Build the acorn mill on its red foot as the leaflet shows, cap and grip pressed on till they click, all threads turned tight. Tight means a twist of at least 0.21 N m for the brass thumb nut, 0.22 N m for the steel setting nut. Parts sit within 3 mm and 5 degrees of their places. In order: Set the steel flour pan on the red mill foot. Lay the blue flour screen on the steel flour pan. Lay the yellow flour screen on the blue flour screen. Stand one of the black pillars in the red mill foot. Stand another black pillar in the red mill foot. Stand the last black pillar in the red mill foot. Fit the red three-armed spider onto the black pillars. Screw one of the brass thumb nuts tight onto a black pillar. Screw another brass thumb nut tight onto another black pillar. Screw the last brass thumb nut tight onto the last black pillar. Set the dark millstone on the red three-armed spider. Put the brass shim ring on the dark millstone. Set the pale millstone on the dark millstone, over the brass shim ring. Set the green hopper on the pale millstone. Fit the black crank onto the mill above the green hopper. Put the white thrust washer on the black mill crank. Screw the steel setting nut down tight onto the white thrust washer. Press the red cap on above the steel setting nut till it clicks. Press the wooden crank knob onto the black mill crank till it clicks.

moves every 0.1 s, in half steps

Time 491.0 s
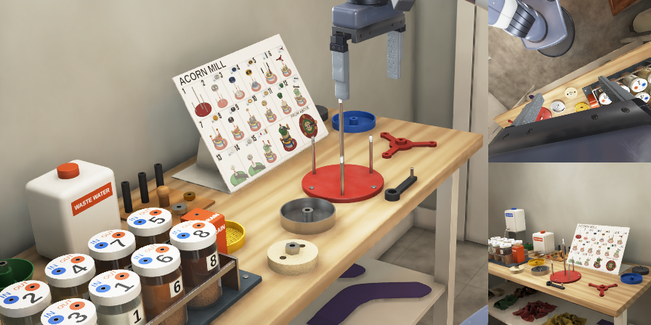C523 R536597546500600501427501431110e614567526

hold
R502494500
R502480500e500482500
R500464502e500464500
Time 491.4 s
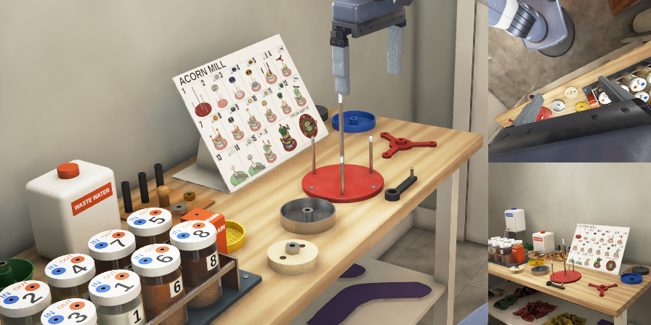C523 R536594546500600501427501431110e614565526

R500452502e498456500
R500450502e498458500
R502454500e500458500
R502464500e502458500
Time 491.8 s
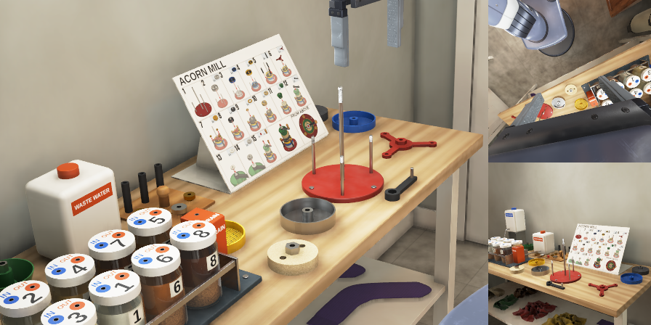C523 R536584546500600501427501431110e613556526

R502480500e506466498
hold
hold
hold
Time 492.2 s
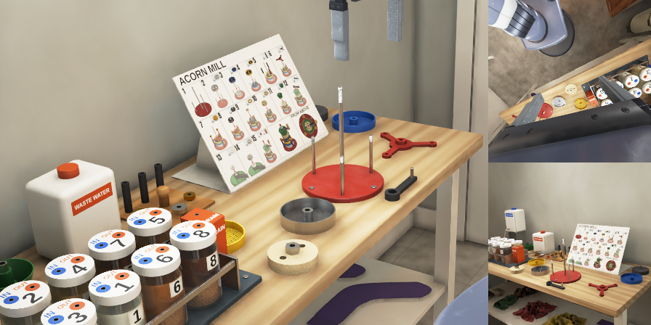C523 R536582546500600501427501431110e614551526

hold
hold
B503499501
B512498505
B524496511
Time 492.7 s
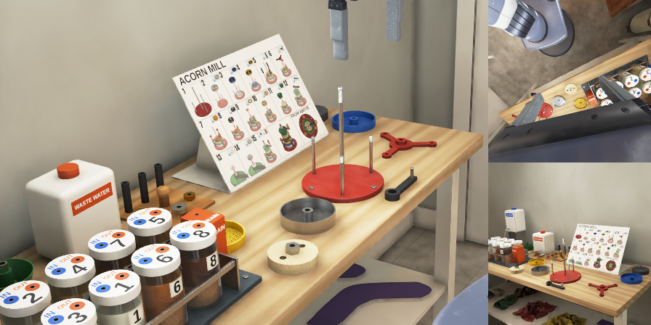C523 R535582547500600501428501431110e613551528

B537493517
B547491522
B555490526
B559490527
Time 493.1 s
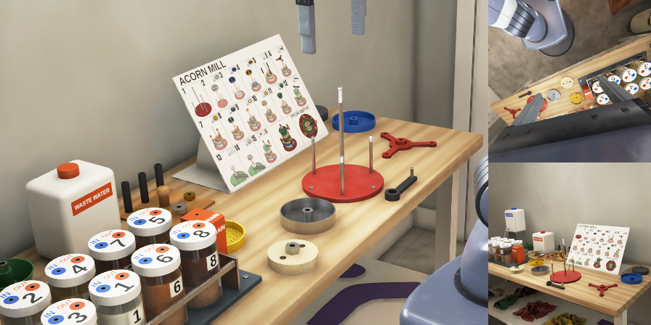C523 R524582557500600501432501427110e601551544

B561490528
B560490528
B556490526
R502498500 B550491523
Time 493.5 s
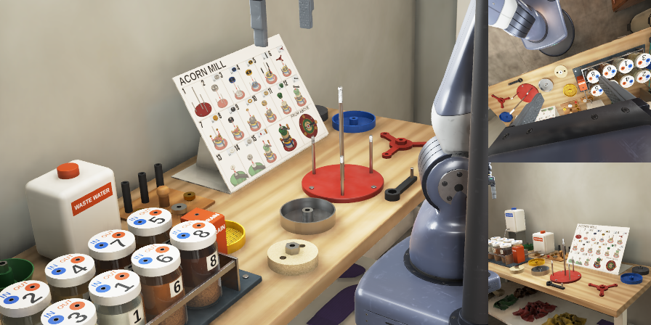C523 R504582573500600501439501421110e584551565

B541492519
B530494514
B518497509
hold
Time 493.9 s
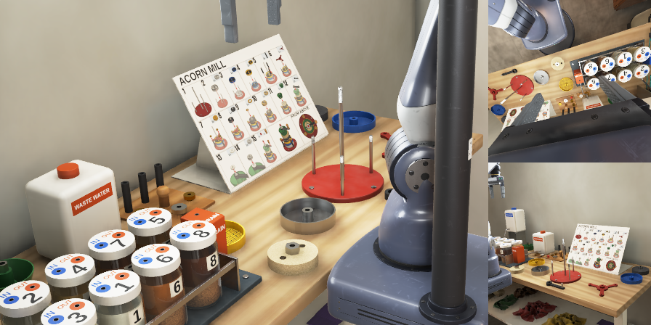C523 R493582581500600500442501418110e574551576

hold
hold
hold
hold
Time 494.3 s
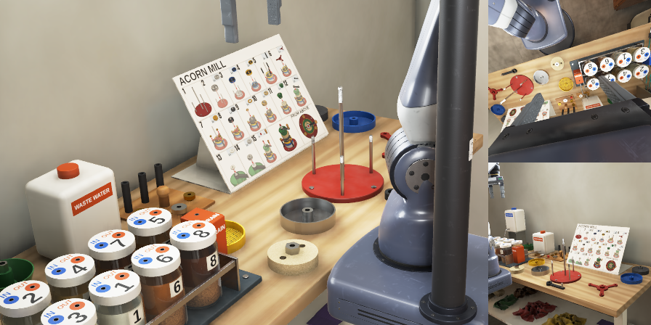C523 R493582580500600501442501418110e574551576

hold
hold
R504504508498506500460
R508508516498514498460
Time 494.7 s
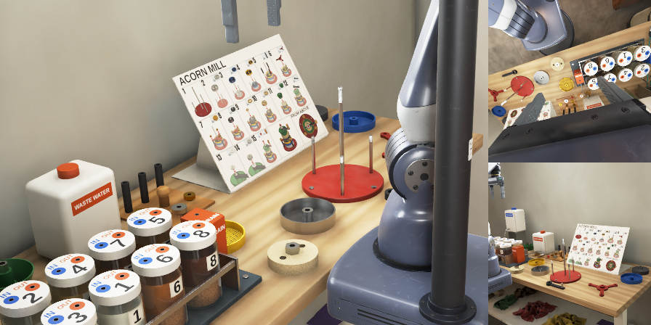C523 R494582581500600500441500419104e574551576

R516514526496524496460
R520520538494534494460
R525526550492544492461
R529532558490552492500
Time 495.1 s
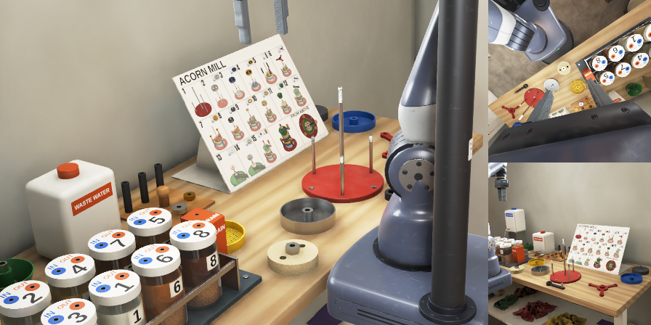C523 R499588590505600494419500441064e575552573

R531534562488556492500
R531534562486558494500
R531536566486562496500
R529536564486560496500
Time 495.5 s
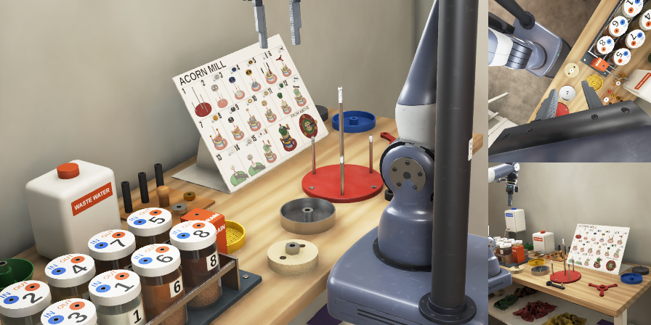C523 R506596604503598481402499482047e574552569

R529536566486560498500
R527536566486560500500
R527536566486560500500
R525536568486560502500
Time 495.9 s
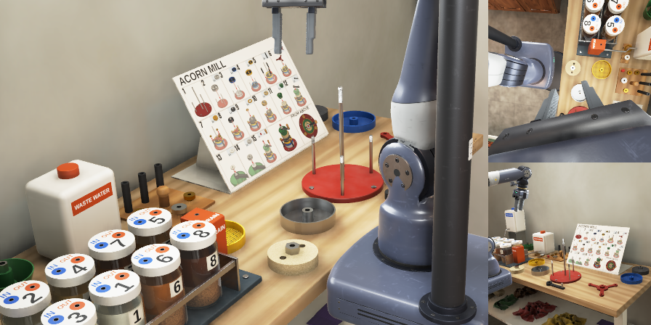C523 R512604619491595470404500528047e569551568

R525536568488560506500
R525536570488560506500
R525536572488560508500
R523536572490560510500
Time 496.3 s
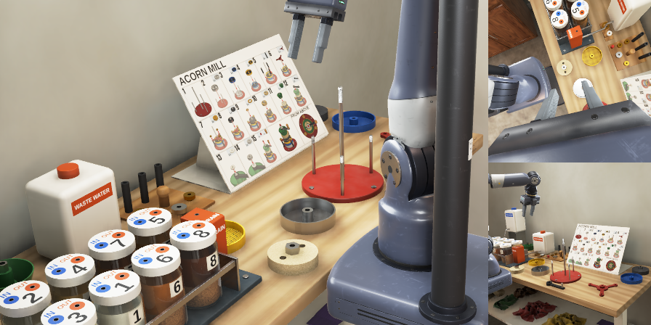C523 R517612634471591469427500568047e564551572

R525536572492560510500
R525536572492562512500
R525536574494562514500
R525534576494560514500
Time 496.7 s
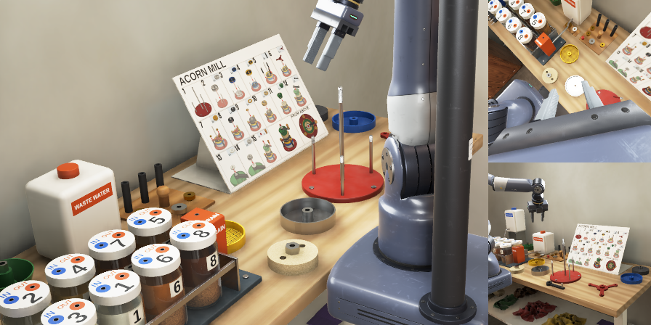C523 R523620650451585482465500594047e562551578

R525534578496560514500
R527536580498562514500
R529536578500562514500
R529534578502560514500
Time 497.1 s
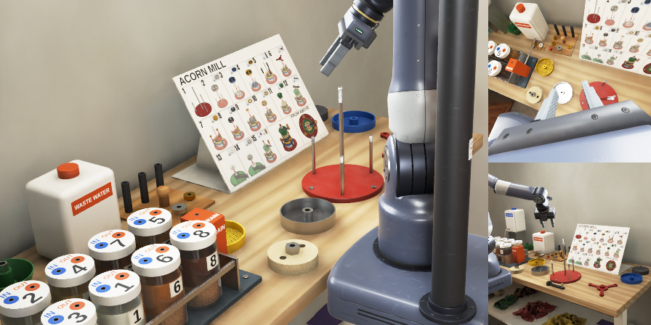C523 R529628668439579506511501599047e563551584

R529532578504558514500
R527532574506556512500
R523526562506548510500
R519520548506538508500
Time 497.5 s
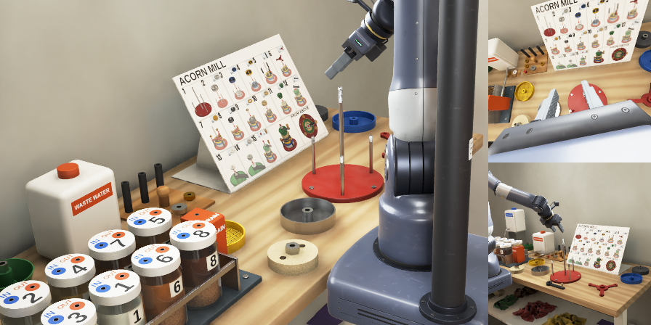C523 R535634683440573533548501587047e564552588

R514514534506526506500
R510508522504518502500
R506504510
R500500502500502500500
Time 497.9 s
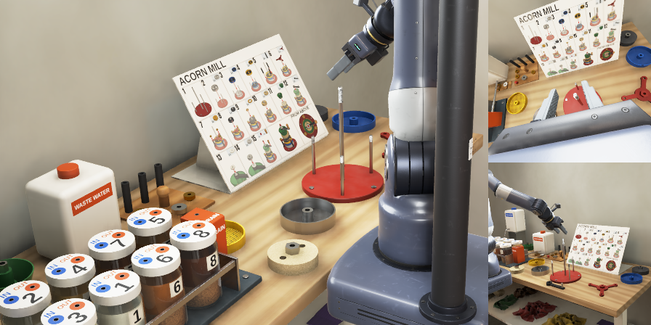C523 R537636687443571541558500581047e564552589

R500500500
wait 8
R494500490500498500497
R486500478500494500497
R478500462502488500500
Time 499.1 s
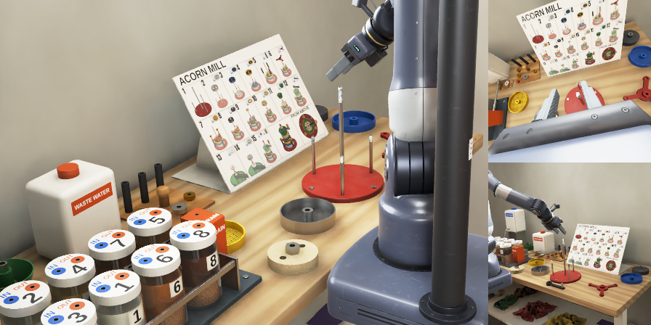C523 R536636685442571540557500582044e563552588

R471502446500484500500
R463512434500480500500
R459524426500476500500
R463542430500474500500
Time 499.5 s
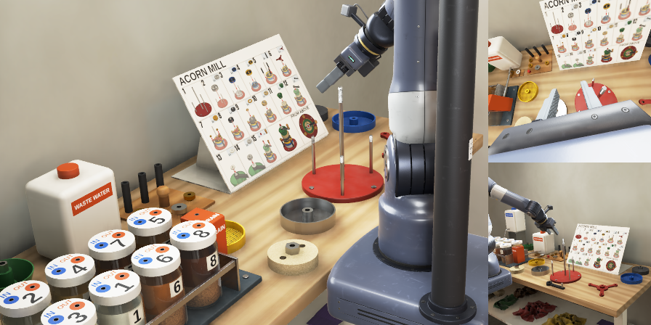C523 R528639671437571531544500590044e563551581

R465560434500472500500
R469578442500472502500
R475592452500472502500
R476600456500470500500
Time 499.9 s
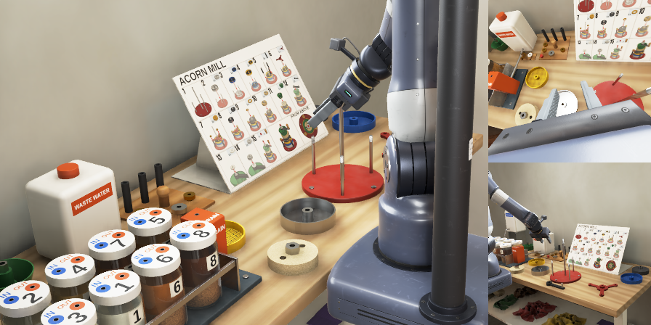C523 R521655658431570517524500597044e562552590

R478600458500472500500
R480596458500474500500
R480592460500474500500
R482580466500478498500
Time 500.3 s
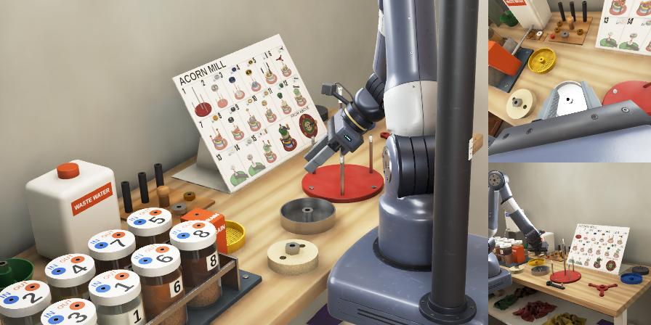C523 R516677648429570502503500600044e560558612

R488562472500482498500
R492542480500488500500
R494528488500492500500
R498512494
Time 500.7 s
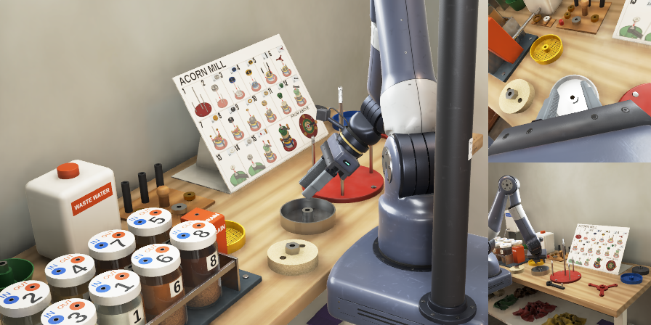C523 R514687644429571495493500600044e558564623

hold
hold
R500500500
hold
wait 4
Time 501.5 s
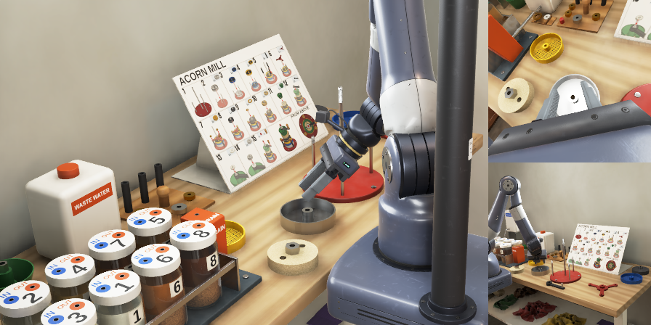C523 R514688643429571495493500600044e558564624

R500510498
R500522498
R500538498
R502546500
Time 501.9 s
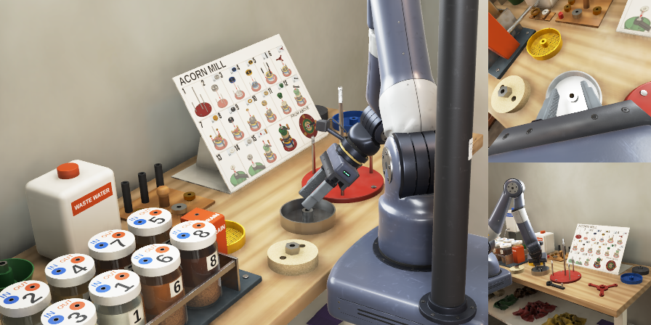C523 R514694643429571495492500600044e557568629

R502544498
R500534498
R500524498
R500514500
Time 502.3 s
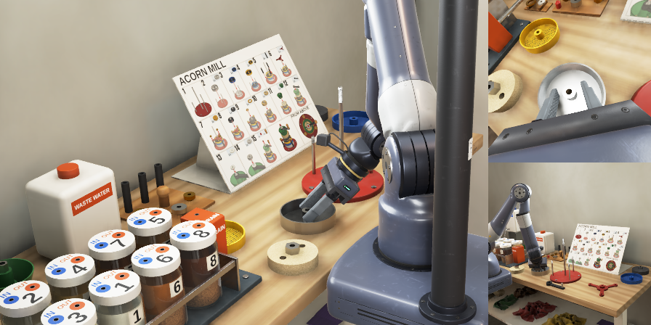C523 R514701643429571494492500600044e556574637

hold
hold
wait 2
R502500498500498500467
hold
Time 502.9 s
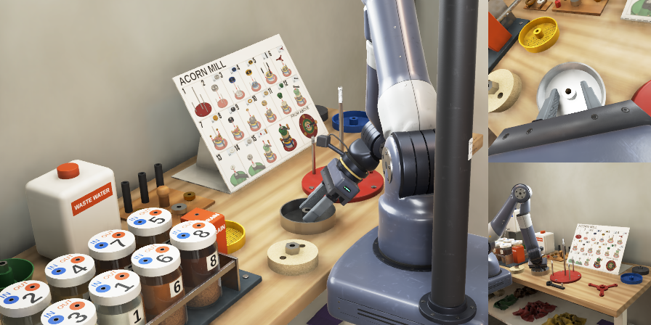C523 R514701643429571494492500600044e556575638

R500500500
hold
hold
hold
R500498500
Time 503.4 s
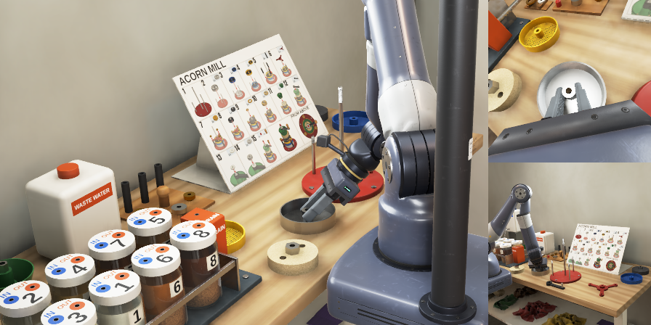C523 R514701643429571494492500600023e556575638

R500492500
R500484500
R502470504500504500500
R506452508500506500500
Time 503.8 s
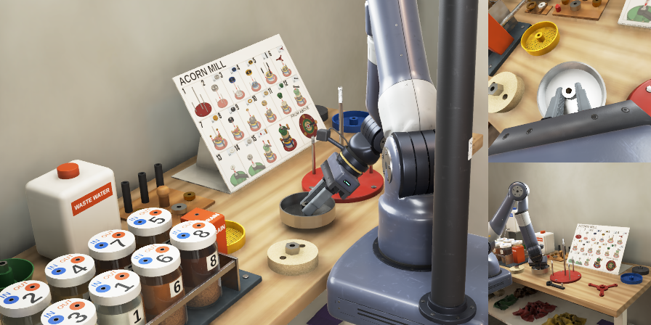C523 R515697644430571495493500600023e557572635

R508432514500510502500
R510416520500514502500
R514404526500518500500
R518394532500520500500
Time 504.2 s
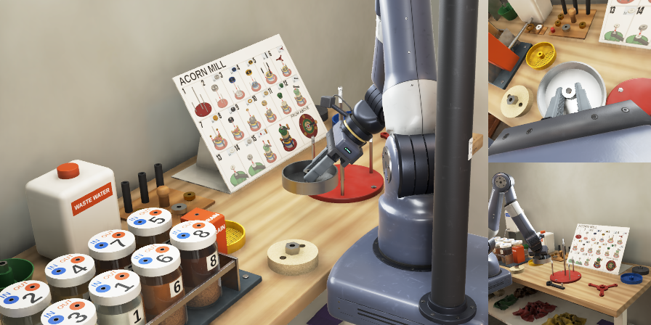C523 R517681648429571502503500600023e560560616

R520388534500522500500
R518388536500524500500
R518388536500524500500
R520390536500524502500
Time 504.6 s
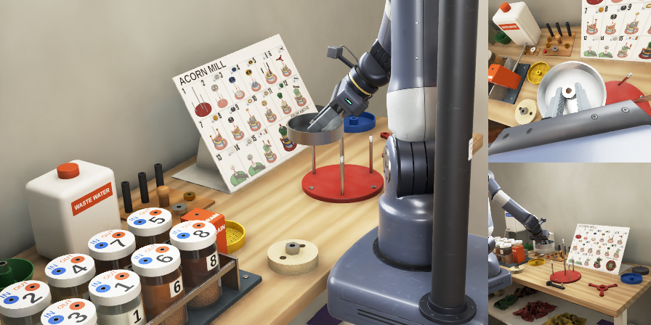C523 R521653657431571516523500597023e562552590

R520396538500524502500
R522400544500524500500
R525422550500524500500
R531448558500524502500
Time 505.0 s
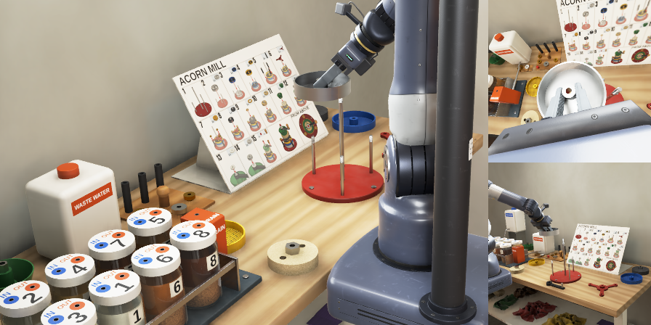C523 R527634667435571529540500592023e562551577

R535474570500524502500
R539496574500522500500
R537514570500520500500
R533522560500516500500
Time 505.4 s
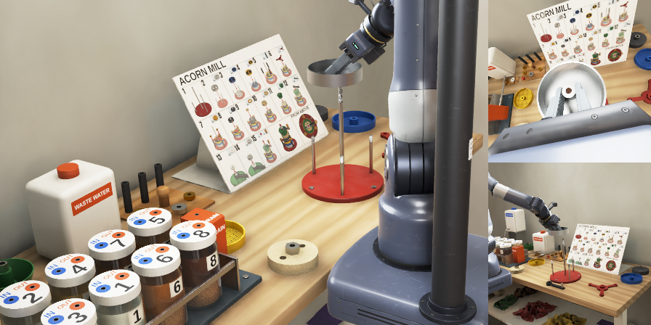C523 R535634683440571538554500584023e563551585

R522518542500510500500
R516512528500508500500
R508506512
hold
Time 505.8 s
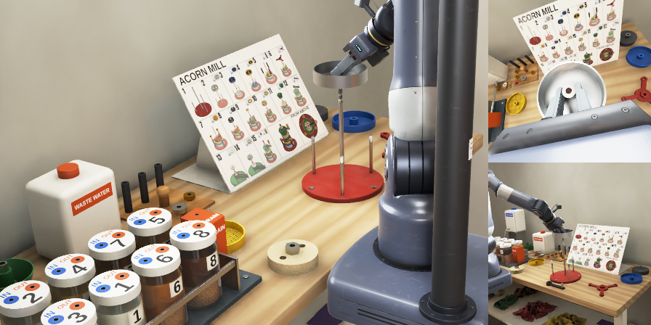C523 R538637688442571541558500582023e564552591

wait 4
R500498498
hold
hold
R500498500
hold
hold
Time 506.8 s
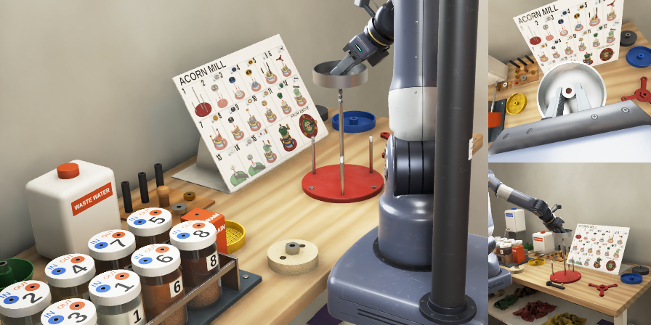C523 R538637688442571541558500582023e564552591

R500504500
R500508500502500498500
R500510500
R500510498
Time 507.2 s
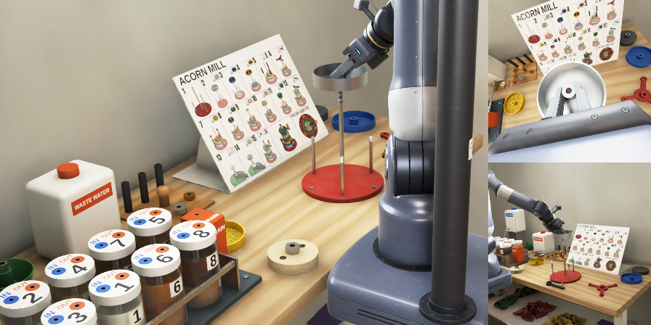C523 R538639688443571541558499582023e564552592

R502510500
R502510500
R500510500
R500510500
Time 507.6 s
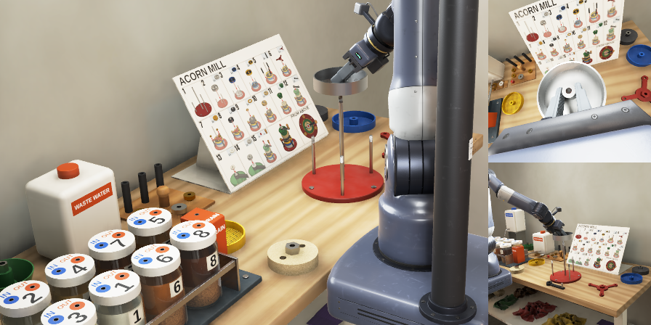C523 R538641688443571541558499582023e564552593

R500510498
R500512498
R500510500
R500510500
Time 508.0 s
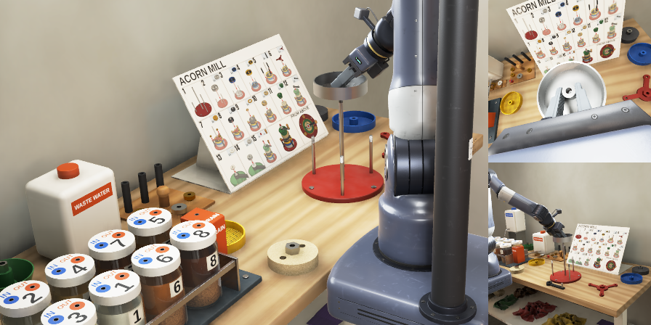C523 R538644688443571541558499582023e564553594

R500510500
R500510500
R500510500
R500510500
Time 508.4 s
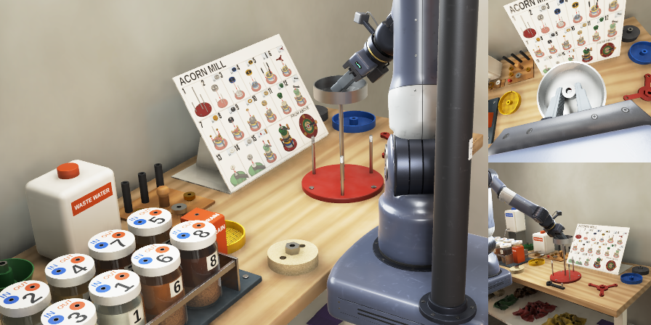C523 R538646688443571541558499582023e564553596

R500510498
R500510498
R500510500
R502510500
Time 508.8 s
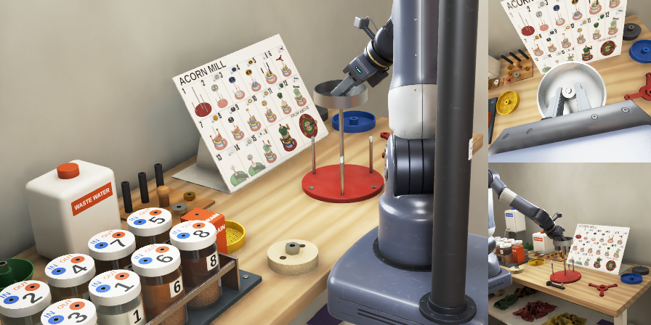C523 R538649688443571541558499582023e565553598

R500510500
R500510500
R500508500
hold
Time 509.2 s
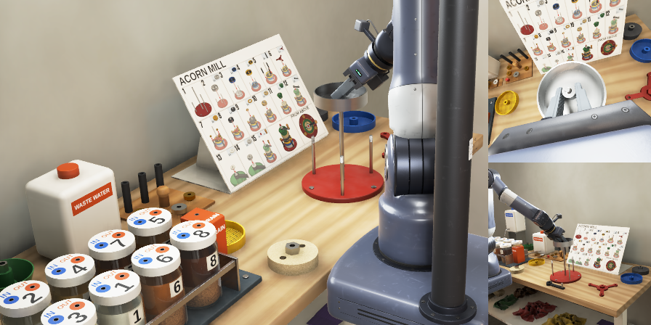C523 R538650688442570541558499582023e565554599

R500500500
hold
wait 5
R498502502
R500502500
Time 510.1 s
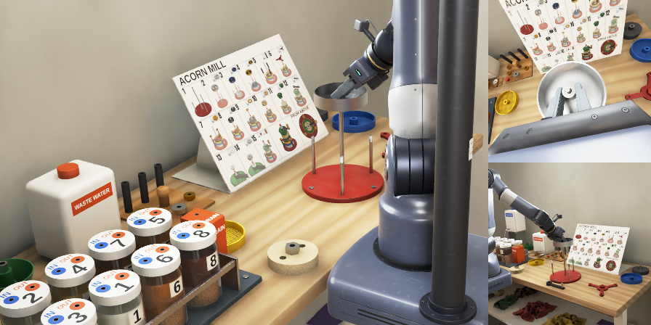C523 R538650688443571541558499582023e565554599

hold
R502504498
R504504496
R502504498
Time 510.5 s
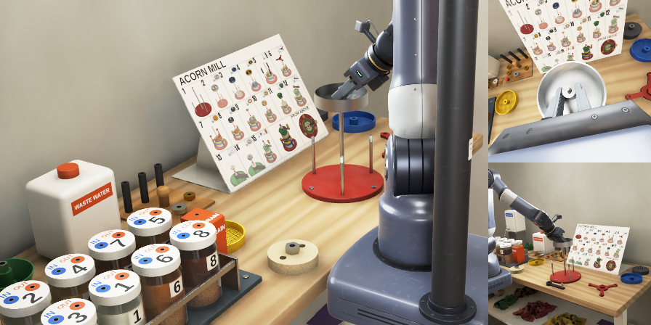C523 R538651687442571541558499582023e565554599

hold
R498500502
hold
R500498500
hold
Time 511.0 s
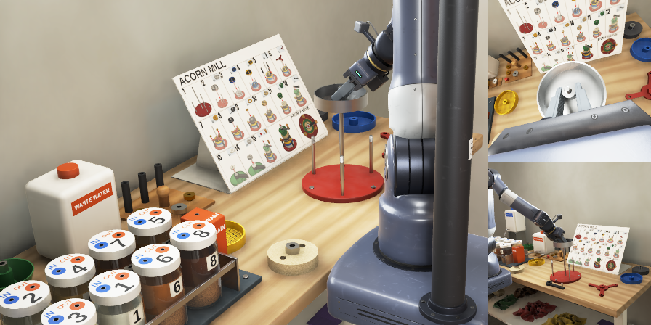C523 R538651688443571541558499582023e565554599

hold
hold
R500506500
R500518500
R500532500
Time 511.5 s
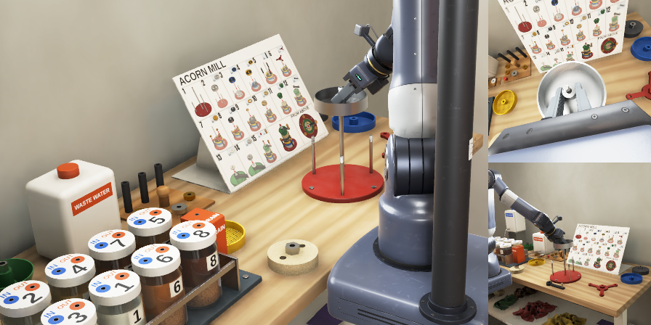C523 R538653688443571541558499582023e565554601

R500544500
R500558500498500502500
R500566500
R500568502
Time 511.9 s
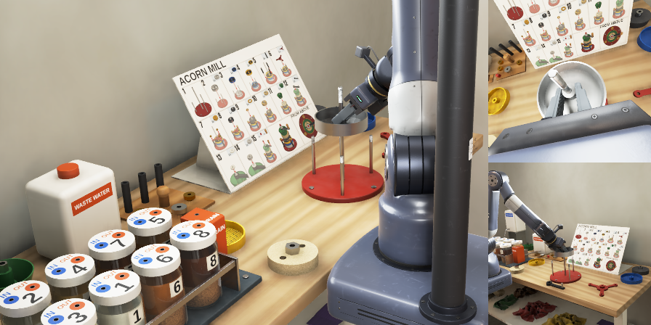C523 R538667687442571540558500582023e566557610

R502566502
R502568502
R500570502
R500568502
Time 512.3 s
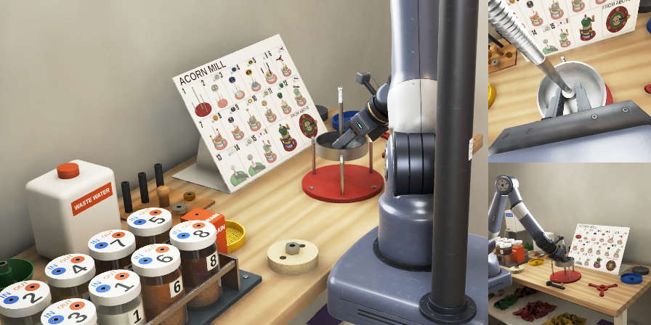C523 R538682687442571540557500582023e567564623

R502566504
R502562504502502500500
R502556504
R500546504
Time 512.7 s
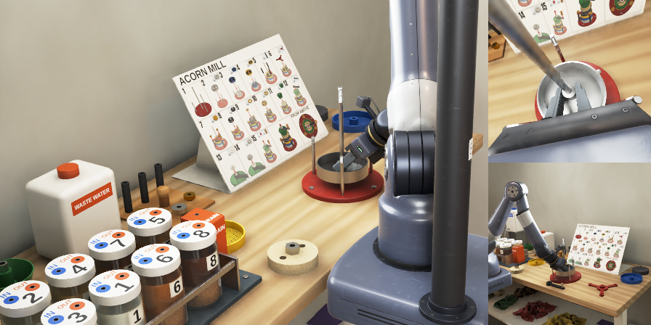C523 R538695687442571541558500582023e569572635

R500534504
R502518504
R502508504500500500500
hold
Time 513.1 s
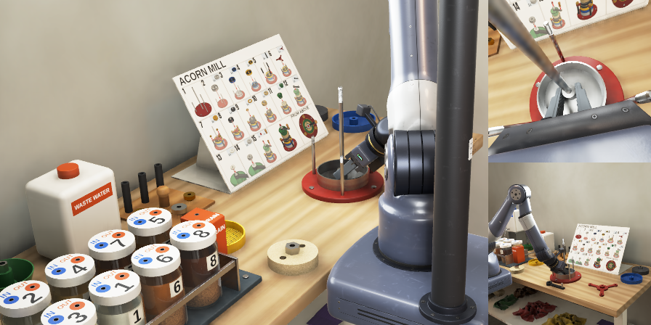C523 R538699687442571541558500582023e569576639

hold
R500500500
hold
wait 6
R500500500500500500519
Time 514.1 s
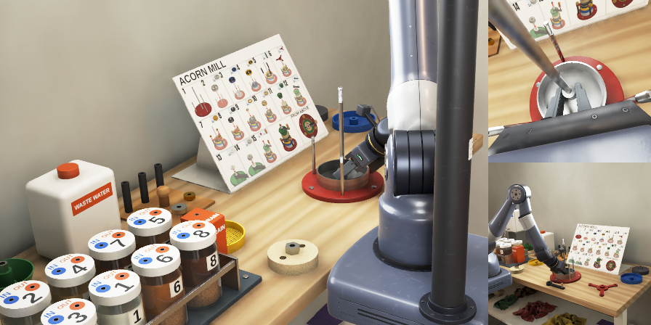C523 R538699687442571541558500582023e569576639

hold
hold
hold
hold
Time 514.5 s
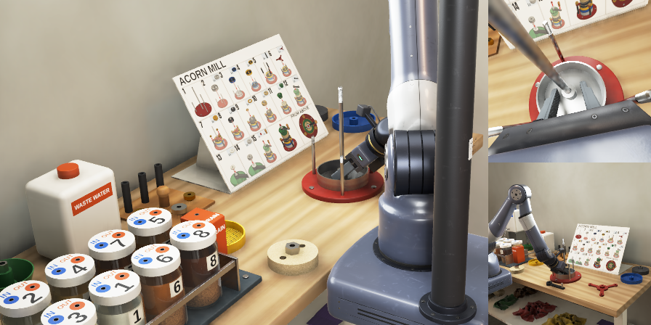C523 R538699687442571541558500582042e569576639

hold
R504494498500500500504
R510490496
R516482490
R522472484
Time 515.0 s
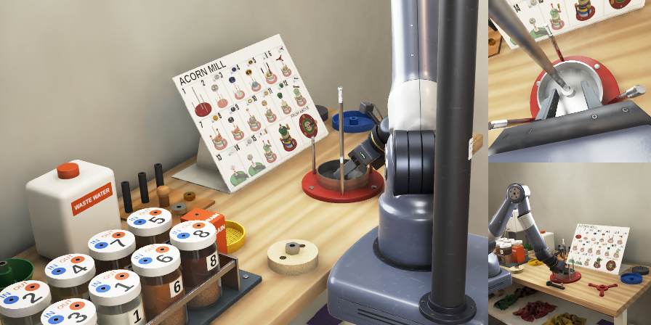C523 R540697686442571541558500582046e570574637

R526454480
R526440480500502498500
R524426482500506498500
R522418490500508500500
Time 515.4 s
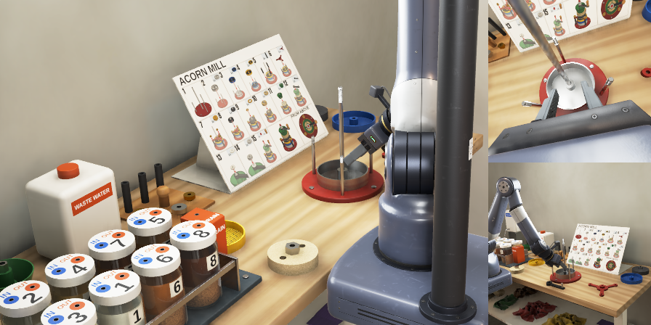C523 R545684683444571542559500580046e572565624

R524418506500510500500
R530426522500510500500
R540444540500512500500
R551460557500512500500
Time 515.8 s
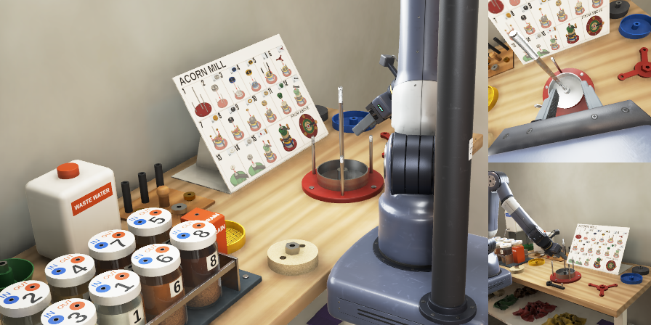C523 R552668687447571547566499575046e571558611

R553482575498512500500
R549500587500514500500
R535512596500514500500
R521518602500514500500
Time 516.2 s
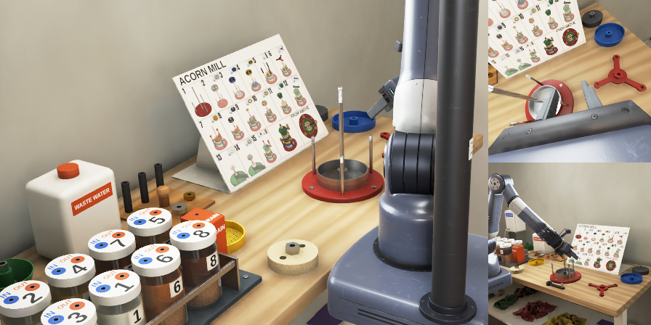C523 R563667706452571551573500568046e575563620

R505524606502514500500
R493528610502514500500
R485530612500514500500
R483530612500514500500
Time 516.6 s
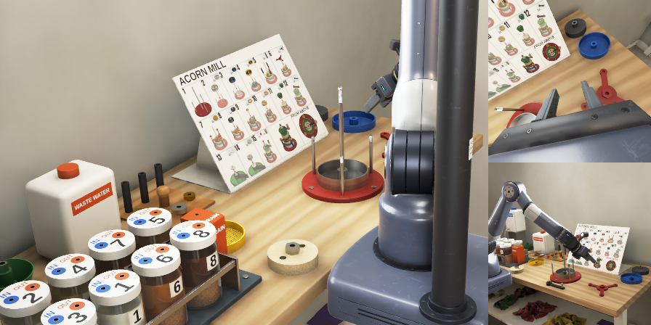C523 R562673729457571556580500561046e575574635

R483530614502514500500
R485528612502512500500
R483528610502512500500
R483530610502514500500
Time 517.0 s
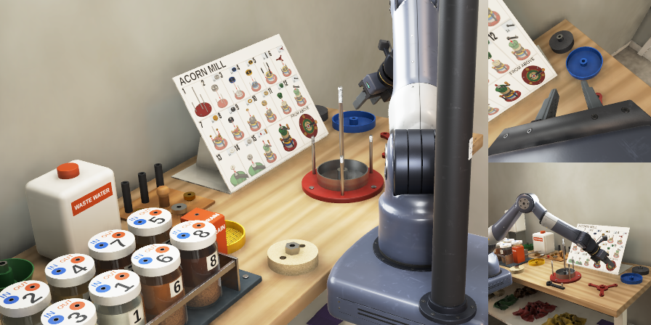C523 R559680755463571560585500553046e572589650

R485528606500514500500
R485526602500512500500
R487522588502512500500
R489518570502510500500
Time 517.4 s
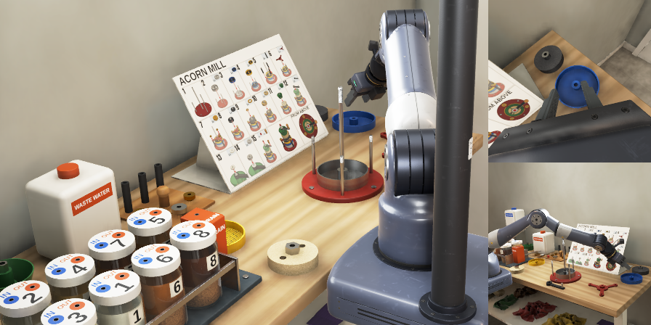C523 R557686776469571563590500544046e569610662

R489512550502506500500
R494508530
R498502514502502500500
hold
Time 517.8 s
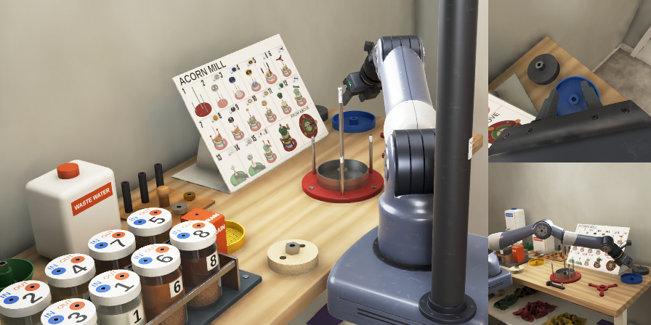C523 R556689784471571564591500542046e568623665

hold
hold
hold
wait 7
R500496496
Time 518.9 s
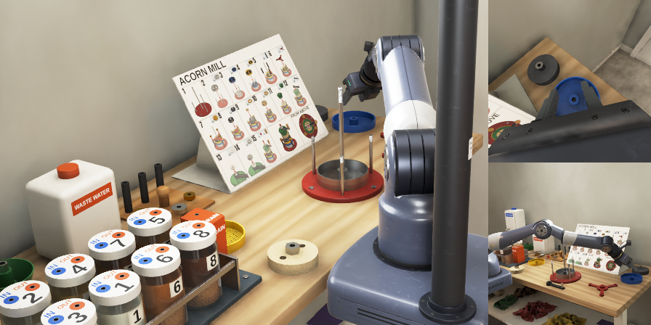C523 R555688784471571564591500541046e568622665

hold
hold
hold
R500510498
R500522496
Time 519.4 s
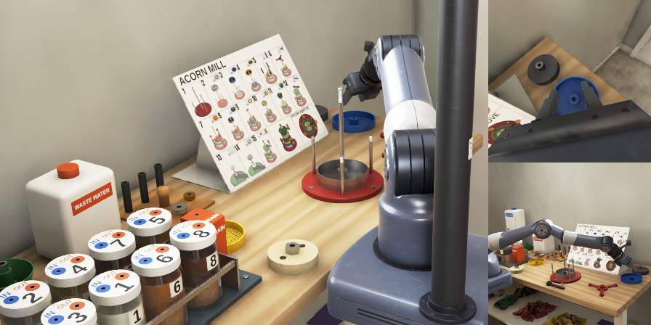C523 R556689784471571564591500541046e568622665

R500536494
R500542492
R500542494
R500536496
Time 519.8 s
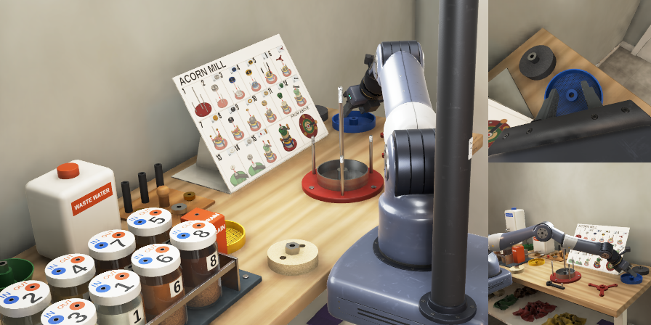C523 R555698783471571564591500541046e568626666

R500520498
R500512498
hold
hold
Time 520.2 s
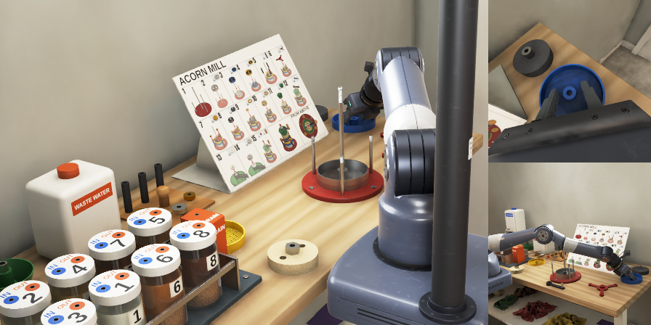C523 R556702783471571564591500541046e568629667

hold
hold
R500498498500500500466
hold
hold
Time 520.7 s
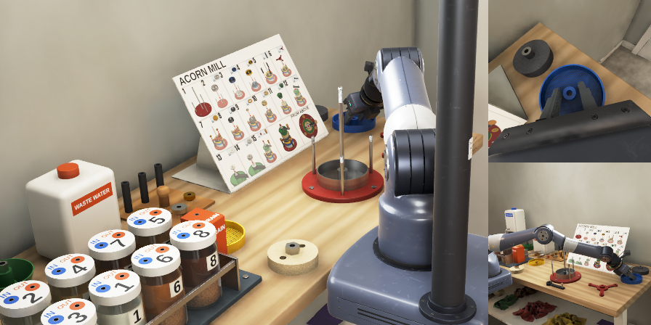C523 R556702783471571564591500541031e568629667

hold
hold
hold
R500496498
R500492498
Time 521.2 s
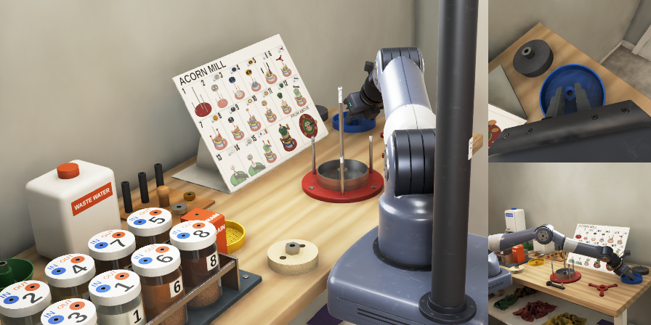C523 R556702783471571564591500541022e568629667

R500484496
R498470488500498498500
R496456476500496498500
R492444460500494500500
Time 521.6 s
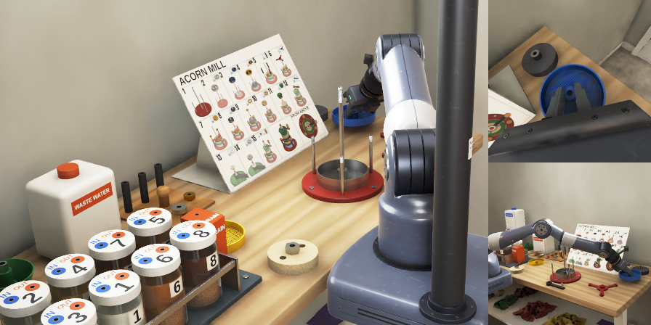C523 R555695780470571564590499543022e568621665

R491434448500492502500
R487424434500488500500
R485418422500486500500
R485416416500486500500
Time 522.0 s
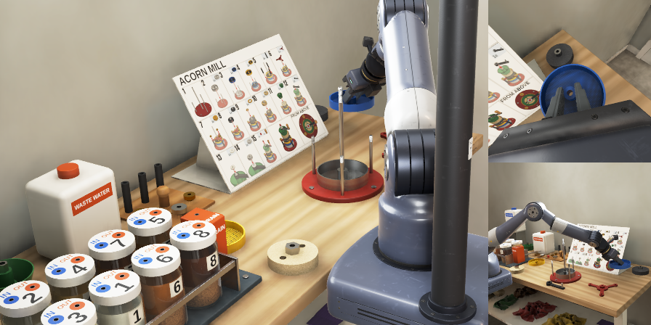C523 R552678765464571561586499551022e568599656

R485416412498486500500
R483418412498486500500
R483418412500484500500
R483416412500484500500
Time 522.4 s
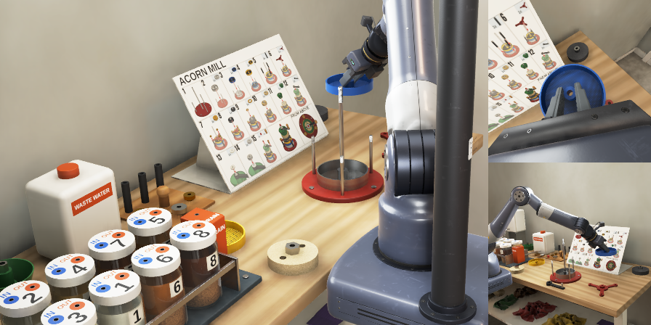C523 R548660746458571557580499560022e567578641

R483416412498484500500
R483418414498486500500
R483418414500484500500
R483422412500484500500
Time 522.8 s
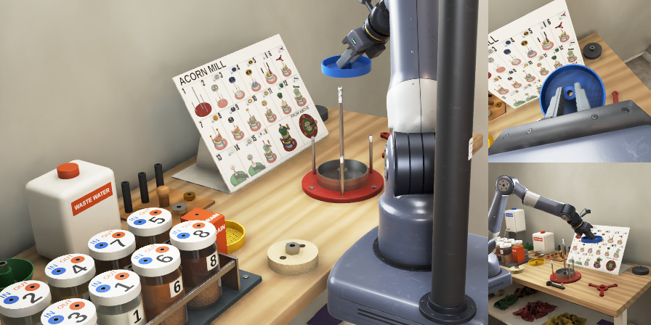C523 R545643728452571552573499568022e566564623

R483428412498486500500
R481444408498486500500
R481464406500484500500
R483486406500484500500
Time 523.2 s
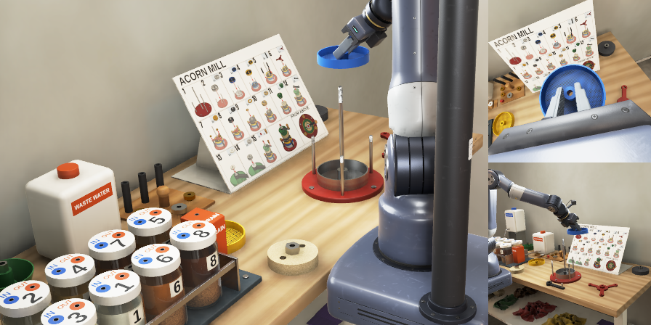C523 R541632708447571547565499576022e565556605

R483504406500486500500
R485518418498488500500
R487522432498490500500
R491520452
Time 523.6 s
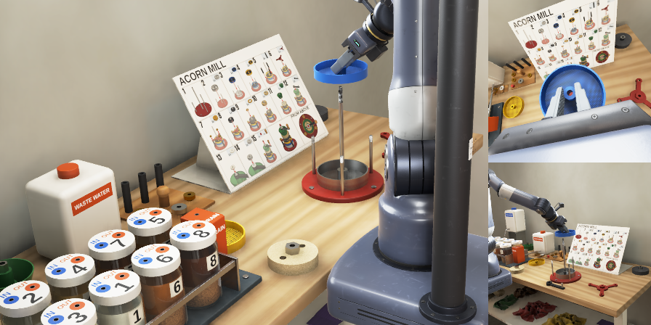C523 R538636691444571542559499581022e564552593

R494514470500496500500
R498506486
hold
hold
hold
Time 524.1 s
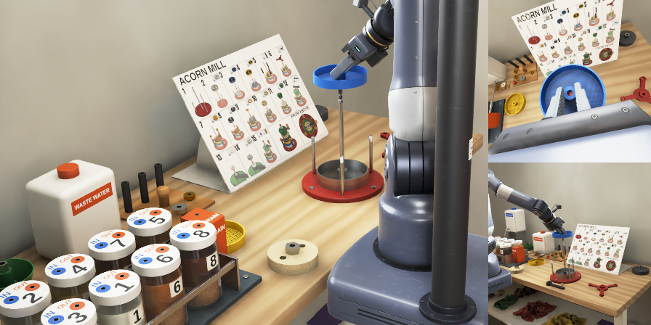C523 R537637688443571541558499581022e564552591

hold
R500500500
R500502502
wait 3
R500502500
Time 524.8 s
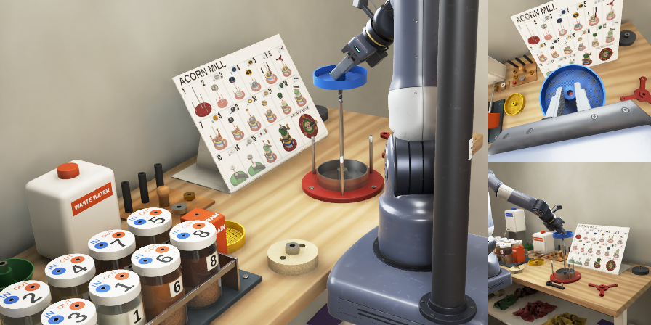C523 R537637688443571541558499581022e564552591

R500506498500500502500
R500510498
R502510500
R502510500
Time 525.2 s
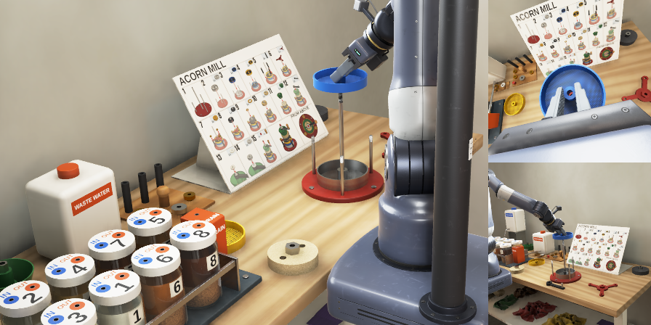C523 R537639688442571541558500581022e564552592

R500510500
R500510500
R500512498
R500512500
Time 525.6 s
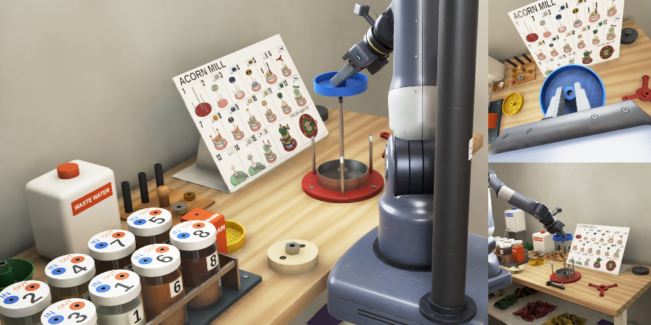C523 R537641688443571541558500581022e564552594

R500510500
R500510500
R500510500
R500510500
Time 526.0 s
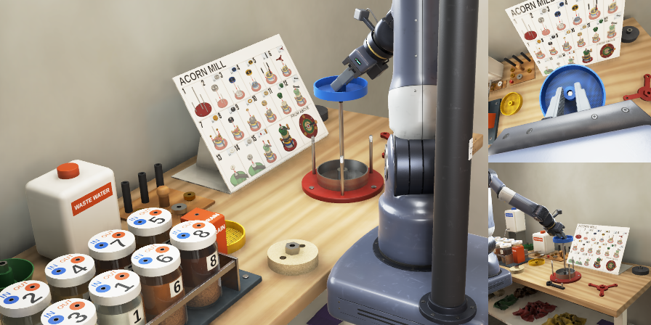C523 R537644688443571541558500581022e564553595

R500510500
R500512500
R500512500
R500510500
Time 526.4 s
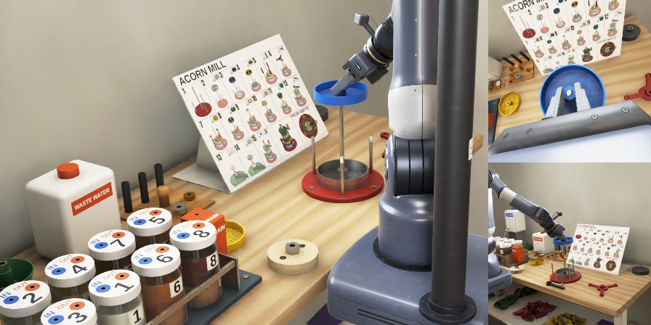C523 R537647688442571541558500581022e564553597

R500510500
R500510500
R500510500
R500510500
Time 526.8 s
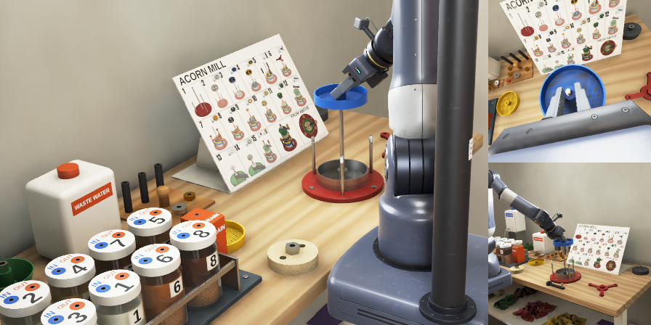C523 R537649688443571541558500581022e565554599

R500512500
R500508500
R500500500
hold
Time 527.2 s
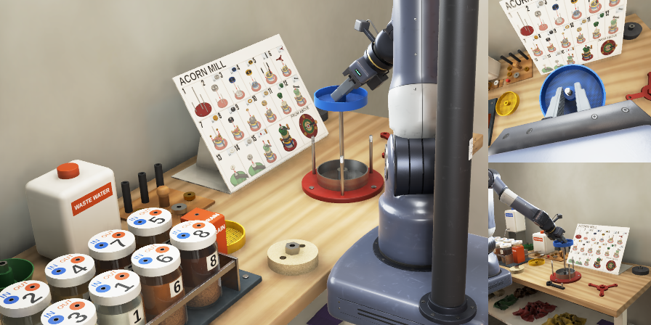C523 R537650688442570541558500581022e565554599

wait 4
R500500502
R498502504
R500502502
R500504500
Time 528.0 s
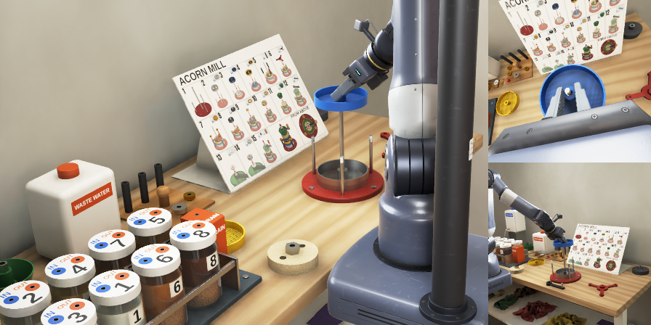C523 R537650688442571541558500581022e565554599

R502504498
R502504496500500500500
R502504498
R500506500
R500506502
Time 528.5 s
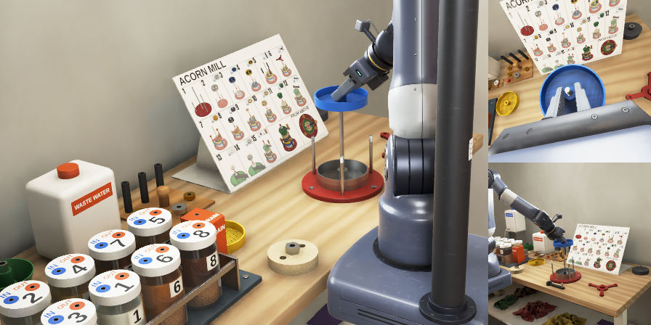C523 R538650688442570541558500581022e565554599

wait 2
R498506500
R496504500
R498504500
R500504502
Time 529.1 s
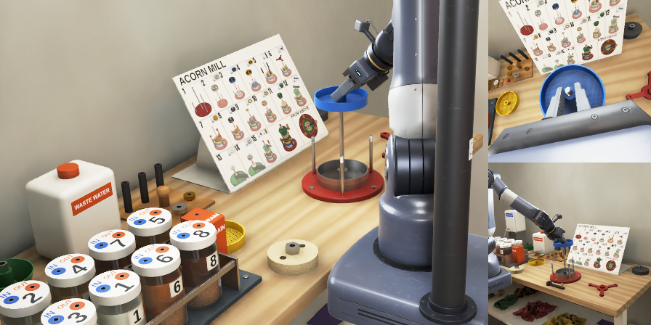C523 R537650688442571541558500581022e565554599

R502502504
R504500502
R502500502
R500500500
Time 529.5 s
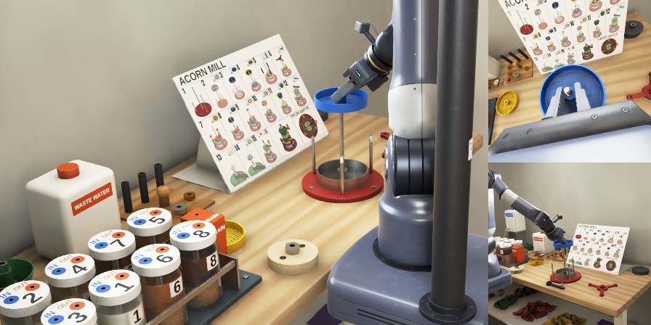C523 R537651688442571541558501582022e565554600

hold
hold
R500506500
R500518500
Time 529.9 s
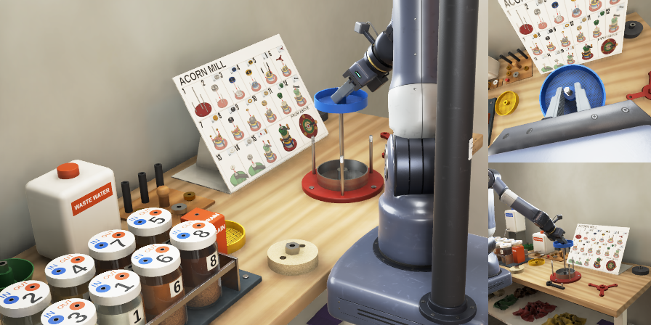C523 R537652688442571541558500581022e565554600

R500532502
R500546502
R502558502
R502566502
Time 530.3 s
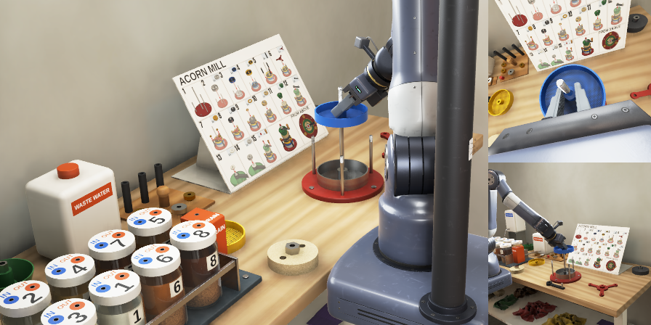C523 R537661688442571541558500582021e566556608

R502568502
R502570502
R502570504
R502568504
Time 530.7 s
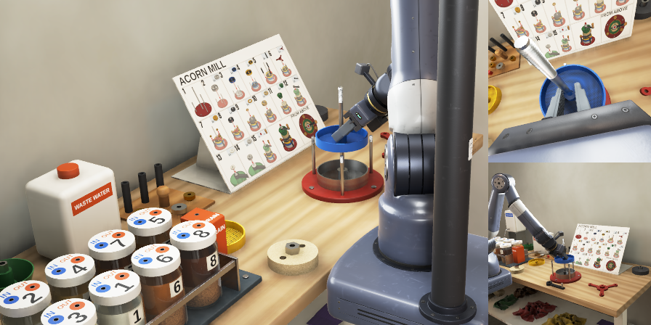C523 R537676688442571541558500582021e567562620

R502564504502502500500
R502558504
R502546504
R502532504
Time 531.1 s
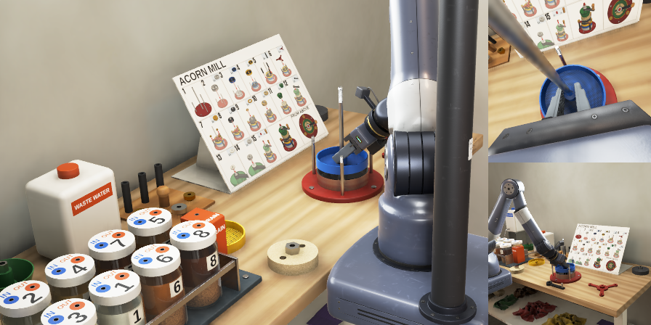C523 R537689688442570541558500581021e568569631

R502520504
R502510504
hold
hold
R500500500500500500500
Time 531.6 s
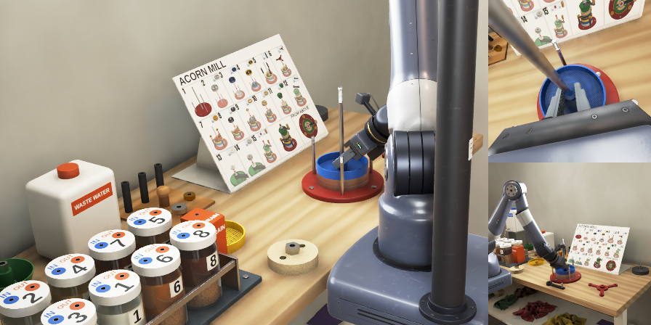C523 R537692687442570541558500582021e568571633

hold
hold
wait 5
R500500500500500500521
hold
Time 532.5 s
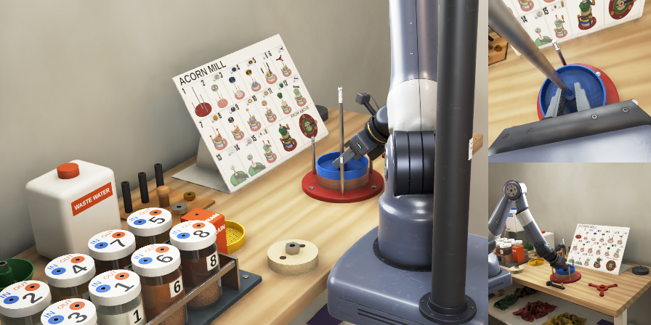C523 R537692687442570541558500582021e568571633

hold
hold
hold
hold
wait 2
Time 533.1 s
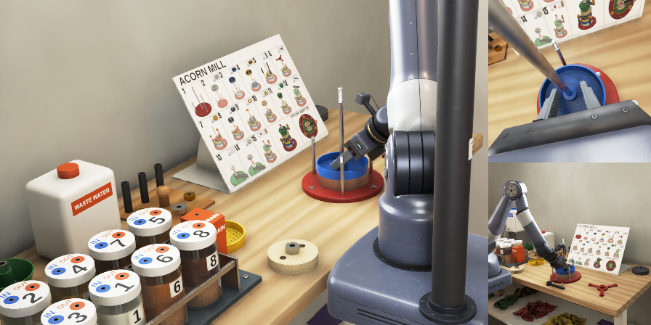C523 R537692688442570541558501582042e568571633

R506494498500500500503
R512490496
R518480488502500498500
R524470480
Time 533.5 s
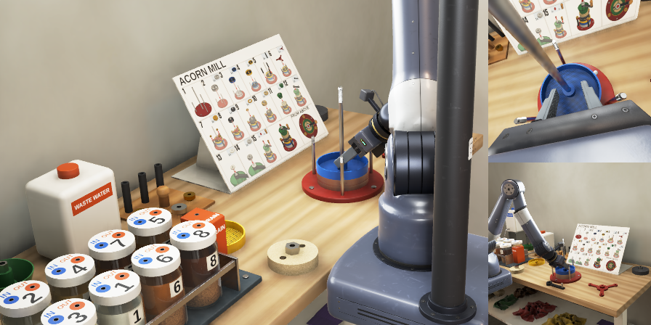C523 R540689686442571541558499582045e569569631

R538460470500496500500
R548454463500492500500
R555450453500486500500
R551452447500480500500
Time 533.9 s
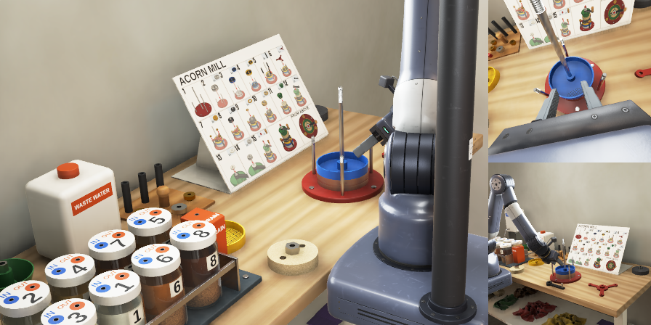C523 R549680679440570538553499585045e574563619

R537458438500474500500
R513466434500470498500
R479476434498468498500
R449486433498466500500
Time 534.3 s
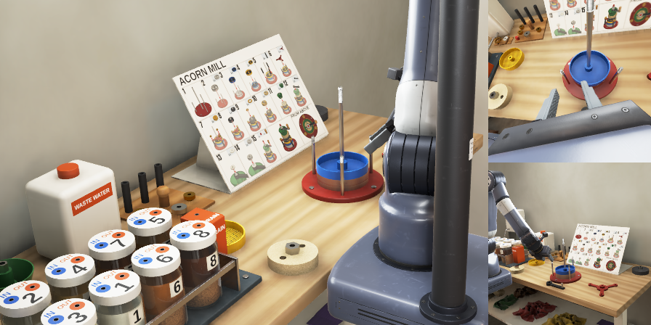C523 R551672663433571522531499595045e575558609

R421498435500464500500
R401506439500466500500
R391512445500468500500
R389518449500466502500
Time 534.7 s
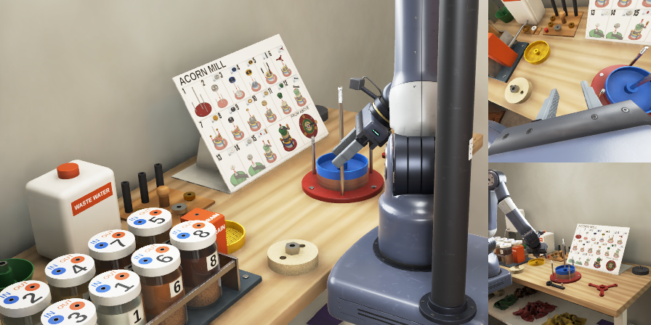C523 R529673650430571505505499600045e567556607

R389522453500466502500
R390524457500468500500
R388524457500468500500
R386526459500466502500
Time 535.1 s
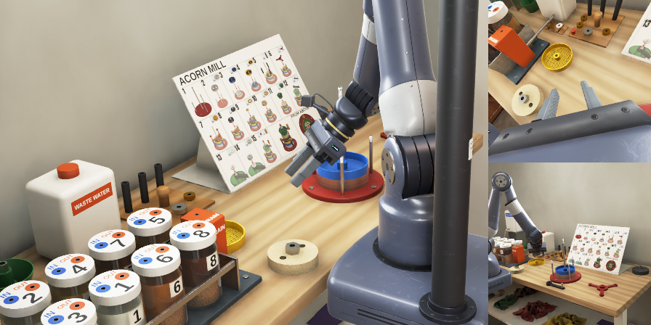C523 R505679640431571487480499598045e555559613

R388526459500468502500
R388526459500468500500
R390524459500468500500
R398524463500470502500
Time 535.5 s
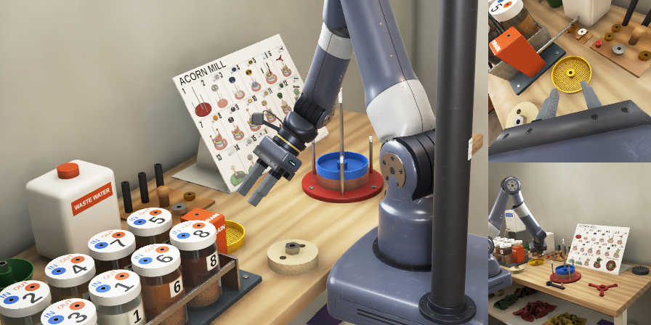C523 R481684631437571470457499590045e539564618

R410520467500474502500
R428516473500480500500
R450510483500486500500
R470506490500490502500
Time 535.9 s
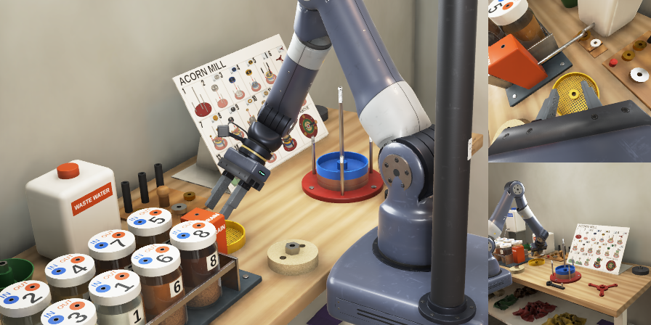C523 R467688626442571461444499583045e527570619

R486504496
hold
R500498500
hold
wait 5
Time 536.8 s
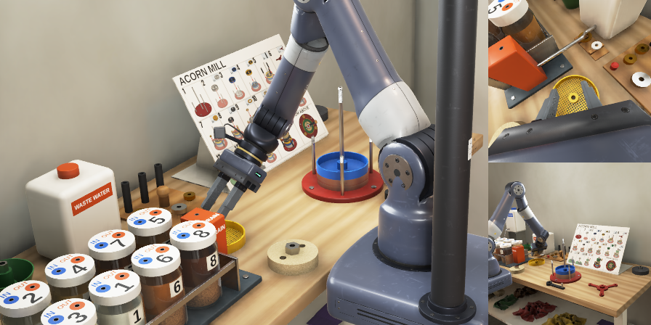C523 R466688626442571461443499582045e525571619

R502510500
R502524500498500500500
R502538500
R502544500
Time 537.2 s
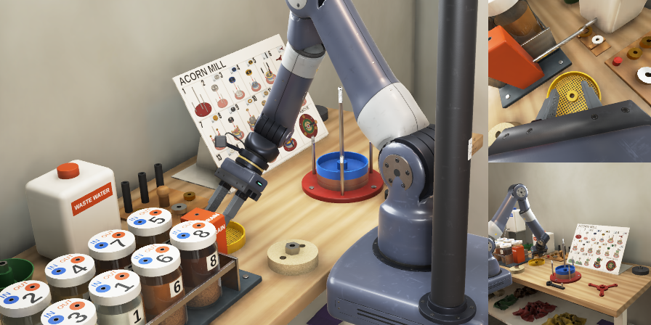C523 R466693626442571460443500582045e523574623

R502542500
R502536498
R502524498
R502512500
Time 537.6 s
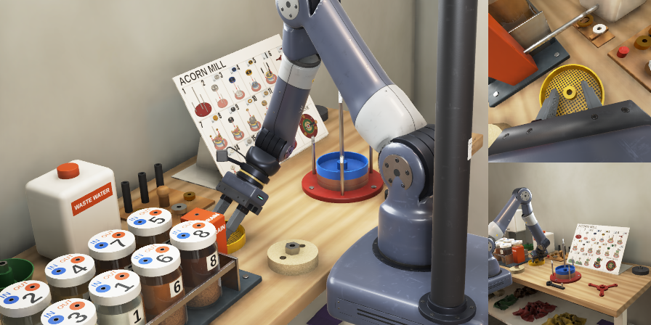C523 R466701626442571460443500582045e519579627

R502504500
hold
hold
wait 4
R502498498500500500466
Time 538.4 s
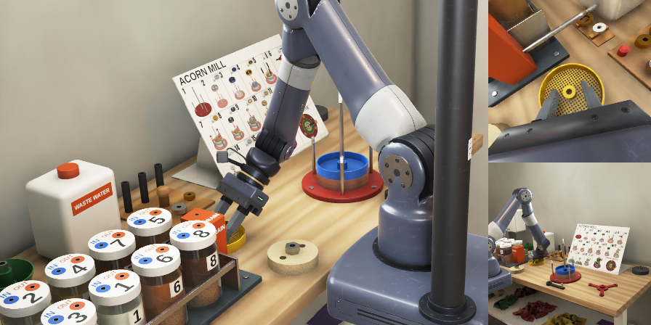C523 R466702626442571460443500582045e519580627

hold
hold
hold
hold
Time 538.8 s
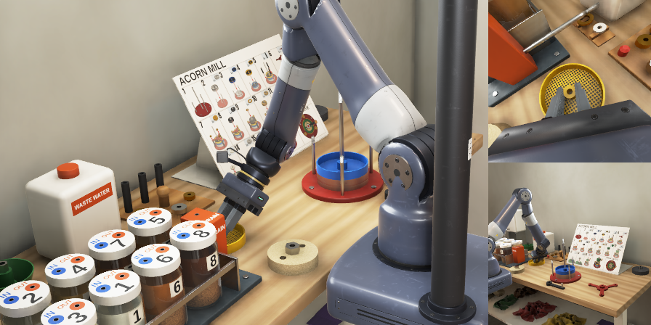C523 R467702625442571460443500582021e519580627

hold
R502496500
R502490502
R506480504500502500500
R512468508500506500500
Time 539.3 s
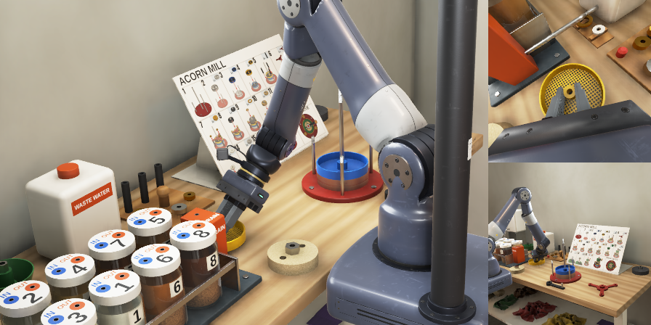C523 R467699626442571460444500583021e521578626

R522452516500512500500
R532440526500516500500
R544430536500522500500
R552424545498526500500
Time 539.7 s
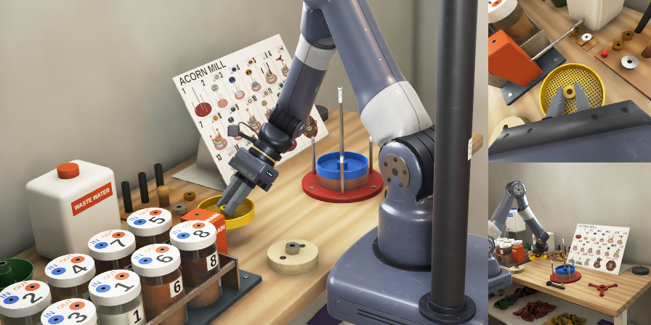C523 R473687632437571468455500589021e531569621

R557418551500530500500
R561418555500532500500
R563418555500534500500
R563418555500534500500
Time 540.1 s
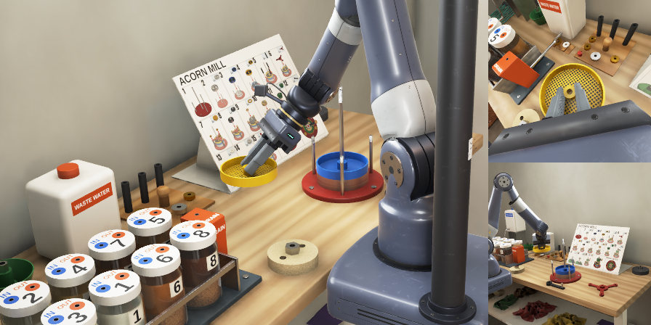C523 R486669644431571484477500597021e547558609

R563418555500532500500
R563418557500532500500
R563418557500534500500
R563418555500534500500
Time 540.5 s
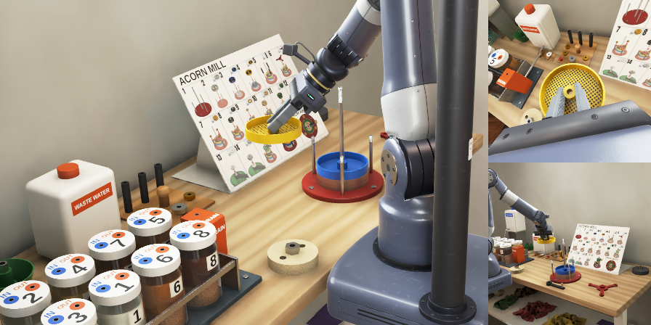C523 R500651656429570502503500600021e558553594

R563420557500532500500
R563426555500532500500
R565436559500534500500
R569454561500532498500
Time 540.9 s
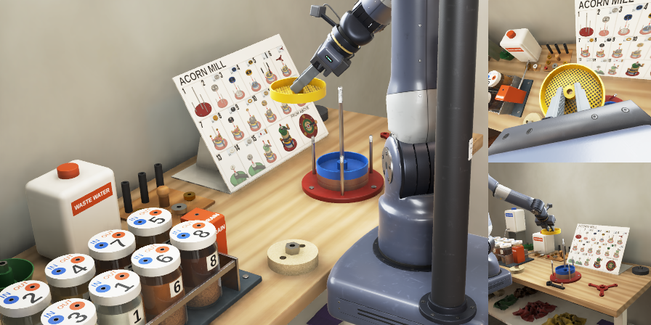C523 R515635668432570519528501596021e562551584

R573474563500532498500
R571496561500532500500
R567512557500530500500
R557522551500524500500
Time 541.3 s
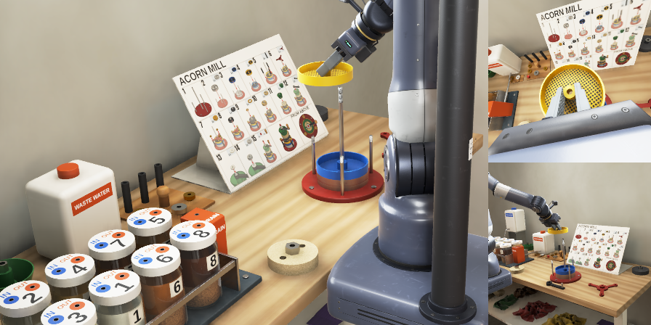C523 R531633681438571534549501587021e563551586

R546522539502518500500
R530518524500512500500
R518510514500508500500
hold
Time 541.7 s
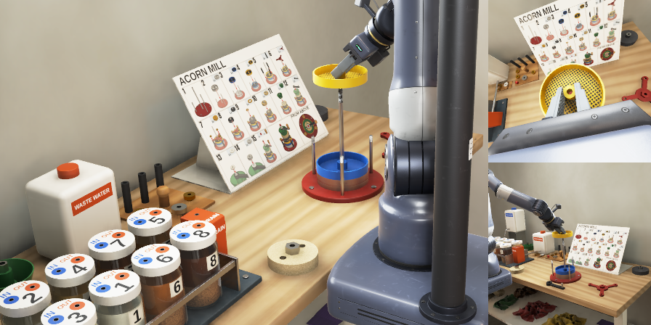C523 R538637688442571541558501581021e564552591

hold
hold
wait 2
R498500500
hold
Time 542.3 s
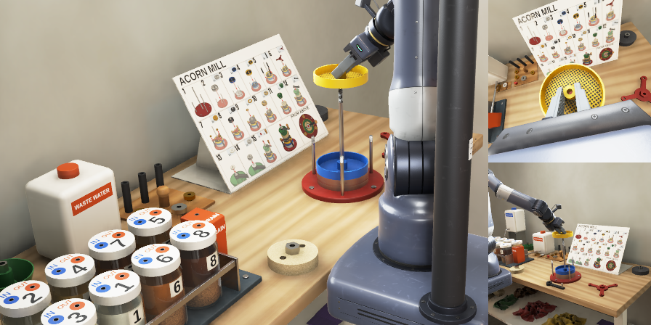C523 R538637688442571541558501581021e564552591

hold
hold
R500502498
R500506498500500498500
R500510500
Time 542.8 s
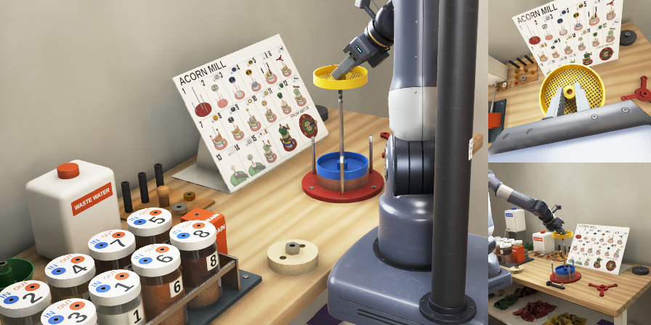C523 R538638688443571541558500581021e564552591

R500512500
R500512500
R500510500
R500510500
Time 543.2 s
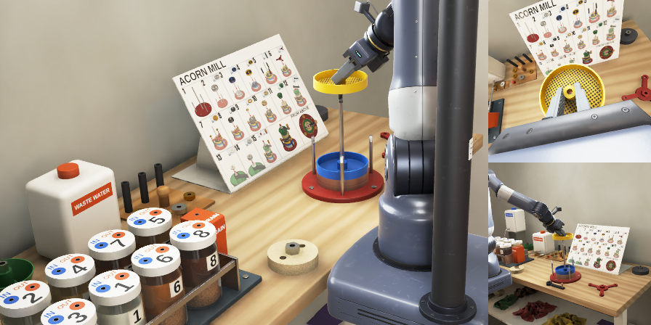C523 R538640688443571541558500581021e564552593

R500510500
R500510500
R500512498
R500510498
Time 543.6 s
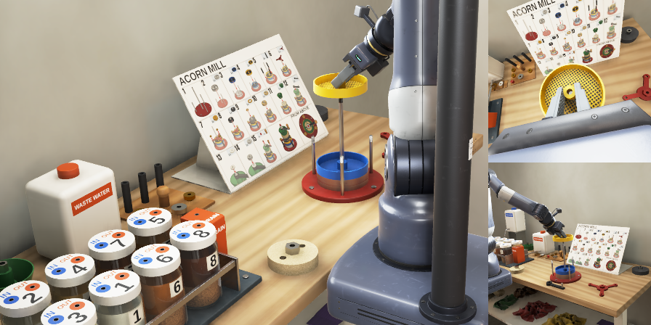C523 R538643688443571541558500581021e564553594

R500510500
R500510500
R500510500
R500510500
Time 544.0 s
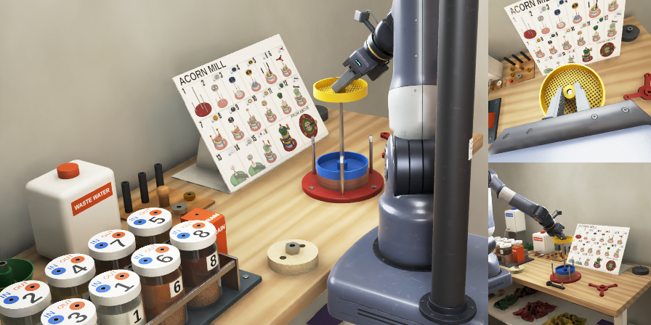C523 R538645688443571541558500581021e564553595

R500512500
R500512500
R502510500
R500510500
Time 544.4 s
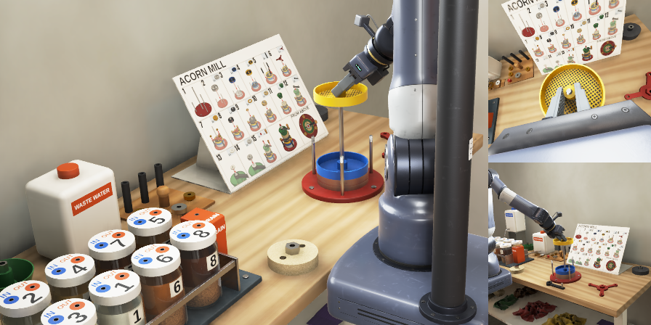C523 R538647688443571541558500581021e565553597

R500510500
R500510500
R500510500
R500510500
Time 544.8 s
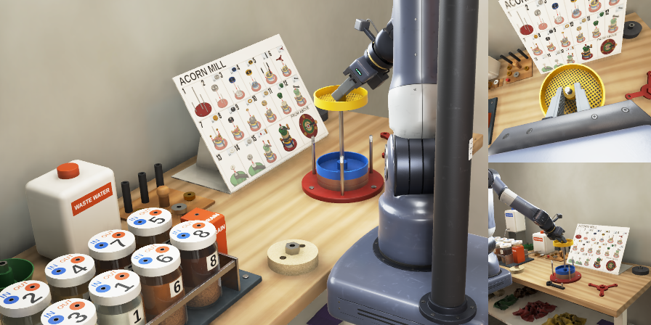C523 R538650688443571541558500581021e565554599

R500506500
R500500500
hold
hold
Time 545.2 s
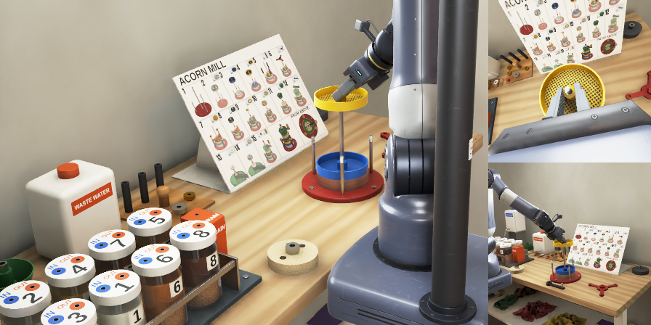C523 R538650688443571541558500581021e565554599

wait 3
R498502502
hold
R498504502
R500504500
R502504498
R502504496
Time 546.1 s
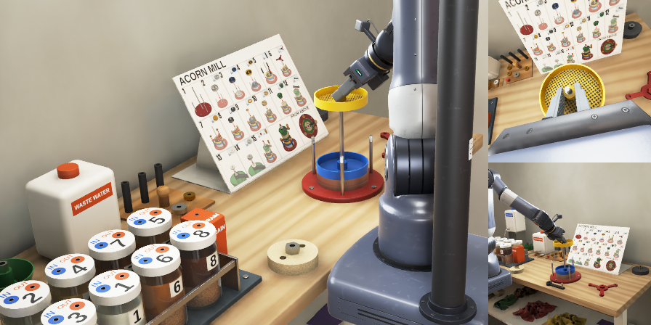C523 R538650688442571541558500581021e565554599

R500506498
hold
R500500502
hold
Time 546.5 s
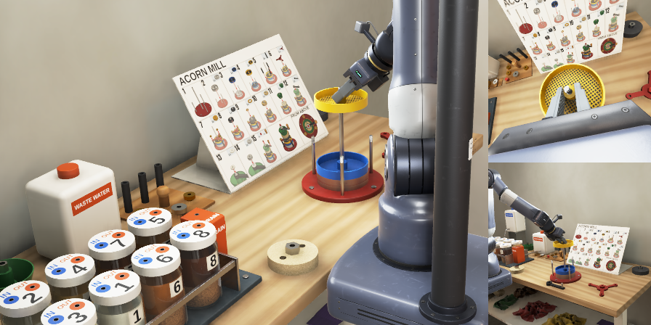C523 R538651688443571541558500581021e565554599

hold
R500508500
R500518500502500500500
R500534500
R500548500
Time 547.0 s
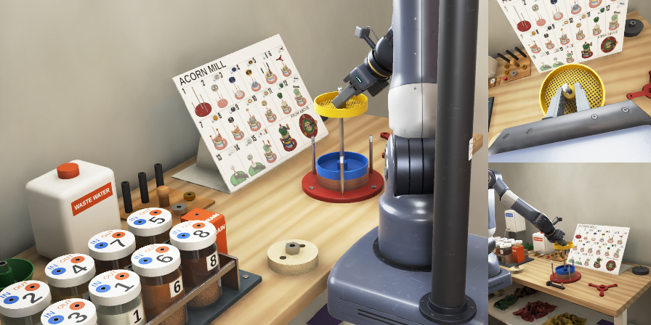C523 R538655688443571541558499581021e565555602

R500564502
R500570502
R500572502
R502572502
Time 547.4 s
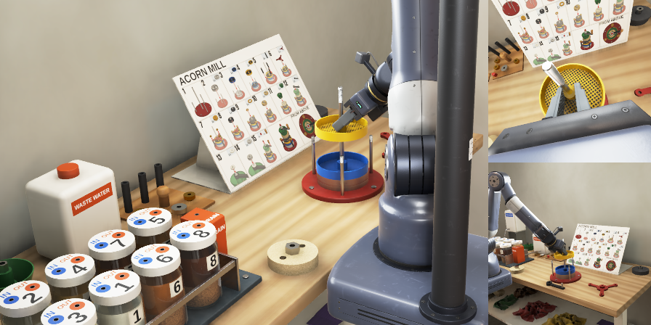C523 R538670687443571541558500582021e566559614

R502570504
R500564504
R500550504
R500536504
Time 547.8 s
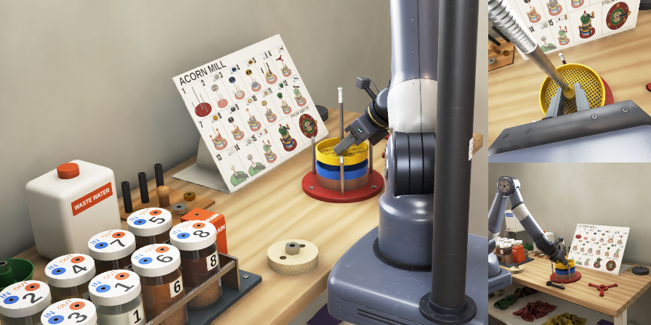C523 R538682687442571541558500582021e568566626

R500522504
R500510504
hold
R500502504
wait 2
R500500500
hold
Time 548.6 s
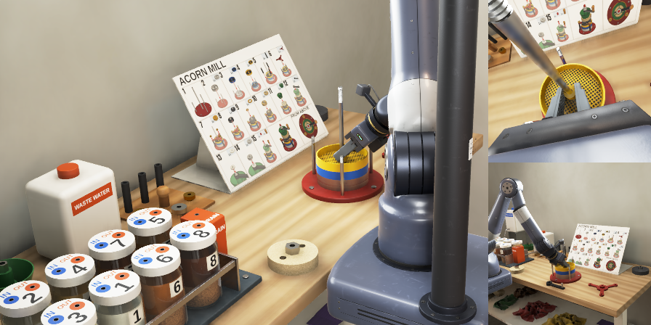C523 R538687687442571541558500582021e568567629

hold
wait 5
R500500500500500500521
hold
hold
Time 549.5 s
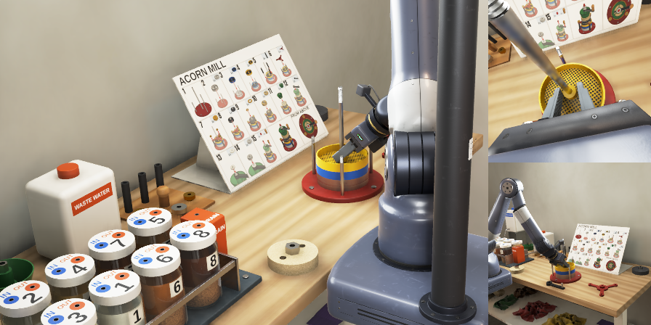C523 R538687687442571541558500582030e568568629

hold
hold
hold
R504494498500500500490
R510490496
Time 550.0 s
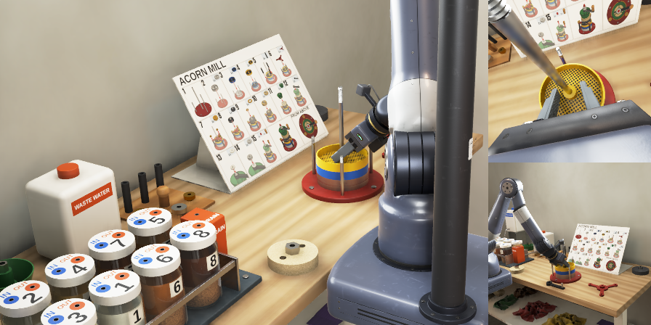C523 R538686687442571541558500582037e568567628

R518480488
R524470480500500498500
R530456468500496496500
R534444456498490496500
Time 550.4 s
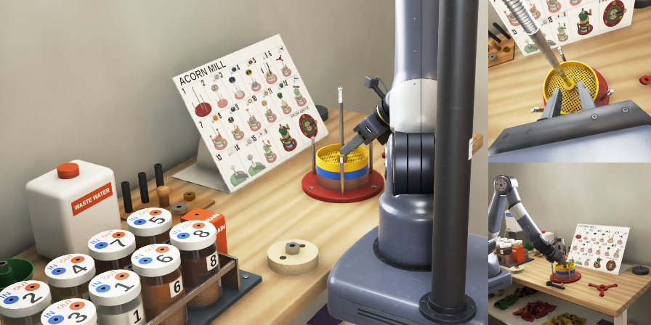C523 R543680683443572540557499582032e570562620

R537434446496486494500
R535428436494480492500
R525428430494474490500
R515430428492470486500
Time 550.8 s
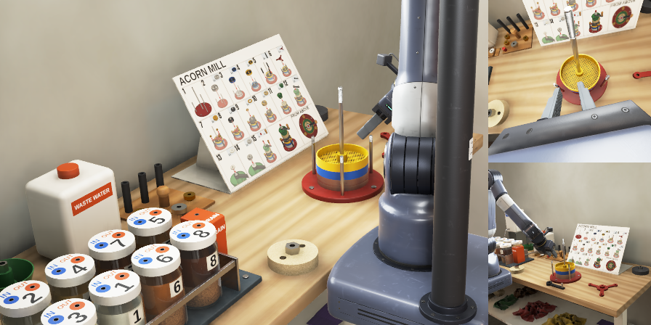C523 R550665670442576530545499590032e569554601

R491440438492468484500
R467452454494468484500
R436470469494466484500
R412482483496466484500
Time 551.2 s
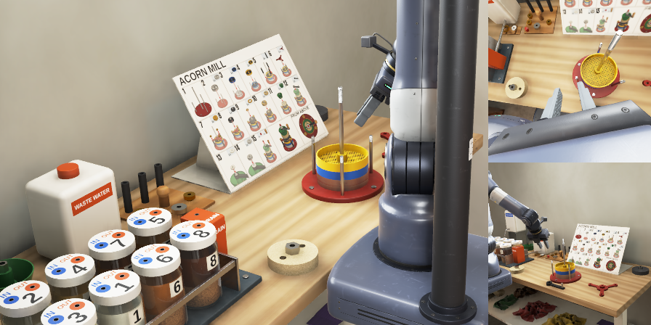C523 R544654660447584513522499598032e564551587

R394494495496466484500
R386498501498468486500
R380502505500468486500
R382502505500468486500
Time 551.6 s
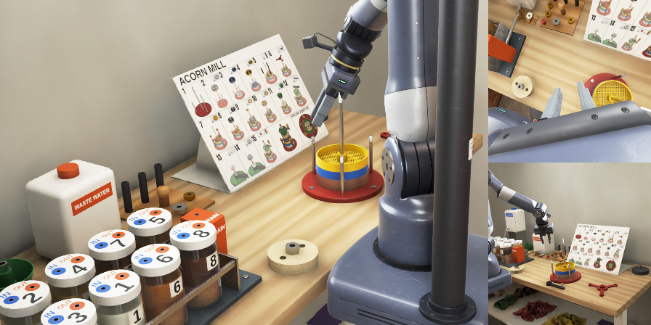C523 R519653659456590500497499600032e559552591

R382502505500468486500
R380504509502468486500
R386508515504468486500
R390514519504468486500
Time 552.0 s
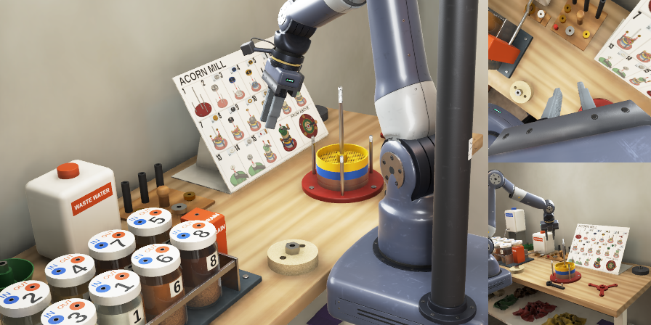C523 R497654661467594492475499597032e548556602

R392522527506468486500
R394530533506468486500
R398536539508468488500
R400540543508468488500
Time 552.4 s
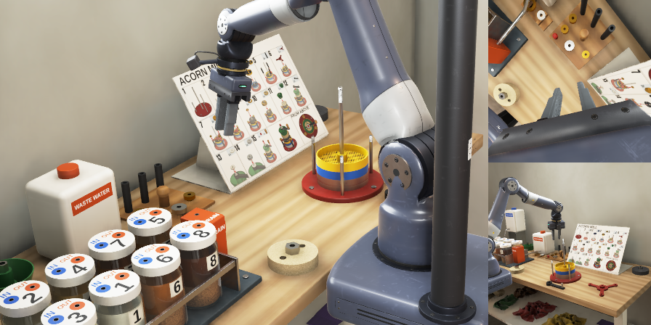C523 R470661668482598490450500586032e530566615

R399540547510468488500
R401540547510468490500
R405538545510470490500
R409538545512472490500
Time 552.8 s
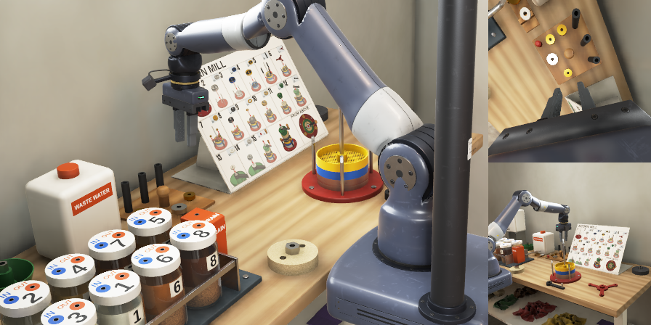C523 R448670679494600494430500571032e510586626

R422530539510474494500
R438524531508478496500
R458516522508486498500
R472510514506492498500
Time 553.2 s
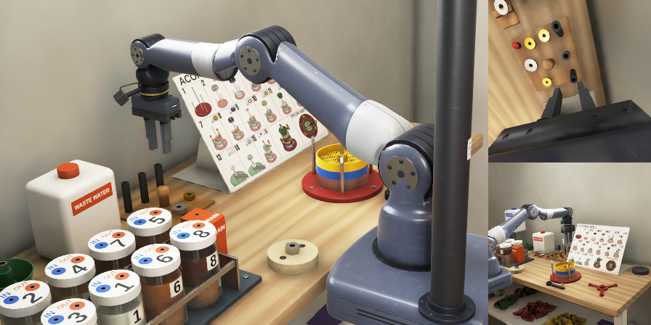C523 R434676685499600499420500559032e498607631

R488502506
R498500502
hold
hold
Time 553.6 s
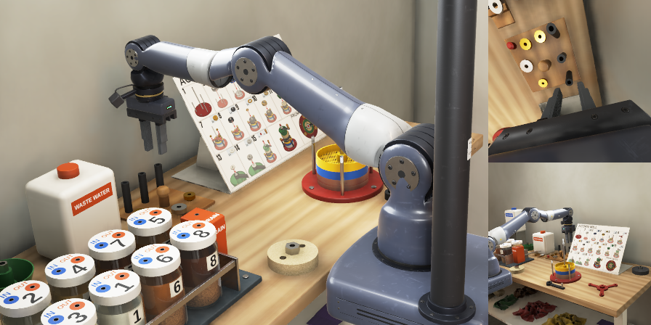C523 R432677686500600501419499558032e497611631

hold
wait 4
R502498498500498500500
R502502498
R502516500
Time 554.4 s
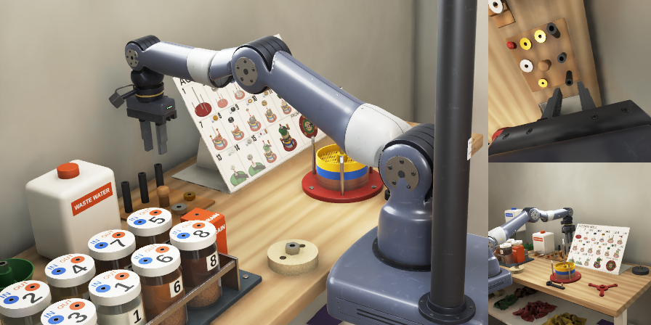C523 R432677686500600501418499558032e497611631

R502532500
R502548500
R502554498498500500500
R502542498
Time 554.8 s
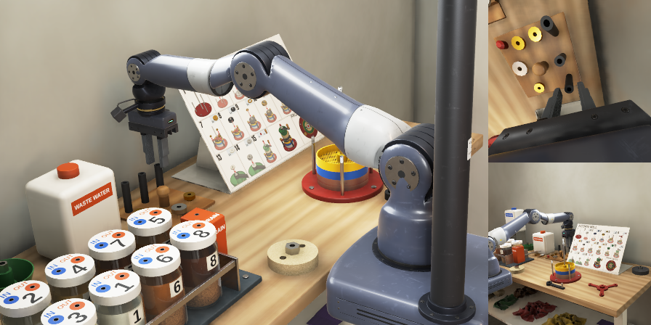C523 R432686686500600500418500558032e496614632

R502526500
R502508500
hold
hold
hold
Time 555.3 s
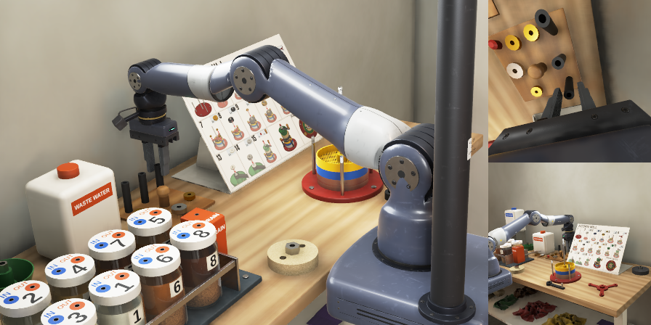C523 R432690686500600500418500558032e496616633

hold
hold
R504496498
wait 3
R502498500500500500476
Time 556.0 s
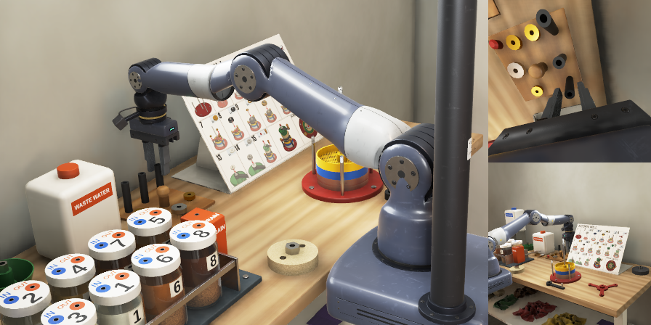C523 R432690686500600500418500558032e496615632

hold
hold
hold
hold
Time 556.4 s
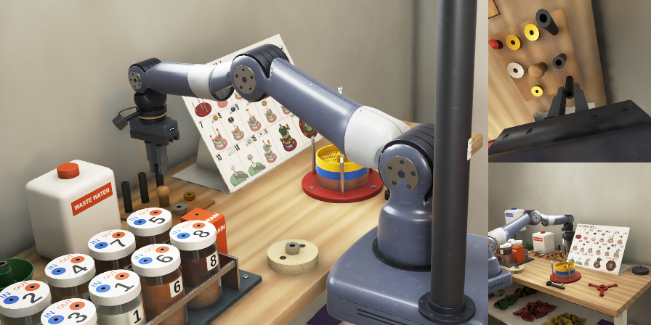C523 R432690686500600500418500558017e496615632

hold
R502496498
R502490498
R504480498
R508470496500502500500
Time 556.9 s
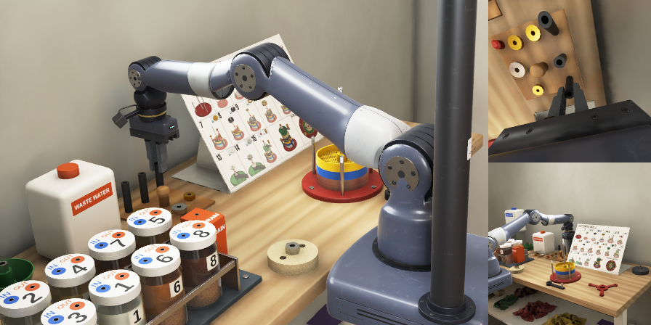C523 R432688686500600500418500558016e496614632

R516460490500508500500
R528454482500514500500
R540448472500522500500
R554446463500530500500
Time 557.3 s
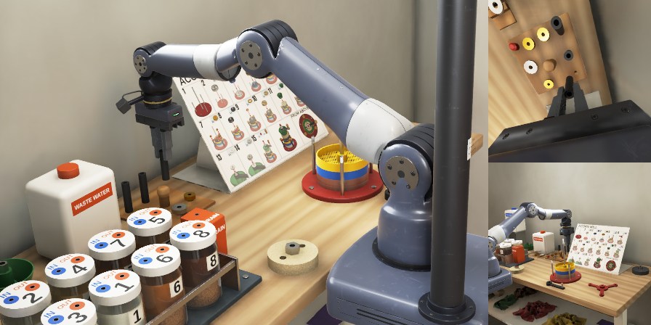C523 R437679683500600500425500566016e501600629

R569446453500536500500
R579446447500540500500
R585450449498544498500
R586458461498546498500
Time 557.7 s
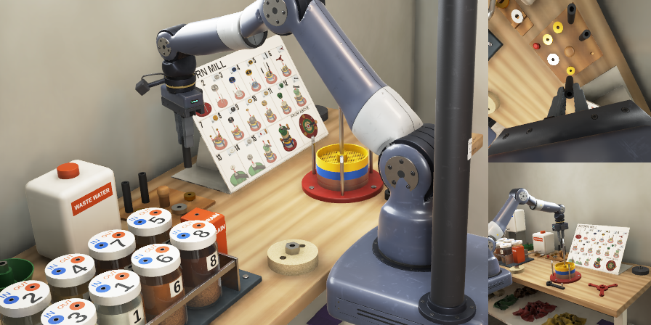C523 R453667672499600501448499585016e514578619

R590466477498546498500
R594474495498546498500
R598482515500546500500
R600490533500546500500
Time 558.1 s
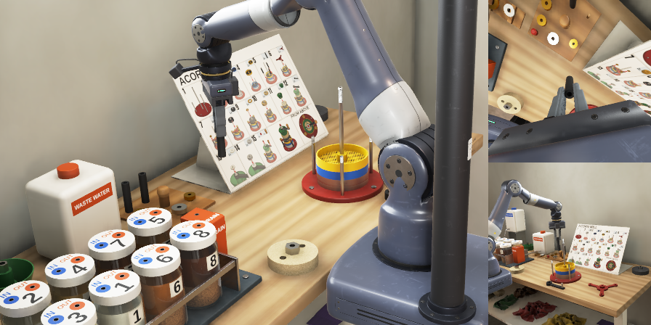C523 R474661671500600500481500598016e527567614

R600496543500544498500
R601498549500544498500
R603498551500546500500
R599500551500546500500
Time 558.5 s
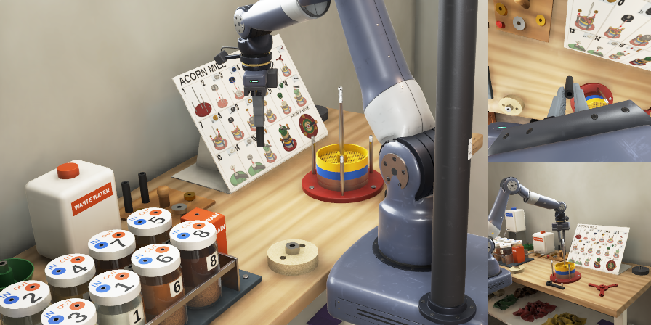C523 R493661680500600500511500599016e537564617

R599500549500546498500
R595498547500542498500
R588498543500538498500
R574498537502532500500
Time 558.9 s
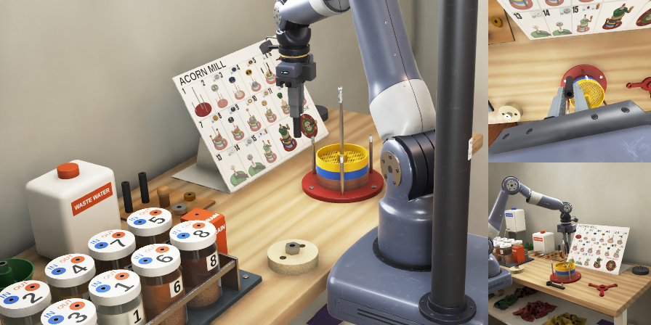C523 R516661692500600499546500589016e545564621

R554500525502524500500
R536500516500516498500
R520498510500510498500
R508498502
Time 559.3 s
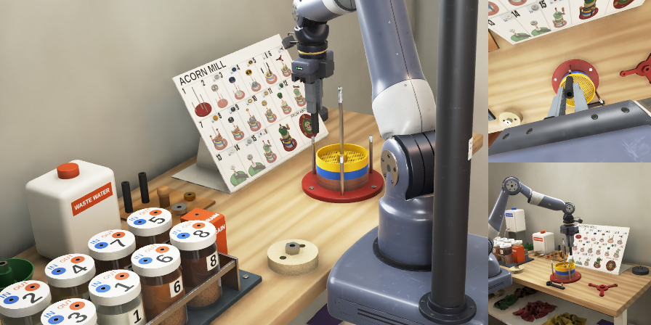C523 R525661696501600500558500581016e548565623

hold
hold
hold
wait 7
R498504504
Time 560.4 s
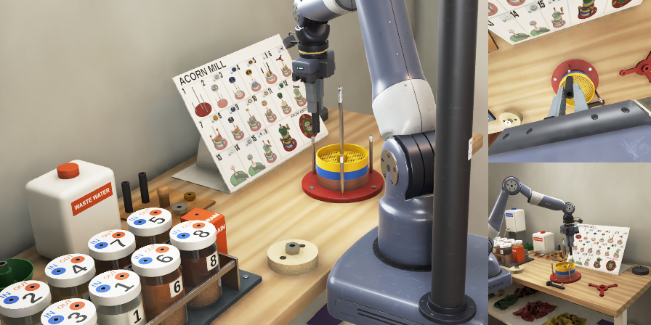C523 R525661696501600500558500581016e548565623

R494508508500500502500
R492508510
R494506508
R496504504
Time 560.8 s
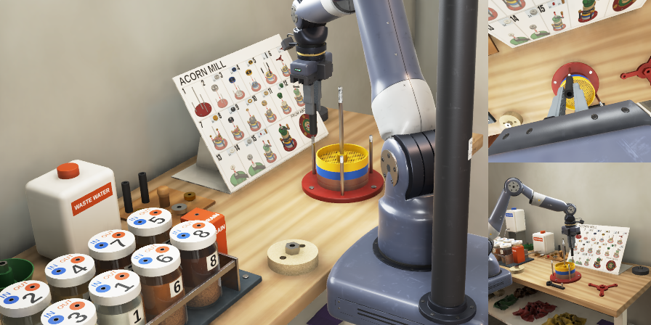C523 R524662698500600500558500581016e547566625

hold
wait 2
R502500500
R502504500
R502506498
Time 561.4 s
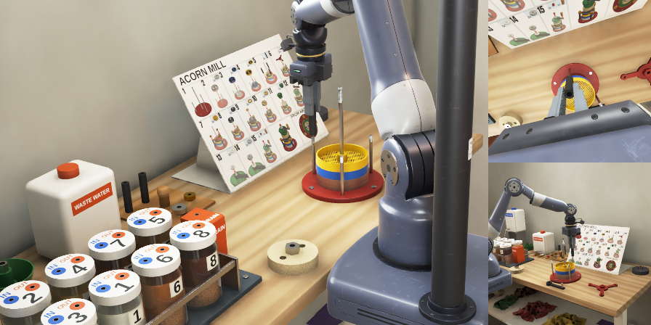C523 R523663698500600500558500581016e547567625

R500508498
R500510498
R500510498
R502510498
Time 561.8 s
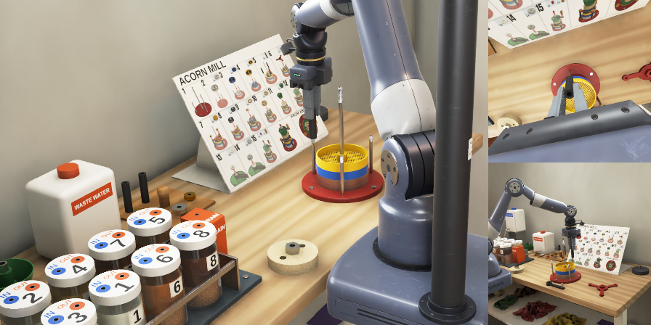C523 R523665698500600500558500581016e546567626

R502510498
R500510500
R500510500
R500510500
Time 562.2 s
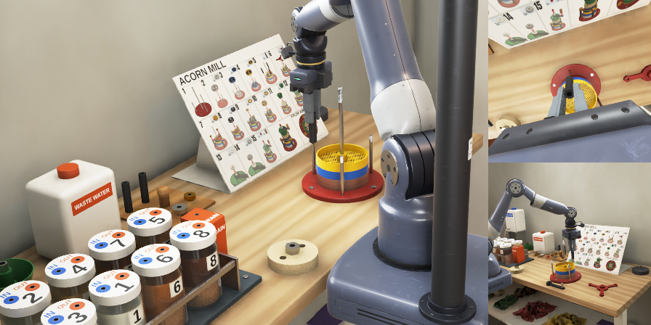C523 R523668698500600500558500581016e546568627

R502510498
R502512498
R500500500
hold
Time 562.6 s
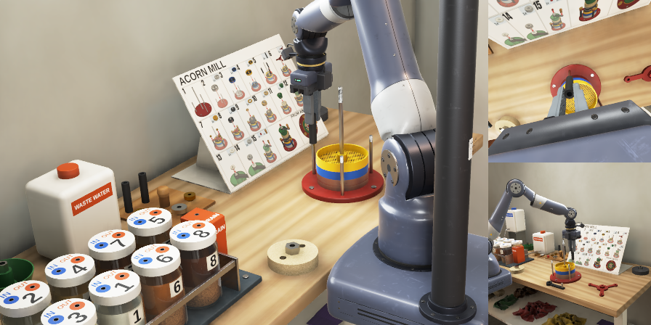C523 R523668698500600500558500581016e546568627

hold
R502500498
hold
hold
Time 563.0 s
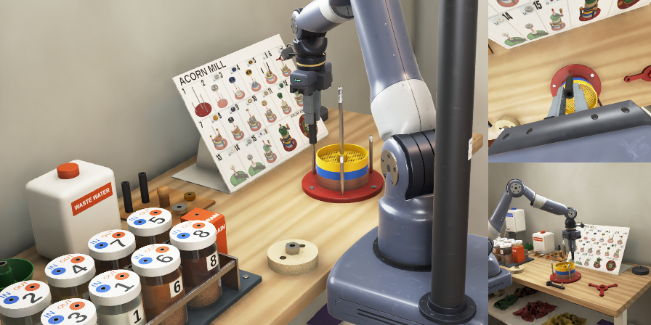C523 R523668698500600500558500581016e546568627

R500500502
R498502502
R500502500
R502502498
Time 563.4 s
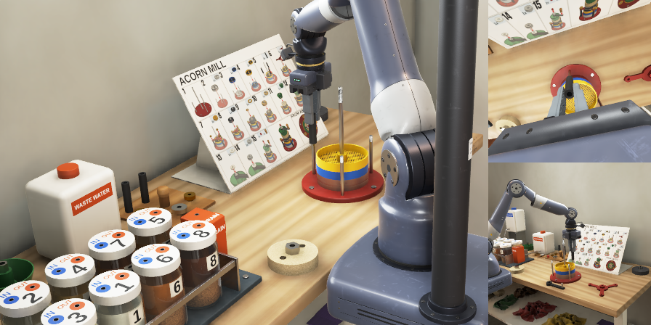C523 R523668698500600500558500581016e546568628

R504502496
R504504494
R502504498
R500500500
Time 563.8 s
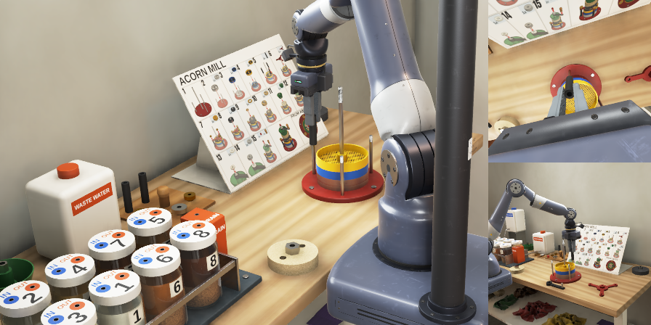C523 R523669698499600500558500581016e546568627

R500500502
hold
hold
hold
R500500498
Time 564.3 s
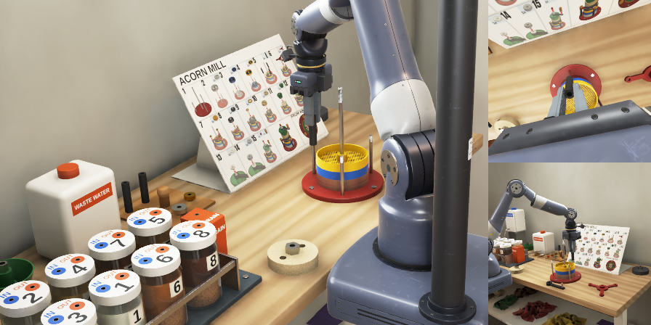C523 R523669698500600500558500581016e546568628

R502506498
R502506500
hold
R500500500502500498500
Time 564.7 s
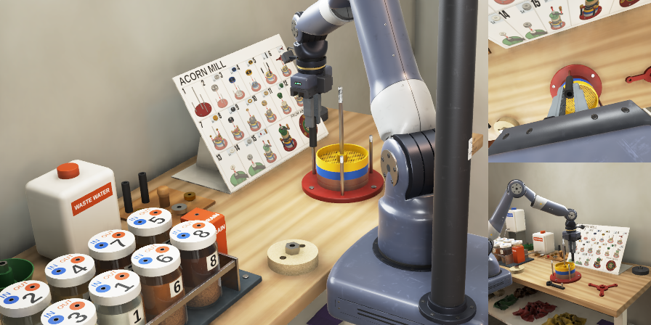C523 R523670698500600500558500581016e546569628

hold
hold
R502506500
R502518500
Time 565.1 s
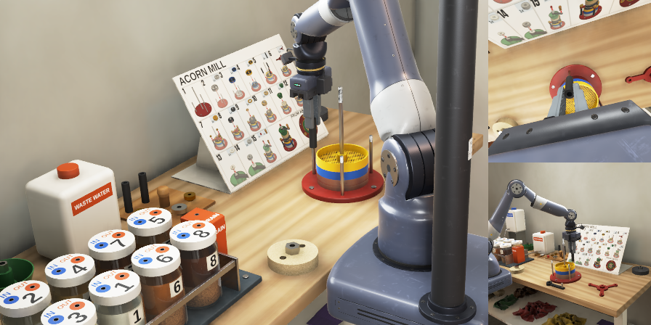C523 R523672698500600500558500581016e546569628

R502534500500500500500
R502546498
R502554498
R500556500
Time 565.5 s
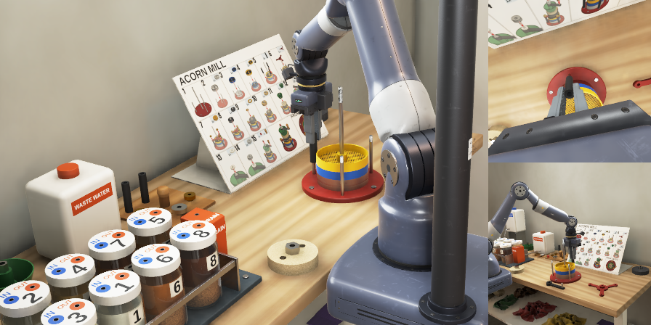C523 R523682698500600500558500581016e544572632

R500548500
R502534500
R502520500
R500510500
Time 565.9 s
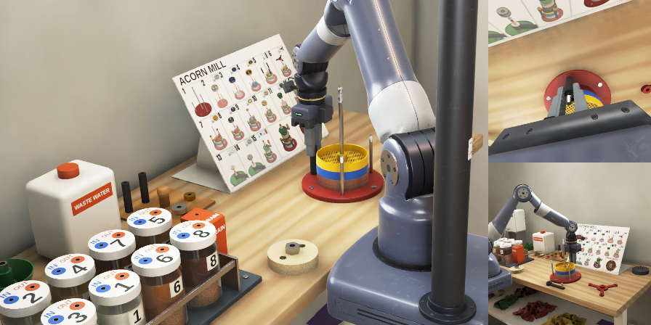C523 R523689698500600500558500581016e543575636

hold
hold
R500500500
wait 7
R500500500500500500513
hold
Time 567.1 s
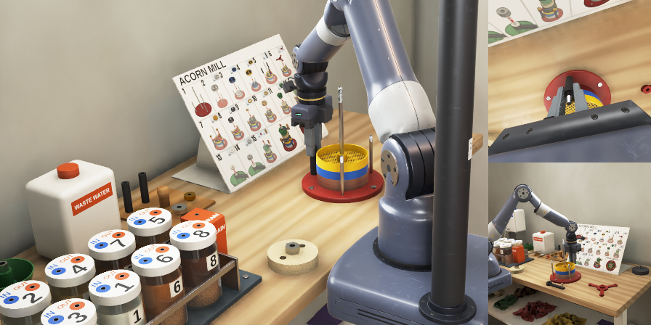C523 R523689698500600500558500581022e543575636

hold
hold
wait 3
R502498498
R500498498
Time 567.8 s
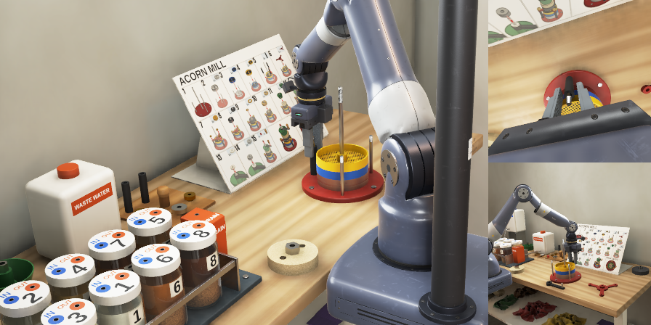C523 R523689698500600500558500581029e543575636

hold
R500500498
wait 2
R500498498500500500503
R500494498
R500488498
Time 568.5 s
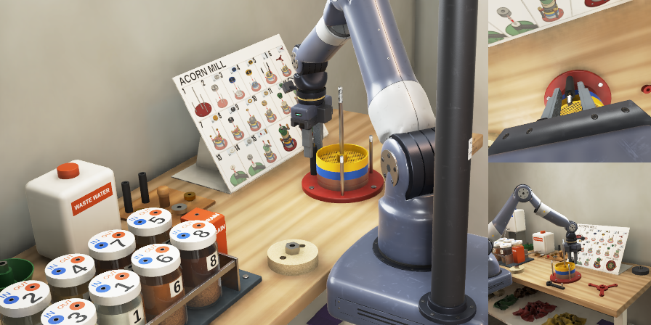C523 R523688698501600500558500581032e543575635

R502474500
R502458500500498502500
R500442496500494502500
R494434494500488500500
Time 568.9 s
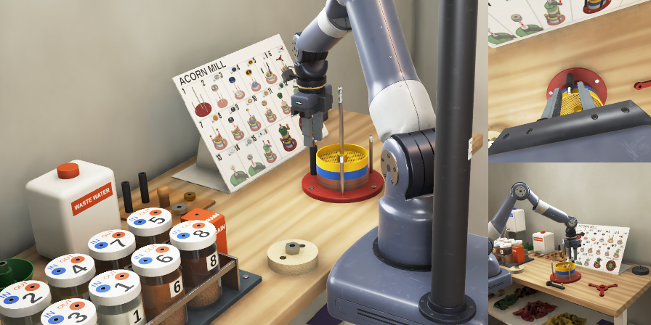C523 R523682698500600500557500582032e545572632

R480434490500482500500
R464440484500474500500
R444454475500466500500
R428468469500462500500
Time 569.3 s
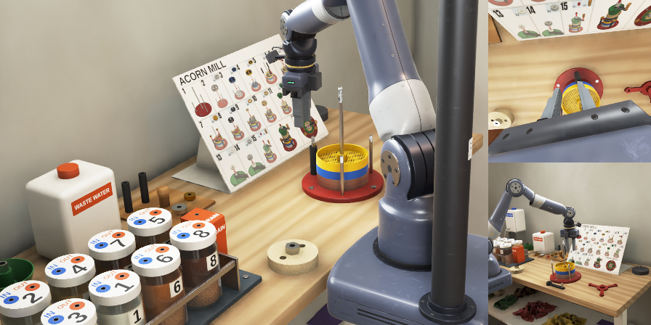C523 R515667695500600500540500592032e543567625

R412482461500460500500
R400492457500458500500
R396498455500458500500
R395500453500458502500
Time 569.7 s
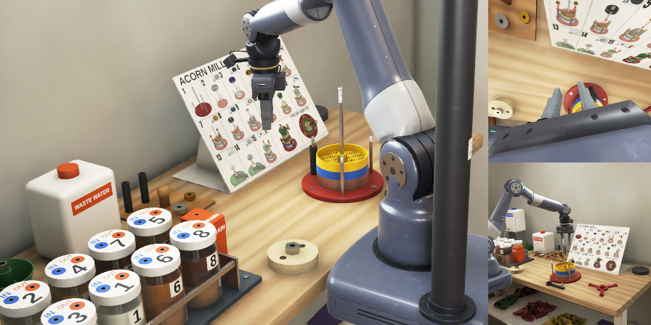C523 R494665686500600500509500600032e534568621

R395498453500458502500
R396498455498458500500
R394498455498458500500
R396500455500458502500
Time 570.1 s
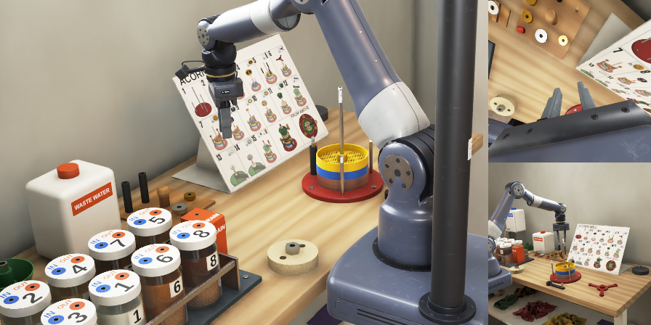C523 R471665676501600500477501597032e523571619

R396500455500458502500
R396502461500458502500
R400510473500458502500
R406518487500458502500
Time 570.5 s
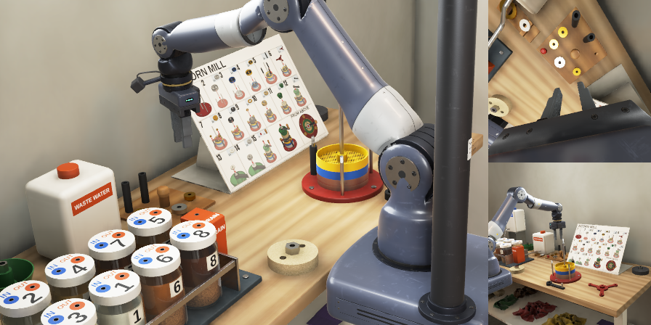C523 R448666668500600500447500585032e511579618

R410526505500460500500
R420532519500462500500
R436534525500468502500
R450532529500474502500
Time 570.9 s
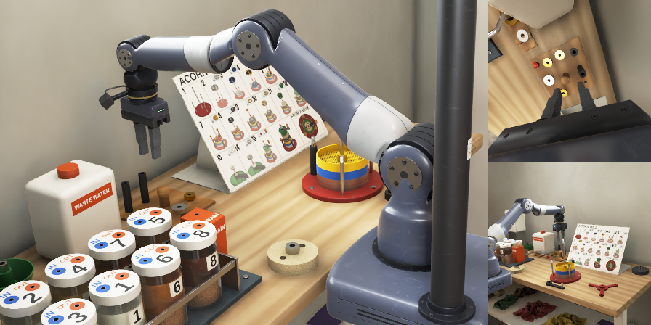C523 R429673671501600499425501566032e497598622

R466522524500482502500
R480514516500488502500
R490504508
hold
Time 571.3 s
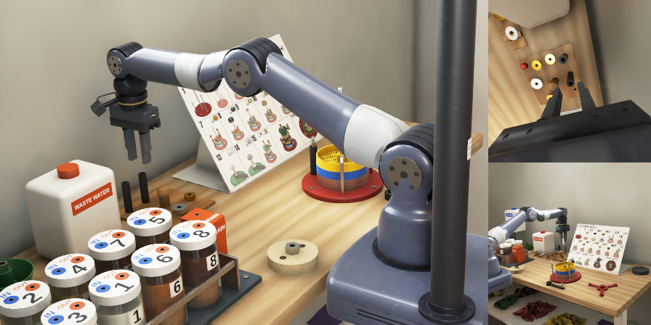C523 R424677674500600499419501558032e493610626

R502498500
hold
hold
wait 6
R504498500
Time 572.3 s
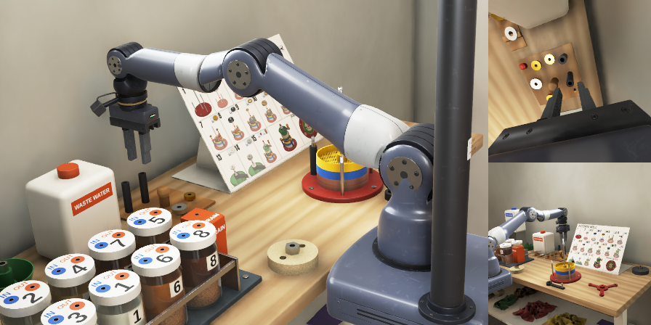C523 R424677675500600499419500558032e493610626

hold
hold
hold
R502514500
R502532502502498500500
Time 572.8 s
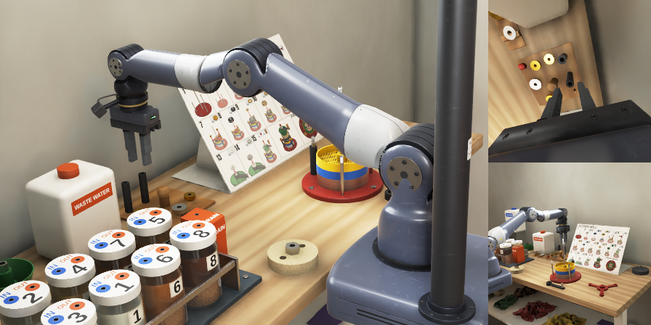C523 R424679675500600500419500558032e493610626

R504548502
R504554500
R502542500
R502524500
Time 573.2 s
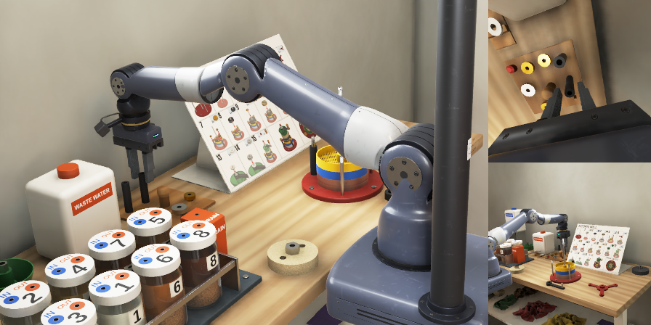C523 R424689675500600500418500558032e492613626

R502508500
hold
R502498500
hold
R502498500500500500475
hold
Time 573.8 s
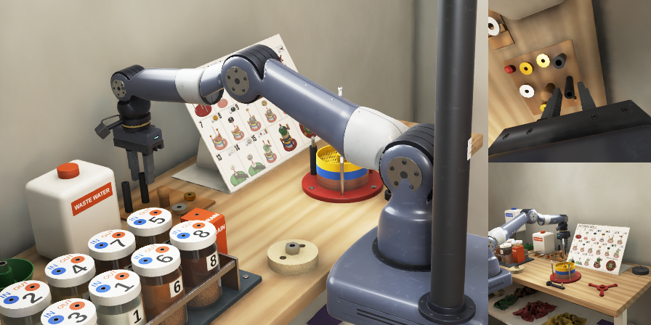C523 R424690675500600500418500558032e492613627

hold
hold
hold
hold
R502496498
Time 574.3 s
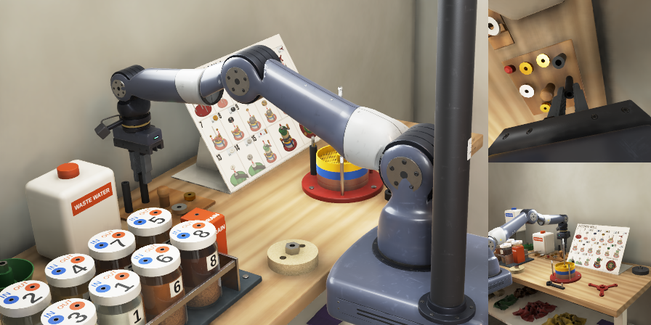C523 R424690675500600500418500558016e492614627

R502492498
R502484498
R504472498
R508458496500498500500
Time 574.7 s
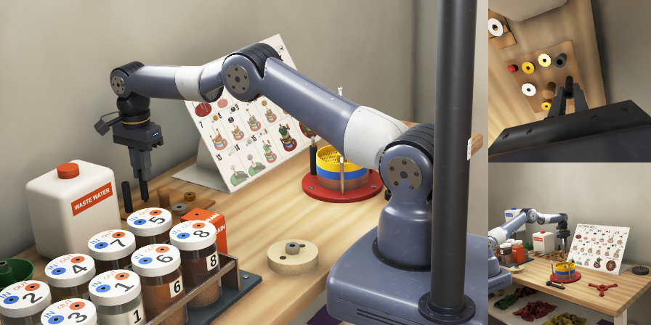C523 R424687675500600500418500558016e492612626

R516442490500496500500
R524426484500494500500
R534412478500492500500
R544408472500490500500
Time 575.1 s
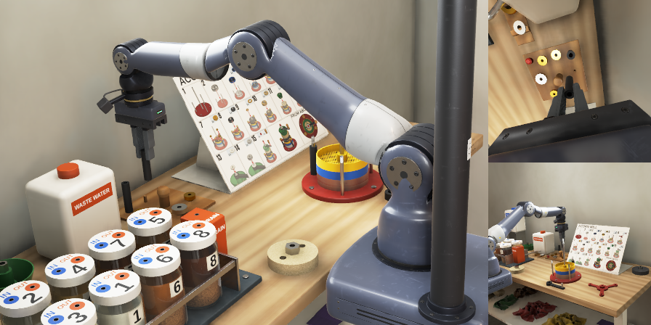C523 R428674673500600500416500555016e497598623

R556412471500488500500
R566422475500488500500
R580442483500488500500
R594460487500486498500
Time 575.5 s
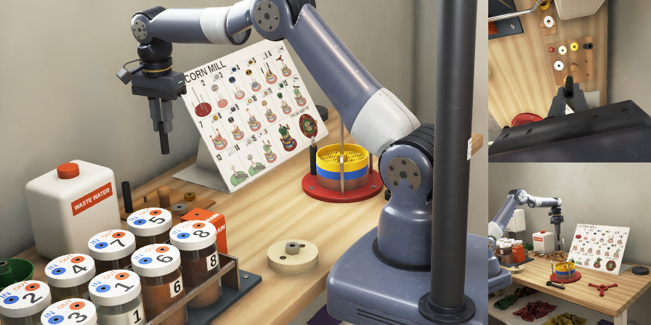C523 R443655667499600501411499546016e510579616

R606480495498486498500
R612496501498488500500
R618506503500488500500
R620510505500486500500
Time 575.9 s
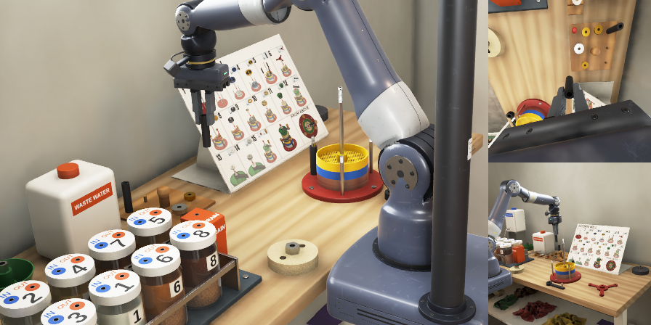C523 R467654666499600500407499537016e525566611

R622512505500486500500
R622512505500486498500
R620510505500488498500
R620510505500488498500
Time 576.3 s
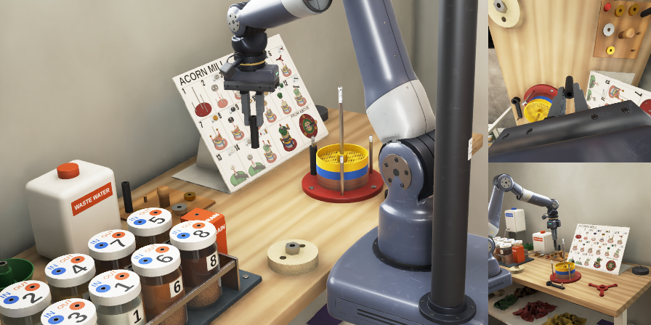C523 R493656668499600500404500527016e539559607

R622510505502486500500
R620510507502486500500
R616510507500488498500
R612512505500488498500
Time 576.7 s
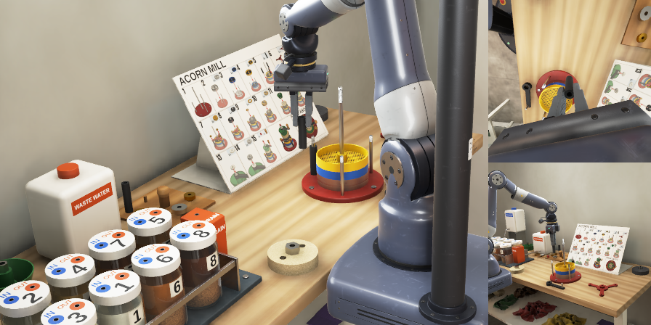C523 R516659669499600500402499518016e550556603

R596510505500490498500
R576506503500492498500
R552504503500494498500
R534502502500496500500
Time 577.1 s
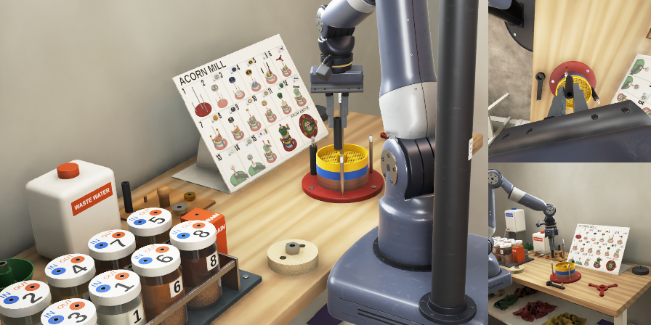C523 R536661670500600500401500510016e555555601

R516500502
hold
hold
hold
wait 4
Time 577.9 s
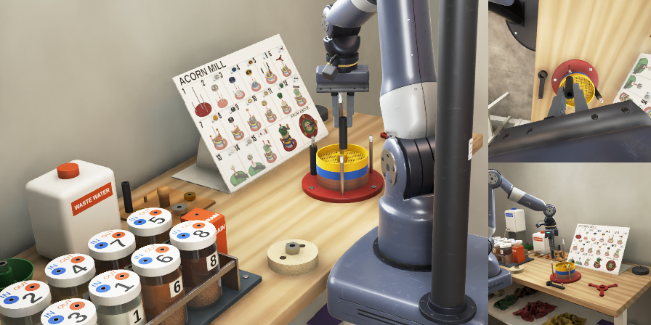C523 R538661670500600500400500510016e556555601

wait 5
R500502500
hold
hold
R500498498
hold
R500500498
R498504496
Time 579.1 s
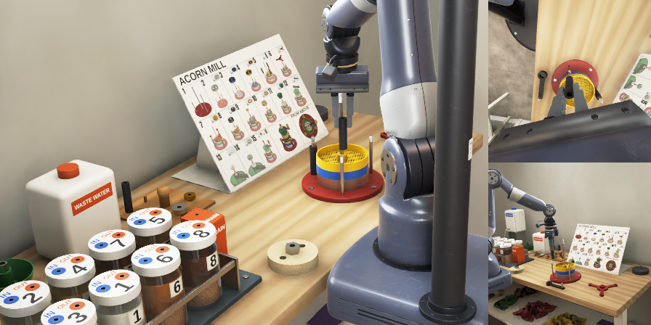C523 R538661670500600500400500510016e556555602

R496506492
R494508488500500498500
R494508490
R496504494
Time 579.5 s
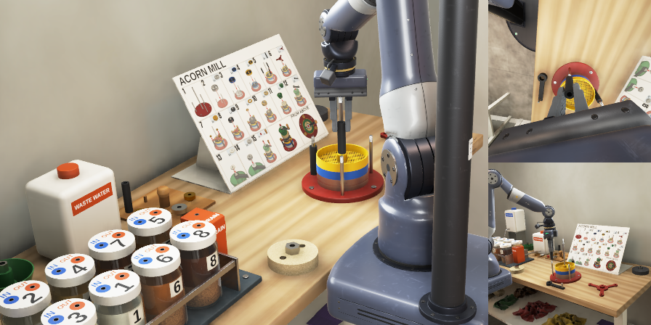C523 R537663668501600500400501510016e555555601

hold
hold
hold
R502502500
R502506500
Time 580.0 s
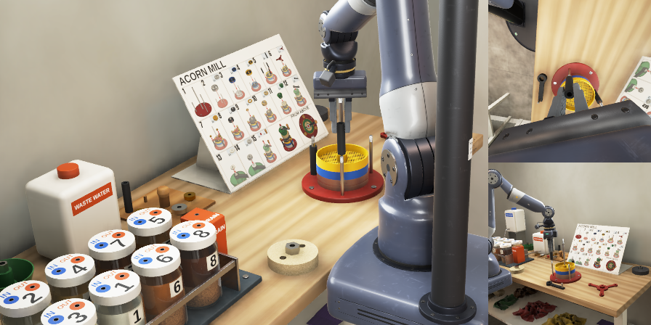C523 R537663668500600500400500510016e555555601

R500510500500500502500
R500510500
R502510498
R500510500
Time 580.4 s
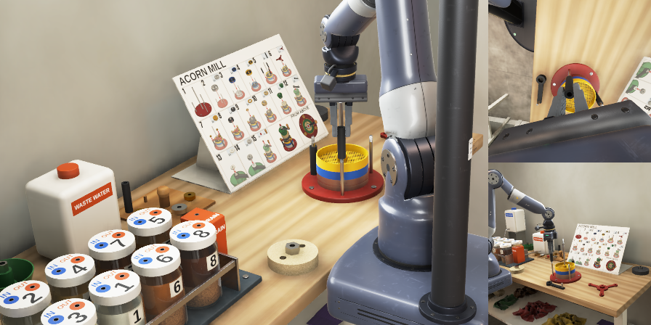C523 R537666667500600500400500510016e555555602

R500512500
R500512500
R500510500
R500510500
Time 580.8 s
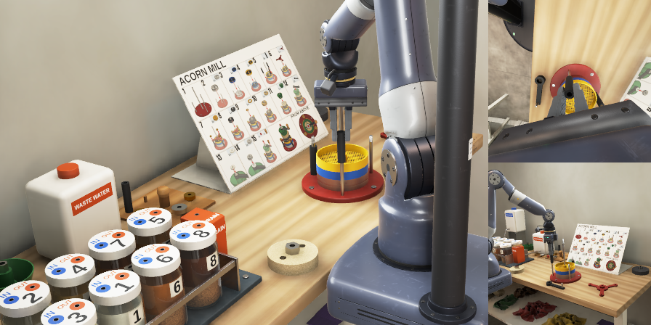C523 R537668668500600500400500510016e555555604

R502510498
R502512498
R500500500
hold
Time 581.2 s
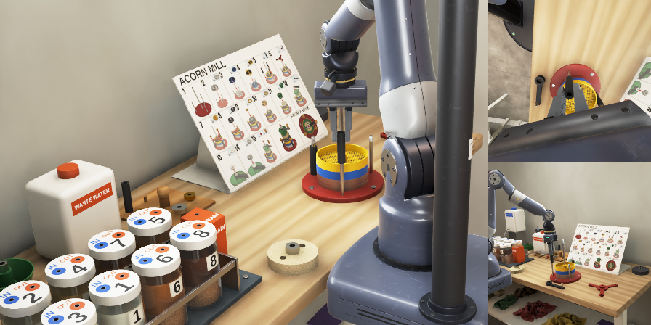C523 R537668668499600500400499510016e555556604

hold
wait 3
R504500500
R506502500
hold
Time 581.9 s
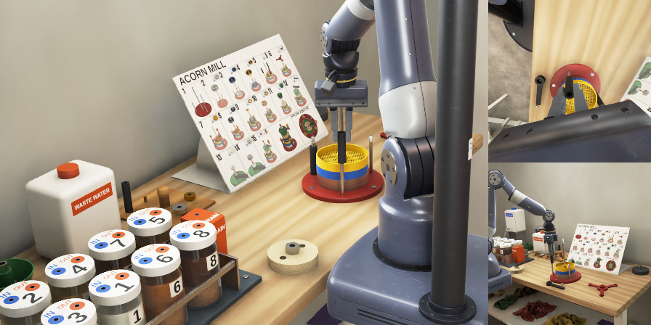C523 R537668668499600500400499510016e555556604

R498504498
R496504498
R494504498
R496504498
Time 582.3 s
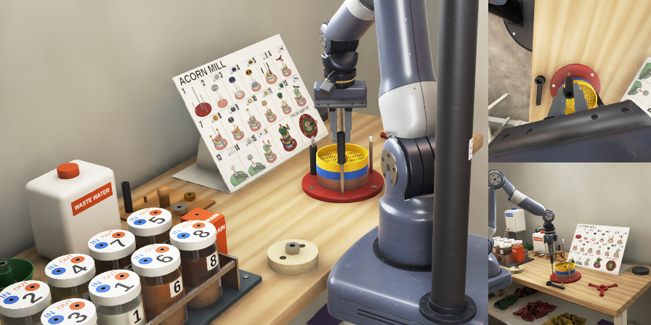C523 R537669668500600500400500510016e554556605

R502502500
hold
hold
hold
R500502500
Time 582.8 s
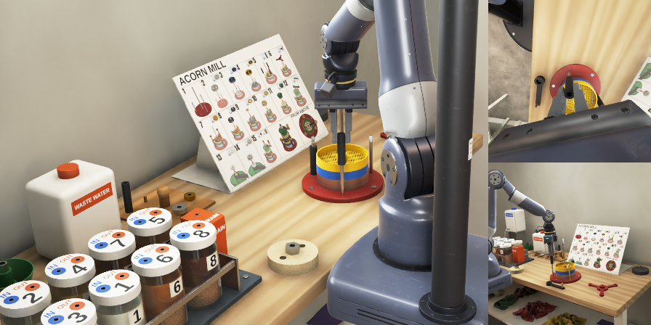C523 R537669668499600500400499510016e555556605

R502506500
R502510498500500498500
hold
hold
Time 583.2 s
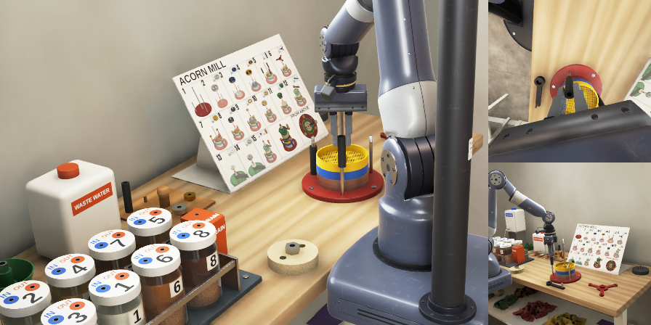C523 R537671667500600500400500510016e554556606

hold
R500508500
R500518500
R500534500
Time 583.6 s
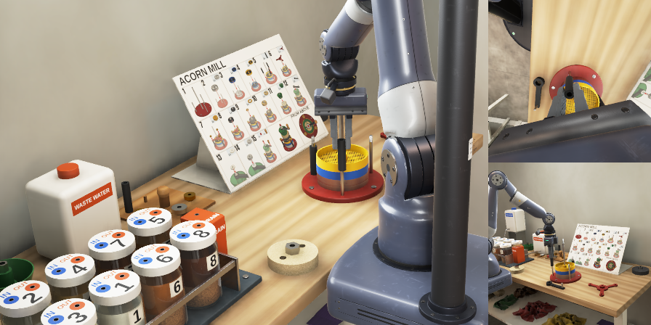C523 R537673667500600500400500510016e554557607

R502546500
R502554500
R500556500
R500546500502500500500
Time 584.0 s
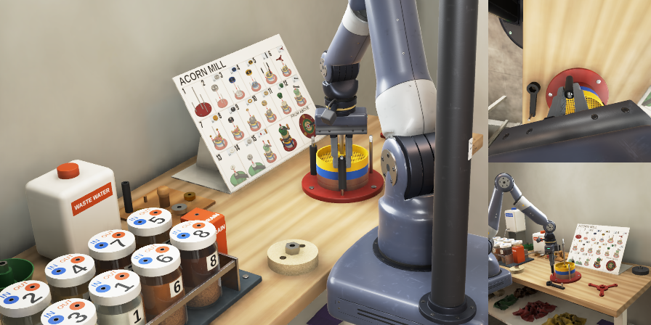C523 R537685668500600500400500510016e552560615

R500536500
R502520498
R502508498
R502506498
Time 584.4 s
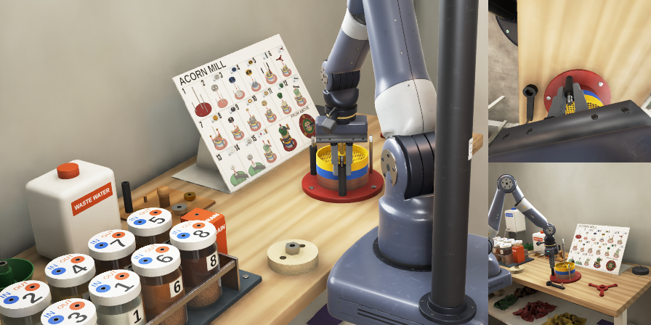C523 R537689668500600501400500510016e551562618

hold
hold
R500500500500500500500
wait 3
R500500500500500500513
hold
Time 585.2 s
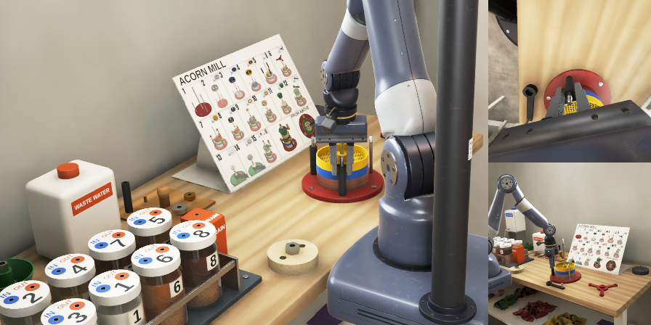C523 R537689668500600501400500510022e551562618

hold
hold
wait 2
R502496498
R502490498500500500503
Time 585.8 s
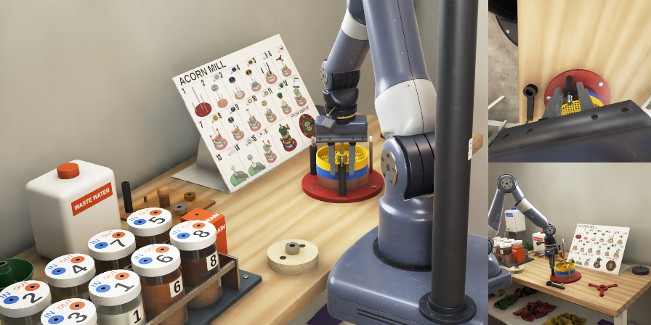C523 R537688667500600501400500510029e551562618

R502476498
R500460500
R498444498500496500500
R494434498500494500500
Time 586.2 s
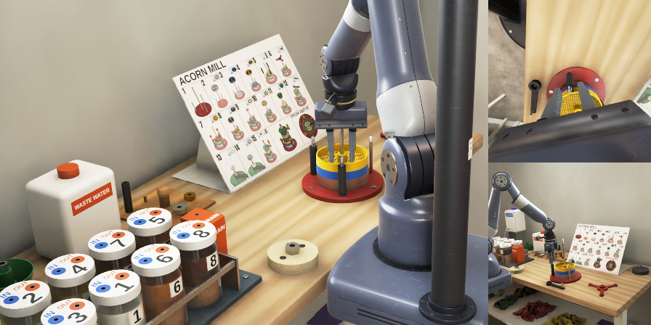C523 R537678667500600501400500508032e552559612

R480434498500490500500
R462442498498488500500
R442452497498484500500
R426468497500480500500
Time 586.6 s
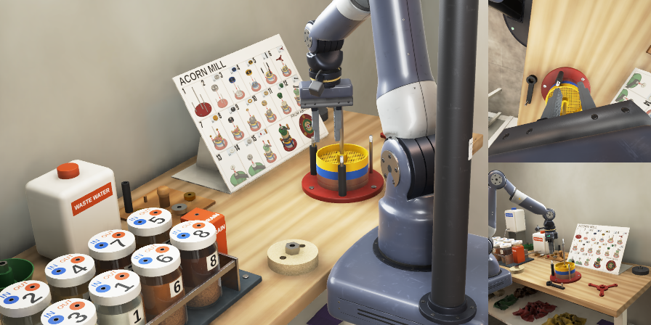C523 R527667667500600500400500497032e552556604

R406482497500478500500
R394494495500478502500
R388498495500478502500
R388498495500480500500
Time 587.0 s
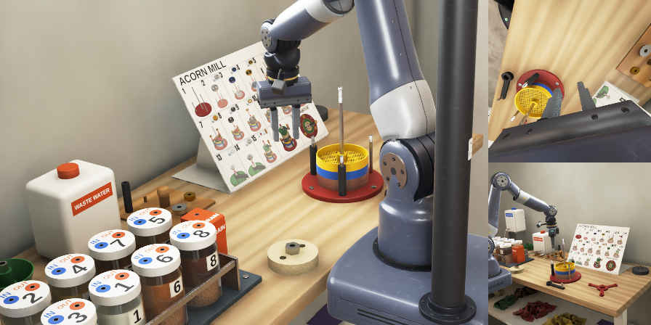C523 R504665666500600501402500481032e544558606

R388500497498480500500
R388500497498478502500
R388500495500478502500
R388502495500478502500
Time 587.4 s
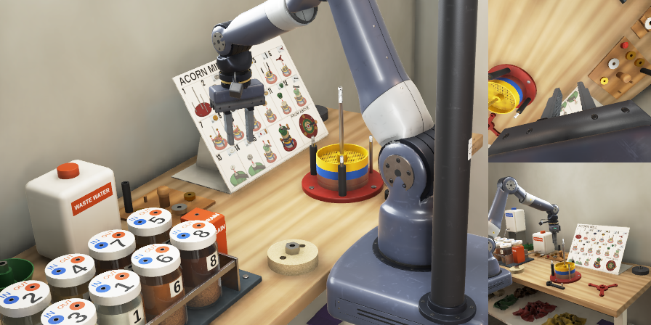C523 R479665665501600500406501465032e531564611

R390506497500478502500
R392510497500480502500
R392514495500480500500
R390518495500478500500
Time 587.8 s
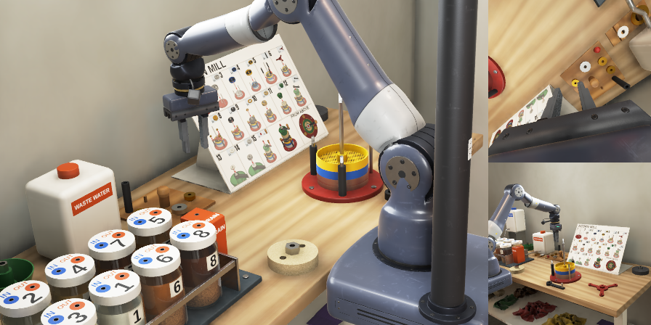C523 R454668664501600500413501451032e516574615

R394522497500478502500
R392524497500478502500
R398524495500480502500
R402522495500480502500
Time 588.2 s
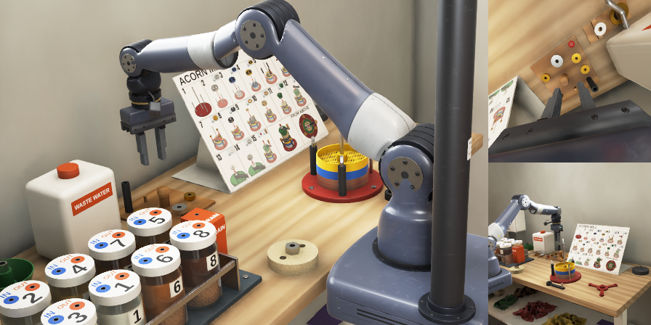C523 R430674664501600499422500437032e500590618

R416518497500482502500
R432514499500488502500
R454510501502492502500
R470506500502494502500
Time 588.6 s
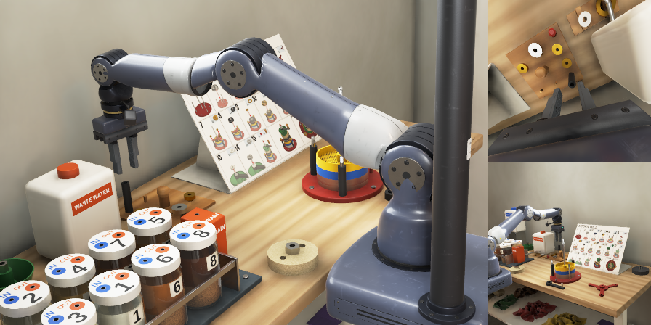C523 R417677663500600500428500431032e490608620

hold
R498498500
R502498500500500500500
hold
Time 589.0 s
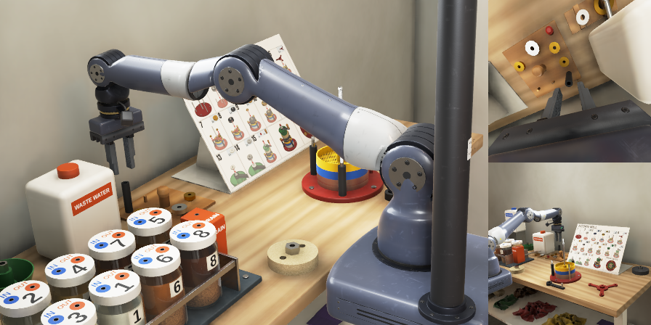C523 R416677663500600500429500430032e488611620

hold
hold
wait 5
R504496500
hold
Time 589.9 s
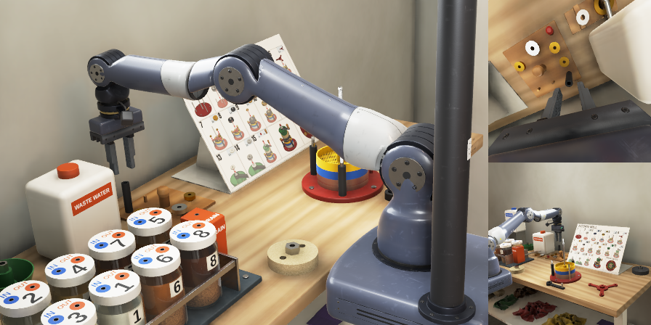C523 R416677663500600500429500430032e489611620

R504498500
hold
hold
R502514500
R502532502
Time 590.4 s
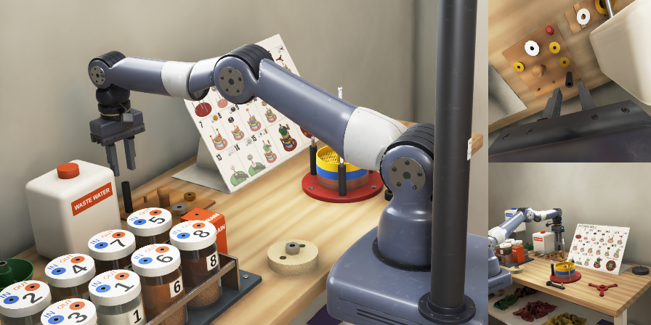C523 R416680663500600500429500430032e489611620

R502548502
R504552502
R504540502
R502524500
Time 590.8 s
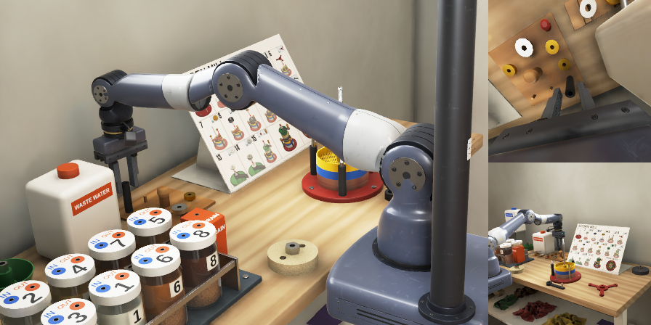C523 R416689664501600500429500430032e488614621

R502508500
hold
hold
hold
R502498500500500502475
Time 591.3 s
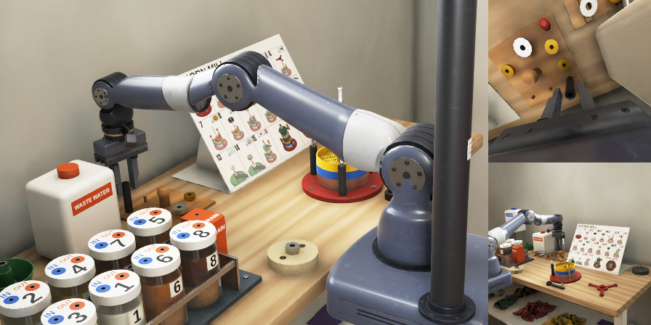C523 R416690664500600500429500430032e488615621

hold
hold
hold
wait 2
R502498498
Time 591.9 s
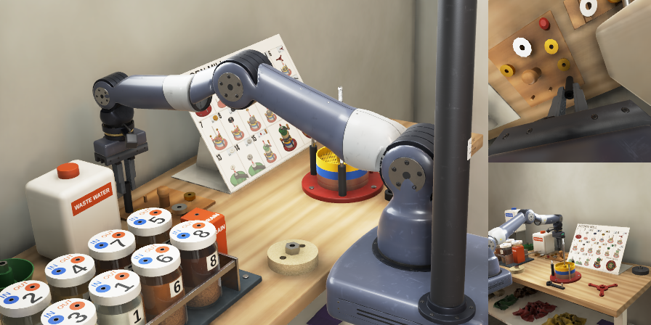C523 R416690664500600500429500430016e488614621

R502492500
R504484500
R508474498500498500500
R514466496
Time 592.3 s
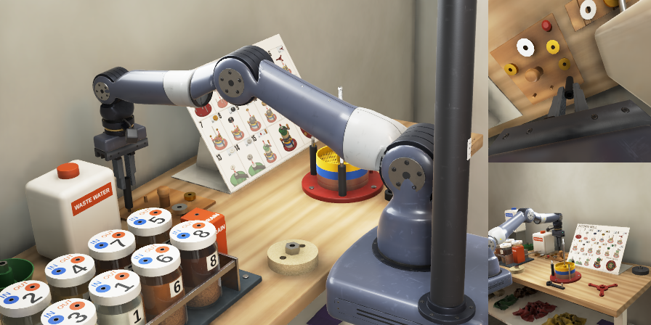C523 R417686664499600500429500429016e489612621

R528456492500494500500
R546448489500490500500
R564446483500486500500
R582444477500484500500
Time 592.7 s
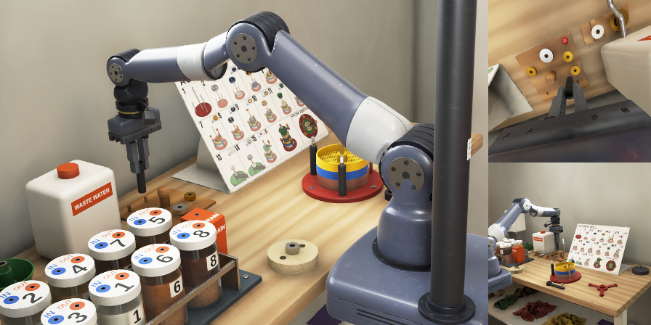C523 R428676661499600500436500424016e496595618

R594446473500480498500
R602448471498478498500
R606450471498478500500
R608448471500478500500
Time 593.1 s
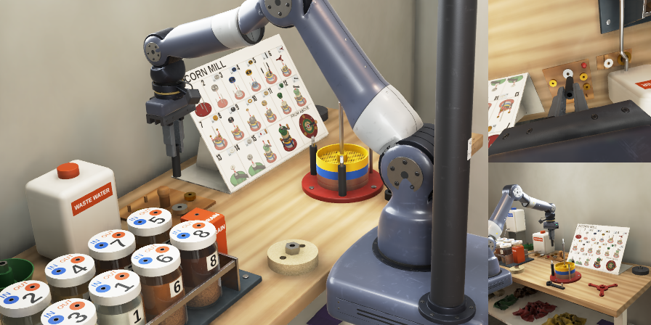C523 R450664654499600500449499414016e512574611

R608448471500478498500
R606452473500478498500
R608458481500476498500
R612464487500476498500
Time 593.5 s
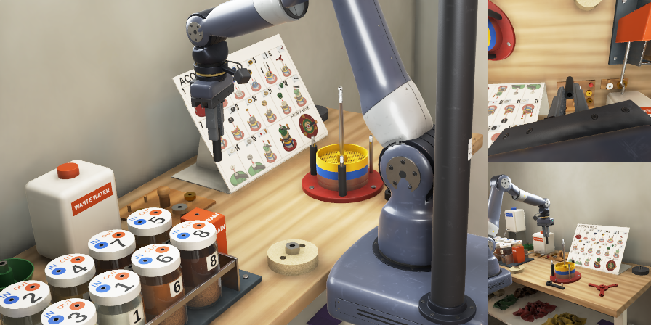C523 R473654650499600500465500406016e531560602

R614474497500478498500
R614482507500478500500
R614490519498478500500
R616496525500478498500
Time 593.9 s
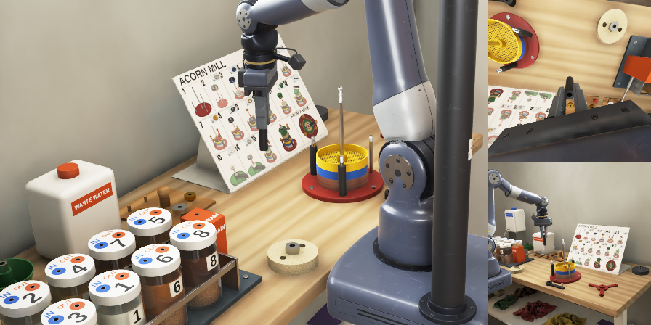C523 R498651652499600499481499402016e546554594

R618500527500478498500
R620500527500476498500
R618500527500476498500
R618500529502478498500
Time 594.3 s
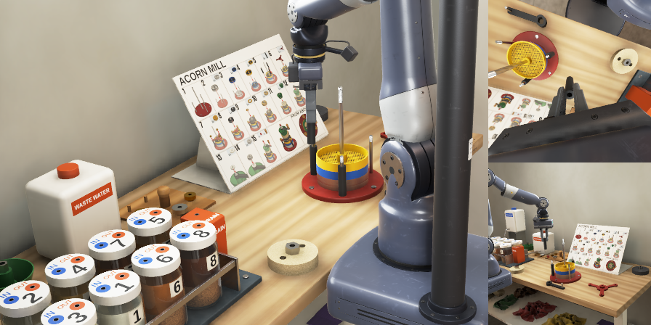C523 R520651656499600499496499400016e555552590

R618500529502478498500
R616500529500478498500
R606502535500478498500
R594506545500476498500
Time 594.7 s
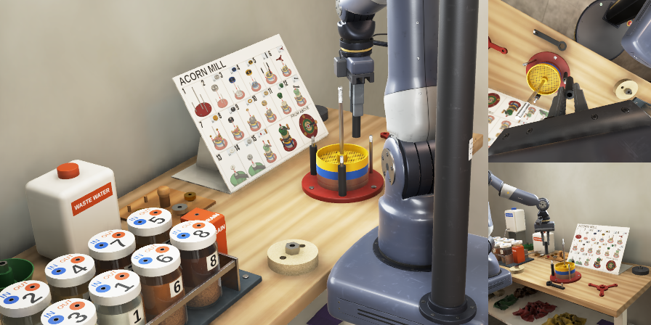C523 R545651663499600499513499401016e560552590

R571512561500476498500
R551518573500478500500
R525524584502478500500
R505528592502480498500
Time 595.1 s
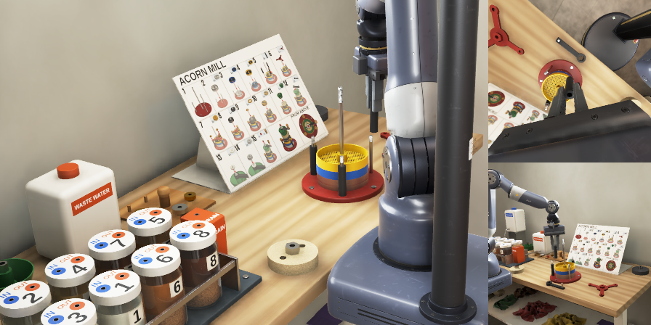C523 R557656680500600499532499405016e561555604

R493528584500482498500
R489524570500486500500
R491516550502490500500
R494510532502494500500
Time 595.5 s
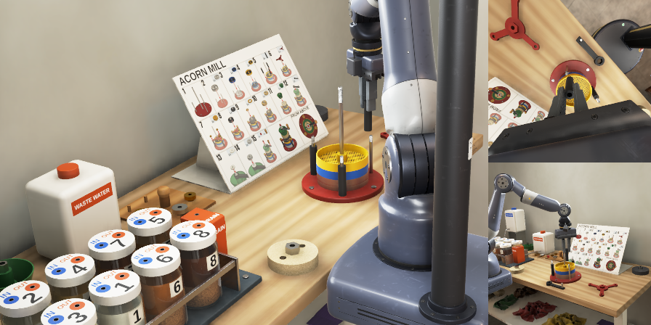C523 R555661693500600499541499409016e560561618

R496504516
hold
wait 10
R500500498
R498500498
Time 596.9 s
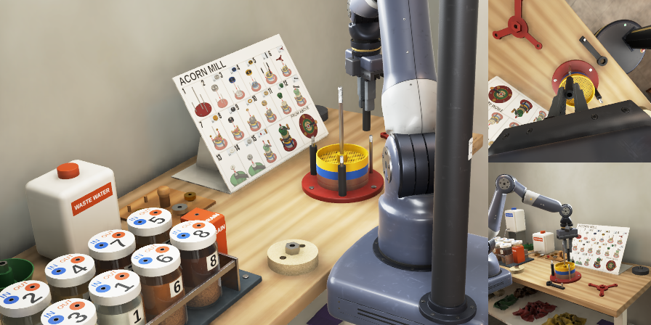C523 R554661695500600499541499409016e559562620

hold
hold
hold
R506502498
R510506500
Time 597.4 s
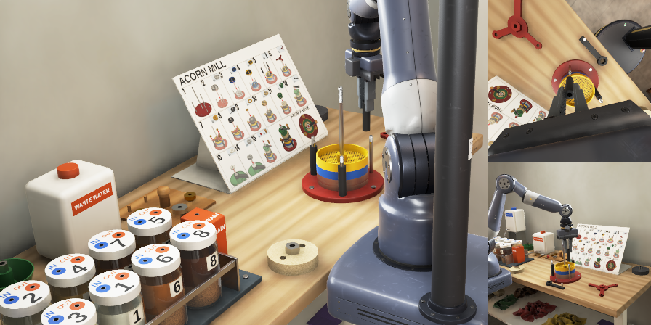C523 R555661695500600499541499409016e559562620

R512508500502500502500
R512508500
R508504498
hold
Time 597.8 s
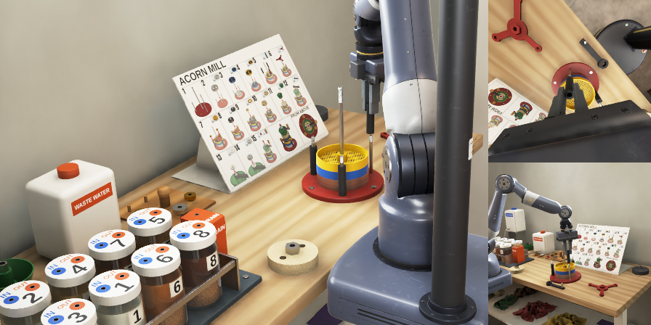C523 R557663695499600500541500409016e560562621

hold
hold
R500502500
R500504500500500498500
R500508500
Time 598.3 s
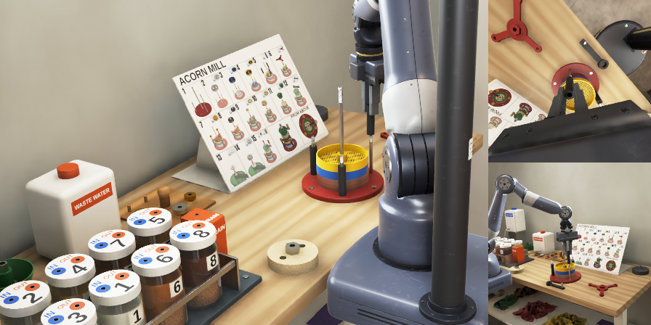C523 R557664695500600500541500409016e560562621

R500510500
R500510500
R500510498
R500510498
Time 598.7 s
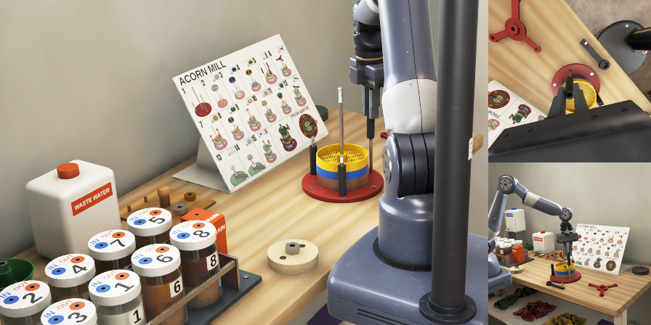C523 R557666695500600500542500409016e560563622

R500512498
R500512500
R500510500
R500510498
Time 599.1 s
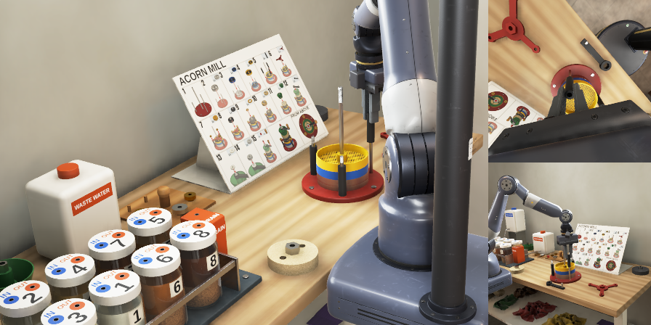C523 R557669695500600500542500409016e560564623

R500510498
R500500500
hold
R500500498
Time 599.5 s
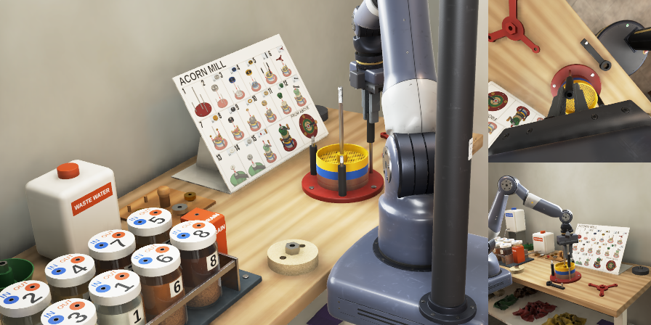C523 R557669695500600500542500409016e560564623

hold
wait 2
R502500498
R504502498
R502502500
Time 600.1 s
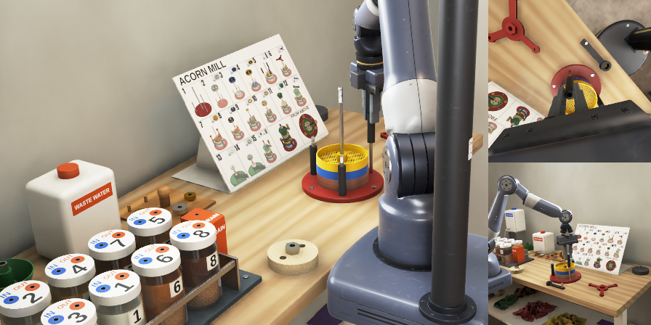C523 R557669695500600500542500409016e560564623

R496500500
R494500498
R494500498
R496500498
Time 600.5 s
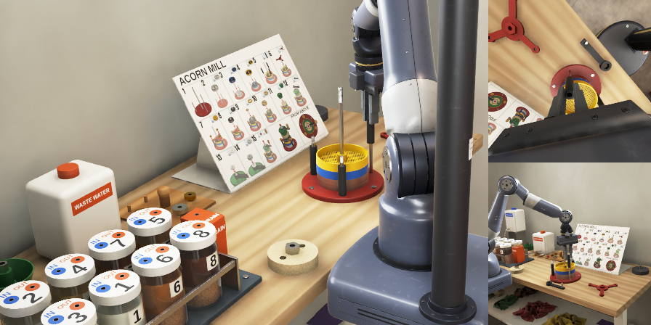C523 R557669695501600500542500409016e560564623

R500500500
hold
R502500500
hold
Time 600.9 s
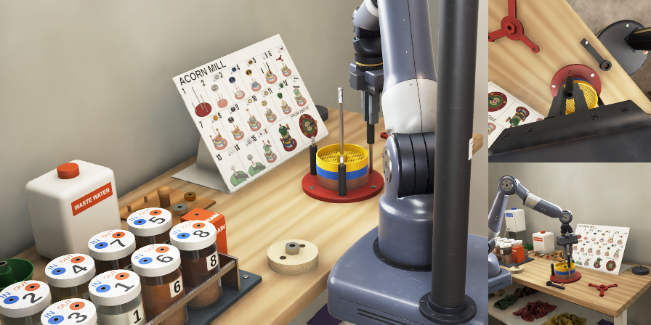C523 R557669695500600500542500409016e560564624

hold
hold
R500504498
R500508498
R498508500
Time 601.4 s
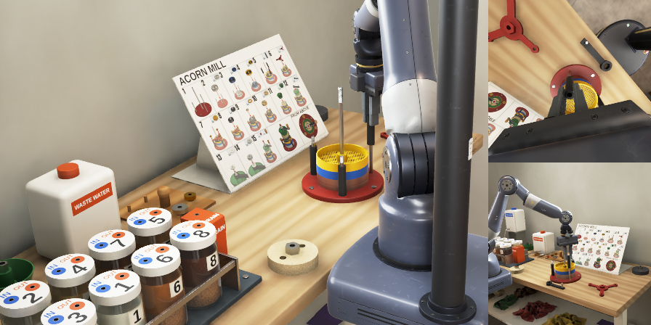C523 R557670695500600500542500409016e560564624

hold
hold
R500508500
R500518500
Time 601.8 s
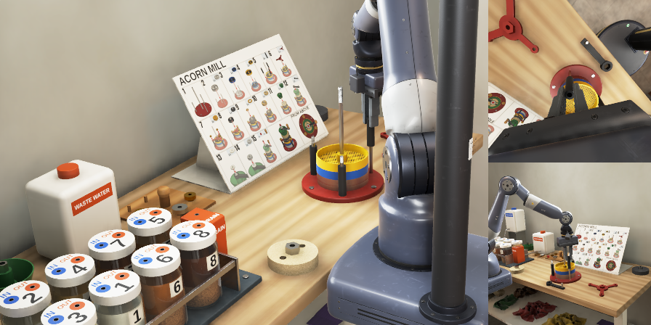C523 R557671695501600500542500409016e560565625

R500532500
R500544500
R500554500
R498558500
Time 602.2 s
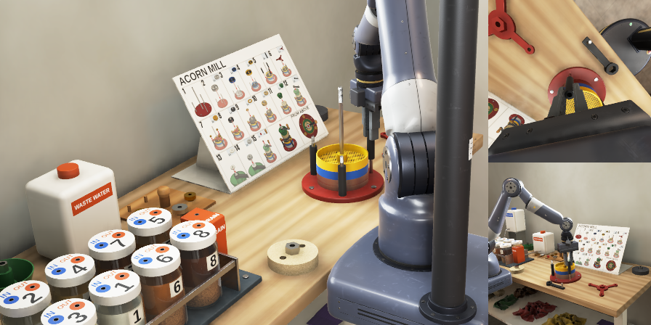C523 R557681695500600500542500409016e560568629

R498548500
R500534500
R500520500
R500510500
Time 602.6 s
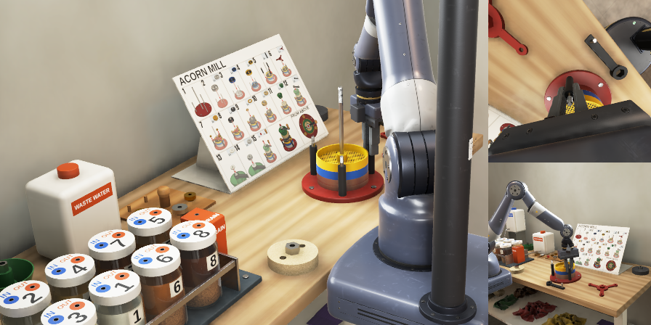C523 R557689695500600500542500409016e559571633

hold
hold
R500500500
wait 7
R500500500500500500514
hold
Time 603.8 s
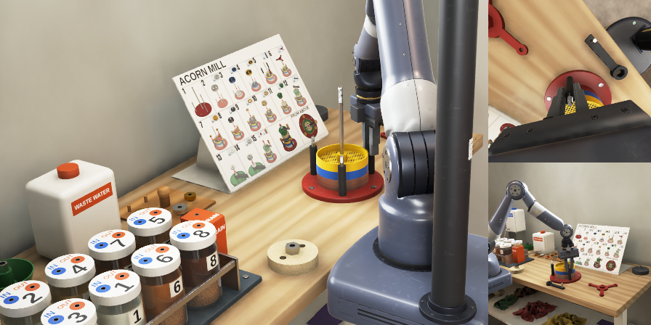C523 R557689695500600500542500409023e559571633

hold
hold
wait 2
R500494498500500500518
R500486500
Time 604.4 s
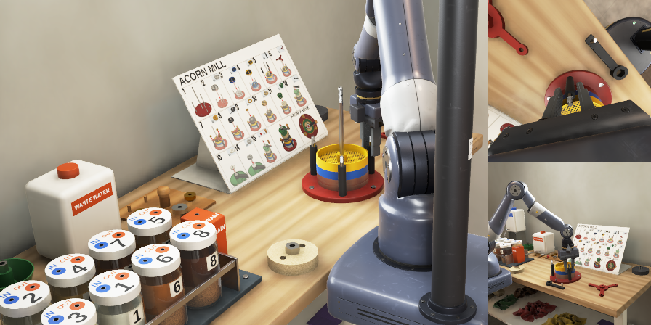C523 R557689695500600500542500409032e559571633

R500474500502500500500
R500462500502502500500
R502452500500510500500
R506450502500518498500
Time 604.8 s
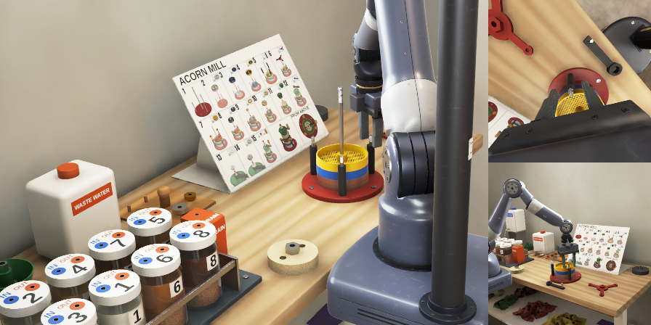C523 R557682695500600501540501408048e560568629

R508454508502530496500
R510460510502540494500
R512472512500550490500
R512478516500556490500
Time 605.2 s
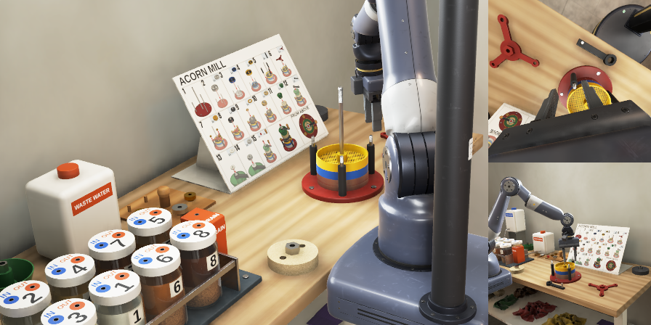C523 R559672697505600501511500401048e560566627

R514480516500562490500
R516482514498562490500
R514484514496562490500
R514482514496562490500
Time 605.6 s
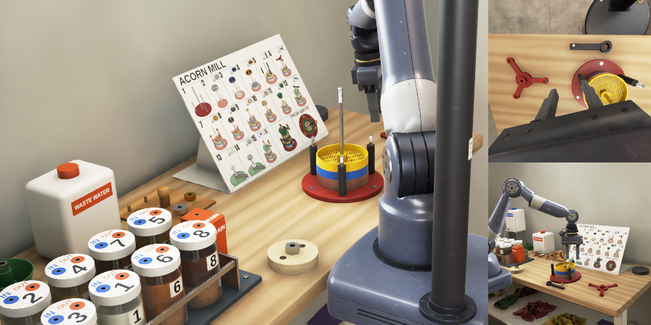C523 R562669701512599497470500405048e559568630

R512486514494562490500
R512490514494562492500
R512496512494562492500
R512500512492562494500
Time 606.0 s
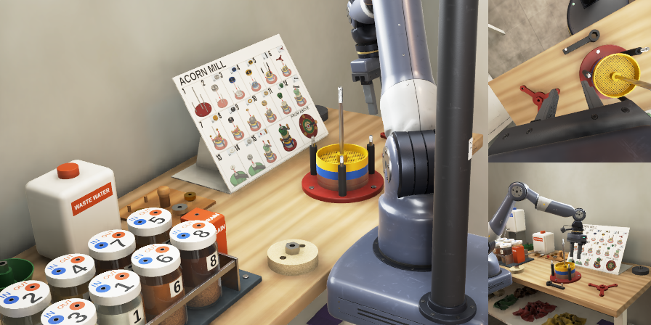C523 R565666704515598484425501434048e560573636

R510506514490562496500
R510510514490562496500
R510512514490562496500
R508512514490562498500
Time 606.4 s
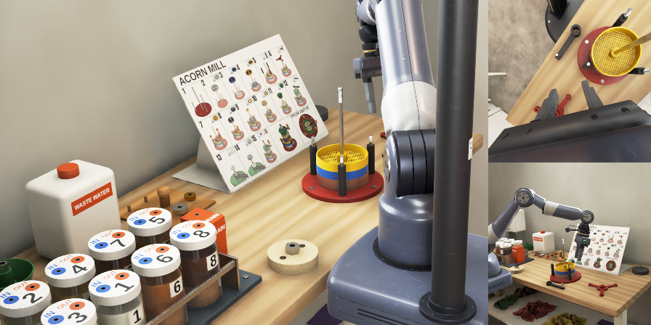C523 R567668708507596472403500476048e562582645

R508514514490562498500
R508514516490560500500
R508514516490562502500
R508512516490564502500
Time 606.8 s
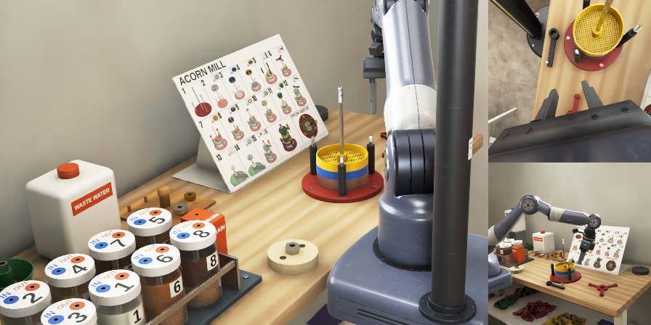C523 R568672712492593464403500523048e567591652

R506512518490562504500
R504512520492562506500
R506514520492562506500
R506512520492562508500
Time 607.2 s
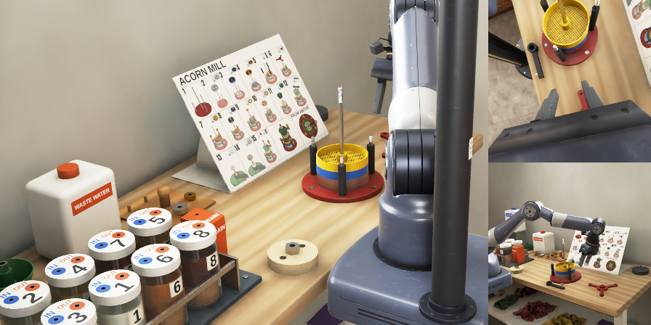C523 R570675716472590466423501564048e574598655

R506512522494564508500
R506512522496562508500
R506512522496562510500
R508512524496564510500
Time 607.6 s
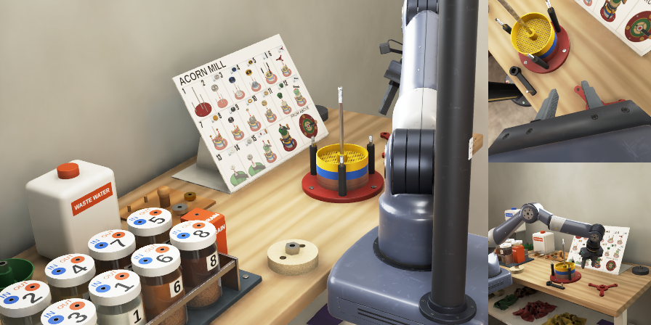C523 R571678721453586480462500593048e580599655

R508512526498562510500
R508512526500560510500
R510512526500562510500
R510512528502564510500
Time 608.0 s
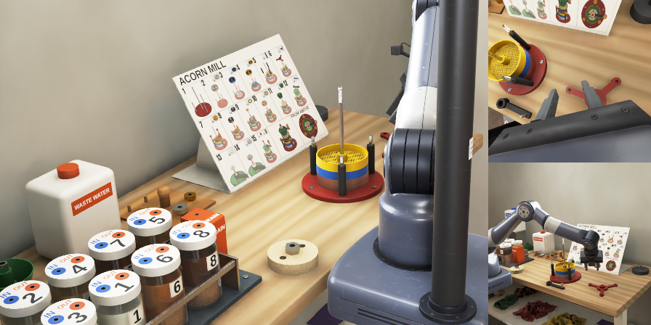C523 R573681728443582504509501600048e585595652

R512512528504562510500
R514512528504562510500
R514512528506562508500
R516512528506562508500
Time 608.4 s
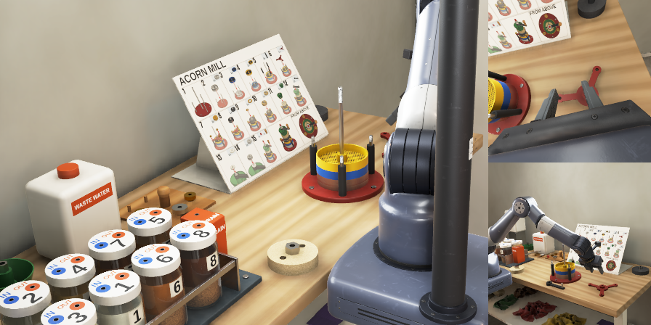C523 R576684734446577534554500584048e586590648

R518510526508560508500
R518510524508558506500
R514510520506550504500
R512508516506540502500
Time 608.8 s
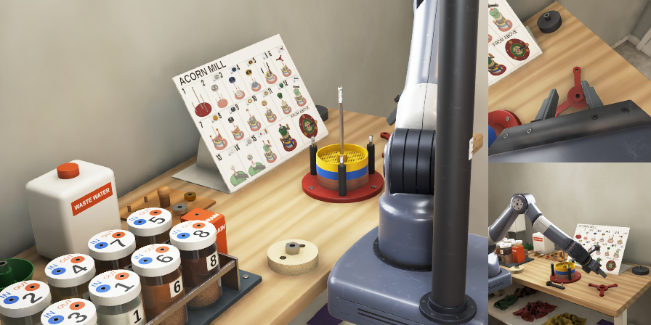C523 R580687740462573558584501554048e583587646

R508504510504526502500
R506502506504518500500
hold
R500498500500502500500
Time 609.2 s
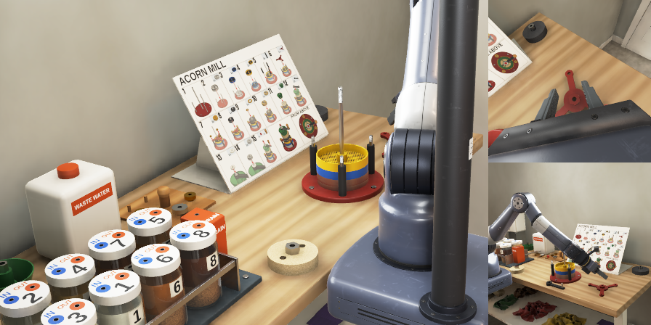C523 R581688741471571564591500541048e582586646

hold
hold
R498500498
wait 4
R500514496
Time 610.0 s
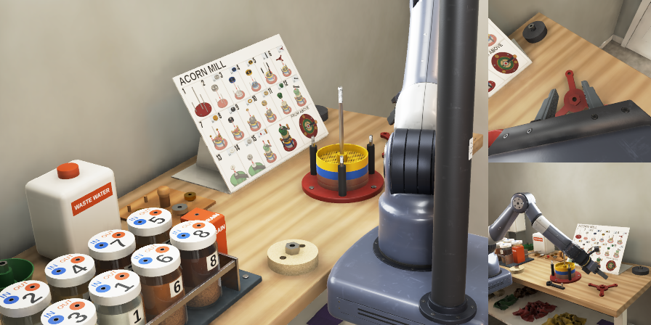C523 R581688742471571564591500541048e582586646

R500532494500502500500
R500550494
R500554496502502500500
R500542496
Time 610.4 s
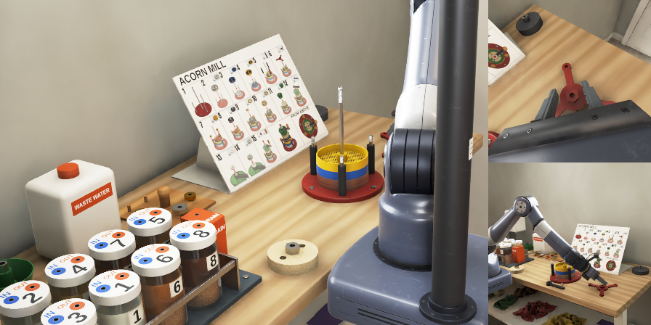C523 R581696741471571564592500540048e583591649

R500524498
R500510498
hold
hold
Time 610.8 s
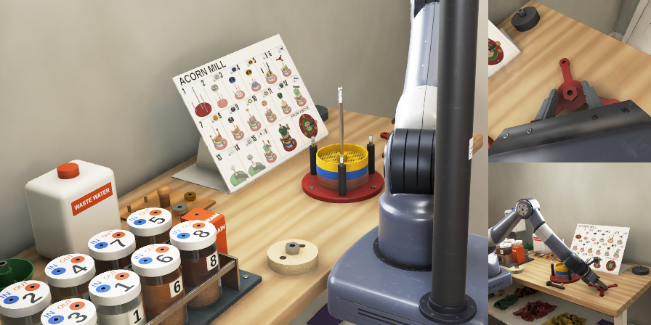C523 R581701740472571565592500540048e583593651

hold
R500498500500500500466
hold
R498498498
hold
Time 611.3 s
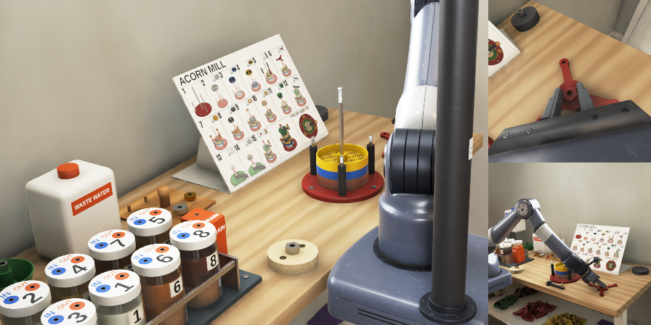C523 R581701741472571565592500540030e583593651

hold
hold
R500494498
R500488498
R498474496
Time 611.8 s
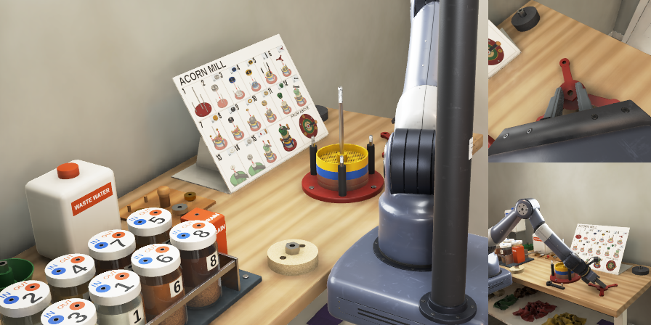C523 R581701740472571565592500540025e583593650

R494460490502496500500
R488440484502494498500
R482424476500492500500
R474408470500488500500
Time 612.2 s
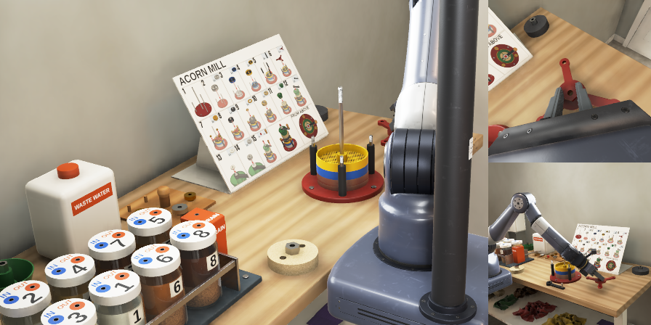C523 R579689738469571564590500544025e581584644

R470400464500486500500
R466394460500484500500
R466390458500484500500
R464390456500484500500
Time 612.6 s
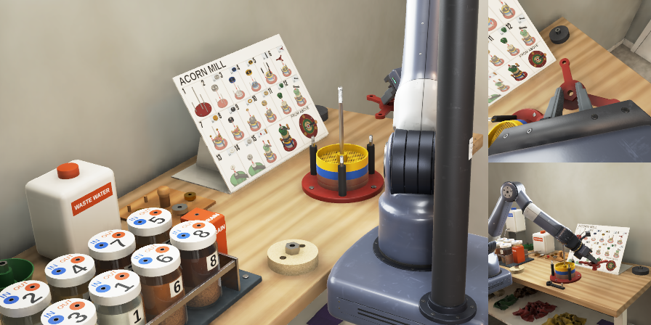C523 R572667730463571560585500553025e577570631

R464392456500482500500
R464390456502482500500
R464390456502484502500
R463404454500484502500
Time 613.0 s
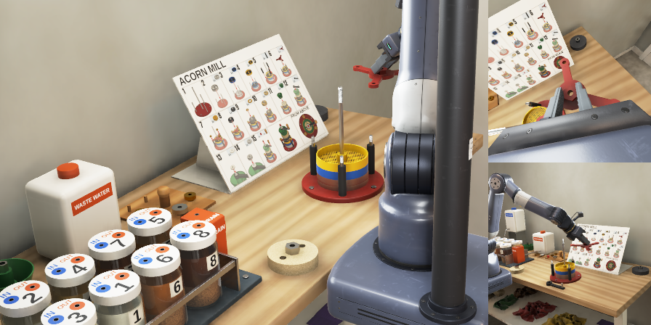C523 R564644720455571555577499563025e572560616

R459420450500482500500
R453440439500482500500
R447464431500484500500
R439488425500484500500
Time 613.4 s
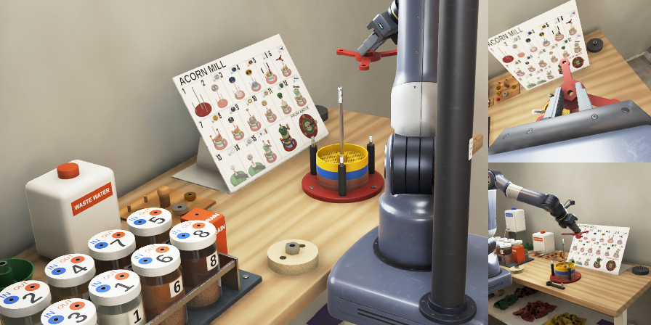C523 R554631708449571549569499573025e568555603

R435510421500484500500
R441520427500486502500
R451520437500488502500
R463516450500490500500
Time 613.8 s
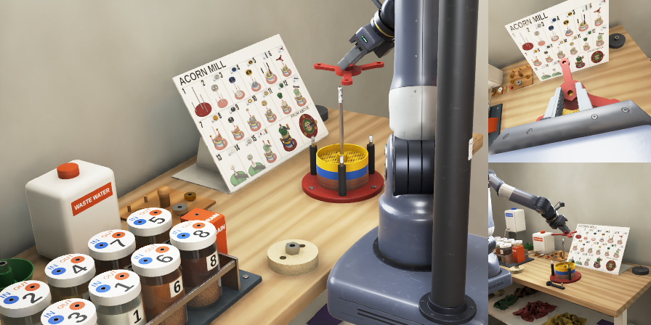C523 R541634692444571543561500579025e565552593

R474510468500494500500
R486504482500496500500
R496500492
hold
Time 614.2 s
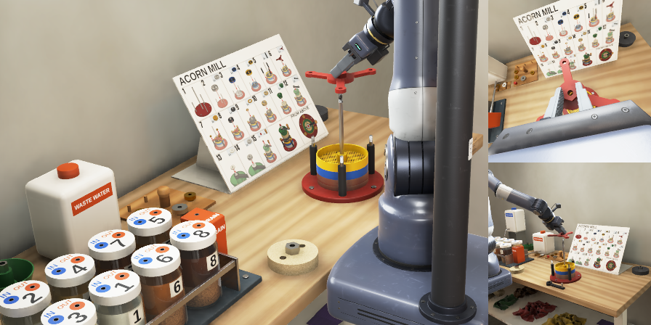C523 R538636687443571541558499581025e564552590

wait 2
R500500500
R500506500500500502500
R500508500
R500508502
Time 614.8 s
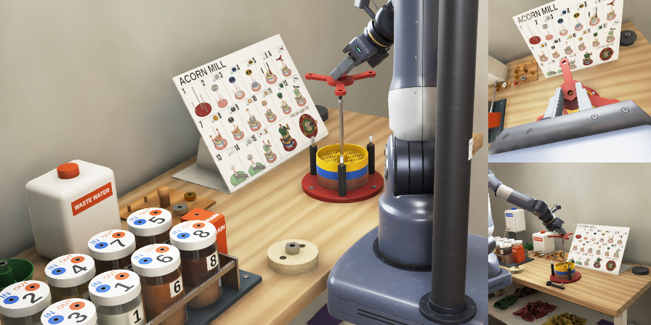C523 R538637687442571541558500581025e564552591

R500508500
R500508500
R500508500
R500510500
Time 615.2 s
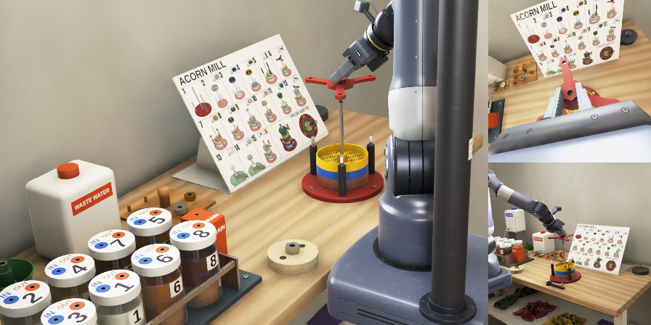C523 R537640688442571541558500581025e564552592

R500510498
R500508498
R500508498
R502510500
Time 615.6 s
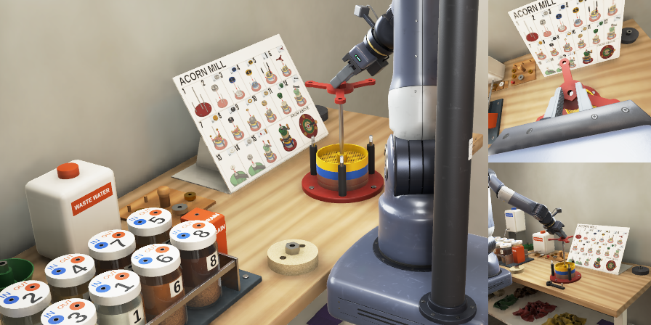C523 R537642688442571541558500581025e564552594

R502510500
R500508500
R500508498
R500508498
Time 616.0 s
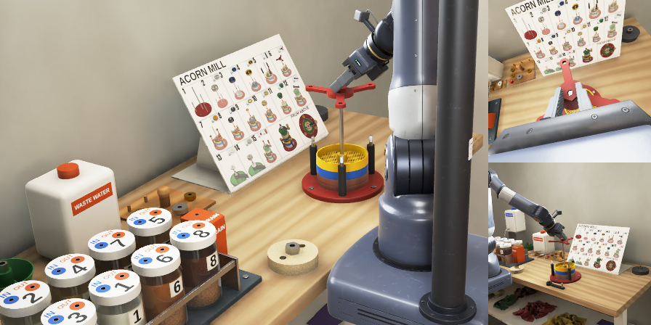C523 R537645688442571541558500581025e564553595

R500508500
R500510500
R502510498
R502508498
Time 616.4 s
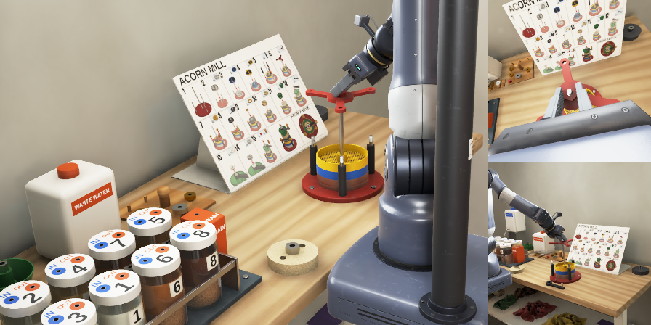C523 R537648688442571541558500581025e565553597

R500508500
R500508500
R500508498
hold
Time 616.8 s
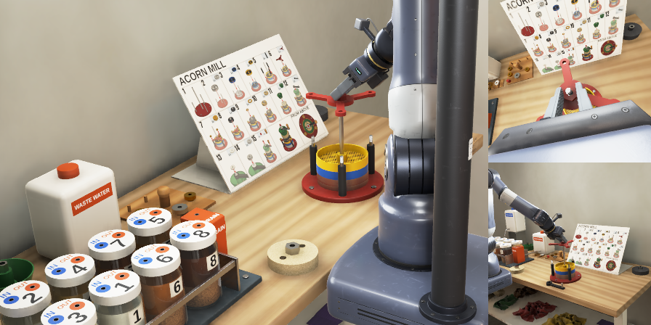C523 R537649688442570541558500581025e565553598

R500498500500500500500
hold
hold
R500498498
hold
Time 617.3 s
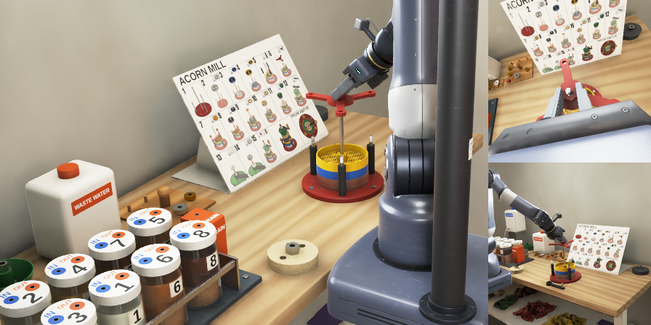C523 R537649688442570541558500581025e565554598

hold
R500500502
R498500502
R500500500
hold
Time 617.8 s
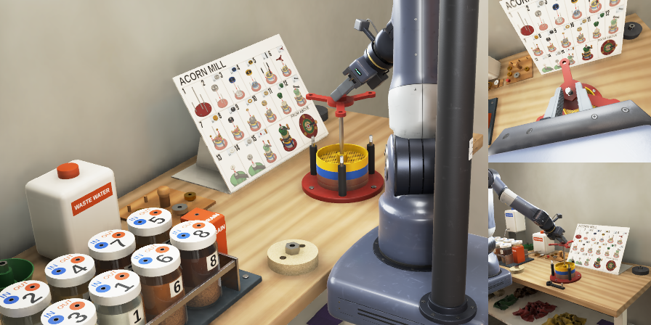C523 R537650688442571541558500581025e565554599

R502500496
hold
hold
R500498500
hold
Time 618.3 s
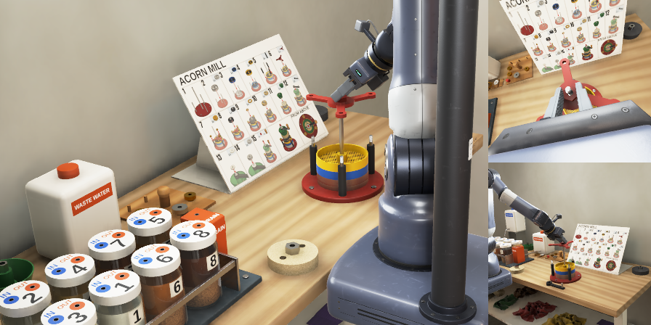C523 R538650688442570541558500581025e565554599

R500498500
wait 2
R500506500
R500516500
R500530500
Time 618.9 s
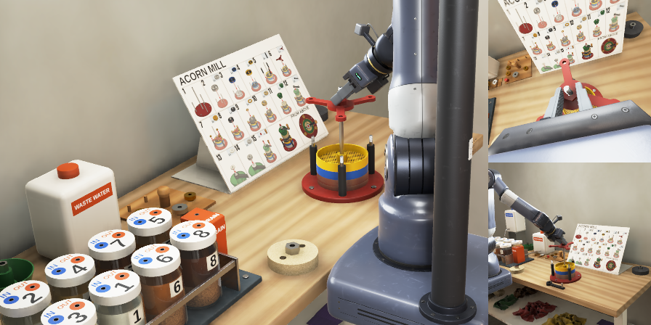C523 R537653688442570541558500581025e565554600

R500540500
R500554500
R500560500
R500558500
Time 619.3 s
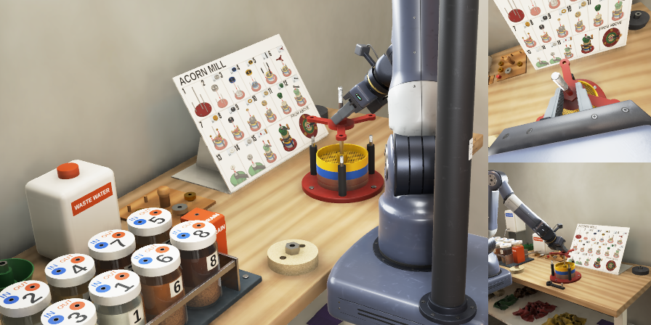C523 R537665688442570541558500582026e566557609

R502548500
R502534500
R500520500
R500508500
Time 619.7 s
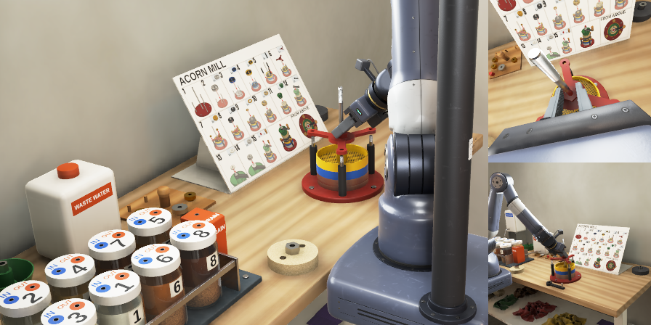C523 R537672688442570541558500582025e567560616

R500500500
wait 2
R500500500
R500504500
R500508500
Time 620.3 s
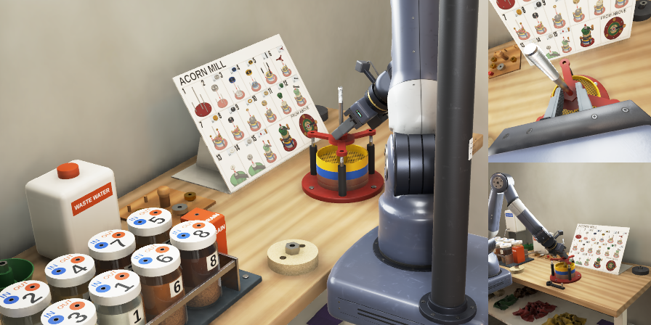C523 R537673688442571541558500582025e567560617

R500510500
R500510500
R500510500
R500508500
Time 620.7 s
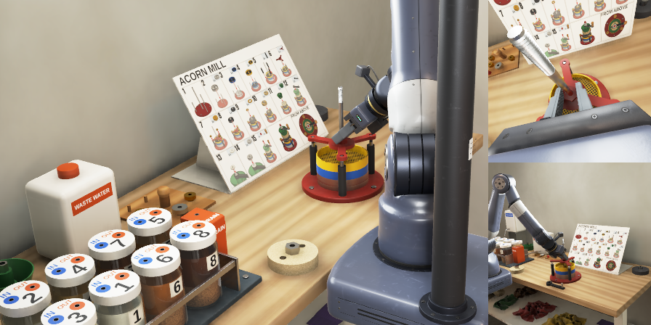C523 R537676688442571541558500582025e567562619

R500508500
R500510500
R500510500
R500508500
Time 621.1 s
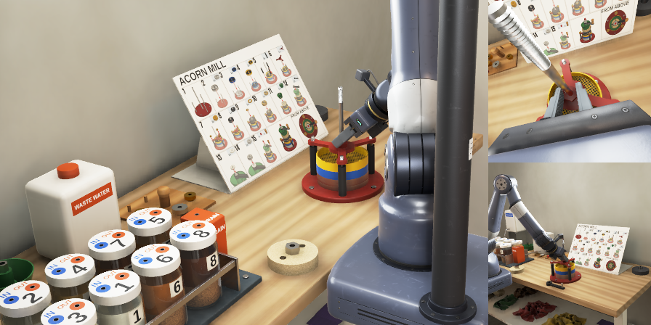C523 R537678687442571541558500582025e567563621

R500498500
hold
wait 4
R500498500
R500500500500498500500
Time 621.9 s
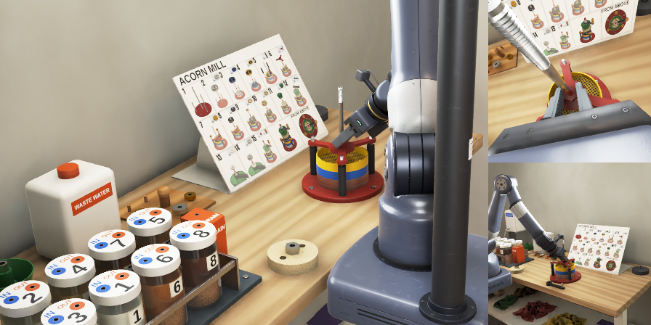C523 R537678687442571541558500582025e567563621

hold
R500500500502498500500
hold
hold
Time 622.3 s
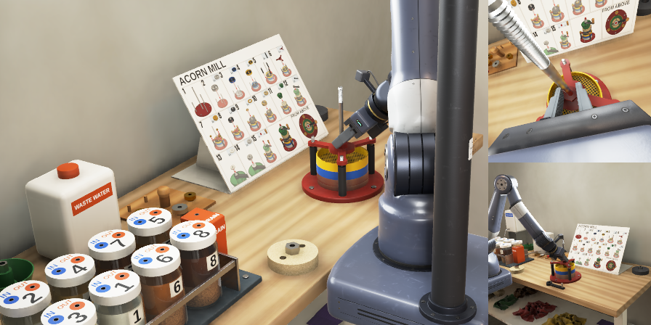C523 R537678687442571541557500582025e567563622

R502500500500502502500
R502502500500504502500
R502502500500504500500
hold
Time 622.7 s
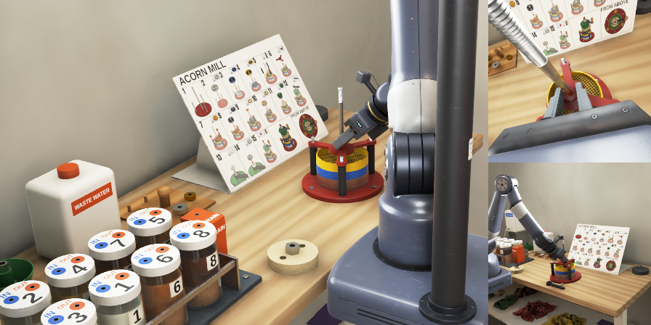C523 R537679687442570541559501581025e567563622

hold
hold
R502502502
R502506502502502498500
R502506502
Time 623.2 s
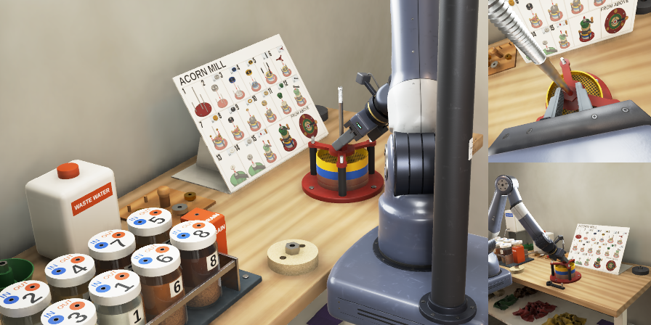C523 R537680687442570542559500581026e567564623

hold
R500498500500500500500
hold
hold
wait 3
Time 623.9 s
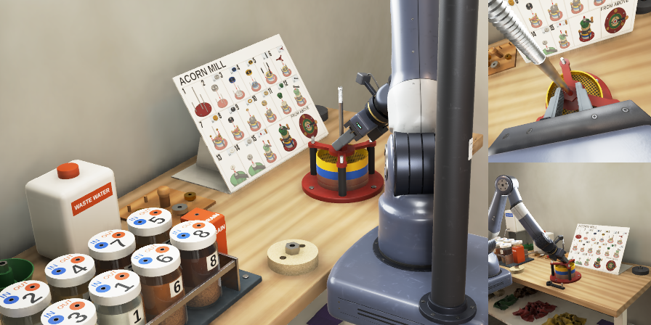C523 R537680687442570542559500581025e567564623

R500500502500502498518
hold
hold
hold
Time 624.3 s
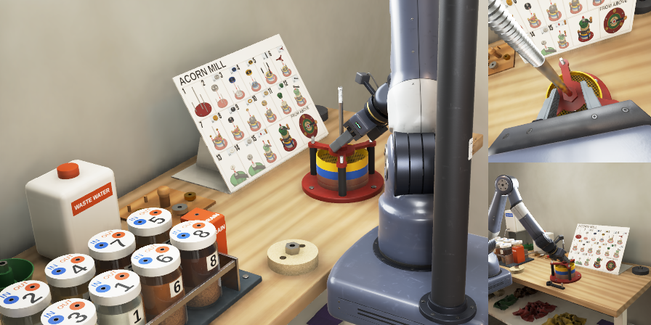C523 R537680688443571542559500581043e567564623

hold
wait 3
R506494496500500500497
R510486492
R516478486
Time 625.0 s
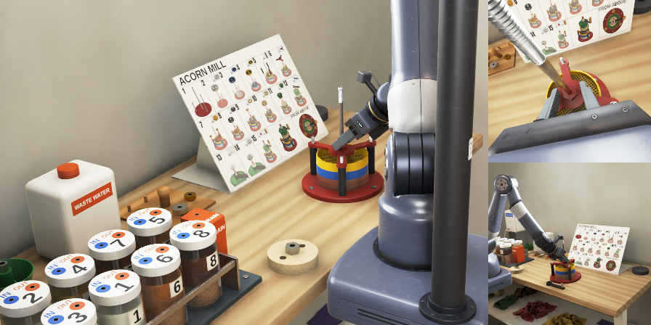C523 R539679687443571542559500580040e567563621

R520472478500498500500
R520468462498494500500
R515470450496490496500
R497474444494484492500
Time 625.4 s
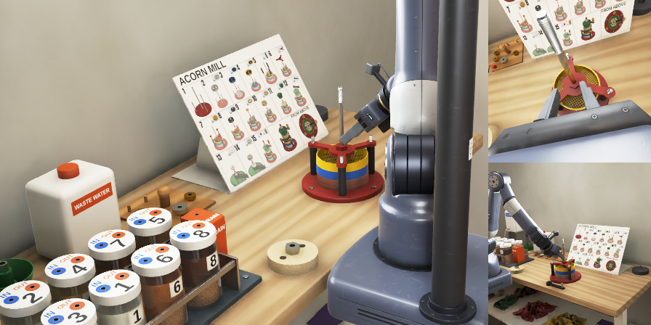C523 R543672680442572539556500583040e569558612

R473482444492478488500
R445492445492472484500
R421498451490468480500
R402502465490466478500
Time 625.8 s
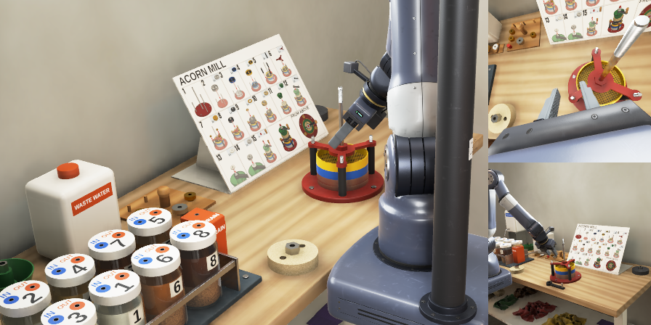C523 R532670668445580523538500592040e563555603

R392504479492464478500
R386502487494464478500
R382502489494464478500
R384504491496464476500
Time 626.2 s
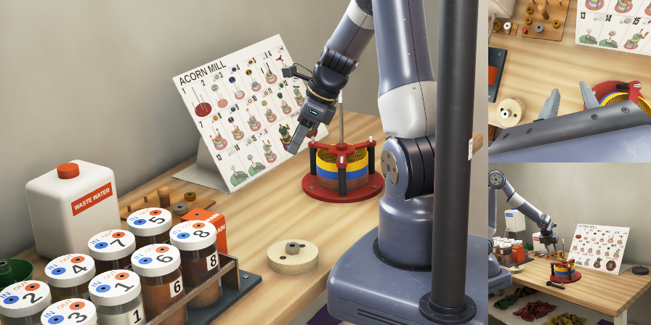C523 R507670665457590505512500599040e552556606

R388508495498464476500
R390514501500466478500
R392522509502464478500
R396530517504464478500
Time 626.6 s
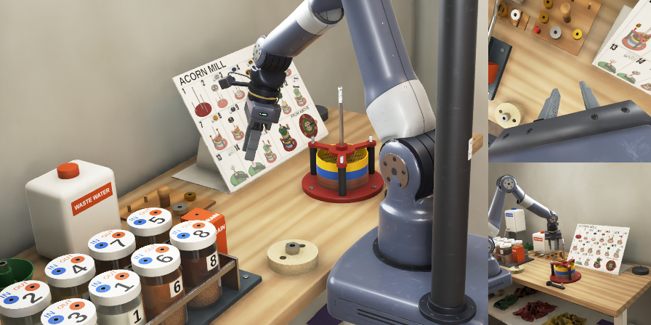C523 R485673665472596497489500599040e536563614

R398538521506464478500
R404544525508466478500
R408546527508468480500
R424538525508474484500
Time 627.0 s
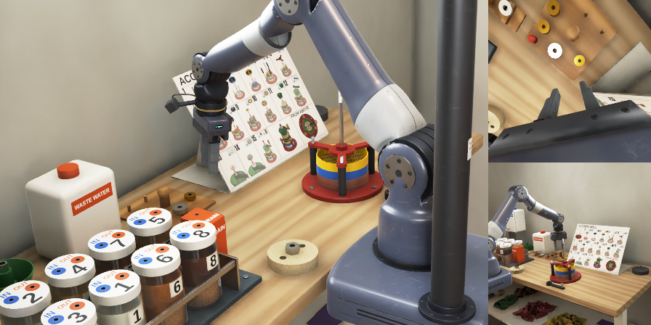C523 R461683670492600496460500592040e516578622

R438530521506478488500
R458520516506484492500
R474512510504488496500
R490504504
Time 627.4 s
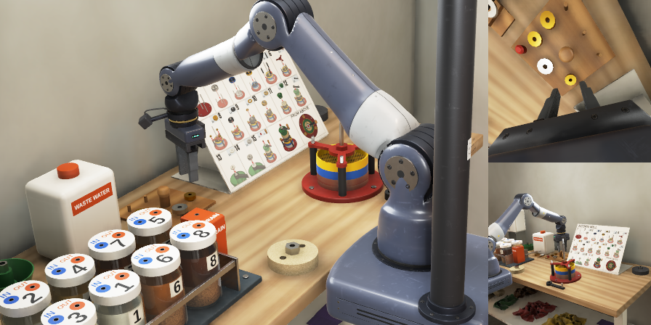C523 R451688674500600499449500586040e507589625

hold
hold
hold
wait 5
R502510500
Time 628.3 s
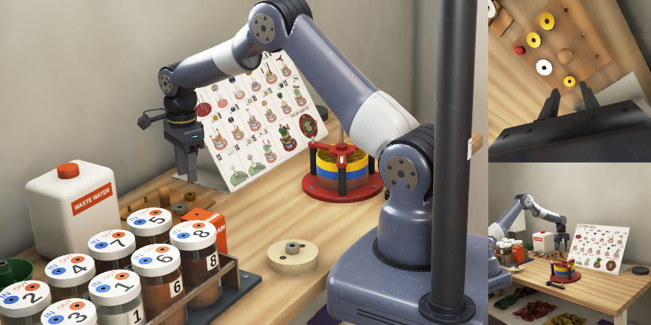C523 R450689674499600500448500585040e506589625

R502522500
R502536500500498498500
R502544500
R502542498502498500500
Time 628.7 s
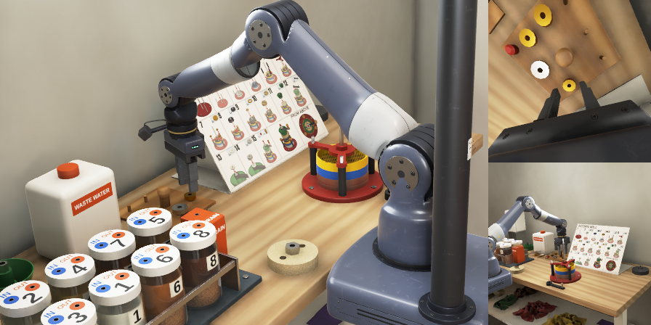C523 R450696674500600500447501585040e504593627

R504534498
R502524498
R502512500
hold
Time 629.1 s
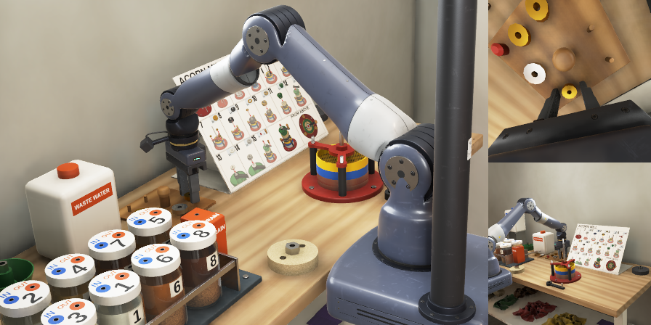C523 R450702674500600500446500584040e503595628

R502500500
hold
hold
R502498498500500500474
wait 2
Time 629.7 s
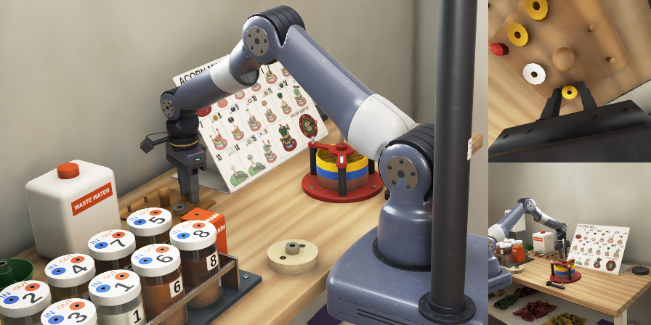C523 R450702674500600500446500584031e503595628

hold
hold
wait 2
R502492500
R504484500
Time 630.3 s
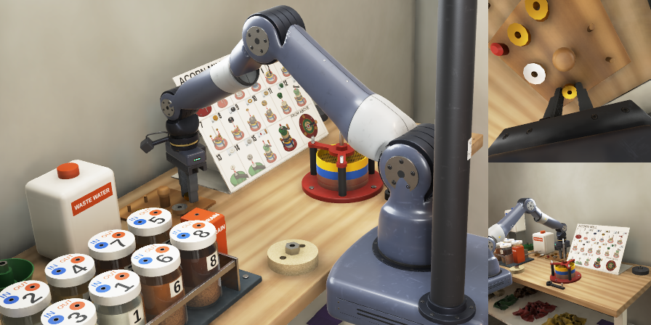C523 R450702674500600500446500584027e503595628

R510472498500494500500
R520460498500484500500
R536444496500474500500
R550432495500466500500
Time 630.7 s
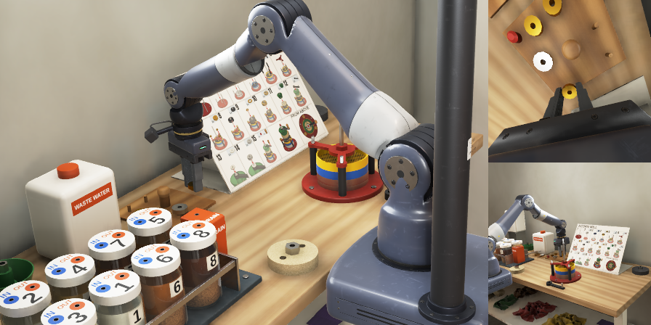C523 R454694674500600500437500578027e507588626

R564422493500454500500
R574420493498446500500
R582420495500442500500
R582426497500442500500
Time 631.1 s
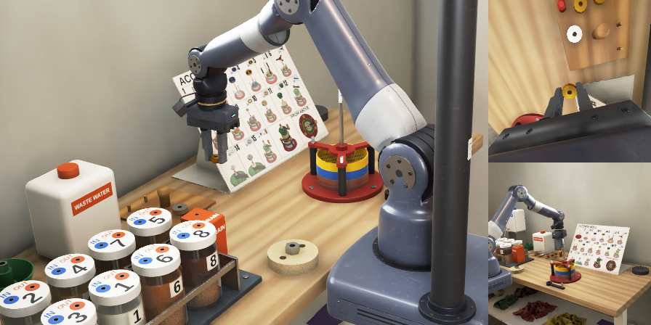C523 R469677673499600500413499549027e520574620

R586438507500438498500
R588454521500438498500
R588476535500440500500
R587492547500440500500
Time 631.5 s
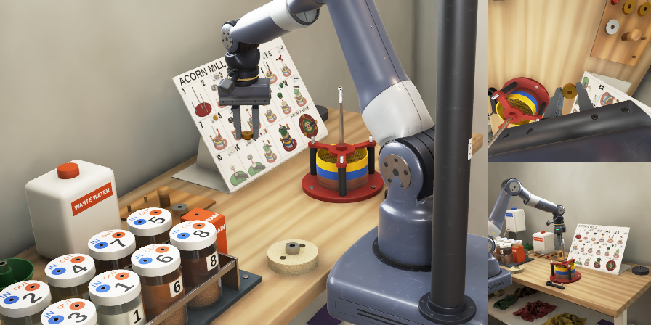C523 R488667677500600500400499505027e532566617

R589508559500438498500
R589516565500440498500
R585520567502442500500
R581520565502444500500
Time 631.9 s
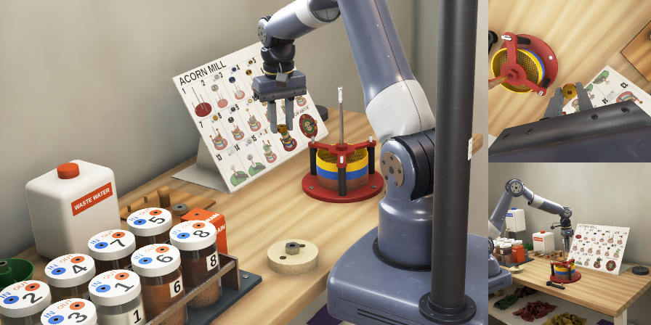C523 R505669689500600499406500466027e539568624

R571518555502452500500
R556512543502462500500
R540508528500472498500
R526504518500482498500
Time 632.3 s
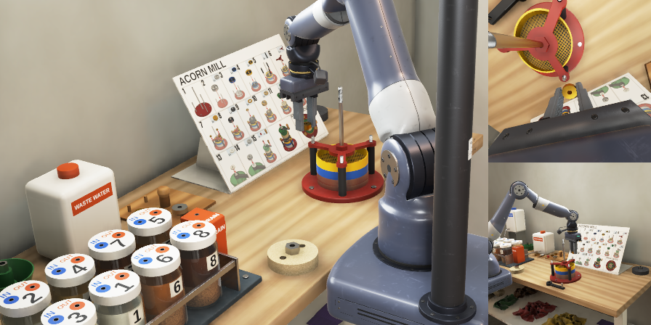C523 R520673701500600500424500435027e544571631

R512502508500492500500
hold
hold
R500498498502500500500
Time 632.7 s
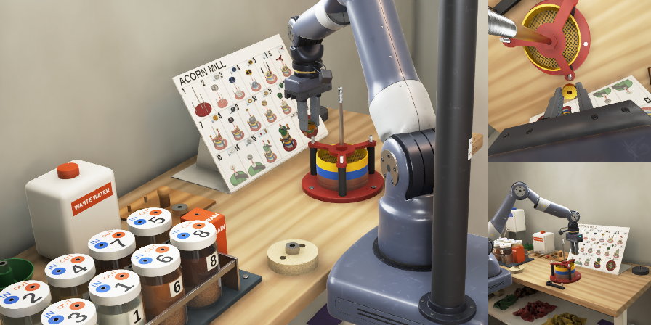C523 R522674702500600499427500432027e544572632

hold
hold
hold
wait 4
R504502492
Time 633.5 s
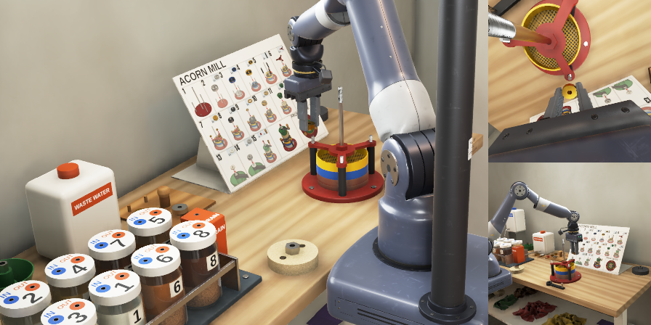C523 R522674702500600500427500432027e544572632

R508504484
R508506482
R508506484
R504502490
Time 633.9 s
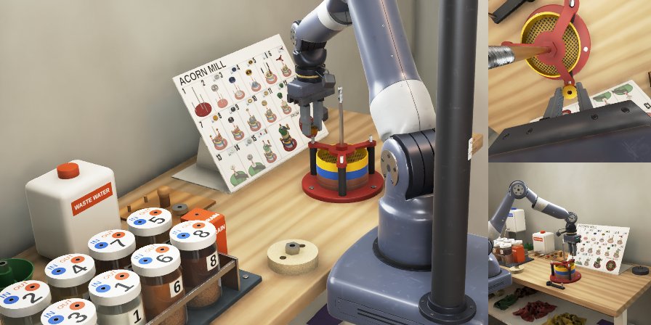C523 R523675698500600500427500432027e545570630

hold
hold
hold
R502500498
R502504498498500502500
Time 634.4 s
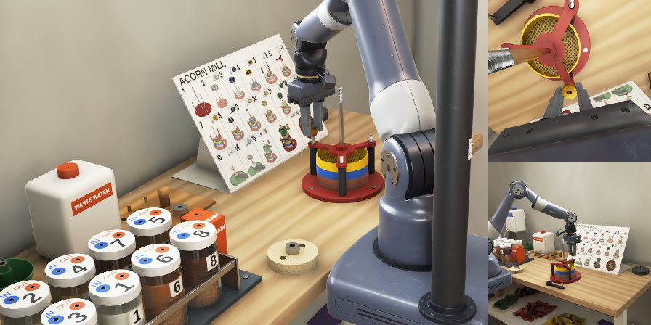C523 R523675698500600500427500432027e545570630

R502506498
R502508500
R500510498
R500510498
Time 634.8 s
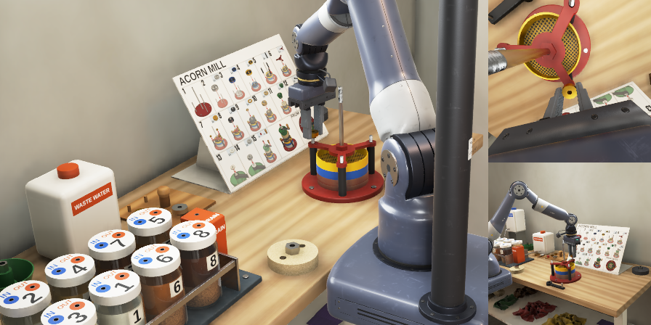C523 R523678698499600499427499432027e545571631

R500510500
R502510500
R502510498
R500510498
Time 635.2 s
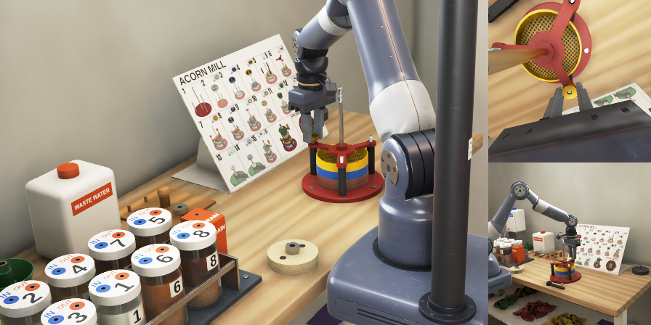C523 R523680698499600499427499432027e545572632

R502510500
R500498498
hold
hold
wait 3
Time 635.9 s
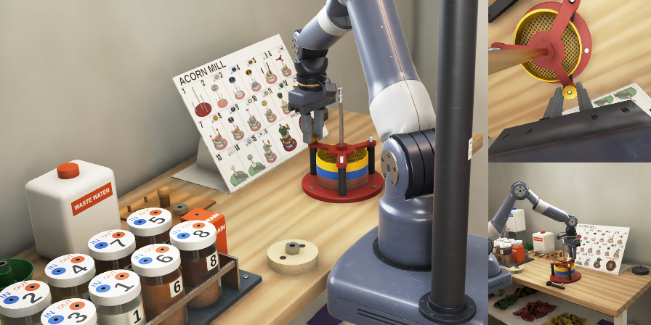C523 R523680698499600499427499432027e545572632

R502498500500544498500
R500498498500590498500
R500498498500604498500
R500498498500604498500
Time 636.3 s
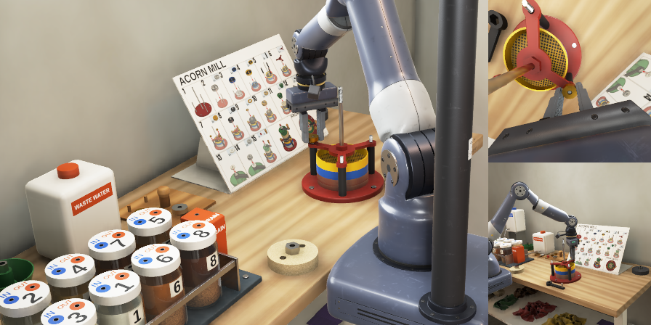C523 R523680698500600500402500479027e544572632

R502498500500604498500
R502498500500606498500
R502498500500608498500
R502498500500608498500
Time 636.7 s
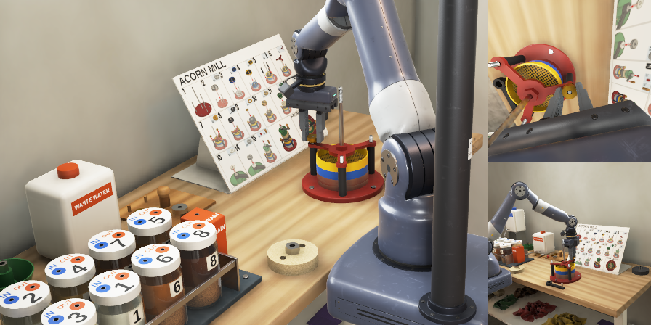C523 R523680698500600500417500555027e544572632

R502500498500608498500
R502500498500608500500
R502500498498606500500
R502500498498606500500
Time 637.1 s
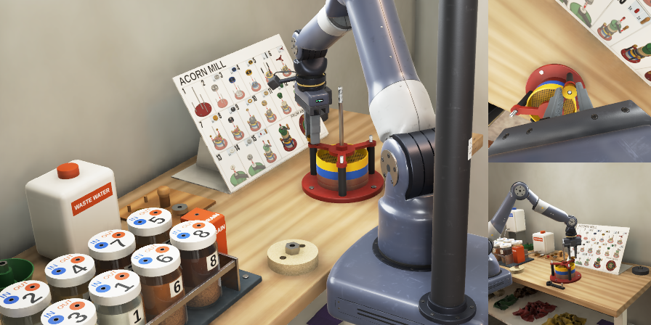C523 R523680698500600500483500598027e544572632

R502500498498606500500
R502500498498608500500
R502500498498608500500
R502500498498598500500
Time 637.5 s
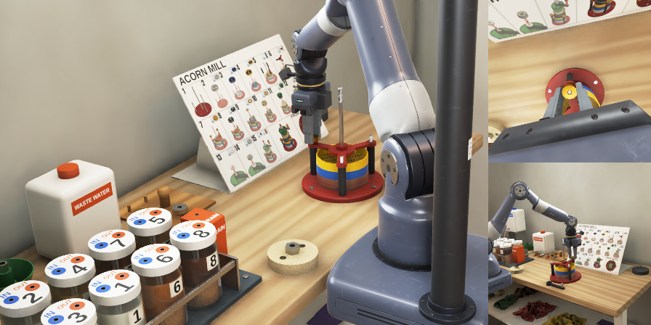C523 R523680698500600500559500581027e544572632

R502500498498562500500
hold
hold
hold
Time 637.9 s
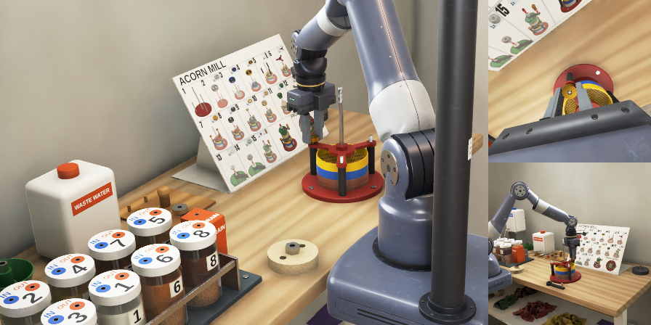C523 R523680698500600500579500561027e544572632

R502500498500456502510
R502500498500410502509
R502498498500394500500
R500498498500394500500
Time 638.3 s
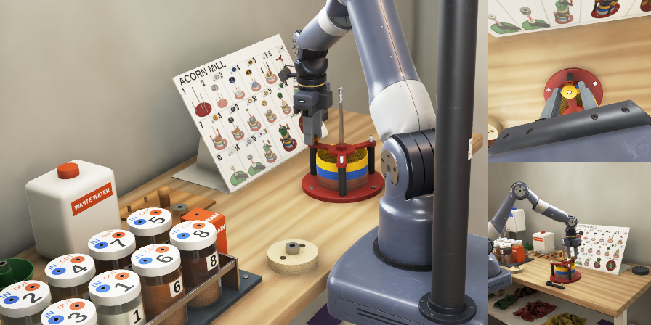C523 R523680698500600500537500593036e545572632

R500498498500394500500
R500498500500394500500
R500498500500392500500
R500500498500394500500
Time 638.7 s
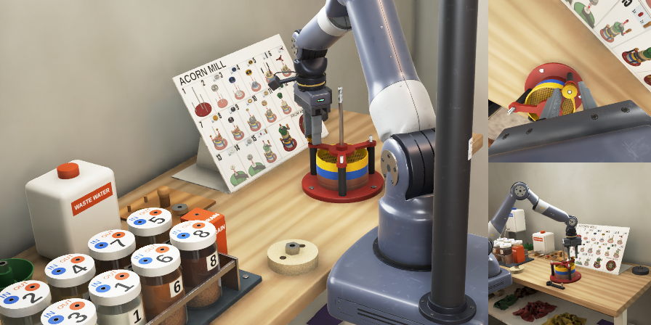C523 R523680698500600499459501591036e544572632

R502500498500392500500
R502498500500394500500
R500498500500394500500
R500498498500394500500
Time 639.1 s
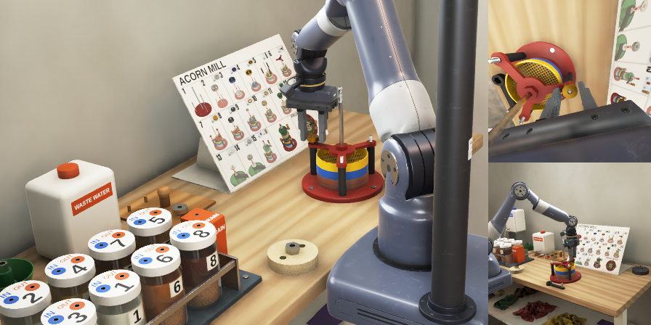C523 R523680698501600499406501533036e544572632

R500500498500392500500
R502498498500392500500
R502498500500396500500
R500498500502400502500
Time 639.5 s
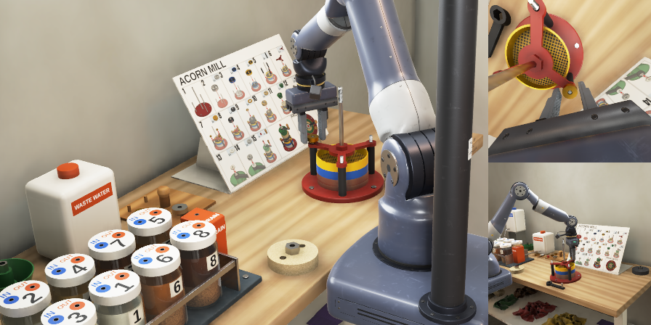C523 R523680698501600500411501455036e544572632

R500500498500436502500
hold
hold
hold
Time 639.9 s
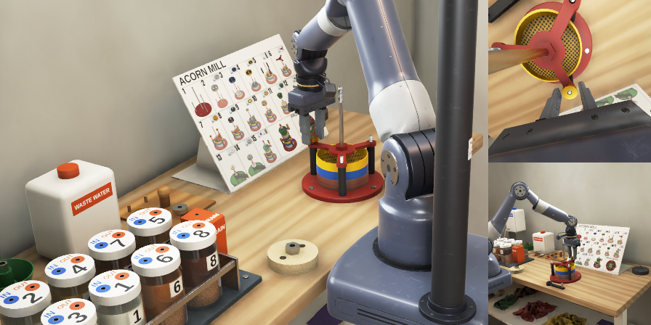C523 R523680698500600500427500432036e544572632

R500498500502546500475
R500498500502590500500
R500498498500604500500
R502500498498608500500
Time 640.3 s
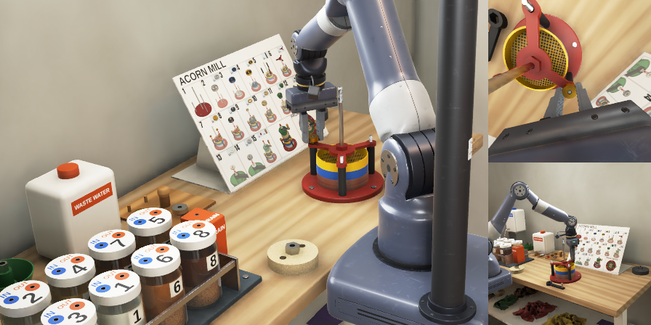C523 R523680698500600501402501479025e544572632

R502500498498606500500
R502500498500606500500
R502500498500606500500
R502500498498606500500
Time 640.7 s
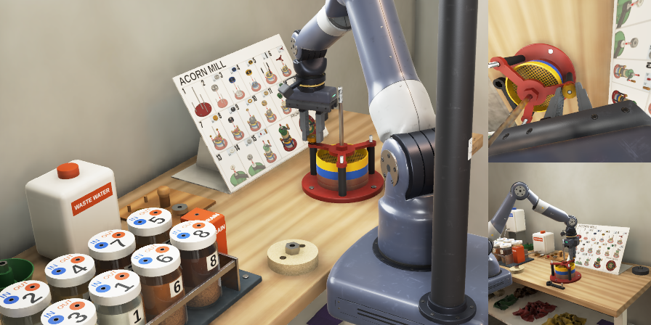C523 R523680698501600500417500556025e544572632

R502500498498606500500
R500500498498606500500
R500500498498606500500
R500500498498608500500
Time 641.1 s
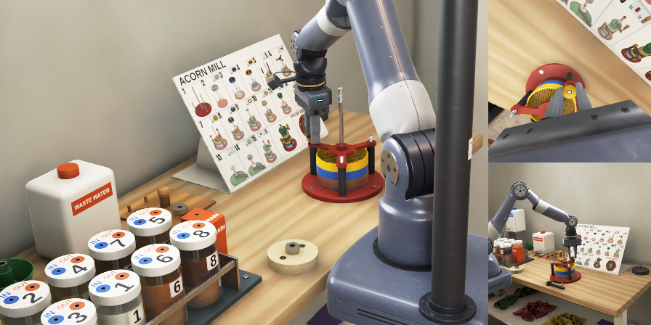C523 R523680698500600500483500599025e544572632

R500500498498606500500
R500500498498606500500
R500500498498608500500
R500500498498600502500
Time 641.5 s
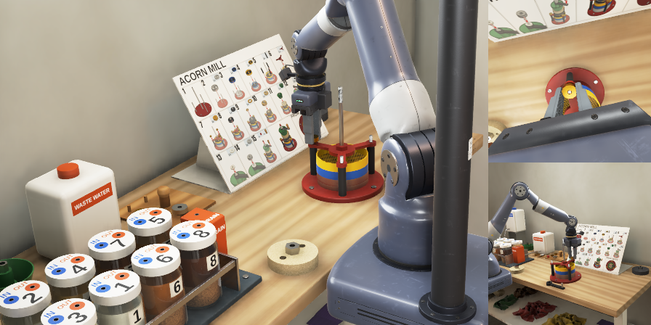C523 R523680698500600500560500580025e544572632

R500500498500560502500
R500500498500520500500
hold
hold
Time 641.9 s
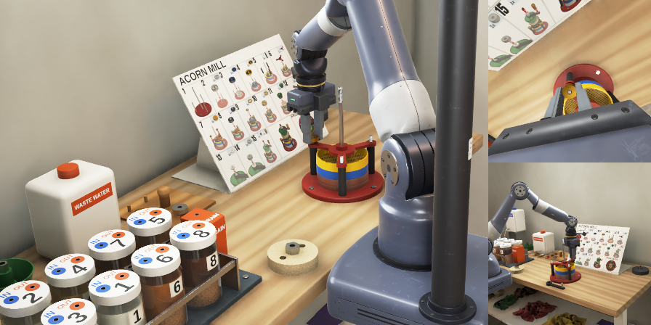C523 R523680698500600500579500561025e544572632

R500500498500456502511
R500500498500410502500
R502500498500396500500
R502498500500396500500
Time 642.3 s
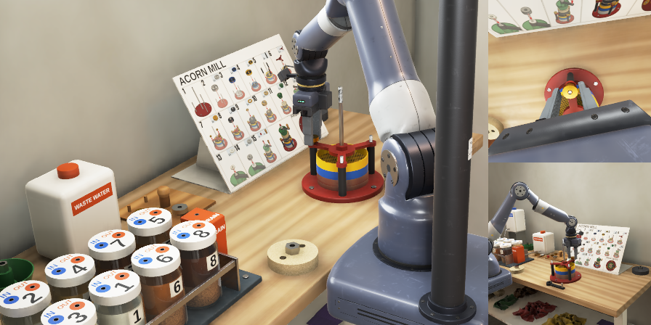C523 R523681698500600499537501593036e544572632

R500498500500394500500
R502498500500392500500
R502498498502394500500
R500498498502396500500
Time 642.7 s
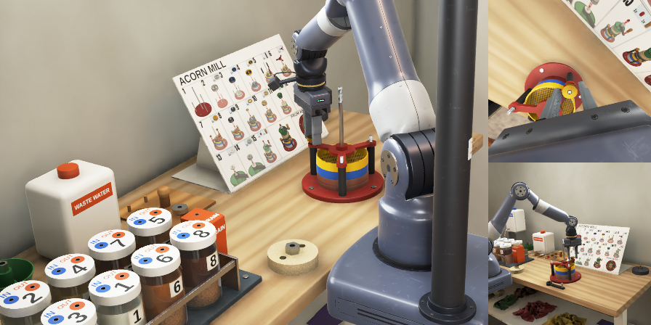C523 R523681698500600500459501591036e544572632

R500498498500394500500
R500500500500394500500
R502500500500392500500
R502500498500396500500
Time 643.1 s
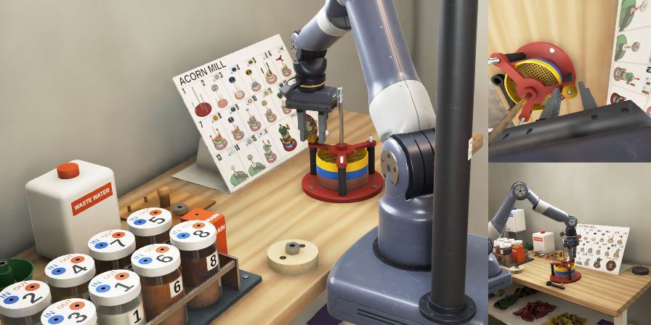C523 R523681698501600500406501533036e544572632

R500498498500394500500
R500498500500394500500
R500498500500392500500
R502500498500400500500
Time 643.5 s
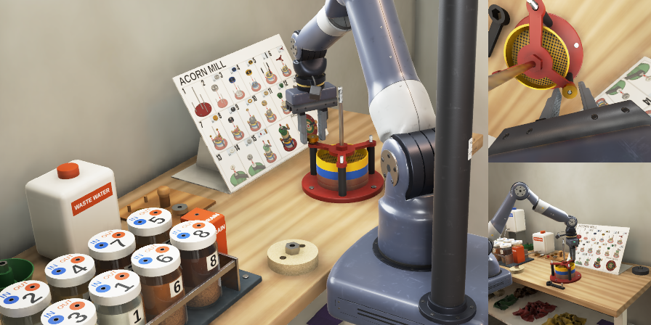C523 R523681698501600500407501464036e544572632

R502500498500438500500
R500498498500478500500
R500498500
hold
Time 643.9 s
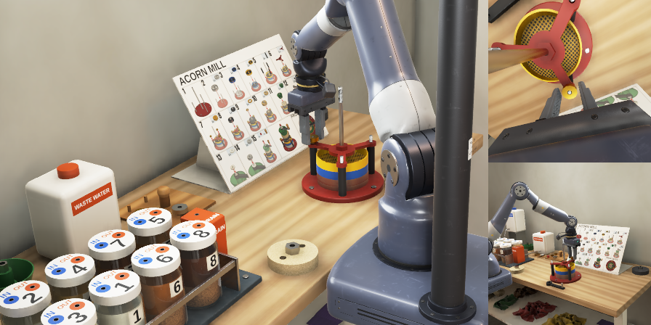C523 R523680698501600500427501432036e544572632

R502500498500508500475
R500500498502544502500
R500498500502584502500
R502498500500602500500
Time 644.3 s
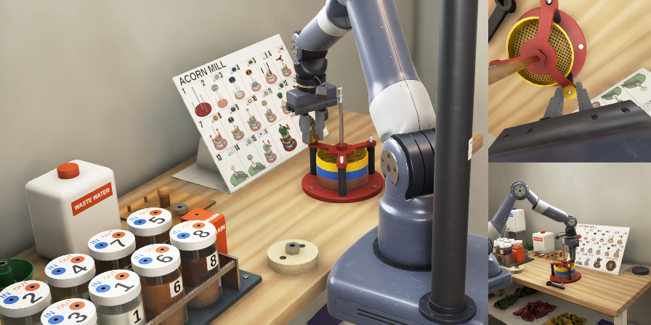C523 R523681698500600501409501459026e544572632

R502498498500606500500
R502498498500608502500
R502498498500608502500
R502498498500606500500
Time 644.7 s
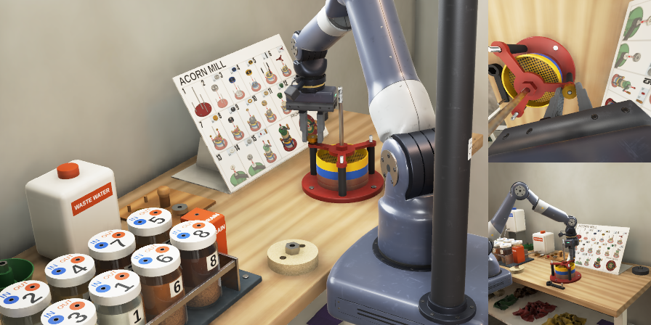C523 R523681698500600501407500538025e544572632

R502498498500606500500
R502498498498606500500
R502498498498608500500
R502498498500608500500
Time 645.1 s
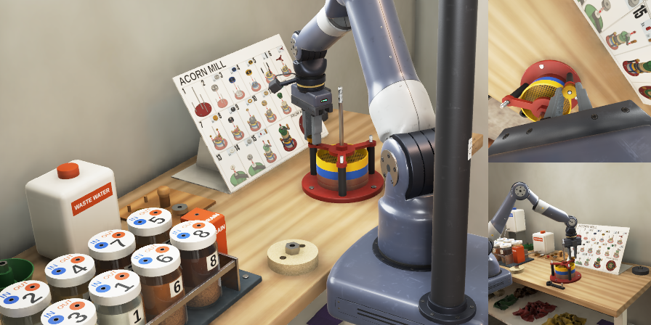C523 R523681698501600500463500593025e544572632

R502498498500608500500
R502498498500606500500
R502498498500606500500
R502498498498606500500
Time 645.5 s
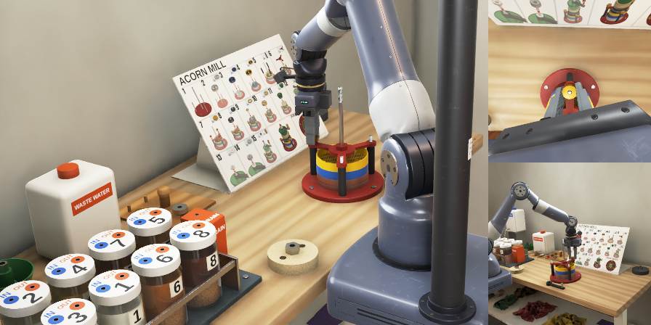C523 R523681698501600500542500591025e544572632

R502498498498600500500
R502498498500560500500
R502498498500522500500
hold
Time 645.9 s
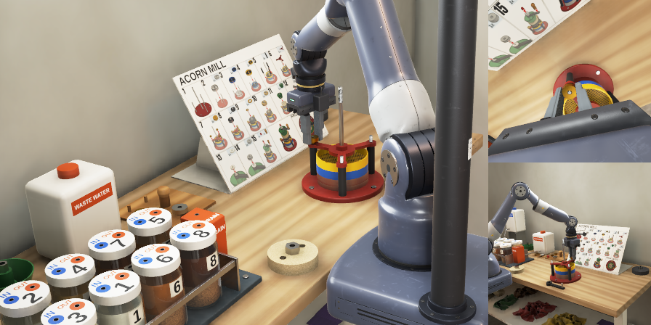C523 R523681698501600500579500561025e544572632

hold
R502498498500454502511
R502498498500410502500
R502498498500392500500
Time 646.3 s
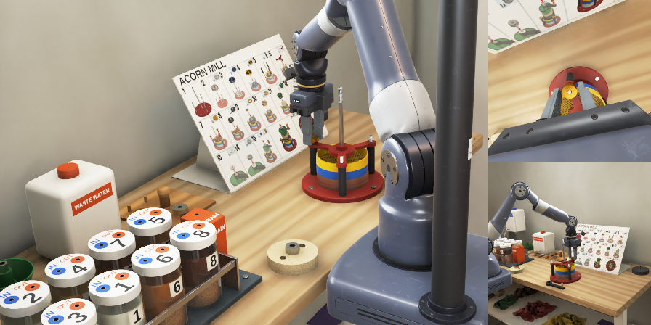C523 R523681698500600500555500583036e544572632

R500498498500392500500
R500498498500394502500
R500500500500392502500
R500500500502394500500
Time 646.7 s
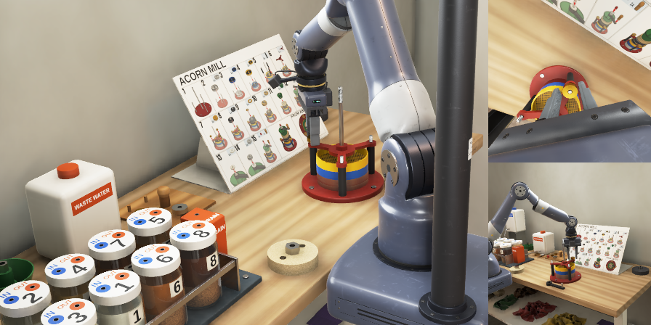C523 R523681698500600499477501597036e544572632

R500498498502396500500
R502498498500394500500
R502500498500392500500
R500500500500392500500
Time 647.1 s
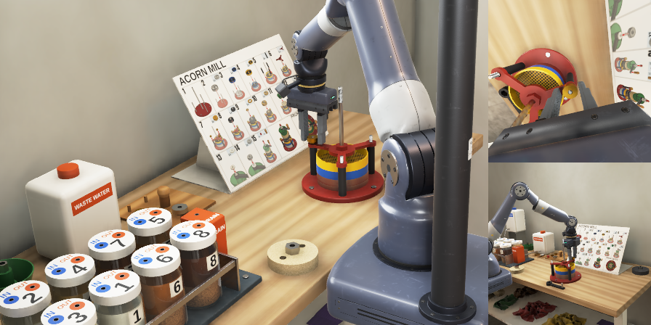C523 R523681698500600500414500551036e544572632

R500498500500394500500
R500498498500392500500
R502498498502392500500
R502498498502394500500
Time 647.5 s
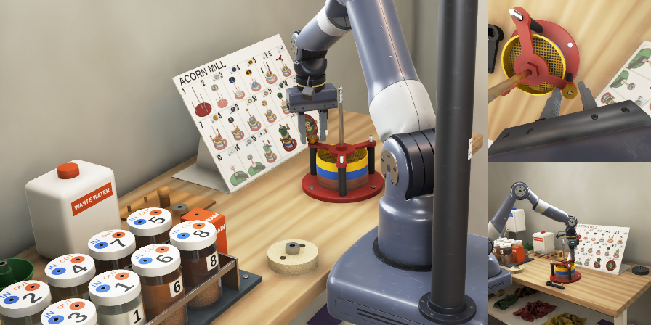C523 R523681698500600500404500473036e544572632

R500500498500400500500
R500500500500438500500
R500498500500480500500
R502498498
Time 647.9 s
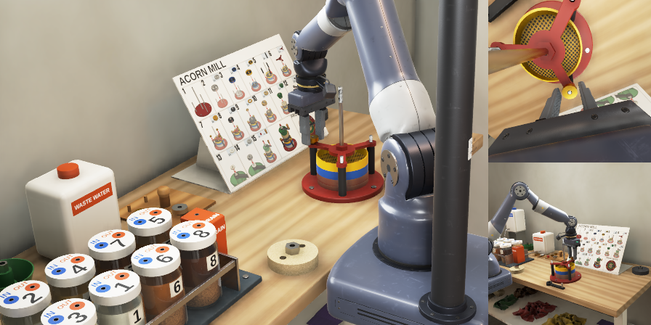C523 R523681698500600500427500432036e544572632

R502498498500500500500
hold
R500500500500508500475
R500500500500546500500
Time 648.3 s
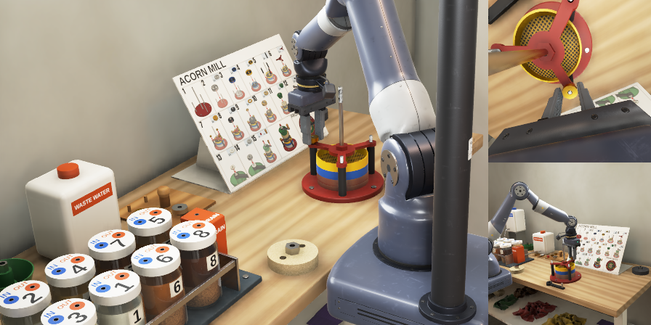C523 R523681698500600500422500437026e544572632

R500500498500586500500
R500498498500602500500
R500498498500606500500
R502498498500606500500
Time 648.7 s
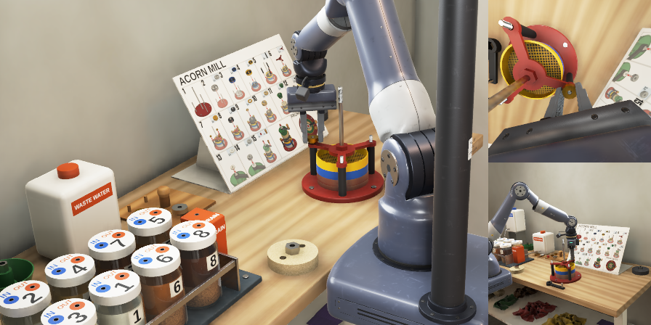C523 R523681698500600500400500508025e544572632

R502498498500608500500
R502498498500608500500
R502498498500606502500
R502498498500604502500
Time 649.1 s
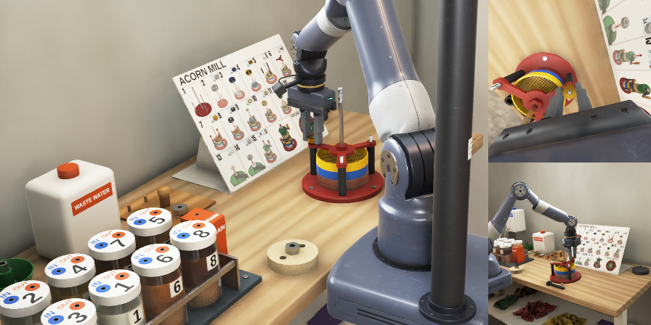C523 R523681698500600500437500577025e544572632

R502498498500608500500
R502498498500608500500
R502498498500606500500
R502498498500608500500
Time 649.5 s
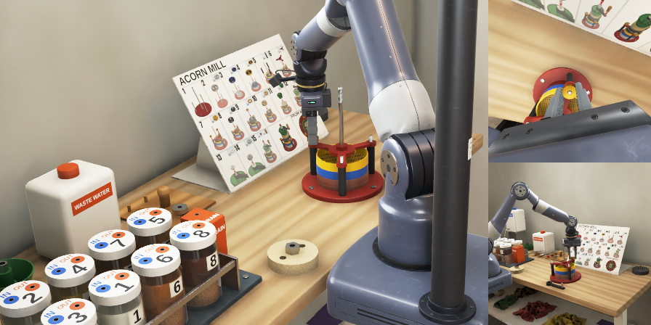C523 R523681698500600500513500599025e544572632

R502498498500606500500
R502498498500606502500
R502498498500598502500
R502498498498562500500
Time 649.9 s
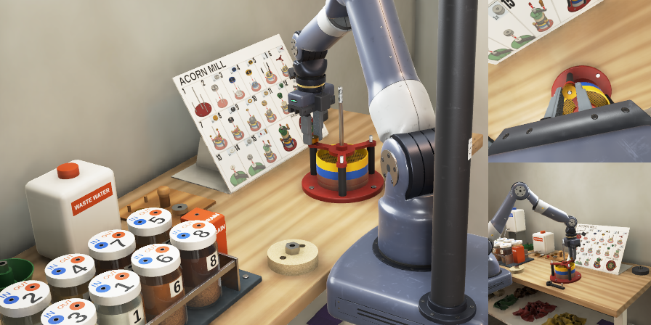C523 R523681698500600500576500565025e544572632

R502498498498522500500
hold
hold
R502498498500454500511
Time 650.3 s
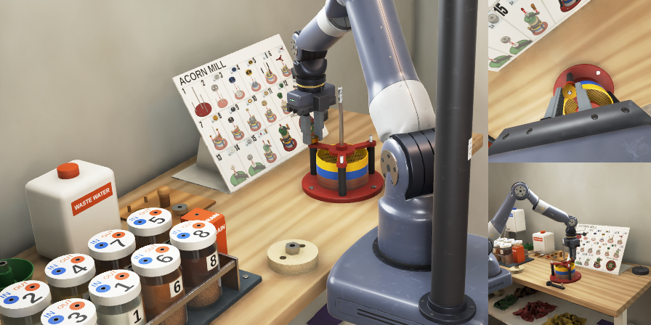C523 R523681698500600500576500564025e544572632

R502498496500410500500
R502498498500394500500
R500500498500394500500
R500500498500392500500
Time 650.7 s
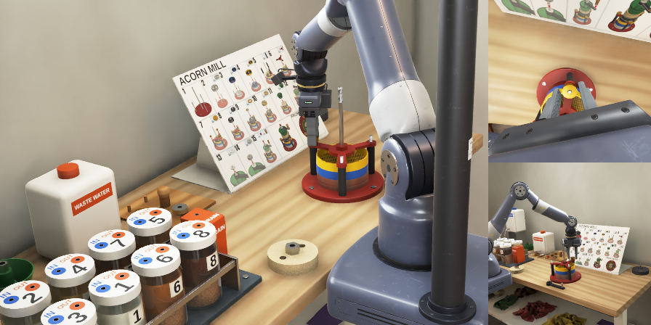C523 R523681698500600500507500600036e544572632

R500498498500392500500
R502498500500396500500
R502498500500394500500
R500500498500394500500
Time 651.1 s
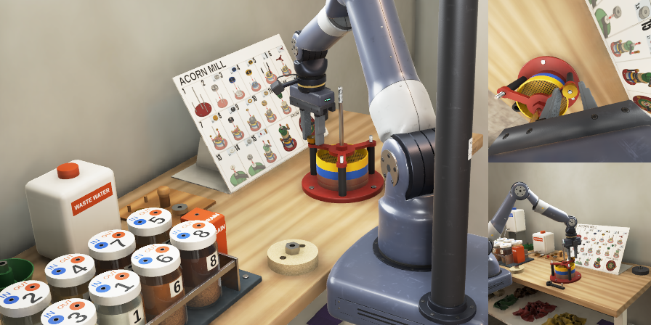C523 R523681698500600500433500574036e544572632

R500500498500394500500
R500498498500394500500
R500498500500392500500
R500498500500394500500
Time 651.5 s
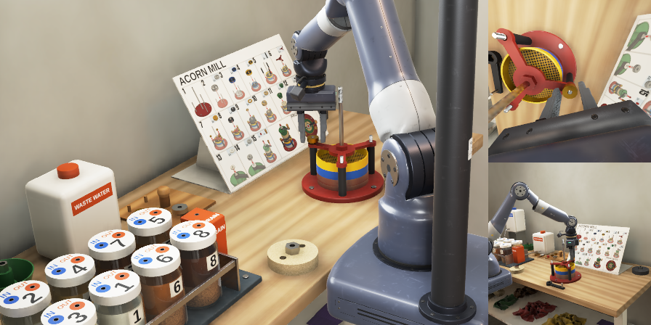C523 R523681698500600500400500502036e544572632

R502500498500394500500
R502500498500394500500
R500498500500402500500
R500498500500440500500
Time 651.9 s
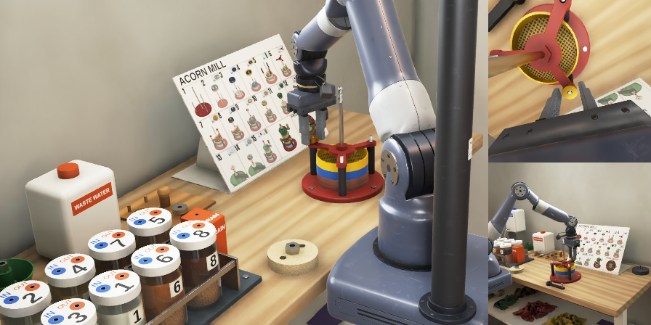C523 R523681698500600500424500435036e544572632

R500498498500478500500
hold
hold
R502500500502546502475
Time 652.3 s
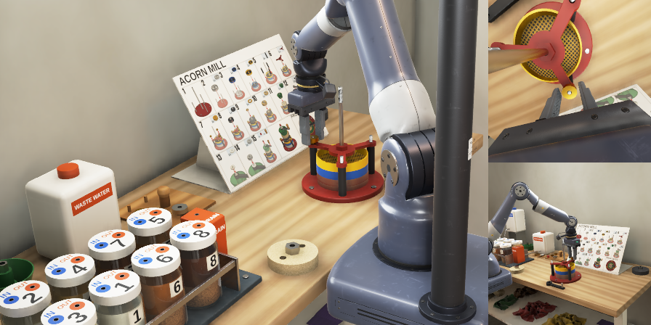C523 R523681698500600500424500435035e544572632

R502500500502592502500
R502498498500606500500
R502498500500606500500
R502498498500606500500
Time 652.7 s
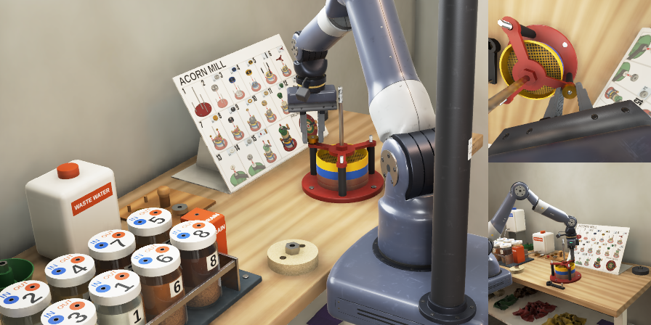C523 R523681698500600501400500509026e544572632

R502498498500608500500
R502498498498606500500
R502498498498608500500
R502498498500606500500
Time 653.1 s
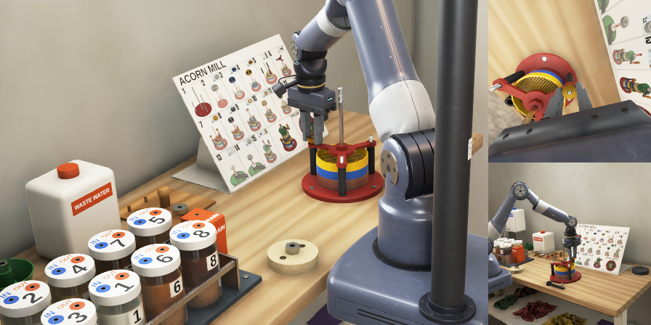C523 R523681698500600500437500578026e544572632

R502498498500606500500
R502498498500606500500
R504498498498608500500
R504498498498608500500
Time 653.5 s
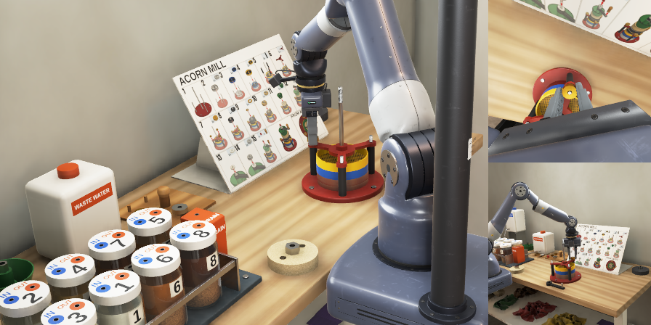C523 R523681698500600500513500599026e544572632

R502498498498608500500
R502498498498608500500
R502498498498598500500
R502498498500560500500
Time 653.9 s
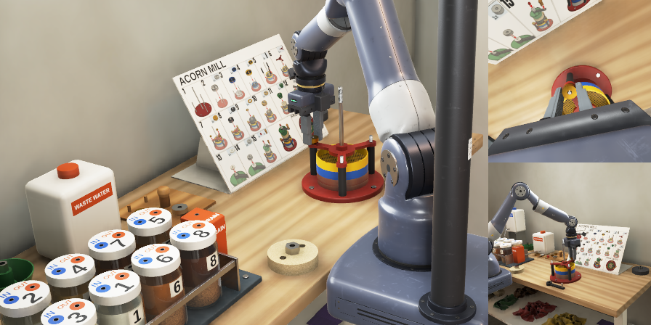C523 R523681698500600500576500564026e544572632

R502498498500522500500
hold
hold
R502498498500454500510
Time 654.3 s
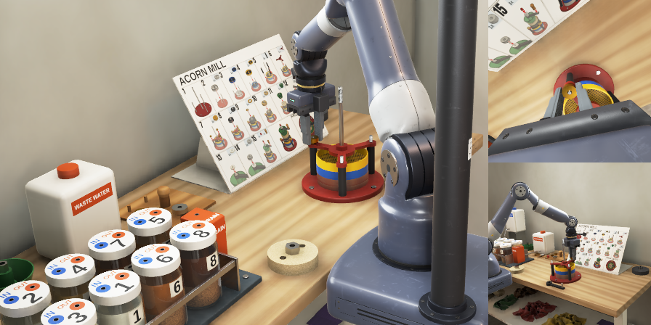C523 R523681698500600500576500565027e544572632

R502498496500408500500
R502498498500394500500
R500500498500392500500
R500500500500392500500
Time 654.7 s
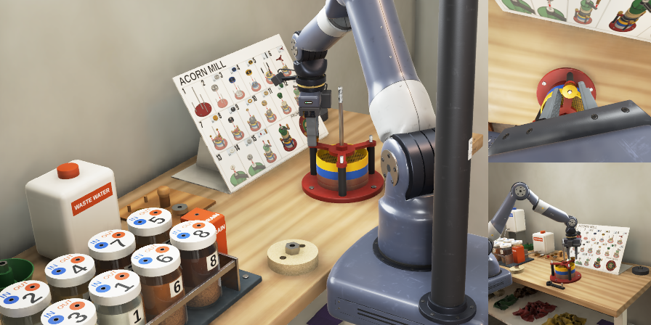C523 R523681698501600500508500600036e544572632

R500500500500394502500
R502498498500392502500
R502498498502394500500
R500498498502392500500
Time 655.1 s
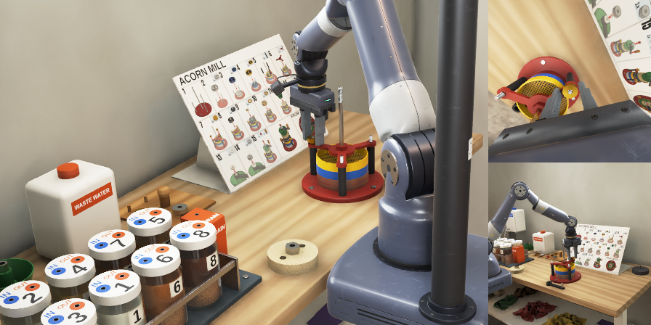C523 R523681698500600500433500575036e544572632

R500500498500392500500
R502500498500392500500
R502498500500392500500
R500498500500394500500
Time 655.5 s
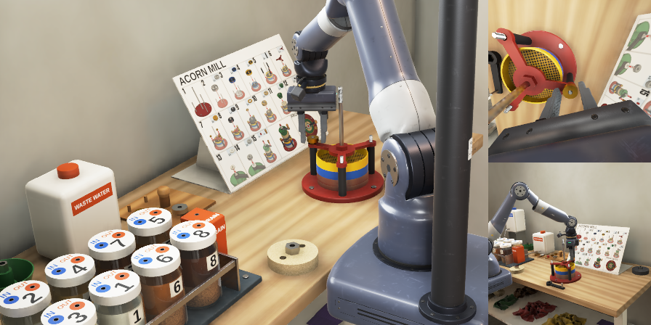C523 R523681698500600500400500503036e544572632

R500500498500394500500
R500500498500392500500
R500498498502402500500
R502498500502438500500
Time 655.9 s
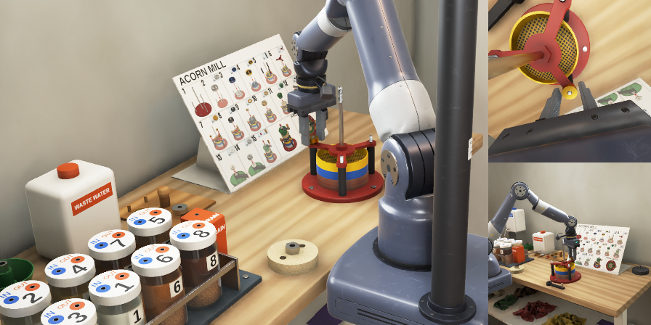C523 R523681698500600501424500435036e544572632

R502498498500478500500
hold
hold
R500498500500546500475
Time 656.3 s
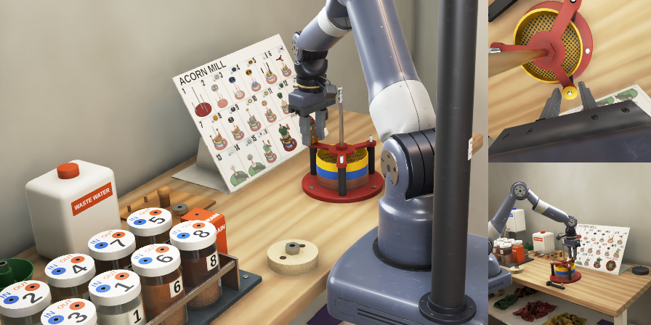C523 R523681698500600500424500435036e544572632

R500498500500592500500
R500500500500606500500
R500500500500606500500
R502500500500608500500
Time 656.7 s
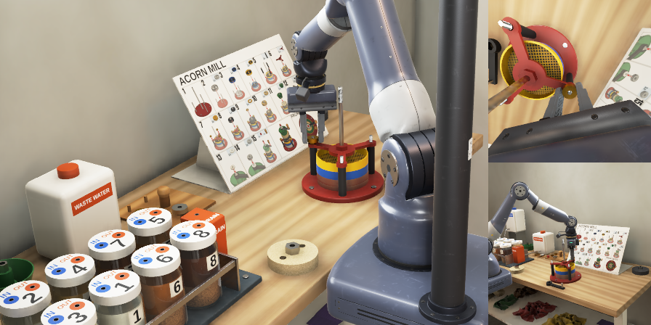C523 R523681698500600500400500508027e544572632

R502500500500608500500
R502500500500608500500
R502500500500608502500
R502500500500608502500
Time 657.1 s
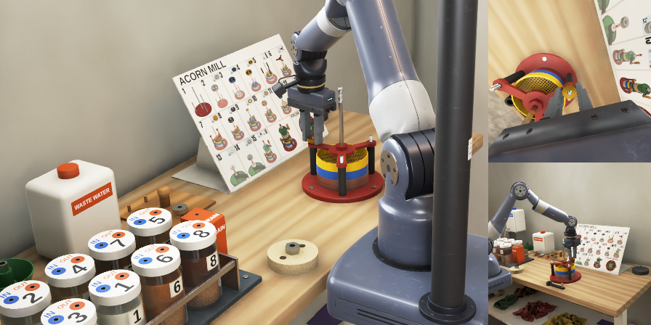C523 R523681698500600500430500571027e544572632

R502500500500606500500
R502500498500608500500
R502500498500606500500
R504500498498606500500
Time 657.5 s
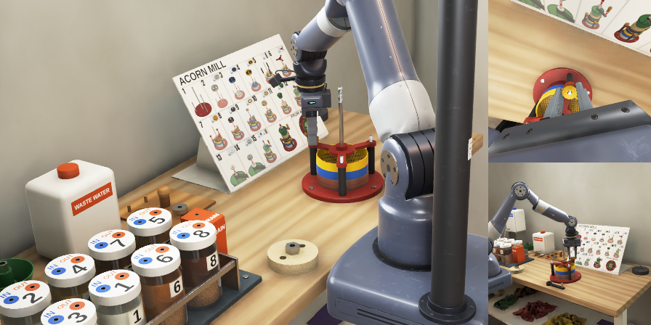C523 R523681698500600500513500599027e544572632

R504500498498606500500
R504500498498608500500
R502500498498600500500
R502500498500564500500
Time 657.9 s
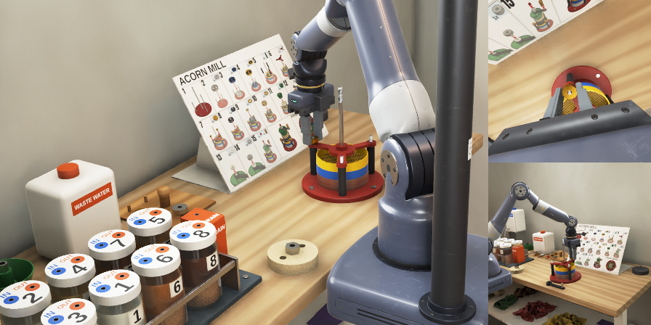C523 R523681698500600500573500569027e544572632

R502500498500522500500
hold
hold
R504500496498454500510
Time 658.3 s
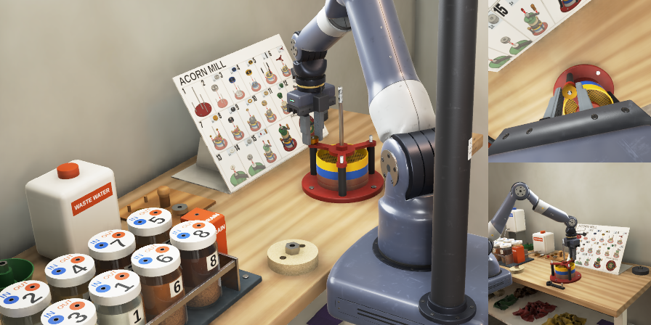C523 R523681698500600500577500564027e544572632

R504500496498410500509
R502500496500392500500
R500498498500392500500
R500498500500392500500
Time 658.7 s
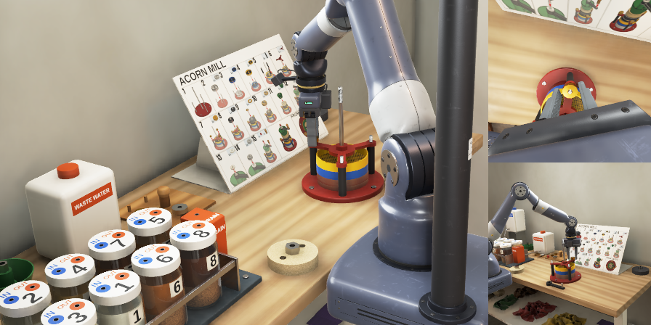C523 R523681698501600500507500600036e544572632

R500500500500394502500
R500498500500394502500
R502498498500392500500
R502498498500394500500
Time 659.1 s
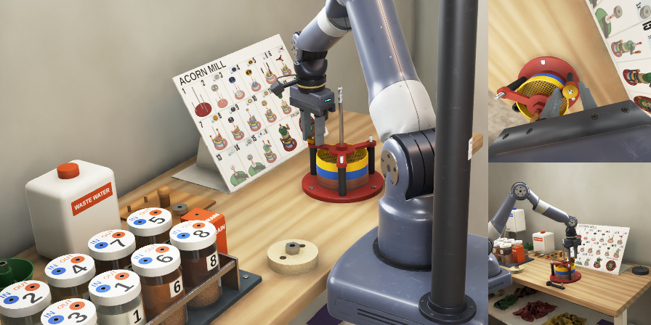C523 R523681698501600500433501574036e544572632

R500500498500392500500
R500500500502392500500
R500498500502402500500
R502498498500440500500
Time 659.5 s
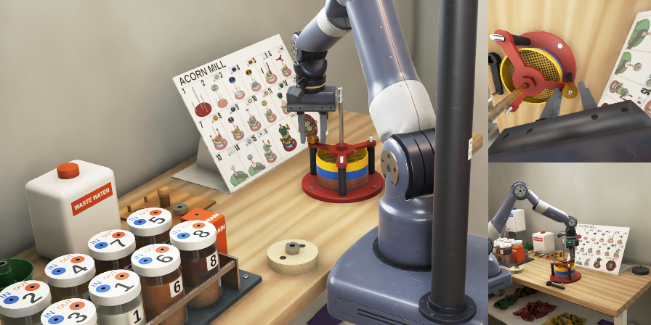C523 R523681698501600501400501509036e544572632

R502500498500478500500
hold
R500498498
R500498498500508500475
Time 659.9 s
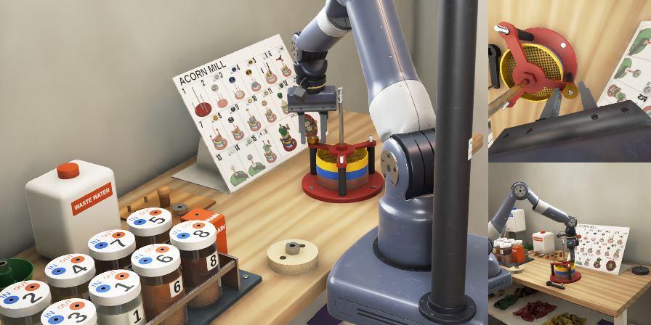C523 R523681698501600501400501506036e544572632

R500498498498542500500
R500498498498574502500
R502498500500570500500
R502498500500550500500
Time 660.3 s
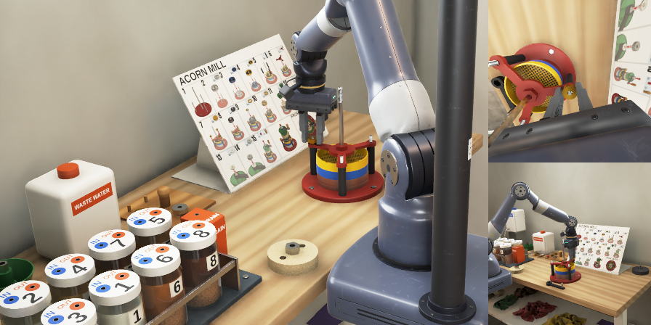C523 R523681698500600500412500548026e544572632

R502498500500542500500
R502498500500538500500
R502498500500538500500
R502498498500538500500
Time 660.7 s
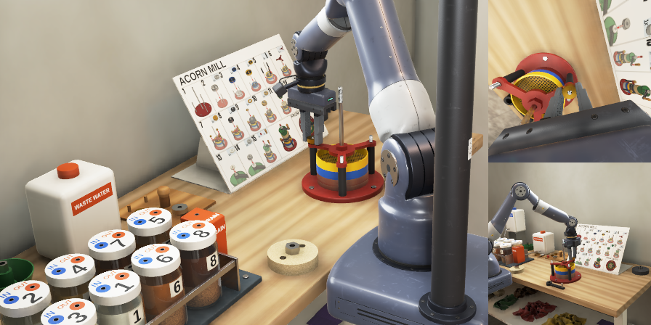C523 R523681698500600499431500572025e544572632

R502498498500538500500
R502498498500540500500
R502498498500540500500
R502498498500496500500
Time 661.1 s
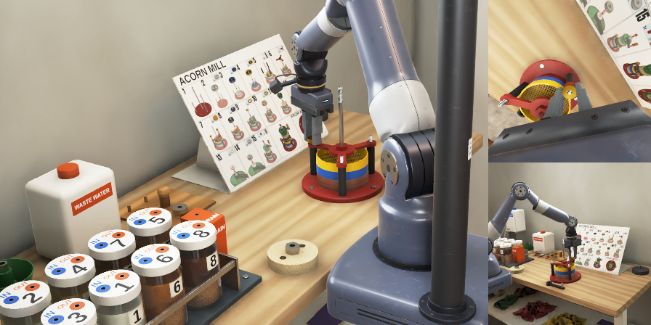C523 R523681698500600500451500587025e544572632

R500498498500478500500
hold
hold
hold
R502498498500498500514
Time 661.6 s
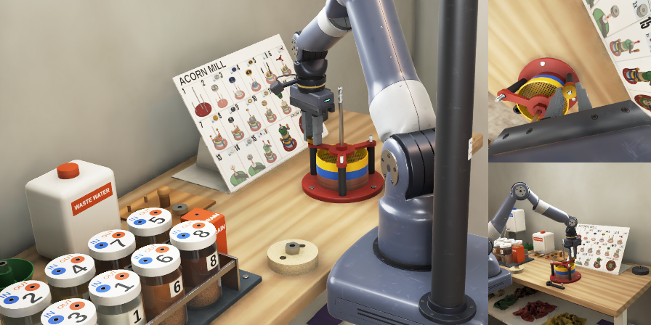C523 R523681698500600500443500582025e544572632

hold
hold
hold
hold
hold
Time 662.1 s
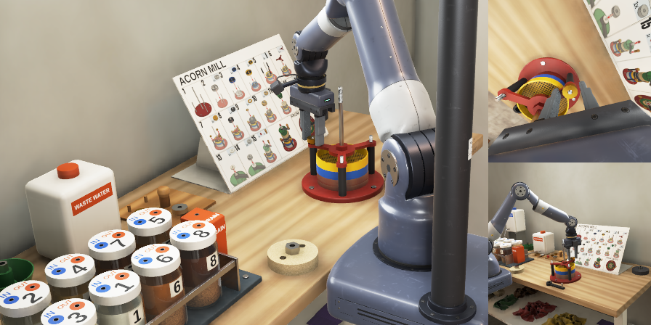C523 R523681698500600499443500582039e544572632

R500492498
R496486498500498500500
R486480494500494500503
R472478488500488500500
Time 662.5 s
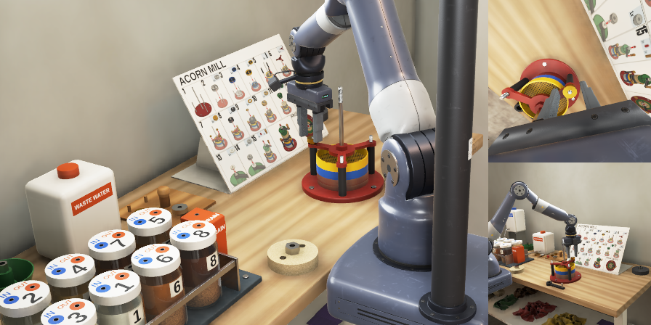C523 R522679697500600499441500581042e544571631

R452476477502478500500
R434478471502470500500
R416486463500462500500
R404494459498454500500
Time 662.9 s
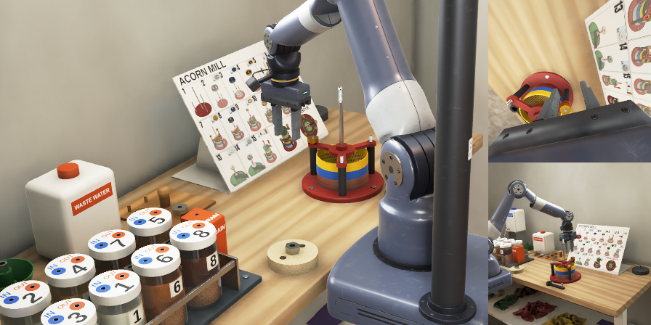C523 R505674691500600500422500563042e539570627

R395498453500450502500
R393500453500450502500
R392498455500450500500
R390498455500448500500
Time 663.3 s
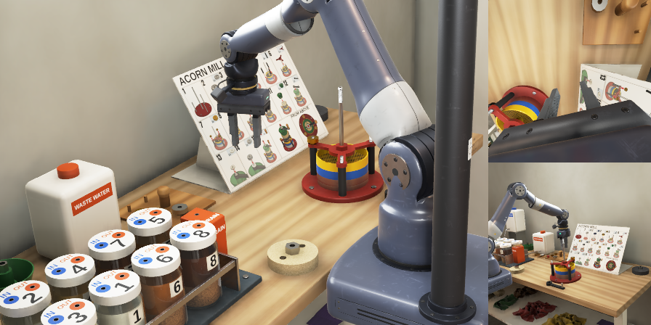C523 R481674681500600500404500529042e528572623

R393498453500448502500
R395500453500450502500
R395504453500450500500
R398508457500450502500
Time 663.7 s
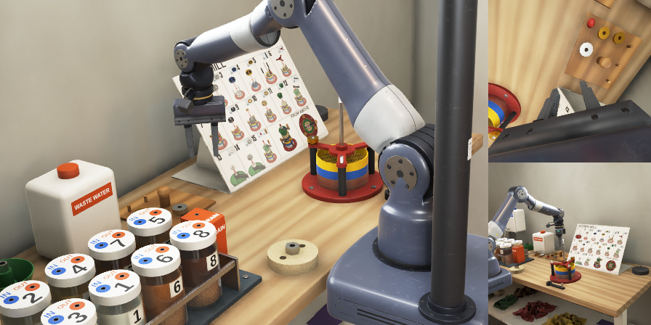C523 R458675671500600500401500490042e516577620

R398516457500450502500
R400524457500450502500
R404534459500450500500
R412540461500454500500
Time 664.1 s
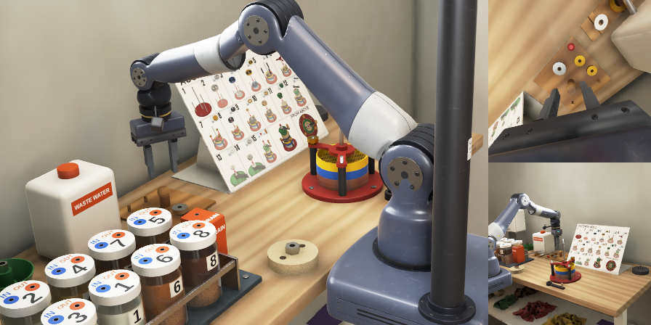C523 R436682662501600500411501454042e502588618

R430538469500462502500
R442532475500468502500
R460522484500478502500
R476514488500486502500
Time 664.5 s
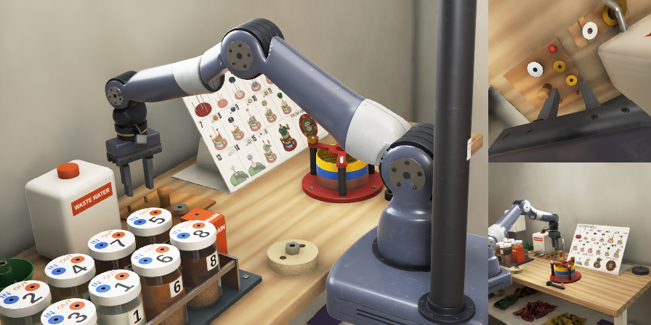C523 R425688657500600500422500437042e493598617

R490506494
hold
R502498500500500500500
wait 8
R504498502
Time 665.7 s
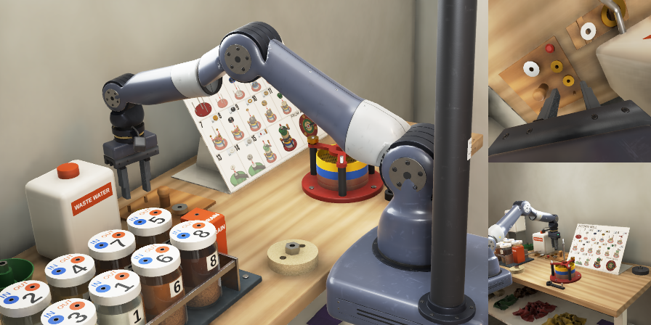C523 R423689656500600500424500434042e492600616

hold
hold
hold
R502508500
R504522500500498500500
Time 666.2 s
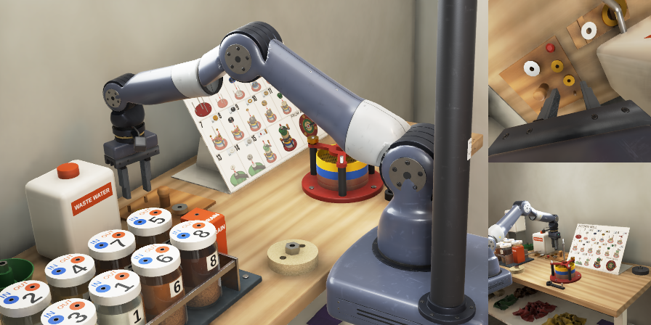C523 R423689656500600500424500435042e492600617

R504538502500494500500
R504544502500494502500
R504542502500496502500
R504534502500498500500
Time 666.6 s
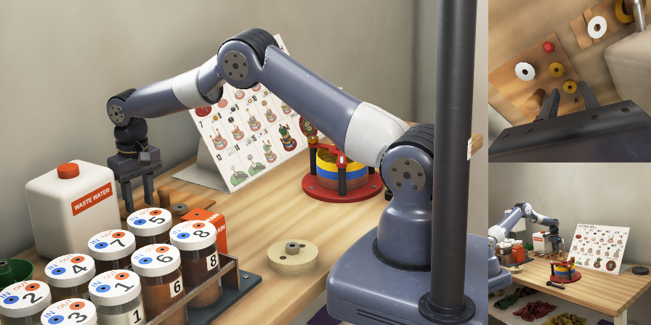C523 R424699657499600500427499432042e491604618

R502522500
R502510500
R502504500
hold
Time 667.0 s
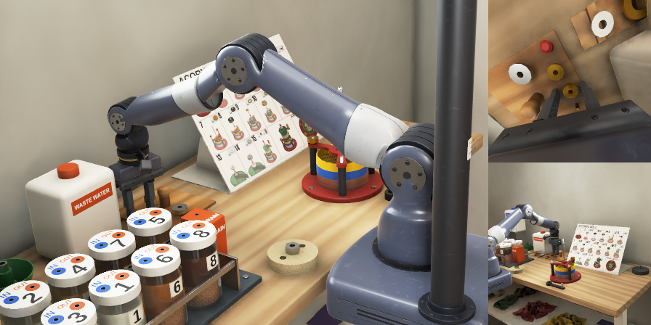C523 R424702657500600500427500432042e490606618

hold
hold
R502498500500498500473
hold
hold
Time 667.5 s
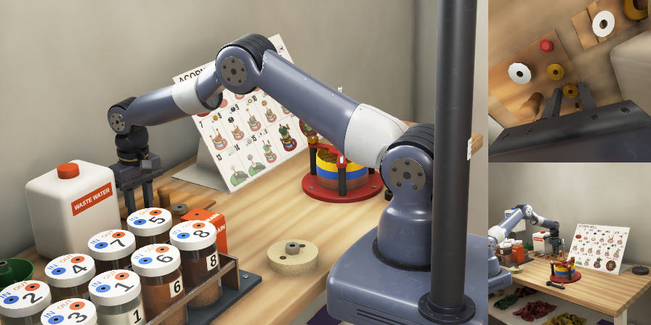C523 R424702657500600500428500431029e490606618

hold
hold
hold
R502494498
R502488498
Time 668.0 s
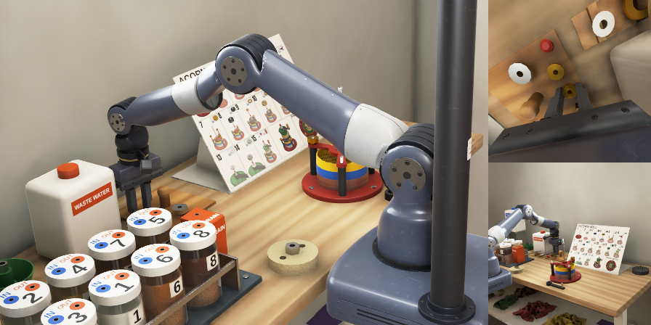C523 R424702657500600500428500431025e490606618

R502476500500498500500
R502460500500492500500
R504440500502482500500
R506420500502472500500
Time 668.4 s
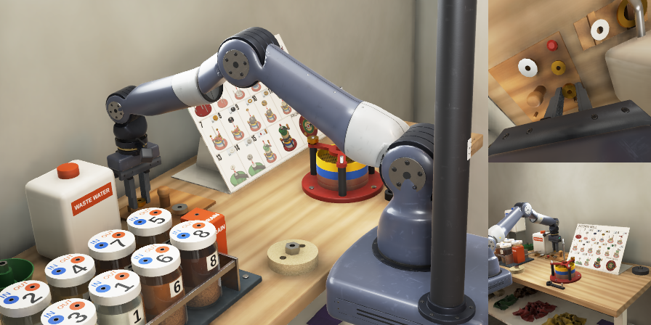C523 R424694657500600500433500426025e492601617

R516416498500464500500
R530422496500458500500
R550436495500452500500
R572452495500450500500
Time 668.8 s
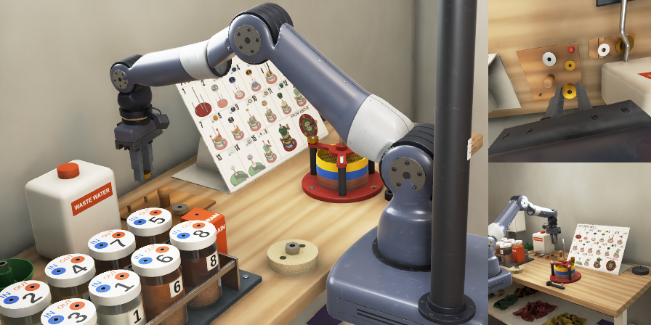C523 R430677656500600501459501409025e499589614

R590468493500448500500
R608484491500446500500
R616496489500448498500
R618498489500448498500
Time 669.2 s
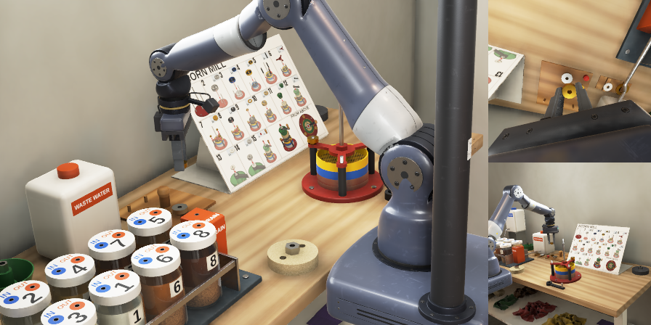C523 R452673654499600501498501400025e514573611

R616498489500448500500
R618500489500448500500
R620500489500448498500
R618500489500448498500
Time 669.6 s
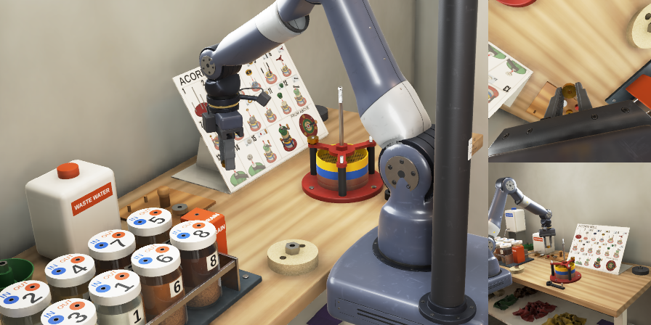C523 R478673652499600500537500407025e529563607

R620498493500446500500
R616498499500448500500
R614500507500448498500
R612500517500448498500
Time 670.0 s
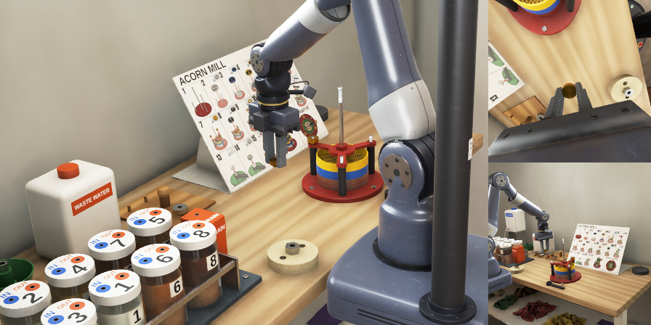C523 R503673652499600500570500429025e542557602

R610498529500448498500
R604498539502448500500
R592500541502454500500
R574500537500462498500
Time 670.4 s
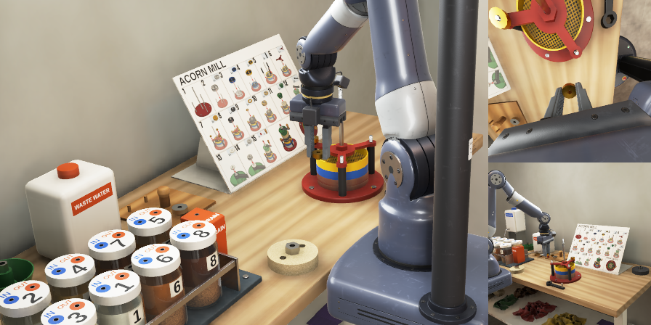C523 R526673659499600500591501459025e551555603

R558498531500470498500
R540498522500480498500
R522500512502490500500
R508500504502496500500
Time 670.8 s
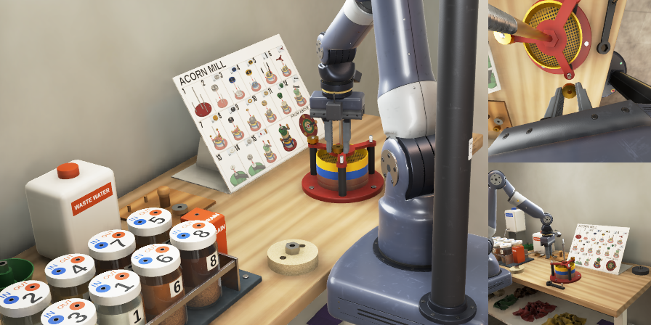C523 R535673664500600500597500475025e554556605

hold
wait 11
R500500500
hold
hold
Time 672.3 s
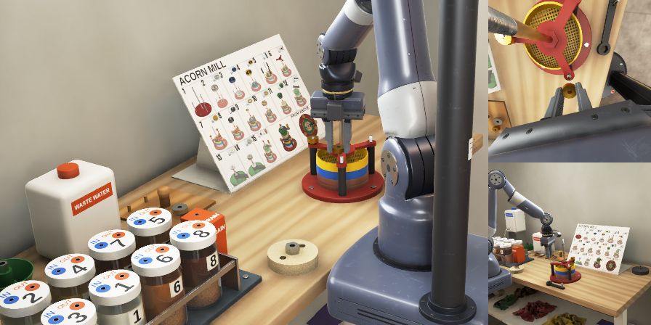C523 R535673664500600500597500475025e553556605

hold
R504502506
R508506512
R510508516
R508506514
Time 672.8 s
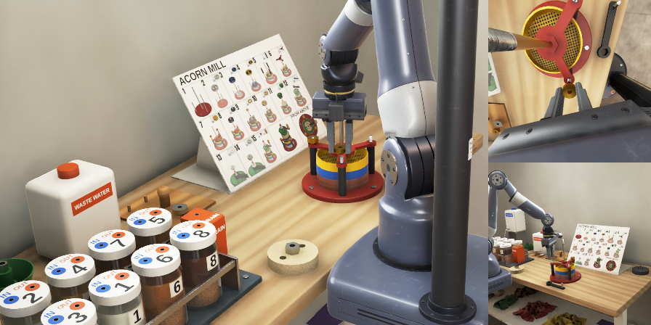C523 R536675666500600500597500475025e553557607

R504502508
R502500502
hold
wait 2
R500502498
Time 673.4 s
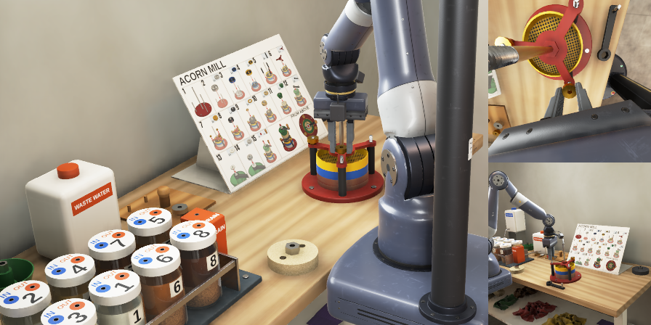C523 R537675667500600500597500475025e553557608

R500504498
R500508500
R500510500
R502510500
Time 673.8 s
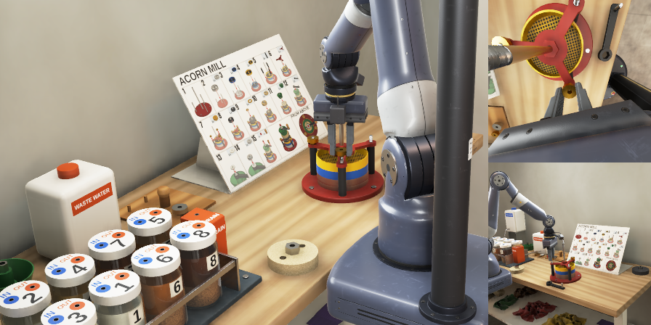C523 R537677667500600500597500475025e553558610

R502510498
R500512500
R500510500
R500510500
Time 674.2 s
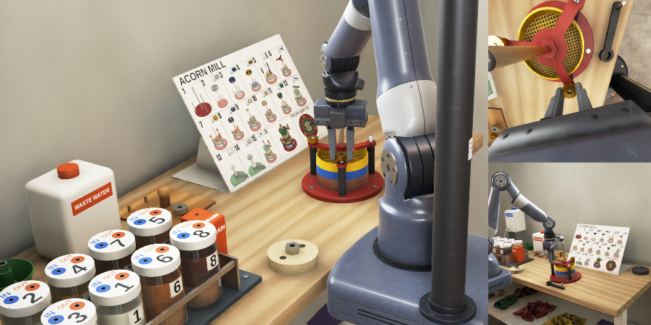C523 R537679667500600500597500475025e553558611

R500510498
R500500500
hold
hold
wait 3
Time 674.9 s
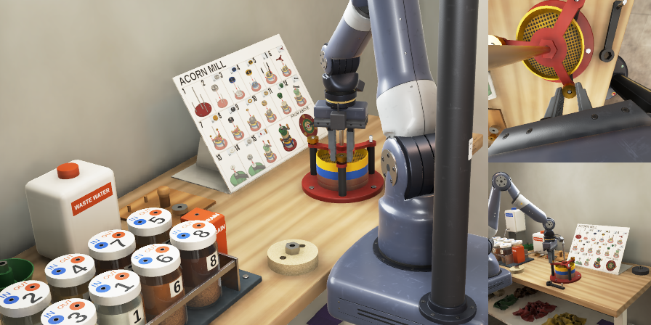C523 R537680667500600500597500475025e552559612

R500498500500508500500
R500500500500546500500
R500500500500586500500
R500500500500604500500
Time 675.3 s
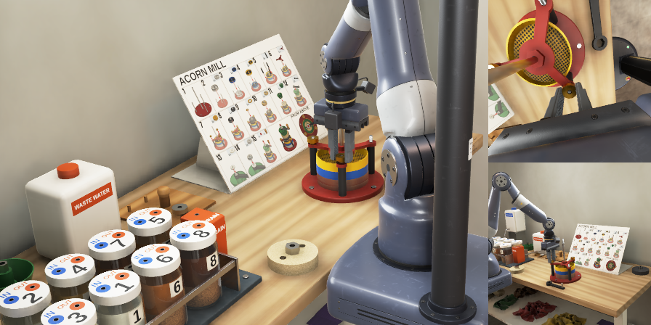C523 R537680667500600500583500445025e552559612

R500500500498608500500
R500500500498608500500
R500500500498606500500
R500500500498610500500
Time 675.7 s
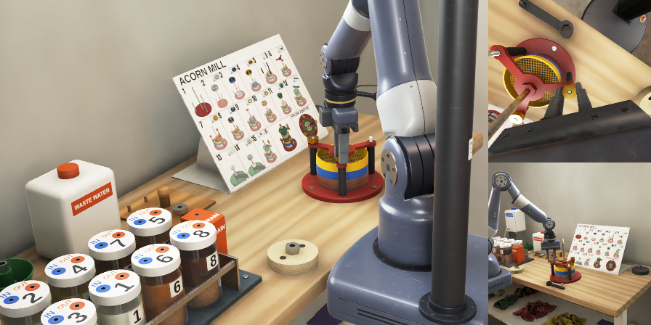C523 R537680667500600500507500400025e552559612

R500500500498610500500
R500500500498610500500
R500500500498608500500
R500500500498610500500
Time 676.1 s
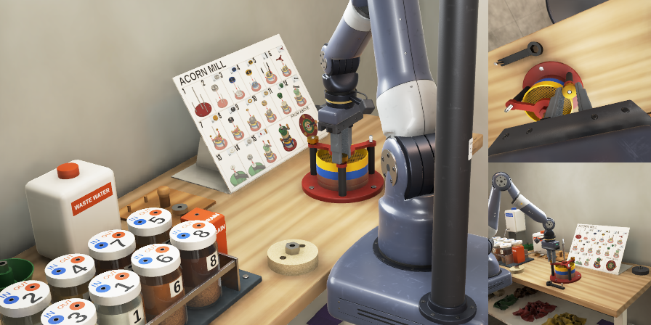C523 R537680667500600500431500427025e552559612

R500500500498606500500
R500500500498608500500
R500500500498610502500
R500500500500606502500
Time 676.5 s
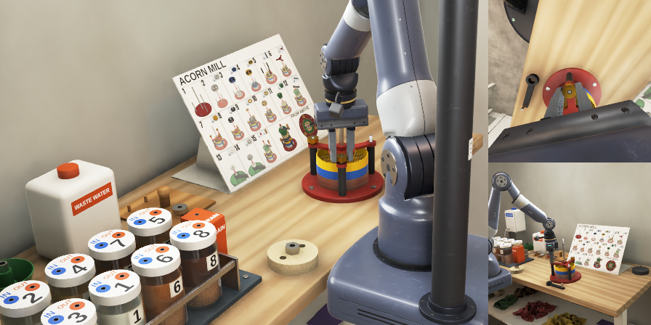C523 R537680667500600500400500500025e552559612

R500500500500608502500
R500500500500608502500
R500500500500608502500
R500500500500608502500
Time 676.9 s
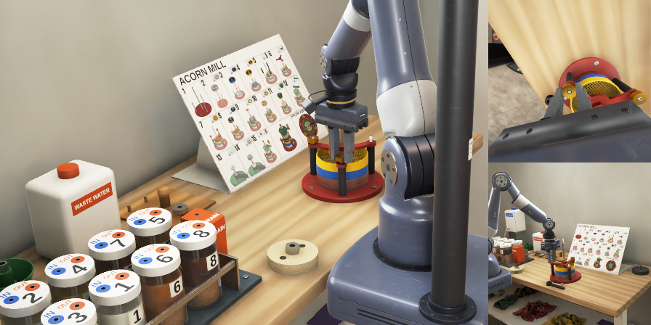C523 R537680667500600500432500573025e552559612

R500500500500610502500
R500500500500608502500
R500500500500610502500
R500500500500610500500
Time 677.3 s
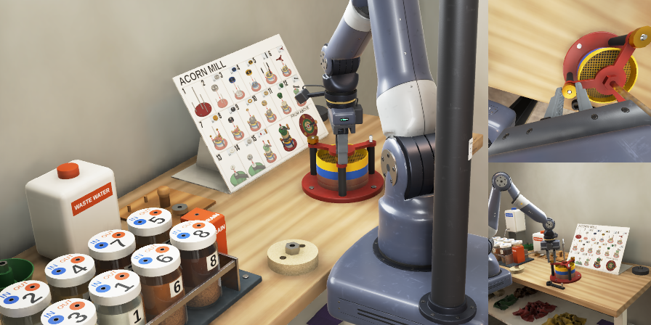C523 R537680667500600500508500600025e552559612

R500500500500608500500
R500500500500606500500
R500500500500600500500
R500500500500562500500
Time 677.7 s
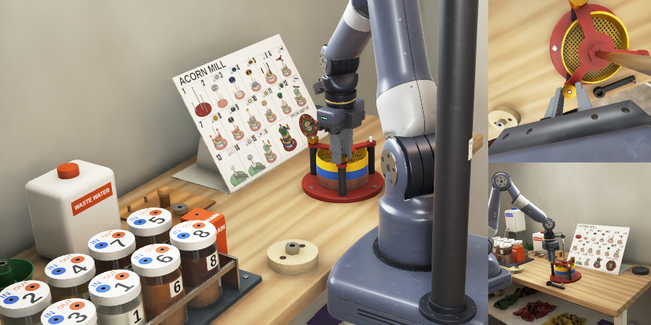C523 R537680667500600500573500568025e552559612

R500500500500522500500
hold
hold
R500500500500456500511
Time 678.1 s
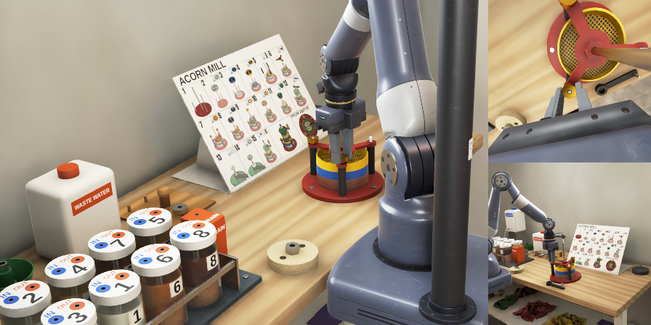C523 R537680667501600500573499569025e552559612

R500500502500410500500
R500500500500394502500
R500500500500392502500
R500500500500392500500
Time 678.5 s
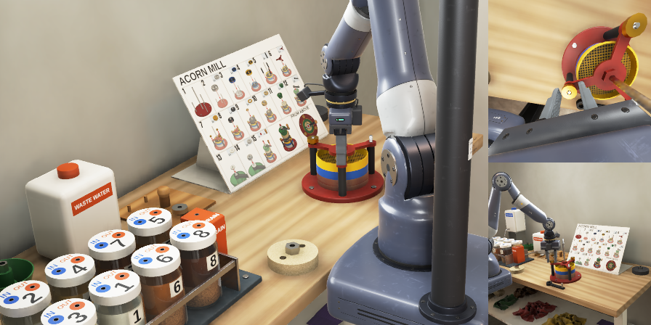C523 R537680667500600500502500600036e552559612

R500500498500392500500
R500498498500392500500
R502498500500390500500
R502500500500392500500
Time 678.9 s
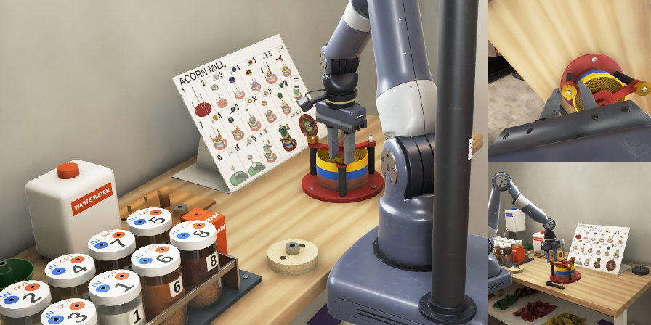C523 R537680667500600500428500570036e552559612

R502500498500392500500
R500500498500392500500
R500498500500392500500
R500500500500392500500
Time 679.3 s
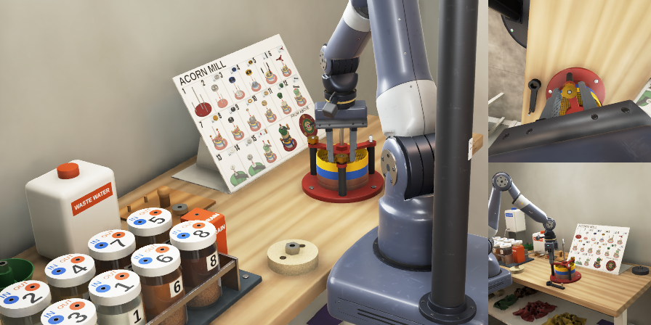C523 R537680667500600499400500495036e552559612

R500500500500392500500
R500500498500392500500
R500498498502392500500
R502498500502392500500
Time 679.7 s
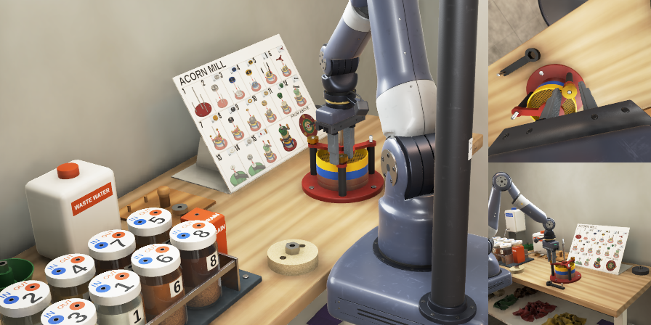C523 R537680667501600500436501423036e552559612

R502500500500392500500
R500500500500394500500
R500500500500394500500
R500498500500392500500
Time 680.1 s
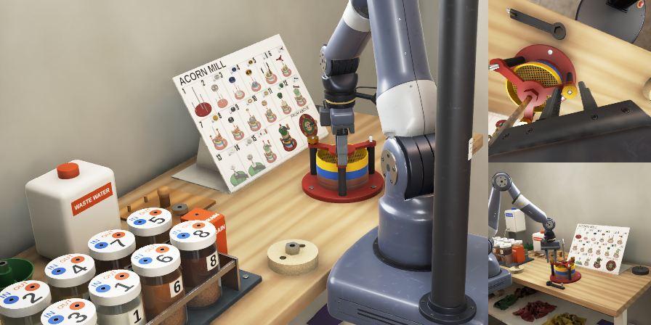C523 R537680667500600500512500401036e552559612

R500498500500390500500
R500500500500392500500
R500500498500392500500
R502500498502394500500
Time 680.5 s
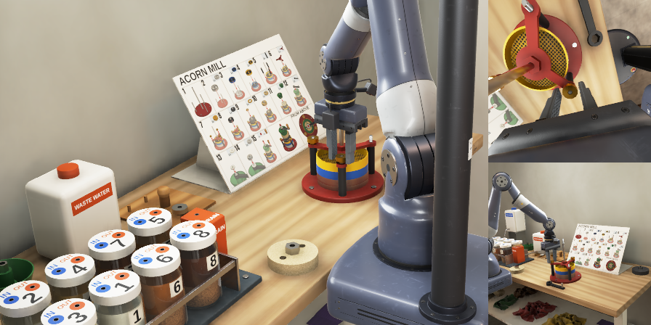C523 R537680667500600500580500440036e552559612

R502500500502400500500
R500498500500436500500
hold
R500500500
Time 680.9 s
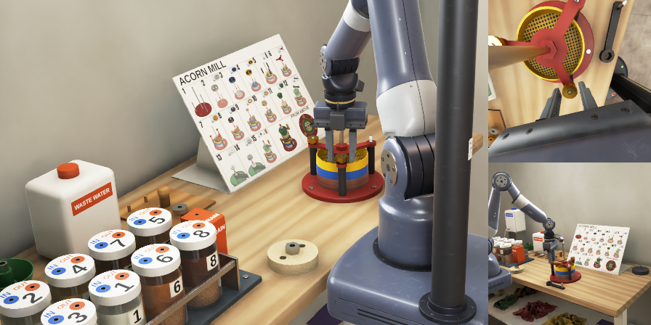C523 R537680667500600500597500475036e552559612

hold
R502500500500508500475
R502498500500546500500
R500500498500586502500
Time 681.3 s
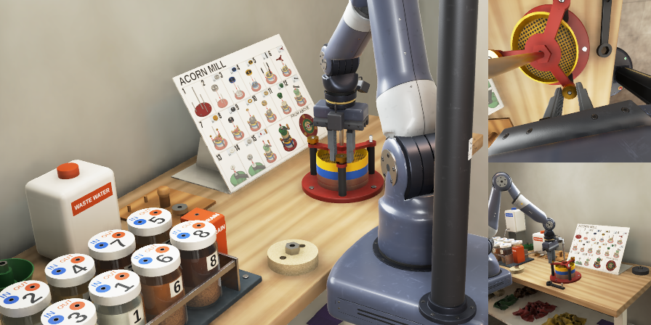C523 R537680667500600500588500453027e552559612

R500500498500604502500
R500500500500608500500
R500500500500608500500
R500500500500608502500
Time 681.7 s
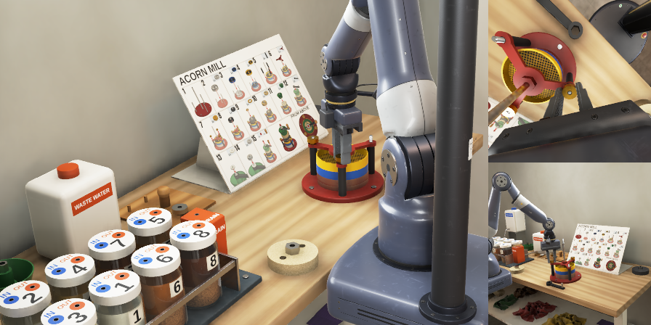C523 R537680667500600500526500403026e552559612

R500500500500606502500
R500500500500608500500
R500500500498608500500
R500500500500610500500
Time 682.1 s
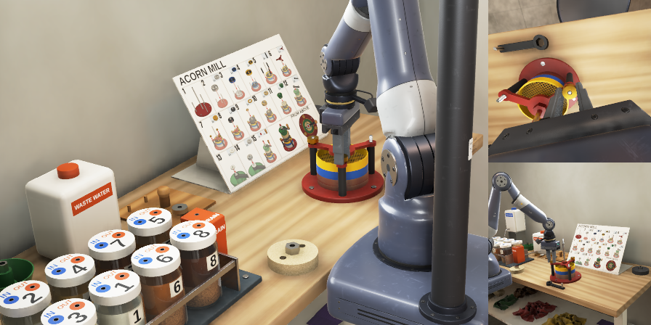C523 R537680667500600500447501415026e552559612

R500500502500608500500
R500500502500606502500
R500500502500606500500
R500500502500610500500
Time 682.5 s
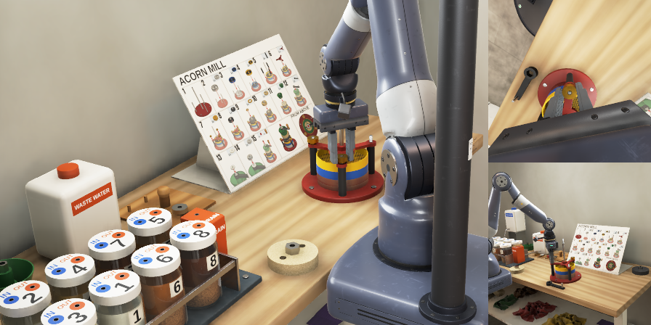C523 R537680667501600500402501480026e552559612

R500500502500610500500
R502500502500608500500
R502500502500610500500
R502500502500610500500
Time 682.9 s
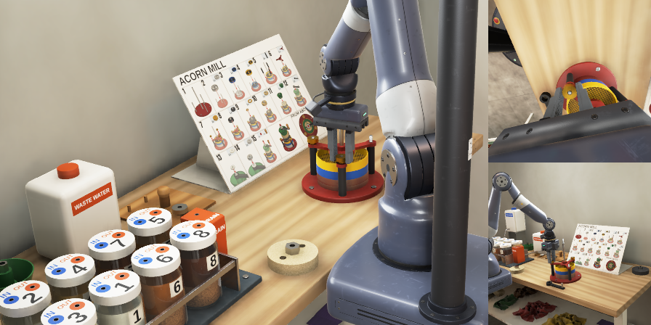C523 R537680667500600500419501558026e552559612

R502500502500606500500
R502500502500608500500
R502500502500610500500
R502500500500610500500
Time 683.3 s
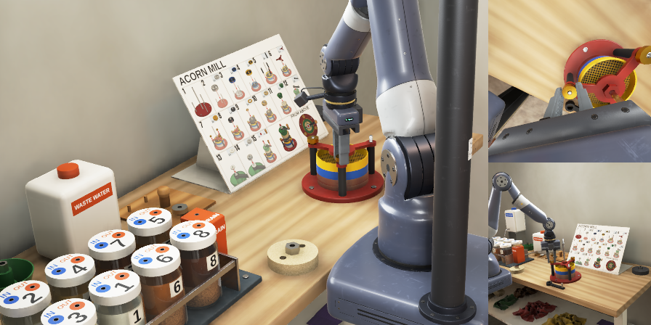C523 R537681667500600500487500599026e552559612

R502500500500608500500
R502500500500610500500
R502500500498610500500
R502500500498600500500
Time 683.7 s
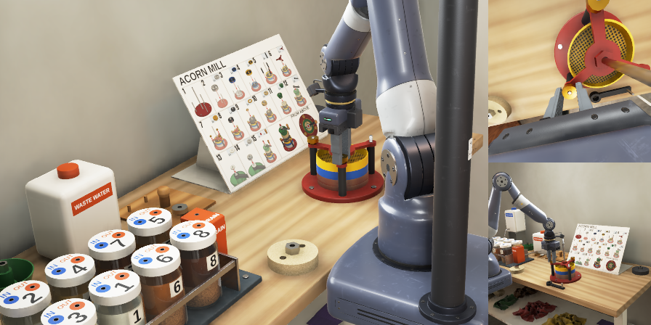C523 R537681667500600500563500578026e552559612

R502500500500562500500
R502500500500522500500
hold
hold
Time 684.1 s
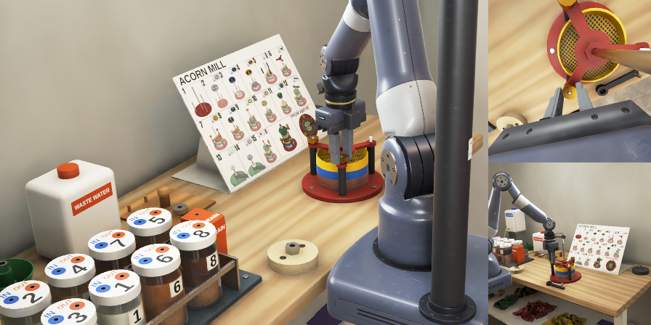C523 R537681667500600500576500565026e552559612

R502500498500454500510
R502500498500408500500
R504500498500392500500
R502498500500390500500
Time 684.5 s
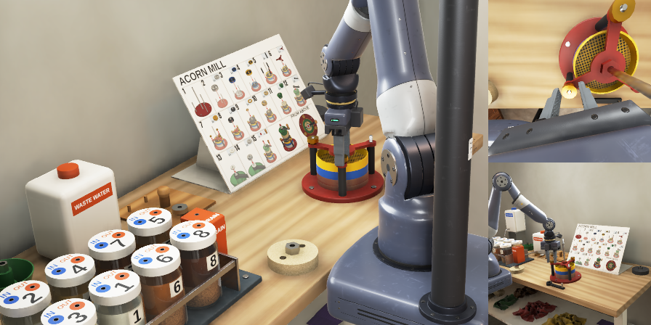C523 R537681667500600500523500597036e552559612

R500498500500390500500
R500498500500390500500
R500500500500394500500
R500500500500390500500
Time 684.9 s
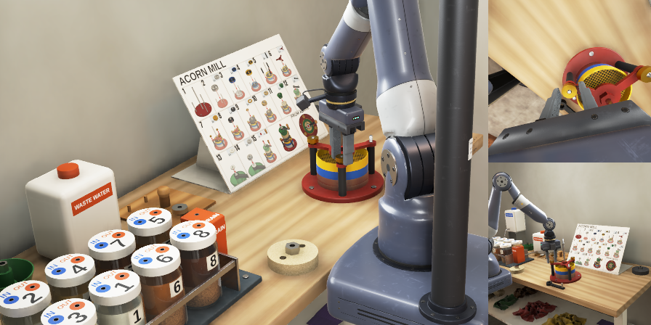C523 R537681667501600500444501583036e552559612

R500500498500392500500
R500500498500392500500
R500500500500392500500
R502498500500390500500
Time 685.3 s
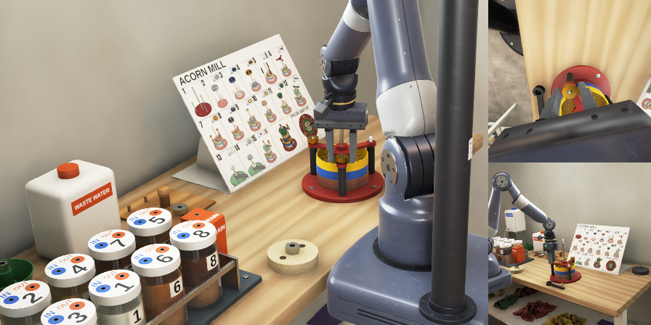C523 R537681667501600500401501516036e552559612

R502498500500390502500
R500500500500392502500
R500500500502394500500
R500500498502390500500
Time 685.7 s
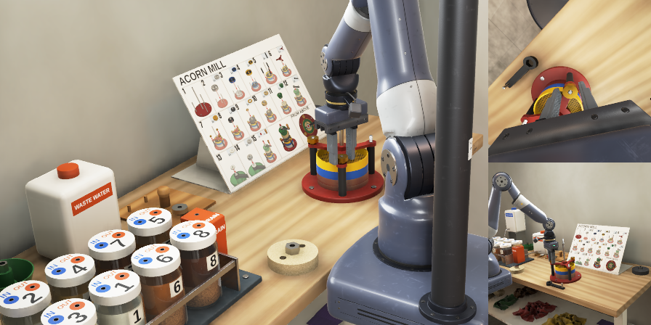C523 R537681667500600500415500447036e552559612

R500498498500392500500
R500498500500394500500
R500500500500394500500
R502500500502390500500
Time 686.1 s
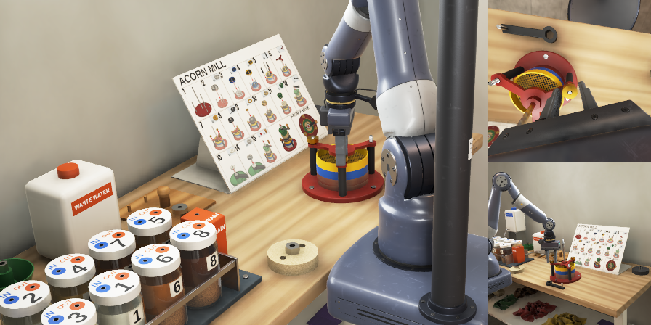C523 R537681667500600500491500400036e552559612

R502500500502392500500
R500500500500392500500
R500500500500392500500
R500498500502390500500
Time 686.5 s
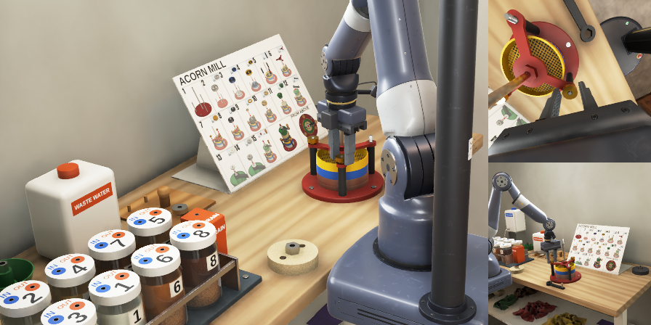C523 R537681667500600500567500426036e552559612

R500498498502392500500
R500500498500400500500
R500500500500438500500
hold
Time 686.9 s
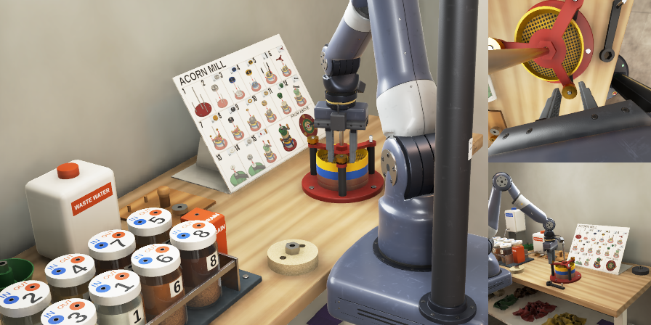C523 R537681667500600500597500475036e552559612

R500498500500496500500
hold
R502500498
R502500498500508500474
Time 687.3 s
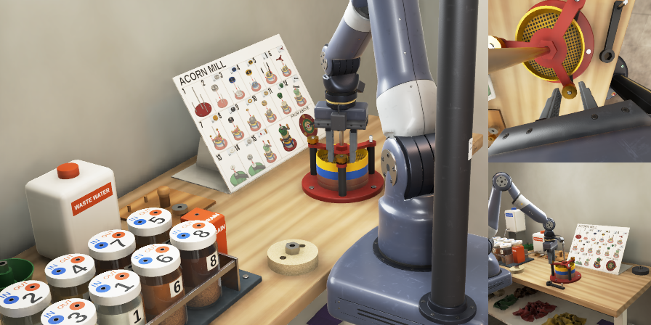C523 R537681667500600500597500475036e552559612

R500500498500546500500
R500500500500588500500
R502500500500606500500
R502500500500608498500
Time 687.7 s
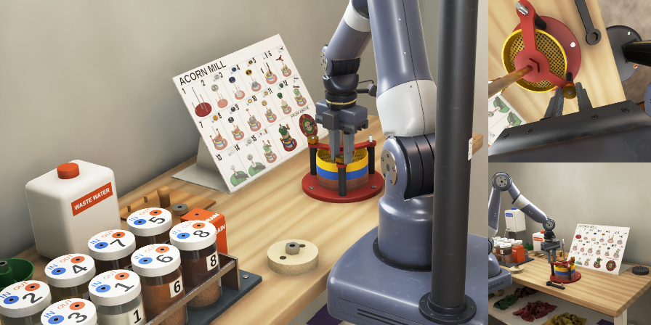C523 R537681667500600500562500422025e552559612

R502500498500608498500
R502500498500608500500
R502500498500608500500
R502500500498610500500
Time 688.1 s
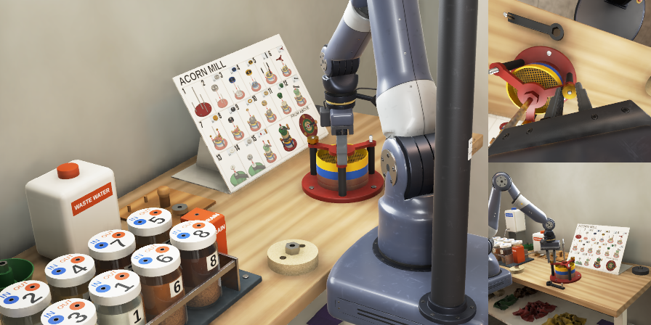C523 R537681667500600500485500401025e552559612

R500500500498608500500
R500500500500608500500
R500500500500608500500
R502500500498606500500
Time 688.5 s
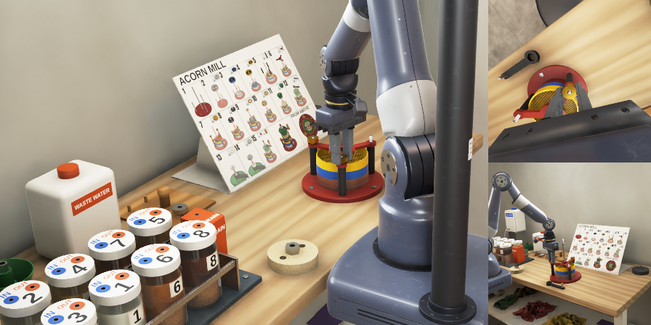C523 R537681667501600500418501443025e552559612

R502500500498610500500
R502500500500610500500
R502500500500608500500
R502500500500608500500
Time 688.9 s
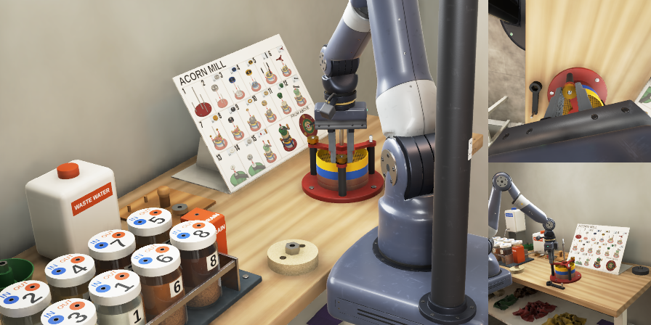C523 R537681667500600500402500521025e552559612

R502500500500608500500
R502500500500608500500
R502500500500608500500
R502500500500606500500
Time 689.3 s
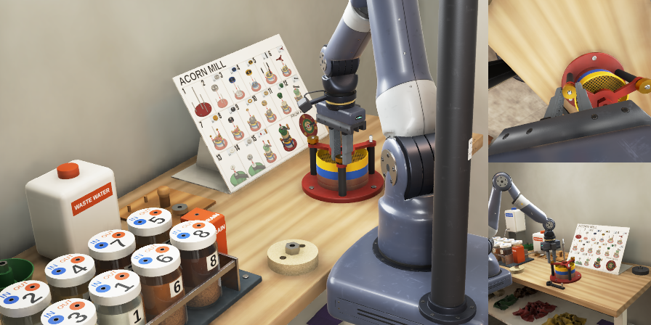C523 R537681667500600500440500580025e552559612

R502500500500608500500
R502500500500608500500
R502500500500608500500
R502500500500608500500
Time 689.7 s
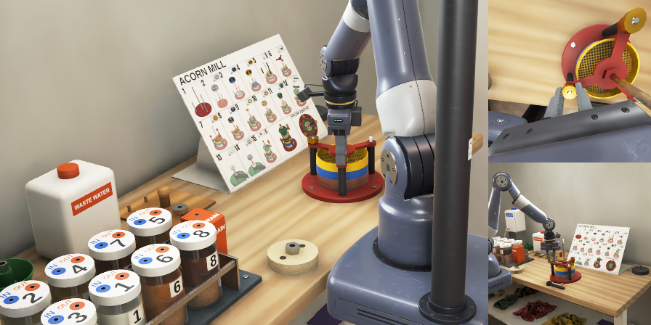C523 R537681667500600500527500596025e552559612

R502500500500608500500
R502500500500600500500
R502500498500564500500
hold
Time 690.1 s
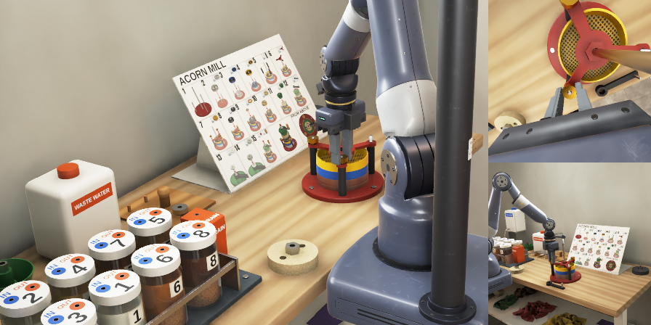C523 R537681667500600500576500565025e552559612

R502500498500504502500
hold
hold
R502500498500454500511
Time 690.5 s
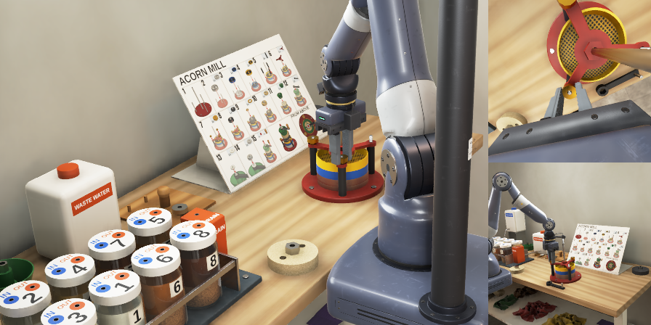C523 R537681667500600500577500564025e552559612

R504500498500408498500
R502500500500388500500
R500500500500388500500
R500498500500392500500
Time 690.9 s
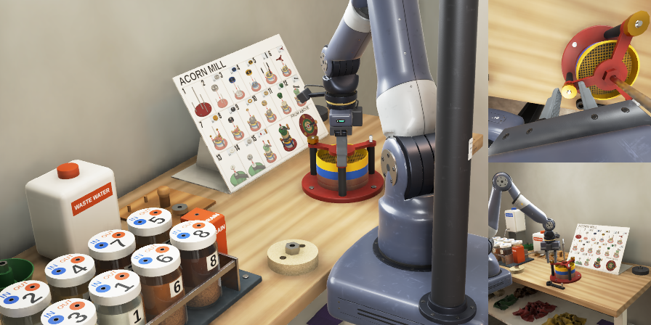C523 R537681667500600500502500600036e552559612

R500498498500392500500
R500500500500390500500
R500500500500390500500
R500500500500390500500
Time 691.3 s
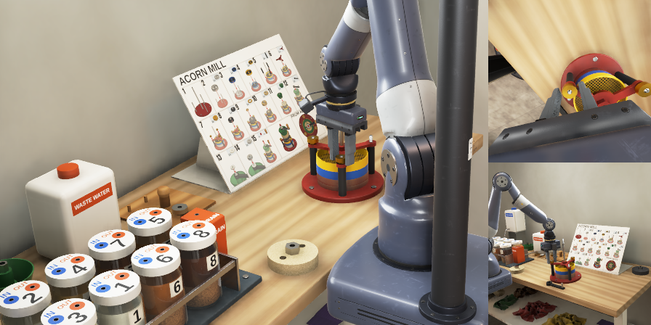C523 R537681667500600500435500576036e552559612

R500498498500390500500
R502498498500390500500
R502500500500392500500
R500500500500390500500
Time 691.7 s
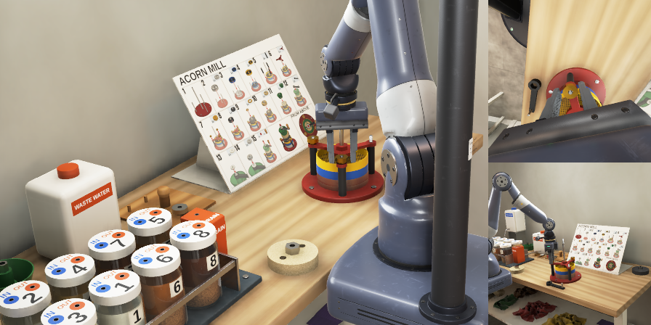C523 R537681667500600500400500493036e552559612

R500500500500390500500
R500500500500394500500
R500500500500392502500
R500498500500390502500
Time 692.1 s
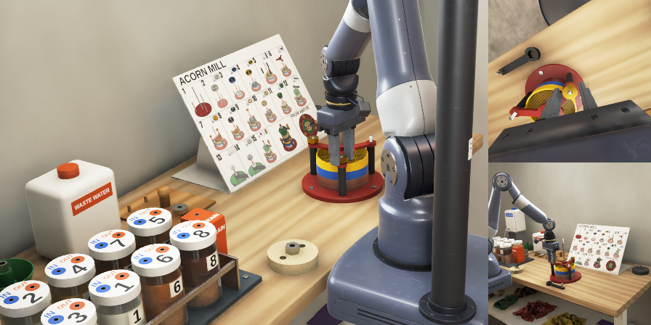C523 R537681667500600500429500429036e552559613

R502498500502392500500
R500500498502390500500
R500500498500390500500
R500500500500390500500
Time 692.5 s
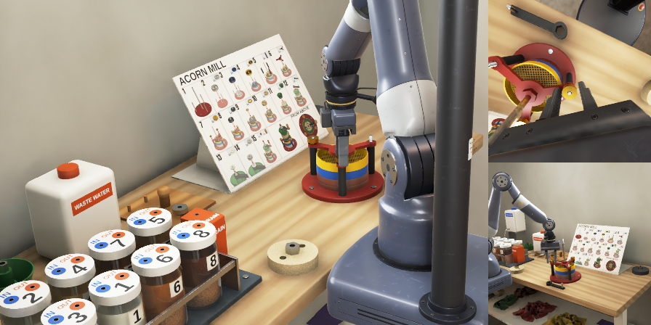C523 R537681667500600500515500401036e552559612

R500498500502394500500
R500498500502392500500
R502500498500398500500
R502500500500438500500
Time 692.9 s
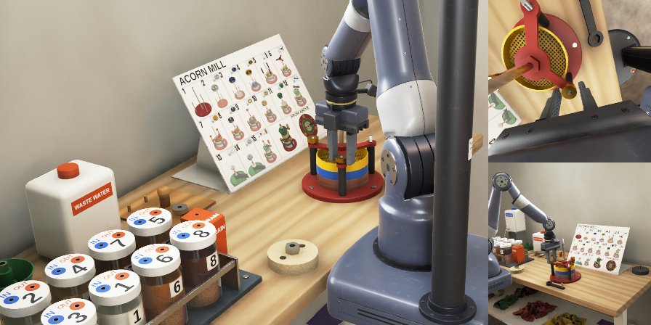C523 R537681667500600500579500438036e552559612

R500500500500478500500
hold
hold
R500498500500548500475
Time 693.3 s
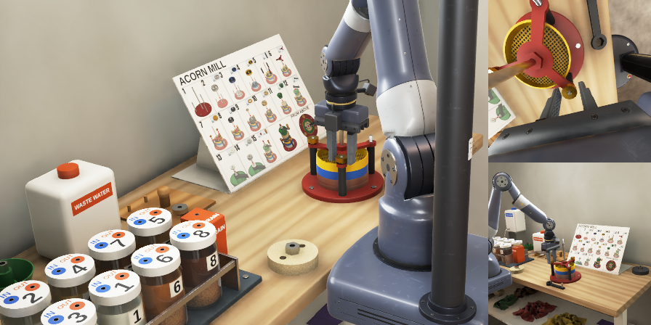C523 R537681667500600500578500438036e552559613

R500498500502594500500
R502500500500608498500
R502500498500610500500
R500500498500608500500
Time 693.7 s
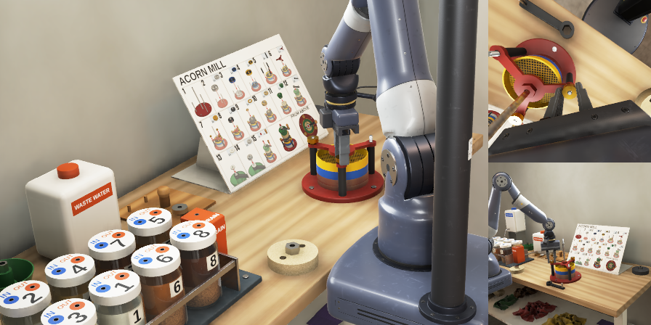C523 R537681667500600501509501400026e552559612

R500500500498608500500
R500500500498610500500
R500500500500610500500
R500500500500612500500
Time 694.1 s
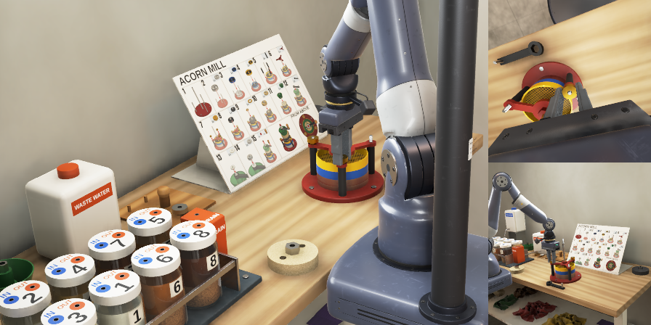C523 R537681667500600500432500427026e552559612

R500500500500610500500
R502500500500608500500
R502500500500610500500
R502500500500608500500
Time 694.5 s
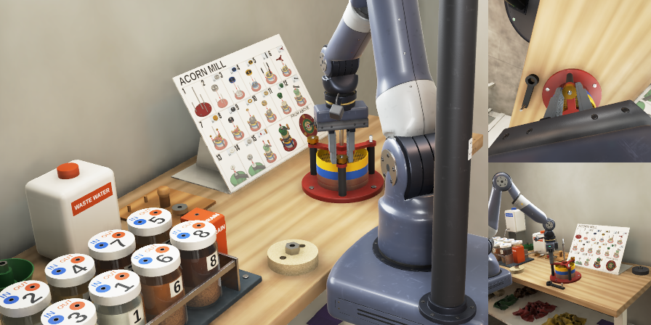C523 R537681667500600500400500499026e552559612

R502500500500604500500
R502500500500580500500
R502500500500554500500
R502500500500542500500
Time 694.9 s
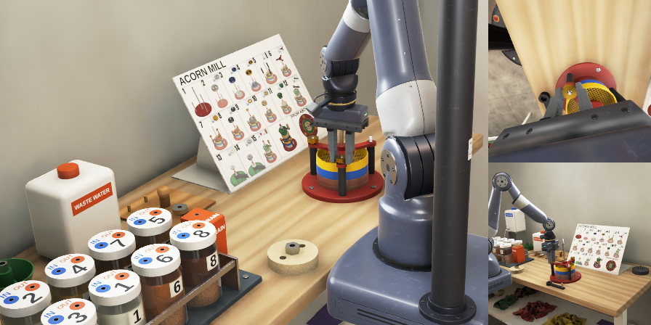C523 R537681667500600500412500548026e552559612

R502500500500538500500
R502500500500538500500
R502500500500540500500
R502500500500538500500
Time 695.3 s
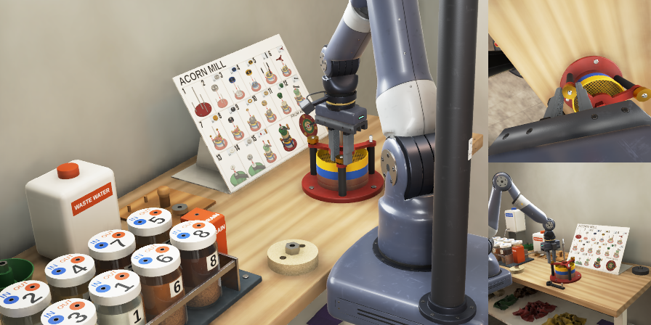C523 R537681667500600500433500574026e552559612

R502500500500538500500
R504500500500538500500
R504500500500538500500
R500500500500486500500
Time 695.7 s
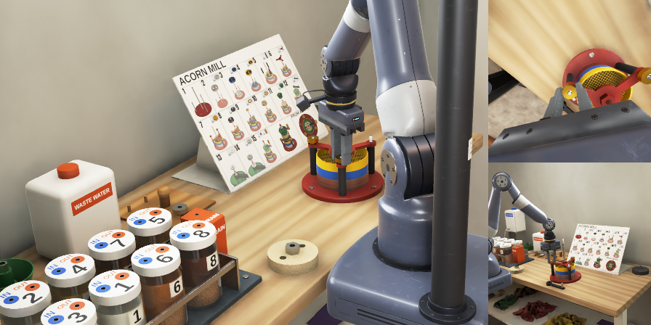C523 R537681667500600500452500588026e552559612

hold
hold
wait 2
R502500500500498500514
hold
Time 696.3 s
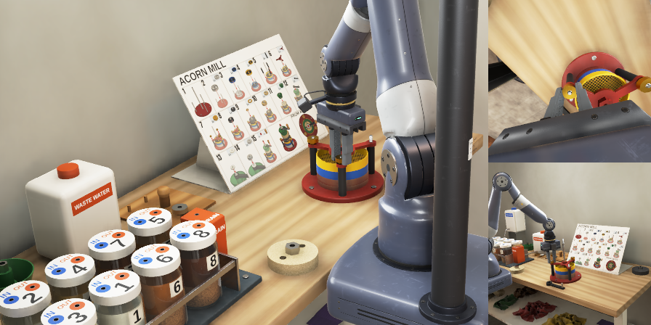C523 R537681667500600500442500581025e552559613

hold
hold
hold
hold
R498492498
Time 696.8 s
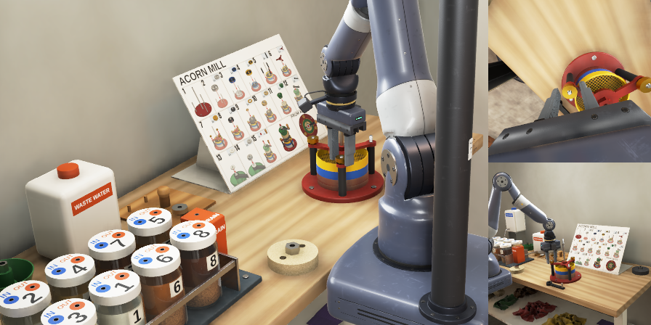C523 R537681667500600500441500581039e552559613

R496484496500498500500
R486476492500492500503
R472470486500484500500
R452466477500474500500
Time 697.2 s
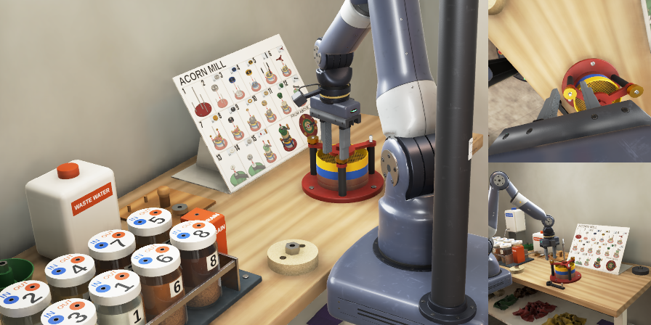C523 R532675665500600500434500575042e552557608

R436464467500462500500
R418466459500452500500
R406470455500444502500
R398476455500438502500
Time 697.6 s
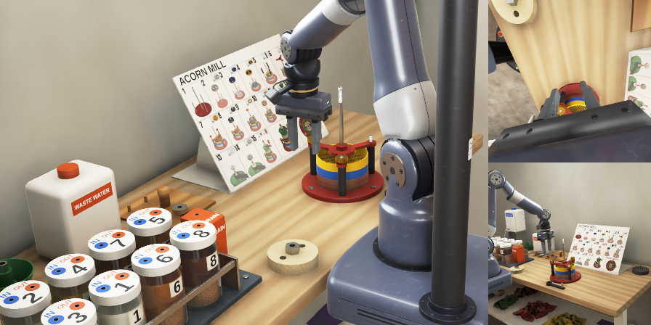C523 R514668656500600500411500546042e548555601

R394482459500436500500
R392496467500436500500
R390508477498438502500
R390520489498438502500
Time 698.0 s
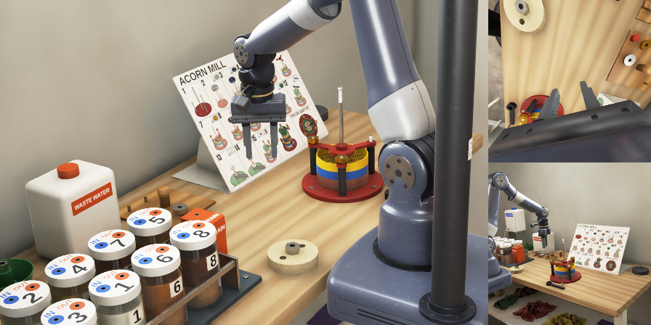C523 R490668650500600500400500499042e539557601

R388530497500436502500
R392536501500438502500
R390540503500438502500
R388542503500438502500
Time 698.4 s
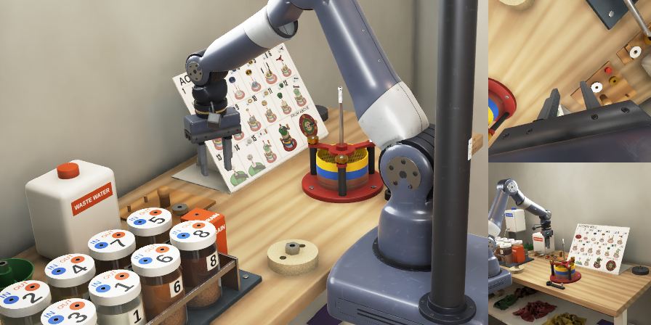C523 R465676650500600500412500453042e523566607

R390540503500438500500
R394540505500440502500
R398538505500442502500
R416530503500452502500
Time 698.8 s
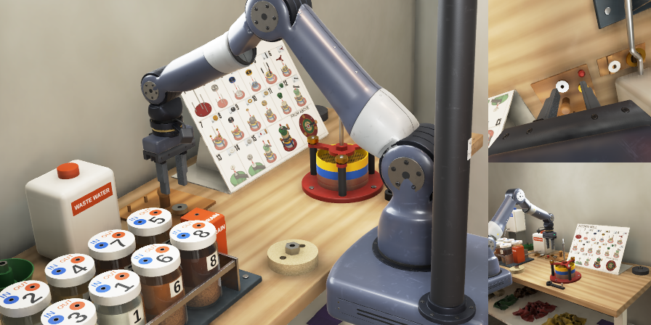C523 R442685651501600500440500420042e506580612

R432524503500460502500
R452518501500472502500
R472510502502484502500
R488504502502492502500
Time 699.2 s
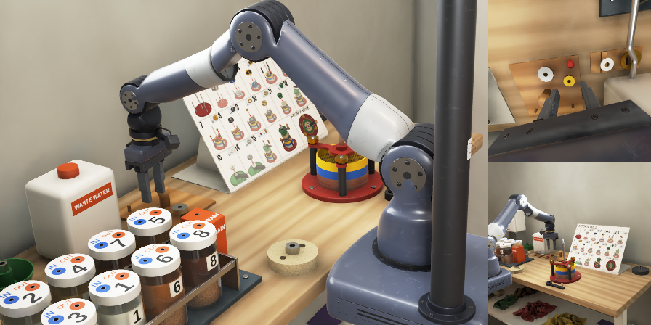C523 R433689651500600500457500410042e498589613

hold
hold
R502498500
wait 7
R502496500
hold
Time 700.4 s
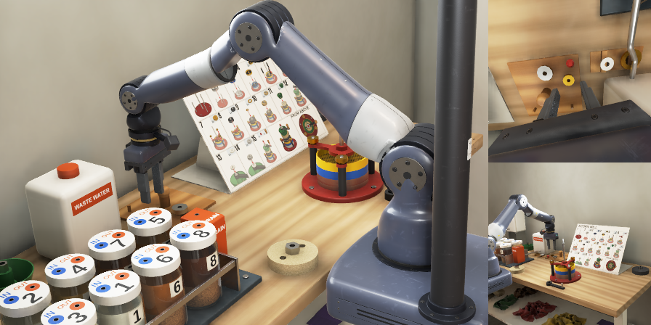C523 R433689651500600500457500410042e498589613

hold
hold
R504510500
R504522500500502500500
R504536500
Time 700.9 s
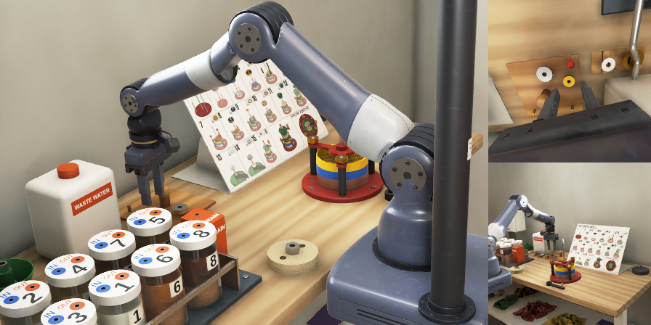C523 R433691651500600500456500410042e497590614

R504544500500502500500
R504542502500502500500
R502534502500502500500
R502522500
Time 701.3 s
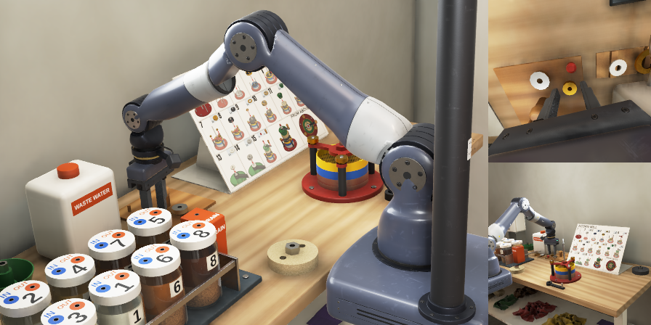C523 R433700651500600500455500411042e495595615

R502512498
R502506500
R502502500
hold
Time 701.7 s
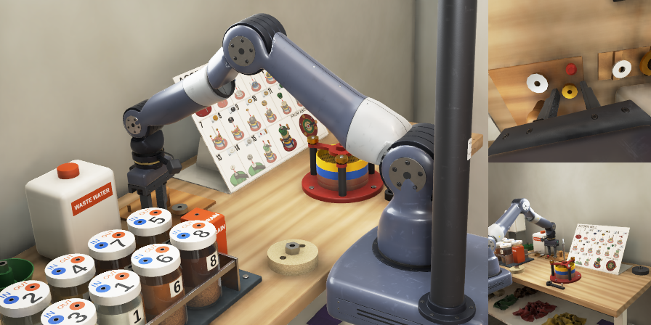C523 R433702651500600500455500411042e494596616

hold
R502498500500500500473
hold
hold
hold
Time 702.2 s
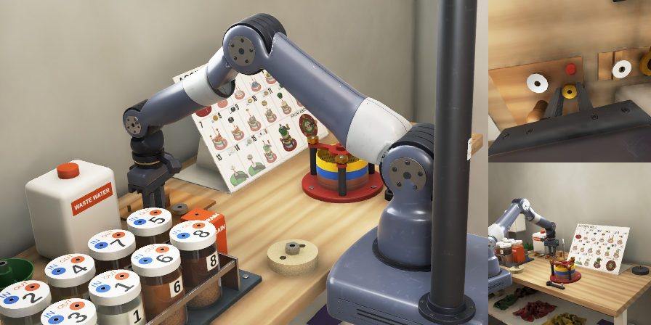C523 R433702651500600500455500411026e494596616

hold
hold
R502494500
R502490500
R502480500500498500500
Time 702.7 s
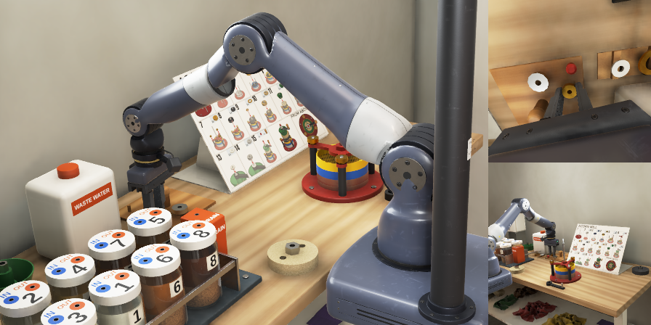C523 R433701651500600500455500411025e495595616

R504470498500492500500
R512460498500484500500
R526456498498476500500
R544460498498466500500
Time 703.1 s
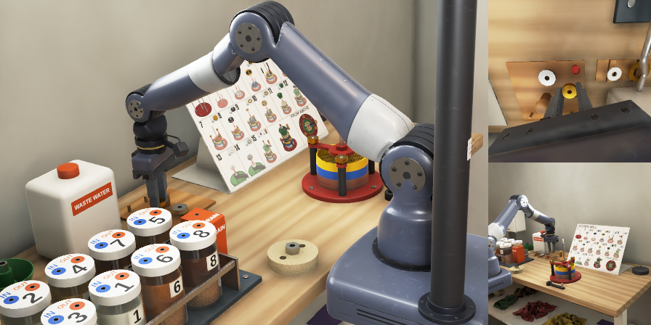C523 R437693651500600499469499405025e498590614

R560466499500456500500
R572476499500450500500
R584488499500450500500
R582496499500454500500
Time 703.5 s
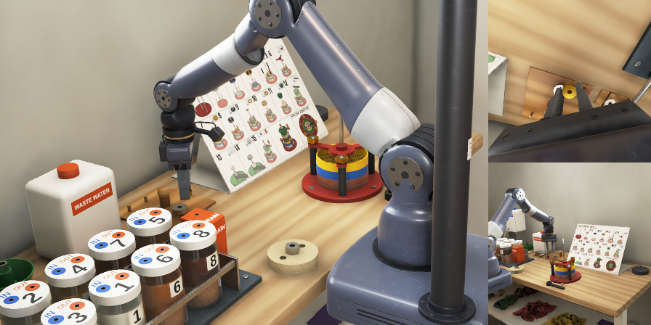C523 R453689651500600499505499400025e508579613

R570498499500462500500
R554498499500472500500
R538498498500480500500
R522500498500488498500
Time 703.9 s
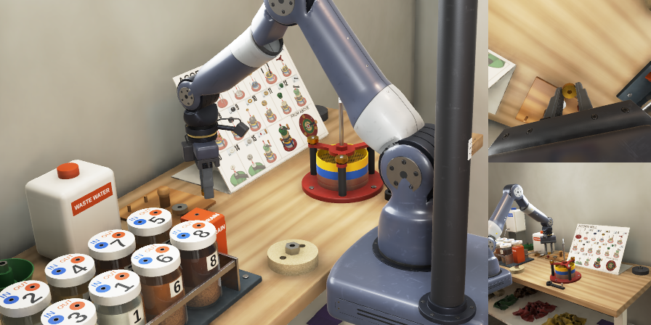C523 R463689650500600499524499403025e514574612

hold
hold
R502498500
hold
B500497500
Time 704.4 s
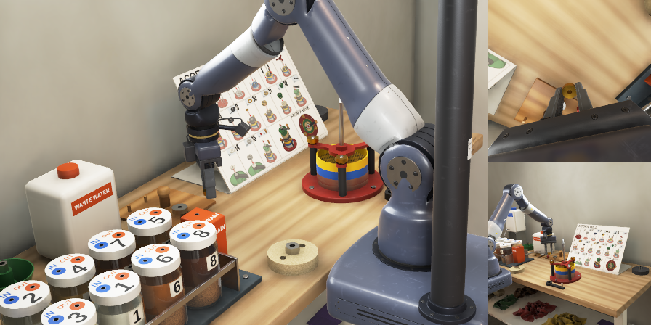C523 R464689651501600499526499403025e514573612

B500487500
B500473499
R504498504500500502500 B500459499
B499450499
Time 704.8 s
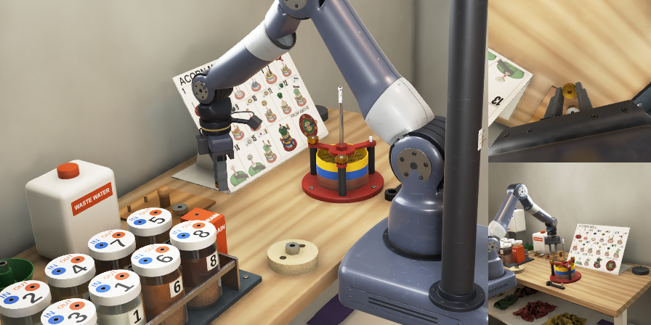C523 R471689662500600500525499403025e521573621

B499443499
B499441498
B500442498
B500448498
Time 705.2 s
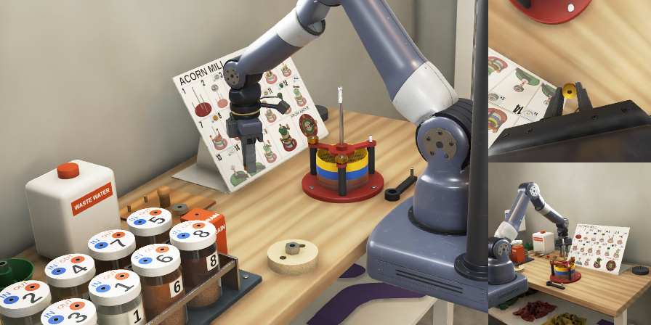C523 R487689683500600499525499403025e536573642

B500454499
R502498498 B499467499
B499480500
hold
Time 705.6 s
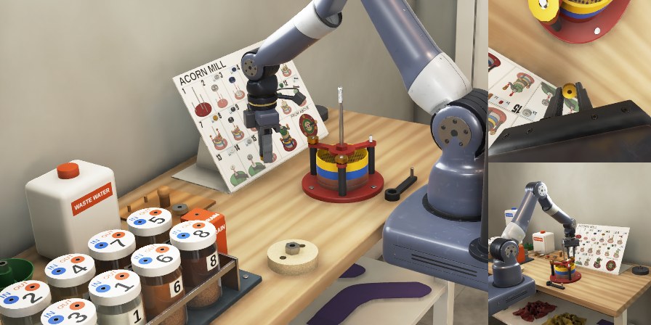C523 R495689694500600499525499403025e545573655

hold
hold
hold
hold
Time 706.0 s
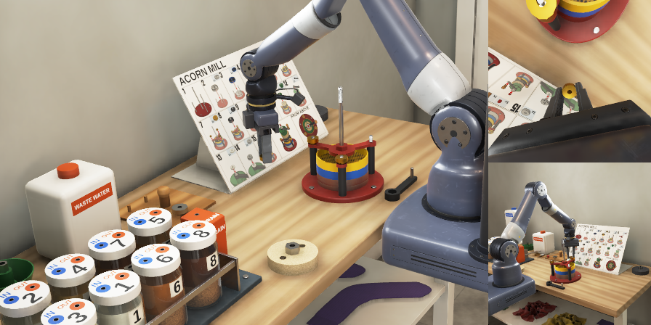C523 R494689693500600500525500403025e545573654

R508488500500496500500
R512476498500492500500
R520458498500488500500
R528442498500484500500
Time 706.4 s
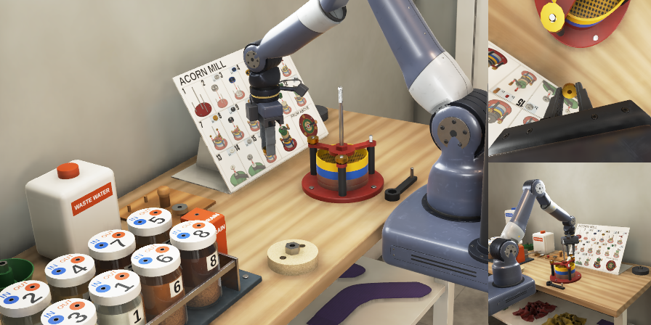C523 R497682693500600500532500405025e548570653

R538424498500478500500
R546408499500474500500
R550400499500470500500
R550400497500468500500
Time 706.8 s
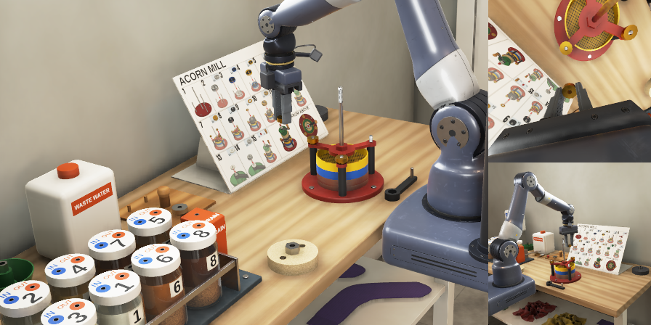C523 R506665693500600500548500412025e561561646

R550400497500470500500
R552404497500470500500
R560414495500468500500
R568432489500470500500
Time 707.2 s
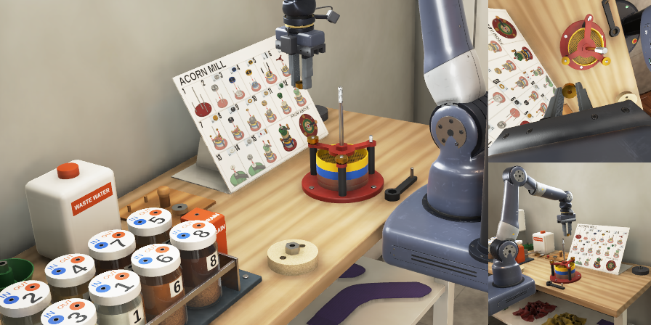C523 R519642692500600500570500428025e574555636

R582448485500470500500
R590466481500470498500
R600482479500468498500
R608494475500468498500
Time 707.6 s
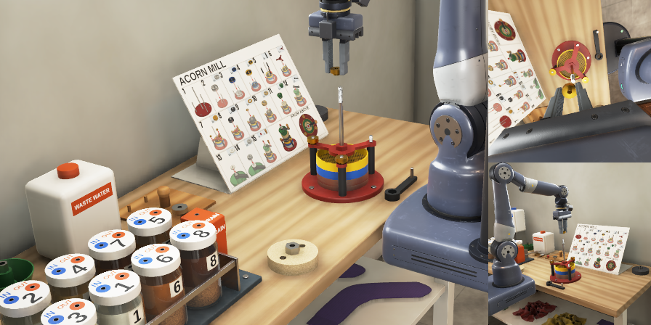C523 R537636688500600500583500444025e587551625

R608500473500468500500
R608502473500468500500
R598508479500470498500
R582518485500470498500
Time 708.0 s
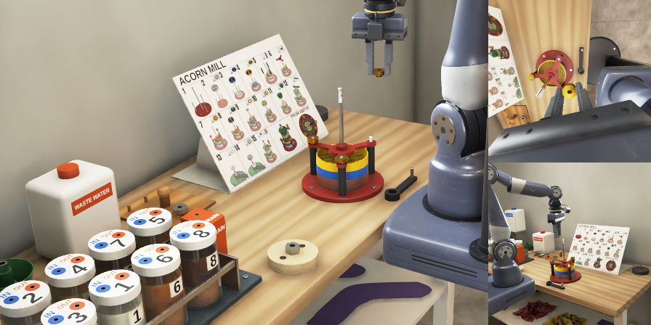C523 R562637682500600500595500468025e596551611

R556536497500468498500
R530552506500468500500
R502570516500468500500
R480584524502470500500
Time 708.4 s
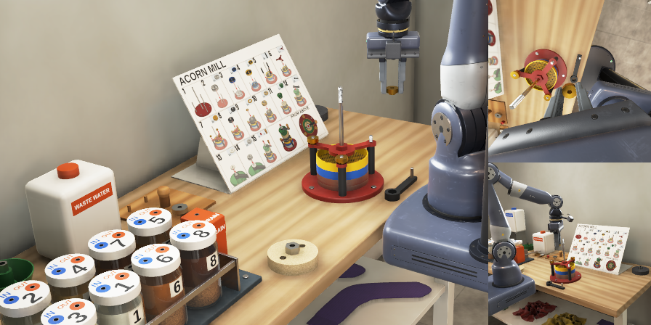C523 R566650684500600499600500491025e595551613

R468590528502472500500
R462590530500472500500
R466576526500476500500
R472562520502480500500
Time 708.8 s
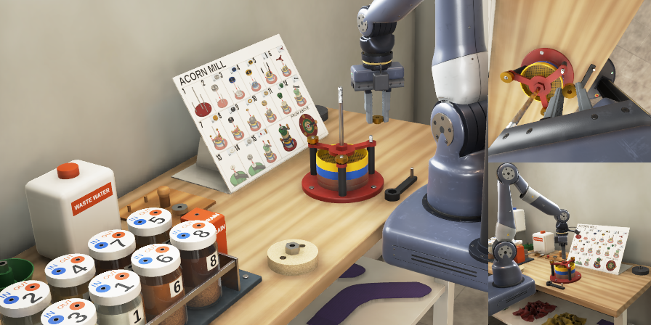C523 R559668689501600499599500511025e586552631

R482540514502486502500
R488528508500492502500
R494512504500496500500
hold
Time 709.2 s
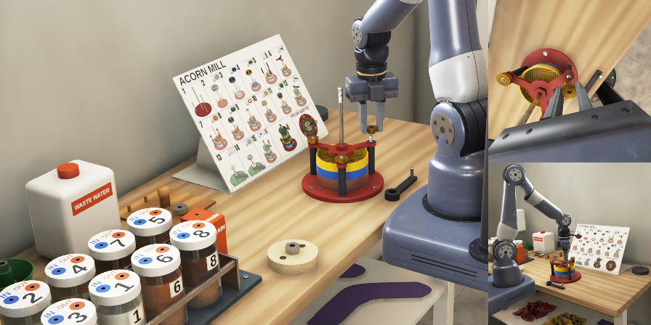C523 R556673691500600500598500517025e583554638

hold
R502500500
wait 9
R498500500
hold
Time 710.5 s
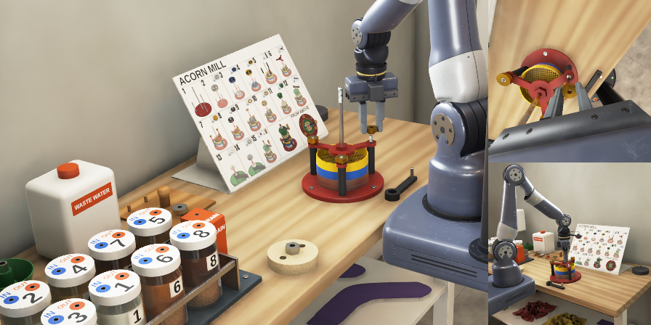C523 R556674691500600500598500517025e583554638

hold
hold
R502502506
R502504514
R500506518
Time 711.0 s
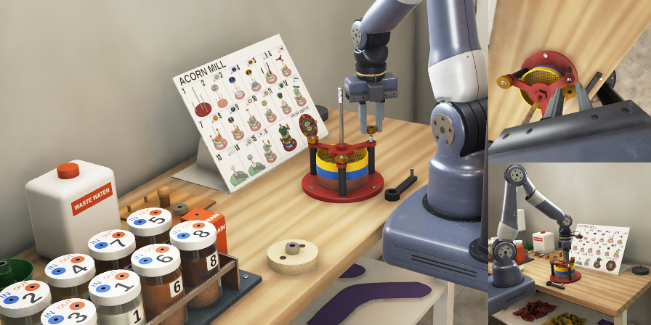C523 R556674693500600500598500517025e582554640

R500506516
hold
R500500502502500502500
R500498500
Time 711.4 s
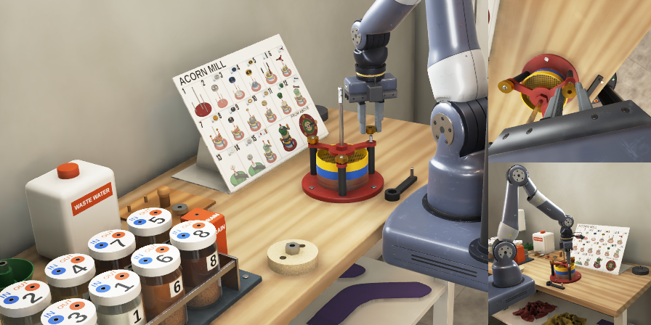C523 R556675695499600500598501517025e582555642

hold
hold
R500502500500500498500
R500506500498500498500
R500508500
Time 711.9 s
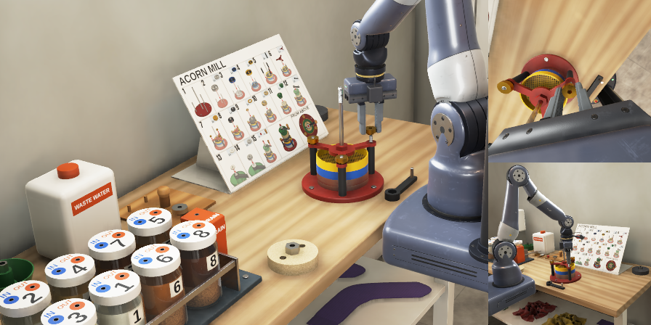C523 R556676695500600500598500517025e581555642

R502510500
R502510498
R500500500
R500500498
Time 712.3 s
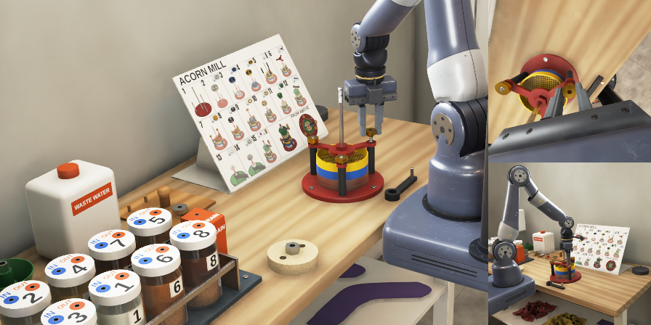C523 R556677695500600500598500517025e581555643

R500498500
hold
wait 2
R502502500
R502504502
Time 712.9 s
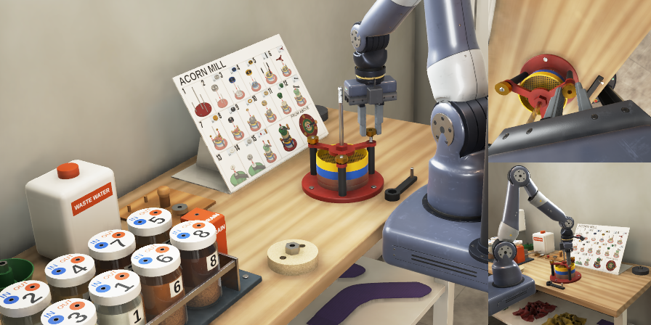C523 R556677695500600499598500517025e581555643

R500502500
R498500498
R498500496
R498500494
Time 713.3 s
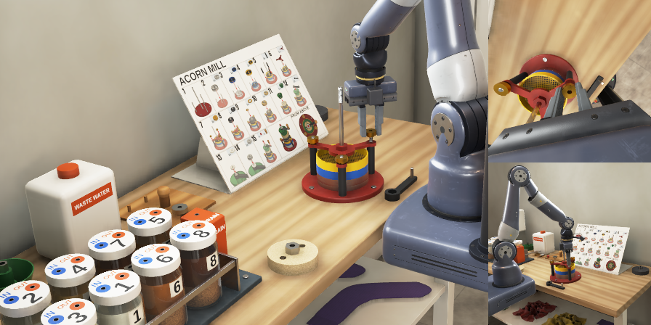C523 R556677695500600500598500517025e581555643

R500502496
R500502498
hold
hold
hold
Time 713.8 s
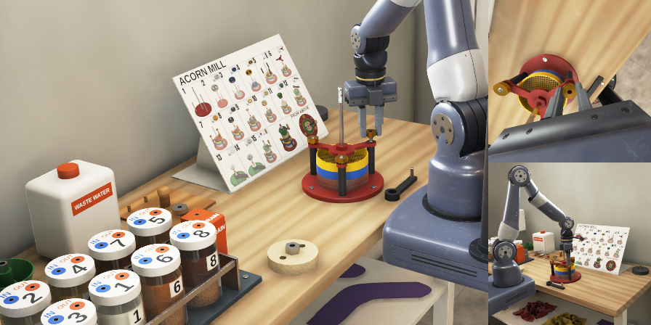C523 R556677695500600500598500517025e581555644

R500504500
R500510498
R500512498
R500510498
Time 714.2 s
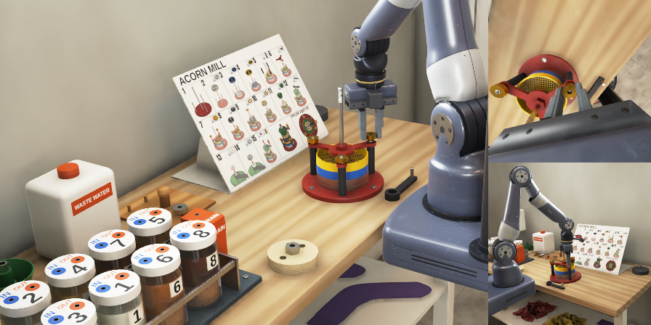C523 R557679695500600500598500517025e580556645

R500510498
R498510498
R500498498
hold
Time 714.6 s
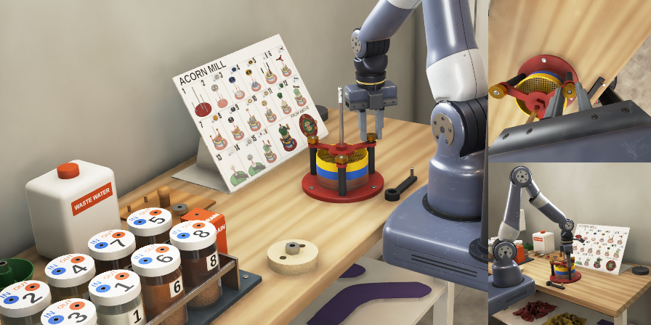C523 R557680695500600500599500517025e580556645

hold
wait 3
R498500498500546500500
R498500498500590500500
R498500498500604500500
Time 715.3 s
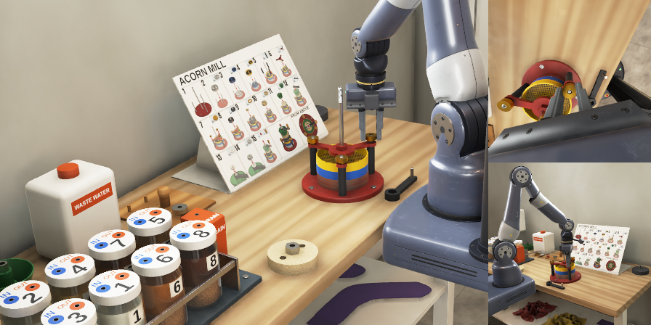C523 R557680695500600500599500484025e580556645

R498500498500608500500
R498500498500612500500
R498500498500610500500
R498500498500608502500
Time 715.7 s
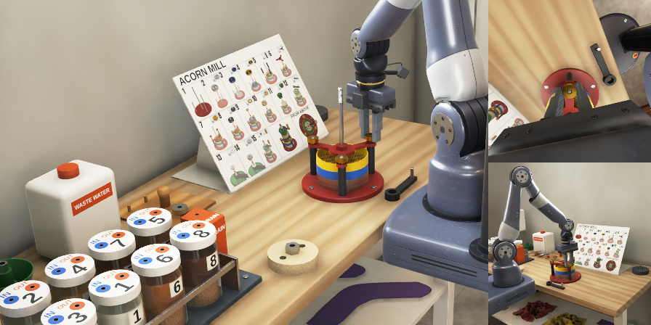C523 R556680695500600500557500418025e580556645

R498500500498610502500
R498500500498608500500
R498500500500608500500
R498500500500610500500
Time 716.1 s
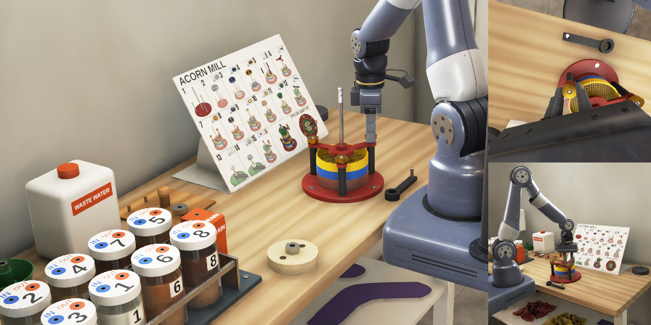C523 R556680695500600500489500401025e580556645

R498500500500608502500
R498500500500608502500
R498500500498608500500
R498500500498608500500
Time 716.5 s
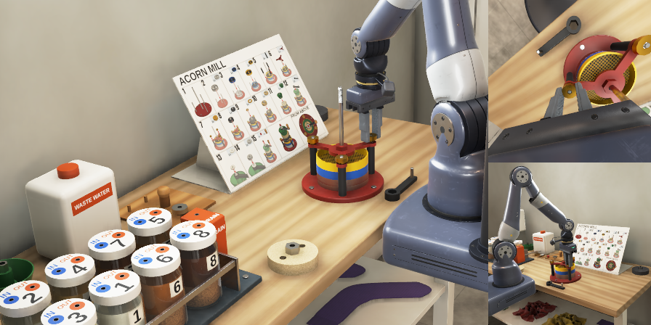C523 R557680695501600500415500448025e580556646

R498500500500610502500
R498500500500610502500
R498500500500602502500
R498500500500564502500
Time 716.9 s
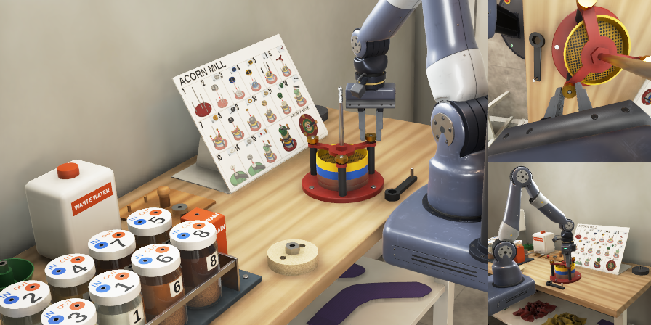C523 R557680695500600500403500525025e580556645

R498500500500522500500
hold
R498500500500502502500
hold
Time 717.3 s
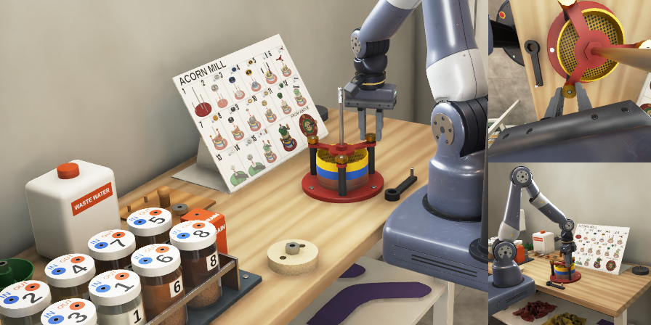C523 R557680695500600500406500534025e580556646

hold
R500500500500500500500
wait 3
R498500500500454502511
R498500498500410502500
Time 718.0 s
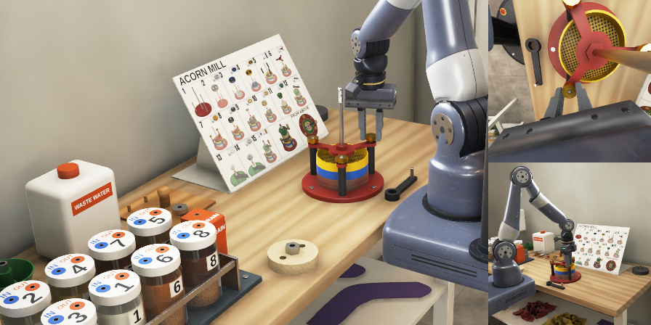C523 R557680695500600500405500530025e580556646

R500500498500394500500
R500498500500390500500
R500498500500394500500
R502500500500392500500
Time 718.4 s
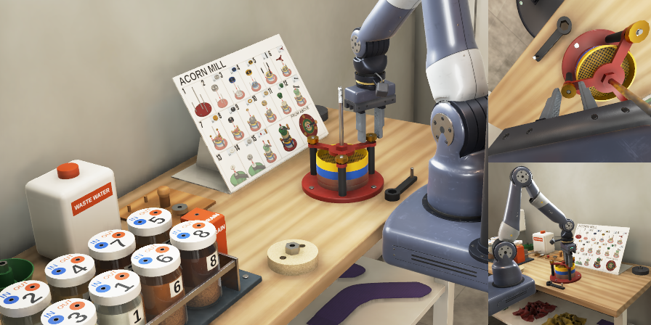C523 R556680695500600500417500444036e580556646

R502500500500392500500
R500500500500390500500
R500500500500392500500
R500500500500392500500
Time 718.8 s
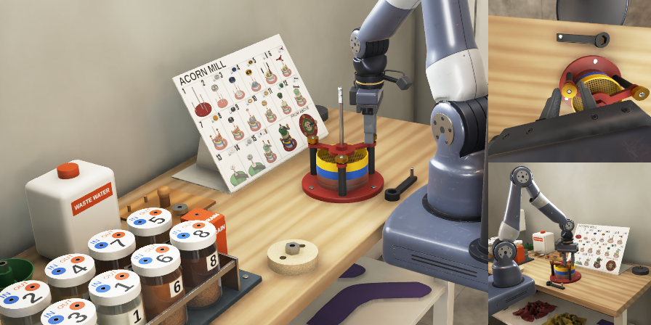C523 R556680695500600499484500401036e580556646

R502500500500392502500
R502500498500394502500
R502498498502392500500
R500498500502394500500
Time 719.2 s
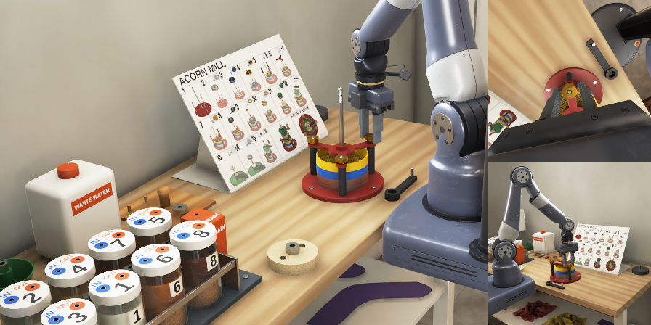C523 R556680695500600499552499415036e580556645

R500500500500392500500
R500500500500392500500
R500500500500390500500
R500500500500398500500
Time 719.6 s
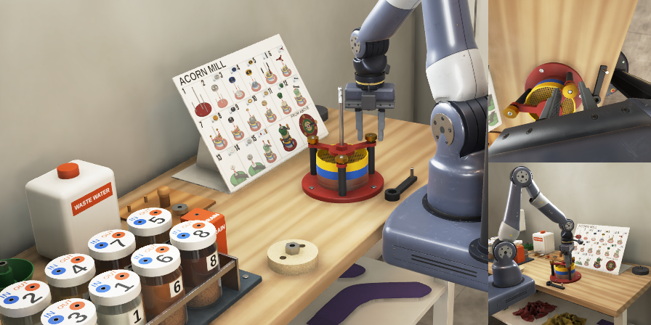C523 R556680695501600500600499490036e580556646

R500500500500438500500
hold
R502498500
R502498500500500500500
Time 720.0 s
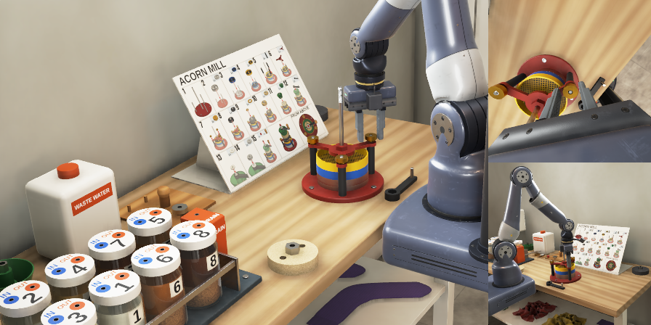C523 R556680695501600500598499518036e580556646

hold
R500500500500508500475
R500500500502546502500
R502500500502586502500
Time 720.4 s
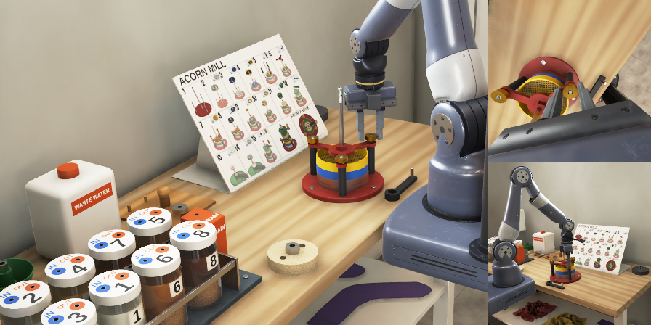C523 R556680695500600500600500503028e580556645

R500500498500604500500
R500500498500606500500
R500500498500606502500
R500500500500608502500
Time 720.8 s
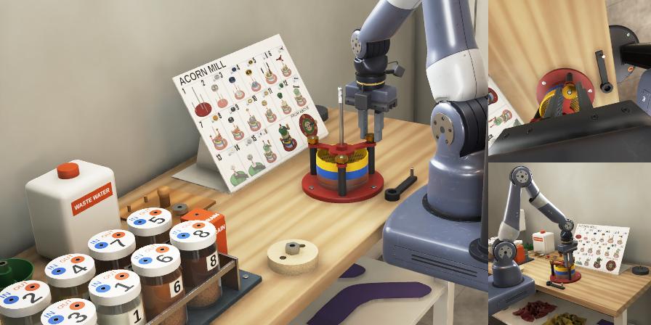C523 R557680695500600501573500431027e580556645

R500500500500608500500
R498500500500608500500
R498500500500610502500
R498500500500606502500
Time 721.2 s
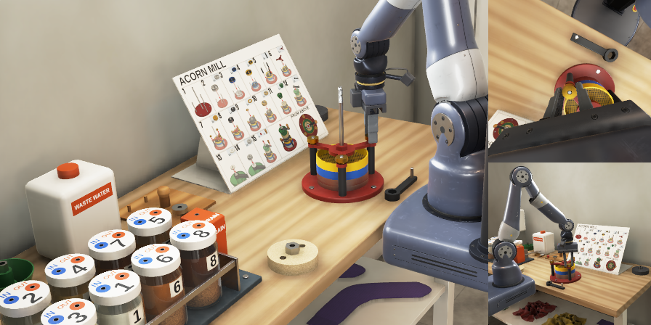C523 R557680695501600501509500400027e580556645

R498500500500608500500
R498500500500610500500
R498500500500608502500
R498500500500608502500
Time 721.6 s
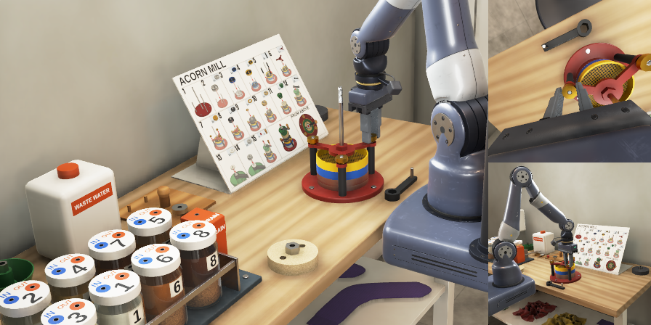C523 R557680695501600500427501432027e580556646

R498500500500608500500
R500500500500608500500
R500500500500608502500
R500500500500602502500
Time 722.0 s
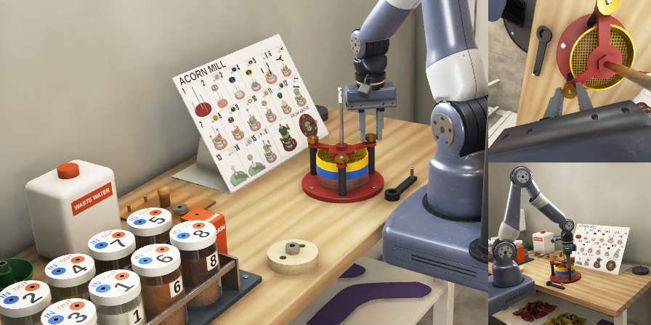C523 R557680695501600499400501496027e580556646

R500500500500562500500
hold
hold
hold
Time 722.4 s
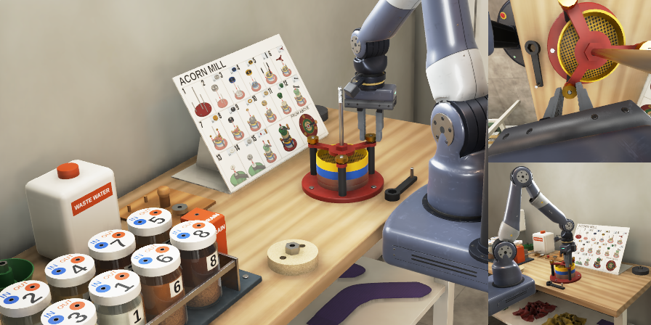C523 R557680695501600499406501533027e580556646

R500500502500456502510
R500500502502410502509
R500500500502394500500
R500498498500392500500
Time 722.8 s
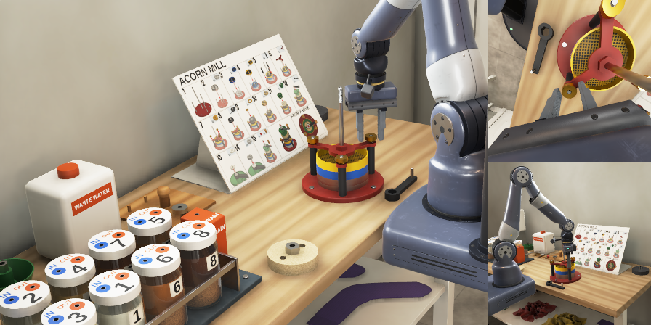C523 R556680695500600500402500480036e580556646

R500498500500394500500
R502500500500394500500
R502500500500390500500
R502500500500392502500
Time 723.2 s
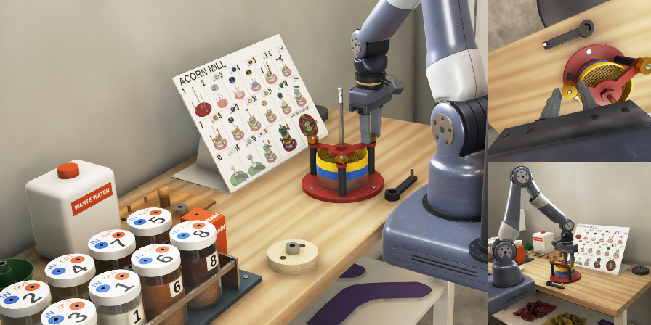C523 R556680695500600500438500421036e580556646

R500500500500394502500
R500500498502396500500
R500500500502394500500
R502498500500392500500
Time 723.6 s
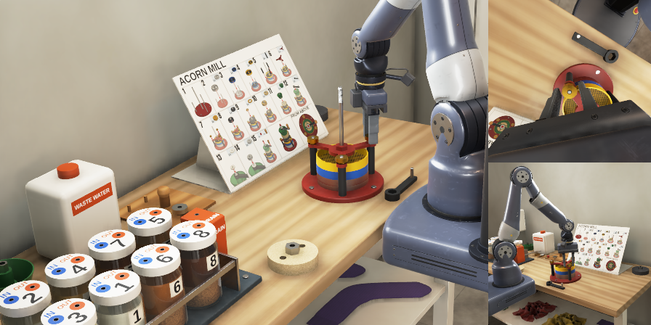C523 R556680695500600500524500403036e580556646

R502498500500392500500
R500500500502394500500
R500500500502392500500
R500500498500394500500
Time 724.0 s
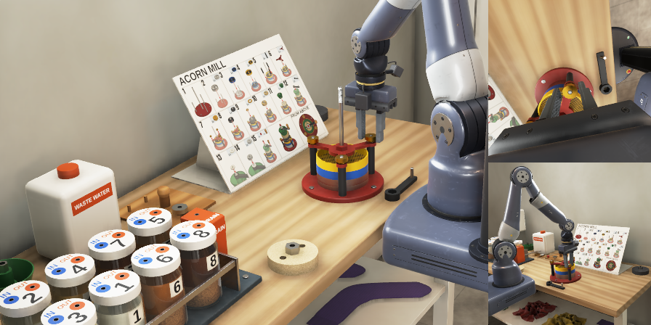C523 R556680695500600500587500452036e580556646

R500500500500394500500
R500500500500400500500
R502498500500438500500
R502498500500478500500
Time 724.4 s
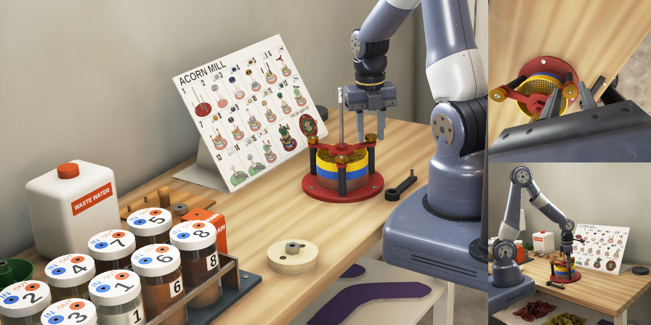C523 R556680695500600500599500516036e580556646

hold
hold
R500500498500544500475
R500500498502590500500
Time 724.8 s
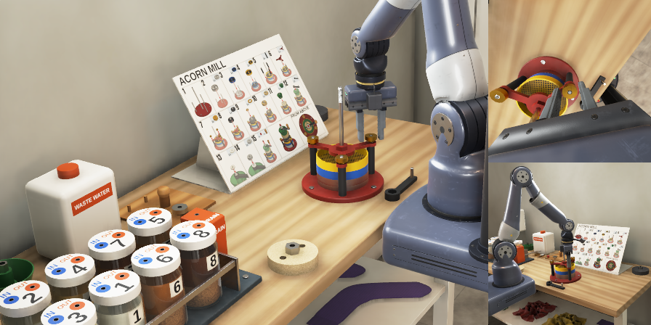C523 R557680695500600500600500504034e580556646

R500500500502604500500
R500500500500608500500
R500500500500606502500
R500500500500610502500
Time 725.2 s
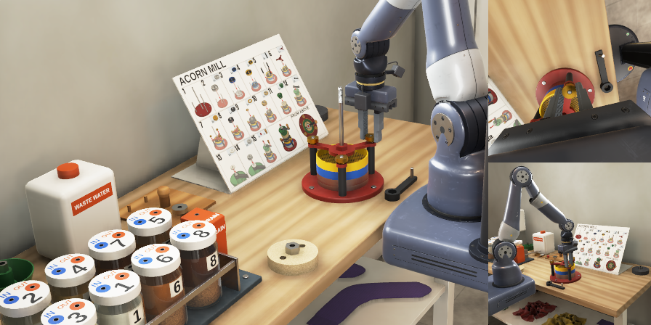C523 R557680695500600500572500430026e580556645

R500500500500606500500
R500500500500606500500
R500500500500606500500
R500500500498608500500
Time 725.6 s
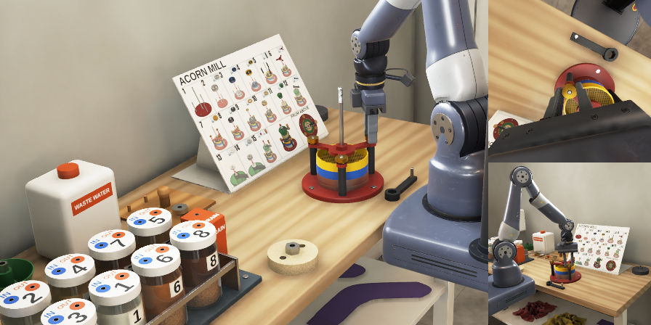C523 R557680695501600500499500400026e580556646

R500500500498606500500
R500500500500606500500
R500500500500608502500
R500500500500610502500
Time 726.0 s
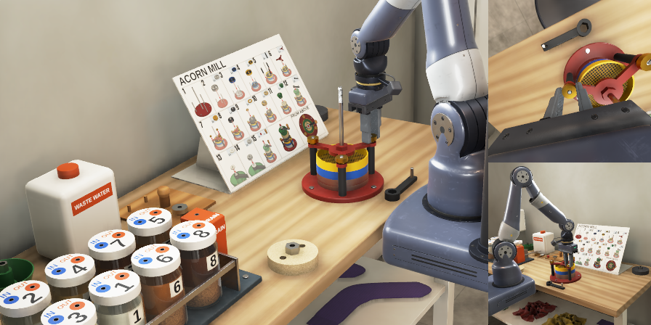C523 R557680695501600500434500425026e580556646

R500500500500608500500
R500500500500606500500
R500500500500608500500
R500500500500600500500
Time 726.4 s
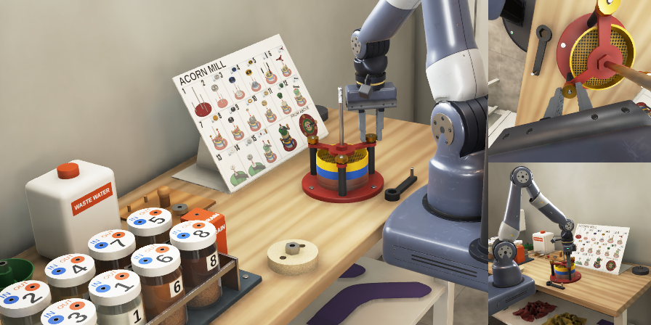C523 R557680695500600500400500506026e580556646

R500500500500564500500
R500500500500522500500
hold
hold
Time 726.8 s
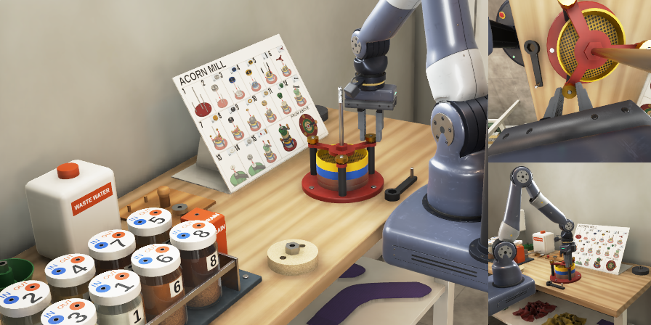C523 R557680695500600500406500534026e580556646

R500500500500456502510
R500500500500410502500
R500500500500392500500
R502500500500392500500
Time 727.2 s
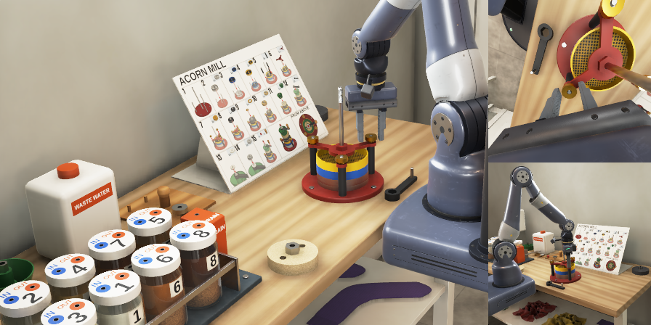C523 R556680695500600500400500491036e580556646

R502500500500394500500
R502498498500394500500
R500498498500392500500
R500500500500392500500
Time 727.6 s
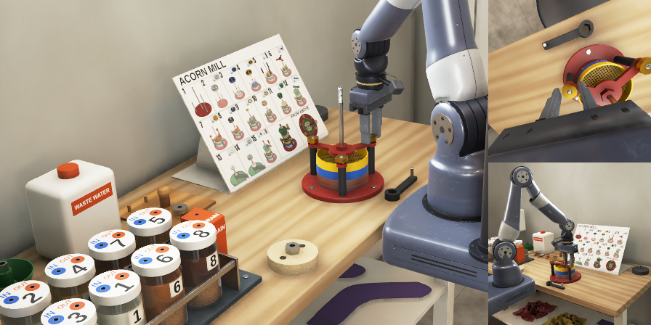C523 R557680695500600499446499416036e580556646

R500500502502392500500
R500500500502392500500
R502500498500394500500
R502500500500394500500
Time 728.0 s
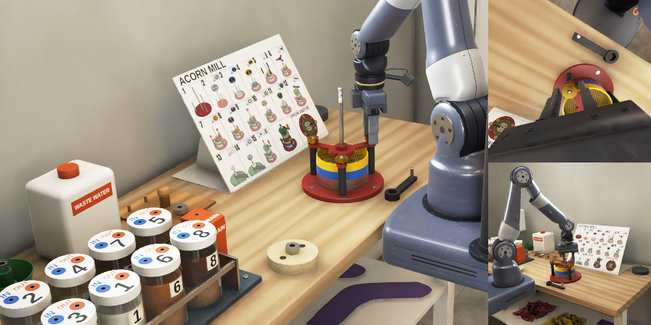C523 R557680695501600500524500403036e579556646

R500498500500392500500
R500498500500392500500
R500500500500394500500
R500500500502394500500
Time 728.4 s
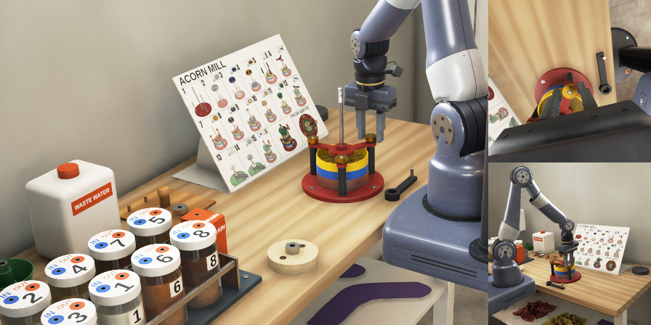C523 R557680695501600500587499451036e579556646

R500500500502394500500
R502500500500400500500
R502500500500438500500
R500498500500478500500
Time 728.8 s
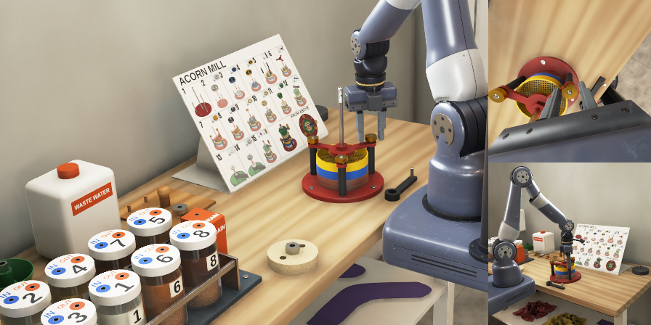C523 R557680695501600501599499516036e580556646

hold
hold
R502500500500546502475
R502500498498590502500
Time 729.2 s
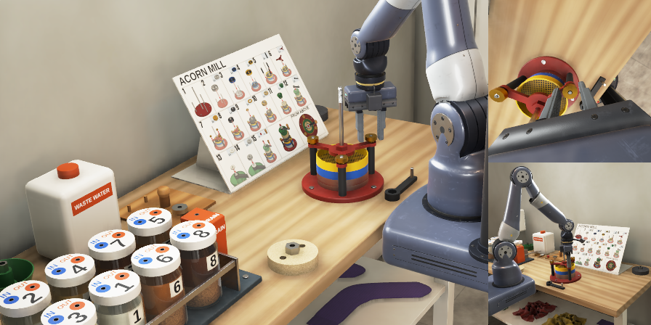C523 R556680695500600501599499514036e580556646

R502500498498608500500
R500500500500608500500
R500500500500608500500
R500500500500610500500
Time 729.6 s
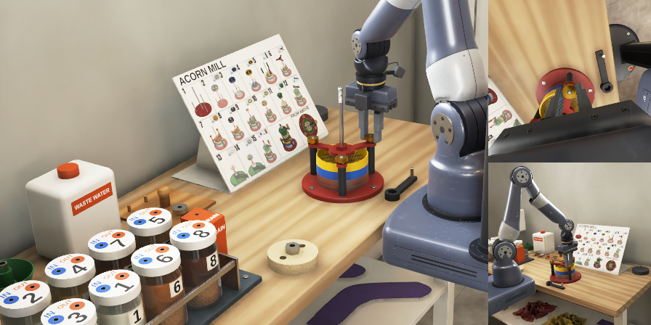C523 R557680695500600500572500431025e580556646

R500500500500608500500
R500500500500606500500
R500500500500608500500
R500500500500608500500
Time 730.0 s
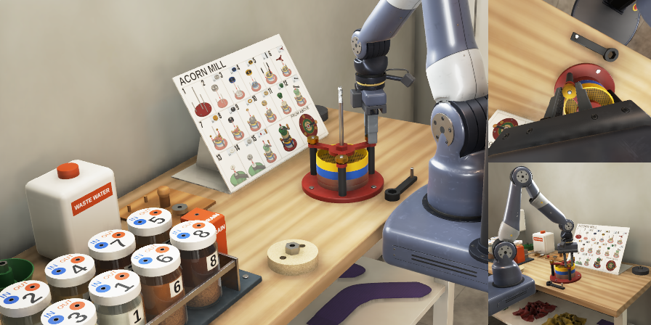C523 R557680695500600501500501400025e580556646

R500500500500610500500
R500500500500608500500
R500500500500606500500
R500500500500608500500
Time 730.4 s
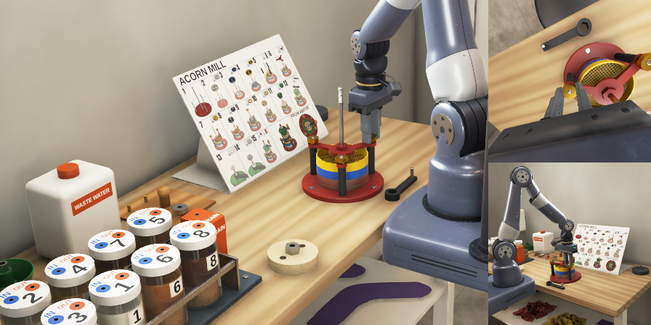C523 R557680695501600500427501432025e580556646

R500500500500608502500
R500500500500608502500
R502500500500610500500
R502500500500600500500
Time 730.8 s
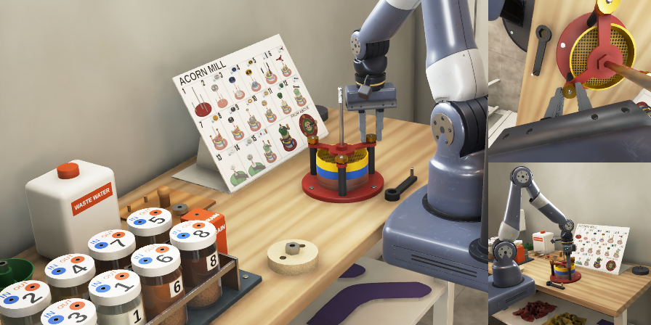C523 R557680695501600500400501507025e579556646

R502500500500562502500
R502500500500522502500
hold
hold
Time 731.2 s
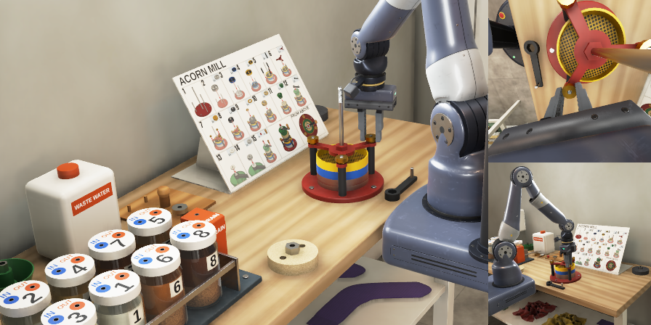C523 R557680695501600500406501535025e580556646

R500500500500454500511
R502500500500408502500
R502500500498394502500
R500500500500392500500
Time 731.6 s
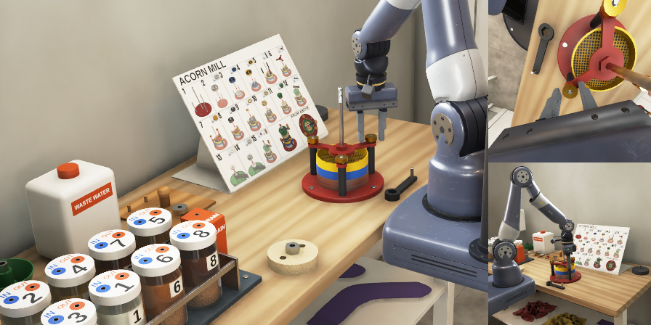C523 R557681695500600499402500481036e580556646

R500500500500394500500
R500498500500392500500
R500498500500390502500
R500500500500392502500
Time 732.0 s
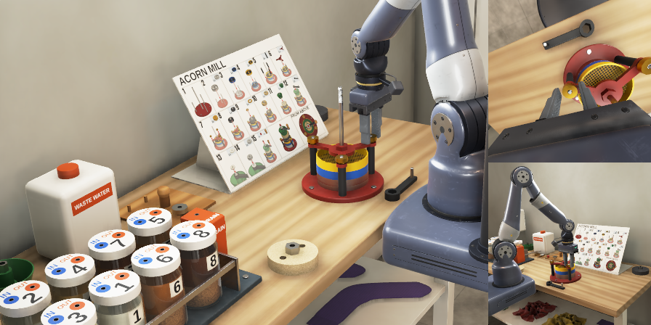C523 R557680695500600500438500421036e580556646

R502500500502394500500
R502500500502392500500
R500500498500390500500
R500500500500394500500
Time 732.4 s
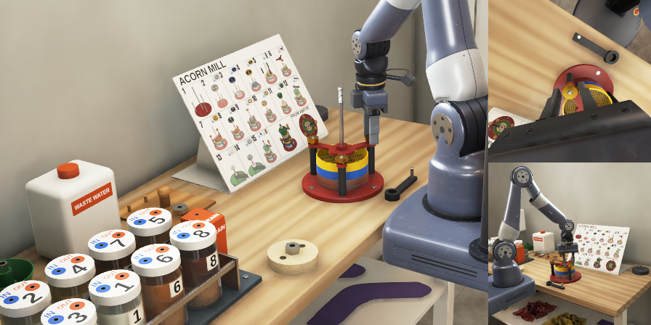C523 R557681695500600500525500403036e580556646

R500498500500394500500
R502498500502392500500
R502500500502392500500
R500500500500390500500
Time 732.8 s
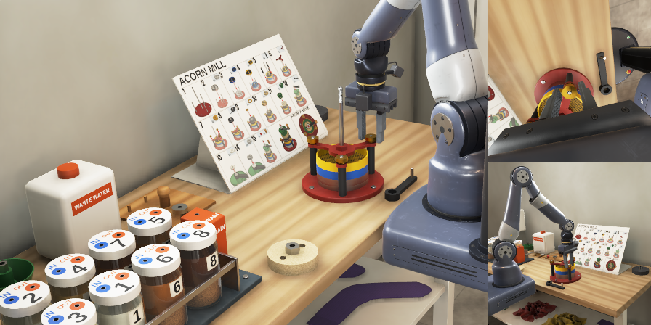C523 R557681695500600500587500452036e580556646

R500500500500392500500
R500500500500402500500
R500500498500438500500
hold
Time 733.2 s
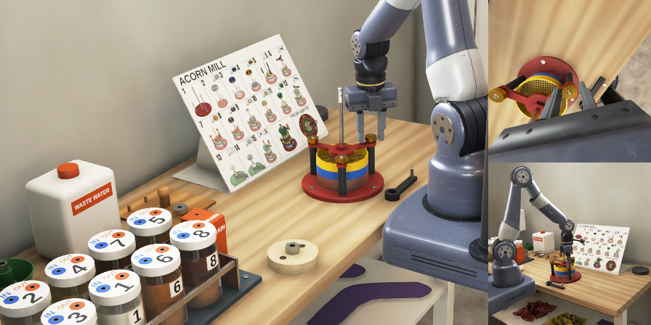C523 R557681695500600500599500517036e579556646

R502498500
hold
R500500500500508500475
R500500500500546500500
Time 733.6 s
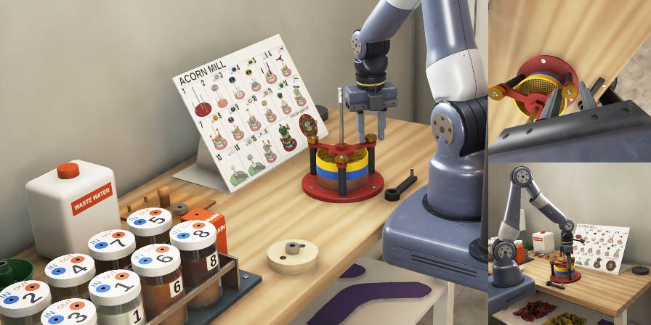C523 R557681695500600500599500515033e580556646

R500498500500586500500
R502498500500604500500
R502498500500606500500
R500498500500608500500
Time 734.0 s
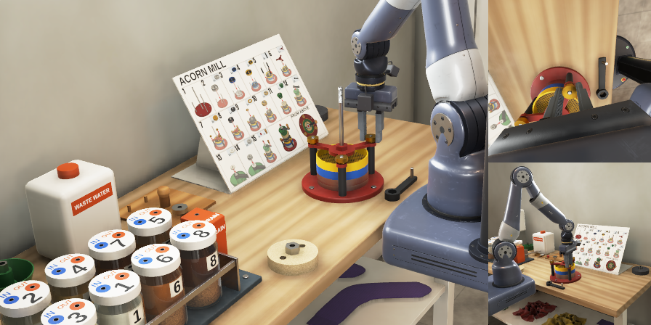C523 R557681695500600500585500447027e580556646

R500498500500608500500
R500498500500610500500
R500498500500608500500
R500498500500608500500
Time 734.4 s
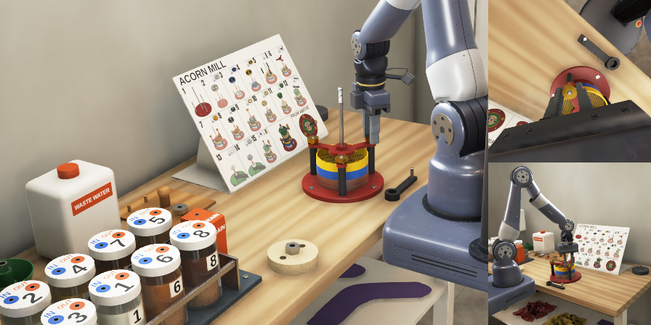C523 R557681695500600500529500404027e579556646

R500498500500606500500
R500498500500608500500
R500498500500608500500
R500498500500608500500
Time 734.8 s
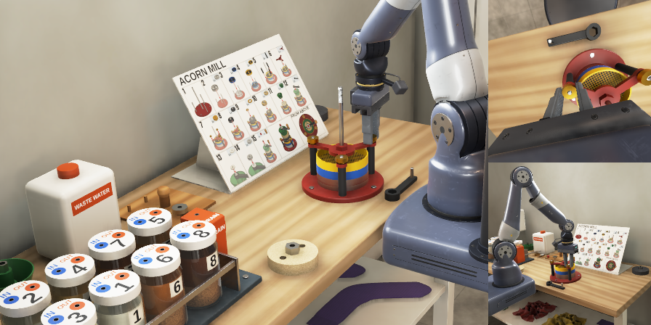C523 R557681695500600500441500419027e579556646

R500498502500606500500
R500498502500606500500
R500498502500608500500
R500498502500610500500
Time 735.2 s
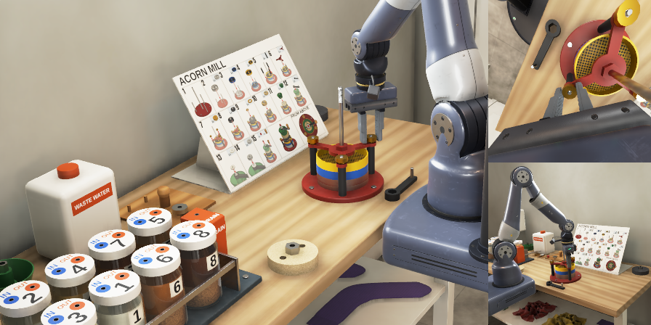C523 R557681695500600500401500486027e579556646

R502498502500602500500
R502498502500562500500
R502498502500522500500
hold
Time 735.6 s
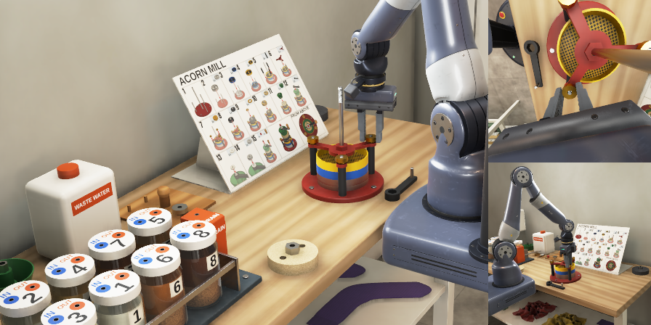C523 R557681695500600500406500534027e579556646

hold
R502500500500500500500
hold
hold
hold
R500500500500500500500
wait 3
R502500500500492500510
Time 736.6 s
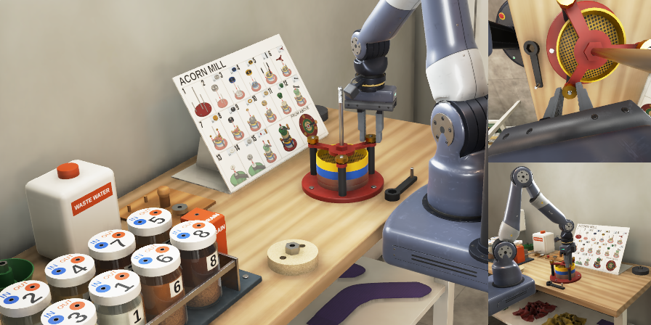C523 R557681695500600500406500535027e579556646

R502498502500454500509
R502498502500416500500
R500498500500398500500
R500500500500394500500
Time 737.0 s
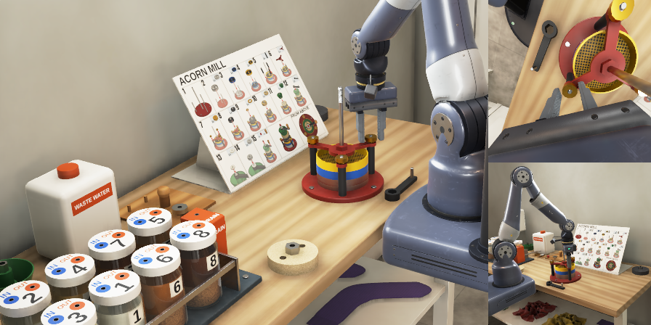C523 R557681695500600500402500483036e579556646

R502500500500394500500
R502500500500392500500
R500498498500394500500
R500500498500394500500
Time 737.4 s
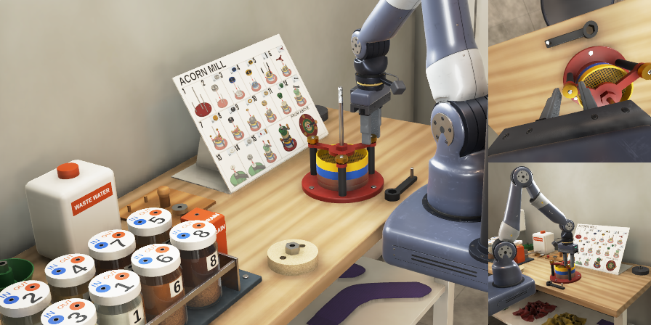C523 R557681695500600500453500412036e579556646

R502500500500394500500
R502500500500396500500
R500498500500394500500
R500498500500394500500
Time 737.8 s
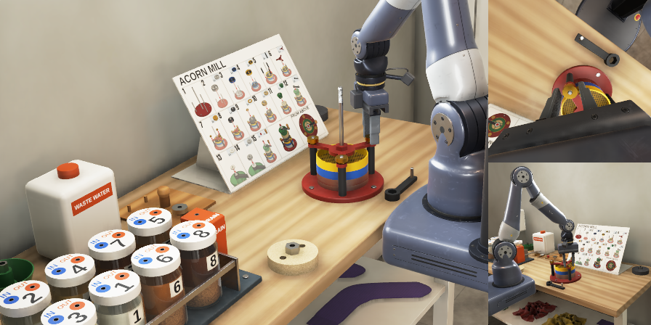C523 R557681695501600500530500405036e579556646

R500500500500396500500
R500500500500394500500
R500500500500394500500
R502500500500404502500
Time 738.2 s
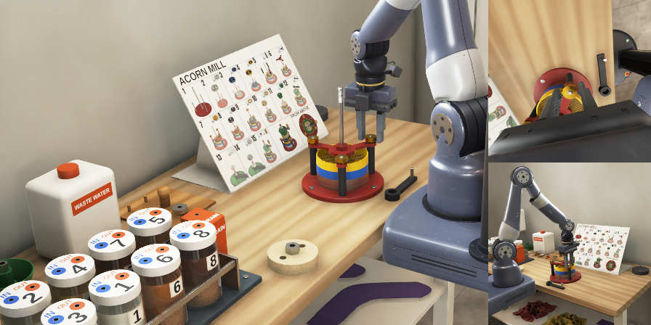C523 R557681695501600500589499455036e579556646

R502500500500438502500
hold
hold
hold
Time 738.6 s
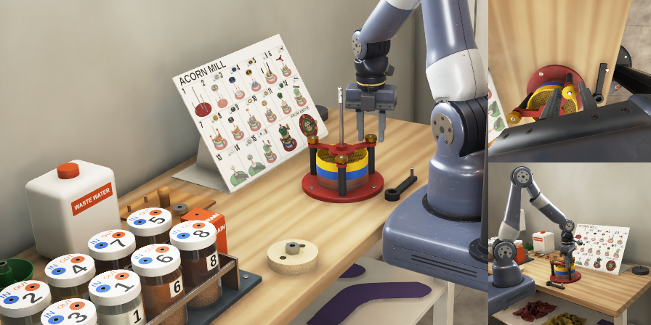C523 R557681695500600500596500471036e580556646

R500498498500542500475
R500498498500584498500
R500500498500598498500
R500500500500600500500
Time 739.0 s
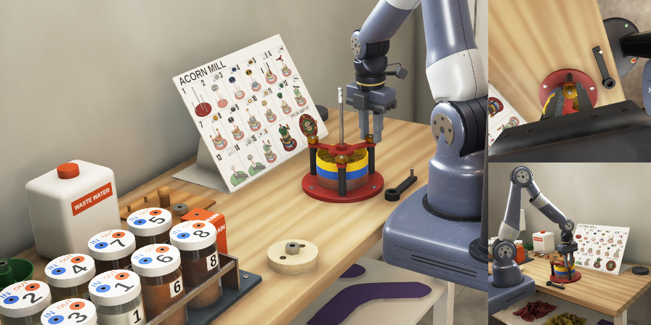C523 R557681695501600500570500429026e579556646

R500500500500600500500
R500500500500596500500
R500500500500574500500
R500500500500552500500
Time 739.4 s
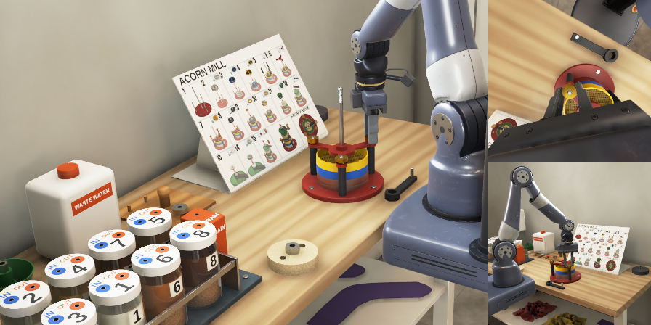C523 R557681695501600500506500400026e579556646

R500500500500542500500
R500500500500538500500
R500500500500538500500
R500500500500538500500
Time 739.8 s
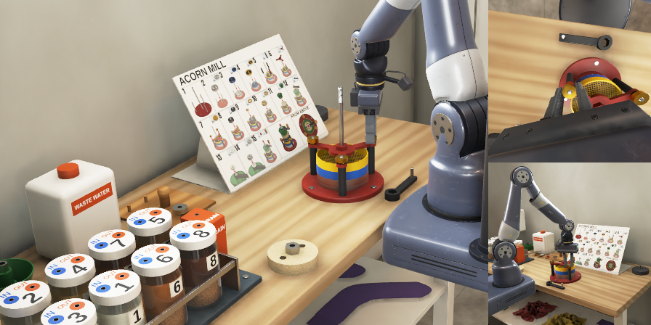C523 R557681695501600500476500403025e579556646

R500500500500538500500
R500500500500538500500
R500500500500540500500
R500500500500496500500
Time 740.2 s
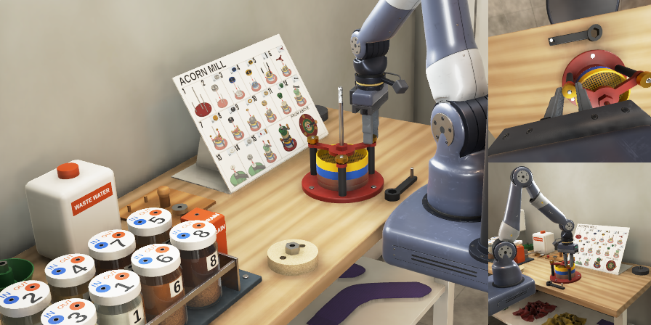C523 R556681695501600500453500412025e579556646

hold
hold
hold
hold
R502500500500498500514
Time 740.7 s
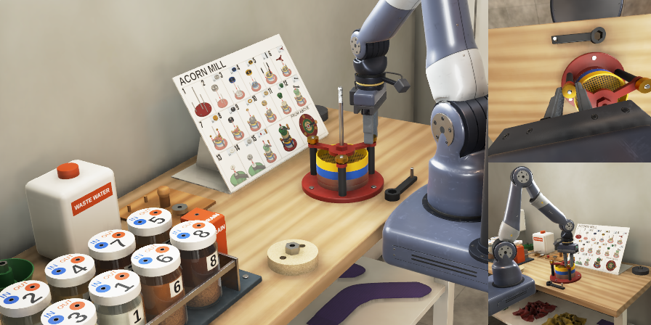C523 R556681695501600500461500408025e579556646

hold
hold
R500500500500498500500
hold
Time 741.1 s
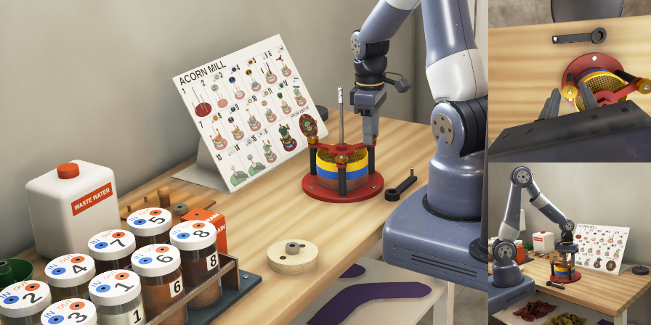C523 R557681695501600500462500408039e579556646

hold
hold
R502492500500502500507
R502484502500504500500
R506476508500510498500
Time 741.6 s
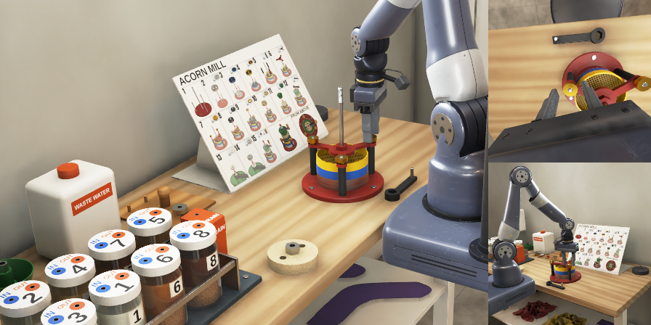C523 R557678695501600500460500408046e580556645

R514474518498518496500
R522468530496528494500
R528468540494538492500
R533470552492548492500
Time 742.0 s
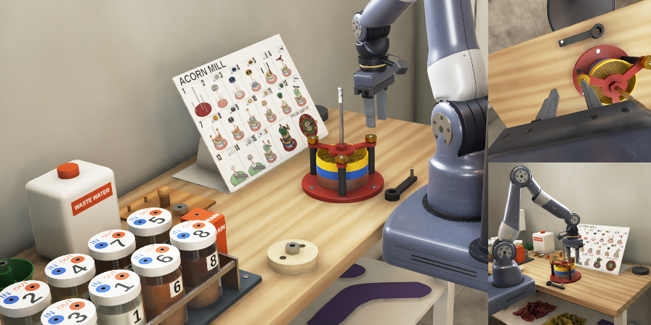C523 R562672703505600496439500421046e581556646

R537474560490556490500
R539476562488558490500
R537478564488560490500
R527482564488560492500
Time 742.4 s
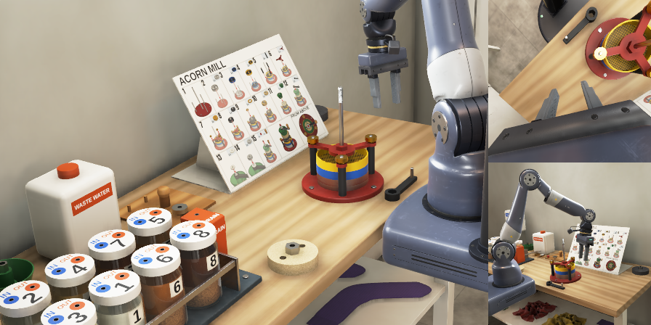C523 R570667717508598484410500456046e582560657

R515488562488560494500
R501496564486562496500
R487502564484560498500
R471510564486560500500
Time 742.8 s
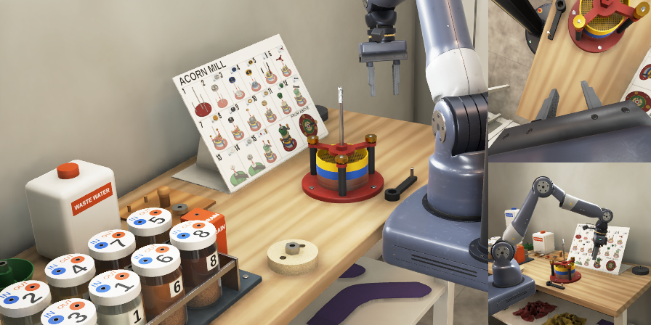C523 R569666731500596471400500501046e583569672

R461514564486560502500
R455516566486560504500
R453518565486558504500
R451518567488560506500
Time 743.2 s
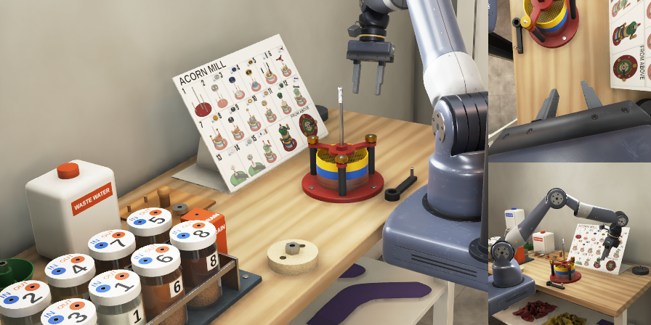C523 R559670746483592464411501545046e582583687

R453518569488560508500
R453516569490562510500
R451516569490562512500
R451516571492560514500
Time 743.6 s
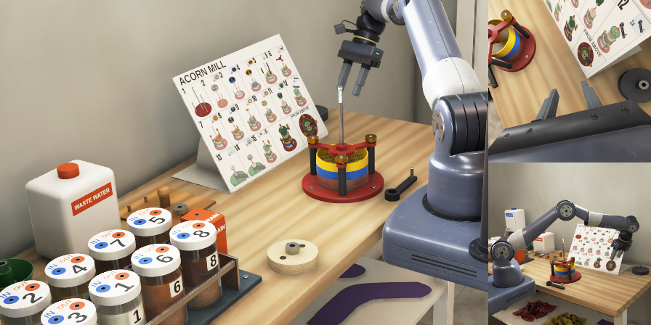C523 R548674761460587470440501580046e582598697

R453516573494560514500
R453514573496562514500
R453514575496562514500
R453516577498562516500
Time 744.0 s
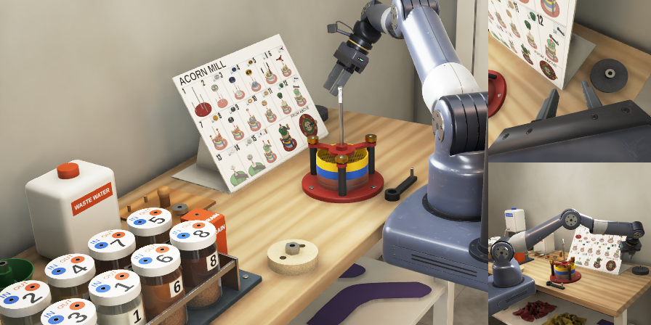C523 R538679778442581489482501598046e582609703

R455516578500560516500
R457514576502560514500
R459512574504558514500
R467510564506550512500
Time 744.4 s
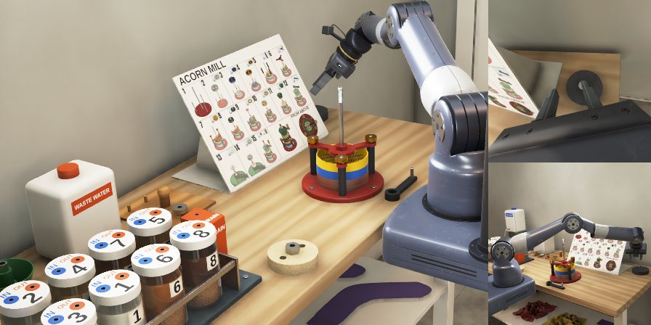C523 R529682794435574516525501597046e580614704

R475508550506540508500
R482504534504528506500
R488500522504518504500
R498498510502510502500
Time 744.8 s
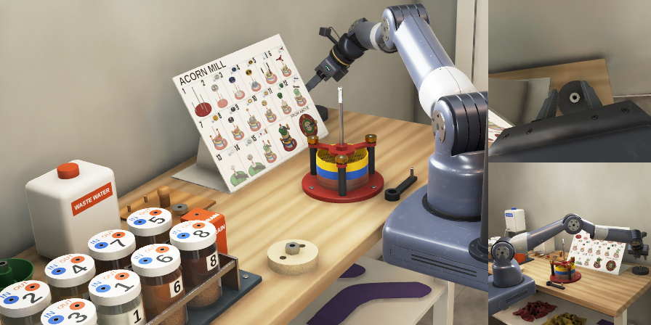C523 R526684801436571530542500591046e577616704

R500498502
hold
hold
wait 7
R502496496
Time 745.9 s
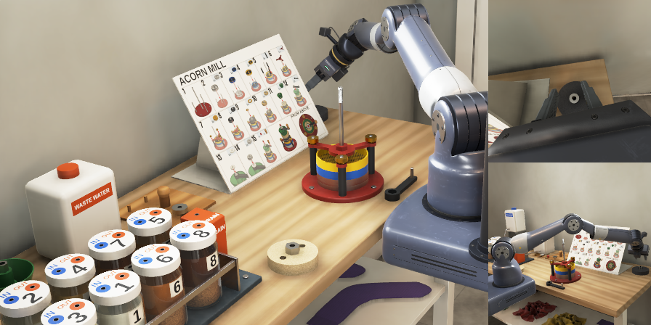C523 R526684802436571530543500590046e577616704

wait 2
R500498498
hold
R500500498
R500508498
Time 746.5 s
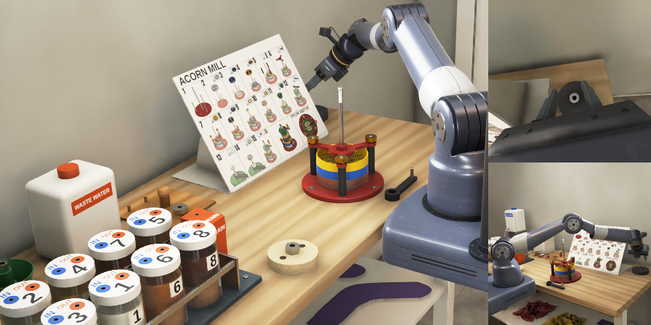C523 R526684801436571530543501590046e577615704

R502520498502500500500
R502536496
R502546496
R500544498
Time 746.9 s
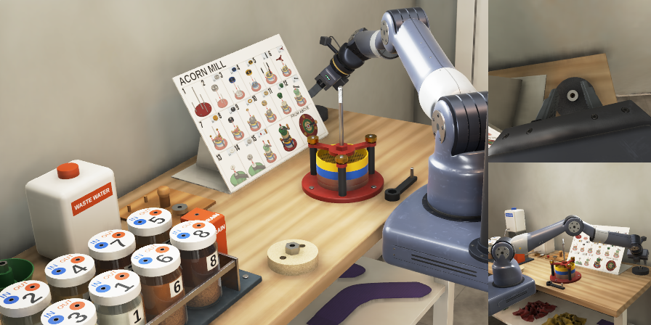C523 R526691801436571531543500590046e577619705

R500534498
R500522498
R500512498
hold
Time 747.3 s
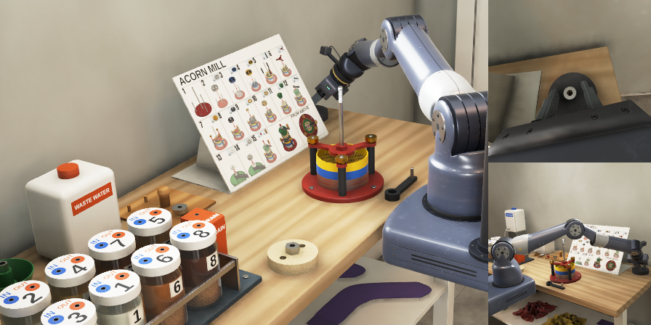C523 R526697801436571531543500590046e577623706

hold
hold
hold
R502498498500500498466
hold
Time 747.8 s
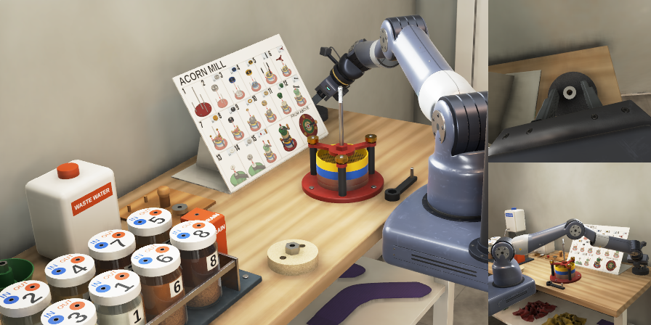C523 R526697801437571531543500590046e577623706

hold
hold
hold
hold
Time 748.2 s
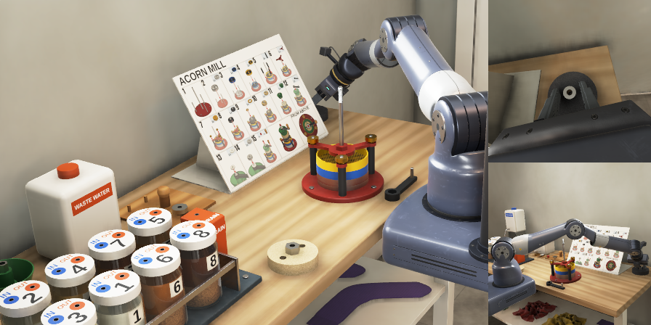C523 R526697801437571531543500590035e577623706

hold
hold
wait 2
R500496498
R500492498
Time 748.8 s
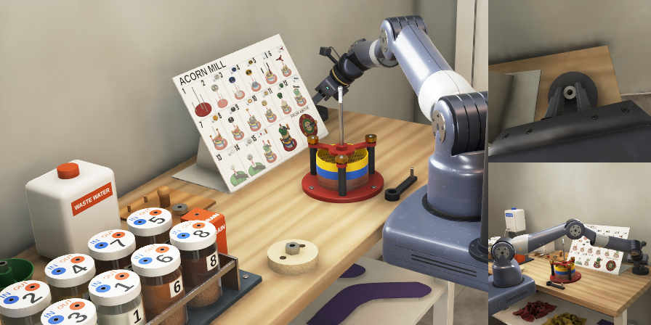C523 R526697801437571530543500590023e577623706

R502484496
R508468490
R516454482502502502500
R528440472
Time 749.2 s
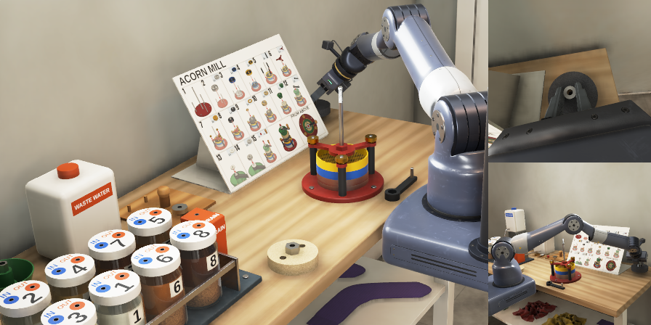C523 R528691799437571531544499590023e578616704

R540432462500502500500
R551426451500504500500
R557424443500506500500
R563420439500506500500
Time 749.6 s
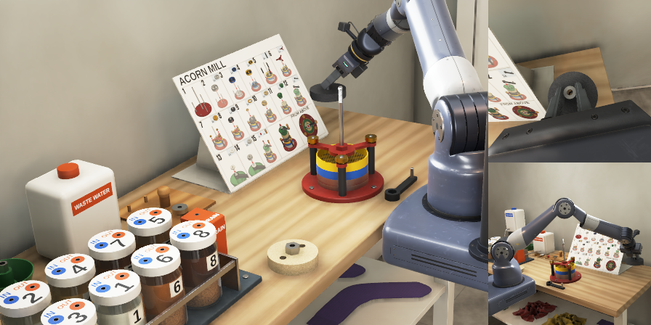C523 R540676788438571534547499588023e583595696

R565420437500504500500
R565420437500504500500
R563422437500504502500
R565420435500504502500
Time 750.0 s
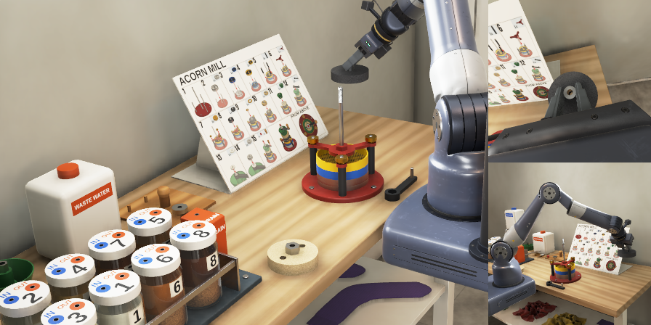C523 R554659775439571536550499586023e590576681

R563424433500504500500
R557424429500506500500
R545430424500506500500
R533434416500504500500
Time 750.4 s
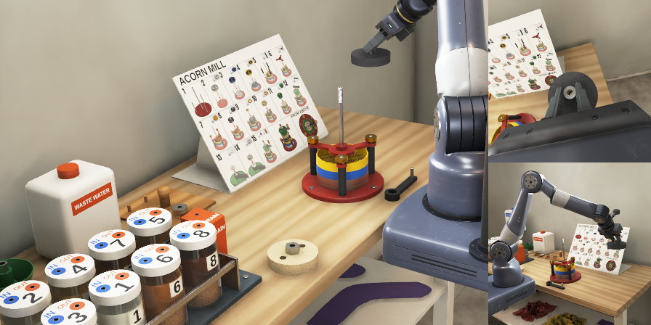C523 R565644759441571539554499584023e595563664

R525438408500504500500
R515444404500504500500
R507450406498504500500
R503458416498504500500
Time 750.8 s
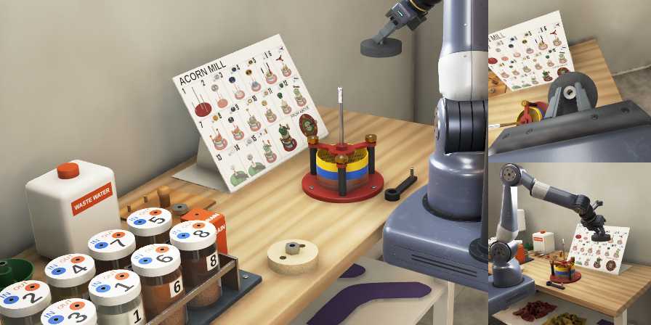C523 R568632739442571540557499582023e595554642

R501466432500504500500
R501476454
R500484470
R500492486
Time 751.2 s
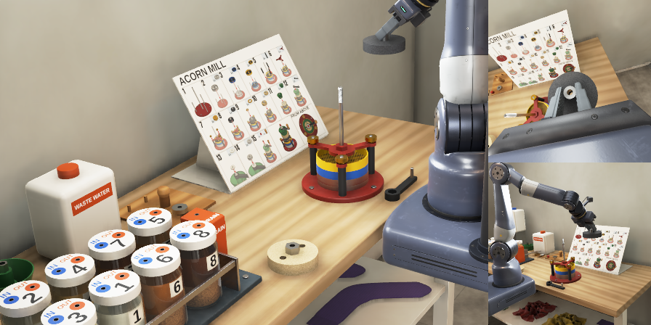C523 R568628730443571541558499581023e594551629

hold
hold
R500496500
B500501500
B500507500
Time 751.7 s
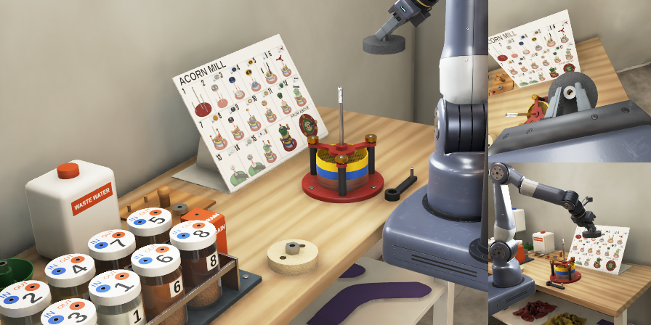C523 R568628729443571541558500582023e594551628

B500520500
B500534500
B500546500
B500554500
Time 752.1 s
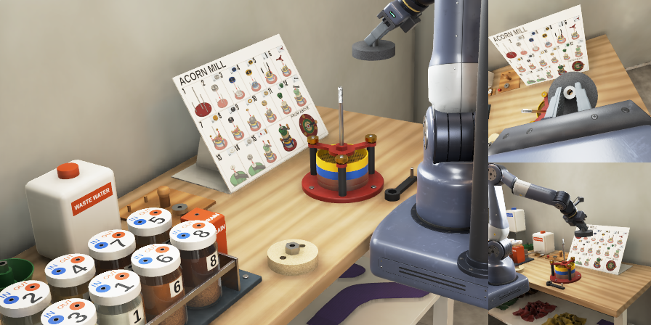C523 R558628716443571541558499582023e586551617

B501559500
B501560501
B500557501
B500550500
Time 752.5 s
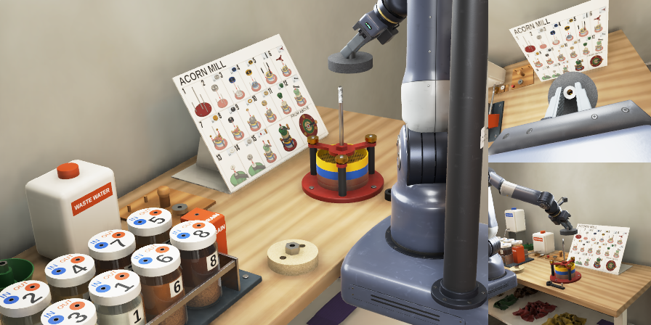C523 R543628695443571541558499582023e571551596

B500538500
B500526500
B500514500
hold
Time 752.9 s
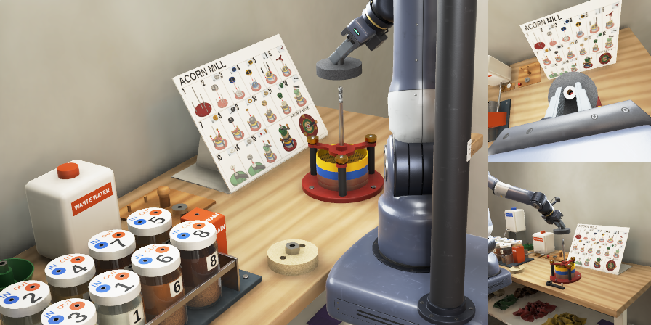C523 R537628687443571541558499582023e563551586

hold
hold
hold
R500504498
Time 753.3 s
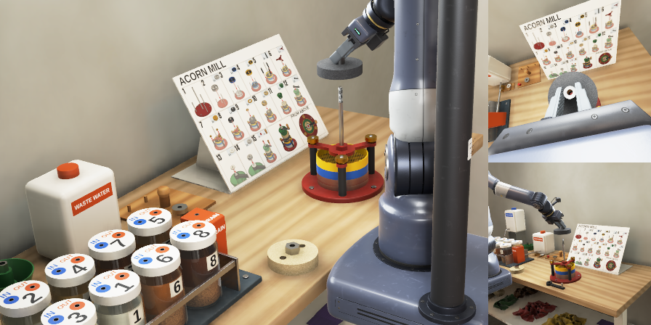C523 R537628688443571541558499582023e564551586

R502510498
R502518498500500502500
R502522498
R502520500
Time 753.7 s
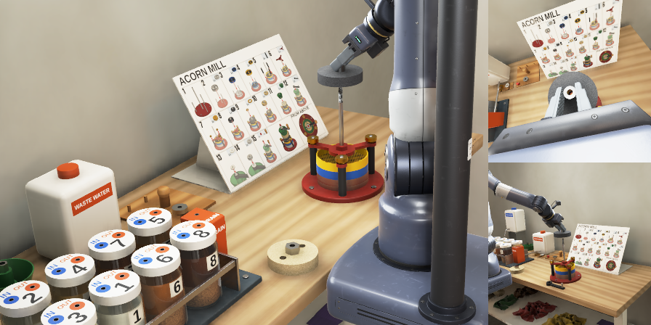C523 R538633687442571541558500582023e564552588

R500514500
R500506498
hold
hold
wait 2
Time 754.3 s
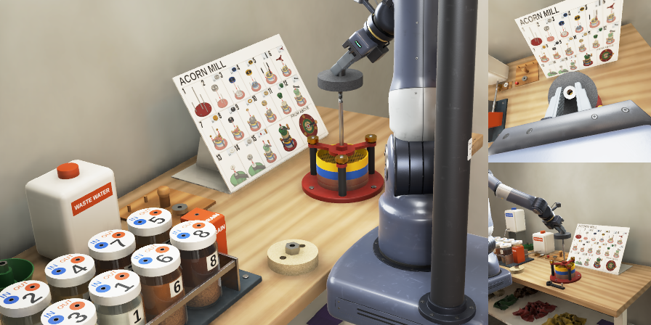C523 R538635687442571541558500582023e564552589

hold
R500498502
hold
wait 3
R502500498
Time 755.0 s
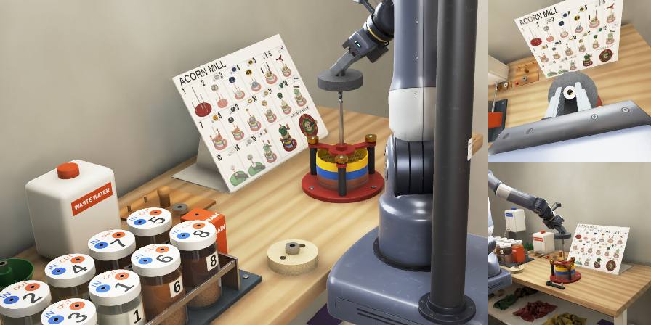C523 R537635688442571541558500582023e564552590

R502504498
R502508500
R500508500
R500508498
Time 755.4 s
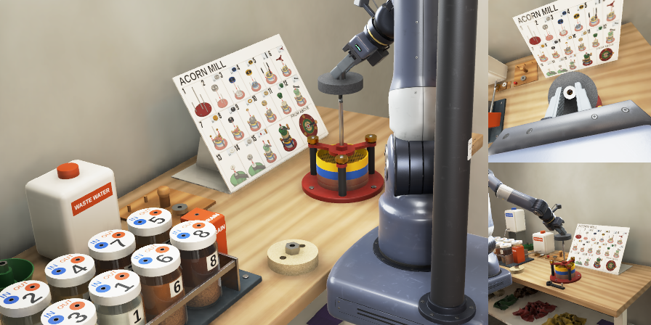C523 R538637688442571541558500582023e564552591

R500508498
R500508498
R500508500
R502508500
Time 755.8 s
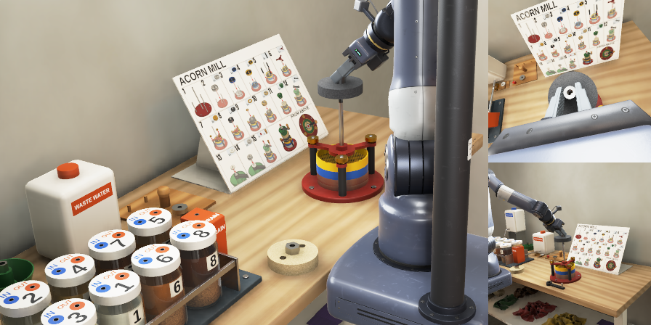C523 R537639688442571541558500582023e564552592

R502508500
R500508498
R500510498
R500510498
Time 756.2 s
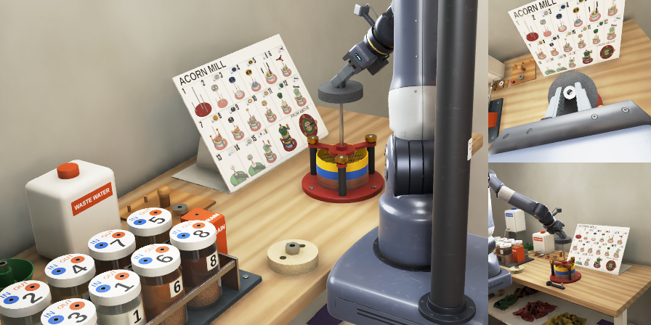C523 R538642688442571541558500582023e564552593

R502508498
R502508500
R500508500
R500508500
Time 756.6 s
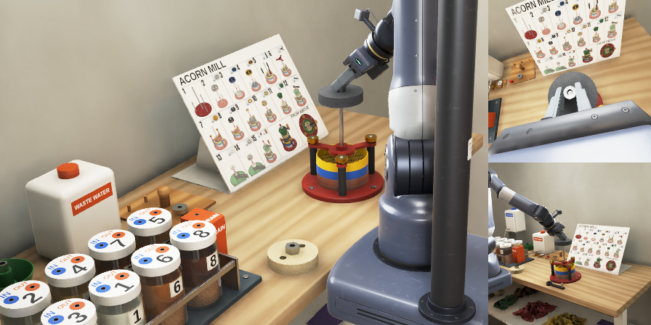C523 R538644688442571541558500582023e564553595

R500508498
R502508498
R500508498
R500508500
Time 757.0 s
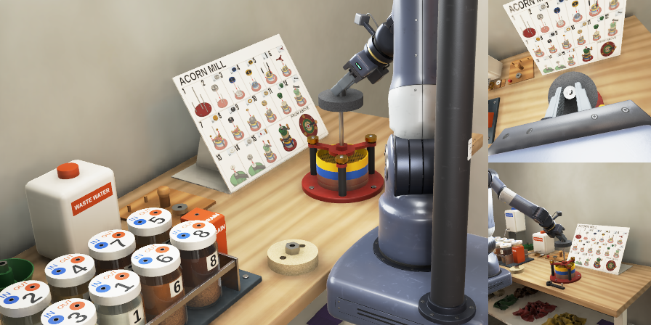C523 R538647688442571541558500582023e565553597

R500508500
R502508498
R502508498
R500510498
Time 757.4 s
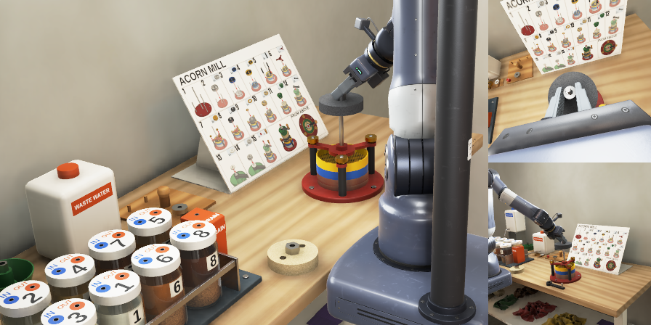C523 R538649688442571541558500582023e565553598

R500506500
hold
hold
hold
R500504500
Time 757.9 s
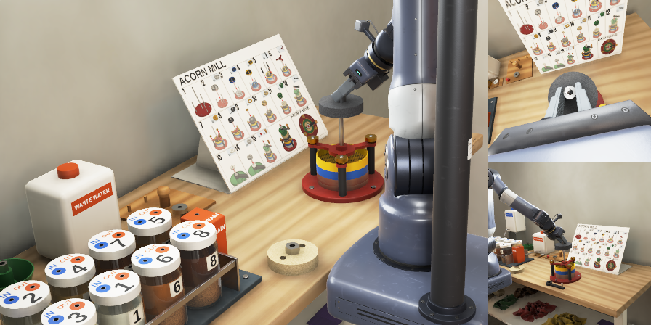C523 R538650688442571541558500582023e565554599

R500514500
R500526500
R502538500
R502550500
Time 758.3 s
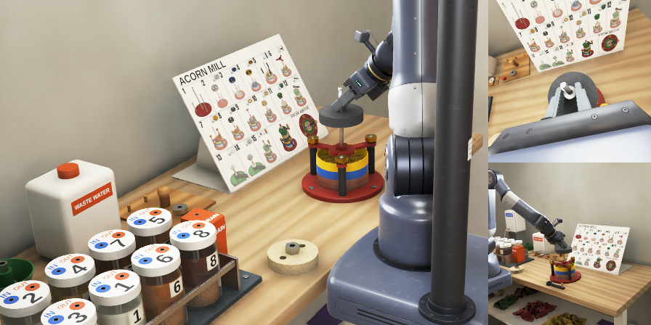C523 R538657688442571541558500582023e565555603

R502554500500502502500
R500550500
R500544500
R502530500
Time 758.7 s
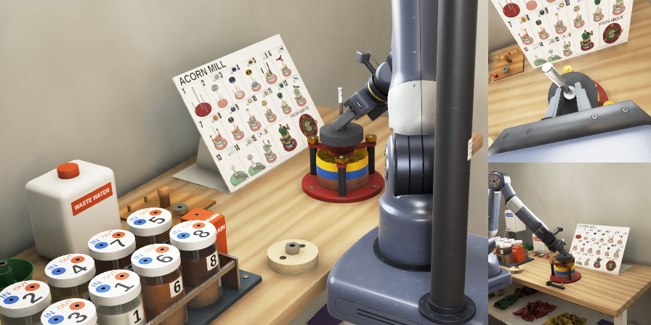C523 R538669688442571541558500581023e566558612

R502516500
R502506500
hold
hold
hold
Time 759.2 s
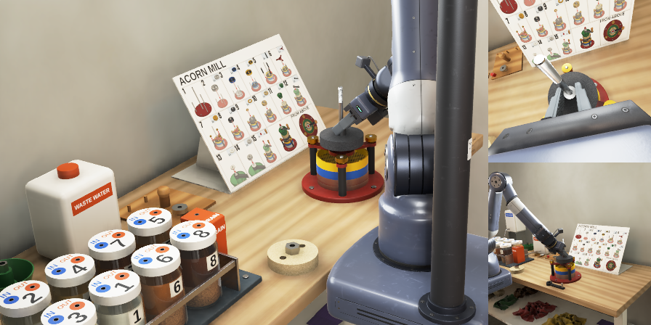C523 R538670688442571541558501581023e567559615

R500500500
R500504500
R500508500
R502508500
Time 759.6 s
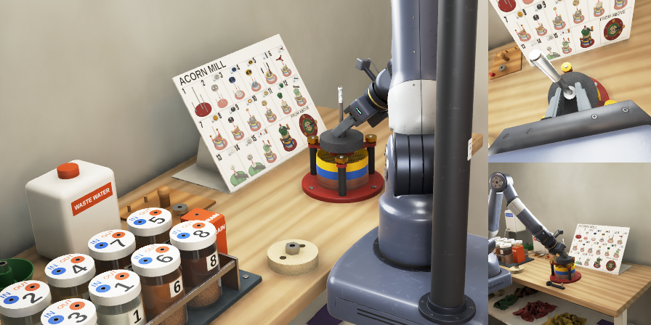C523 R538672688442570541558500581023e567560616

R500498500
hold
R500498500
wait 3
R502498500500498500500
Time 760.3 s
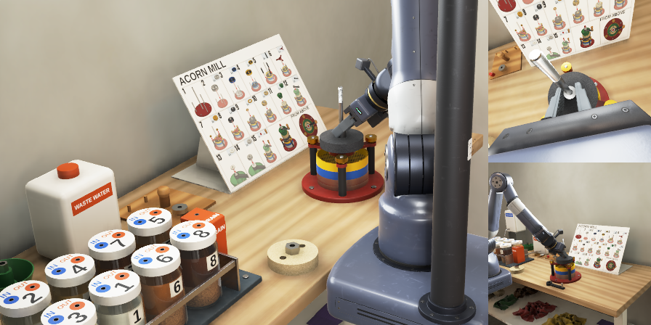C523 R538672688442571541558500581023e567560616

R500500500502486500500
R500500500502476500500
R500502500500482500500
hold
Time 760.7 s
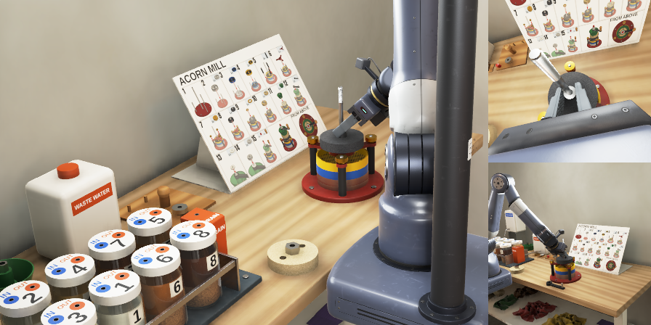C523 R537672687438570534548500588023e568561618

hold
R500502502500488500500
R500502500500476498500
R500502500500482498500
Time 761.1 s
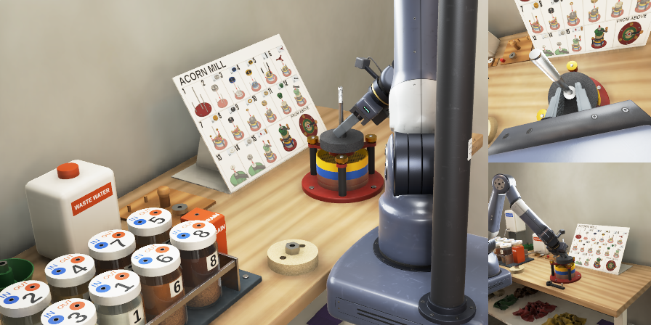C523 R537672687435570527539500592023e569562620

hold
hold
R500502500502486500500
R502502500500474500500
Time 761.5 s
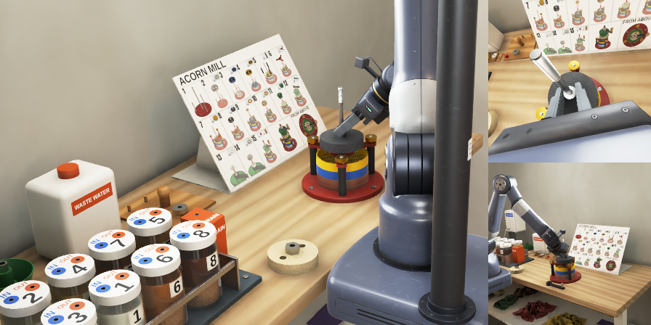C523 R537672687433570523533500594023e569563622

R502502500500482498500
hold
hold
R502502500502486500500
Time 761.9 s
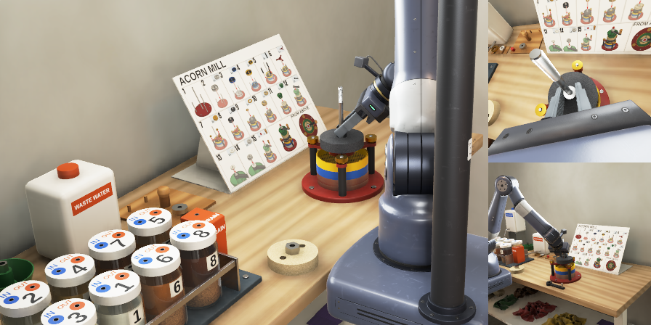C523 R537672687431570518525500597023e570564624

R500502500502474498500
R502502500500482498500
hold
R502502502
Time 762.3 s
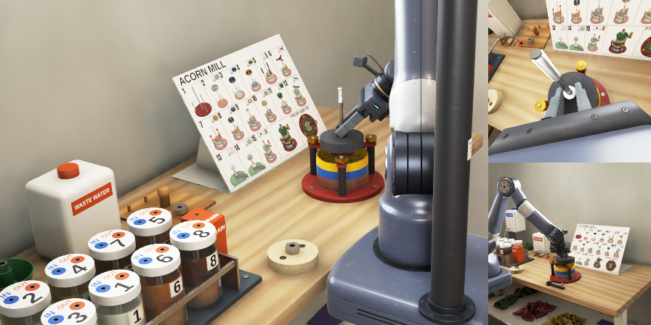C523 R537672687429570509513500599023e570566626

hold
R502502502500498500500
R502502500502486500500
R502502500502476498500
R502502500500482498500
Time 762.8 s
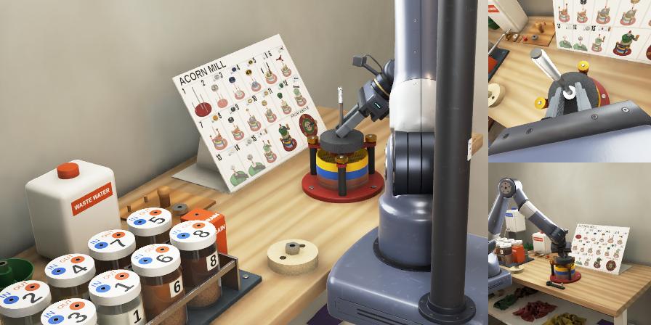C523 R537672687429570502503500600023e570568629

hold
R502500502
hold
R502500502500498500500
R502502502502488500500
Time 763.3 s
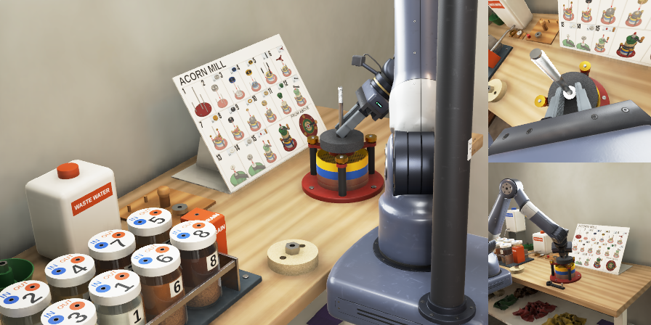C523 R537672687429570499500500600023e570568629

R502502500502478500500
R502502500500484498500
R502502502502494498500
hold
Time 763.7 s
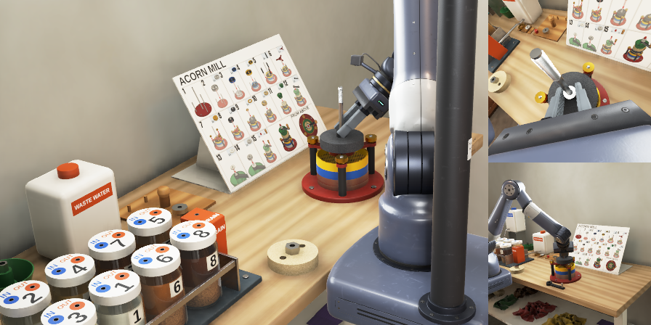C523 R537672686429570492489500599023e570570632

hold
R502502502500486498500
R502502500500476498500
R502502500502484500500
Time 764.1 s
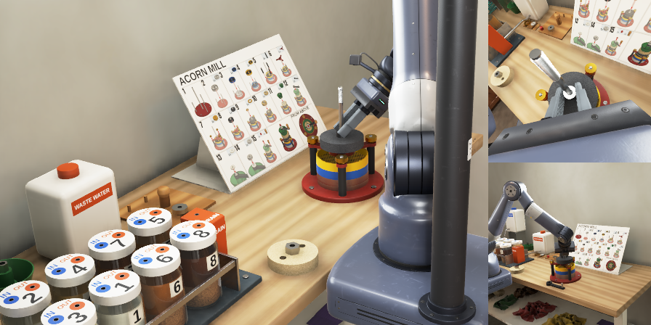C523 R537672686431570485479501598023e570572634

R502500502502494500500
hold
hold
R502498502
R502504502
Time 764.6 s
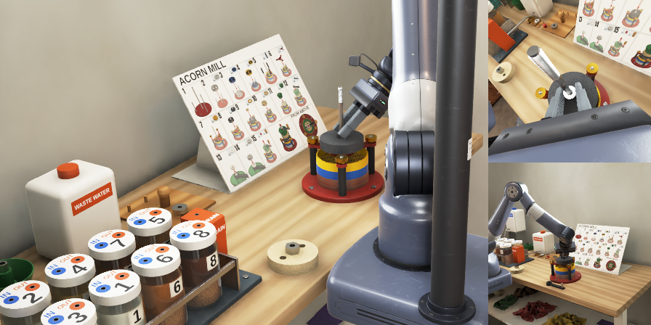C523 R537672686431570483476500597023e570573635

R500508502502500498500
R500508502
R502494500500500500500
hold
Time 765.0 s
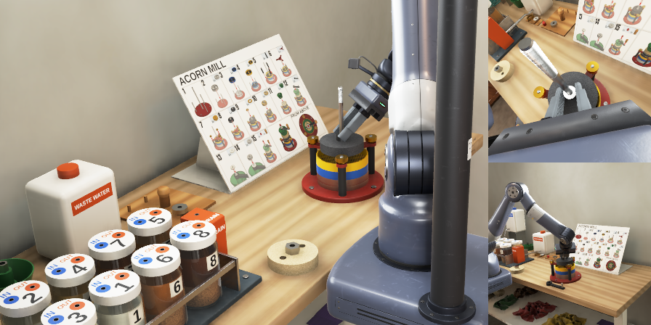C523 R537674686432571483476501597023e570573635

hold
hold
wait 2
R500496502502504500500
R500496502502508500500
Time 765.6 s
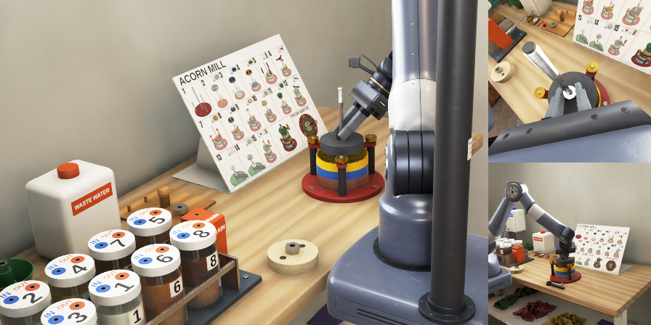C523 R537673686431571484478500597023e570573635

R500496502502512500500
R502496502502514502500
R502498502502514502500
R502502502502508500500
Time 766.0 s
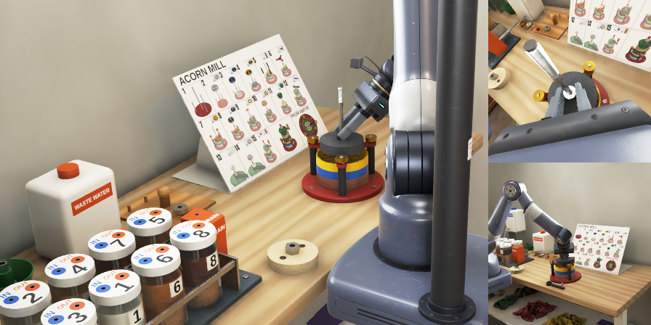C523 R537673686430570490486500599023e570571633

R500506502
hold
hold
R500498500
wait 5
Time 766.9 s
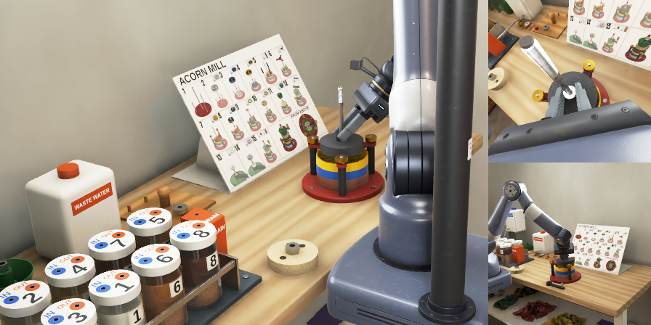C523 R537674686430571491487500599023e570571633

R500500502500500500519
hold
hold
hold
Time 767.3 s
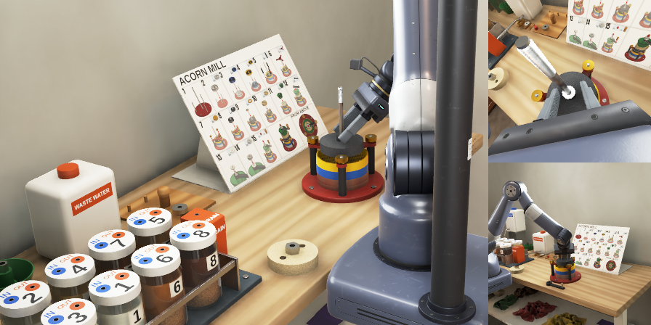C523 R537674687430571491487500599042e570571634

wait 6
R500498496
hold
hold
hold
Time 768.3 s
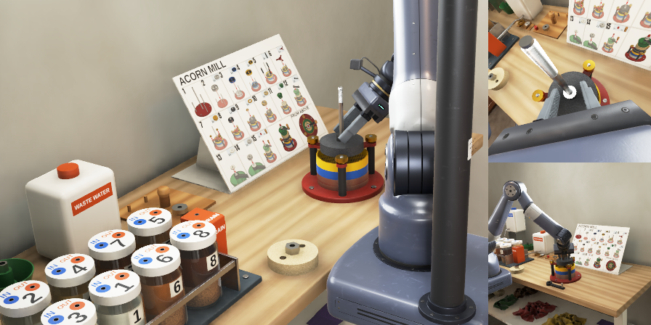C523 R537674686430571491487500599042e570571633

R504494500500500500515
R512488500
R522478498
R532470494500498500500
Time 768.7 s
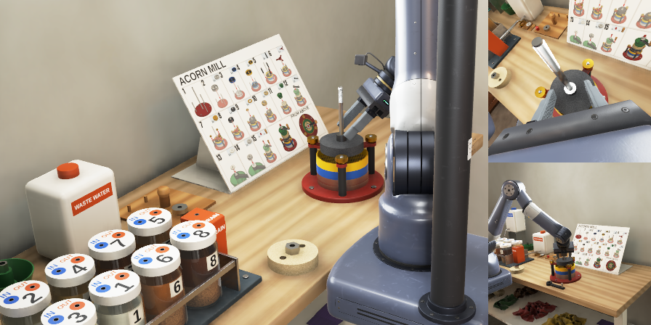C523 R541671686430571491487500599057e571570632

R546460485500496500500
R558454475500492500500
R554454463500490500500
R539458454500488500500
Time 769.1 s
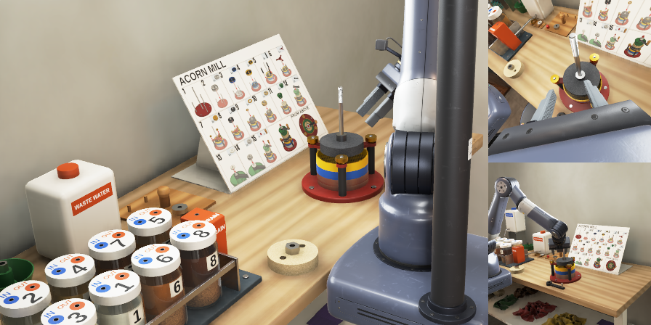C523 R552661680430571487481500598057e575566626

R513464446500484500500
R483476444500484500500
R447486443500484500500
R419492445500482500500
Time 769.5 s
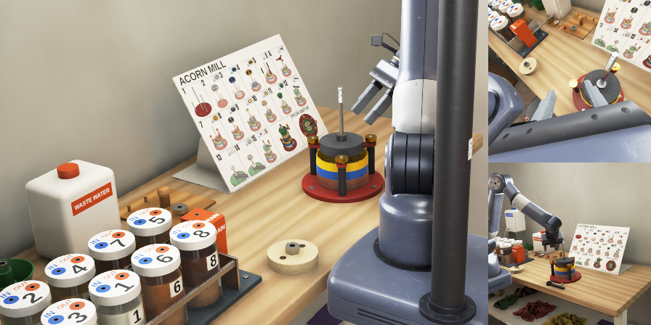C523 R545657668433571479469499595057e572561617

R405496449500482500500
R397498449500484500500
R393498447500484500500
R393500449500484500500
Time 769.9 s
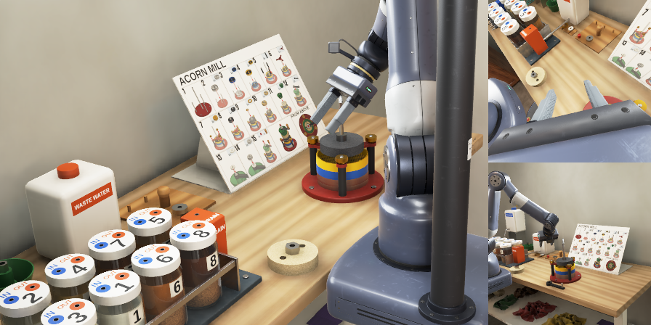C523 R523656657436571470457499590057e563558612

R393500451498484500500
R393500451498486500500
R395504453500486502500
R396510457500484502500
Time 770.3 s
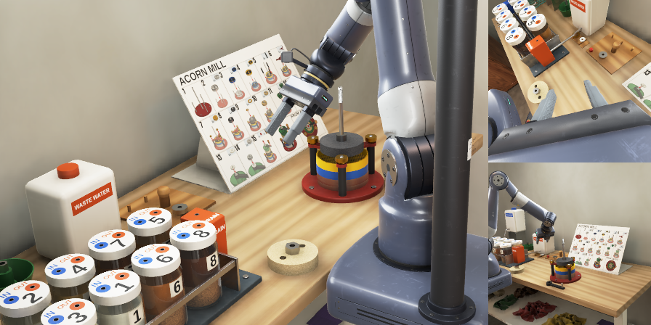C523 R502657647440571463448500585057e554557609

R394520463500484502500
R394530469500484502500
R396540477500486500500
R396548481500484500500
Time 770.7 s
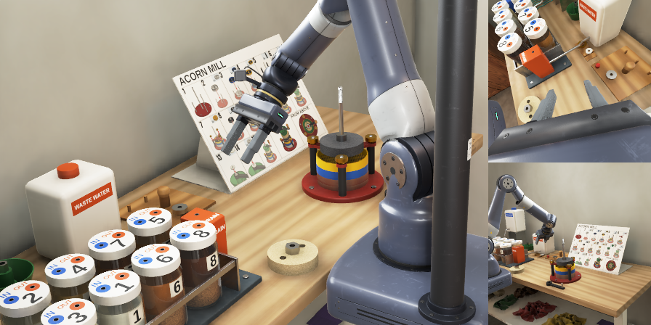C523 R476665639446571455436500577057e541561613

R396552483500484502500
R396554485500484502500
R396554485500486502500
R396556485500486500500
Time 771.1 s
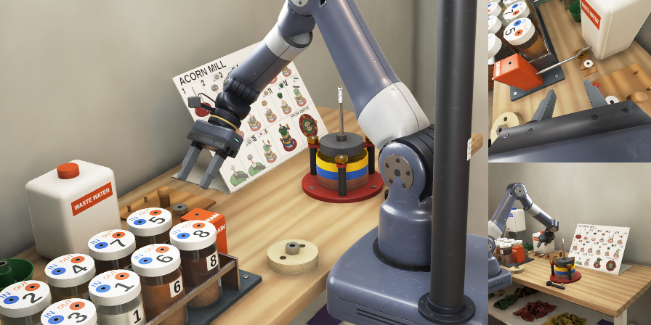C523 R453677635452571449427500568057e524572621

R402552485500486500500
R406550485500486502500
R420542487500488502500
R438534491500492502500
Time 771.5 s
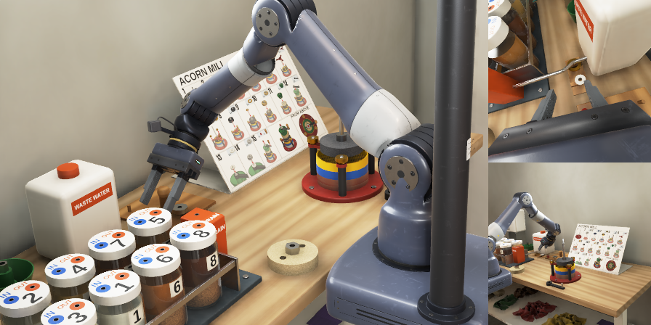C523 R435687632458571444420500560057e508586624

R456524496500494502500
R472514496500496500500
R486506498
hold
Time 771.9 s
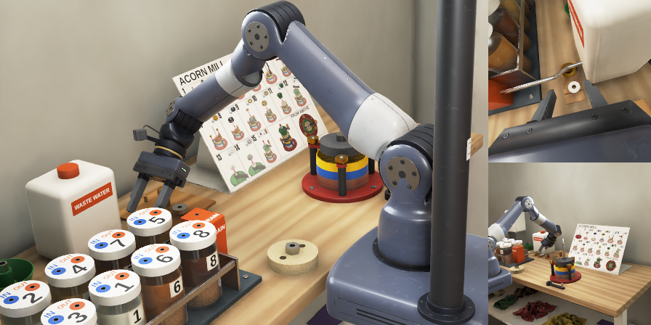C523 R429690632459571443419500558057e503592624

hold
hold
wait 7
R504498502
hold
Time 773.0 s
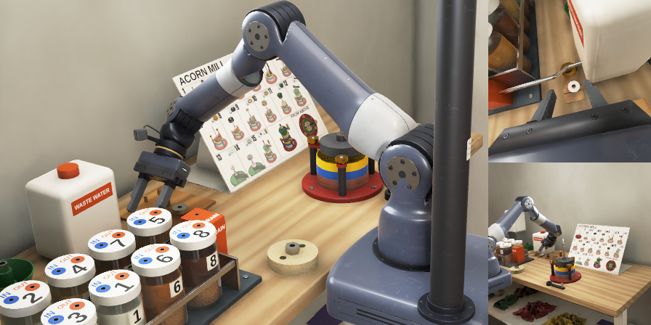C523 R429690632459571443419500558057e503592625

hold
hold
R500510498
R498524496
R496536492
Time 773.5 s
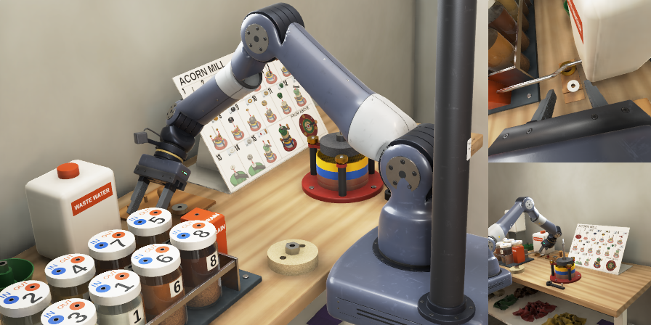C523 R429693632459571443419500558057e502594625

R492538490
R492536488
R494528490
R498518494
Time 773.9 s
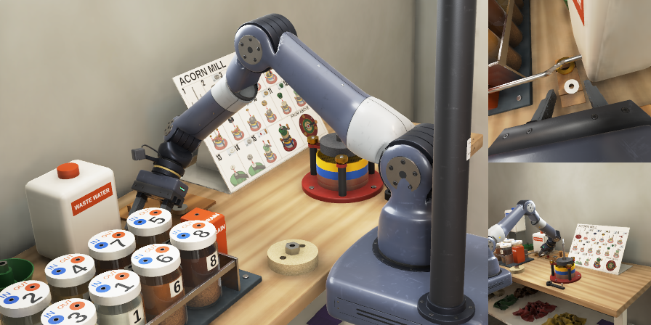C523 R427701629459571443419500558057e499599626

R500510496
R500504498
hold
hold
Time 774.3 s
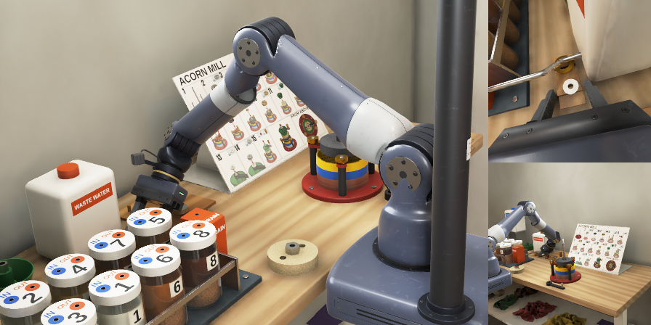C523 R427702629459571443419500558057e498600626

hold
R502498500500500502488
hold
hold
hold
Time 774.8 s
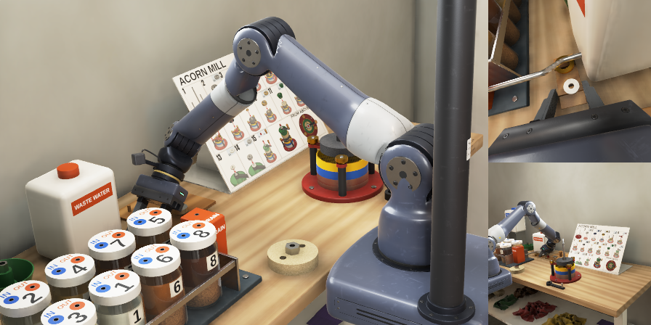C523 R427702629458571443419499558049e498600626

hold
R502498498500500500495
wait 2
R502498500
R504498500500502500500
R506498500500504500500
R508498498500506500500
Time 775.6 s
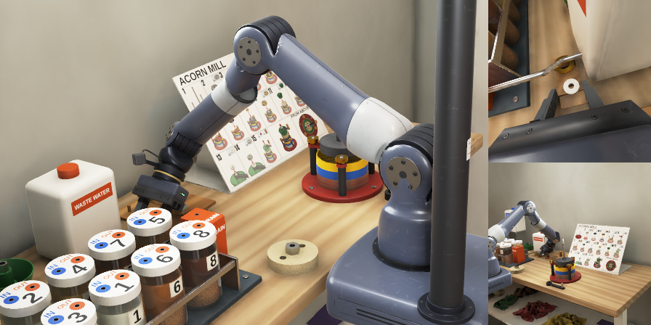C523 R427702629458571443420500560049e499599626

R508498496500508500500
R510498496500510500500
R510498498500510500500
R512498498500510500500
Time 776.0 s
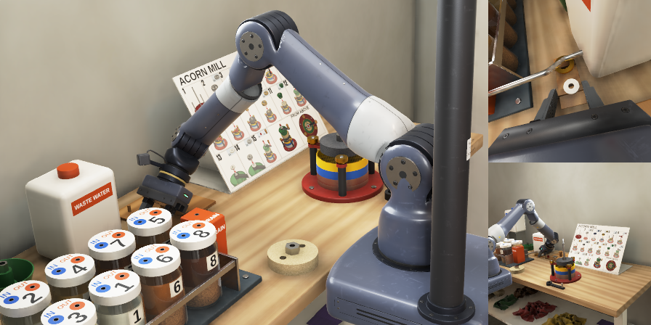C523 R429702628454571446424500565049e500597625

R512498498500512500500
R512498496500512500500
R512498496500510500500
R510498498500510500500
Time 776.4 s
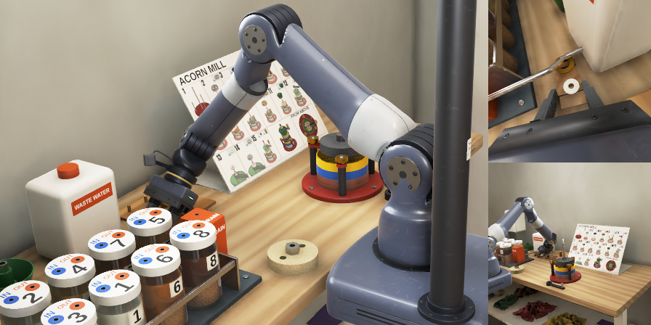C523 R431702627450571451430500571049e502593624

R510498498500510500500
R512498496500510500500
R512498496500510500500
R510498498500510500500
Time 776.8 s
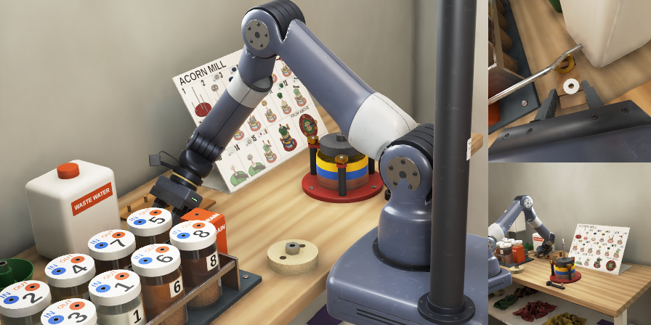C523 R433702627446571455436500576049e503591623

R510498498500510500500
R512498496498510500500
R512498498500510500500
R512498498500510500500
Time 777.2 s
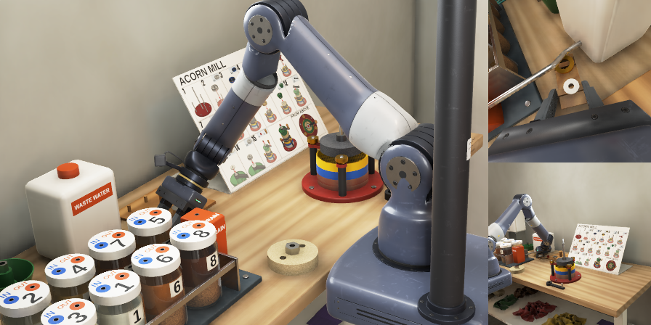C523 R435702627443571459442500581049e505589622

R512498498500510500500
R512498500500508500500
R512498502500506500500
R512498504500504500500
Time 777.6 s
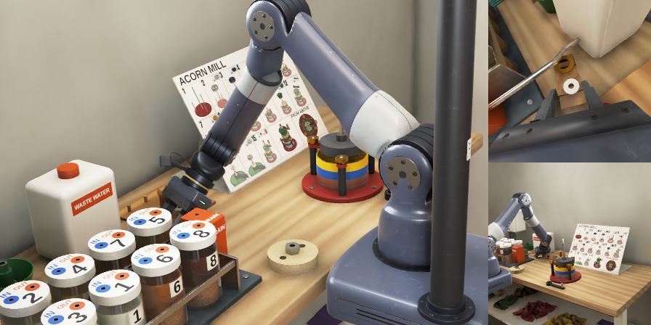C523 R437702627440571463447500585049e506587622

R512498504500504500500
R510498506
R508500506
R506500506
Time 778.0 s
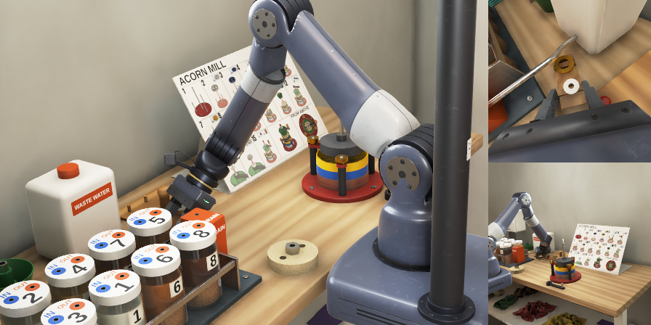C523 R439702628440571464448500586049e507586622

hold
hold
hold
R502498500500500500510
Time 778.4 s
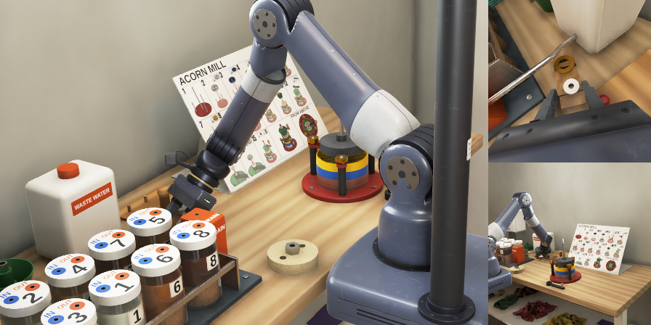C523 R439702628440571464448500586050e507586623

R502498500500500500506
hold
hold
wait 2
R502492500
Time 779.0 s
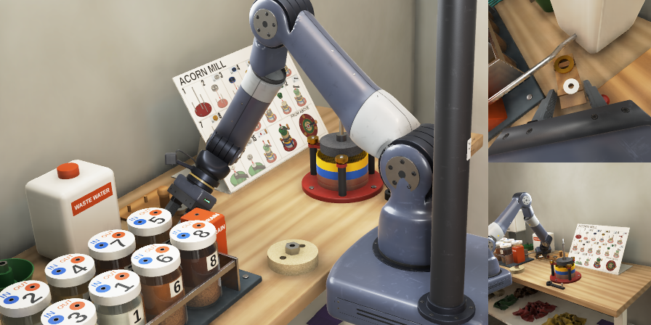C523 R439702628440571464448500586055e507586623

R502486500500498502500
R496478498500488502500
R488476496500476500500
R478478492500464500500
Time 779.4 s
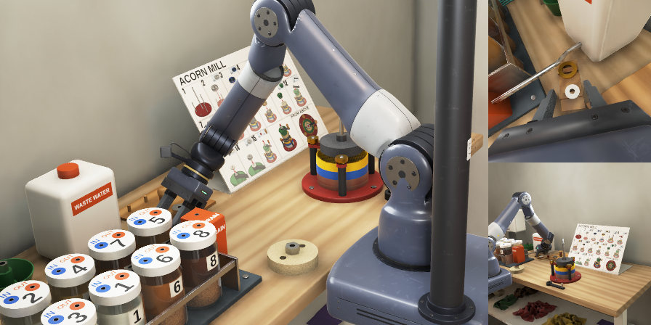C523 R437698628444571456438500578055e507586622

R472482490500454500500
R470486490500450500500
R474488490500452500500
R480490494500462500500
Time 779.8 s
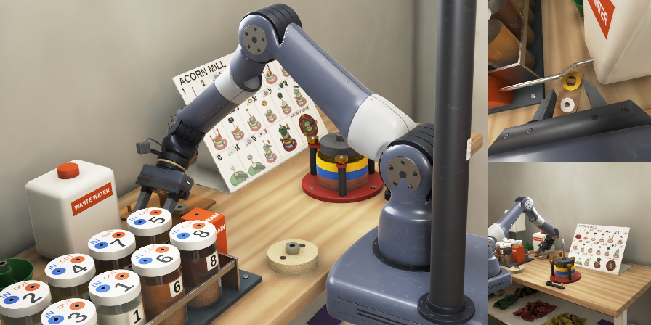C523 R431695626464571439414500551055e502593624

R488494496500476500500
R496496498
hold
R502496500500500502500
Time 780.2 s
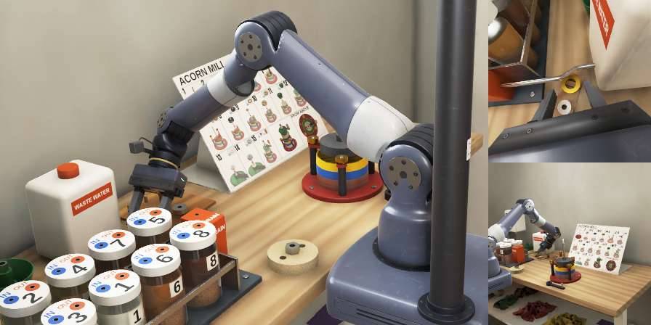C523 R429694626468571437411500545055e499597624

hold
hold
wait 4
R498504494
R494512488
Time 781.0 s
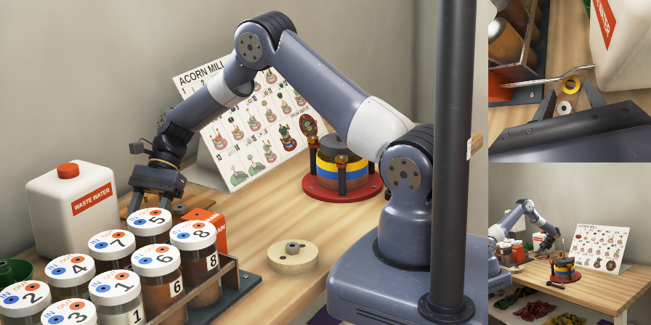C523 R429695625468571437411500545055e499597624

R492518484
R492520482
R492518480500500498500
R492512484
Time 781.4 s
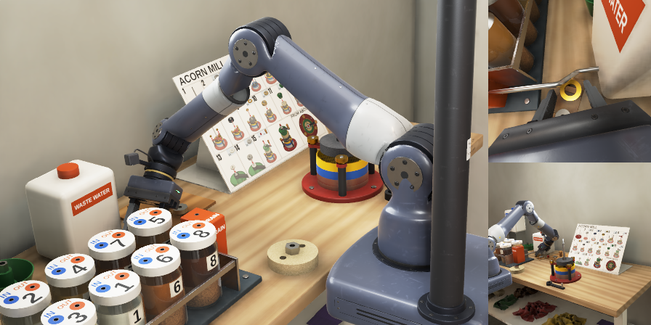C523 R427699621469571437411500545055e496599623

R496508488
R498506492
hold
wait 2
R502498500500500500477
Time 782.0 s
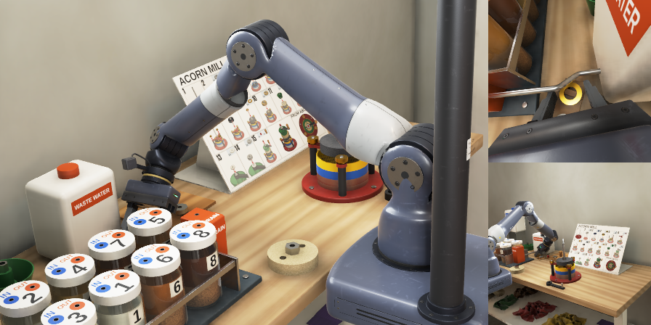C523 R426701620469571437411500545055e495600622

hold
hold
hold
hold
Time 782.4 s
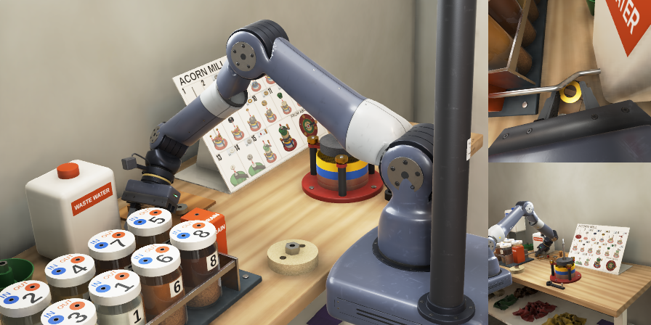C523 R426701620469571437411501545040e495600622

hold
hold
R504496502500500502490
R506490508
R508484514
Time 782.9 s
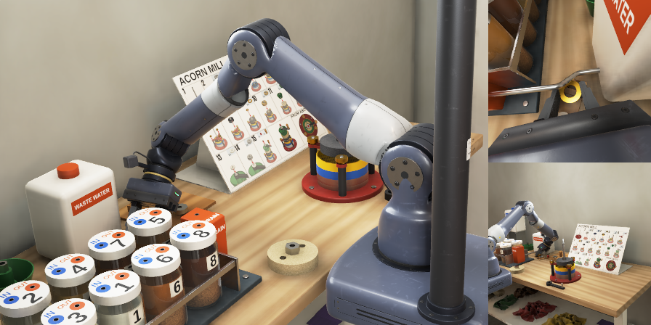C523 R426700621468571437411500545039e496600622

R512478520
R516470526
R522462532500502500500
R530454536500506500500
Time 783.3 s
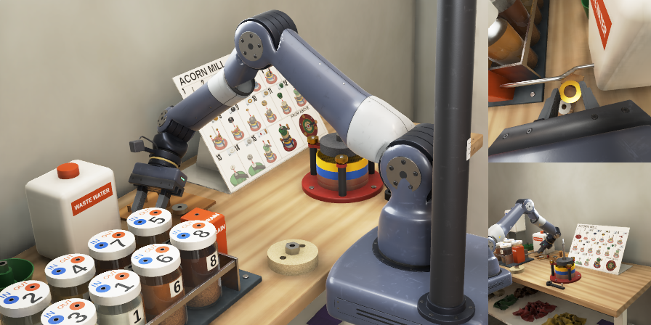C523 R430693627467571437411500546039e500596624

R542448538500514500500
R554442539500520500500
R564436541500528500500
R576434545500534500500
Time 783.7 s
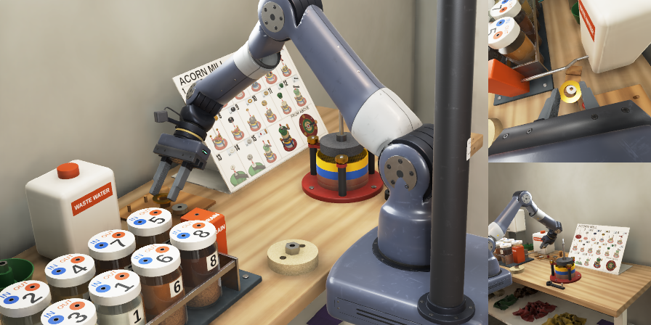C523 R440682635458571443419500559039e511584624

R582434545500538500500
R584434545500542500500
R587432547500544500500
R588434545498542500500
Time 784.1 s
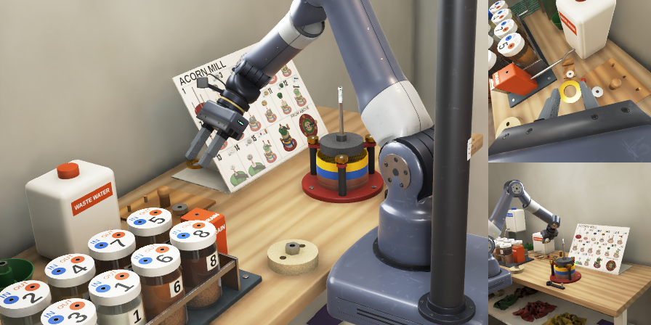C523 R461665647441570461444499583039e530568619

R587432547498542500500
R587434547500540498500
R587436547500540498500
R587436547500542500500
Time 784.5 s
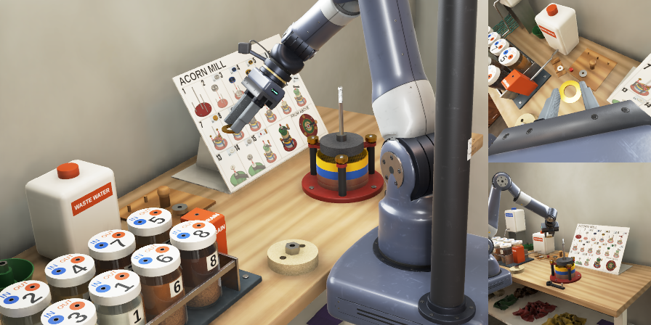C523 R480651657431570481474500596039e547558609

R587434547500542500500
R589434549500542500500
R589440549500542498500
R591448549500542498500
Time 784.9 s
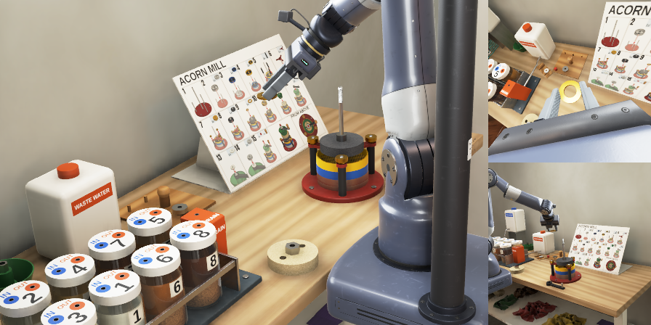C523 R500637668429570504506500600039e557553596

R593460551500544500500
R595478553500542500500
R597496553500542500500
R597514553500540498500
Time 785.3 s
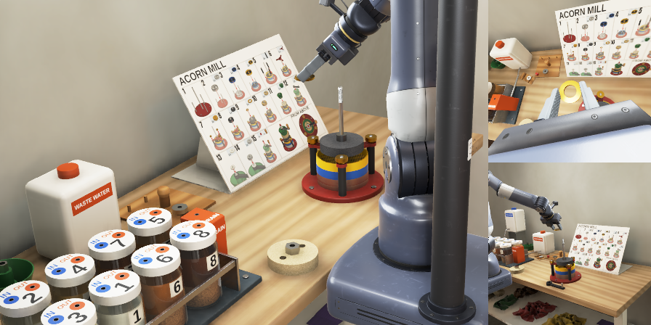C523 R521634679434570526537501593039e562552589

R589522549500538498500
R574524541500530498500
R558522531500524500500
R538514520500516500500
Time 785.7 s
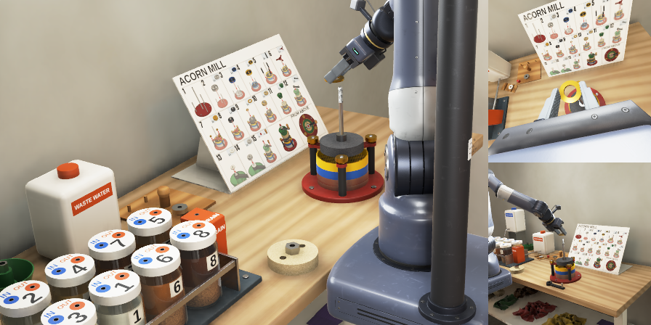C523 R536638687441570540556501583039e564552591

R522508512502508498500
R508502504
R502500500500502500500
hold
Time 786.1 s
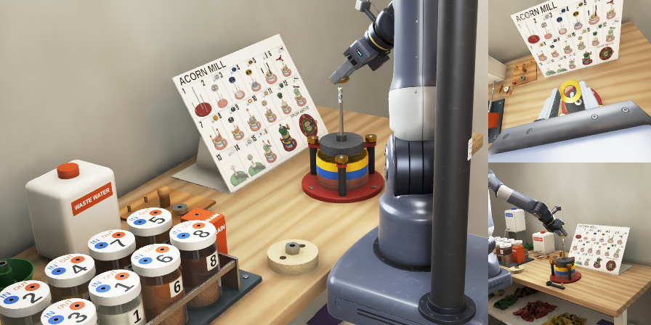C523 R538639688442570541558500581039e564552592

hold
R500506500
R502514498
R502528498
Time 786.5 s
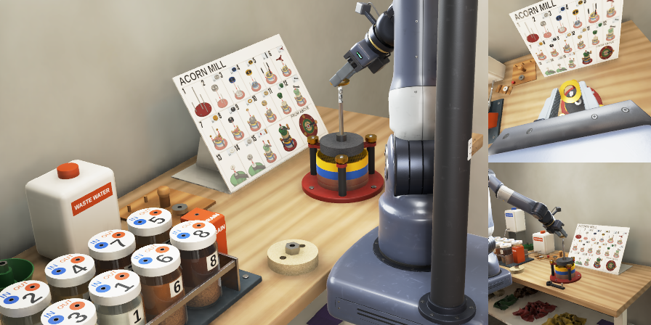C523 R538641687442570542558500581039e564552592

R502542498
R502556500
R502564500
R500568500
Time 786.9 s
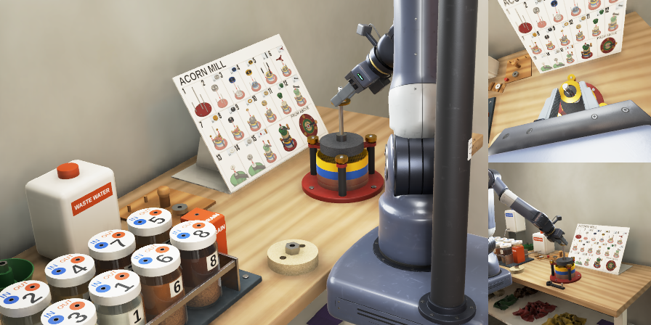C523 R538654687442570541558500581039e565554600

R500570500
R500564500
R500552500
R500536498
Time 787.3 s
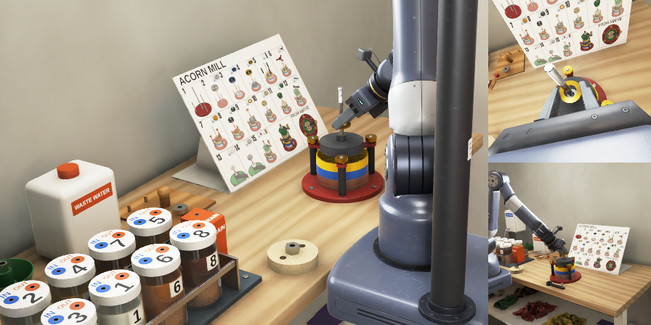C523 R538667687442570541558500581039e566558611

R500522498
R500510498
R500502500
hold
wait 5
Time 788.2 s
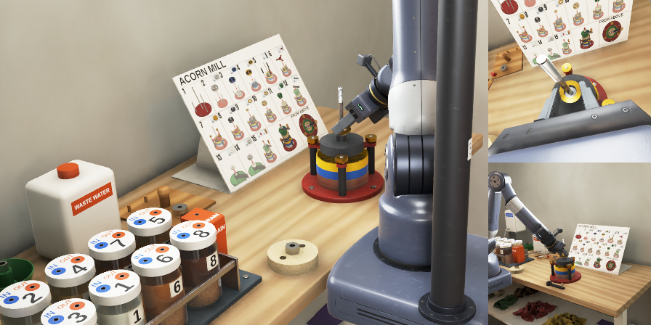C523 R538669687442571541558500581039e567559614

hold
hold
hold
R498500498
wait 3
R500502500
R500504498
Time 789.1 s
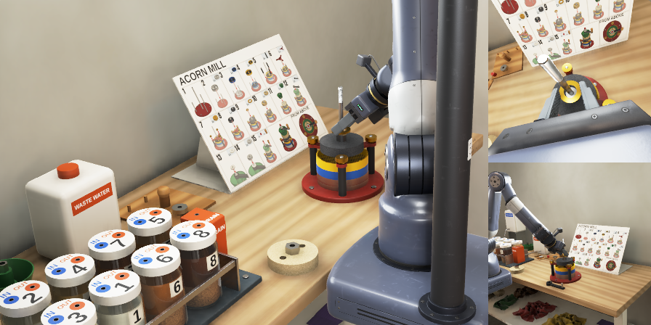C523 R538670687442571541558500581039e567559614

R500508498
R500510498
R500512500
R500512500
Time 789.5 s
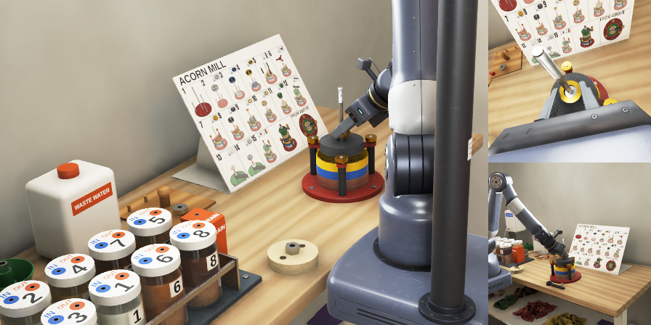C523 R538671687442570541558500581039e567560615

R500500500
hold
hold
hold
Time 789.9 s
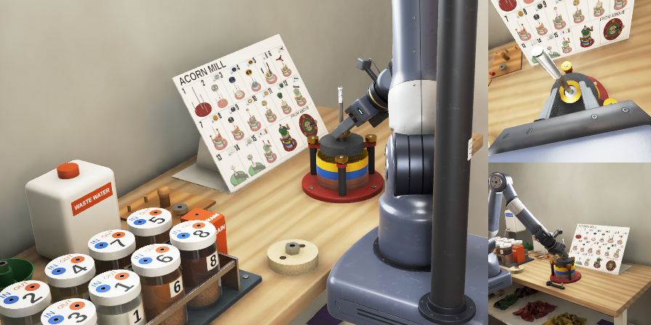C523 R538671687442571541558500581039e567560615

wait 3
R500504498
R500510498
R500500500500500500500
hold
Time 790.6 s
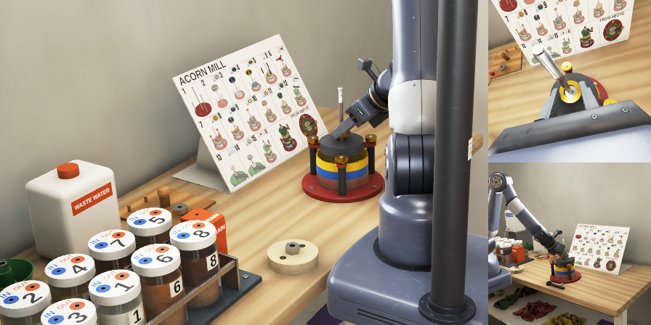C523 R538671687442570542558500581039e567560615

hold
hold
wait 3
R498502500498500498500
R498502502
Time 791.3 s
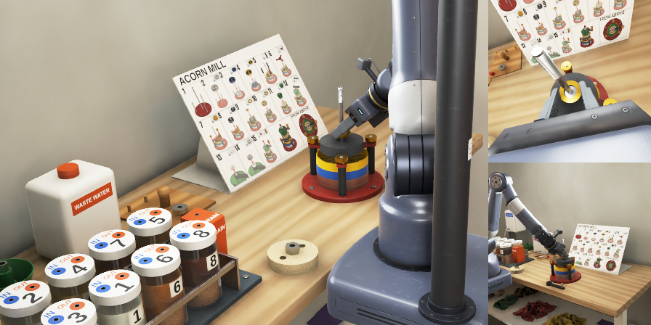C523 R538671687443571541558500581039e567560615

R498504500
R500504498
R502504496
hold
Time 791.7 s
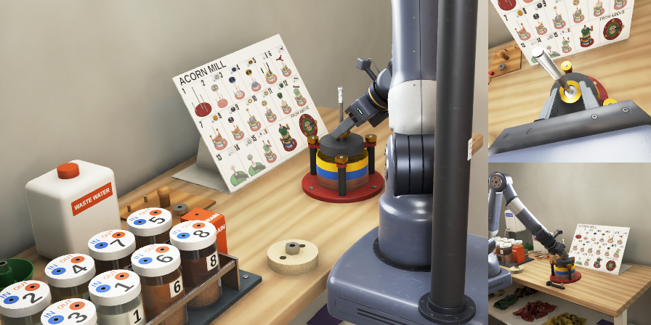C523 R538672687443571541558500581039e567560615

R500504498
R498502500
hold
hold
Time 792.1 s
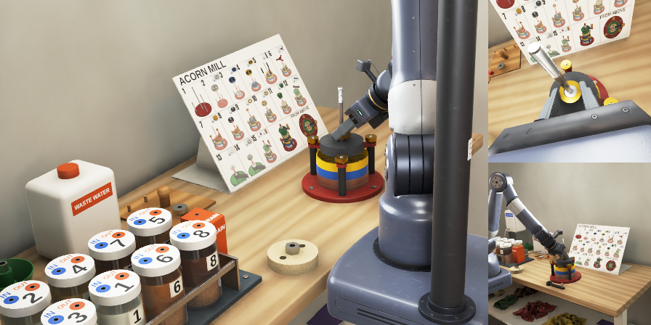C523 R538672687443571541558500581039e567560616

hold
R500500500
R500506500
R500510500
R500512498
R500510498
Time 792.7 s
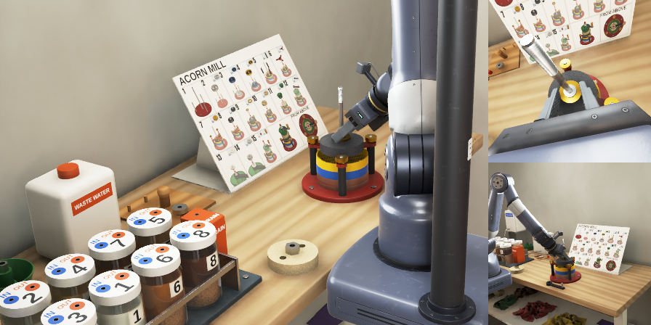C523 R538674687443571541558500581039e567561617

R500510500
R500500500
hold
hold
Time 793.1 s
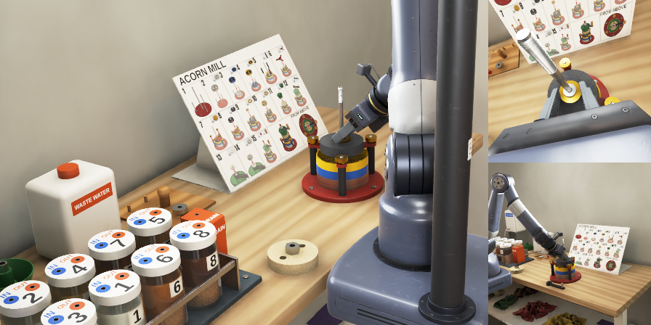C523 R538675687443571541558500581039e567561618

hold
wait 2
R500500500500500500522
hold
hold
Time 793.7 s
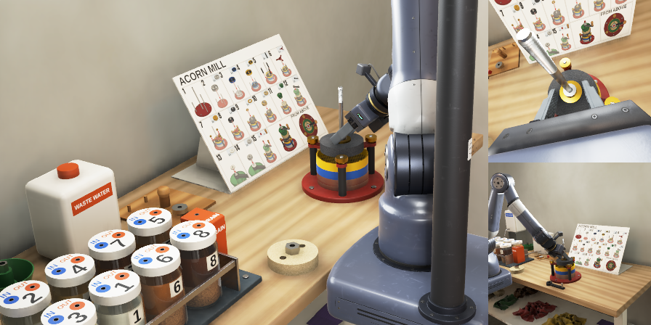C523 R538675687443571541558500581054e567561618

hold
hold
hold
R504494496500500500486
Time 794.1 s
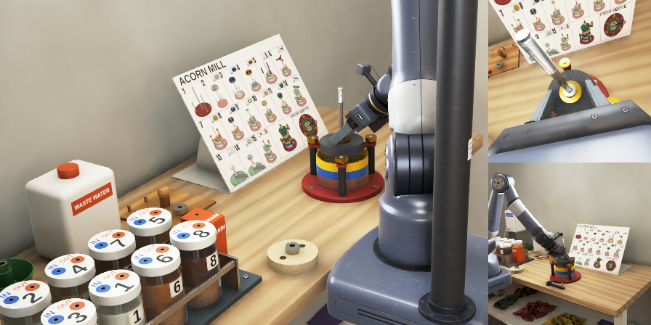C523 R538675687443571541558500581061e567561618

R508488490
R512480482500498500500
R512476472500496500500
R507474452500492500500
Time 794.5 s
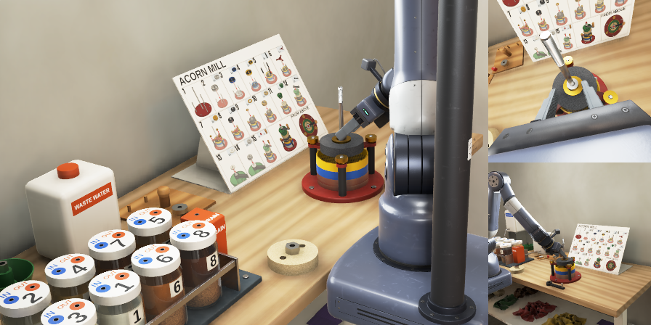C523 R541670682442571540556500583047e568559613

R499476432500486500500
R485482414500478500500
R473490400500474500500
R463496392500470500500
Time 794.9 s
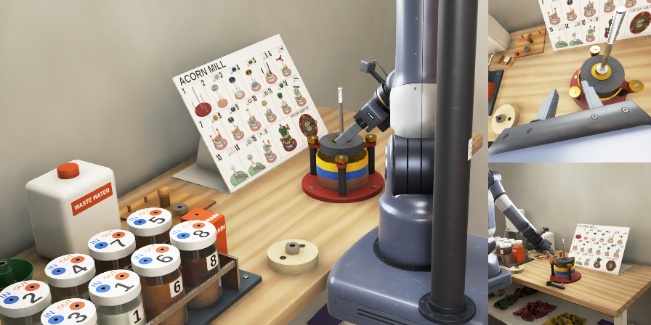C523 R537667662436571530542500591047e567554601

R453500385500466500500
R443508389500466502500
R433514397500464502500
R425520413498466500500
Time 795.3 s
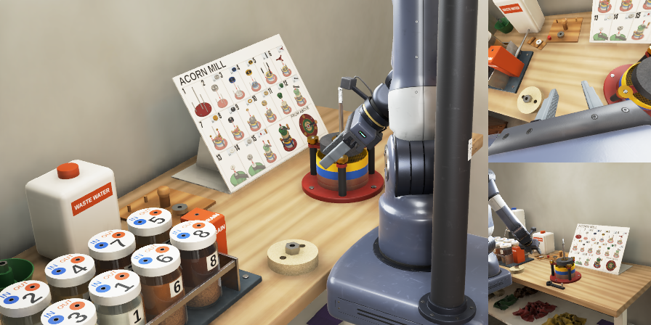C523 R524669639430571513517499598047e564552592

R415524423498466500500
R405530433500466500500
R399536439500466502500
R399538443500466502500
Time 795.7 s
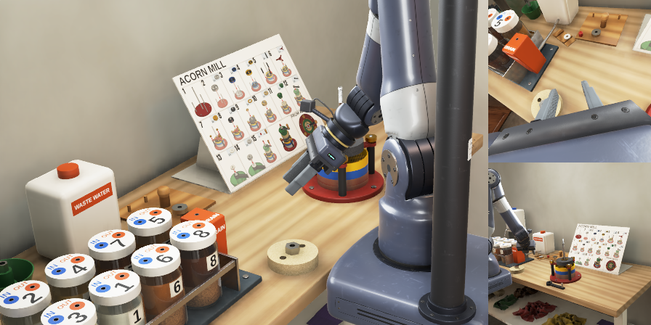C523 R503676624430571494492500600047e556554599

R405536449500470500500
R416530455500474500500
R432522465498478502500
R452516475498484502500
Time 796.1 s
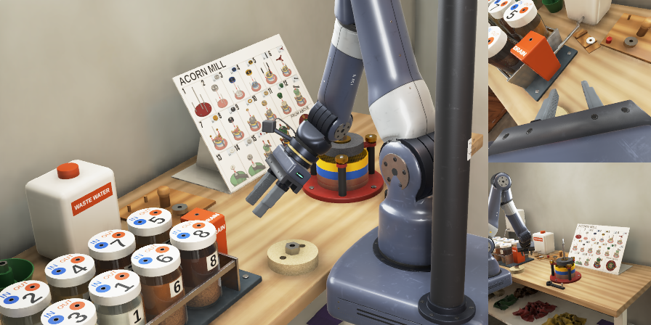C523 R486682615432571481473500596047e542558606

R470512486500490500500
R486506494
hold
R500498500
hold
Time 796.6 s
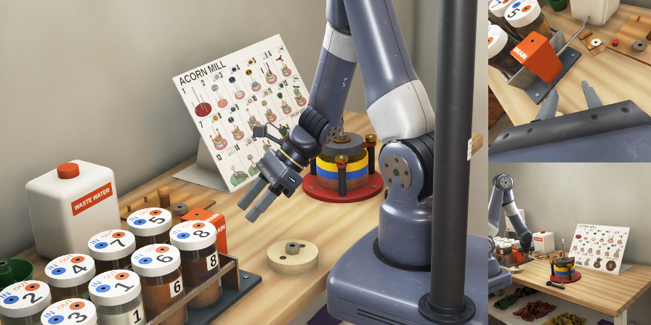C523 R484683614433571479471500596047e538560607

B499500500
B490499500
B475498500
B461498500
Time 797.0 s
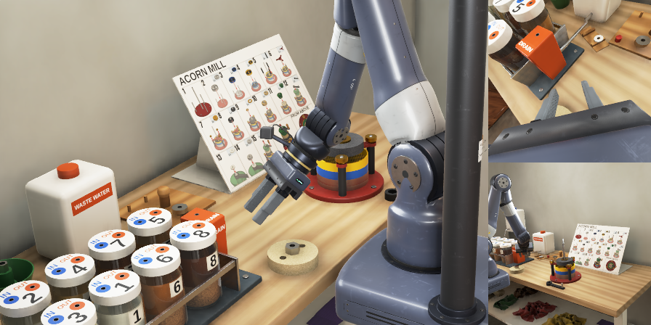C523 R489683610433571479470500596047e542560605

B454498500
B455497500
B465498500
B481499500
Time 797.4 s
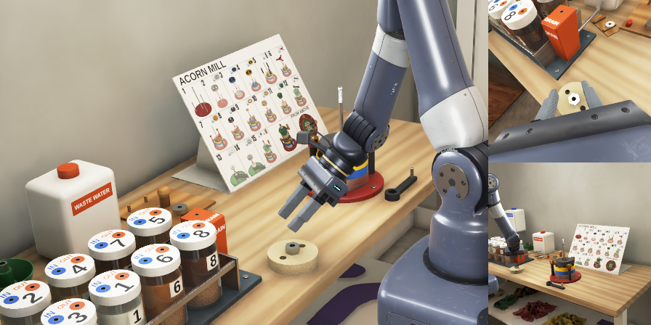C523 R505682601432571479471500596047e558560595

hold
hold
hold
hold
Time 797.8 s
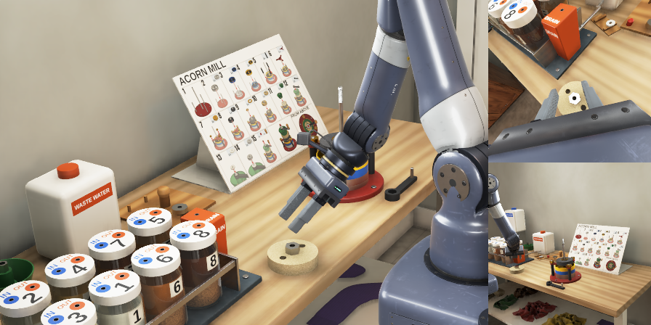C523 R504683601433571479471500596047e559560594

hold
hold
hold
hold
hold
hold
hold
hold
R502500500
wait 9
R502510500
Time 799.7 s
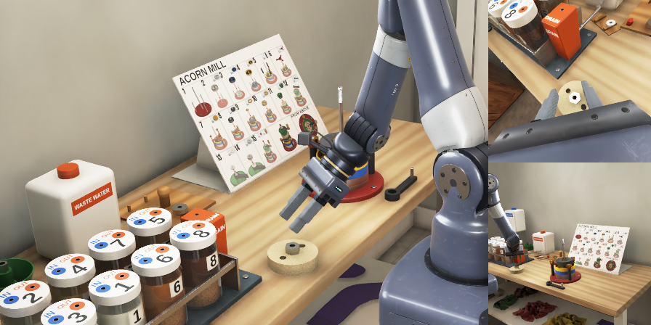C523 R505683601432571479471500596047e559560594

R502524500
R500538502
R500544502
R502544502
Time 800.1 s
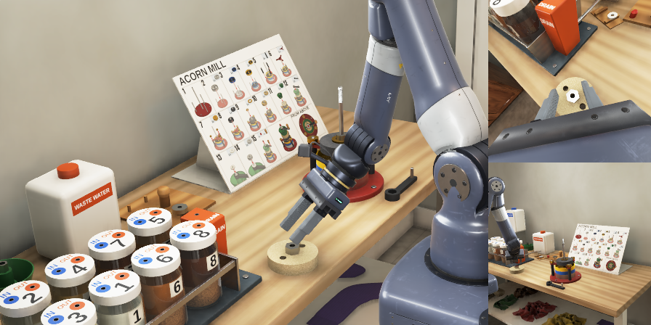C523 R505690601433571479470500596047e553565602

R502536500
R500524500
R500512500
R500506500
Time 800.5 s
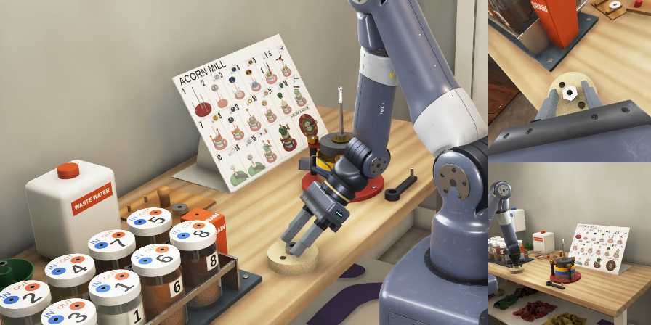C523 R505696601433571479470500595047e549570607

hold
hold
R502498500
R502498500500500500466
hold
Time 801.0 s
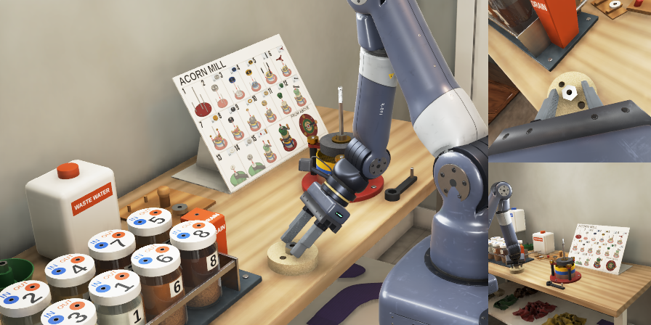C523 R505696601433571479470500596045e549570608

hold
hold
hold
hold
hold
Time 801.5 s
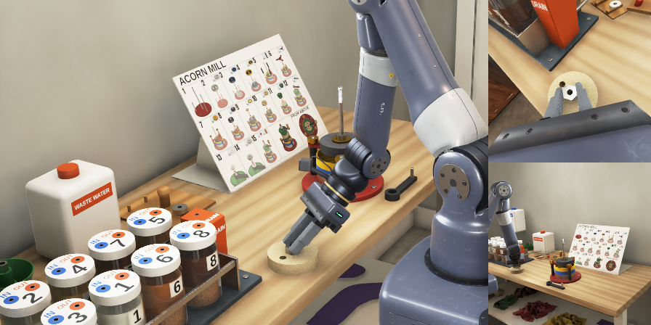C523 R505696601433571479470500595026e549570608

R500494500
R502486502
R508474508502502500500
R516462518502506502500
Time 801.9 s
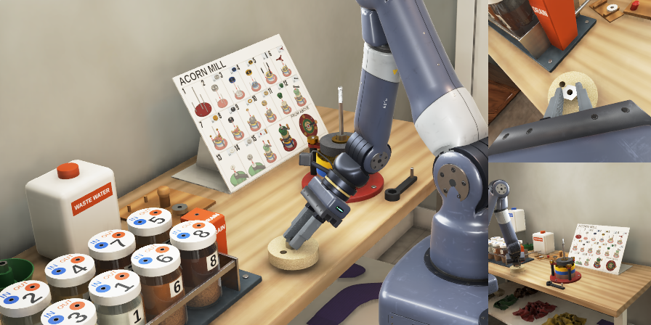C523 R506693602433571480472500596026e551568605

R526448532500512502500
R534440544500516500500
R543434556500520500500
R551432569500524502500
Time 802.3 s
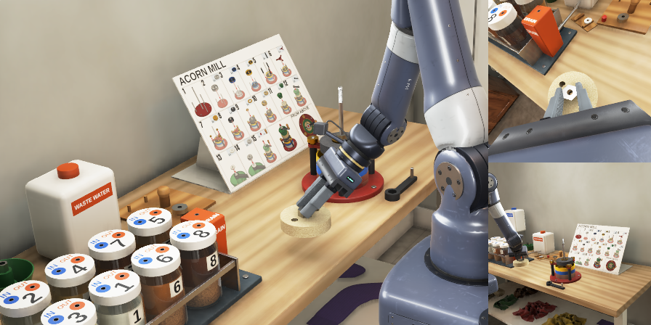C523 R513680613430571489485500599026e565559596

R555432575500526502500
R555430579500528500500
R555430579500530500500
R557430579500528500500
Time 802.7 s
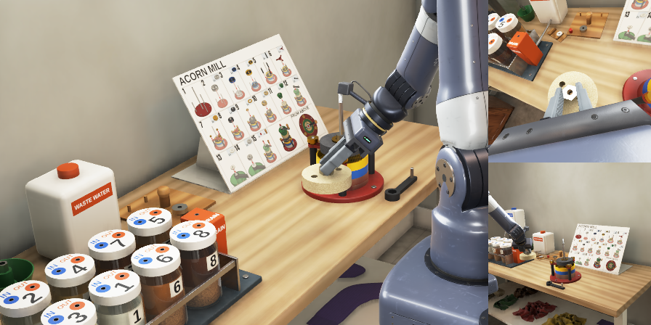C523 R526665630430571505506500600026e578553583

R557432579500528500500
R555432579500528502500
R555430579500528502500
R557430579502528500500
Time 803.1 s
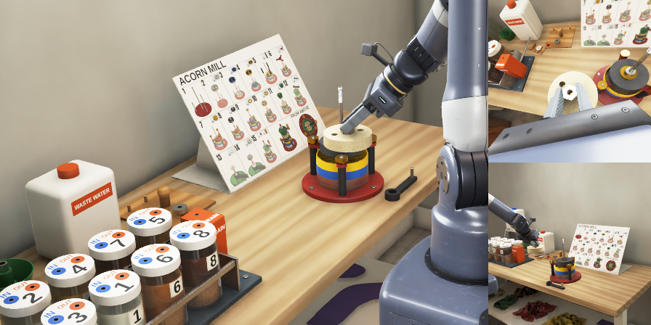C523 R538651647432571519527500596026e582552575

R557432577502528500500
R557430581500530500500
R555432577500528500500
R553434573502526502500
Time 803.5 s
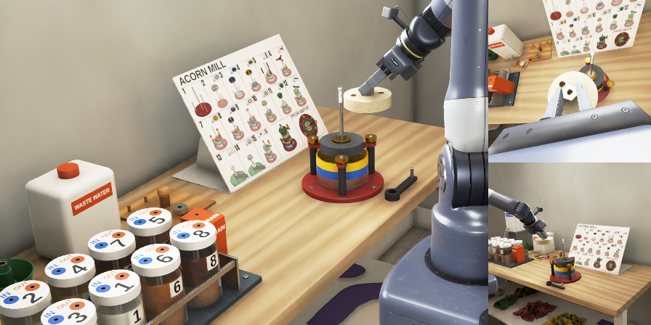C523 R551636664438571533546500589026e584551571

R545444561502522502500
R537456548500518500500
R526468534500512500500
R516478522502508500500
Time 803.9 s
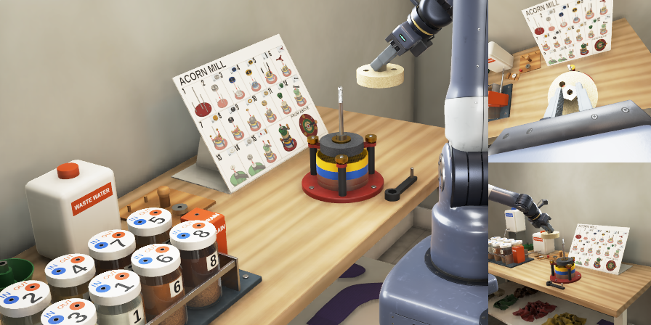C523 R558628674442571540557500582026e584551573

R508488510
hold
hold
hold
B505500500
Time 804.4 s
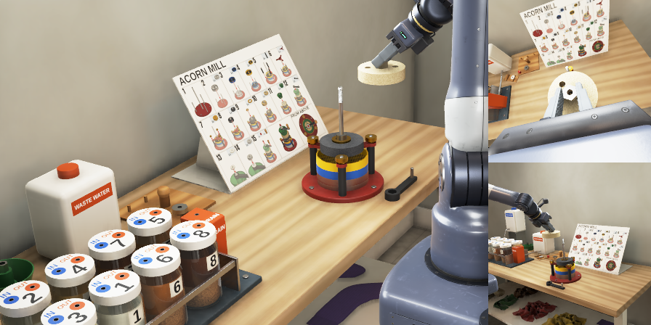C523 R559628674443571541558499582026e584551573

B517501500
B532502501
B543503501
B546502501
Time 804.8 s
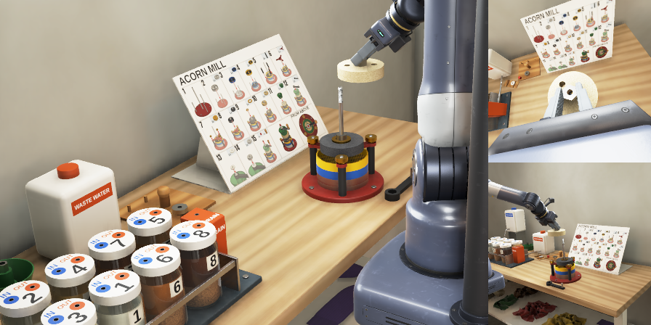C523 R546628682442571541557499582026e574551579

B541502501
B527501501
hold
hold
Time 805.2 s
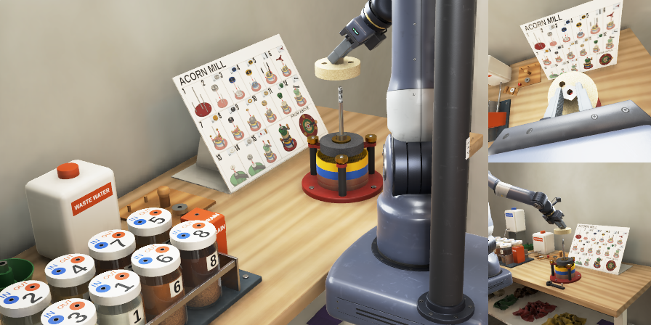C523 R537628688443571541557499582026e563551586

hold
hold
hold
hold
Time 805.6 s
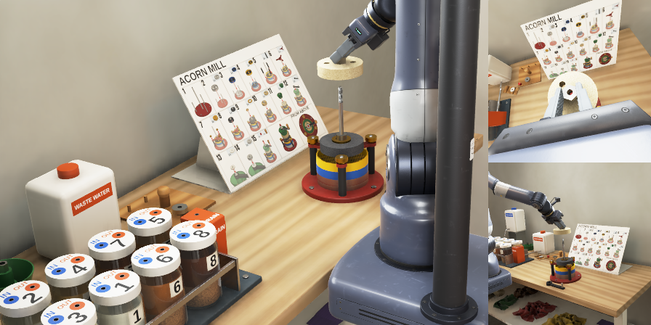C523 R538628687442571541557499582026e564551586

hold
hold
R500504500
R500510500
R500518500
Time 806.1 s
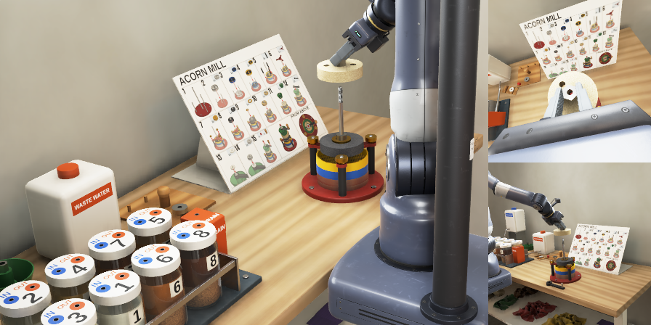C523 R537630687442571541557499582026e564551587

R502524500500502502500
R502522500
R502514498
R500504500
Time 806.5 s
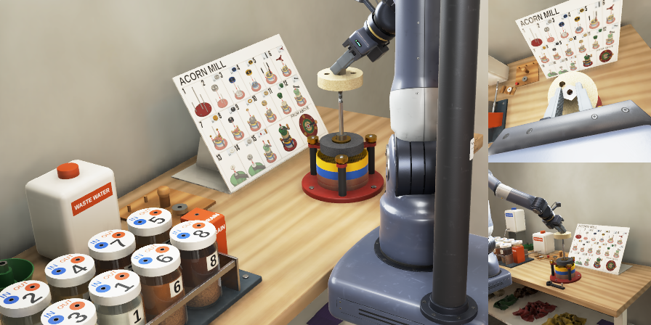C523 R538634687442571541558500582026e564552589

hold
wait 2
R502498498
R502500498498500500500
R500504498
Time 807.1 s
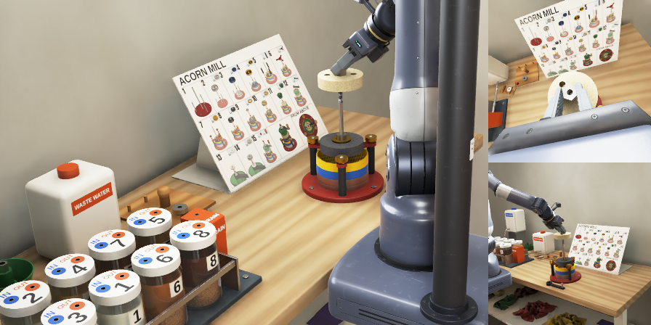C523 R538635688443571541558500582026e564552589

R500506500
R500508500
R500508498
R500510498
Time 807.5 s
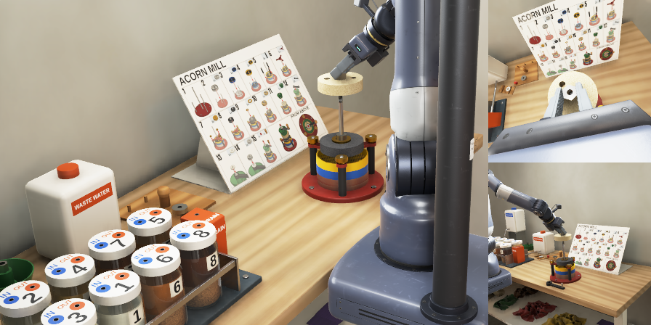C523 R537637688443571541558500582026e564552591

R502508498
R502508498
R500508500
R500508500
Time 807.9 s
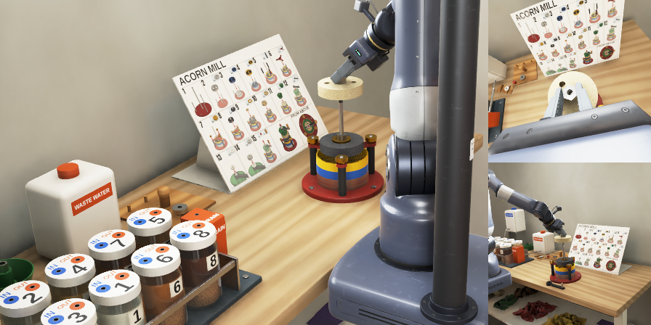C523 R538640688442571540558500582026e565552592

R500508498
R502508498
R500508500
R500508500
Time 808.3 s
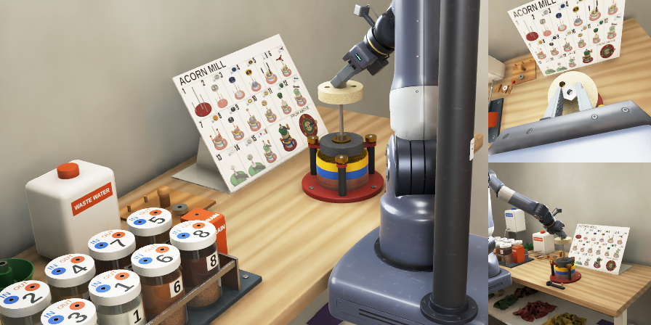C523 R538642688442571540558500582026e565553594

R500508498
R502508498
R502508498
R500508500
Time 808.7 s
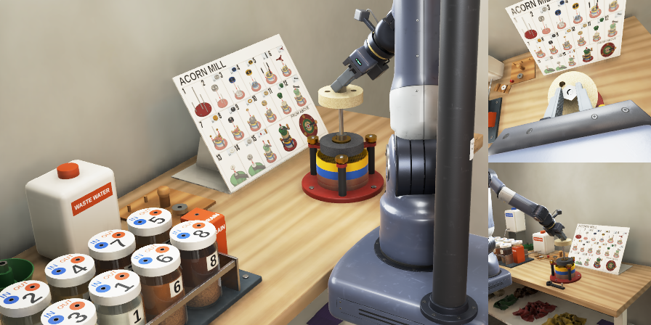C523 R538645688442571540558500582026e565553595

R500508500
R500508498
R500508498
R500508500
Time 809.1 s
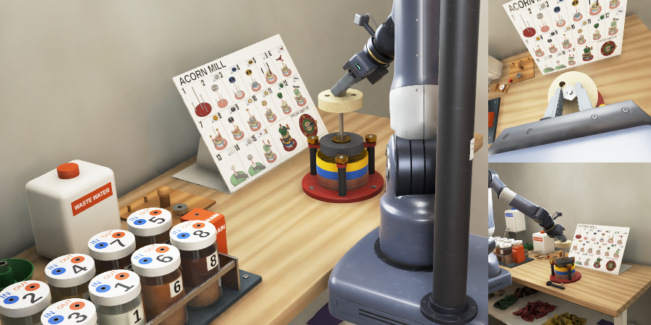C523 R537647688442571540558500582026e565553597

R502508500
R502508498
R502508498
R500508498
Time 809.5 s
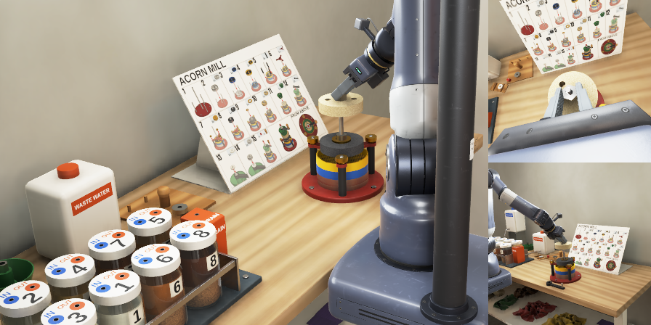C523 R538650688443571540558500582026e565554598

hold
hold
hold
R500500498502492502500
R500504498502482502500
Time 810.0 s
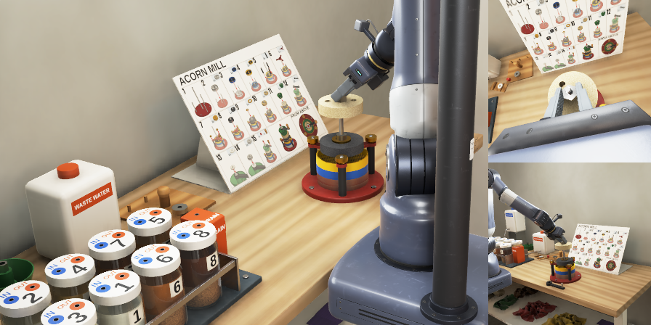C523 R538650687441571539556500583026e565554600

R500510498502470500500
R500514496502460500500
R500516496500456500500
R500518496500454500500
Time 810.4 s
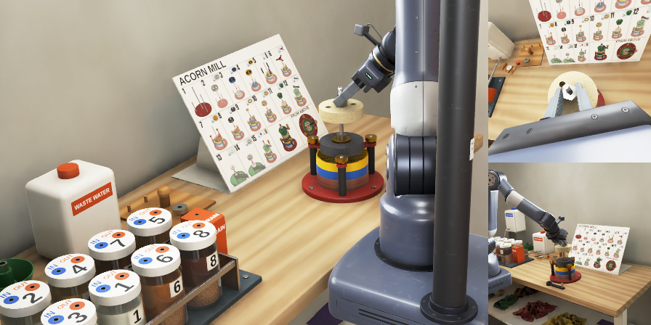C523 R537654687433571522531500595026e568557610

R500518496502452500500
R500518496502452500500
R500516496500452500500
R500516496500452500500
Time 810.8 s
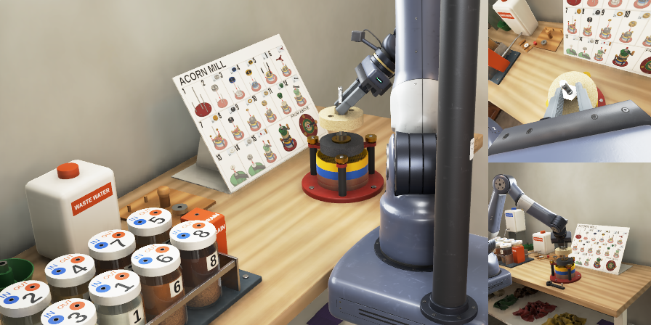C523 R537658686429571496494500600026e569564622

R500518496500454502500
R500516496500458502500
R502510498500466500500
R500506498502476500500
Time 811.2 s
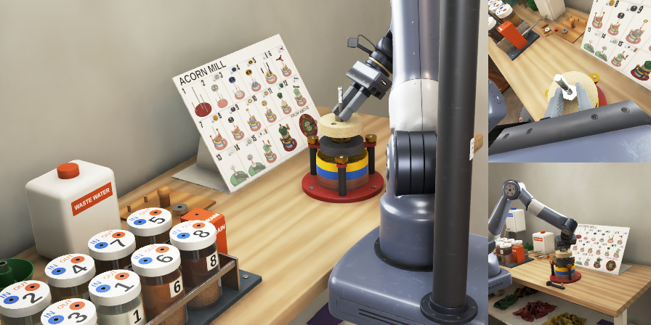C523 R537662686434570474463500593025e569571633

R500502498
R500498498500498500500
hold
hold
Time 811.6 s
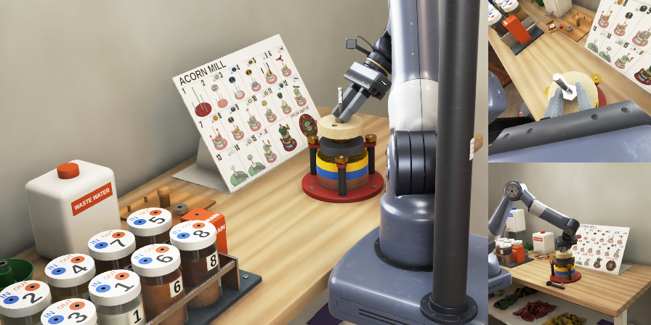C523 R537663686435571471459500591025e569572634

R502498498
R502502498
R500506498
R500508500
R500508500
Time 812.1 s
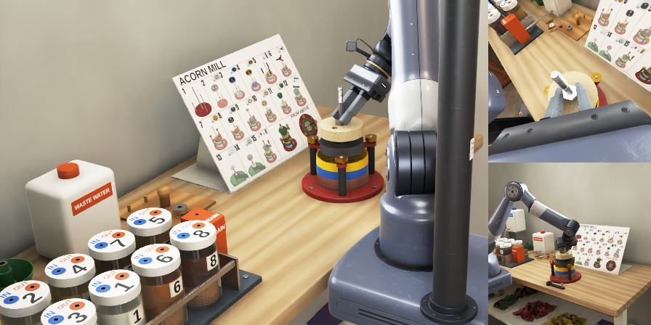C523 R537664686435570471459500591025e569572635

R500508498
R500508498
R500508498
R502508498
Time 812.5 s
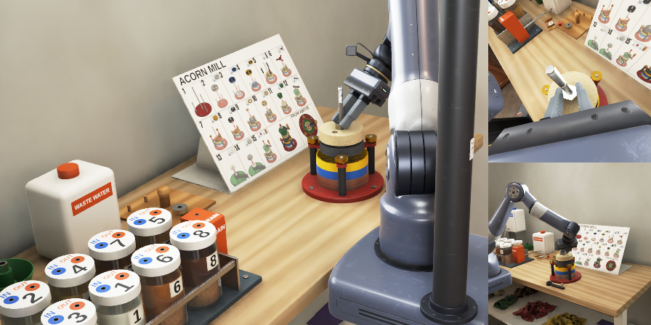C523 R537667686435570471459500591025e569573636

hold
R500496498
hold
hold
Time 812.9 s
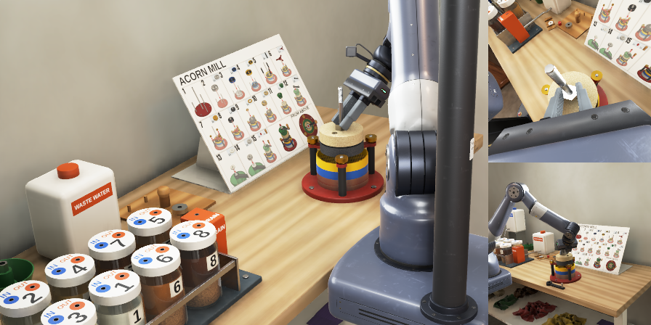C523 R537667686435571471459500591025e569573636

hold
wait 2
R500498498500500500518
hold
R502500500
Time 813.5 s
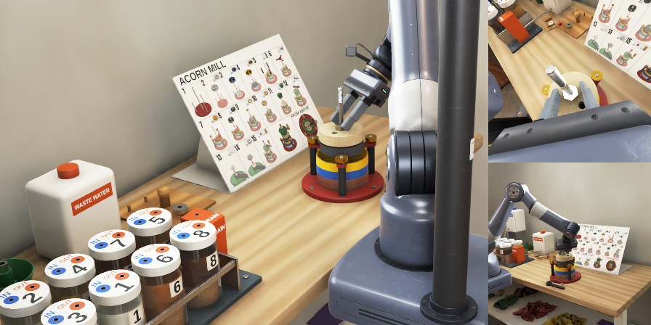C523 R537667686435571471459500591043e569573636

hold
R500500498
hold
hold
hold
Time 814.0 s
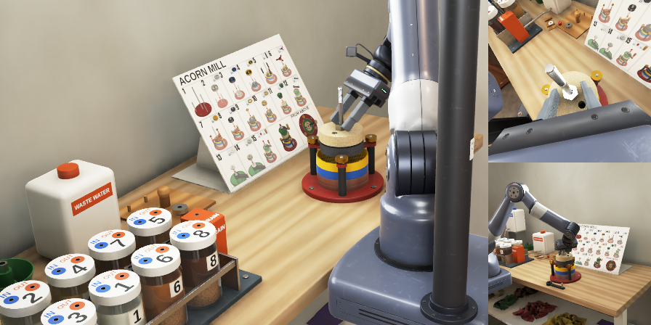C523 R537667686435571471459500591043e569573636

R506494500500500500496
R512488504
R520480510
R526472516
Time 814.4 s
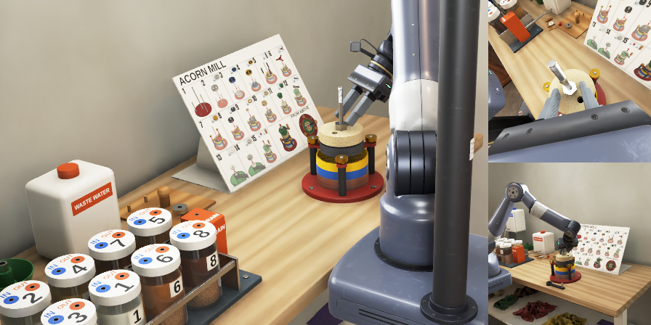C523 R541664688435571471459500591039e570573636

R536462524
R540454528500502500500
R534442526
R524432520500504500500
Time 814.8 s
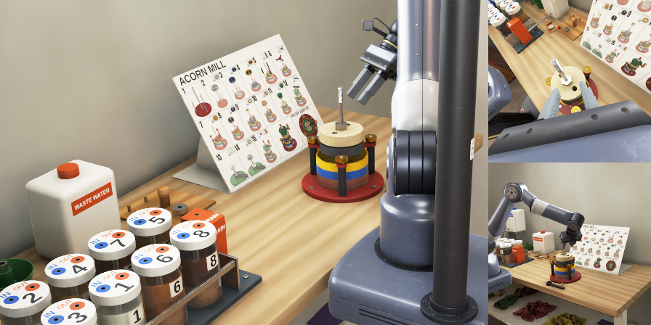C523 R548653694435571472460500592039e573573635

R510420506500504500500
R496408494500504500500
R480402482500504500500
R468410474500504500500
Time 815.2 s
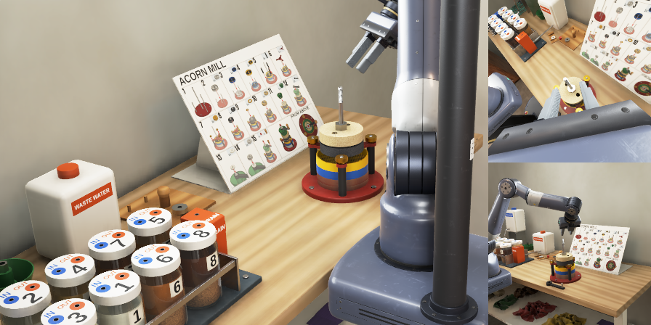C523 R546634692434571474463500593039e572568628

R454430467500504500500
R440452465500504500500
R424480467500506502500
R414502467500506502500
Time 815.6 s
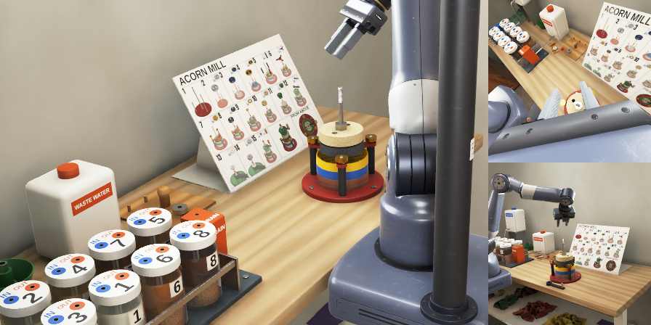C523 R532625685433571477467500594039e567561618

R402518465498506500500
R400528465500506500500
R396532463500506500500
R394532463500506500500
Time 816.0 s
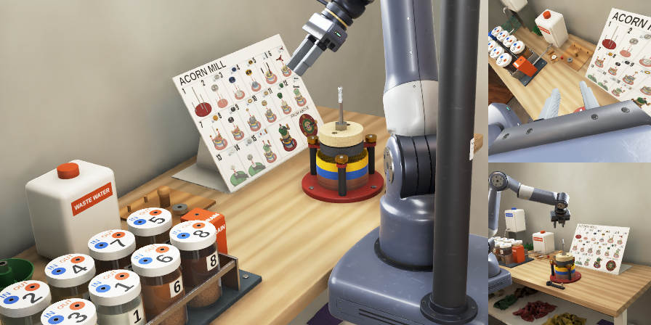C523 R510632677432571479471500596039e560558612

R396534465500506502500
R396534465500506502500
R398532465500506500500
R398530465500506500500
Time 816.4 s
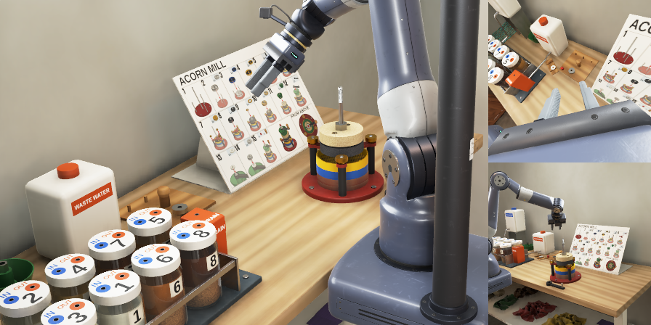C523 R487639670432571482475500597039e552558609

R398532465500506500500
R398532465500506502500
R398532465500506502500
R396532465500506500500
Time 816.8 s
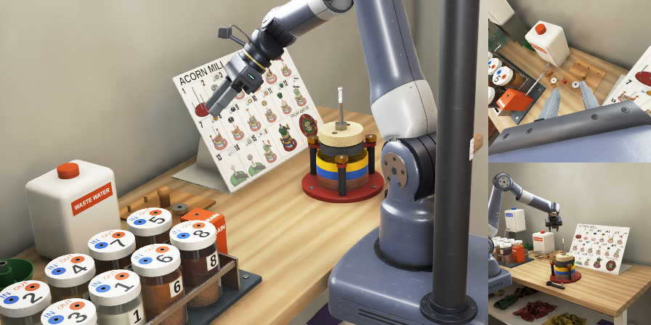C523 R464646662431571485480501598039e544559609

R396532465500506500500
R396534465500506500500
R400532467502506502500
R406528469502506502500
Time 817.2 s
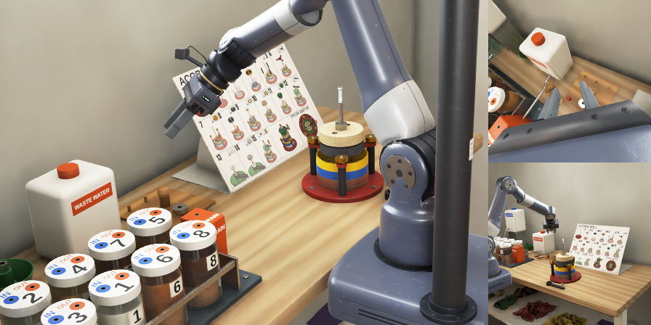C523 R441654654430571489484500599039e532563610

R420524475500504500500
R436520479500504500500
R456514486
R472506490500502502500
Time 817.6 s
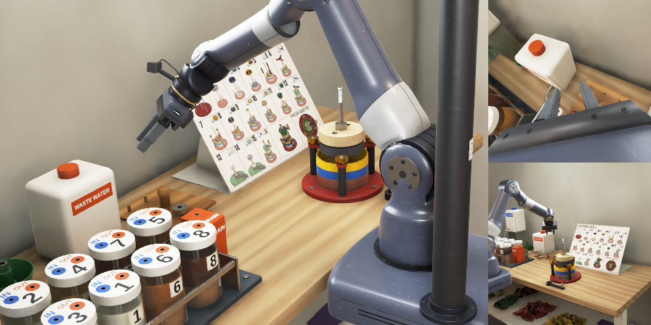C523 R429658650430571490486500599039e523567610

R486502496
R498500498
hold
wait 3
R504498500
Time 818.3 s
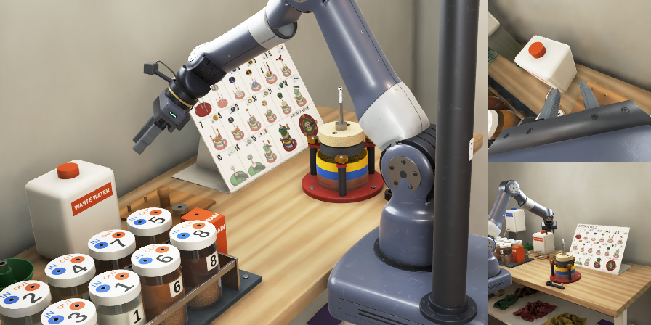C523 R427658650430571490487500599039e522568610

R504498502
hold
R504498500
hold
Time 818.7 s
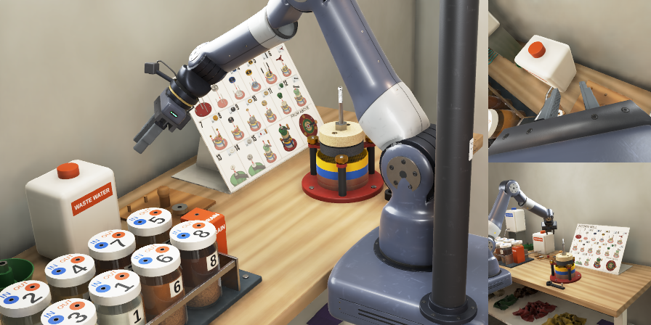C523 R428658650430571490487500599039e522568610

hold
B498503500
B492512500
B484524500
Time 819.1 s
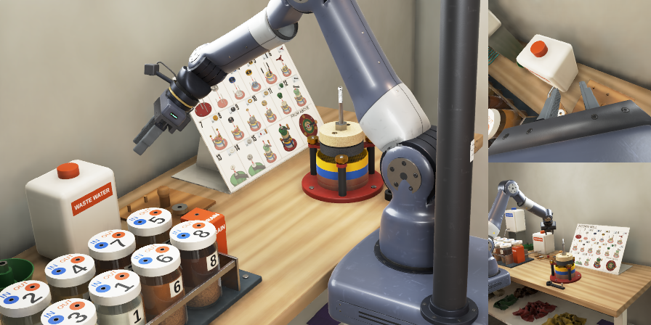C523 R428658646430570490487500599039e523568608

B477535500
R500498494 B472543500
B468548500
B469546500
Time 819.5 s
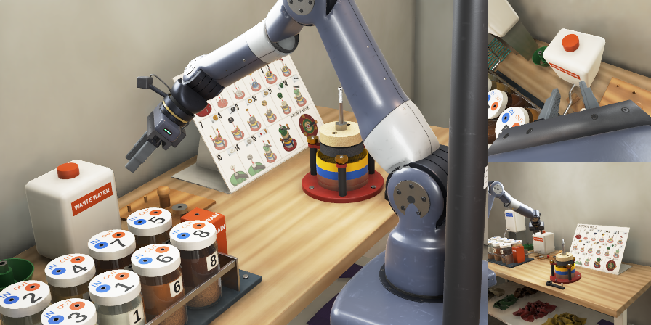C523 R427658623430571490487500599039e522568587

B471544500
B476537500
B482527500
B489515500
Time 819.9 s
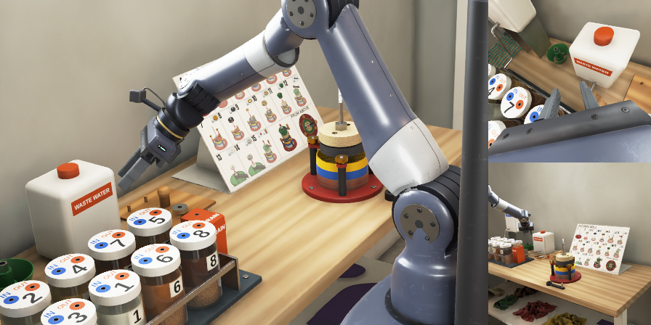C523 R426658605430571491487500599039e521568567

hold
hold
hold
hold
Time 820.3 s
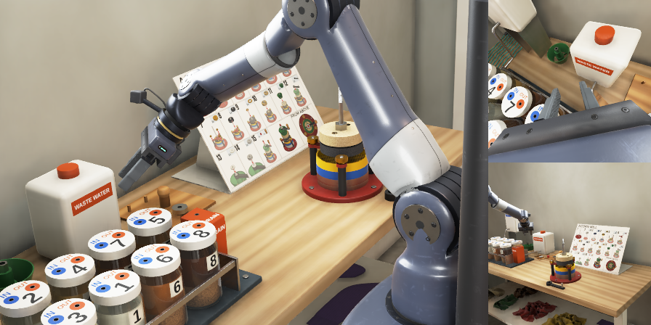C523 R427658605430571490487500599039e521568565

hold
hold
hold
R490498496
R476498492500502500500
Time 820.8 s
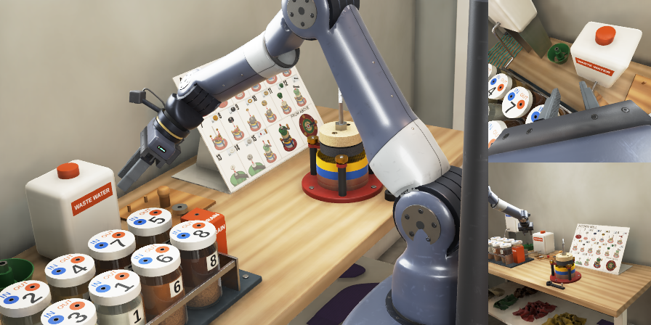C523 R426658605430571490487500599039e521568565

R458498486500504500500
R440498479500504500500
R420498475500504500500
R404500471500506500500
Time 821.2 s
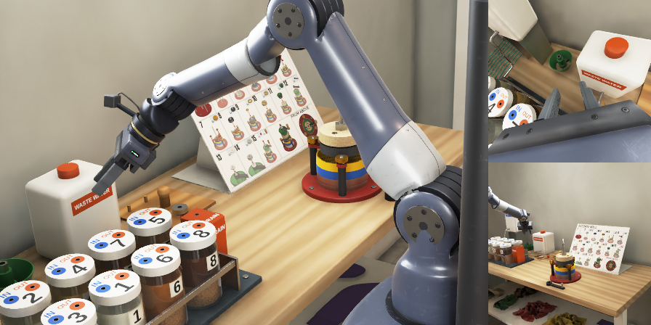C523 R412658601430571493490500599039e514572564

R396500467500508500500
R394502467500508502500
R394512467500508502500
R404526471500508500500
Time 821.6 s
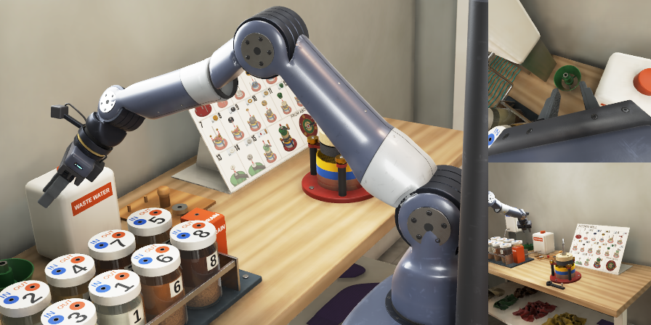C523 R389660594429571497495500600039e500582561

R414540473500508500500
R422550475500508502500
R438552481500506502500
R454548487500504500500
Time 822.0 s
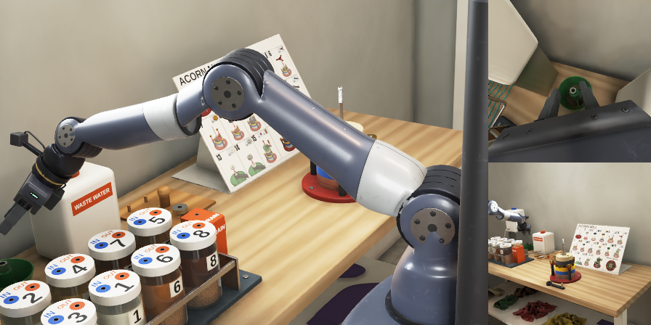C523 R371670588429571500501500600039e487598560

R470536492500504500500
R482522496
R494510498
hold
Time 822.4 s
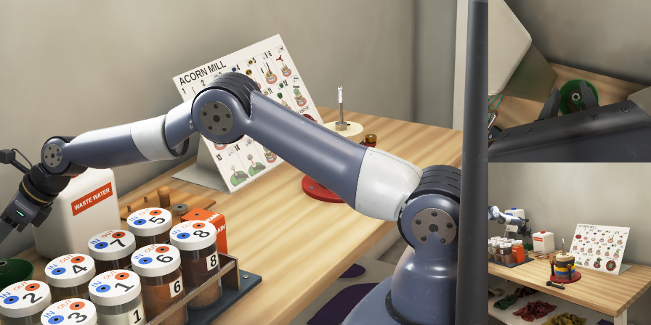C523 R366676587430571502502500600039e483606559

hold
hold
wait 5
R502508502
R502522504
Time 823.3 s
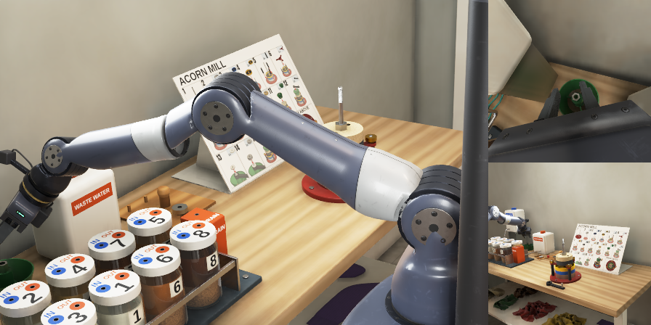C523 R366677587429571501502500600039e483606559

R502538504500500502500
R502544504
R502542504
R502532502
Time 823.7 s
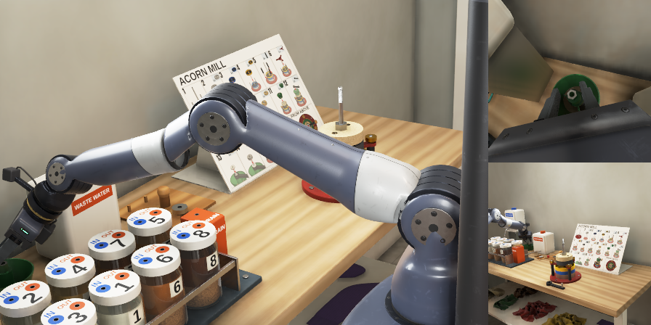C523 R366686588429570501502500600039e481611560

R502522502
R502514500
hold
R504500500502500500500
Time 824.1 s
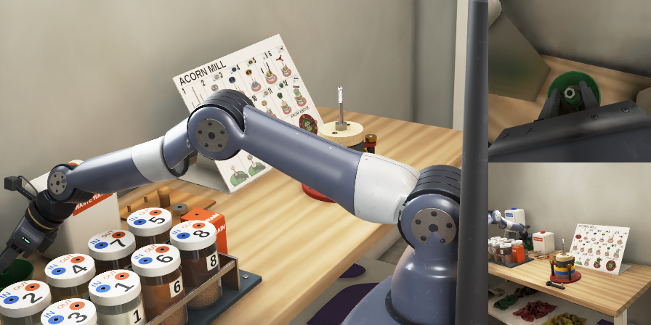C523 R366690588429570501502500600039e480613560

hold
hold
R502496500500500500468
hold
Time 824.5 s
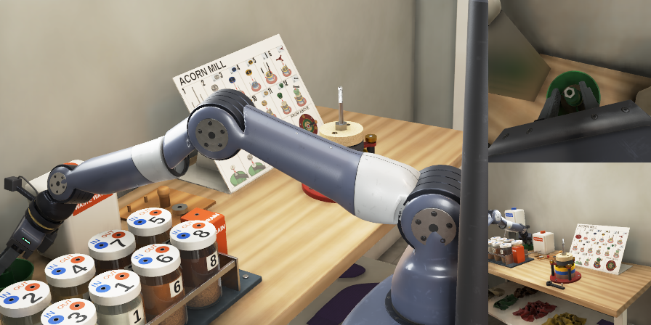C523 R366690588429571502502499600034e480613560

hold
hold
hold
hold
hold
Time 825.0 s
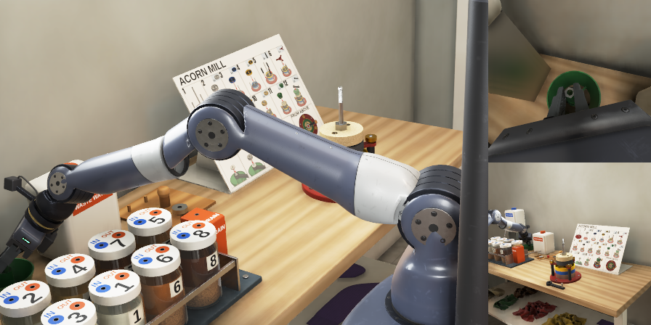C523 R366690588429571502502499600017e480613560

R504492500
R506484500
R512466500498502502500
R522452500
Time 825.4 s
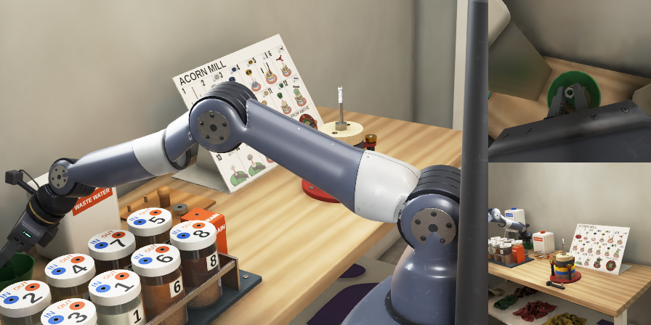C523 R367686587429570502503500600017e482610560

R536436500500504500500
R548422501500506500500
R562410501500508500500
R572406501500510498500
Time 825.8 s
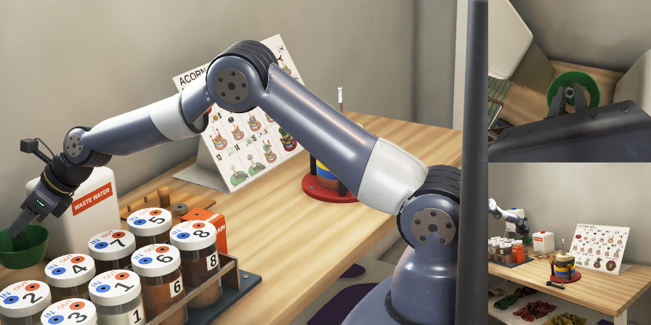C523 R378669588429570506508500600017e490592558

R578400501500510498500
R580402501500510500500
R580404501500510500500
R578402501500510500500
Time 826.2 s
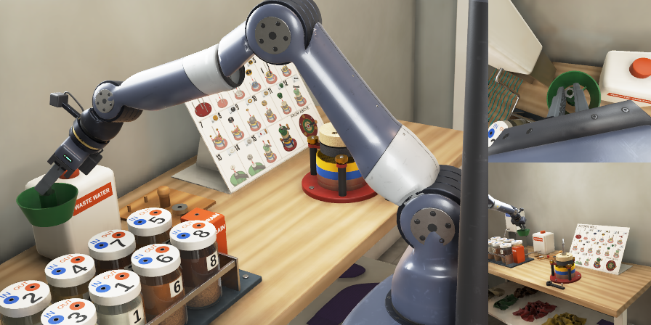C523 R395647588430570511516500599017e507573553

R578404501500510500500
R580406503500510500500
R584416507498510500500
R588426515498510498500
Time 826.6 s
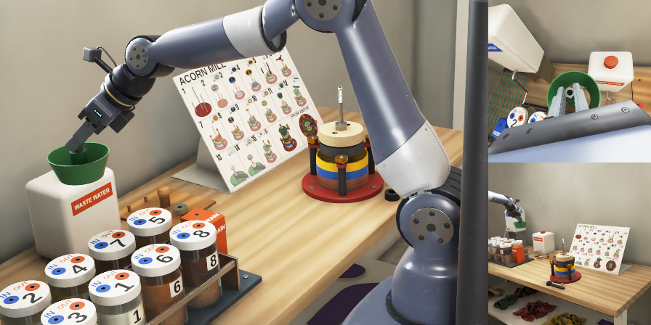C523 R413629589431570516523501597017e525560547

R594442525500510498500
R600458535502510500500
R604478545500510500500
R609490553500510500500
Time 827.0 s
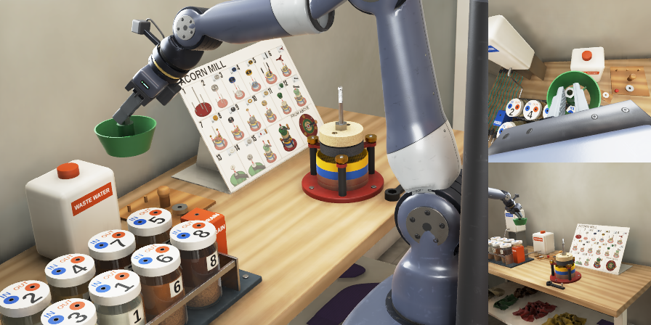C523 R434621597432570521530501595017e542554543

R609496555500510500500
R613498559500510500500
R613500559500510498500
R609500557500510498500
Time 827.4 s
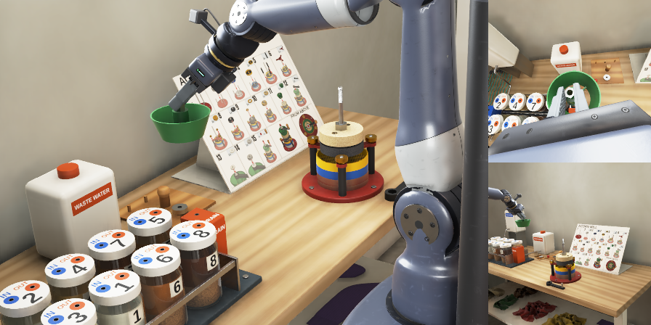C523 R459621609434571526537501593017e554551538

R609500557500510500500
R609498559500510500500
R611498559502510500500
R611500557502510498500
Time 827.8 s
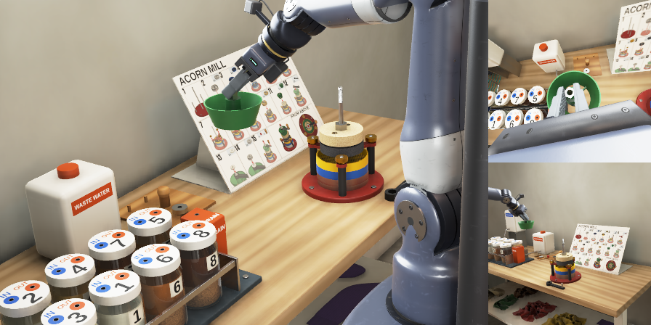C523 R483621622436570531544500590017e560551534

R611500555500510498500
R611500555500510500500
R613498551500510500500
R615498549500510500500
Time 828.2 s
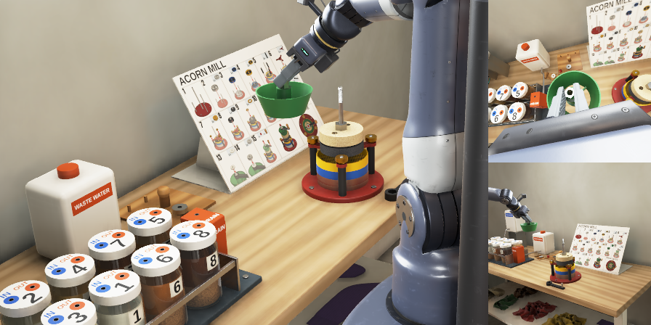C523 R508621632438570535551501586017e561551533

R612500543500510498500
R610500541500510498500
R592500533500508500500
R576500527500506500500
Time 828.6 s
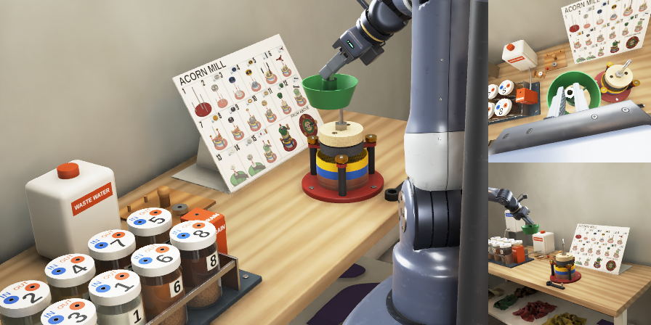C523 R530621640441570539556501583017e562551536

R552500519500504498500
R532498510502504498500
R516498504
hold
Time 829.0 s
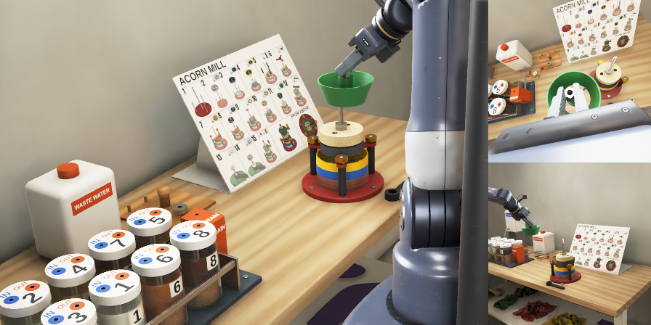C523 R536621642442571541558500582017e562551538

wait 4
R498500500
hold
hold
hold
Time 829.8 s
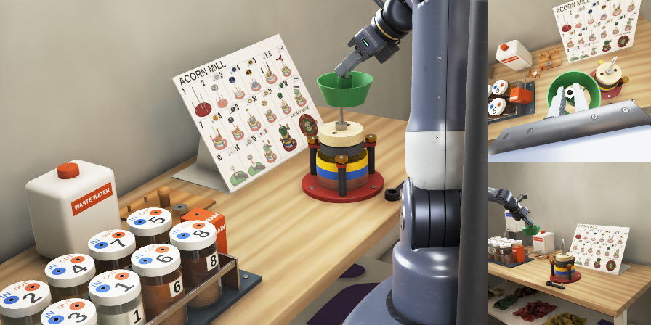C523 R536621642442571541558500582017e562551538

B502497500
B508488500
B517477499
R500502508498500502500 B525466499
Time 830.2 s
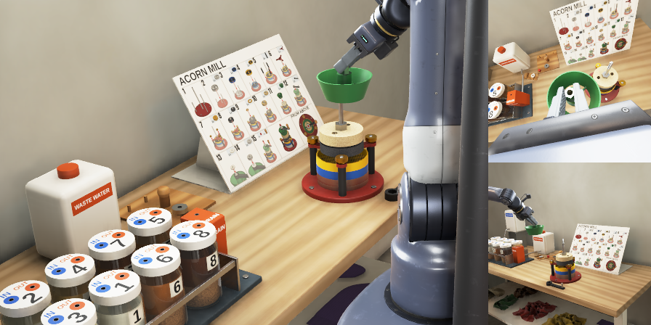C523 R536621650442571541558500581017e562551544

B531458499
B534454499
B534454499
B531457499
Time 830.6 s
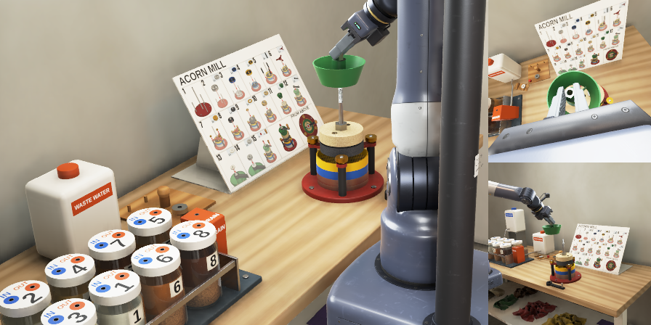C523 R536621676442571541558501581017e562551569

B526464499
B520473499
B511485500
hold
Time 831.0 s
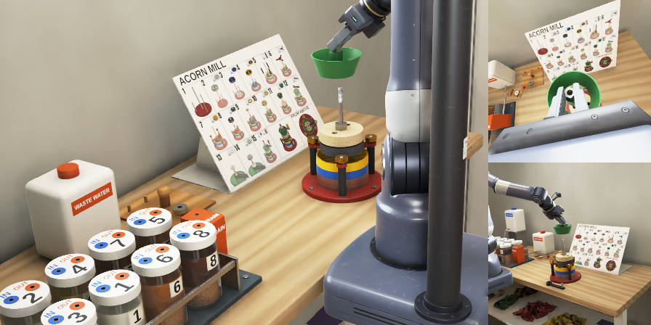C523 R536621689442571541558501581017e562551584

hold
hold
hold
hold
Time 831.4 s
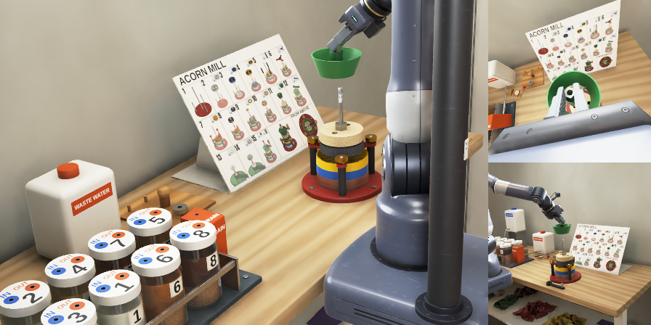C523 R536621688442570541558501581017e562551584

R502506500
R504512500
R506520500
R506524500
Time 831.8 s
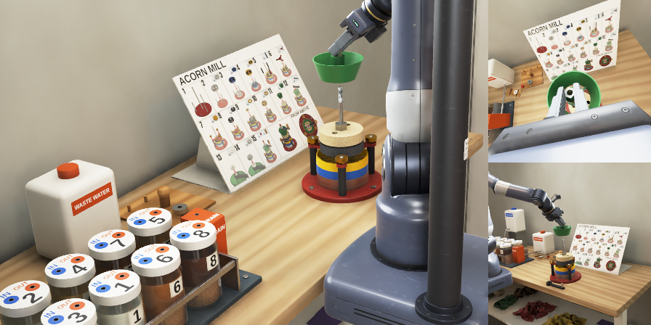C523 R537624688442570541558501581017e562551585

R506522500
R504516500500500498500
hold
hold
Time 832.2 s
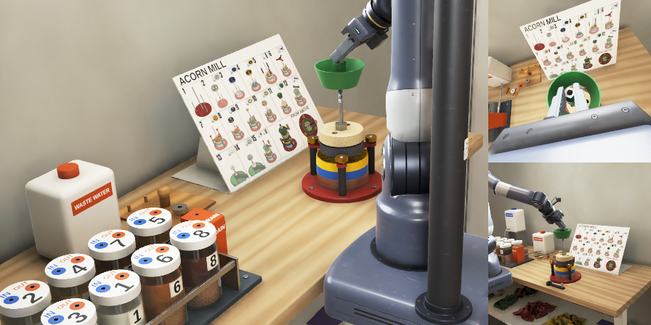C523 R537627688443571541558500581017e562551587

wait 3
R502498498
hold
R500500498
hold
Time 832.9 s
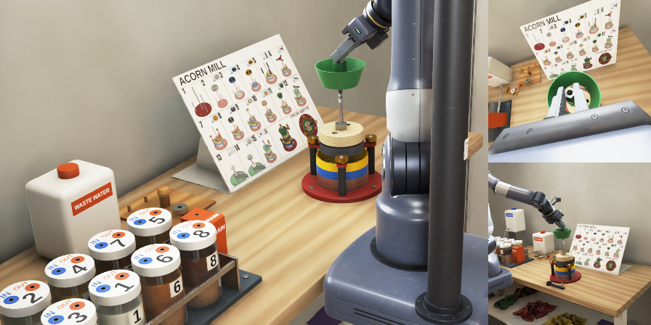C523 R537627688443571541558500581017e562551586

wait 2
R500500500
R500504500502500500500
R500508500
R500510500
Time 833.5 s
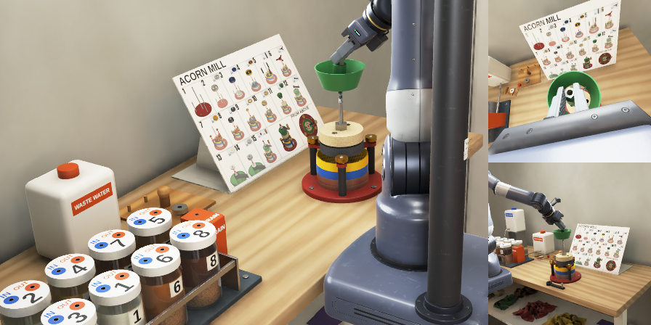C523 R537629688443571541558500581017e562551587

R500510500
R500510500
R502510498
R502510498
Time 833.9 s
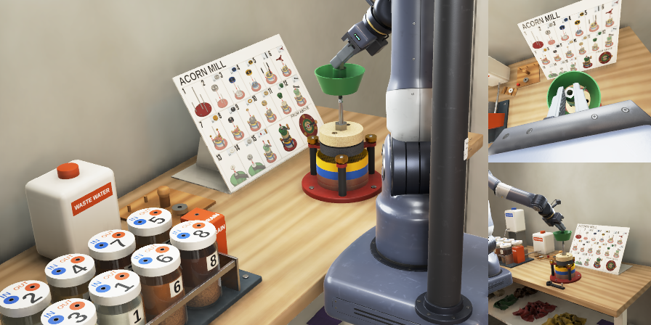C523 R537631688443571541558500581017e563551588

R500510500
R500510500
R500510500
R500510500
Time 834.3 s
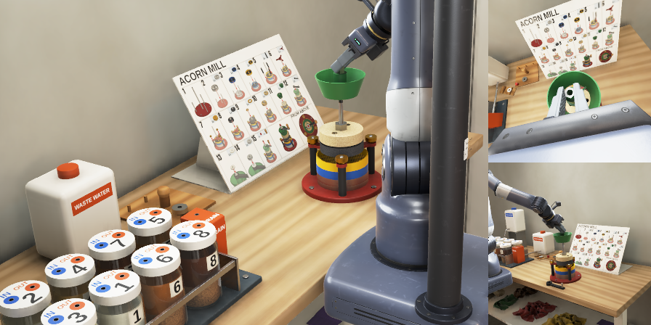C523 R537634688443571541558500581017e563552589

R500510500
R500510500
R500510500
R500510498
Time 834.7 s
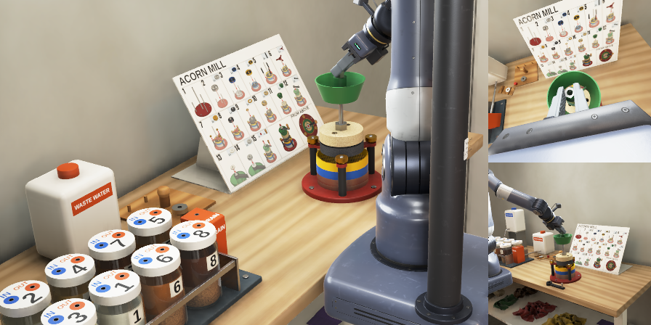C523 R537636688443571541558500581017e563552590

R500510498
R500510500
R500510500
R500510500
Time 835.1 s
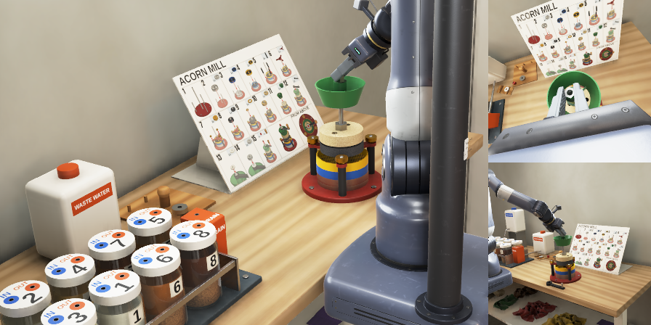C523 R537639688443571541558500581017e563552592

R500510500
R500510500
R500510498
R502510498
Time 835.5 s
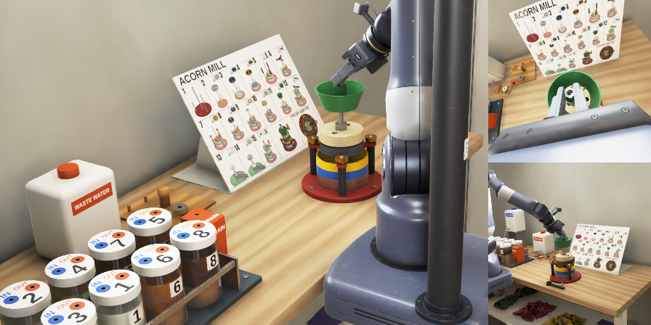C523 R537641688443571541558499581017e563552593

R502510500
R500510500
R500510500
R500508500
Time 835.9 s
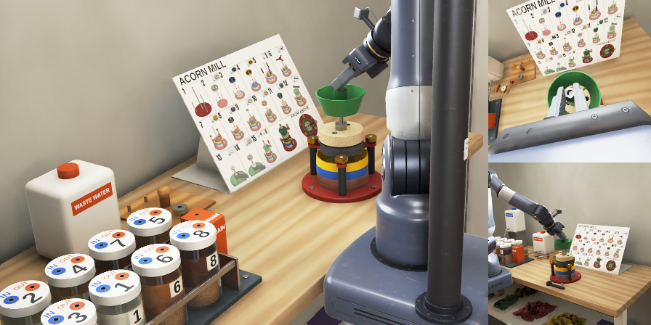C523 R537644688443571541558500581017e563553595

R500504500
hold
hold
R500510500500502502500
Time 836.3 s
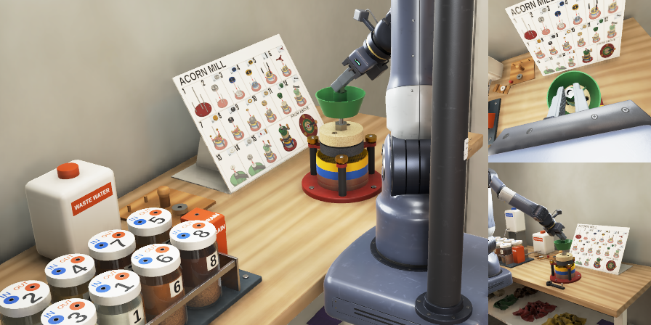C523 R537644688443571541558500581017e563553595

R500520500
R500524500
R500522500
R500514500
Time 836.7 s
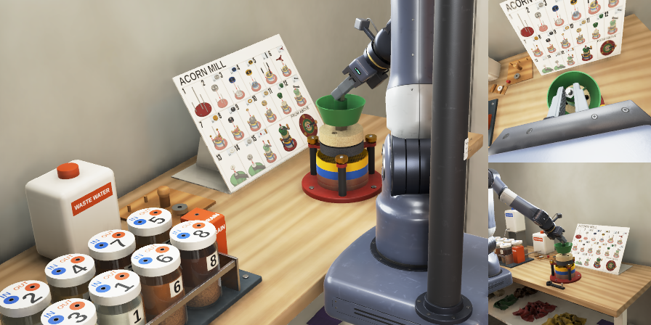C523 R537650688442570542559500581017e564553598

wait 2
R500498498
hold
R500502500
R500508500
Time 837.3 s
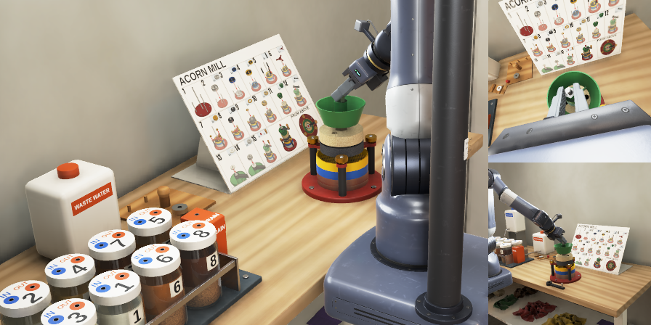C523 R537650688442570542559500581017e564554599

R500512500
R500510500
R500510500
R500510500
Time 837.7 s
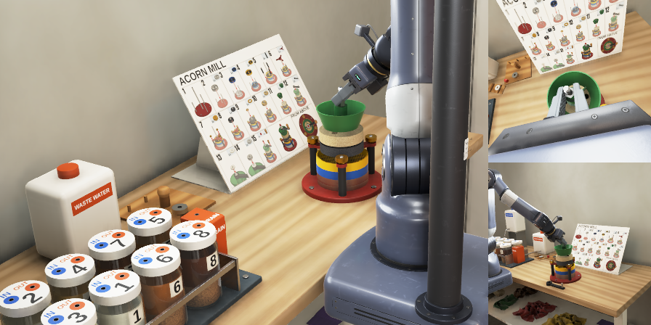C523 R537653688442570542559500581017e564554601

R500510500500500498500
R500510500
R500508500
R500498500
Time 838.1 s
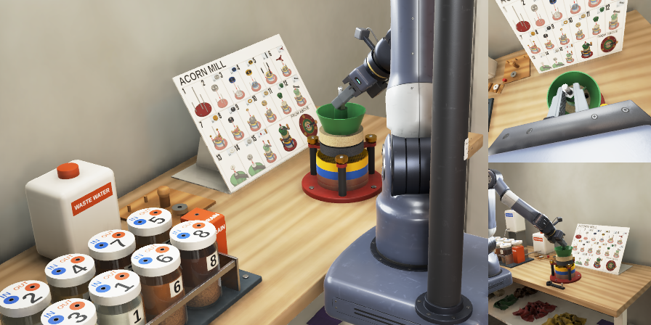C523 R537654688443571542559500581017e564554602

hold
hold
hold
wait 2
R500500500500500500518
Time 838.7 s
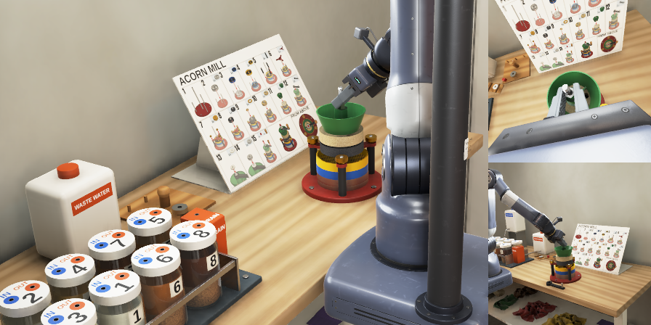C523 R537654688443571542559500581018e564554602

hold
hold
hold
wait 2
R504494496500500502509
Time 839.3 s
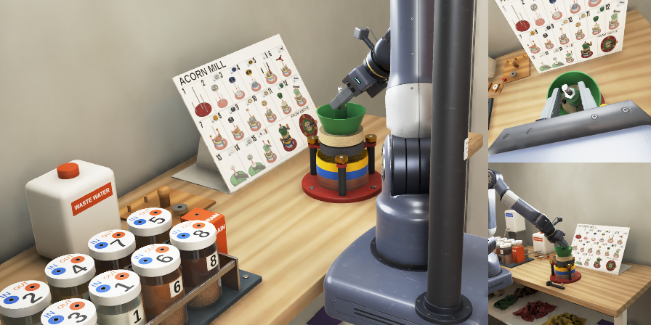C523 R537654688443571542559500581035e564554602

R508488492
R516484486498498500500
R522482482498494498500
R530482474498488494500
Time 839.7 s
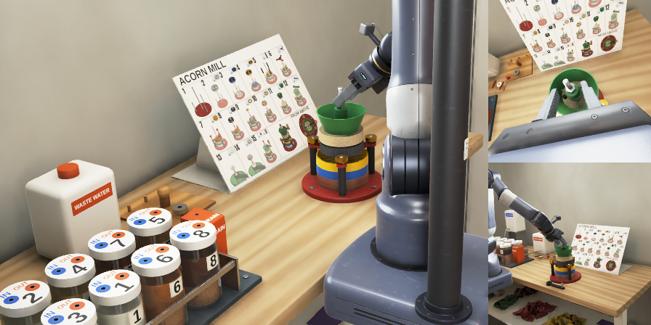C523 R541651685442571540557501582044e565554599

R536488466496480490500
R540502462492472488500
R544514460490464484500
R548526457492456478500
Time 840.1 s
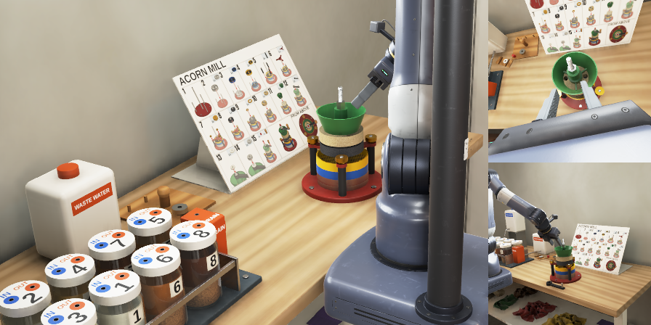C523 R550651677442578524539500592044e567553598

R551532455492450476500
R550536457494448474500
R550538459498448474500
R544540462500448474500
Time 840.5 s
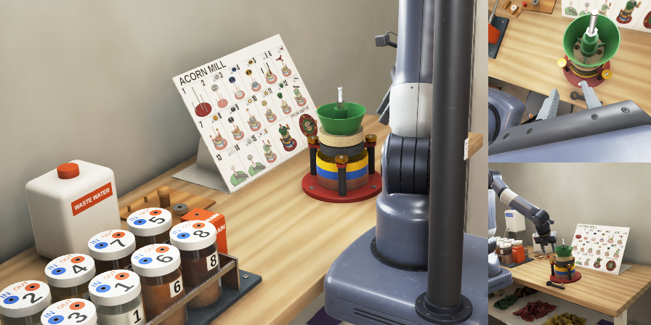C523 R561659668453588501502500600044e569555602

R538544470502448472500
R526550480504448472500
R514556488506450474500
R504560496508450476500
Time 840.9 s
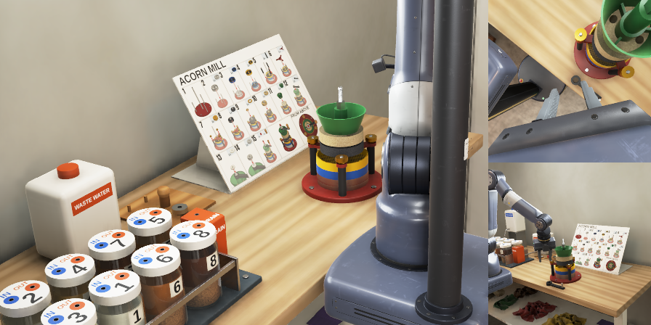C523 R567670663474596489463500593044e568556607

R498564504512450478500
R494564508514450478500
R494558508514454480500
R494552508514460484500
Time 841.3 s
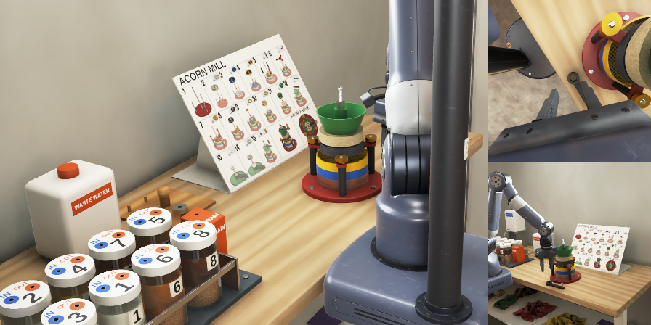C523 R566683664493599492431501573044e565559615

R494540508512468490500
R496526506510478494500
R498518502506486496500
R498510500
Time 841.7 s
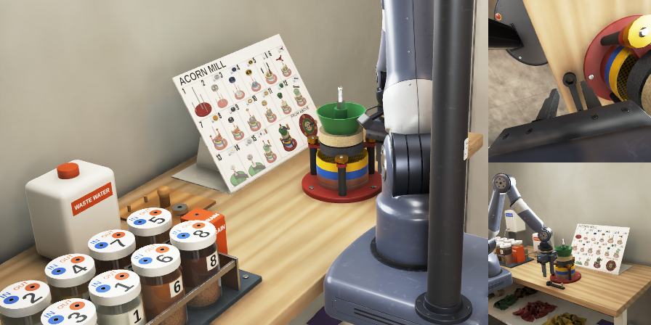C523 R565690666499600499419500559044e563561619

hold
R500498500502500500500
hold
hold
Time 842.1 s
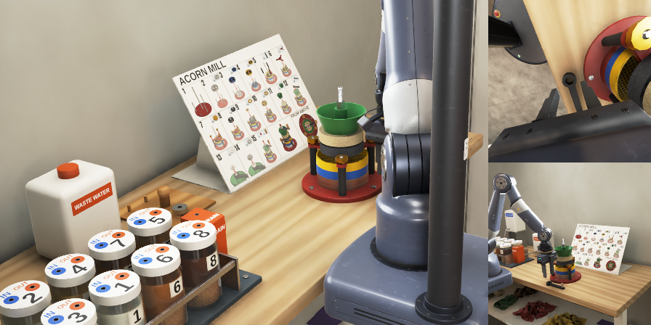C523 R565691666500600500418500558044e563561619

hold
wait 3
R500510498
R500524498
R500538500
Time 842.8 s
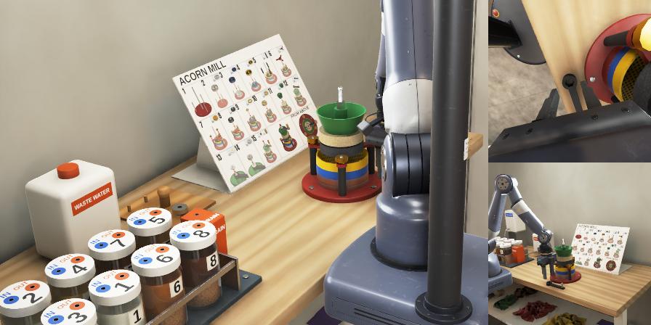C523 R565694666500600500418500558044e563562621

R500546500
R500542500
R500534500
R500524498
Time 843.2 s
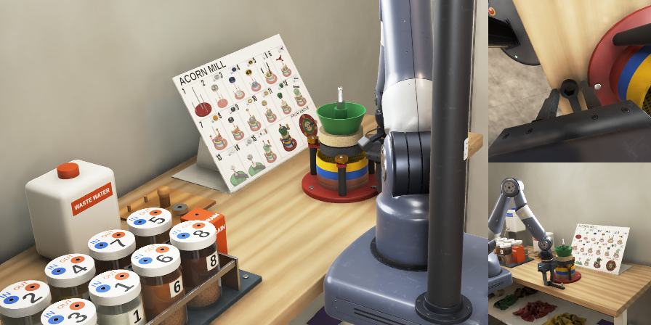C523 R565702666500600500418500558044e563567629

R500514498
hold
hold
hold
R500500500500500500477
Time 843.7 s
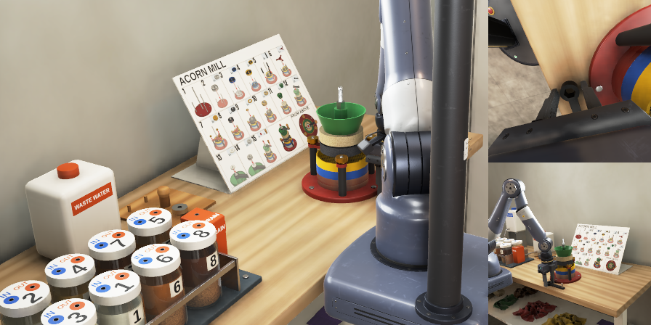C523 R565704665500600500418500558044e563568630

hold
hold
hold
R500494500
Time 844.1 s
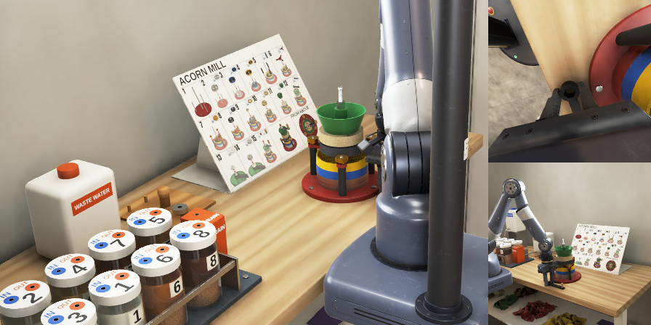C523 R565704666500600500418500558035e563568630

R500488498
R500476498
R500460498
R500438500
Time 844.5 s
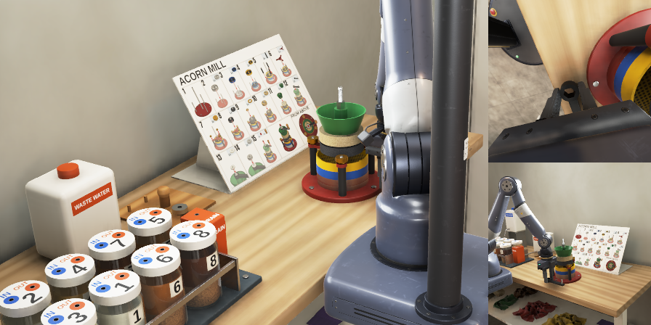C523 R565697665500600500418500558035e563565626

R500418500
R500400498
R500390498
R500382498
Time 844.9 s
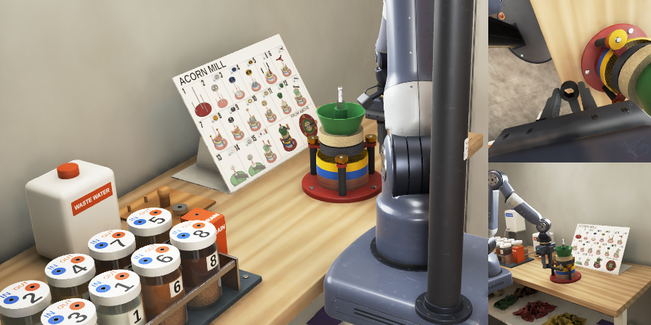C523 R565675666500600500418500558035e563556608

R500380498
R500380498
R498380500
R494388506
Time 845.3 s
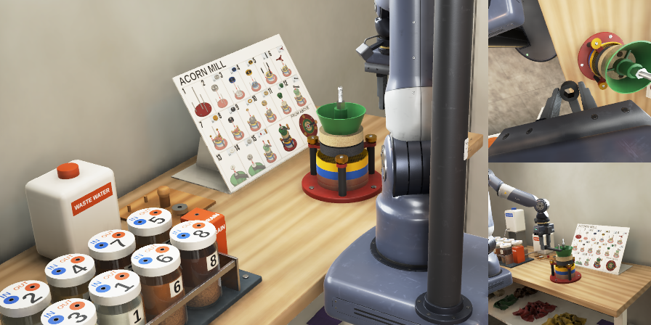C523 R565648666500600500419500558035e562552591

R486404514
R472430526
R458456538
R443482551
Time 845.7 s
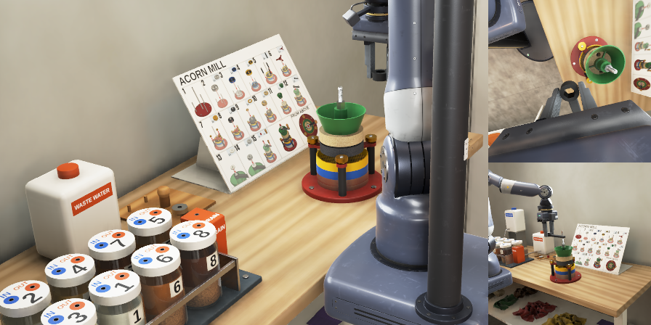C523 R557634672500600500419501558035e561552589

R433506563
R433520561
R439522555
R454518541
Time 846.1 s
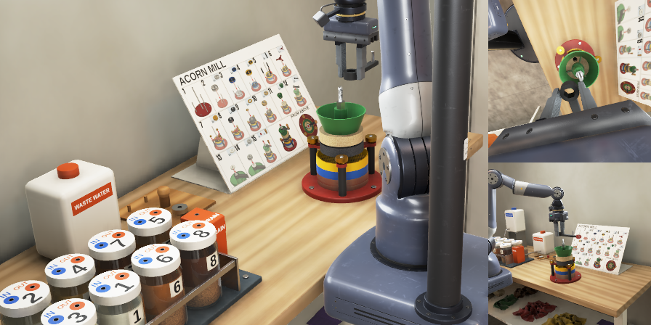C523 R544638685501600499419501558035e557555603

R470512528502500500500
R484506514
R494502504
hold
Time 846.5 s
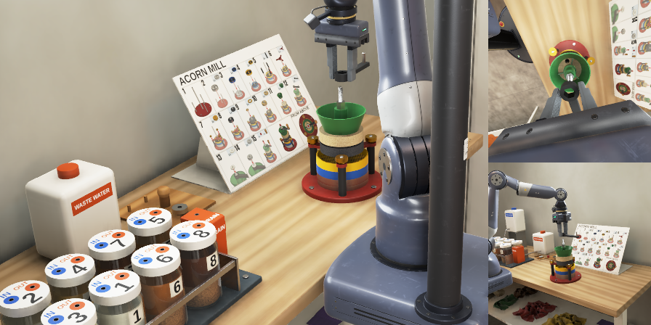C523 R540640688501600500419500558035e555556608

hold
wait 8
R498508498500498500500
R494520496
R494536498500498500500
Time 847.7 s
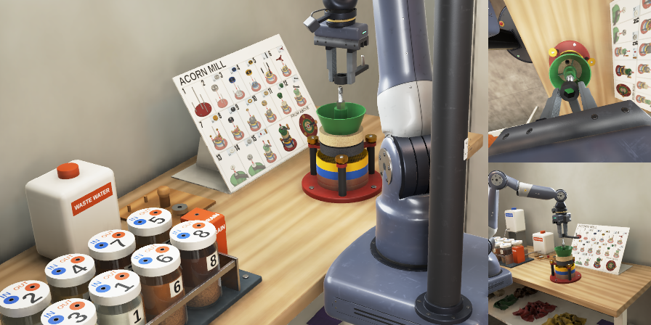C523 R540642687501600500418500557035e555557608

R496544498
R498540498
R500530500
R500514500
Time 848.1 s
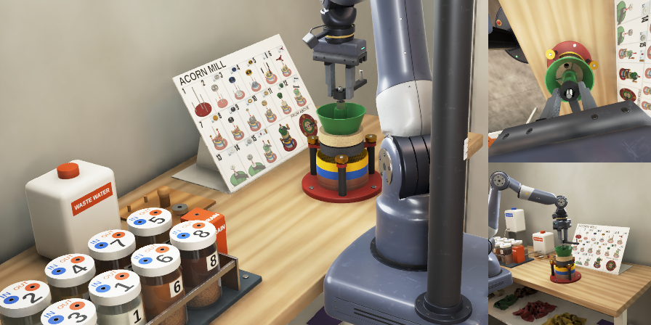C523 R539651687501600500418501557035e554558611

hold
hold
R502500498
R502500498500500502500
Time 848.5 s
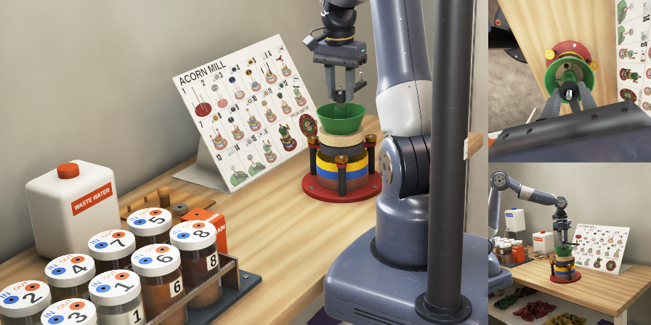C523 R539651687500600500418500557035e554558611

R502502500
R500504500
R500508498
R500510498
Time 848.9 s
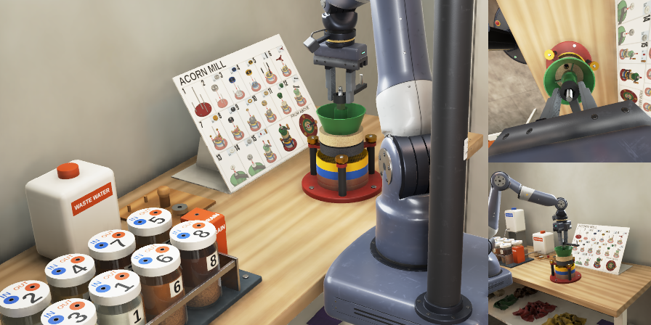C523 R539653687500600500418500557035e554558611

R500510500
R500510500
R502510500
R502510500
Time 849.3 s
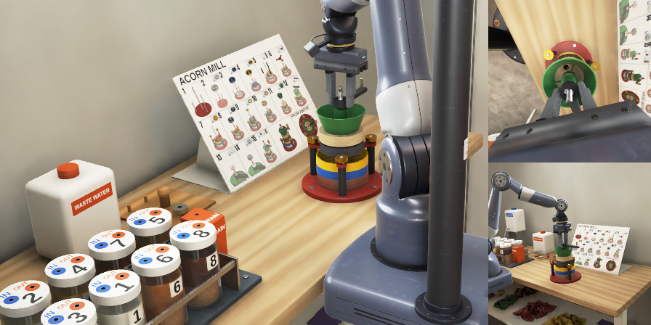C523 R539655687500600500418500557035e554558612

R500510500
R500510500
R500506498
R500500500
hold
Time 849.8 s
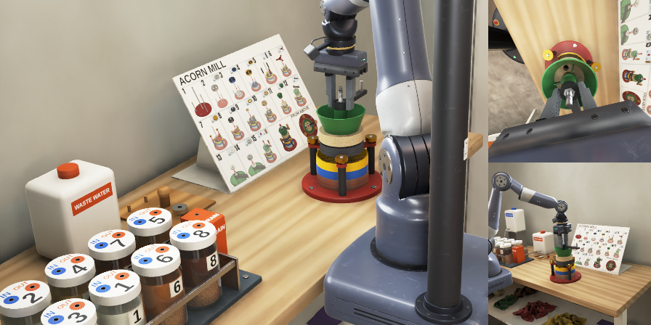C523 R539656687500600500418500557035e554559613

hold
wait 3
R500500500500500500512
hold
hold
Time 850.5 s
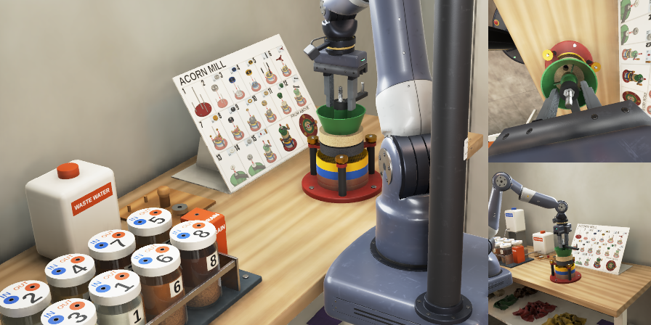C523 R539657687500600500418500557047e554559613

R502498498
hold
hold
hold
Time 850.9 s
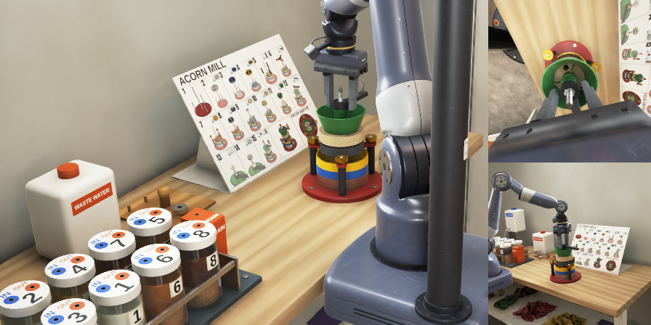C523 R539656687500600500418500557047e554559613

R500492500500500500497
R500484500
R500470498
R500462496
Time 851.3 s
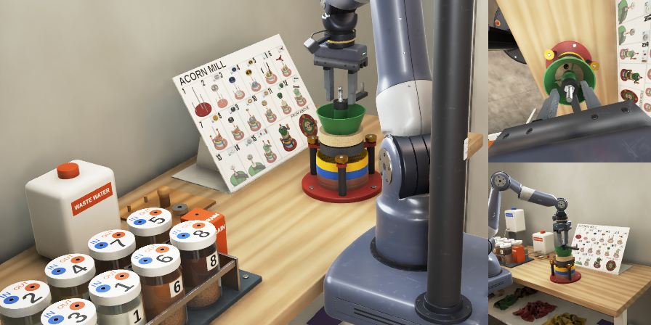C523 R539652687500600500418500557044e554558612

R492458490500498502500
R484460482500494500500
R472468470500490500500
R460484456500488500500
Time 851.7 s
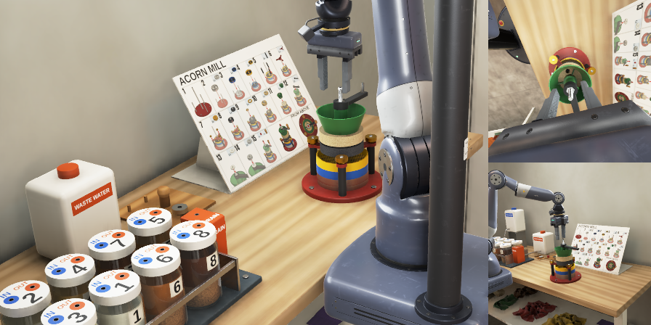C523 R534644682499600500415499552044e554556606

R447502441500484500500
R435516429500480500500
R429526421500478500500
R427530419500476500500
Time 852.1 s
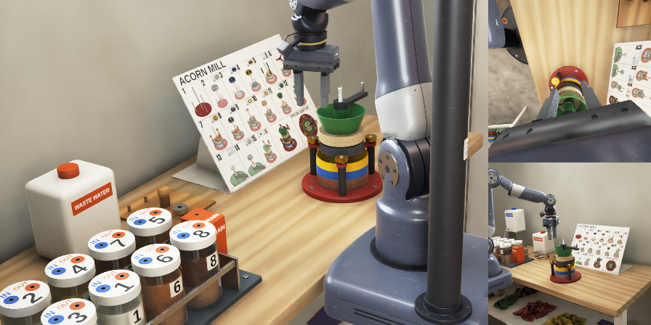C523 R520648667500600500408500539044e552554597

R425530421500476502500
R425532425500478502500
R423534433498478502500
R417538439498476500500
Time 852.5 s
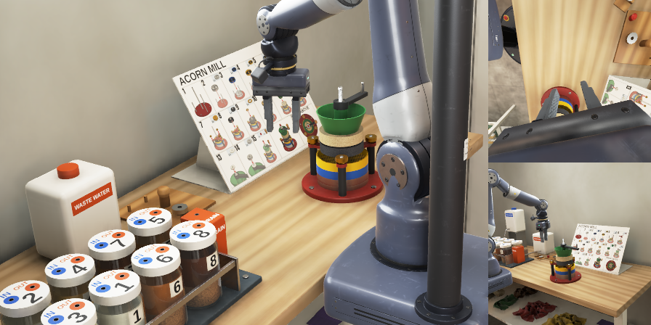C523 R503656651500600500402500522044e549553593

R413542449500478500500
R408544457500478502500
R404546465498476502500
R402548471498476502500
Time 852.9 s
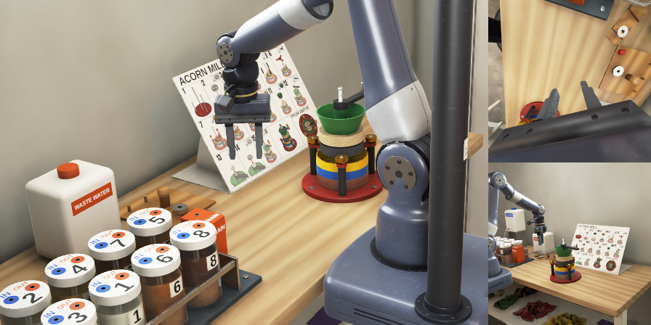C523 R482666642500600500400500504044e538556597

R402548475500478502500
R402550473500478502500
R404550473500478502500
R404548473500476500500
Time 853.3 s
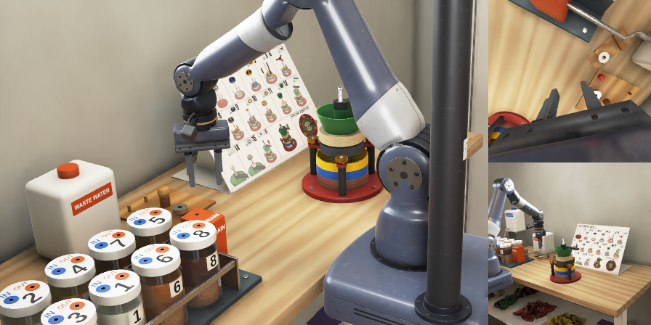C523 R461677635500600500401500487044e521564601

R406546475500478500500
R410544477500480502500
R424536479500482502500
R440528483500486502500
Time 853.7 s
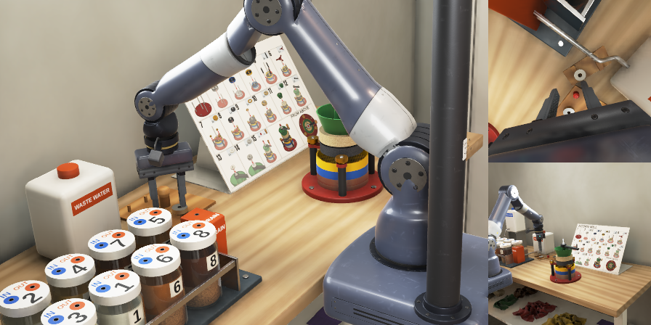C523 R444685631500600500404500473044e505575602

R460520490500490502500
R474514494500494502500
R488506496500496502500
hold
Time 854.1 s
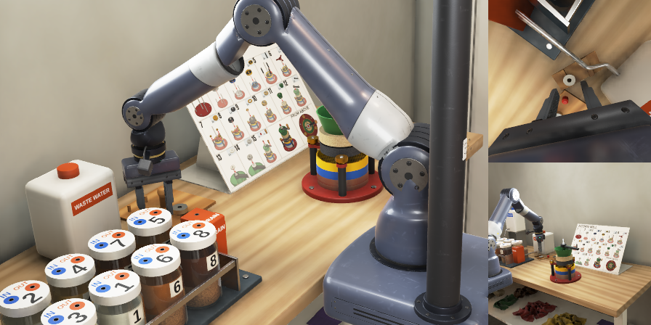C523 R437689629500600500405500468044e500579602

hold
hold
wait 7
R504496502
hold
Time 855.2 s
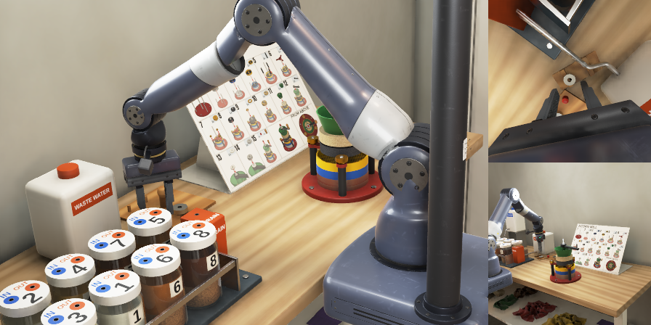C523 R437689629499600500405499468044e501579602

hold
hold
R502510500
R504522502
R504536502
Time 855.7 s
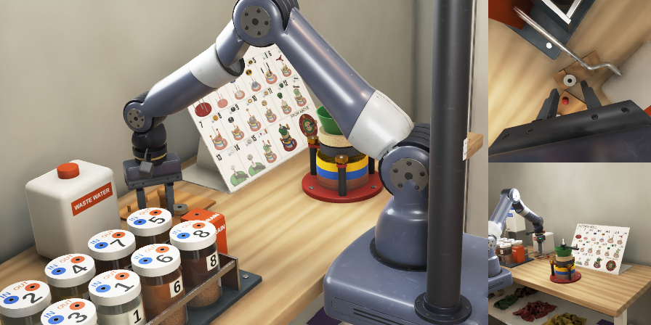C523 R438691629499600500405499468044e500580603

R504544502
R502542502500500498500
R502534502
R502522500
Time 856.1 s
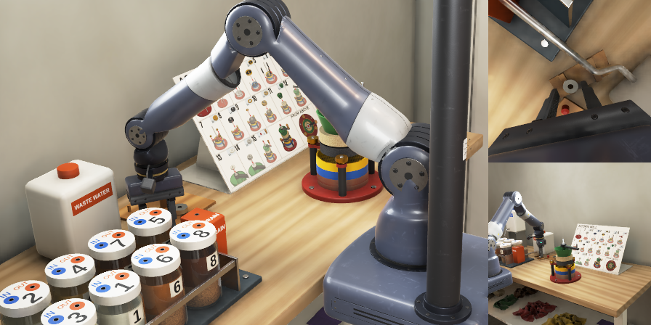C523 R438700630501600500405501468044e496585605

R502512500
R502504500
hold
hold
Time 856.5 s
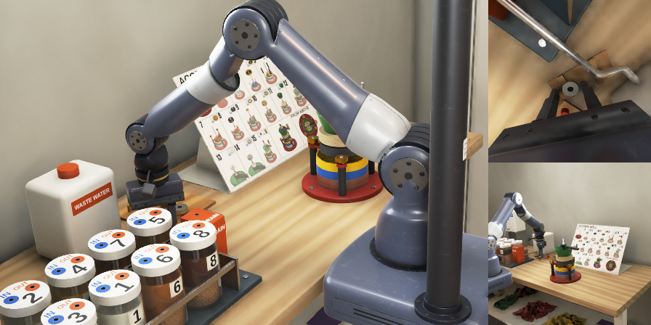C523 R438702630501600500405500468044e495586605

R502498500500500502474
hold
hold
hold
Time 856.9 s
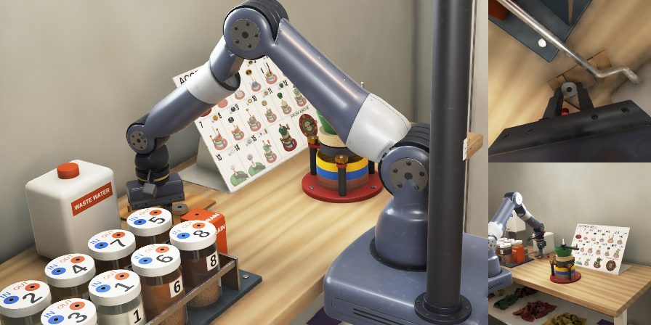C523 R438702630500600500405500468028e495585605

hold
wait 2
R504492500
R506484500
R514472506500502500500
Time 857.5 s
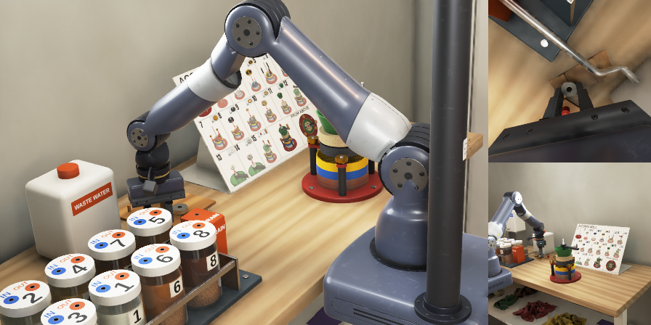C523 R438700630500600500405500468028e496584605

R524462514
R538448522498502500500
R552440529
R566432539500502500500
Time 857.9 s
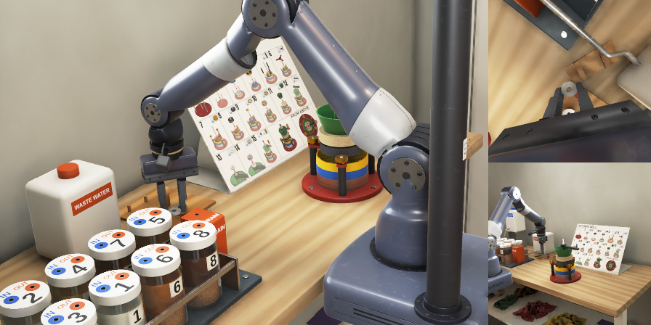C523 R447688635499600499405499469028e504577605

R578430545500504500500
R583428549500504500500
R587426551500504500500
R587428551500504498500
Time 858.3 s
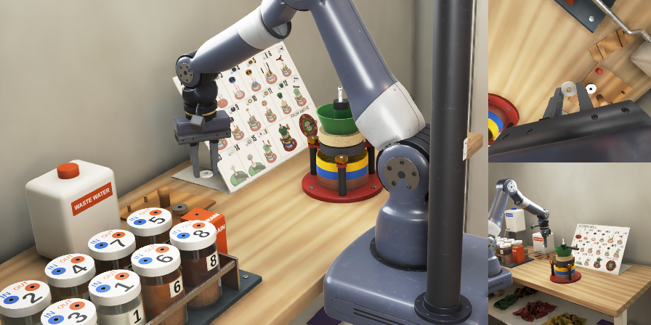C523 R465673646499600499404499473028e520566605

R583430549500504498500
R585426551502504498500
R585428549502504500500
R585428551500504500500
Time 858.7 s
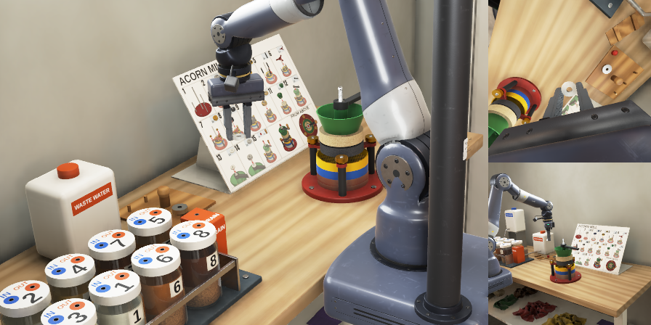C523 R484657657499600500403499476028e535559603

R585428549500504498500
R585426551500504498500
R585428551500504500500
R585436551500504500500
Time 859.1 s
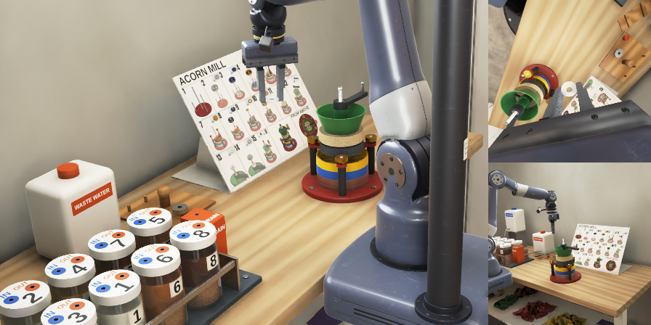C523 R502641668499600499402499479028e545556601

R585448551500504498500
R587466553500504498500
R591482557
R591502555502504498500
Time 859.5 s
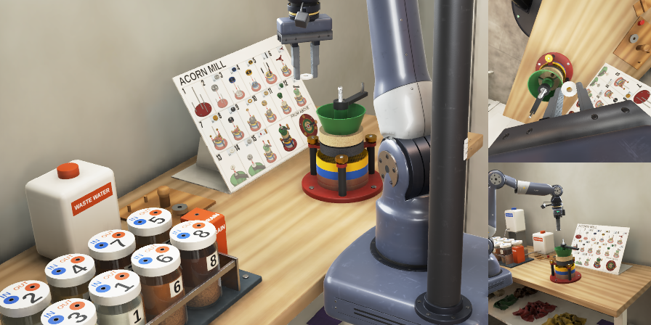C523 R522635680499600499402499481028e551555603

R587518553502504498500
R575522547502504500500
R562522537
R544516524
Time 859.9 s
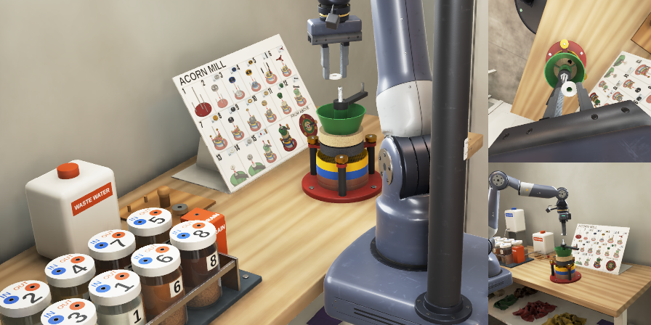C523 R536639689499600500401499483028e554557609

R528510516
R514504508
R504502502500502500500
R500500498
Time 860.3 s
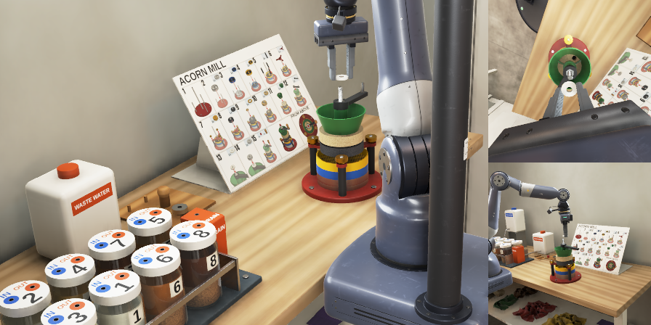C523 R540641691499600500401499484028e555558611

hold
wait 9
R500500498
R498500498
hold
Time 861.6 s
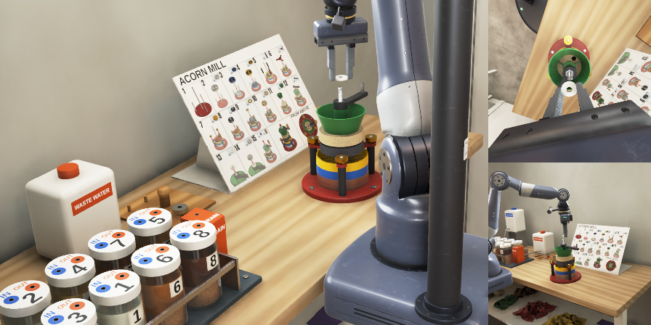C523 R540641691499600500401499484028e555558611

hold
hold
R500502492
R498506484500500498500
R496506480
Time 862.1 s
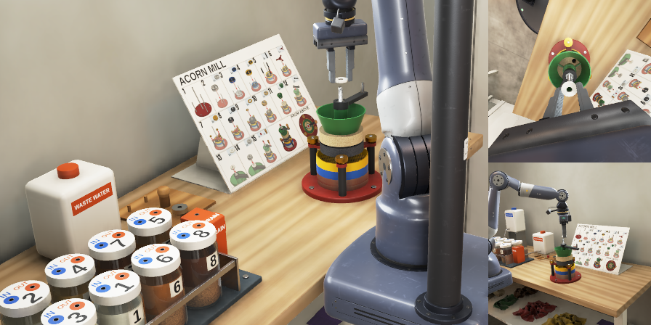C523 R539642689500600500401500484028e555557610

R496506484
R498504490
hold
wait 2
R500502500
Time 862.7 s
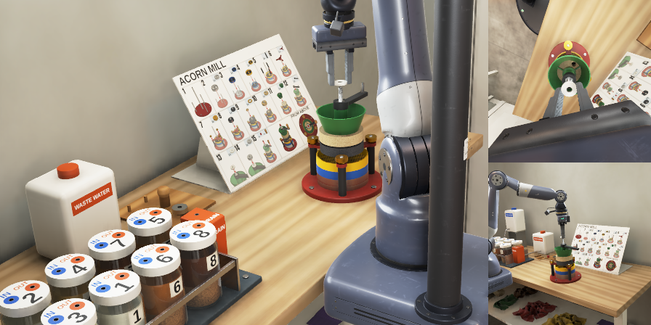C523 R539642687500600500401500484028e555557608

R500504500
R500506500
R500510498
R500512498
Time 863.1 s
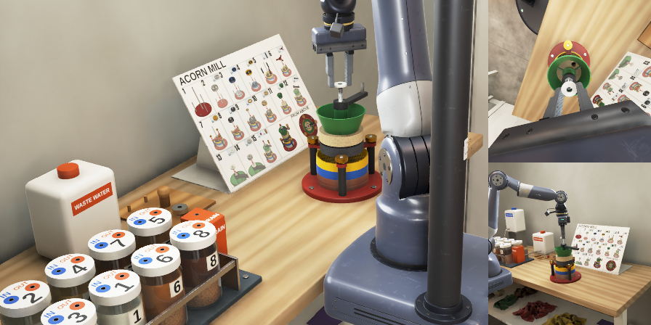C523 R539644687500600500401500484028e555557609

R500510500
R500510500
R500510500
R500512498
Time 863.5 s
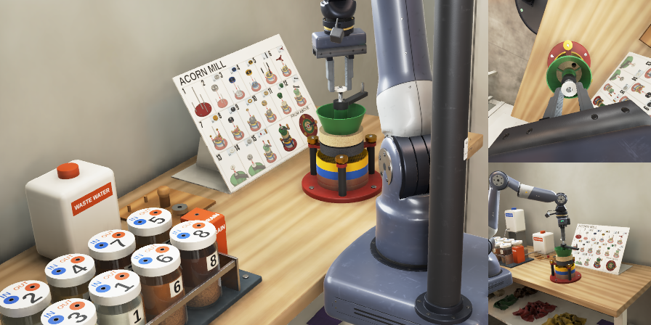C523 R539646687500600500401500484027e554557610

R500512498
R500510500
R500510500
R500510498
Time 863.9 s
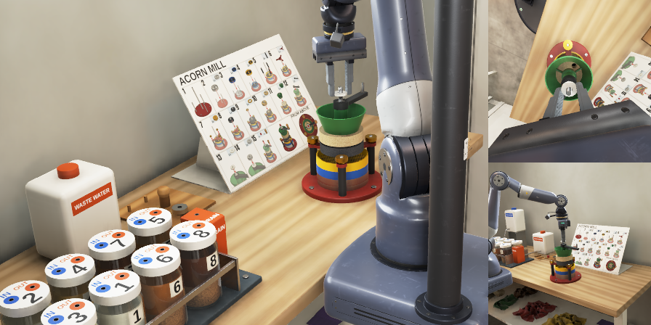C523 R539649687500600500401500484027e554558610

R500510498
R500510500
R500510500
R500510500
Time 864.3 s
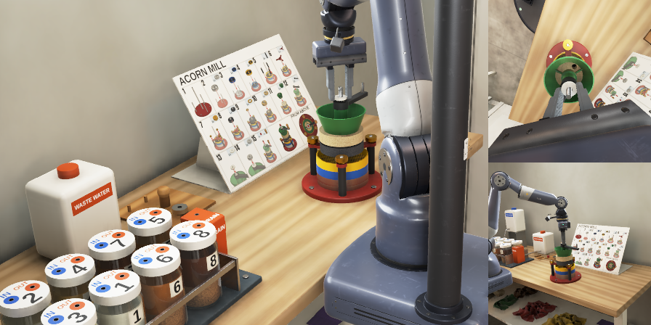C523 R539651687500600500401500484027e554558611

R500512498
R500512498
R500500500
hold
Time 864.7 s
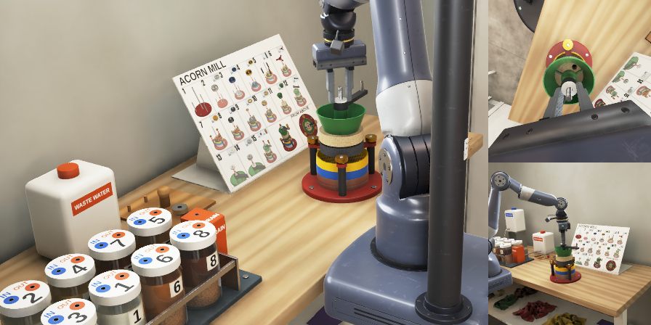C523 R539653687500600500401500484027e554558612

hold
hold
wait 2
R500500498500500500514
hold
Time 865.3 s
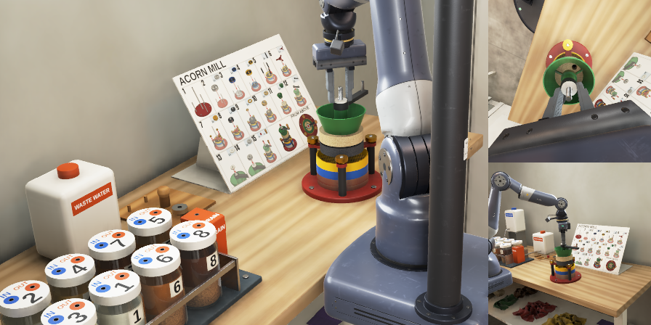C523 R539653687500600500401500484033e554558612

hold
hold
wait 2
R500492500500500500507
R500482500
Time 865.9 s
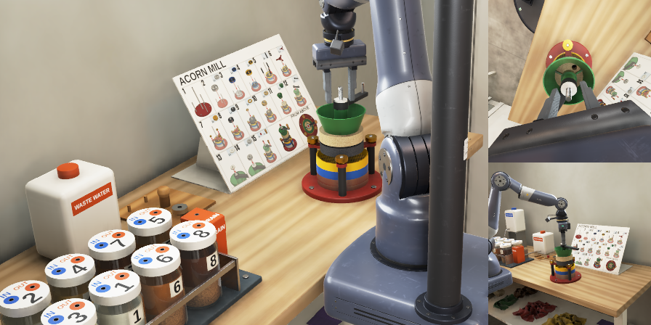C523 R539653687500600500401500484041e554558612

R500470498
R500458498500498500500
R496446498500492502500
R490444496500486502500
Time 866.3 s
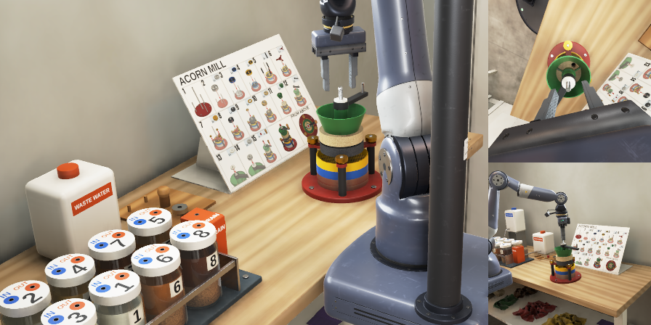C523 R538643687500600500402500482048e555557609

R476454492500480500500
R462472488500476500500
R444498481500470500500
R430520477500468500500
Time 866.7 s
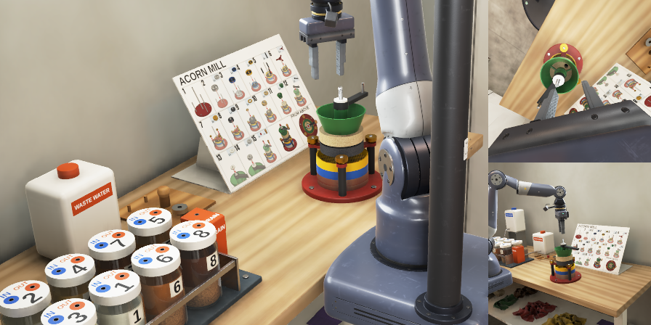C523 R530637685500600500407500464048e553556606

R416540473500466500500
R412552471500466500500
R408556471500464500500
R408558471500464502500
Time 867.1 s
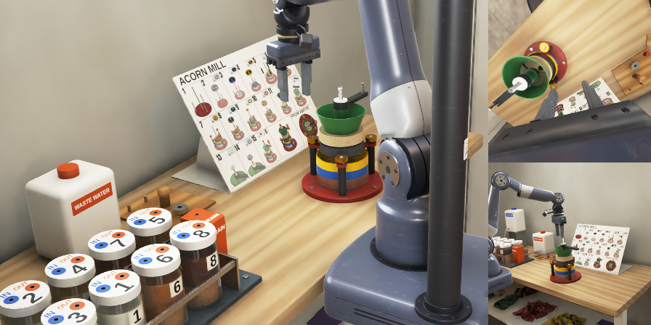C523 R511648679501600499419500441048e546558608

R408556471502466502500
R410556471500466502500
R408556471500466502500
R408556471500466502500
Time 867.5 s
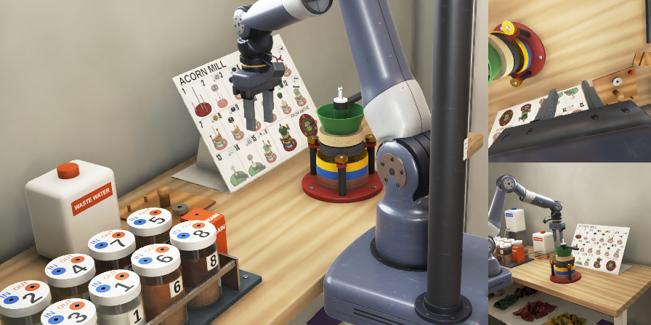C523 R490661672500600500438500422048e535562612

R410554471500466500500
R408556471500464500500
R410556471500466502500
R410556471500466502500
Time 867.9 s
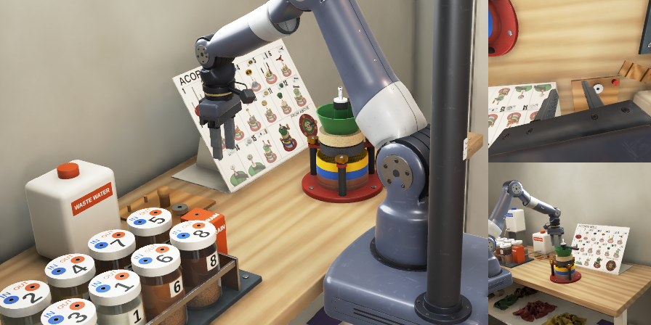C523 R470673666500600500461500408048e521570615

R412552471500466502500
R416550473500468502500
R428544477500474502500
R446534481500478502500
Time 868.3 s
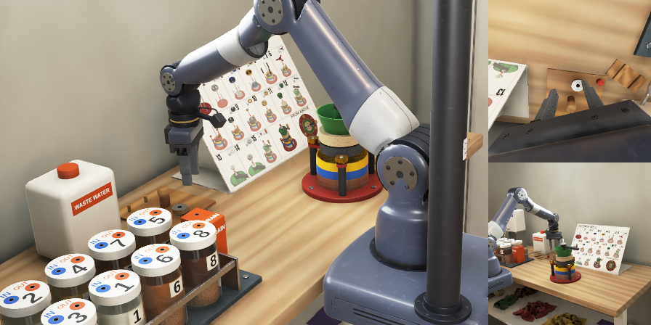C523 R453684661500600499481499402048e508580617

R462522486500484500500
R476514492502490500500
R490506496
R498500498
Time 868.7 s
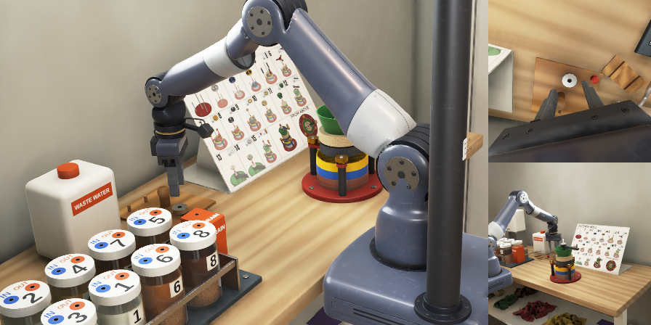C523 R445689658500600500492500400048e504584617

hold
hold
hold
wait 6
R504498502
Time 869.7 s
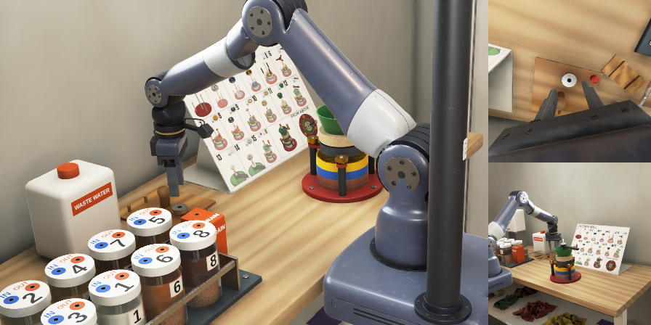C523 R445689658500600500492500400048e504584617

hold
R504498500
hold
hold
R502508500
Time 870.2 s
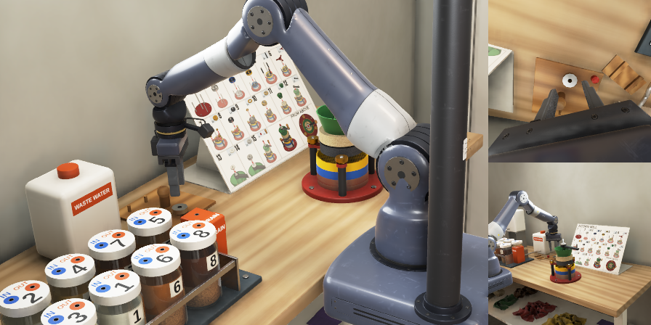C523 R446689658500600500492500400048e504583617

R502522500
R504536498
R502544498
R502542498
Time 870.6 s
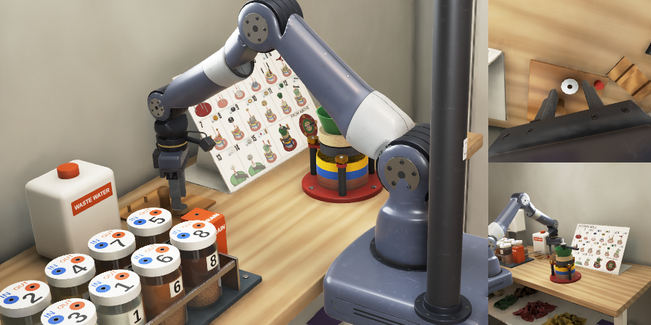C523 R446697658500600500492500400048e502587618

R502534500500498502500
R504522500
R504514500
hold
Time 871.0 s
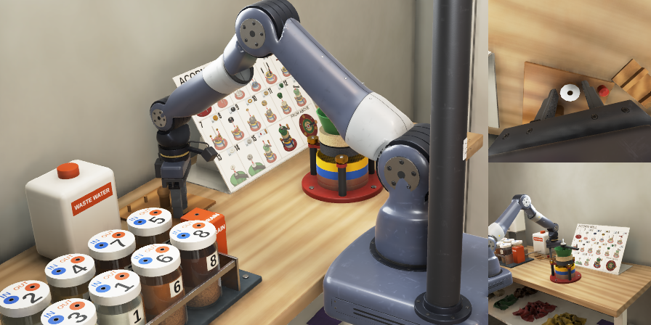C523 R446702658499600500492500400048e500589620

hold
hold
R500498498500500500474
hold
hold
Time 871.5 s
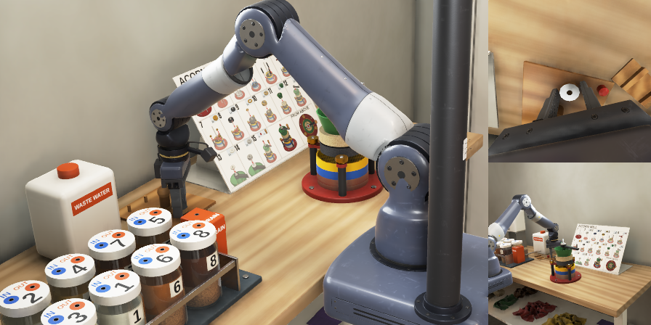C523 R446702658500600500492500400038e500590620

hold
hold
hold
R504496500
R504488500
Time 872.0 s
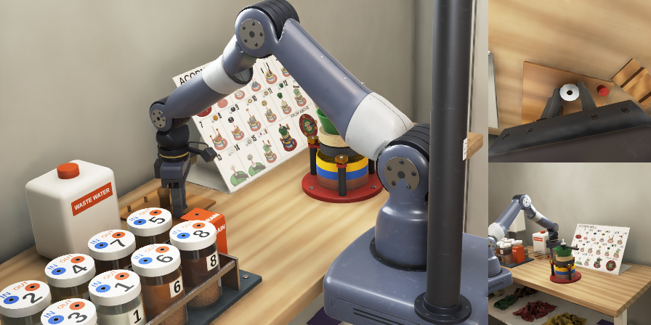C523 R446702658500600500492500400033e500590620

R510478502500498500500
R518466504500492500500
R532454508500484500500
R548440513500476500500
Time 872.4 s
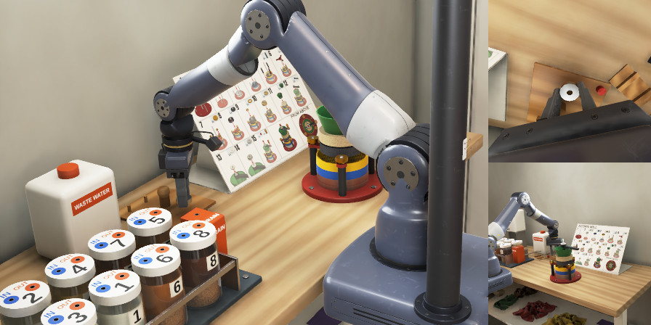C523 R448697659500600500497500400033e504584619

R564432517500468500500
R580426519500458500500
R588426521500454498500
R592426523500454498500
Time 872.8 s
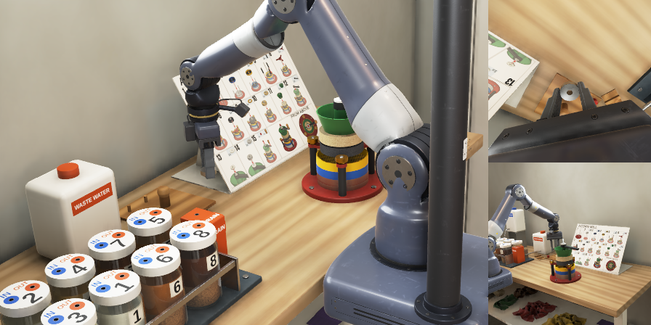C523 R465680663500600500528500404033e518572616

R594424523500452500500
R594422523500452500500
R594422523500452498500
R590426523500452498500
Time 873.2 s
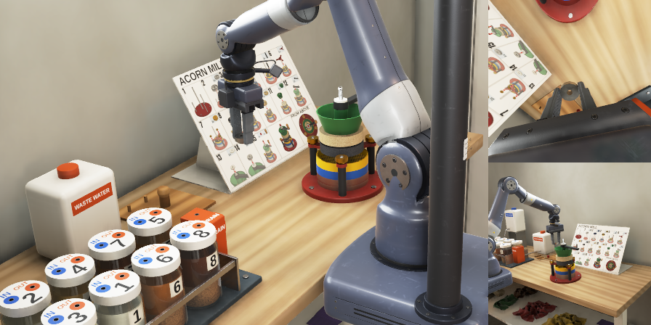C523 R486663669500600500560500420033e533563611

R594424525500450500500
R594426525500452500500
R596430525502452500500
R598440525502450500500
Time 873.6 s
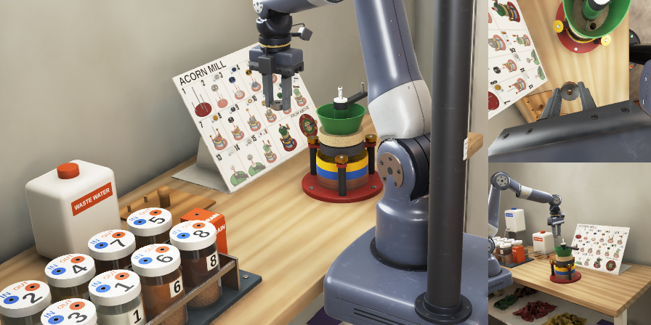C523 R506647674500600500585500447033e545557605

R598454525500452498500
R598468525500454498500
R590480525502460500500
R580490521502466500500
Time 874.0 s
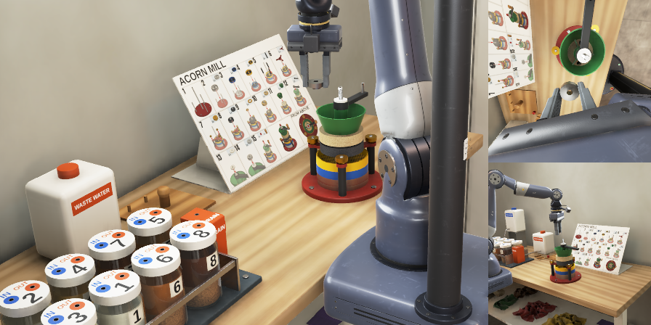C523 R525640679500600500597500475033e553555603

R562498517500474498500
R542500510500482498500
R524498506500490500500
R510498502500496500500
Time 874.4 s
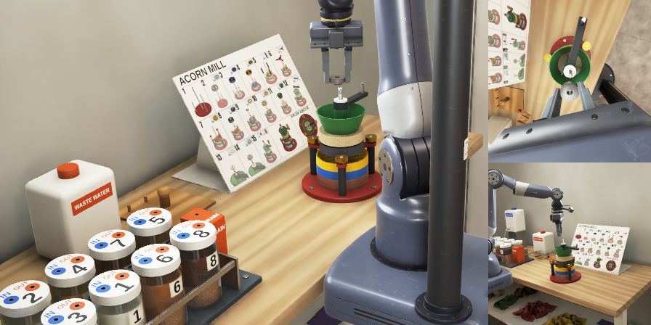C523 R537640682500600500600500492033e555555603

hold
hold
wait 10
R498500498
hold
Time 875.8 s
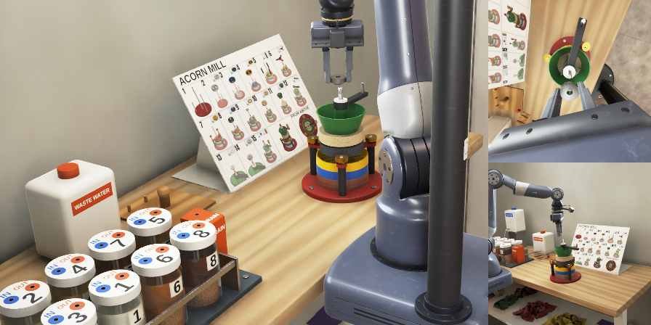C523 R537639682500600500600500493033e555555603

hold
hold
R504502508
R508506518
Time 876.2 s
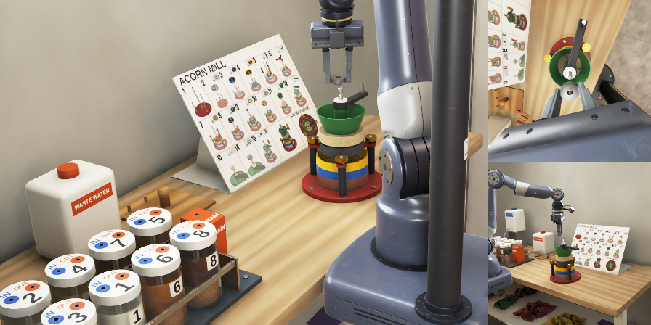C523 R538640684500600500600500493033e555555604

R508508522
R506506520502500500500
R504502510
hold
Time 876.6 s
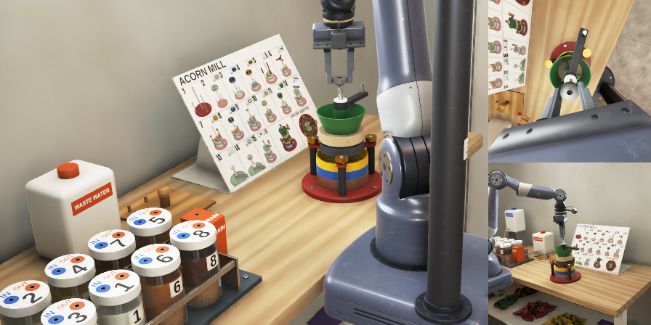C523 R539641687500600500600500493033e555556607

R502498498
hold
hold
R500502500
R500504500498500502500
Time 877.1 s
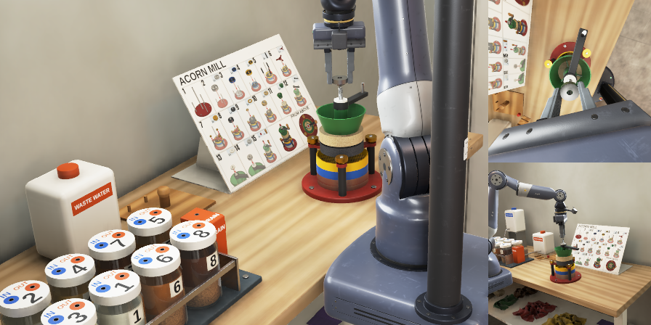C523 R539642687500600500600500493033e555556607

R500508500
R502510500
R500510498
R500510498
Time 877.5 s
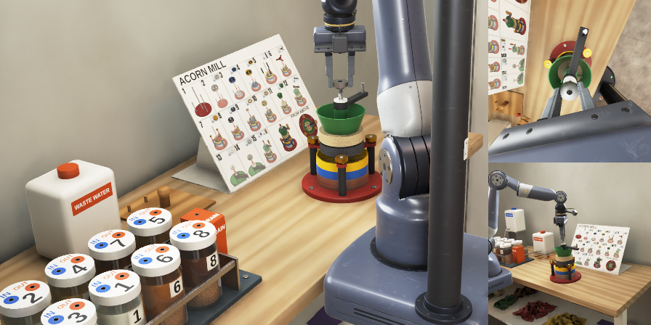C523 R539644687500600499600500493032e555557608

R500510500
R500510500
R500510498
R500510498
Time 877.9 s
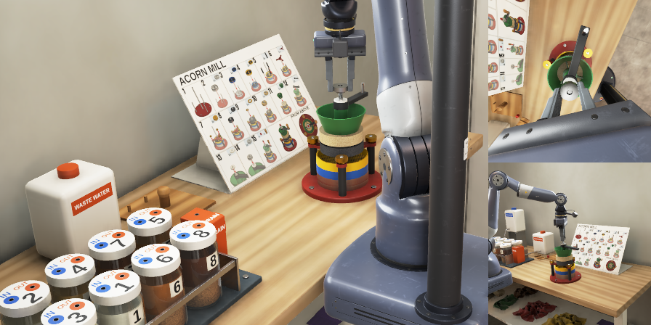C523 R539646687499600500600501493032e555557609

R500510500
R500510500
R500510500
R500510500
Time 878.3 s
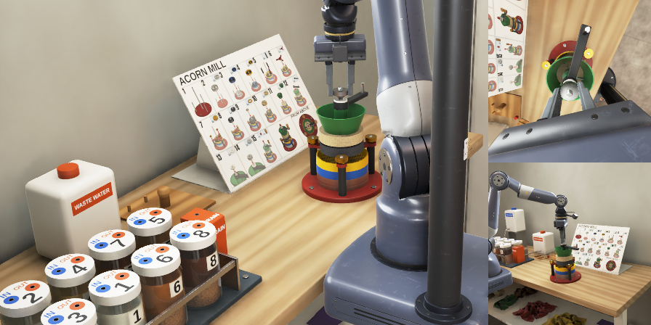C523 R539649687499600499600500493032e555557610

R500510500
R500498500
hold
hold
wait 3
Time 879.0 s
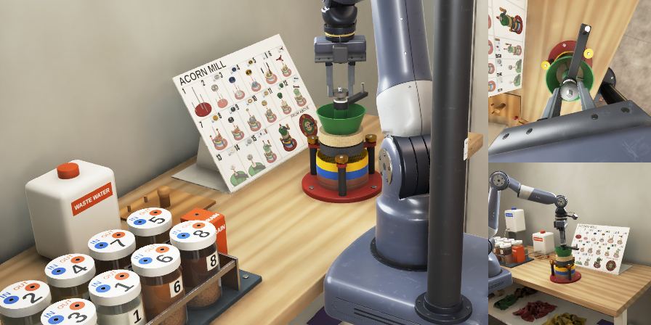C523 R539649687500600499600500493032e555557610

R498500500502548500500
R498500500502596500500
R500500500500614500500
R500500500500616500500
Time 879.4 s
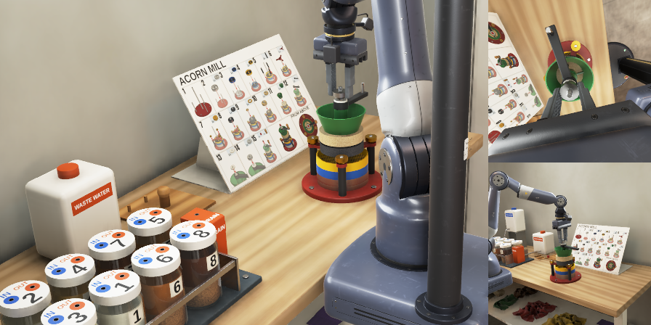C523 R539649687500600500573500432032e555557610

R500500500500616500500
R500500498498614500500
R500500498498616500500
R500500498498614500500
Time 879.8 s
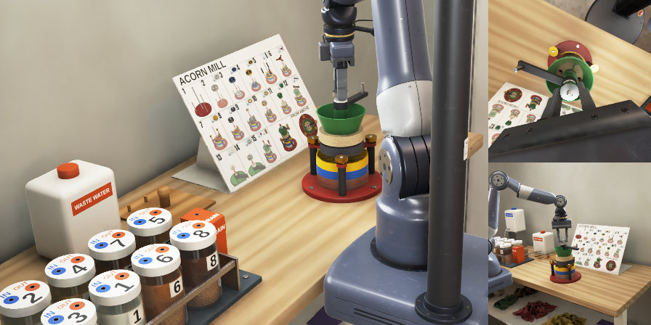C523 R539649687500600501495501400032e554557610

R500500498498614500500
R498500498498616500500
R498500498498616502500
R498500498498616502500
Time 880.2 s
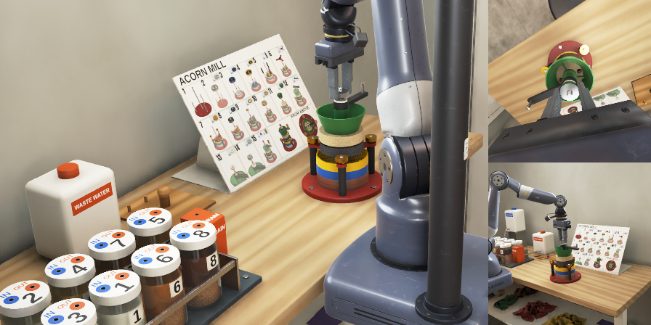C523 R539649687501600501421501439032e554557610

R498500498498618502500
R498500498498618502500
R498500498498614502500
R498500498498616504500
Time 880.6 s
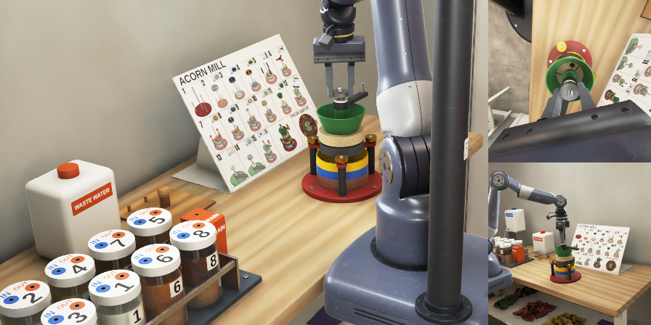C523 R539649687501600500402501521032e554557610

R498500498498618504500
R498500498500616504500
R496500498500614502500
R496500498500614502500
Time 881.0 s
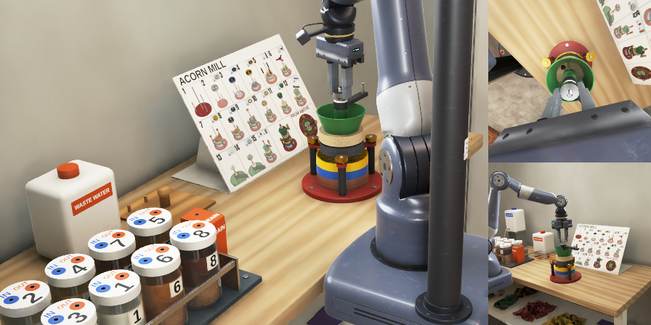C523 R539650687501600500454501589032e554557610

R496500500500618502500
R498500500500616502500
R498500500502614502500
R498500500500614502500
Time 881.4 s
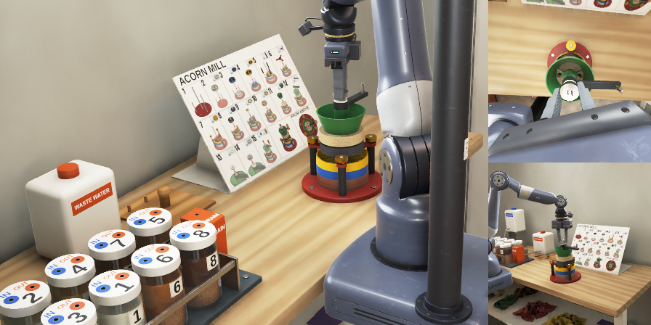C523 R539650687500600500538500592032e554558610

R498500500500618502500
R498500500502606500500
R498498500502566500500
R498498500502524502500
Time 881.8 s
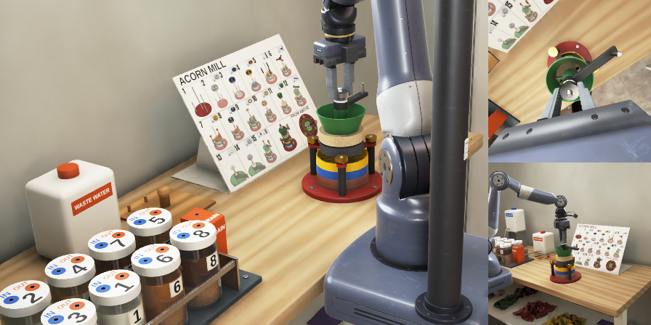C523 R539650687500600500585500553032e554557610

hold
hold
R498500500500452500511
R498500500502402500500
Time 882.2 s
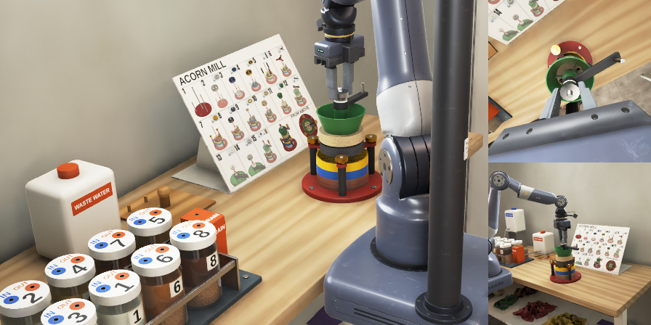C523 R539650687500600500570500572040e554558610

R498500500502386502500
R500498498500386502500
R502498498500384500500
R502498500502384500500
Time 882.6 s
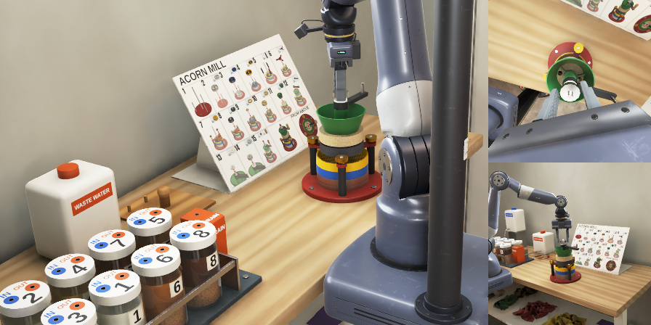C523 R539650687500600500490500599043e554557610

R500500500502386500500
R500500500500386500500
R500500498500384500500
R500498498500384500500
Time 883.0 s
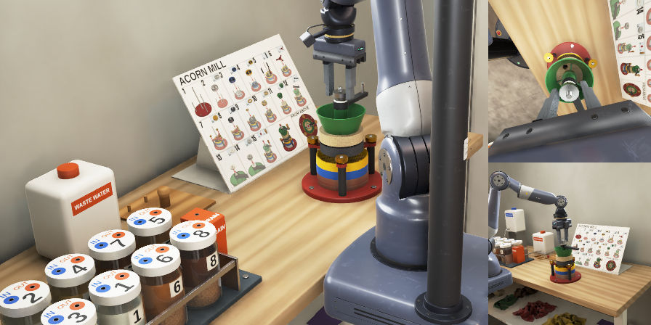C523 R539650687500600500417500557043e554558610

R502498498500384500500
R502500500500386500500
R500500500502386500500
R500498500502386500500
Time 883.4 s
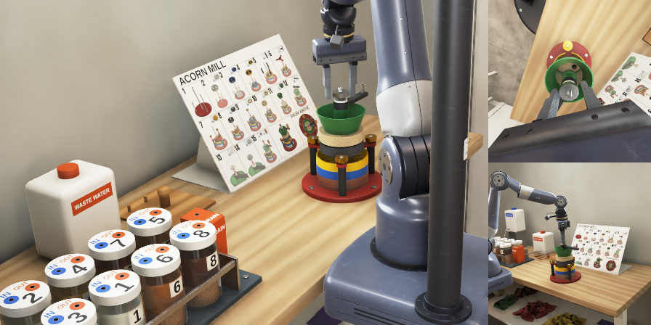C523 R539650687500600500404500473043e554557610

R500498498500382500500
R500500500500386500500
R500500500500386500500
R502500498500382500500
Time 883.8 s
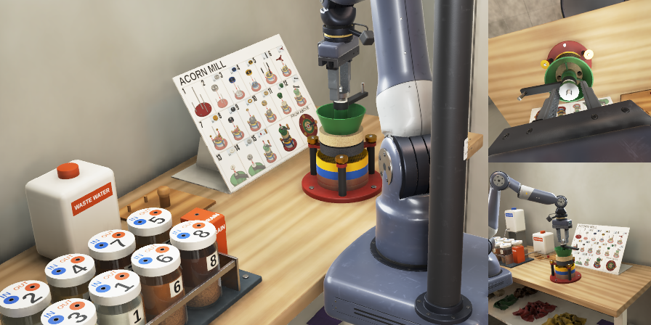C523 R539650687500600500458500409043e554558610

R502500498500382500500
R500498500502384500500
R500498500502386500500
R500500498500386500500
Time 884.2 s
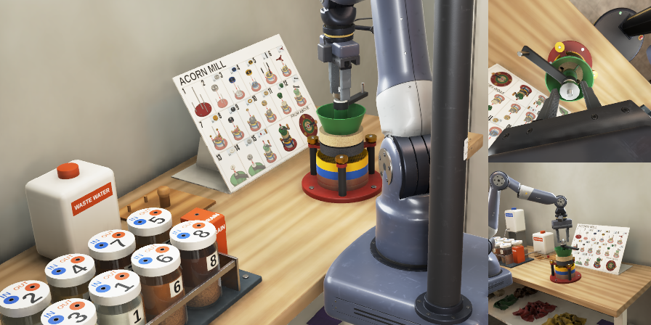C523 R539650687500600500534500406043e554557610

R500500498500386500500
R500500500500384500500
R500498500500386500500
R500498500502392500500
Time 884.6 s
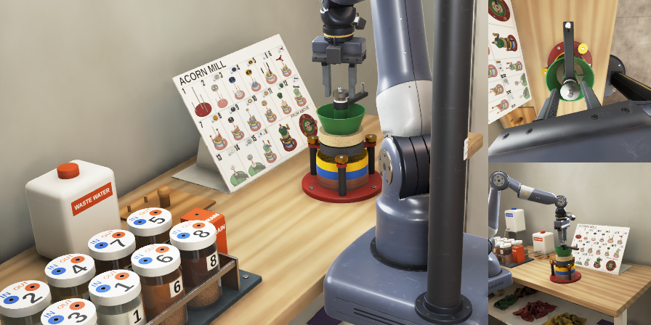C523 R539650687500600500597500474043e554558610

R500500500502434500500
R502500498500476500500
hold
hold
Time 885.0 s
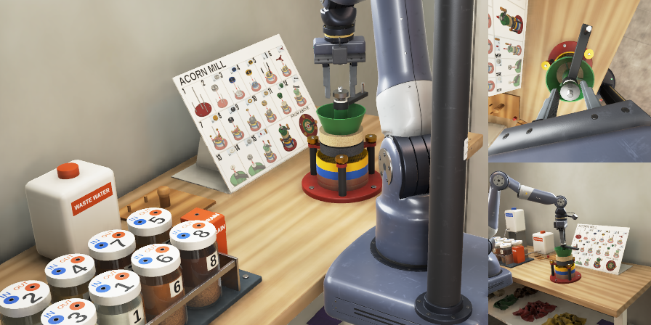C523 R539650687500600500600500494043e554557610

R500498500500550500475
R500498500500598500500
R500500498500614500500
R498500498500618500500
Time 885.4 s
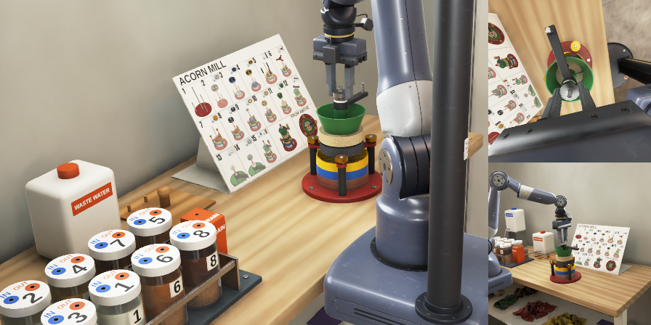C523 R539650687501600500573500432032e554557610

R500500500500616502500
R500500500500614502500
R500500498500614500500
R500500498500616500500
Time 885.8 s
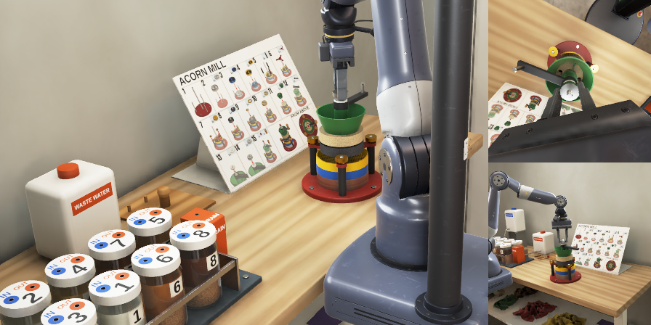C523 R539650687500600500495500400032e554557610

R500500498500616500500
R500500498500616500500
R500500498498614502500
R500500498498616502500
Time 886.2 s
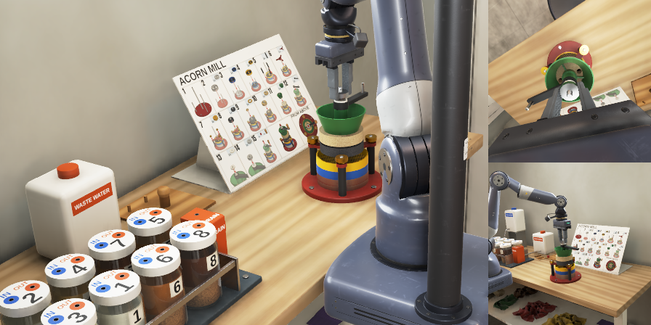C523 R539650687500600500421500439032e554557610

R498500498500618500500
R498500498498616500500
R498500498498614502500
R498500498500616502500
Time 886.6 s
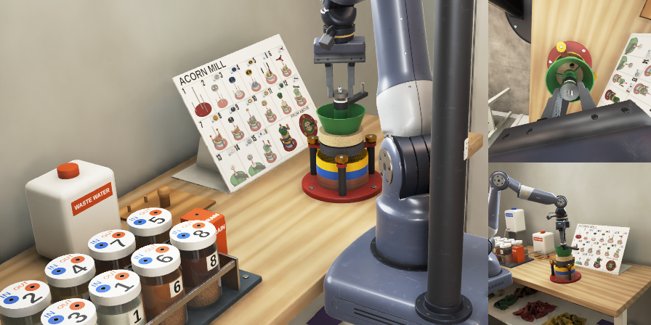C523 R539650687501600500402501522032e554557610

R498500498500616502500
R498500498500618502500
R498500498500616502500
R498500498500616502500
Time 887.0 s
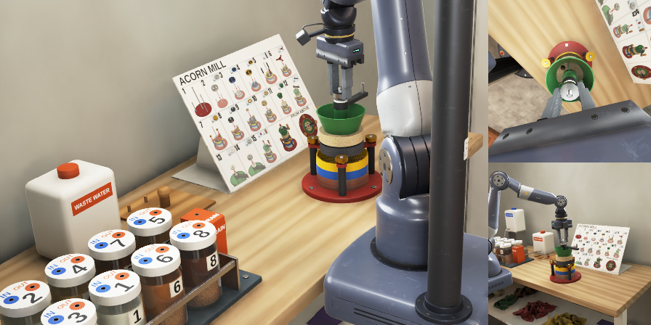C523 R539650687501600500454500589032e554557610

R498500498500616502500
R498500498500616502500
R498500498500614502500
R498500498500616502500
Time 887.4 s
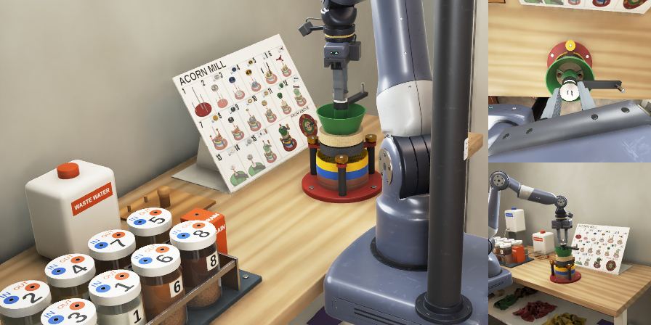C523 R539650687500600500539500592032e554557610

R498500498500614502500
R498500498500608502500
R498500500500566502500
R498500500500526502500
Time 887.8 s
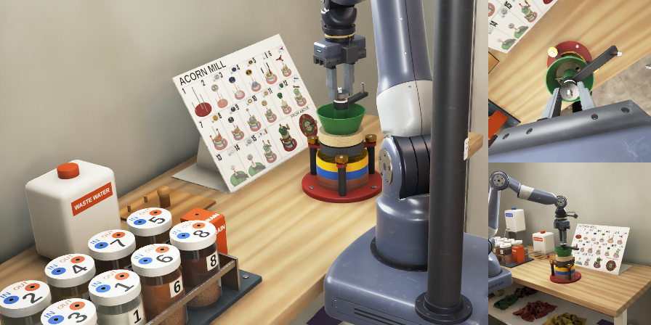C523 R539650687500600500585500552032e554557610

hold
hold
R498500498500454502511
R498500498500408502500
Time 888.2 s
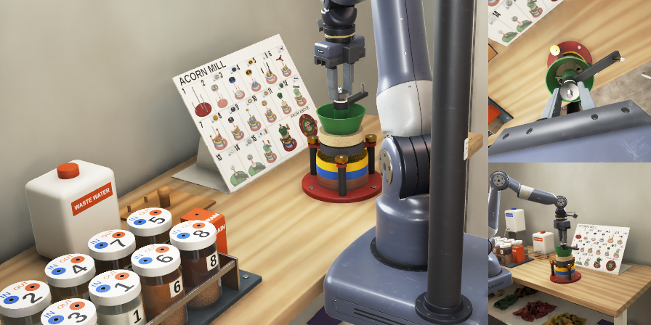C523 R539650687500600500572500570038e554557610

R498500498500392502500
R500498500502392500500
R502498500502392500500
R500500500500394500500
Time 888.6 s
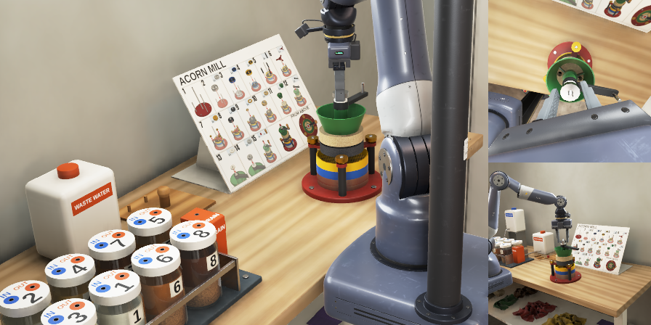C523 R539650687500600500499500600043e554557610

R500500500500392500500
R500500498500392500500
R502498498500394500500
R502498500500392500500
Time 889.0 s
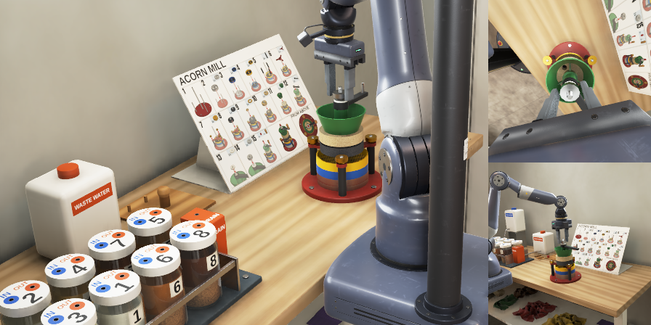C523 R539650687500600500427501568043e554558610

R500498500500392500500
R500500498500392500500
R500500498500392500500
R502500500500394500500
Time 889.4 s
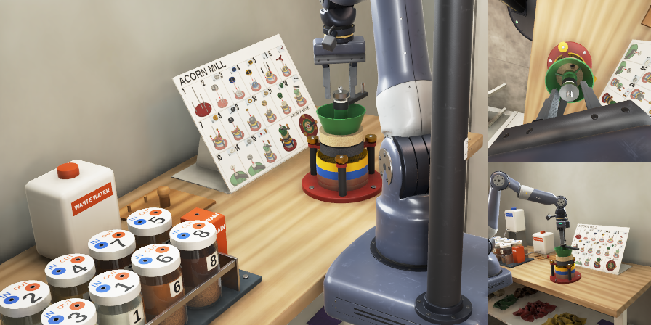C523 R539650687501600500400501494043e554558610

R500500500500394500500
R500500500500392500500
R500498500500392500500
R502498500500394500500
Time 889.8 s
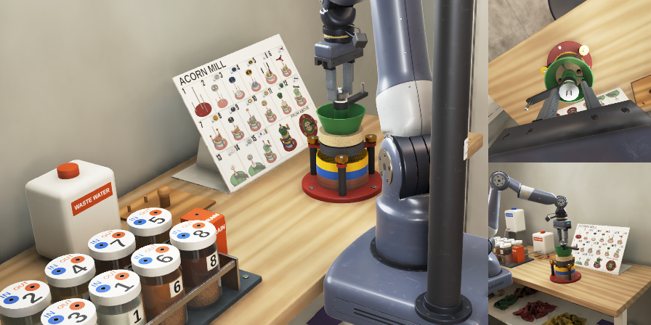C523 R539650687501600500436500423043e554558610

R502500498500392500500
R500500498502392502500
R500498500502392502500
R500498498500392500500
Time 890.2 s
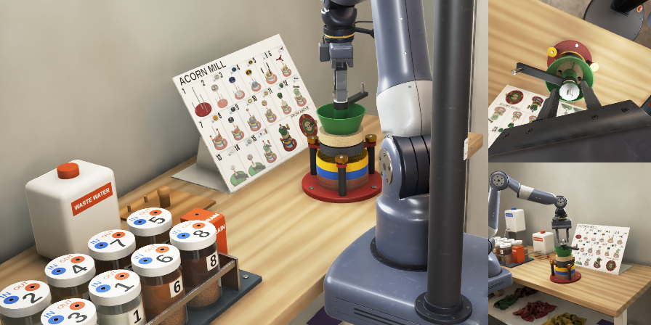C523 R539650687500600500512501401043e554557610

R500500498500392498500
R500500500502394500500
R500500500500394500500
R502500498500394500500
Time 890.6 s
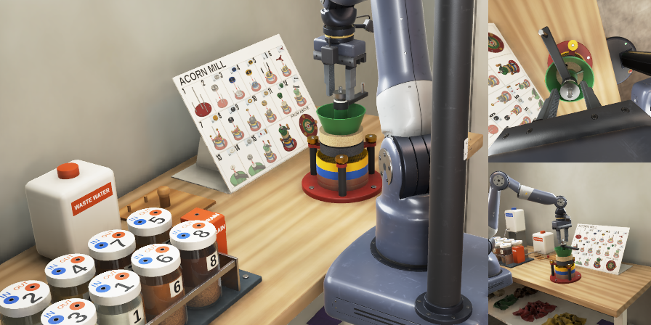C523 R539650687500600500580500440043e554557610

R500500498500392500500
R500498500502400500500
R500498500502438500500
R500498498500478500500
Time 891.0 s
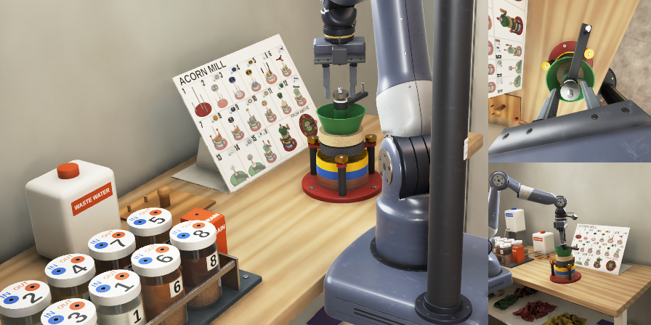C523 R539650687500600501600500494043e554557610

hold
hold
R502500500500550500475
R502502500500598500500
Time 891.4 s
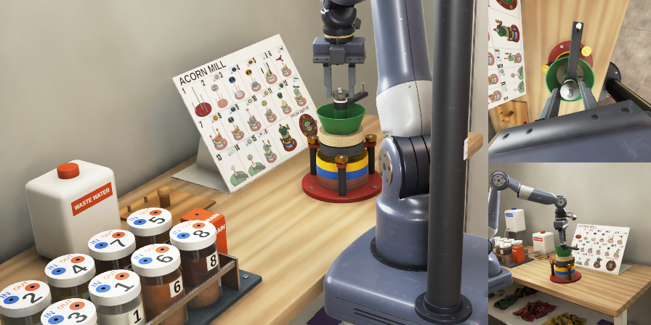C523 R539650687500600500595500470035e554557610

R502500500498614500500
R500500500498618502500
R500500500500614500500
R500500500500616500500
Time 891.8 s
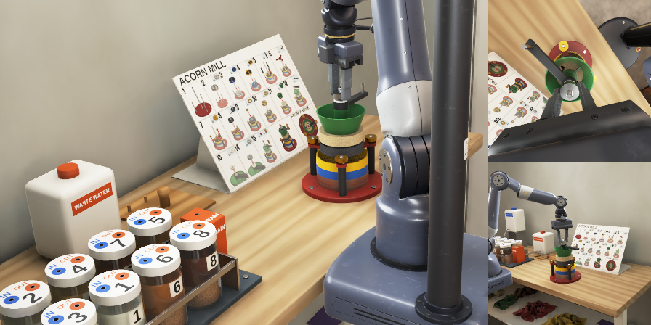C523 R539650687500600500538500407033e554557610

R500500500500616500500
R500500498500614500500
R500500498500616500500
R500500498498614500500
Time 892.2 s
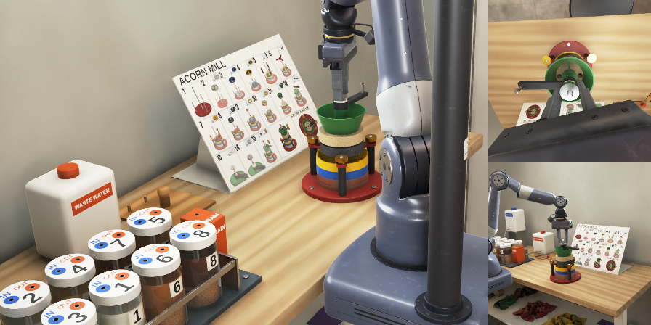C523 R539650687500600501454501411033e554557610

R500500498498616500500
R500500498500618500500
R500500498500618500500
R500500498500616500500
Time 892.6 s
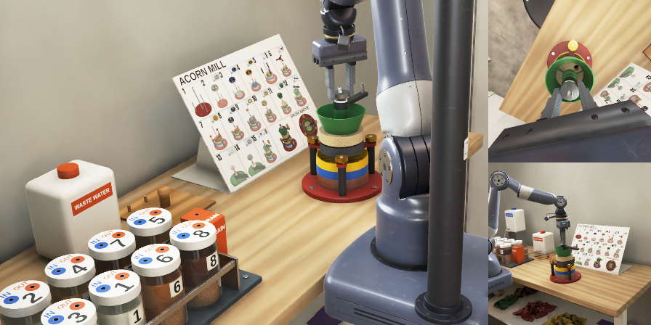C523 R539650687501600500402501478033e554557610

R500500498500614502500
R500500498500618502500
R500500498498616502500
R500500498498614500500
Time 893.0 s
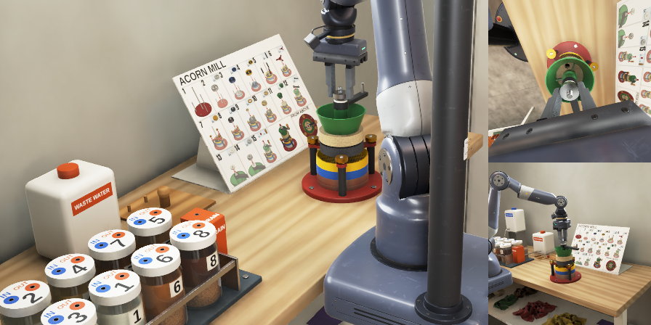C523 R539650687500600500415500553033e554558610

R500500498500614500500
R500500498500616500500
R500500498500614500500
R500500498500614500500
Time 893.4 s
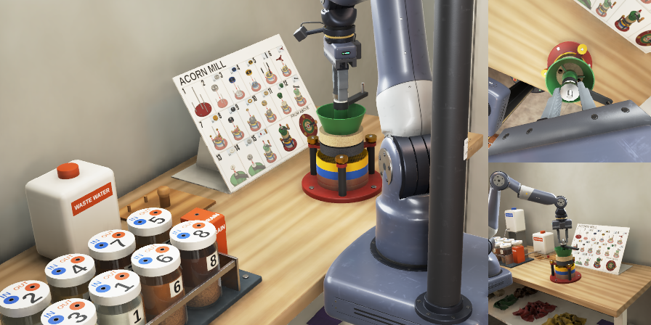C523 R539650687500600500495500600032e554558610

R500500498498616500500
R500500498498616500500
R500500498498616500500
R500500498498610500500
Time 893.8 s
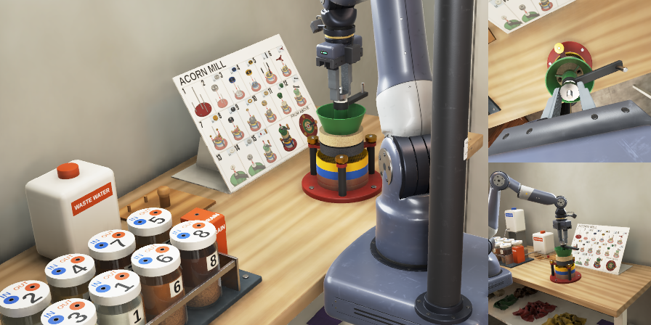C523 R539650687500600500573500568032e554558610

R500500498498568502500
hold
R500500498498504502500
hold
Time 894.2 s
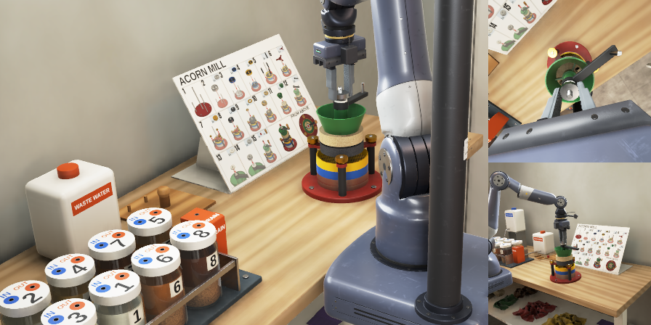C523 R539650687500600500586500552032e554557610

hold
R500500498498454502511
R500500498498410500500
R500500498500394500500
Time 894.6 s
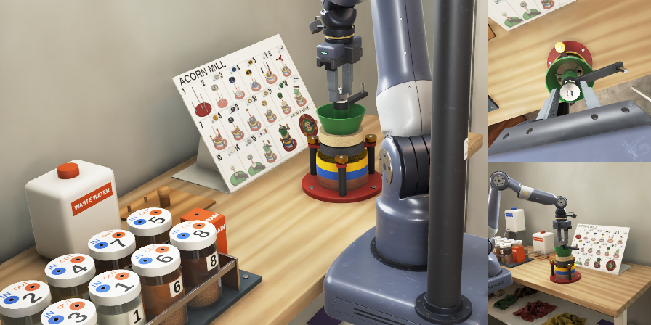C523 R539650687501600500556500583043e554558610

R500500498500394502500
R500498498500392502500
R502498500500392500500
R500498500500392500500
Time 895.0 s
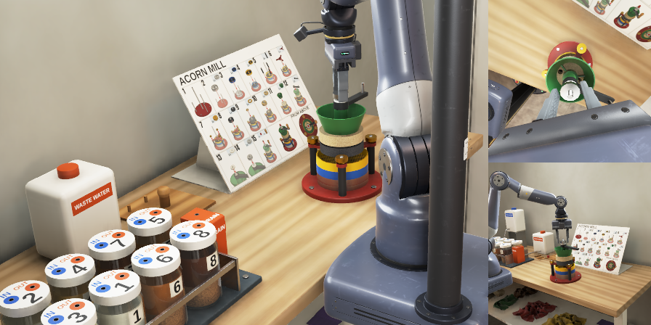C523 R539650687500600500479500598043e554558610

R500500500500392500500
R500500500500392500500
R502500500500392500500
R500500500500392500500
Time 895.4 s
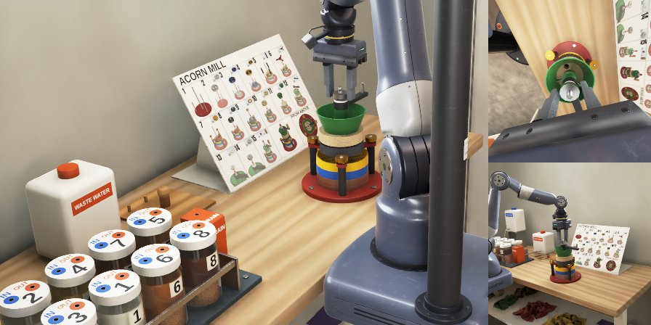C523 R539650687501600500414501551043e554558611

R500500498502394500500
R500498498502394500500
R502498498500394500500
R500500500500394500500
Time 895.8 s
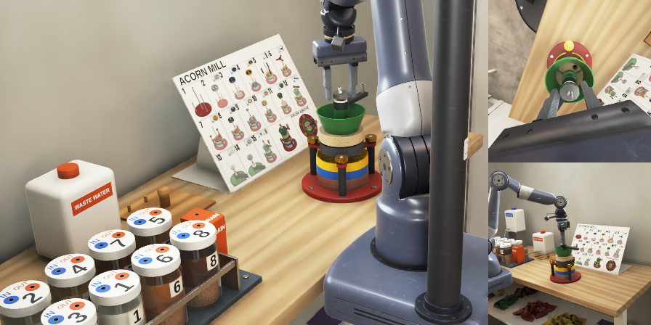C523 R539650687501600500404501474043e554557610

R500500500500396500500
R500500500500392500500
R500498500500392500500
R500498498502392500500
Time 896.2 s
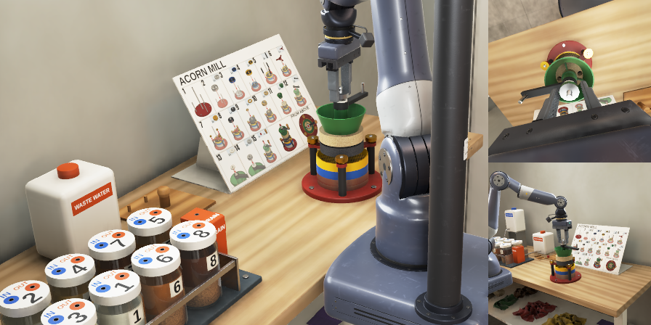C523 R539650687500600500453500412043e554558610

R502500498502392500500
R502500498500394500500
R500500500500394500500
R500498500502392500500
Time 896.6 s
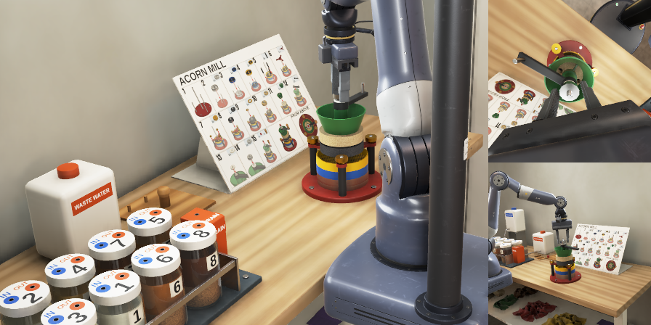C523 R539651687499600500532501405043e554557610

R500498500502394500500
R500500498500394500500
R500500498500394500500
R500498498502394500500
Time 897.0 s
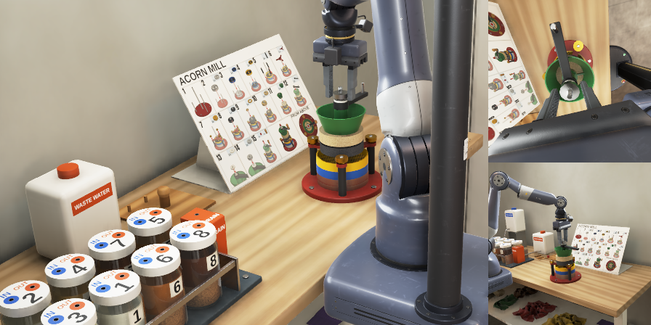C523 R539650687499600500591501458043e554558610

R500498500502398500500
R500500500500438500500
hold
hold
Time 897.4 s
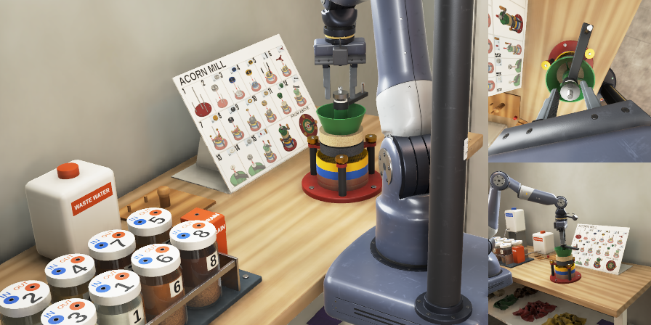C523 R539650687499600500600501494043e554558610

hold
R502498498500548500475
R502498498500598498500
R502500498500614498500
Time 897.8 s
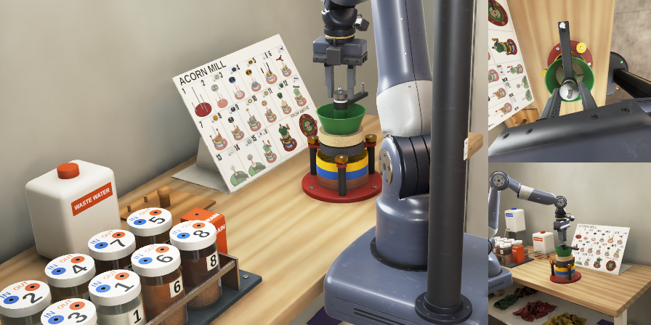C523 R539650687500600500587500450035e554557610

R500500500498616500500
R502500500498618500500
R502500498498618498500
R502500498498614498500
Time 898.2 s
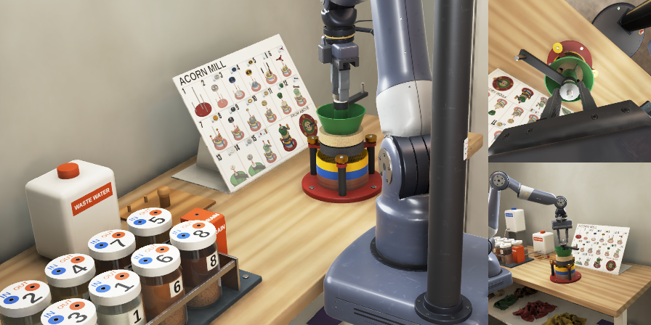C523 R539650687500600500518500402034e554557610

R502500498498614500500
R502500498498618500500
R502500498498618500500
R502500498498616500500
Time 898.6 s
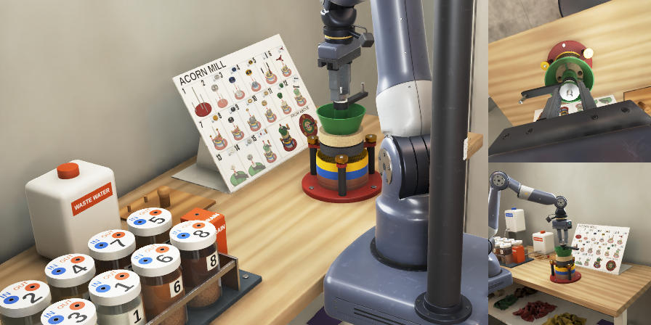C523 R539650687500600501435501424034e554557610

R502500496498614502500
R500500496498614502500
R500500496498614502500
R500500496498618502500
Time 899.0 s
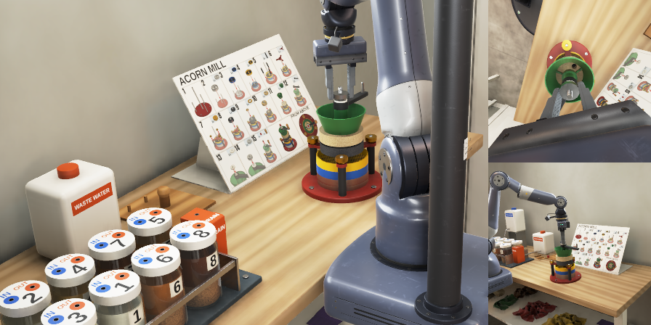C523 R539650687501600501400501501034e554557610

R500500496498614502500
R500500496498614502500
R500500496498614502500
R500500498500618502500
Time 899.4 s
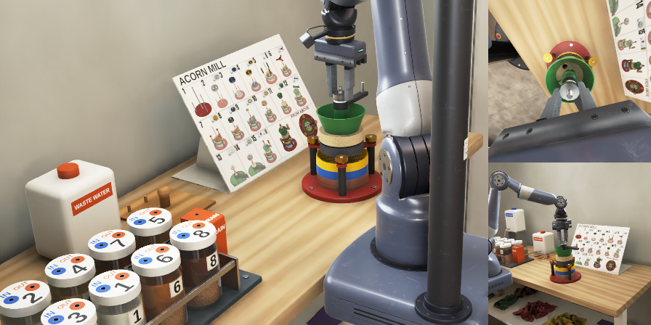C523 R539650687500600500428500569034e554558610

R500500498500616500500
R500500498500616500500
R500500498500614500500
R498500498500616500500
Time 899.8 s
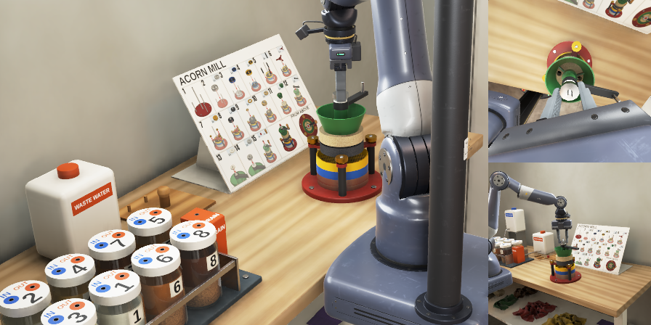C523 R539651687500600500518500598034e554557610

R498500498500616500500
R500500498500616502500
R500500498500608502500
R500500498498566500500
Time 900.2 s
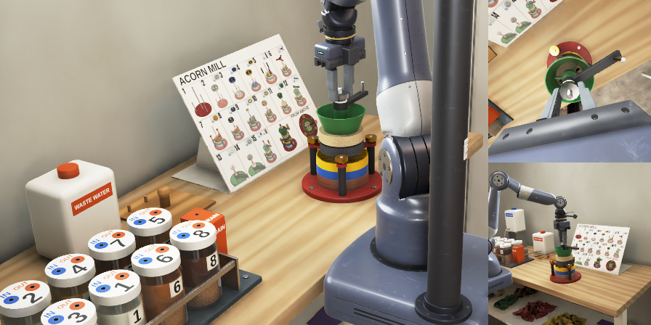C523 R539651687500600501583499556034e554557610

R500500498498524500500
hold
hold
R500500500500456502510
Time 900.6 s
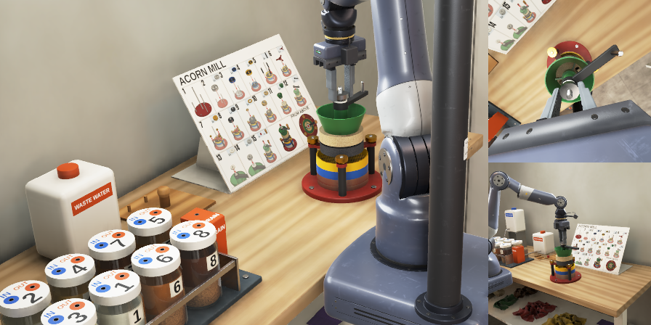C523 R539651687501600500585499552034e554557610

R500500500500412502500
R500500500500396500500
R500500498500396500500
R500498498500394500500
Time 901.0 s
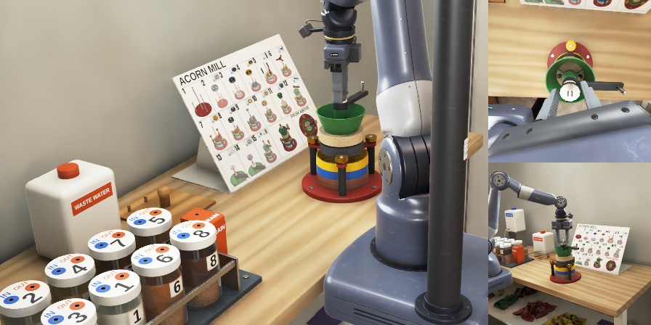C523 R539651687500600500519500598044e554558610

R500498498500396500500
R500498500500396502500
R500500500500392502500
R502500500500394500500
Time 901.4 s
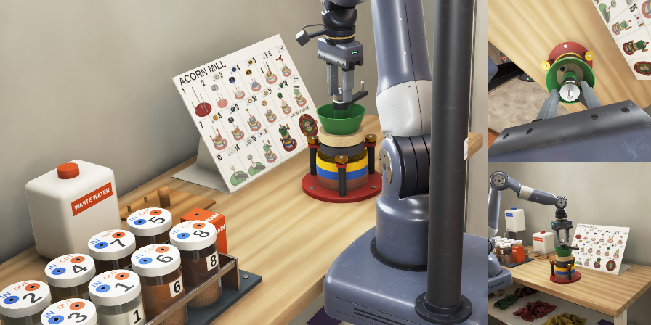C523 R539651687500600499443500582044e554558611

R502500498502396500500
R500500498502394500500
R500498500500394500500
R500498500500396500500
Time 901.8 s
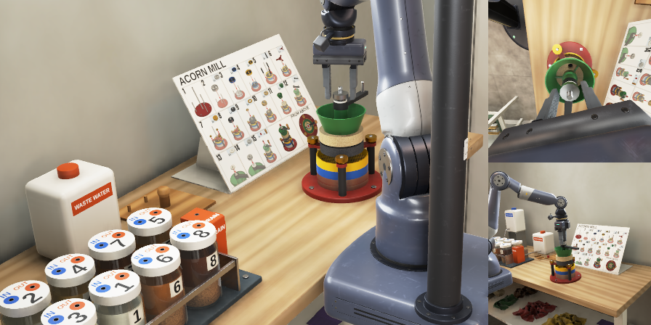C523 R539651687500600499401500517044e554558611

R500500500500394500500
R500500498502394500500
R500500498502394500500
R502498498500394500500
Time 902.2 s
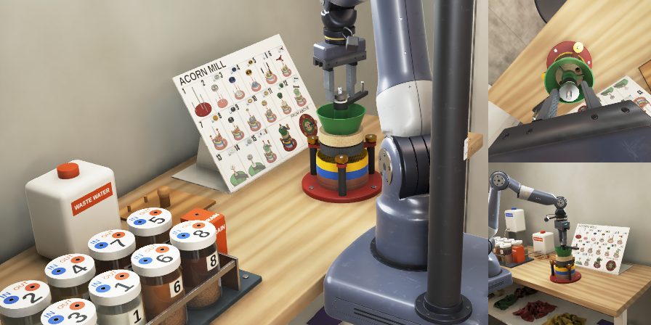C523 R539651687500600500419500441044e554557610

R502498500500394500500
R500500500500394500500
R500500500502394500500
R500500500502392500500
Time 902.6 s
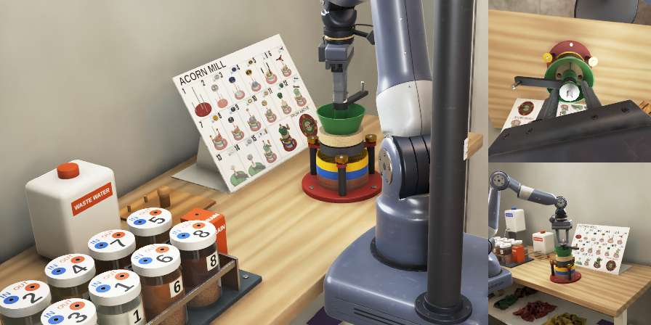C523 R539651687500600500487500401044e554558610

R500498498500392500500
R500498498500396500500
R500500500502402500500
R502500500502438500500
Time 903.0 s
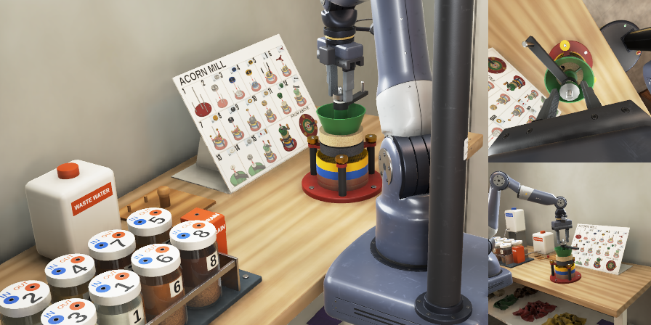C523 R539651687500600501557501418044e554557610

hold
hold
hold
R500498498498544500475
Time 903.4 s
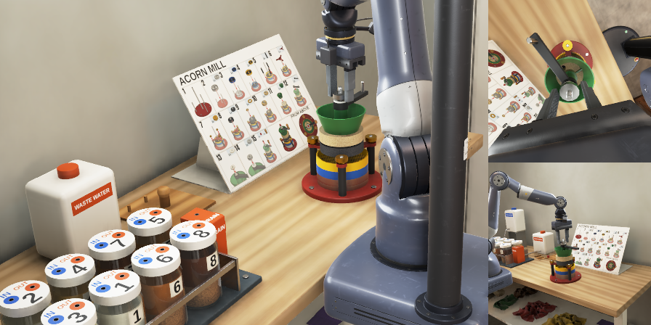C523 R539651687500600500556501417044e554557610

R500498498498586500500
R500500500498600500500
R500500498498604500500
R500500498498604500500
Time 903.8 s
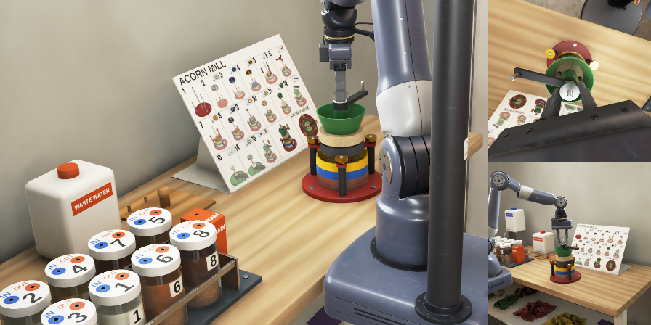C523 R539651687500600500493500400035e554558610

R500500498498604500500
R500500498498602500500
R500500498498604500500
R500500498498602500500
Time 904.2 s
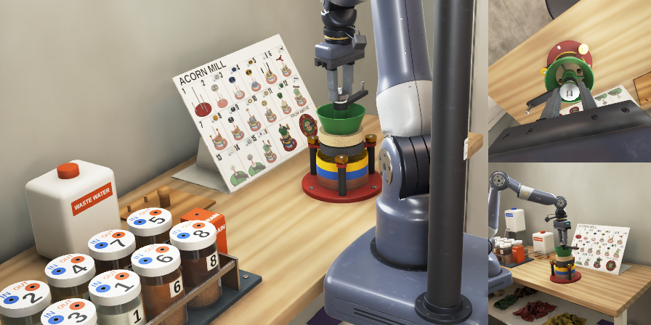C523 R539651687500600501419501442035e554557610

R500500498498606502500
R500500498498604502500
R500500498498606502500
R500500498498604502500
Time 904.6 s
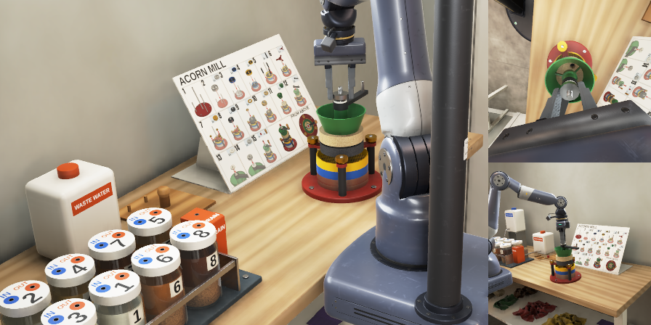C523 R539651687501600500401501516035e554558610

R500500498500600502500
R500500498500578502500
R498500498500554502500
R498500498500540502500
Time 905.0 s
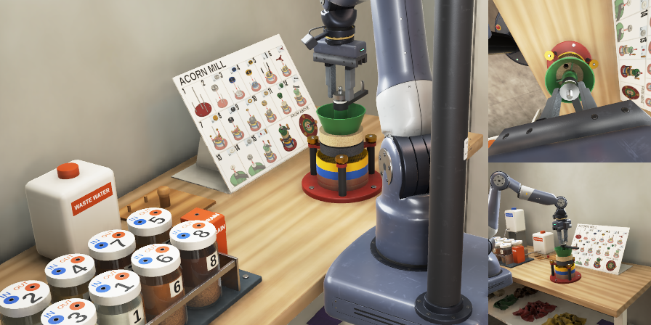C523 R539651687501600500423500564035e554558611

R498500498500538502500
R498500498500538502500
R498500498500538502500
R498500498500540502500
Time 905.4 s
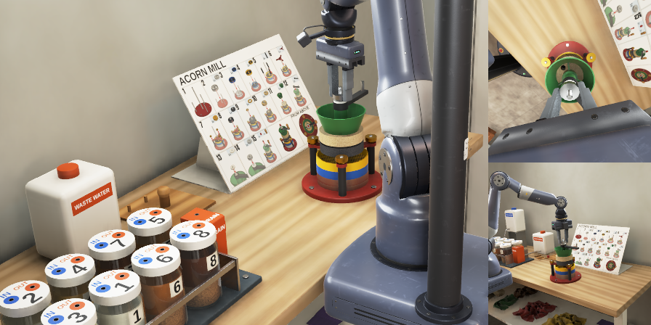C523 R539651687500600500445500583035e554558611

R498500498500538502500
R498500498500528502500
R498500498500518500500
R500500498500500500500
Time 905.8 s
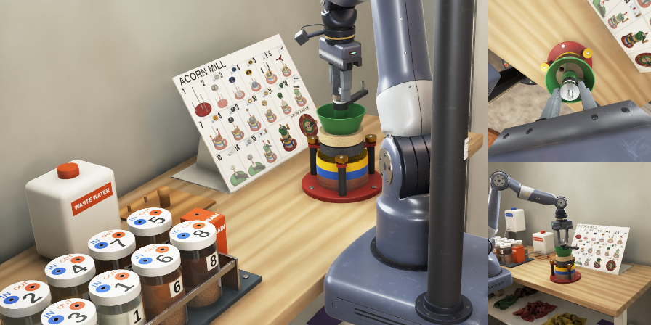C523 R539651687500600500460500592035e554558611

hold
hold
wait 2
R500500498500496500512
hold
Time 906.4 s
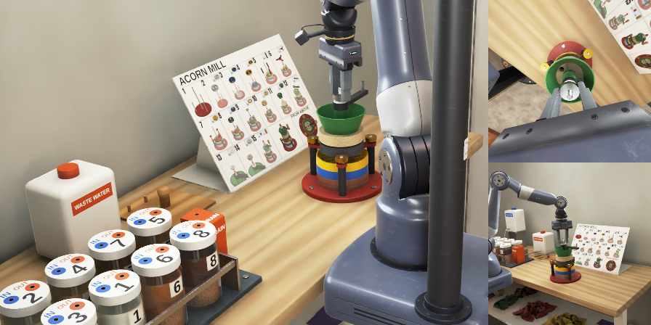C523 R539651687500600500458500591035e554558610

hold
R500498500
hold
hold
R500492500500500500495
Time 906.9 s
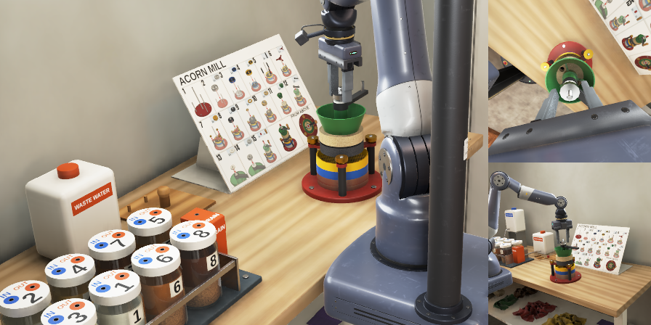C523 R539651687500600500457500590047e554558611

R500484498
R494478496
R486476494
R472482488500494500500
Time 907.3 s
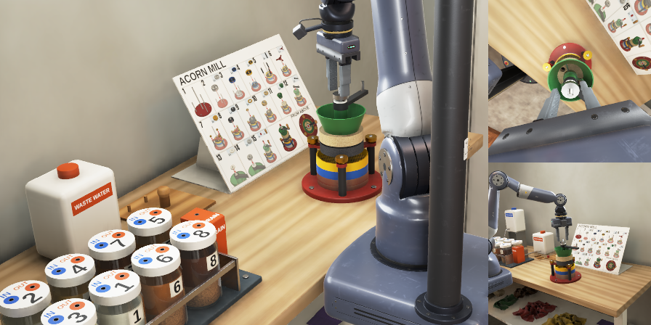C523 R537647686500600500457500590042e554557609

R458490480500490500500
R438508471500486500500
R422522465500480500500
R412536463500478502500
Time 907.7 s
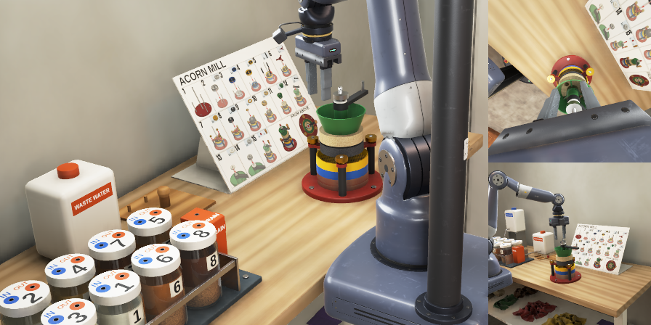C523 R524648680501600500447500585042e550556606

R408544459500476502500
R402546457500476500500
R404546457500476500500
R404546457500476502500
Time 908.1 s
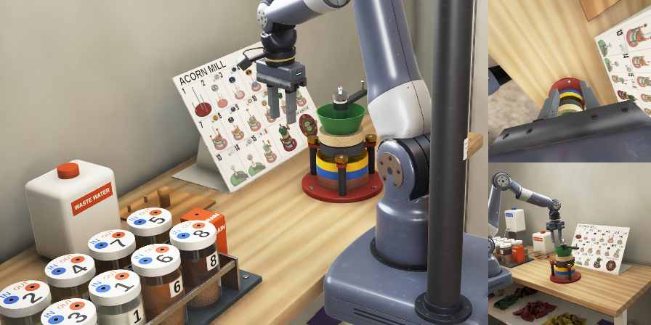C523 R503658671501600500433500574042e542558608

R402546457500476502500
R402546457500476502500
R402546457500474500500
R402546457500474500500
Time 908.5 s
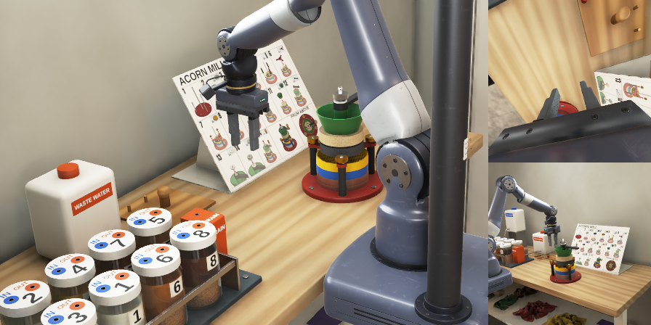C523 R481668662501600500420500560042e530563610

R406546459500476502500
R406544459500476502500
R404544459498476502500
R406544459498476502500
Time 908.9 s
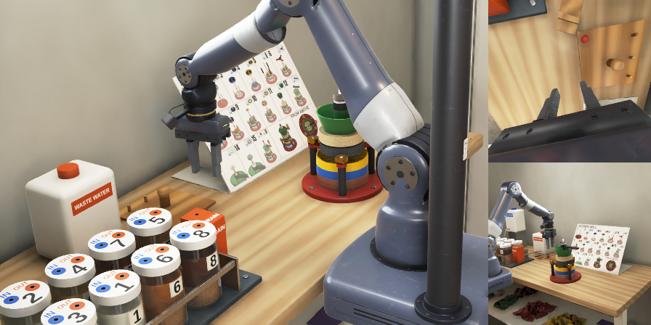C523 R460679653501600500410501544042e515571611

R414540461500478502500
R424536465500480502500
R442528475500484502500
R460518482500490500500
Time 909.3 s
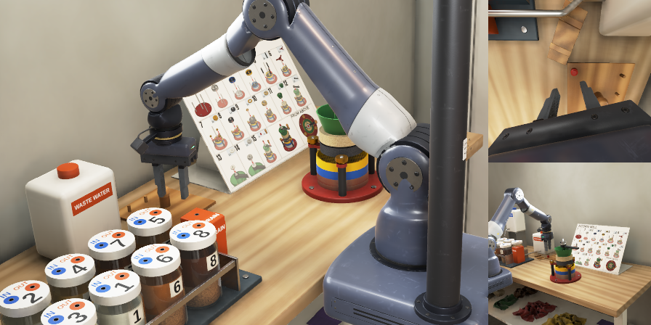C523 R443687645500600500405500530042e504580610

R474510488500494500500
R488504494
hold
hold
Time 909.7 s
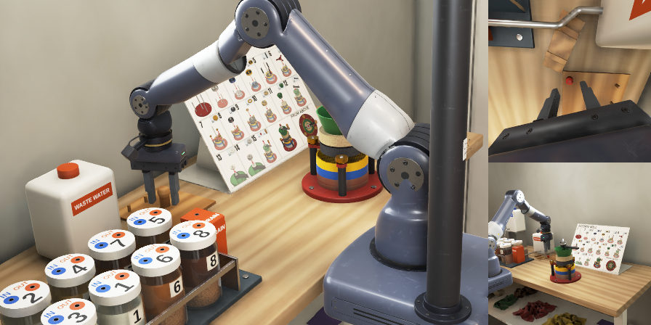C523 R439689644500600500404500527042e501582610

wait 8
R504498502
hold
hold
hold
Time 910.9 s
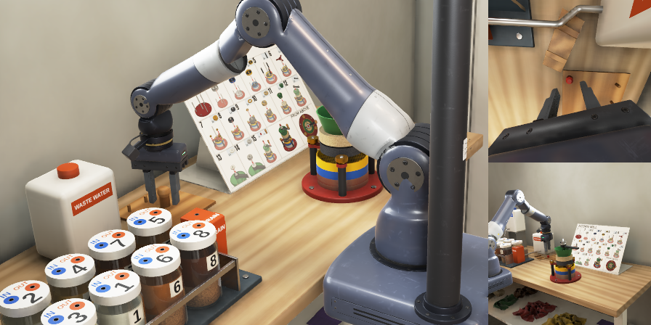C523 R440689644500600500404500527042e501582610

R502508500
R502522500
R504538500
R504546500500498502500
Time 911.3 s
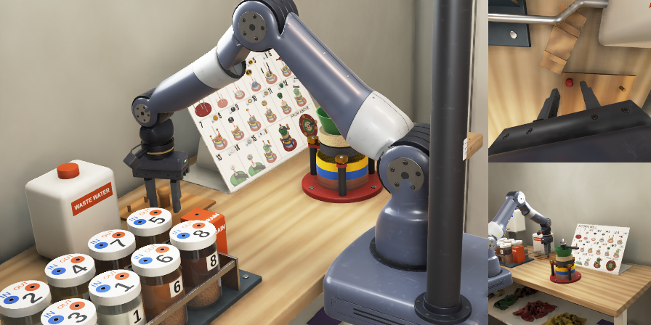C523 R440693644500600500404500527042e500584611

R504544502
R502534502
R502522500502500500500
R502512500
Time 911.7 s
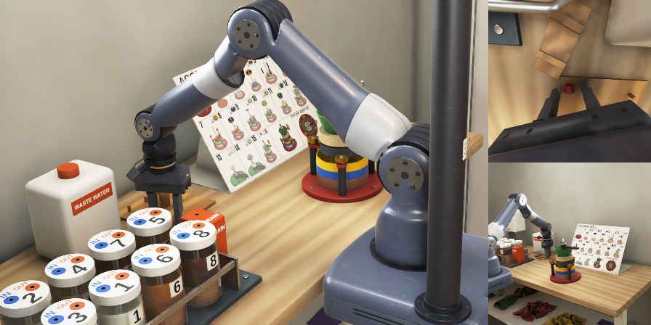C523 R440702644500600500404500526042e497588612

hold
hold
hold
R502498500500500500466
hold
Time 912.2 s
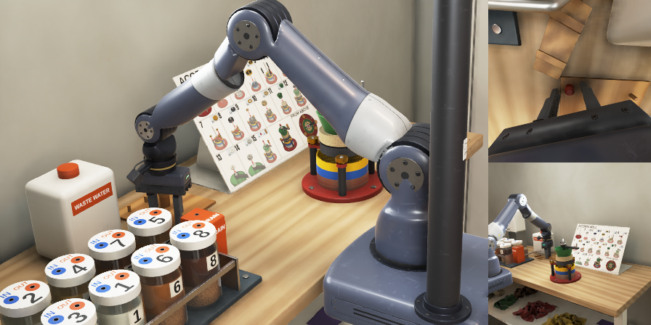C523 R440702644500600500404500526040e497588612

hold
hold
hold
hold
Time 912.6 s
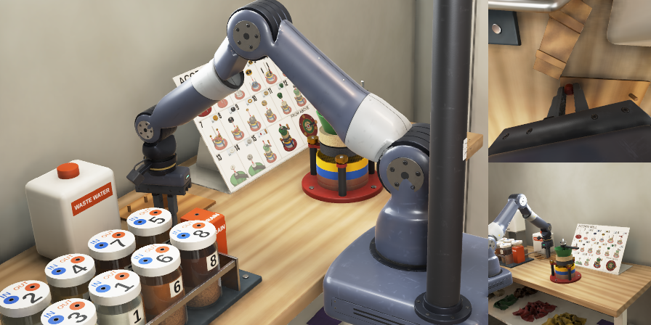C523 R440702644500600500404500526017e497588612

R502494498
R502488498
R508480502
R518470506
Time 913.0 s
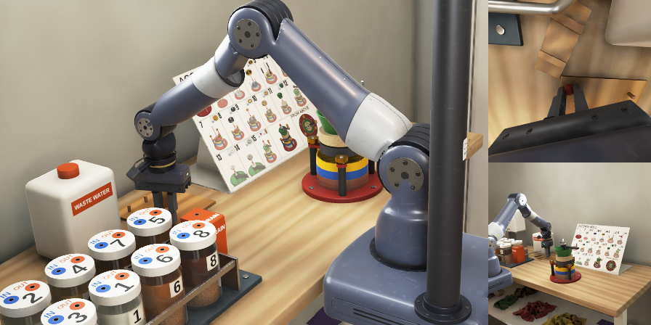C523 R440700644500600500404500526017e498587612

R532454512
R544444518500502500500
R556436525
R570430531498502500500
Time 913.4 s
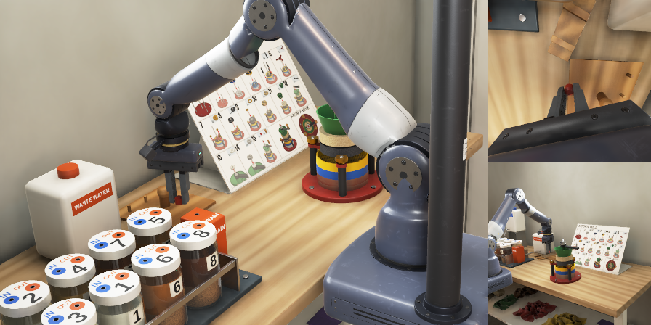C523 R447691647500600501404499527017e506578612

R582426535
R584426535500502500500
R584426535
R584426537500502498500
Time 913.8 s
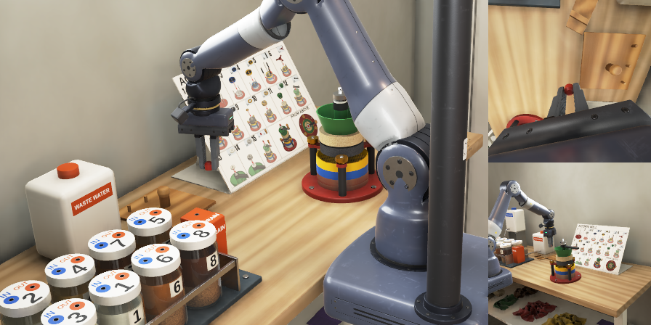C523 R467673656499600500404499529017e522567610

R584428535500502498500
R584428535500502498500
R584428535500502500500
R584428537500504500500
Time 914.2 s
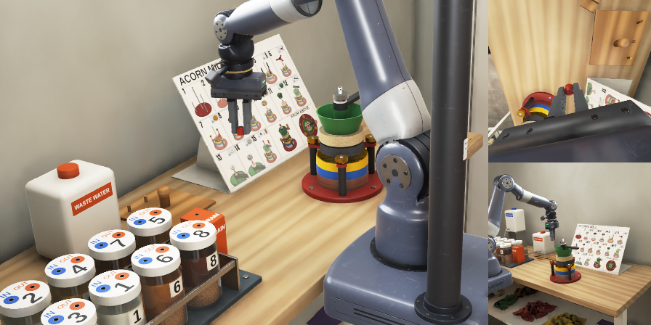C523 R485657664499600500405499530017e535560607

R584426537
R584426537
R584430537500502498500
R584440535
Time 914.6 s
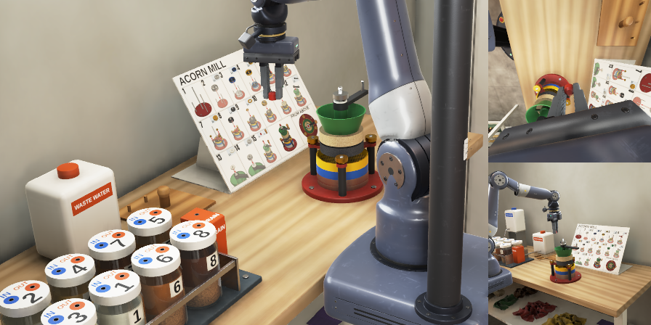C523 R503641672499600500405500532017e545556603

R588452537500502500500
R590470539500502500500
R590492539500502498500
R590510541502504498500
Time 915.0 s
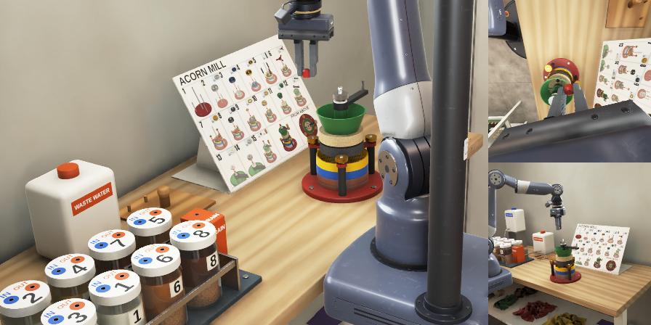C523 R523634681499600499406500533017e551555603

R584520539
R570522531
R552520523
R534514514
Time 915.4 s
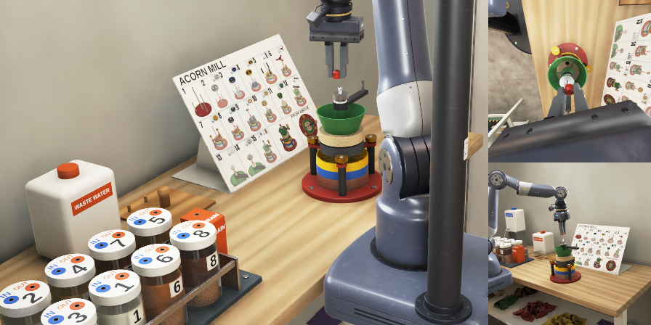C523 R538639688500600500406500535017e555556608

R520506508500502500500
R508502502
R502500500
hold
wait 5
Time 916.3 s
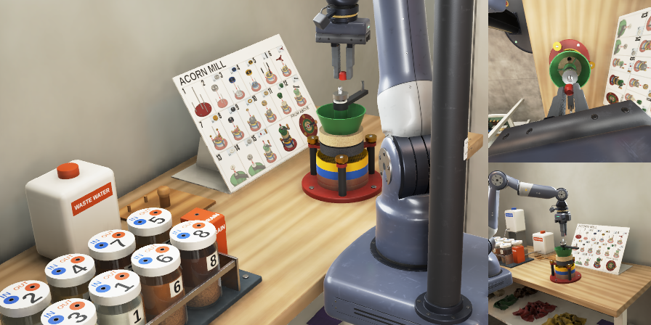C523 R541640689500600500406500535017e555557609

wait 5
R498500498
hold
hold
hold
R498504496
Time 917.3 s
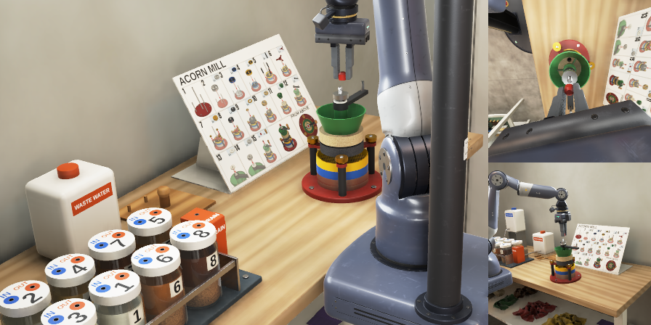C523 R541640689500600500406500535017e555557609

R494506492
R492508492
R492508492
hold
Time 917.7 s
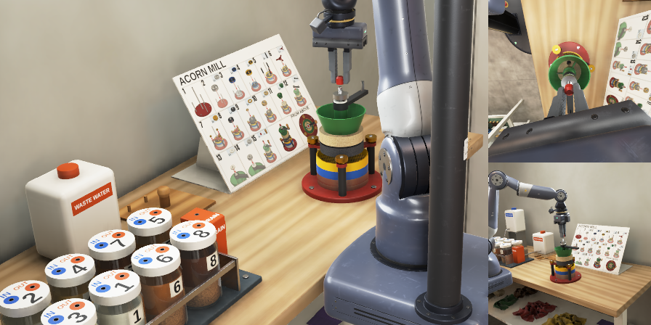C523 R539642687500600500406500535017e555557608

R498500498
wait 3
R502502500
R502504500502500498500
R500508498
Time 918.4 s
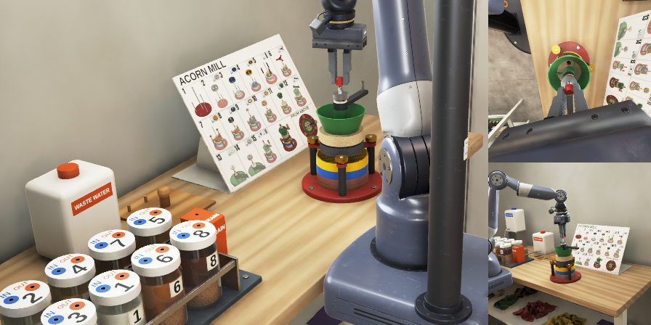C523 R539642687500600500406500535017e555557608

R500510498
R500510500
R500500500
hold
hold
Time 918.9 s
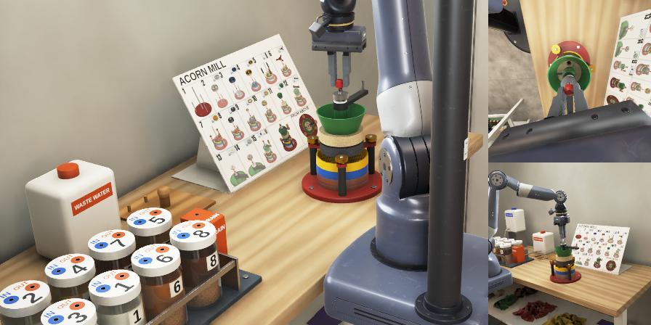C523 R539643687501600501406500535017e555557608

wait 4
R502502496
hold
R502504498
R500504502
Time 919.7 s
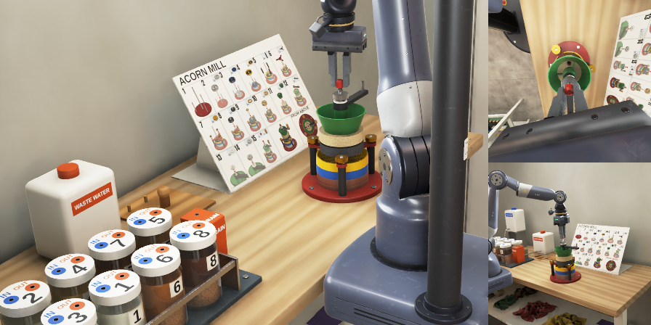C523 R539643687500600501406500535017e555557608

R500504504
R498504504
R500504502
R500504498
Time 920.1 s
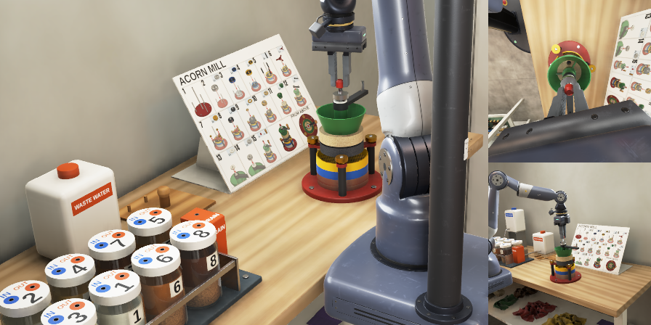C523 R539644687501600500406501535017e555557609

hold
hold
R502502500
hold
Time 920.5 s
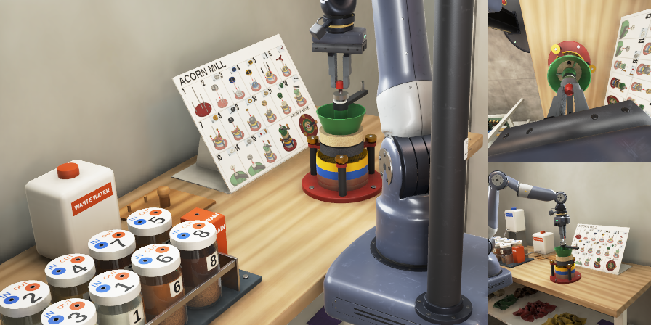C523 R539644687501600501406500535017e555557608

hold
R498500498
R496500496
R496500496
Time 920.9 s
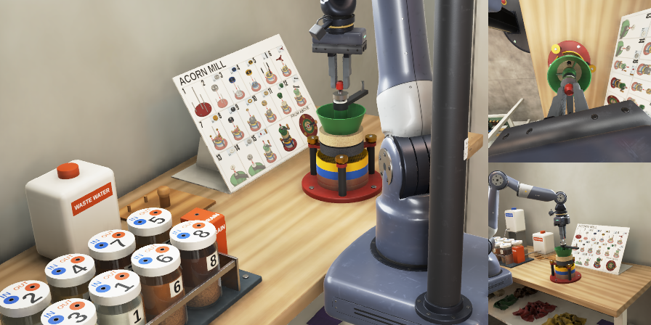C523 R539644687501600501406501535017e555557608

hold
R500502498
hold
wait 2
R500502498
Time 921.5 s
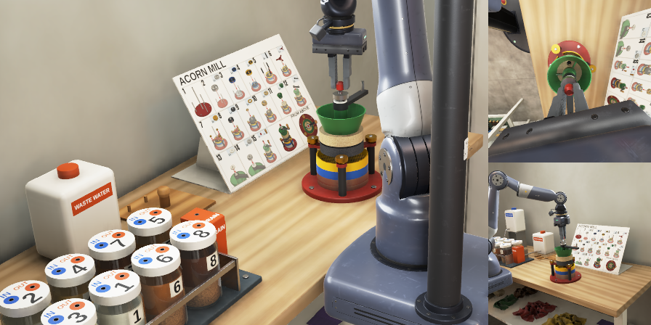C523 R539645687501600501406500535017e555557608

R498506498
R498510498
R500500498
hold
hold
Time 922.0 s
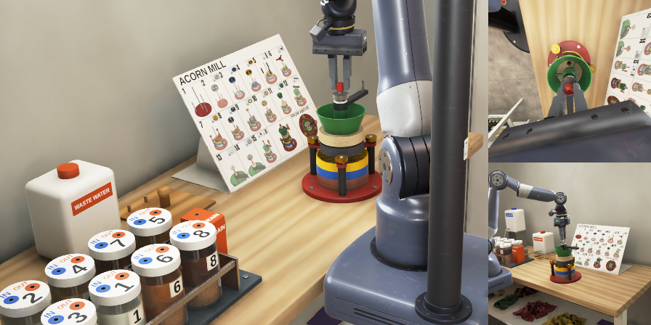C523 R539645687501600501406500535017e555557609

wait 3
R498504498
R498508498
R498512498
R498516498
hold
hold
R500512498
R500508498
R498504498
R498500498
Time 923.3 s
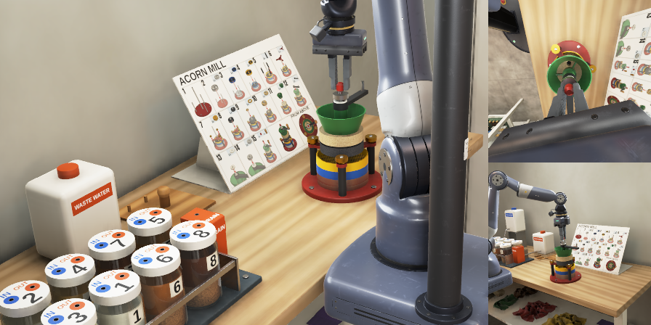C523 R539645687501600501406500535017e555557609

hold
hold
R500504498
R500508498
R498512498
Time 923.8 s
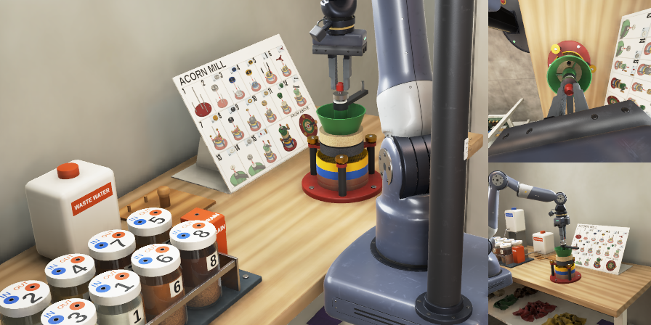C523 R539645687501600501406500535017e555557609

R498516498
R498520498
R498522498
hold
hold
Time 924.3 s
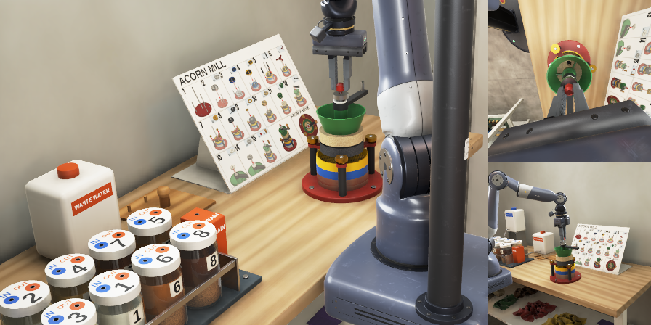C523 R539646687501600501406500535017e555557609

R498516498
R498510498
R498504498
R498498498
hold
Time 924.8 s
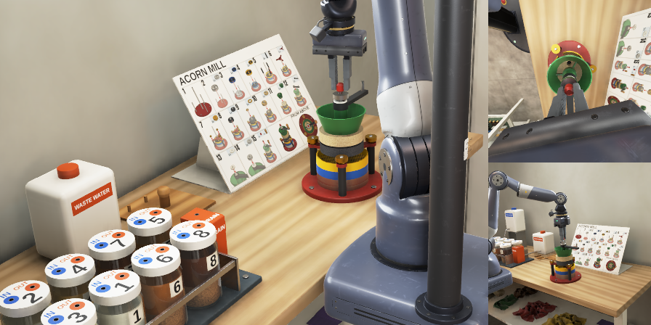C523 R539646687501600501406501535017e555557609

hold
R498496498
hold
hold
R500498498
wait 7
R500498498500500500513
hold
hold
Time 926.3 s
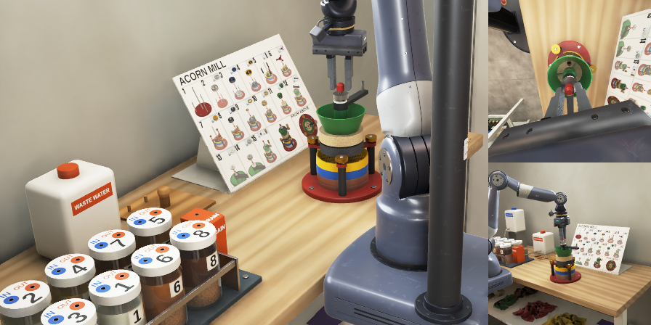C523 R539645687501600501406500535028e555557609

hold
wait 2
R500492498500500500514
R496480496
R490470488500500502500
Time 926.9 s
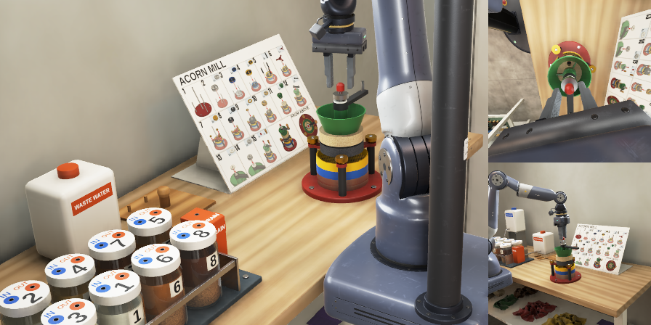C523 R539643687501600500406500535040e555557608

R482464478500498502500
R470458464
R456458456
R441470453500498500500
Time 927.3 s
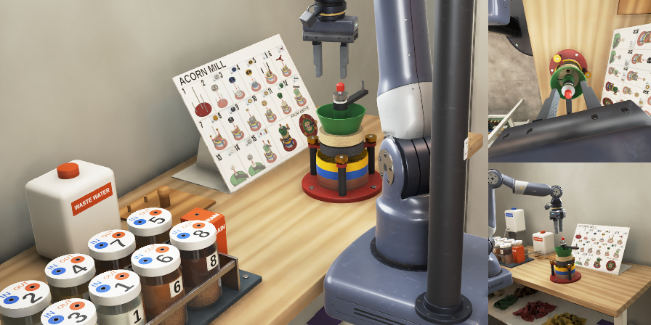C523 R532635680500600501406500534044e555554600

R428490455
R416514463498498500500
R408532475
R402548487500498502500
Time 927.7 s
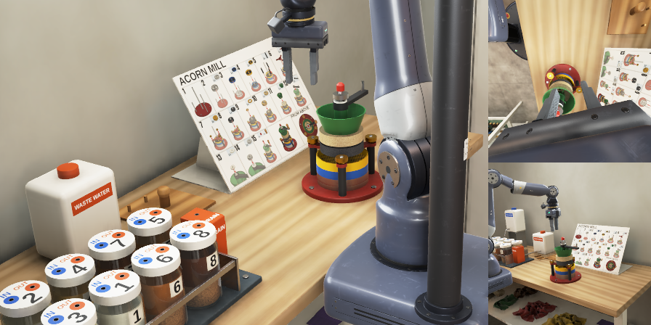C523 R514637672500600500406500533044e550554599

R398556493500496502500
R398560497
R398562497500498500500
R398562497500498502500
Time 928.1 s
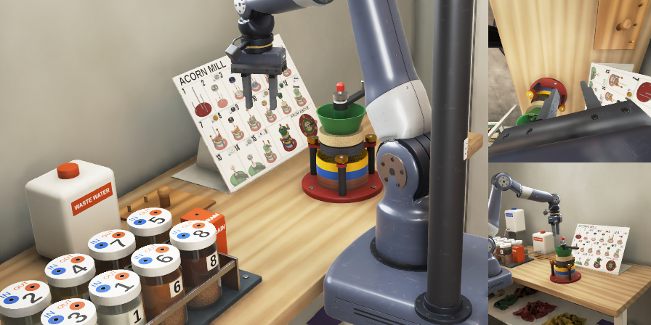C523 R491650671501600500405501531044e538559607

R398560497500498502500
R398560497500496502500
R400560497
R398562497500498502500
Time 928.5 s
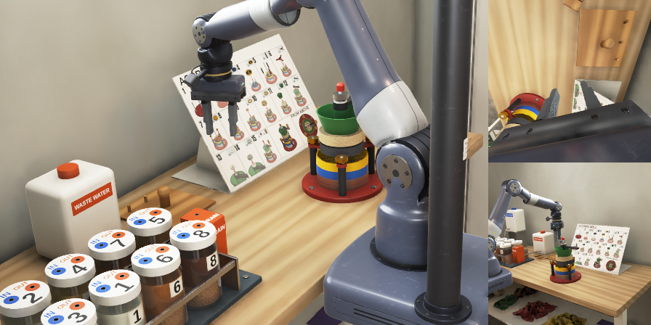C523 R469663670500600500404500529044e523569615

R398562495500498502500
R402558495
R408554497500498502500
R420546497
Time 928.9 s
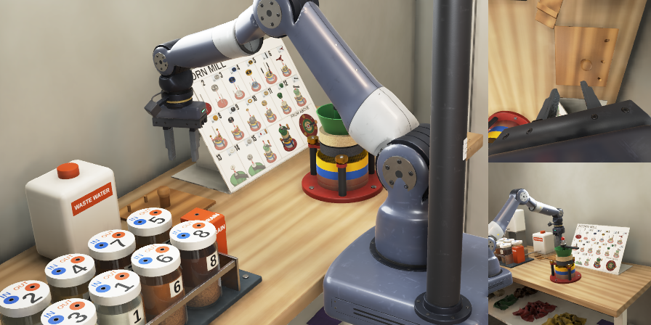C523 R447677669500600500404500528044e507583620

R436538497500498500500
R456526500
R474516500500498502500
R488506500
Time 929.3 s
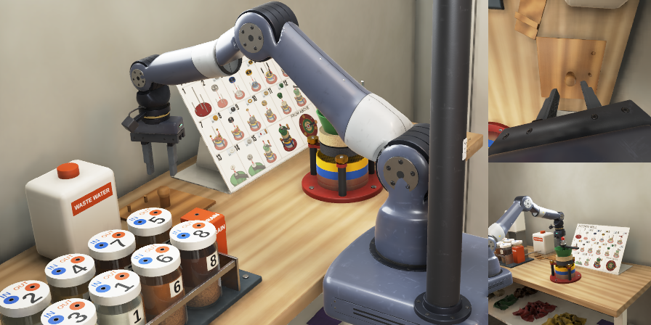C523 R436683669500600499404500527044e500592622

R498500500
hold
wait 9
R504498500
hold
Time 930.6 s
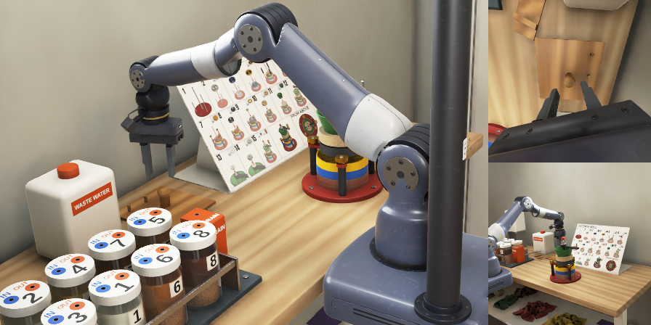C523 R436684669500600499404500526044e500593622

hold
hold
R502508500
R502522500
R504536500502500500500
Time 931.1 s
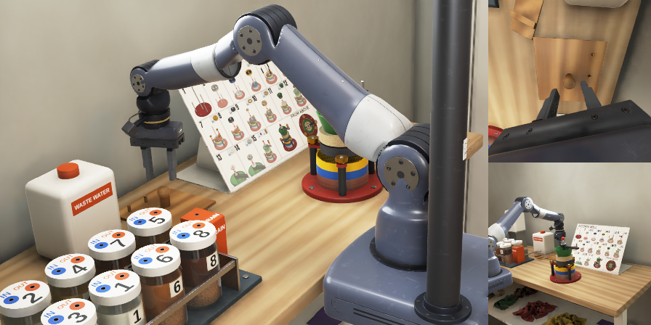C523 R436687669500600500404500526044e499594622

R504546500
R502542500
R502538500
R502524500
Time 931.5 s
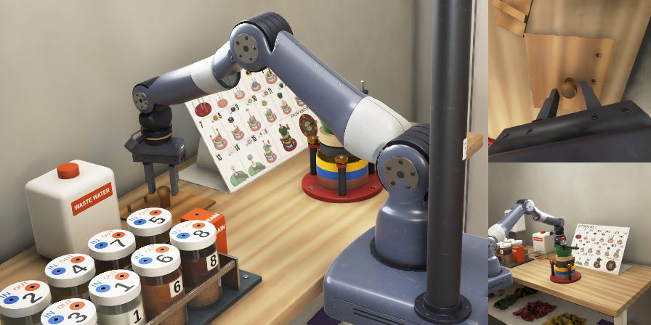C523 R436696669500600500404500526044e497597624

R504514498
hold
hold
hold
R500498500500502500474
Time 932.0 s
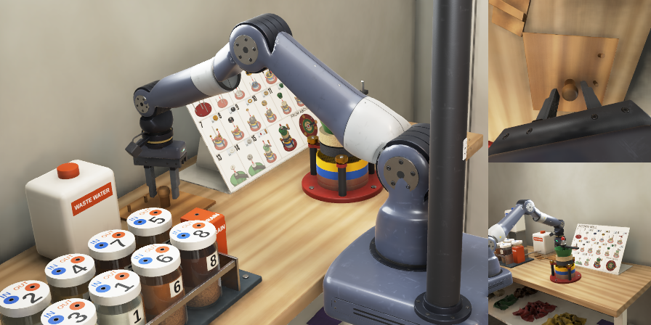C523 R436697669500600500404500526044e497598624

hold
hold
R502498500
hold
hold
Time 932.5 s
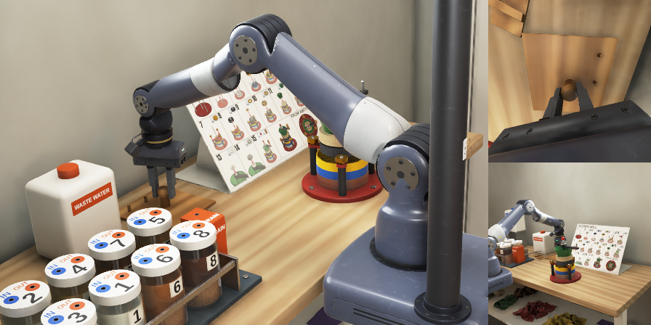C523 R436697669500600500404500527028e497598624

R502494500
R502488500
R504480500
R508470500
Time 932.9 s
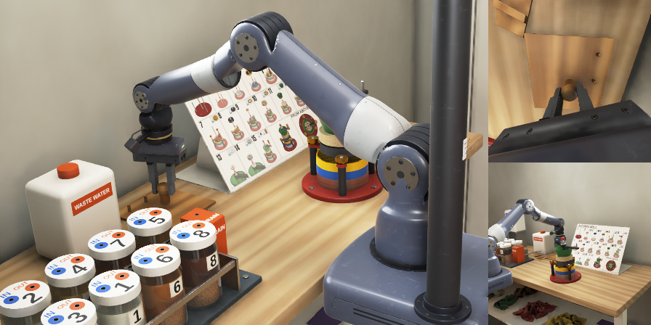C523 R436694669500600500404500527028e497597624

R520458504500500498500
R534448510
R552440517
R568438521
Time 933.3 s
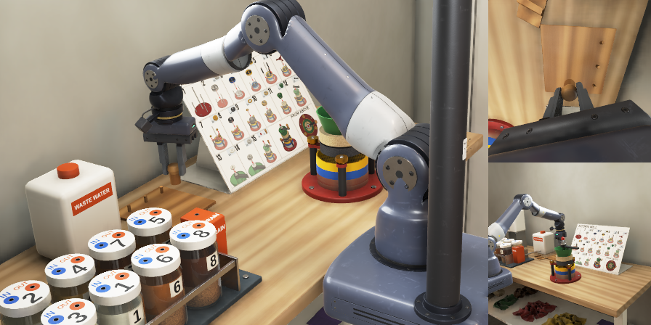C523 R445683672500600500404500527028e503589623

R580438527500502500500
R590436531
R596436531500502500500
R596436531
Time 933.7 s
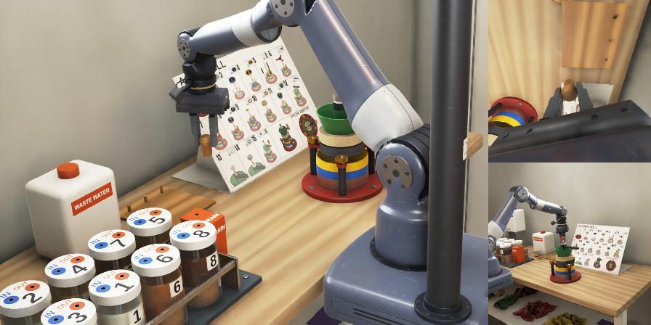C523 R464669678500600500404500529028e516577622

R596436533500502498500
R596438533500504498500
R598436533
R598436531
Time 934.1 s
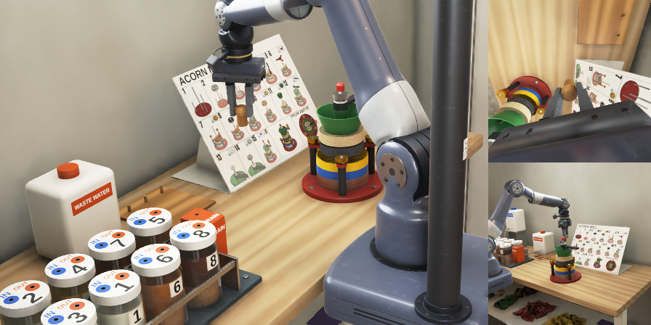C523 R483657685500600500405500530028e530568620

R596438531500502500500
R596436533
R598436533500502500500
R596438531500502498500
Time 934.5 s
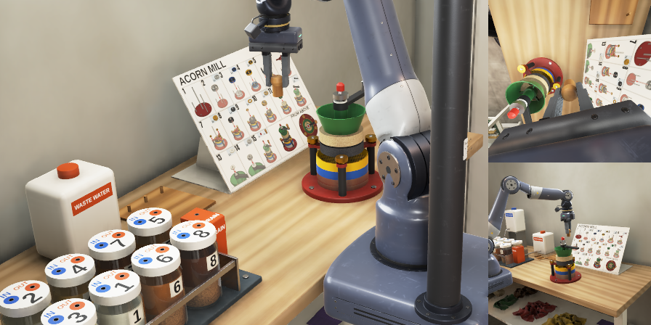C523 R507641693500600500405500532028e541563618

R596444531500502498500
R598452533
R600466533500502500500
R602484535500504500500
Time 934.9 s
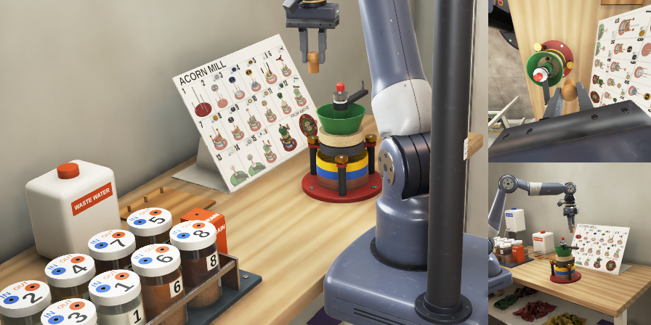C523 R528633701500600500406500533028e549562619

R602502535
R602516535500502498500
R590522531
R574522525
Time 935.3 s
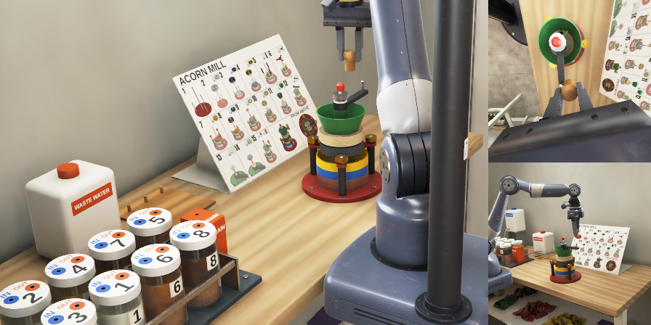C523 R549636708500600500406500535028e556564624

R558518519500502500500
R540512512
R520506506
hold
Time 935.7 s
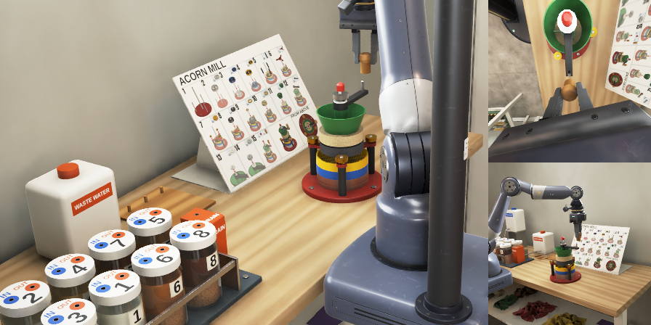C523 R556639711500600499406500535028e559566627

R502500498
R500498498
hold
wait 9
R498500498
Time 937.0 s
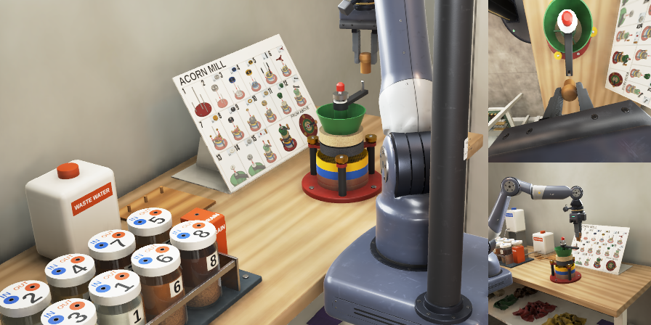C523 R556639711500600500406500535028e559566627

hold
hold
hold
R496502492502500500500
R490506486
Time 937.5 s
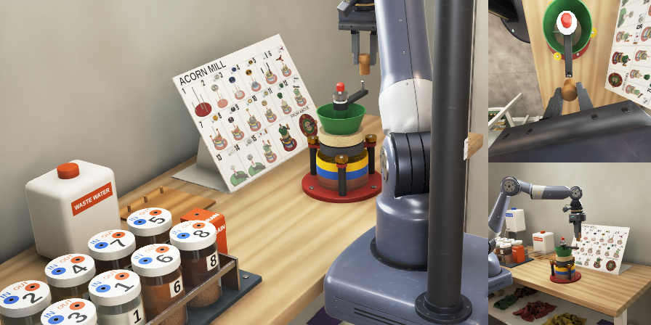C523 R555639710500600500406500535028e559565626

R488506482
R490506484
R494504490
hold
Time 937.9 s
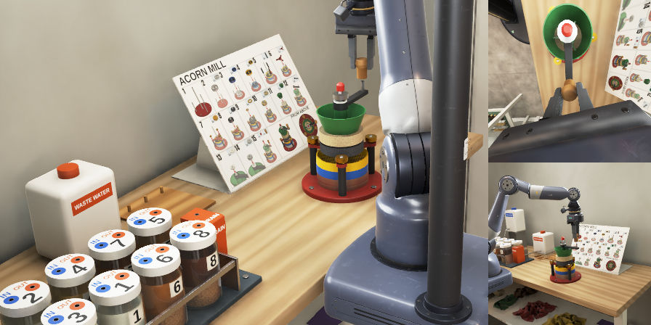C523 R553640707500600500406500535028e558564624

hold
R500500498
R500502498
R500504500
R500508500
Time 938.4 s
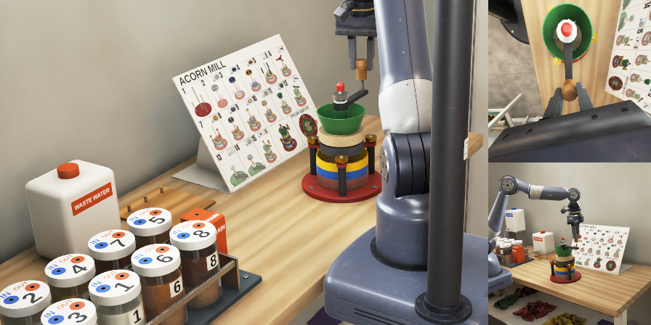C523 R553641707500600500406500535028e558564624

R500510498
R500510498
R500510498
R500498498
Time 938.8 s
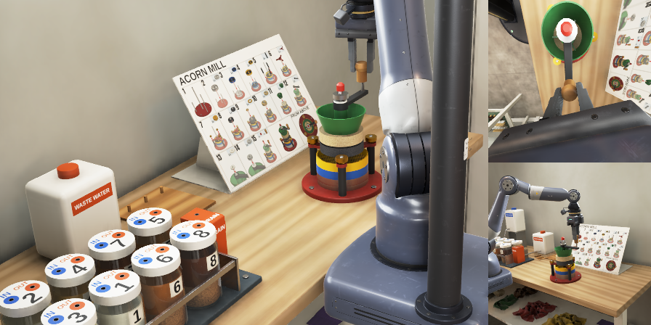C523 R553642707500600501406500535028e558564624

hold
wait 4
R500502498
R498504496
R498504498
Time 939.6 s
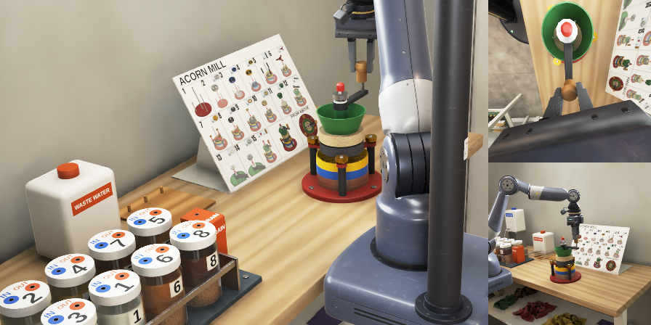C523 R553642707500600501406500535028e558564624

R500504500
R504504502
R504504504
R502506502
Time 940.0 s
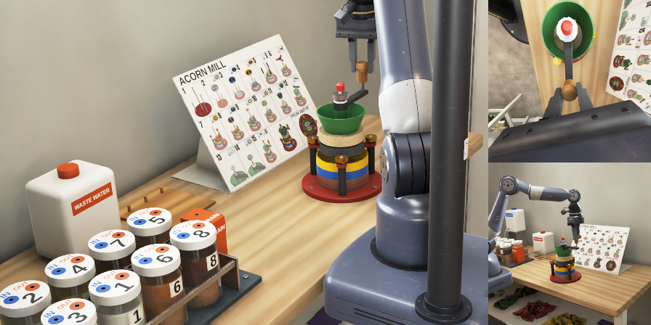C523 R554643707500600500406500535028e558564625

R498504498
hold
hold
R498500498
R498504498
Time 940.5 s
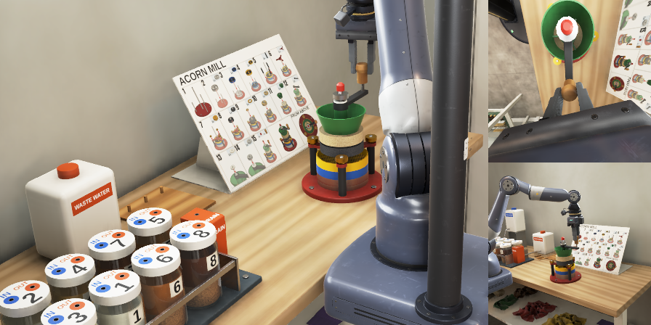C523 R554643707500600500406500535028e558564624

R498508498
R498510498
R498510498
R498512498
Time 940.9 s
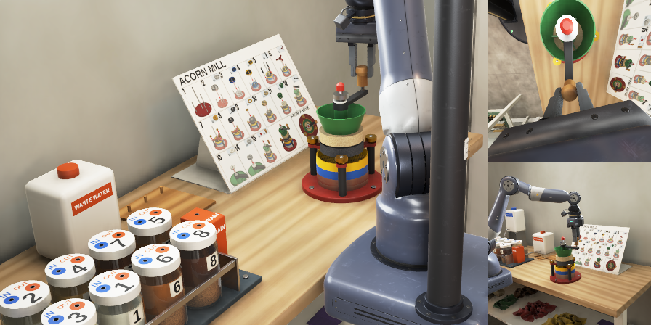C523 R554645707500600501406500535028e558565625

R500512500
R500512500
R500510500
R500510500
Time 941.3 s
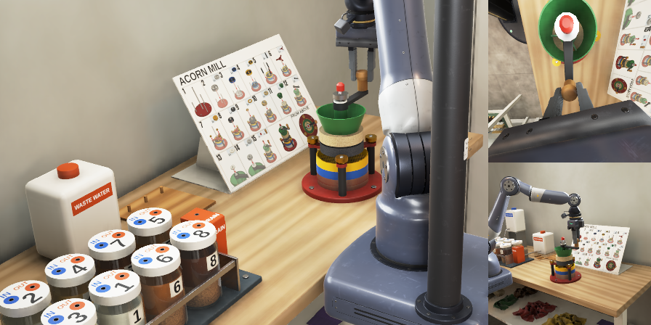C523 R554648707500600500406500535028e558565626

R500508500
R500500500
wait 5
R498504500
R498508500
R498512500
R500514500
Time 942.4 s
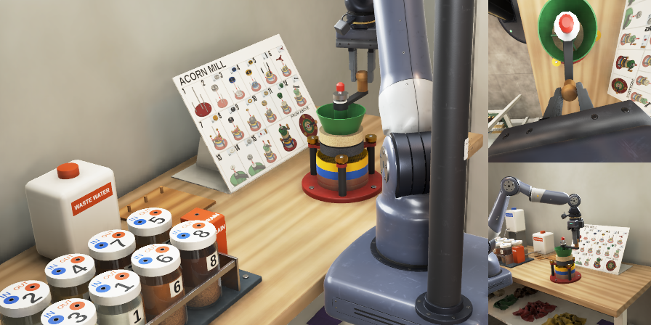C523 R554648707500600500406500535028e558565626

hold
R498512500
R498510500
R498506500
R498502500
R498498498
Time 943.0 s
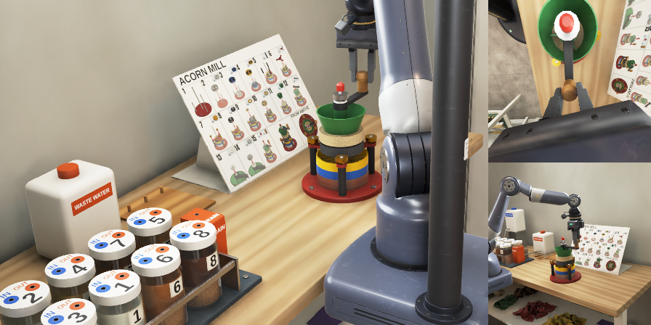C523 R554649707500600501406500535028e558565626

hold
hold
R498496500
hold
hold
R500498498
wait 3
R500498498500500500514
hold
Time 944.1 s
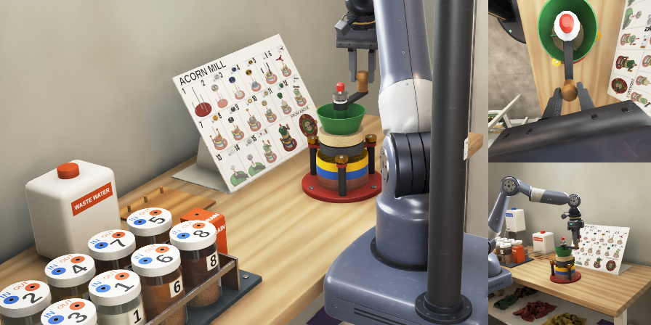C523 R554649707500600501406500535030e558565625

hold
R500500500
hold
R500500498
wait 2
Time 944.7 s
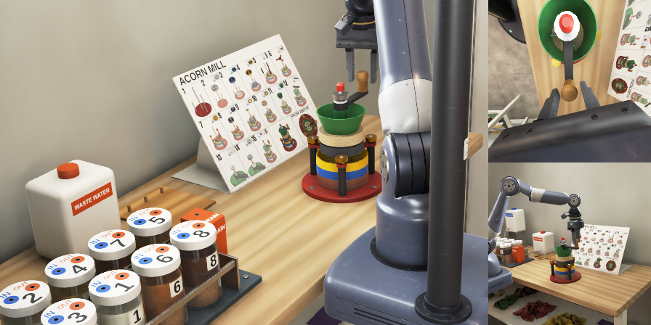C523 R554649707500600500406500535042e558565626

R500490498500500500518
R498482498
R496474494
R496470486
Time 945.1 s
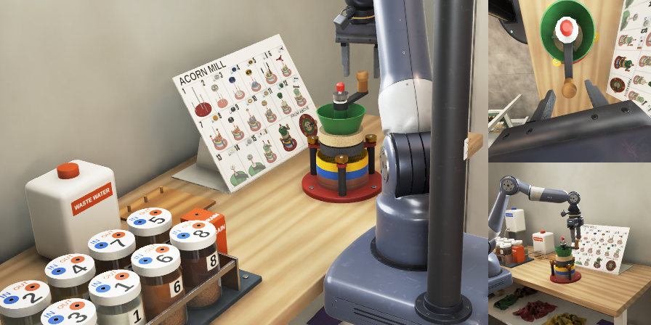C523 R553645707500600500406500535060e558564624

R492464470
R487464454
R481468438
R479472422
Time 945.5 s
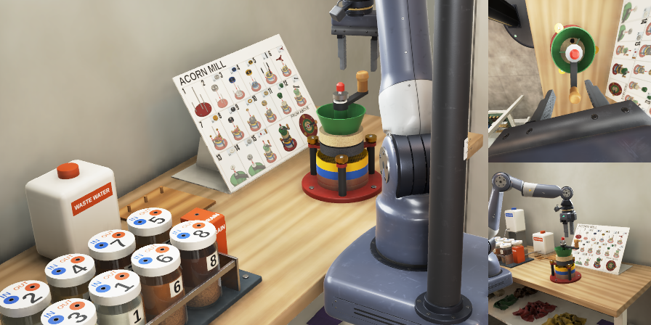C523 R550637696500600501406500535060e558559615

R475478410
R471482404
R471486404
R473488408
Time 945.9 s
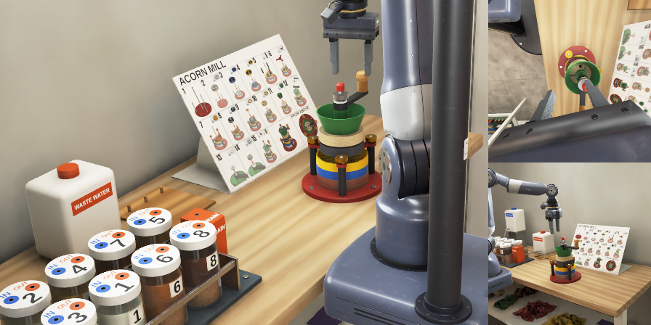C523 R544634675500600501406500535060e558553596

R477492424
R481496436
R488498456
R492498472
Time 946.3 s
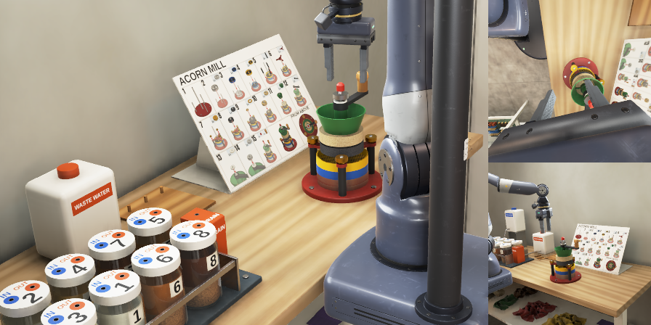C523 R540633663500600501406500535060e560551583

R496500486
hold
hold
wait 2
R500500502
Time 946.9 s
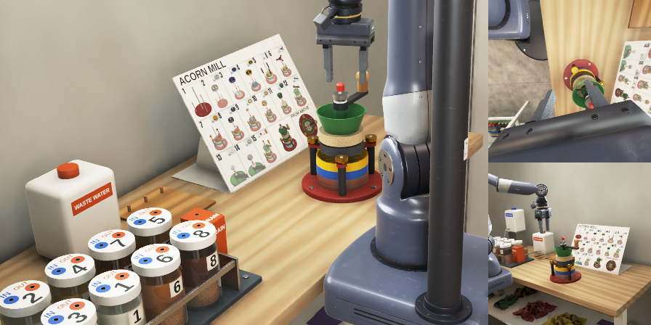C523 R540633662500600501406500535060e560551582

hold
hold
hold
hold
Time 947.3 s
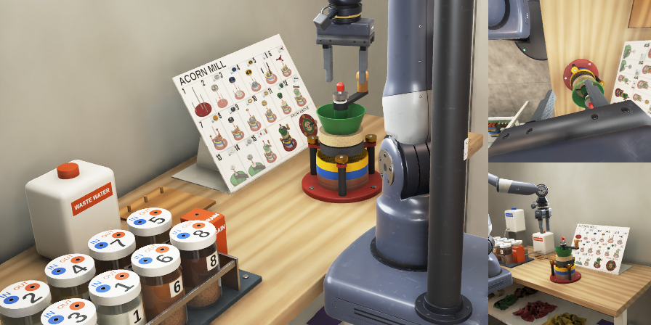C523 R540633662500600500406500535060e560551582

hold
hold
hold
hold
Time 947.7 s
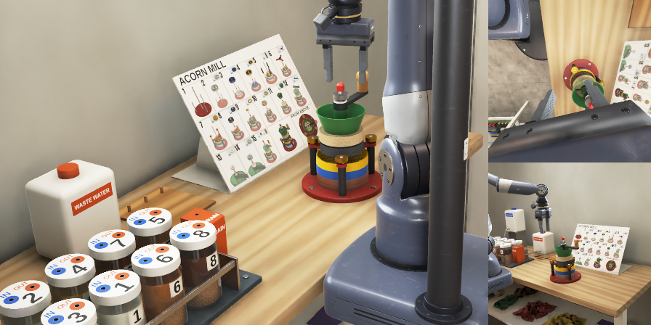C523 R540633662500600501406500535060e560551582

done
